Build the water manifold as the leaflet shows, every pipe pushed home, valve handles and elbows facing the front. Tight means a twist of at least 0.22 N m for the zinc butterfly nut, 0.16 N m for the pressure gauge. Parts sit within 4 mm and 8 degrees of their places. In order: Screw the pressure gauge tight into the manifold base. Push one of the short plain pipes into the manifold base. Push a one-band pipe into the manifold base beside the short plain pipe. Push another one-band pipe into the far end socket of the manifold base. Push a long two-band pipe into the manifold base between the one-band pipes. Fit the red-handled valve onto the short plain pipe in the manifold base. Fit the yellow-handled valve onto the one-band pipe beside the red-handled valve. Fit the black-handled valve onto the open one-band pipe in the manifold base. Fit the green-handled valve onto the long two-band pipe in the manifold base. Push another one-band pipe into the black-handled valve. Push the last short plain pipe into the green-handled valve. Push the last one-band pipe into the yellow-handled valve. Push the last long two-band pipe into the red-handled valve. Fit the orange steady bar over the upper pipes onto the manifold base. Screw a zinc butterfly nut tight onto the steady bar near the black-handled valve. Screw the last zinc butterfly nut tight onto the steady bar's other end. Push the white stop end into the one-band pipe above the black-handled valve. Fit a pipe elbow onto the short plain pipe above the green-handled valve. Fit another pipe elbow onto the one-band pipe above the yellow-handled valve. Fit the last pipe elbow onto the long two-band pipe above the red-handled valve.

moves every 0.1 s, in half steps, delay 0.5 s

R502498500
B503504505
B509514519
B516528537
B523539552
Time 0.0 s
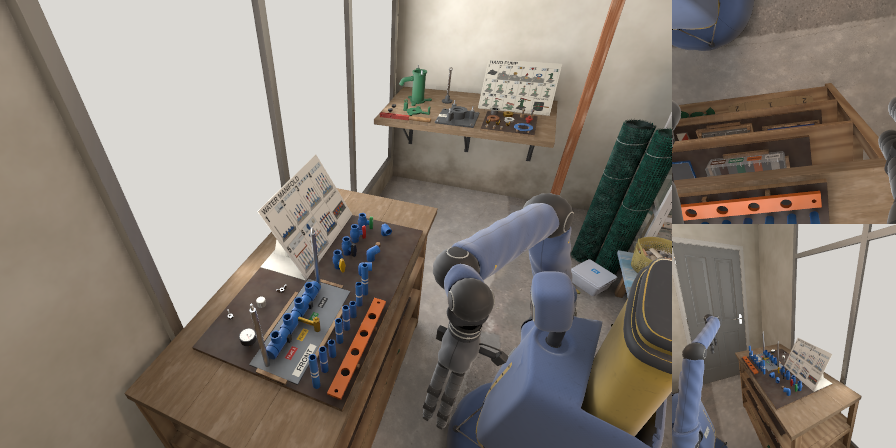C537 R556704368500600500442500418152t500408677i515590678m485590678e633663462

B527546561
B527548564
B525545559
B521537549
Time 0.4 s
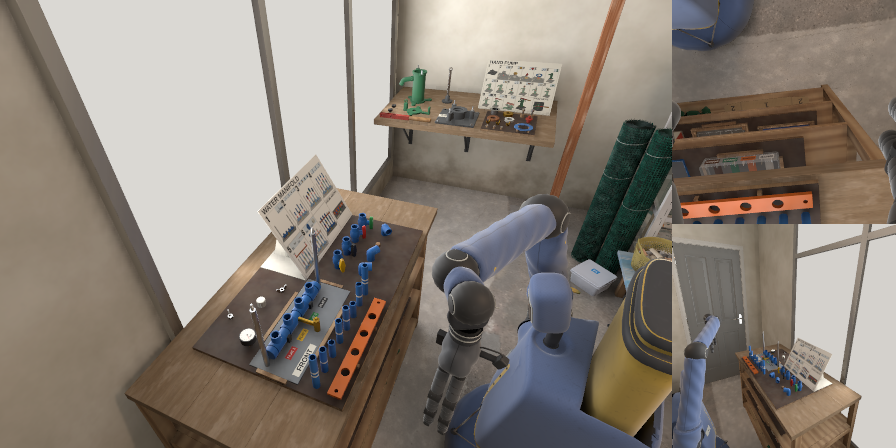C537 R554703361499600499447499415152t500408677i515590678m485590678e625663458

B515525534
B507512515
hold
hold
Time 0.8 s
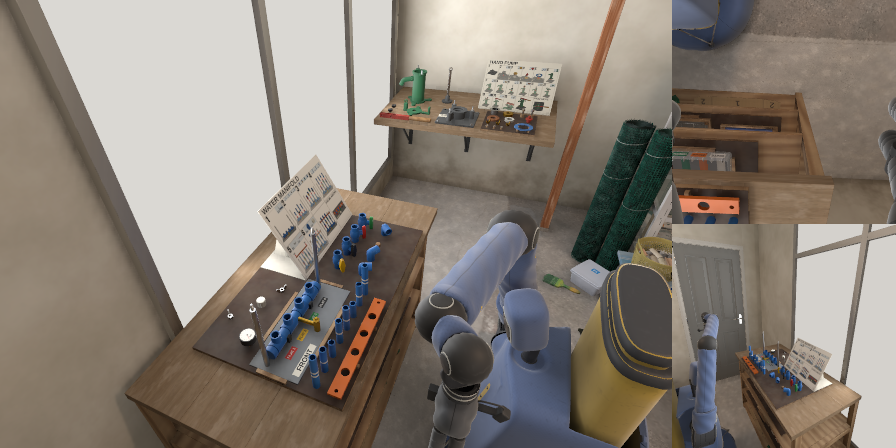C537 R547704335500600500461500408152t500408677i515590678m485590678e606663445

hold
hold
hold
hold
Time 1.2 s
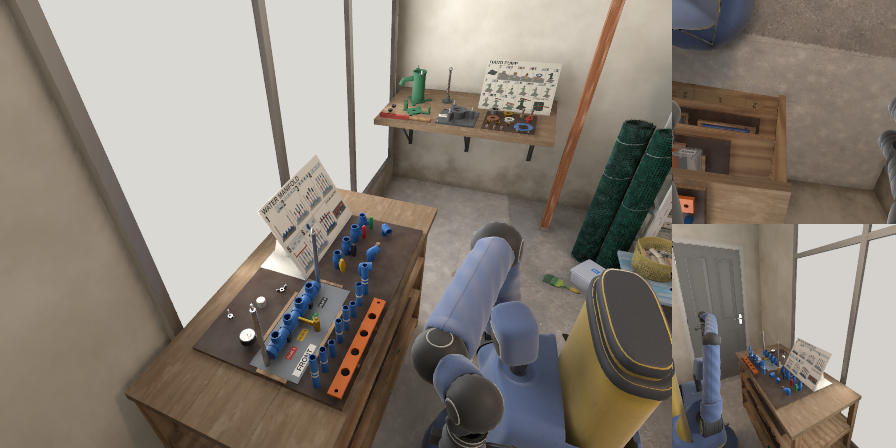C537 R546704322500600500468500405152t500408677i515590678m485590678e593663434

hold
R502496500
R502490500e498492500
R502482500e500482500
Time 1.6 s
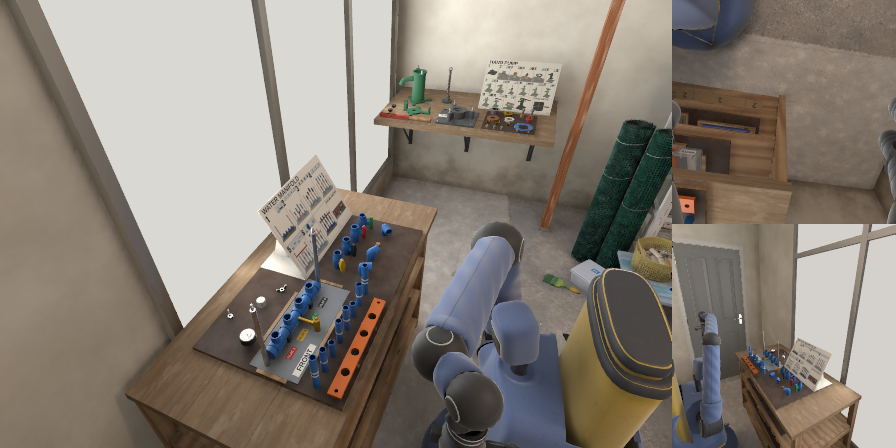C537 R546704322500600500468500405152t500408677i515590678m485590678e592663434

R502474500e500474500
R502470500e500470500
R502464500e500464500
R502456500e498460500
R502450500e496458500
R502446500e494458501
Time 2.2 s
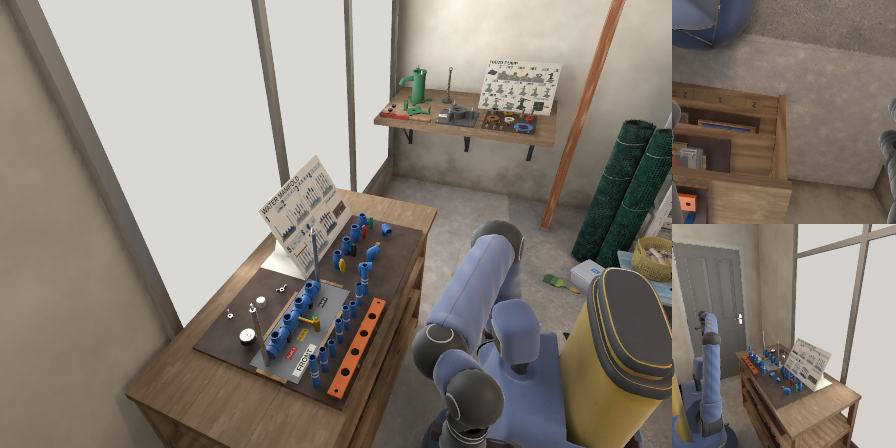C537 R546701322500600500468500405152t500408677i515590678m485590678e592660434

R502446500e494458501
R502454500e498458500
R502460500e500458500
R502456500e500458500
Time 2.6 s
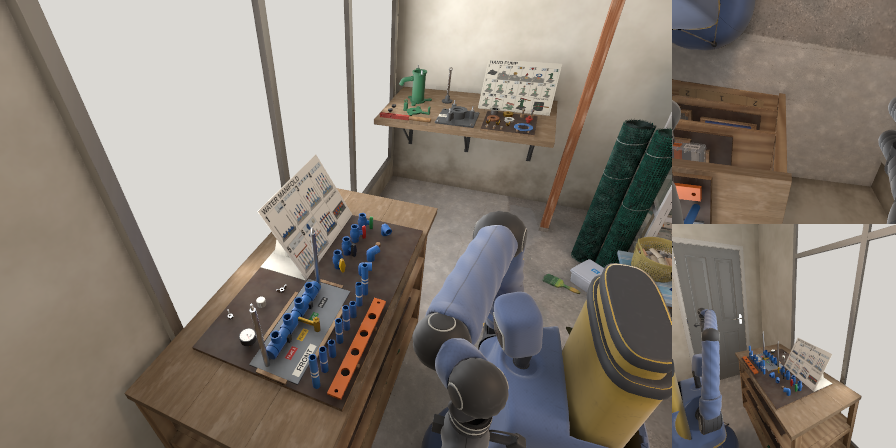C537 R546694322500600500468500405152t500408677i515590678m485590678e592654434

R502456500e500458500
R504456500e500458500
R504456500e498458500
R502456500e500458500
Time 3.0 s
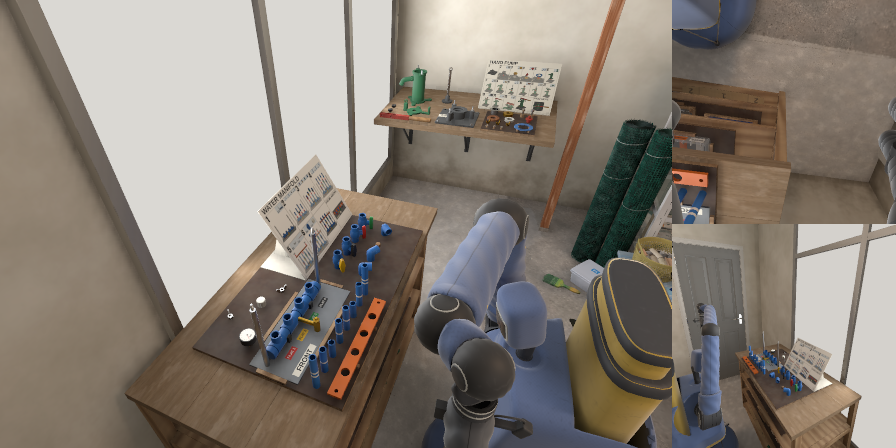C537 R546684322500600500468500405152t500408677i515590678m485590678e591645434

R502456500e498458500
R502458500e500458500
R502458500e500458500
R502458500e500458500
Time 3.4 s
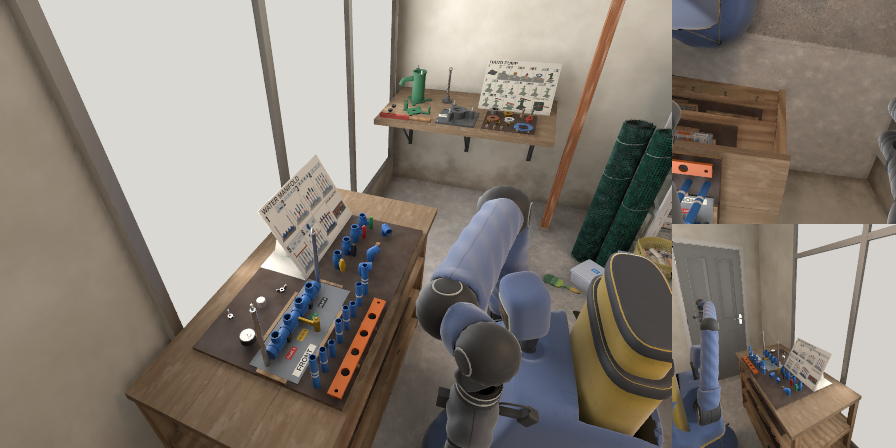C537 R546674322500600500468500405152t500408677i515590678m485590678e591634434

R502454500e498458500
R502456500e498458500
R504456500e500458500
R504458500e500458500
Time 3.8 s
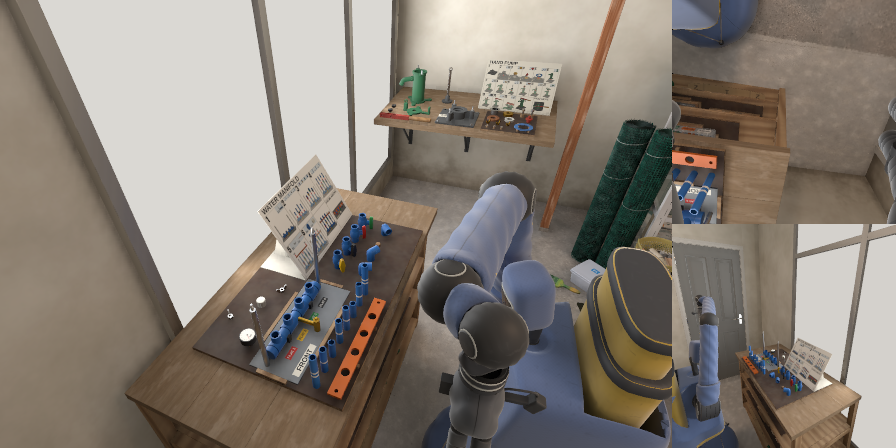C537 R546666322500600500468500405152t500408677i515590678m485590678e591627434

R502458500e500458500
R502456500e498458500
R502454500e498458500
R502456500e500458500
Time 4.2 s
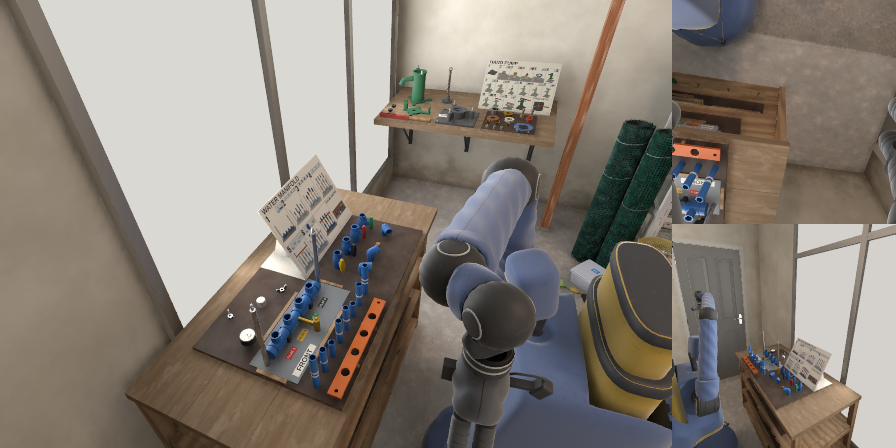C537 R546656322500600500468500405152t500408677i515590678m485590678e591616434

R502458500e500458500
R504456500e500458500
R502456500e500458500
R502456500e498458500
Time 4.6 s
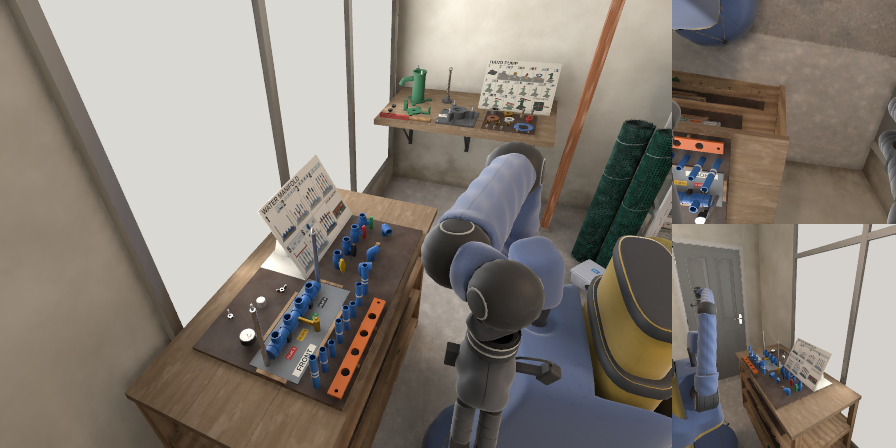C537 R546647322500600500468500405152t500408677i515590678m485590678e591607434

R502456500e498458500
R504454500e498458502
R504458502e500458502
R502456502e500458500
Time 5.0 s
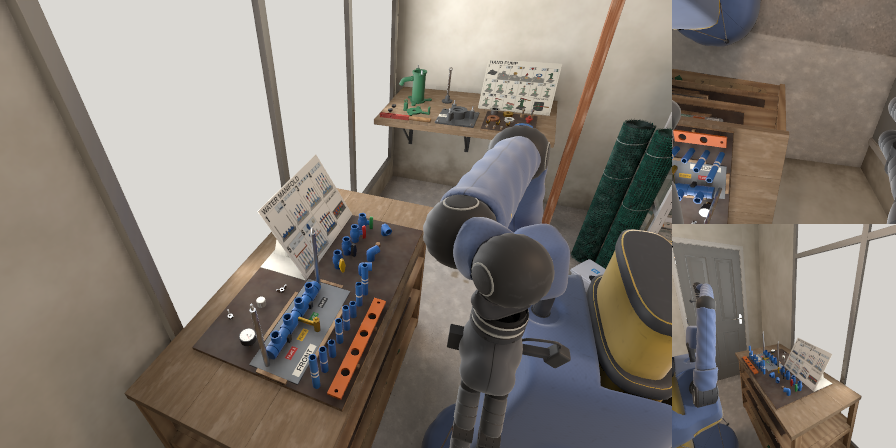C537 R546638322500600500468500405152t500408677i515590678m485590678e591598434

R502458500e500458500
R502456500e498458500
R504456500e498458500
R504454500e498458500
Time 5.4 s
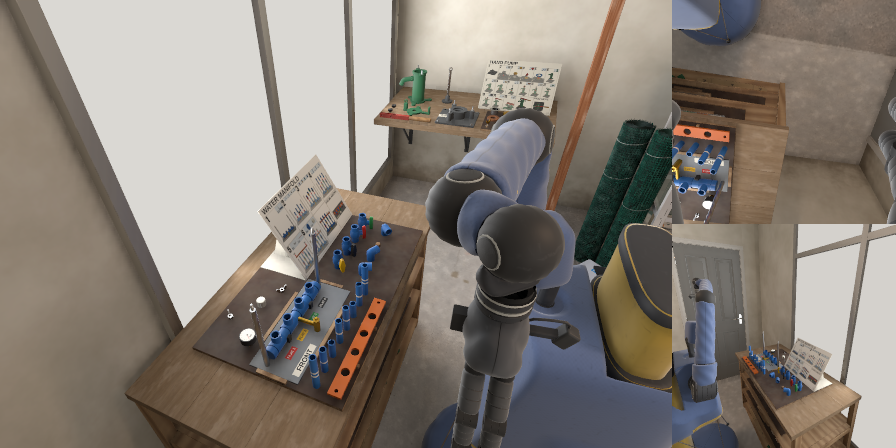C537 R546629322500600500468500405152t500408677i515590678m485590678e591589434

R502456500e500458500
R502458500e500458500
R502458500e500458500
R504460500e502458500
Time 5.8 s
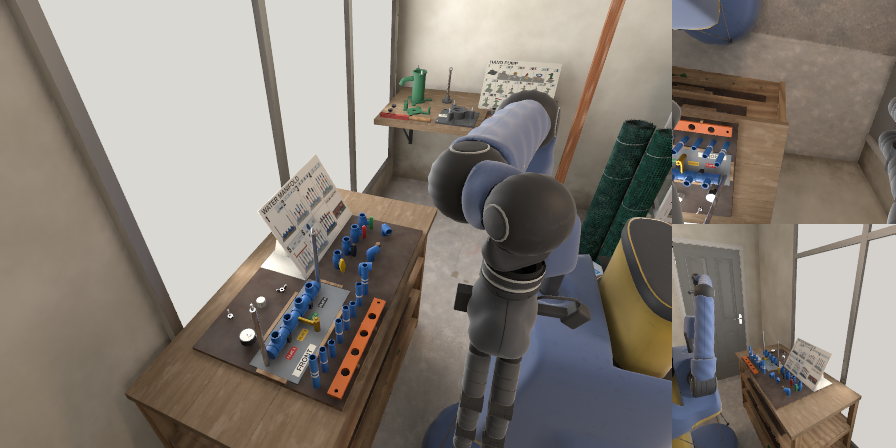C537 R546620322500600500468500405152t500408677i515590678m485590678e591580434

R504466500e504458500
R502474500e506462499
R502480500e502474500
R502486500e498488500
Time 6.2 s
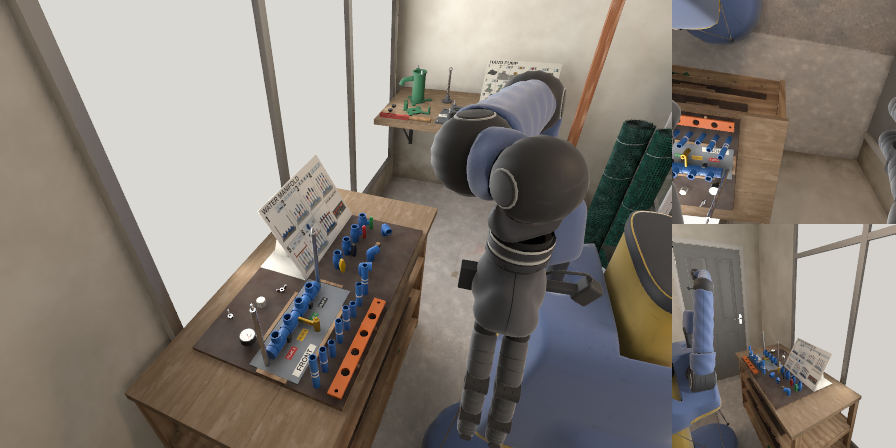C537 R546611322500600500468500405152t500408677i515590678m485590678e591571434

Re498496500
hold
hold
hold
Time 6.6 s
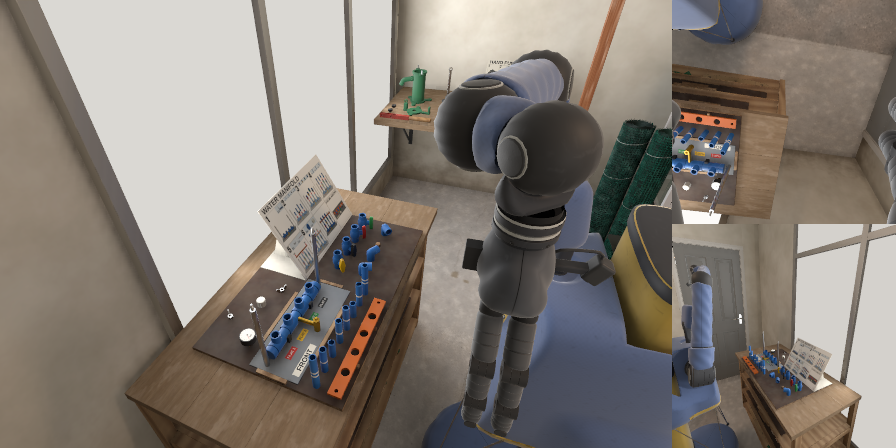C537 R546605322500600500468500405152t500408677i515590678m485590678e592565434

R504494500
R504486500e498490500
R502472500e498474500
R502460500e500460500
R504452500e496458500
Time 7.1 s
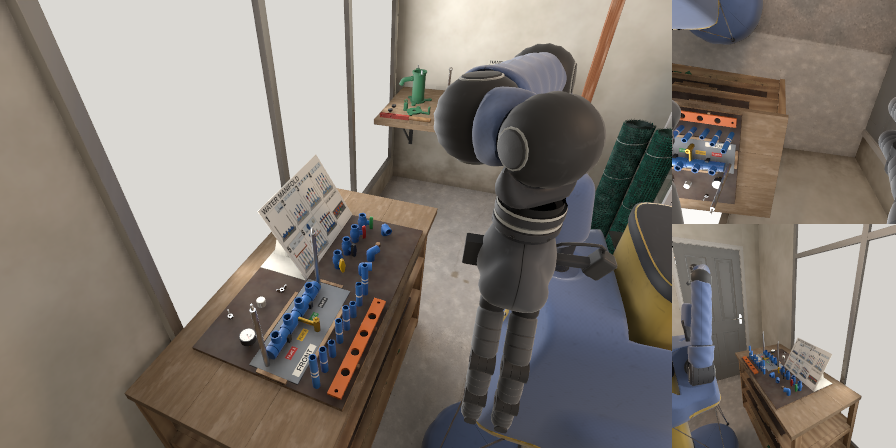C537 R546604322500600500468500405152t500408677i515590678m485590678e593563434

R504442500e490460501
R502446500e492460501
R502454500e498458500
R504458500e500458500
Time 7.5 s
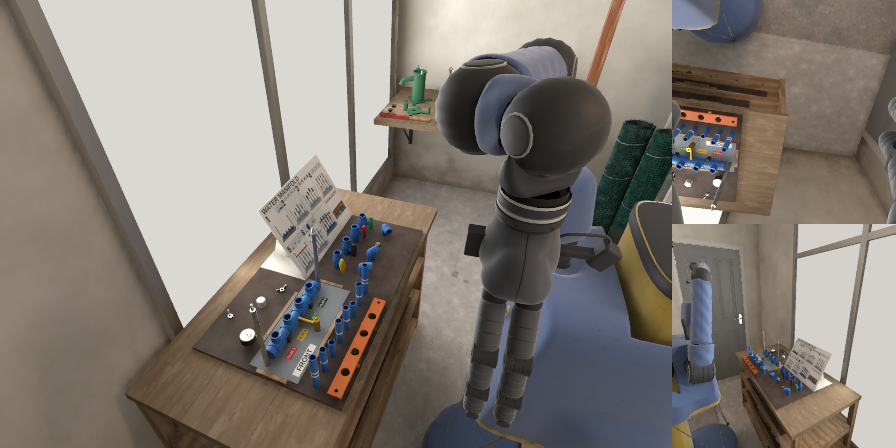C537 R546599322500600500468500405152t500408677i515590678m485590678e592558434

R504454500e500458500
R504458500e500458500
R502458500e500458500
R502458500e500458500
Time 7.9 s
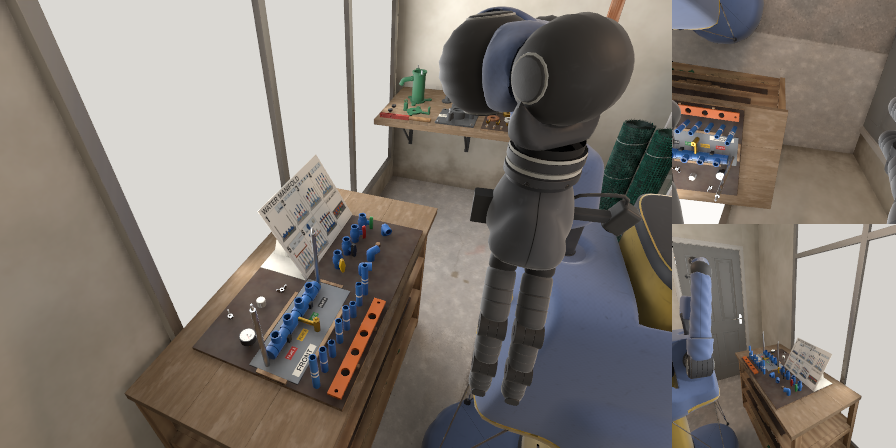C537 R546588322500600500468500405152t500408677i515590678m485590678e591549434

R502454500e498458500
R504456500e498458500
R504454500e498458500
R504458500e500458500
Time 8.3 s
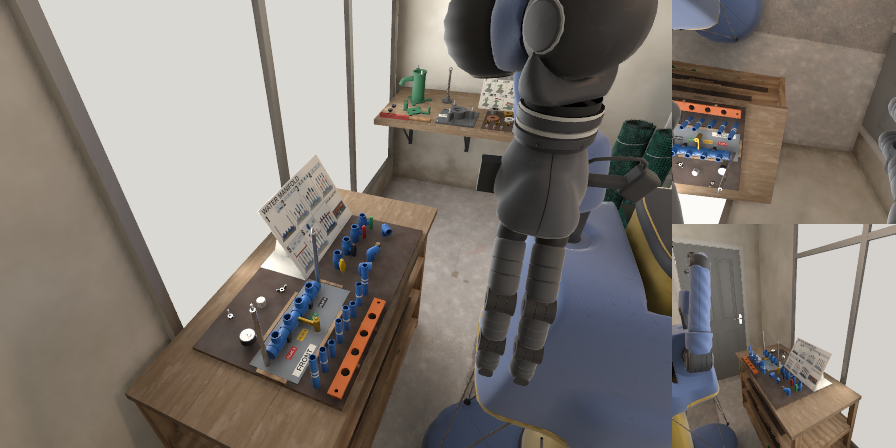C537 R546579322500600500468500405152t500408677i515590678m485590678e591540434

R504460502e502458500
R504468502e506456499
R502480500e506468499
hold
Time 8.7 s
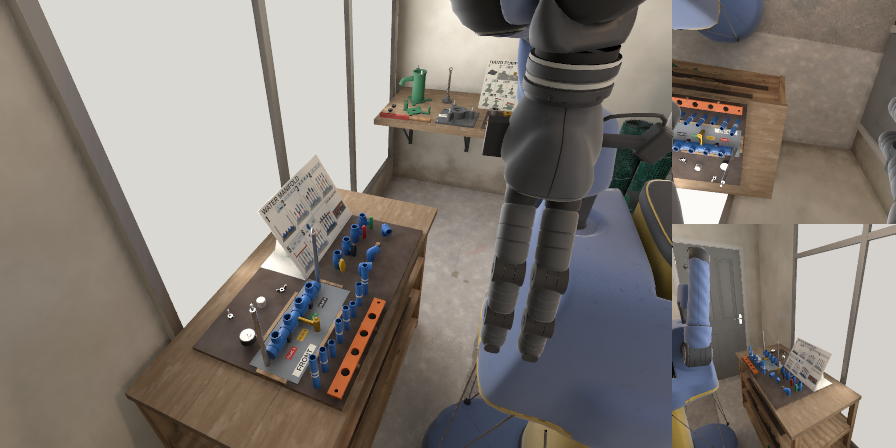C537 R546571322500600500468500405152t500408677i515590678m485590678e591534434

hold
hold
hold
hold
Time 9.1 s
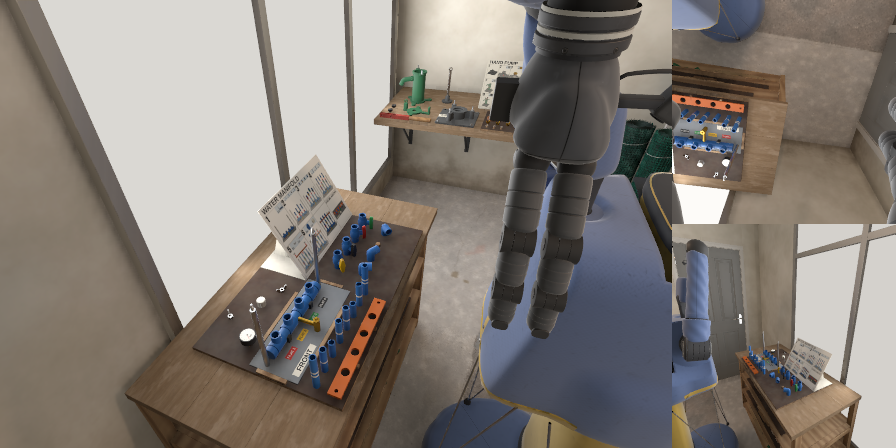C537 R546564322500600500468500405152t500408677i515590678m485590678e593523434

R491506509498508496500t500507500i500494500m500494500
R472516521495518492500t500512500i500488500m500488500
R446532540491532487500t500511500i500489500m500489500
R427544552488544483500t500509499i500490499m500490499
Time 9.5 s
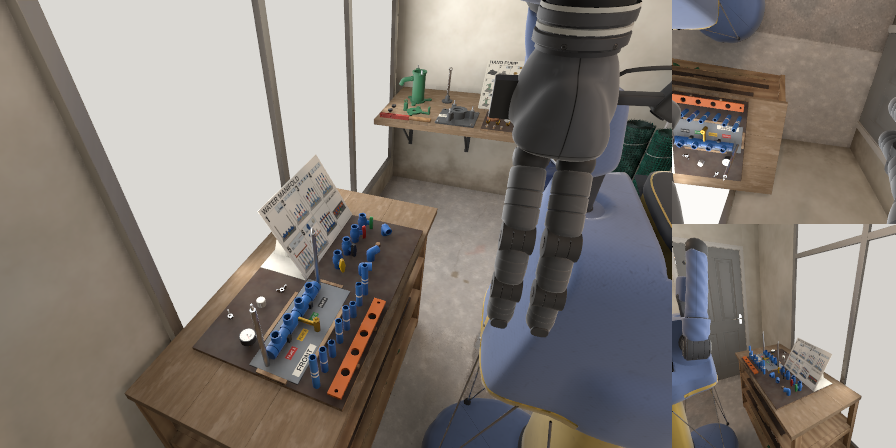C537 R546564322500600500468500405152t500408677i515590678m485590678e593523434

R412554563486552481500t500507499i500489499m500489499
R403558568486558481500t500506500i500489500m500489500
R403560570486560483500t500506500i500488500m500488500
R403562570488560485500t500507500i500487500m500487500
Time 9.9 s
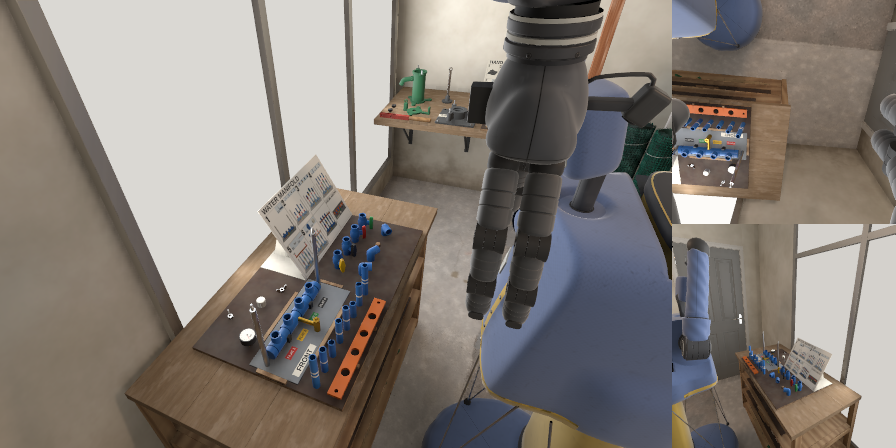C537 R541567324504600497460499408141t500417677i515581679m485581679e591523436

R403562570491558487500t500508500i500488500m500488500
R403562568493556487500t500508500i500488500m500488500e479504548
R403562570495556488500t500508500i500490500m500490500
R403564572497556490500t500509500i500495500m500495500
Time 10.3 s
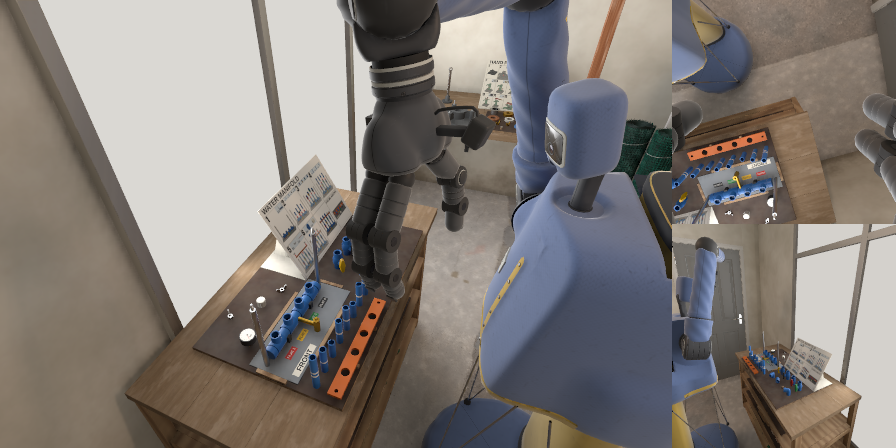C537 R519580339515597482424499435118t500427677i515567678m485567678e584522451

R407566572497554492500t500509500i500496500m500496500e476508543
R409566572499554492500t500510500e466514560
R411566574503554492500t500501500i500497500m500497500e460518558
R411566576505552493500t500510499i500489499m500489499e461520546
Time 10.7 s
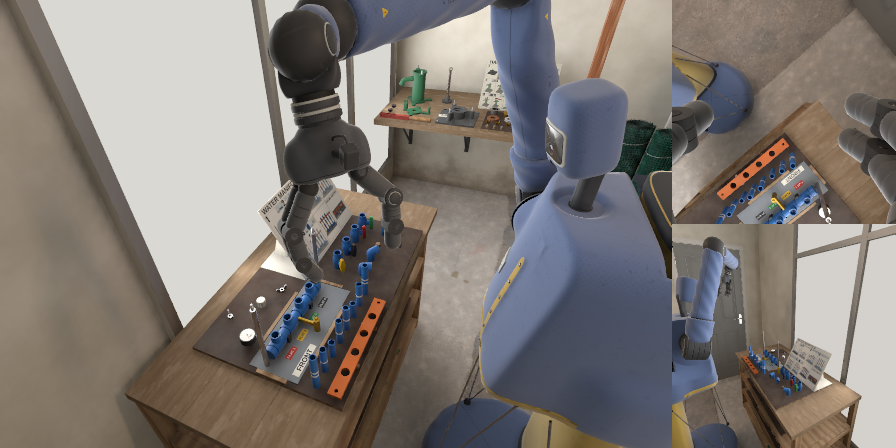C537 R497594354515594469404506472094t500436677i515553678m485553678e579523461

R415568575508550495500t500501500i500499500m500499500e462522536
R417568575510552495500t500513499i500492499m500492499e459526530
R421568576512550495500t500500501i500505500m500505500e458526518
R422570578514550495500e458524504
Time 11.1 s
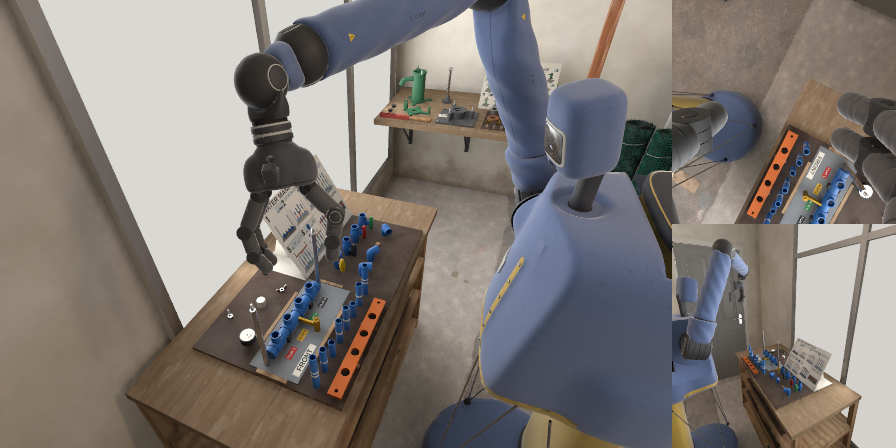C537 R479607368510592463401514506081t500446677i515549678m485549678e574525470

R422570580516550494500i500506501m500506501e454526501
R426570580517548494500t500498500e453528491
R428572584519546494500e448534485
R432574583521546494500e445536476
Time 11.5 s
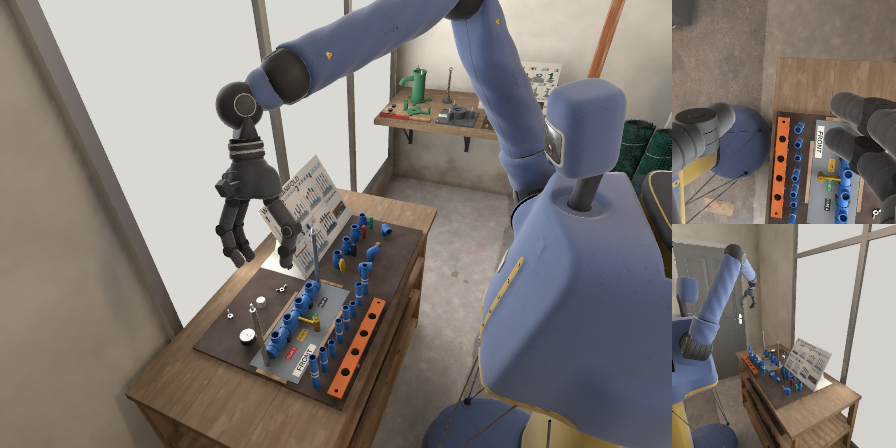C537 R458624388502594465414519546066t500454676i515543677m485543677e562532481

R434576583523546494500e437544472
R440582581523542494500e429552473
R449594572523536492500e422566480
R458606561521530494500e413580493
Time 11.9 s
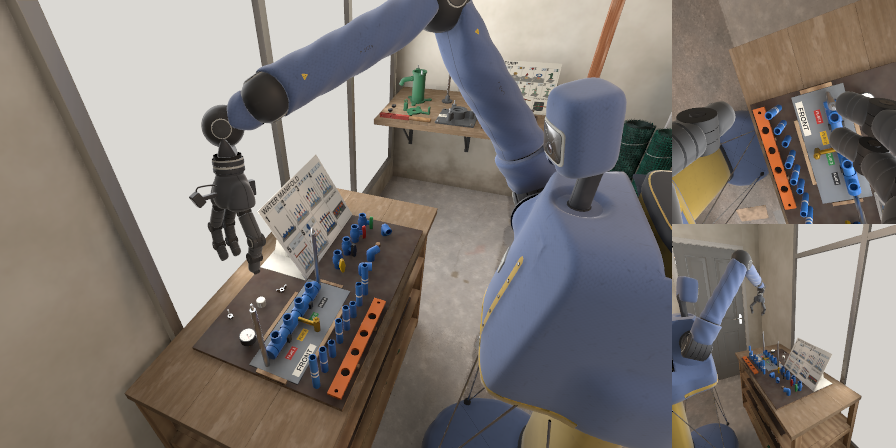C537 R442640406497597476436517575076t500450677i515549678m485549678e552538482

R472620541518522496500e416584505
R484628524512512499500e423584516
R495632507506504499500e430586525
R502636498e438582524
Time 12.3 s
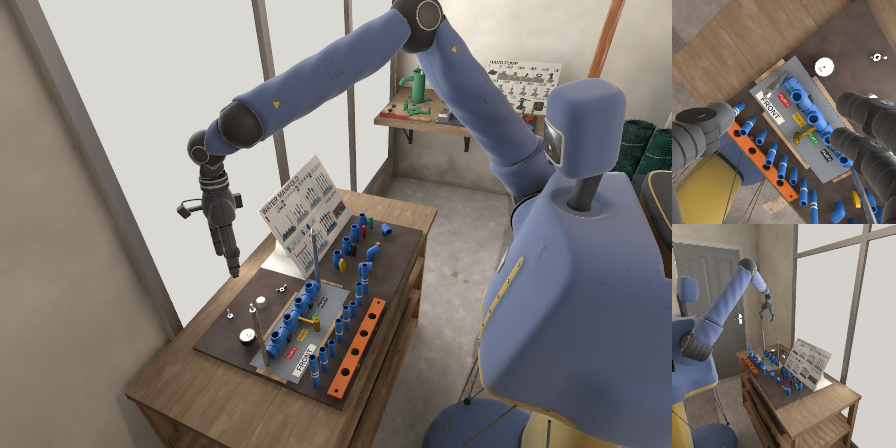C537 R430655423498599489461509591076t500450677i515549678m485549678e543545479

R503636494502500502500e446578518
R503634494e446582518
R501628494e445596528
R502620496e450594525
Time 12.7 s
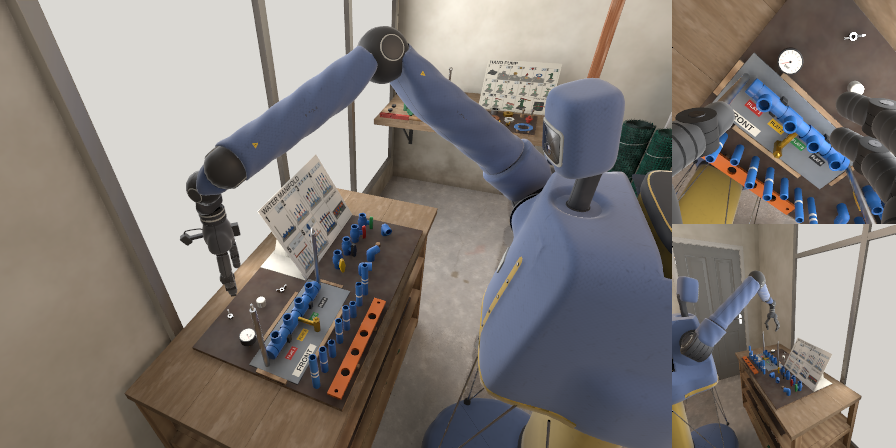C537 R424682432500600499474501597076t500450677i515549678m485549678e526561482

R502602500
R502578498
R504552498
R504536498e483540510
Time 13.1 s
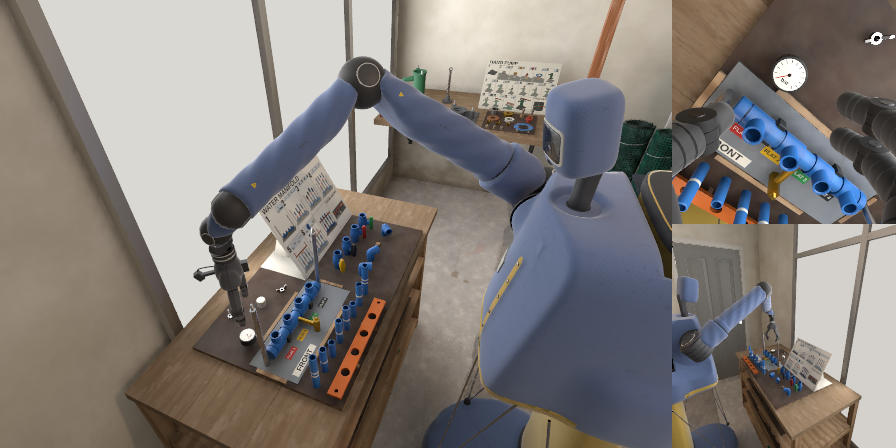C537 R424714432500600500474500597076t500450677i515549678m485549678e512583488

R500516498
hold
R500496498
hold
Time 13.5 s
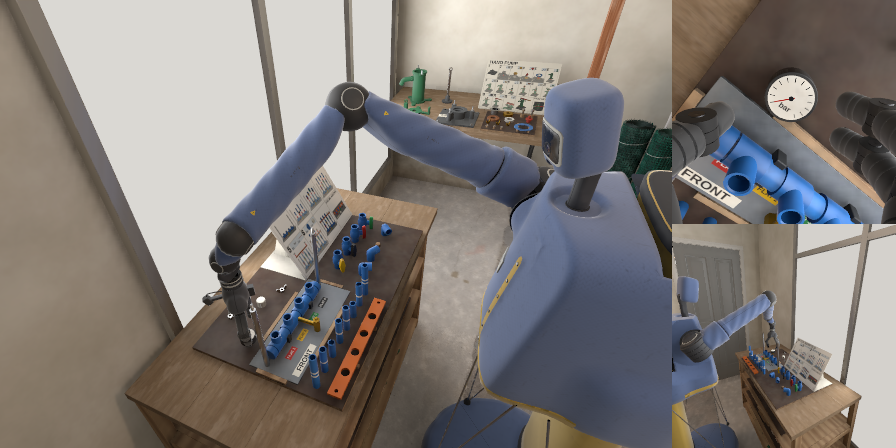C537 R424732432500600500474500597076t500450677i515549678m485549678e507593490

hold
R502498498
R502498496
R503496494
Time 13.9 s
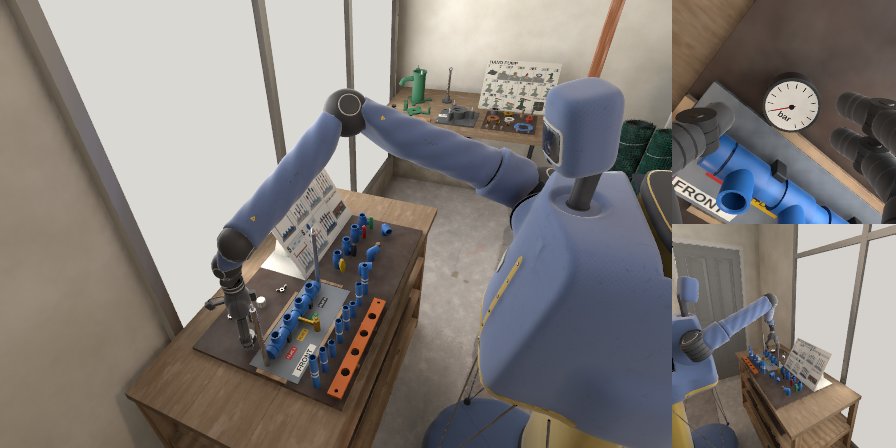C537 R424735432500600500474500597076t500450677i515549678m485549678e505598491

hold
R502496498
hold
hold
R494508503t500508500i500492500m500492500
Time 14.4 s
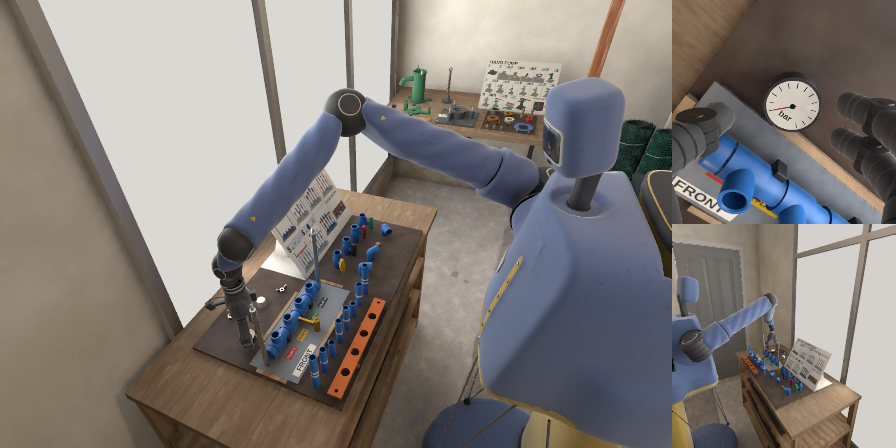C537 R424735432500600500474500597076t500450677i515549678m485549678e505598491

R489520507498500500500t500512500i500488500m500488500
R490526505t500512500i500488500m500488500
R498524502t500513500i500488500m500488500
R502516498t500503499i500497499m500497499
R502508498t500509498i500493499m500493499
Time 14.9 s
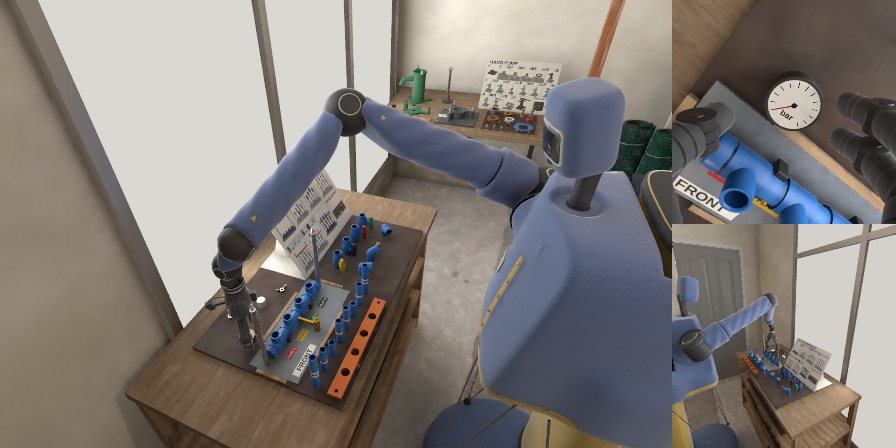C537 R424736432500600500474500597074t500451677i515548678m485548678e505598491

Rt500502500i500498500m500498500
Rt500509498i500494499m500494499
Rt500514497i500490498m500490498
Rt500518494i500487496m500487496
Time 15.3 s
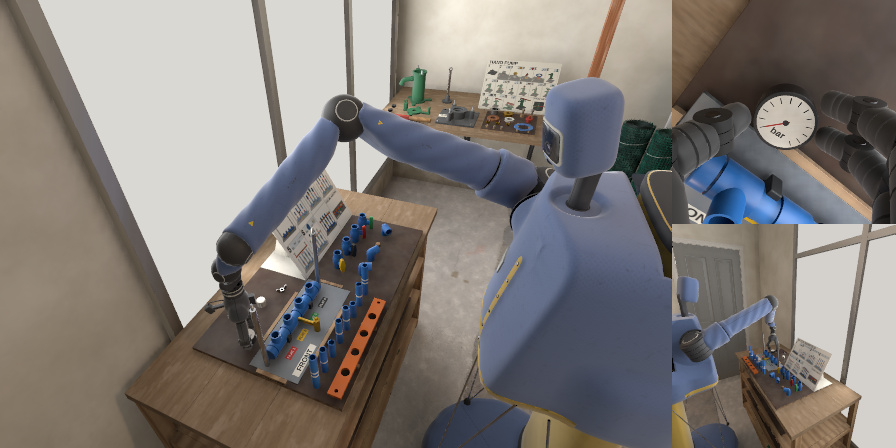C537 R422741433500600499474501597046t500466677i515534678m485534678e503602492

Rm500487497
R502496498t500516495i500487497m500486497
R506482499t500515496
R513466505m500487497
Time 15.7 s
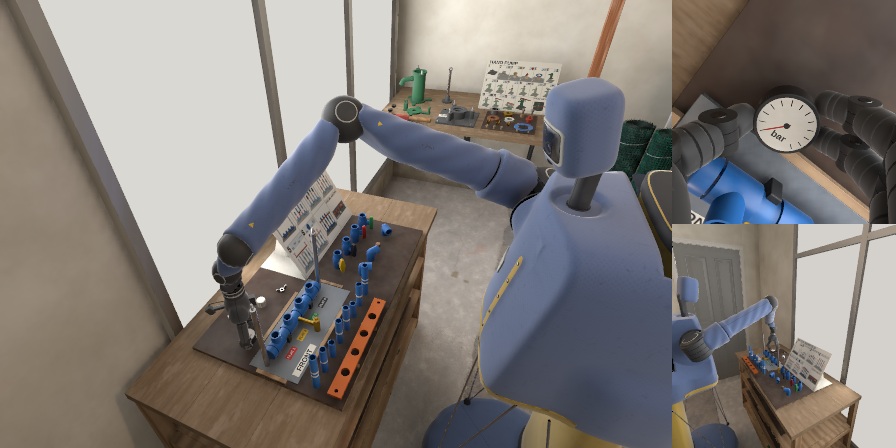C537 R422741433500600499474501597040t500469676i515532678m485532678e503602492

R528450519t500514496i500488497
R548440533t500514496i500489497m500488497
R565436546t500513497i500490498m500489498
R573438549t500512497
R579446544i500491498m500490498
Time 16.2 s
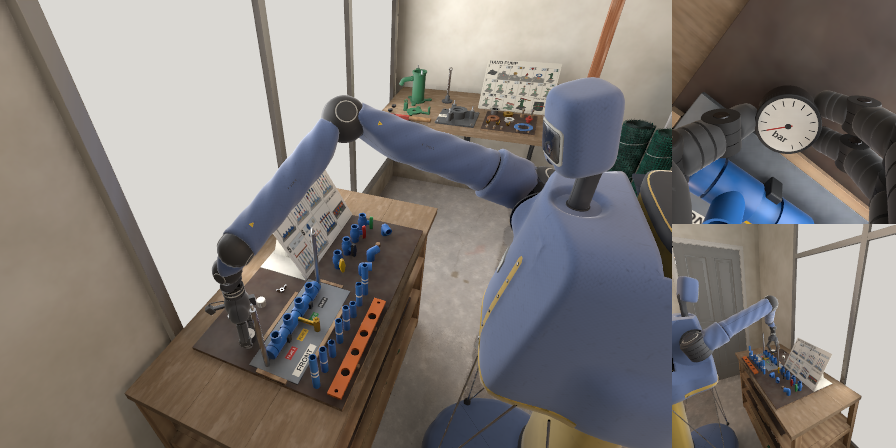C537 R423739433500600499474501597040t500469676i515532678m485532678e504600493

R584454532502498498500t500511497
R588466517t500510497i500492498m500492498
R591478503t500509498i500493499
R595492490500498498500t500508498m500493498
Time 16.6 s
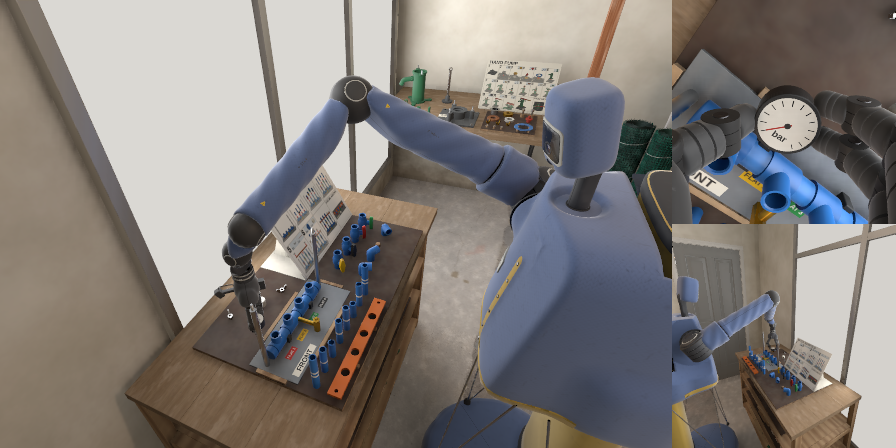C537 R432729440499600499474501597040t500469676i515531678m485532678e510591502

R594500480i500494499e520488522
R582508479e511494513
R564512481t500507498e503502510
R541516486m500494498
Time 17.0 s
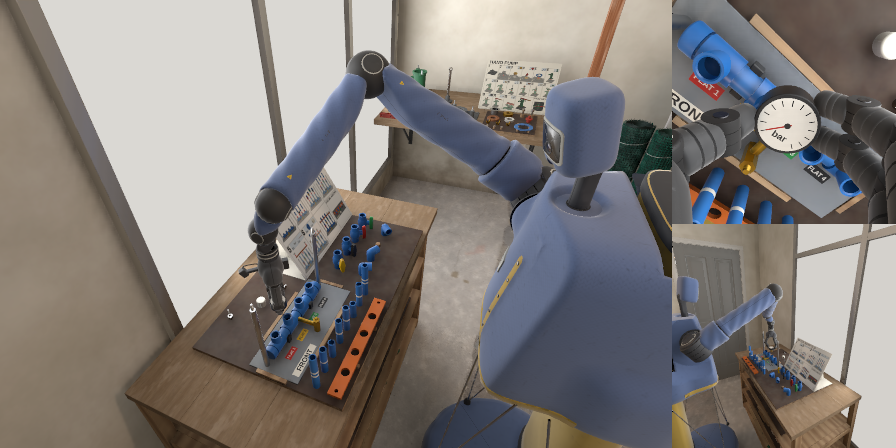C537 R449720447499600500473500596040t500469676i515532678m485532678e521581515

R521518492
R508512495
Rt500509497i500493498m500493498
R502498498t500510497m500492498
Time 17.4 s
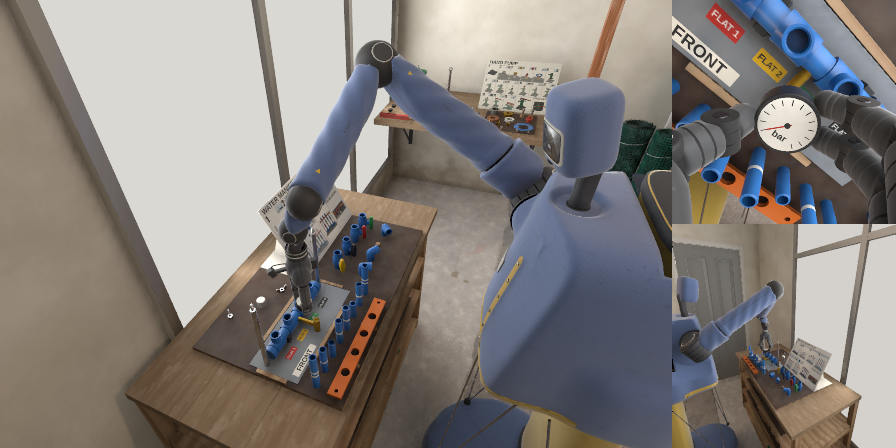C537 R469720445499600500472500596041t500469677i515532678m485532678e526577521

Ri500492498
R502498498t500512497i500491498m500490498
R502504496
R502510496
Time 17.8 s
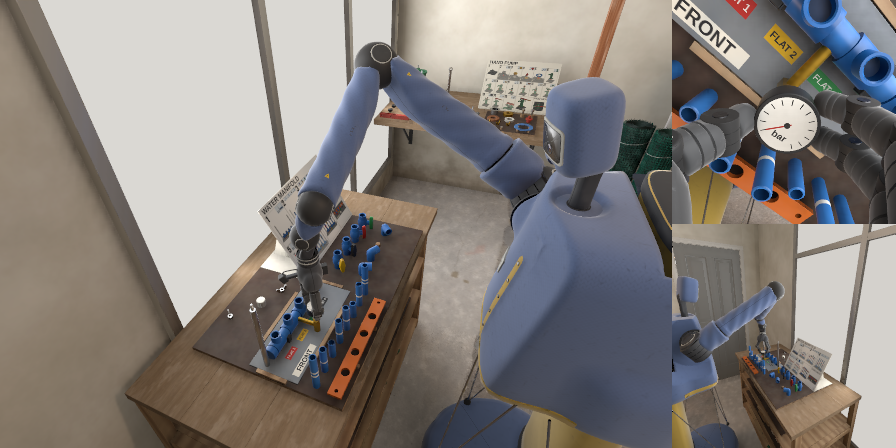C537 R473724443500600500472500596041t500468677i515532678m485532678e525579522

R502510496
R500508498
R502506498
R502504498502502500500
R502502498502512500500t500510497i500492498m500491498
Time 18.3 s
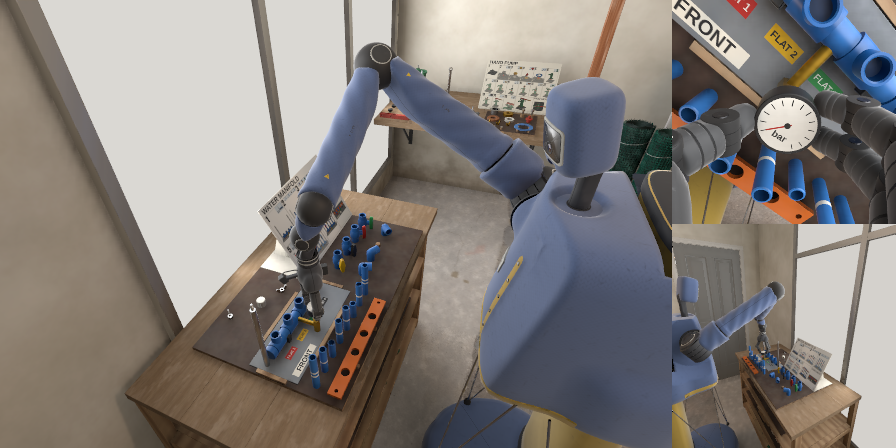C537 R474725443500600499472501596040t500469676i515532678m485532678e524580522

R502500498500526500500
R500500498500548500500m500492498
R500500498502570500500e493522515
R500500498502580498500m500491498
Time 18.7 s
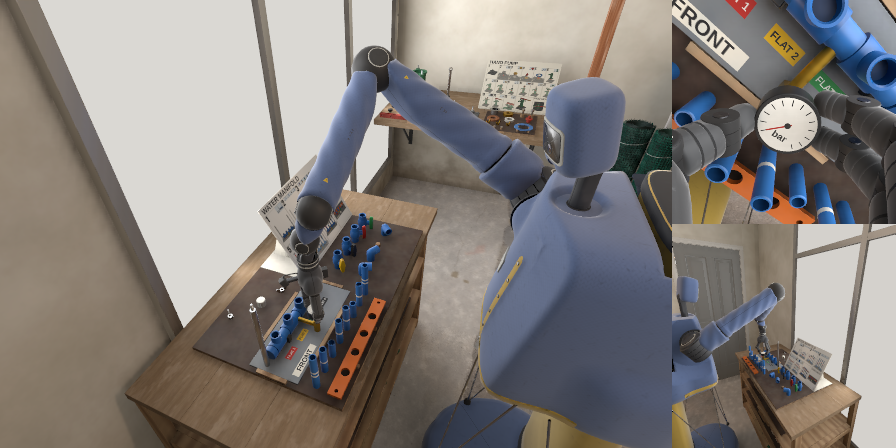C537 R474727443500600499472501596040t500469676i515532678m485532678e524581522

R500500498500576498500t500511497
R502500498500548500500t500512497i500491498
Rm500490498
R502500498502502500500
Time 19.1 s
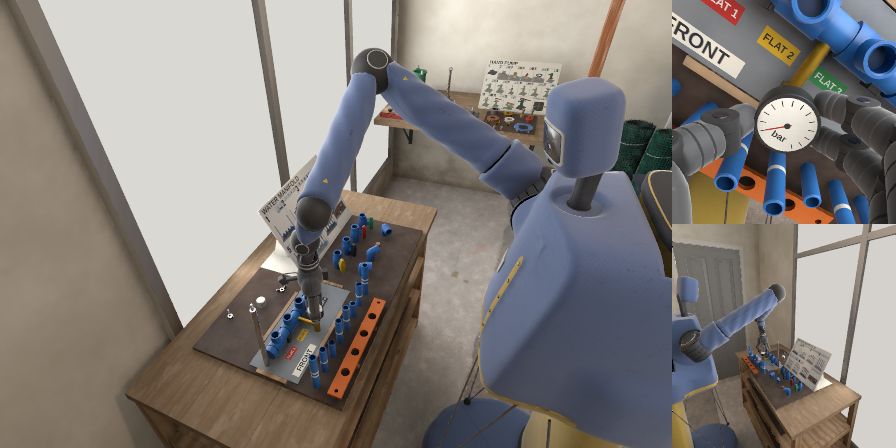C537 R473727443500600500498500600040t500469676i515531678m485532678e522584523

hold
R500500500t500509498i500494499m500493499
R495498513t500503499i500498499m500498499
R489496529t500499500i500501500m500501500
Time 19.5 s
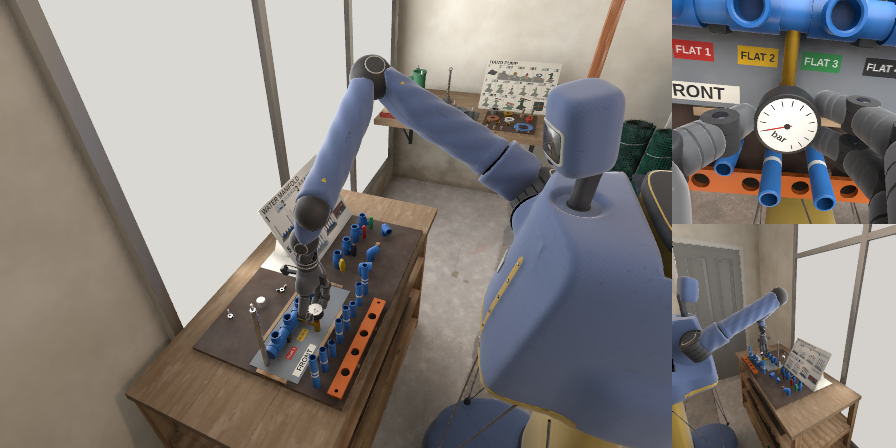C537 R473727443500600499540501592040t500469676i515531678m485532678e522587526

R483496548t500499500i500503500m500503500e515496525
R486498562t500501499i500506500m500505500
R507498564t500502499i500506500m500506500
R528500557t500501499i500507500m500506500
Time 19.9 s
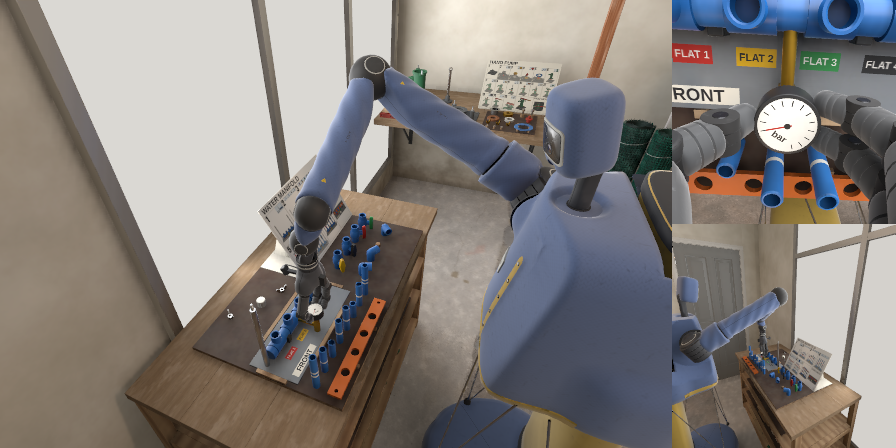C537 R473727443500600500541500591040t500469676i515531678m485532678e522587526

R550500539t500501499
R562498518
R565496489502496500500t500497500e515490512
R557498468t500495500e501490492
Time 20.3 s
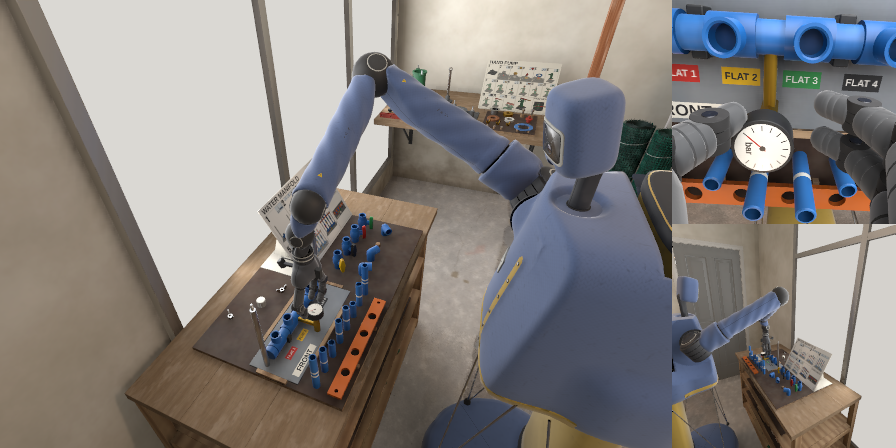C537 R469727453500600499541500591053t500459677i515534678m485535678e526587533

R537498448t500493501
R516500438t500492501
R491500437t500489502
R466500447t500488502
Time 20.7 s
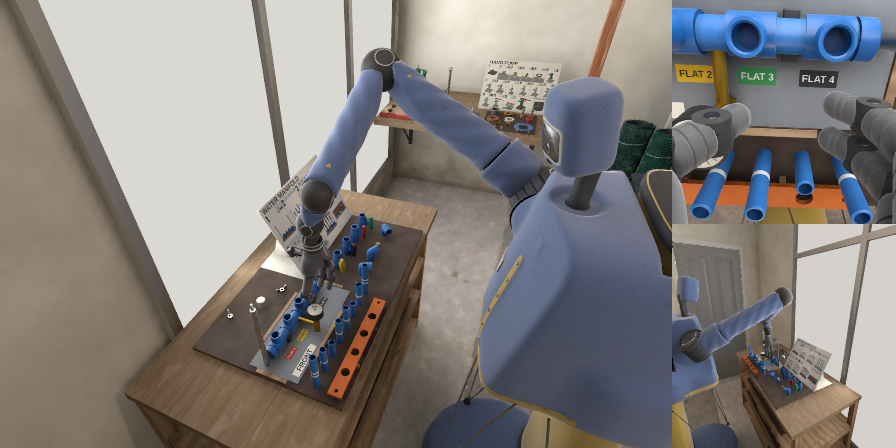C537 R479727461500600500542501591053t500463676i515539678m485539678e532585540

R450500465
R440500486t500495501e481508474
R445498512e491506491
R455496529t500501500e501506508
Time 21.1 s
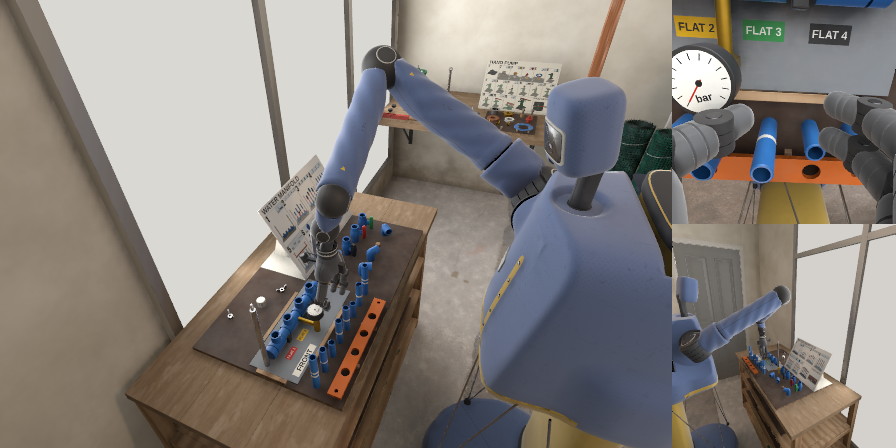C537 R486727453500600500541500591051t500465675i515539678m485539678e529585536

R472498545t500505499e511506525
R493500553t500506499
R516498553t500508499
R539498546t500510499
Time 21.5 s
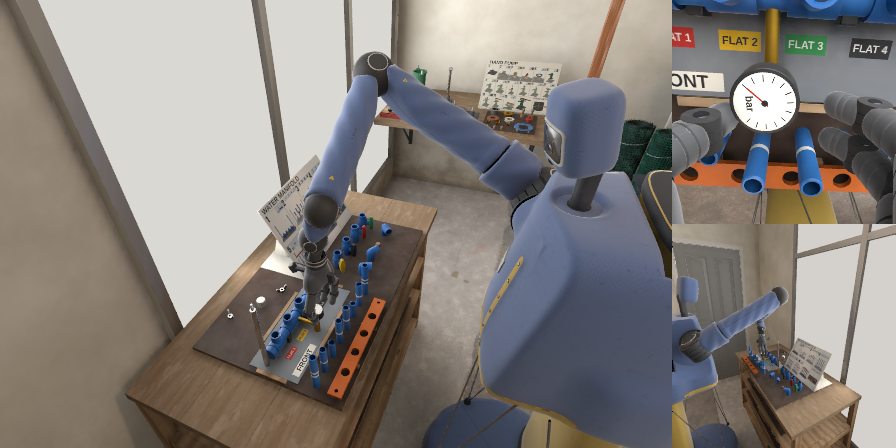C537 R475727446501600500541500591064t500453677i515539678m485539678e523586528

R559498526t500511499
R570496499
R562496474e504492500
R546498455t500498501e490494481
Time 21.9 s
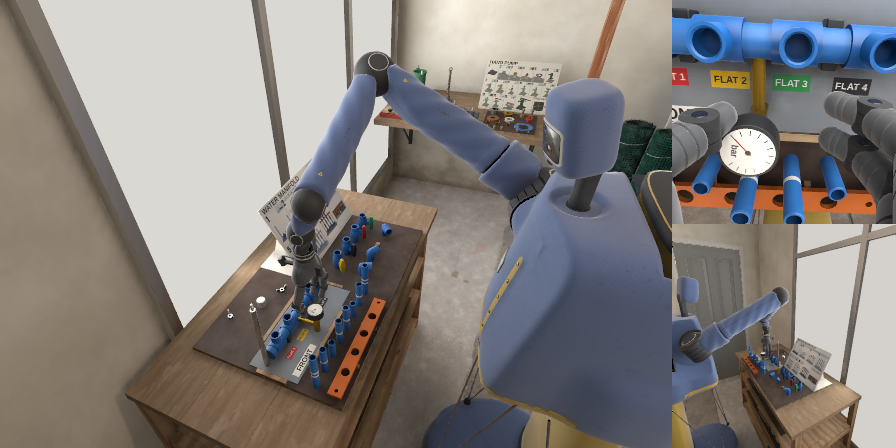C537 R470727454500600500541500591065t500452677i515539678m485539678e526587532

R522500441t500496501e476500466
R501502436t500493501e470506459
R476500442t500490502e467508455
R455500454t500487502e470510459
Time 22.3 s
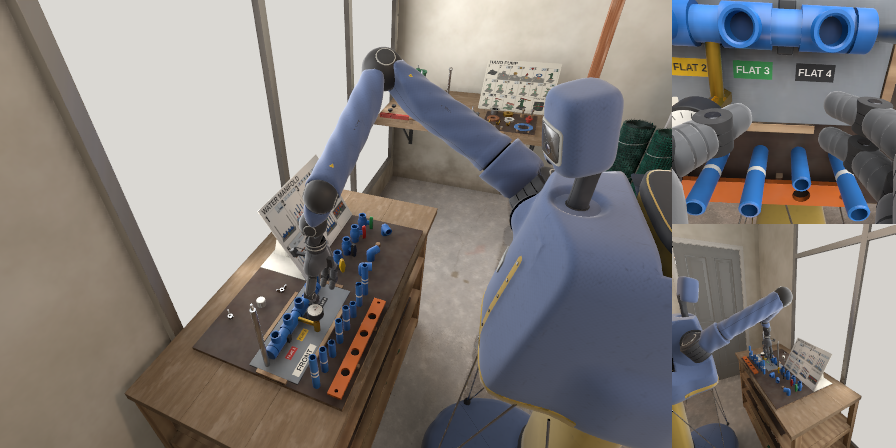C537 R480727461500600500542500591052t500465676i515539678m485539678e531586540

R441500478t500489502e477510472
R438502502t500494501
R450500525
R466498542t500501500
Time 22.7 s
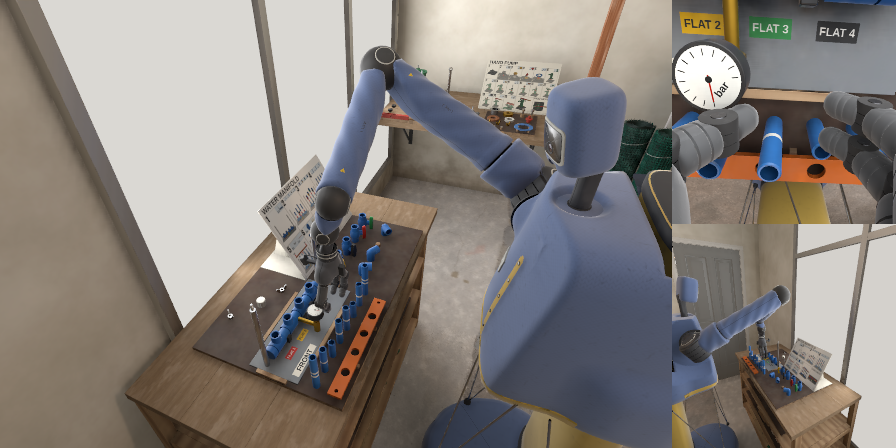C537 R486727451500600500541500591048t500469675i515539678m485539678e528585534

R487496552t500503499
R508496554t500506499
R531498547t500508499
R552498533t500511499e530492539
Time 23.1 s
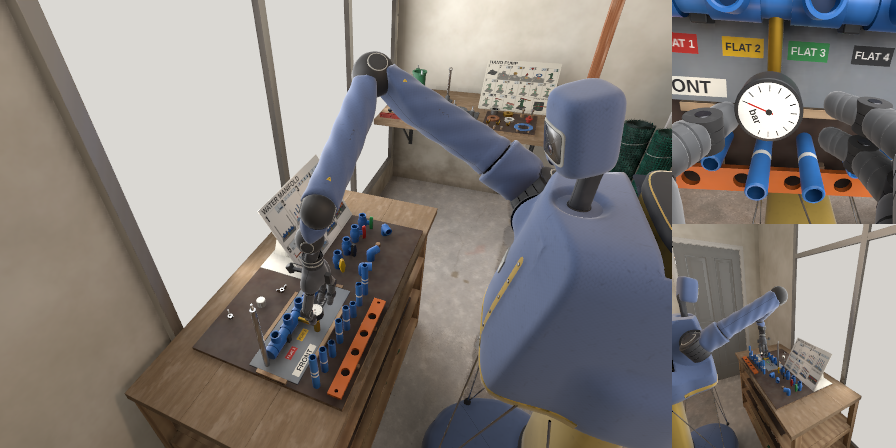C537 R473728447501600500540500591063t500454678i515539678m485539678e523587528

R567498509t500510499e523490526
R570496481
R554496458
R532500442t500497500
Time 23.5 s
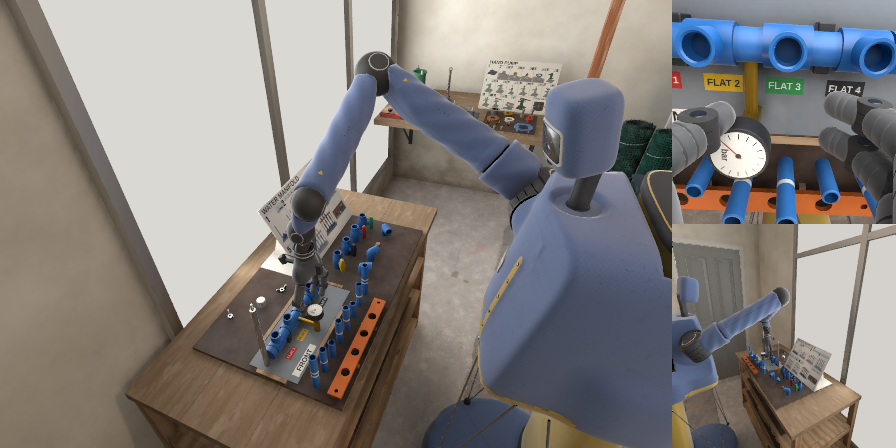C537 R471728458500600500542500591066t500451677i515539678m485539678e528587536

R508502437t500495500
R486500439t500492501
R461500452t500489502e469506455
R446500465t500489502e474506460
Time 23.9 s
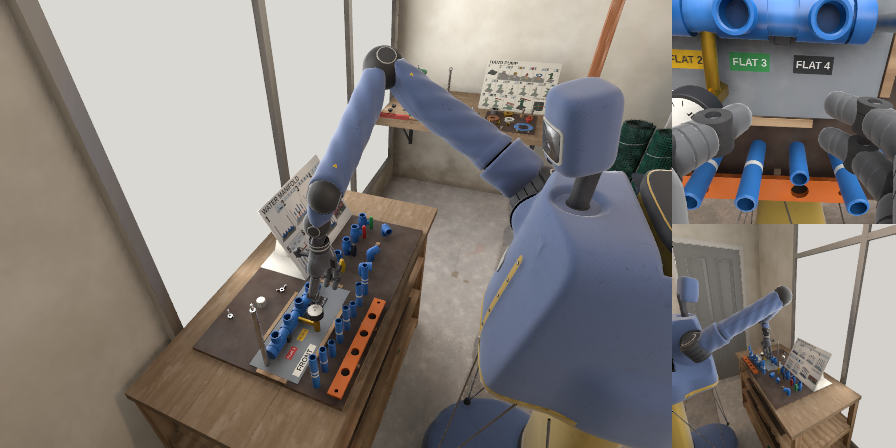C537 R482728461500600500542500591052t500465676i515539678m485539678e532585540

R441502478
R456506484t500498501
R479502488t500501500
R495498492t500503500
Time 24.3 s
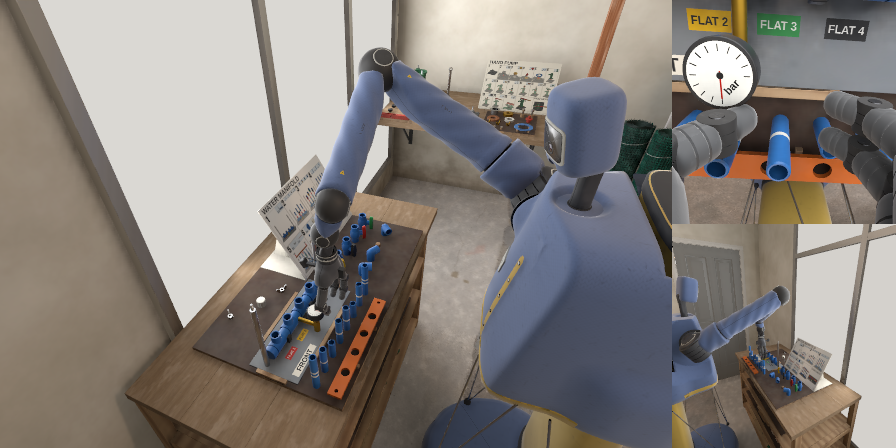C537 R484728448500600500540500592052t500465675i515539678m485539678e525585530

hold
hold
R491494511500500502500
R481490526
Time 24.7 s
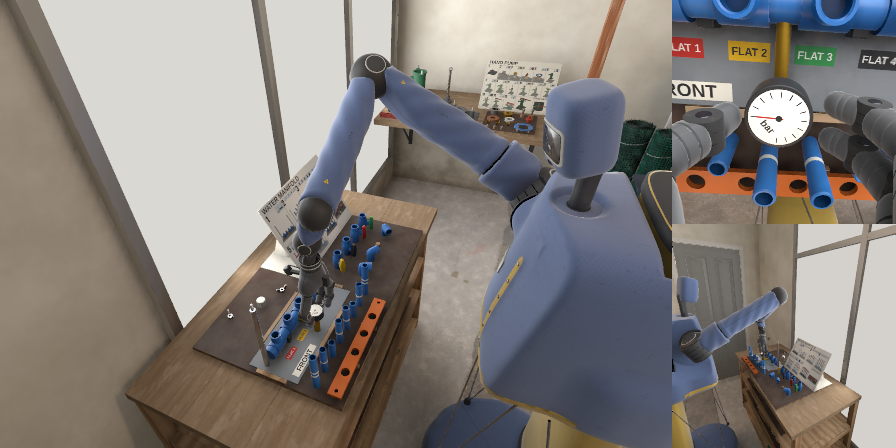C537 R474729444501600500541500591062t500455677i515539678m485539678e521587525

R480492542
R485496554
R500498558e524500542
R520498554t500503499e529496545
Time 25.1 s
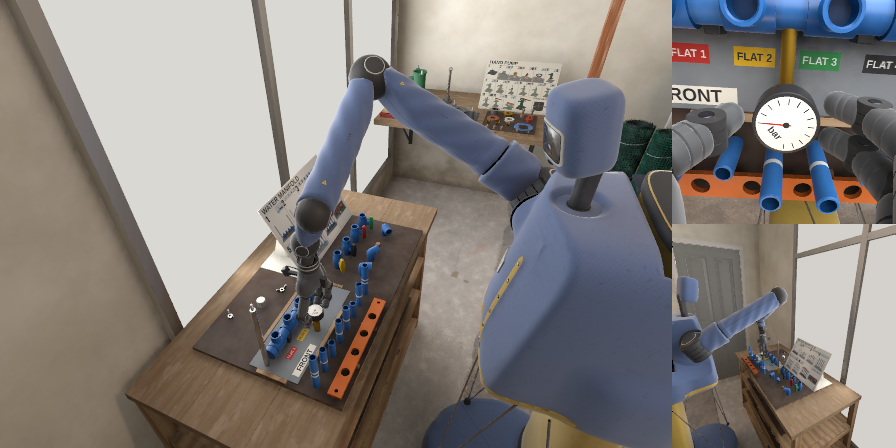C537 R474729443500600500541500591059t500458677i515539678m485539678e521587525

R543498542t500505499e531494545
R559498524e528496539
R566496497t500503500e518496522
R562496476t500499500e507496505
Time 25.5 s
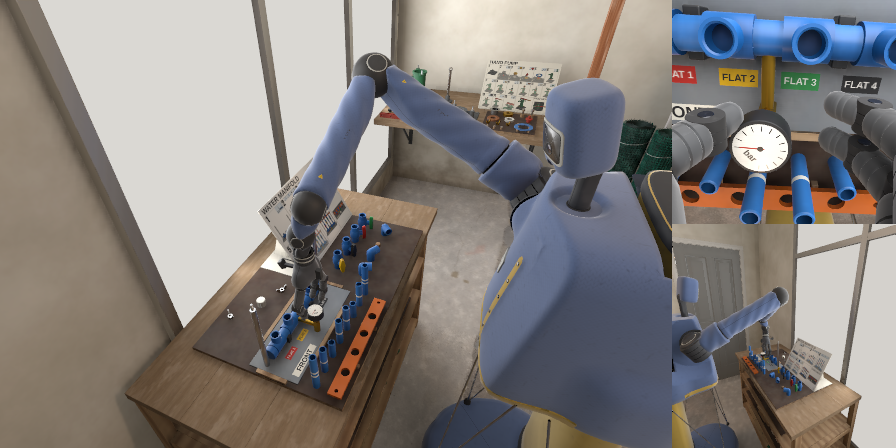C537 R470728452500600500541500591061t500456677i515539678m485539678e524587530

R545498453e491496487
R528500439t500496500e477500470
R503500435t500494501e470504459
R479500438e465510455
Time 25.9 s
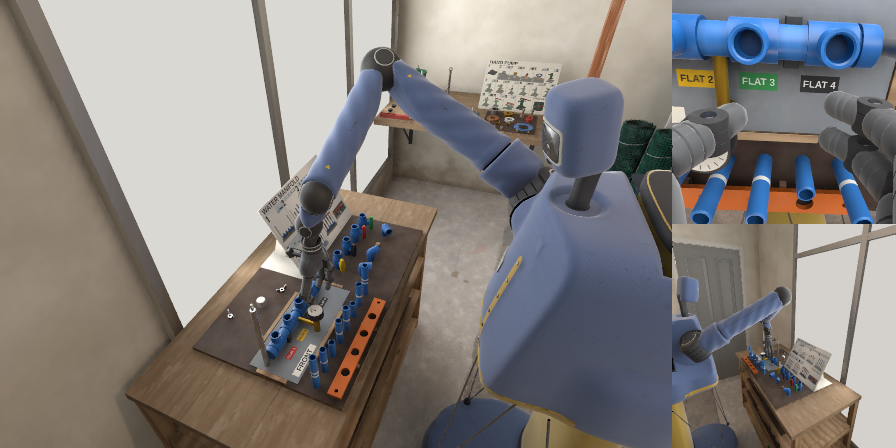C537 R478728462499600500542501591055t500462676i515539678m485539678e532585540

R459500452t500492502e468512459
R447500469e475510468
R448502481t500496501e479512476
R458502486e482512482
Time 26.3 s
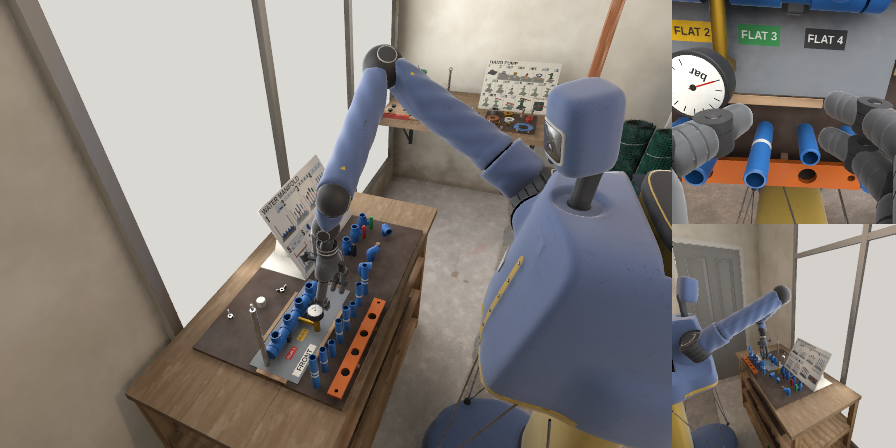C537 R486728453499600500541500591053t500464675i515539678m485539678e528584534

R479500490t500502499e489508491
Rt500503499e496504498
R502498496
hold
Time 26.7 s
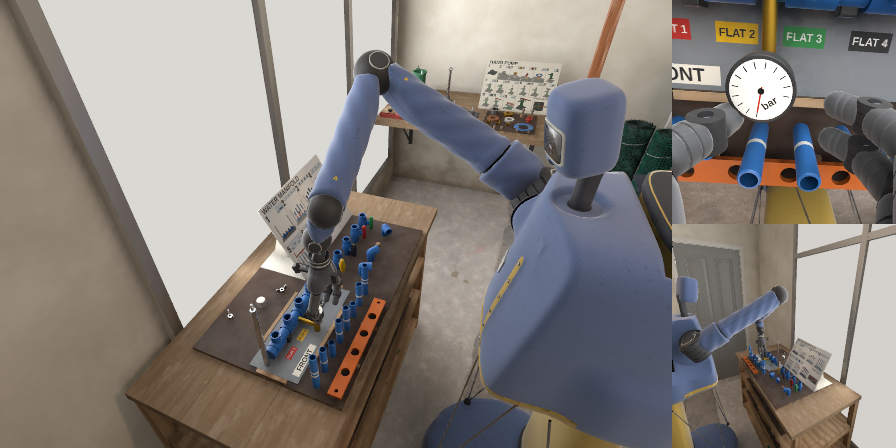C537 R478728445500600500540500591061t500456677i515539678m485539678e523586526

hold
hold
Rt500508500i500492500m500492500
R502498498498502500500t500512500i500489500m500488500
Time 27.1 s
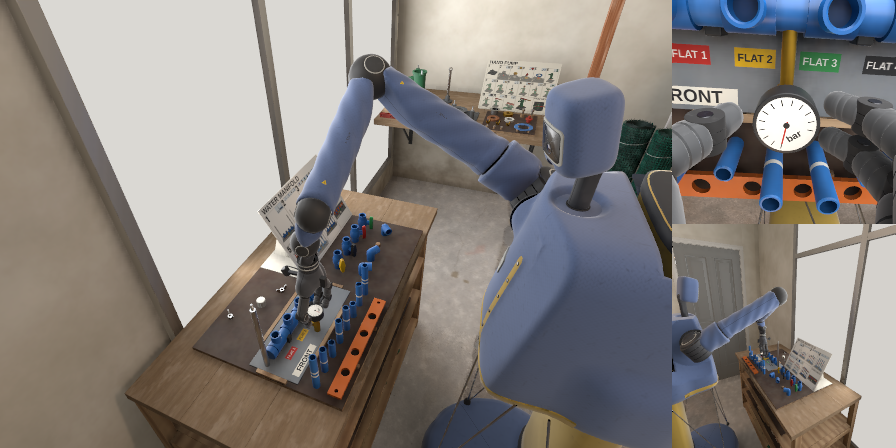C537 R473728443500600500541500591059t500458676i515539678m485539678e522586525

Rt500512500i500489500m500488500
R500500500500504500500t500501500i500500501m500499500
R500500498500506500500t500501499i500499499m500499499
R500500496500512500500t500506498i500497499m500497499
R502498498500532500500t500508497i500495498m500494498
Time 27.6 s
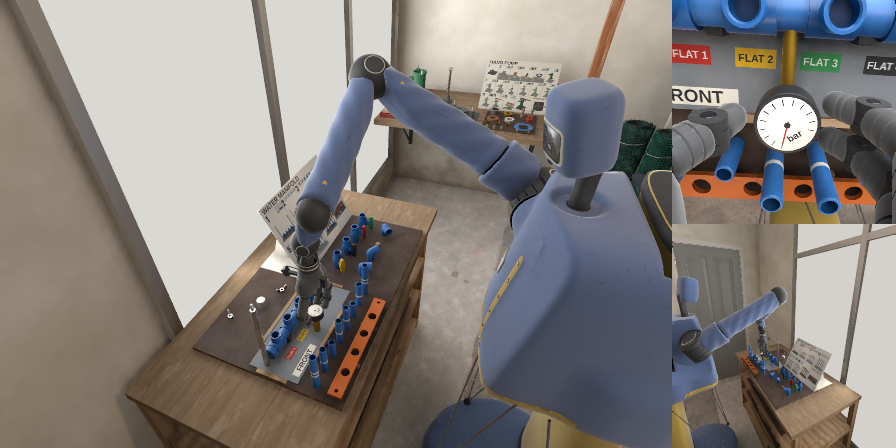C537 R473729443499600500541500591052t500462676i515536678m485536678e521586525

R502498498502552500500t500507498i500495499
R502498498502562500500t500508498i500493499m500491498e495518509
R500496498502562500500m500492499
R502496498500550500500
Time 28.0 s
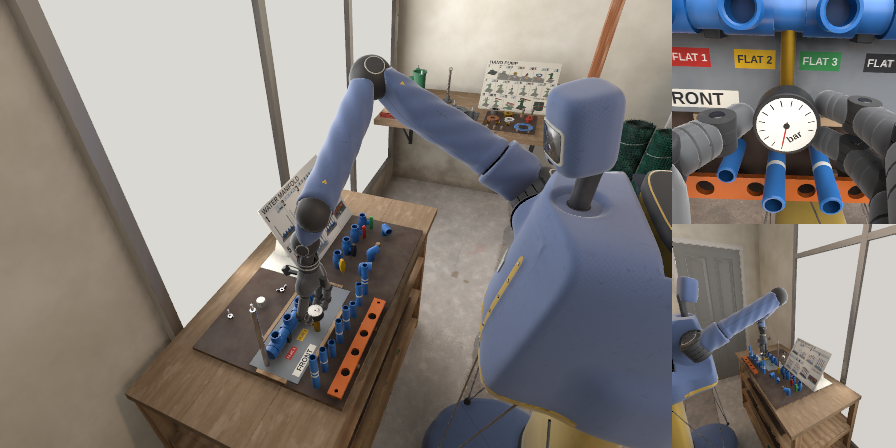C537 R473729443500600499546501589043t500467676i515532678m485532678e521588526

R502498498500536500500
R502498498500520500500
hold
hold
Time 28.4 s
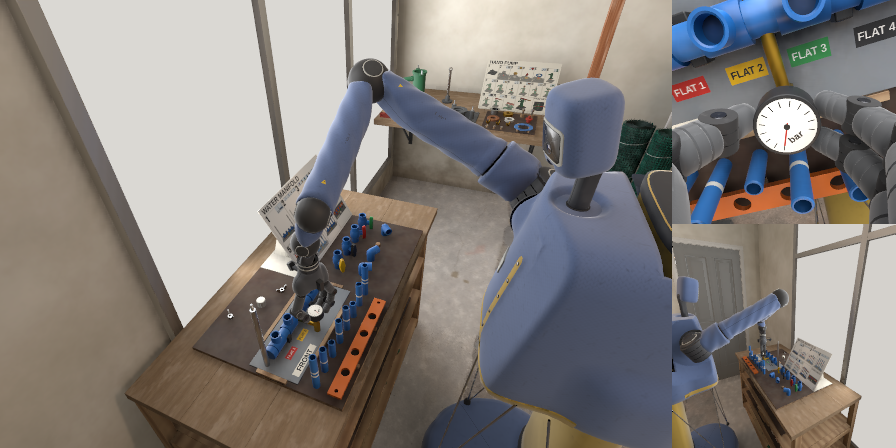C537 R473729444499600500577501563041t500468676i515531678m485532678e521591528

Rt500507499i500495499m500495499
Rt500502500i500498500m500498500
R500496498t500501500i500499500m500499500
R500482498i500499500m500499500
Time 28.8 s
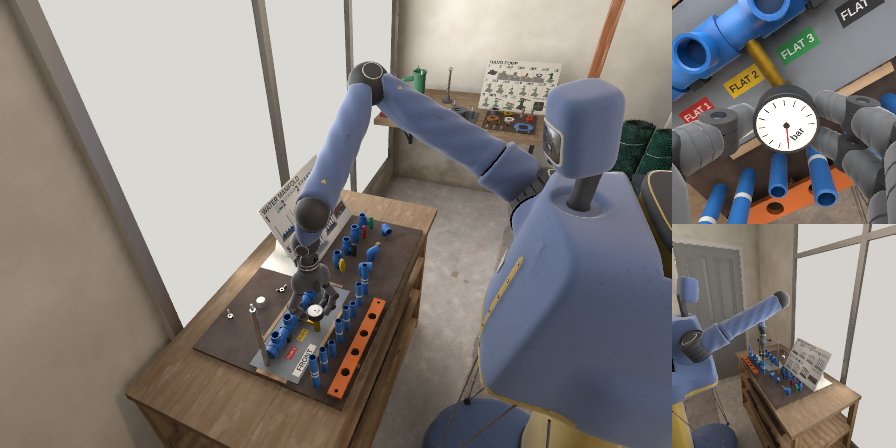C537 R473729443499600500587501550041t500468676i515531678m485531678e520593529

R502464496
R507450489500502500500e514470495
R512448477500508500500
R523456453502532500500i500500499m500500499
R534464436502556498500t500499500i500501500m500501500
R535478430502564498500m500501500
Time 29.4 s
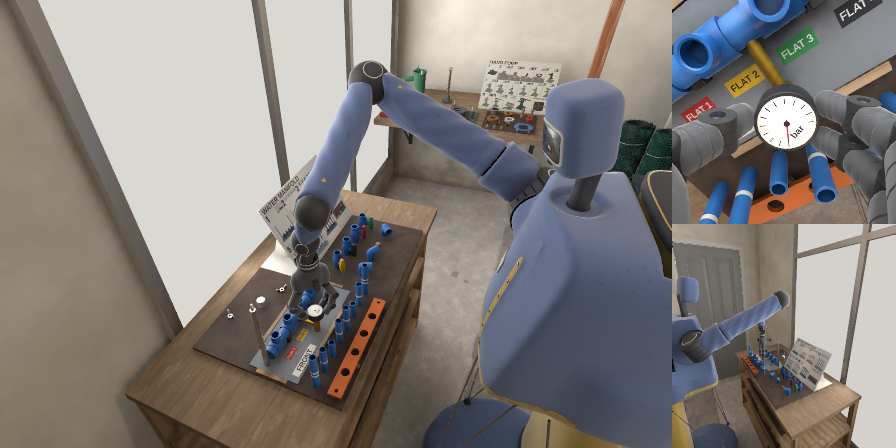C537 R473726443499600500587501550042t500467676i515532678m485532678e522591529

R532492438500560498500e479512470
R529512449500546500500
R524528459500532500500
R517548470500516498500
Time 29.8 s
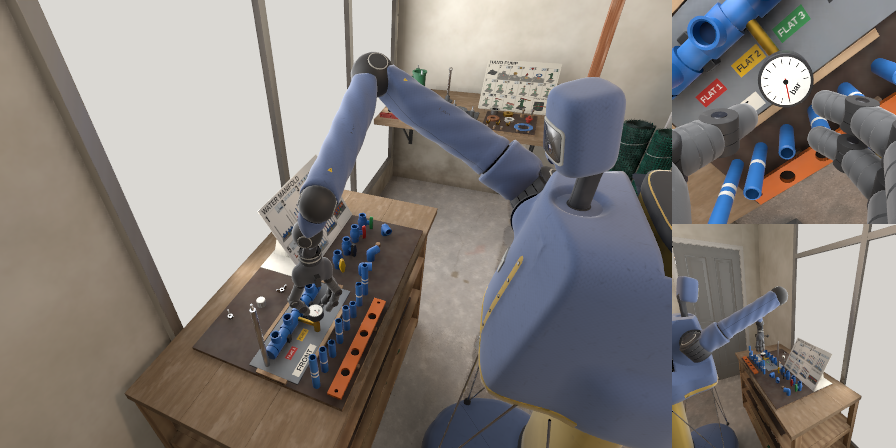C537 R478716435499600500596501530040t500468676i515531677m485531678e522586525

R510560479
R505552487
R503536494
R504518498
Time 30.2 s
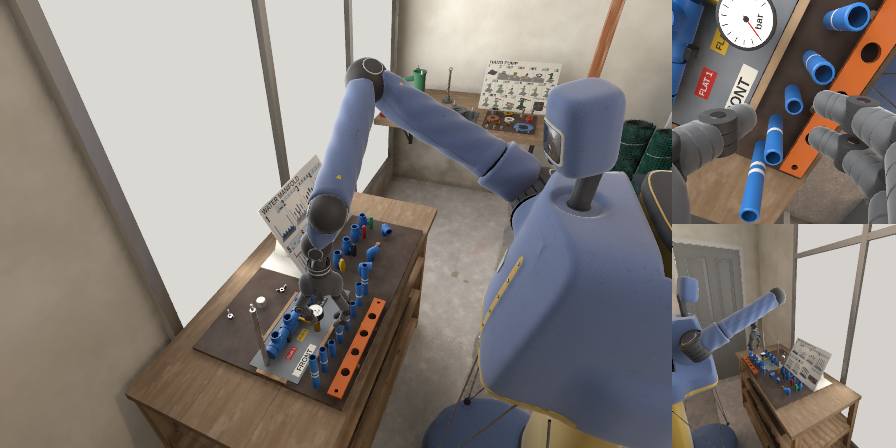C537 R483717425499600500600501497041t500467676i515532678m485531678e519588520

hold
hold
hold
R500510498t500503500i500496500m500496500
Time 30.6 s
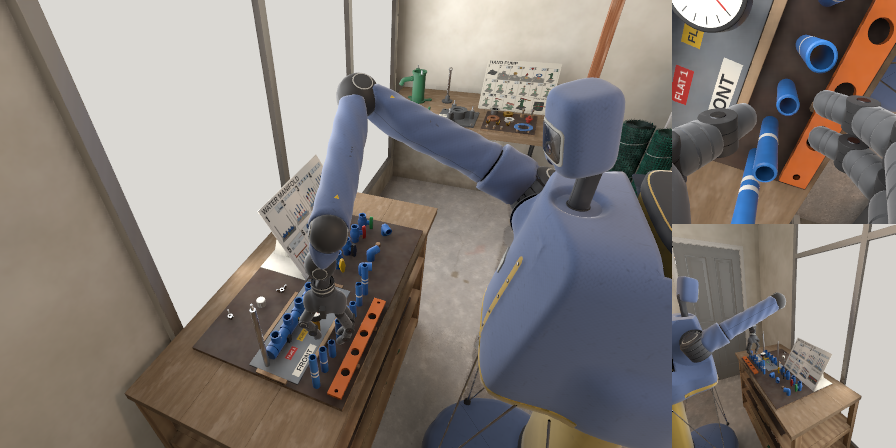C537 R485729421500600500600500493041t500467676i515532678m485531678e512597516

R498524498t500511500i500488500m500488500e491514495
R500530498
R502528498500500502500t500511500i500488500m500488500
R502520500t500504500i500497500m500497500
R502510500t500504499i500497499m500497499
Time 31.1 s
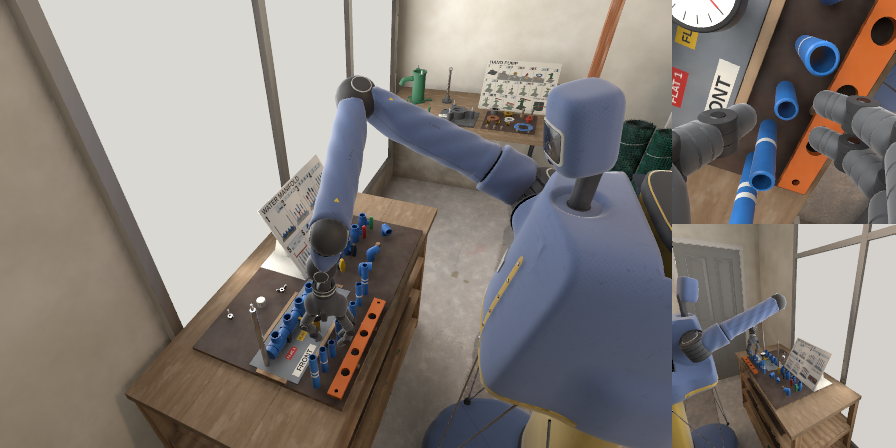C537 R485730422500600500600500493041t500467676i515531678m485531678e511598516

R502502498t500502500i500497500m500497500
Rt500504500i500496500m500495500
Rt500503501i500496501
R500494498t500502499i500499499m500499499
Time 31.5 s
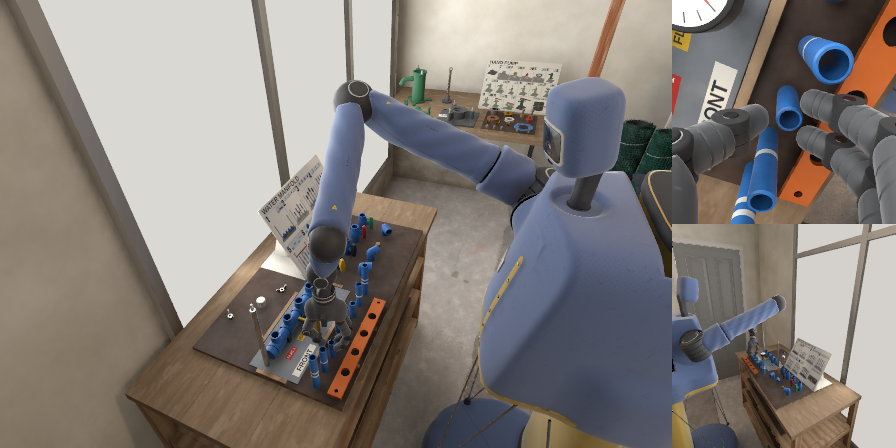C537 R485736422500600500600500493020t500478676i515520678m485520678e510601515

R500480498t500508496i500494497m500494497
R500462498t500514493i500490495m500489495
R500446498t500515493i500489495m500488495
R496440498t500514494i500489496m500488495
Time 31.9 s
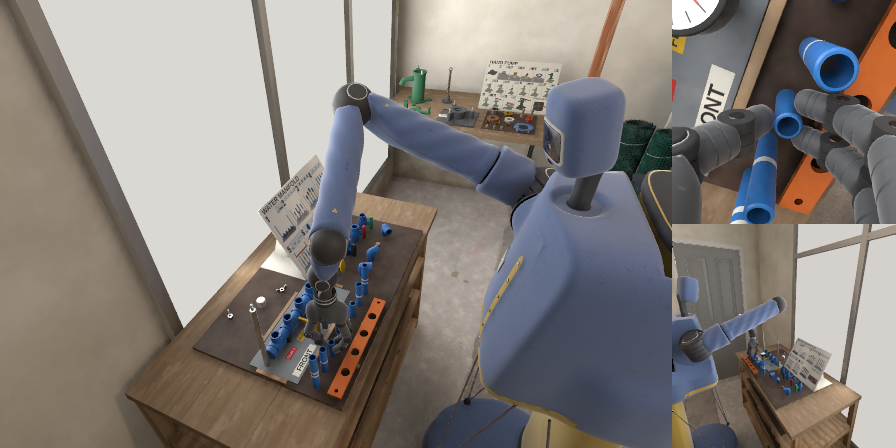C537 R485738422499600500600501493012t500482676i515516678m485516678e509602515

R472446501e516468498
R444456506t500508497i500493498m500492497
R413462511
R391464513
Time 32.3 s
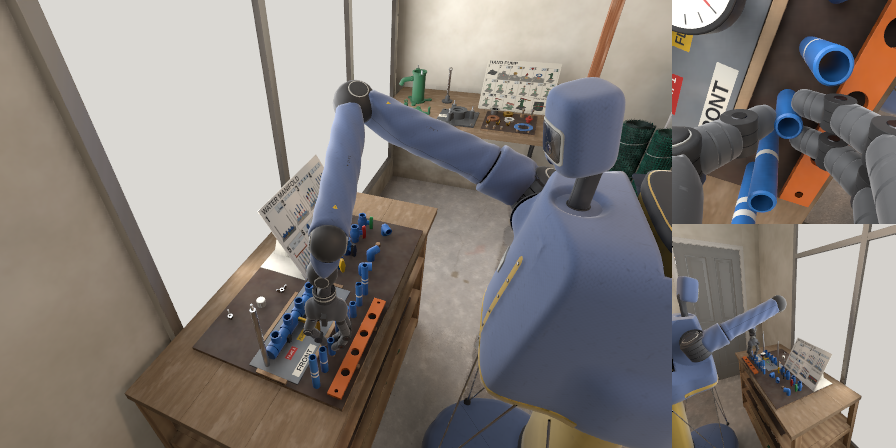C537 R484734422499600500600501493009t500484675i515515677m485515677e511600516

R387468516e493494471
R393472513t500510496i500492497m500491497e491494467
R409482511t500512495i500490496m500489496
R428490507t500513495i500489496m500488496
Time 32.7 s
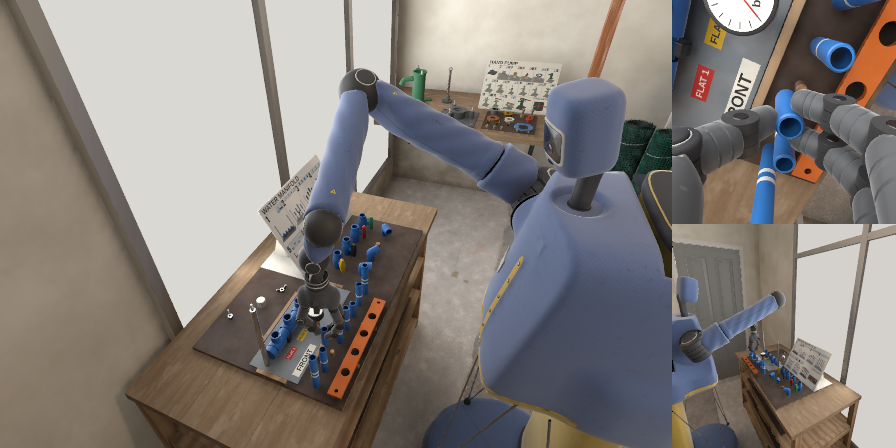C537 R478723423499600500600501493007t500485675i515514677m485515677e514593516

R456504505
R478512500
R492510499t500514494
Rt500509497i500493498m500492497
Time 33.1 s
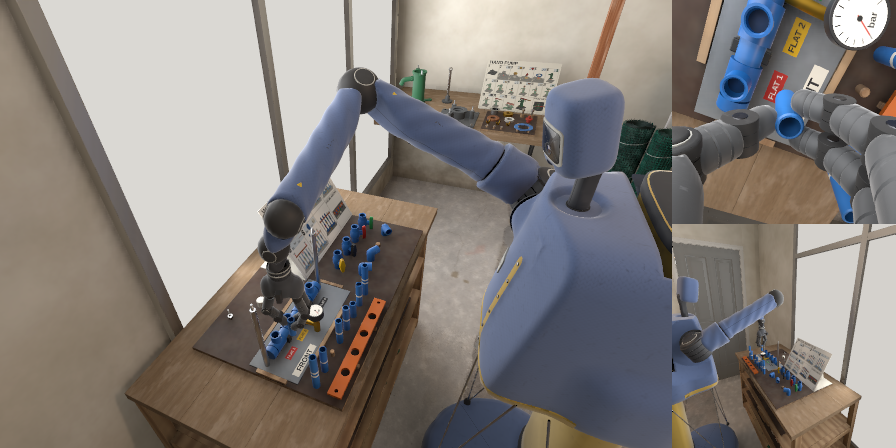C537 R455716426501600500600499493008t500484675i515514677m485515677e513591511

hold
hold
R502506498500498496500
R504516498497498492500
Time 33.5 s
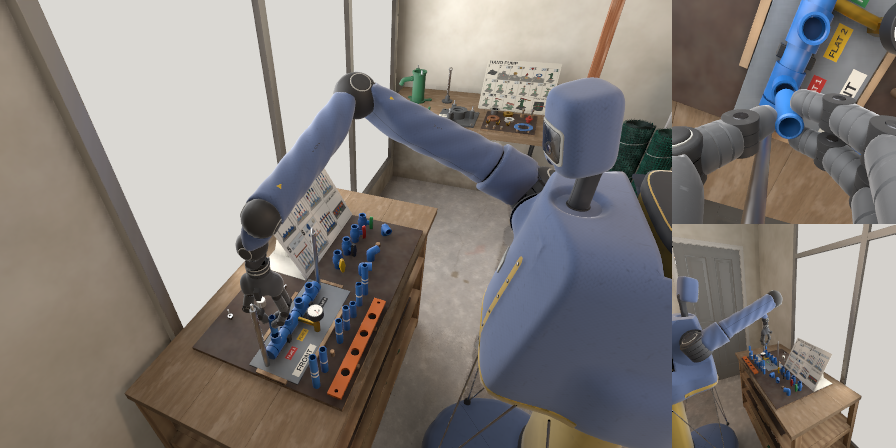C537 R444717428500600500600500493007t500484675i515514677m485514677e511593507

R502522496497500494500
R502520498
R502518498
R502518498
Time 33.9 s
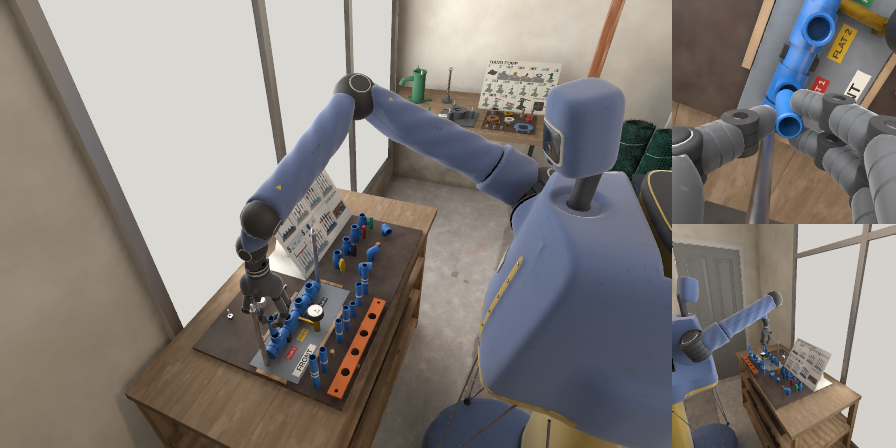C537 R444717428500600500600500493008t500484676i515514678m485515677e511593507

R502516498
R502514498
R502508498
R502506498t500510496i500492497m500491497
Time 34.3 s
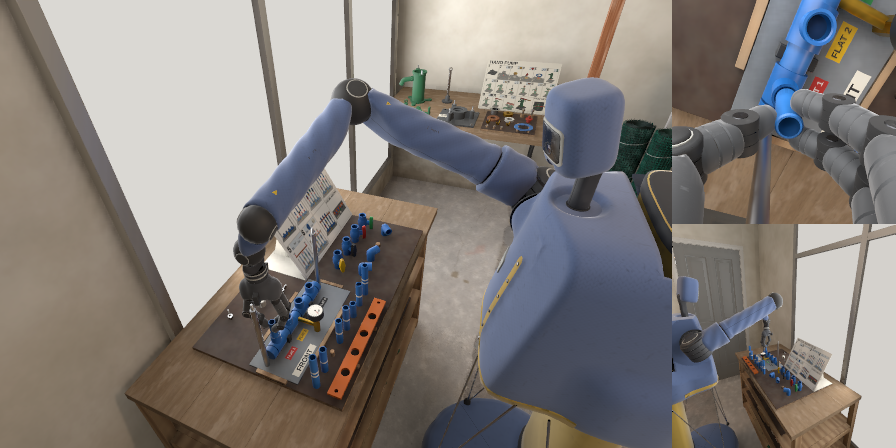C537 R444722428503600499600497493008t500484676i515514678m485515677e509597507

Rt500512495i500491496m500490496
Rt500513494i500490496m500489495
R502506498t500514494i500489496m500488495
hold
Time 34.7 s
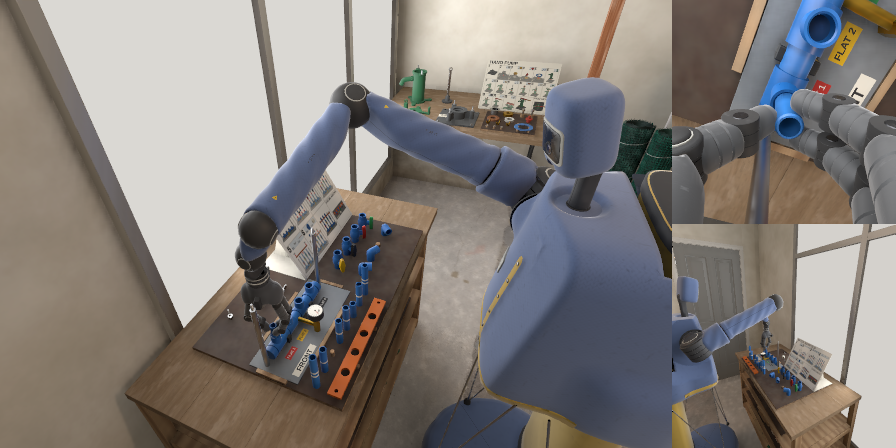C537 R444725428503600499600497493007t500484675i515514678m485515677e508599507

Rt500510496i500492497m500491497
R502504498t500503499i500497499m500497499
R502502498t500499500i500501500m500501500
R502500498t500498500i500502500m500502500
R502496498t500497500i500503500m500503500
R502482498t500496500i500504500m500504500
R504466498t500486500i500515500m500514500e507480493
R510456499t500486501i500515501m500515501
R524456500i500511501m500511501
R555472502
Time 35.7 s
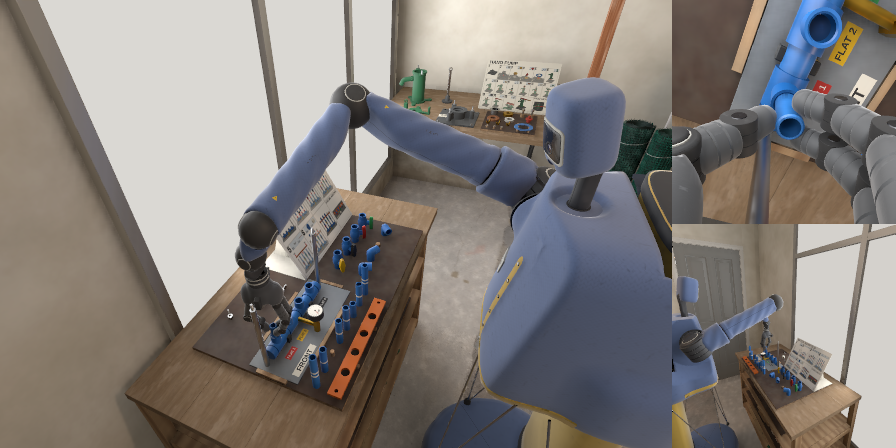C537 R444725428503600499600497493010t500483675i515516677m485516677e508599507

R585488503502500500500m500501500
R598500496502500500500e518490534
R594504478502500502500e510492519
R586506453502500502500e497500494
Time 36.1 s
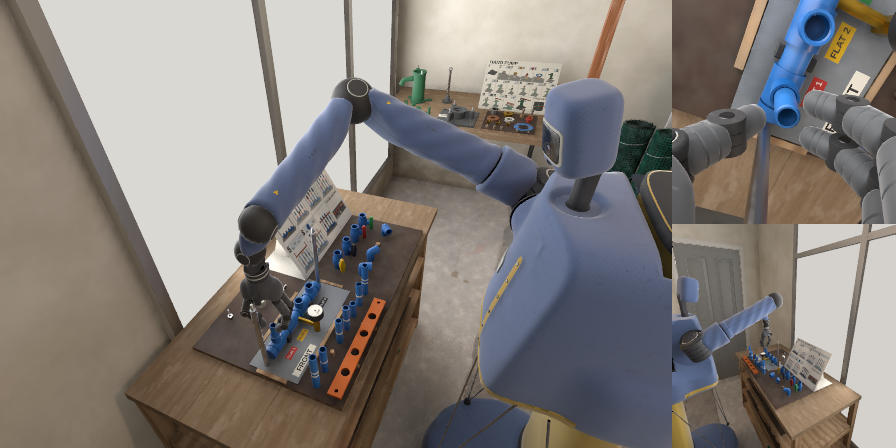C537 R445720428503600499600497493032t500472676i515527677m485527678e510595507

R573508432502500502500e487504471
R558510424e479510456
R545514431e479512456
R529520453
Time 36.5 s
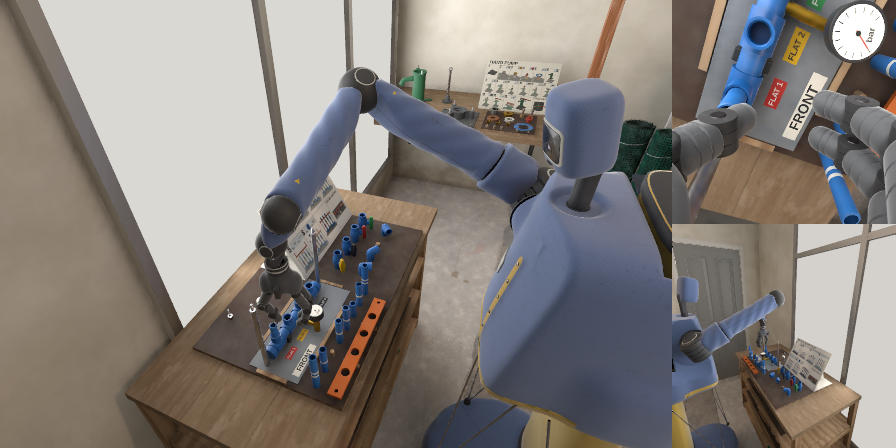C537 R460716428502600499600498493041t500467676i515531678m485531678e515591515

R515520474
R507512489
hold
hold
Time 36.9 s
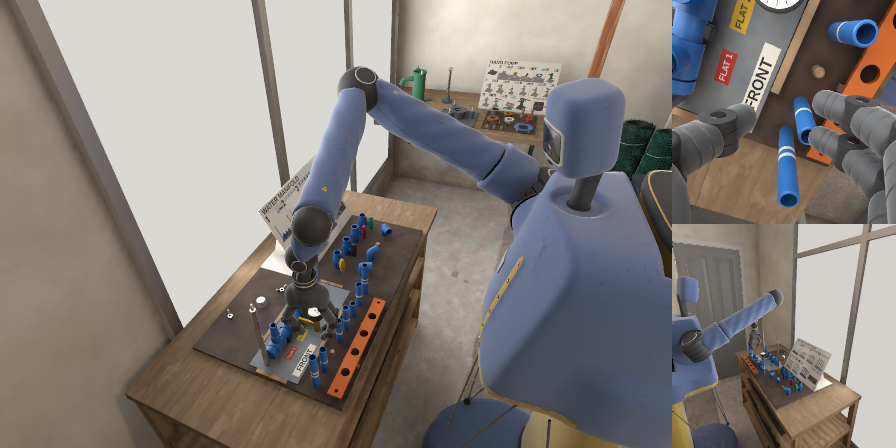C537 R476718416500600501600500493041t500467676i515531678m485531678e513591510

R502498498
R502500498t500503500i500496500m500496500
R500510498500500502500t500511500i500488500m500488500
R500520498t500511500i500488500m500488500
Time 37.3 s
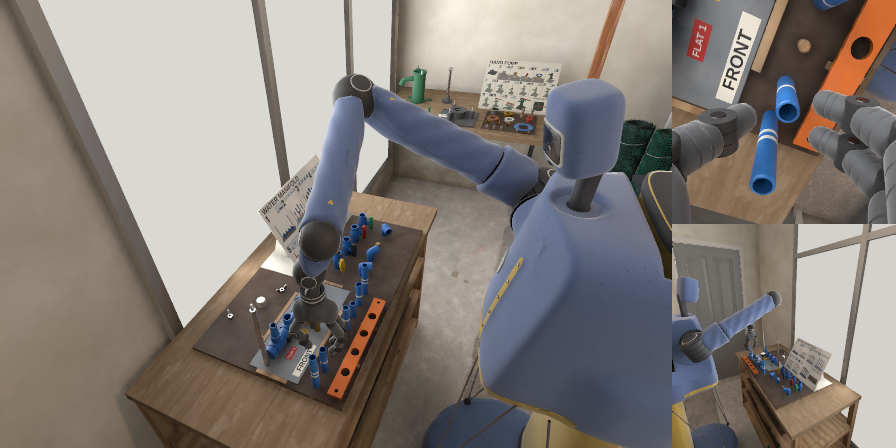C537 R480722410500600500600500493041t500467676i515531678m485531678e510593505

R502526498t500511500i500488500m500488500
R502524498t500510500i500494500m500494500
R502518498t500504500i500494500m500495500
R502510498t500504500m500496500
Rt500504498i500495498m500495498
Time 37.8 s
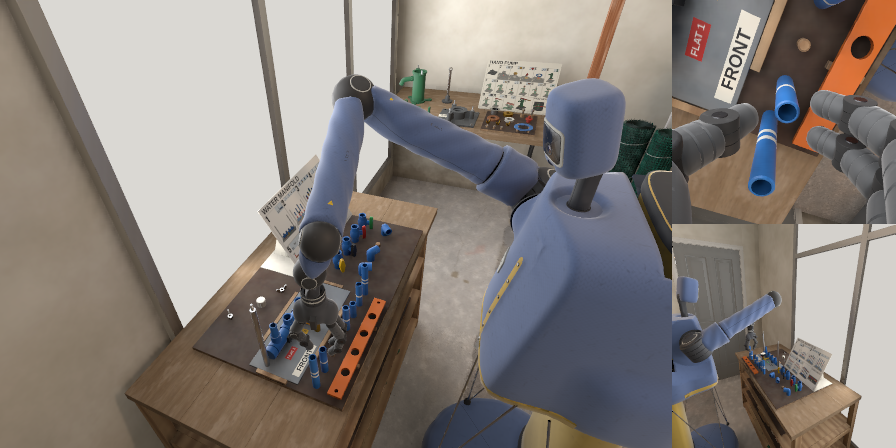C537 R480723410500600500600500493034t500470676i515527678m485528678e510594505

Rt500511495i500492496m500491496
Rt500516492i500488494m500487494
R500496498i500489495m500488495
R500478498t500515494i500489496
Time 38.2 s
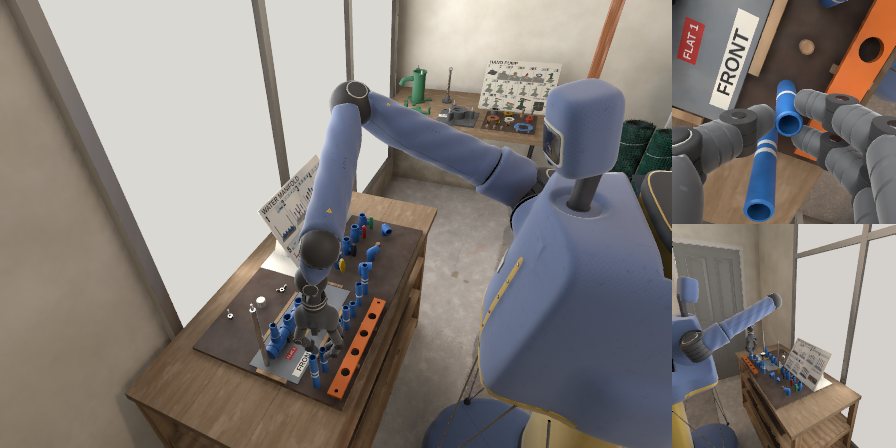C537 R480728410500600500600500493012t500483676i515517678m485517678e508597505

R500458498m500488495
R500444500e517466506
R496440504e521462510
R478446524e522468522
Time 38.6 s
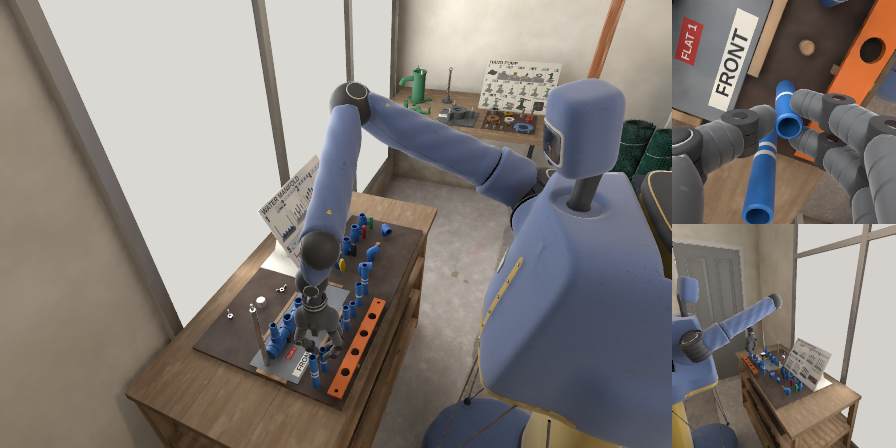C537 R480729410500600500600500493007t500484675i515514677m485515677e508598505

R461456548e524480536
R437462573e525484548
R427466588e525488550
R423470590e523492546
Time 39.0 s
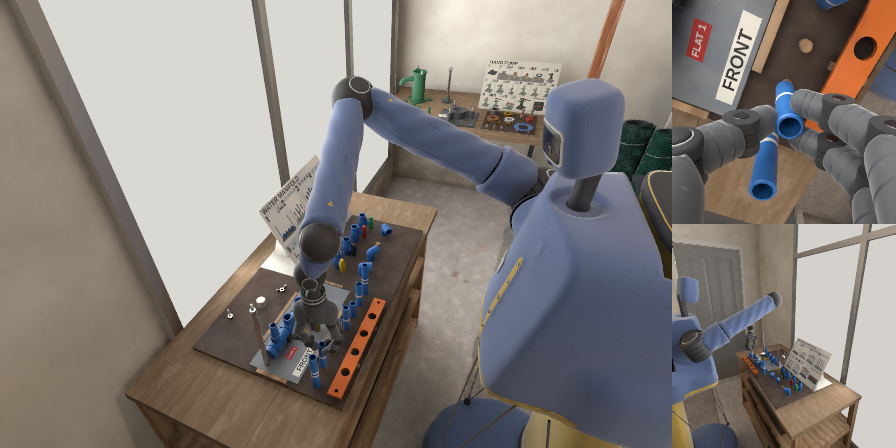C537 R479720410500600500600500493007t500485675i515514677m485515677e512591506

R426474586e520494536
R439482573e515496527
R452490557
R471504533
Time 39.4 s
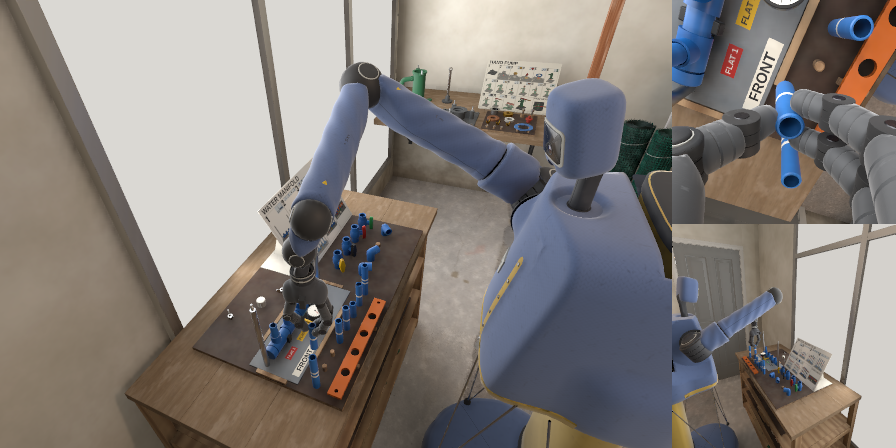C537 R469711422500600500600500493007t500485675i515514677m485515677e517587515

R486512518
R494510505500500502500
hold
hold
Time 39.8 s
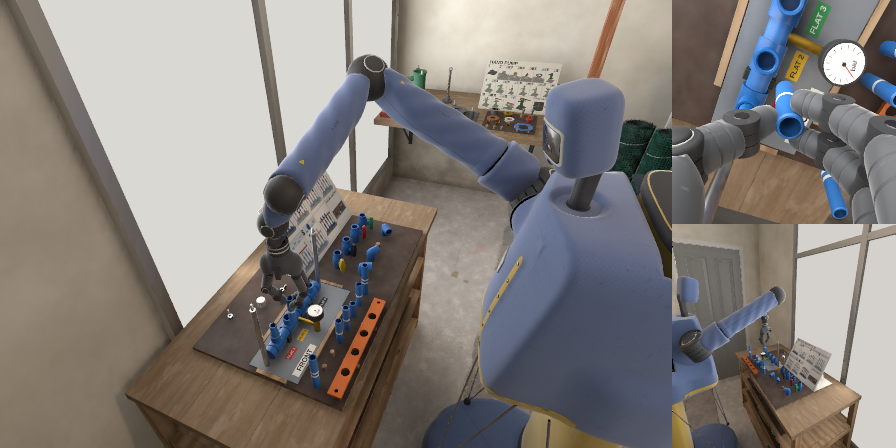C537 R455707440500600500600500493007t500485675i515514677m485515677e520586521

hold
R500504496502500496500
R500510496501500494500
R500516496
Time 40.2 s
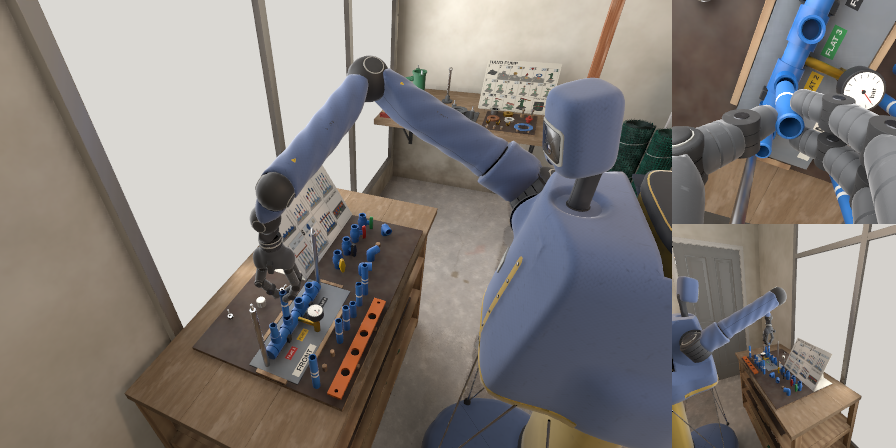C537 R451709444500600500600500493007t500485675i515514677m485515677e520587522

R502518496500500498500
R504520498
R504518498
R502516498
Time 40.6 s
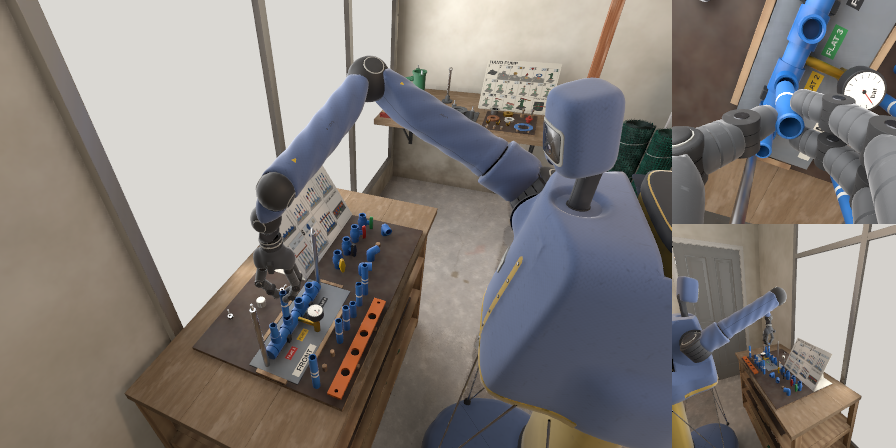C537 R451709444501600500600499493007t500485675i515514677m485515677e520587522

R502512498
R502508498
R502504498
hold
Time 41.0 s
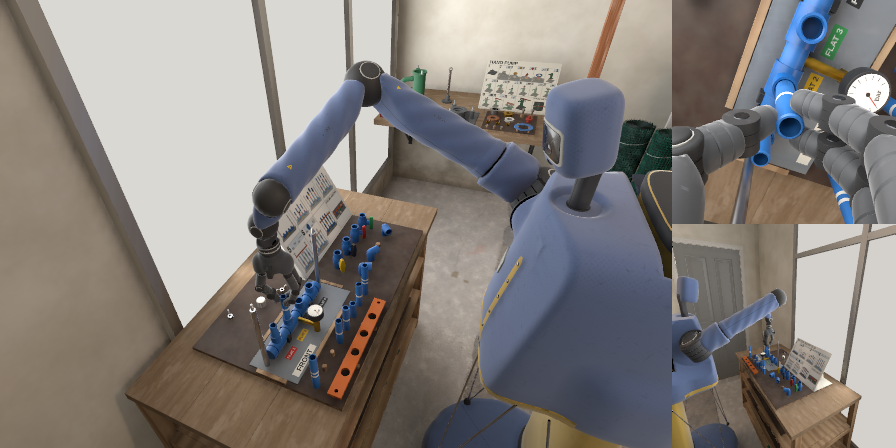C537 R451713444503600500600497493007t500485675i515514677m485515677e518590521

hold
Rt500507497i500494498m500494498
R502500498t500499500i500499500m500499500
R502498498t500498500i500501500m500501500
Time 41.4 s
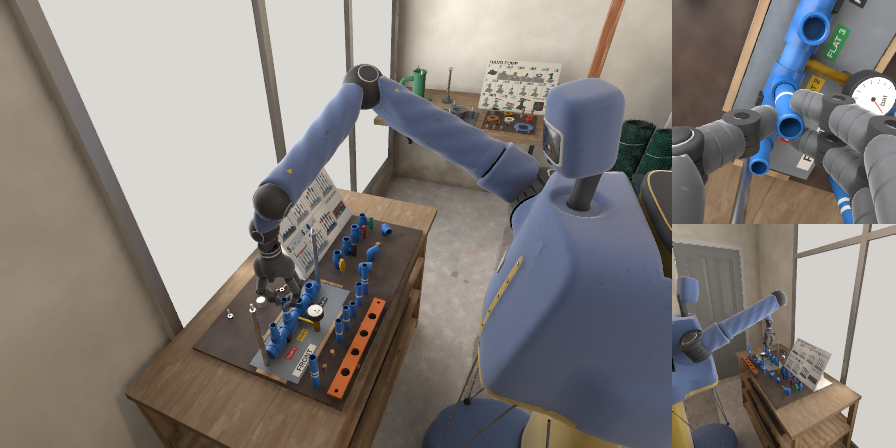C537 R451716444503600500600497493007t500485675i515514677m485515677e517592521

R502496498t500498500i500503500m500503500
R502486498t500497500i500504500m500504500
R502472498t500492500i500510500m500509500
R506458497t500485500i500517500m500516500e512474495
R514452497t500488500i500513500m500512500
R538456498t500492501
R564466501
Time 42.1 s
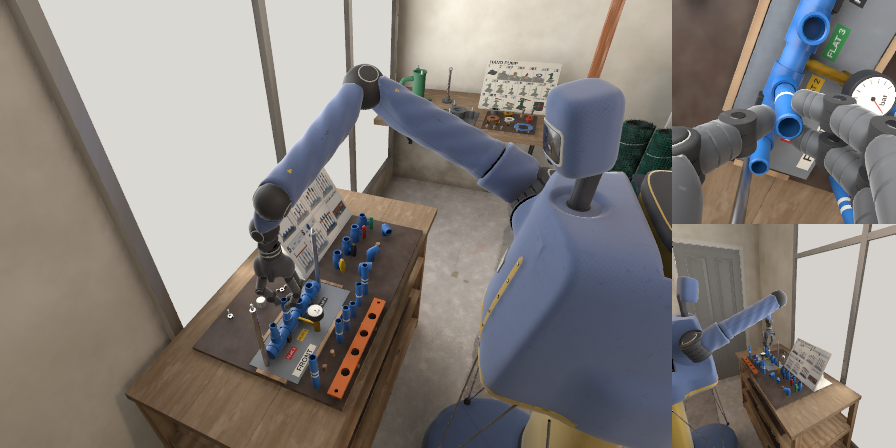C537 R451716444503600500600497493012t500482676i515516678m485517678e517591521

R587480503
R599494502500500502500
R599512500e527498543
R597528500
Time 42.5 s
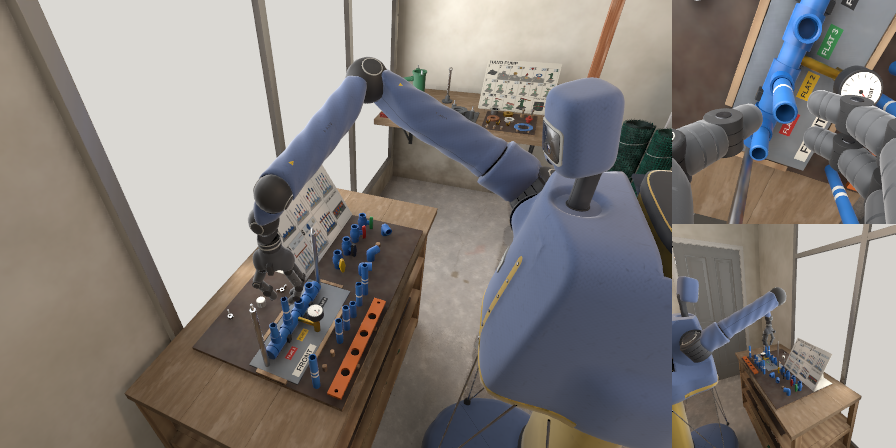C537 R453708444503600500600497493039t500468676i515530678m485530678e521585522

R590544499500500500500
R583552502
R566550501500500500500
R552546501
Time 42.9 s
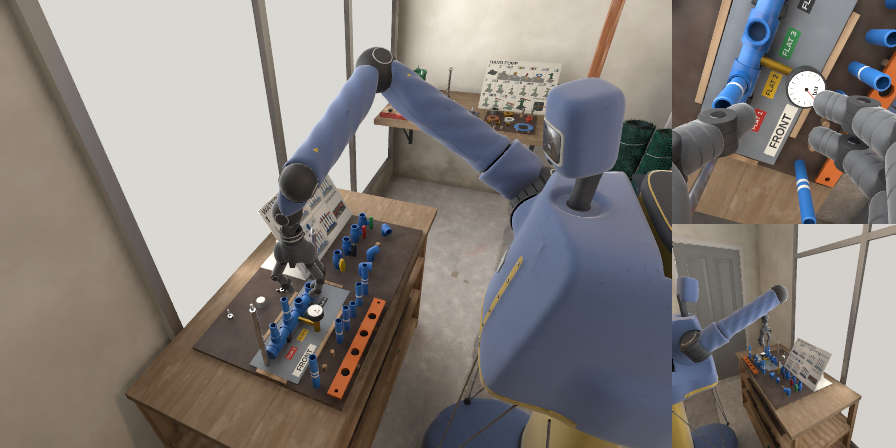C537 R472705445501600500600499493042t500467677i515532678m485531678e528583532

R532536499e492520505
R516526496
R506512495
hold
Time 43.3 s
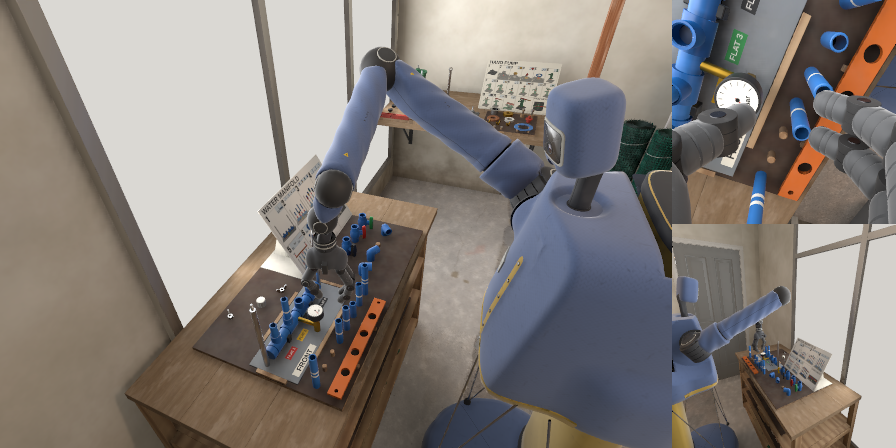C537 R490715445500600500600500493042t500467677i515532678m485531678e529588538

hold
hold
R500510500t500505500i500497501m500497501
R500522500t500512500i500489501m500489501
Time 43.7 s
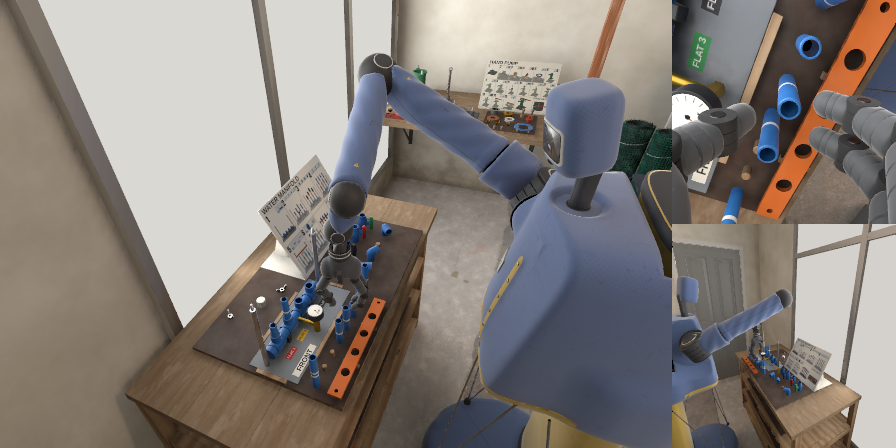C537 R495722445500600500600500493042t500467677i515532678m485531678e527591538

R502528500t500512500i500489500m500489500
R502524498500498502500t500513500i500487500m500487500
R502516498t500502499i500498499m500498499
R502508498t500507497i500494498m500494498
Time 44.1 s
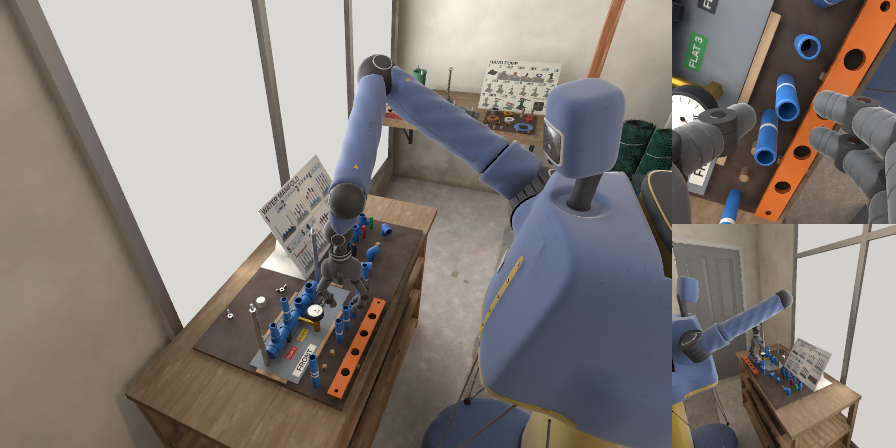C537 R495722445500600500600500493042t500467677i515532678m485531678e527591539

Rt500504500i500495500m500494500
Rt500507499i500495499m500494499
R500498498t500511496i500492497m500491497
R500496498t500516492i500489495m500488494
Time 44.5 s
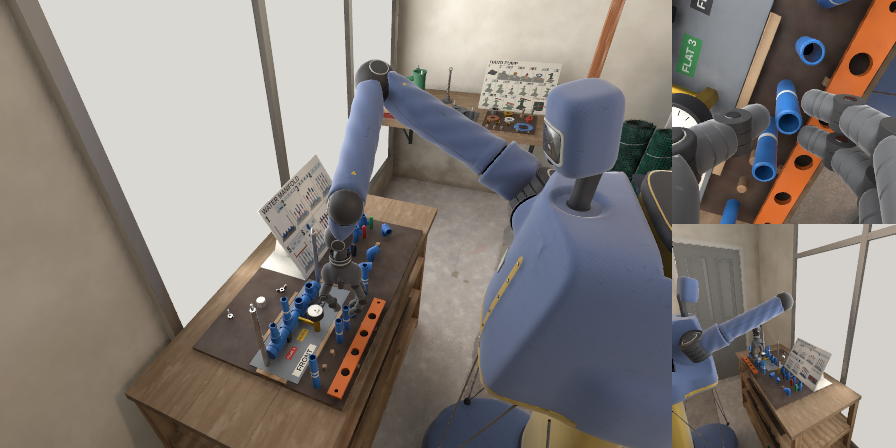C537 R495728446500600500600500494016t500481677i515519678m485519678e525595539

R502480498t500510495i500494497m500491496
R502460498t500510496i500494498m500490497
R500444498e523466504
R496442502e527460505
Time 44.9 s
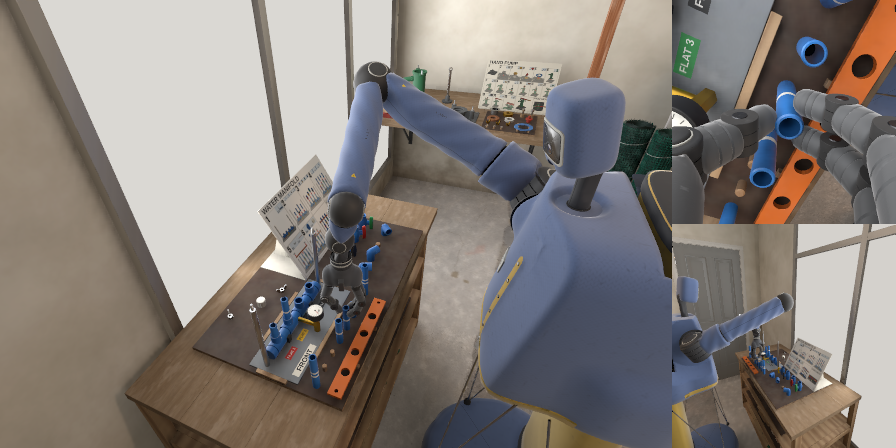C537 R495729446500600500600500494010t500483676i515516678m485517678e525595539

R478446520e530470515
R458454541
R436460563
R422464578
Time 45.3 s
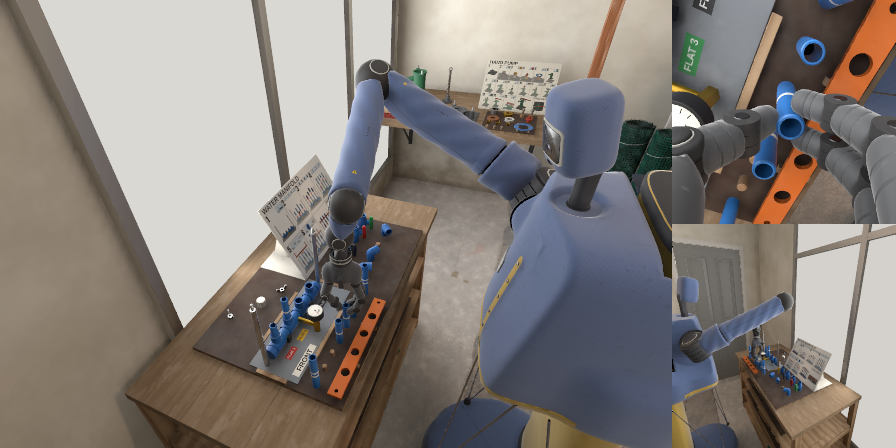C537 R495724446499600500600501494008t500485675i515515677m485517678e528591539

R418468583e527494527
R421472576t500511496i500493498m500489496e520492518
R434480563t500513495i500492497m500487495e511498511
R449490550t500514494i500491497m500486494e503506508
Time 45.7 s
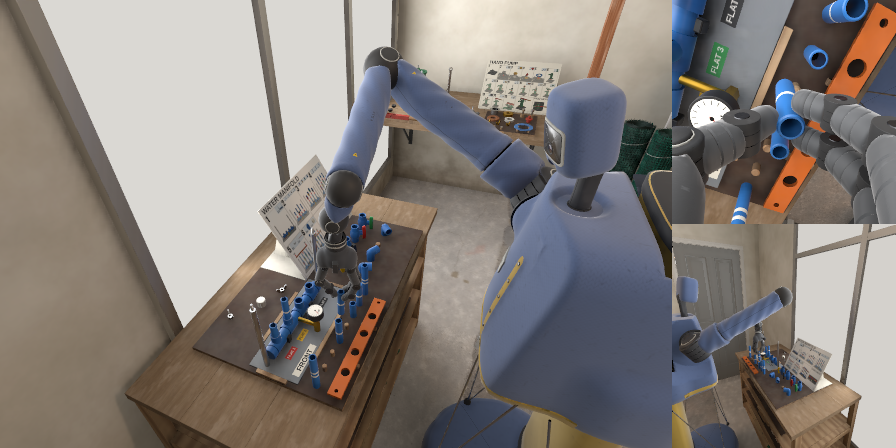C537 R489713452500600500600500494008t500485675i515515677m485517678e534586544

R467504532t500515493i500490496m500485494e497510506
R484512516t500513494i500491497m500487494e494512503
R494510505t500510496i500494498m500490496
hold
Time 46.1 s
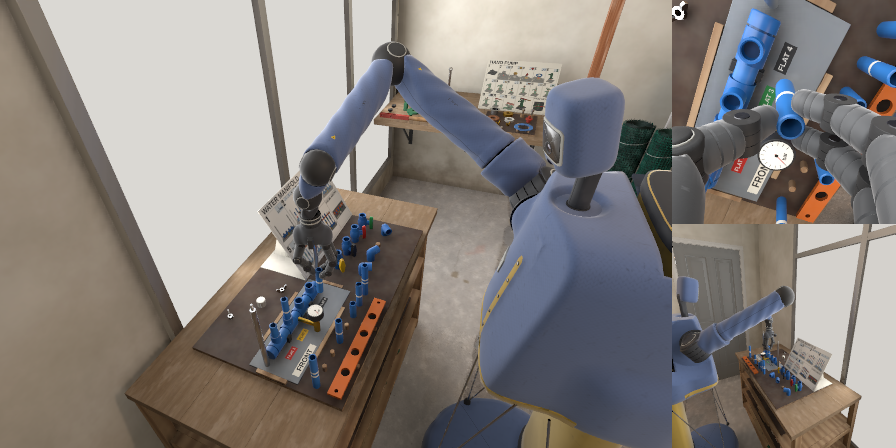C537 R472707469500600500600500494008t500485675i515515677m485517678e539585549

hold
hold
R502506496500500496500
R500516496499500492500
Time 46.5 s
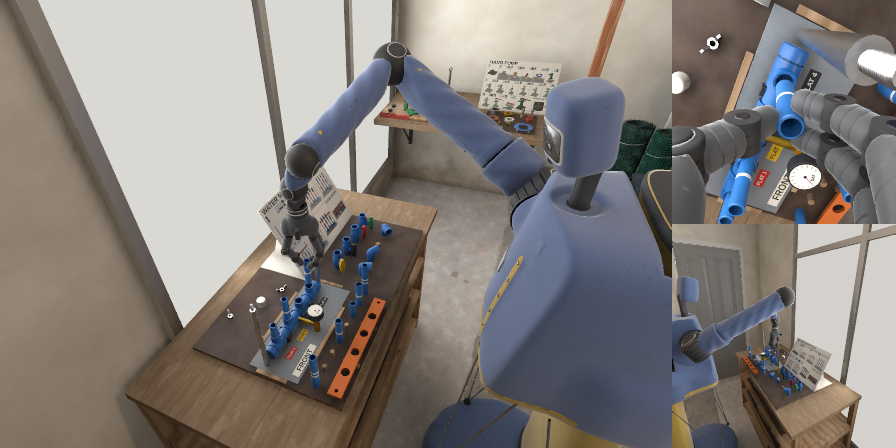C537 R466708476500600500600500494007t500486675i515514677m485516678e538586549

R500520496
R502518498
R504516498
R502518498
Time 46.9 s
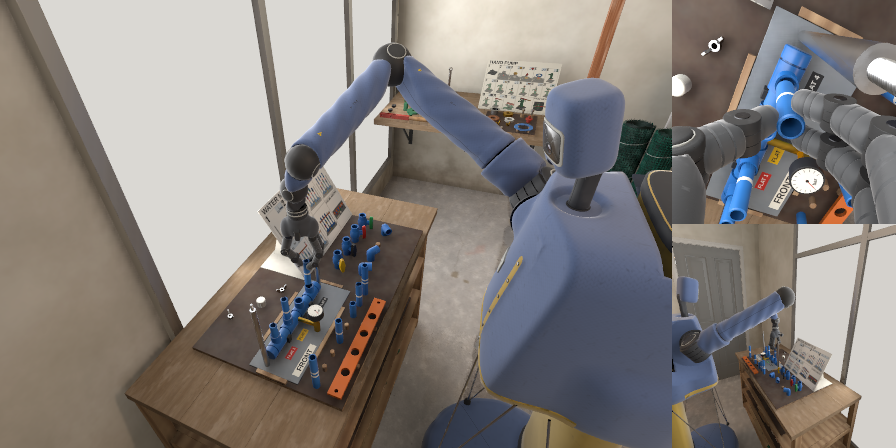C537 R465708476500600500600500494008t500485676i515515677m485517678e538587549

R502516496
R502512496
R502506498
R502506498m500488496
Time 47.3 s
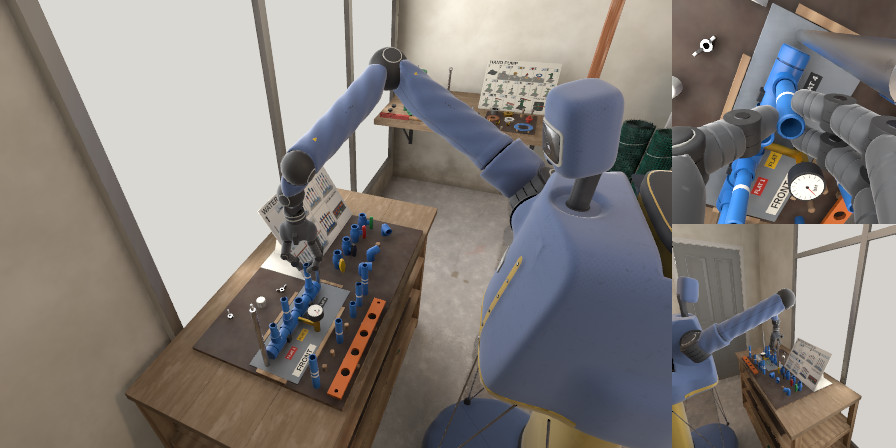C537 R465713476503600500600497494008t500485676i515515677m485517678e536589549

Rt500512495i500492498m500487495
Rt500514494i500491497m500486495
Rt500515493m500485494
hold
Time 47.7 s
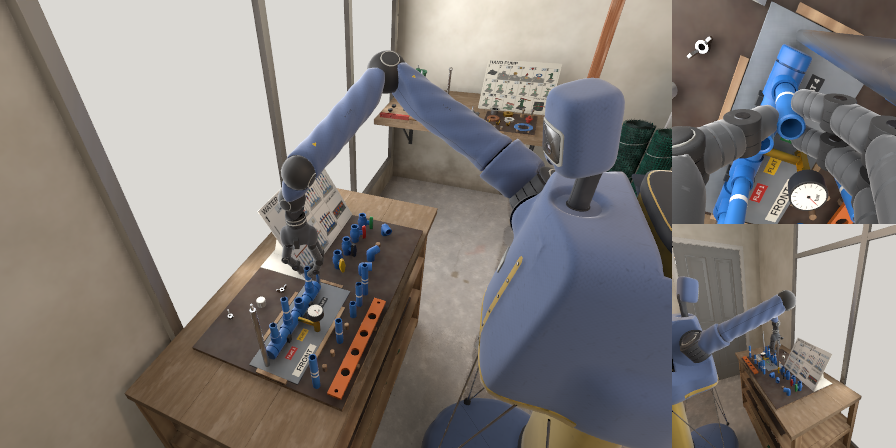C537 R465716476503600500600497494008t500485676i515515677m485517678e535591549

Rt500511496i500493498m500489496
Rt500504499i500498499m500496499
R502500498t500499500i500501500m500501500
R502498498t500498500i500502500m500502500
R502494498t500497500i500503500m500503500
R502482496t500496500i500504500m500504500
R504468496t500485500i500514500m500513500
R510460497t500485501i500514501e514478503
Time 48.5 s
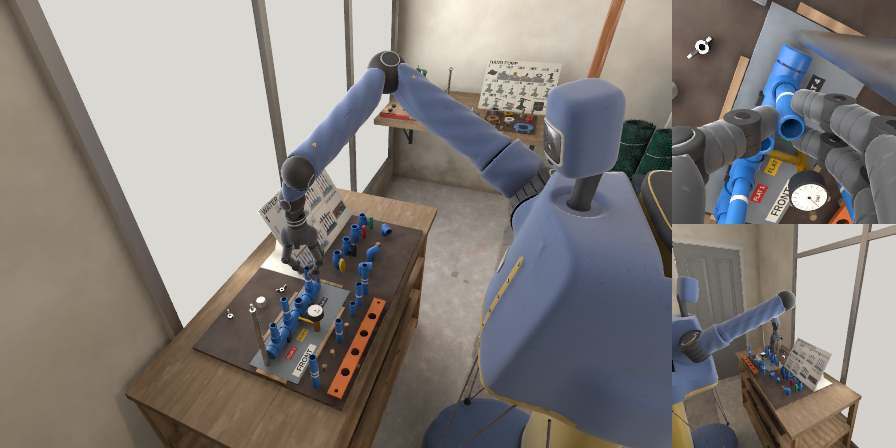C537 R465716476503600500600497494009t500485676i515515677m485518678e535591549

R520460500i500511501m500509500e521478508
R549470505e533482523
R579482508e545490542
R606492511500502502500e556496557
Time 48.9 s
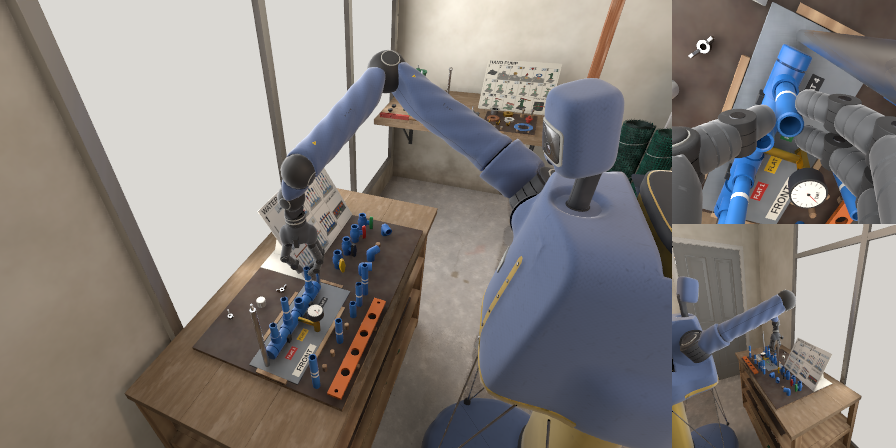C537 R465714476503600500600497494016t500481676i515519677m485521678e535591549

R622496512e565500562
R626502511500500502500e566502559
R618508510500500502500e560506554
R597514508e545512544
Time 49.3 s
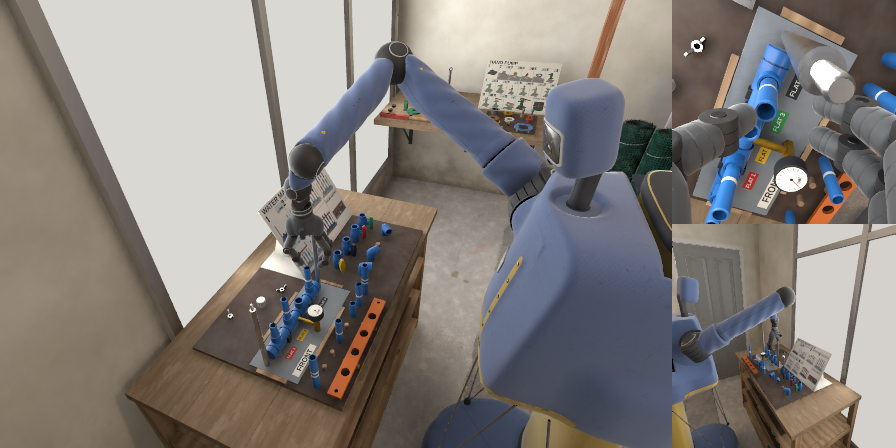C537 R475707477503600500600497494041t500467677i515531678m485532678e543585553

R575520506e530516533
R549524503
R524524500
R508514497
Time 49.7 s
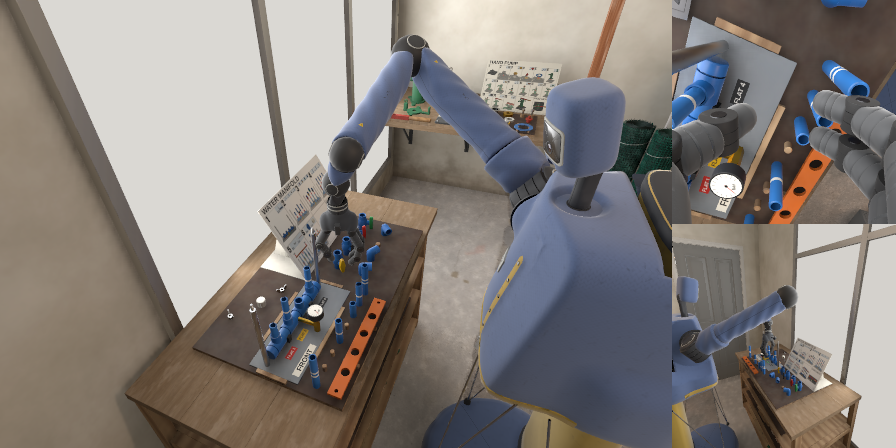C537 R497708480500600500600500493041t500467677i515531678m485532678e553584563

hold
hold
hold
R502510498t500504500i500496500m500496500
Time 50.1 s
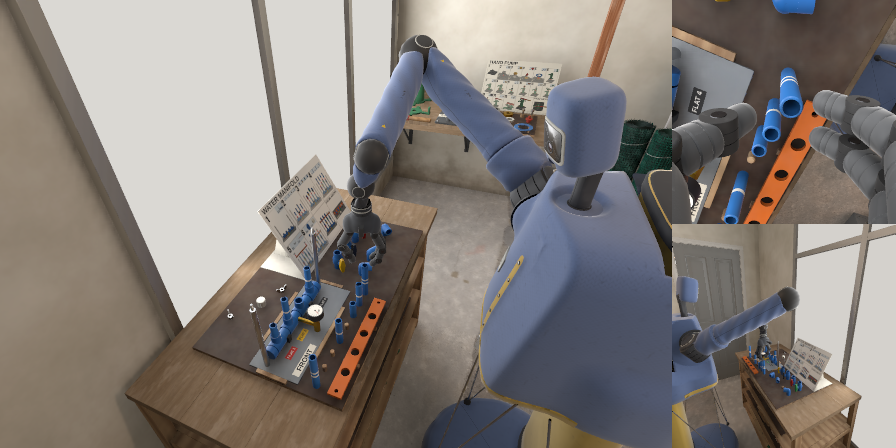C537 R511713481500600500600500493041t500467677i515531678m485532678e560587570

R502522498t500512500i500488500m500488500
R502526498500500502500t500512500i500488500
R500522498t500512500i500488500m500488500
R502516498t500501500i500499500m500499500
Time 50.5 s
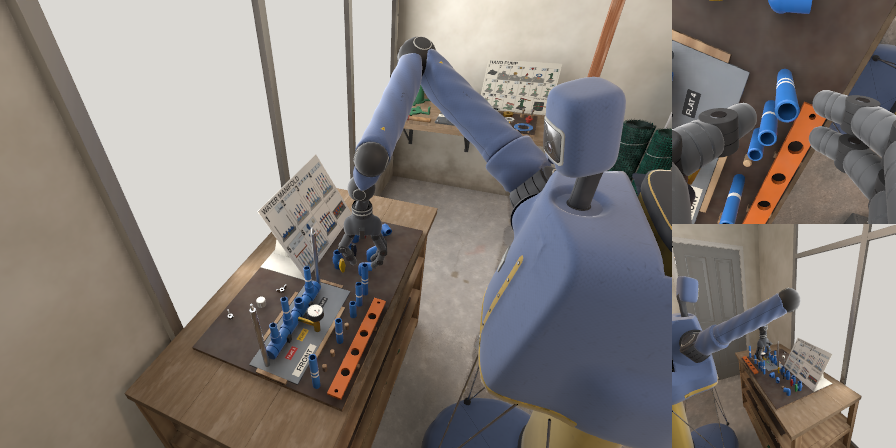C537 R511713481500600500600500493041t500467677i515531678m485532678e560588570

R502508498t500505498i500496499m500496499
Rt500504500i500496500m500497500
Rm500496500
Rt500498501i500496501m500500501
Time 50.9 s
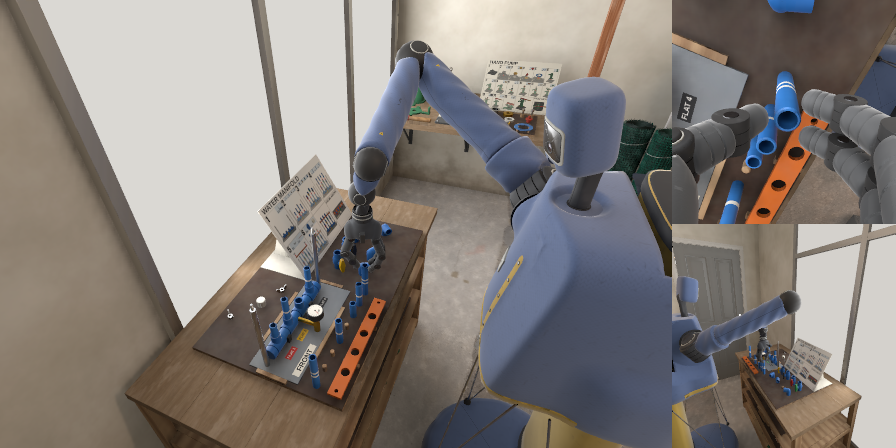C537 R511719481500600500600500493018t500479677i515520678m485520678e557591570

R502496498t500504497i500496498m500496498
R502480498t500511494i500492496m500491496e510490497
R500462496t500512495e518476498
R500446496t500511496
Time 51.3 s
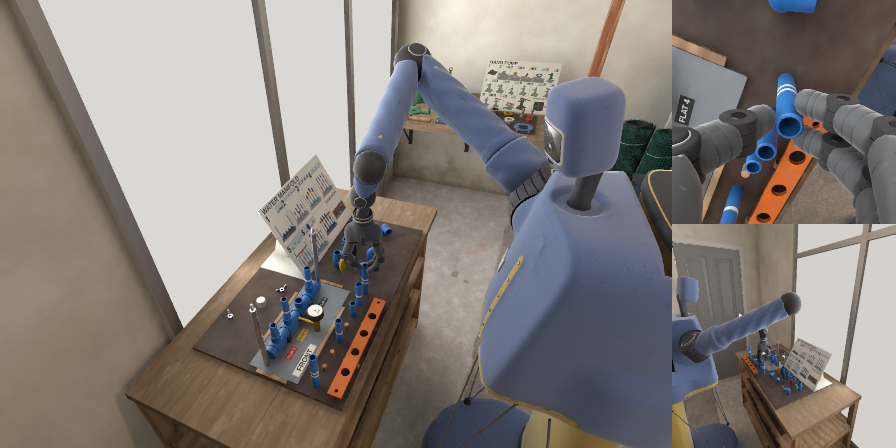C537 R511720481499600500600501493011t500483677i515516678m485518678e557592571

R495442494m500493498
R472448487i500493497
R443458476m500492497
R414466463e452482449
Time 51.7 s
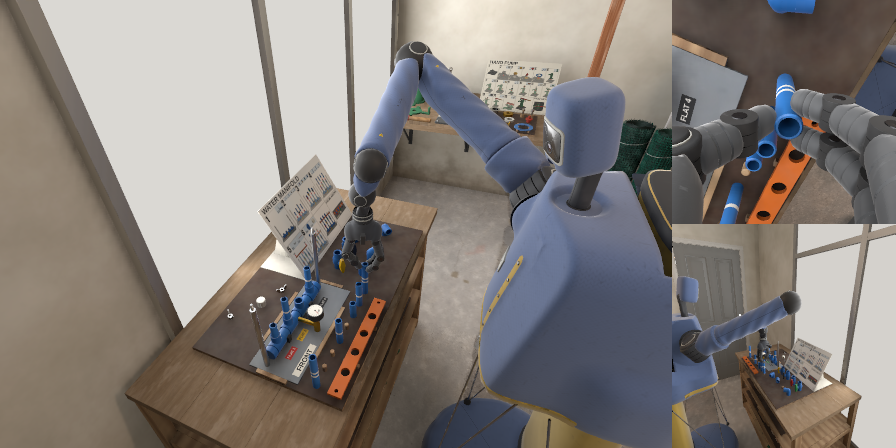C537 R511718481500600500600500493008t500484675i515514677m485516677e557591570

R393470453t500511496i500492497m500491497e439482436
R384472450i500491497m500490497e432488431
R384474450t500512495e434494430
R388476451t500514494i500489496m500488496e436498430
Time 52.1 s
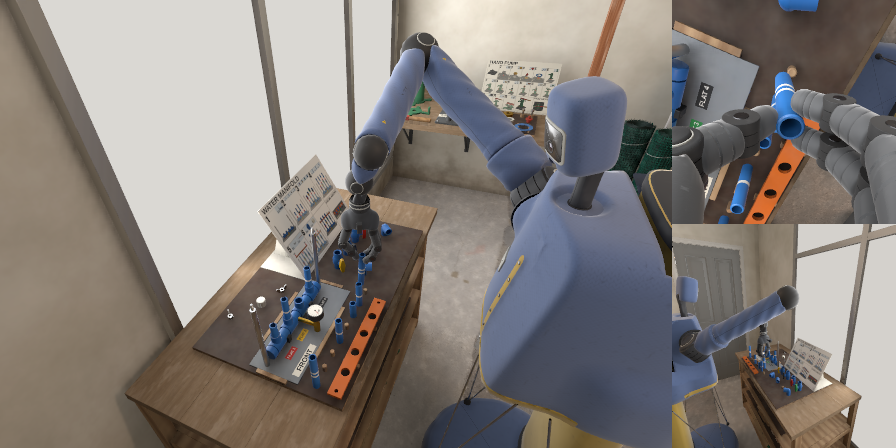C537 R507707480499600500600501493008t500485675i515514677m485517678e561585569

R395480455e441500432
R410486461t500515493i500488495m500487495
R428494469
R454504479
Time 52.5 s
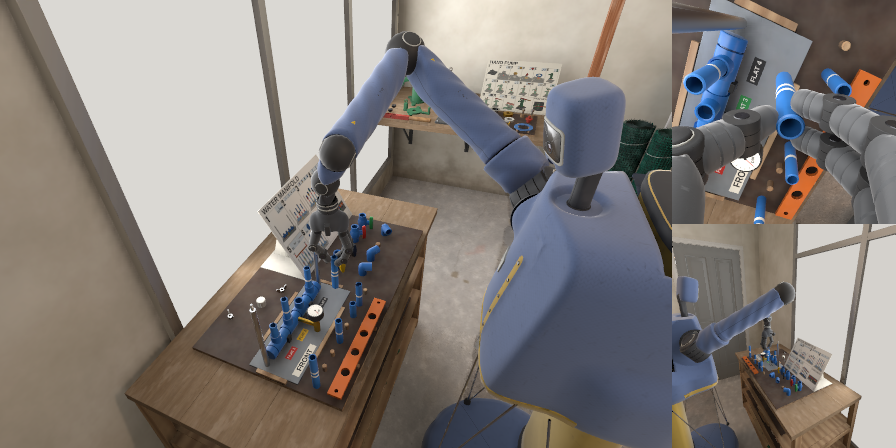C537 R485701470500600500600500493008t500485675i515514677m485516678e549580555

R477512488
R491508495
hold
hold
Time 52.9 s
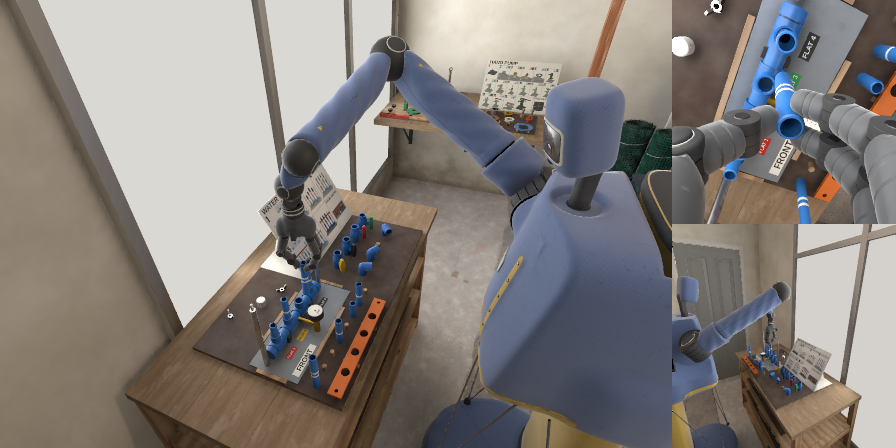C537 R462698461501600500600499493007t500485675i515514677m485516678e534580538

hold
R500508496497500494500
R500516496495500488500
R500522498497500490500
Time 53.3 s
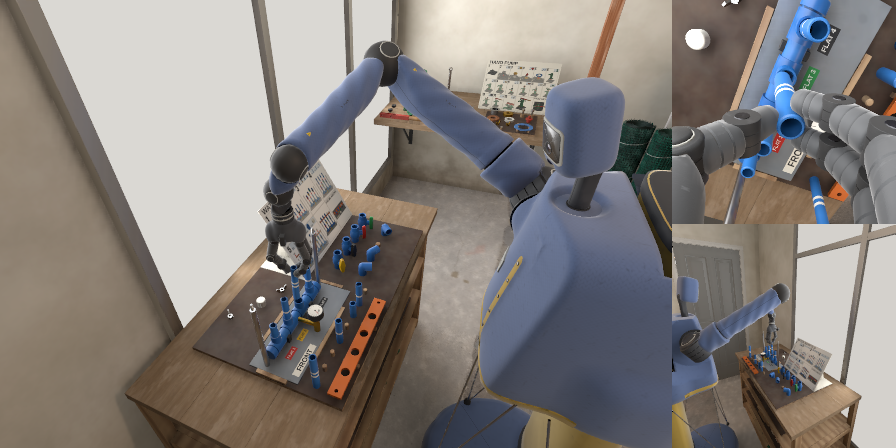C537 R458699460500600500600500493007t500485675i515514677m485516678e532581536

R500520498
R502518496
R504516496
R502516498
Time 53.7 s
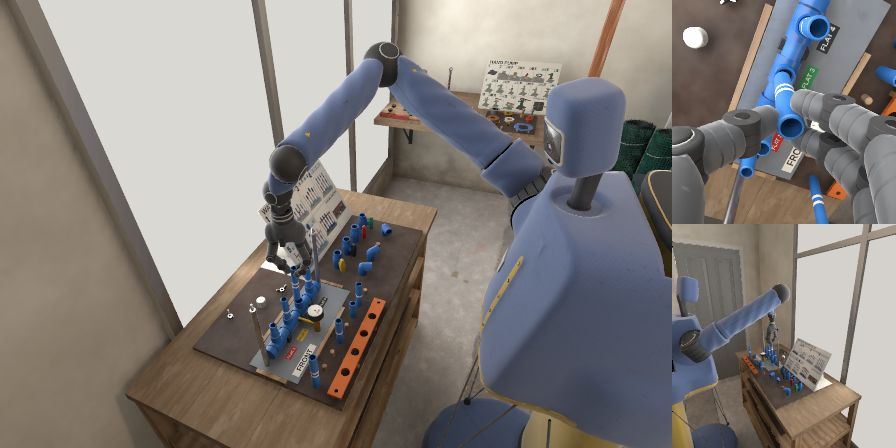C537 R458701459502600499600498493007t500485675i515514677m485516678e531582536

R502514498
R502508498
R502506498
hold
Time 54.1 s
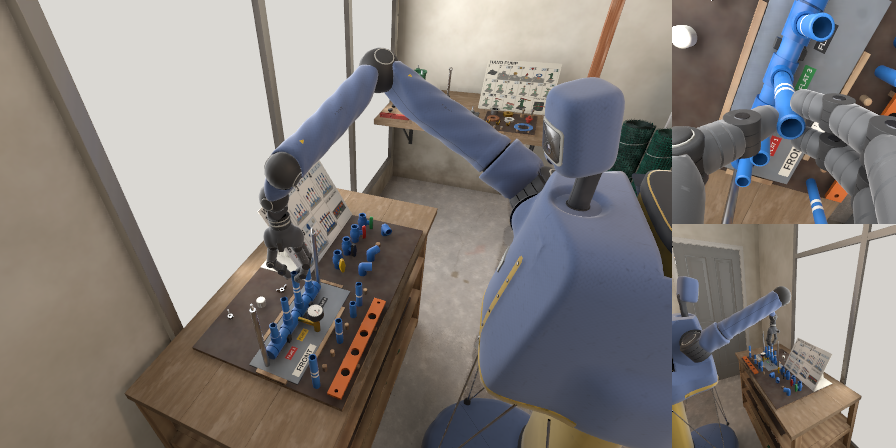C537 R458706459505600498600495493007t500485675i515514677m485516678e528586536

hold
R502504498t500510496i500491497m500491497
R504502498t500504499i500497499m500497499
R504500498t500499500i500501500m500501500
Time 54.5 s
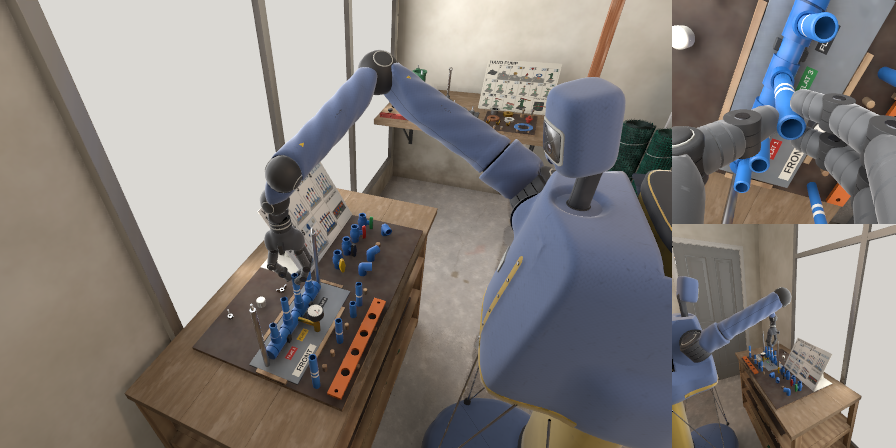C537 R458707460505600498600495493007t500486675i515514677m485516678e528587536

R502496498t500498500i500502500m500502500
R502486498t500497500i500503500m500503500e504490496
R502472498t500496500i500504500m500504500
R504462500t500486500i500514500m500513500
R509462509t500480501i500520500m500518500
R519478532500506500500
R532498555500514500500t500490501
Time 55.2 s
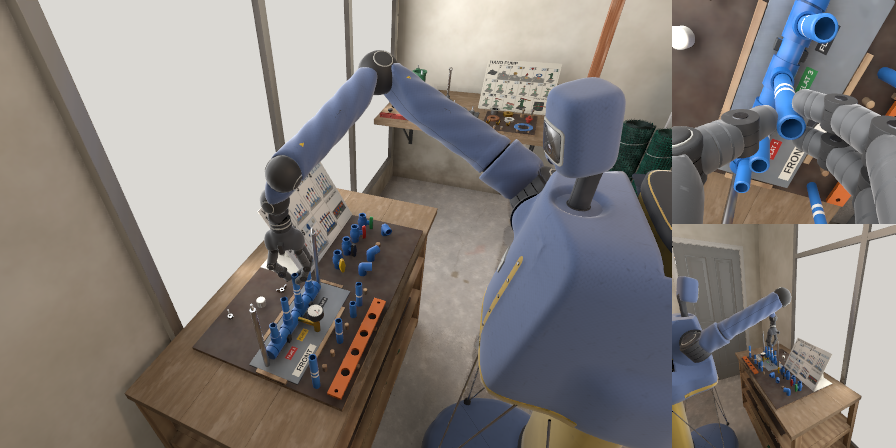C537 R458707460505600498600495493011t500483675i515516677m485518678e528586536

R542514580502534498500
R550522593504554498500e551526581
R555526601506574497500t500499500e557530587
R557524601506586497500i500500501e561536588
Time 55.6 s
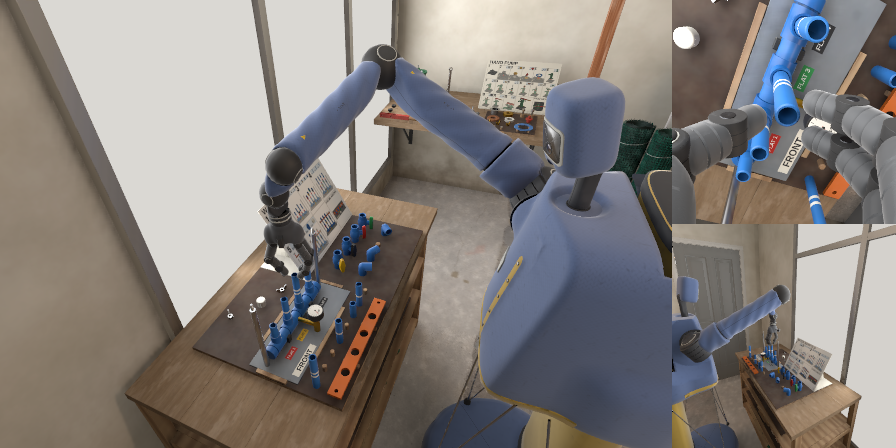C537 R459700461505600498600495493041t500468676i515531678m485532678e532583539

R557524601506592497500e565542588
R557526601508594499500e569544583
R557528601508594499500e575540579
R555528601506594499500e581516564
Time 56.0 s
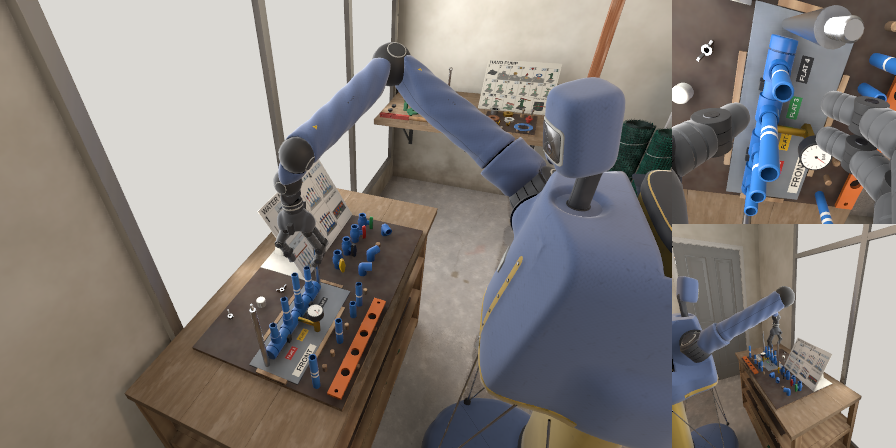C537 R467703477505600497595495470053t500462677i515537677m485538678e540586551

R555530603506594499500e585512560
R557528601506594501500e585528562
R557530601504592502500e589544565
R555530601504588502500e589548561
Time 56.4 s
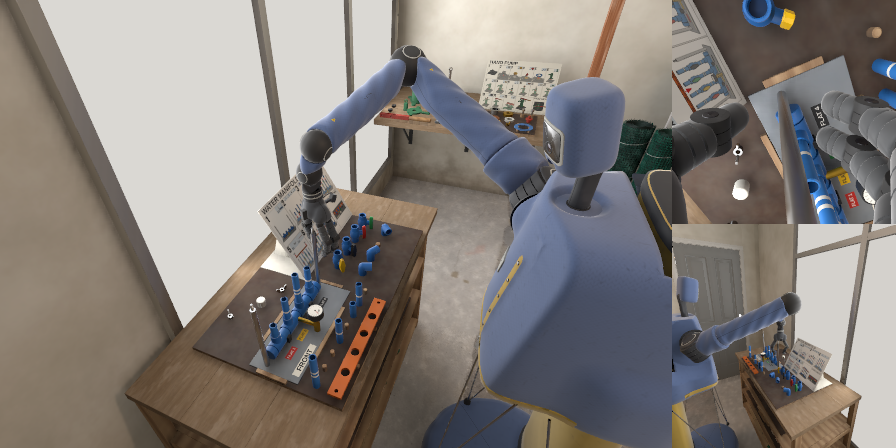C537 R480710502503600498549497413054t500461677i515538678m485538678e559596574

R552530595502572500500e582548552
R547528588502550500500e575544543
R540526572502528500500e564538534
R532524557502514500500e549528523
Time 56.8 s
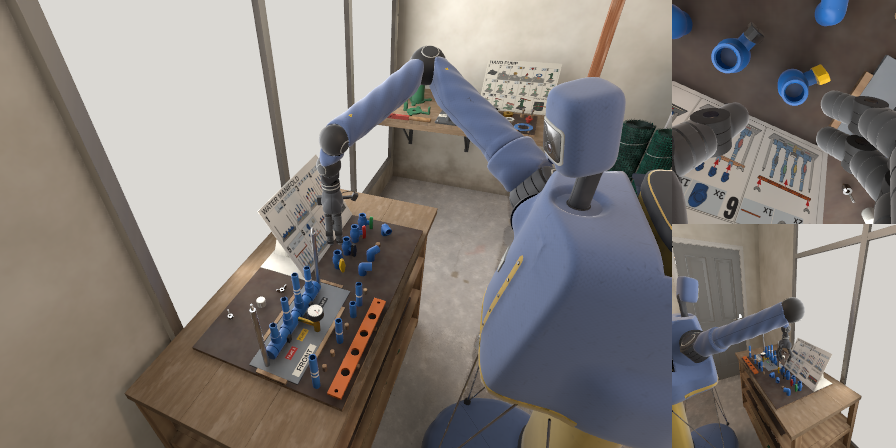C537 R490716521502600499491499400054t500461677i515537678m485538678e573598584

R522520536e530522515
R512516519
R505508506
hold
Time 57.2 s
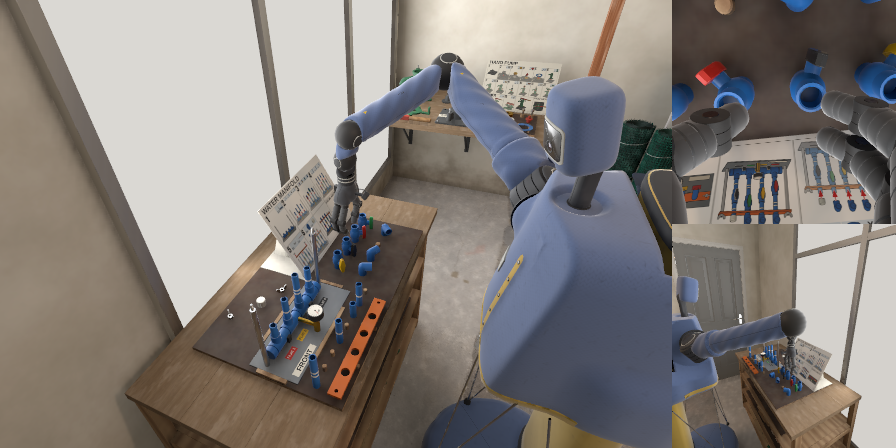C537 R501723542500600499442499419054t500461677i515537678m485538678e591608595

R502498498
hold
R502498498t500504500i500495500m500496500
R500506500t500512500i500487500m500488500
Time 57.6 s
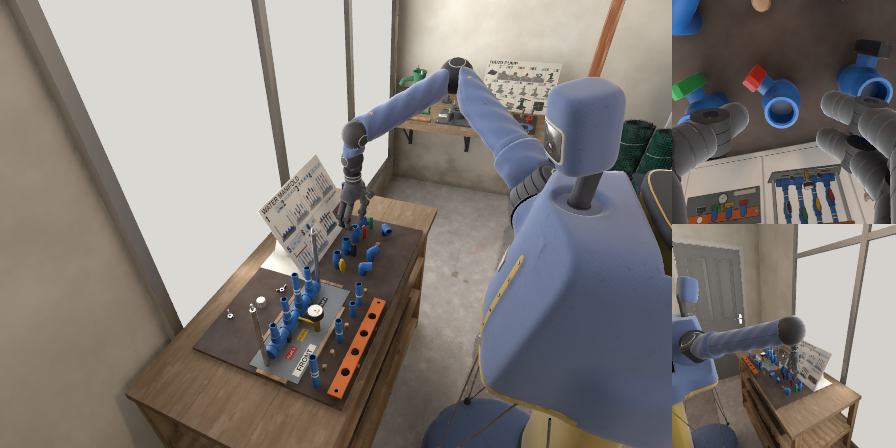C537 R506728552500600499437500422054t500461677i515537678m485538678e599613599

R500516500t500512500
R500522500t500512500i500487500m500488500
R502522498i500494500m500489500
R502514498t500505500i500494500m500495500
R502506498t500505500i500496500m500495500
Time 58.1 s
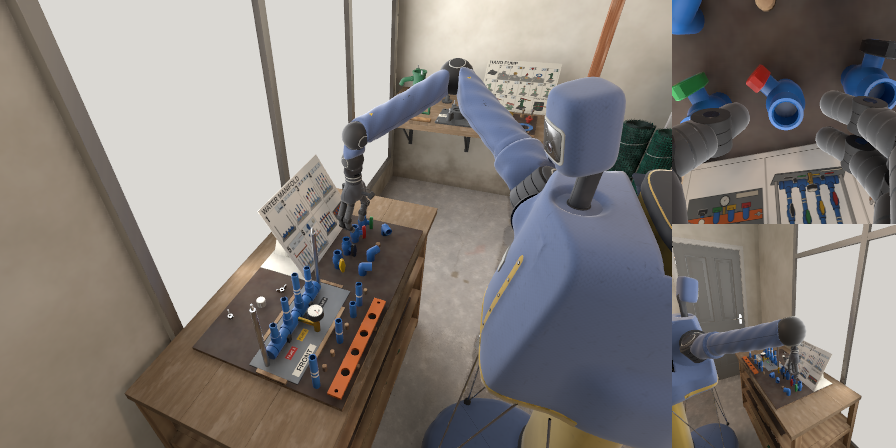C537 R506729552500600500437500422050t500463677i515535678m485536678e599613599

Rt500505498i500495498m500498499
Rt500510496i500492497m500493497
Rt500513494i500489495m500490496
R502494498t500513495i500489496
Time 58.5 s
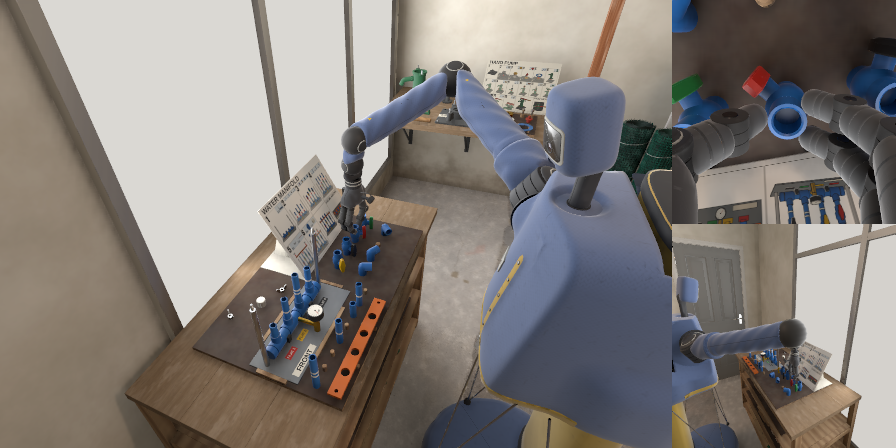C537 R506734552500600500437500422022t500477677i515522679m485521678e597616600

R502480498t500514495i500488496m500490497
R502460496t500515494i500487495m500489496
R499438490e507474493
R498424480t500516494i500486495m500488496e503464490
R495424452502502500500t500518492i500484494m500486495e486460483
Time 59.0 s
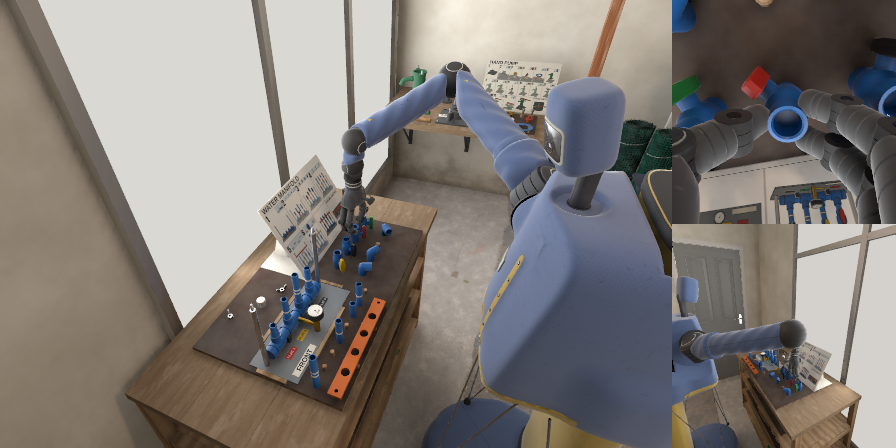C537 R506734552500600500437500422018t500479676i515520678m485520677e598616600

R492430422502506500500t500519492e467460477
R490438399500508498500e453458471
R488444389500510498500e446450463
R490450382500514498500e443430450
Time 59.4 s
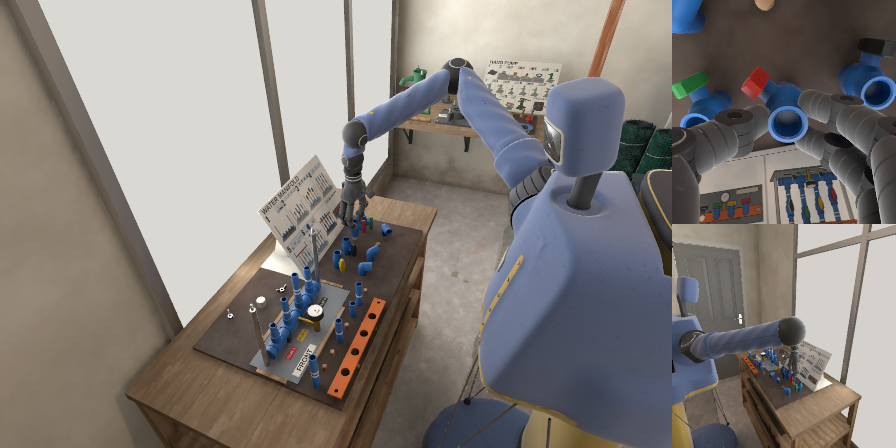C537 R506723551500600500437500422017t500479676i515520678m485519677e599610599

R490454380500518498500e440432446
R485456379498518500500e436448446
R481460379498518500500e434464448
R476462382498518500500e428468443
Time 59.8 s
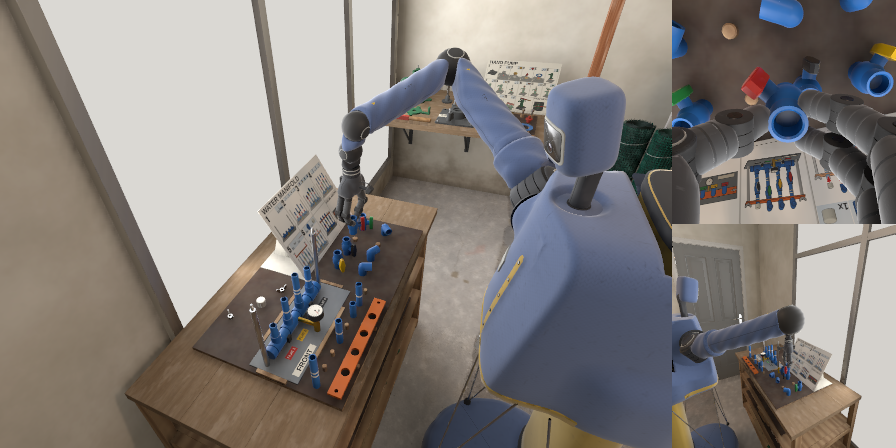C537 R504712535500600500434500425017t500480676i515520678m485519677e593603594

R470466382498518498500e425472439
R462468381498518498500e421474434
R454472384498518500500e420480428
R446474389498518500500e420486426
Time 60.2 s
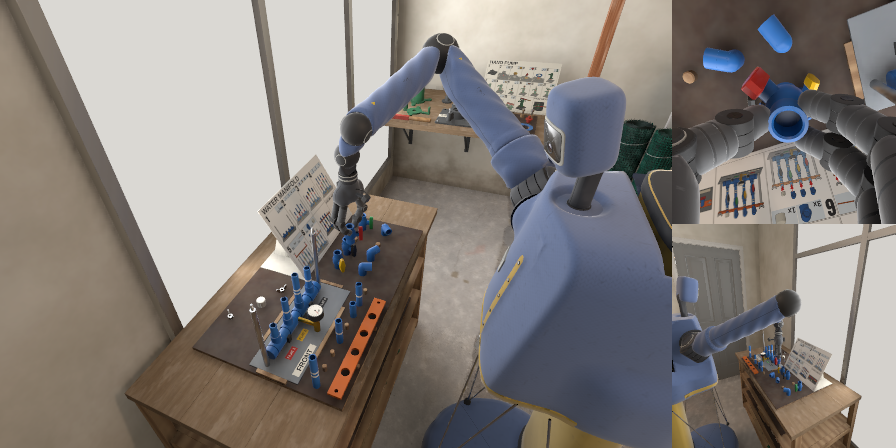C537 R501703510500600501425500434017t500480676i515520678m485519677e579589582

R439478392498518500500e422490422
R431482397500518500500e421494420
R425484401500518502500e423498415
R420486404498518502500e427504417
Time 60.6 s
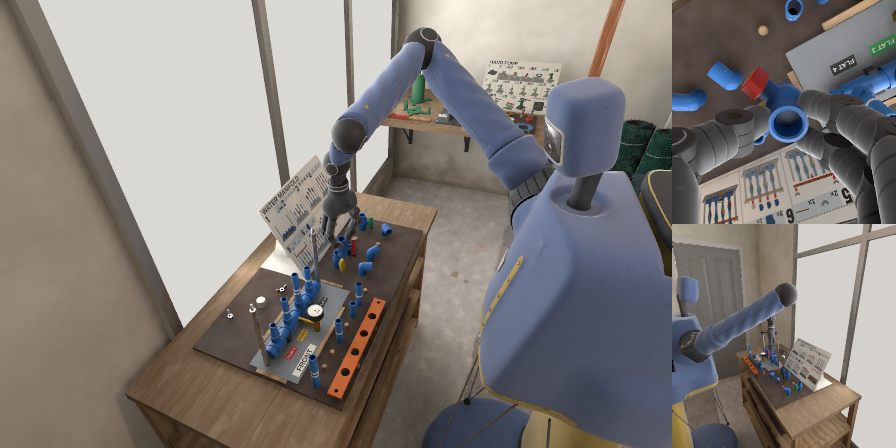C537 R494696485501600501417501445017t500480676i515520678m485519677e563581567

R416492406498518502500e429510415
R412498411500516502500e430514411
R413504413500514502500e432518408
R417514416500510502500e436524410
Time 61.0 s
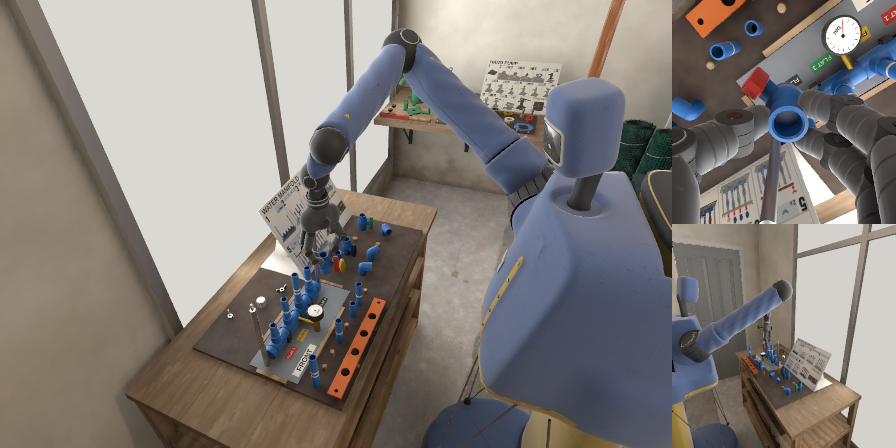C537 R480692463501600501410501456017t500480676i515520678m485519677e545577549

R424524425500506502500e443530417
R442536444500504502500e453536438
R462544462e462538462
R480540482e476530486
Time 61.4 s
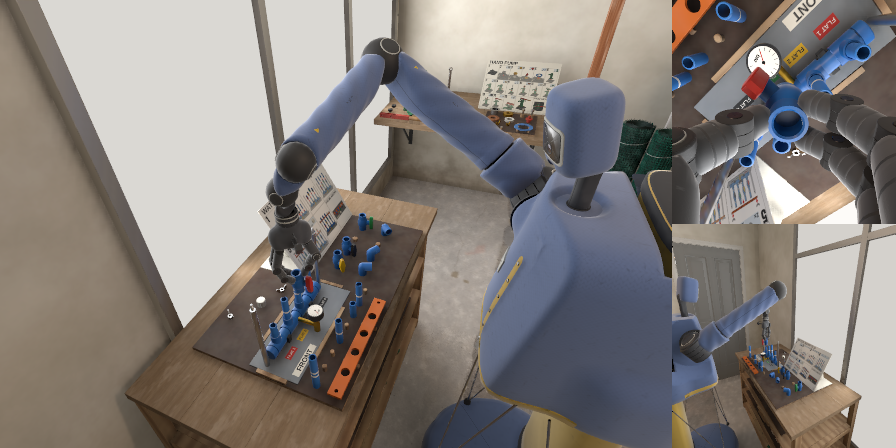C537 R460691441501600500405501469017t500480676i515520678m485519677e526579524

R493530493
R500514498
hold
R502498498
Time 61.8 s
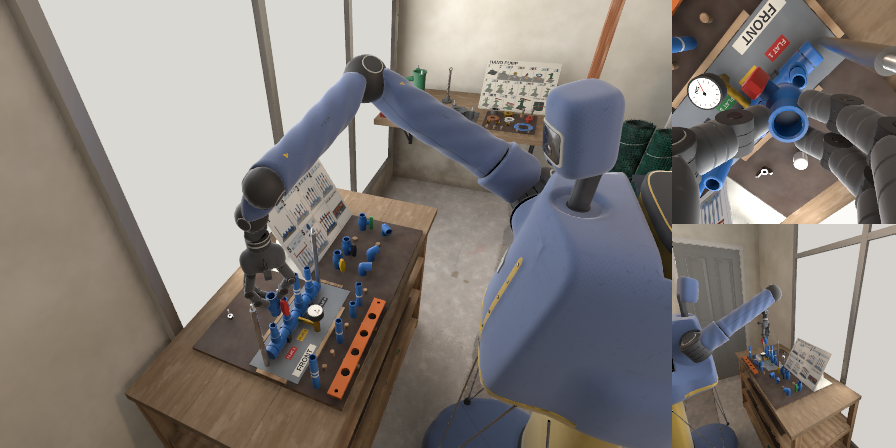C537 R447699428501600501404502473017t500480676i515520678m485519677e516585509

hold
R502500498498500502500
R504506498496500502500
R506514499494500503500
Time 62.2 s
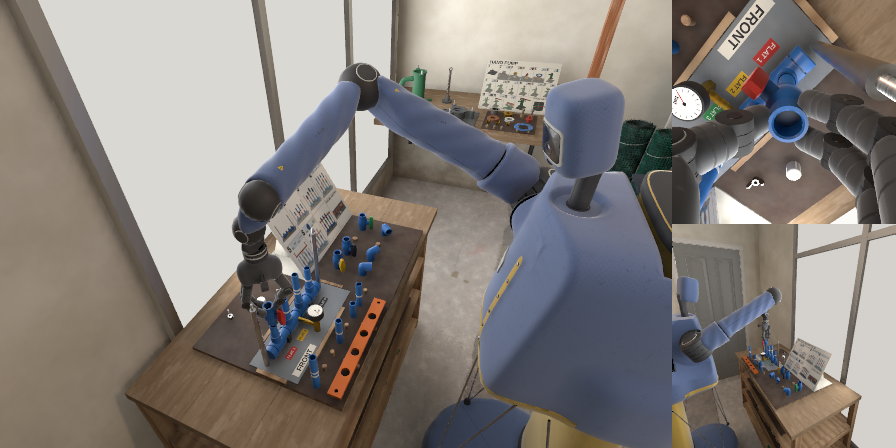C537 R446703428501600500404501472017t500480676i515520678m485519677e514587508

R504518498496500502500
R502518498
R500518496
R500518498
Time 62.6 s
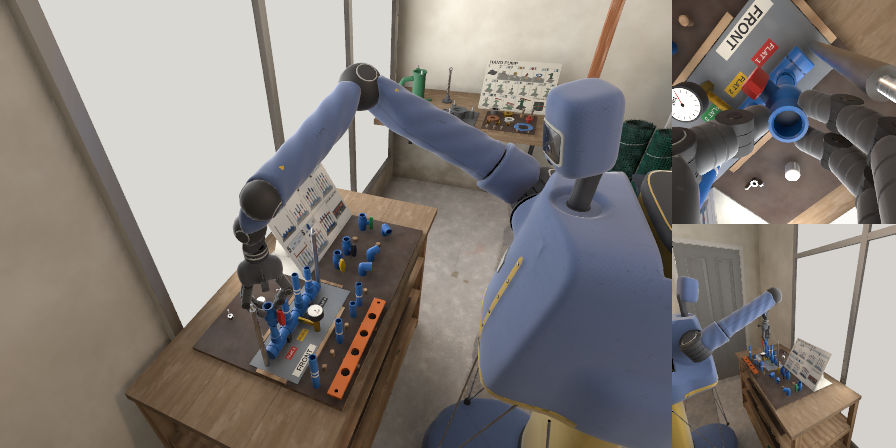C537 R446704428500600499404499472017t500480676i515520678m485519677e514588510

R500516498
R502512498
R502508498
R502504498
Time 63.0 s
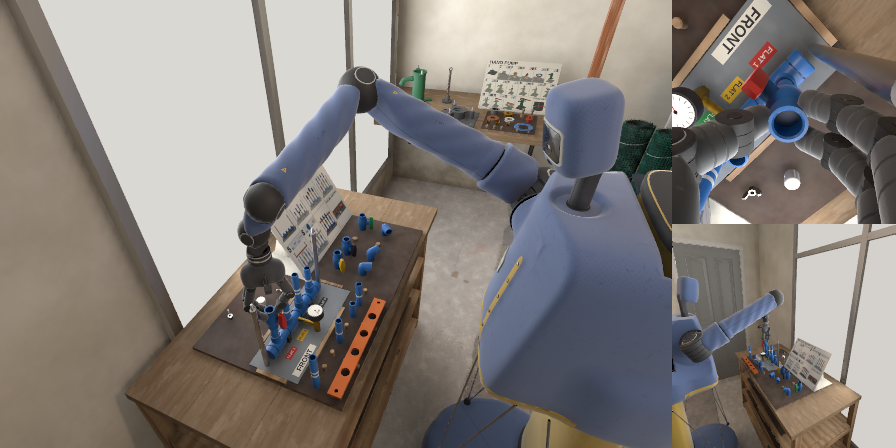C537 R446708428499600497404498472017t500480676i515520678m485519677e513592512

hold
hold
R502502498t500509497i500491497m500493498
R502500498t500500501i500499500m500499500e500498496
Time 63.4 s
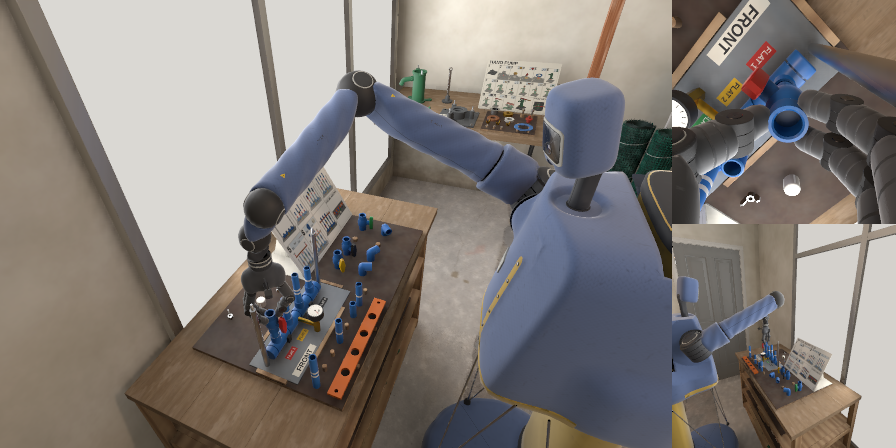C537 R446711428499600497404498472017t500480676i515520678m485519677e513593513

R502498498t500498500i500501500m500502500
R502496498t500498500i500503500m500503500
R502484498t500497499i500504500m500504500
R502470500t500492500i500509500m500509500
R499460508t500484500i500515500m500515500
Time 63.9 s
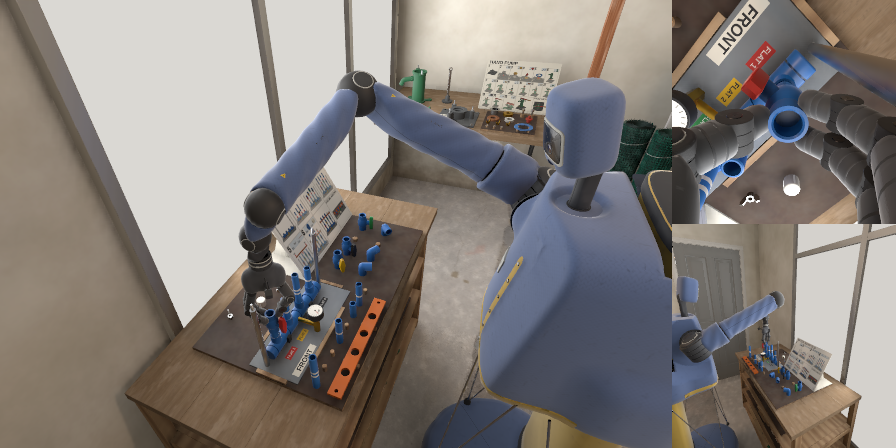C537 R446711428498600497404498472017t500479676i515520678m485519677e512594513

R496458523t500487501m500513501
R489466553
R482476582e525488544
R477484605t500499500m500502500e529490551
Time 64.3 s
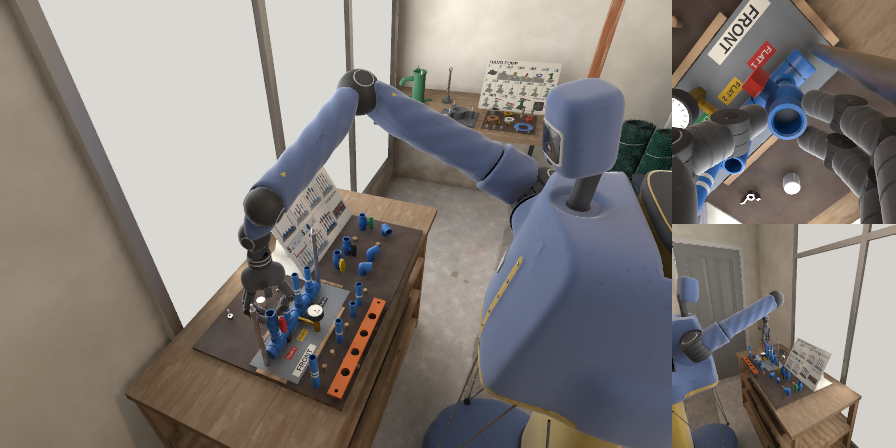C537 R446708428499600497404498472027t500474676i515525678m485524677e514591513

R476488615e530496555
R478490617e528502555
R482492618e528502553
R492496617e532502555
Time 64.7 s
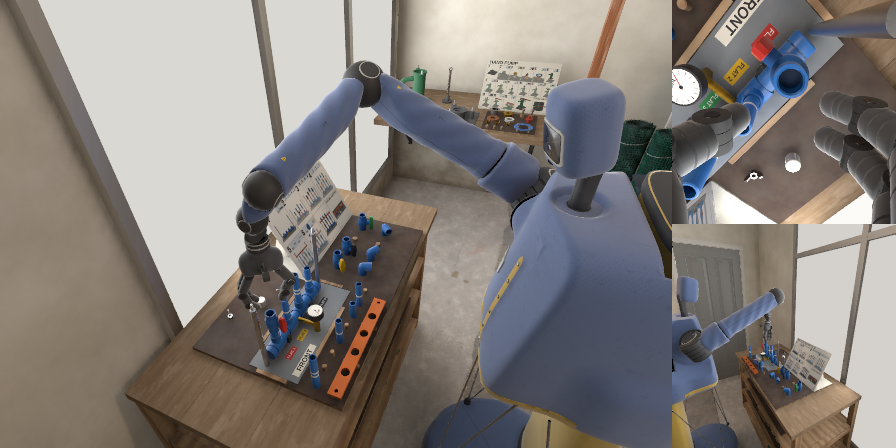C537 R444702439499600497404498472052t500462677i515537678m485536678e518588519

R508500614e536504559
R531506609504500500500e543504566
R551510601e550506573
R570516589e558506576
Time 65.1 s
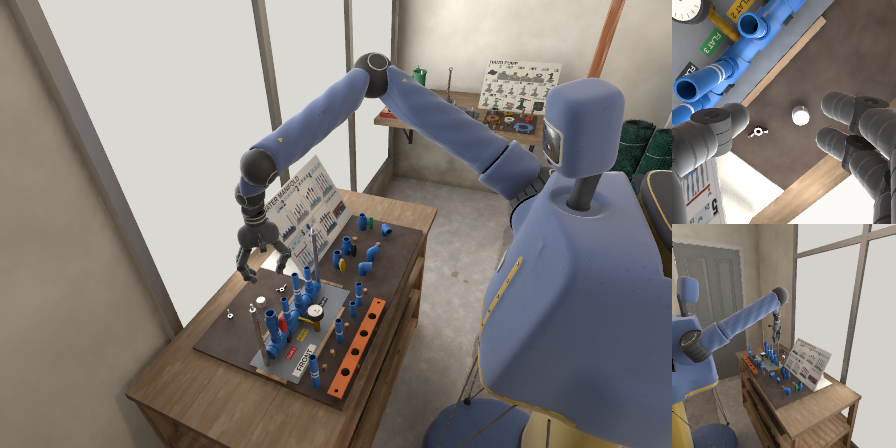C537 R438700464499600497404498472053t500461677i515537678m485538678e525586531

R586522578e564508578
R599526564504500498500
R606528553
R607532547
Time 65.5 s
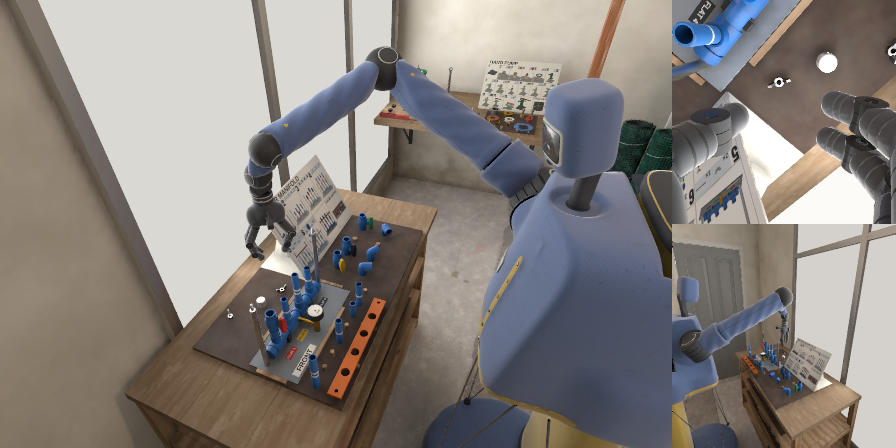C537 R444702488499600498404498472053t500461677i515538678m485538678e535587546

R607538545e569522567
R599546540e560524556
R588554533
R565558523
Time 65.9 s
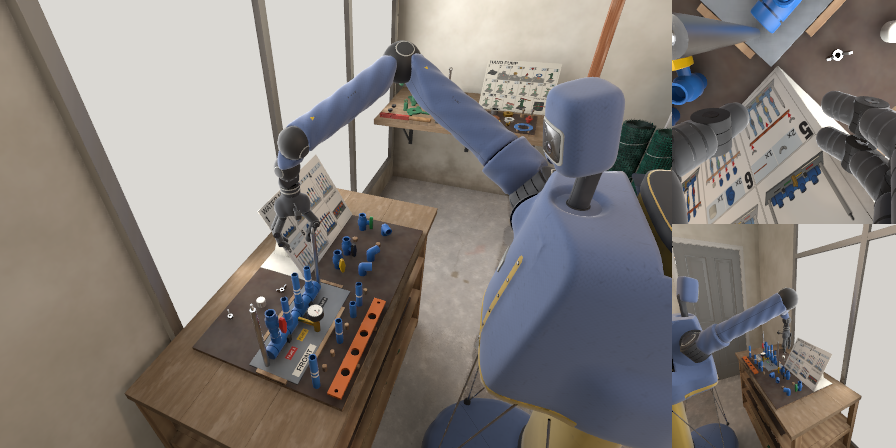C537 R461707502499600499404499472053t500461677i515538678m485538678e547587559

R542556516
R521544506
R510530499
R504514498
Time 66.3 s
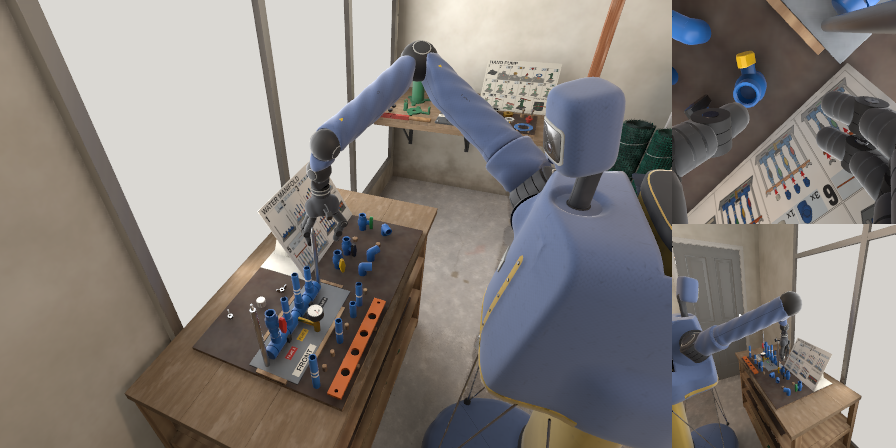C537 R484717513499600500404499472053t500461677i515538678m485538678e564593576

hold
hold
hold
hold
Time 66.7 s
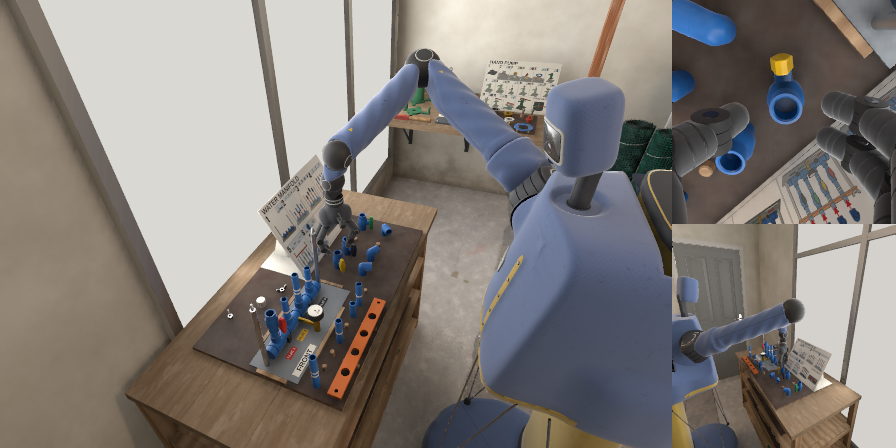C537 R490728515500600500404500472053t500461677i515538678m485538678e566600581

hold
R500496498e498496496
hold
R500496498
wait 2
R502508498t500504500i500496500m500496500
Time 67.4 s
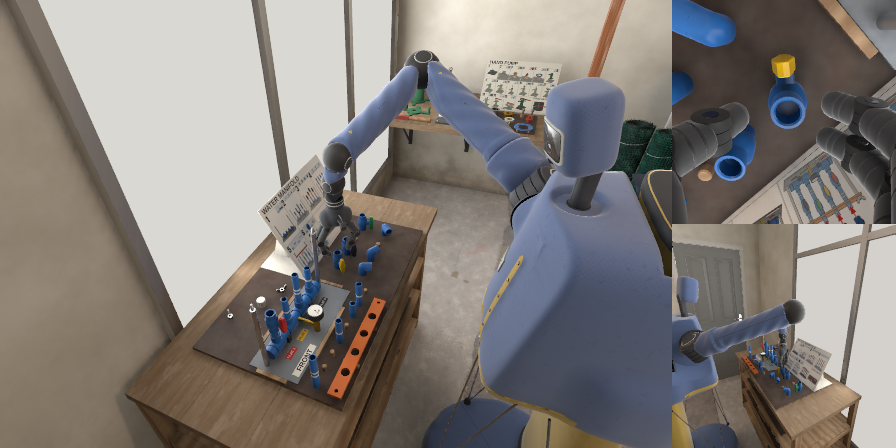C537 R490728515500600500404500472053t500461677i515538678m485538678e566600581

R502518498t500512500i500488500m500488500
R502524498t500512500i500488500m500488500
R502522498t500512500i500488500m500488500
R502516498t500501500i500499500m500499500
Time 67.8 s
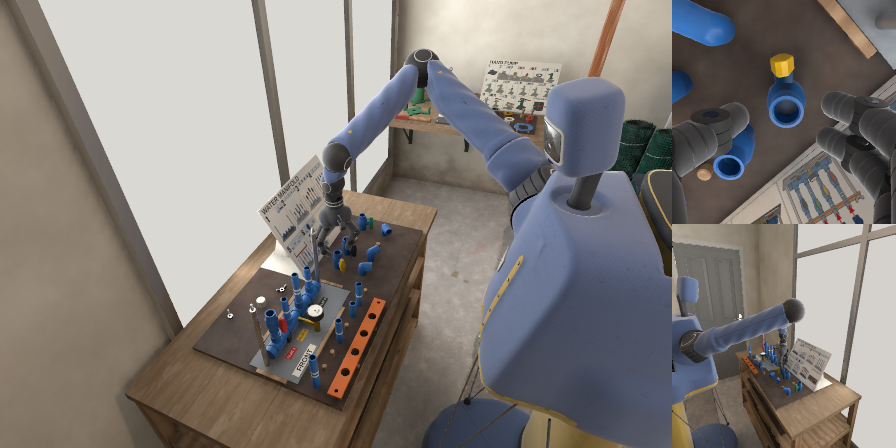C537 R490728515500600500404500472053t500461677i515538678m485538678e566599580

R502508498t500506498i500495499m500495499
Rt500504500i500497500m500496500
Ri500495500
Rt500503501i500496501m500496501
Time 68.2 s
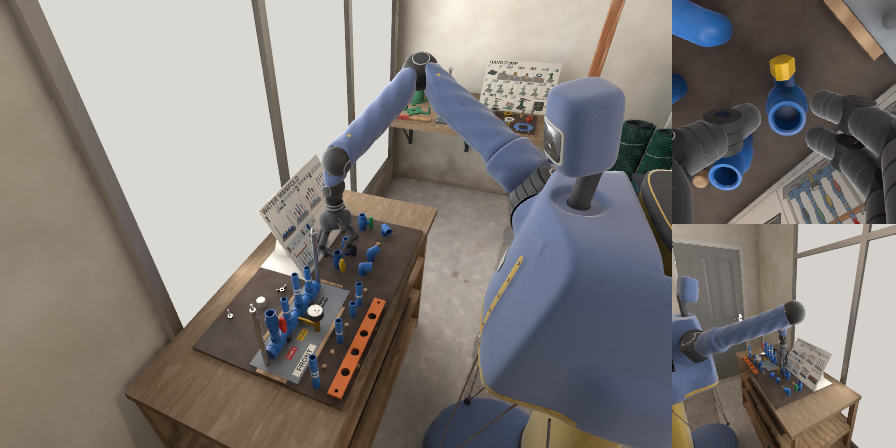C537 R490733515500600500404500472033t500472677i515527678m485527678e564601581

R500494498t500504499i500496499m500497499
R500478498t500512495i500491497m500491497
R500456496502498500500t500519491i500486494m500486494e510476495
R501422494t500516493i500488495m500488495e521458494
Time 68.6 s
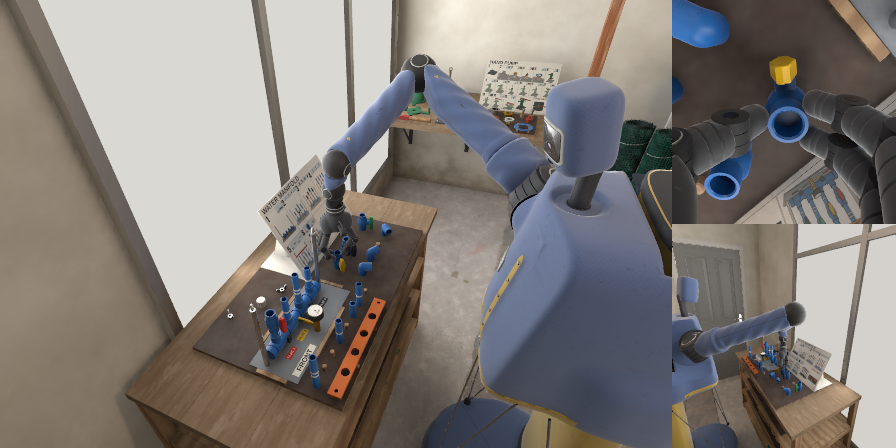C537 R490735515500600500404500472022t500478676i515523678m485522678e564603581

R503394492500496500500t500518493i500485495m500485495e529448489
R502378480500492500500t500519492i500484494m500484494e531440485
R502376464500486500500e522436476
R502388443500478498500e504438465
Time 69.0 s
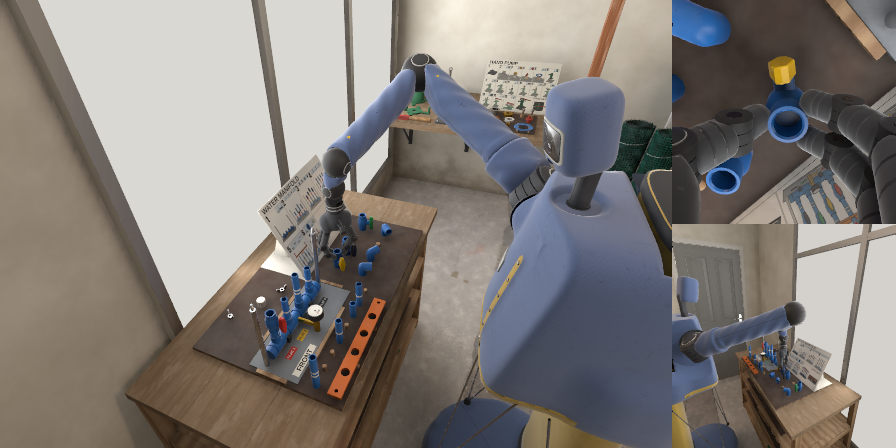C537 R490731515500600500404500472018t500480676i515521678m485520678e565601580

R504404423500474498500e492444459
R506424403500472498500e477450450
R507440389500470500500e464456443
R500456379500470500500e451462437
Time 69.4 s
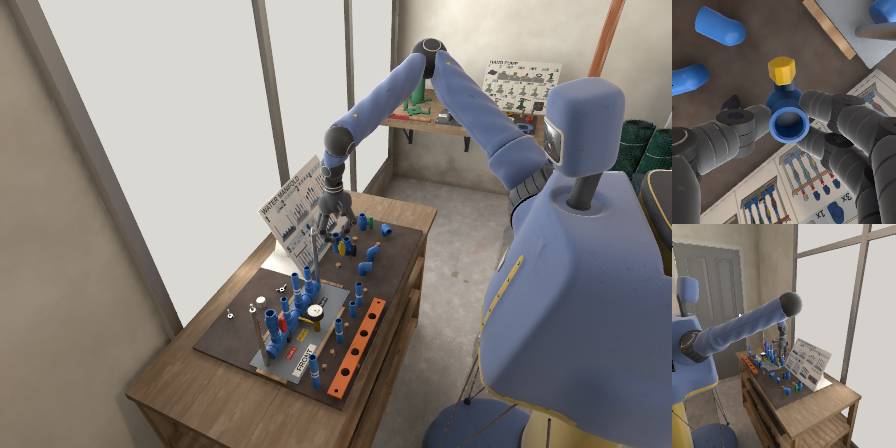C537 R490710513499600500405499467017t500480676i515521678m485520678e570591579

R487468375500470500500e438470428
R467478377500470498500e425478419
R444488383498470500500e419488414
R421500396498470500500e417496412
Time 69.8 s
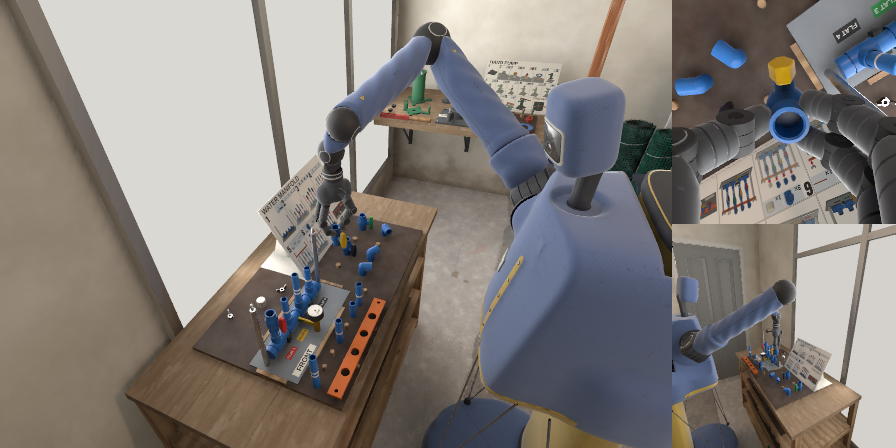C537 R491692496500600500413500450017t500480676i515521678m485520678e569578569

R406508411498470500500e417506412
R398514426498476500500e421514416
R399520436498482502500e427520421
R412522447498490502500e439524432
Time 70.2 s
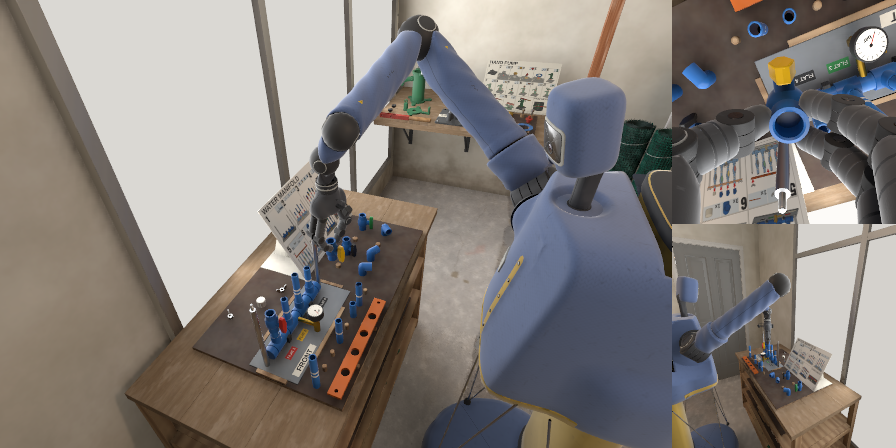C537 R484686467500600501428501430017t500480676i515521678m485520678e552569548

R429520459500494502500
R455522474500498504500
R476520486
R492512497
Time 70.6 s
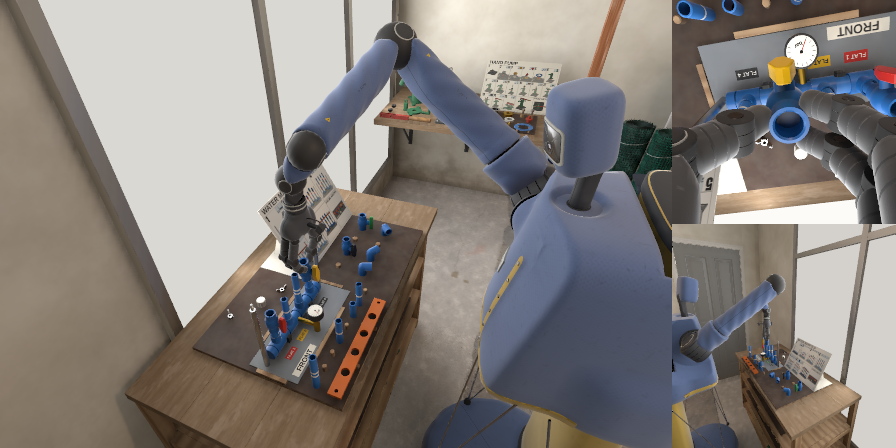C537 R466688452501600500441501419017t500480676i515521678m485520678e539569532

hold
hold
hold
R502506498496502500500
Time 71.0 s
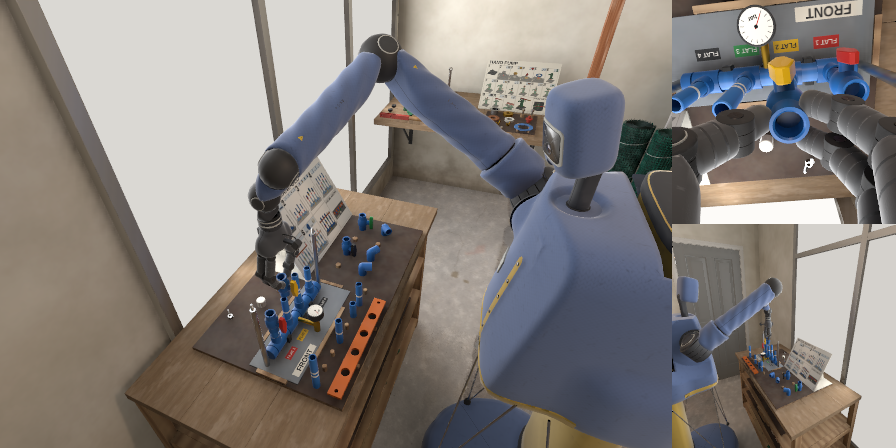C537 R453694444500600501445501417017t500480676i515521678m485520678e527574519

R502516500492504501500
R502520502
R502520500
R502520496498500500500
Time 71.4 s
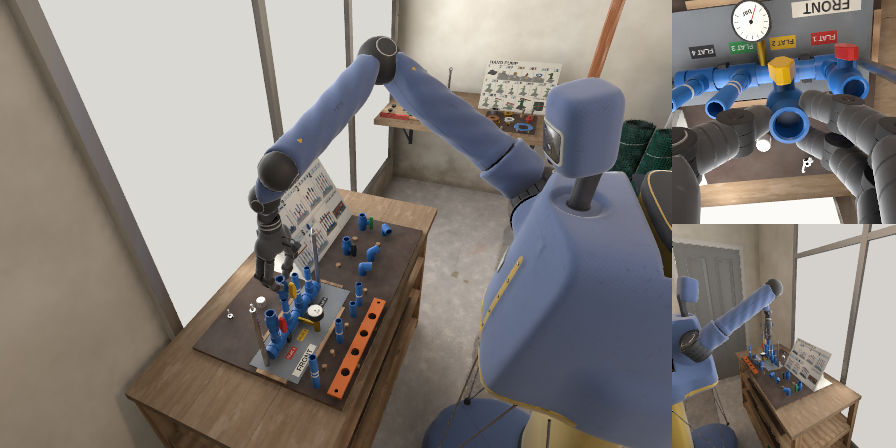C537 R453694444500600500444500417017t500480676i515521678m485520678e527575519

R502518496
R500514498
R500512498
R502508498
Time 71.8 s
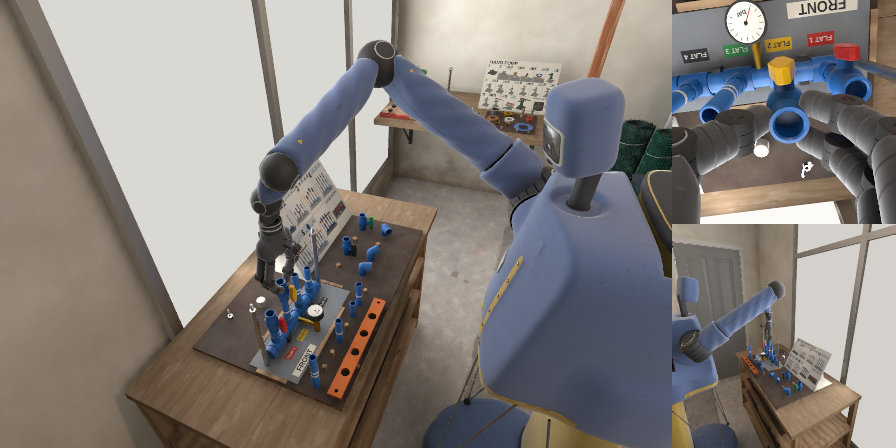C537 R453699445499600497443497418017t500480676i515521678m485520678e526579524

R502504498
hold
hold
R502502498t500510496i500491497m500492497
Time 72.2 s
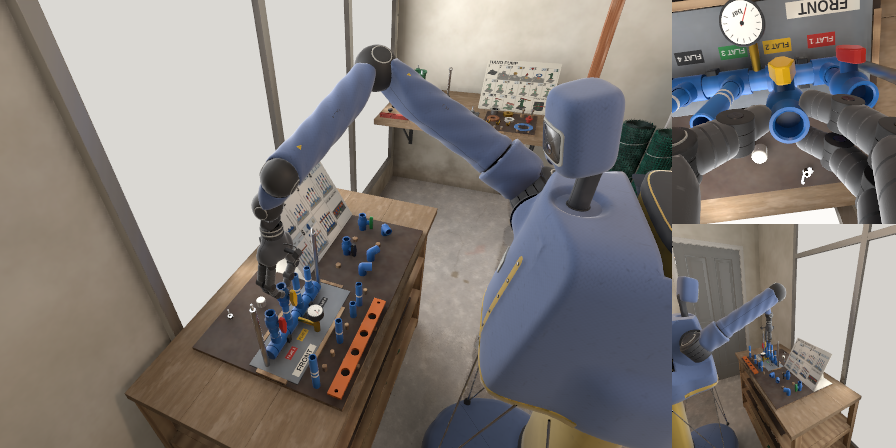C537 R452702444499600496443496418017t500480676i515521678m485520678e525581525

R502500498t500499500i500499500m500499500
R504498498t500498500i500501500m500501500e499496494
R504494498t500498500i500503500m500503500e499496492
R502484498t500497500i500504500m500504500
R500470498t500492500i500508500m500509500
R501460508t500484500i500514500m500515500
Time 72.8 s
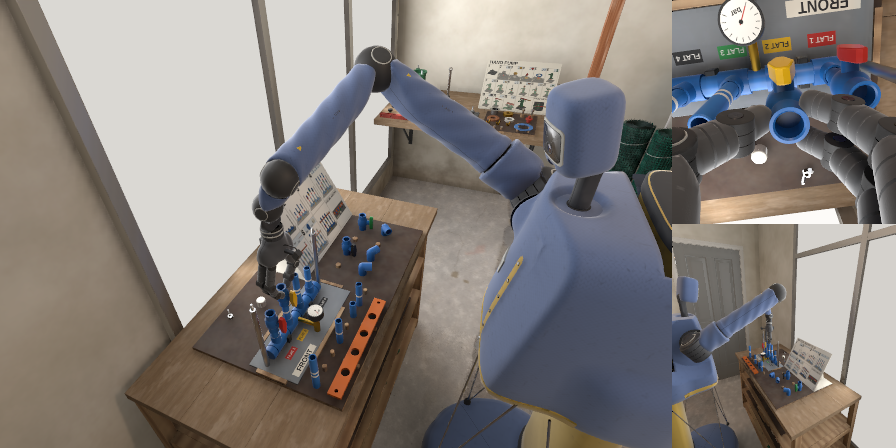C537 R452703444499600496443496418018t500480675i515521678m485520678e525582525

R502460522t500486501
R503472552502504500500m500508500
R503486584502508498500e531496547
R501498608500516498500e537504563
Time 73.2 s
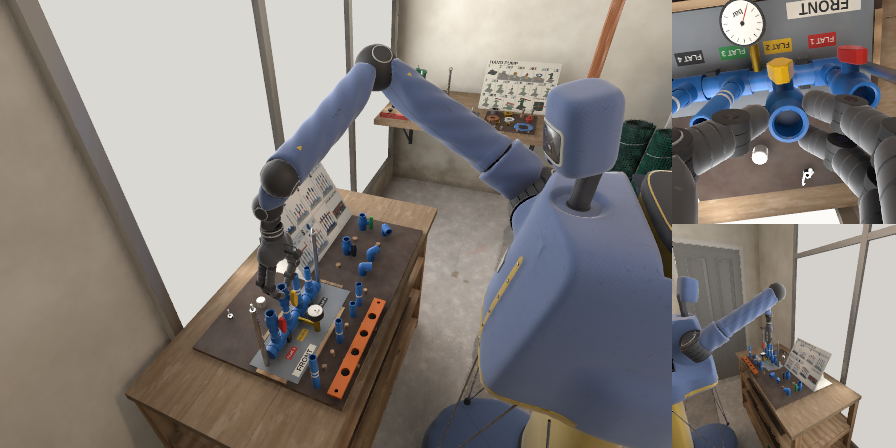C537 R452701444499600496443496418025t500476676i515524678m485523678e526579524

R502502620500522498500e540512572
R509506622502528498500e540518572
R515510621502532500500e543518570
R526516618504532500500e548520571
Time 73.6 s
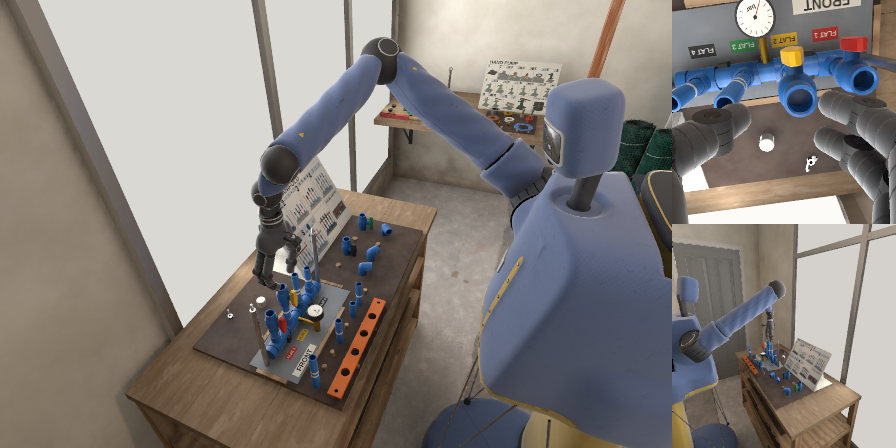C537 R453694453499600496442497419052t500462677i515537678m485537678e532577531

R538520615504530498500e550524573
R553528607504530498500e554526575
R564534598504532498500e560528574
R578538588504532498500e564530574
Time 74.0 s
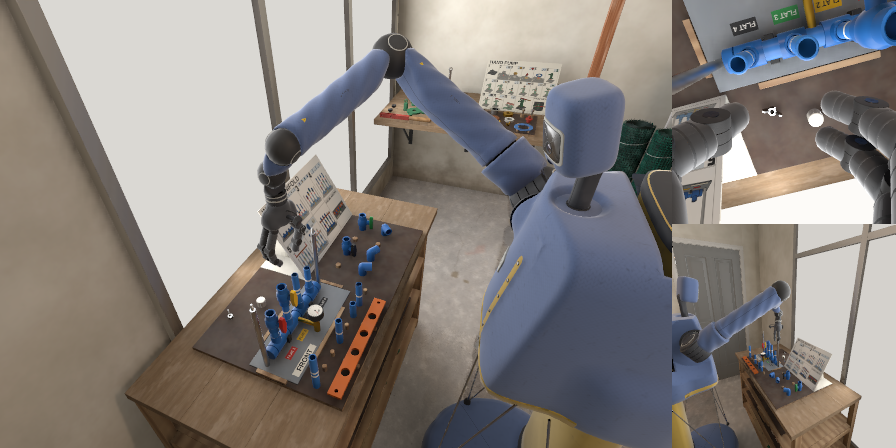C537 R453695475500600496430497428053t500461677i515537678m485537678e539578543

R585540580504532498500e568534573
R590544573504532500500e572536571
R591548567504530500500e571540567
R589550559502524498500e569542561
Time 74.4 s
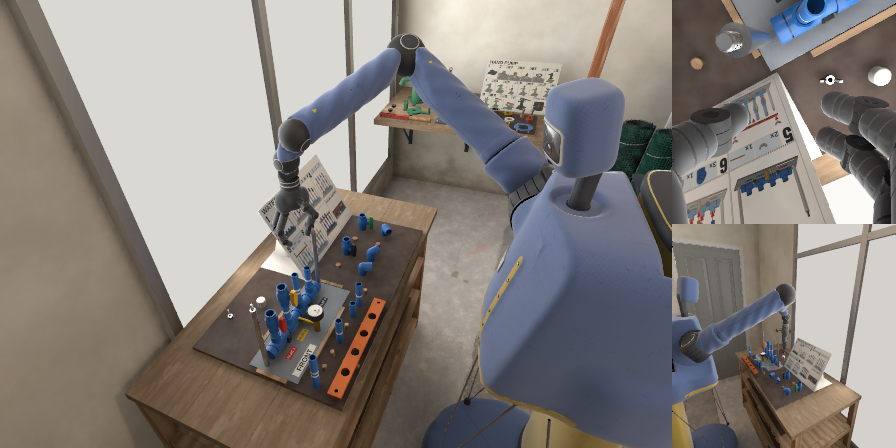C537 R462701503500600497414498449053t500461677i515537678m485537678e554584563

R582554554502516498500e562544554
R565554544502508498500e549542543
R547550531502504498500e531536531
R526540515e514530521
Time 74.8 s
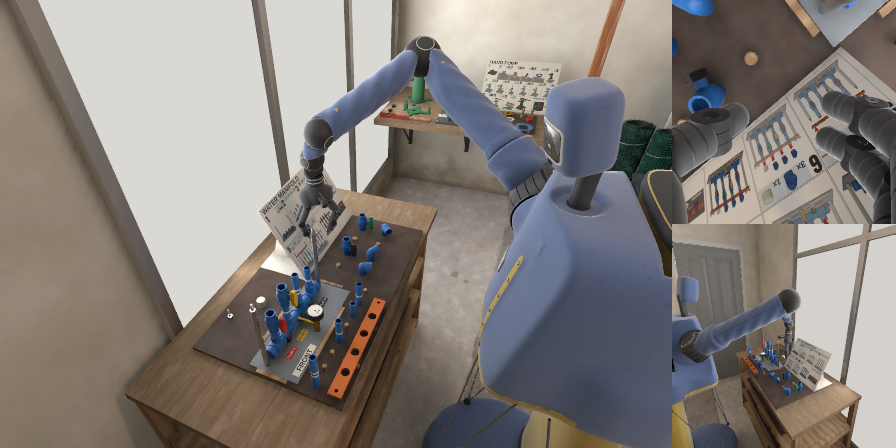C537 R480711521500600499405499470053t500461677i515537678m485537678e570591579

R513530505e503520512
R504514500
hold
hold
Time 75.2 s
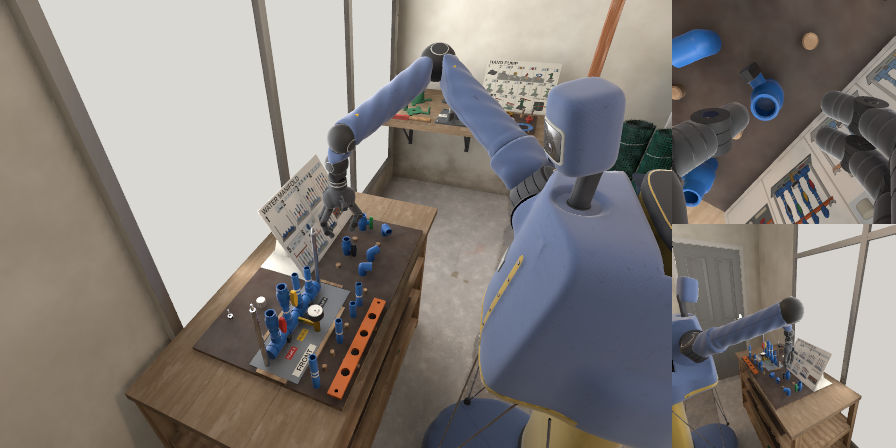C537 R495721531500600500402500480053t500461677i515537678m485537678e580597587

hold
R502498498
R500504498500500502500t500509500i500492500m500492500
R500514498t500512500i500488500m500488500e503528514
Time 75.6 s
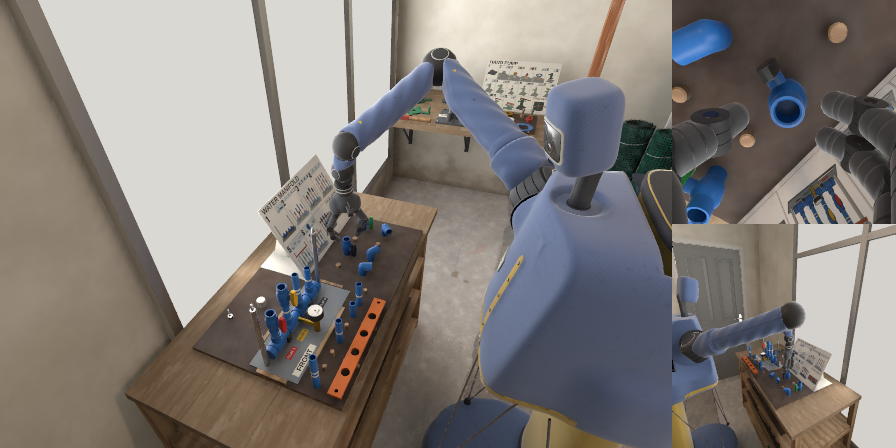C537 R498728534501600500402501481053t500461677i515537678m485537678e581601589

R500520498500502502500t500512500i500488500m500488500e502540518
R502524500t500512500i500488500m500488500e500542516
R502518498t500503499i500498499m500498499e499530512
R502510496t500510497i500493498m500493498
R500502496t500501500i500499500m500499500
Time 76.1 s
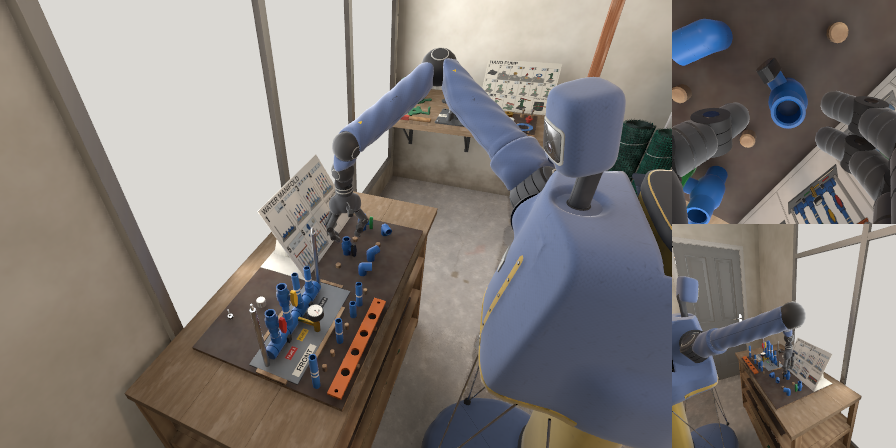C537 R498729534501600500402501481051t500463677i515536678m485536678e581601589

Rt500509498i500493499m500494499
Rt500515495i500488497m500489497
R502500498t500520491i500484494m500485494
R502488498m500485495
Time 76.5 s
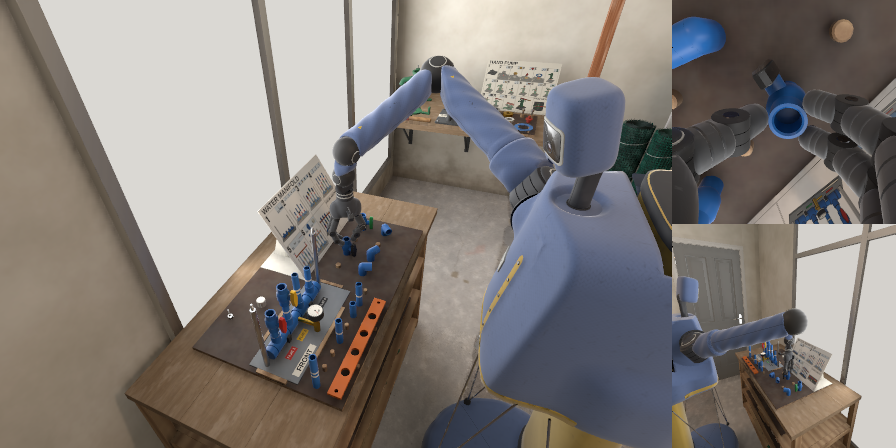C537 R498734534500600500402500482024t500477676i515523678m485523678e581609592

R502470498t500519492i500484495m500485495
R501450494t500516494i500486496m500487496
R505440489t500512496i500489497m500489497
R513440471500498500500t500514495i500487496m500488496e511472493
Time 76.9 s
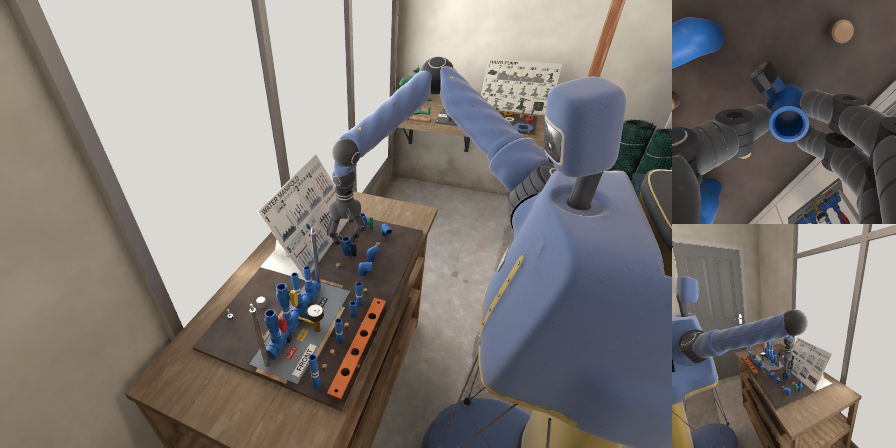C537 R498734534500600500402500481018t500480676i515521677m485520677e581609592

R524446441500496500500t500517493i500486495m500486495e500462484
R535452412500492500500t500519492i500484494m500485495e487450471
R543454391500488500500e479450468
R542456385500484498500e470458467
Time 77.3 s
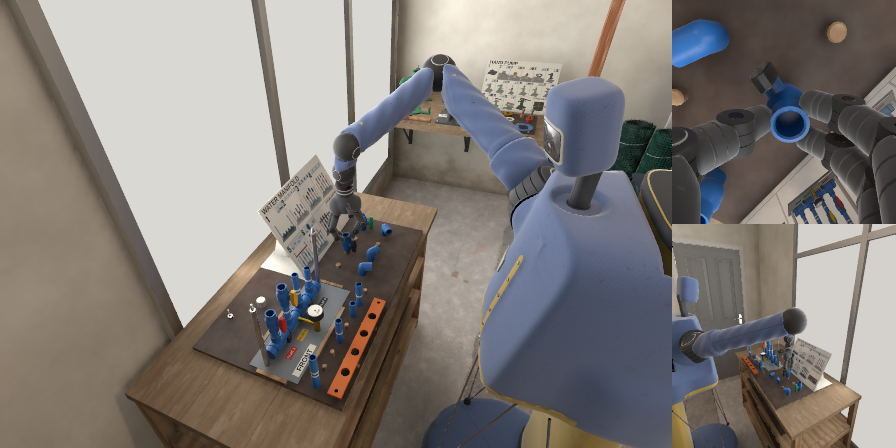C537 R498726533500600500402500481017t500480676i515521678m485520677e583606592

R538458385500484498500e464462464
R521458391498484498500e457464458
R500456400498484498500e451464453
R473456412498486498500e446466449
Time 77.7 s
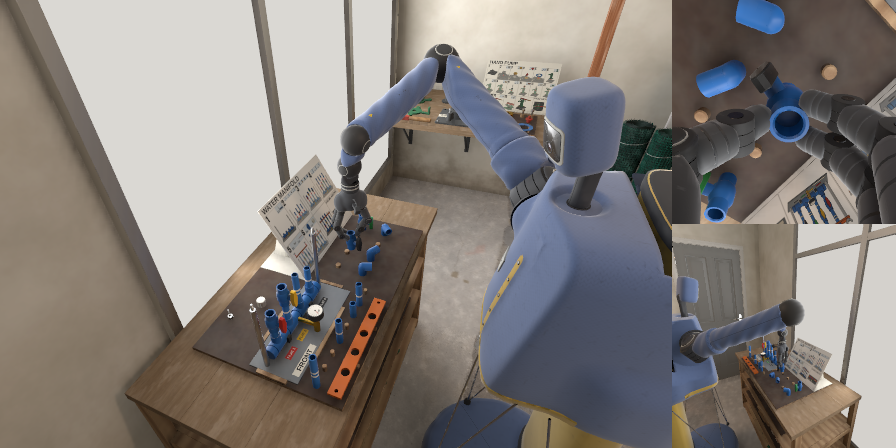C537 R505716517499600500403499476017t500480676i515520678m485520677e581595586

R446458427498486498500e444470447
R422458442498484500500e444476445
R403460458498484500500e444482445
R392462467498486500500e444486445
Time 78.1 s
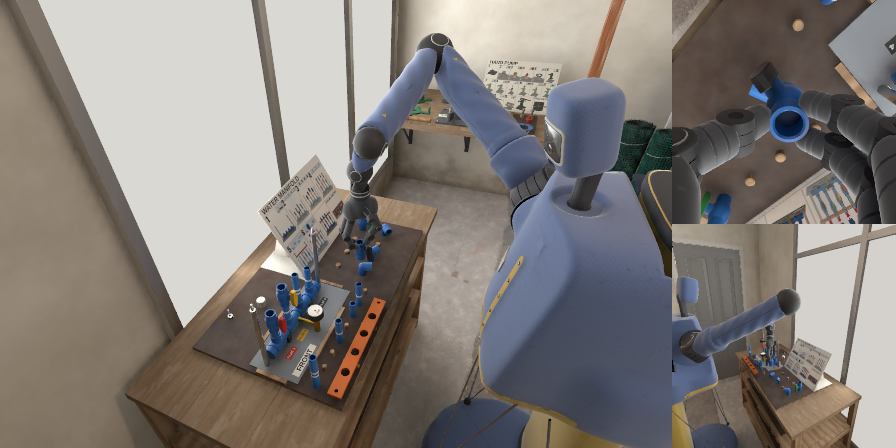C537 R510709497499600500406499466017t500480676i515520678m485520678e574588579

R387464474500488502500e444490445
R397472476500490502500e448494447
R414480481e455498456
R438492486e467504469
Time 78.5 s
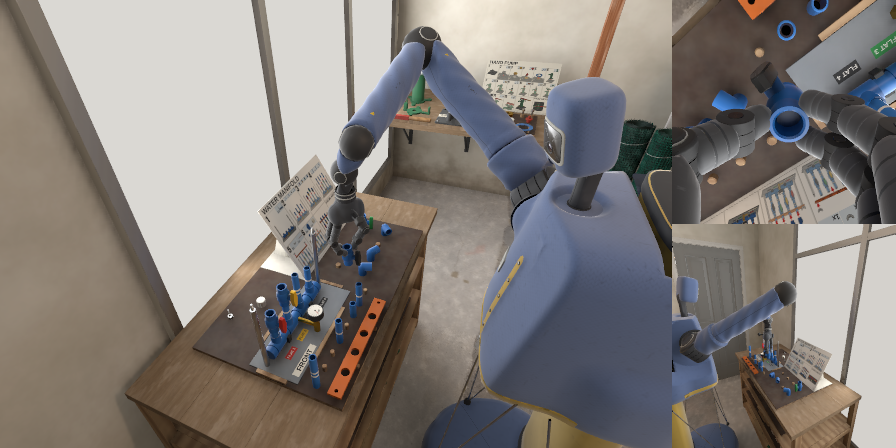C537 R497700483500600500410500456017t500480676i515520678m485520678e562580566

R463504492
R483510496
hold
hold
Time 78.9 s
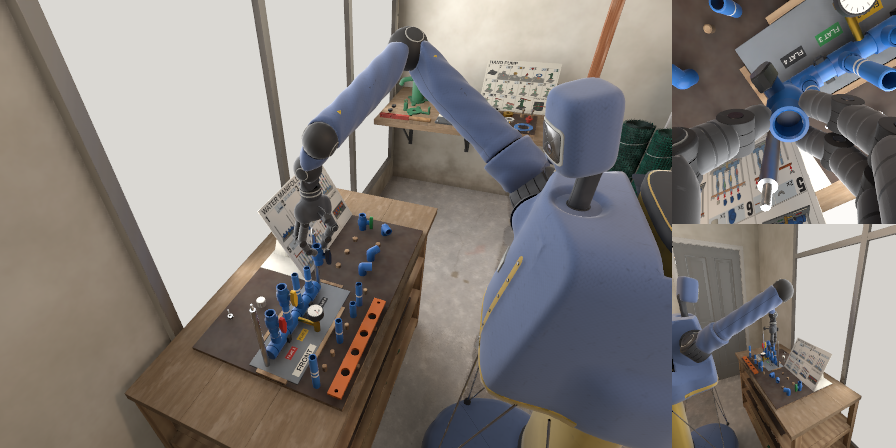C537 R472693477501600499414500449017t500480676i515520678m485520678e548576551

R502496496500500502500
hold
R504500498500502502500
R506506497498504502500
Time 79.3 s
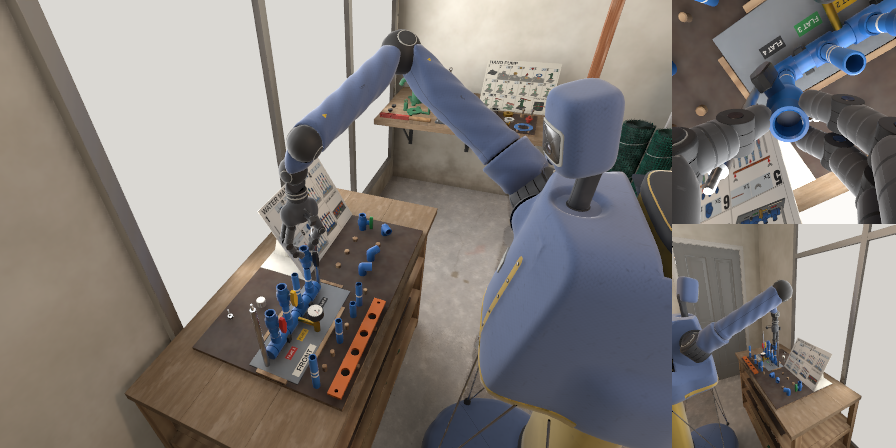C537 R467695476500600499414500449017t500480676i515520678m485520678e545577548

R506512497496506502500
R504516498
R502518498
R500518496
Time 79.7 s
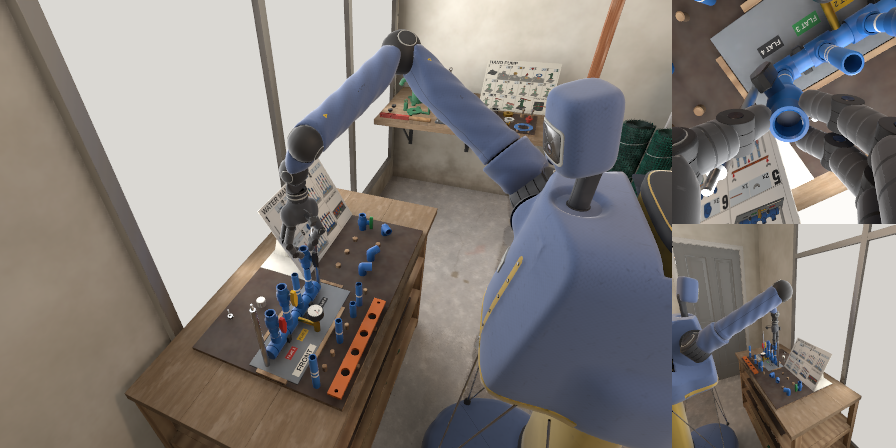C537 R467695476499600499414499449017t500480676i515520678m485520678e545578549

R500516496
R500512498
R502508498
R502506498
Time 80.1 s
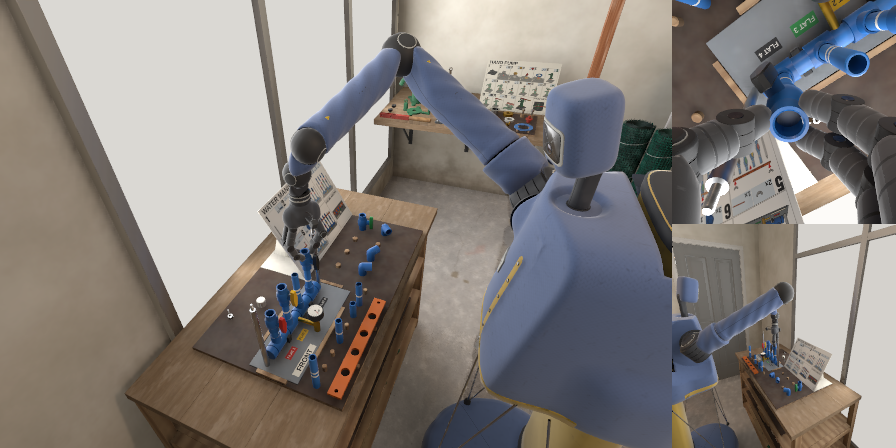C537 R468698476498600498413497452017t500480676i515520678m485520678e545580551

hold
hold
Rt500509497i500492498m500492498
R502498498t500500501i500499500m500499500
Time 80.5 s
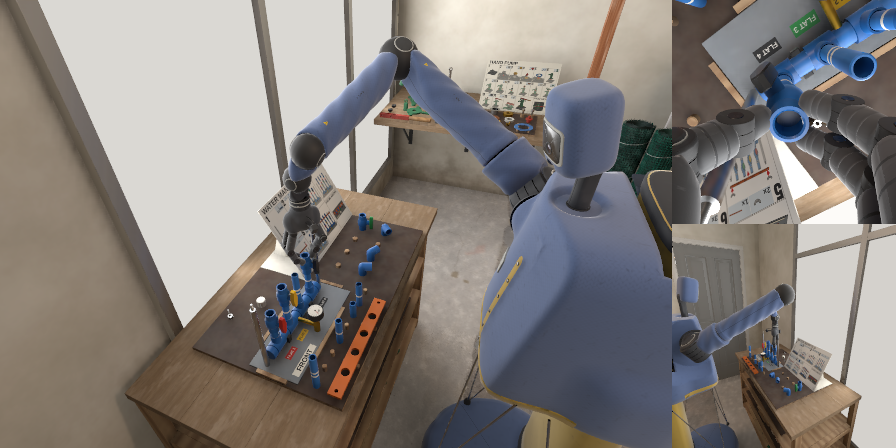C537 R467702476498600498413497452017t500480676i515520678m485520678e543583552

Rt500499500i500501500m500501500
R502494498t500498500i500503500m500503500
R502484498t500497499i500504500m500504500e504490496
R502466498t500492500i500508500m500508500
R502434500t500484500i500515500m500515500
R505410506i500512500m500513500
R512400519e544454501
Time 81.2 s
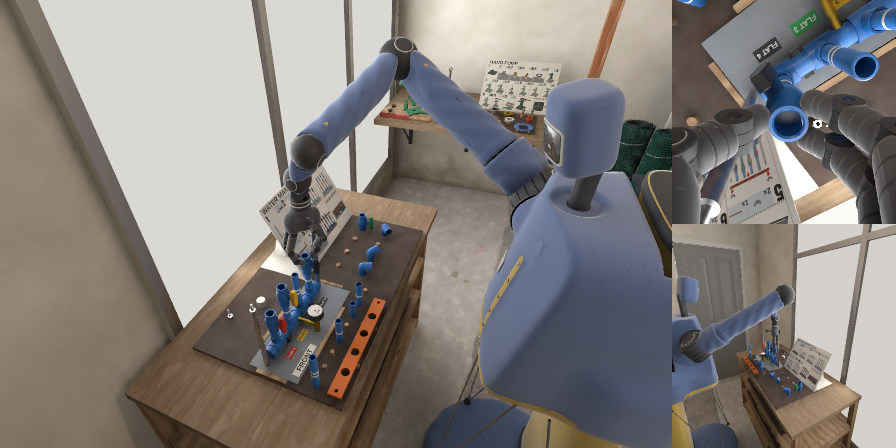C537 R467702476498600498413497452021t500478677i515522678m485522678e543583552

R522404536e555454510
R532428559e563470530
R540460576502498500500e565490546
R548496592e564510560
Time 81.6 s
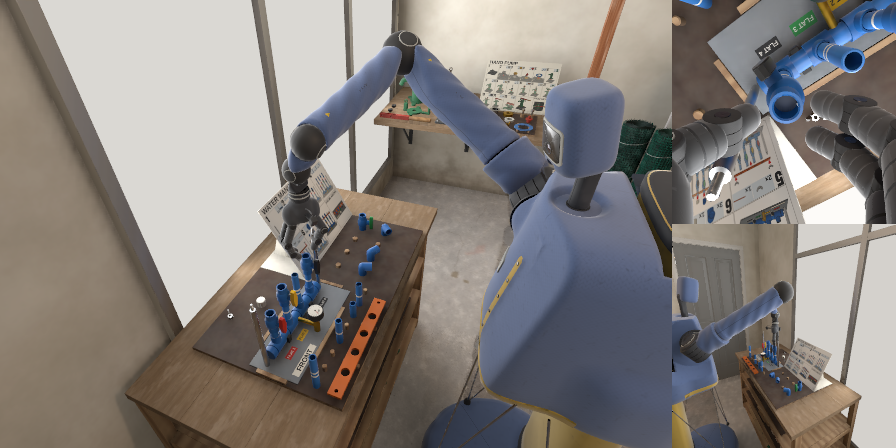C537 R468690477498600498413497452047t500465677i515535678m485534678e548577551

R553520601e567524567
R555536605e568534569
R555542603502498498500e565538568
R552548599e561542564
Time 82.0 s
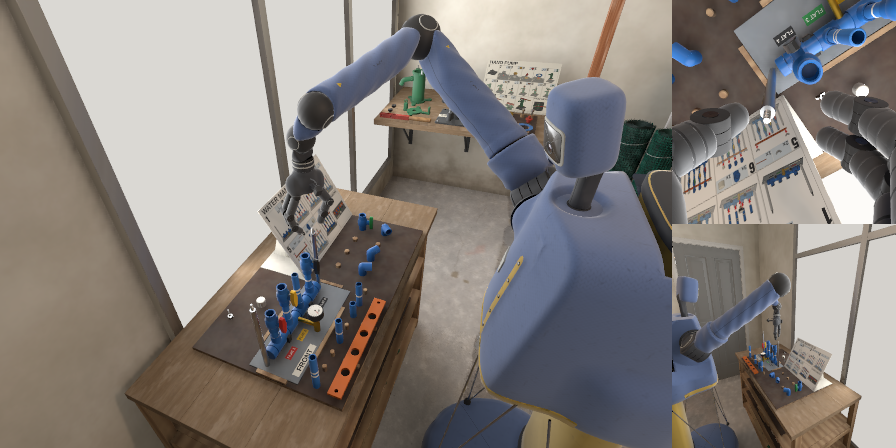C537 R473676486498600498413497451053t500461676i515537678m485537678e558570555

R552554597e561546560
R552560597e560550558
R552560595504498498500e558550554
R550566593e555554551
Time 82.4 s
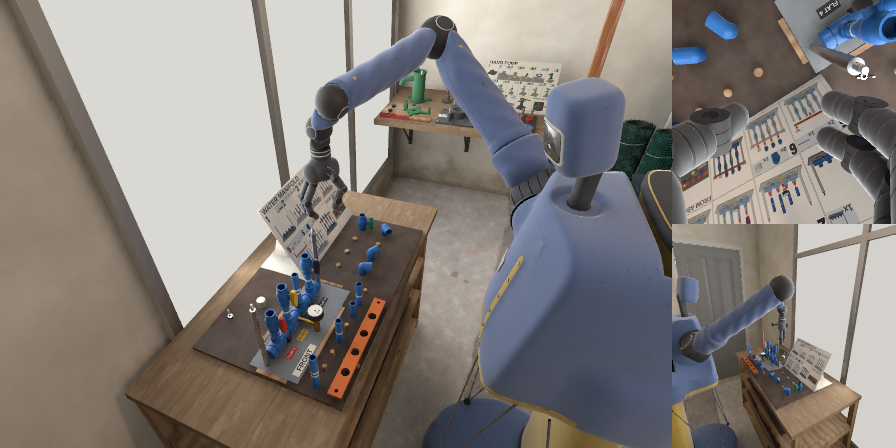C537 R485682511498600498413497450053t500461676i515537678m485538678e577576572

R548568592e557556548
R548570592e559558546
R549572589e559558542
R547572584502498500500
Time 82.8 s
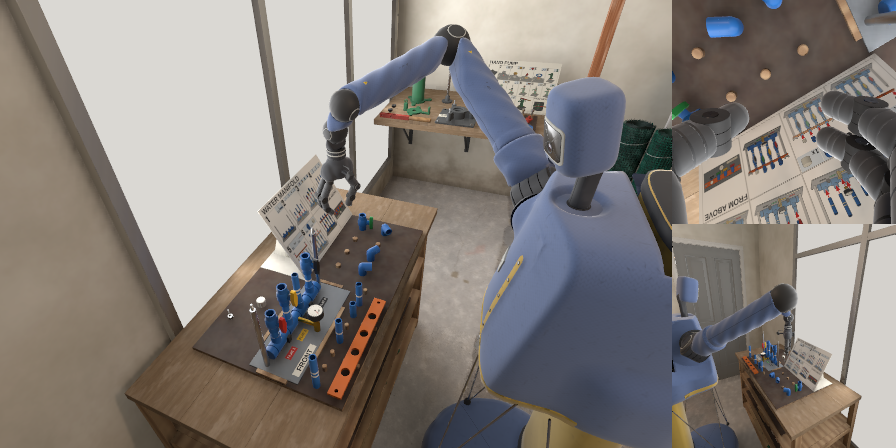C537 R494693530499600498414498450053t500461676i515537678m485538678e587583582

R542568578
R535560565
R527550551e528536517
R517536532e515524510
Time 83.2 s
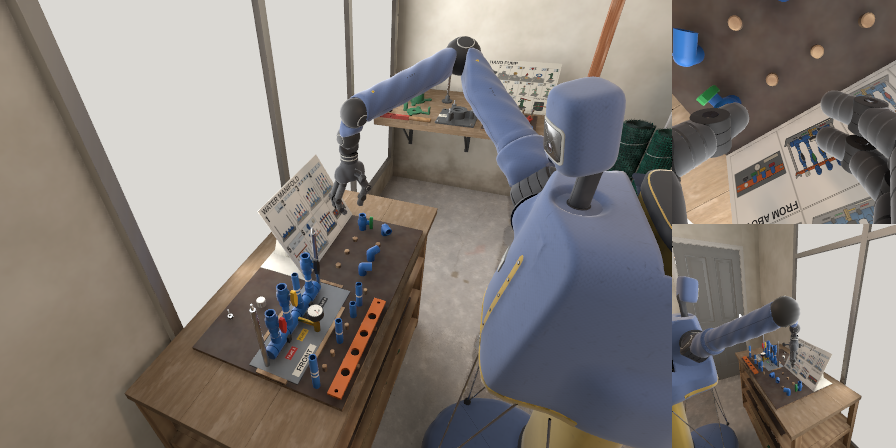C537 R504708551500600499414499449053t500461676i515537678m485538678e600594592

R510526515e509530511
R504514504e505528510
hold
hold
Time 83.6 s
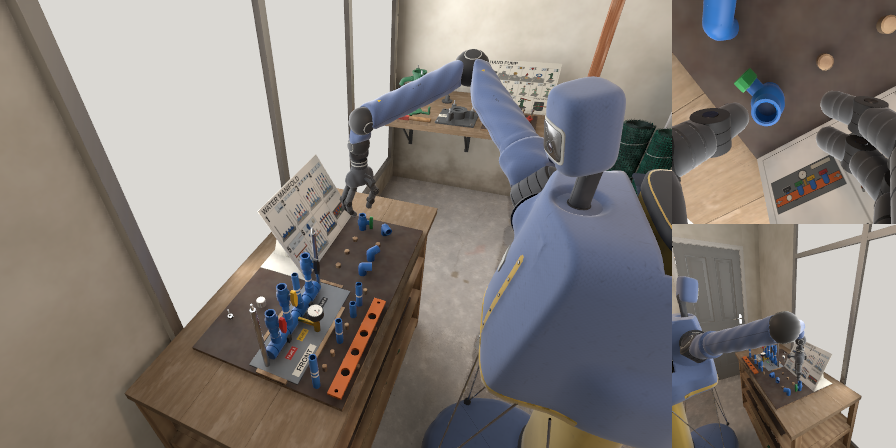C537 R513724568500600499415500448053t500461676i515537678m485538678e612608600

hold
hold
R502496498
R502502498502502500500t500508500i500491500m500492500
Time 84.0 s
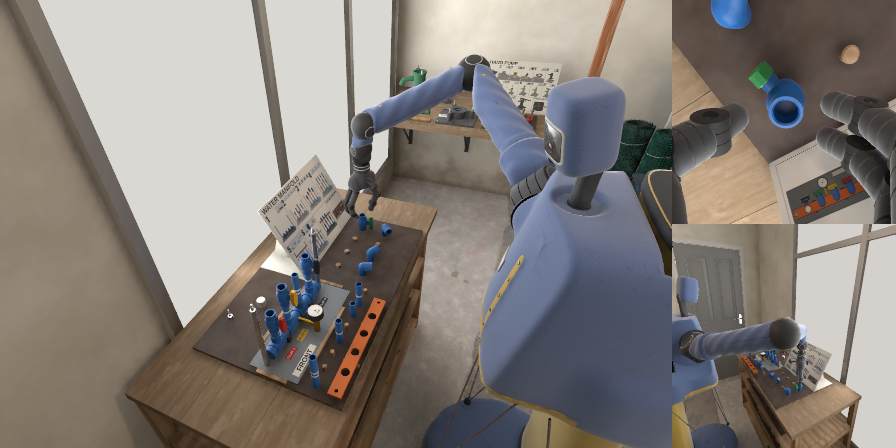C537 R514728571500600499414500448053t500461676i515537678m485538678e613611602

R502514498502504500500t500512500i500488500m500488500
R502522498t500512500i500487500m500488500
R502524500t500512500i500487500m500488500
R502520500t500502499i500497499m500498499
R502512498t500509497i500493497m500493498
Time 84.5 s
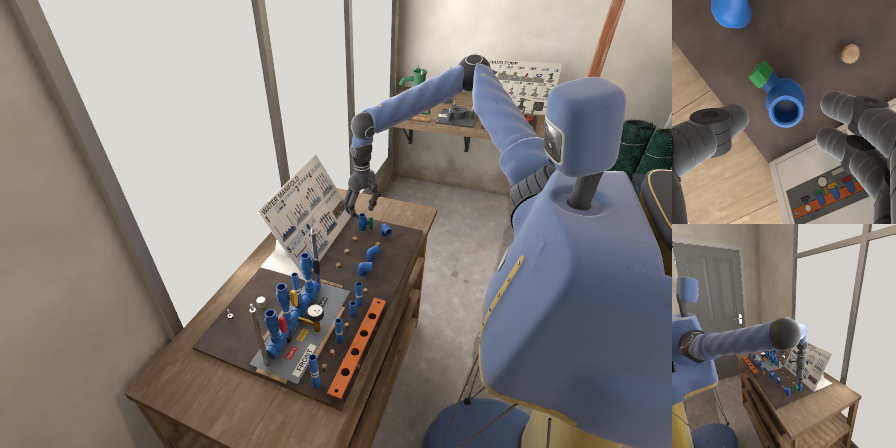C537 R514728571500600500414500448053t500461676i515537678m485538678e613611602

Rt500502500i500499500m500499500
Rt500508499i500493499m500494499
Rt500511497i500489497m500491498
Rt500513495i500487496m500490497
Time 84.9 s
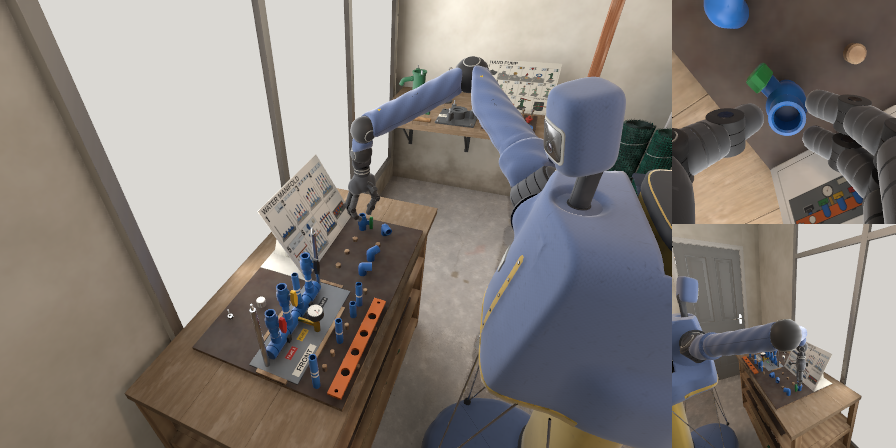C537 R514733571500600500414500450028t500474676i515524678m485525678e612613602

R502490498t500514495i500486496m500490497
R502472498t500513495i500487496
R499452494e508484497
R499436488e507474493
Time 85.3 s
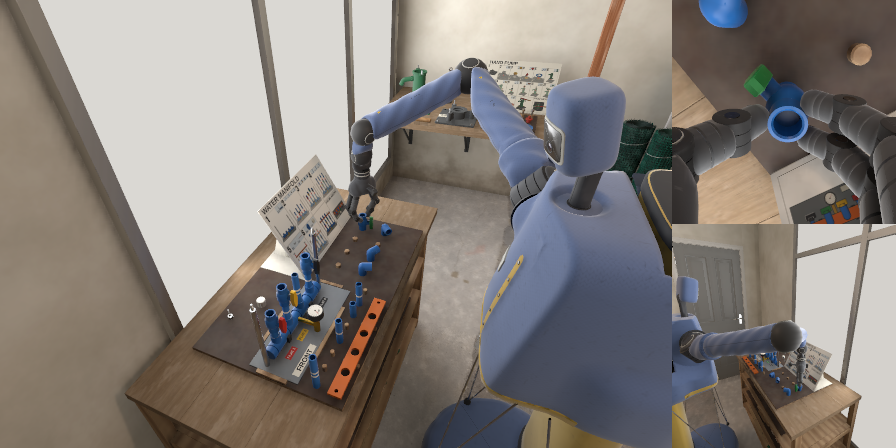C537 R514734571500600501414500450020t500479676i515521678m485521677e612614602

R499432470t500514494i500487495e499472490
R498436440t500516493i500485494m500489496e487470487
R495438414500502498500t500518493i500483494m500487496e472462483
R491438396500504498500t500519492i500482493m500486495e460458478
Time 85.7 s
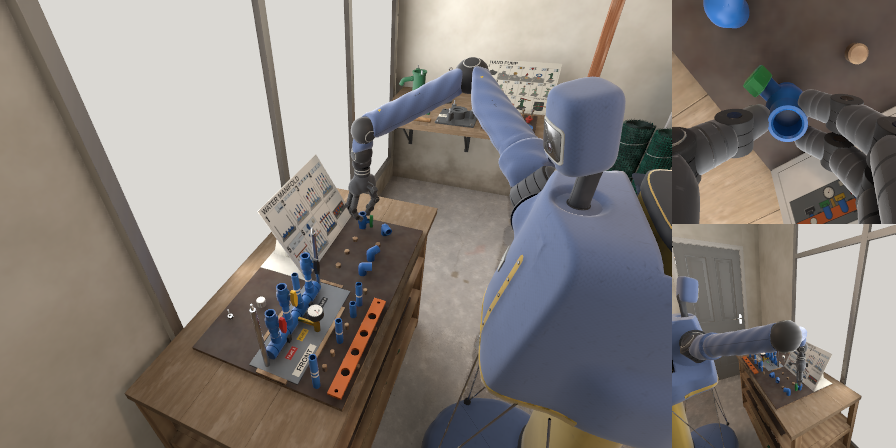C537 R514730571500600500414500450018t500479676i515520678m485520677e613612602

R492438388e457456474
R492440386500504500500e457454472
R492442386498506500500e453454469
R486442385498506498500e444452464
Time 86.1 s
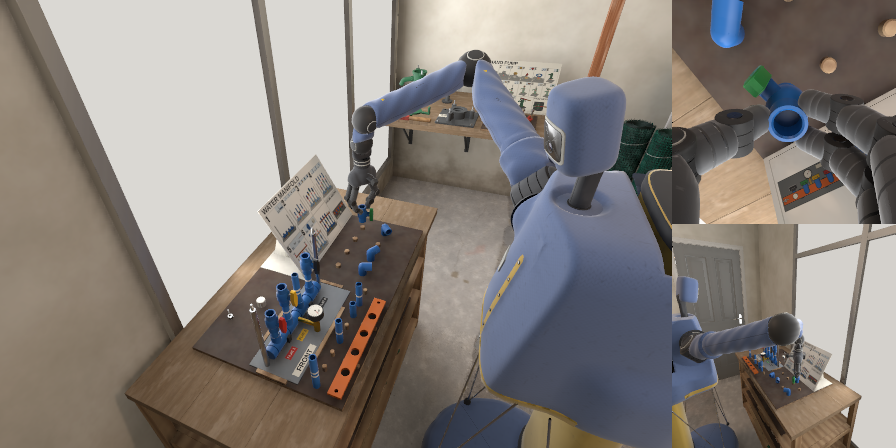C537 R514718562500600501413500450017t500480675i515520678m485520677e613607600

R480446383498506498500e439452458
R474448386e435454452
R464448387498506500500e432454449
R454452388498506500500e424458442
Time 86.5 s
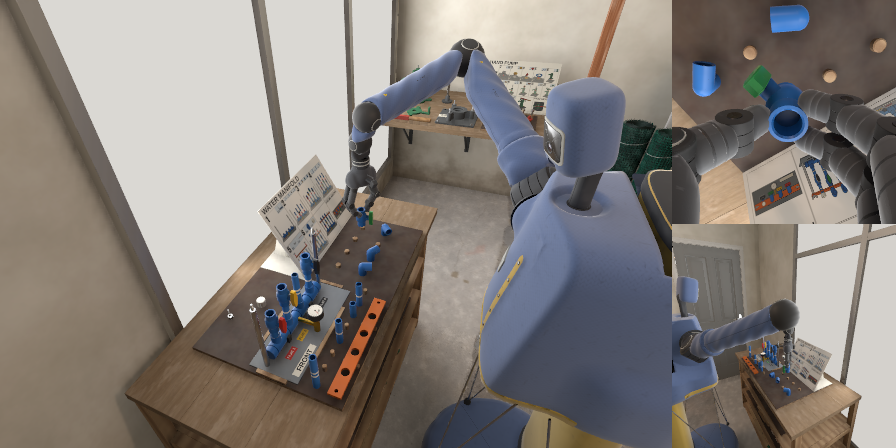C537 R512704536500600501412500453017t500480675i515520678m485519677e601594592

R447456393498506500500e419464436
R437460396498506500500e419468434
R427464401498504500500e416472430
R422468406498504500500e418478428
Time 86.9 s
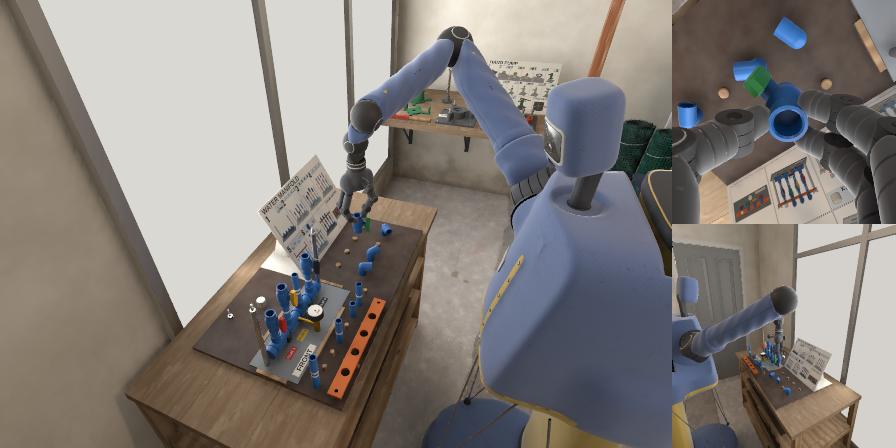C537 R508695516500600501410501456017t500480675i515520678m485519677e590585584

R416472410498506500500e418486426
R413476415e420490424
R411480417500504502500e422494422
R413486420e424500421
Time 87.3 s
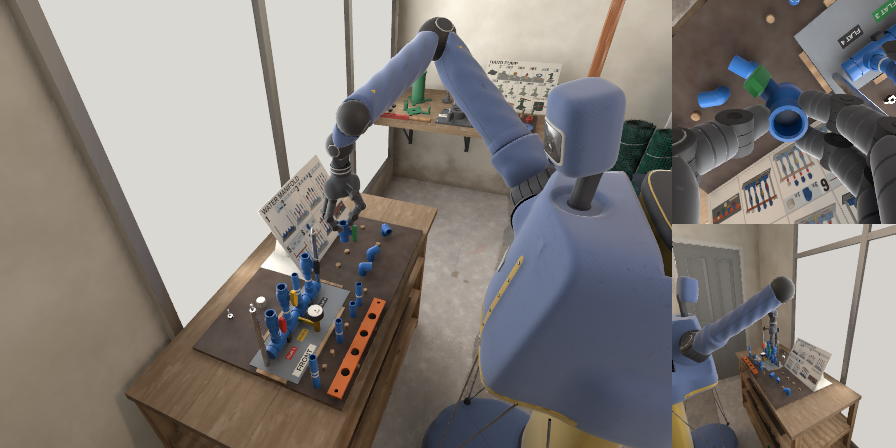C537 R493686491500600501408501460017t500480675i515520678m485519677e568573565

R424498429e435508432
R440510442e444514447
R460520462e458520468
R480524480e475520489
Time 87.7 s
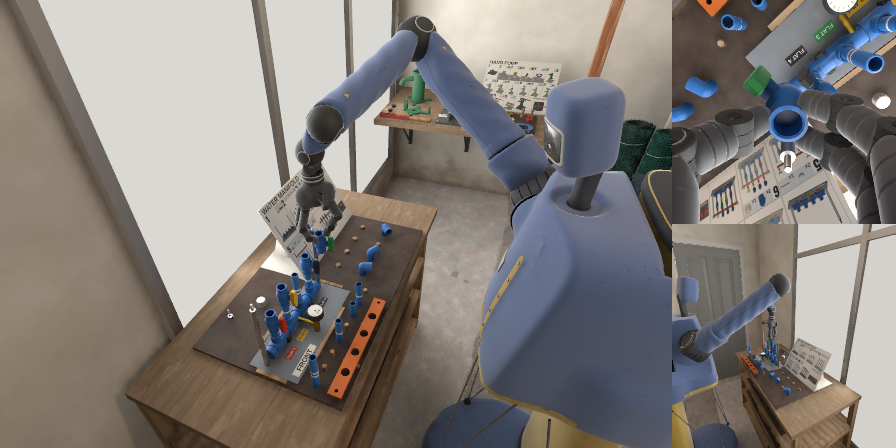C537 R477681475501600500407501463017t500480675i515520678m485519677e555570552

R495520492e488516501
hold
hold
hold
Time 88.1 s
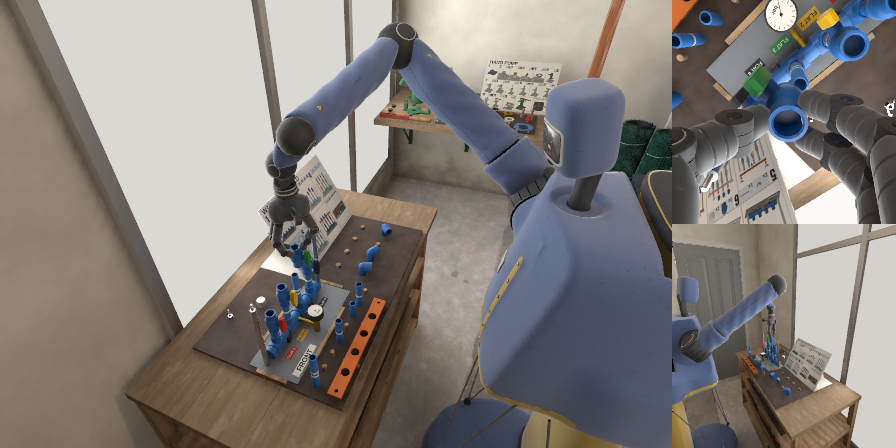C537 R462682461501600501407501464017t500480675i515520678m485519677e541570536

hold
R500506498496506500500
R500514498494508503500
R500520500496506502500
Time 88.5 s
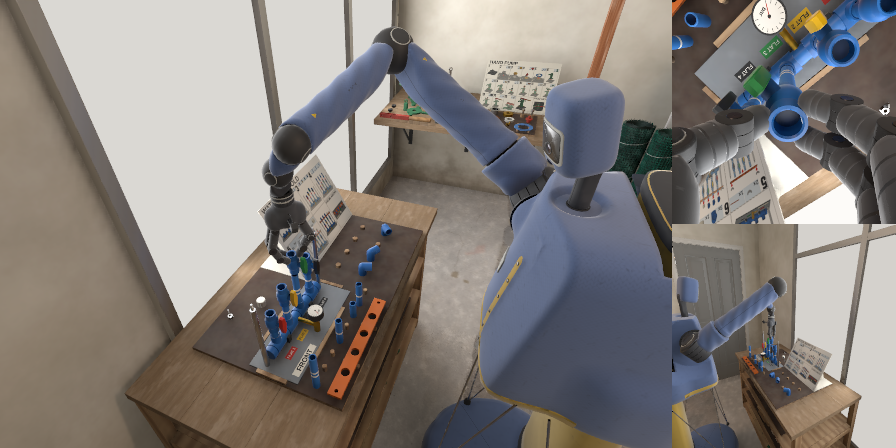C537 R460686460500600501407500464017t500480675i515520678m485519677e537573534

R500518498
R500518496
R500518496
R502516498
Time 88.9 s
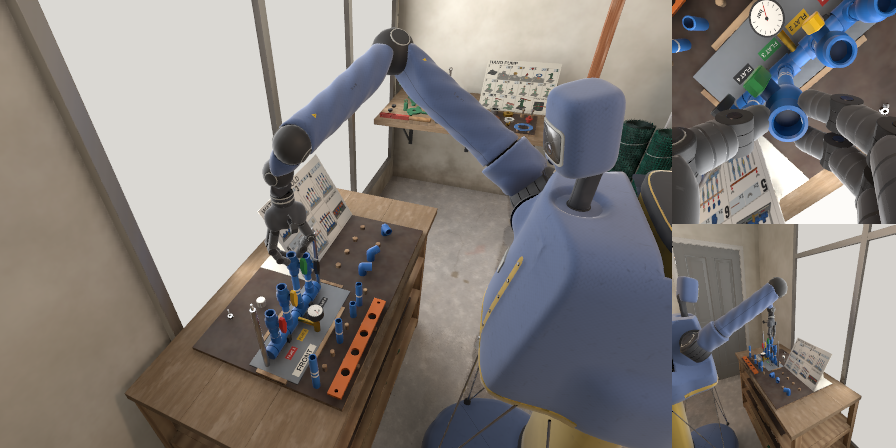C537 R460687460500600499406499466017t500480675i515520678m485519677e537574535

R502512498
R502508498
R502504498
hold
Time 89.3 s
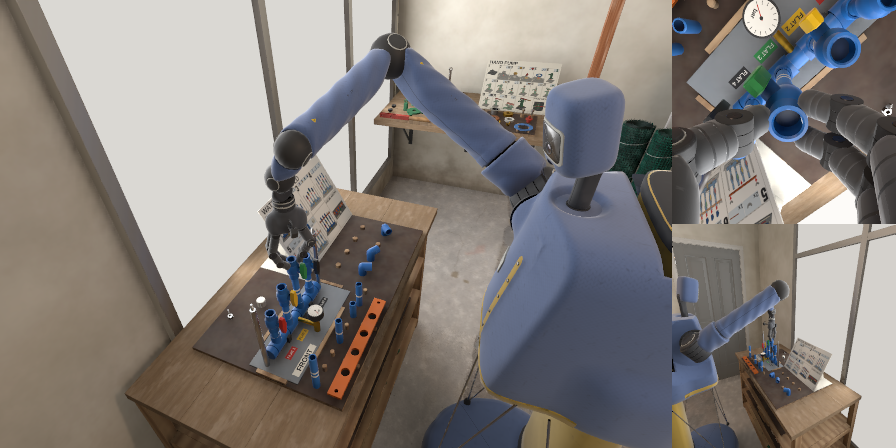C537 R460692460499600498405498468017t500480675i515520678m485519677e535578538

hold
R500502498t500509497i500491497m500493498
Rt500499500i500499500m500499500
R502500498t500498500i500501500m500501500
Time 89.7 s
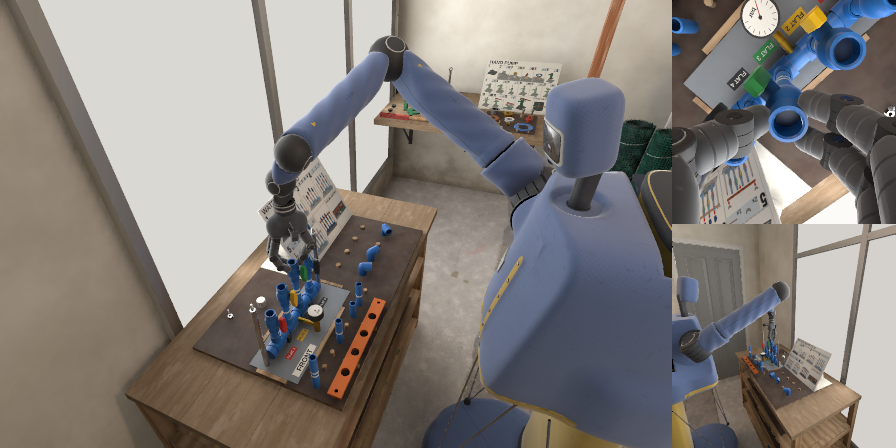C537 R460694460499600498405498468017t500480675i515520678m485519677e535579538

R502496498t500498500i500503500m500503500
R502482498t500497500i500504500m500504500e504490496
R504468498t500492500i500510500m500509500e510482495
R514456499t500491500i500510500m500509500e518478502
R530458503i500507500e526482513
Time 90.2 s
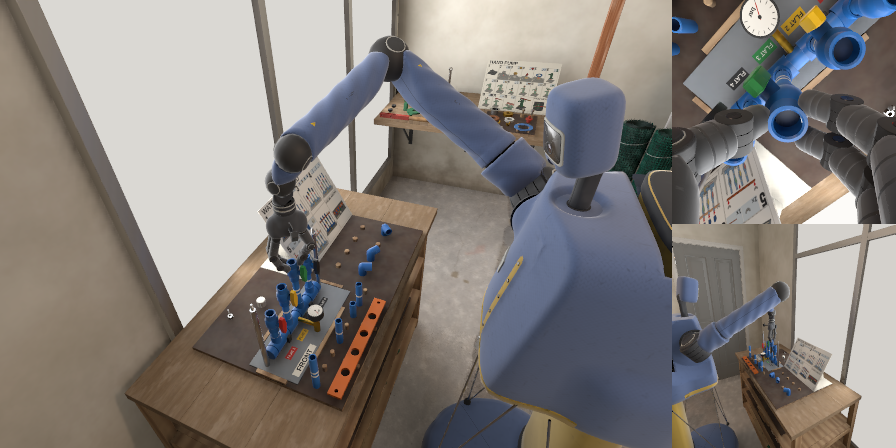C537 R459694460499600498405498468019t500478676i515520678m485519677e535579538

R564474512t500497501m500504501e538488534
R594496516500498498500e548496553
R613518519e547508562
R617538520502498498500e540518560
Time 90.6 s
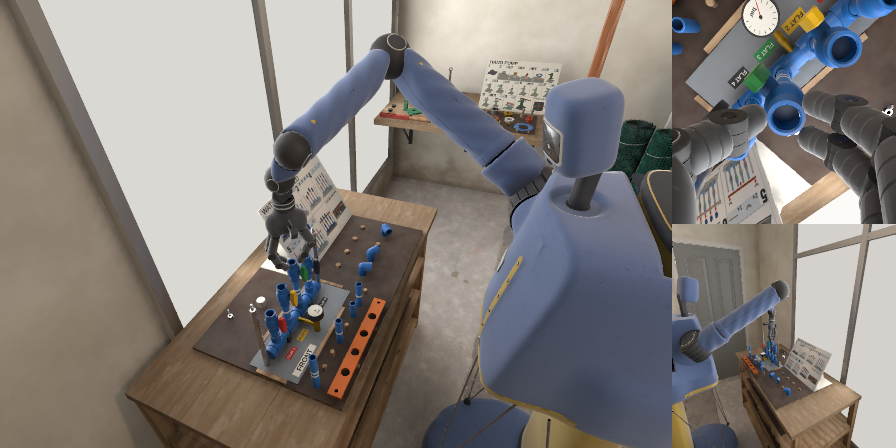C537 R460691460499600498405498468027t500474676i515524678m485524677e536577538

R613560519504496498500e528528555
R604576517e517538550
R590588515502498496500e502546542
R576594512502498496500e489552533
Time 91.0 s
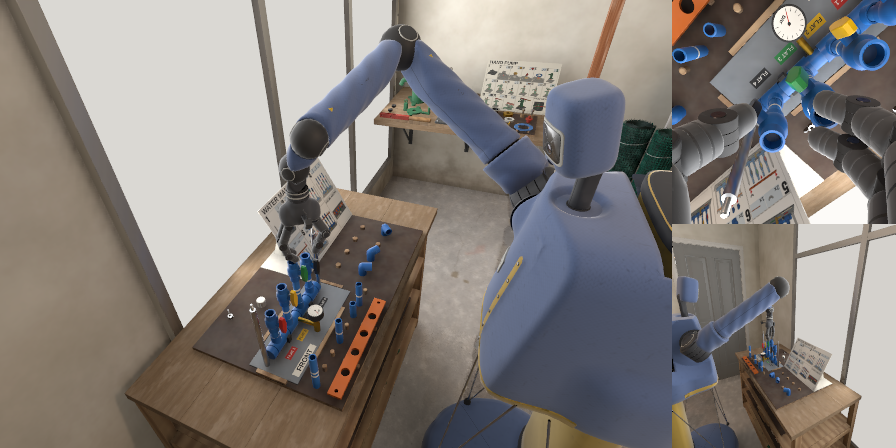C537 R472686463499600498406498467041t500467677i515531678m485531678e545573544

R553590507e480554524
R532578503e478550516
R516558500e481540510
R506538497
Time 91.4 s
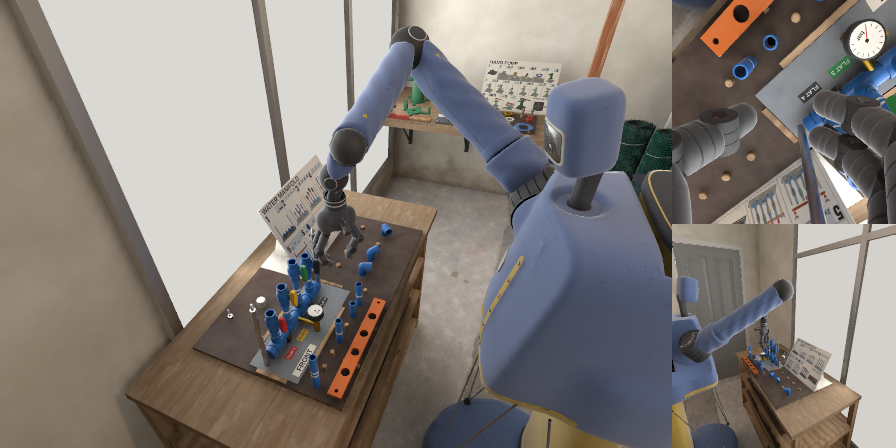C537 R495698467499600499406499465041t500467677i515531678m485531678e551578556

R504518498
hold
hold
hold
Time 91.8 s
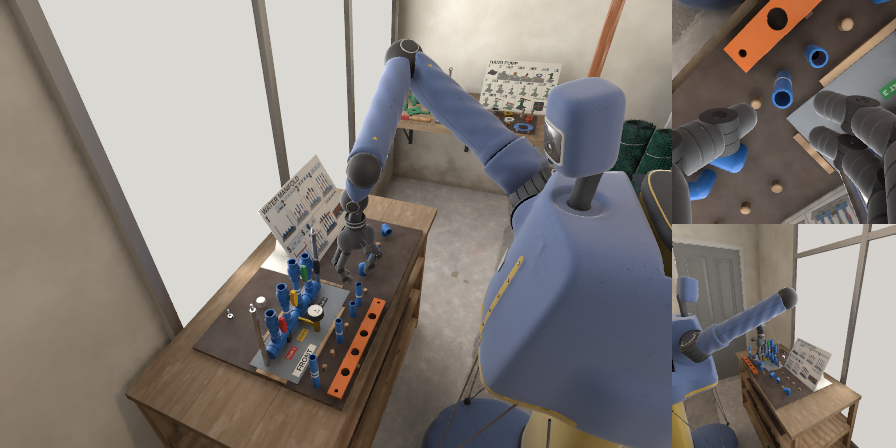C537 R507717470501600500407500464041t500467677i515531678m485531678e548588560

R500508496500498500500t500509500i500492500m500491500
R500520496500498502500t500513500i500488500m500487500
R502526496t500513500i500488500m500487500
R502524496t500511500i500488500m500488500
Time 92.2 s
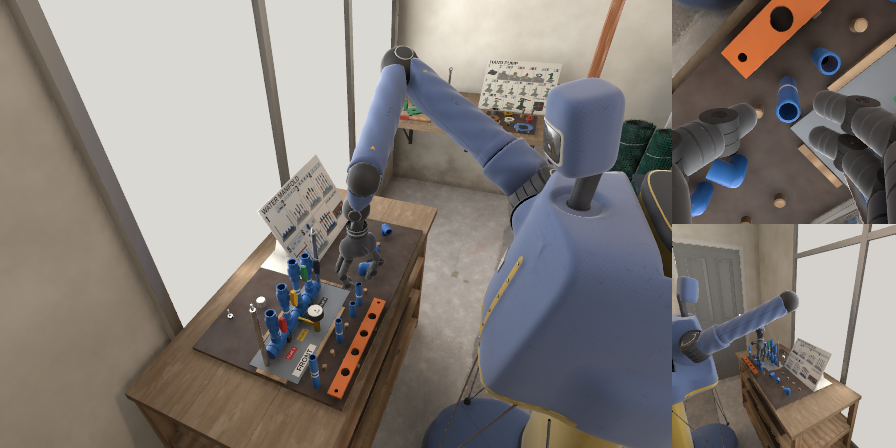C537 R507722470501600500407501464041t500467677i515531678m485531678e546591561

R502516498t500506500i500495500m500494500
R502508498t500504500i500495500m500495500
R502502498t500504498i500498499m500497498
Rt500510495i500493497m500493496
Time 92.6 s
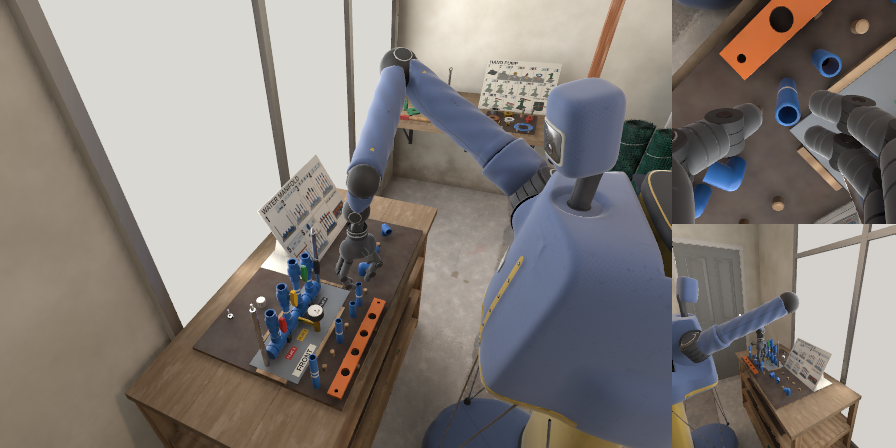C537 R507725470500600500407500463024t500477677i515524678m485523679e544594560

Rt500515493i500490495m500490495
R502496498i500489496m500489496
R502480498t500515493i500488495m500488495
R500458498t500515493e520474502
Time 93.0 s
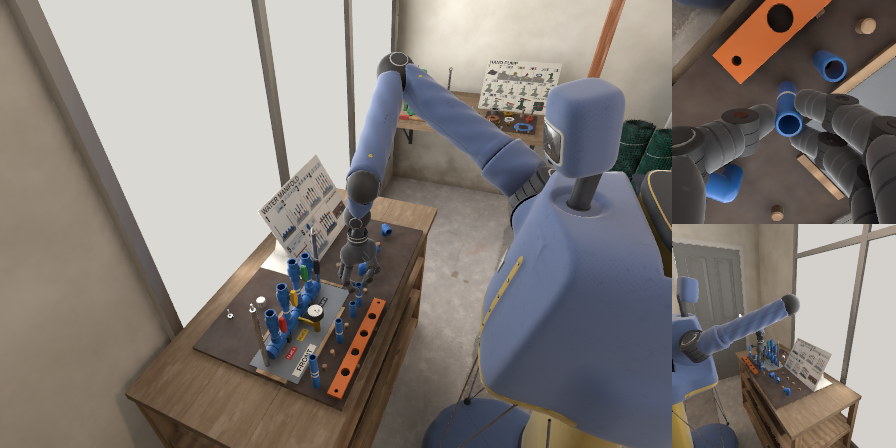C537 R507728469500600500407500463011t500483677i515517678m485516679e543596561

R500430498e534454502
R496404498e545444503
R484388500e548440501
R468382501e546442495
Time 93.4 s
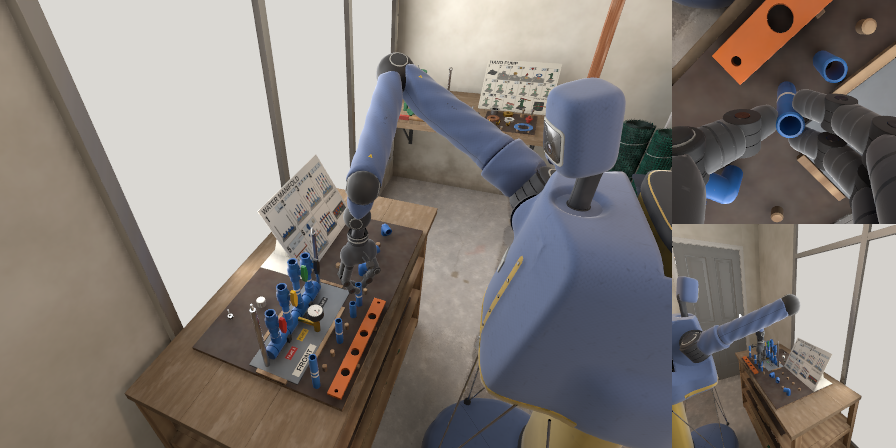C537 R507729469500600500407500463007t500485676i515516677m485515677e542596561

R448386505e537448488
R434392507e524454481
R423400510e511458473
R413410511e501464468
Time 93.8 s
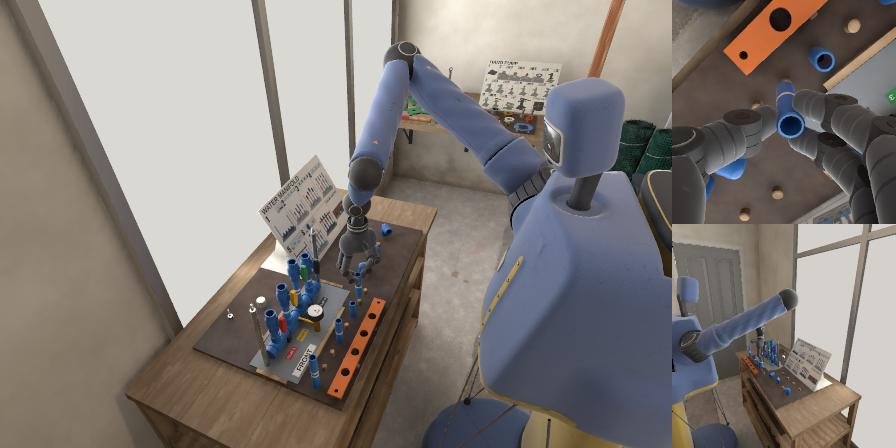C537 R507712470499600500407499463007t500485676i515516677m485514677e552583560

R407428512e488474463
R407446512e485466451
R417466511e486460445
R433482509e483474455
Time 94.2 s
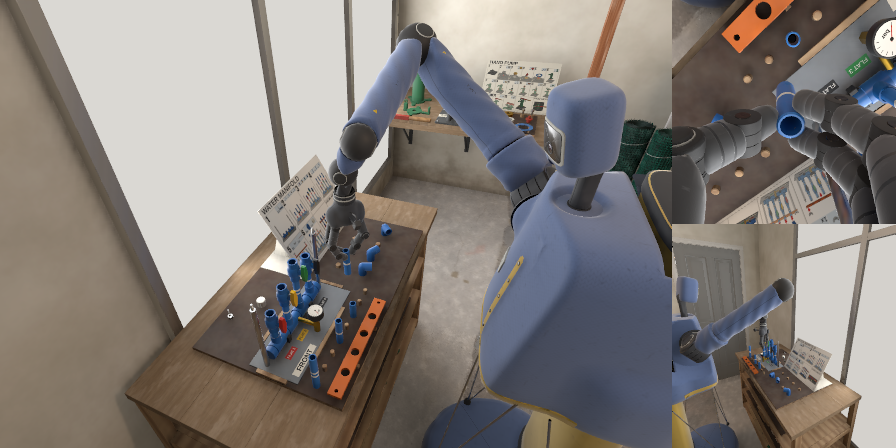C537 R495689471500600499407500463007t500485676i515516677m485514677e557572556

R456500505
R478512502
R494512501
hold
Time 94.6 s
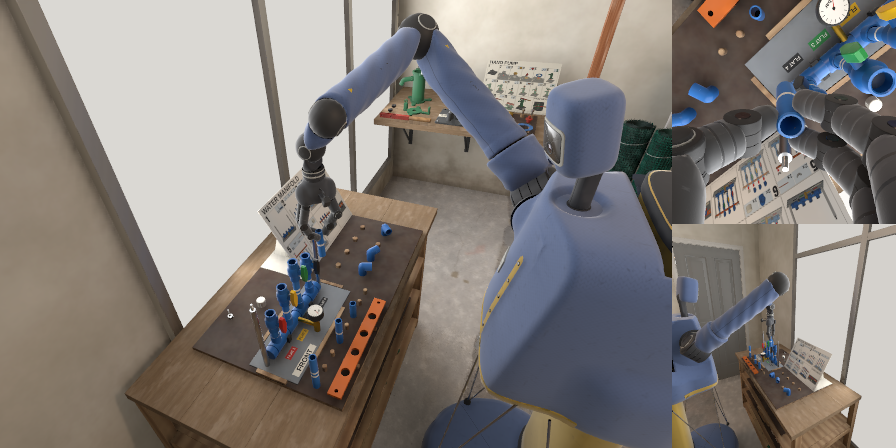C537 R478676474501600499407500464007t500485676i515516677m485514677e556567549

hold
hold
hold
hold
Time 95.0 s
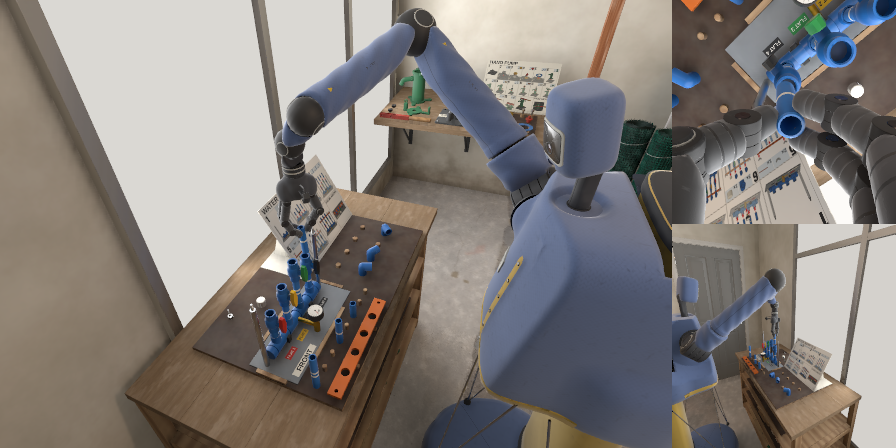C537 R467676476500600500407500464007t500485676i515516677m485514677e552565543

R502508500496500502500
R504516500494500505500
R504520502496500504500
R502518498498500502500
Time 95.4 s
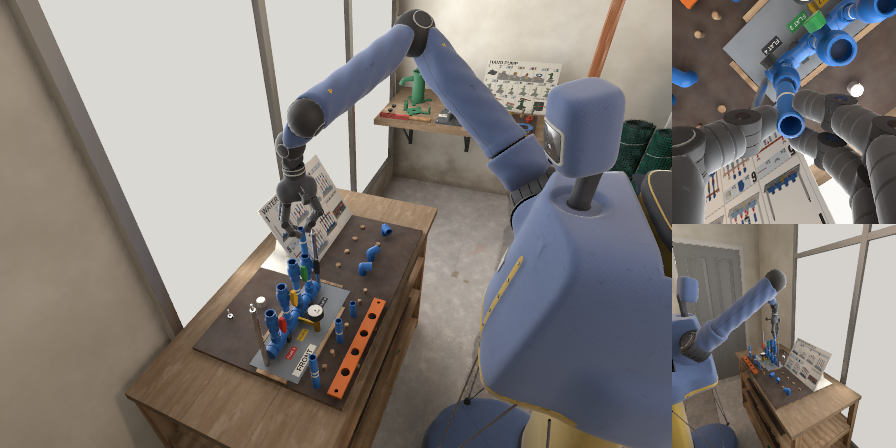C537 R467676476500600500407500464007t500485676i515516677m485514677e552565543

R501518494
R500518496
R502516498
R502512498e496506502
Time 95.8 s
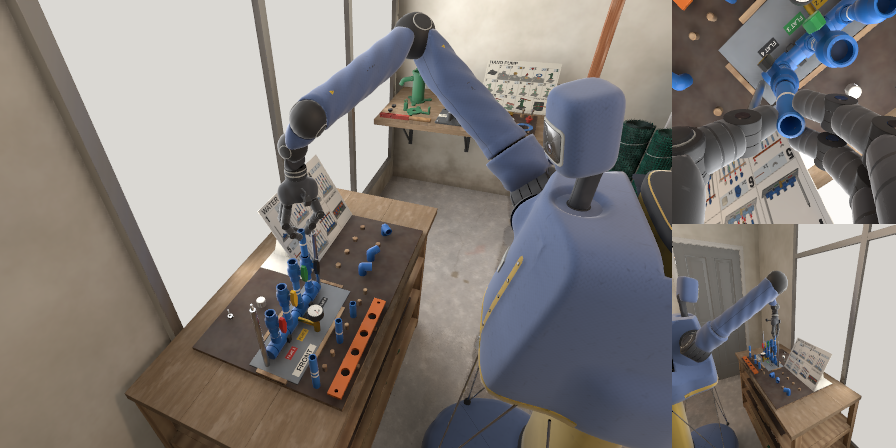C537 R467679476498600497407497463007t500485676i515516677m485514677e553567547

R502506498
R502506498
hold
hold
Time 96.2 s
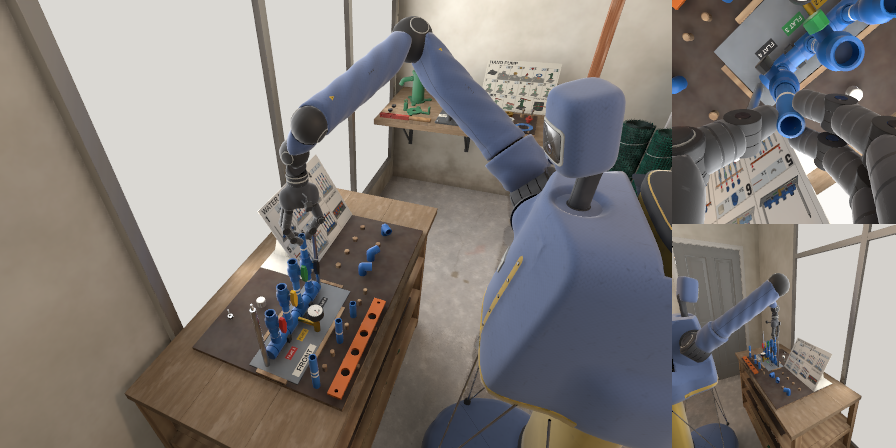C537 R467683476498600497407497464007t500485676i515516677m485514677e551570548

R502504498t500507497i500494498m500494498
R502502498t500499500i500499500m500499500
R502500498t500498500i500501500m500501500
R502496498t500498500i500503500m500503500
R502484498t500497500i500504500m500504500
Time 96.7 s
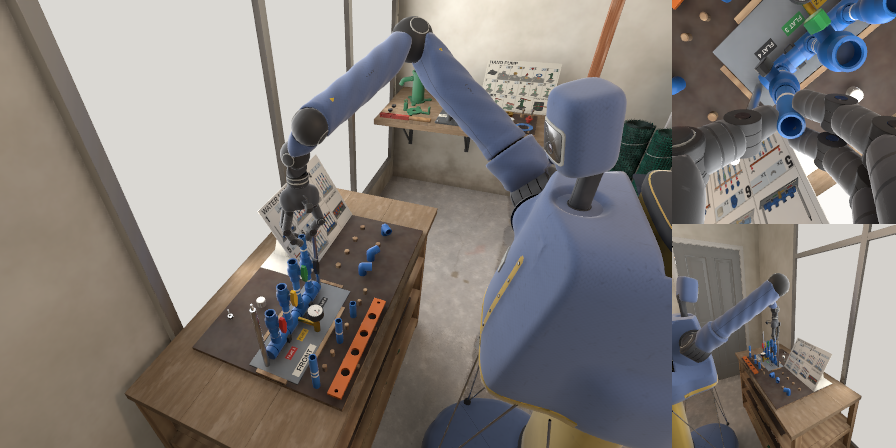C537 R467684476497600497407496464008t500485675i515516677m485514677e551570548

R504468496t500492500i500509500m500509500
R509456493t500484500i500516500m500517500
R519456488t500487501i500512501m500513501
R546476475i500507501e521486504
R570504461e517494510
R587534451e508508515
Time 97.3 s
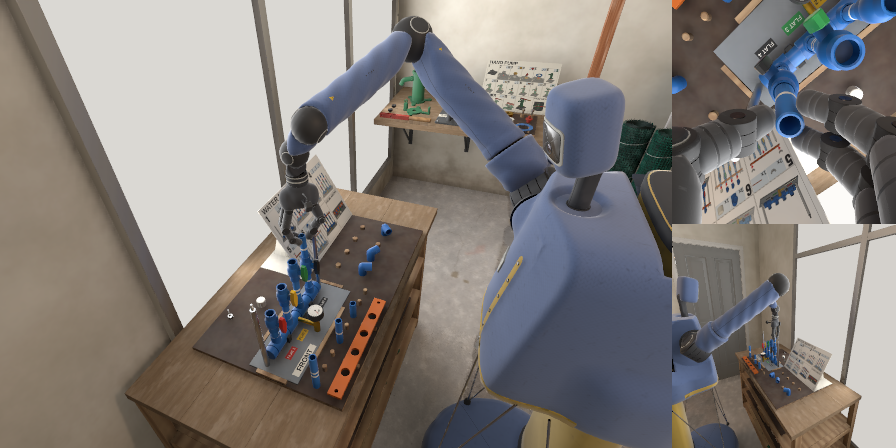C537 R467681476498600497407497464017t500480676i515520677m485519677e552568548

R591556448502500498500e494520517
R588578453e477532512
R578592456502500496500e464538506
R561606466502500496500e452548501
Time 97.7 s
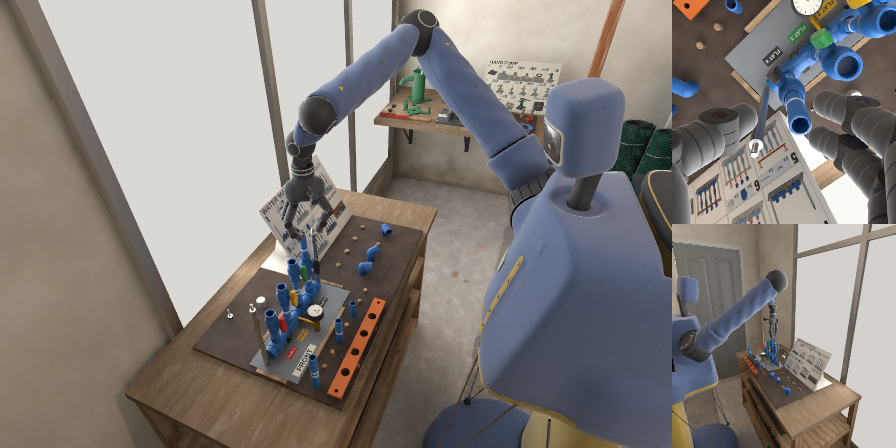C537 R474676473497600497407496464041t500468676i515532678m485531678e556565548

R547616473502500496500e441558498
R532616481e437566496
R523612488502500498500e439568496
R513598493e449564497
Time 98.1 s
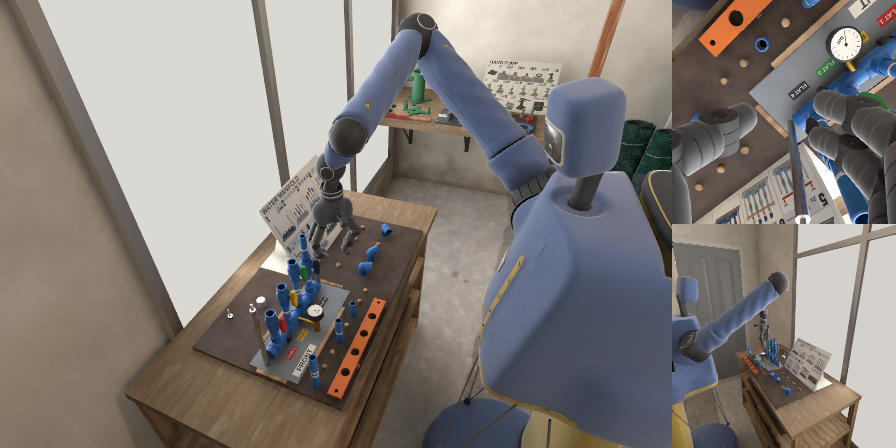C537 R494692462498600499407498464041t500467677i515532678m485531678e553570550

R510580495e462556502
R506554495e474542505
R504534498e482528504
R502516498e492516505
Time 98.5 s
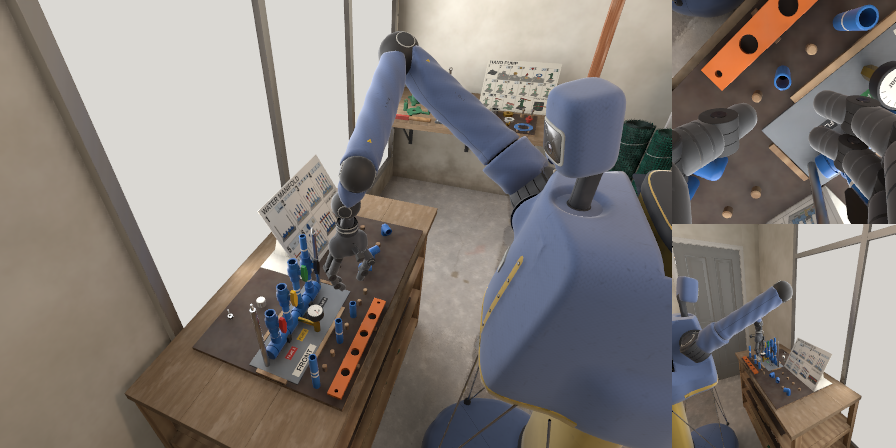C537 R501714458500600500407500464041t500467677i515532678m485531678e543579548

Re499508506
hold
hold
R500510496500502500500t500508500i500491500m500492500
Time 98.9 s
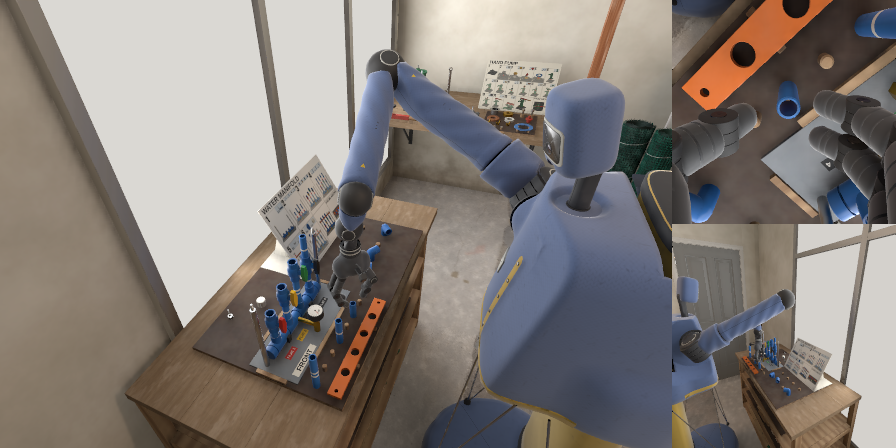C537 R502731458501600500407501464041t500467677i515532678m485531678e533591547

R500520496t500512500i500487500m500488500
R500524496t500512500i500487500m500488500
R502522498t500512500i500488500m500488500
R502514498t500503499i500497499m500498499
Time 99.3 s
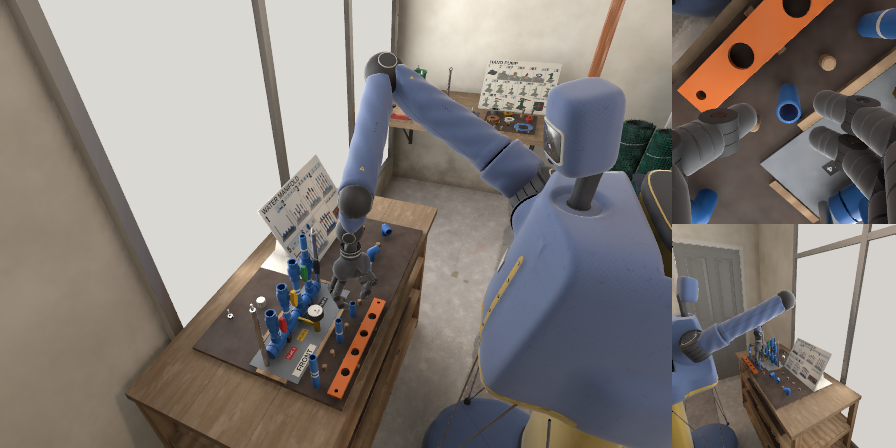C537 R502731458500600500407500464041t500467677i515532678m485531678e533591547

R502508498t500508497i500493498m500493498
Rt500504499i500497499m500497499
Rt500510497i500492498m500492498
Rt500515494i500488496m500488496
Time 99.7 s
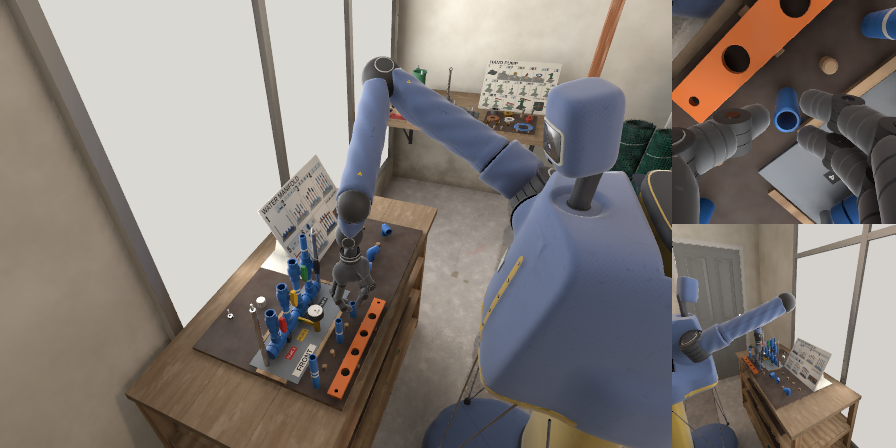C537 R502736458501600500407501464016t500480677i515518679m485519678e530595546

R500496498t500516493i500487495m500487495
R500482498e511486505
R502462498e519476506
R502432498500500502500e533458509
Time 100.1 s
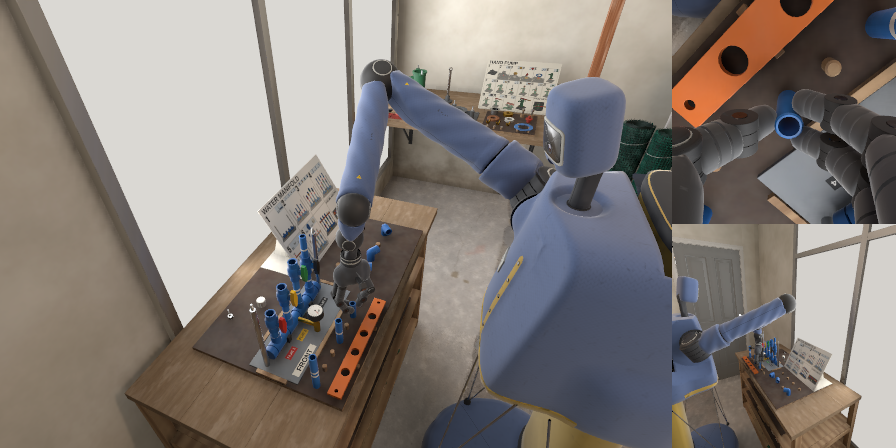C537 R502737458500600500407500464010t500483676i515515678m485517678e530596546

R500410498e543446510
R492390497e551434507
R484384498e553434503
R470380499e550438499
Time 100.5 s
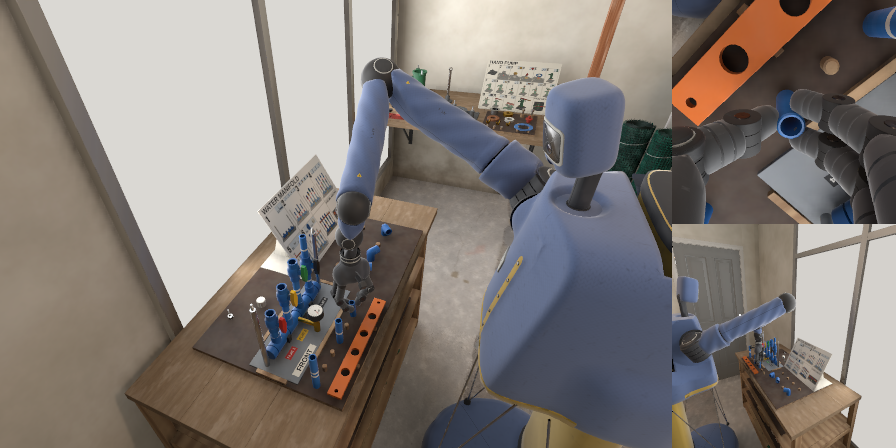C537 R502734458500600500407500464006t500486675i515514677m485515677e531593547

R458384500e544446493
R442392500e531452485
R430400501e518458476
R420408500e507464467
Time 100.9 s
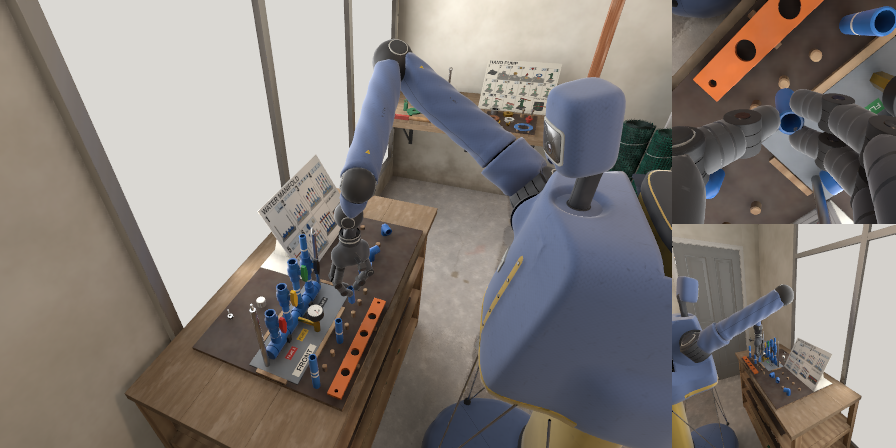C537 R501716458499600500407499464006t500486675i515514677m485515677e539583547

R412418501500500500500e498470460
R408438502e486480457
R410454503e475488456
R422472502e472496461
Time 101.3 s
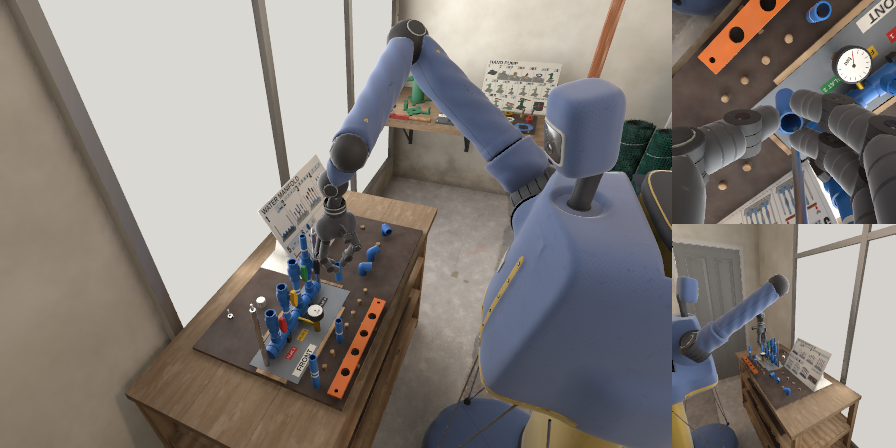C537 R489690458500600500407500464006t500486675i515514677m485515677e549568544

R438486500e473502469
R462504500
R482512500
R496510498
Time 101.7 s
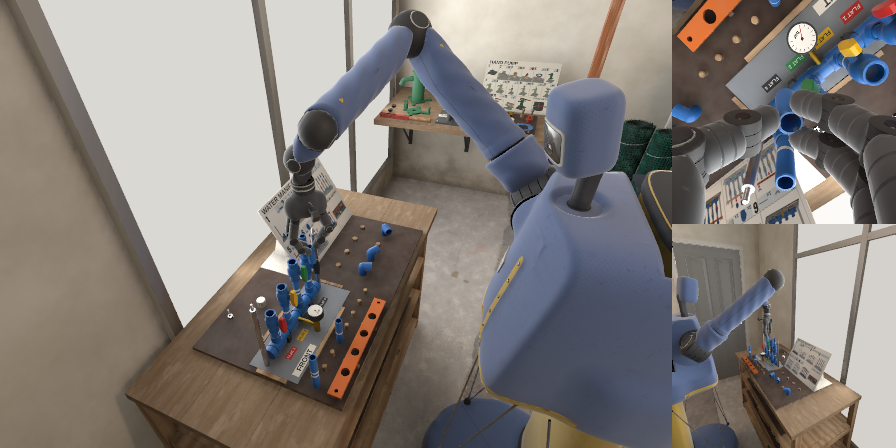C537 R470676459501600499407500464006t500486675i515514677m485515677e547563535

hold
hold
hold
hold
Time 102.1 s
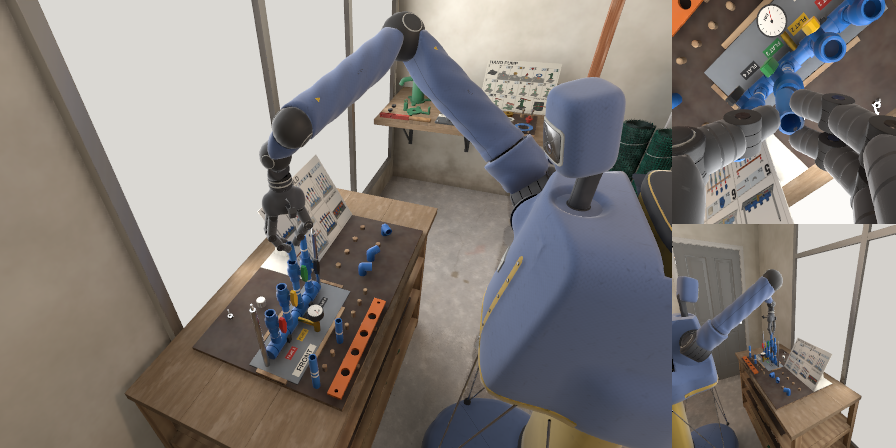C537 R460675460501600499406500465006t500486675i515514677m485515677e543563531

hold
R504498498499500506500
R508500497497500512500
R508506497
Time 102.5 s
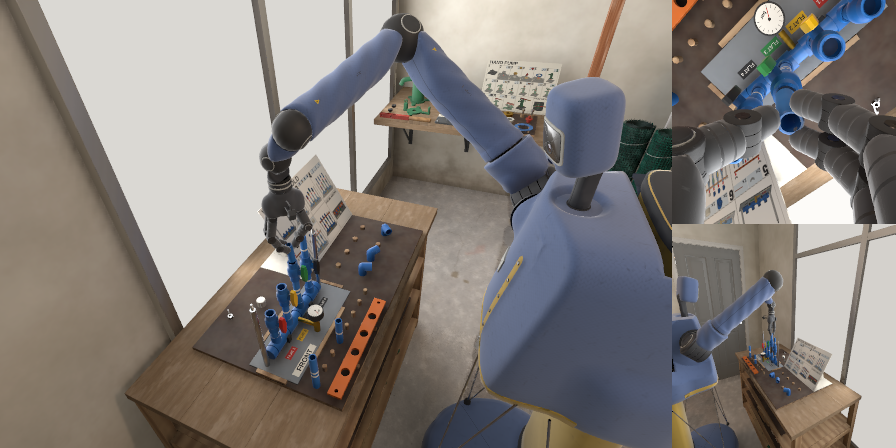C537 R460676460500600500407500464006t500486675i515514677m485515677e542564531

R504514498
R500518496
R500520496
R502516498
R504512500
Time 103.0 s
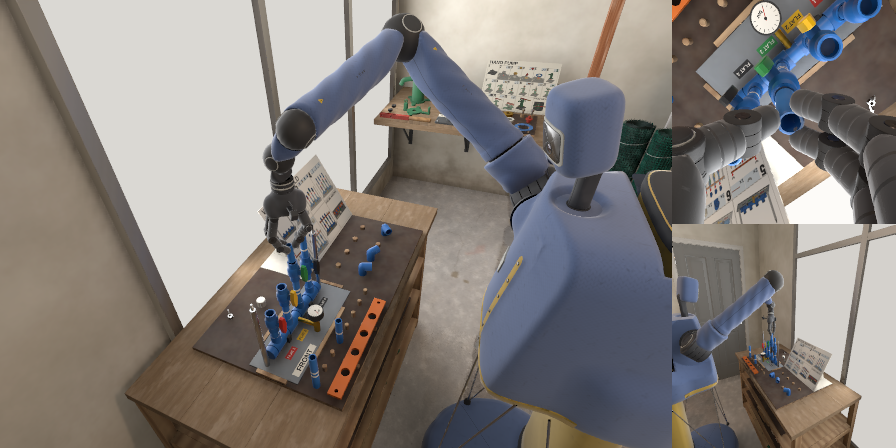C537 R460676460496600499407495464006t500486675i515514677m485515677e544565534

R504506498
R502504498
hold
hold
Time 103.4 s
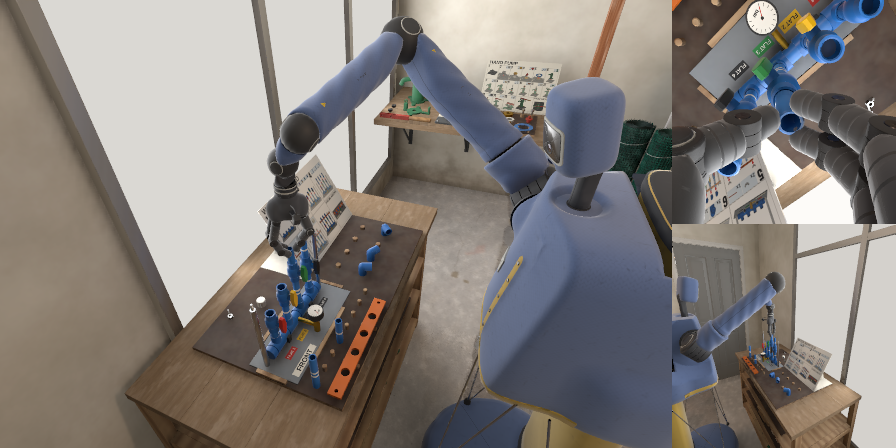C537 R460681460495600498407494464006t500486675i515514677m485515677e543568536

hold
R502502498t500507497i500494498m500494498
R502500496t500499500i500499500m500499500
R502498496t500498500i500502500m500501500e500498496
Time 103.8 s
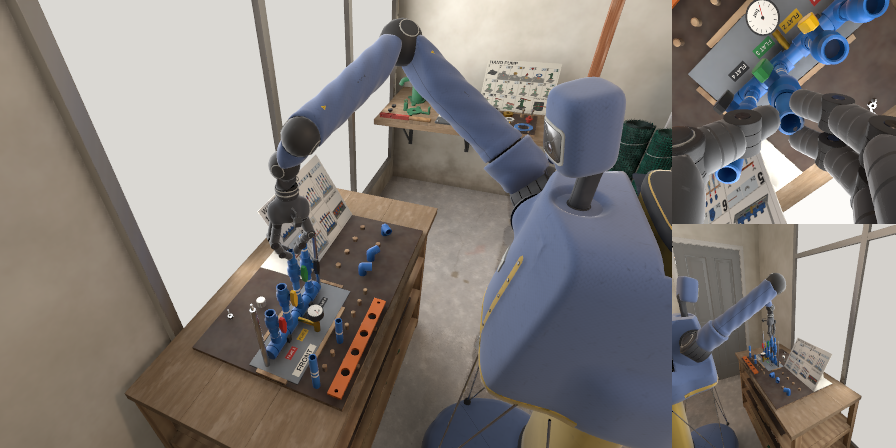C537 R461682460494600498407494464006t500486675i515513677m485515677e542568536

R502496498t500498500i500503500m500503500
R502484498t500497500i500504500m500504500
R502472496t500492500i500510500m500509500
R503460494t500484500i500518500m500517500
R509460491t500487501i500515501m500513501
R524480479i500508501m500507501e510488497
R540506464500498500500
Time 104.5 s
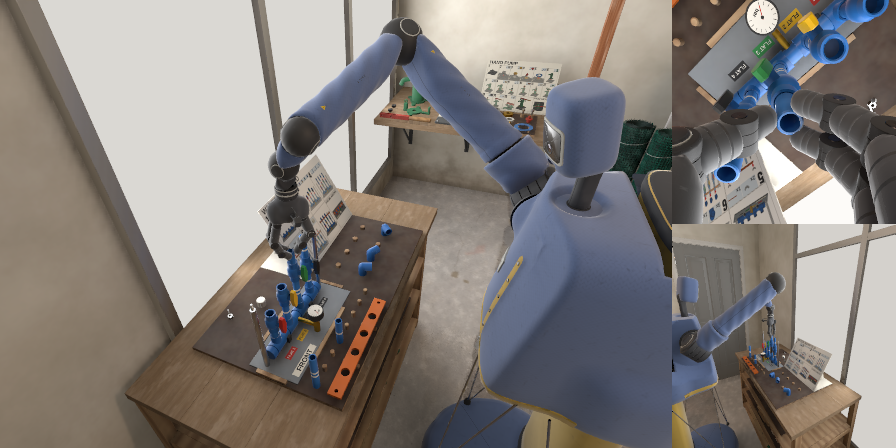C537 R461682460495600498407494465010t500483676i515515677m485516677e543567535

R559532450502496500500
R568552441502496498500e479518496
R568570441502494496500e469526491
R564582443499494494500e459534488
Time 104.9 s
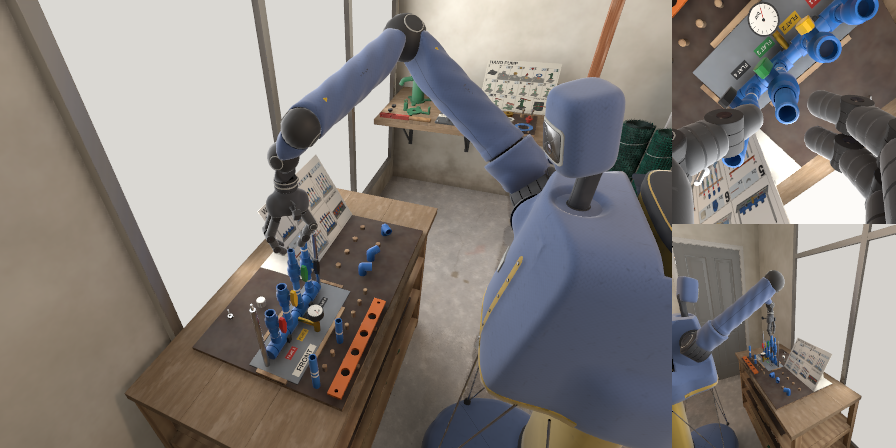C537 R461675459494600498407494464037t500470676i515530678m485530678e545565535

R559590450499494494500
R554594454501494494500
R548594459502494496500e448550481
R540590464500494496500e452550481
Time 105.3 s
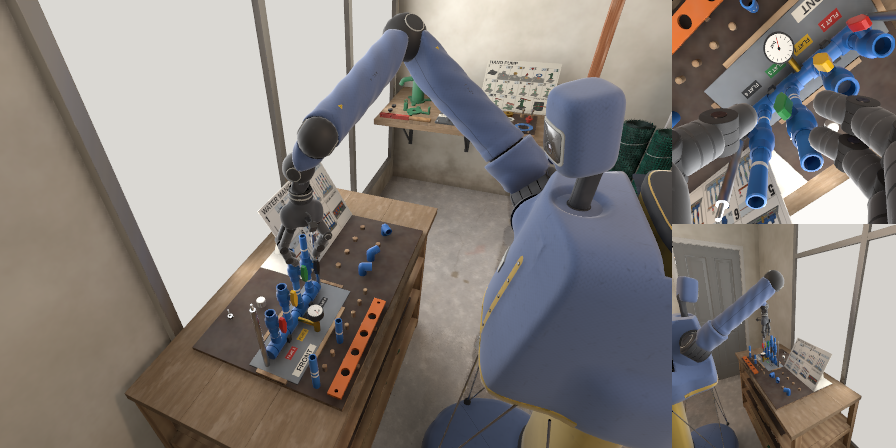C537 R474683448495600499408495462041t500468677i515531678m485532678e542566533

R530578475e458548486
R520564484e465544492
R511546491e476534497
R505532493500500500500
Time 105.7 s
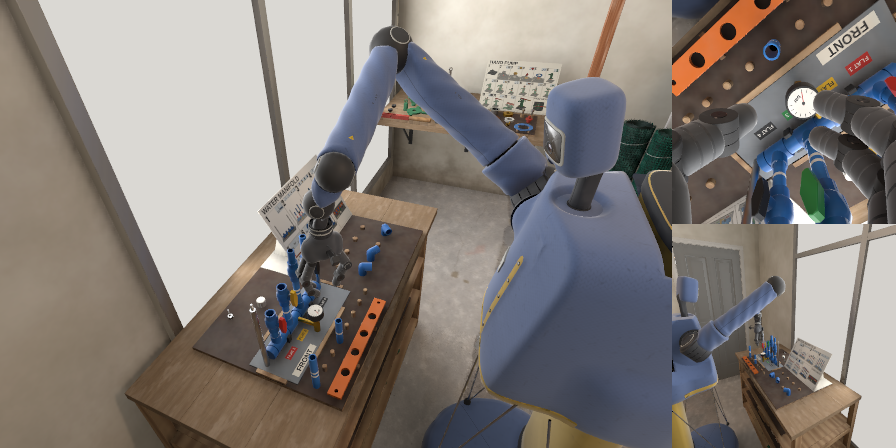C537 R485700440498600500409498458041t500468677i515531678m485532678e534573530

R502514498
hold
R502498498
hold
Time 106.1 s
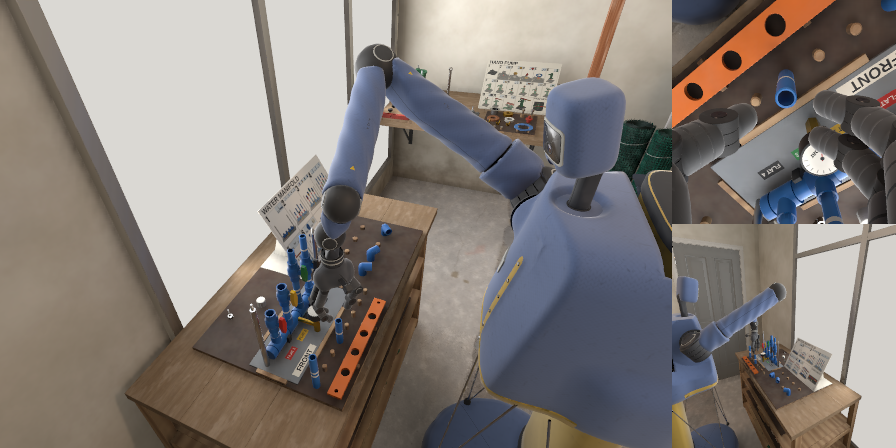C537 R491718434500600500410500456041t500468677i515531678m485531678e525582525

hold
hold
R502510498t500508500i500491500m500491500
R502522498t500512500i500487500m500488500
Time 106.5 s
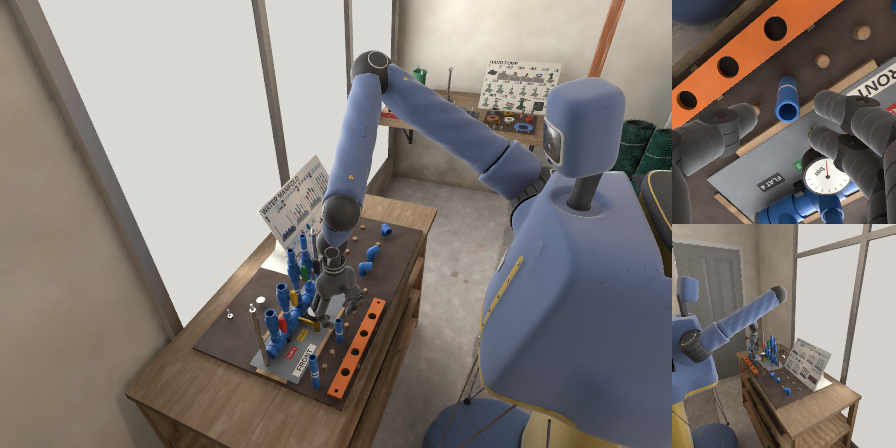C537 R492722434500600500410500456041t500468677i515531678m485531678e523585525

R500526498t500512500i500487500m500487500
R500524498t500512500i500488500m500488500
R502516498t500504499i500496499m500496499
R502510498t500502500i500496500m500497500
Rt500504498i500496498m500496498
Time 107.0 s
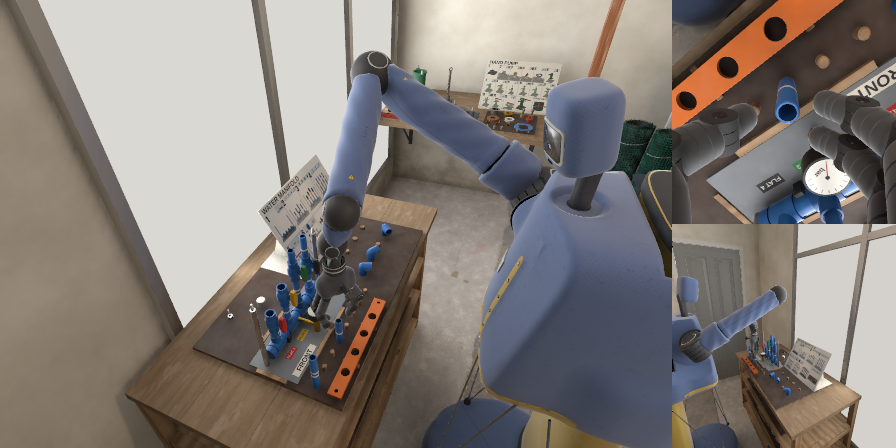C537 R492724434500600500410500456034t500471677i515528679m485528678e522586525

Rt500511496i500491497m500491497
Rt500517493i500487495m500487495
R502496498t500517493m500487495
R502480498
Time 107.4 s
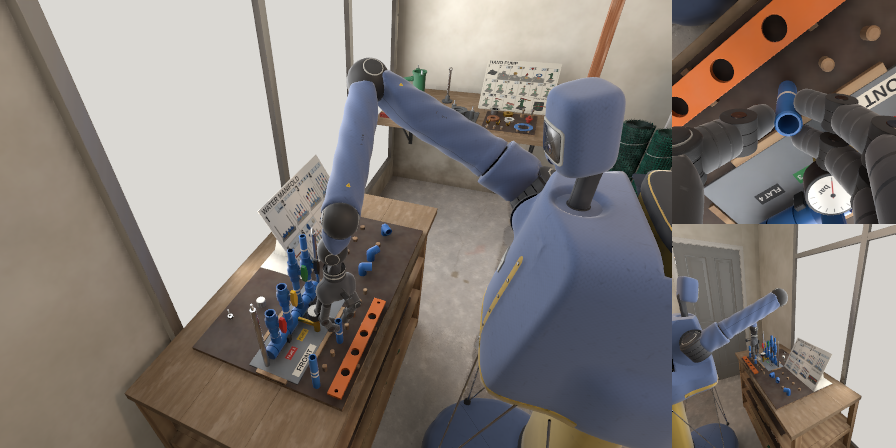C537 R491728434500600500410500456011t500482677i515516679m485517678e520589525

R502458498i500488495m500487495e519474504
R500430496e531454507
R496404498e541444508
R484388502e547440511
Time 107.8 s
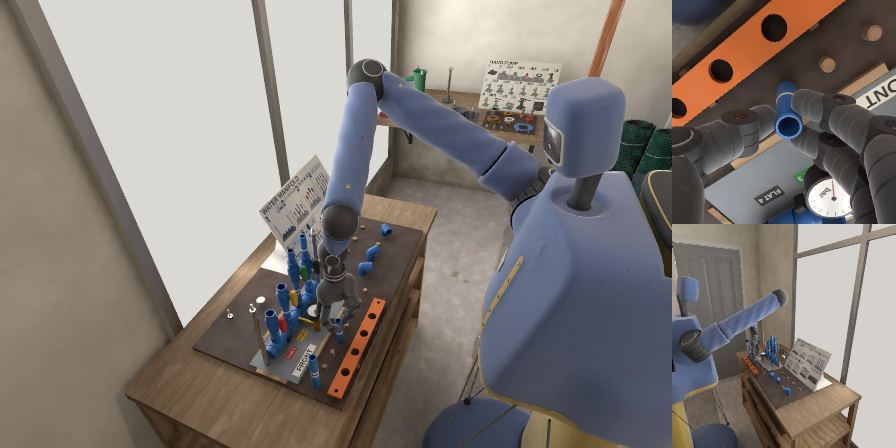C537 R491729434500600500410500456007t500484676i515514678m485515678e520590525

R470382505e549440507
R451386511e542446500
R437392513e536452494
R425400516e527460485
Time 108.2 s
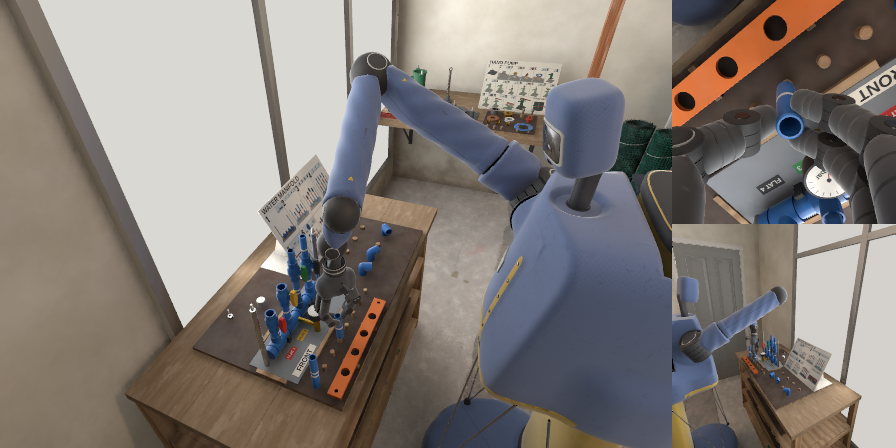C537 R491718434500600500410500456007t500485676i515514678m485515678e526581526

R417410519e518466478
R412428521e505476471
R410444521e495484466
R419466518e487496467
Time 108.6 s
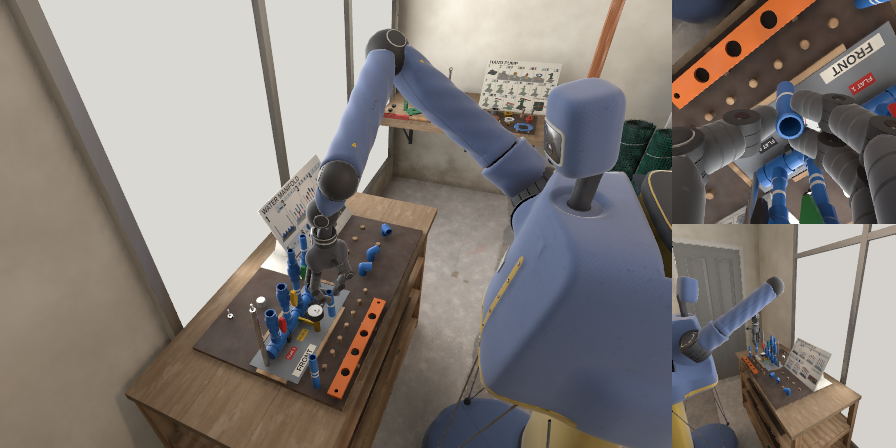C537 R485697435500600500410500456007t500485676i515514678m485515678e534571526

R433484515e483504474
R459504508e484510486
R480512504e487512495
R496512500e492510501
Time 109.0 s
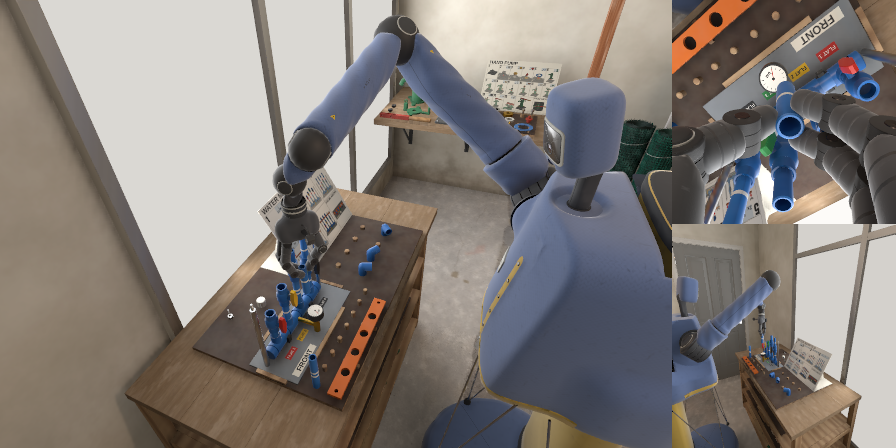C537 R468678440501600499410500456007t500485676i515514678m485515678e538563522

R502504498500500502500
hold
R502498496
hold
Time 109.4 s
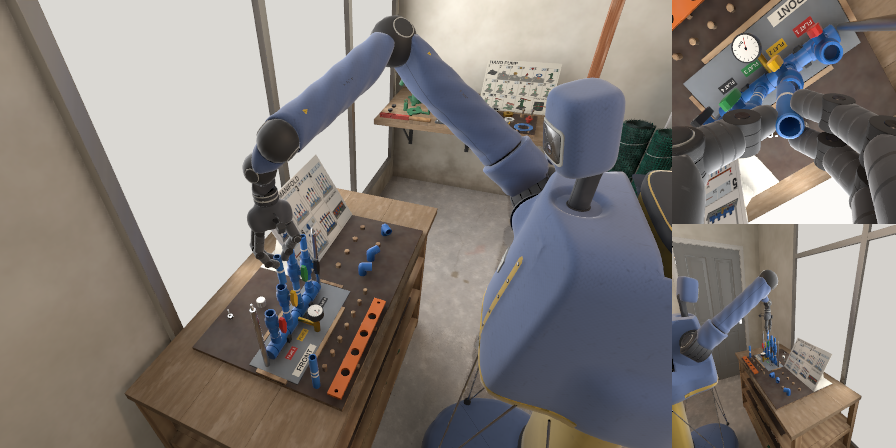C537 R453675444501600500410501456007t500485676i515514678m485515678e535564516

hold
R502506498498500502500
R502514498496500504500
R502520500498500504500
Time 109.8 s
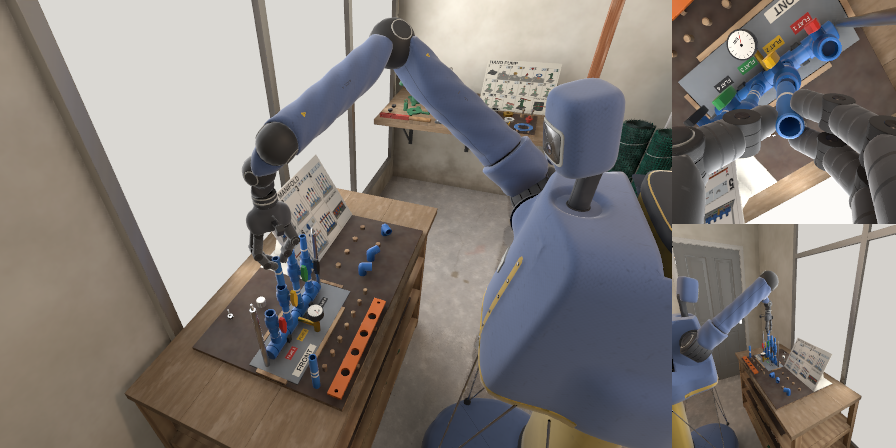C537 R453676444500600500410500456007t500485676i515514678m485515678e535564516

R502518498
R502518496
R502518496
R502518496
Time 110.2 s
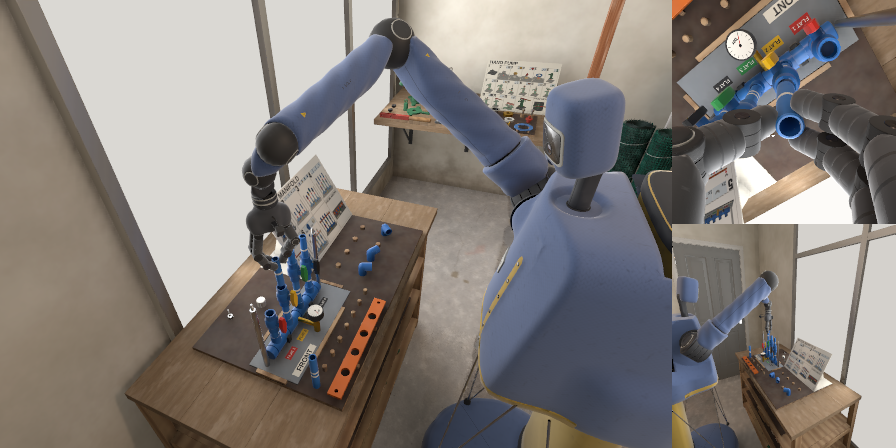C537 R453677444500600499410499456007t500485676i515514678m485515678e534564517

R502514498
R502506498
R502506498
hold
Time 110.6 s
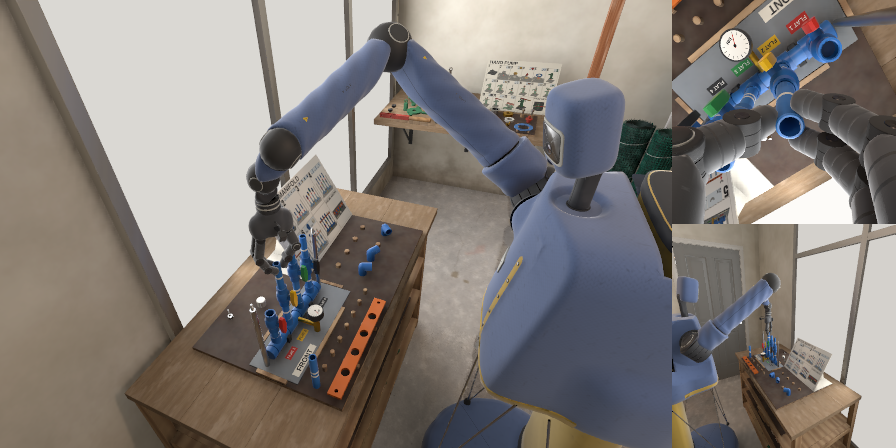C537 R453682444498600499410497456007t500485676i515514678m485515678e533568520

hold
R502504498t500511496i500491497m500491497
R502500498t500504499i500497499m500497499e498498496
R502498498t500499500i500501500m500501500e500498496
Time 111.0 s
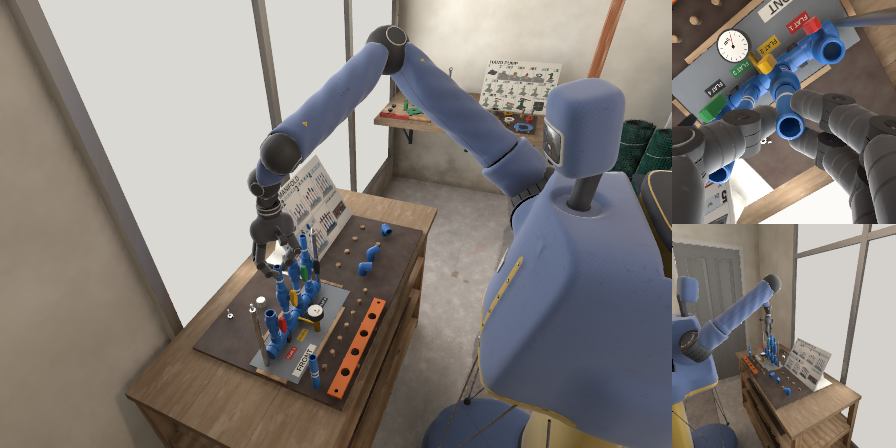C537 R453684444498600498410497456007t500485676i515514677m485515677e532569520

R502496498t500498500i500502500m500502500e500500498
R502486498t500497500i500503500m500503500e502498498
R502474498t500496500i500504500m500504500e506490495
R504464496t500487500i500514500m500513500
R505466489t500486500i500515500m500514500
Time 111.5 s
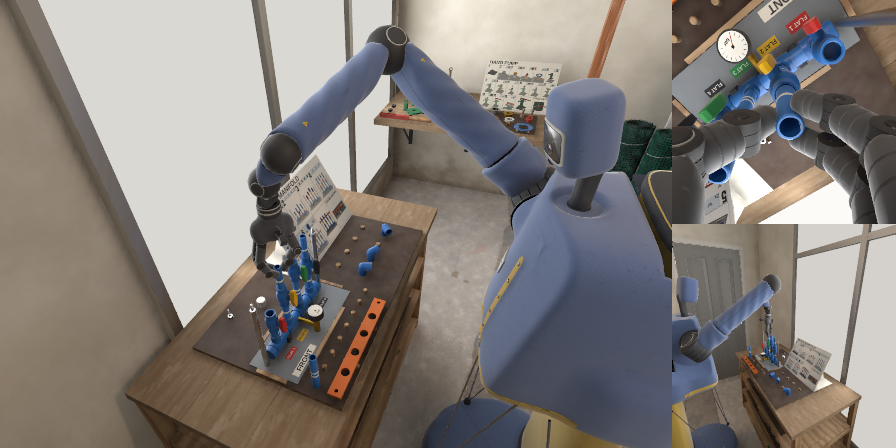C537 R453684444498600498410497456007t500485676i515514678m485515678e532568520

R511484475i500511500m500511500
R520510458
R532534438
R538548424e467522471
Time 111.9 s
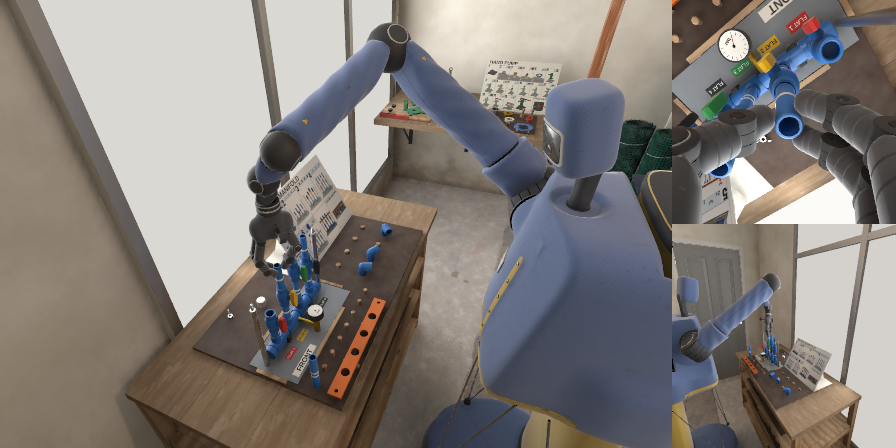C537 R453681444498600498410497456014t500481676i515518678m485518678e534567519

R543560413502500498500e460526460
R545562409e455532454
R545566409500500498500e453538453
R545566411500500498500
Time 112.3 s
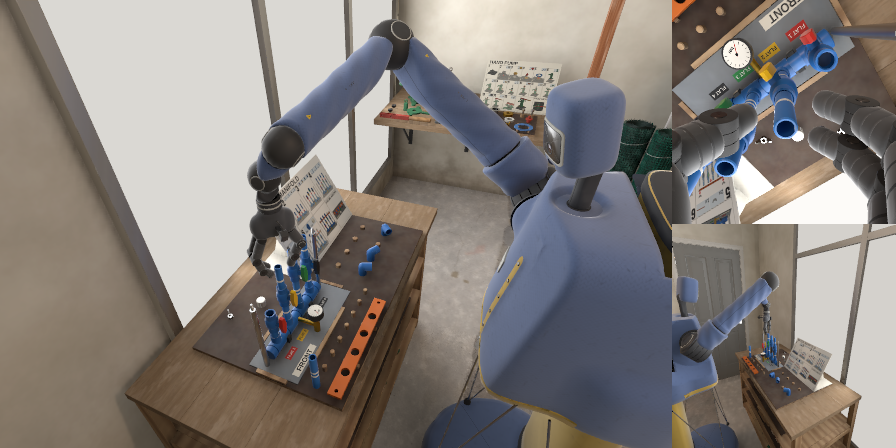C537 R456680438498600499410497456041t500467676i515531678m485531678e532566516

R542564417500500498500
R539560426500500498500
R532552438e467534457
R525544451
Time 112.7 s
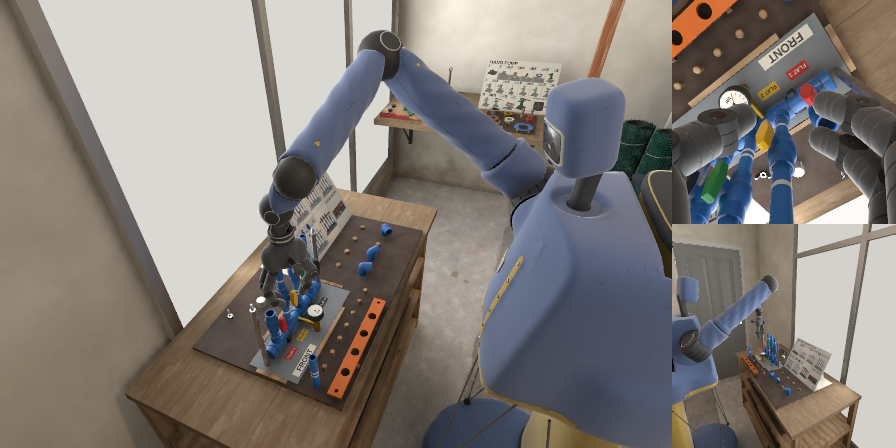C537 R464691423499600500410499456041t500467676i515531678m485532678e526570509

R517534468
R510524483
R503512494
hold
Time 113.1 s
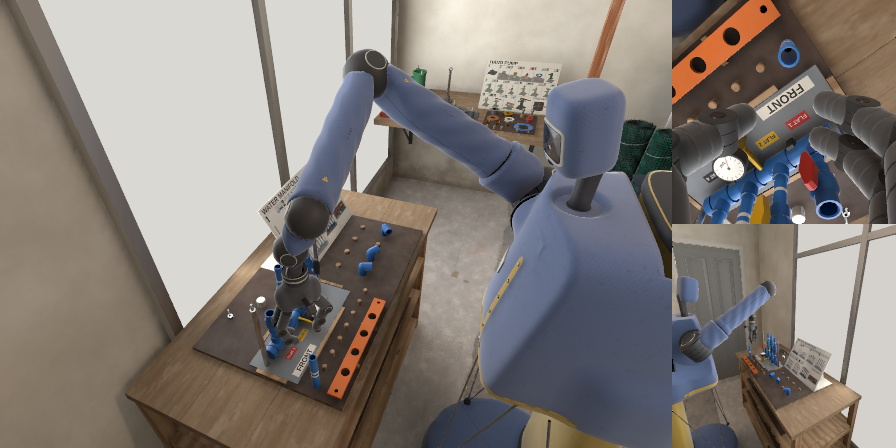C537 R472705405500600500410500456041t500467676i515531678m485532678e517578498

R502498498
hold
hold
hold
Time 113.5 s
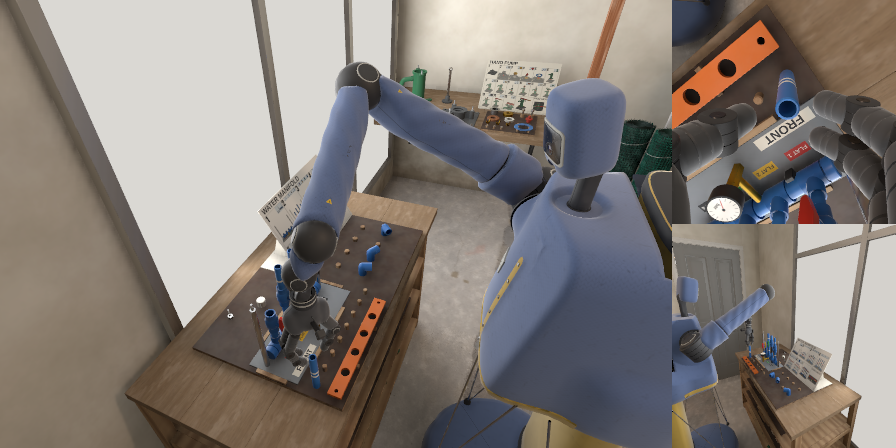C537 R476713398500600500410500456041t500467676i515531678m485532678e512583492

hold
R502500500
hold
hold
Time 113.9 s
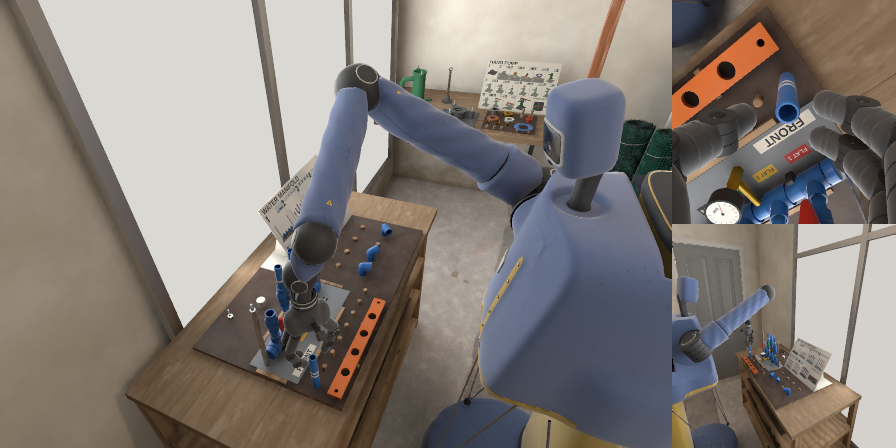C537 R476714398500600500410500456041t500467676i515531678m485532678e512583492

hold
R502508496t500507500i500492500m500492500
R502520496502500500500t500511500i500489500m500489500
R500526498t500511500i500488500m500489500
R500524498t500511500i500488500m500488500
R502516498t500501500i500499500m500499500
R502508498t500506498i500495498m500495498e498504498
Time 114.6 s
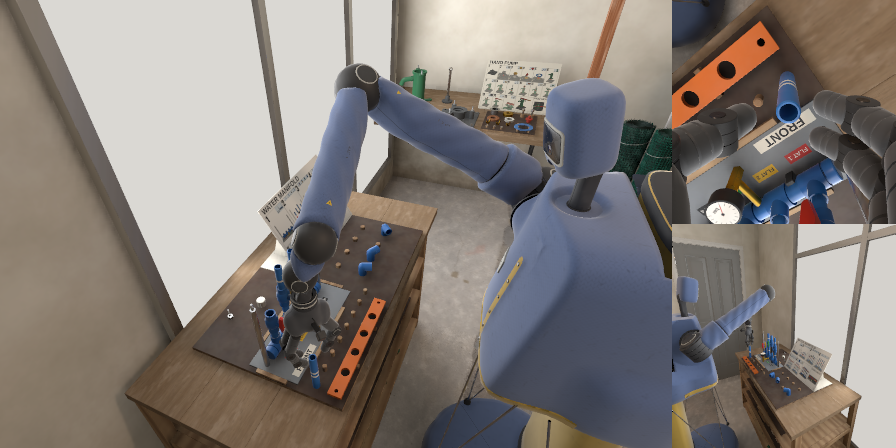C537 R476714398500600500410500456041t500467676i515531678m485532678e512583493

R502502498t500504500i500496500m500495500
Rt500503501i500496501m500496501
Rt500498501i500501501m500501501
R502496500t500505497i500497498m500497498
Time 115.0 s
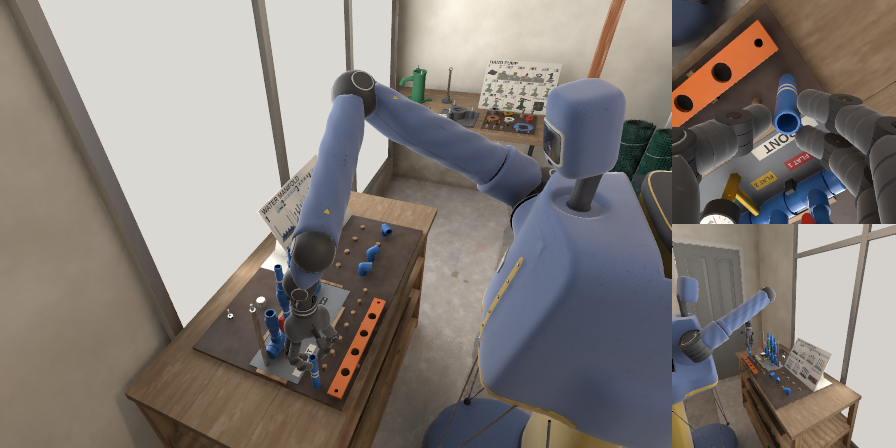C537 R476719398501600500410501456015t500480676i515518678m485518678e510587492

R502484498t500512494i500492496m500492496
R502464498t500516493i500489495m500489495
R500442500t500514494
R496426502t500514495i500489496m500488496e525460509
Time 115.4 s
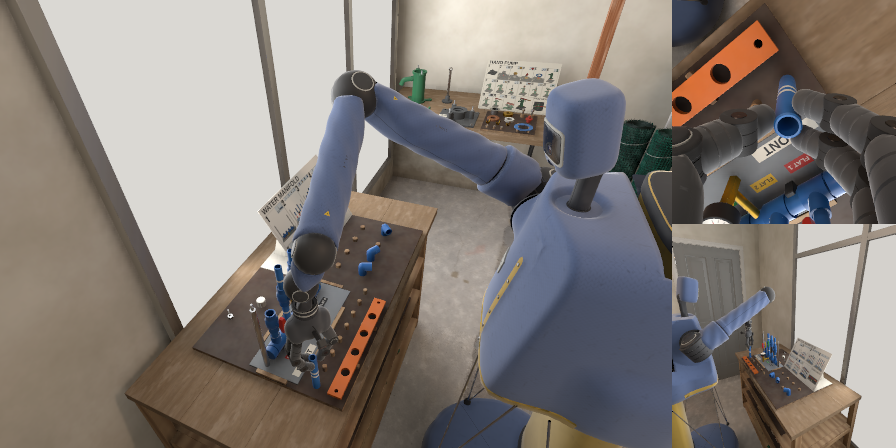C537 R476720398500600500410500456012t500482677i515515679m485516679e510587491

R482416516e532452515
R467410532e536452520
R456406543t500513494m500488495e537454524
R449404550e536456522
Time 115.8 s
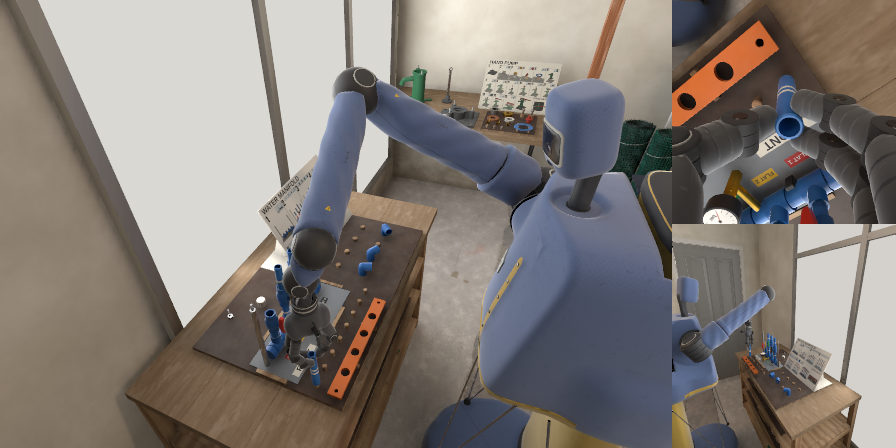C537 R476713398500600500410500456007t500485675i515514677m485516677e512583492

R441410554e534460517
R438418561e531466511
R436434563e523476508
R436452561e515484505
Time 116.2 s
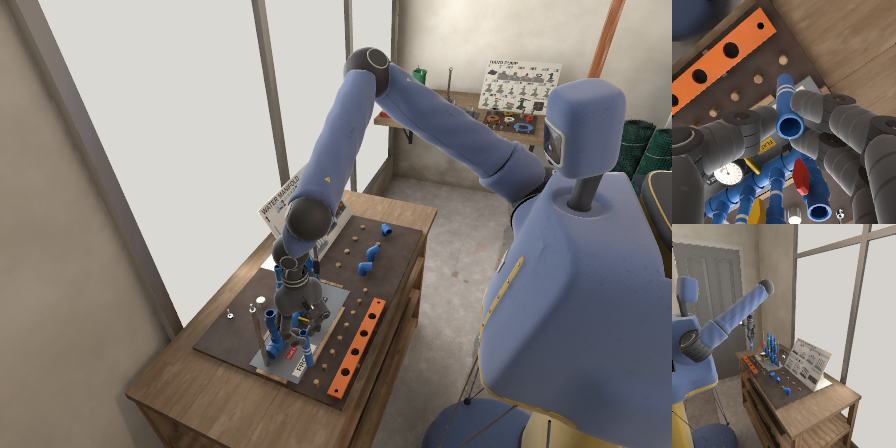C537 R470695404500600500410500456007t500485675i515514677m485516678e520573496

R443472554e504494502
R454486543
R470502525
R487512511
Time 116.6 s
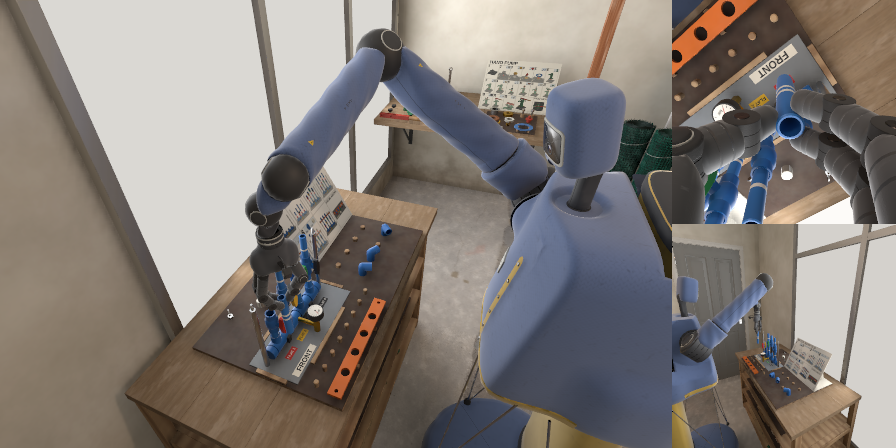C537 R457678417501600500410501456007t500485675i515514677m485515677e527565500

R496508502
R502502498
hold
hold
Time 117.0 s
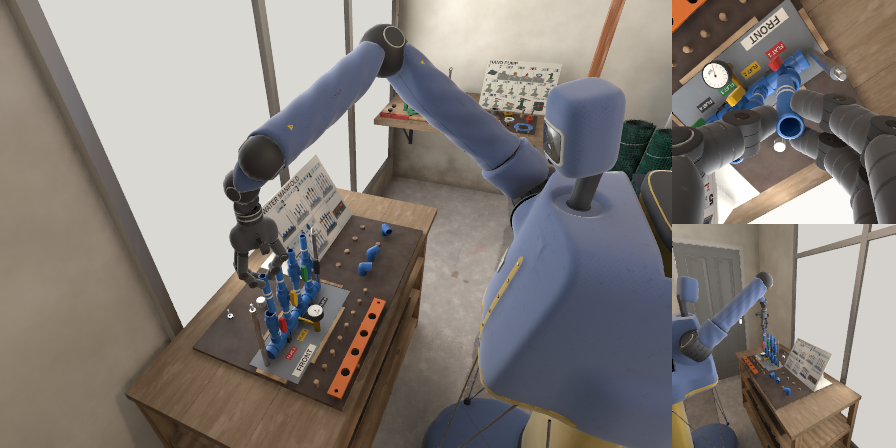C537 R446675427501600500410501456007t500485675i515514677m485515677e527565500

hold
hold
hold
R502498496
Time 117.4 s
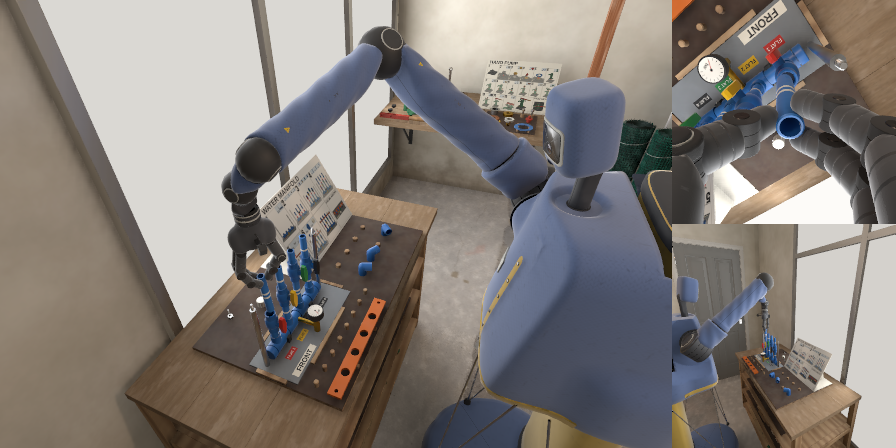C537 R446676428501600500410501456007t500485675i515514677m485515677e527565501

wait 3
R502506498498500504500
R504514500495500507500
R504520502
R502520500498500502500e495512509
R502518496
R504516496
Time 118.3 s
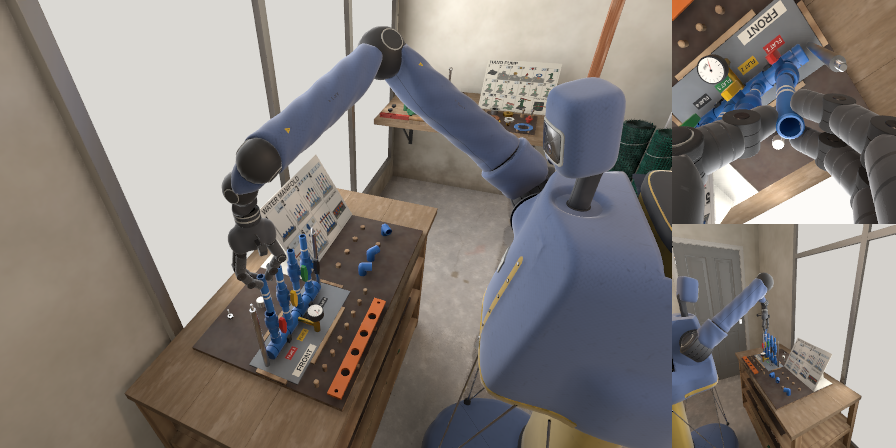C537 R446676428500600500410500456007t500485675i515514677m485515677e527566502

R504516498
R502514498
R502508498
R502506498
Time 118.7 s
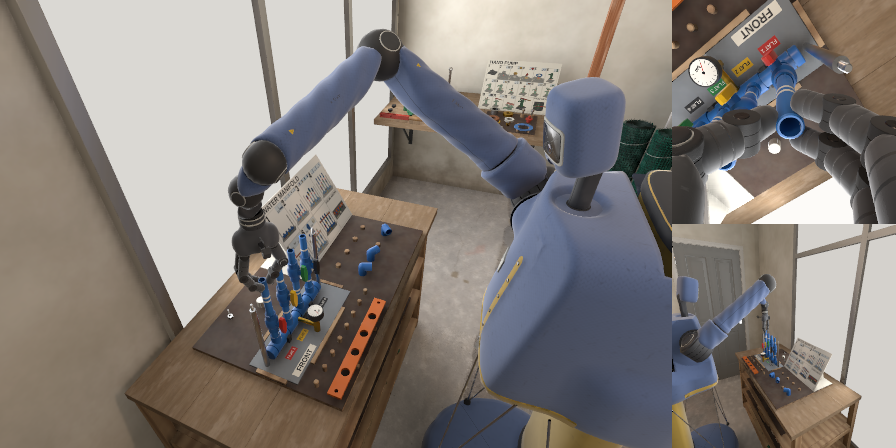C537 R446680428497600498410497456007t500485675i515514677m485515677e526568505

hold
hold
R500504498t500509497i500492497m500491497
R502502498t500503499i500497499m500497499
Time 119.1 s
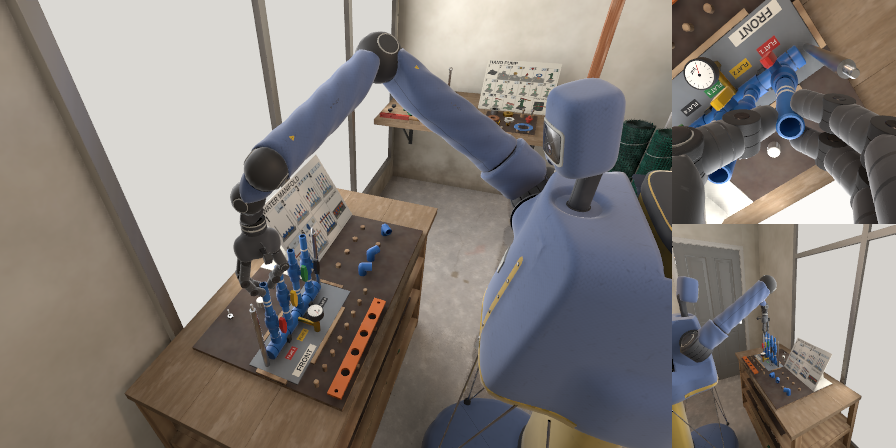C537 R446684428497600498410497456007t500485675i515514677m485515677e526569506

R502500498t500499500i500501500m500501500
R502496498t500498500i500502500m500502500
R502484498t500497500i500503500m500503500
R504470496t500496500i500504500m500504500
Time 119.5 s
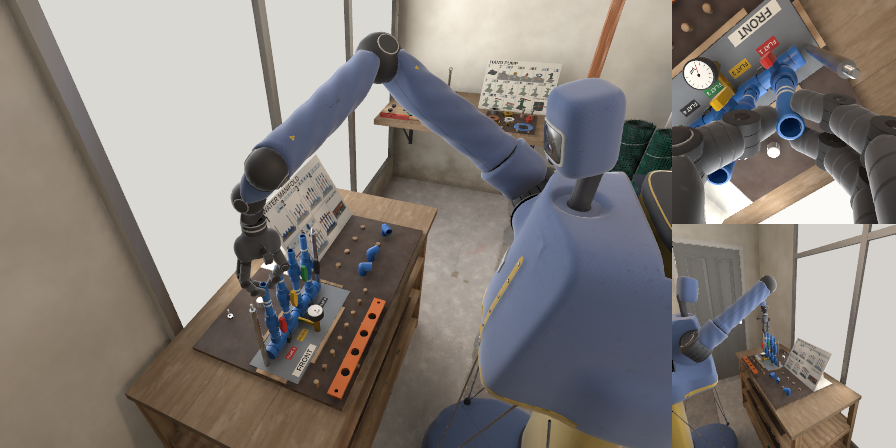C537 R446684428497600498410496456007t500485675i515514677m485515677e525570506

R512458497t500486500i500515500m500513500
R524456498502496500500t500479501i500522501m500521501
R552472499502484500500t500480501i500520501e528472515
R582494498500470500500m500512500e535474531
R600514500500446502500
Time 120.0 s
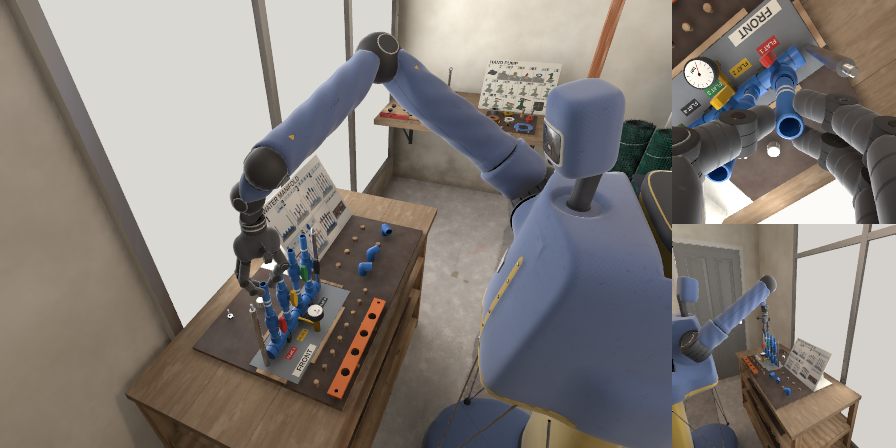C537 R446682428497600498410497456013t500482675i515517677m485518677e526568506

R602528499502424502500
R598548498504408500500e522488522
R592566496504400500500e511494513
R584580497502398498500e501502508
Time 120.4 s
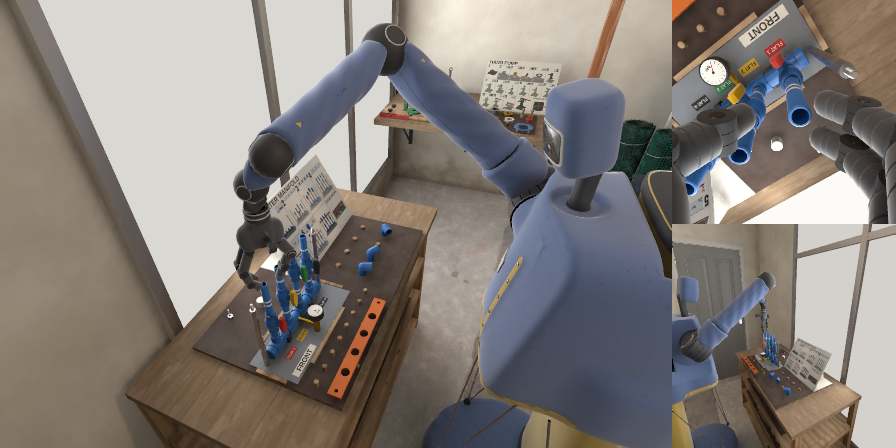C537 R454676428497600498414497449053t500461676i515537678m485537678e533562509

R576586498502398498500e490510503
R568592499502398498500e481518496
R564596499502398498500e473522489
R558598498502398498500e466526483
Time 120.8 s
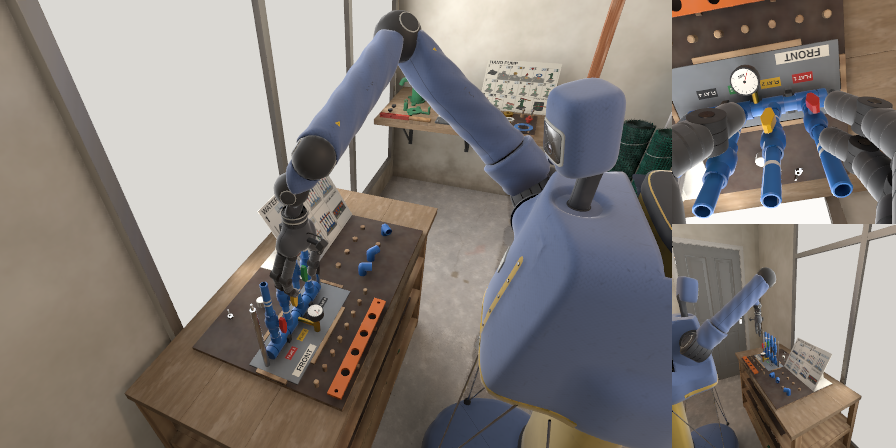C537 R472682429496600499447497415059t500458676i515540678m485540678e538559514

R556600496500400500500e462532480
R550602497500412500500e456542478
R546602497500426500500e450550479
R534592498500452500500e450554483
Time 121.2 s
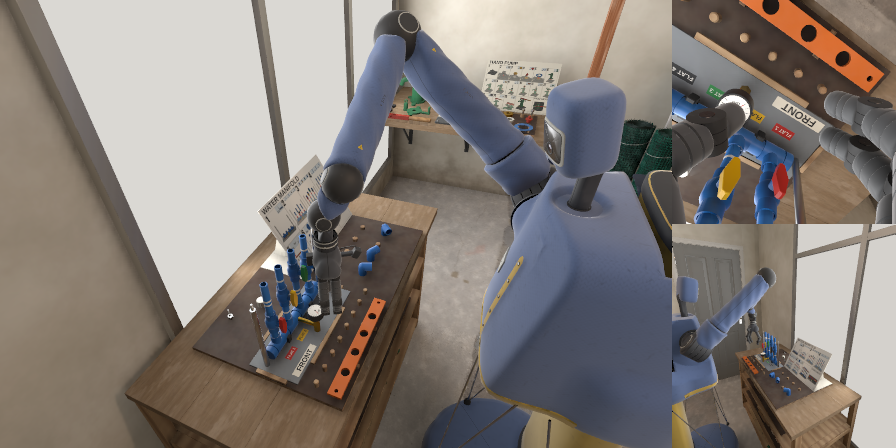C537 R490703429498600499529500404059t500458676i515540678m485540678e535561513

R522576500500476500500e459550488
R512554499e469540493
R506536497e478530498
R502516498e488516501
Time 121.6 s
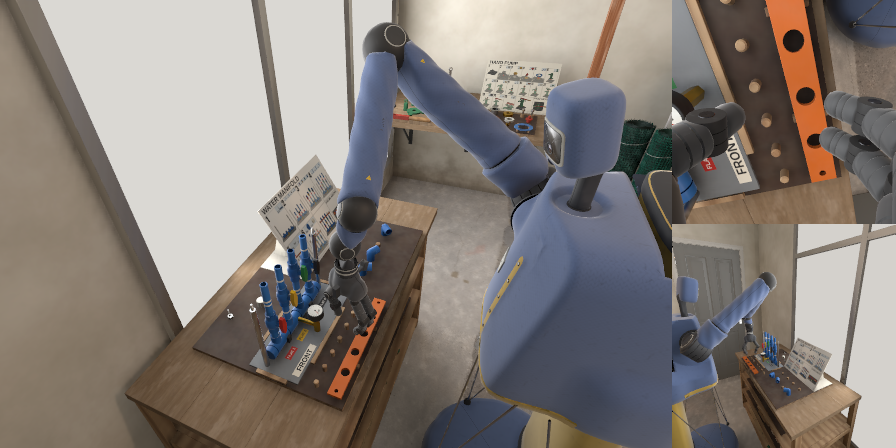C537 R501725429499600500583501444059t500458676i515540678m485540678e526569507

R502504498500500500500e494508505
Re498502504
hold
R500500498t500504500i500496500m500496500
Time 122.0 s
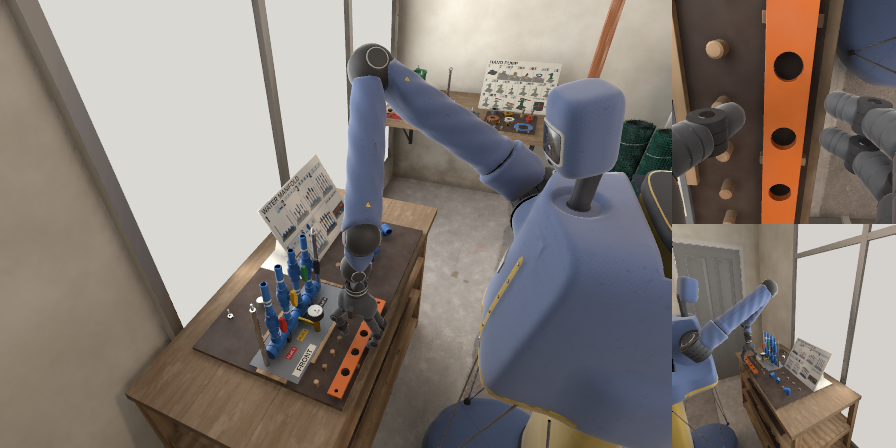C537 R505739429500600500591501460059t500458676i515540678m485540678e520576505

R500508498t500505500i500495500m500495500
R500518498i500495500
R502522500t500505500i500495500m500495500
R502518500t500505500i500495500m500495500
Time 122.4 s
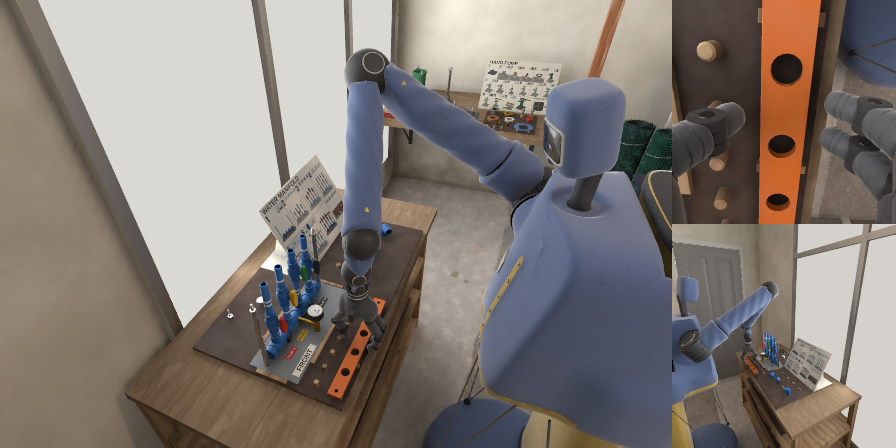C537 R505742429500600500591500460059t500458676i515540678m485540678e519578505

R502510498t500505500i500495500m500495500
Rt500505500i500495500m500495500
Rt500505500i500495500m500495500
Rt500505500i500494500m500495500
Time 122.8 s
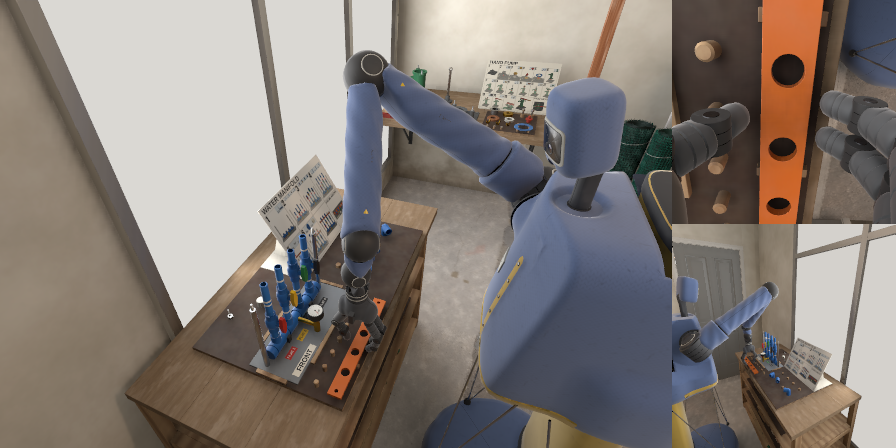C537 R505744429500600500591500459051t500462676i515536678m485536678e517580504

Rt500501500i500499500m500499500
Rt500511497i500492498m500492498
Rt500522492i500484494m500484495
Rt500529488i500477492m500478493
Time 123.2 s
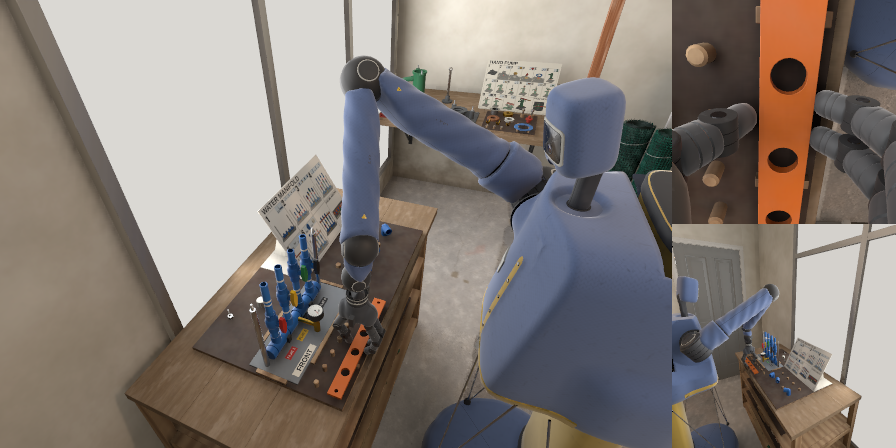C537 R505747429500600500591500459039t500469676i515530678m485530678e516582504

hold
R502496498t500528488i500477492m500477492
R502480498
R500460498e521472510
R498432500e538450514
R496406500e552436521
R488388503e563428528
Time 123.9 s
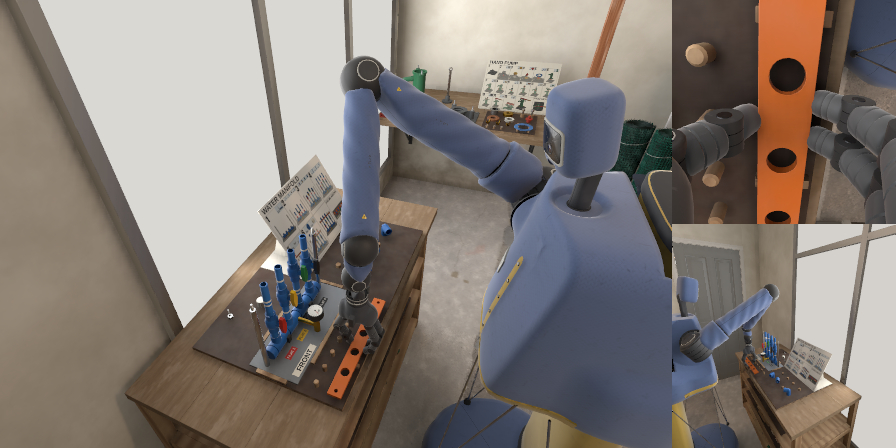C537 R505747429500600500591500459033t500472676i515528678m485528678e516582504

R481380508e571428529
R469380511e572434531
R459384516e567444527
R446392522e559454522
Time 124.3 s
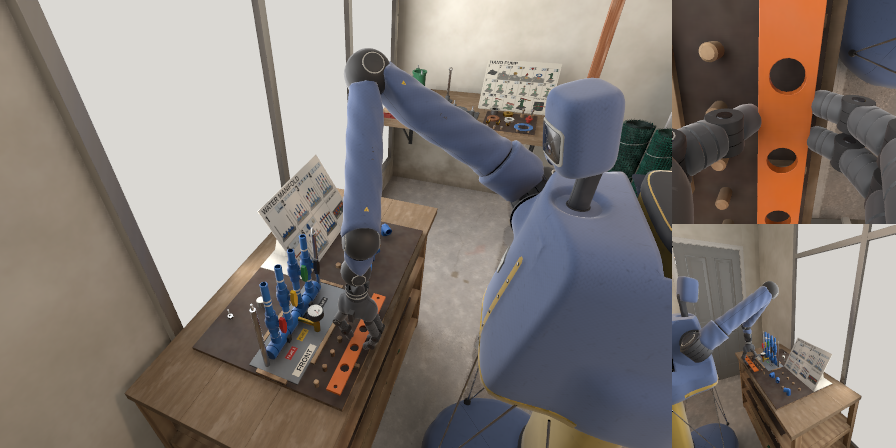C537 R505737429499600500591501459033t500472676i515528678m485528678e523572507

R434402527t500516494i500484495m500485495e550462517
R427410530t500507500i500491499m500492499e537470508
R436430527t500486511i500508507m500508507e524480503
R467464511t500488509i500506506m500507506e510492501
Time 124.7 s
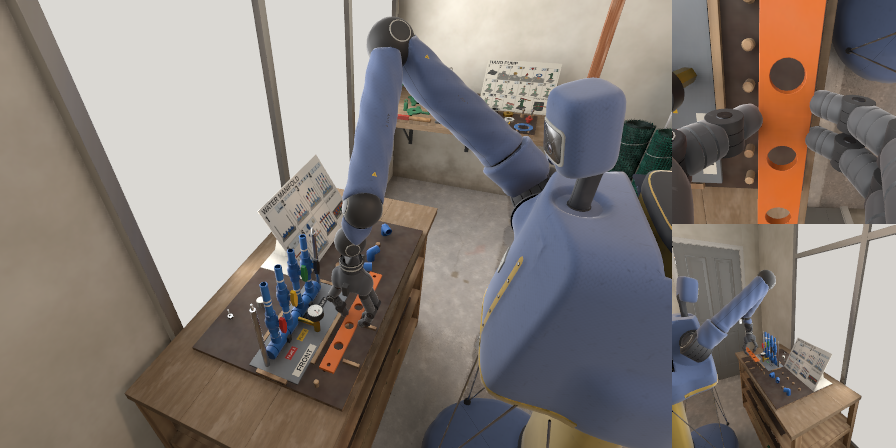C537 R501715431499600500591501459033t500472676i515528678m485528678e535561511

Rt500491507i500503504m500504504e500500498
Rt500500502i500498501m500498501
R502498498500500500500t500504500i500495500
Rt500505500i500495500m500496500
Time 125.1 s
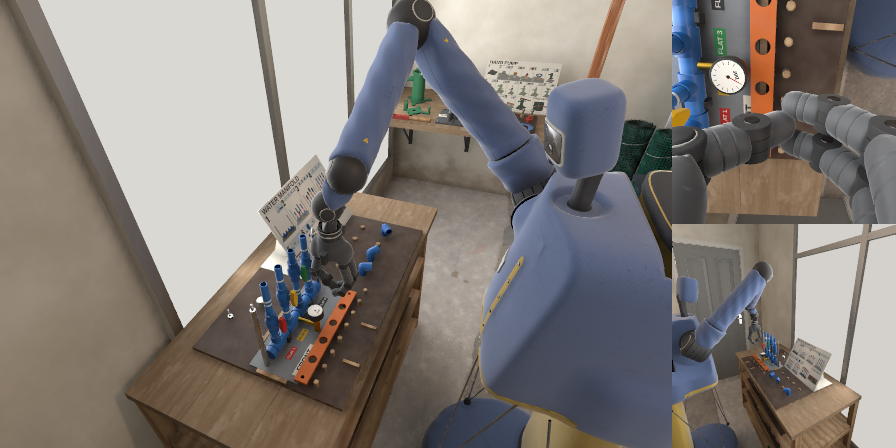C537 R488694437500600500591500459000t500497667i515507672m485508672e546552515

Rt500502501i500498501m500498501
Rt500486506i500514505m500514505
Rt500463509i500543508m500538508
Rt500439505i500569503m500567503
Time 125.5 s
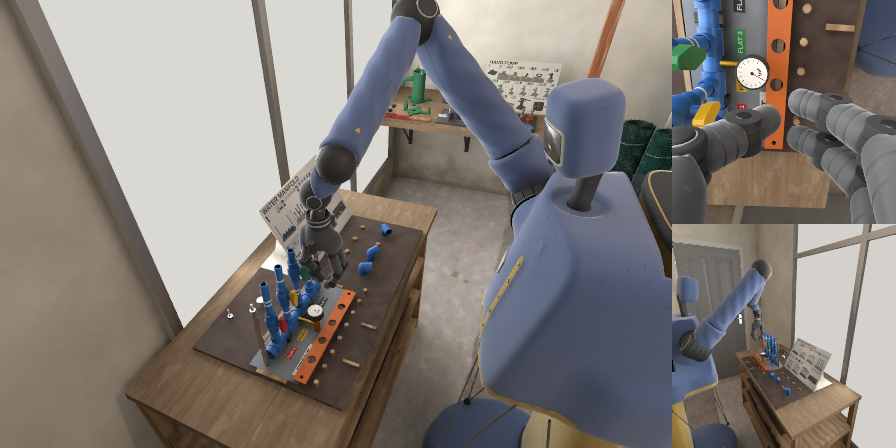C537 R484690439500600500591500459003t500486676i515512678m485513678e548550515

Rt500435496i500557499m500558499
Rt500458494i500535495m500544493
Rt500475493i500523493m500524493
hold
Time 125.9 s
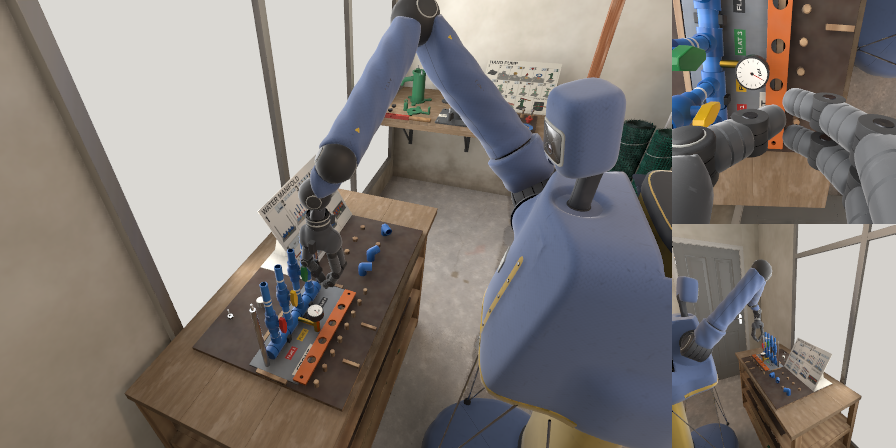C537 R484690439500600500591500459001t500488678i515510680m485512679e548551515

Rt500493497
R506498497t500503498i500498498m500496499
R520496498t500510499i500490499m500488500
R534500500t500511499i500490499
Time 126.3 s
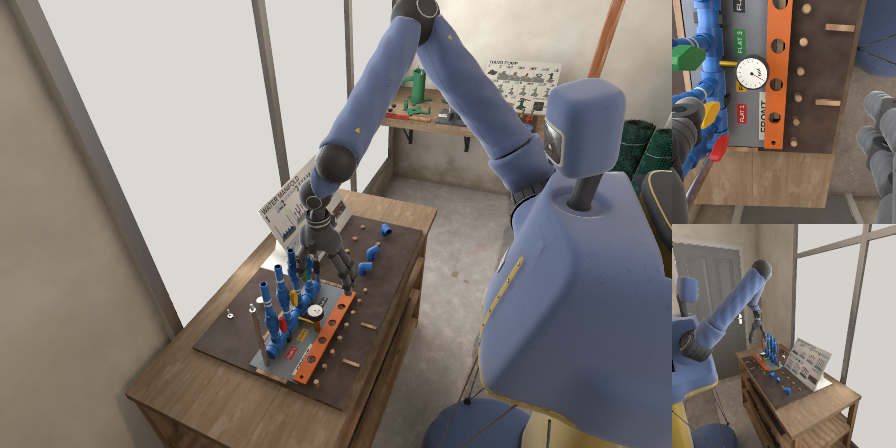C537 R484690439500600500591500459140t500417680i515578683m485582681e548551515

R547510503t500511499i500490499m500490499
R553522503t500508500i500489500m500490500
R555530502500494500500t500507500i500488500m500489500e502506516
R551532503500486500500t500505500i500488500m500489500e501504510
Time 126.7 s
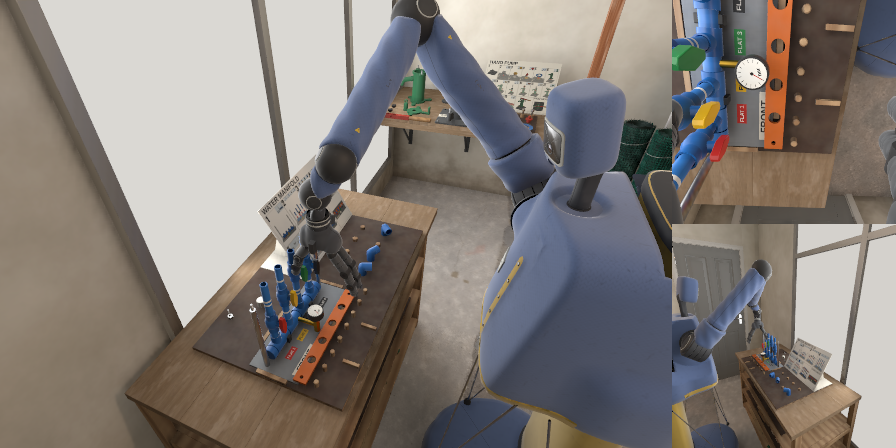C537 R484690439500600500591500459152t500410677i515588679m485589678e548551515

R547528503500468500500t500506500i500488500m500489500e501504508
R540524502500452500500t500506500i500488500m500489500e501504506
R530520501500444500500t500508500i500488500m500489500e500502502
R522520502500442500500t500508500i500488500m500489500e498502500
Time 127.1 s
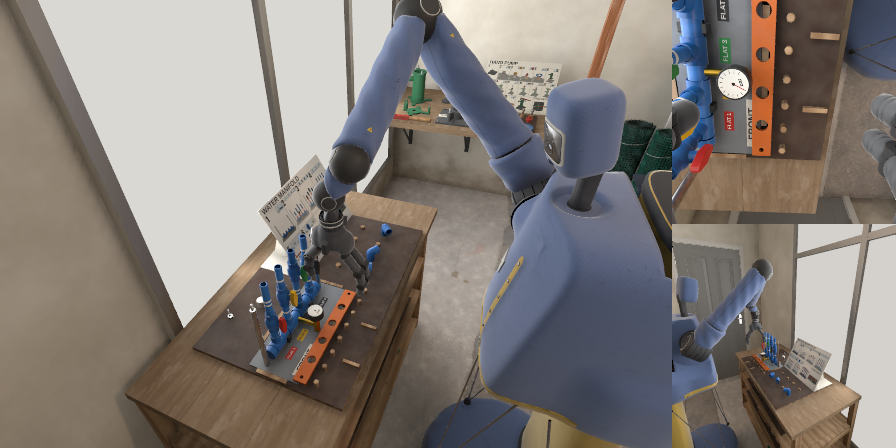C537 R494693440500600500591500460124t500425677i515572678m485573678e550551520

R516518502500442498500t500509500i500488496m500488499e496504498
R514520503500444498500t500509500i500488491m500488494e494504499
R513520505500444500500t500509500i500487485m500488489e494504501
R511520505498444502500t500509500m500487484e494504501
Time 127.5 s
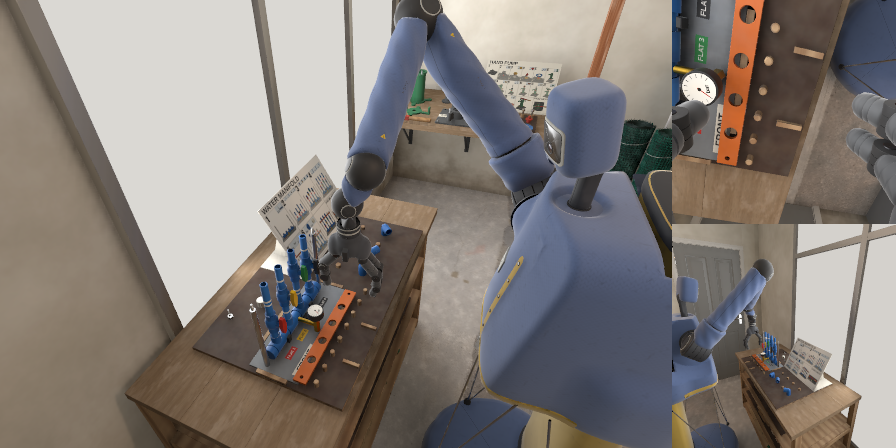C537 R503699441499600500599501485103t500432677i515558678m485559678e551551520

R506520503498444500500t500510497m500496493e492506499
R505522506500442500500t500512490i500498495m500497492
R501522506500442500500t500512485m500499496
R499520506500444500500t500511488i500499499m500500499
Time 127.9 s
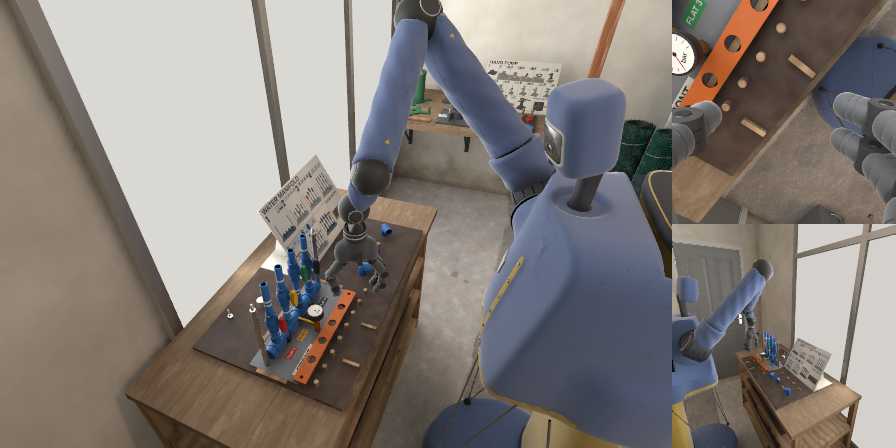C537 R506703442500600500598500522081t500442677i515544674m485547677e550551519

R499520506500444500500t500510498i500495498m500495497e490508497
R496522504498444502500t500498502i500500501m500499499e489506495
R494520505498444502500t500499497i500501500e485516508
R495520507500444500500t500502496i500498499m500497499e475538531
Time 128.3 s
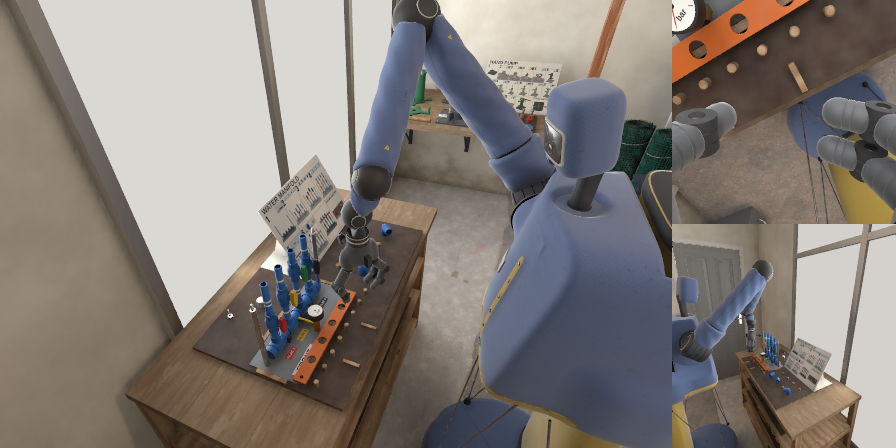C537 R507709444500600500576500565056t500457671i515535661m485535662e548552518

R493520507500442500500t500501495i500501500m500501500e475538529
R491520507500442502500e483522510
R490518505500444502500e488510499
R490518505500444500500t500499499e480532522
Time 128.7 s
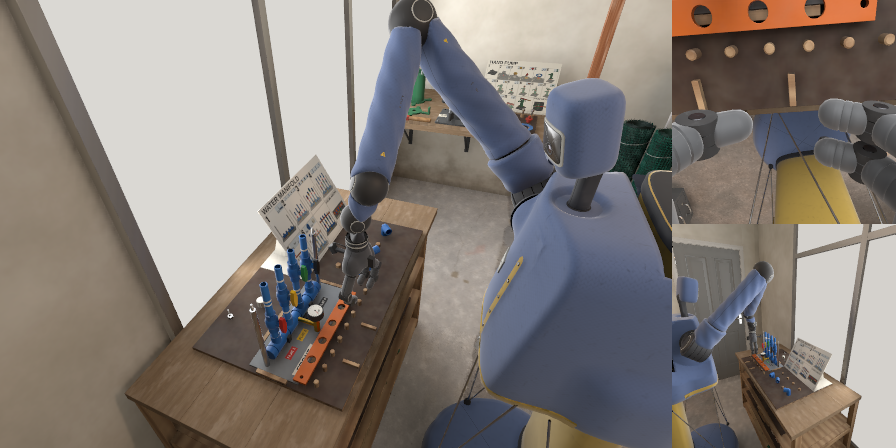C537 R506714446500600500544500590045t500464665i515532660m485533660e546554518

R488518505500444500500e475542533
R487518507498444502500e482530520
R489518507500442502500
R488516505500442500500e486518505
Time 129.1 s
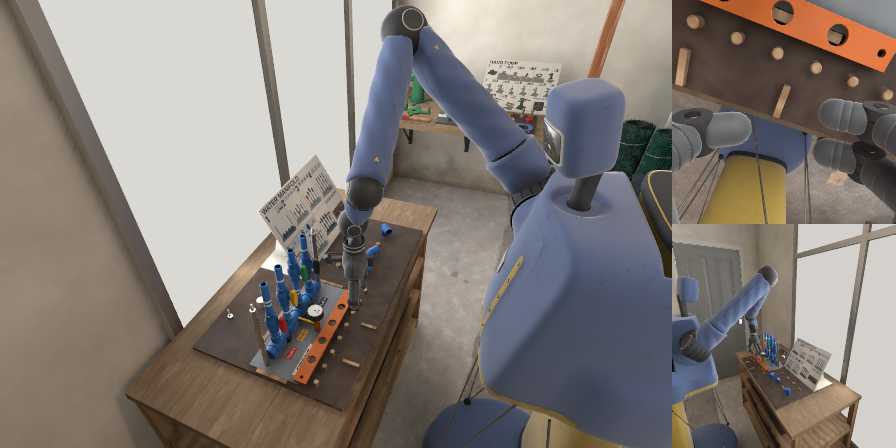C537 R504718447500600500508500600045t500465659i515533660m485533659e542558521

R488516503500444500500e481540528
R486518505500444502500e481538526
R483522510500442502500e483524510
R481524510500444500500e486514497
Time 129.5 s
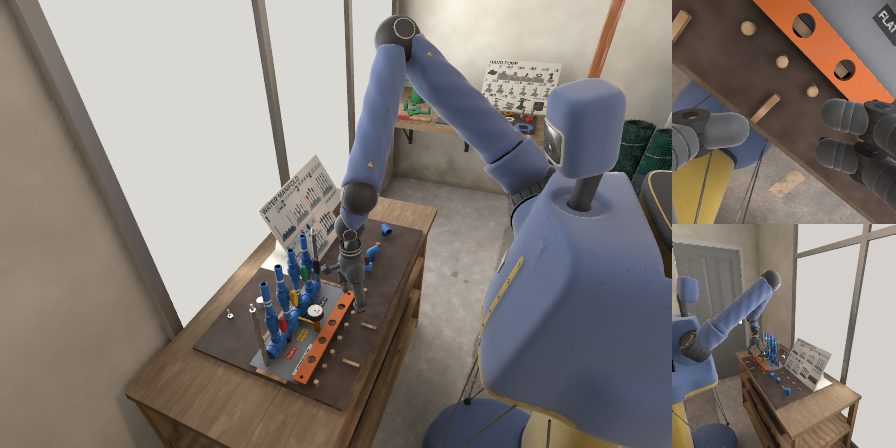C537 R502722449500600500467501594047t500464659i515534660m485534660e539564524

R473528511500452500500e483518496
R467532511500462502500e480524498
R465536516500478502500e478528502
R469534513e478530504
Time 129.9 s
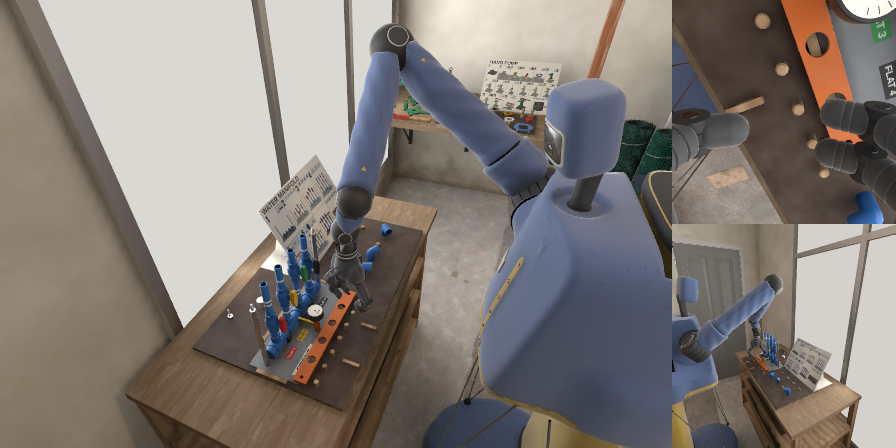C537 R499726451500600500431500572047t500464659i515534660m485534660e535570527

R481530508500500500500e480526504
R494522501
R500510498
hold
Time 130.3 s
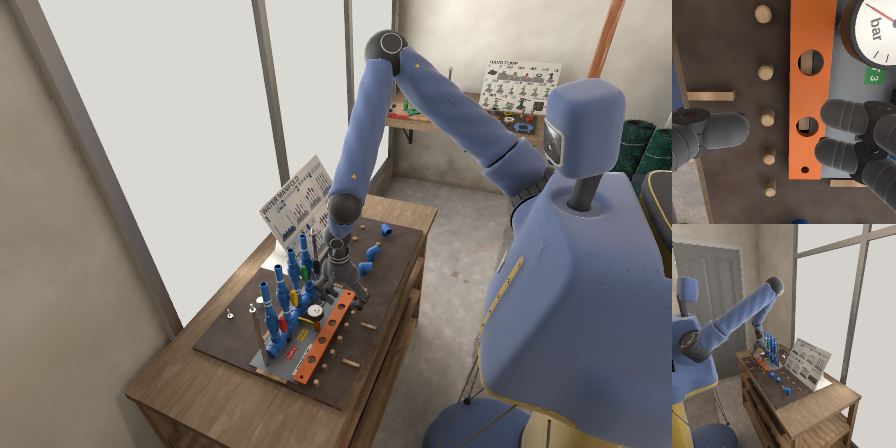C537 R493733454500600500410500544047t500464659i515534660m485534660e532573525

R502498498
hold
hold
hold
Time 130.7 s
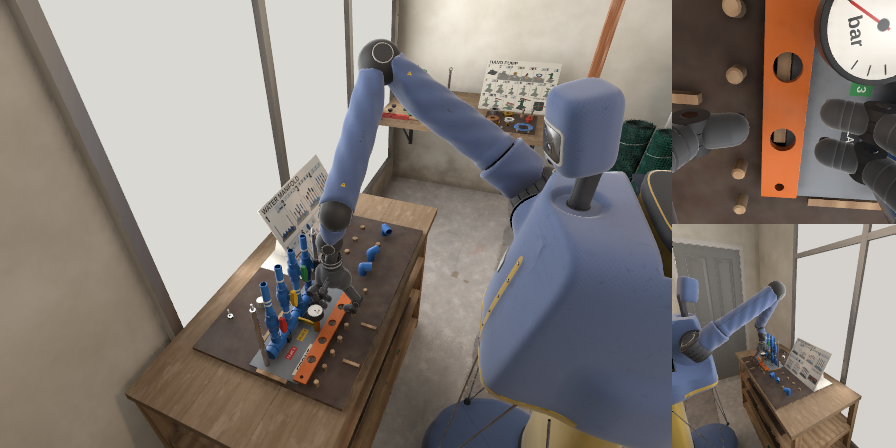C537 R489740456501600500409501540047t500464659i515534660m485534660e527578525

hold
R502496500
hold
hold
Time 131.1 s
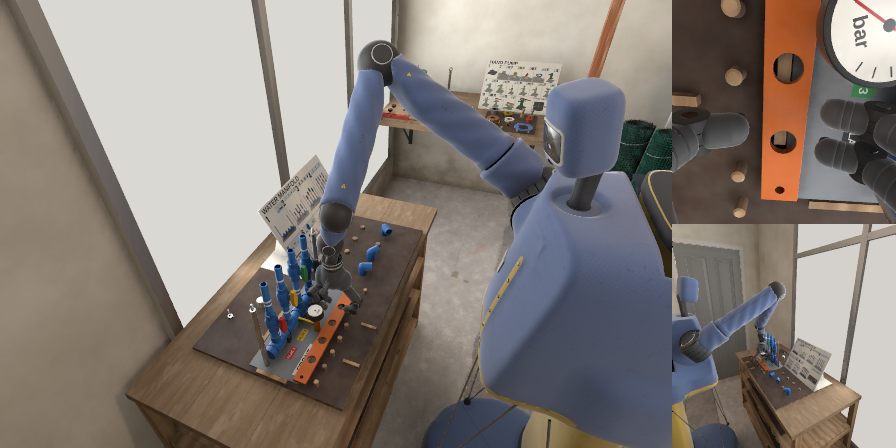C537 R489740456500600500409500541047t500464659i515534660m485534660e527578525

hold
R498510498500500502500
R498524498
R500532498500500502500
R500530498
R502524498
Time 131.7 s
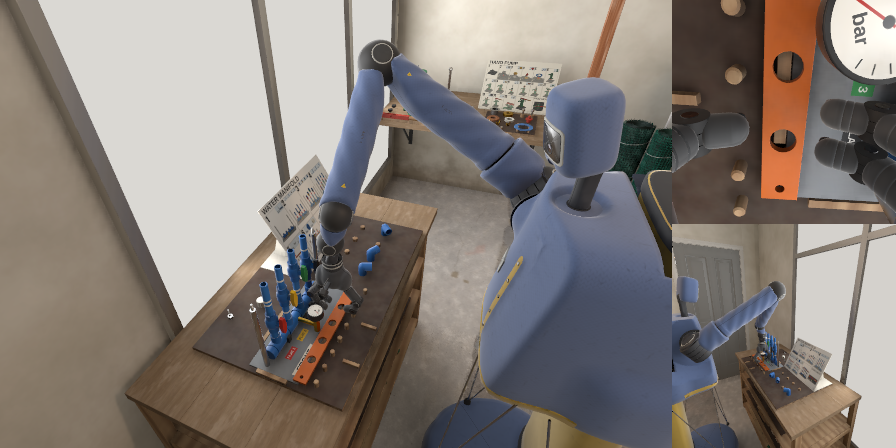C537 R489740456500600500409500541047t500464659i515534660m485534660e527578526

R502516498
R502512496
R502508496
hold
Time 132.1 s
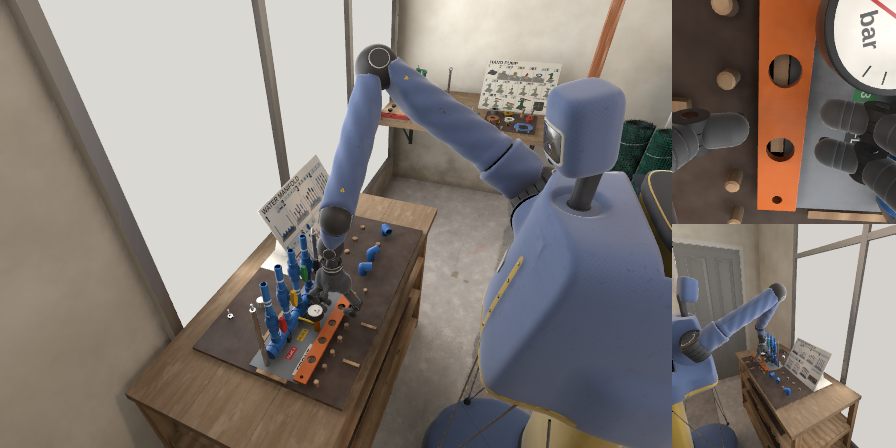C537 R488744456499600500409499541047t500464659i515534660m485534660e525582526

hold
hold
R500498498
R500502498
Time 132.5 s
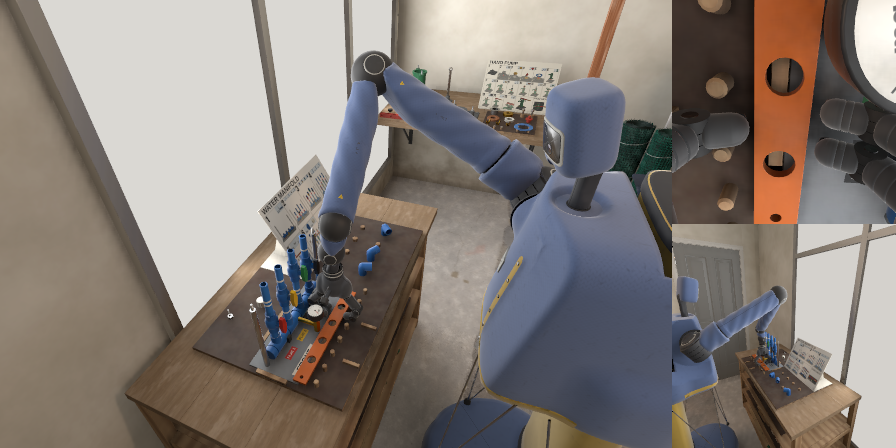C537 R488749456499600500409499541047t500464659i515534660m485534660e523585525

R502504498
R502504498
R502504498
Rm500501501
R502502498i500501501
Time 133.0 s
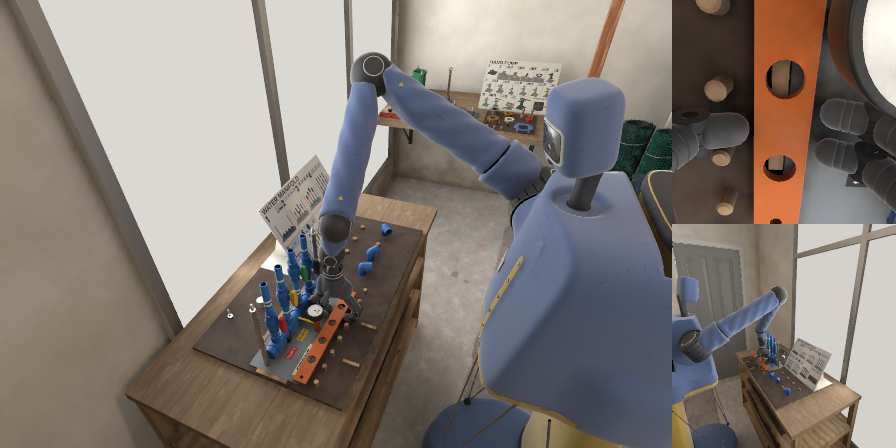C537 R488750456499600500409499541047t500464659i515534660m485534660e522586525

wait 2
Rt500508500i500493501m500493501
Rt500511500i500489501m500489501
Rt500511500i500489501m500489501
Rt500500499i500501500m500501500
Rt500507495i500497497m500497497
Rt500514492i500492495m500491495
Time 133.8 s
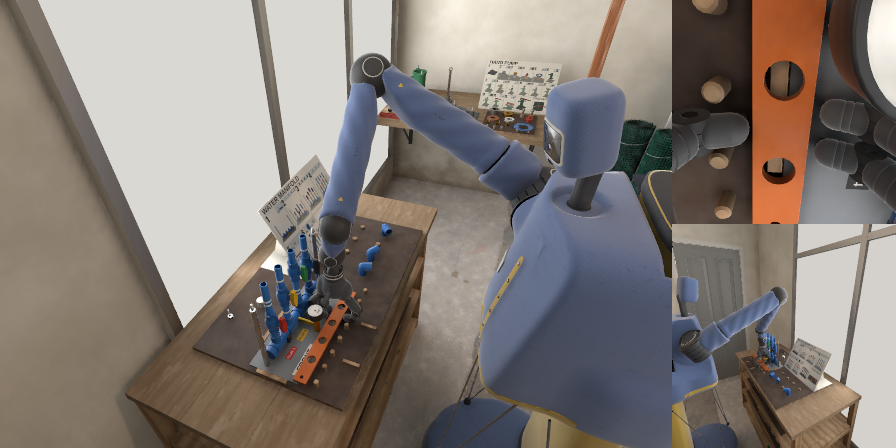C537 R488750456498600500409498541046t500464659i515533659m485533659e522586525

Rt500517492i500488495m500488495
Rt500515493
R502502498t500516493i500486495m500486495
hold
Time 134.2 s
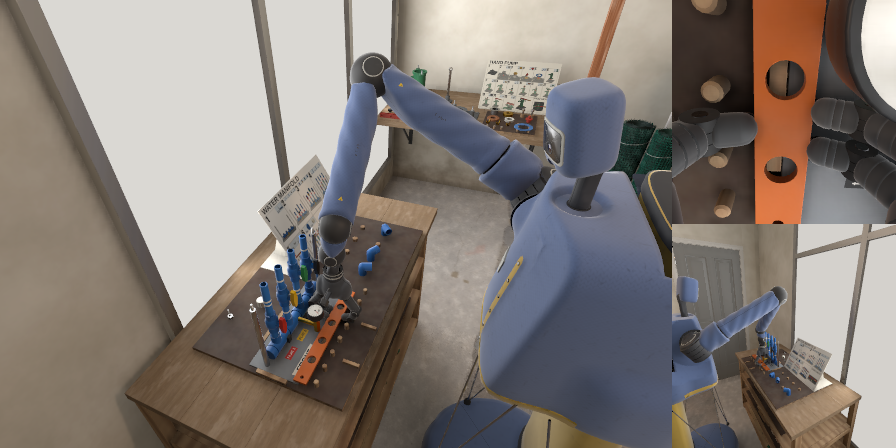C537 R488750456498600500409498541035t500470660i515528661m485528660e522586525

hold
R502504498
hold
hold
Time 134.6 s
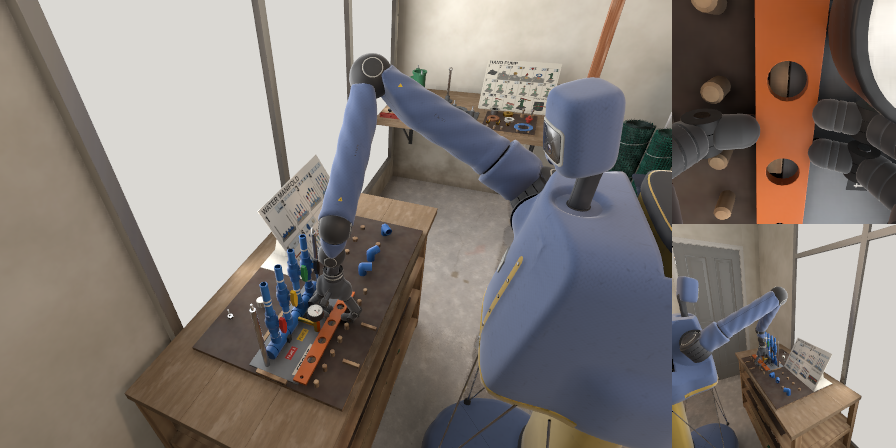C537 R488751456499600500409499540034t500472657i515528659m485529658e522586525

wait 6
R504502498
hold
hold
hold
R502500498
R502496498
R502492498
R502486498
R502480498
R504478498
R504480498
R504484496
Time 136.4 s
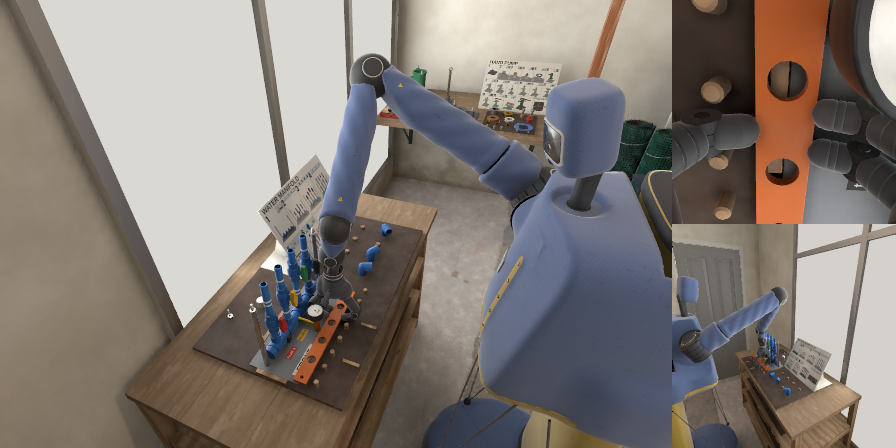C537 R488750456499600500409499541033t500472658i515528659m485528658e522586525

R502490498
hold
hold
hold
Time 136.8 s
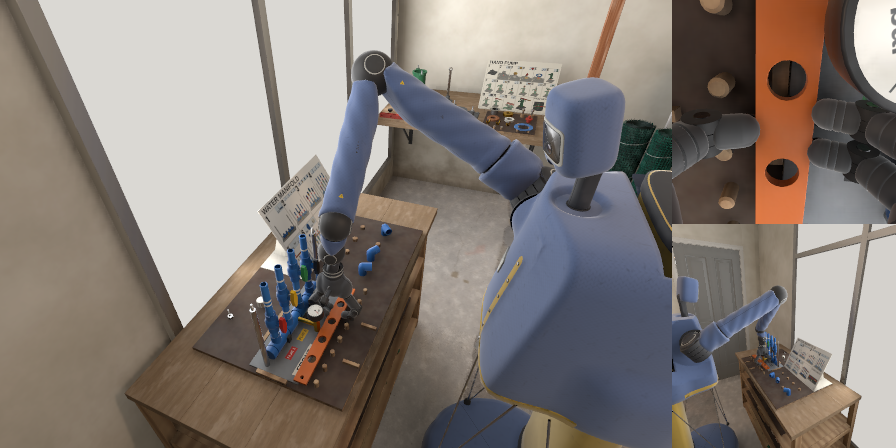C537 R488747456499600500409499541033t500472658i515528659m485528658e524584526

R504496502
R507496509
R510496519
R513498529
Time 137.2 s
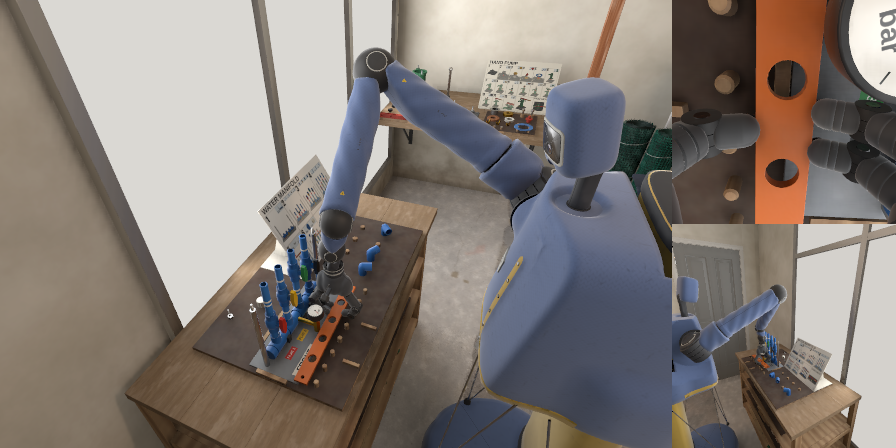C537 R488746456499600500409499541033t500472658i515527659m485528659e524583526

R518500536498500498500
R520500538498500496500t500516492i500486494m500486495e522522554
R518500536497500494500t500514495i500485493m500485494e521538566
R515504533497500492500e516536557
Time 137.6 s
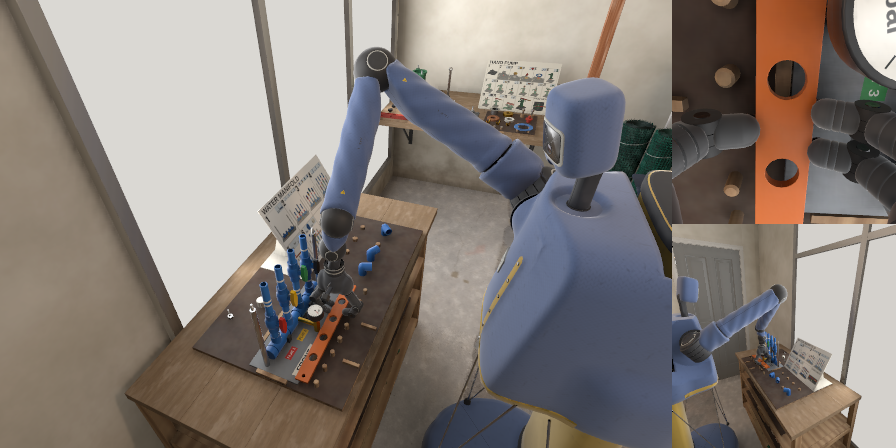C537 R489746458499600500409499541033t500472658i515527659m485528659e525583527

R513506525497500490500
R512504519497500488500
R507502511497500490500i500483492m500484492
R505502506497500494500
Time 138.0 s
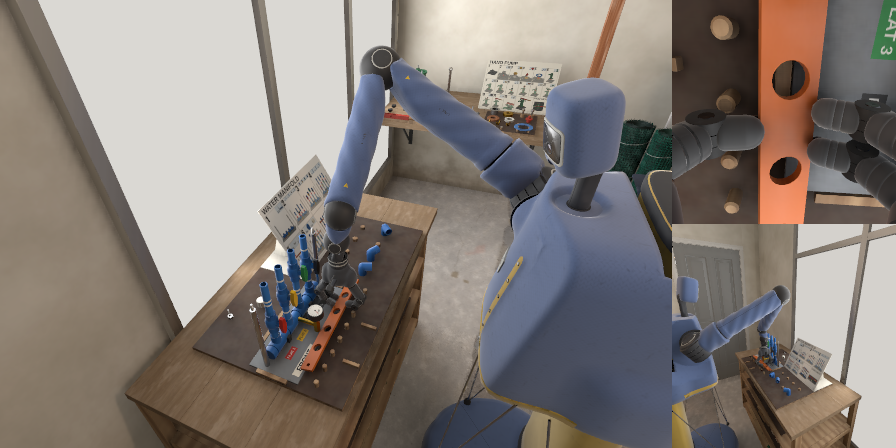C537 R493746467501600499409502541030t500476656i515528661m485528660e530586539

hold
hold
hold
R500500498t500509497i500487494m500487494
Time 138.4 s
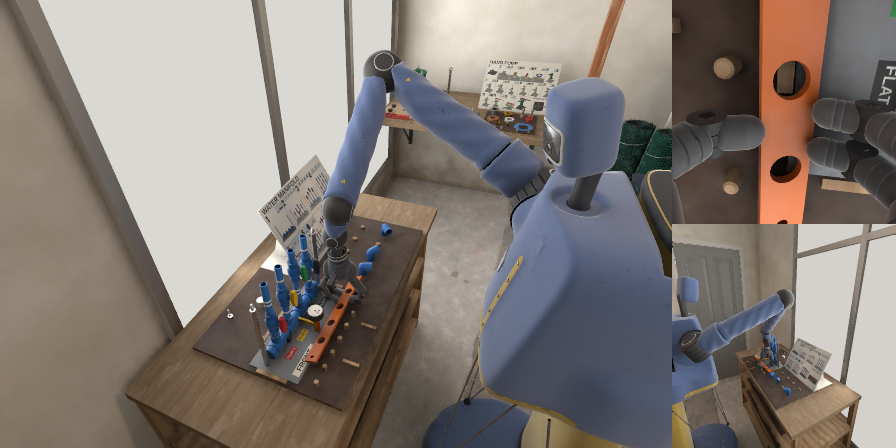C537 R496748471508600496409510540030t500476656i515528661m485528661e532590545

Rt500503499i500495498m500496498
Rt500499500i500501500m500501500
Rt500498500i500502500m500503500
R502500498t500497500i500504500m500504500
Rt500496499i500505500m500505500
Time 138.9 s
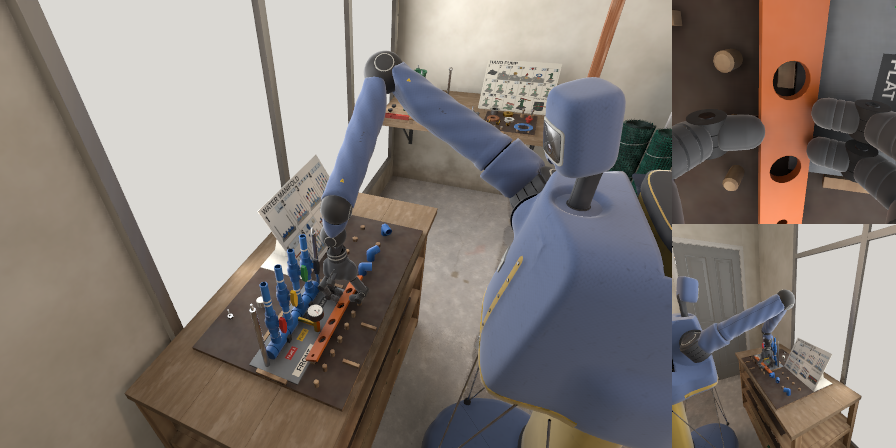C537 R496748472509599495409511540030t500475656i515528660m485528661e532590546

Rt500493501i500505500m500505500
hold
Rm500501500
Rt500498501
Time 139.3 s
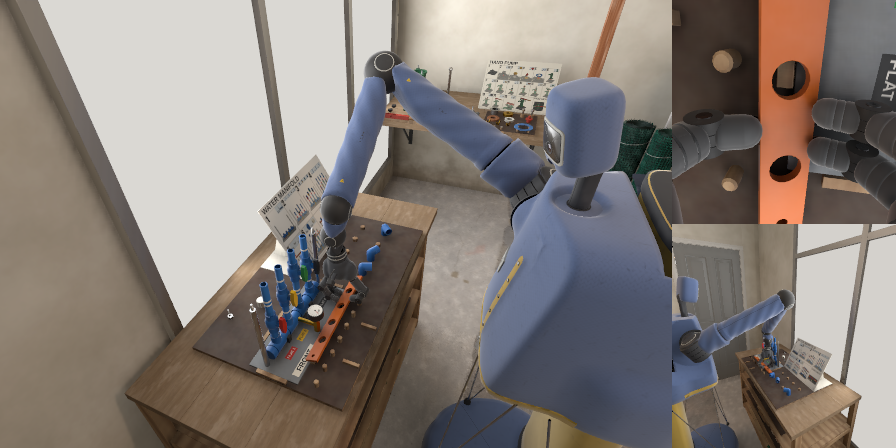C537 R496748472509599495409510540034t500473657i515529660m485529660e532590545

hold
Rt500499501
hold
R502496498502500504500
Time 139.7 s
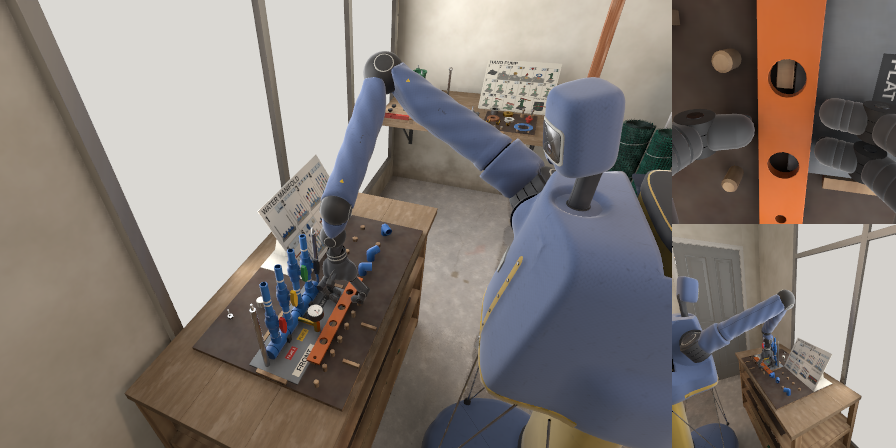C537 R496748472510599495409511540044t500467657i515534660m485534661e532590545

R502494496505500506500
R501492492505500510500
R497490486505500512500t500499500
R492488479505500510500
R489490467505500508500
R484492457503500506500
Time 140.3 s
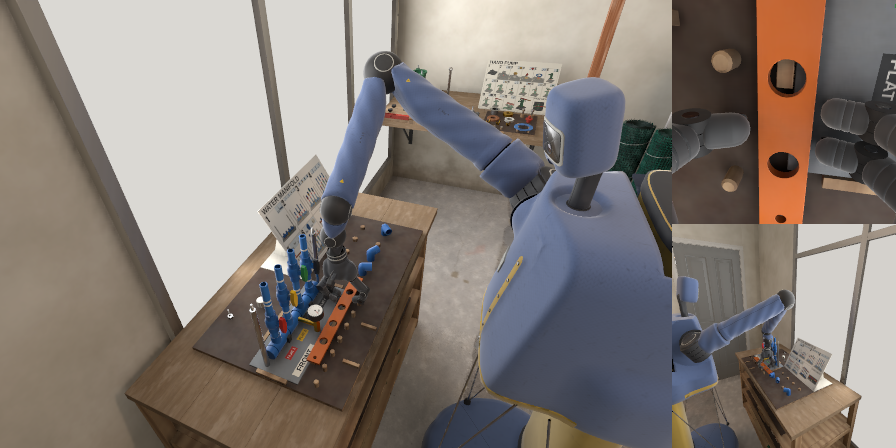C537 R496748472508600496409509540046t500465658i515534660m485534661e532590545

R481494452502500504500
R479496454e474504462
R484498459e479504468
R489498469e486504479
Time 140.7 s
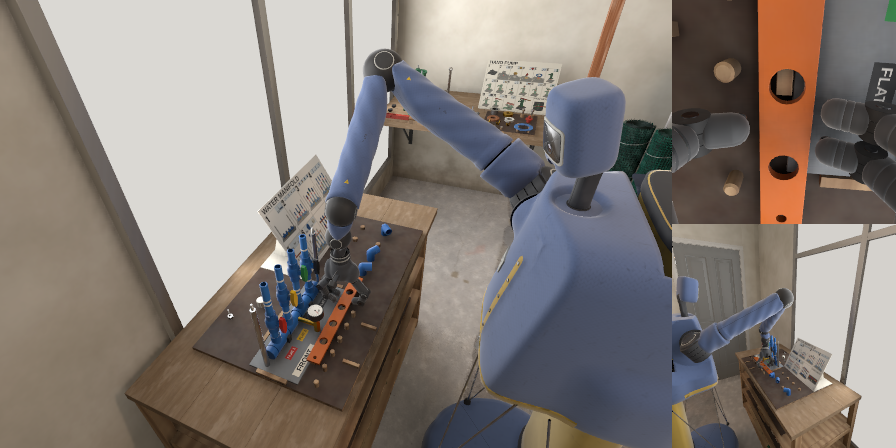C537 R495747469502600499409502541047t500464659i515534660m485534661e531588542

R494498481e491504489
R497498490
hold
hold
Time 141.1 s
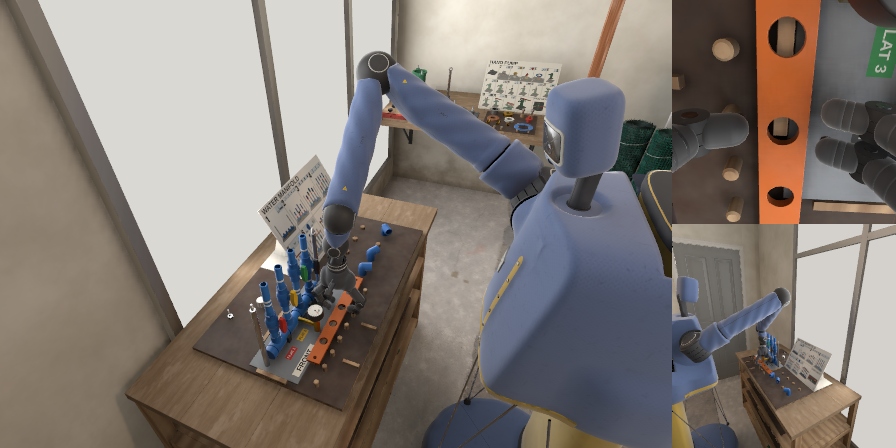C537 R491746460499600501409499541047t500464659i515534660m485534661e526587533

hold
R502502498500496504500
R500508498501494506500
R502512498503496506500
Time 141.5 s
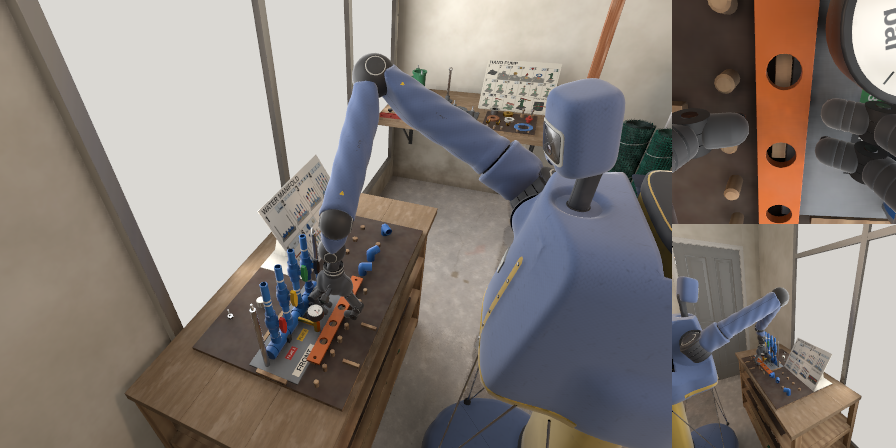C537 R489746456499600501409499541047t500464659i515534660m485534661e524587530

R502514496503500506500
R502512496
R500508498500500502500
R500504500
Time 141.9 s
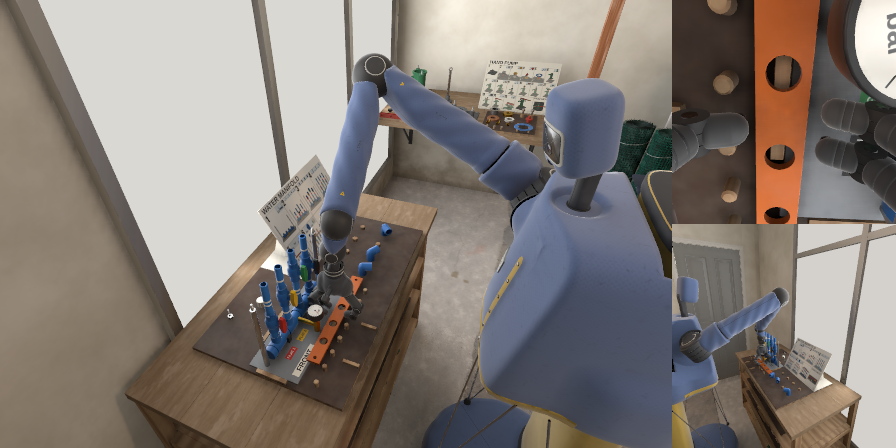C537 R488747456497600501408497538047t500464659i515534660m485534661e523588529

hold
R502498498
hold
hold
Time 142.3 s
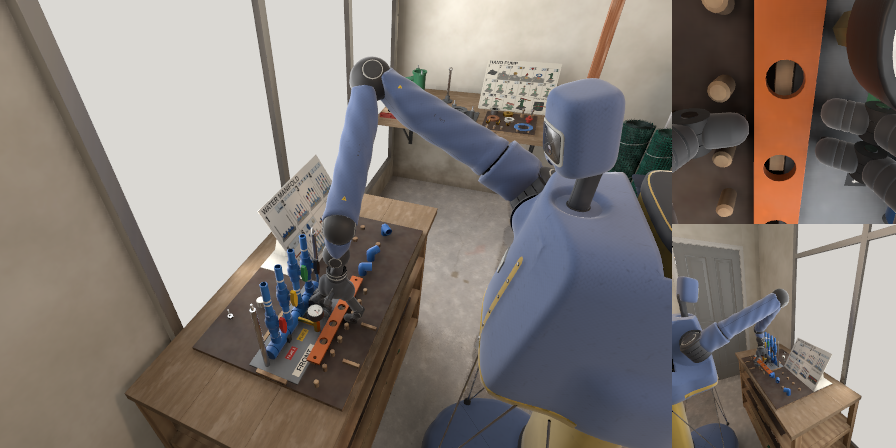C537 R488750456494600502408494538047t500464659i515534660m485534661e522589528

R500500498
R500502498m500500499
R502504498
R502506498m500501500
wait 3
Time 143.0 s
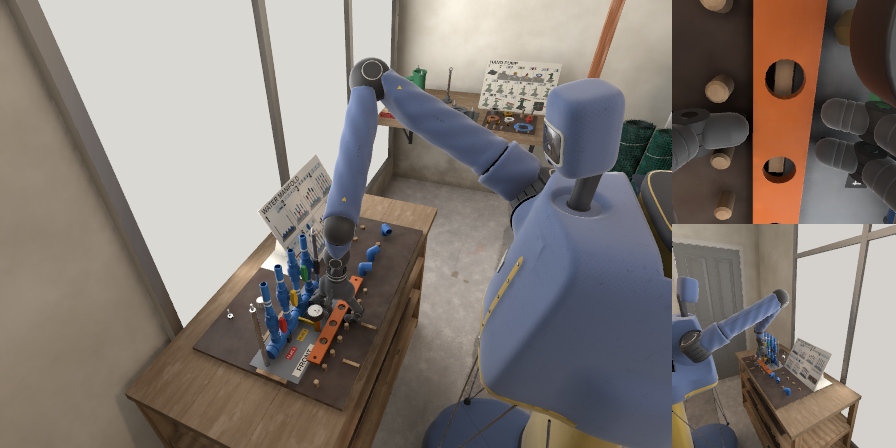C537 R488750456494600502408494538047t500464659i515534660m485534660e522590529

Rt500508500i500492501m500493501
Rt500511500i500489501m500489501
Rt500510500i500489501m500489501
Rt500501499i500501500m500501500
Rt500507496i500497498m500497498
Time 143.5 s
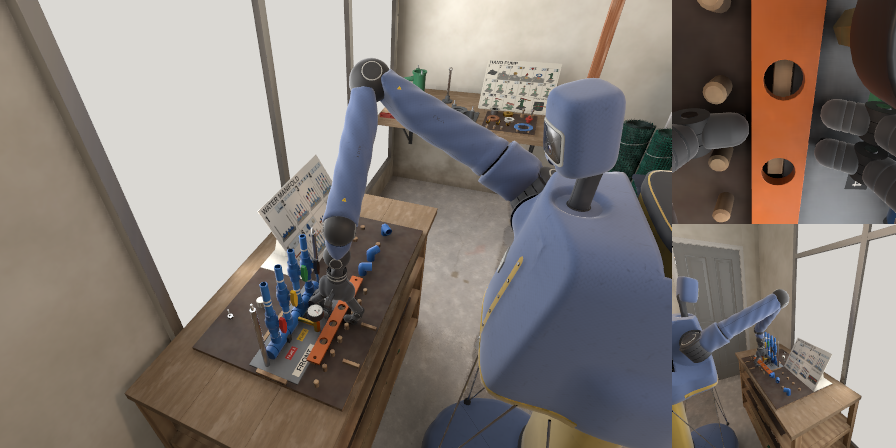C537 R488751456494600502408493538047t500464659i515534659m485533659e521590528

Rt500514492i500491495m500492495
Rt500517491i500487495m500488495
Rt500515493
Rt500516493i500486496m500486496
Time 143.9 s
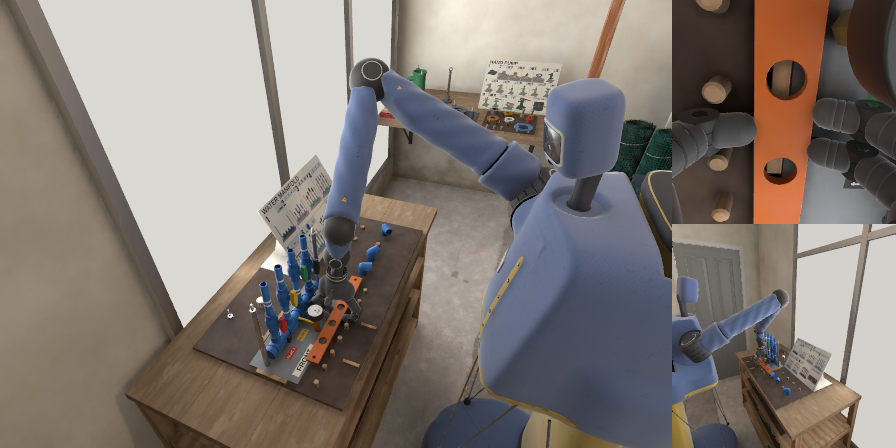C537 R488750456493600502408493538035t500470660i515528660m485528660e522590528

R502504498
hold
R504506498
hold
hold
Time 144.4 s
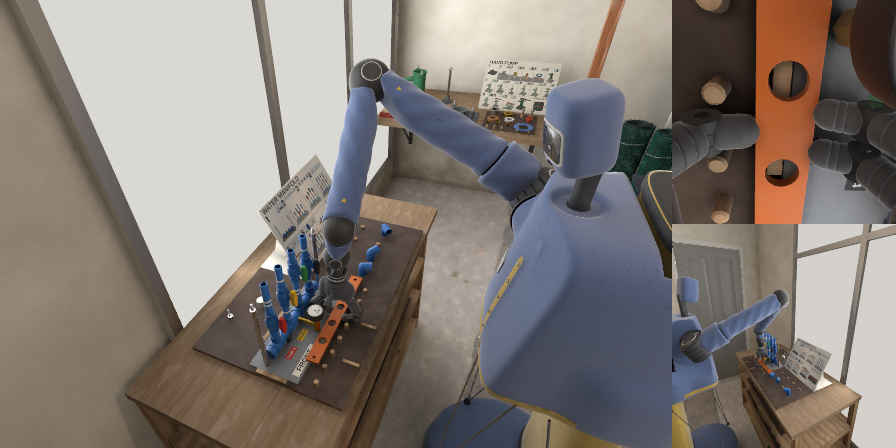C537 R488751456494600502408493538034t500472657i515528658m485528658e521590528

hold
hold
R504504498
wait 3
R502502498
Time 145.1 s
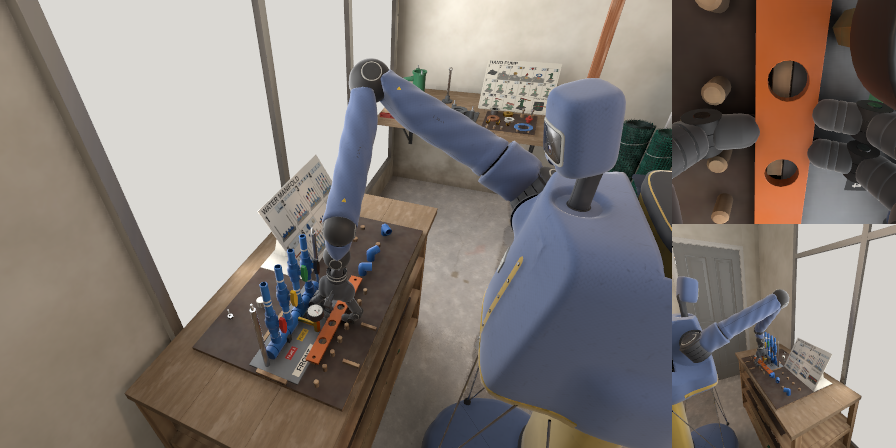C537 R488751456493600502408493538034t500472658i515528658m485528658e521591528

R502498498
R504492498
R504484498
R504478496
R506476495
R508476495
R506480495
R504488498
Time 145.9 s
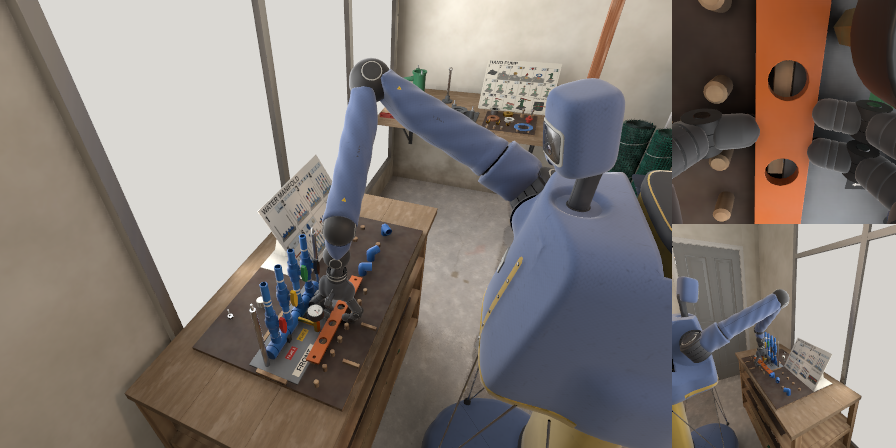C537 R488750456494600502408494538034t500472658i515528659m485528659e522590529

hold
hold
hold
R513488491
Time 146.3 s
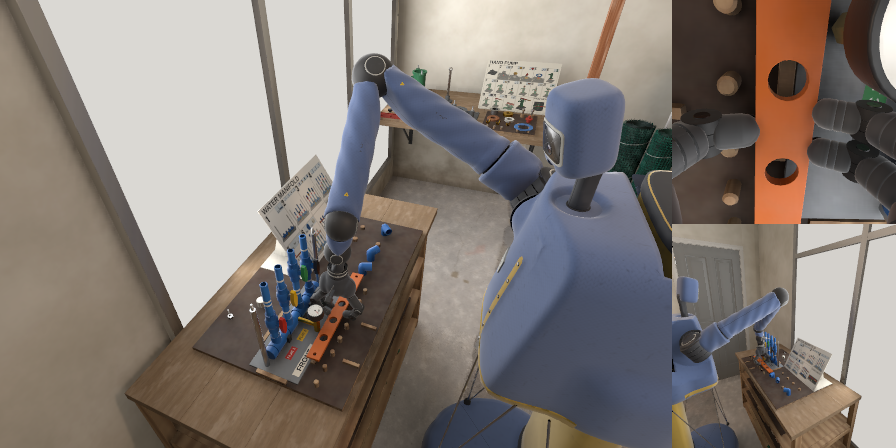C537 R489746455494600502408494538034t500472658i515528659m485528659e524587529

R525476485
R534454478
R534434474e527454493
R523418473e535442492
R510410477e542442494
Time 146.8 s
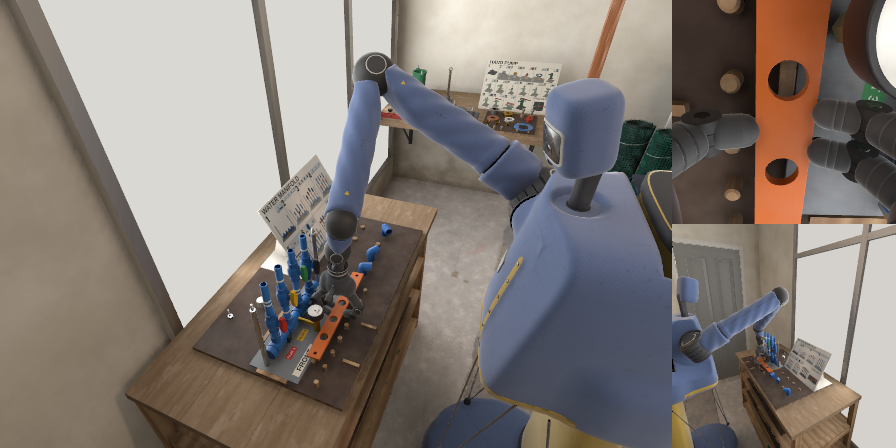C537 R490745455494600502408494538034t500472658i515528659m485528659e524586529

R496406482e544444497
R488406485e546448499
R482404486500502500500e544450497
R478406486e544454495
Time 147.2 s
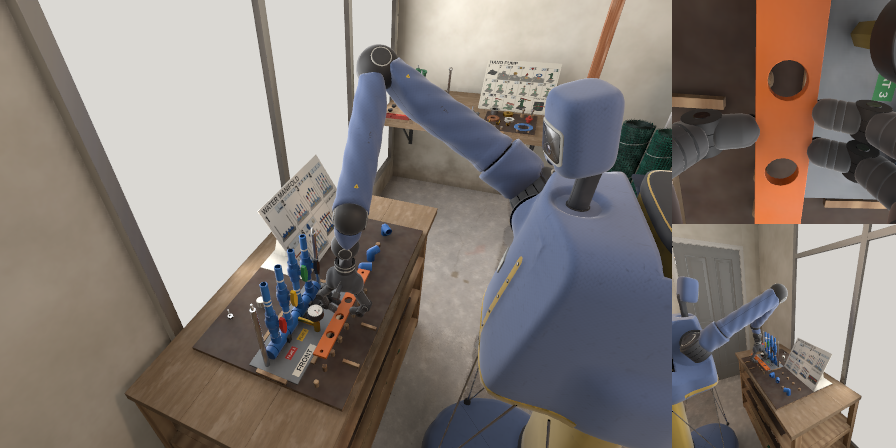C537 R495737452494600502408494538034t500472658i515528659m485528659e528580528

R476406486502500502500
R472408487502500502500
R471410487
R469410487500500502500
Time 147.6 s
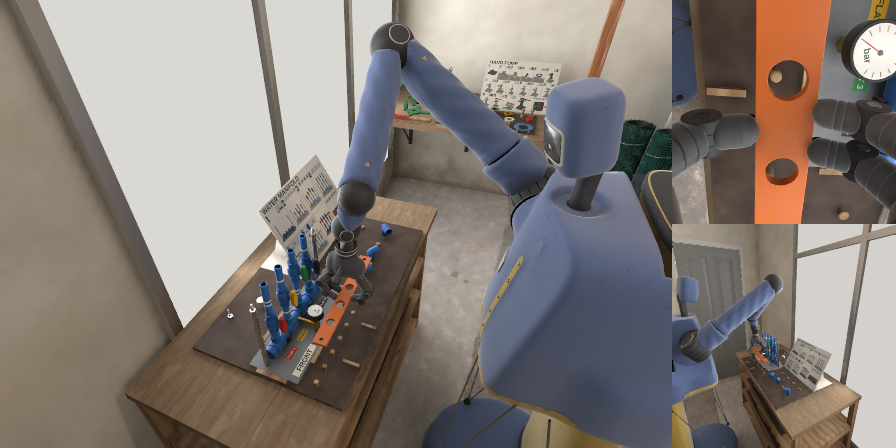C537 R496718448494600502408494538034t500472658i515528659m485528659e537567527

R465412490502500504500e532464481
R459412494t500516493i500486494m500486494e530464475
R451420495502502502500e520472476
R440428502e510482477
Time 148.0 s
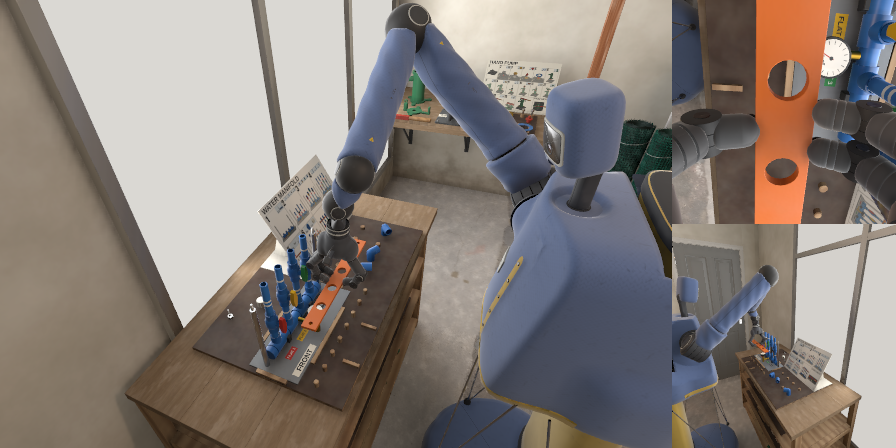C537 R490696446493600503408492539034t500472658i515528659m485528659e548555525

R427448514502500502500e498492478
R420468522502500504500e484502480
R422498524e470514485
R428520524e463524490
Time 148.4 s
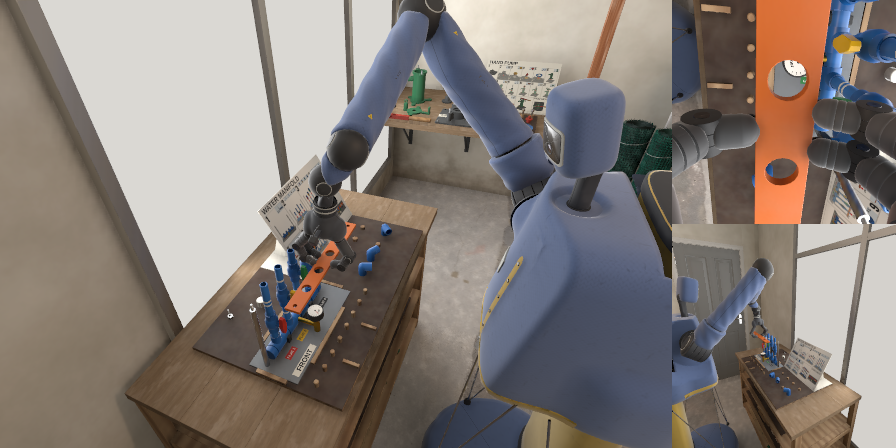C537 R482678444491600503408490539034t500472658i515528659m485528659e555548520

R448538517e461530496
R469544509500500502500e466528502
R488538503
R498526500
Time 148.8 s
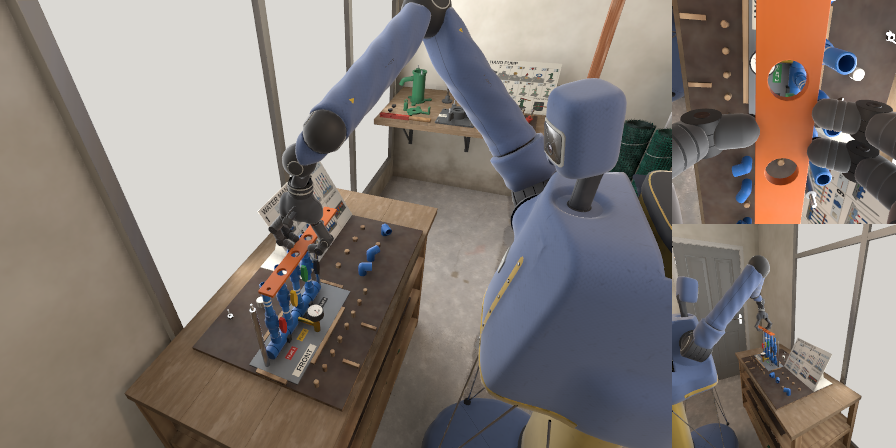C537 R466669448490599504409489540034t500472658i515528659m485528659e552548515

R502512498
hold
hold
R504504498500502500500
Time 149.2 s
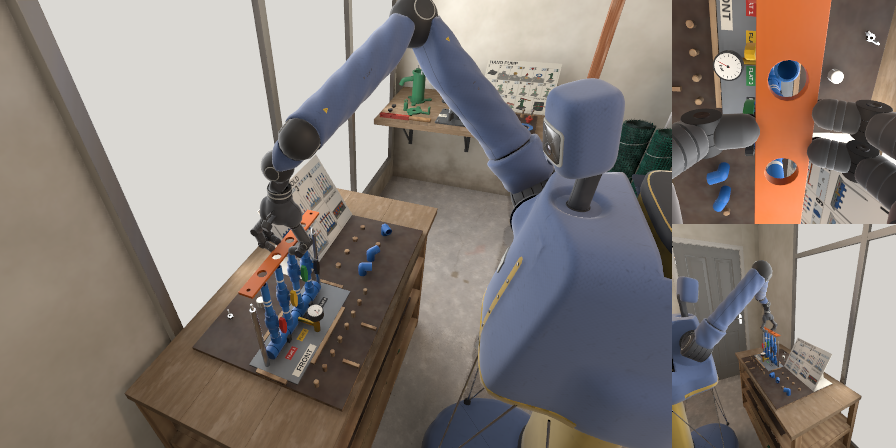C537 R456676451490599504409489540033t500472658i515528659m485528659e546552515

R504510498500502498500
R504512498
R502512496
R502514496
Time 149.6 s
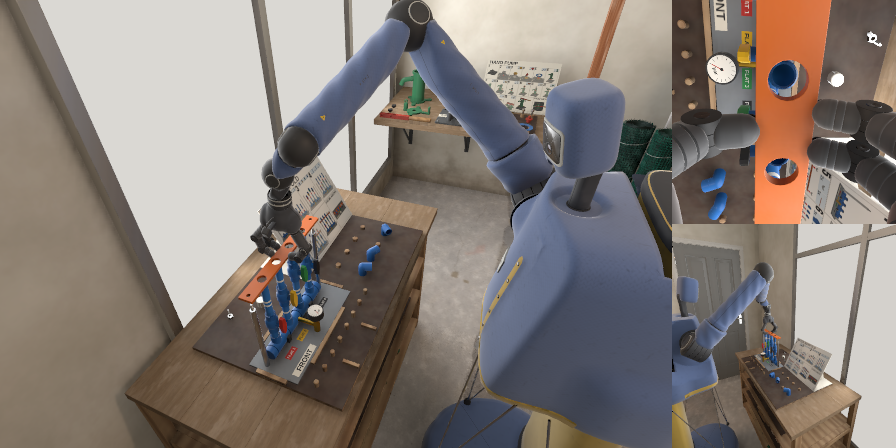C537 R455680452489599504409489540034t500472658i515528659m485528659e544554515

R504516498
R504514498
R502514498
R502516496
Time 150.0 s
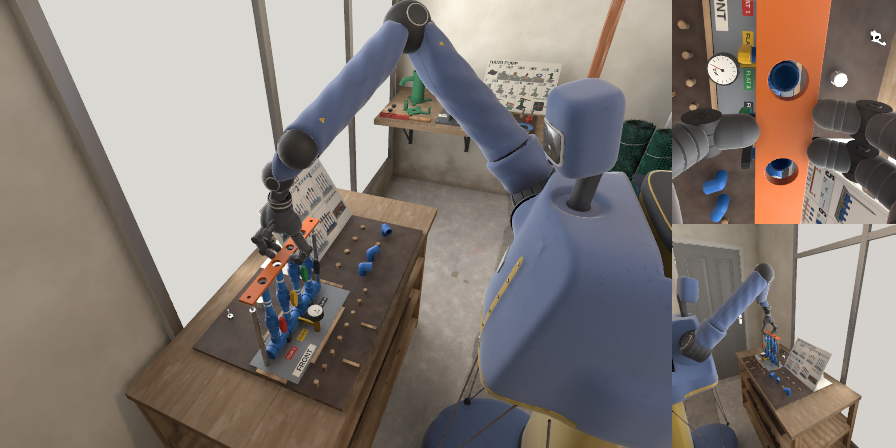C537 R456683452490599504409490541034t500472658i515528659m485528659e543555515

R502518496
R502516498
R502512498
R502506498
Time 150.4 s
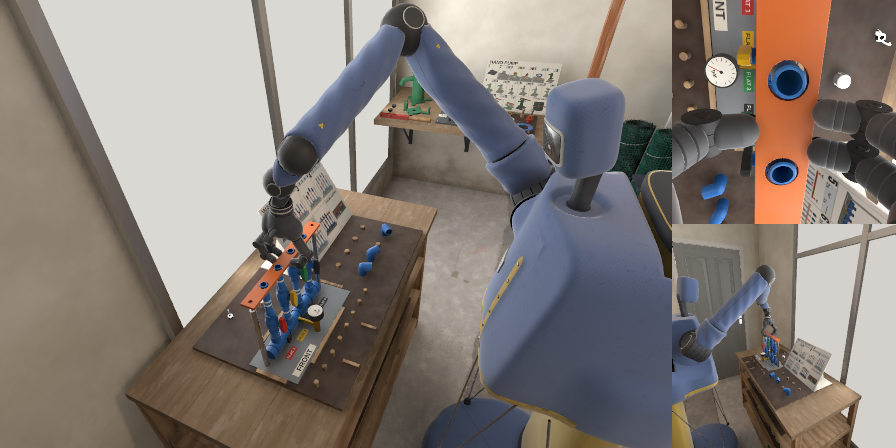C537 R456686452490599504409490541034t500472658i515528659m485528659e542557516

R502502498
hold
hold
R500500496t500512495i500490496m500490496
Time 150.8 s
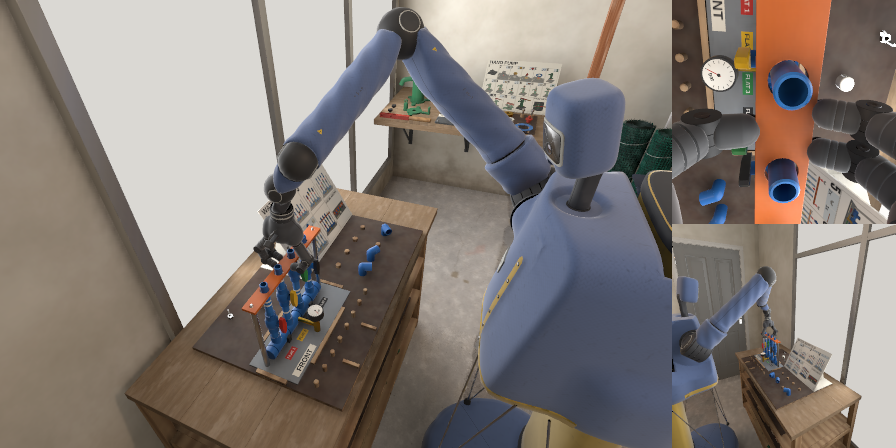C537 R456691452490599504409490540034t500472658i515528659m485528659e540559516

Rt500507504i500495502m500495502
R502500498t500487517i500516517m500516517
Rt500457522i500545521m500545521
R502504498t500444514i500557514m500557514
Rt500455504i500542504m500542504
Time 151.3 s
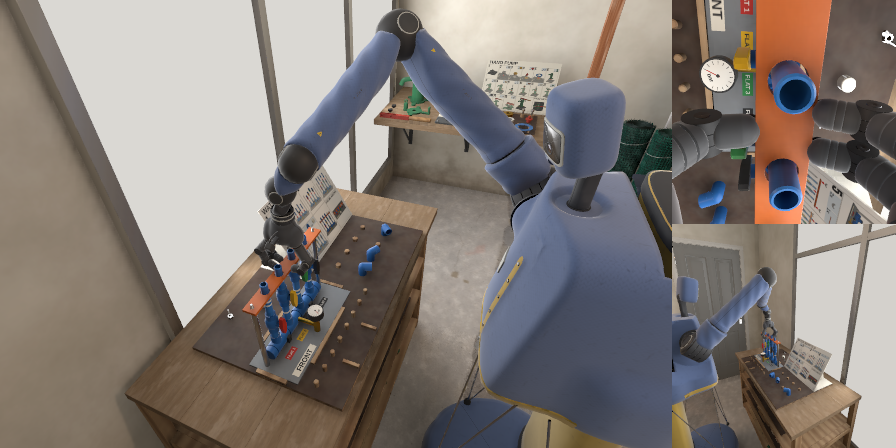C537 R456692452490599504409490541033t500472658i515528659m485528659e539559517

hold
Rt500487497i500509498m500509498
hold
R500494498t500501498i500498499m500498499
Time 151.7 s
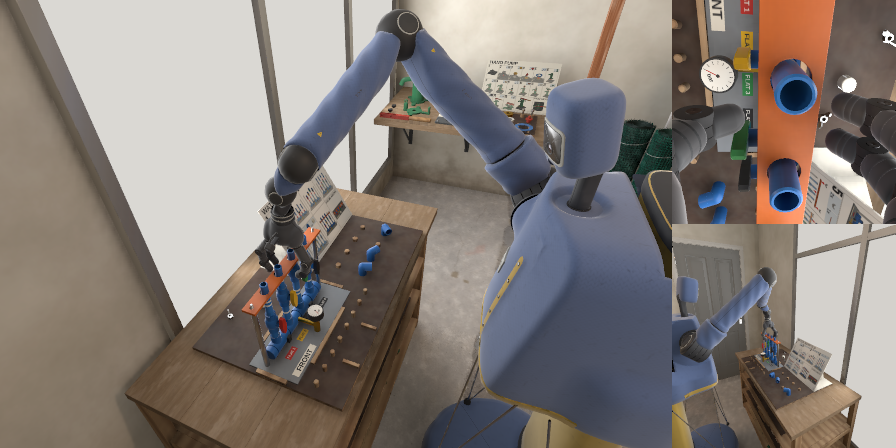C537 R456692452490599504409490540086t500447679i515556679m485556679e539560517

R500478498498502500500t500510499i500489499m500489499
R498458502498506500500t500511499
R492440521500510500500t500511499i500490499m500490499
R484432538500512500500t500508500i500489500m500489500
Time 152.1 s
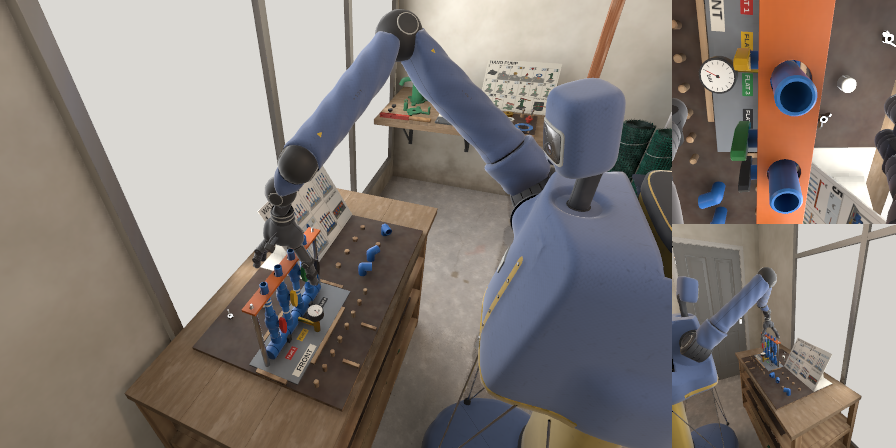C537 R456692452490599504409489540152t500411678i515588679m485588679e539560516

R475430553498518500500t500507500i500488500m500488500
R472438563498522500500t500506500i500488500m500487500e526486515
R467454572498526500500t500506500i500488500m500488500
R465468572498532498500t500507500i500488500m500488500
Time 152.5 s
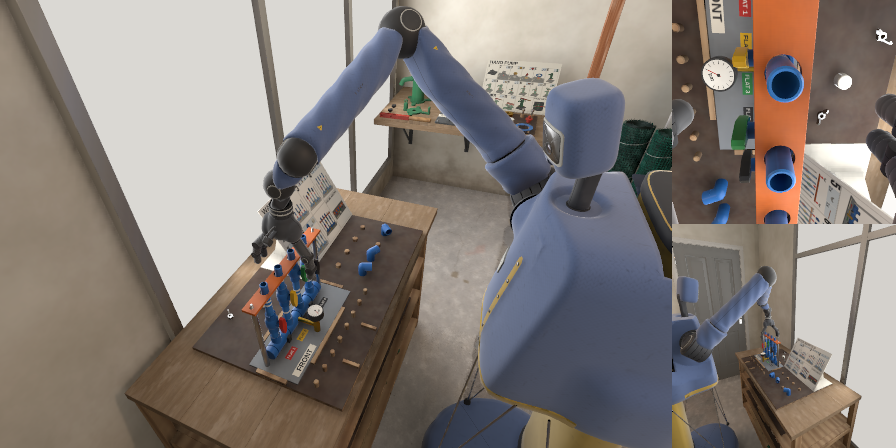C537 R455687452490599503410490543136t500420677i515579678m485578678e541558517

R471492565498536496500t500507500i500488500m500488500
R475512553496540496500t500509500i500488500m500488500
R485526534498546498500t500509500i500488500m500488500
R492530519498552498500t500510500i500488500m500488500
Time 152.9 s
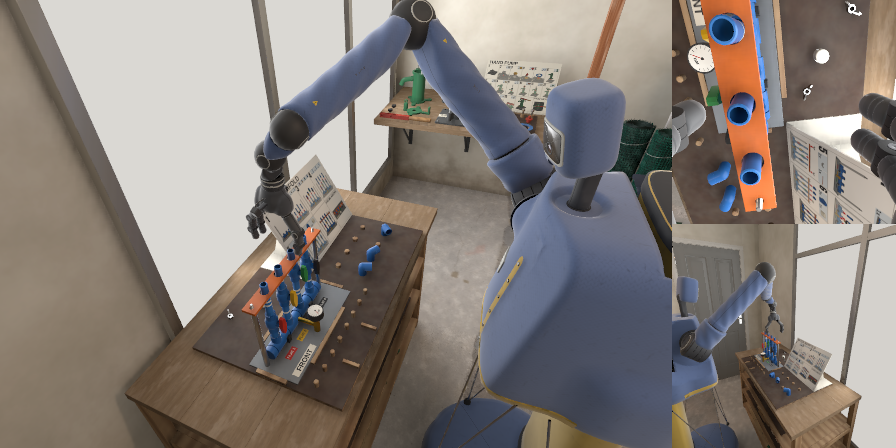C537 R450673465491600503417491555113t500429677i515565678m485564678e547554521

R497530508498556498500t500509500i500489500m500490500
R498530504498558498500t500509500i500495500m500495500
R498530504498562496500t500511500i500496500m500497500
R498530504496564496500t500512500m500498500
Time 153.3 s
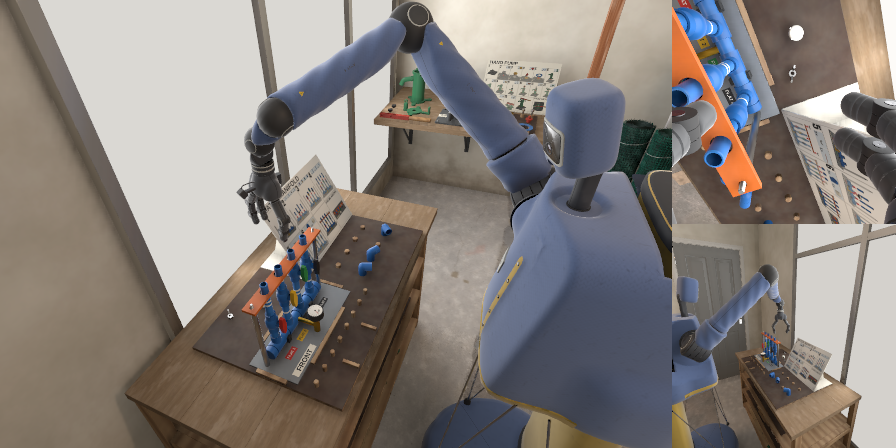C537 R443674479494600501439495579087t500439677i515549678m485549678e546559527

R498530502498568496500t500502500i500496500m500497500
R498530502498570496500t500510498i500490498m500489498
R498530500500572496500t500502500i500498500m500499500e476542517
R500532502500574496500t500513498i500494499m500493499e478542516
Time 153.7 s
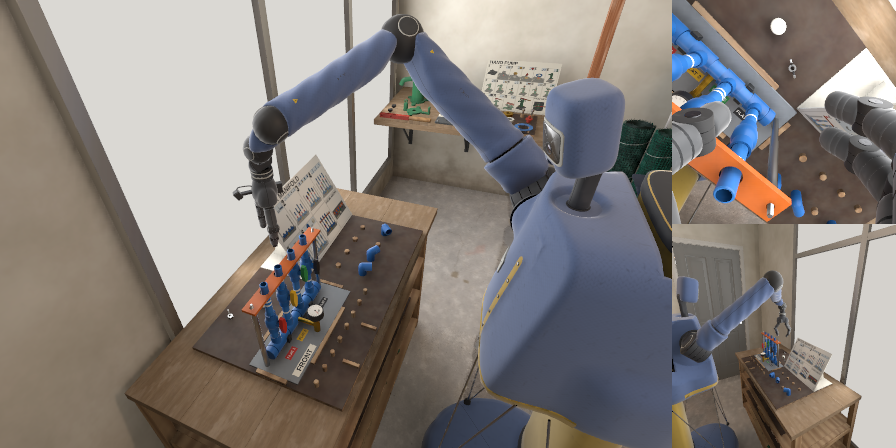C537 R443681481496600501478498598067t500450677i515540678m485540678e541567532

R500530500500576496500t500500501i500505501m500505501e477544514
R500532502499576494500e478548516
R498532502499572494500e475548515
R498538500501570494500e475548513
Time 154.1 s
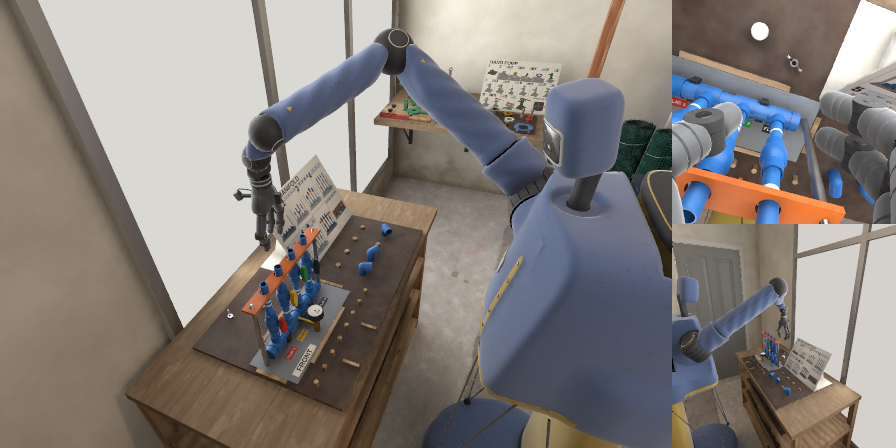C537 R442687482499600500522501597053t500459676i515534677m485534677e537574536

R500554502501560492500
R498570500499544490500
R498584502497524490500
R498590502497508492500
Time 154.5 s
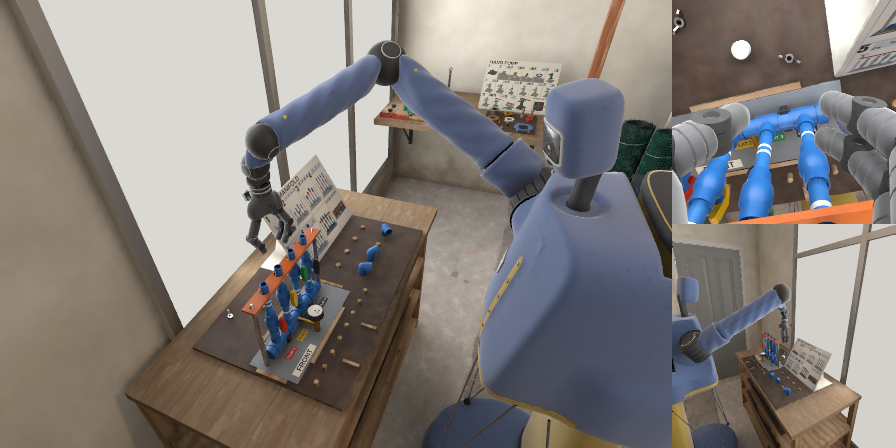C537 R442695483502600498575499566054t500461677i515537678m485537678e532584540

R500592502497500494500
R502590498498500496500e474558501
R502584498498500498500
R502576500
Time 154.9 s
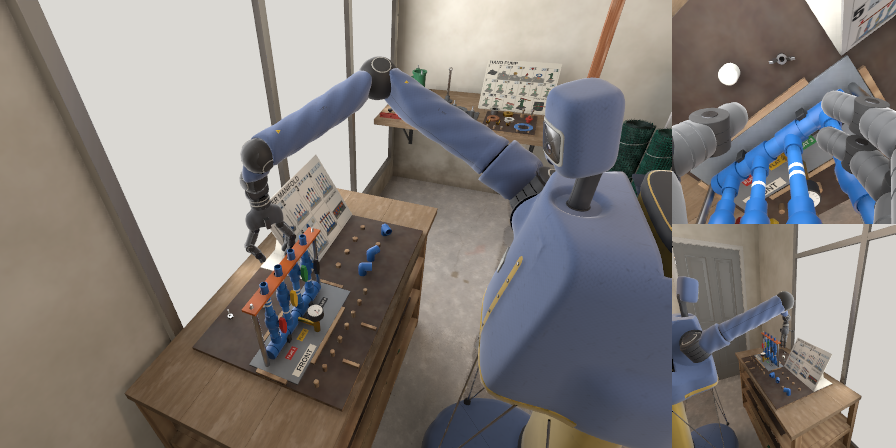C537 R441707484507600496592495539055t500460677i515538678m485538678e528593541

R502558500
R502536498
R500516496
hold
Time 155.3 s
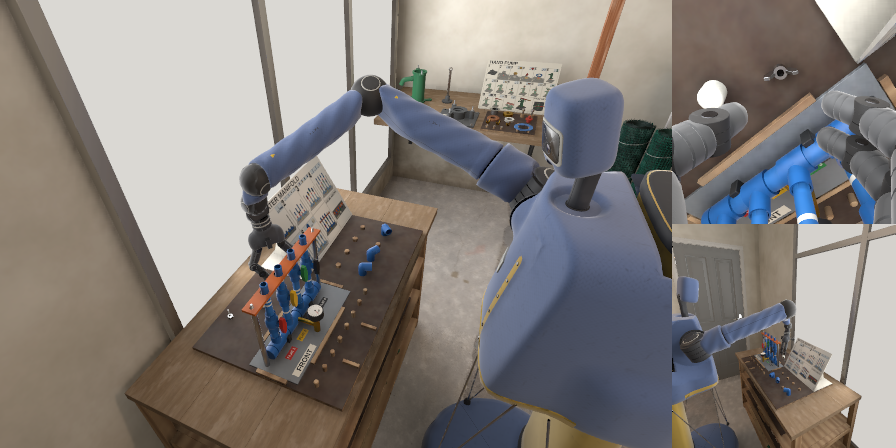C537 R441727484512599494592491537055t500460677i515538678m485538678e522605542

hold
hold
R504514500500498500500t500504500i500496500m500496500
R504530500t500512500i500488500m500488500
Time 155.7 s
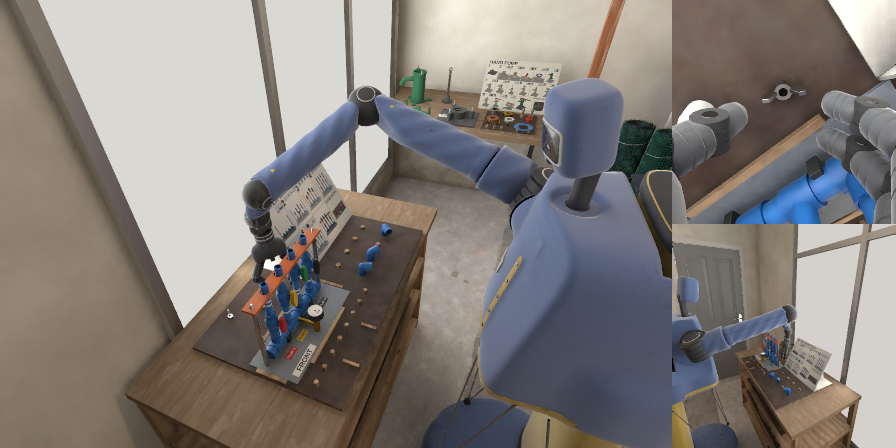C537 R441739484512599494592491538055t500460677i515538678m485538678e519614543

R504534498500498500500t500512500i500488500
R502524498t500508500i500493500m500493500
R502510498t500505499i500496499m500497499
Rt500509497i500492498m500494498
Rt500515495i500488496m500490497
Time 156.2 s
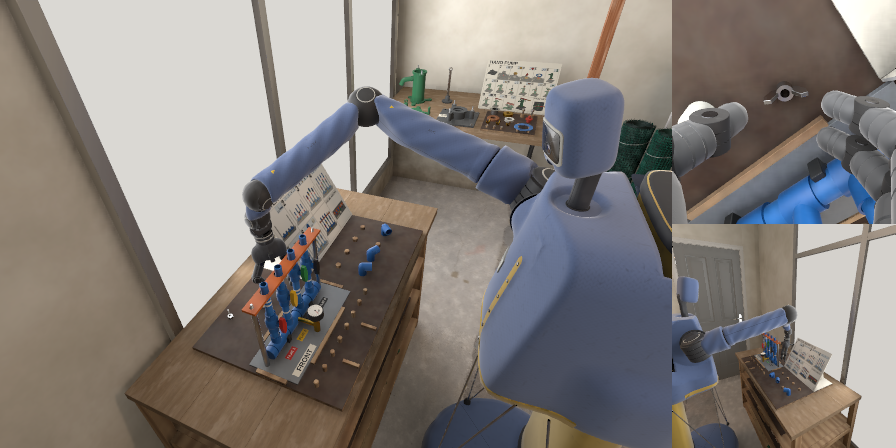C537 R441740484512599494592492538054t500461677i515537678m485538678e519615543

Ri500487496m500491497
Rt500514496i500485496m500492498
Ri500483495
hold
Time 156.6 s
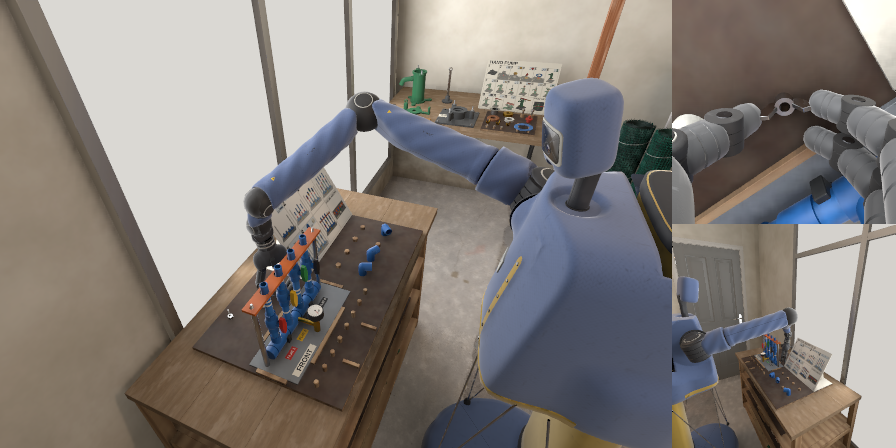C537 R441746484512599494592492539033t500472677i515528678m485527678e518618543

R502494498i500482495
R502478498
R502456498
R502424498502504500500e509458493
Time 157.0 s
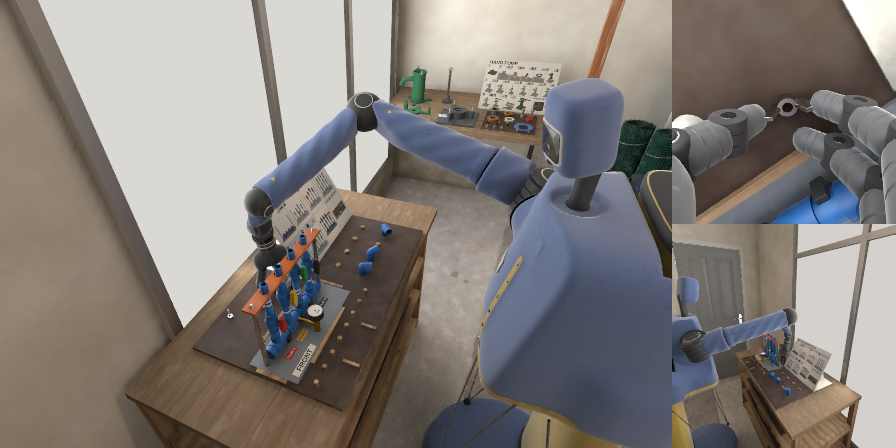C537 R441746484512599494592492539025t500475676i515529678m485518675e518618543

R502398498502508498500e515444492
R504378496502512498500e521438494
R506372497502518498500e526438495
R510370499502520500500e528438497
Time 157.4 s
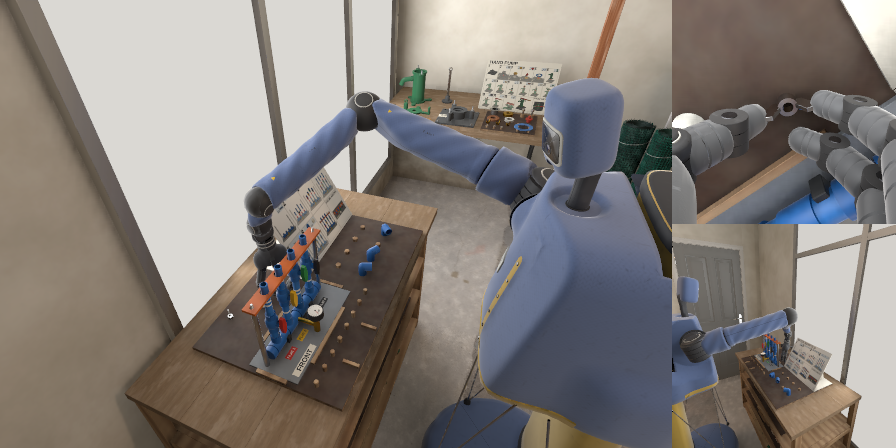C537 R441743484512599494592492539024t500476676i515529678m485515674e519616544

R512368501500520500500e532438501
R520372500500520498500
R526378499500520498500e539442504
R538392500500518500500e552424501
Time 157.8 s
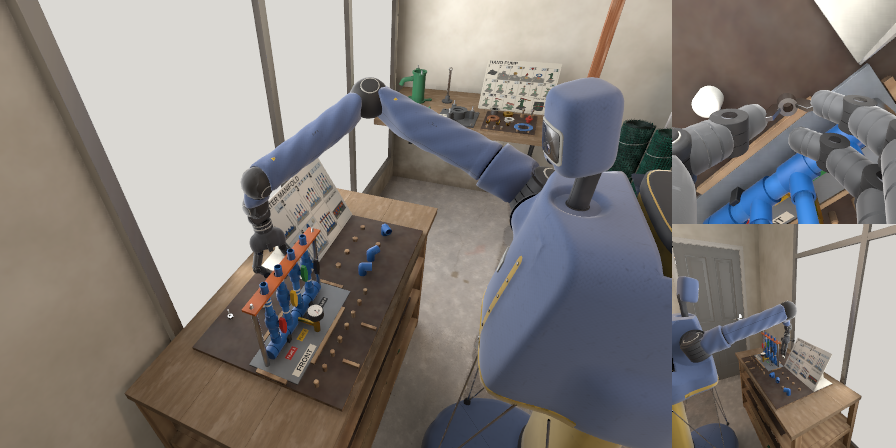C537 R442725484512599494594491534024t500476676i515529678m485515674e523606543

R555406502500516500500e570404495
R579424506500516498500e585404503
R593442506500514498500e583434526
R589472509498508498500e567476545
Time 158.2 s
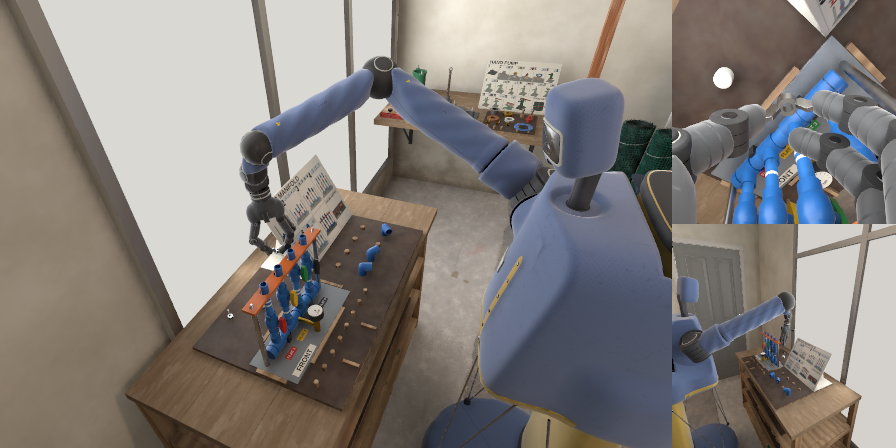C537 R444698485510599492598491519024t500476676i515529678m485515674e531592544

R577500508498504498500
R549520503
R524522498
R508514495
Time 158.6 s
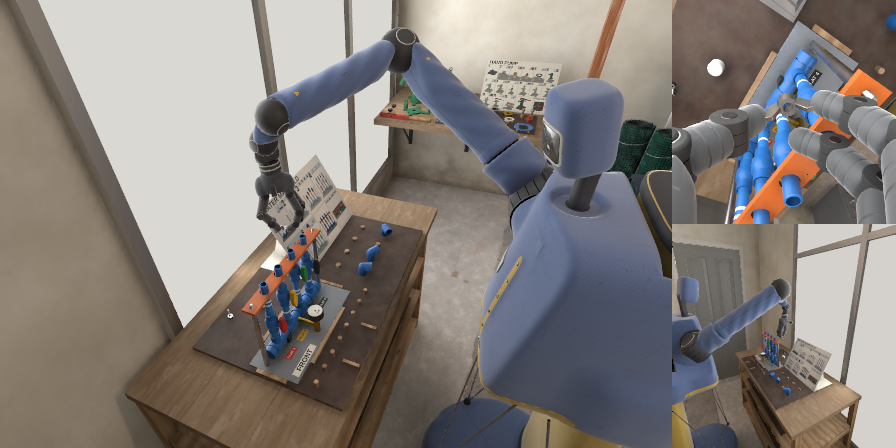C537 R455678486509599491599492507024t500476676i515529678m485515674e546573545

hold
R504498498
hold
hold
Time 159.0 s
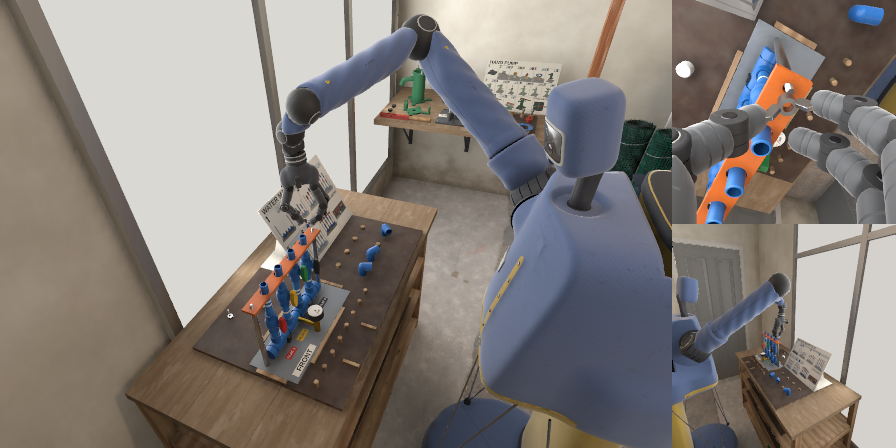C537 R472677488508599490600492502024t500476676i515529678m485515674e557571555

hold
R496504498500500496500
R494508499499500494500
R496512498
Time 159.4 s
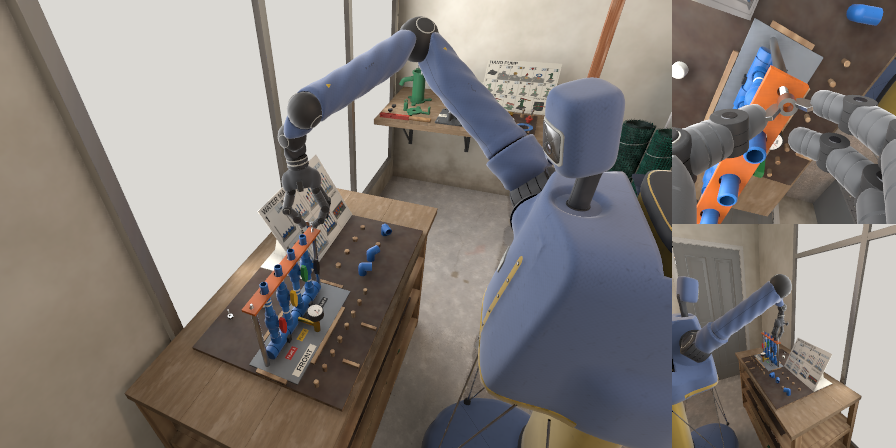C537 R472678488509599490600492502024t500476676i515529678m485515674e557571555

R500510498
R502508498
R502508498500502500500t500511496i500481494
R500508498500512500500
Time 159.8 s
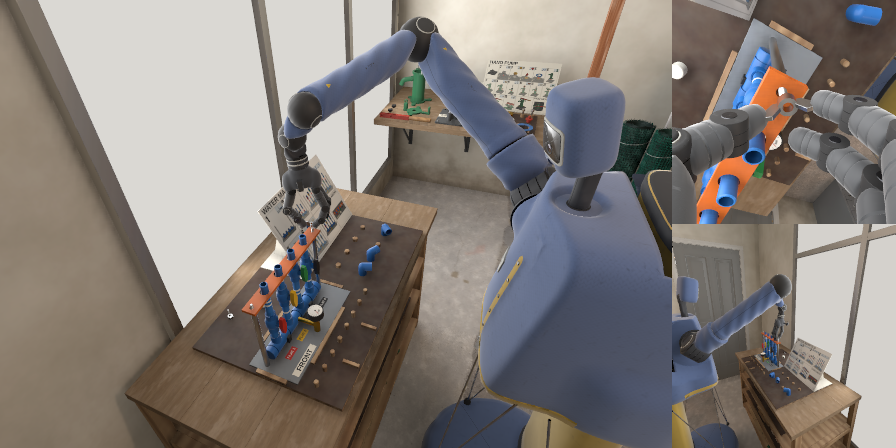C537 R472679488510599489600491502024t500476676i515529678m485515674e557572555

R500504498500526500500
R498500500500550502500e511524531
R498500502502572500500
R498500504502584500500t500509497i500479494
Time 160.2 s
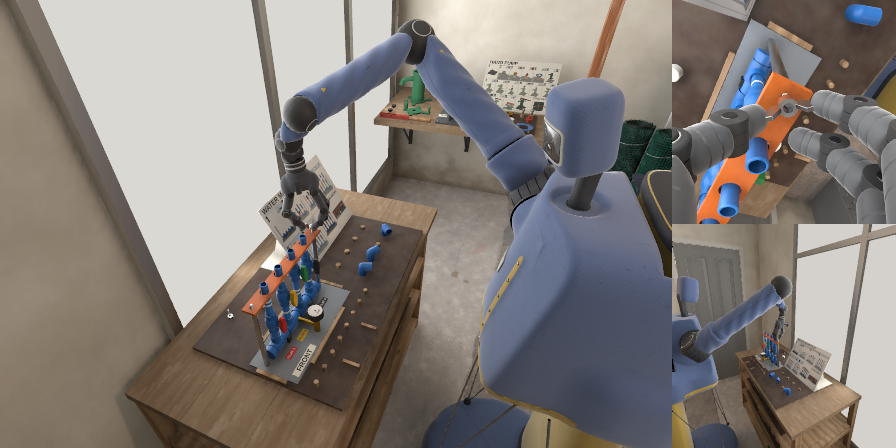C537 R471681488512599489599489502024t500476676i515530678m485515674e555573555

R498500504500582500500e518536542
R500498500500552500500
R500498498500520500500
hold
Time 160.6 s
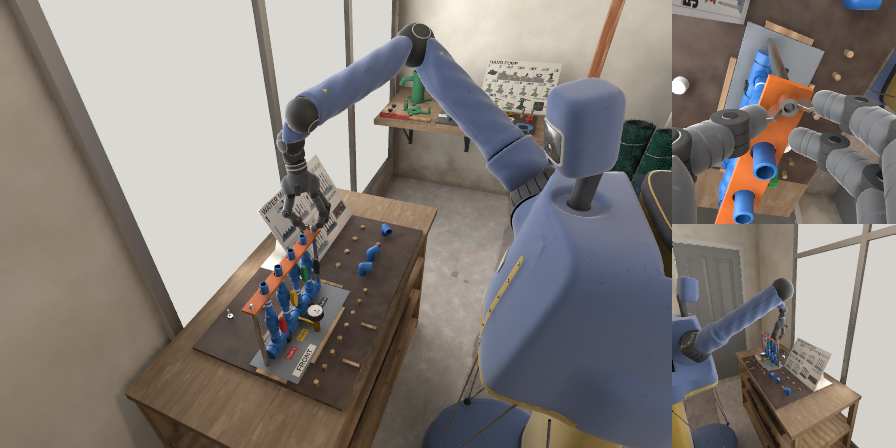C537 R471682488509599487598489483023t500477675i515530678m485515674e556576558

hold
R499498486516498502500t500507498i500484496
R499496474533496505500t500502499i500495499e466438421
R502496458526494503500t500499500i500501500m500501500e475430416
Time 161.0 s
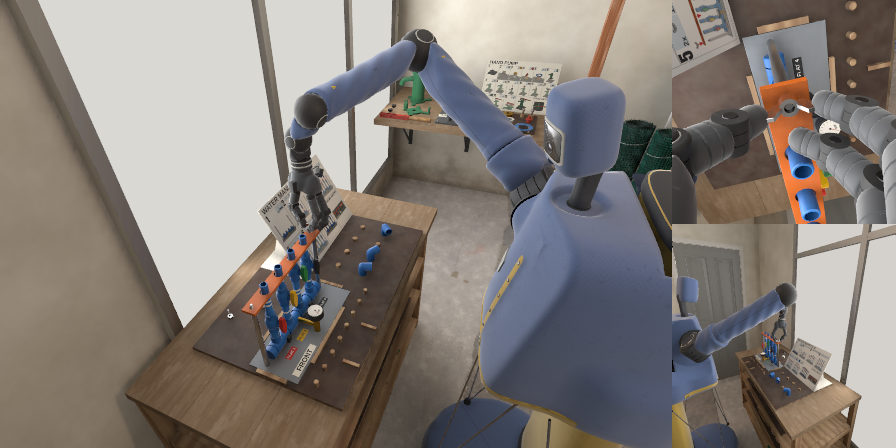C537 R471682489502599484576489436023t500477675i515530678m485515674e559581565

R509494455512490503500t500498500i500503500m500502500e491456449
R523496471502486502500t500492500i500509500m500510501e503484488
R531498491500482500500t500490501m500515503e511496507
R520498514498480500500t500492501i500502500m500514503e516500514
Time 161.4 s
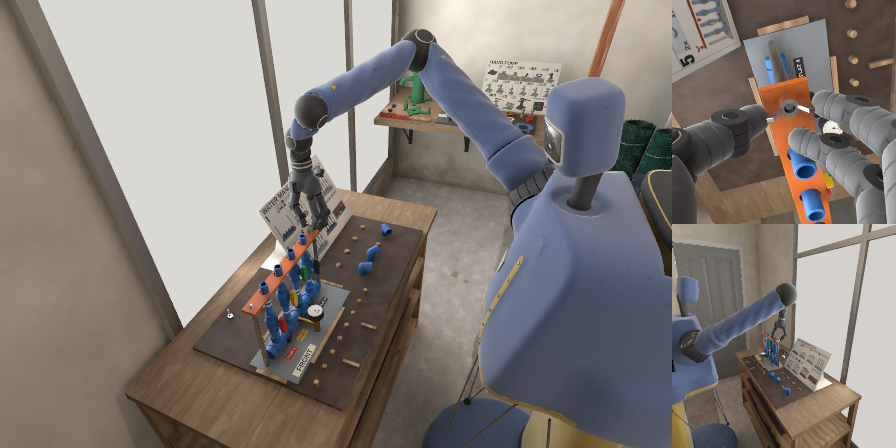C537 R470682488501600491576494436024t500476676i515530678m485515674e555576558

R505496532500476500500t500495501m500510502
R515496545500472500500i500498500
R537500548500468500500m500503501
R555498530500464500500t500498500
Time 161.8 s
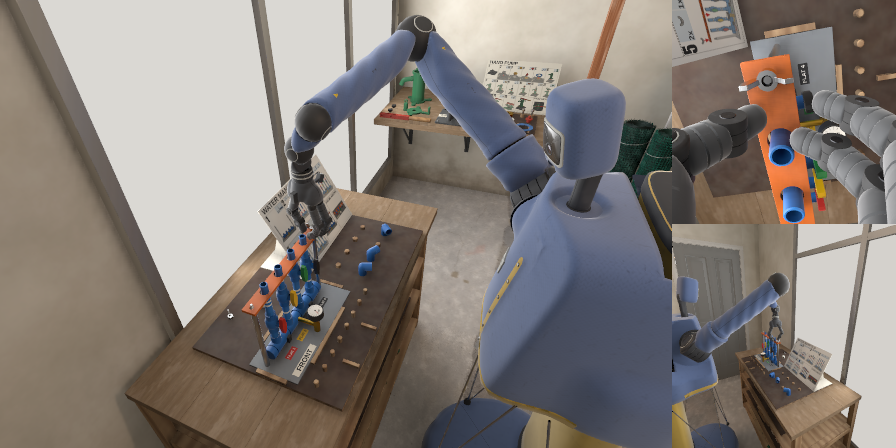C537 R472682481499600500580501441028t500474675i515532678m485517674e555569551

R561496502500462500500
R543498469500462500500
R515498452500462500500t500503500e483504490
R477498456500462500500t500503500
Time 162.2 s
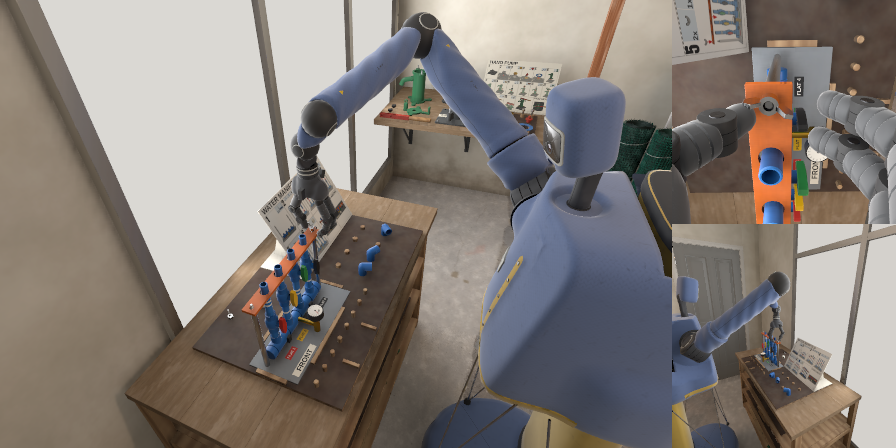C537 R475682487499600500590500456044t500466676i515534678m485531677e560569554

R451500475500460498500
R445500510500460498500
R452500543500462500500
R483498564500462502500t500497501e520502518
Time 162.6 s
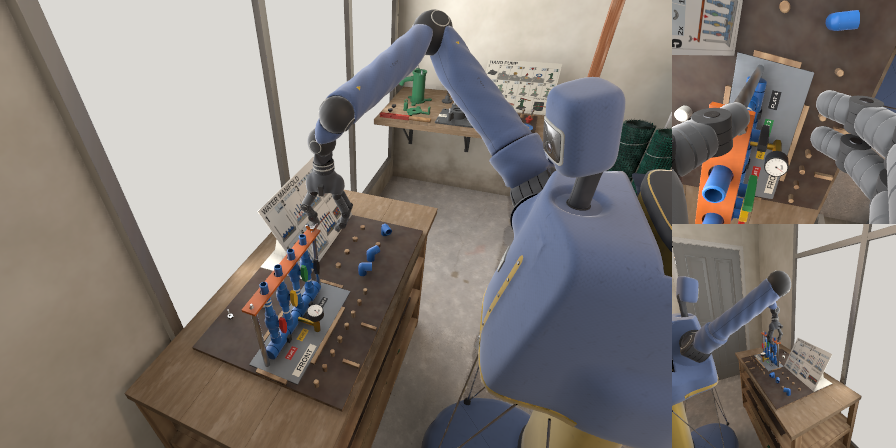C537 R486682490499600500598501481048t500463677i515534678m485533678e567568560

R513498565500462502500t500497501e539498530
R541496542500462502500e545496531
R554498513500462502500e541496524
R542496478500462500500t500502499
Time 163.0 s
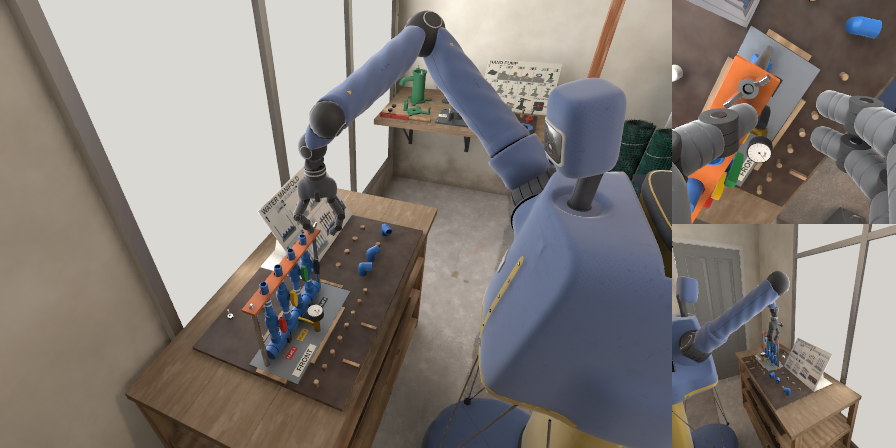C537 R479682486500600500599500510043t500468676i515534678m485533678e561568555

R522498456500462500500t500503499
R485498449500460500500t500502499
R456498462500460500500
R437500492500462500500
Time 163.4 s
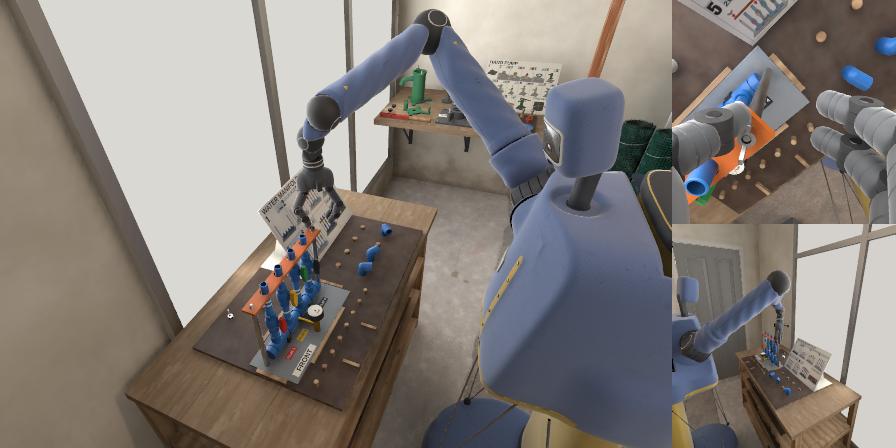C537 R481683498500600499591501541049t500462678i515534678m485533678e570567560

R438500524500462500500e471498477
R463498550500462500500t500497501e496506502
R492496559500462502500e517512526
R525498548500462502500
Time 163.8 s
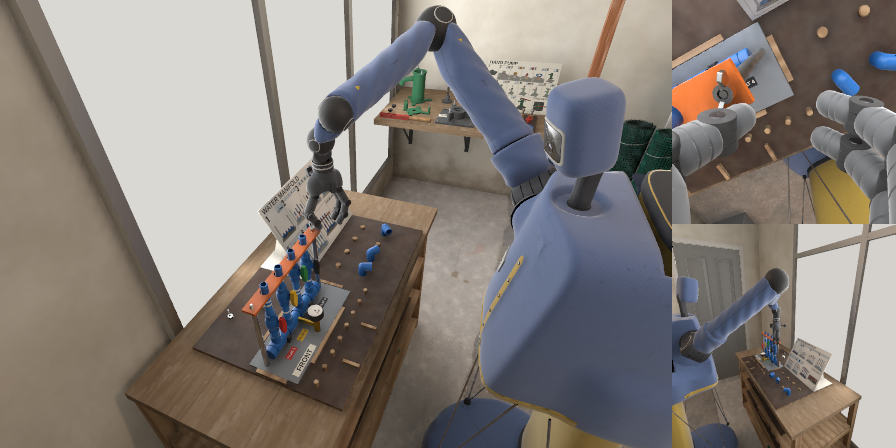C537 R482682491500600499576501565043t500468676i515534678m485533678e566565555

R544496522500462502500
R545498485500462502500t500503499
R528498457500460500500
R494498442502460500500
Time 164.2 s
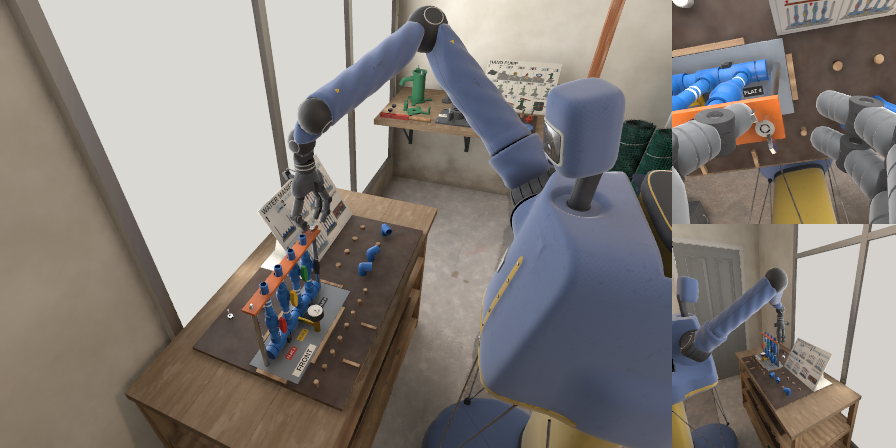C537 R472683496501600499558500582047t500464677i515534678m485533678e563565553

R464498445502460500500
R441500470500462500500t500497501
R432500501498462500500t500497501e452524485
R449500535498464500500t500498501e473528507
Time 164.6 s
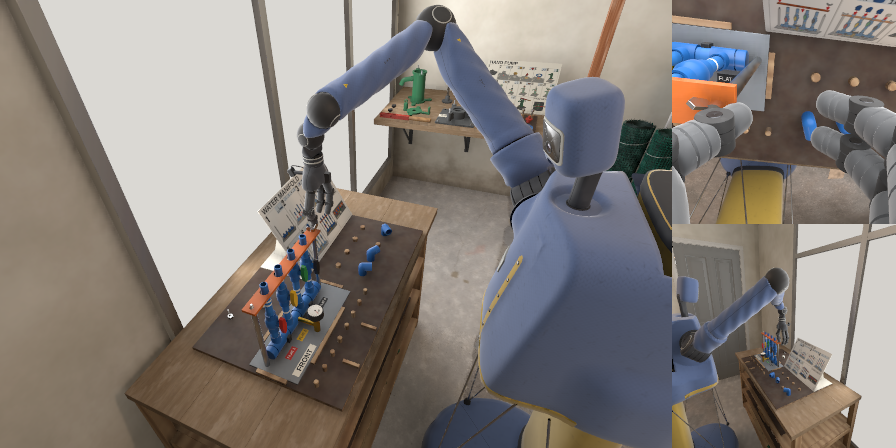C537 R479683501500600499529501596044t500467676i515534678m485533678e569564558

R478498555500468502500e500516516
R513496547500472502500e524502522
R541496526500474502500t500503499
R550496495502476502500
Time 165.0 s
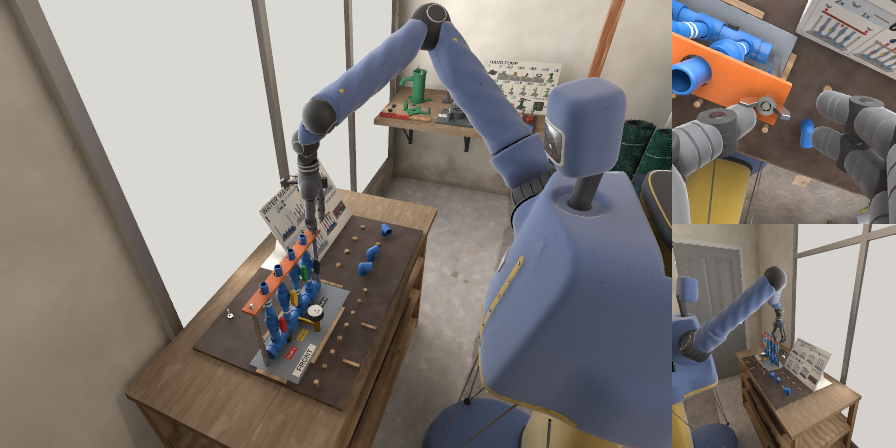C537 R473683493500600500504500600045t500466676i515534678m485533678e562563550

R545496465502480500500t500502499
R518498442500484500500
R487500437500488500500t500497501
R465500455500492498500
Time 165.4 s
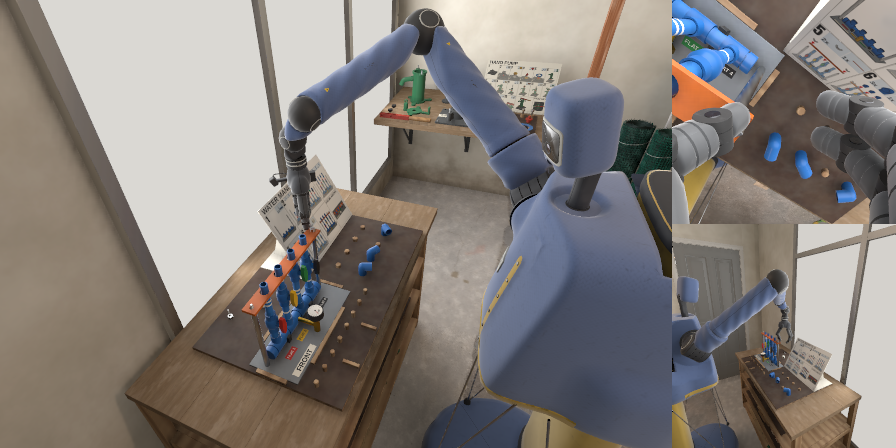C537 R467683502501600499480501598049t500462677i515534678m485533678e561566553

R458500478500496498500t500496501
R471498495500498500500
hold
hold
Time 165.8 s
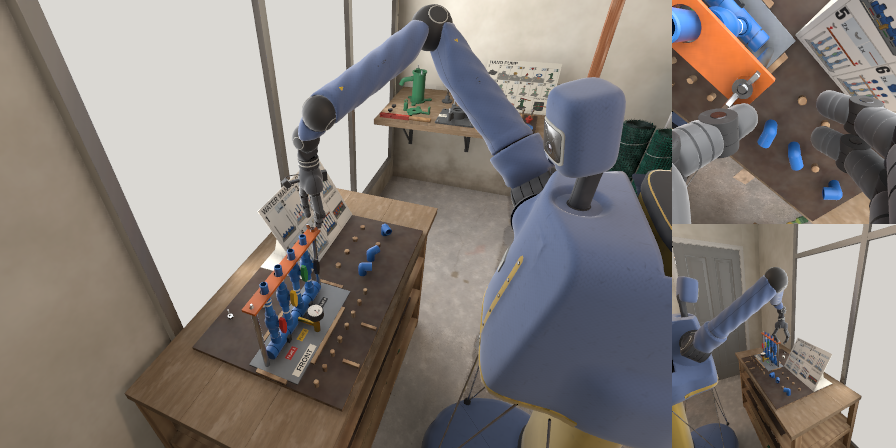C537 R474683496500600499464500593043t500468676i515534678m485533678e563564552

Rt500502500
R503498494t500501500i500496500m500496500
R514496482500504502500i500488500m500488500
R526492475500508502500i500488500m500488500e510494503
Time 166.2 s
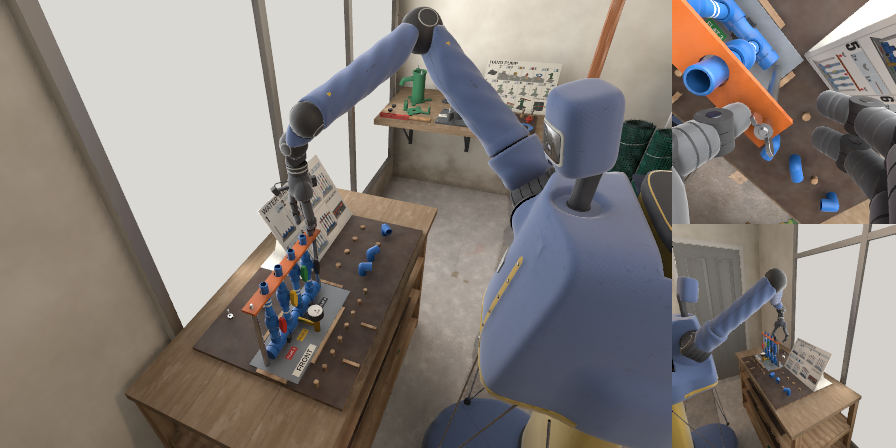C537 R467683492501600500461501592048t500463677i515534678m485533678e558564548

R522494480502508502500i500488500m500488500e508494501
R509496489502506502500t500506499i500499499m500498499
R502500496500504500500t500517496i500493497m500493497
R500500498498506500500t500508500i500495500m500496500
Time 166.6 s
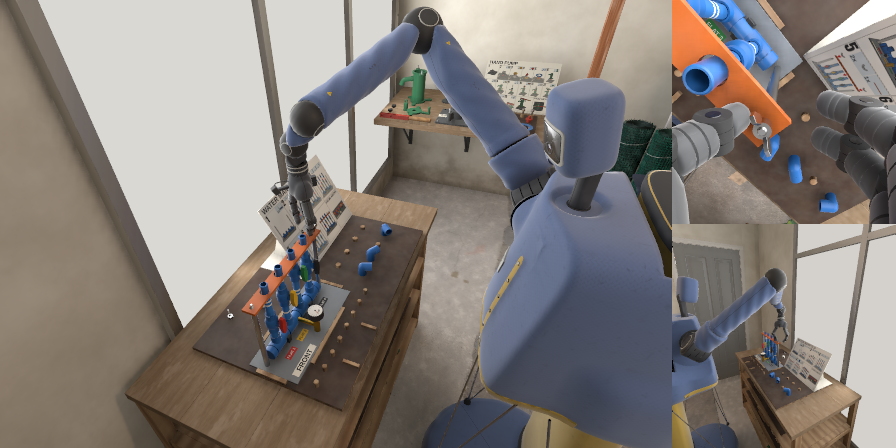C537 R468683492501600500461501592047t500463677i515533678m485533678e558564548

R502500500500510500500t500511501i500497501m500497501
R502498498500516500500t500508502i500499502
R502496498500534500500t500506498i500497498m500496498
R500496500500556500500t500514492i500488494m500487494
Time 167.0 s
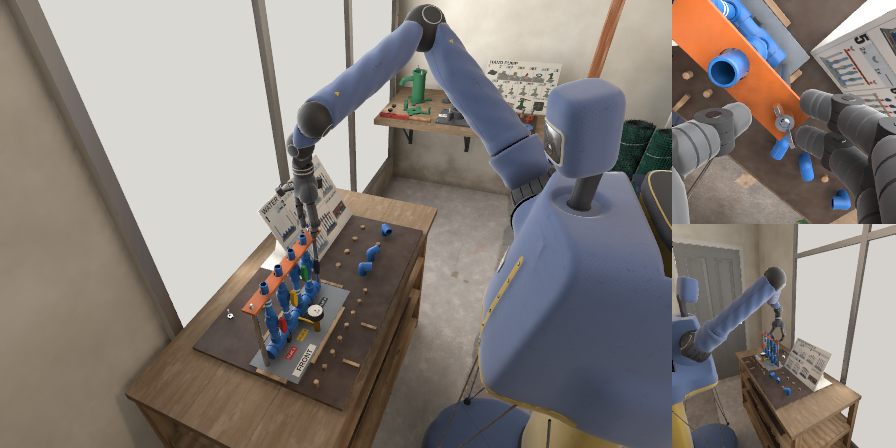C537 R471683489499600500466499594033t500464677i515521678m485520678e560563548

R500498504502578498500t500515491i500485493m500483492e491520513
R502498504502592498500t500507496i500493497m500490496
R502498504502598500500t500502500i500499501m500494499
R502498502502598500500t500503500i500496500m500493499e492524519
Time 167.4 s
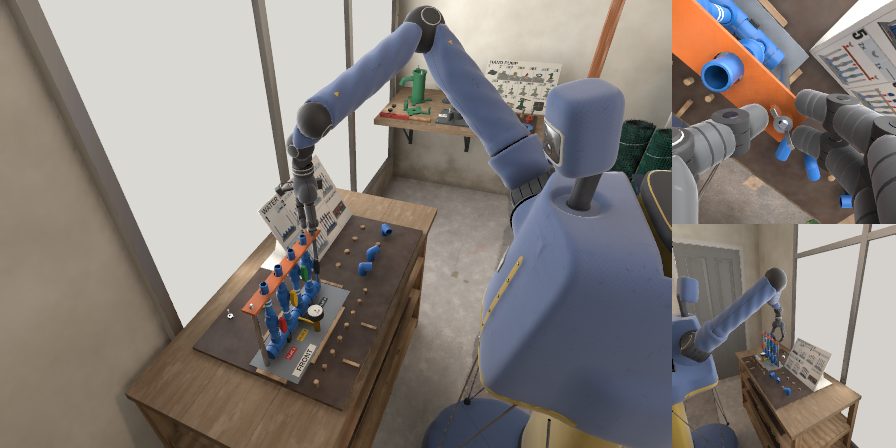C537 R471683489499600500476500597015t500480677i515517678m485518678e559564550

R504498502500586498500t500507498i500493498m500490497
R502498502500568498500t500510496m500488495
R502500500502548500500t500512496i500493498m500485495
R502500498502532500500t500511496m500486495
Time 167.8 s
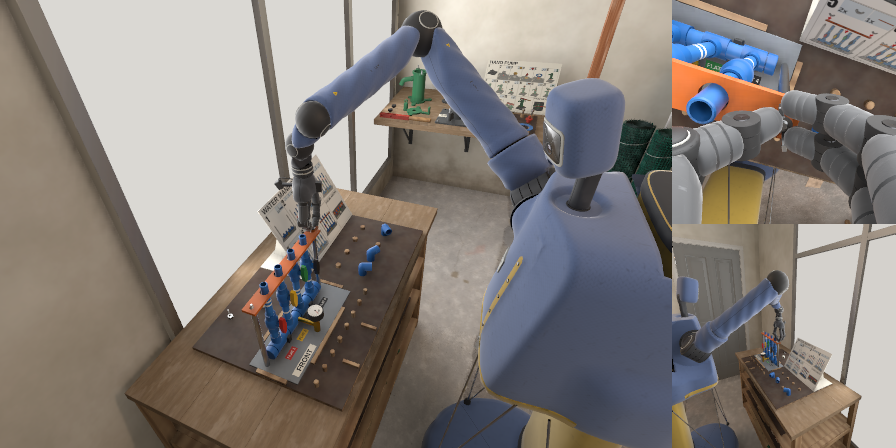C537 R471683490500600500525500597000t500488671i515507673m485511675e558568552

R502500498500526500500t500509497i500495498m500487495e498504502
R502500500500524500500t500505498i500498499m500490496
R502500500500518500500t500501500i500501501m500493498
R500502498500512500500t500499501i500503502m500495499
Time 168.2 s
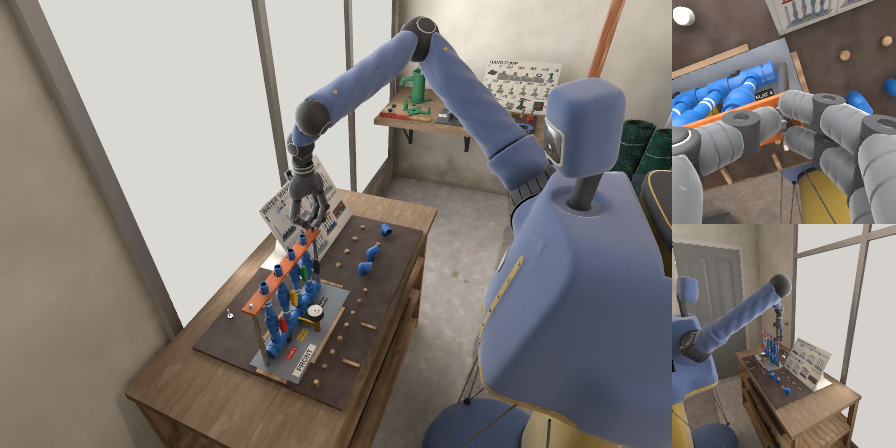C537 R471683491500600500579500561000t500487673i515505674m485512676e557572556

R500502498500510500500t500497501i500505502m500496499
R500500498502508500500t500497501i500505502m500496499
R502500498502508500500t500497501m500497499
R502498496500508500500t500498501i500503501
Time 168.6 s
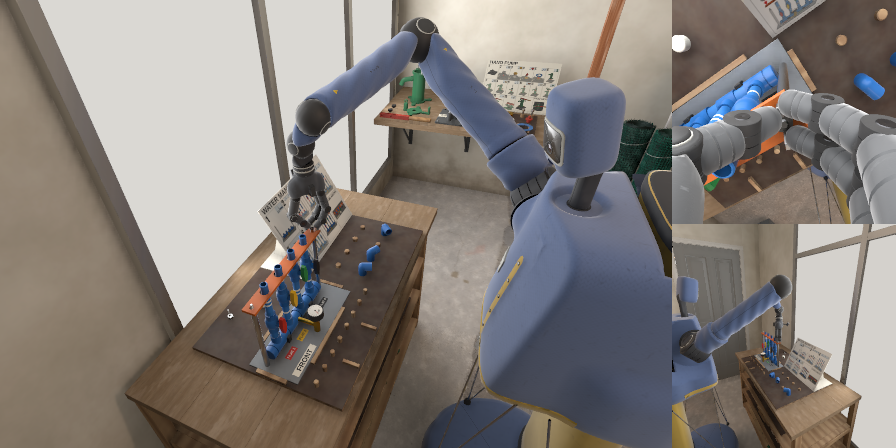C537 R472683491500600500588500547000t500487674i515505674m485512677e557572556

R502498496500514500500
R502498496500520500500
R502498496500522500500m500497499
R502498496500522500500t500501499
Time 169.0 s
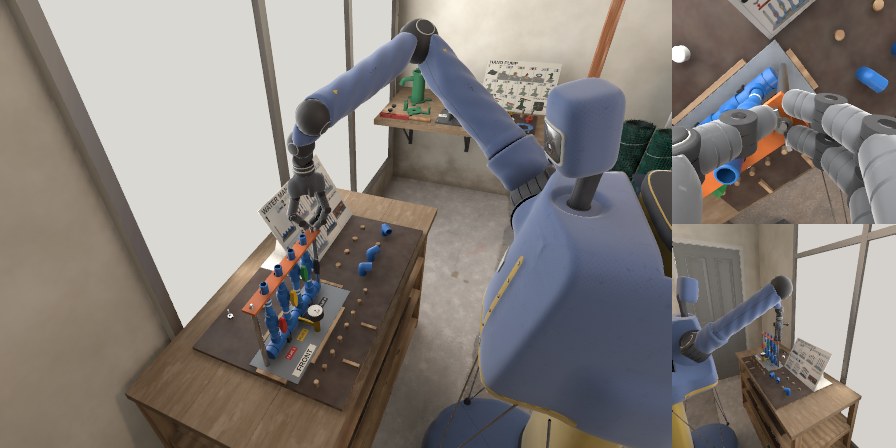C537 R472683492500600500592500540006t500483675i515509676m485514678e557573556

R502498496502524500500t500503499i500499500m500495499e503490494
R502498496502524500500i500498500m500493498e506476483
R501498494500524502500t500507498i500496499m500491497
R502500496500522500500t500508497m500489496e502500502
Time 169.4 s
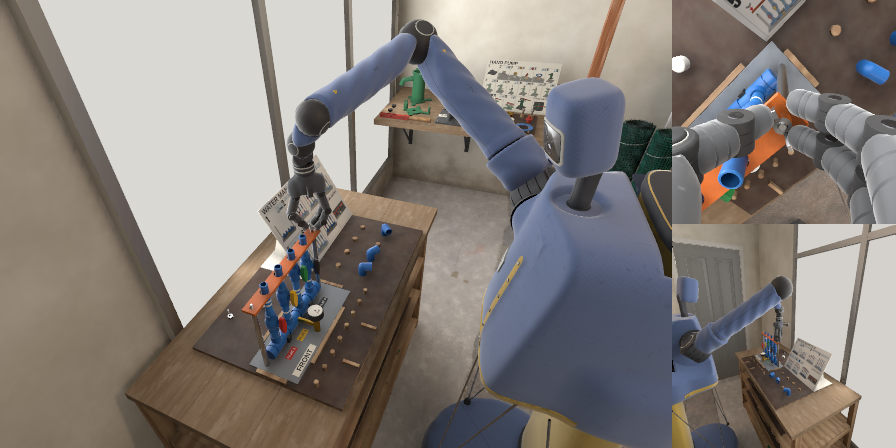C537 R472683492500600500596499528010t500480676i515511677m485515678e557574557

R502498496500518500500t500507497i500498499m500490496
R502498496500512500500t500505498i500501500m500491497
R502498496500510500500t500504499m500492497
R502498496500510500500m500491497
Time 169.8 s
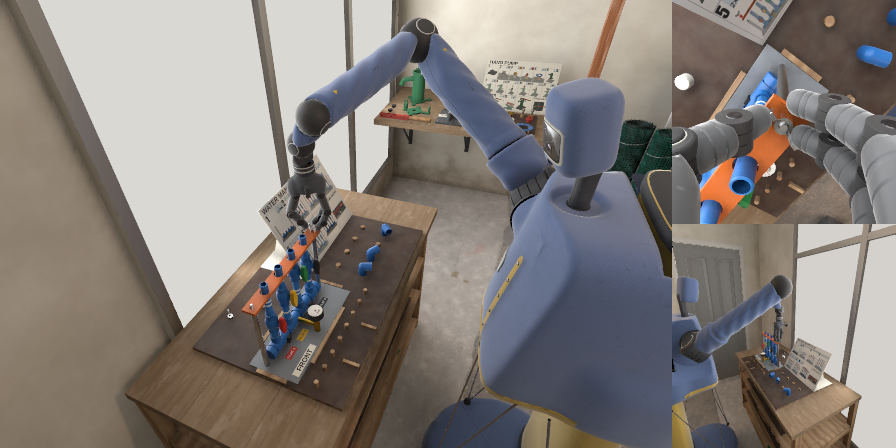C537 R472683492501600501599499512012t500479676i515510677m485517679e558571555

R502498496500510502500t500506498i500499500m500490497
R502498498500498500500
hold
hold
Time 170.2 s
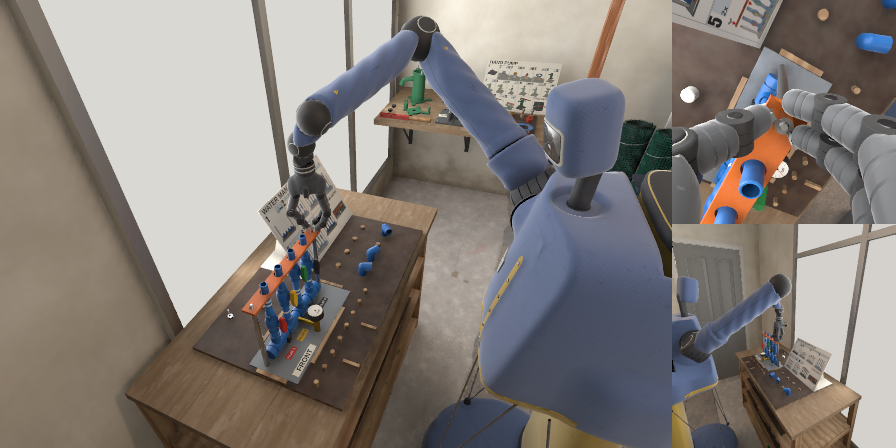C537 R472683492501600500600499501010t500480676i515508676m485517679e558571555

hold
hold
R502496496500482500500t500505499m500493498
R502494496500464500500t500502499m500497499
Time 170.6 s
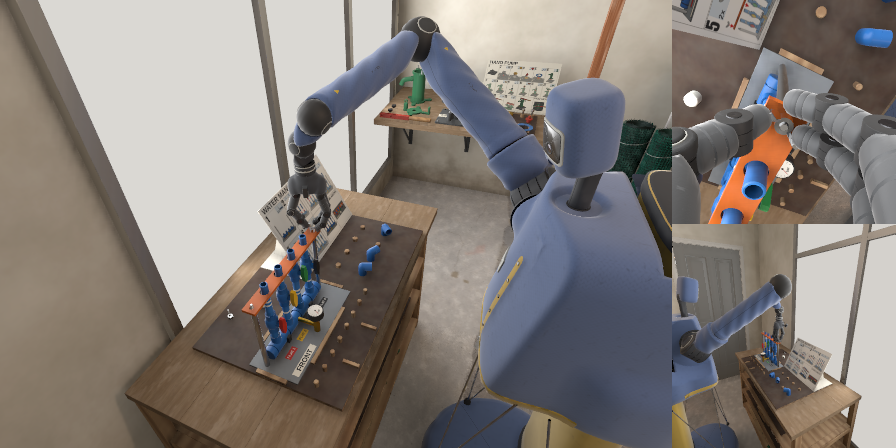C537 R473683492501600500600499498011t500479676i515508676m485517679e558571556

R502488496500458502500t500499500i500501500m500502500
R500478496500464502500t500497500i500503500m500504500
R487462491500474500500t500495500i500504500m500506500e500478480
R466454483500486500500t500489500i500517501m500512500e486476463
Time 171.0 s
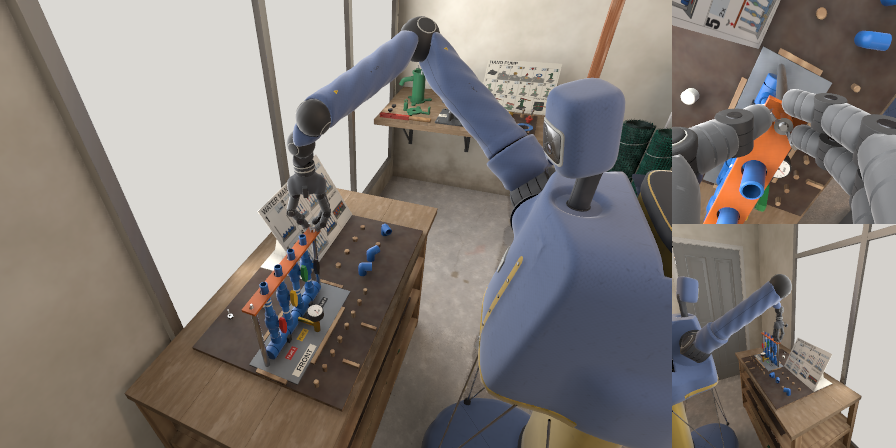C537 R473683492501600500600499501010t500479676i515508676m485517679e558571555

R434470469500494500500t500482500i500525501m500518499e458488448
R409496455500500500500t500484500i500525501m500518499
R392518449500506500500t500491500
R388530447500518500500i500508501m500506500
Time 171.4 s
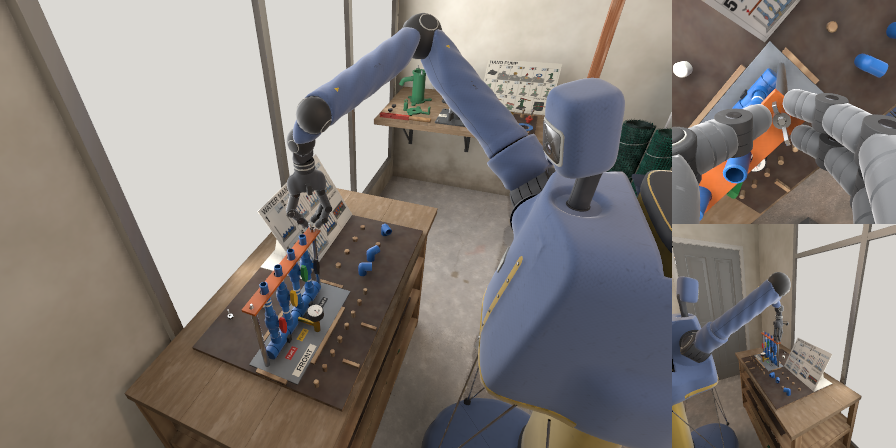C537 R472679491501600501595499531014t500477676i515510676m485519679e559568553

R392546449502546502500
R400560450502574502500
R409576455502592504500e408584451
R413586459502600504500
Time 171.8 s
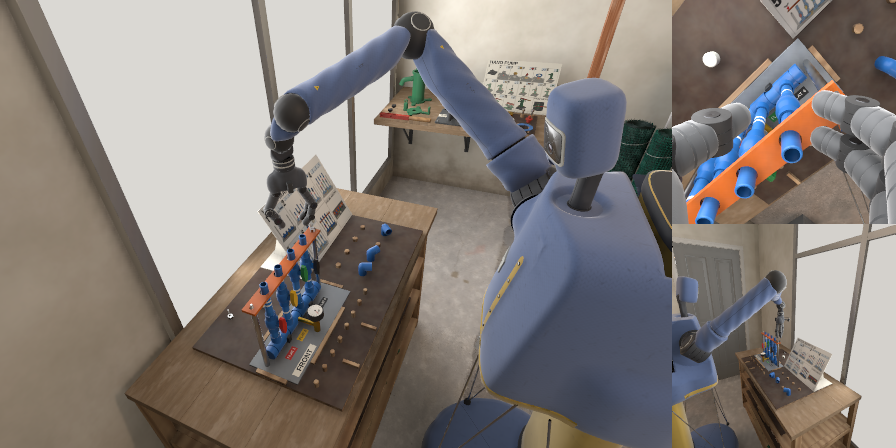C537 R454677483501600500595499532053t500460676i515535677m485537678e546567539

R417592460502602504500
R422598462502604502500
R428602463502604502500
R432606467502600502500e436606448
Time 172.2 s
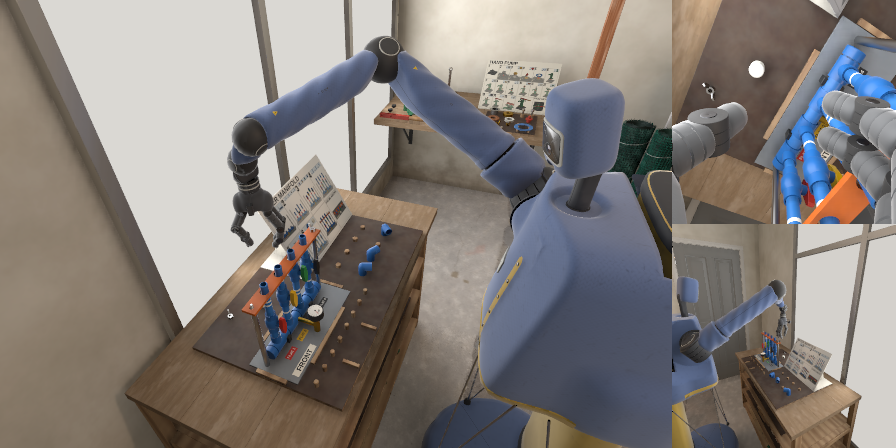C537 R432689474502600500599498485056t500460676i515538678m485539678e526581526

R436606468502580502500e449582437
R443602472502556504500e455574434
R457588476502530504500
R470574485500512504500
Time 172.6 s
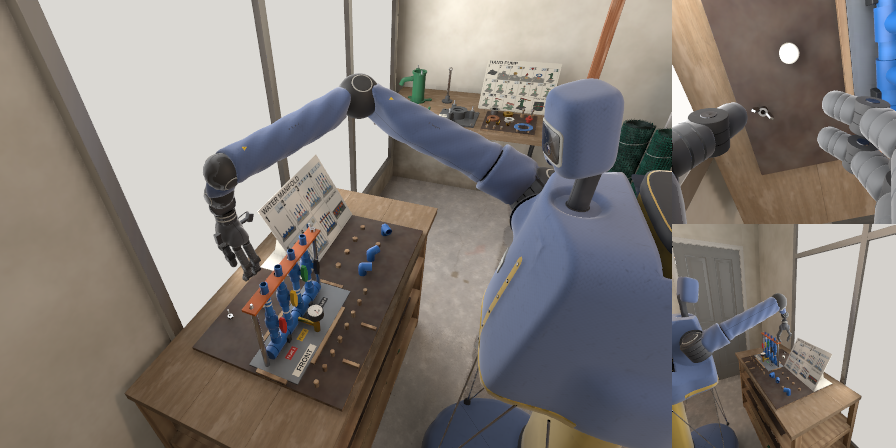C537 R417707466502600500570499428056t500460676i515538678m485539678e513597518

R483554492
R494536497
R500518498
hold
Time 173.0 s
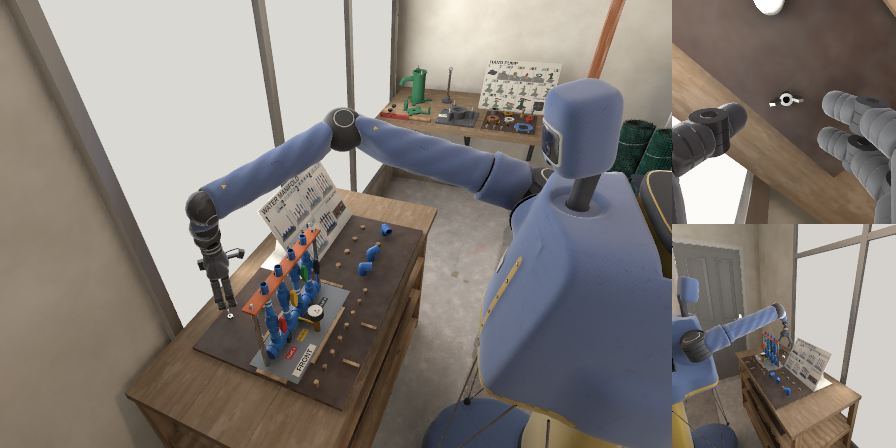C537 R403729460501600500525500403056t500460676i515538678m485539678e502615505

hold
hold
R504510498t500508500i500491500m500492500
R506524497500498500500t500512500i500488500m500488500
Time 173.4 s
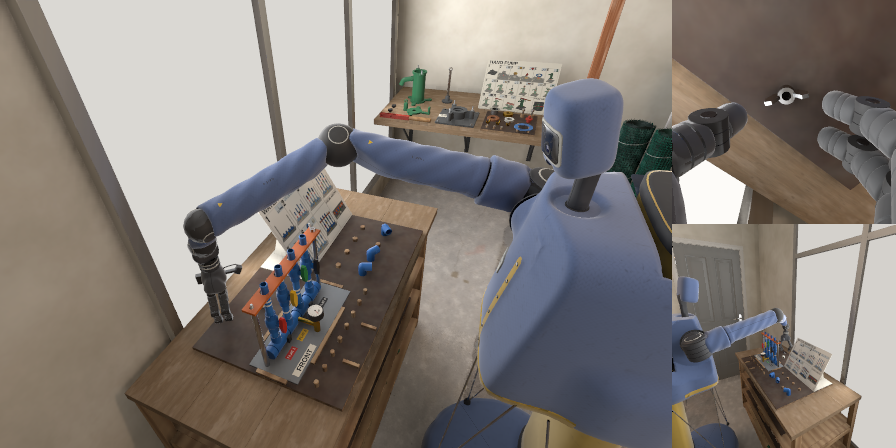C537 R400740459500600500523500403056t500460676i515538678m485539678e498624501

R506526497t500512500i500488500m500488500
R502518498t500501500i500499500m500499500
R502508498t500504499i500496499m500497499
Rt500509497i500491497m500493498
Rt500517495i500486496m500487497
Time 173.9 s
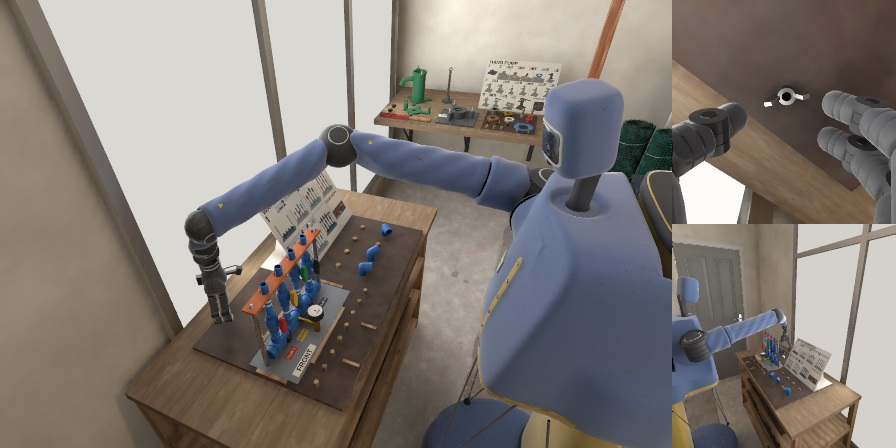C537 R400741459500600500523500403049t500464676i515535678m485536678e498626502

hold
Ri500485496m500493498
Ri500482495m500496499
hold
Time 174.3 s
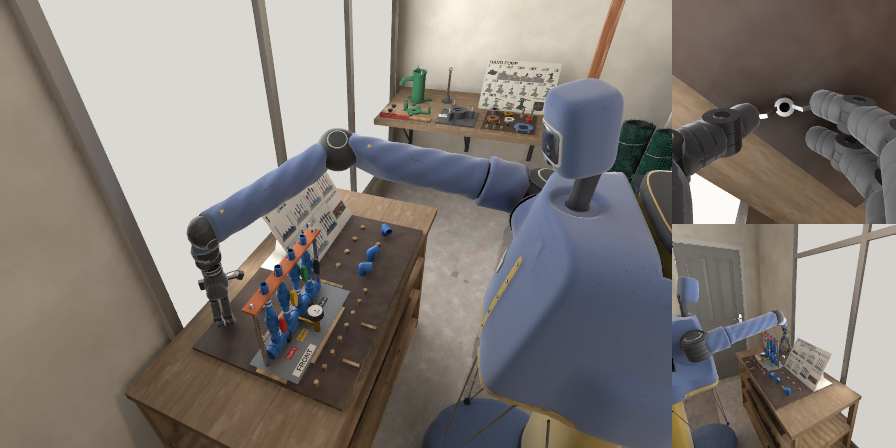C537 R400745459500600500524500403035t500471676i515528678m485528678e498628502

R502494498
R502480498
R502462496500502500500
R505436487500508500500
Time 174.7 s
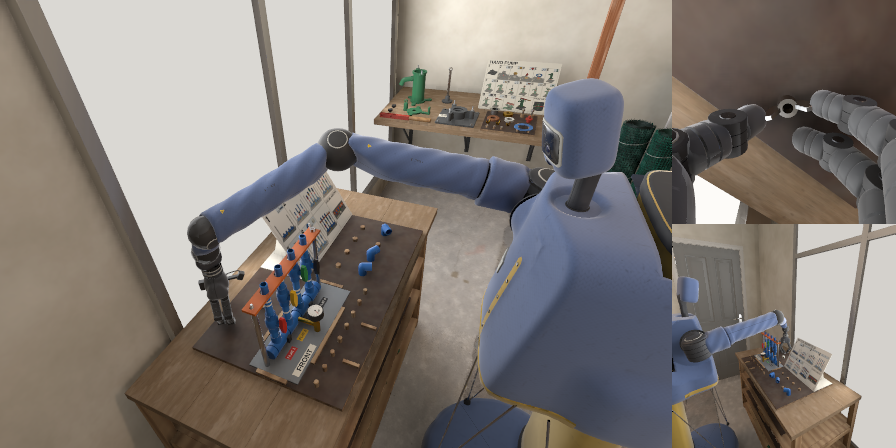C537 R400745459500600500524500403025t500475675i515529678m485516675e498628502

R510414477500514498500
R514398460500528498500e507440467
R517396446502542498500e511428455
R521396435502550500500e513422448
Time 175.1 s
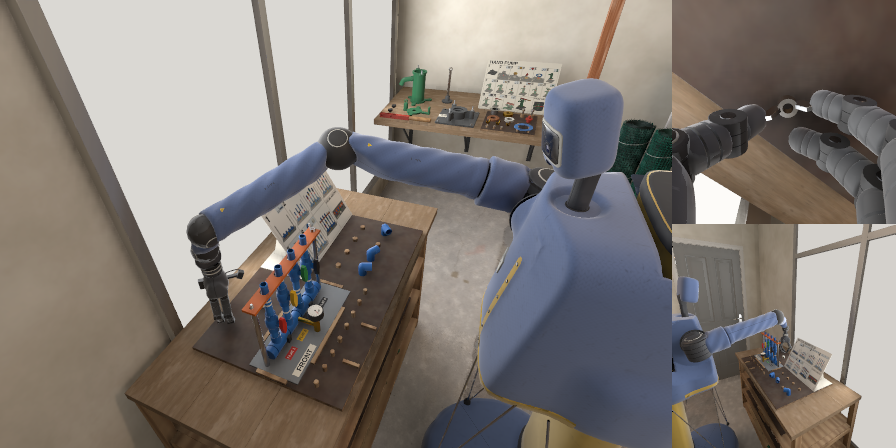C537 R400743459500600500524500403024t500475675i515529678m485515675e498627502

R523400429500552498500e514426444
R529404429500552498500e517432448
R535406428500554498500e517438452
R545410429500554498500e524434459
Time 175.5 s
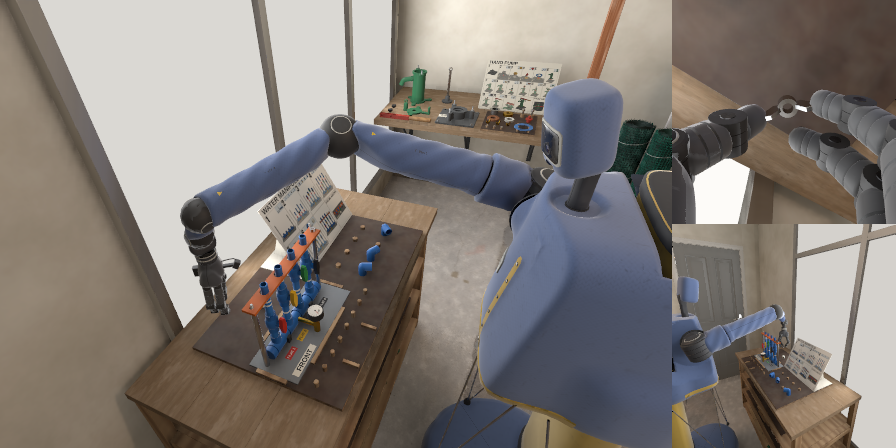C537 R403722451500600500504500400024t500475675i515529678m485515675e501613498

R554412434500554498500e527434469
R568420439502552498500e532434481
R577426444500548498500e535434492
R579436452500538498500e536440502
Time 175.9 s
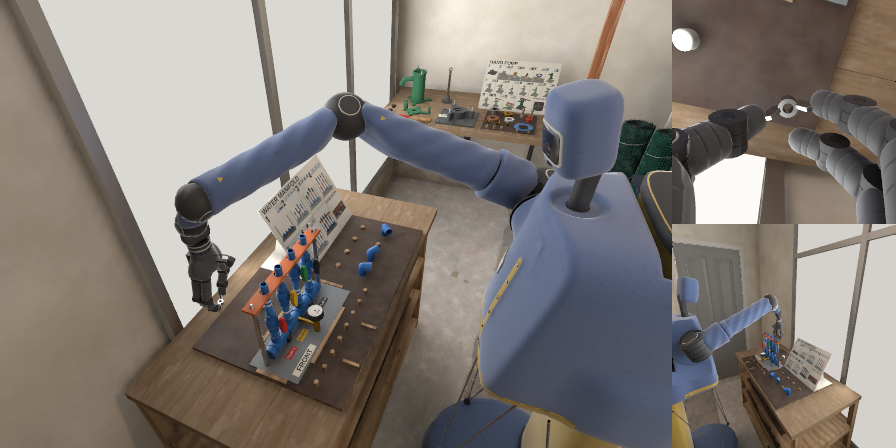C537 R409702437500600500466500406024t500475675i515529678m485515675e505596489

R578448460500526498500e529458511
R569464467500514498500e520476516
R554478474500506498500e511488513
R534494482e503498508
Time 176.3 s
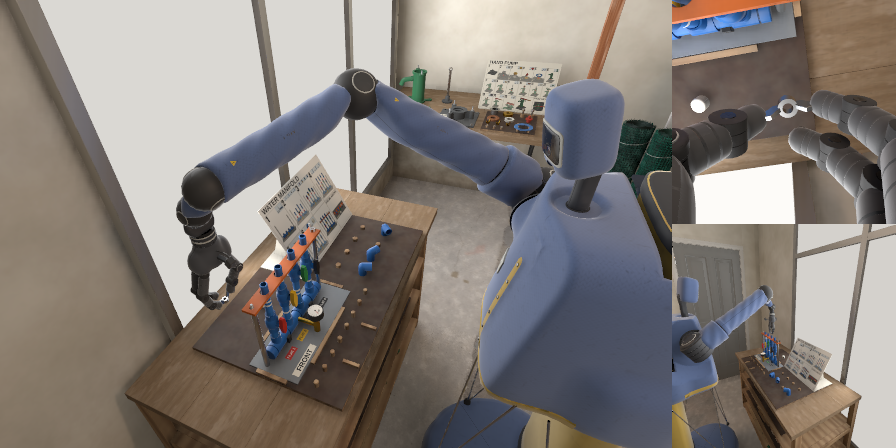C537 R420687425500600500436500423024t500475675i515529678m485515675e511584486

R519506488
hold
R504502498
hold
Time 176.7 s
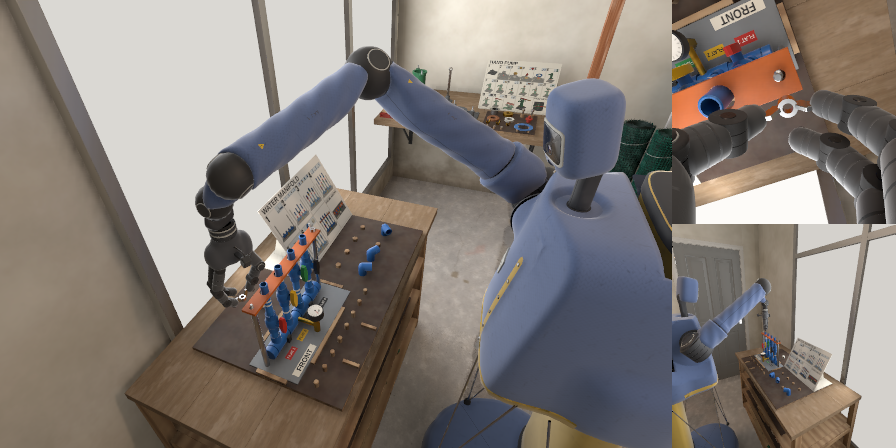C537 R435677417500600500424500435024t500475675i515529678m485515675e518573489

hold
R502504500496500502500t500511497i500481494
R500510502495500507500
R500512502
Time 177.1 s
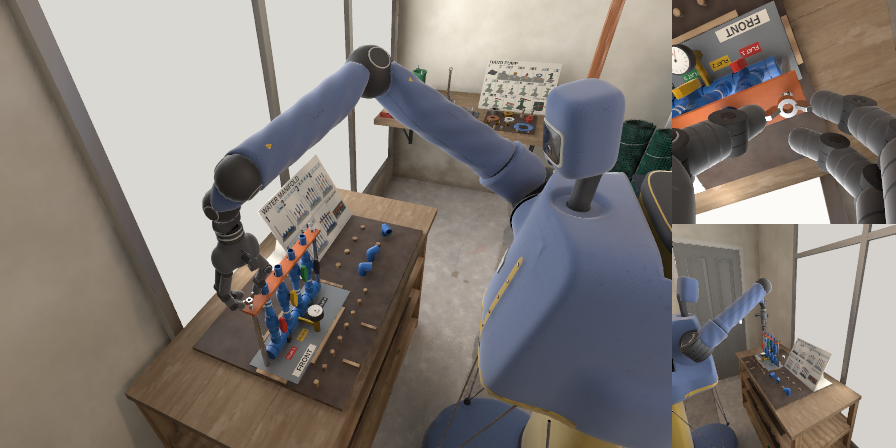C537 R438678415500600500424500435024t500475675i515529678m485515675e519573490

R502512498
R502510496
R502510496500502500500
R502506498500512500500
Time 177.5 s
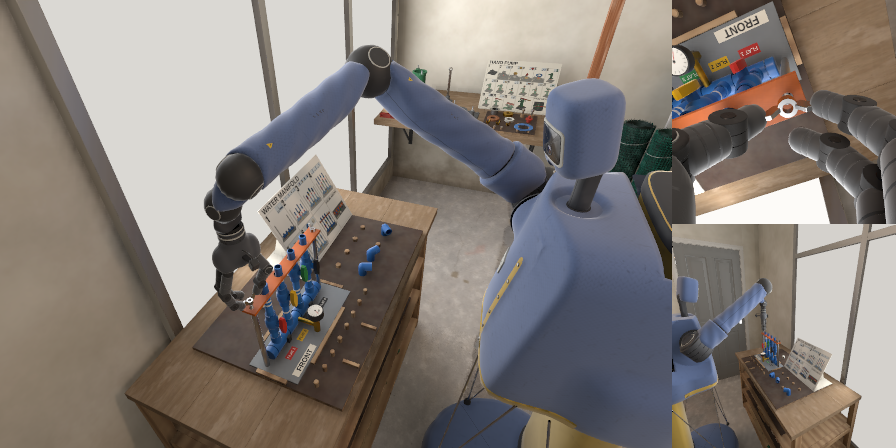C537 R438679416498600498424498435024t500475676i515529678m485515675e519574494

R502502500500526500500
R504502500502552500500e490518505
R506502499502574500500e490516503
R506502499502584500500e497502494
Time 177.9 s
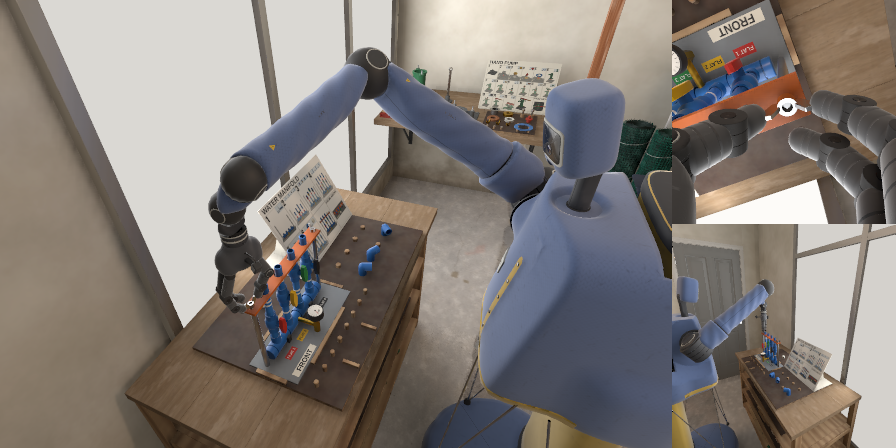C537 R438682416498600498424497435024t500475676i515529678m485515675e518575495

R506502497502582500500e497502492
R506500497502554500500
hold
hold
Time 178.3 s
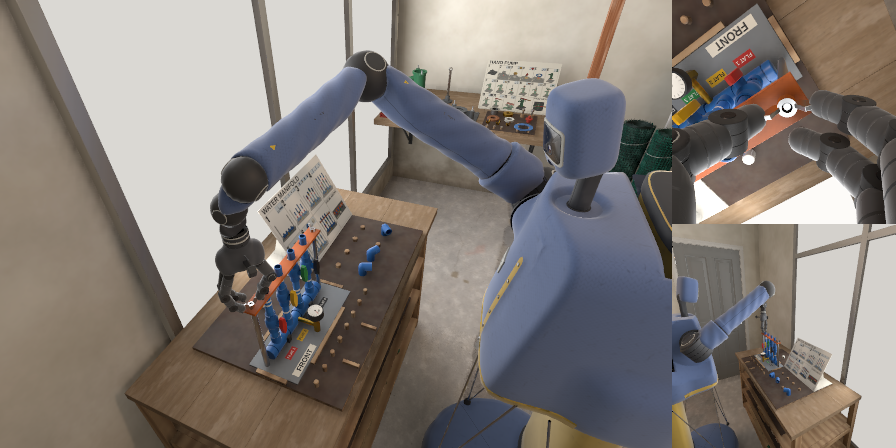C537 R439682416497600498409497458024t500475676i515528678m485515675e517577496

hold
R498500504500498496500t500507498i500490498
R493498513499496492500t500499500i500499500
R482498522501492494500t500499500i500501500m500502500
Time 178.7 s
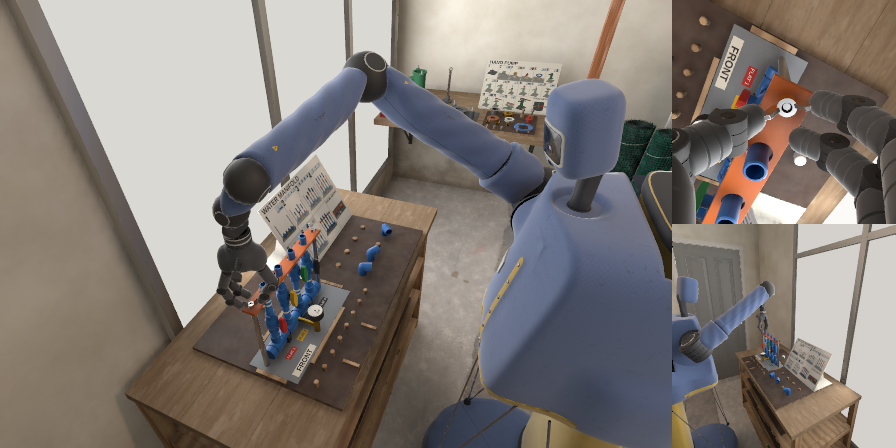C537 R440682416497600500400497503024t500474676i515528678m485515675e517578496

R472498523500488498500t500498500i500503500m500503500
R469498507500484500500t500495500i500506500m500508501
R473498491500478502500t500493500i500506500m500514502
R497496472500474502500t500494500i500503500m500514503
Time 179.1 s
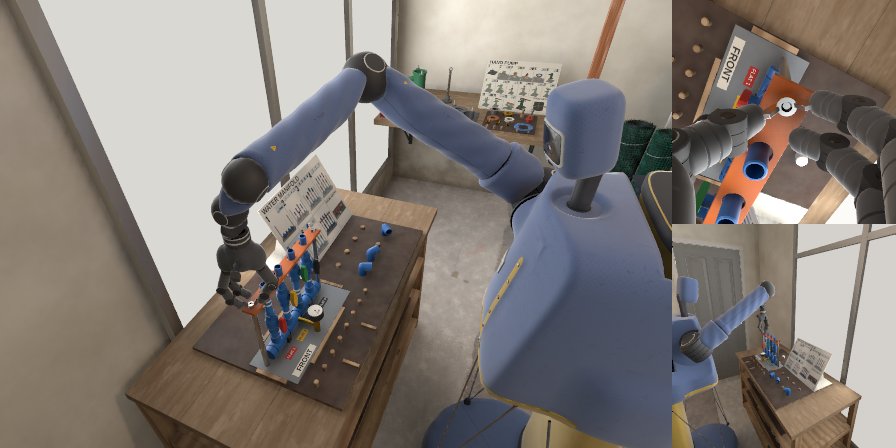C537 R439682417499600499400499501025t500473676i515528678m485515675e516578496

R522498462502470502500e503486474
R522498445500464502500t500498500m500506501e502486458
R507498431500460500500m500503501
R477500438500458500500
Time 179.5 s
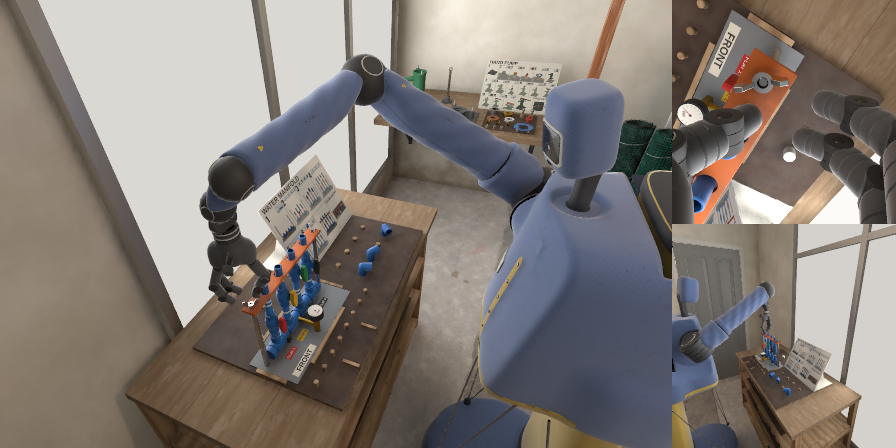C537 R433682419501600499401500489035t500469676i515532678m485522675e515578492

R454500461500456500500
R454500499498454500500t500502500
R469498529498454502500t500503500
R505498548498454502500t500502500e517478526
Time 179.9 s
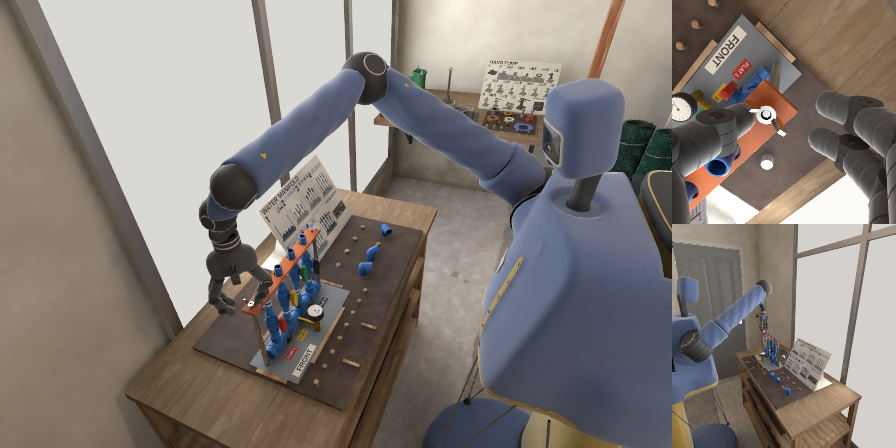C537 R436682411500600500405500468045t500465676i515534678m485532678e516576488

R539498546498454502500
R566496517500454502500
R573496484500454500500
R553498452500454500500t500497501
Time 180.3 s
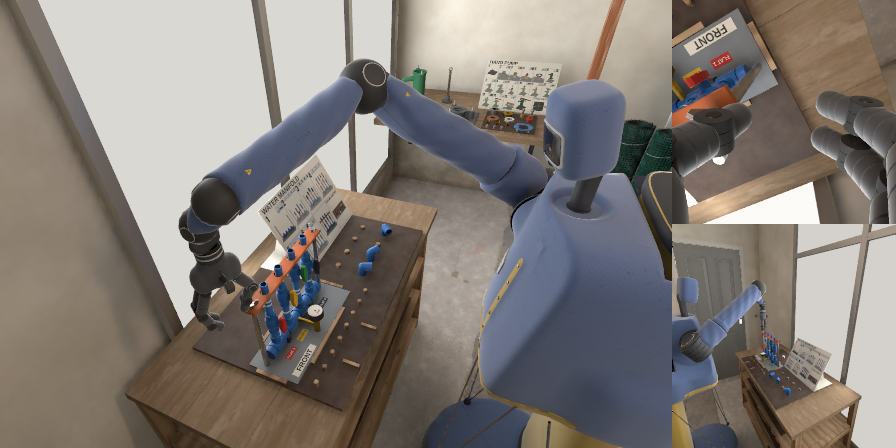C537 R427682406501600500423501436045t500466676i515534678m485533678e515575475

R523498435500454500500e503488453
R488500443500454498500e497496434
R464498465500454498500e494504438
R458500506498454500500t500503499e497502468
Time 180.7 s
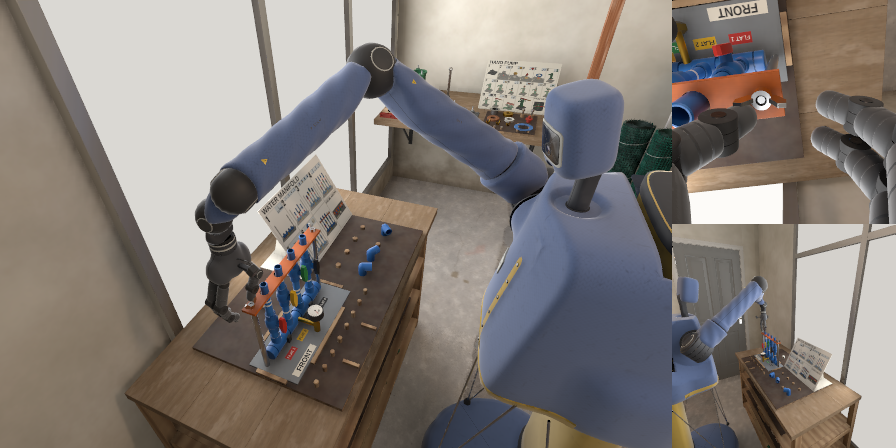C537 R438682411500600500450500414045t500466677i515534678m485533678e521568482

R470500539498454502500t500502499
R504500558498454502500
R540498556498452500500
R566496533498454500500t500497501
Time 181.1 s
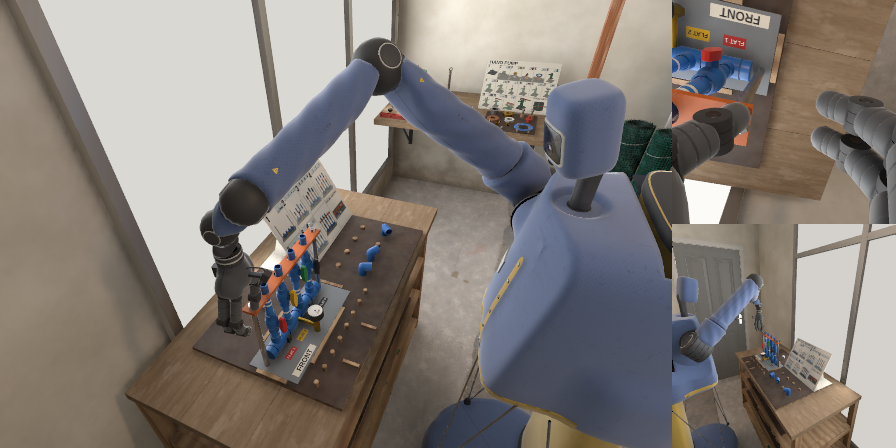C537 R439682401501600501477501403048t500463677i515534678m485533678e522566474

R574496500500454500500t500497501
R557496466500454500500t500498500e523474486
R527498447500454500500e512486457
R489500453500456500500
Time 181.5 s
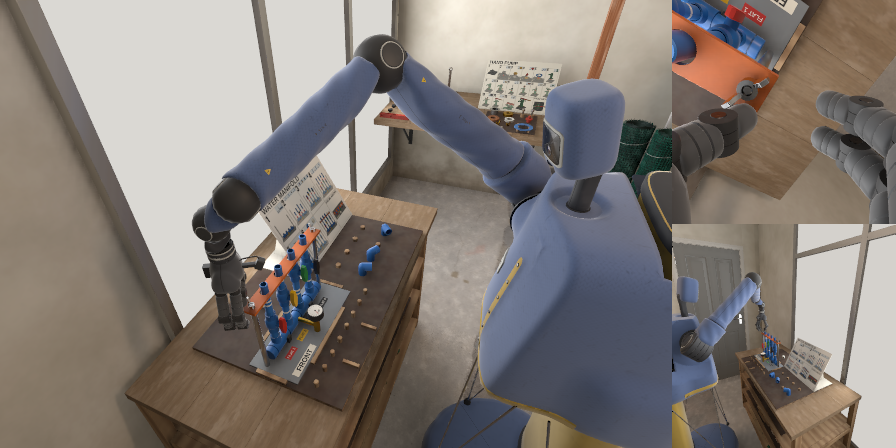C537 R436683408500600500511500401043t500468676i515534678m485533678e524563472

R461502474500454500500t500504500
R451500513498454500500t500503500e483518488
R465500546498454500500e488512519
R499498566498454500500
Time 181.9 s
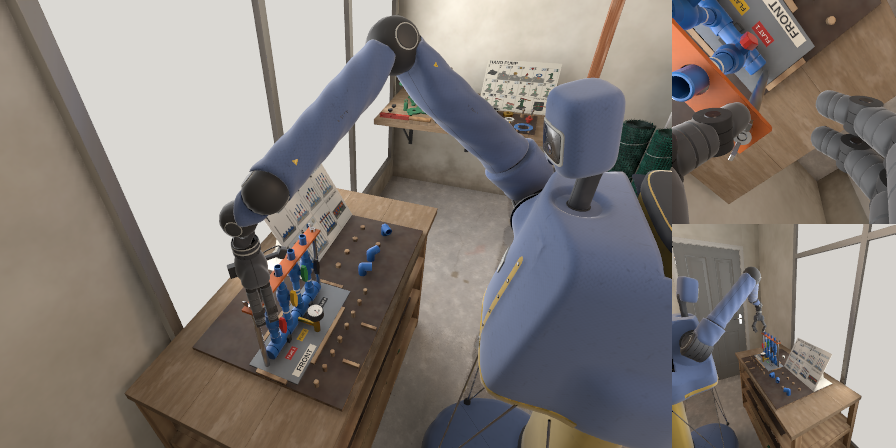C537 R448683405500600500548500412050t500461677i515534678m485533678e532555474

R531496567498454500500t500497501
R559496542500456502500
R567496509500460502500t500498500
R549498473500464500500
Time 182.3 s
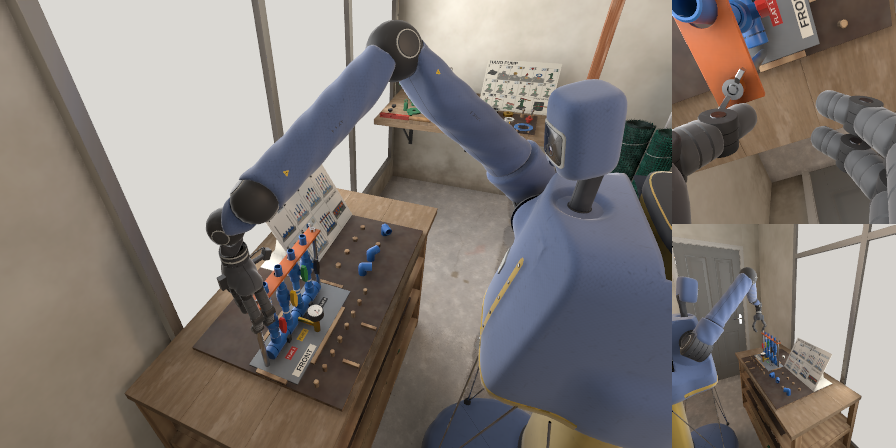C537 R441683404500600500571500430043t500468676i515534678m485533678e530556468

R519500452500466498500t500502499
R481500452500470498500t500504499e476520464
R452500467500476500500e463534474
R444502504500482500500e460540502
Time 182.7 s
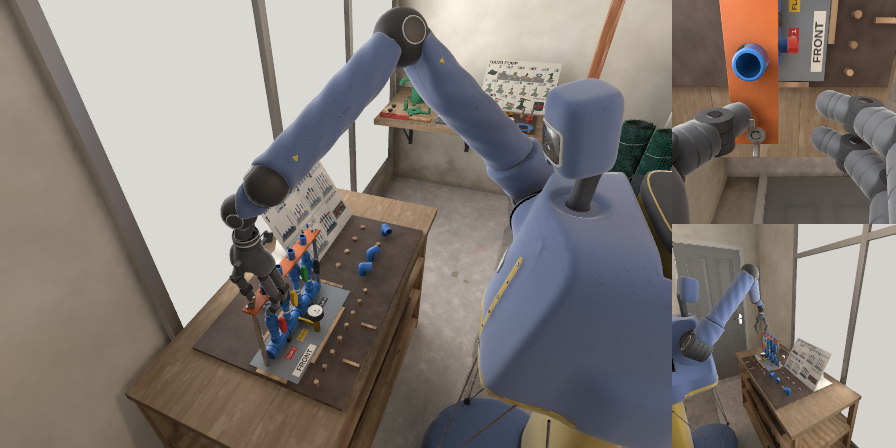C537 R450683415499600500592501461048t500462677i515534678m485533678e537550477

R454502537500486500500t500497501e470530521
R481498552500490500500e489512533
R503496548500494502500t500497501e503498532
R496496523t500498501e497504510
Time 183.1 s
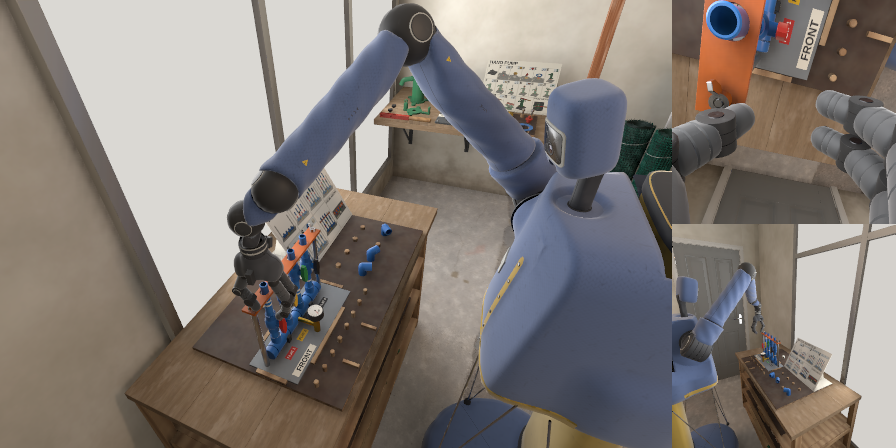C537 R450683408500600500598500480044t500467676i515534678m485533678e537550472

R478496498e484514486
R477500490e484516480
Rt500501499
R500498498500500500500
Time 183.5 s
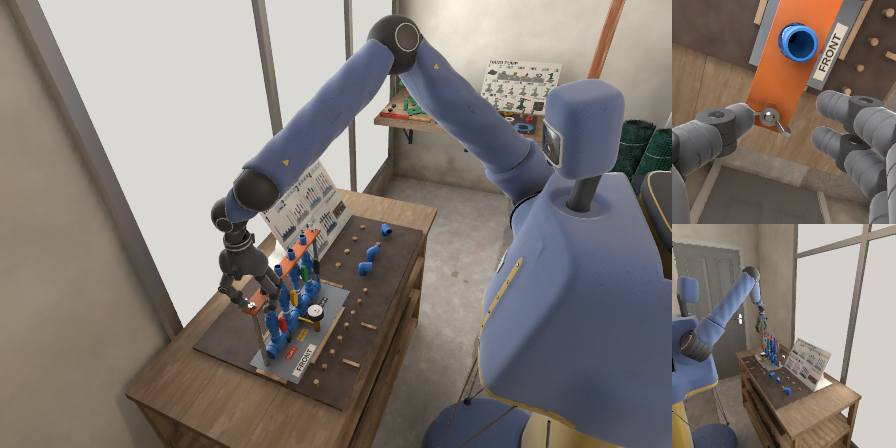C537 R442684415500600500599500490046t500465677i515534678m485533678e532555475

hold
Rt500505500i500496500m500495500
R504494496500504500500t500512500i500488500m500488500
R506492495500508500500i500488500m500488500
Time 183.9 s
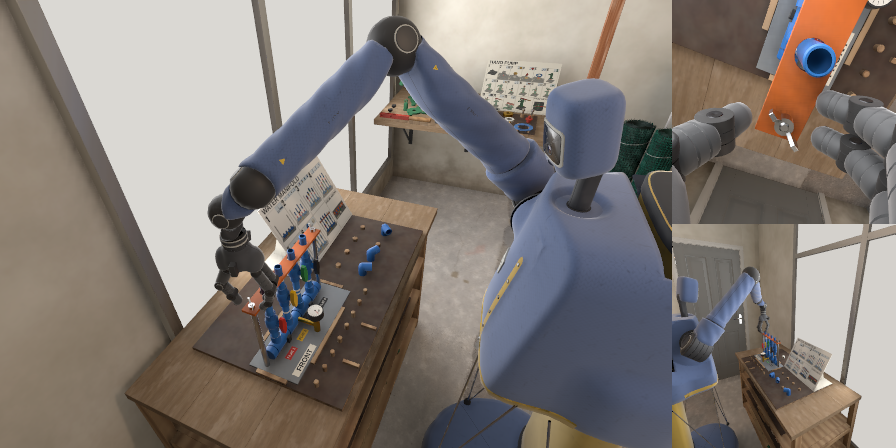C537 R439684416500600500599500490047t500464677i515534678m485533678e531556475

R504492496500508500500t500512500i500488500m500487500
R504498498500506500500t500503499i500497499m500497499
R502500498500504500500t500512496i500490497m500490497
R502500498500504500500t500522490i500483493m500482493
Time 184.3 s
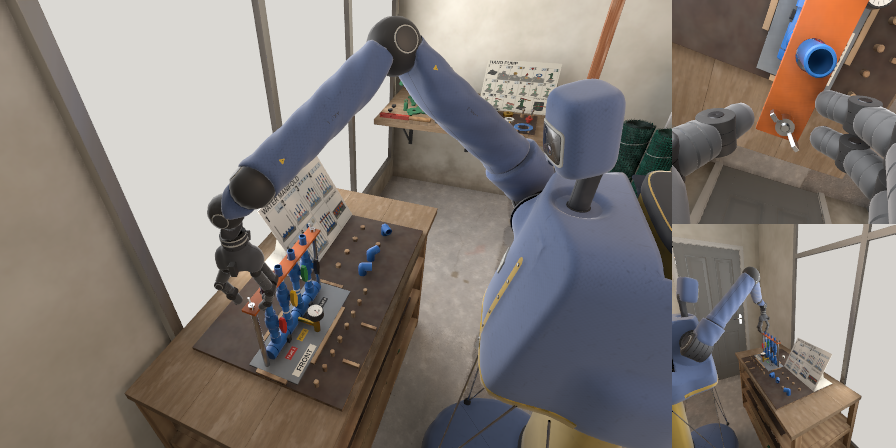C537 R439683416500600500599500489038t500469677i515530678m485529678e531556475

R502498498500508500500t500523490m500482493
R504498498500516500500t500511496i500492498m500490497
R506496497502536500500t500502501i500497500m500495499
R506498497502558500500i500495499m500494499
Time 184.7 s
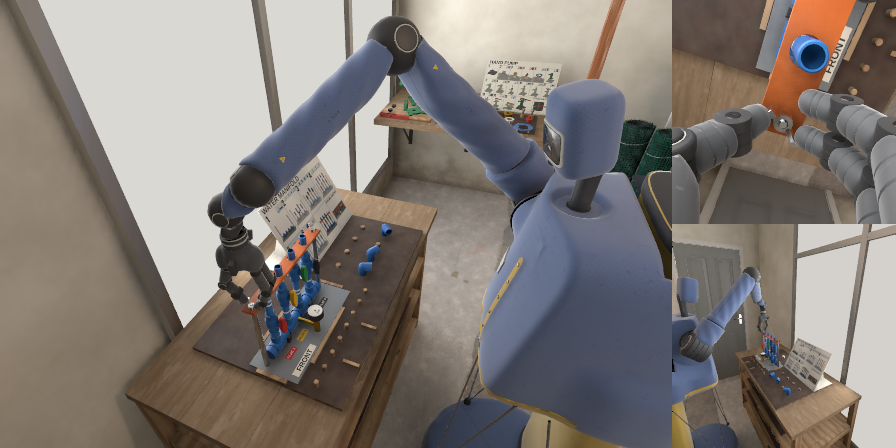C537 R440683416500600500599500485019t500478676i515520678m485520678e531556476

R506498495502578500500t500505499i500493498m500494498e478526524
R506500495502592500500t500504499i500495499m500495499
R508500495502600500500t500503500i500497499m500496499e473534529
R505500493502600500500t500501501i500498500m500498500e473536527
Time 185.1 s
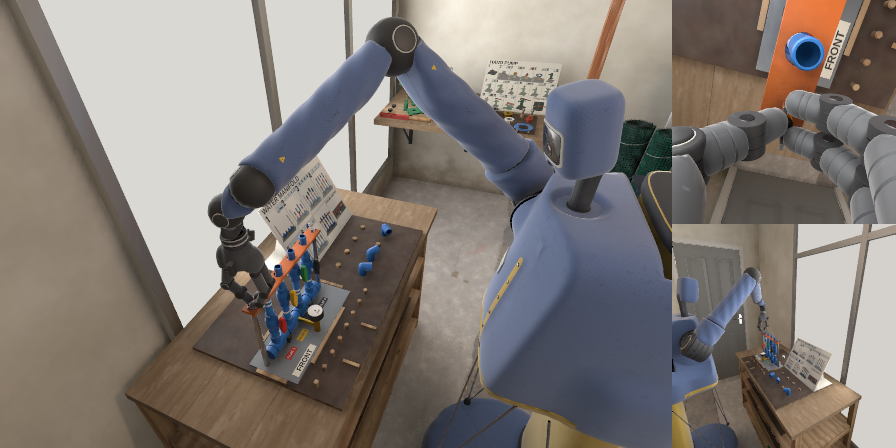C537 R440683416500600500596500471000t500490672i515510675m485510675e530557478

R505502493502600500500t500498501i500499500m500499500
R505502493502600498500t500497501i500501500m500501500e472540521
R503502492500596498500t500497501
R501502492502590500500t500498501i500504502m500499500
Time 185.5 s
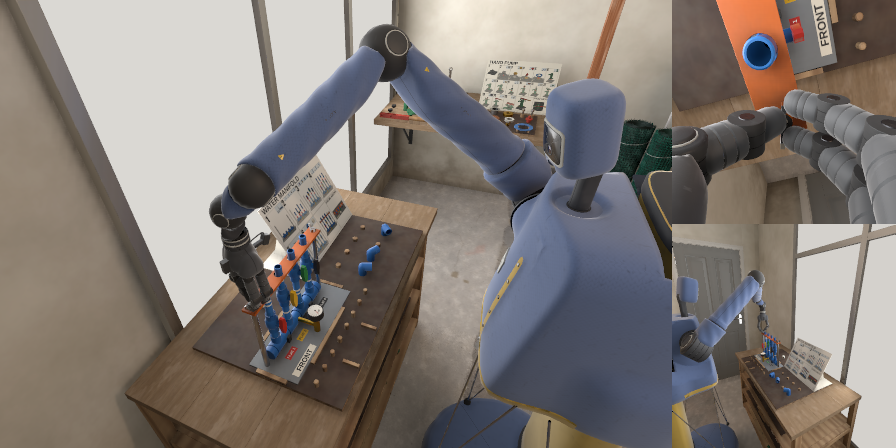C537 R441682415500600500559500420000t500490674i515509675m485510676e526562484

R499502494502570500500i500504502m500498500e481530506
R502502496502548500500i500504502
R502500496500532500500t500501500m500496499
R500500496500526500500
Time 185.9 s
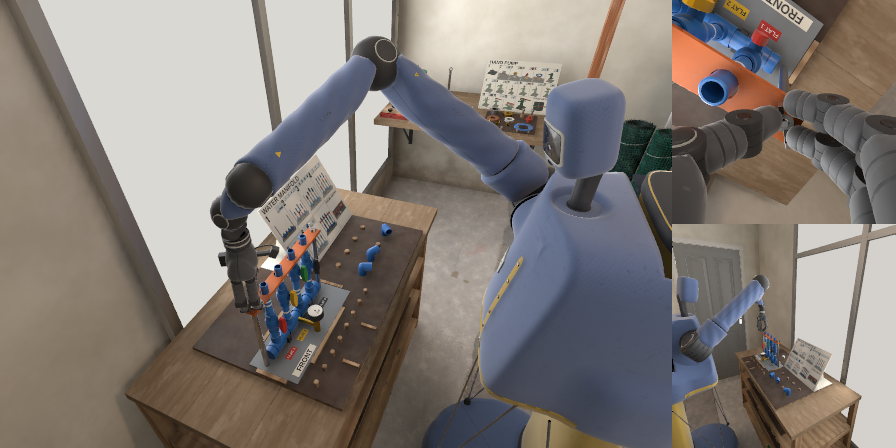C537 R441682414500600500492500400004t500485676i515510675m485514678e521569489

R500500498500524498500
R502500498500524498500
R502500496500518500500i500501500m500495498
R502500498502512500500t500502499
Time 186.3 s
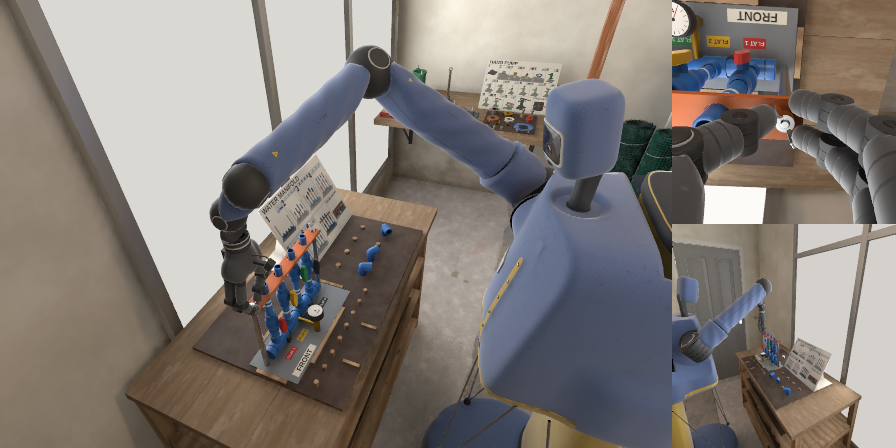C537 R441683413500600501456500410010t500483677i515513677m485518679e519573490

R502500498502508500500
R500500498500508500500e499498492
R500500498500508500500m500495499e503494492
R502500498500508500500m500494499e501494492
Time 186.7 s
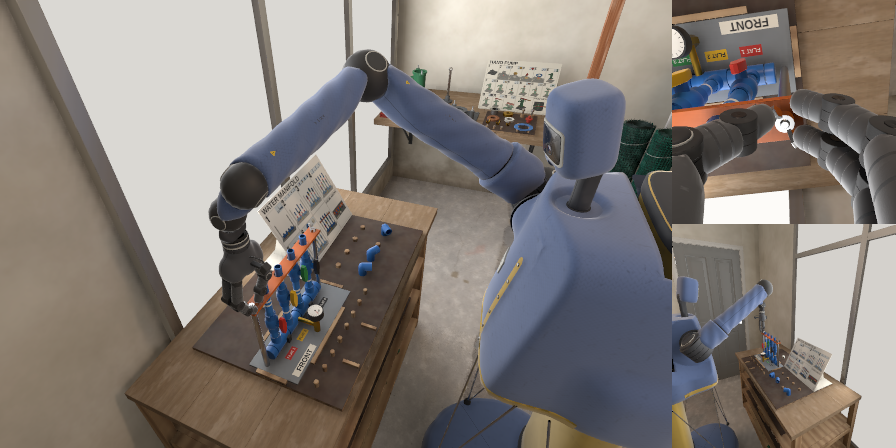C537 R441683413500600500440500420012t500481677i515514678m485519679e517576492

R502500498500508500500t500505499i500499500m500493498e501496494
R500500498500510500500e501498494
R500500498500510500500t500504499e499500494
R502500498500510500500
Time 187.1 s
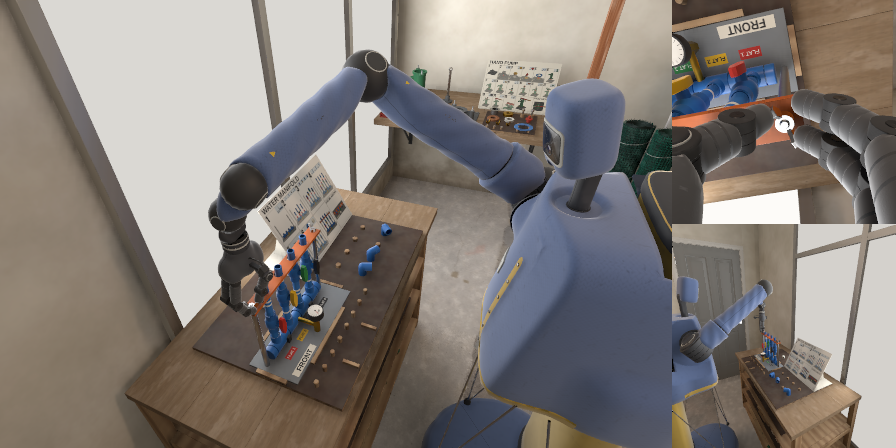C537 R441683413500600500436500423014t500481677i515515678m485519679e518575491

R502500498500508500500m500494498
R500500498500508500500t500503499i500501500
R500500498500510500500
R502500498502510500500
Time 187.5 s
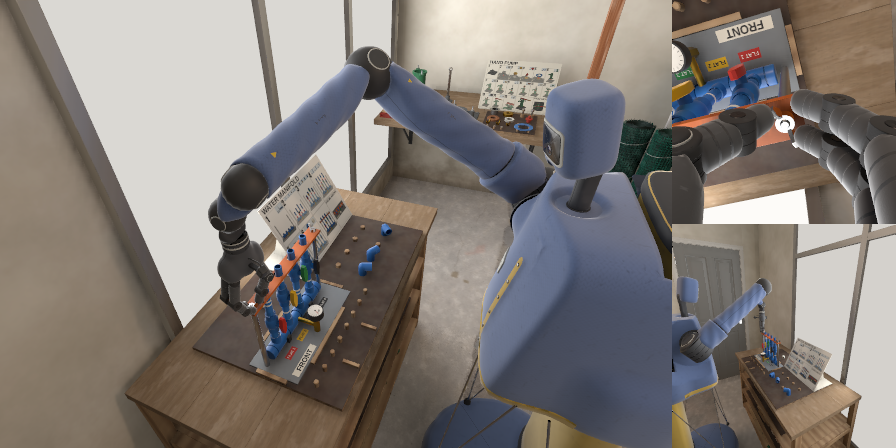C537 R441683413500600500432500427013t500481677i515514678m485519679e518573490

R502500498502510500500
R500500498500508500500
R500500498500510500500
R502500498500510500500
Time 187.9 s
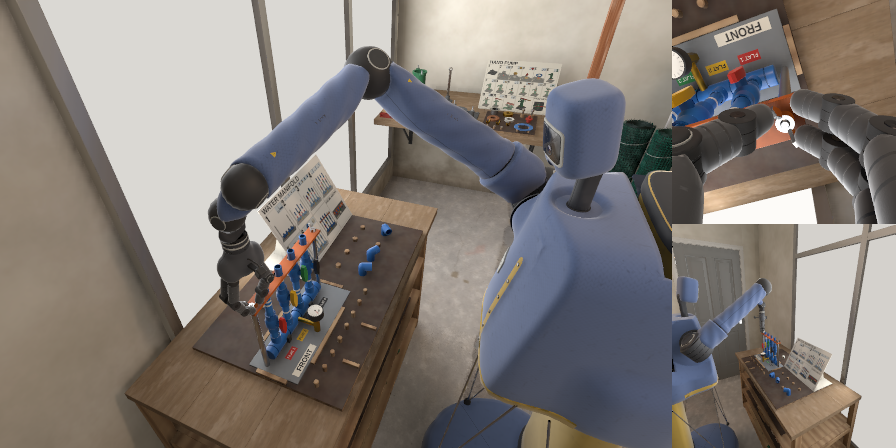C537 R441683413500600500427500431014t500480677i515514678m485520679e518574490

R502500498500510500500i500499500
R500500498500510500500t500505498m500493498
R500500498500510500500
R502498498500500500500
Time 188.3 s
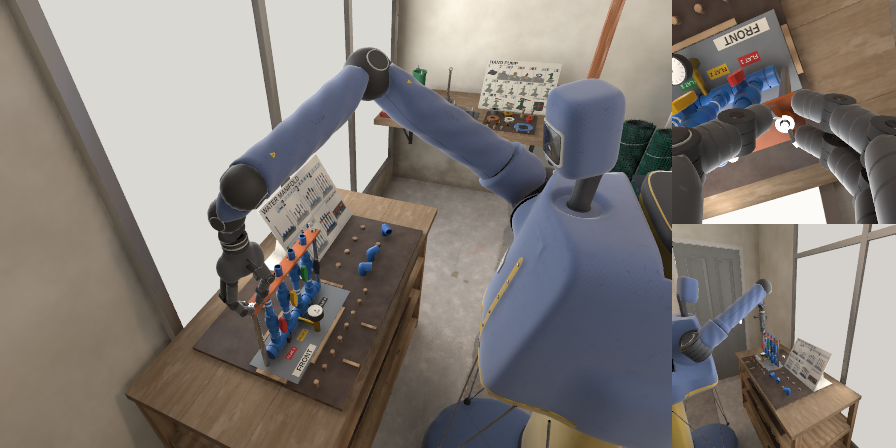C537 R441683412501600500424500435015t500480678i515515678m485520679e518574490

hold
hold
hold
hold
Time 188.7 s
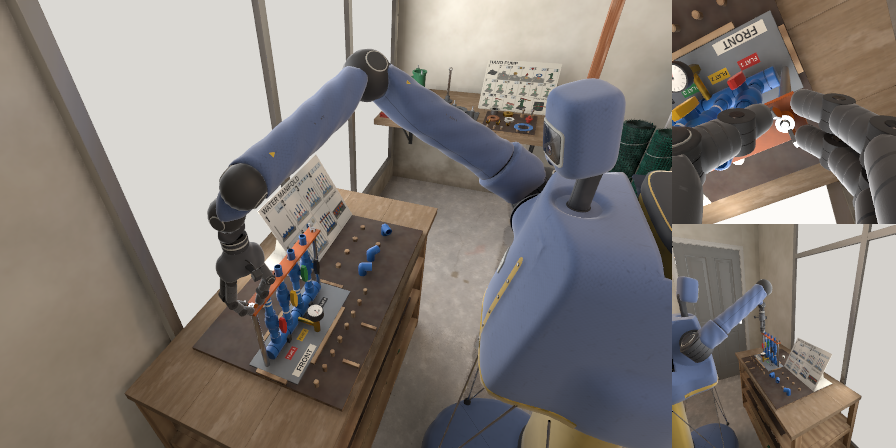C537 R441683412501600500420500440015t500480677i515514678m485520679e517575490

R502496498500482500500t500504499m500494498
R502494498500462500500t500502500m500497500
R502488498500458500500t500499500i500501500m500501500
R502480500500464500500t500497500i500502500m500504500
R497462512500474500500t500495500i500504500m500506500e519472494
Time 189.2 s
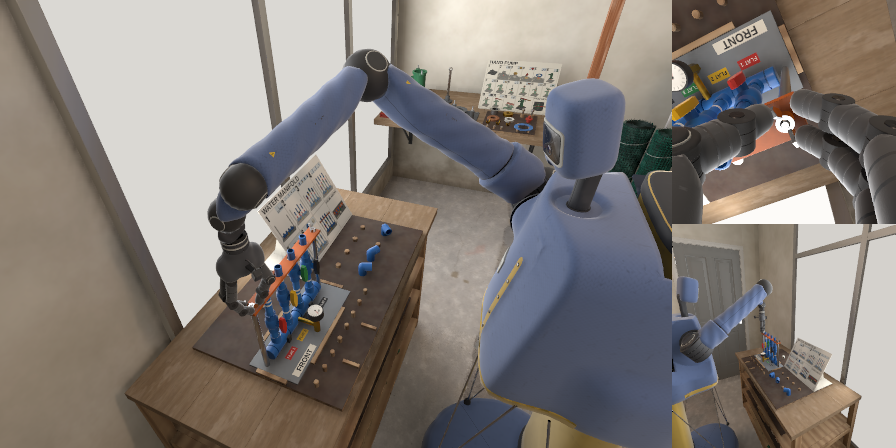C537 R441683412501600500421500438014t500480677i515514678m485520679e517575491

R491452533500486502500t500489499i500513500m500511499e525470505
R485466568500498500500t500483499i500521500m500517499e519484530
R480494597500506500500m500513499e510504553
R474526613500510500500e499522564
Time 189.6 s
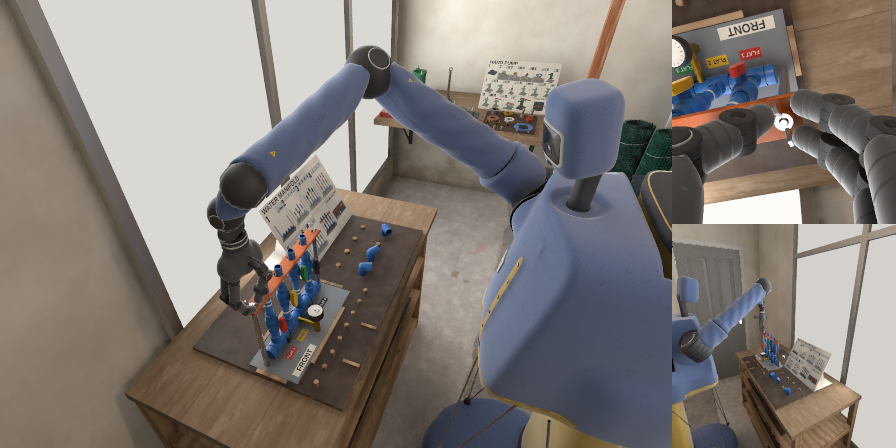C537 R441681413501600500438501421013t500481677i515514678m485519679e519573489

R474550613500514500500t500497500e493534569
R476572603502516500500e487546566
R481586590502516500500e480556560
R482598580502516502500e478562555
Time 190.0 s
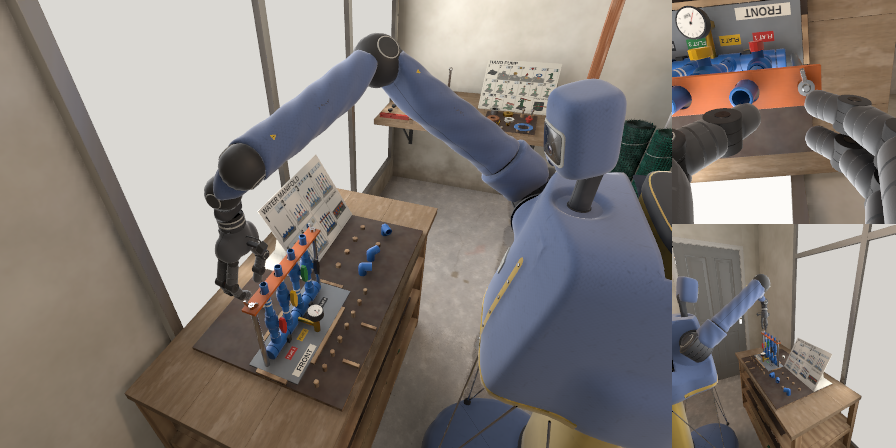C537 R438674426500600500444500417046t500465676i515532678m485534678e524567495

R483604572502516502500e477566553
R487610568502516502500e475572547
R486612562500516502500e474576543
R489614553500514502500e476576537
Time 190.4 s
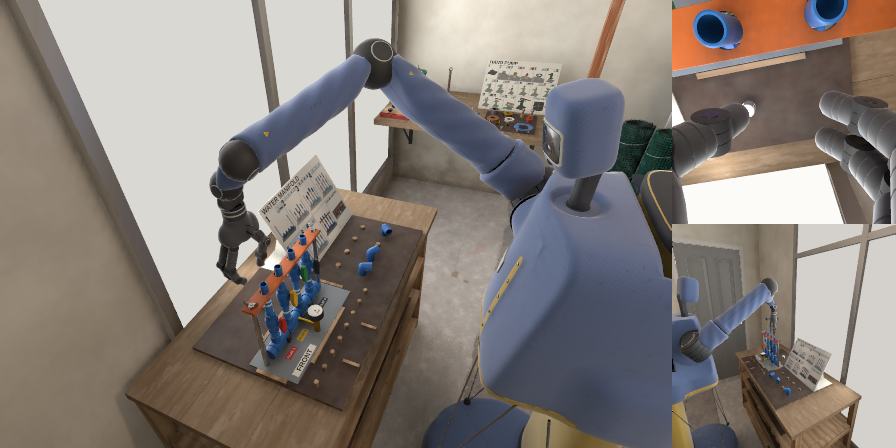C537 R432686446501600500437500422052t500462676i515536678m485537678e523573506

R491608545500512502500e475576531
R493594533502508502500e478566520
R496578521e481556512
R501558508e484542506
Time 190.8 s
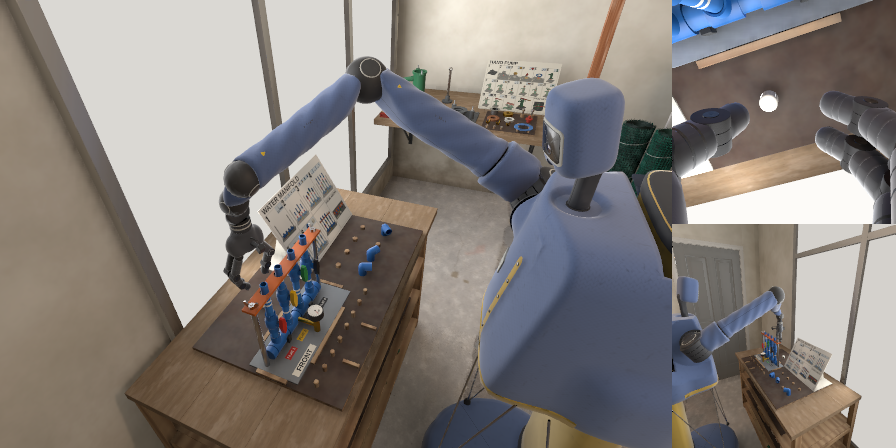C537 R428713464501600500427500431052t500462676i515536678m485537678e517590520

R502538502e488532503
R502516498e492518499
Re496510498
hold
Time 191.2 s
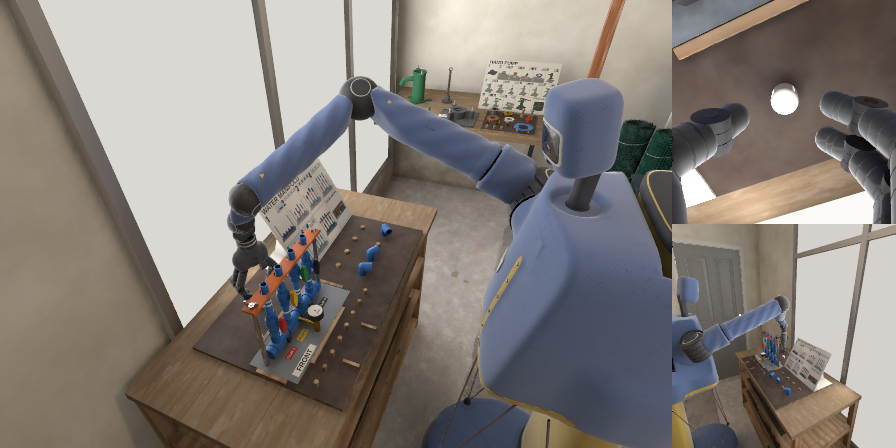C537 R426734472500600500423500436052t500462676i515536678m485537678e513603524

hold
R500512500498500500500t500504500i500497500m500496500
R498526500t500512500i500489500m500488500
R498530500i500489500
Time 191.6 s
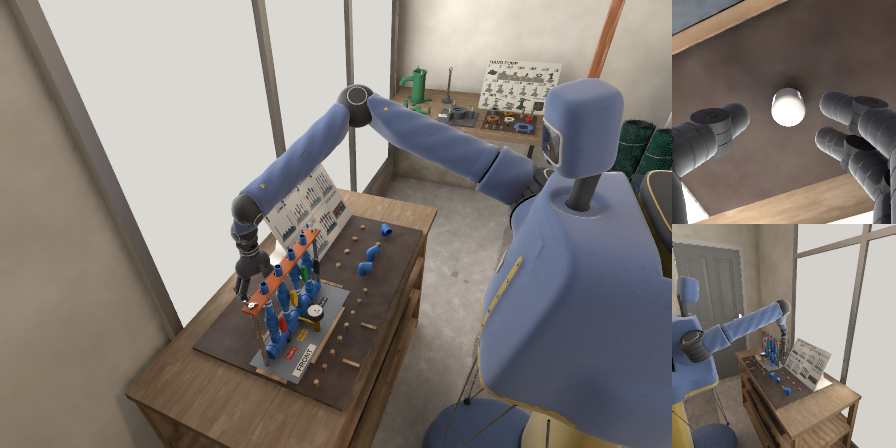C537 R426739472500600501423500436052t500462676i515536678m485537678e512606525

R500522498t500512500i500489500m500488500
R502512498m500494500
R502504498t500504499i500497499m500497499
Rt500502500i500498500m500497500
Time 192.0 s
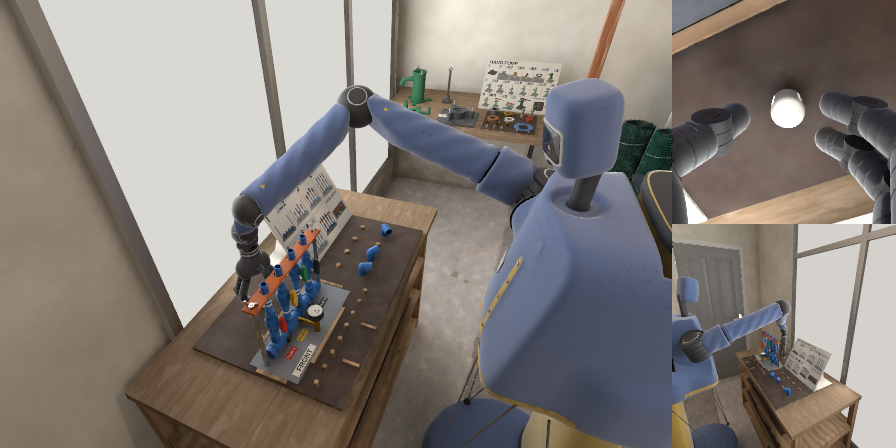C537 R426742473500600500423500436045t500466676i515533678m485533678e512609526

Rt500503500i500496500m500496500
Rt500499501i500497501
Rt500501500i500501500m500499500
Rt500507497i500497498m500496498
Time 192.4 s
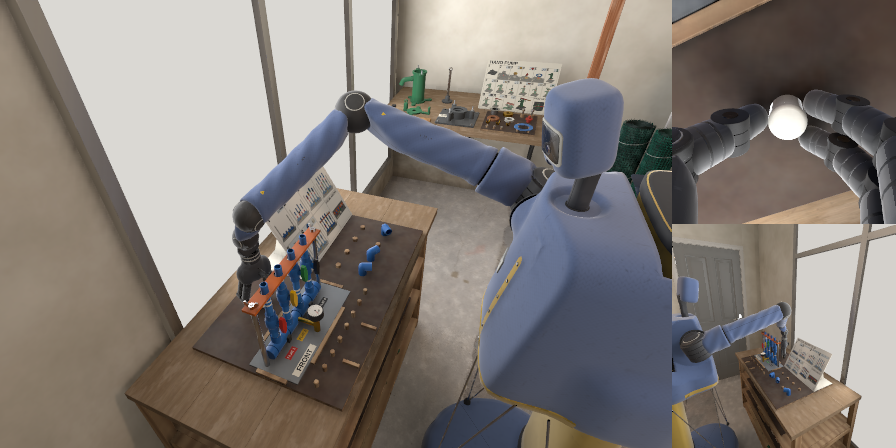C537 R426746473500600500423500436023t500477676i515523678m485523678e511611526

R502496498t500514495i500492497m500491497
R502478498t500515494i500490496m500490496
R502456498t500510496i500492497m500492497e505476493
R502424498500502500500i500491498m500491497e513456493
R504396498t500510497e519444494
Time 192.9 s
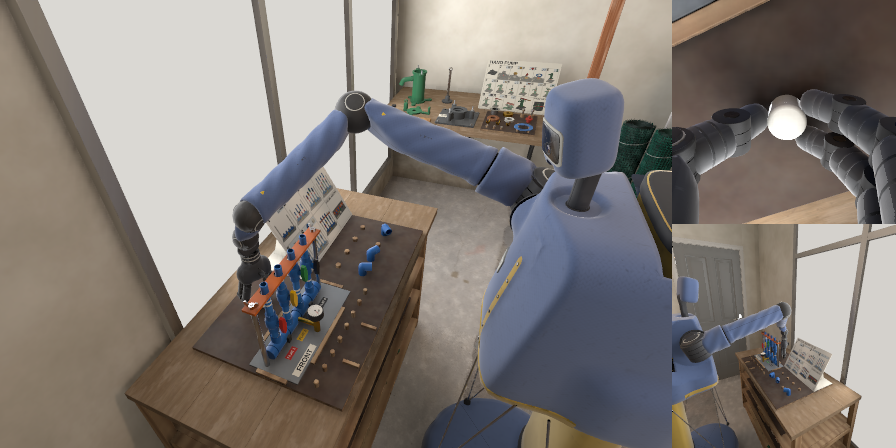C537 R426746473500600500423500436022t500477677i515522678m485520678e511611526

R510378499500502498500t500511496m500490497e528436497
R514370499500502498500t500512495i500489496m500489496e532432497
R520368498500504500500t500514495i500488496m500488496e536430498
R530370499t500515494e540430502
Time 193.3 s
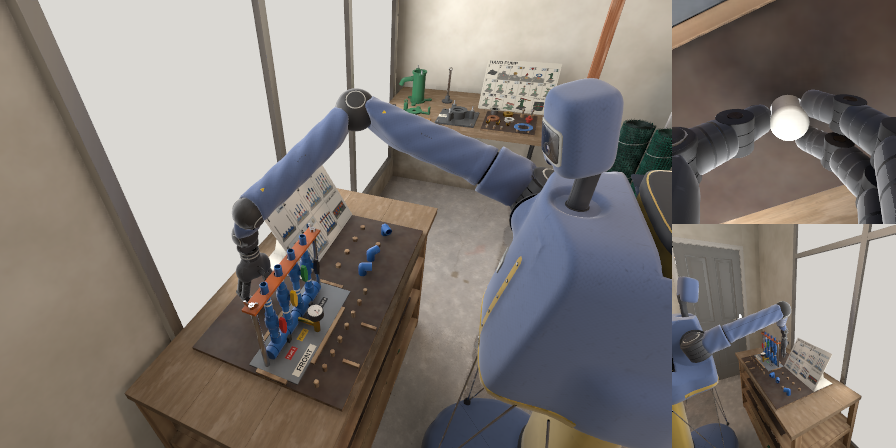C537 R426742473500600500423500436018t500480675i515522677m485520678e512608526

R544376499500504498500i500488496m500487496e547434509
R557382502e552438515
R573392505502504498500e559440524
R585402505e566444533
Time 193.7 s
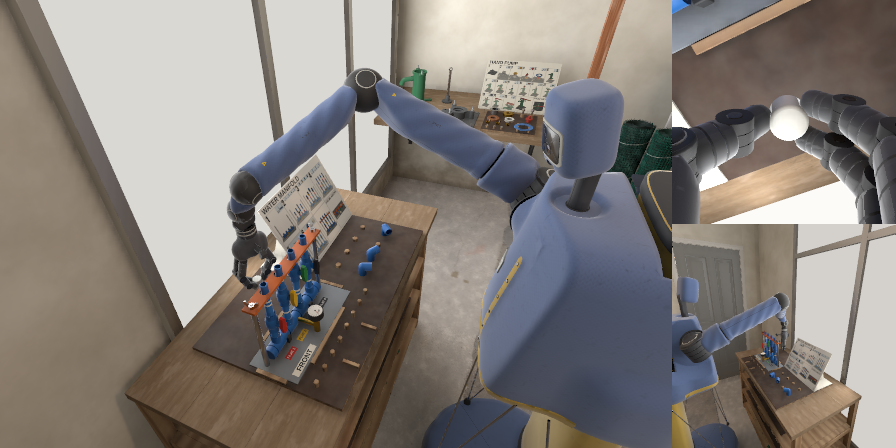C537 R428718473500600499422499437018t500480676i515521678m485520678e518594526

R595418506500504498500e568452539
R599434504e569462543
R591456505
R575476502
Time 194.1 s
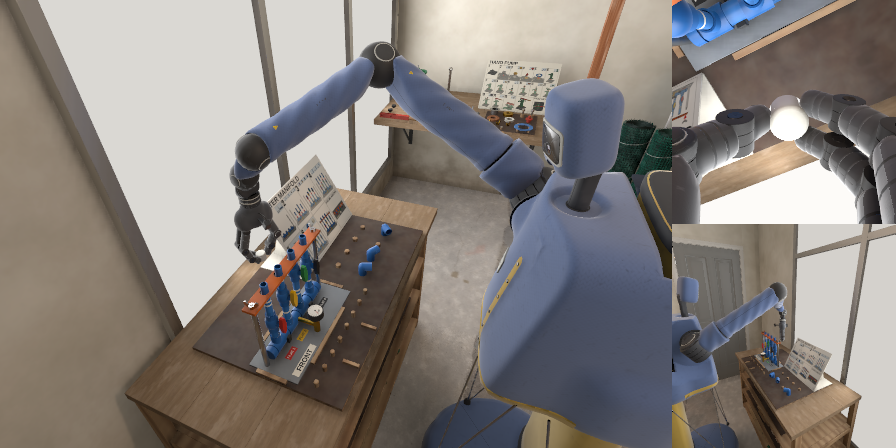C537 R436692473499600499421499439017t500480676i515521678m485520678e530578529

R548498501
R526512499
R512512497
hold
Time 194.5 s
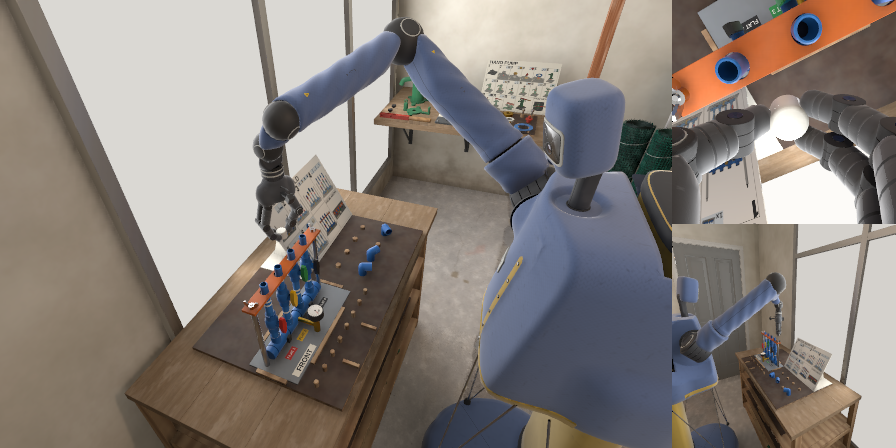C537 R458673475499600499419499441017t500480676i515521678m485519678e549566540

hold
hold
hold
R502506498500500502500
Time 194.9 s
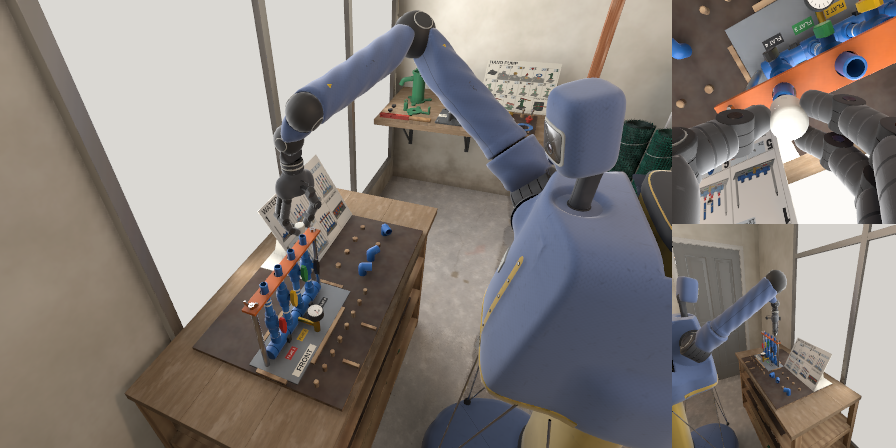C537 R467673476500600499419499441017t500480676i515521678m485519678e552566545

R504516500500500504500
R504520500
R502518498e496508504
R500518496
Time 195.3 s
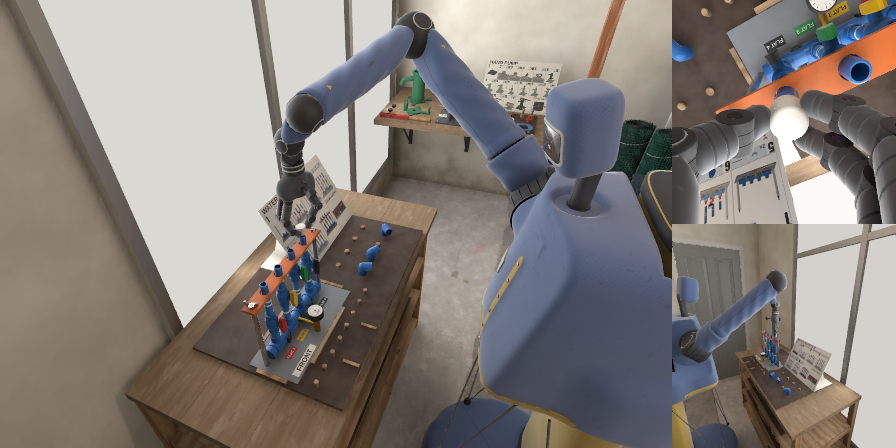C537 R467674476500600499419500441017t500480676i515521678m485519678e552566545

R500516496
R500516498
R502514500500500502500
R502510498
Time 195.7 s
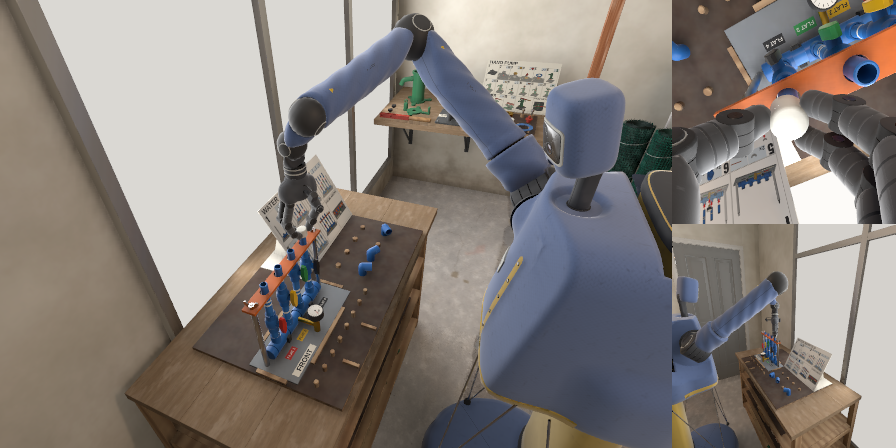C537 R467677476498600499419498441017t500480676i515521678m485519678e552568546

R502506498
hold
R502504498
hold
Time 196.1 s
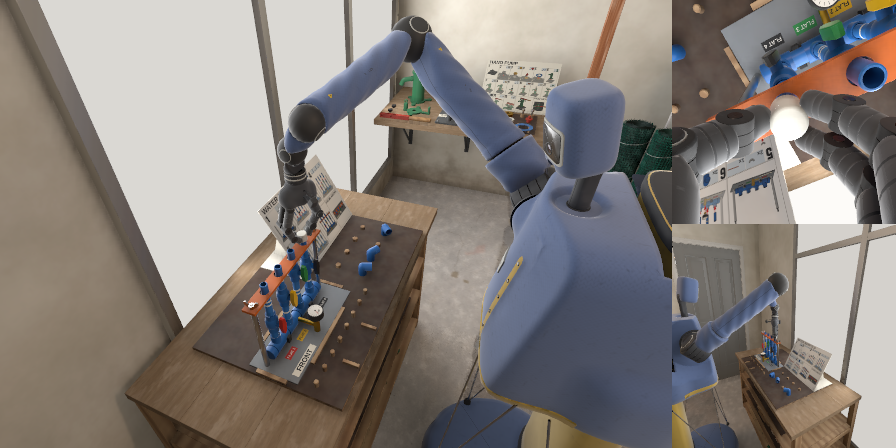C537 R467681476498600499419498441017t500480676i515521678m485519678e551570547

hold
R502502498t500507498i500494498m500494498
R502500498t500499500i500499500m500499500
R502498498t500499500i500501500m500501500
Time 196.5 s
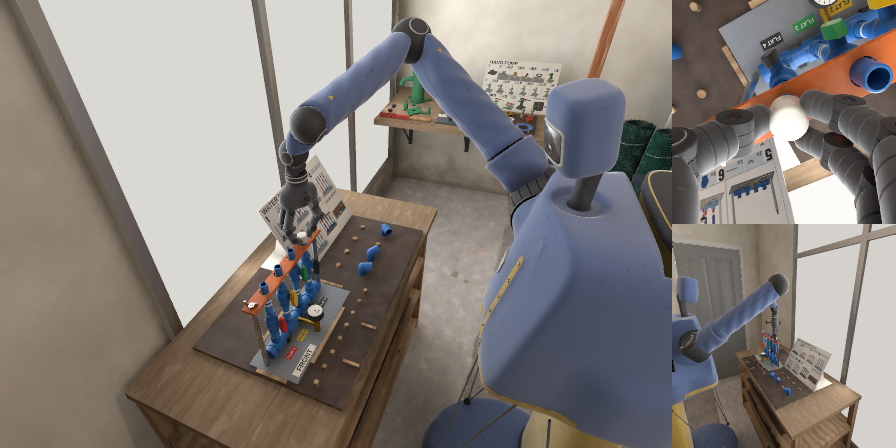C537 R467682476497600499419497441017t500480676i515521677m485519678e551570547

R502494498t500498500i500503500m500503500
R502482496t500497500i500504500m500504500
R504468498t500492500i500509500m500510500
R512458503t500487500i500512500m500513500
R528458513502498500500i500509500e531480509
R553472531502490500500m500506500e551484531
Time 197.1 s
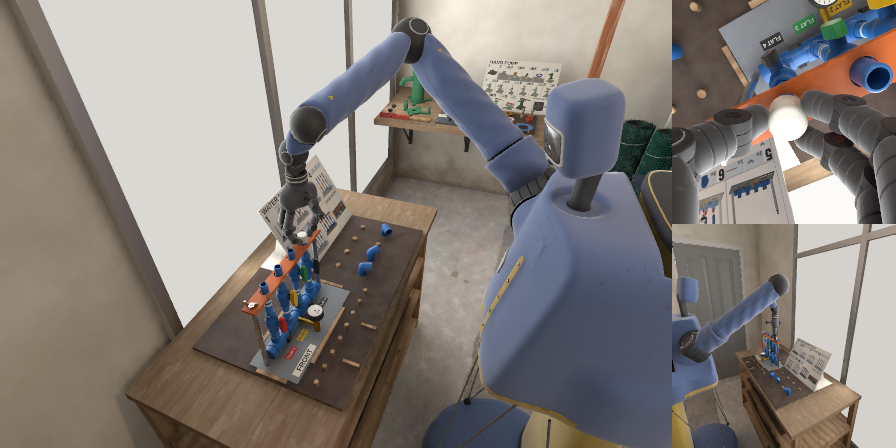C537 R467682476497600499419497441020t500478676i515521677m485520678e551570547

R577490544500482500500e566496554
R588512551500474500500e569508565
R588534549502466498500e559518562
R581558546502460498500e546530560
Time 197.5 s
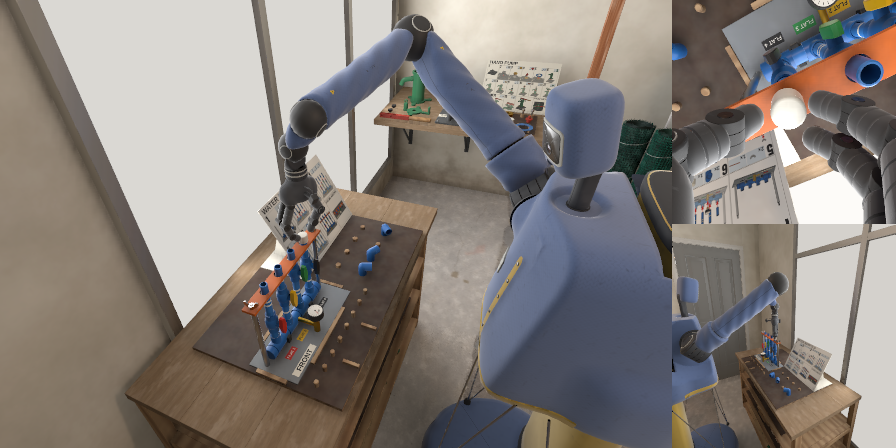C537 R468676477498600499419498441040t500468676i515532678m485531678e555566548

R577578542502456498500e538538558
R570594539502454498500e526546556
R564602536502454498500e515552551
R558608532502454498500e507558546
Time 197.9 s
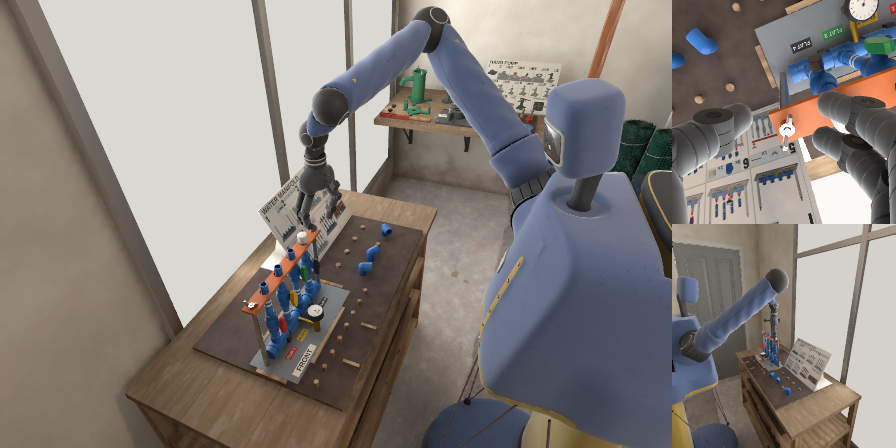C537 R482674486497600499427497432048t500464676i515534678m485534678e566566557

R553610529502454498500e500560542
R547608525500460498500e496562537
R540604520500468500500e490566535
R529592513500480500500e484586540
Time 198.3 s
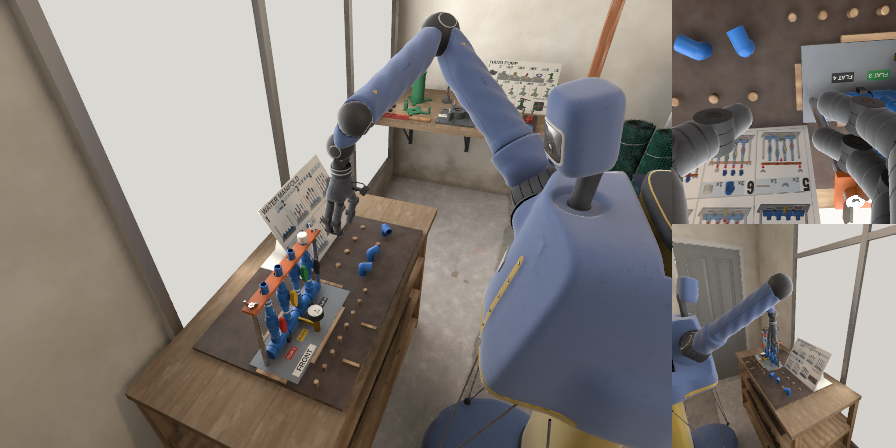C537 R498691496498600500452499412048t500464676i515534678m485534678e575573569

R519574508500490500500e486586538
R510554503500496500500
R506534499
R502516498
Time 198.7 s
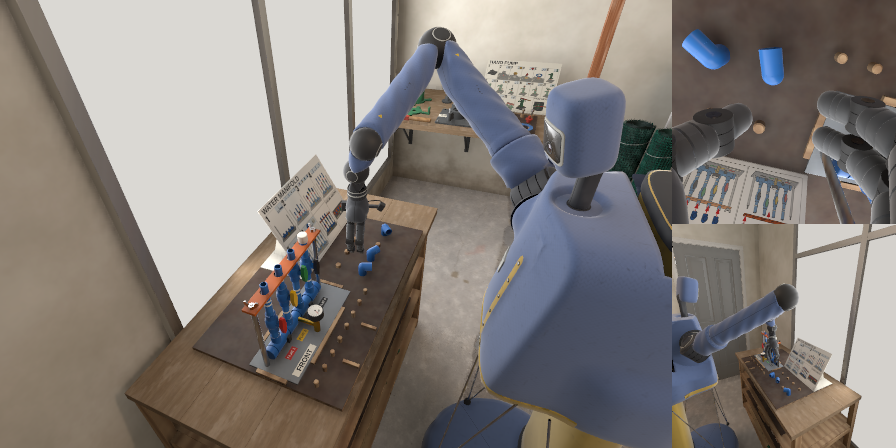C537 R509714503500600500482500402048t500464676i515534678m485534678e575584577

hold
hold
hold
R502514496t500504500i500496500m500495500
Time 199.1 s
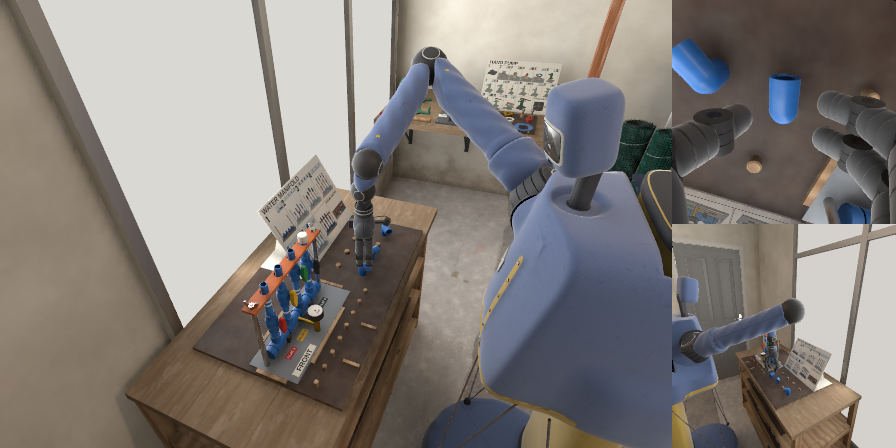C537 R513732505500600500493500400048t500464676i515534678m485534678e572599583

R500530496e489542513
R500536498e492560521
R500530500t500504500i500496500m500495500e496552519
R502516498m500495500e499526510
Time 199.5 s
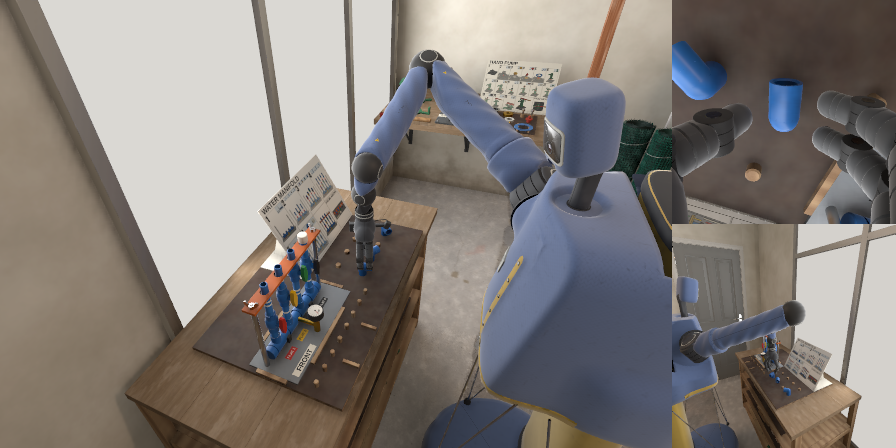C537 R513734506500600500493500400048t500464676i515534678m485534678e571601584

R502504496t500504500i500496500
Rt500504500i500496500m500495500
Rm500496500
Rt500504500i500496500m500496500
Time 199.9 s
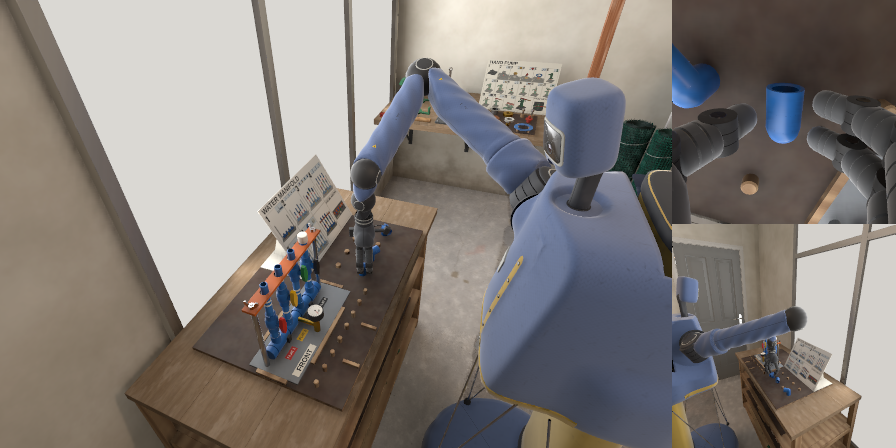C537 R513740505500600500493500400040t500468676i515531677m485530678e569608585

Rm500495500
R502498498t500504500i500496500
R502494498t500499500i500501500m500499500
R502480498t500509497i500494498m500493497
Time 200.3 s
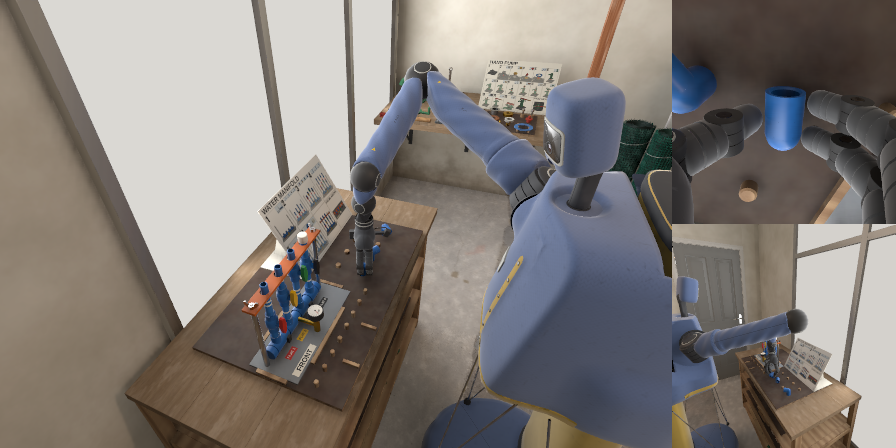C537 R513742505500600500493500400029t500473676i515526677m485524678e568610586

R502462496t500519492i500487495m500486494e516466496
R499438494t500527489i500481493m500480492e521448490
R495416488t500525489e525444489
R487402471500504500500i500481494e512444479
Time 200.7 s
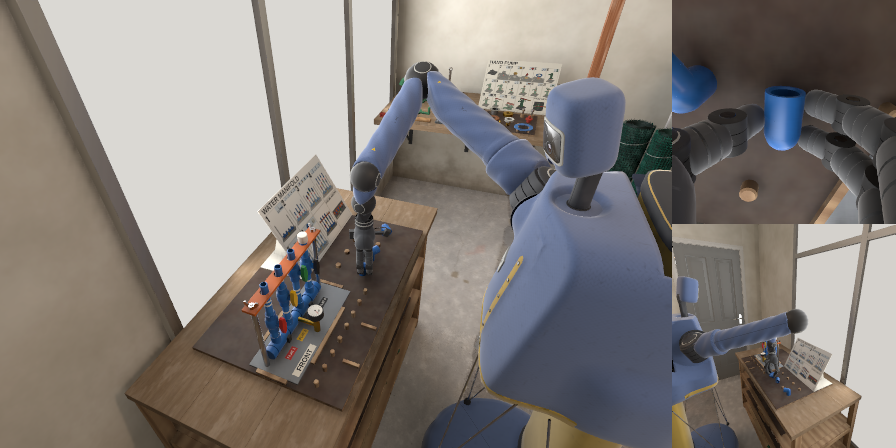C537 R513742505500600500493500400025t500474676i515524678m485521678e568610586

R475396452500508500500t500524490e492440465
R468398439502512500500e477438454
R463404431502514498500m500480492e471442451
R460408428500514498500e468446447
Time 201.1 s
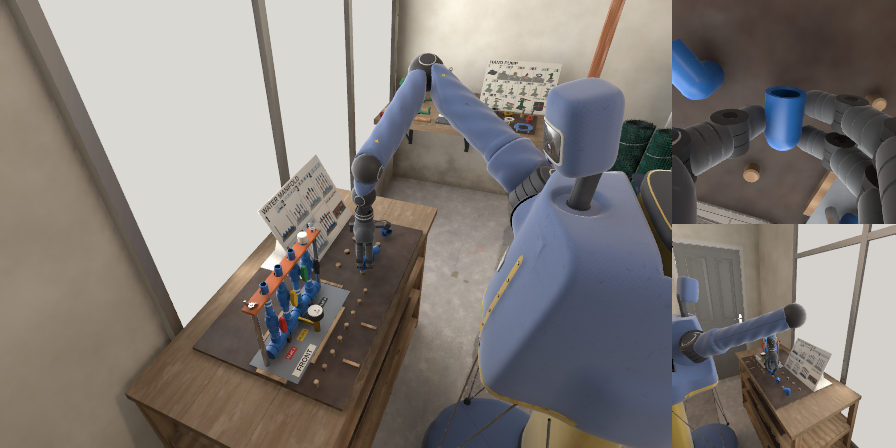C537 R513732505500600500493500400022t500477675i515523677m485521677e570604585

R458410426500514500500e470448445
R452412429500516500500e468452443
R445414431500516500500e466456441
R437420434500516500500e463460437
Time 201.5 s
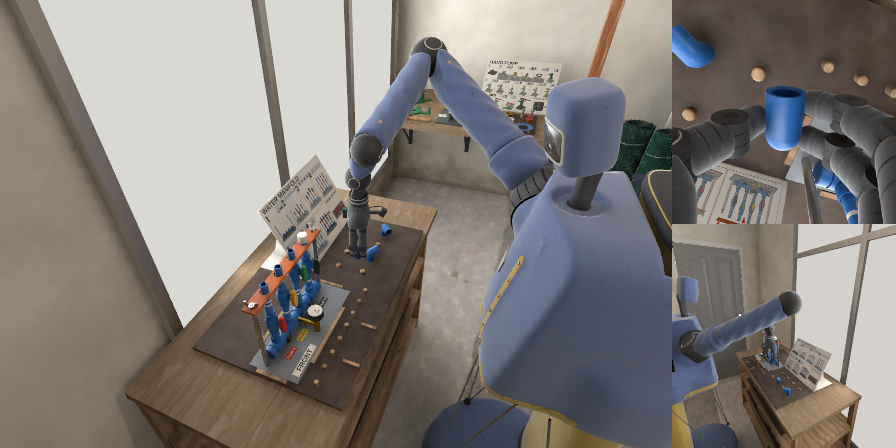C537 R507709493500600501485501401022t500477675i515522677m485520677e568587575

R427424437500516500500e461464434
R418428442500514500500e464456425
R412436449500514500500e464458423
R413444457500512502500e463472429
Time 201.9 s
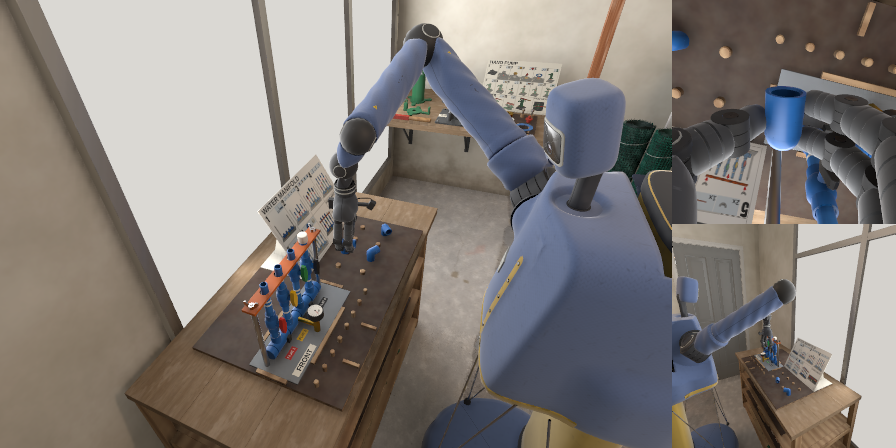C537 R498693480500600501475501403022t500477675i515522677m485520677e563578565

R418454462500508502500e462486440
R431466471e470484443
R445478476e486472441
R466494483e492480459
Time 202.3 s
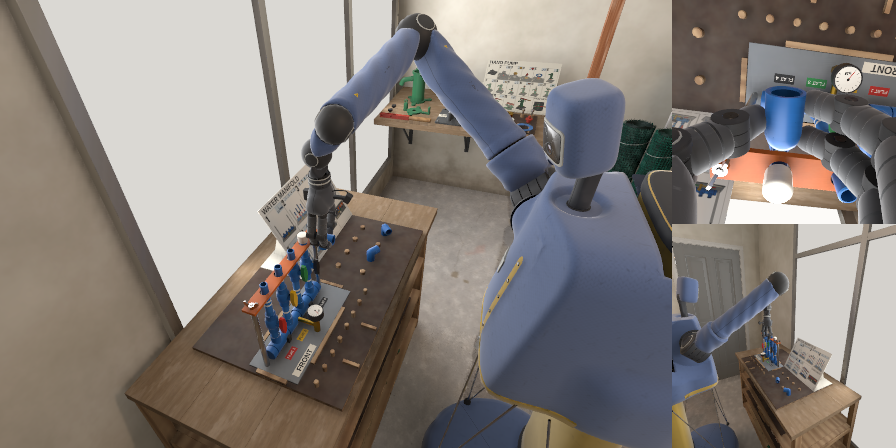C537 R479675466501600501463501407022t500477675i515522677m485520677e552565544

R483504488e492496483
hold
R500502498
hold
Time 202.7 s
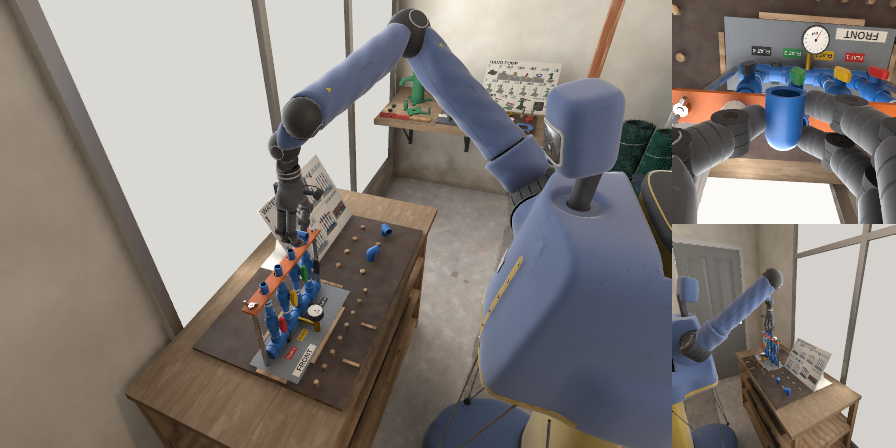C537 R464668460501600501460501408022t500477675i515522677m485520677e547560530

hold
R502498496
hold
R502502498
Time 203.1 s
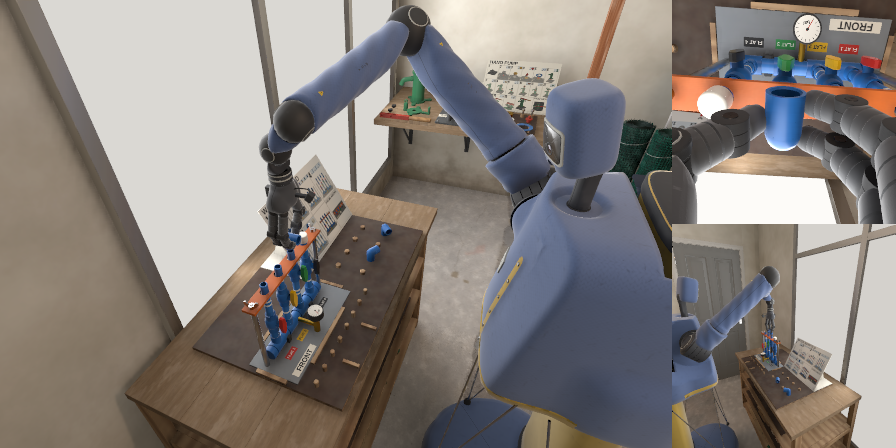C537 R462669459500600501460501408022t500477675i515522677m485520677e546559528

R502508498498502498500
R502514498
R500518498
R502518496
R504518496
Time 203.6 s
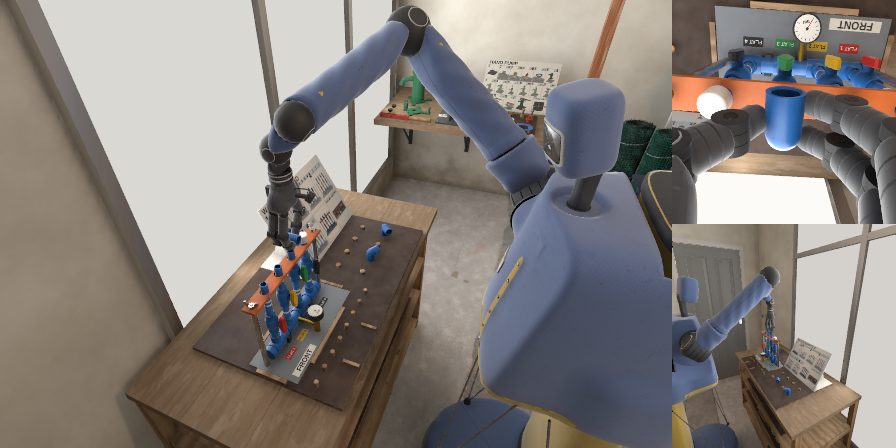C537 R462669459500600501460501408022t500477675i515522677m485520677e546560528

R504518496
R504514498
R502510498
R502506496
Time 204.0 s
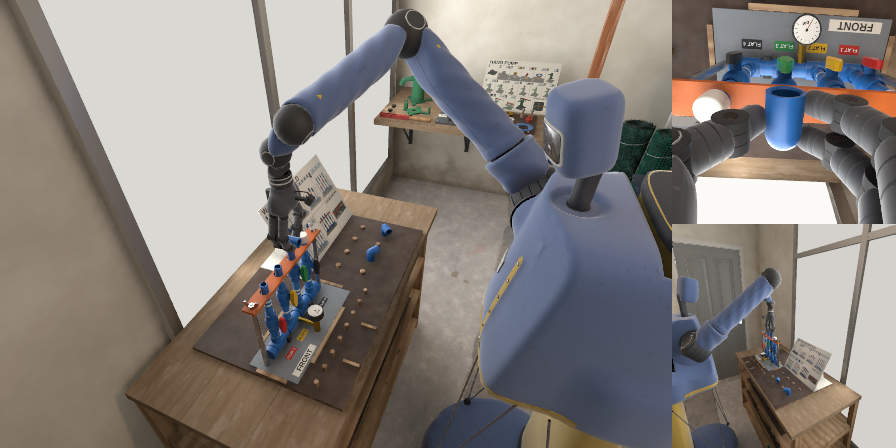C537 R461673459501600500459500409022t500477675i515522677m485520677e544562529

R502504496
hold
hold
R500502498t500512496i500490497m500490497
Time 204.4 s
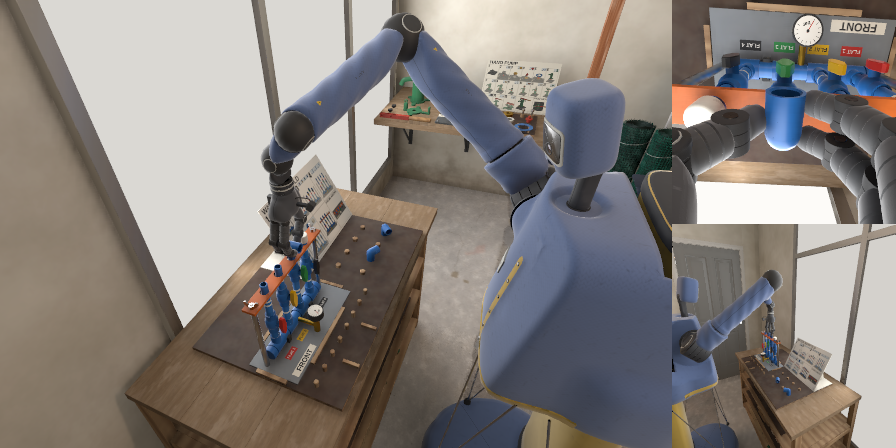C537 R462677459501600500459500409022t500477675i515522677m485520677e542564530

R500500498t500500501i500499500m500499500
R502498498t500499500i500501500m500501500
R502494496t500498500i500503500m500503500
R502482496t500497499i500504500m500504500e506492495
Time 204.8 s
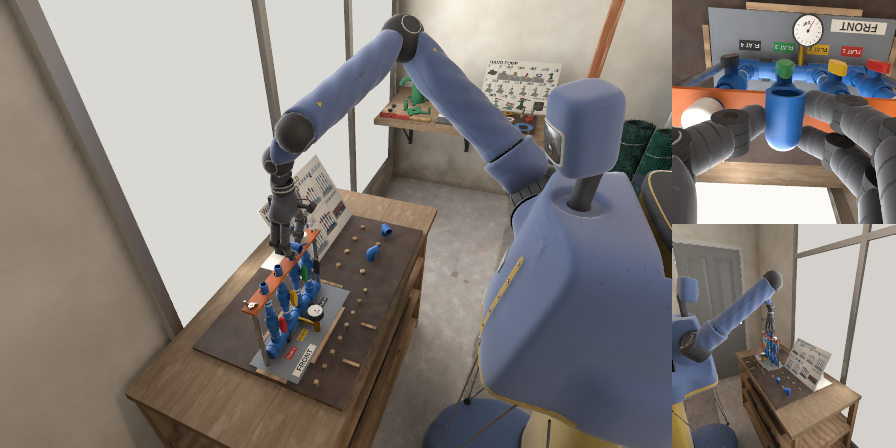C537 R462677459501600500459500409022t500477675i515522677m485520677e542565531

R502468498t500492500i500508500m500510500e512484495
R506454501t500490500i500509500m500511500e518480498
R515452510500498500500t500493500e525480505
R534466535500496500500t500496500e539486530
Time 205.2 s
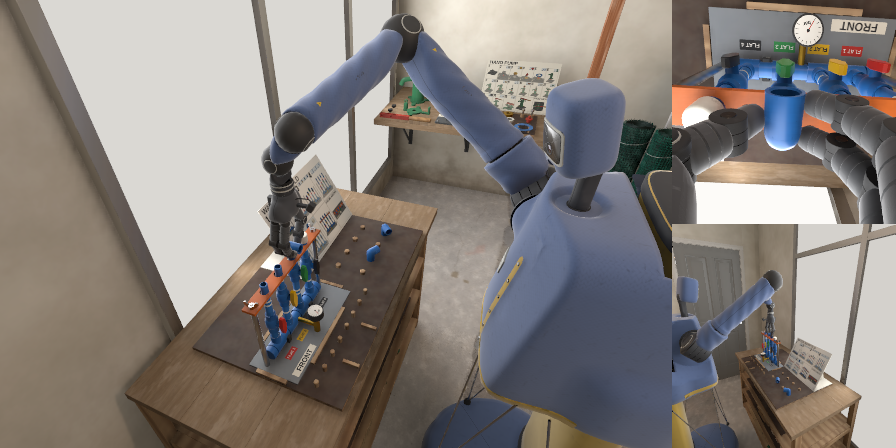C537 R462677459501600500459500409026t500474676i515524678m485522678e542564530

R556486559500490500500e554492557
R575502581500480500500e568500577
R584510592500472500500e579504584
R586522594500464500500e579510584
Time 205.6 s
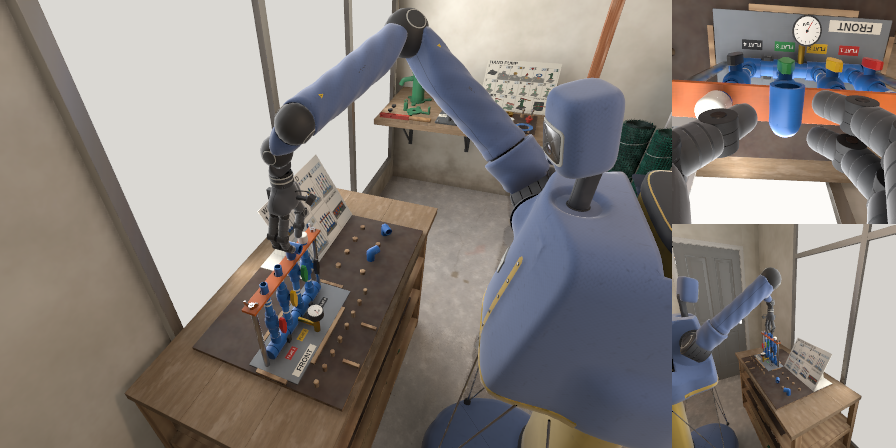C537 R463669460501600499459500409045t500465676i515533678m485533678e547560530

R583534588500458500500e575516579
R581550582500456498500e566526576
R577562581502458498500e560536572
R572574577502458500500e556542571
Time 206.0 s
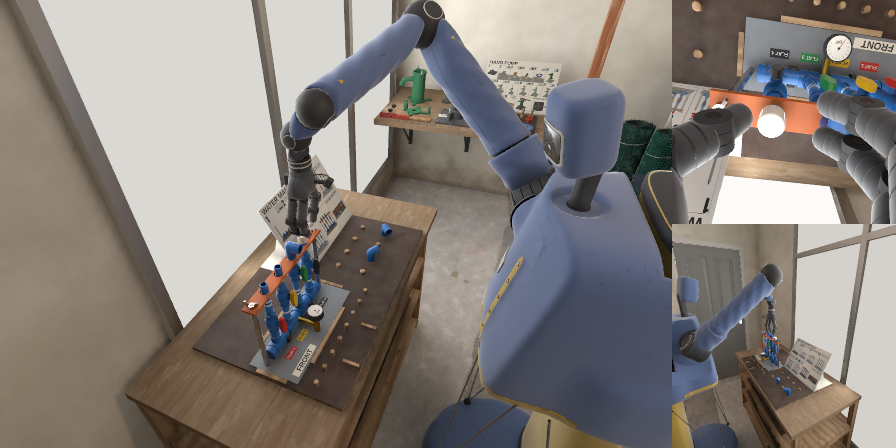C537 R475669473500600499469499405047t500464676i515534678m485534678e557558540

R568582571500456500500e549546567
R565588568500456500500e543552564
R563592564502458500500e539556562
R559596560502458500500e534562559
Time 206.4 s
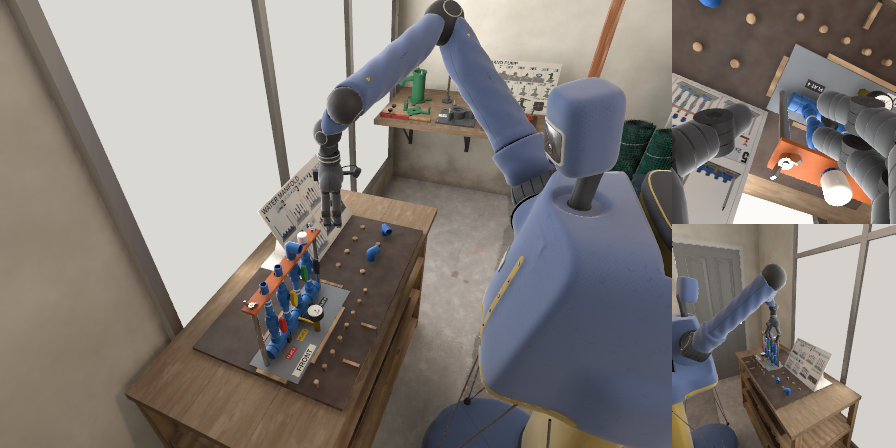C537 R494679495500600499503499400047t500464676i515534678m485534678e577564562

R554598557500460502500e532564555
R550600551500466502500e525566552
R545598544502476500500e515568547
R533590531502486500500e507588550
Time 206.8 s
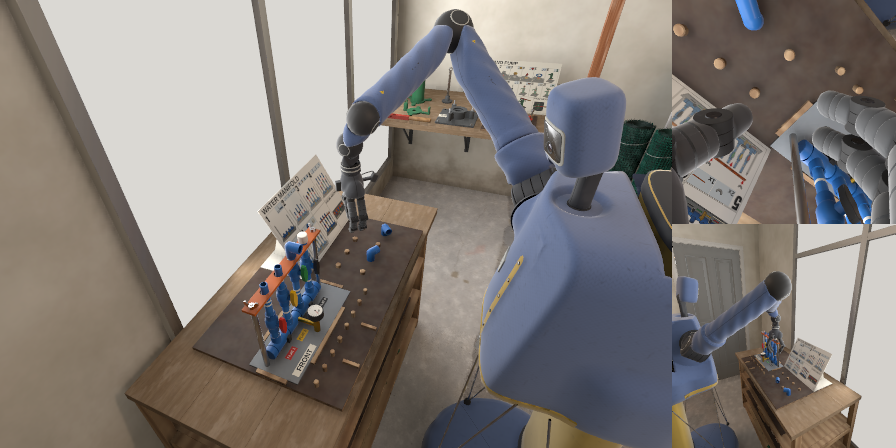C537 R508699511500600499534499406047t500464676i515534678m485534678e587574576

R520574520e505600552
R511554511e502592542
R506536503e499572528
R502516498e502542518
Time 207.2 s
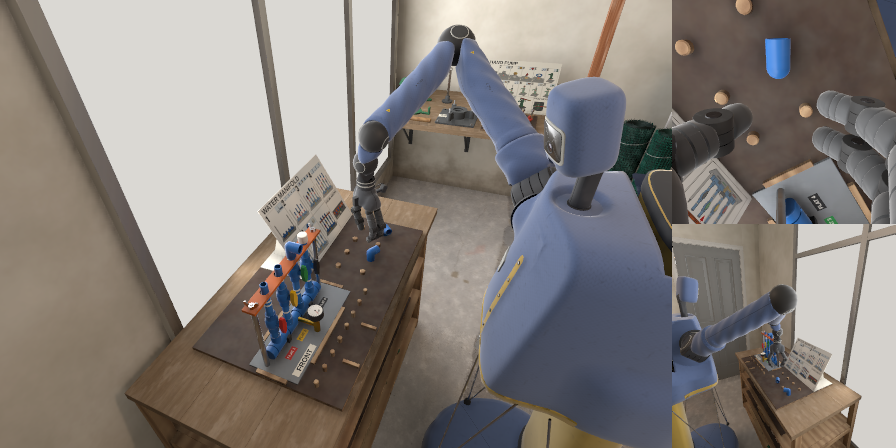C537 R517718521500600499555499417047t500464676i515534678m485534678e592584584

R502502496
R500496496500498500500
hold
hold
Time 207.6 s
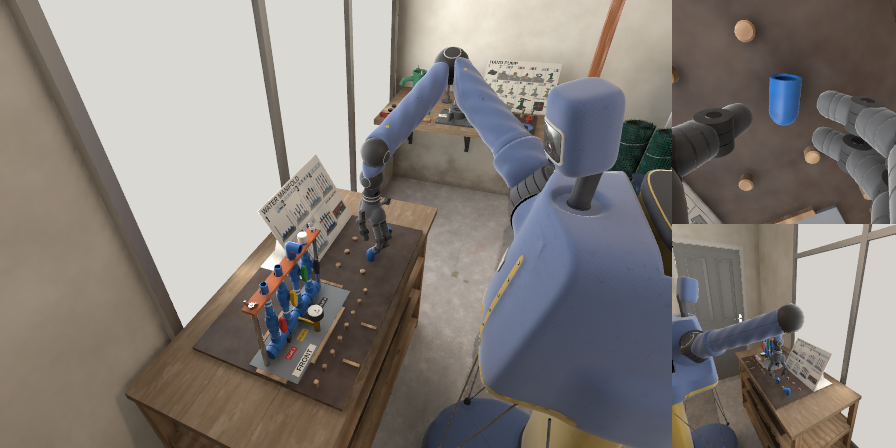C537 R521733526500600500559500419047t500464676i515534678m485534678e592605595

R502516498500502502500t500503500i500497500m500497500
R504532498i500496500m500496500e499542514
R504536500t500504500i500496500m500496500e498554516
R502528500t500504501i500496501m500496501e497542510
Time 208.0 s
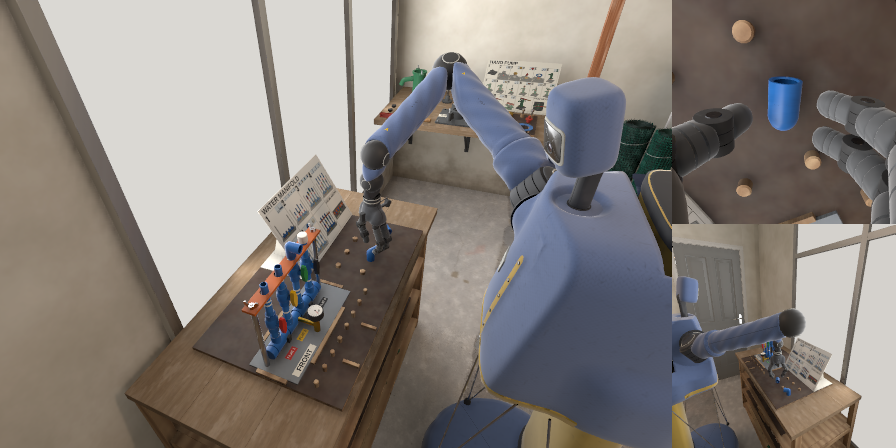C537 R521734525500600500559500419047t500464676i515534678m485534678e592607595

R502516498i500496501m500496501e498522504
R502506496t500504500i500495500m500496500e500512502
Rt500505500i500494500m500494500e504508504
Rt500505500i500494500m500494500
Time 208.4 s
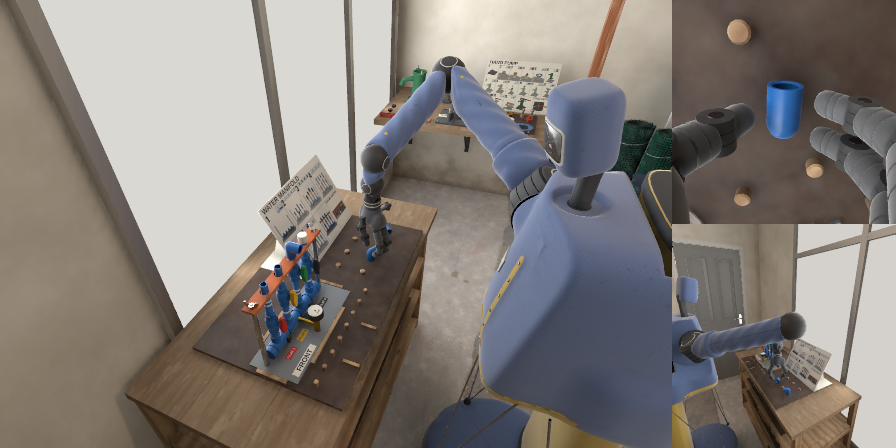C537 R521739525500600500559500419042t500467676i515532678m485532678e591610596

Rt500505500i500495500m500495500
Rt500505500i500494500m500494500
Rt500500499i500499500m500494500
R500494498t500509497i500492497m500492497
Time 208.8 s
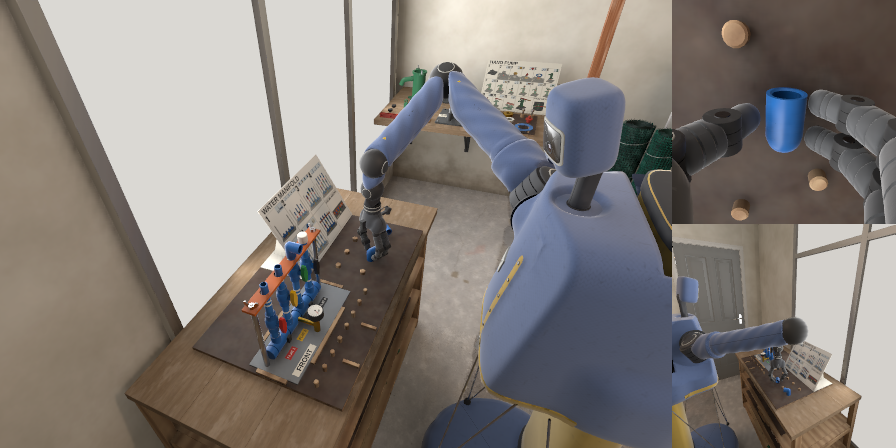C537 R521742526500600500559500419034t500471677i515527678m485527678e590615597

R502478498t500519492i500485494m500486494
R500456498t500528488i500479491m500480491e514470495
R495428492i500480492e515450488
R488404481502502500500m500480492e510444485
R476392464502508500500e493440475
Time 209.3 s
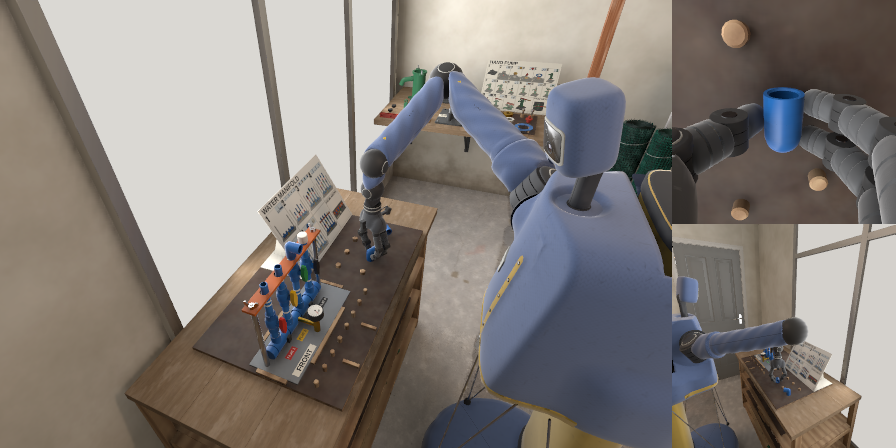C537 R521742526500600500559500419025t500475677i515522679m485522679e590615597

R461390450500516498500e474436464
R451394439500524498500e459434456
R449396433500530498500e455436452
R447398431500532500500e454438448
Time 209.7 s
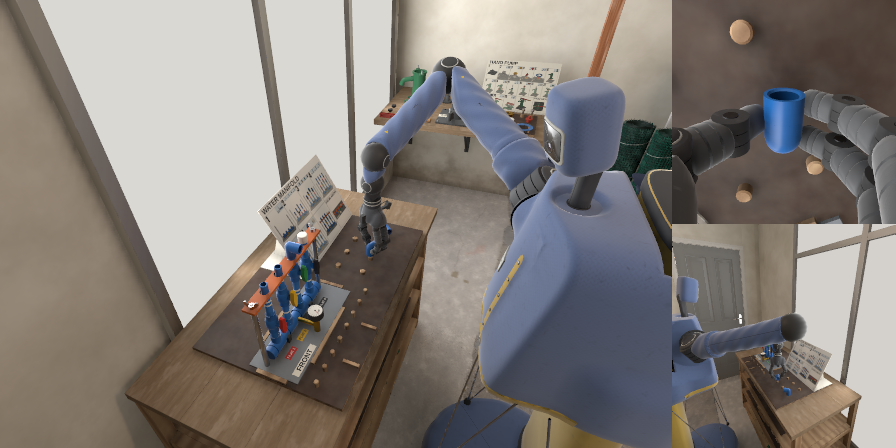C537 R520734525499600500559500419021t500477676i515521678m485521678e592609596

R446402429500534500500e454442444
R444404427500536500500e452446443
R442408426500538500500e451442435
R440412422500538500500e463412411
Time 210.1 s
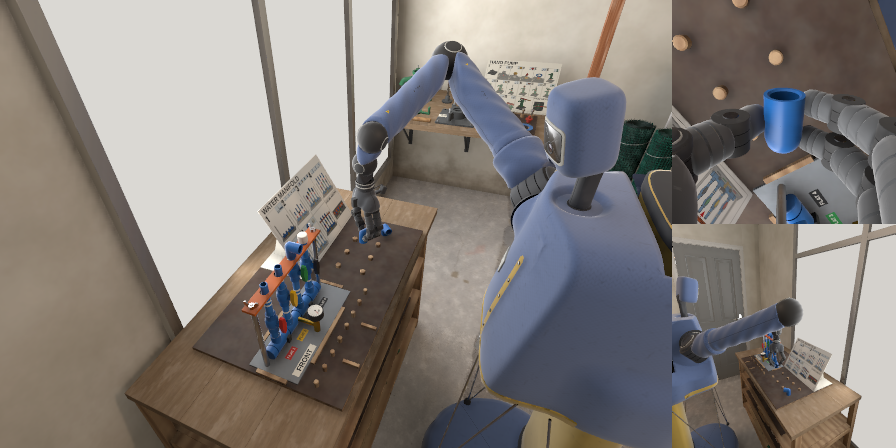C537 R512709514500600500547500412021t500477676i515521678m485521678e585591586

R437416418500536500500e466410403
R435420414500536500500e457438412
R433428412500536500500e444464421
R428440411500536500500e436476422
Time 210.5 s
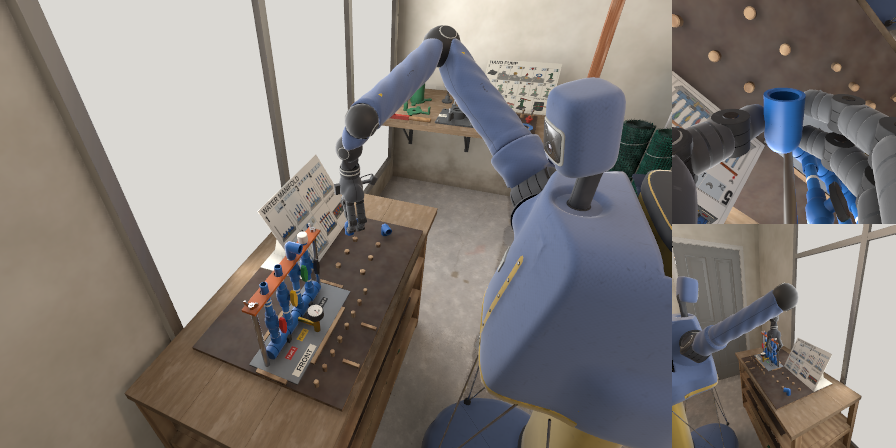C537 R502691501500600500526501403021t500477676i515521678m485521678e577581576

R426446405500536500500e442466407
R426460403500534500500e447462397
R425466401500530502500e443476399
R426482403500524502500e434500410
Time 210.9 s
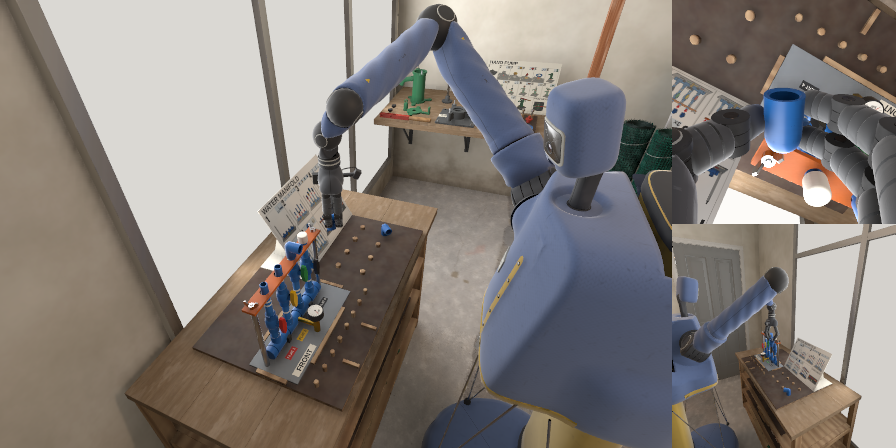C537 R486671482500600501495501400021t500477676i515521678m485521678e565562552

R428500409500518502500e429514419
R442522428e436524440
R460540448498504502500e448530465
R481542472
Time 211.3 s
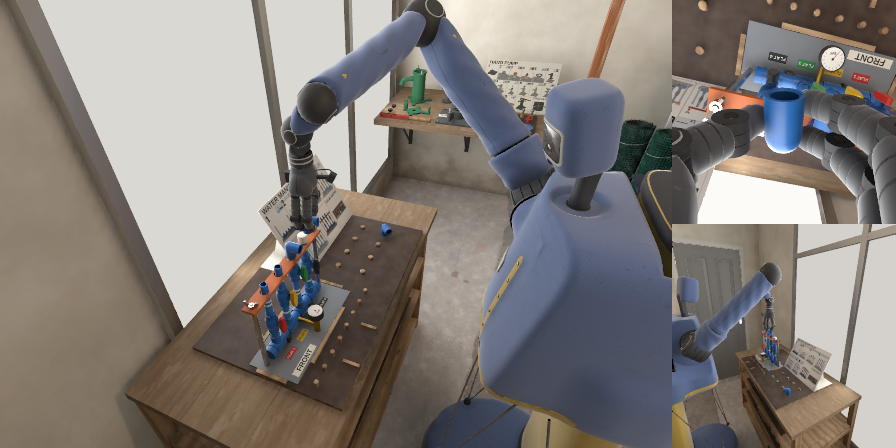C537 R472662465501600501473501404021t500477676i515521678m485521678e556556535

R495534488
R502518496
hold
hold
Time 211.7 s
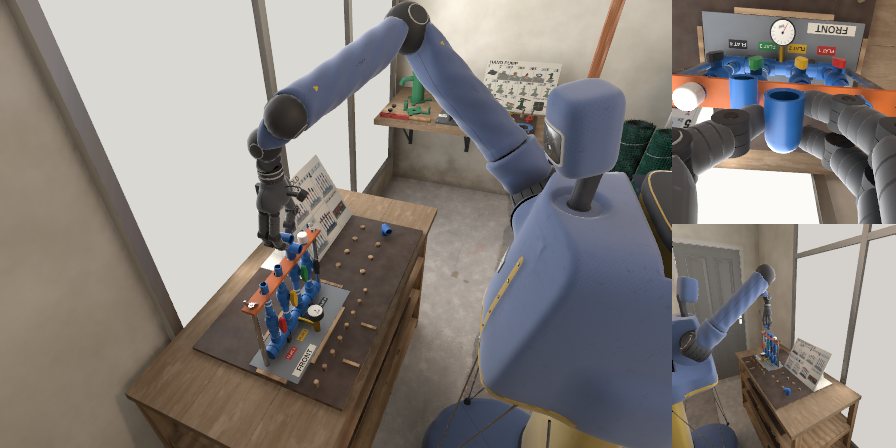C537 R458662446501600501460501408021t500477676i515521678m485521678e542557516

hold
R504506496496504502500
R504512496494506503500
R502516498
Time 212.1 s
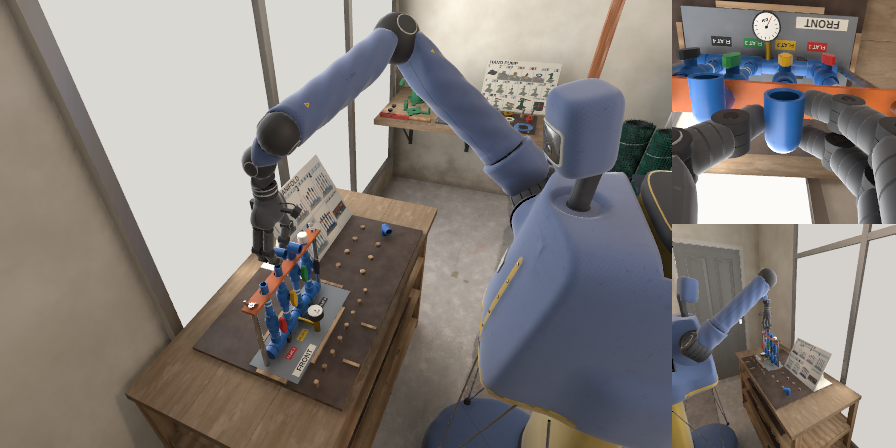C537 R455670443500600500459500409021t500477676i515521678m485521678e537561515

R502518498498502500500
R502520496
R504520496
R504516496
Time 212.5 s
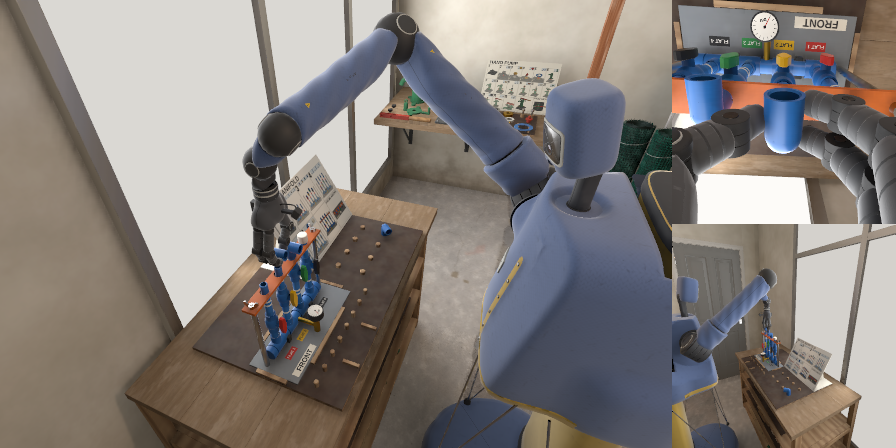C537 R455671442499600498457498410021t500477676i515521678m485521678e537563518

R502512498
R502508498
R502506498
hold
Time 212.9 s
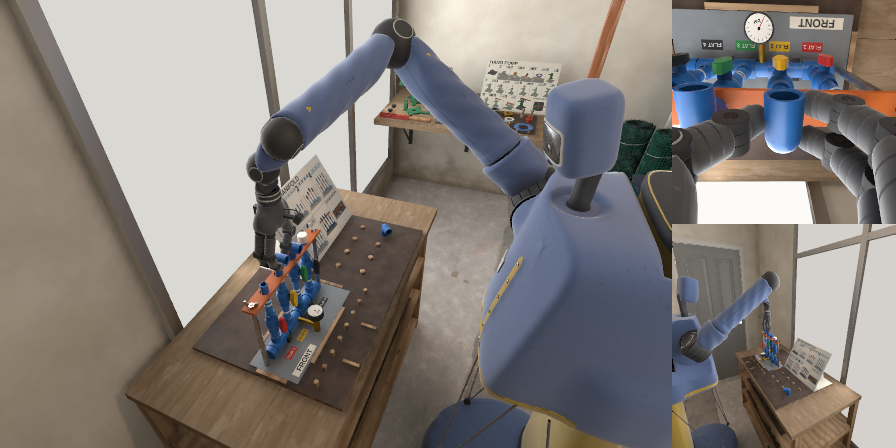C537 R455674442499600497456497410021t500477676i515521678m485521678e535565520

hold
Rt500519493i500485495m500484494
Rt500507498i500495498m500494498
Rt500499500i500501500m500501500
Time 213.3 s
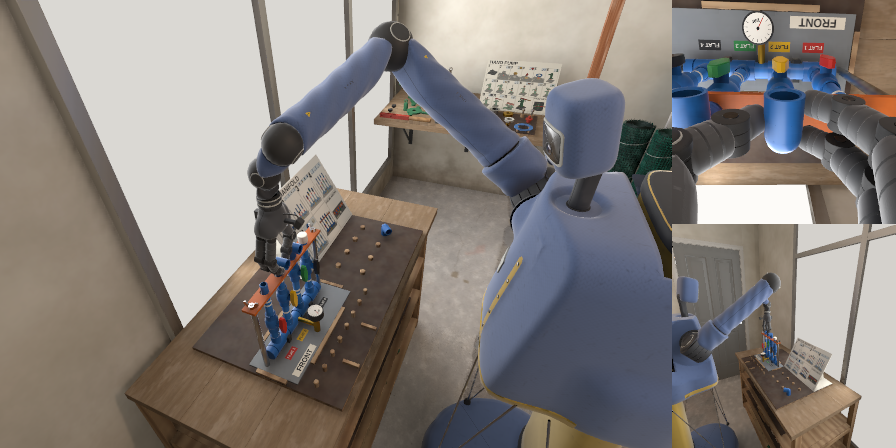C537 R455678442499600497456497410021t500477676i515521678m485521678e534567521

Rt500498500i500502500m500502500
Rt500497500i500503500m500503500
Rt500496500i500504500m500504500
Rt500488500i500511500m500512500
Rt500491500m500510500
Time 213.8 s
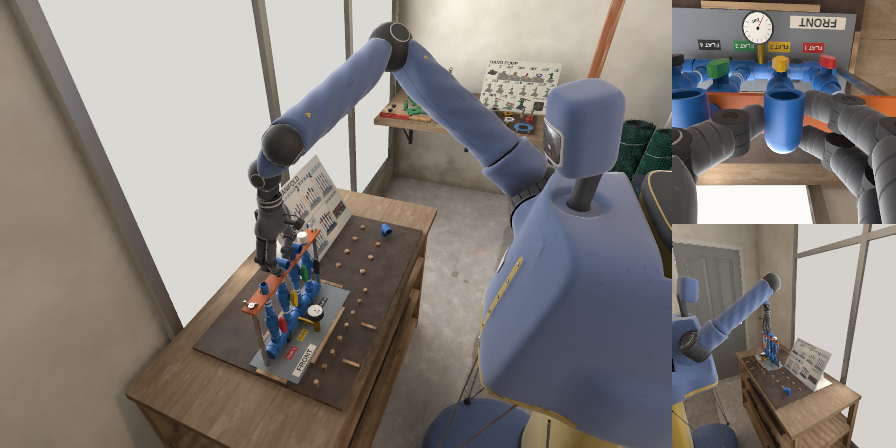C537 R455678442499600497456497410022t500476676i515522678m485521678e534567521

hold
hold
R502496496
R502482496
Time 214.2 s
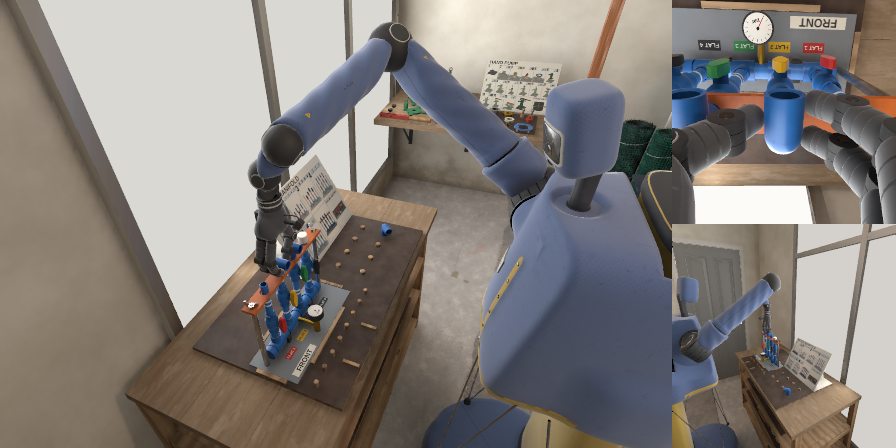C537 R455678442499600497456497410030t500472676i515525678m485525678e534567521

R502464498e513480491
R506446503
R516438514
R535450543500502500500
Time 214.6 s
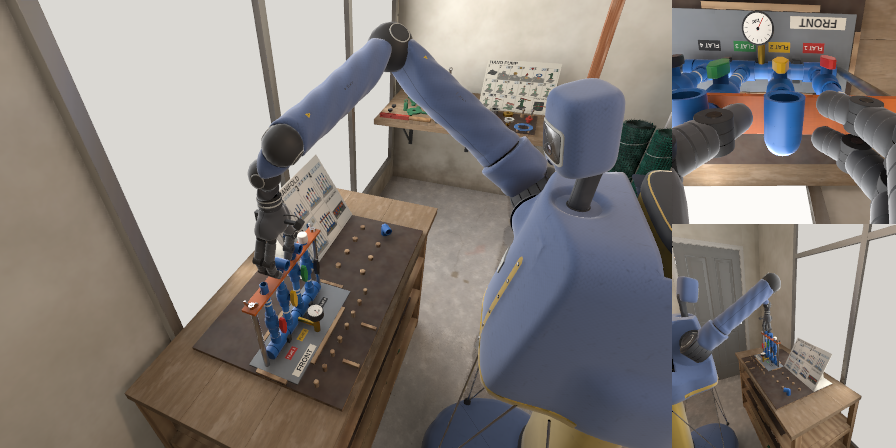C537 R455678442499600497456497410047t500464676i515534678m485534678e534567521

R554470573500506500500
R568492593500510498500e563498586
R573504601500512498500e568504590
R575512601502516498500e568512593
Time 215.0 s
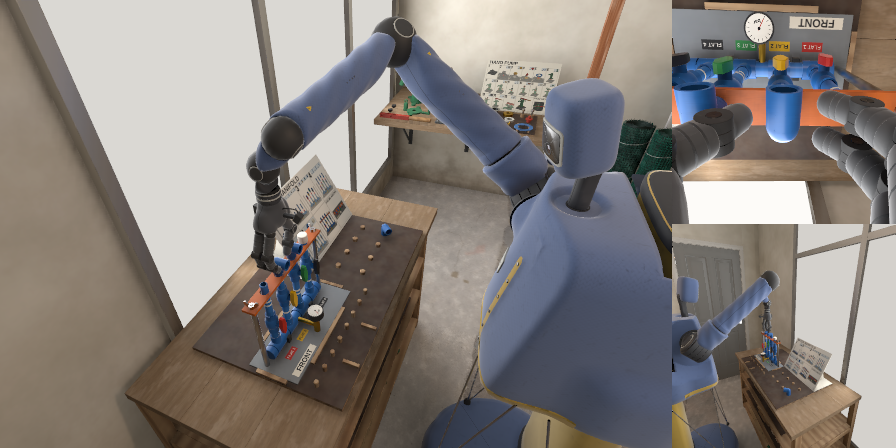C537 R455672443499600497456497410047t500464676i515534678m485534678e537563520

R577520599502520498500e568520593
R575526599502522498500e570526589
R575530599502524498500e571532587
R573536599502524498500e571536583
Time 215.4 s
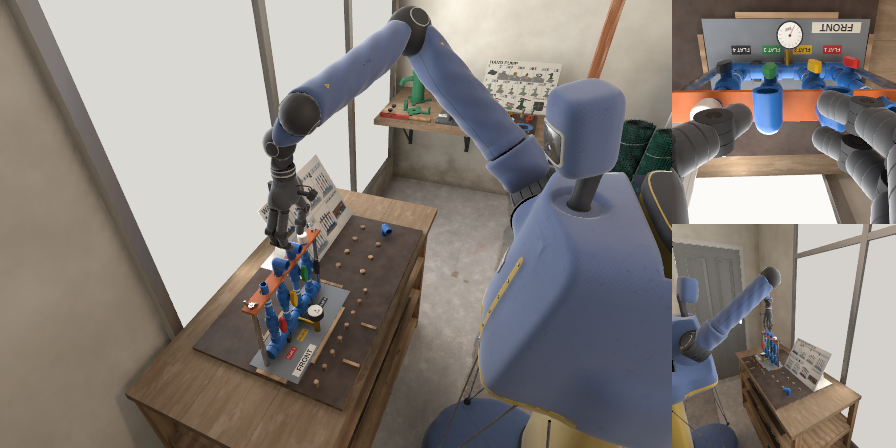C537 R467665460498600496452496413047t500464676i515534678m485534678e553560538

R572544595502522498500e569540579
R570552593502522498500e566546576
R568556592504522498500e566552572
R568560590504522498500e565556568
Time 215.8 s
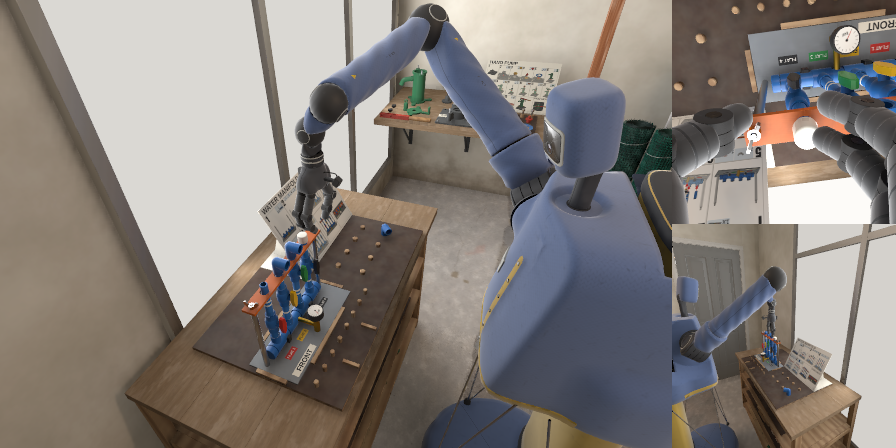C537 R483671482498600497439497420047t500464676i515534678m485534678e569565558

R565564588502522498500e567560565
R565568584502524498500e567562563
R563572584504524498500e566566559
R561574582504522498500e566570555
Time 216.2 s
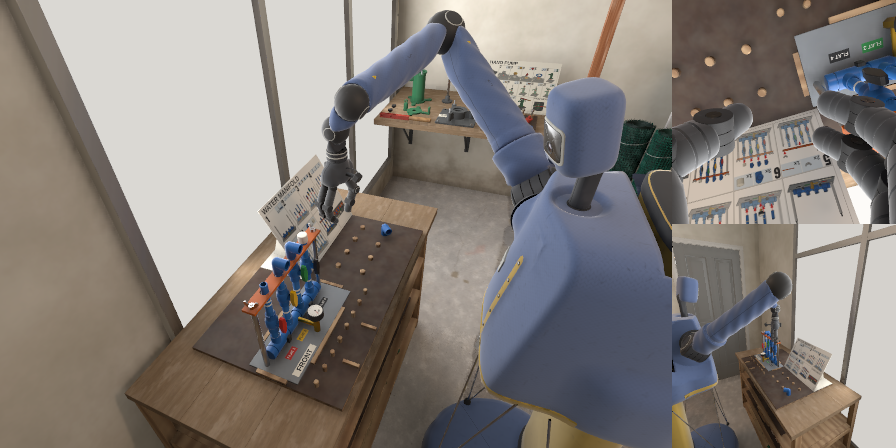C537 R498681503499600497427497432047t500464676i515534678m485534678e584575575

R560578578502522498500e568574553
R560578578502520500500e571578549
R558578578504518500500e573578545
R558578576504512500500e574578539
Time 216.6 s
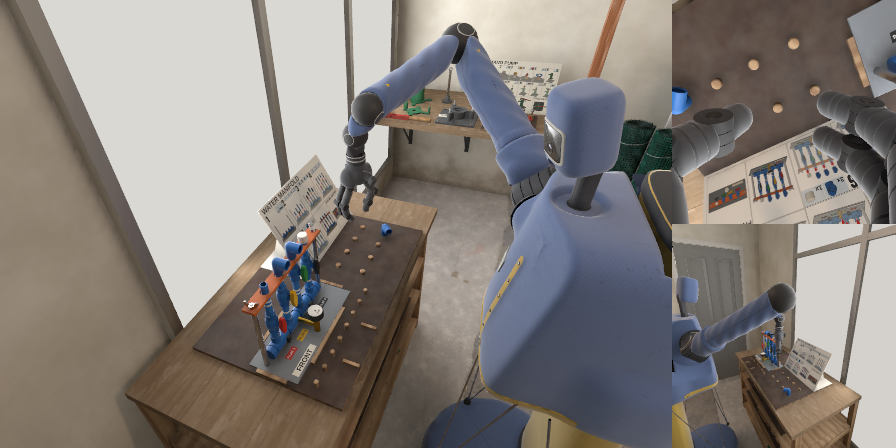C537 R510693520499600498418498443047t500464676i515534678m485534678e595584585

R554574571502508500500e572574533
R544566558e561566526
R535554545502502500500e546552517
R523540528
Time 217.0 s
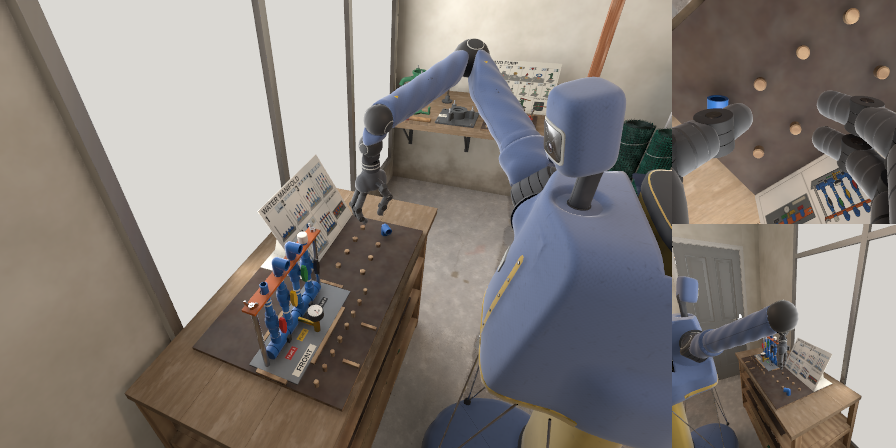C537 R524713540500600499409500459047t500464676i515534678m485534678e614603599

R512526515
R505512506
R502502500
hold
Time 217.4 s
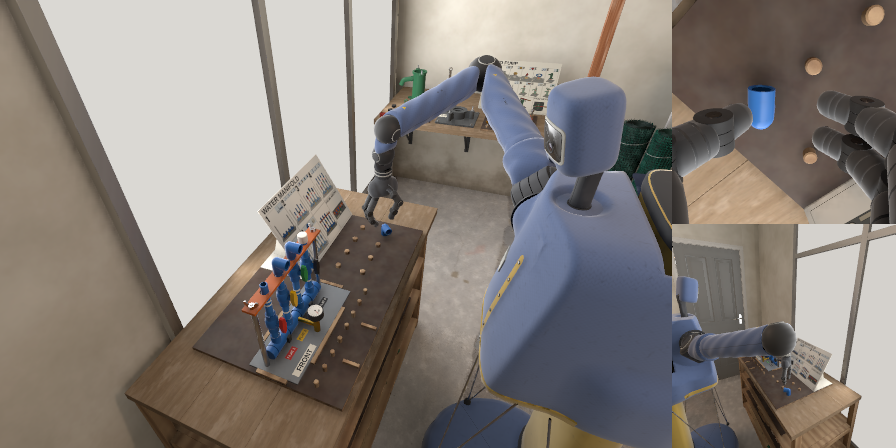C537 R533727553500600499407500464047t500464676i515534678m485534678e625614604

hold
R500516500t500503501i500496500m500496500
R500534500500502502500t500504501i500495500m500495500e501528506
R500538500i500495500m500495500e505540510
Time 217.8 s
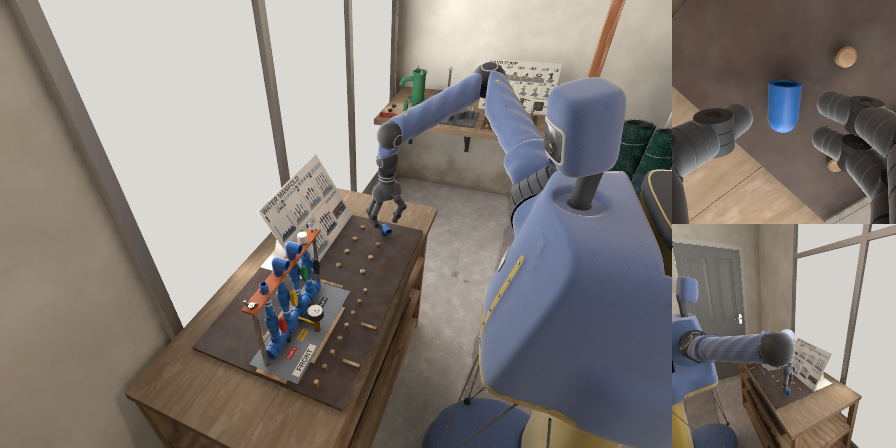C537 R536734558501600500407500464047t500464676i515534678m485534678e628620605

R502530498t500505500i500495500m500495500e503536508
R502518498t500506500i500495500m500495500e505522506
Rt500506500i500495500m500495500
Rt500506500i500495500m500495500
Rt500506500i500495500m500495500
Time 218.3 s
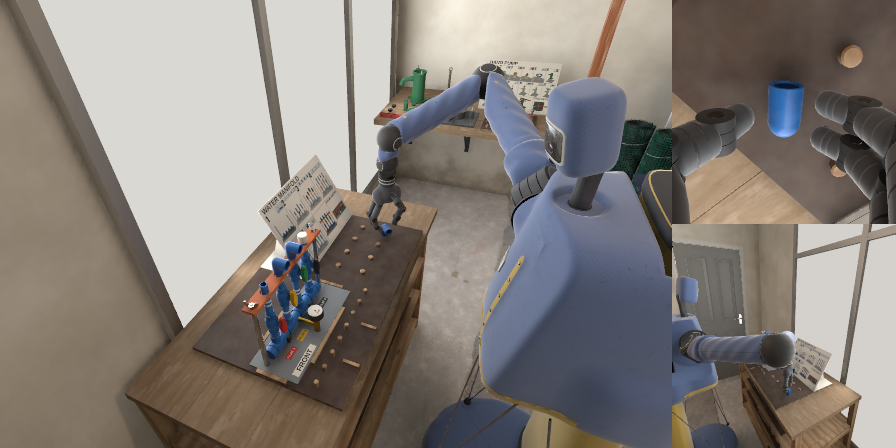C537 R536739558500600500406500465041t500467677i515531678m485531678e628624606

R502498498t500506500i500495500m500495500
Rt500501500i500499500m500499500
Rt500510496i500492497m500493497
R502496498t500520491i500485494m500485494
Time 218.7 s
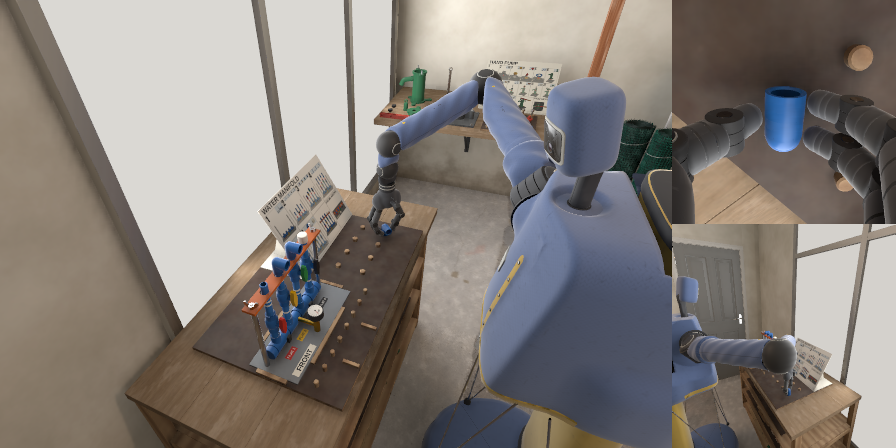C537 R536742558500600500406500465029t500473677i515525678m485525678e628626606

R500480498t500528487i500479492m500479492
R500458496t500526488e512480497
R497430490i500479492e509468493
R492406483500498500500e503462490
R478396466500496500500e482450486
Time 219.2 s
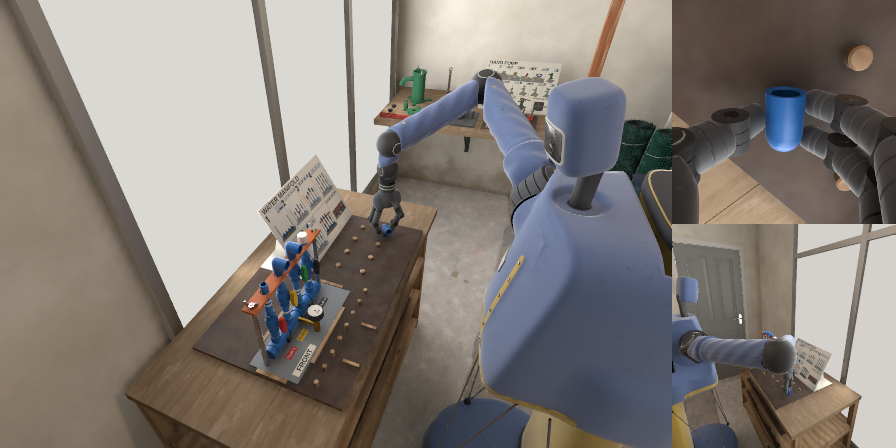C537 R536742558500600500406500465024t500476677i515523678m485523678e628626607

R464398447500494498500e456436480
R455402430502490498500e437426474
R450410423500488498500e432426469
R447414419500486500500e432428465
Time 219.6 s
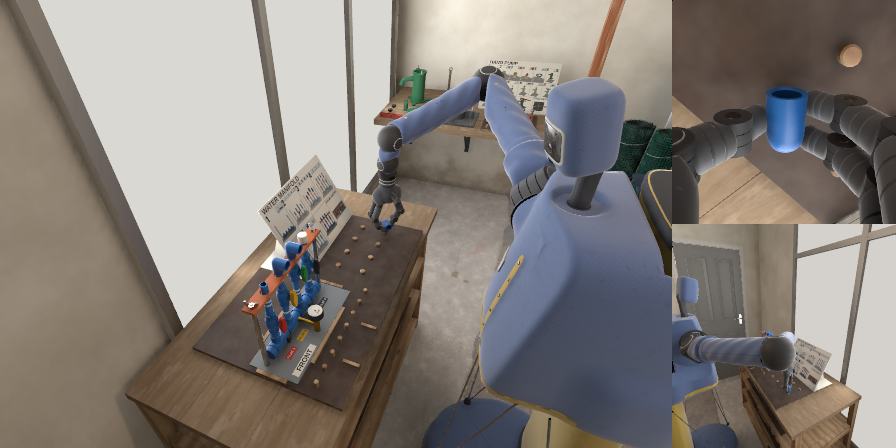C537 R536732558499600500407499465021t500478676i515522678m485522678e629620605

R445420417498482500500e432430461
R445422415498480500500e431434457
R443424413498480500500e431438453
R443428411498480500500e430440449
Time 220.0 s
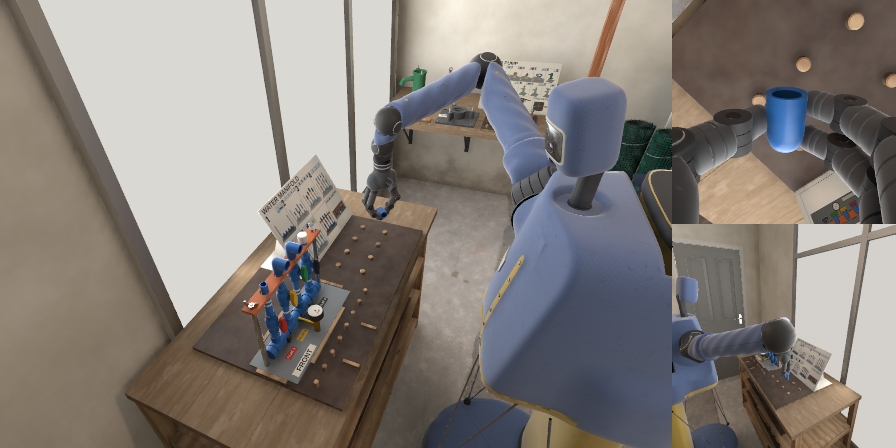C537 R528711546500600501409500459021t500478676i515522678m485522678e617603599

R443430411500480500500e430442445
R440432410500480500500e432446443
R440436406498480500500e431450439
R438440406498480500500e433454437
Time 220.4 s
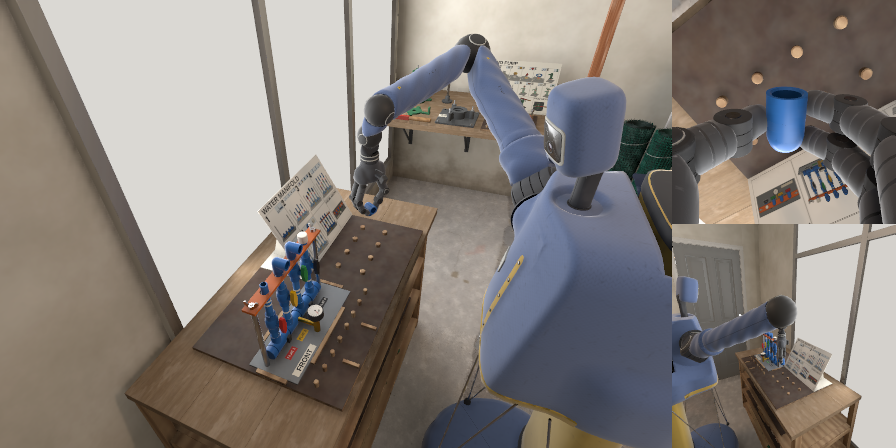C537 R516695529500600500415500448021t500478676i515522678m485522678e601588589

R438444406498480502500e433458433
R436448404498480502500e430462429
R436452402500480500500e430466425
R435458398500480500500e427472421
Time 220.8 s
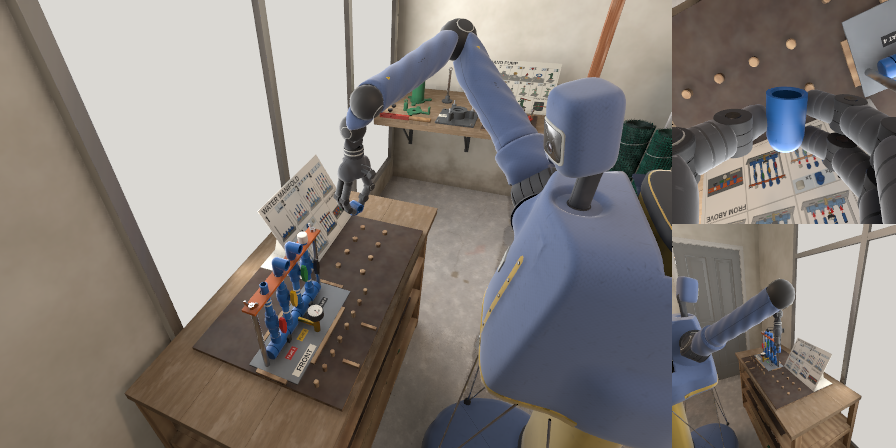C537 R504680510500600501423501436021t500478676i515522678m485522678e585574575

R435462398498480502500e431476421
R433466396498480502500e433478418
R433472396498480502500e430484411
R433480396500482500500e439478400
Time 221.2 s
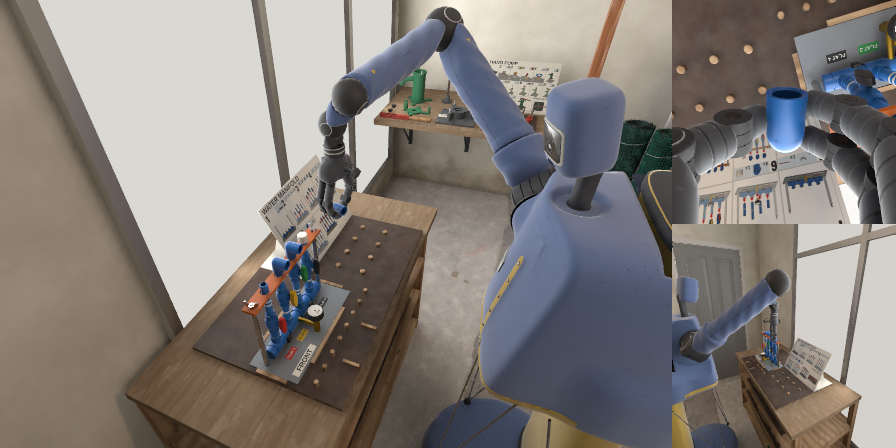C537 R492670492500600500432500426021t500478676i515522678m485522678e574566563

R431484397500484502500e443480395
R431488393498484502500e439490400
R431494395498488502500e436504404
R433506400498492502500e436514408
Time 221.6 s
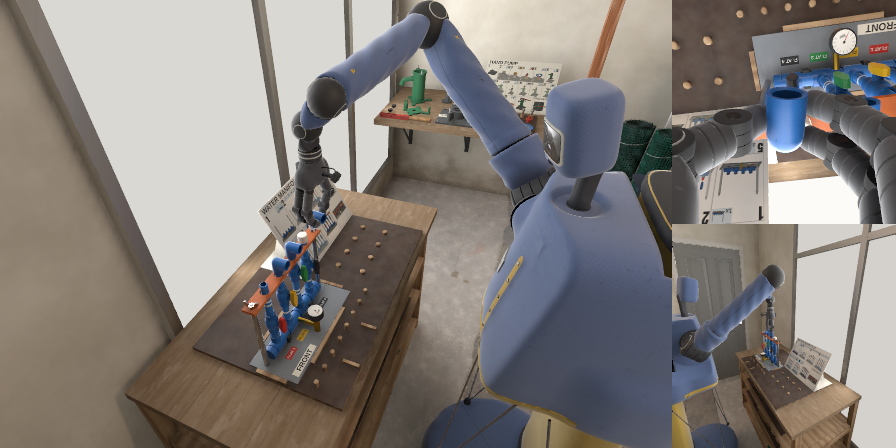C537 R477662471500600500444500417021t500478676i515522678m485522678e559560544

R440518408500494502500
R454530428
R469538449
R483538476
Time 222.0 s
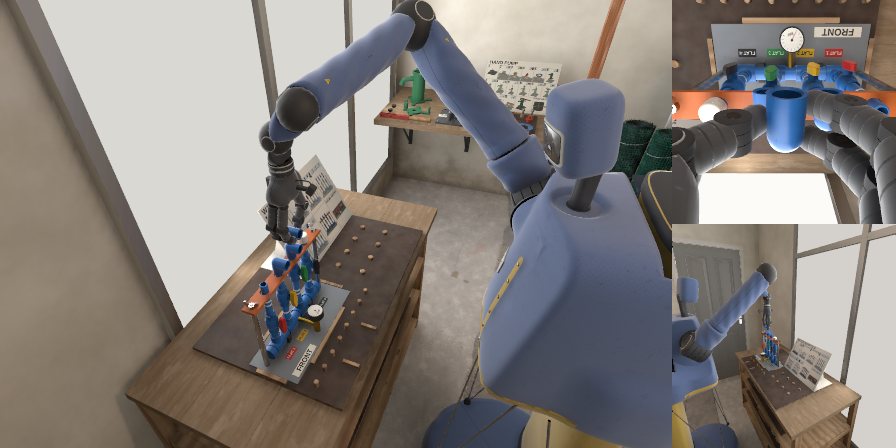C537 R463659449501600500455500411021t500479676i515522678m485522678e546555521

R497532490
R502516498
hold
hold
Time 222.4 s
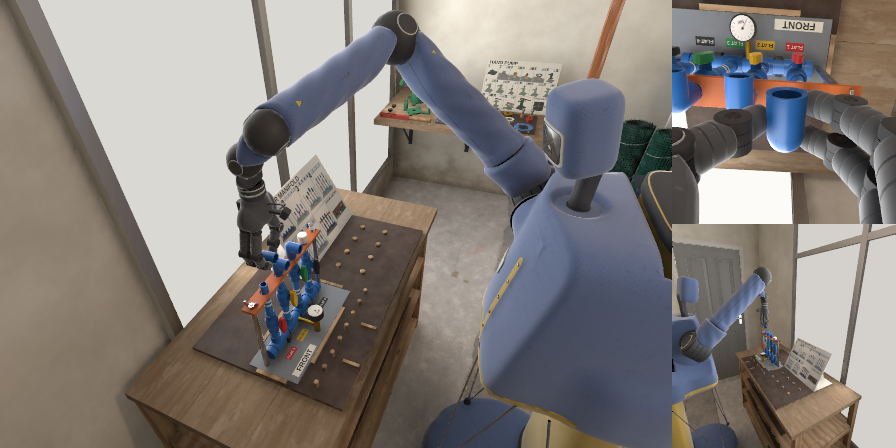C537 R450663430501600500460501409021t500479676i515522678m485522678e534559502

R502498496
R502500496
R502508498498502498500
R504516498498504496500
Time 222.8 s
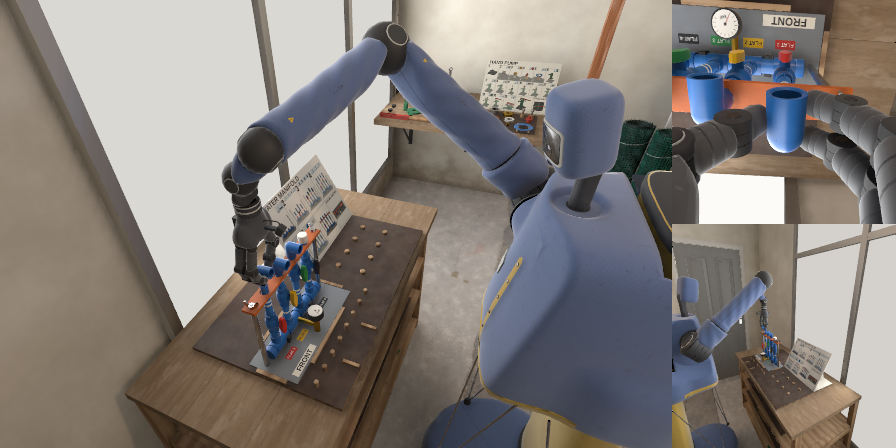C537 R447670427500600500459500409021t500479676i515522678m485522678e529563501

R504520498498504496500e488514501
R502518496
R500518498t500524490m500479492
R500518498
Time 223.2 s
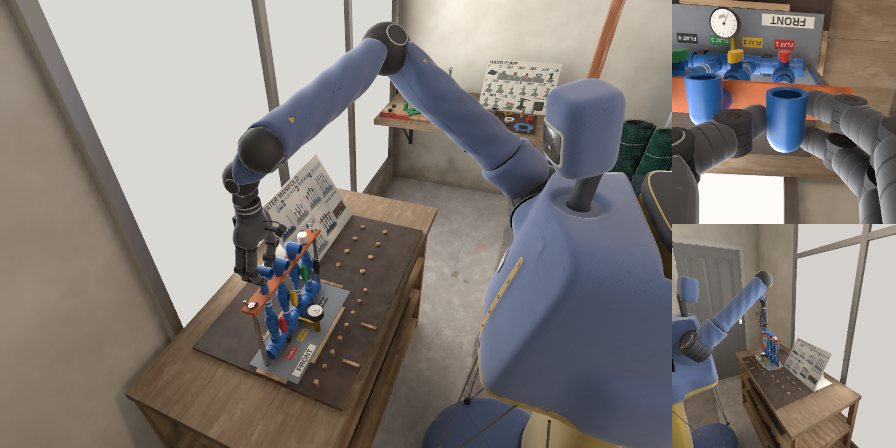C537 R448670426500600499459500409021t500479676i515522678m485522678e529564501

R500516498
R500514498
R502510498
R502506498
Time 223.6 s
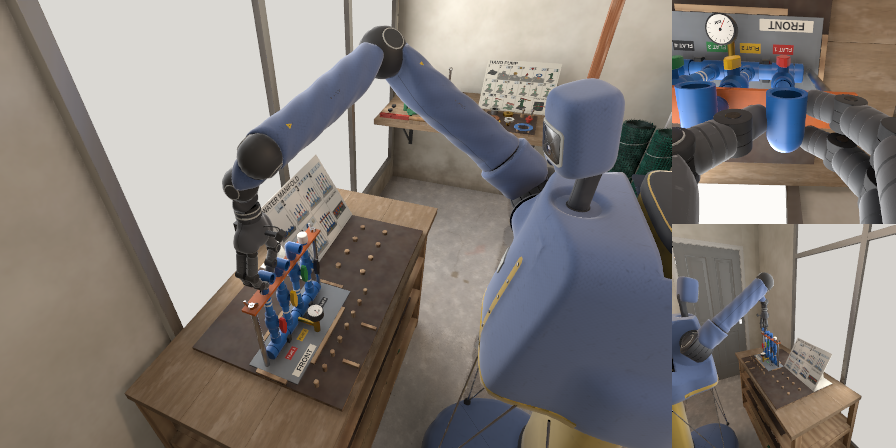C537 R448674426502600498457499410021t500479676i515522678m485522678e528565502

hold
hold
R502502498t500518493i500484494m500484495
R502500498t500506498i500494498m500494498
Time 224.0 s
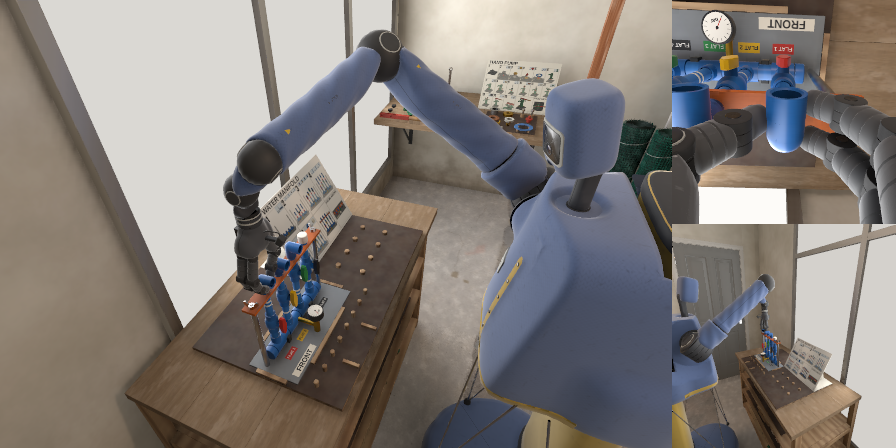C537 R447678427502600498457499410021t500478676i515522678m485522677e526568503

R502498498t500499500i500501500m500501500
R502496496t500498500i500502500m500502500
R502484496t500498500i500503500m500503500
R504472496t500497500i500504500m500504500
R506456497t500488500i500510500m500511500
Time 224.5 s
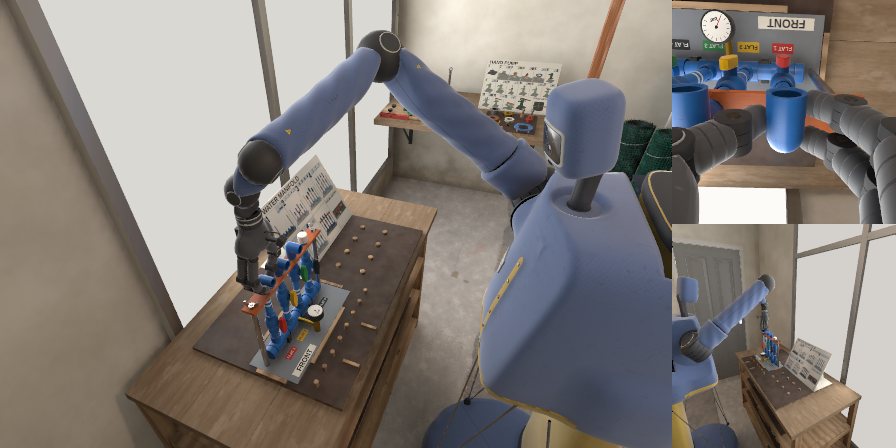C537 R447678427502600498457499410021t500478676i515522678m485522677e526568503

R510446497t500489500m500509500
R528440497502500500500t500492500e527466493
R550440493502500502500e536460502
R567442491502500502500
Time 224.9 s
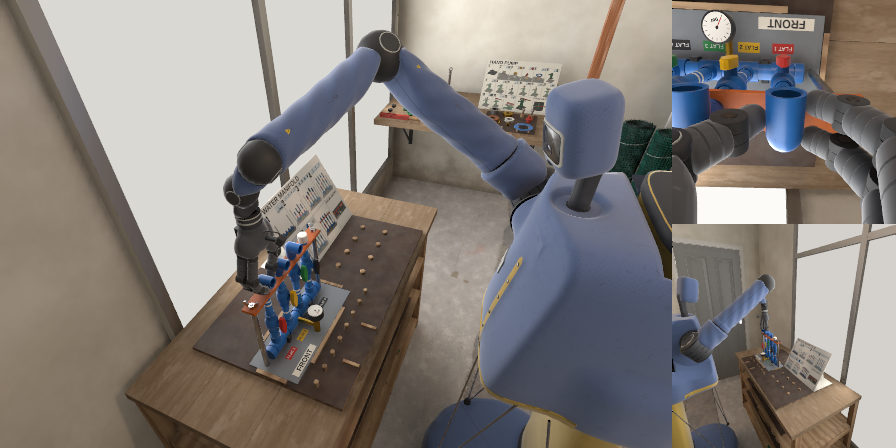C537 R447676427502600498457499410027t500475676i515525678m485525677e527566503

R574448492502500502500
R566458495
R552474495502500500500
R534492495
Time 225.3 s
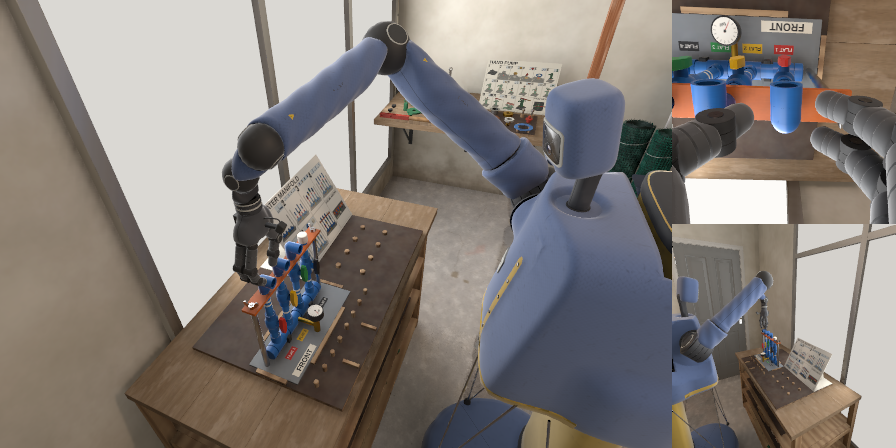C537 R451665427502600499457500410047t500464676i515534678m485534678e533559503

R520506496
hold
hold
R502498496
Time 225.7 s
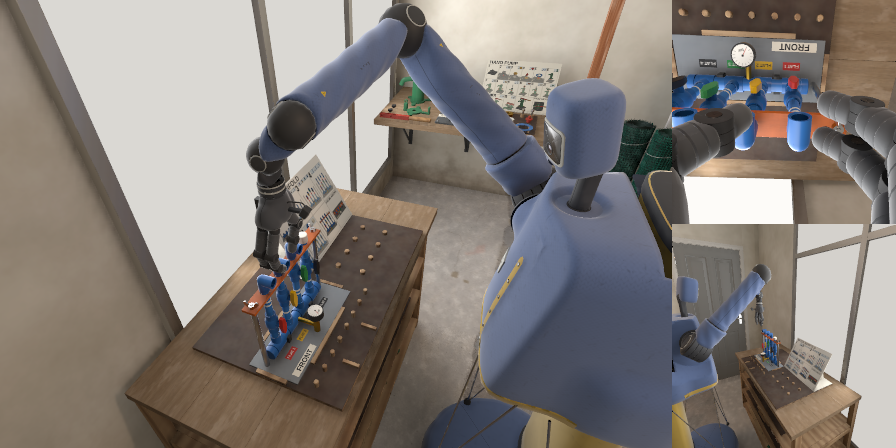C537 R465656426500600500457500410047t500464676i515534678m485534678e541554508

Re499498494
hold
hold
hold
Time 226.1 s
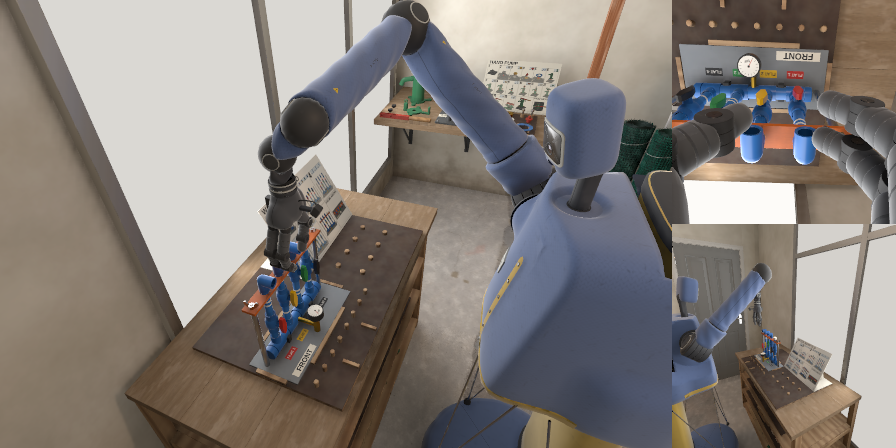C537 R468656426500600500457500410047t500464676i515534678m485534678e541554509

hold
hold
hold
hold
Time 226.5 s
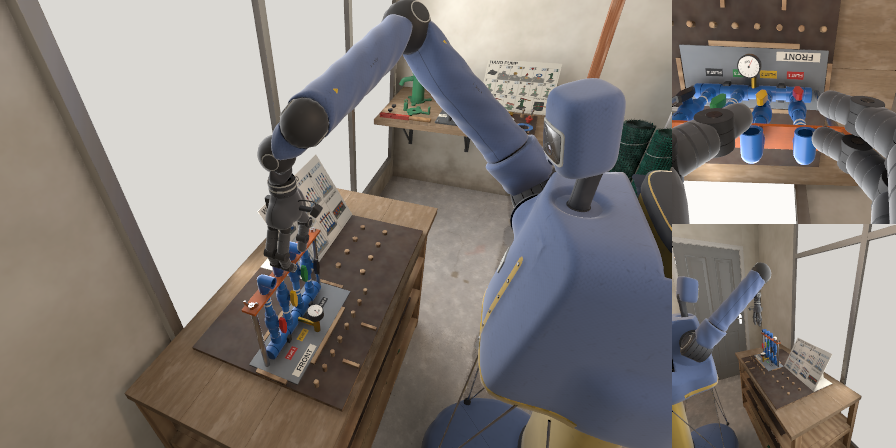C537 R469656425500600500457500410047t500464676i515534678m485534678e542553508

hold
hold
hold
hold
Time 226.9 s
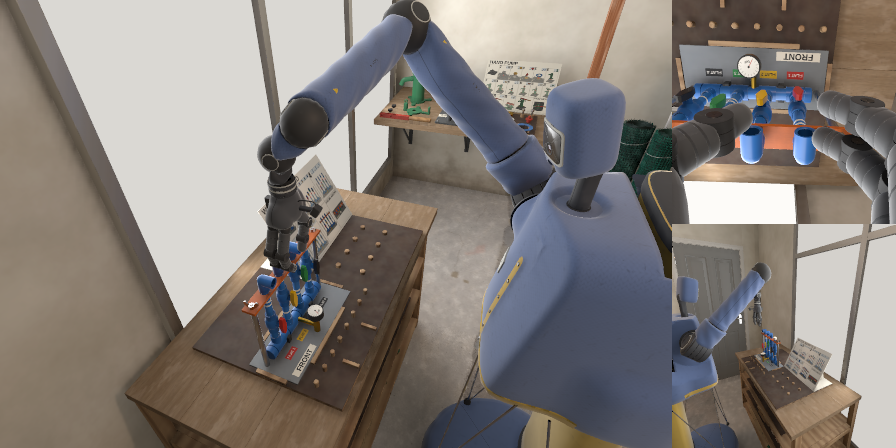C537 R468656425500600500457500410047t500464676i515534678m485534678e542553508

hold
hold
hold
hold
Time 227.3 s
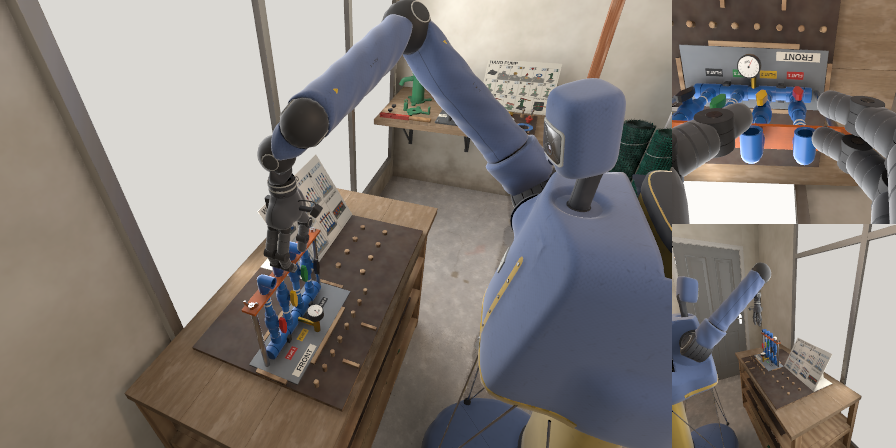C537 R469656425500600500457500410047t500464676i515534678m485534678e542553508

done
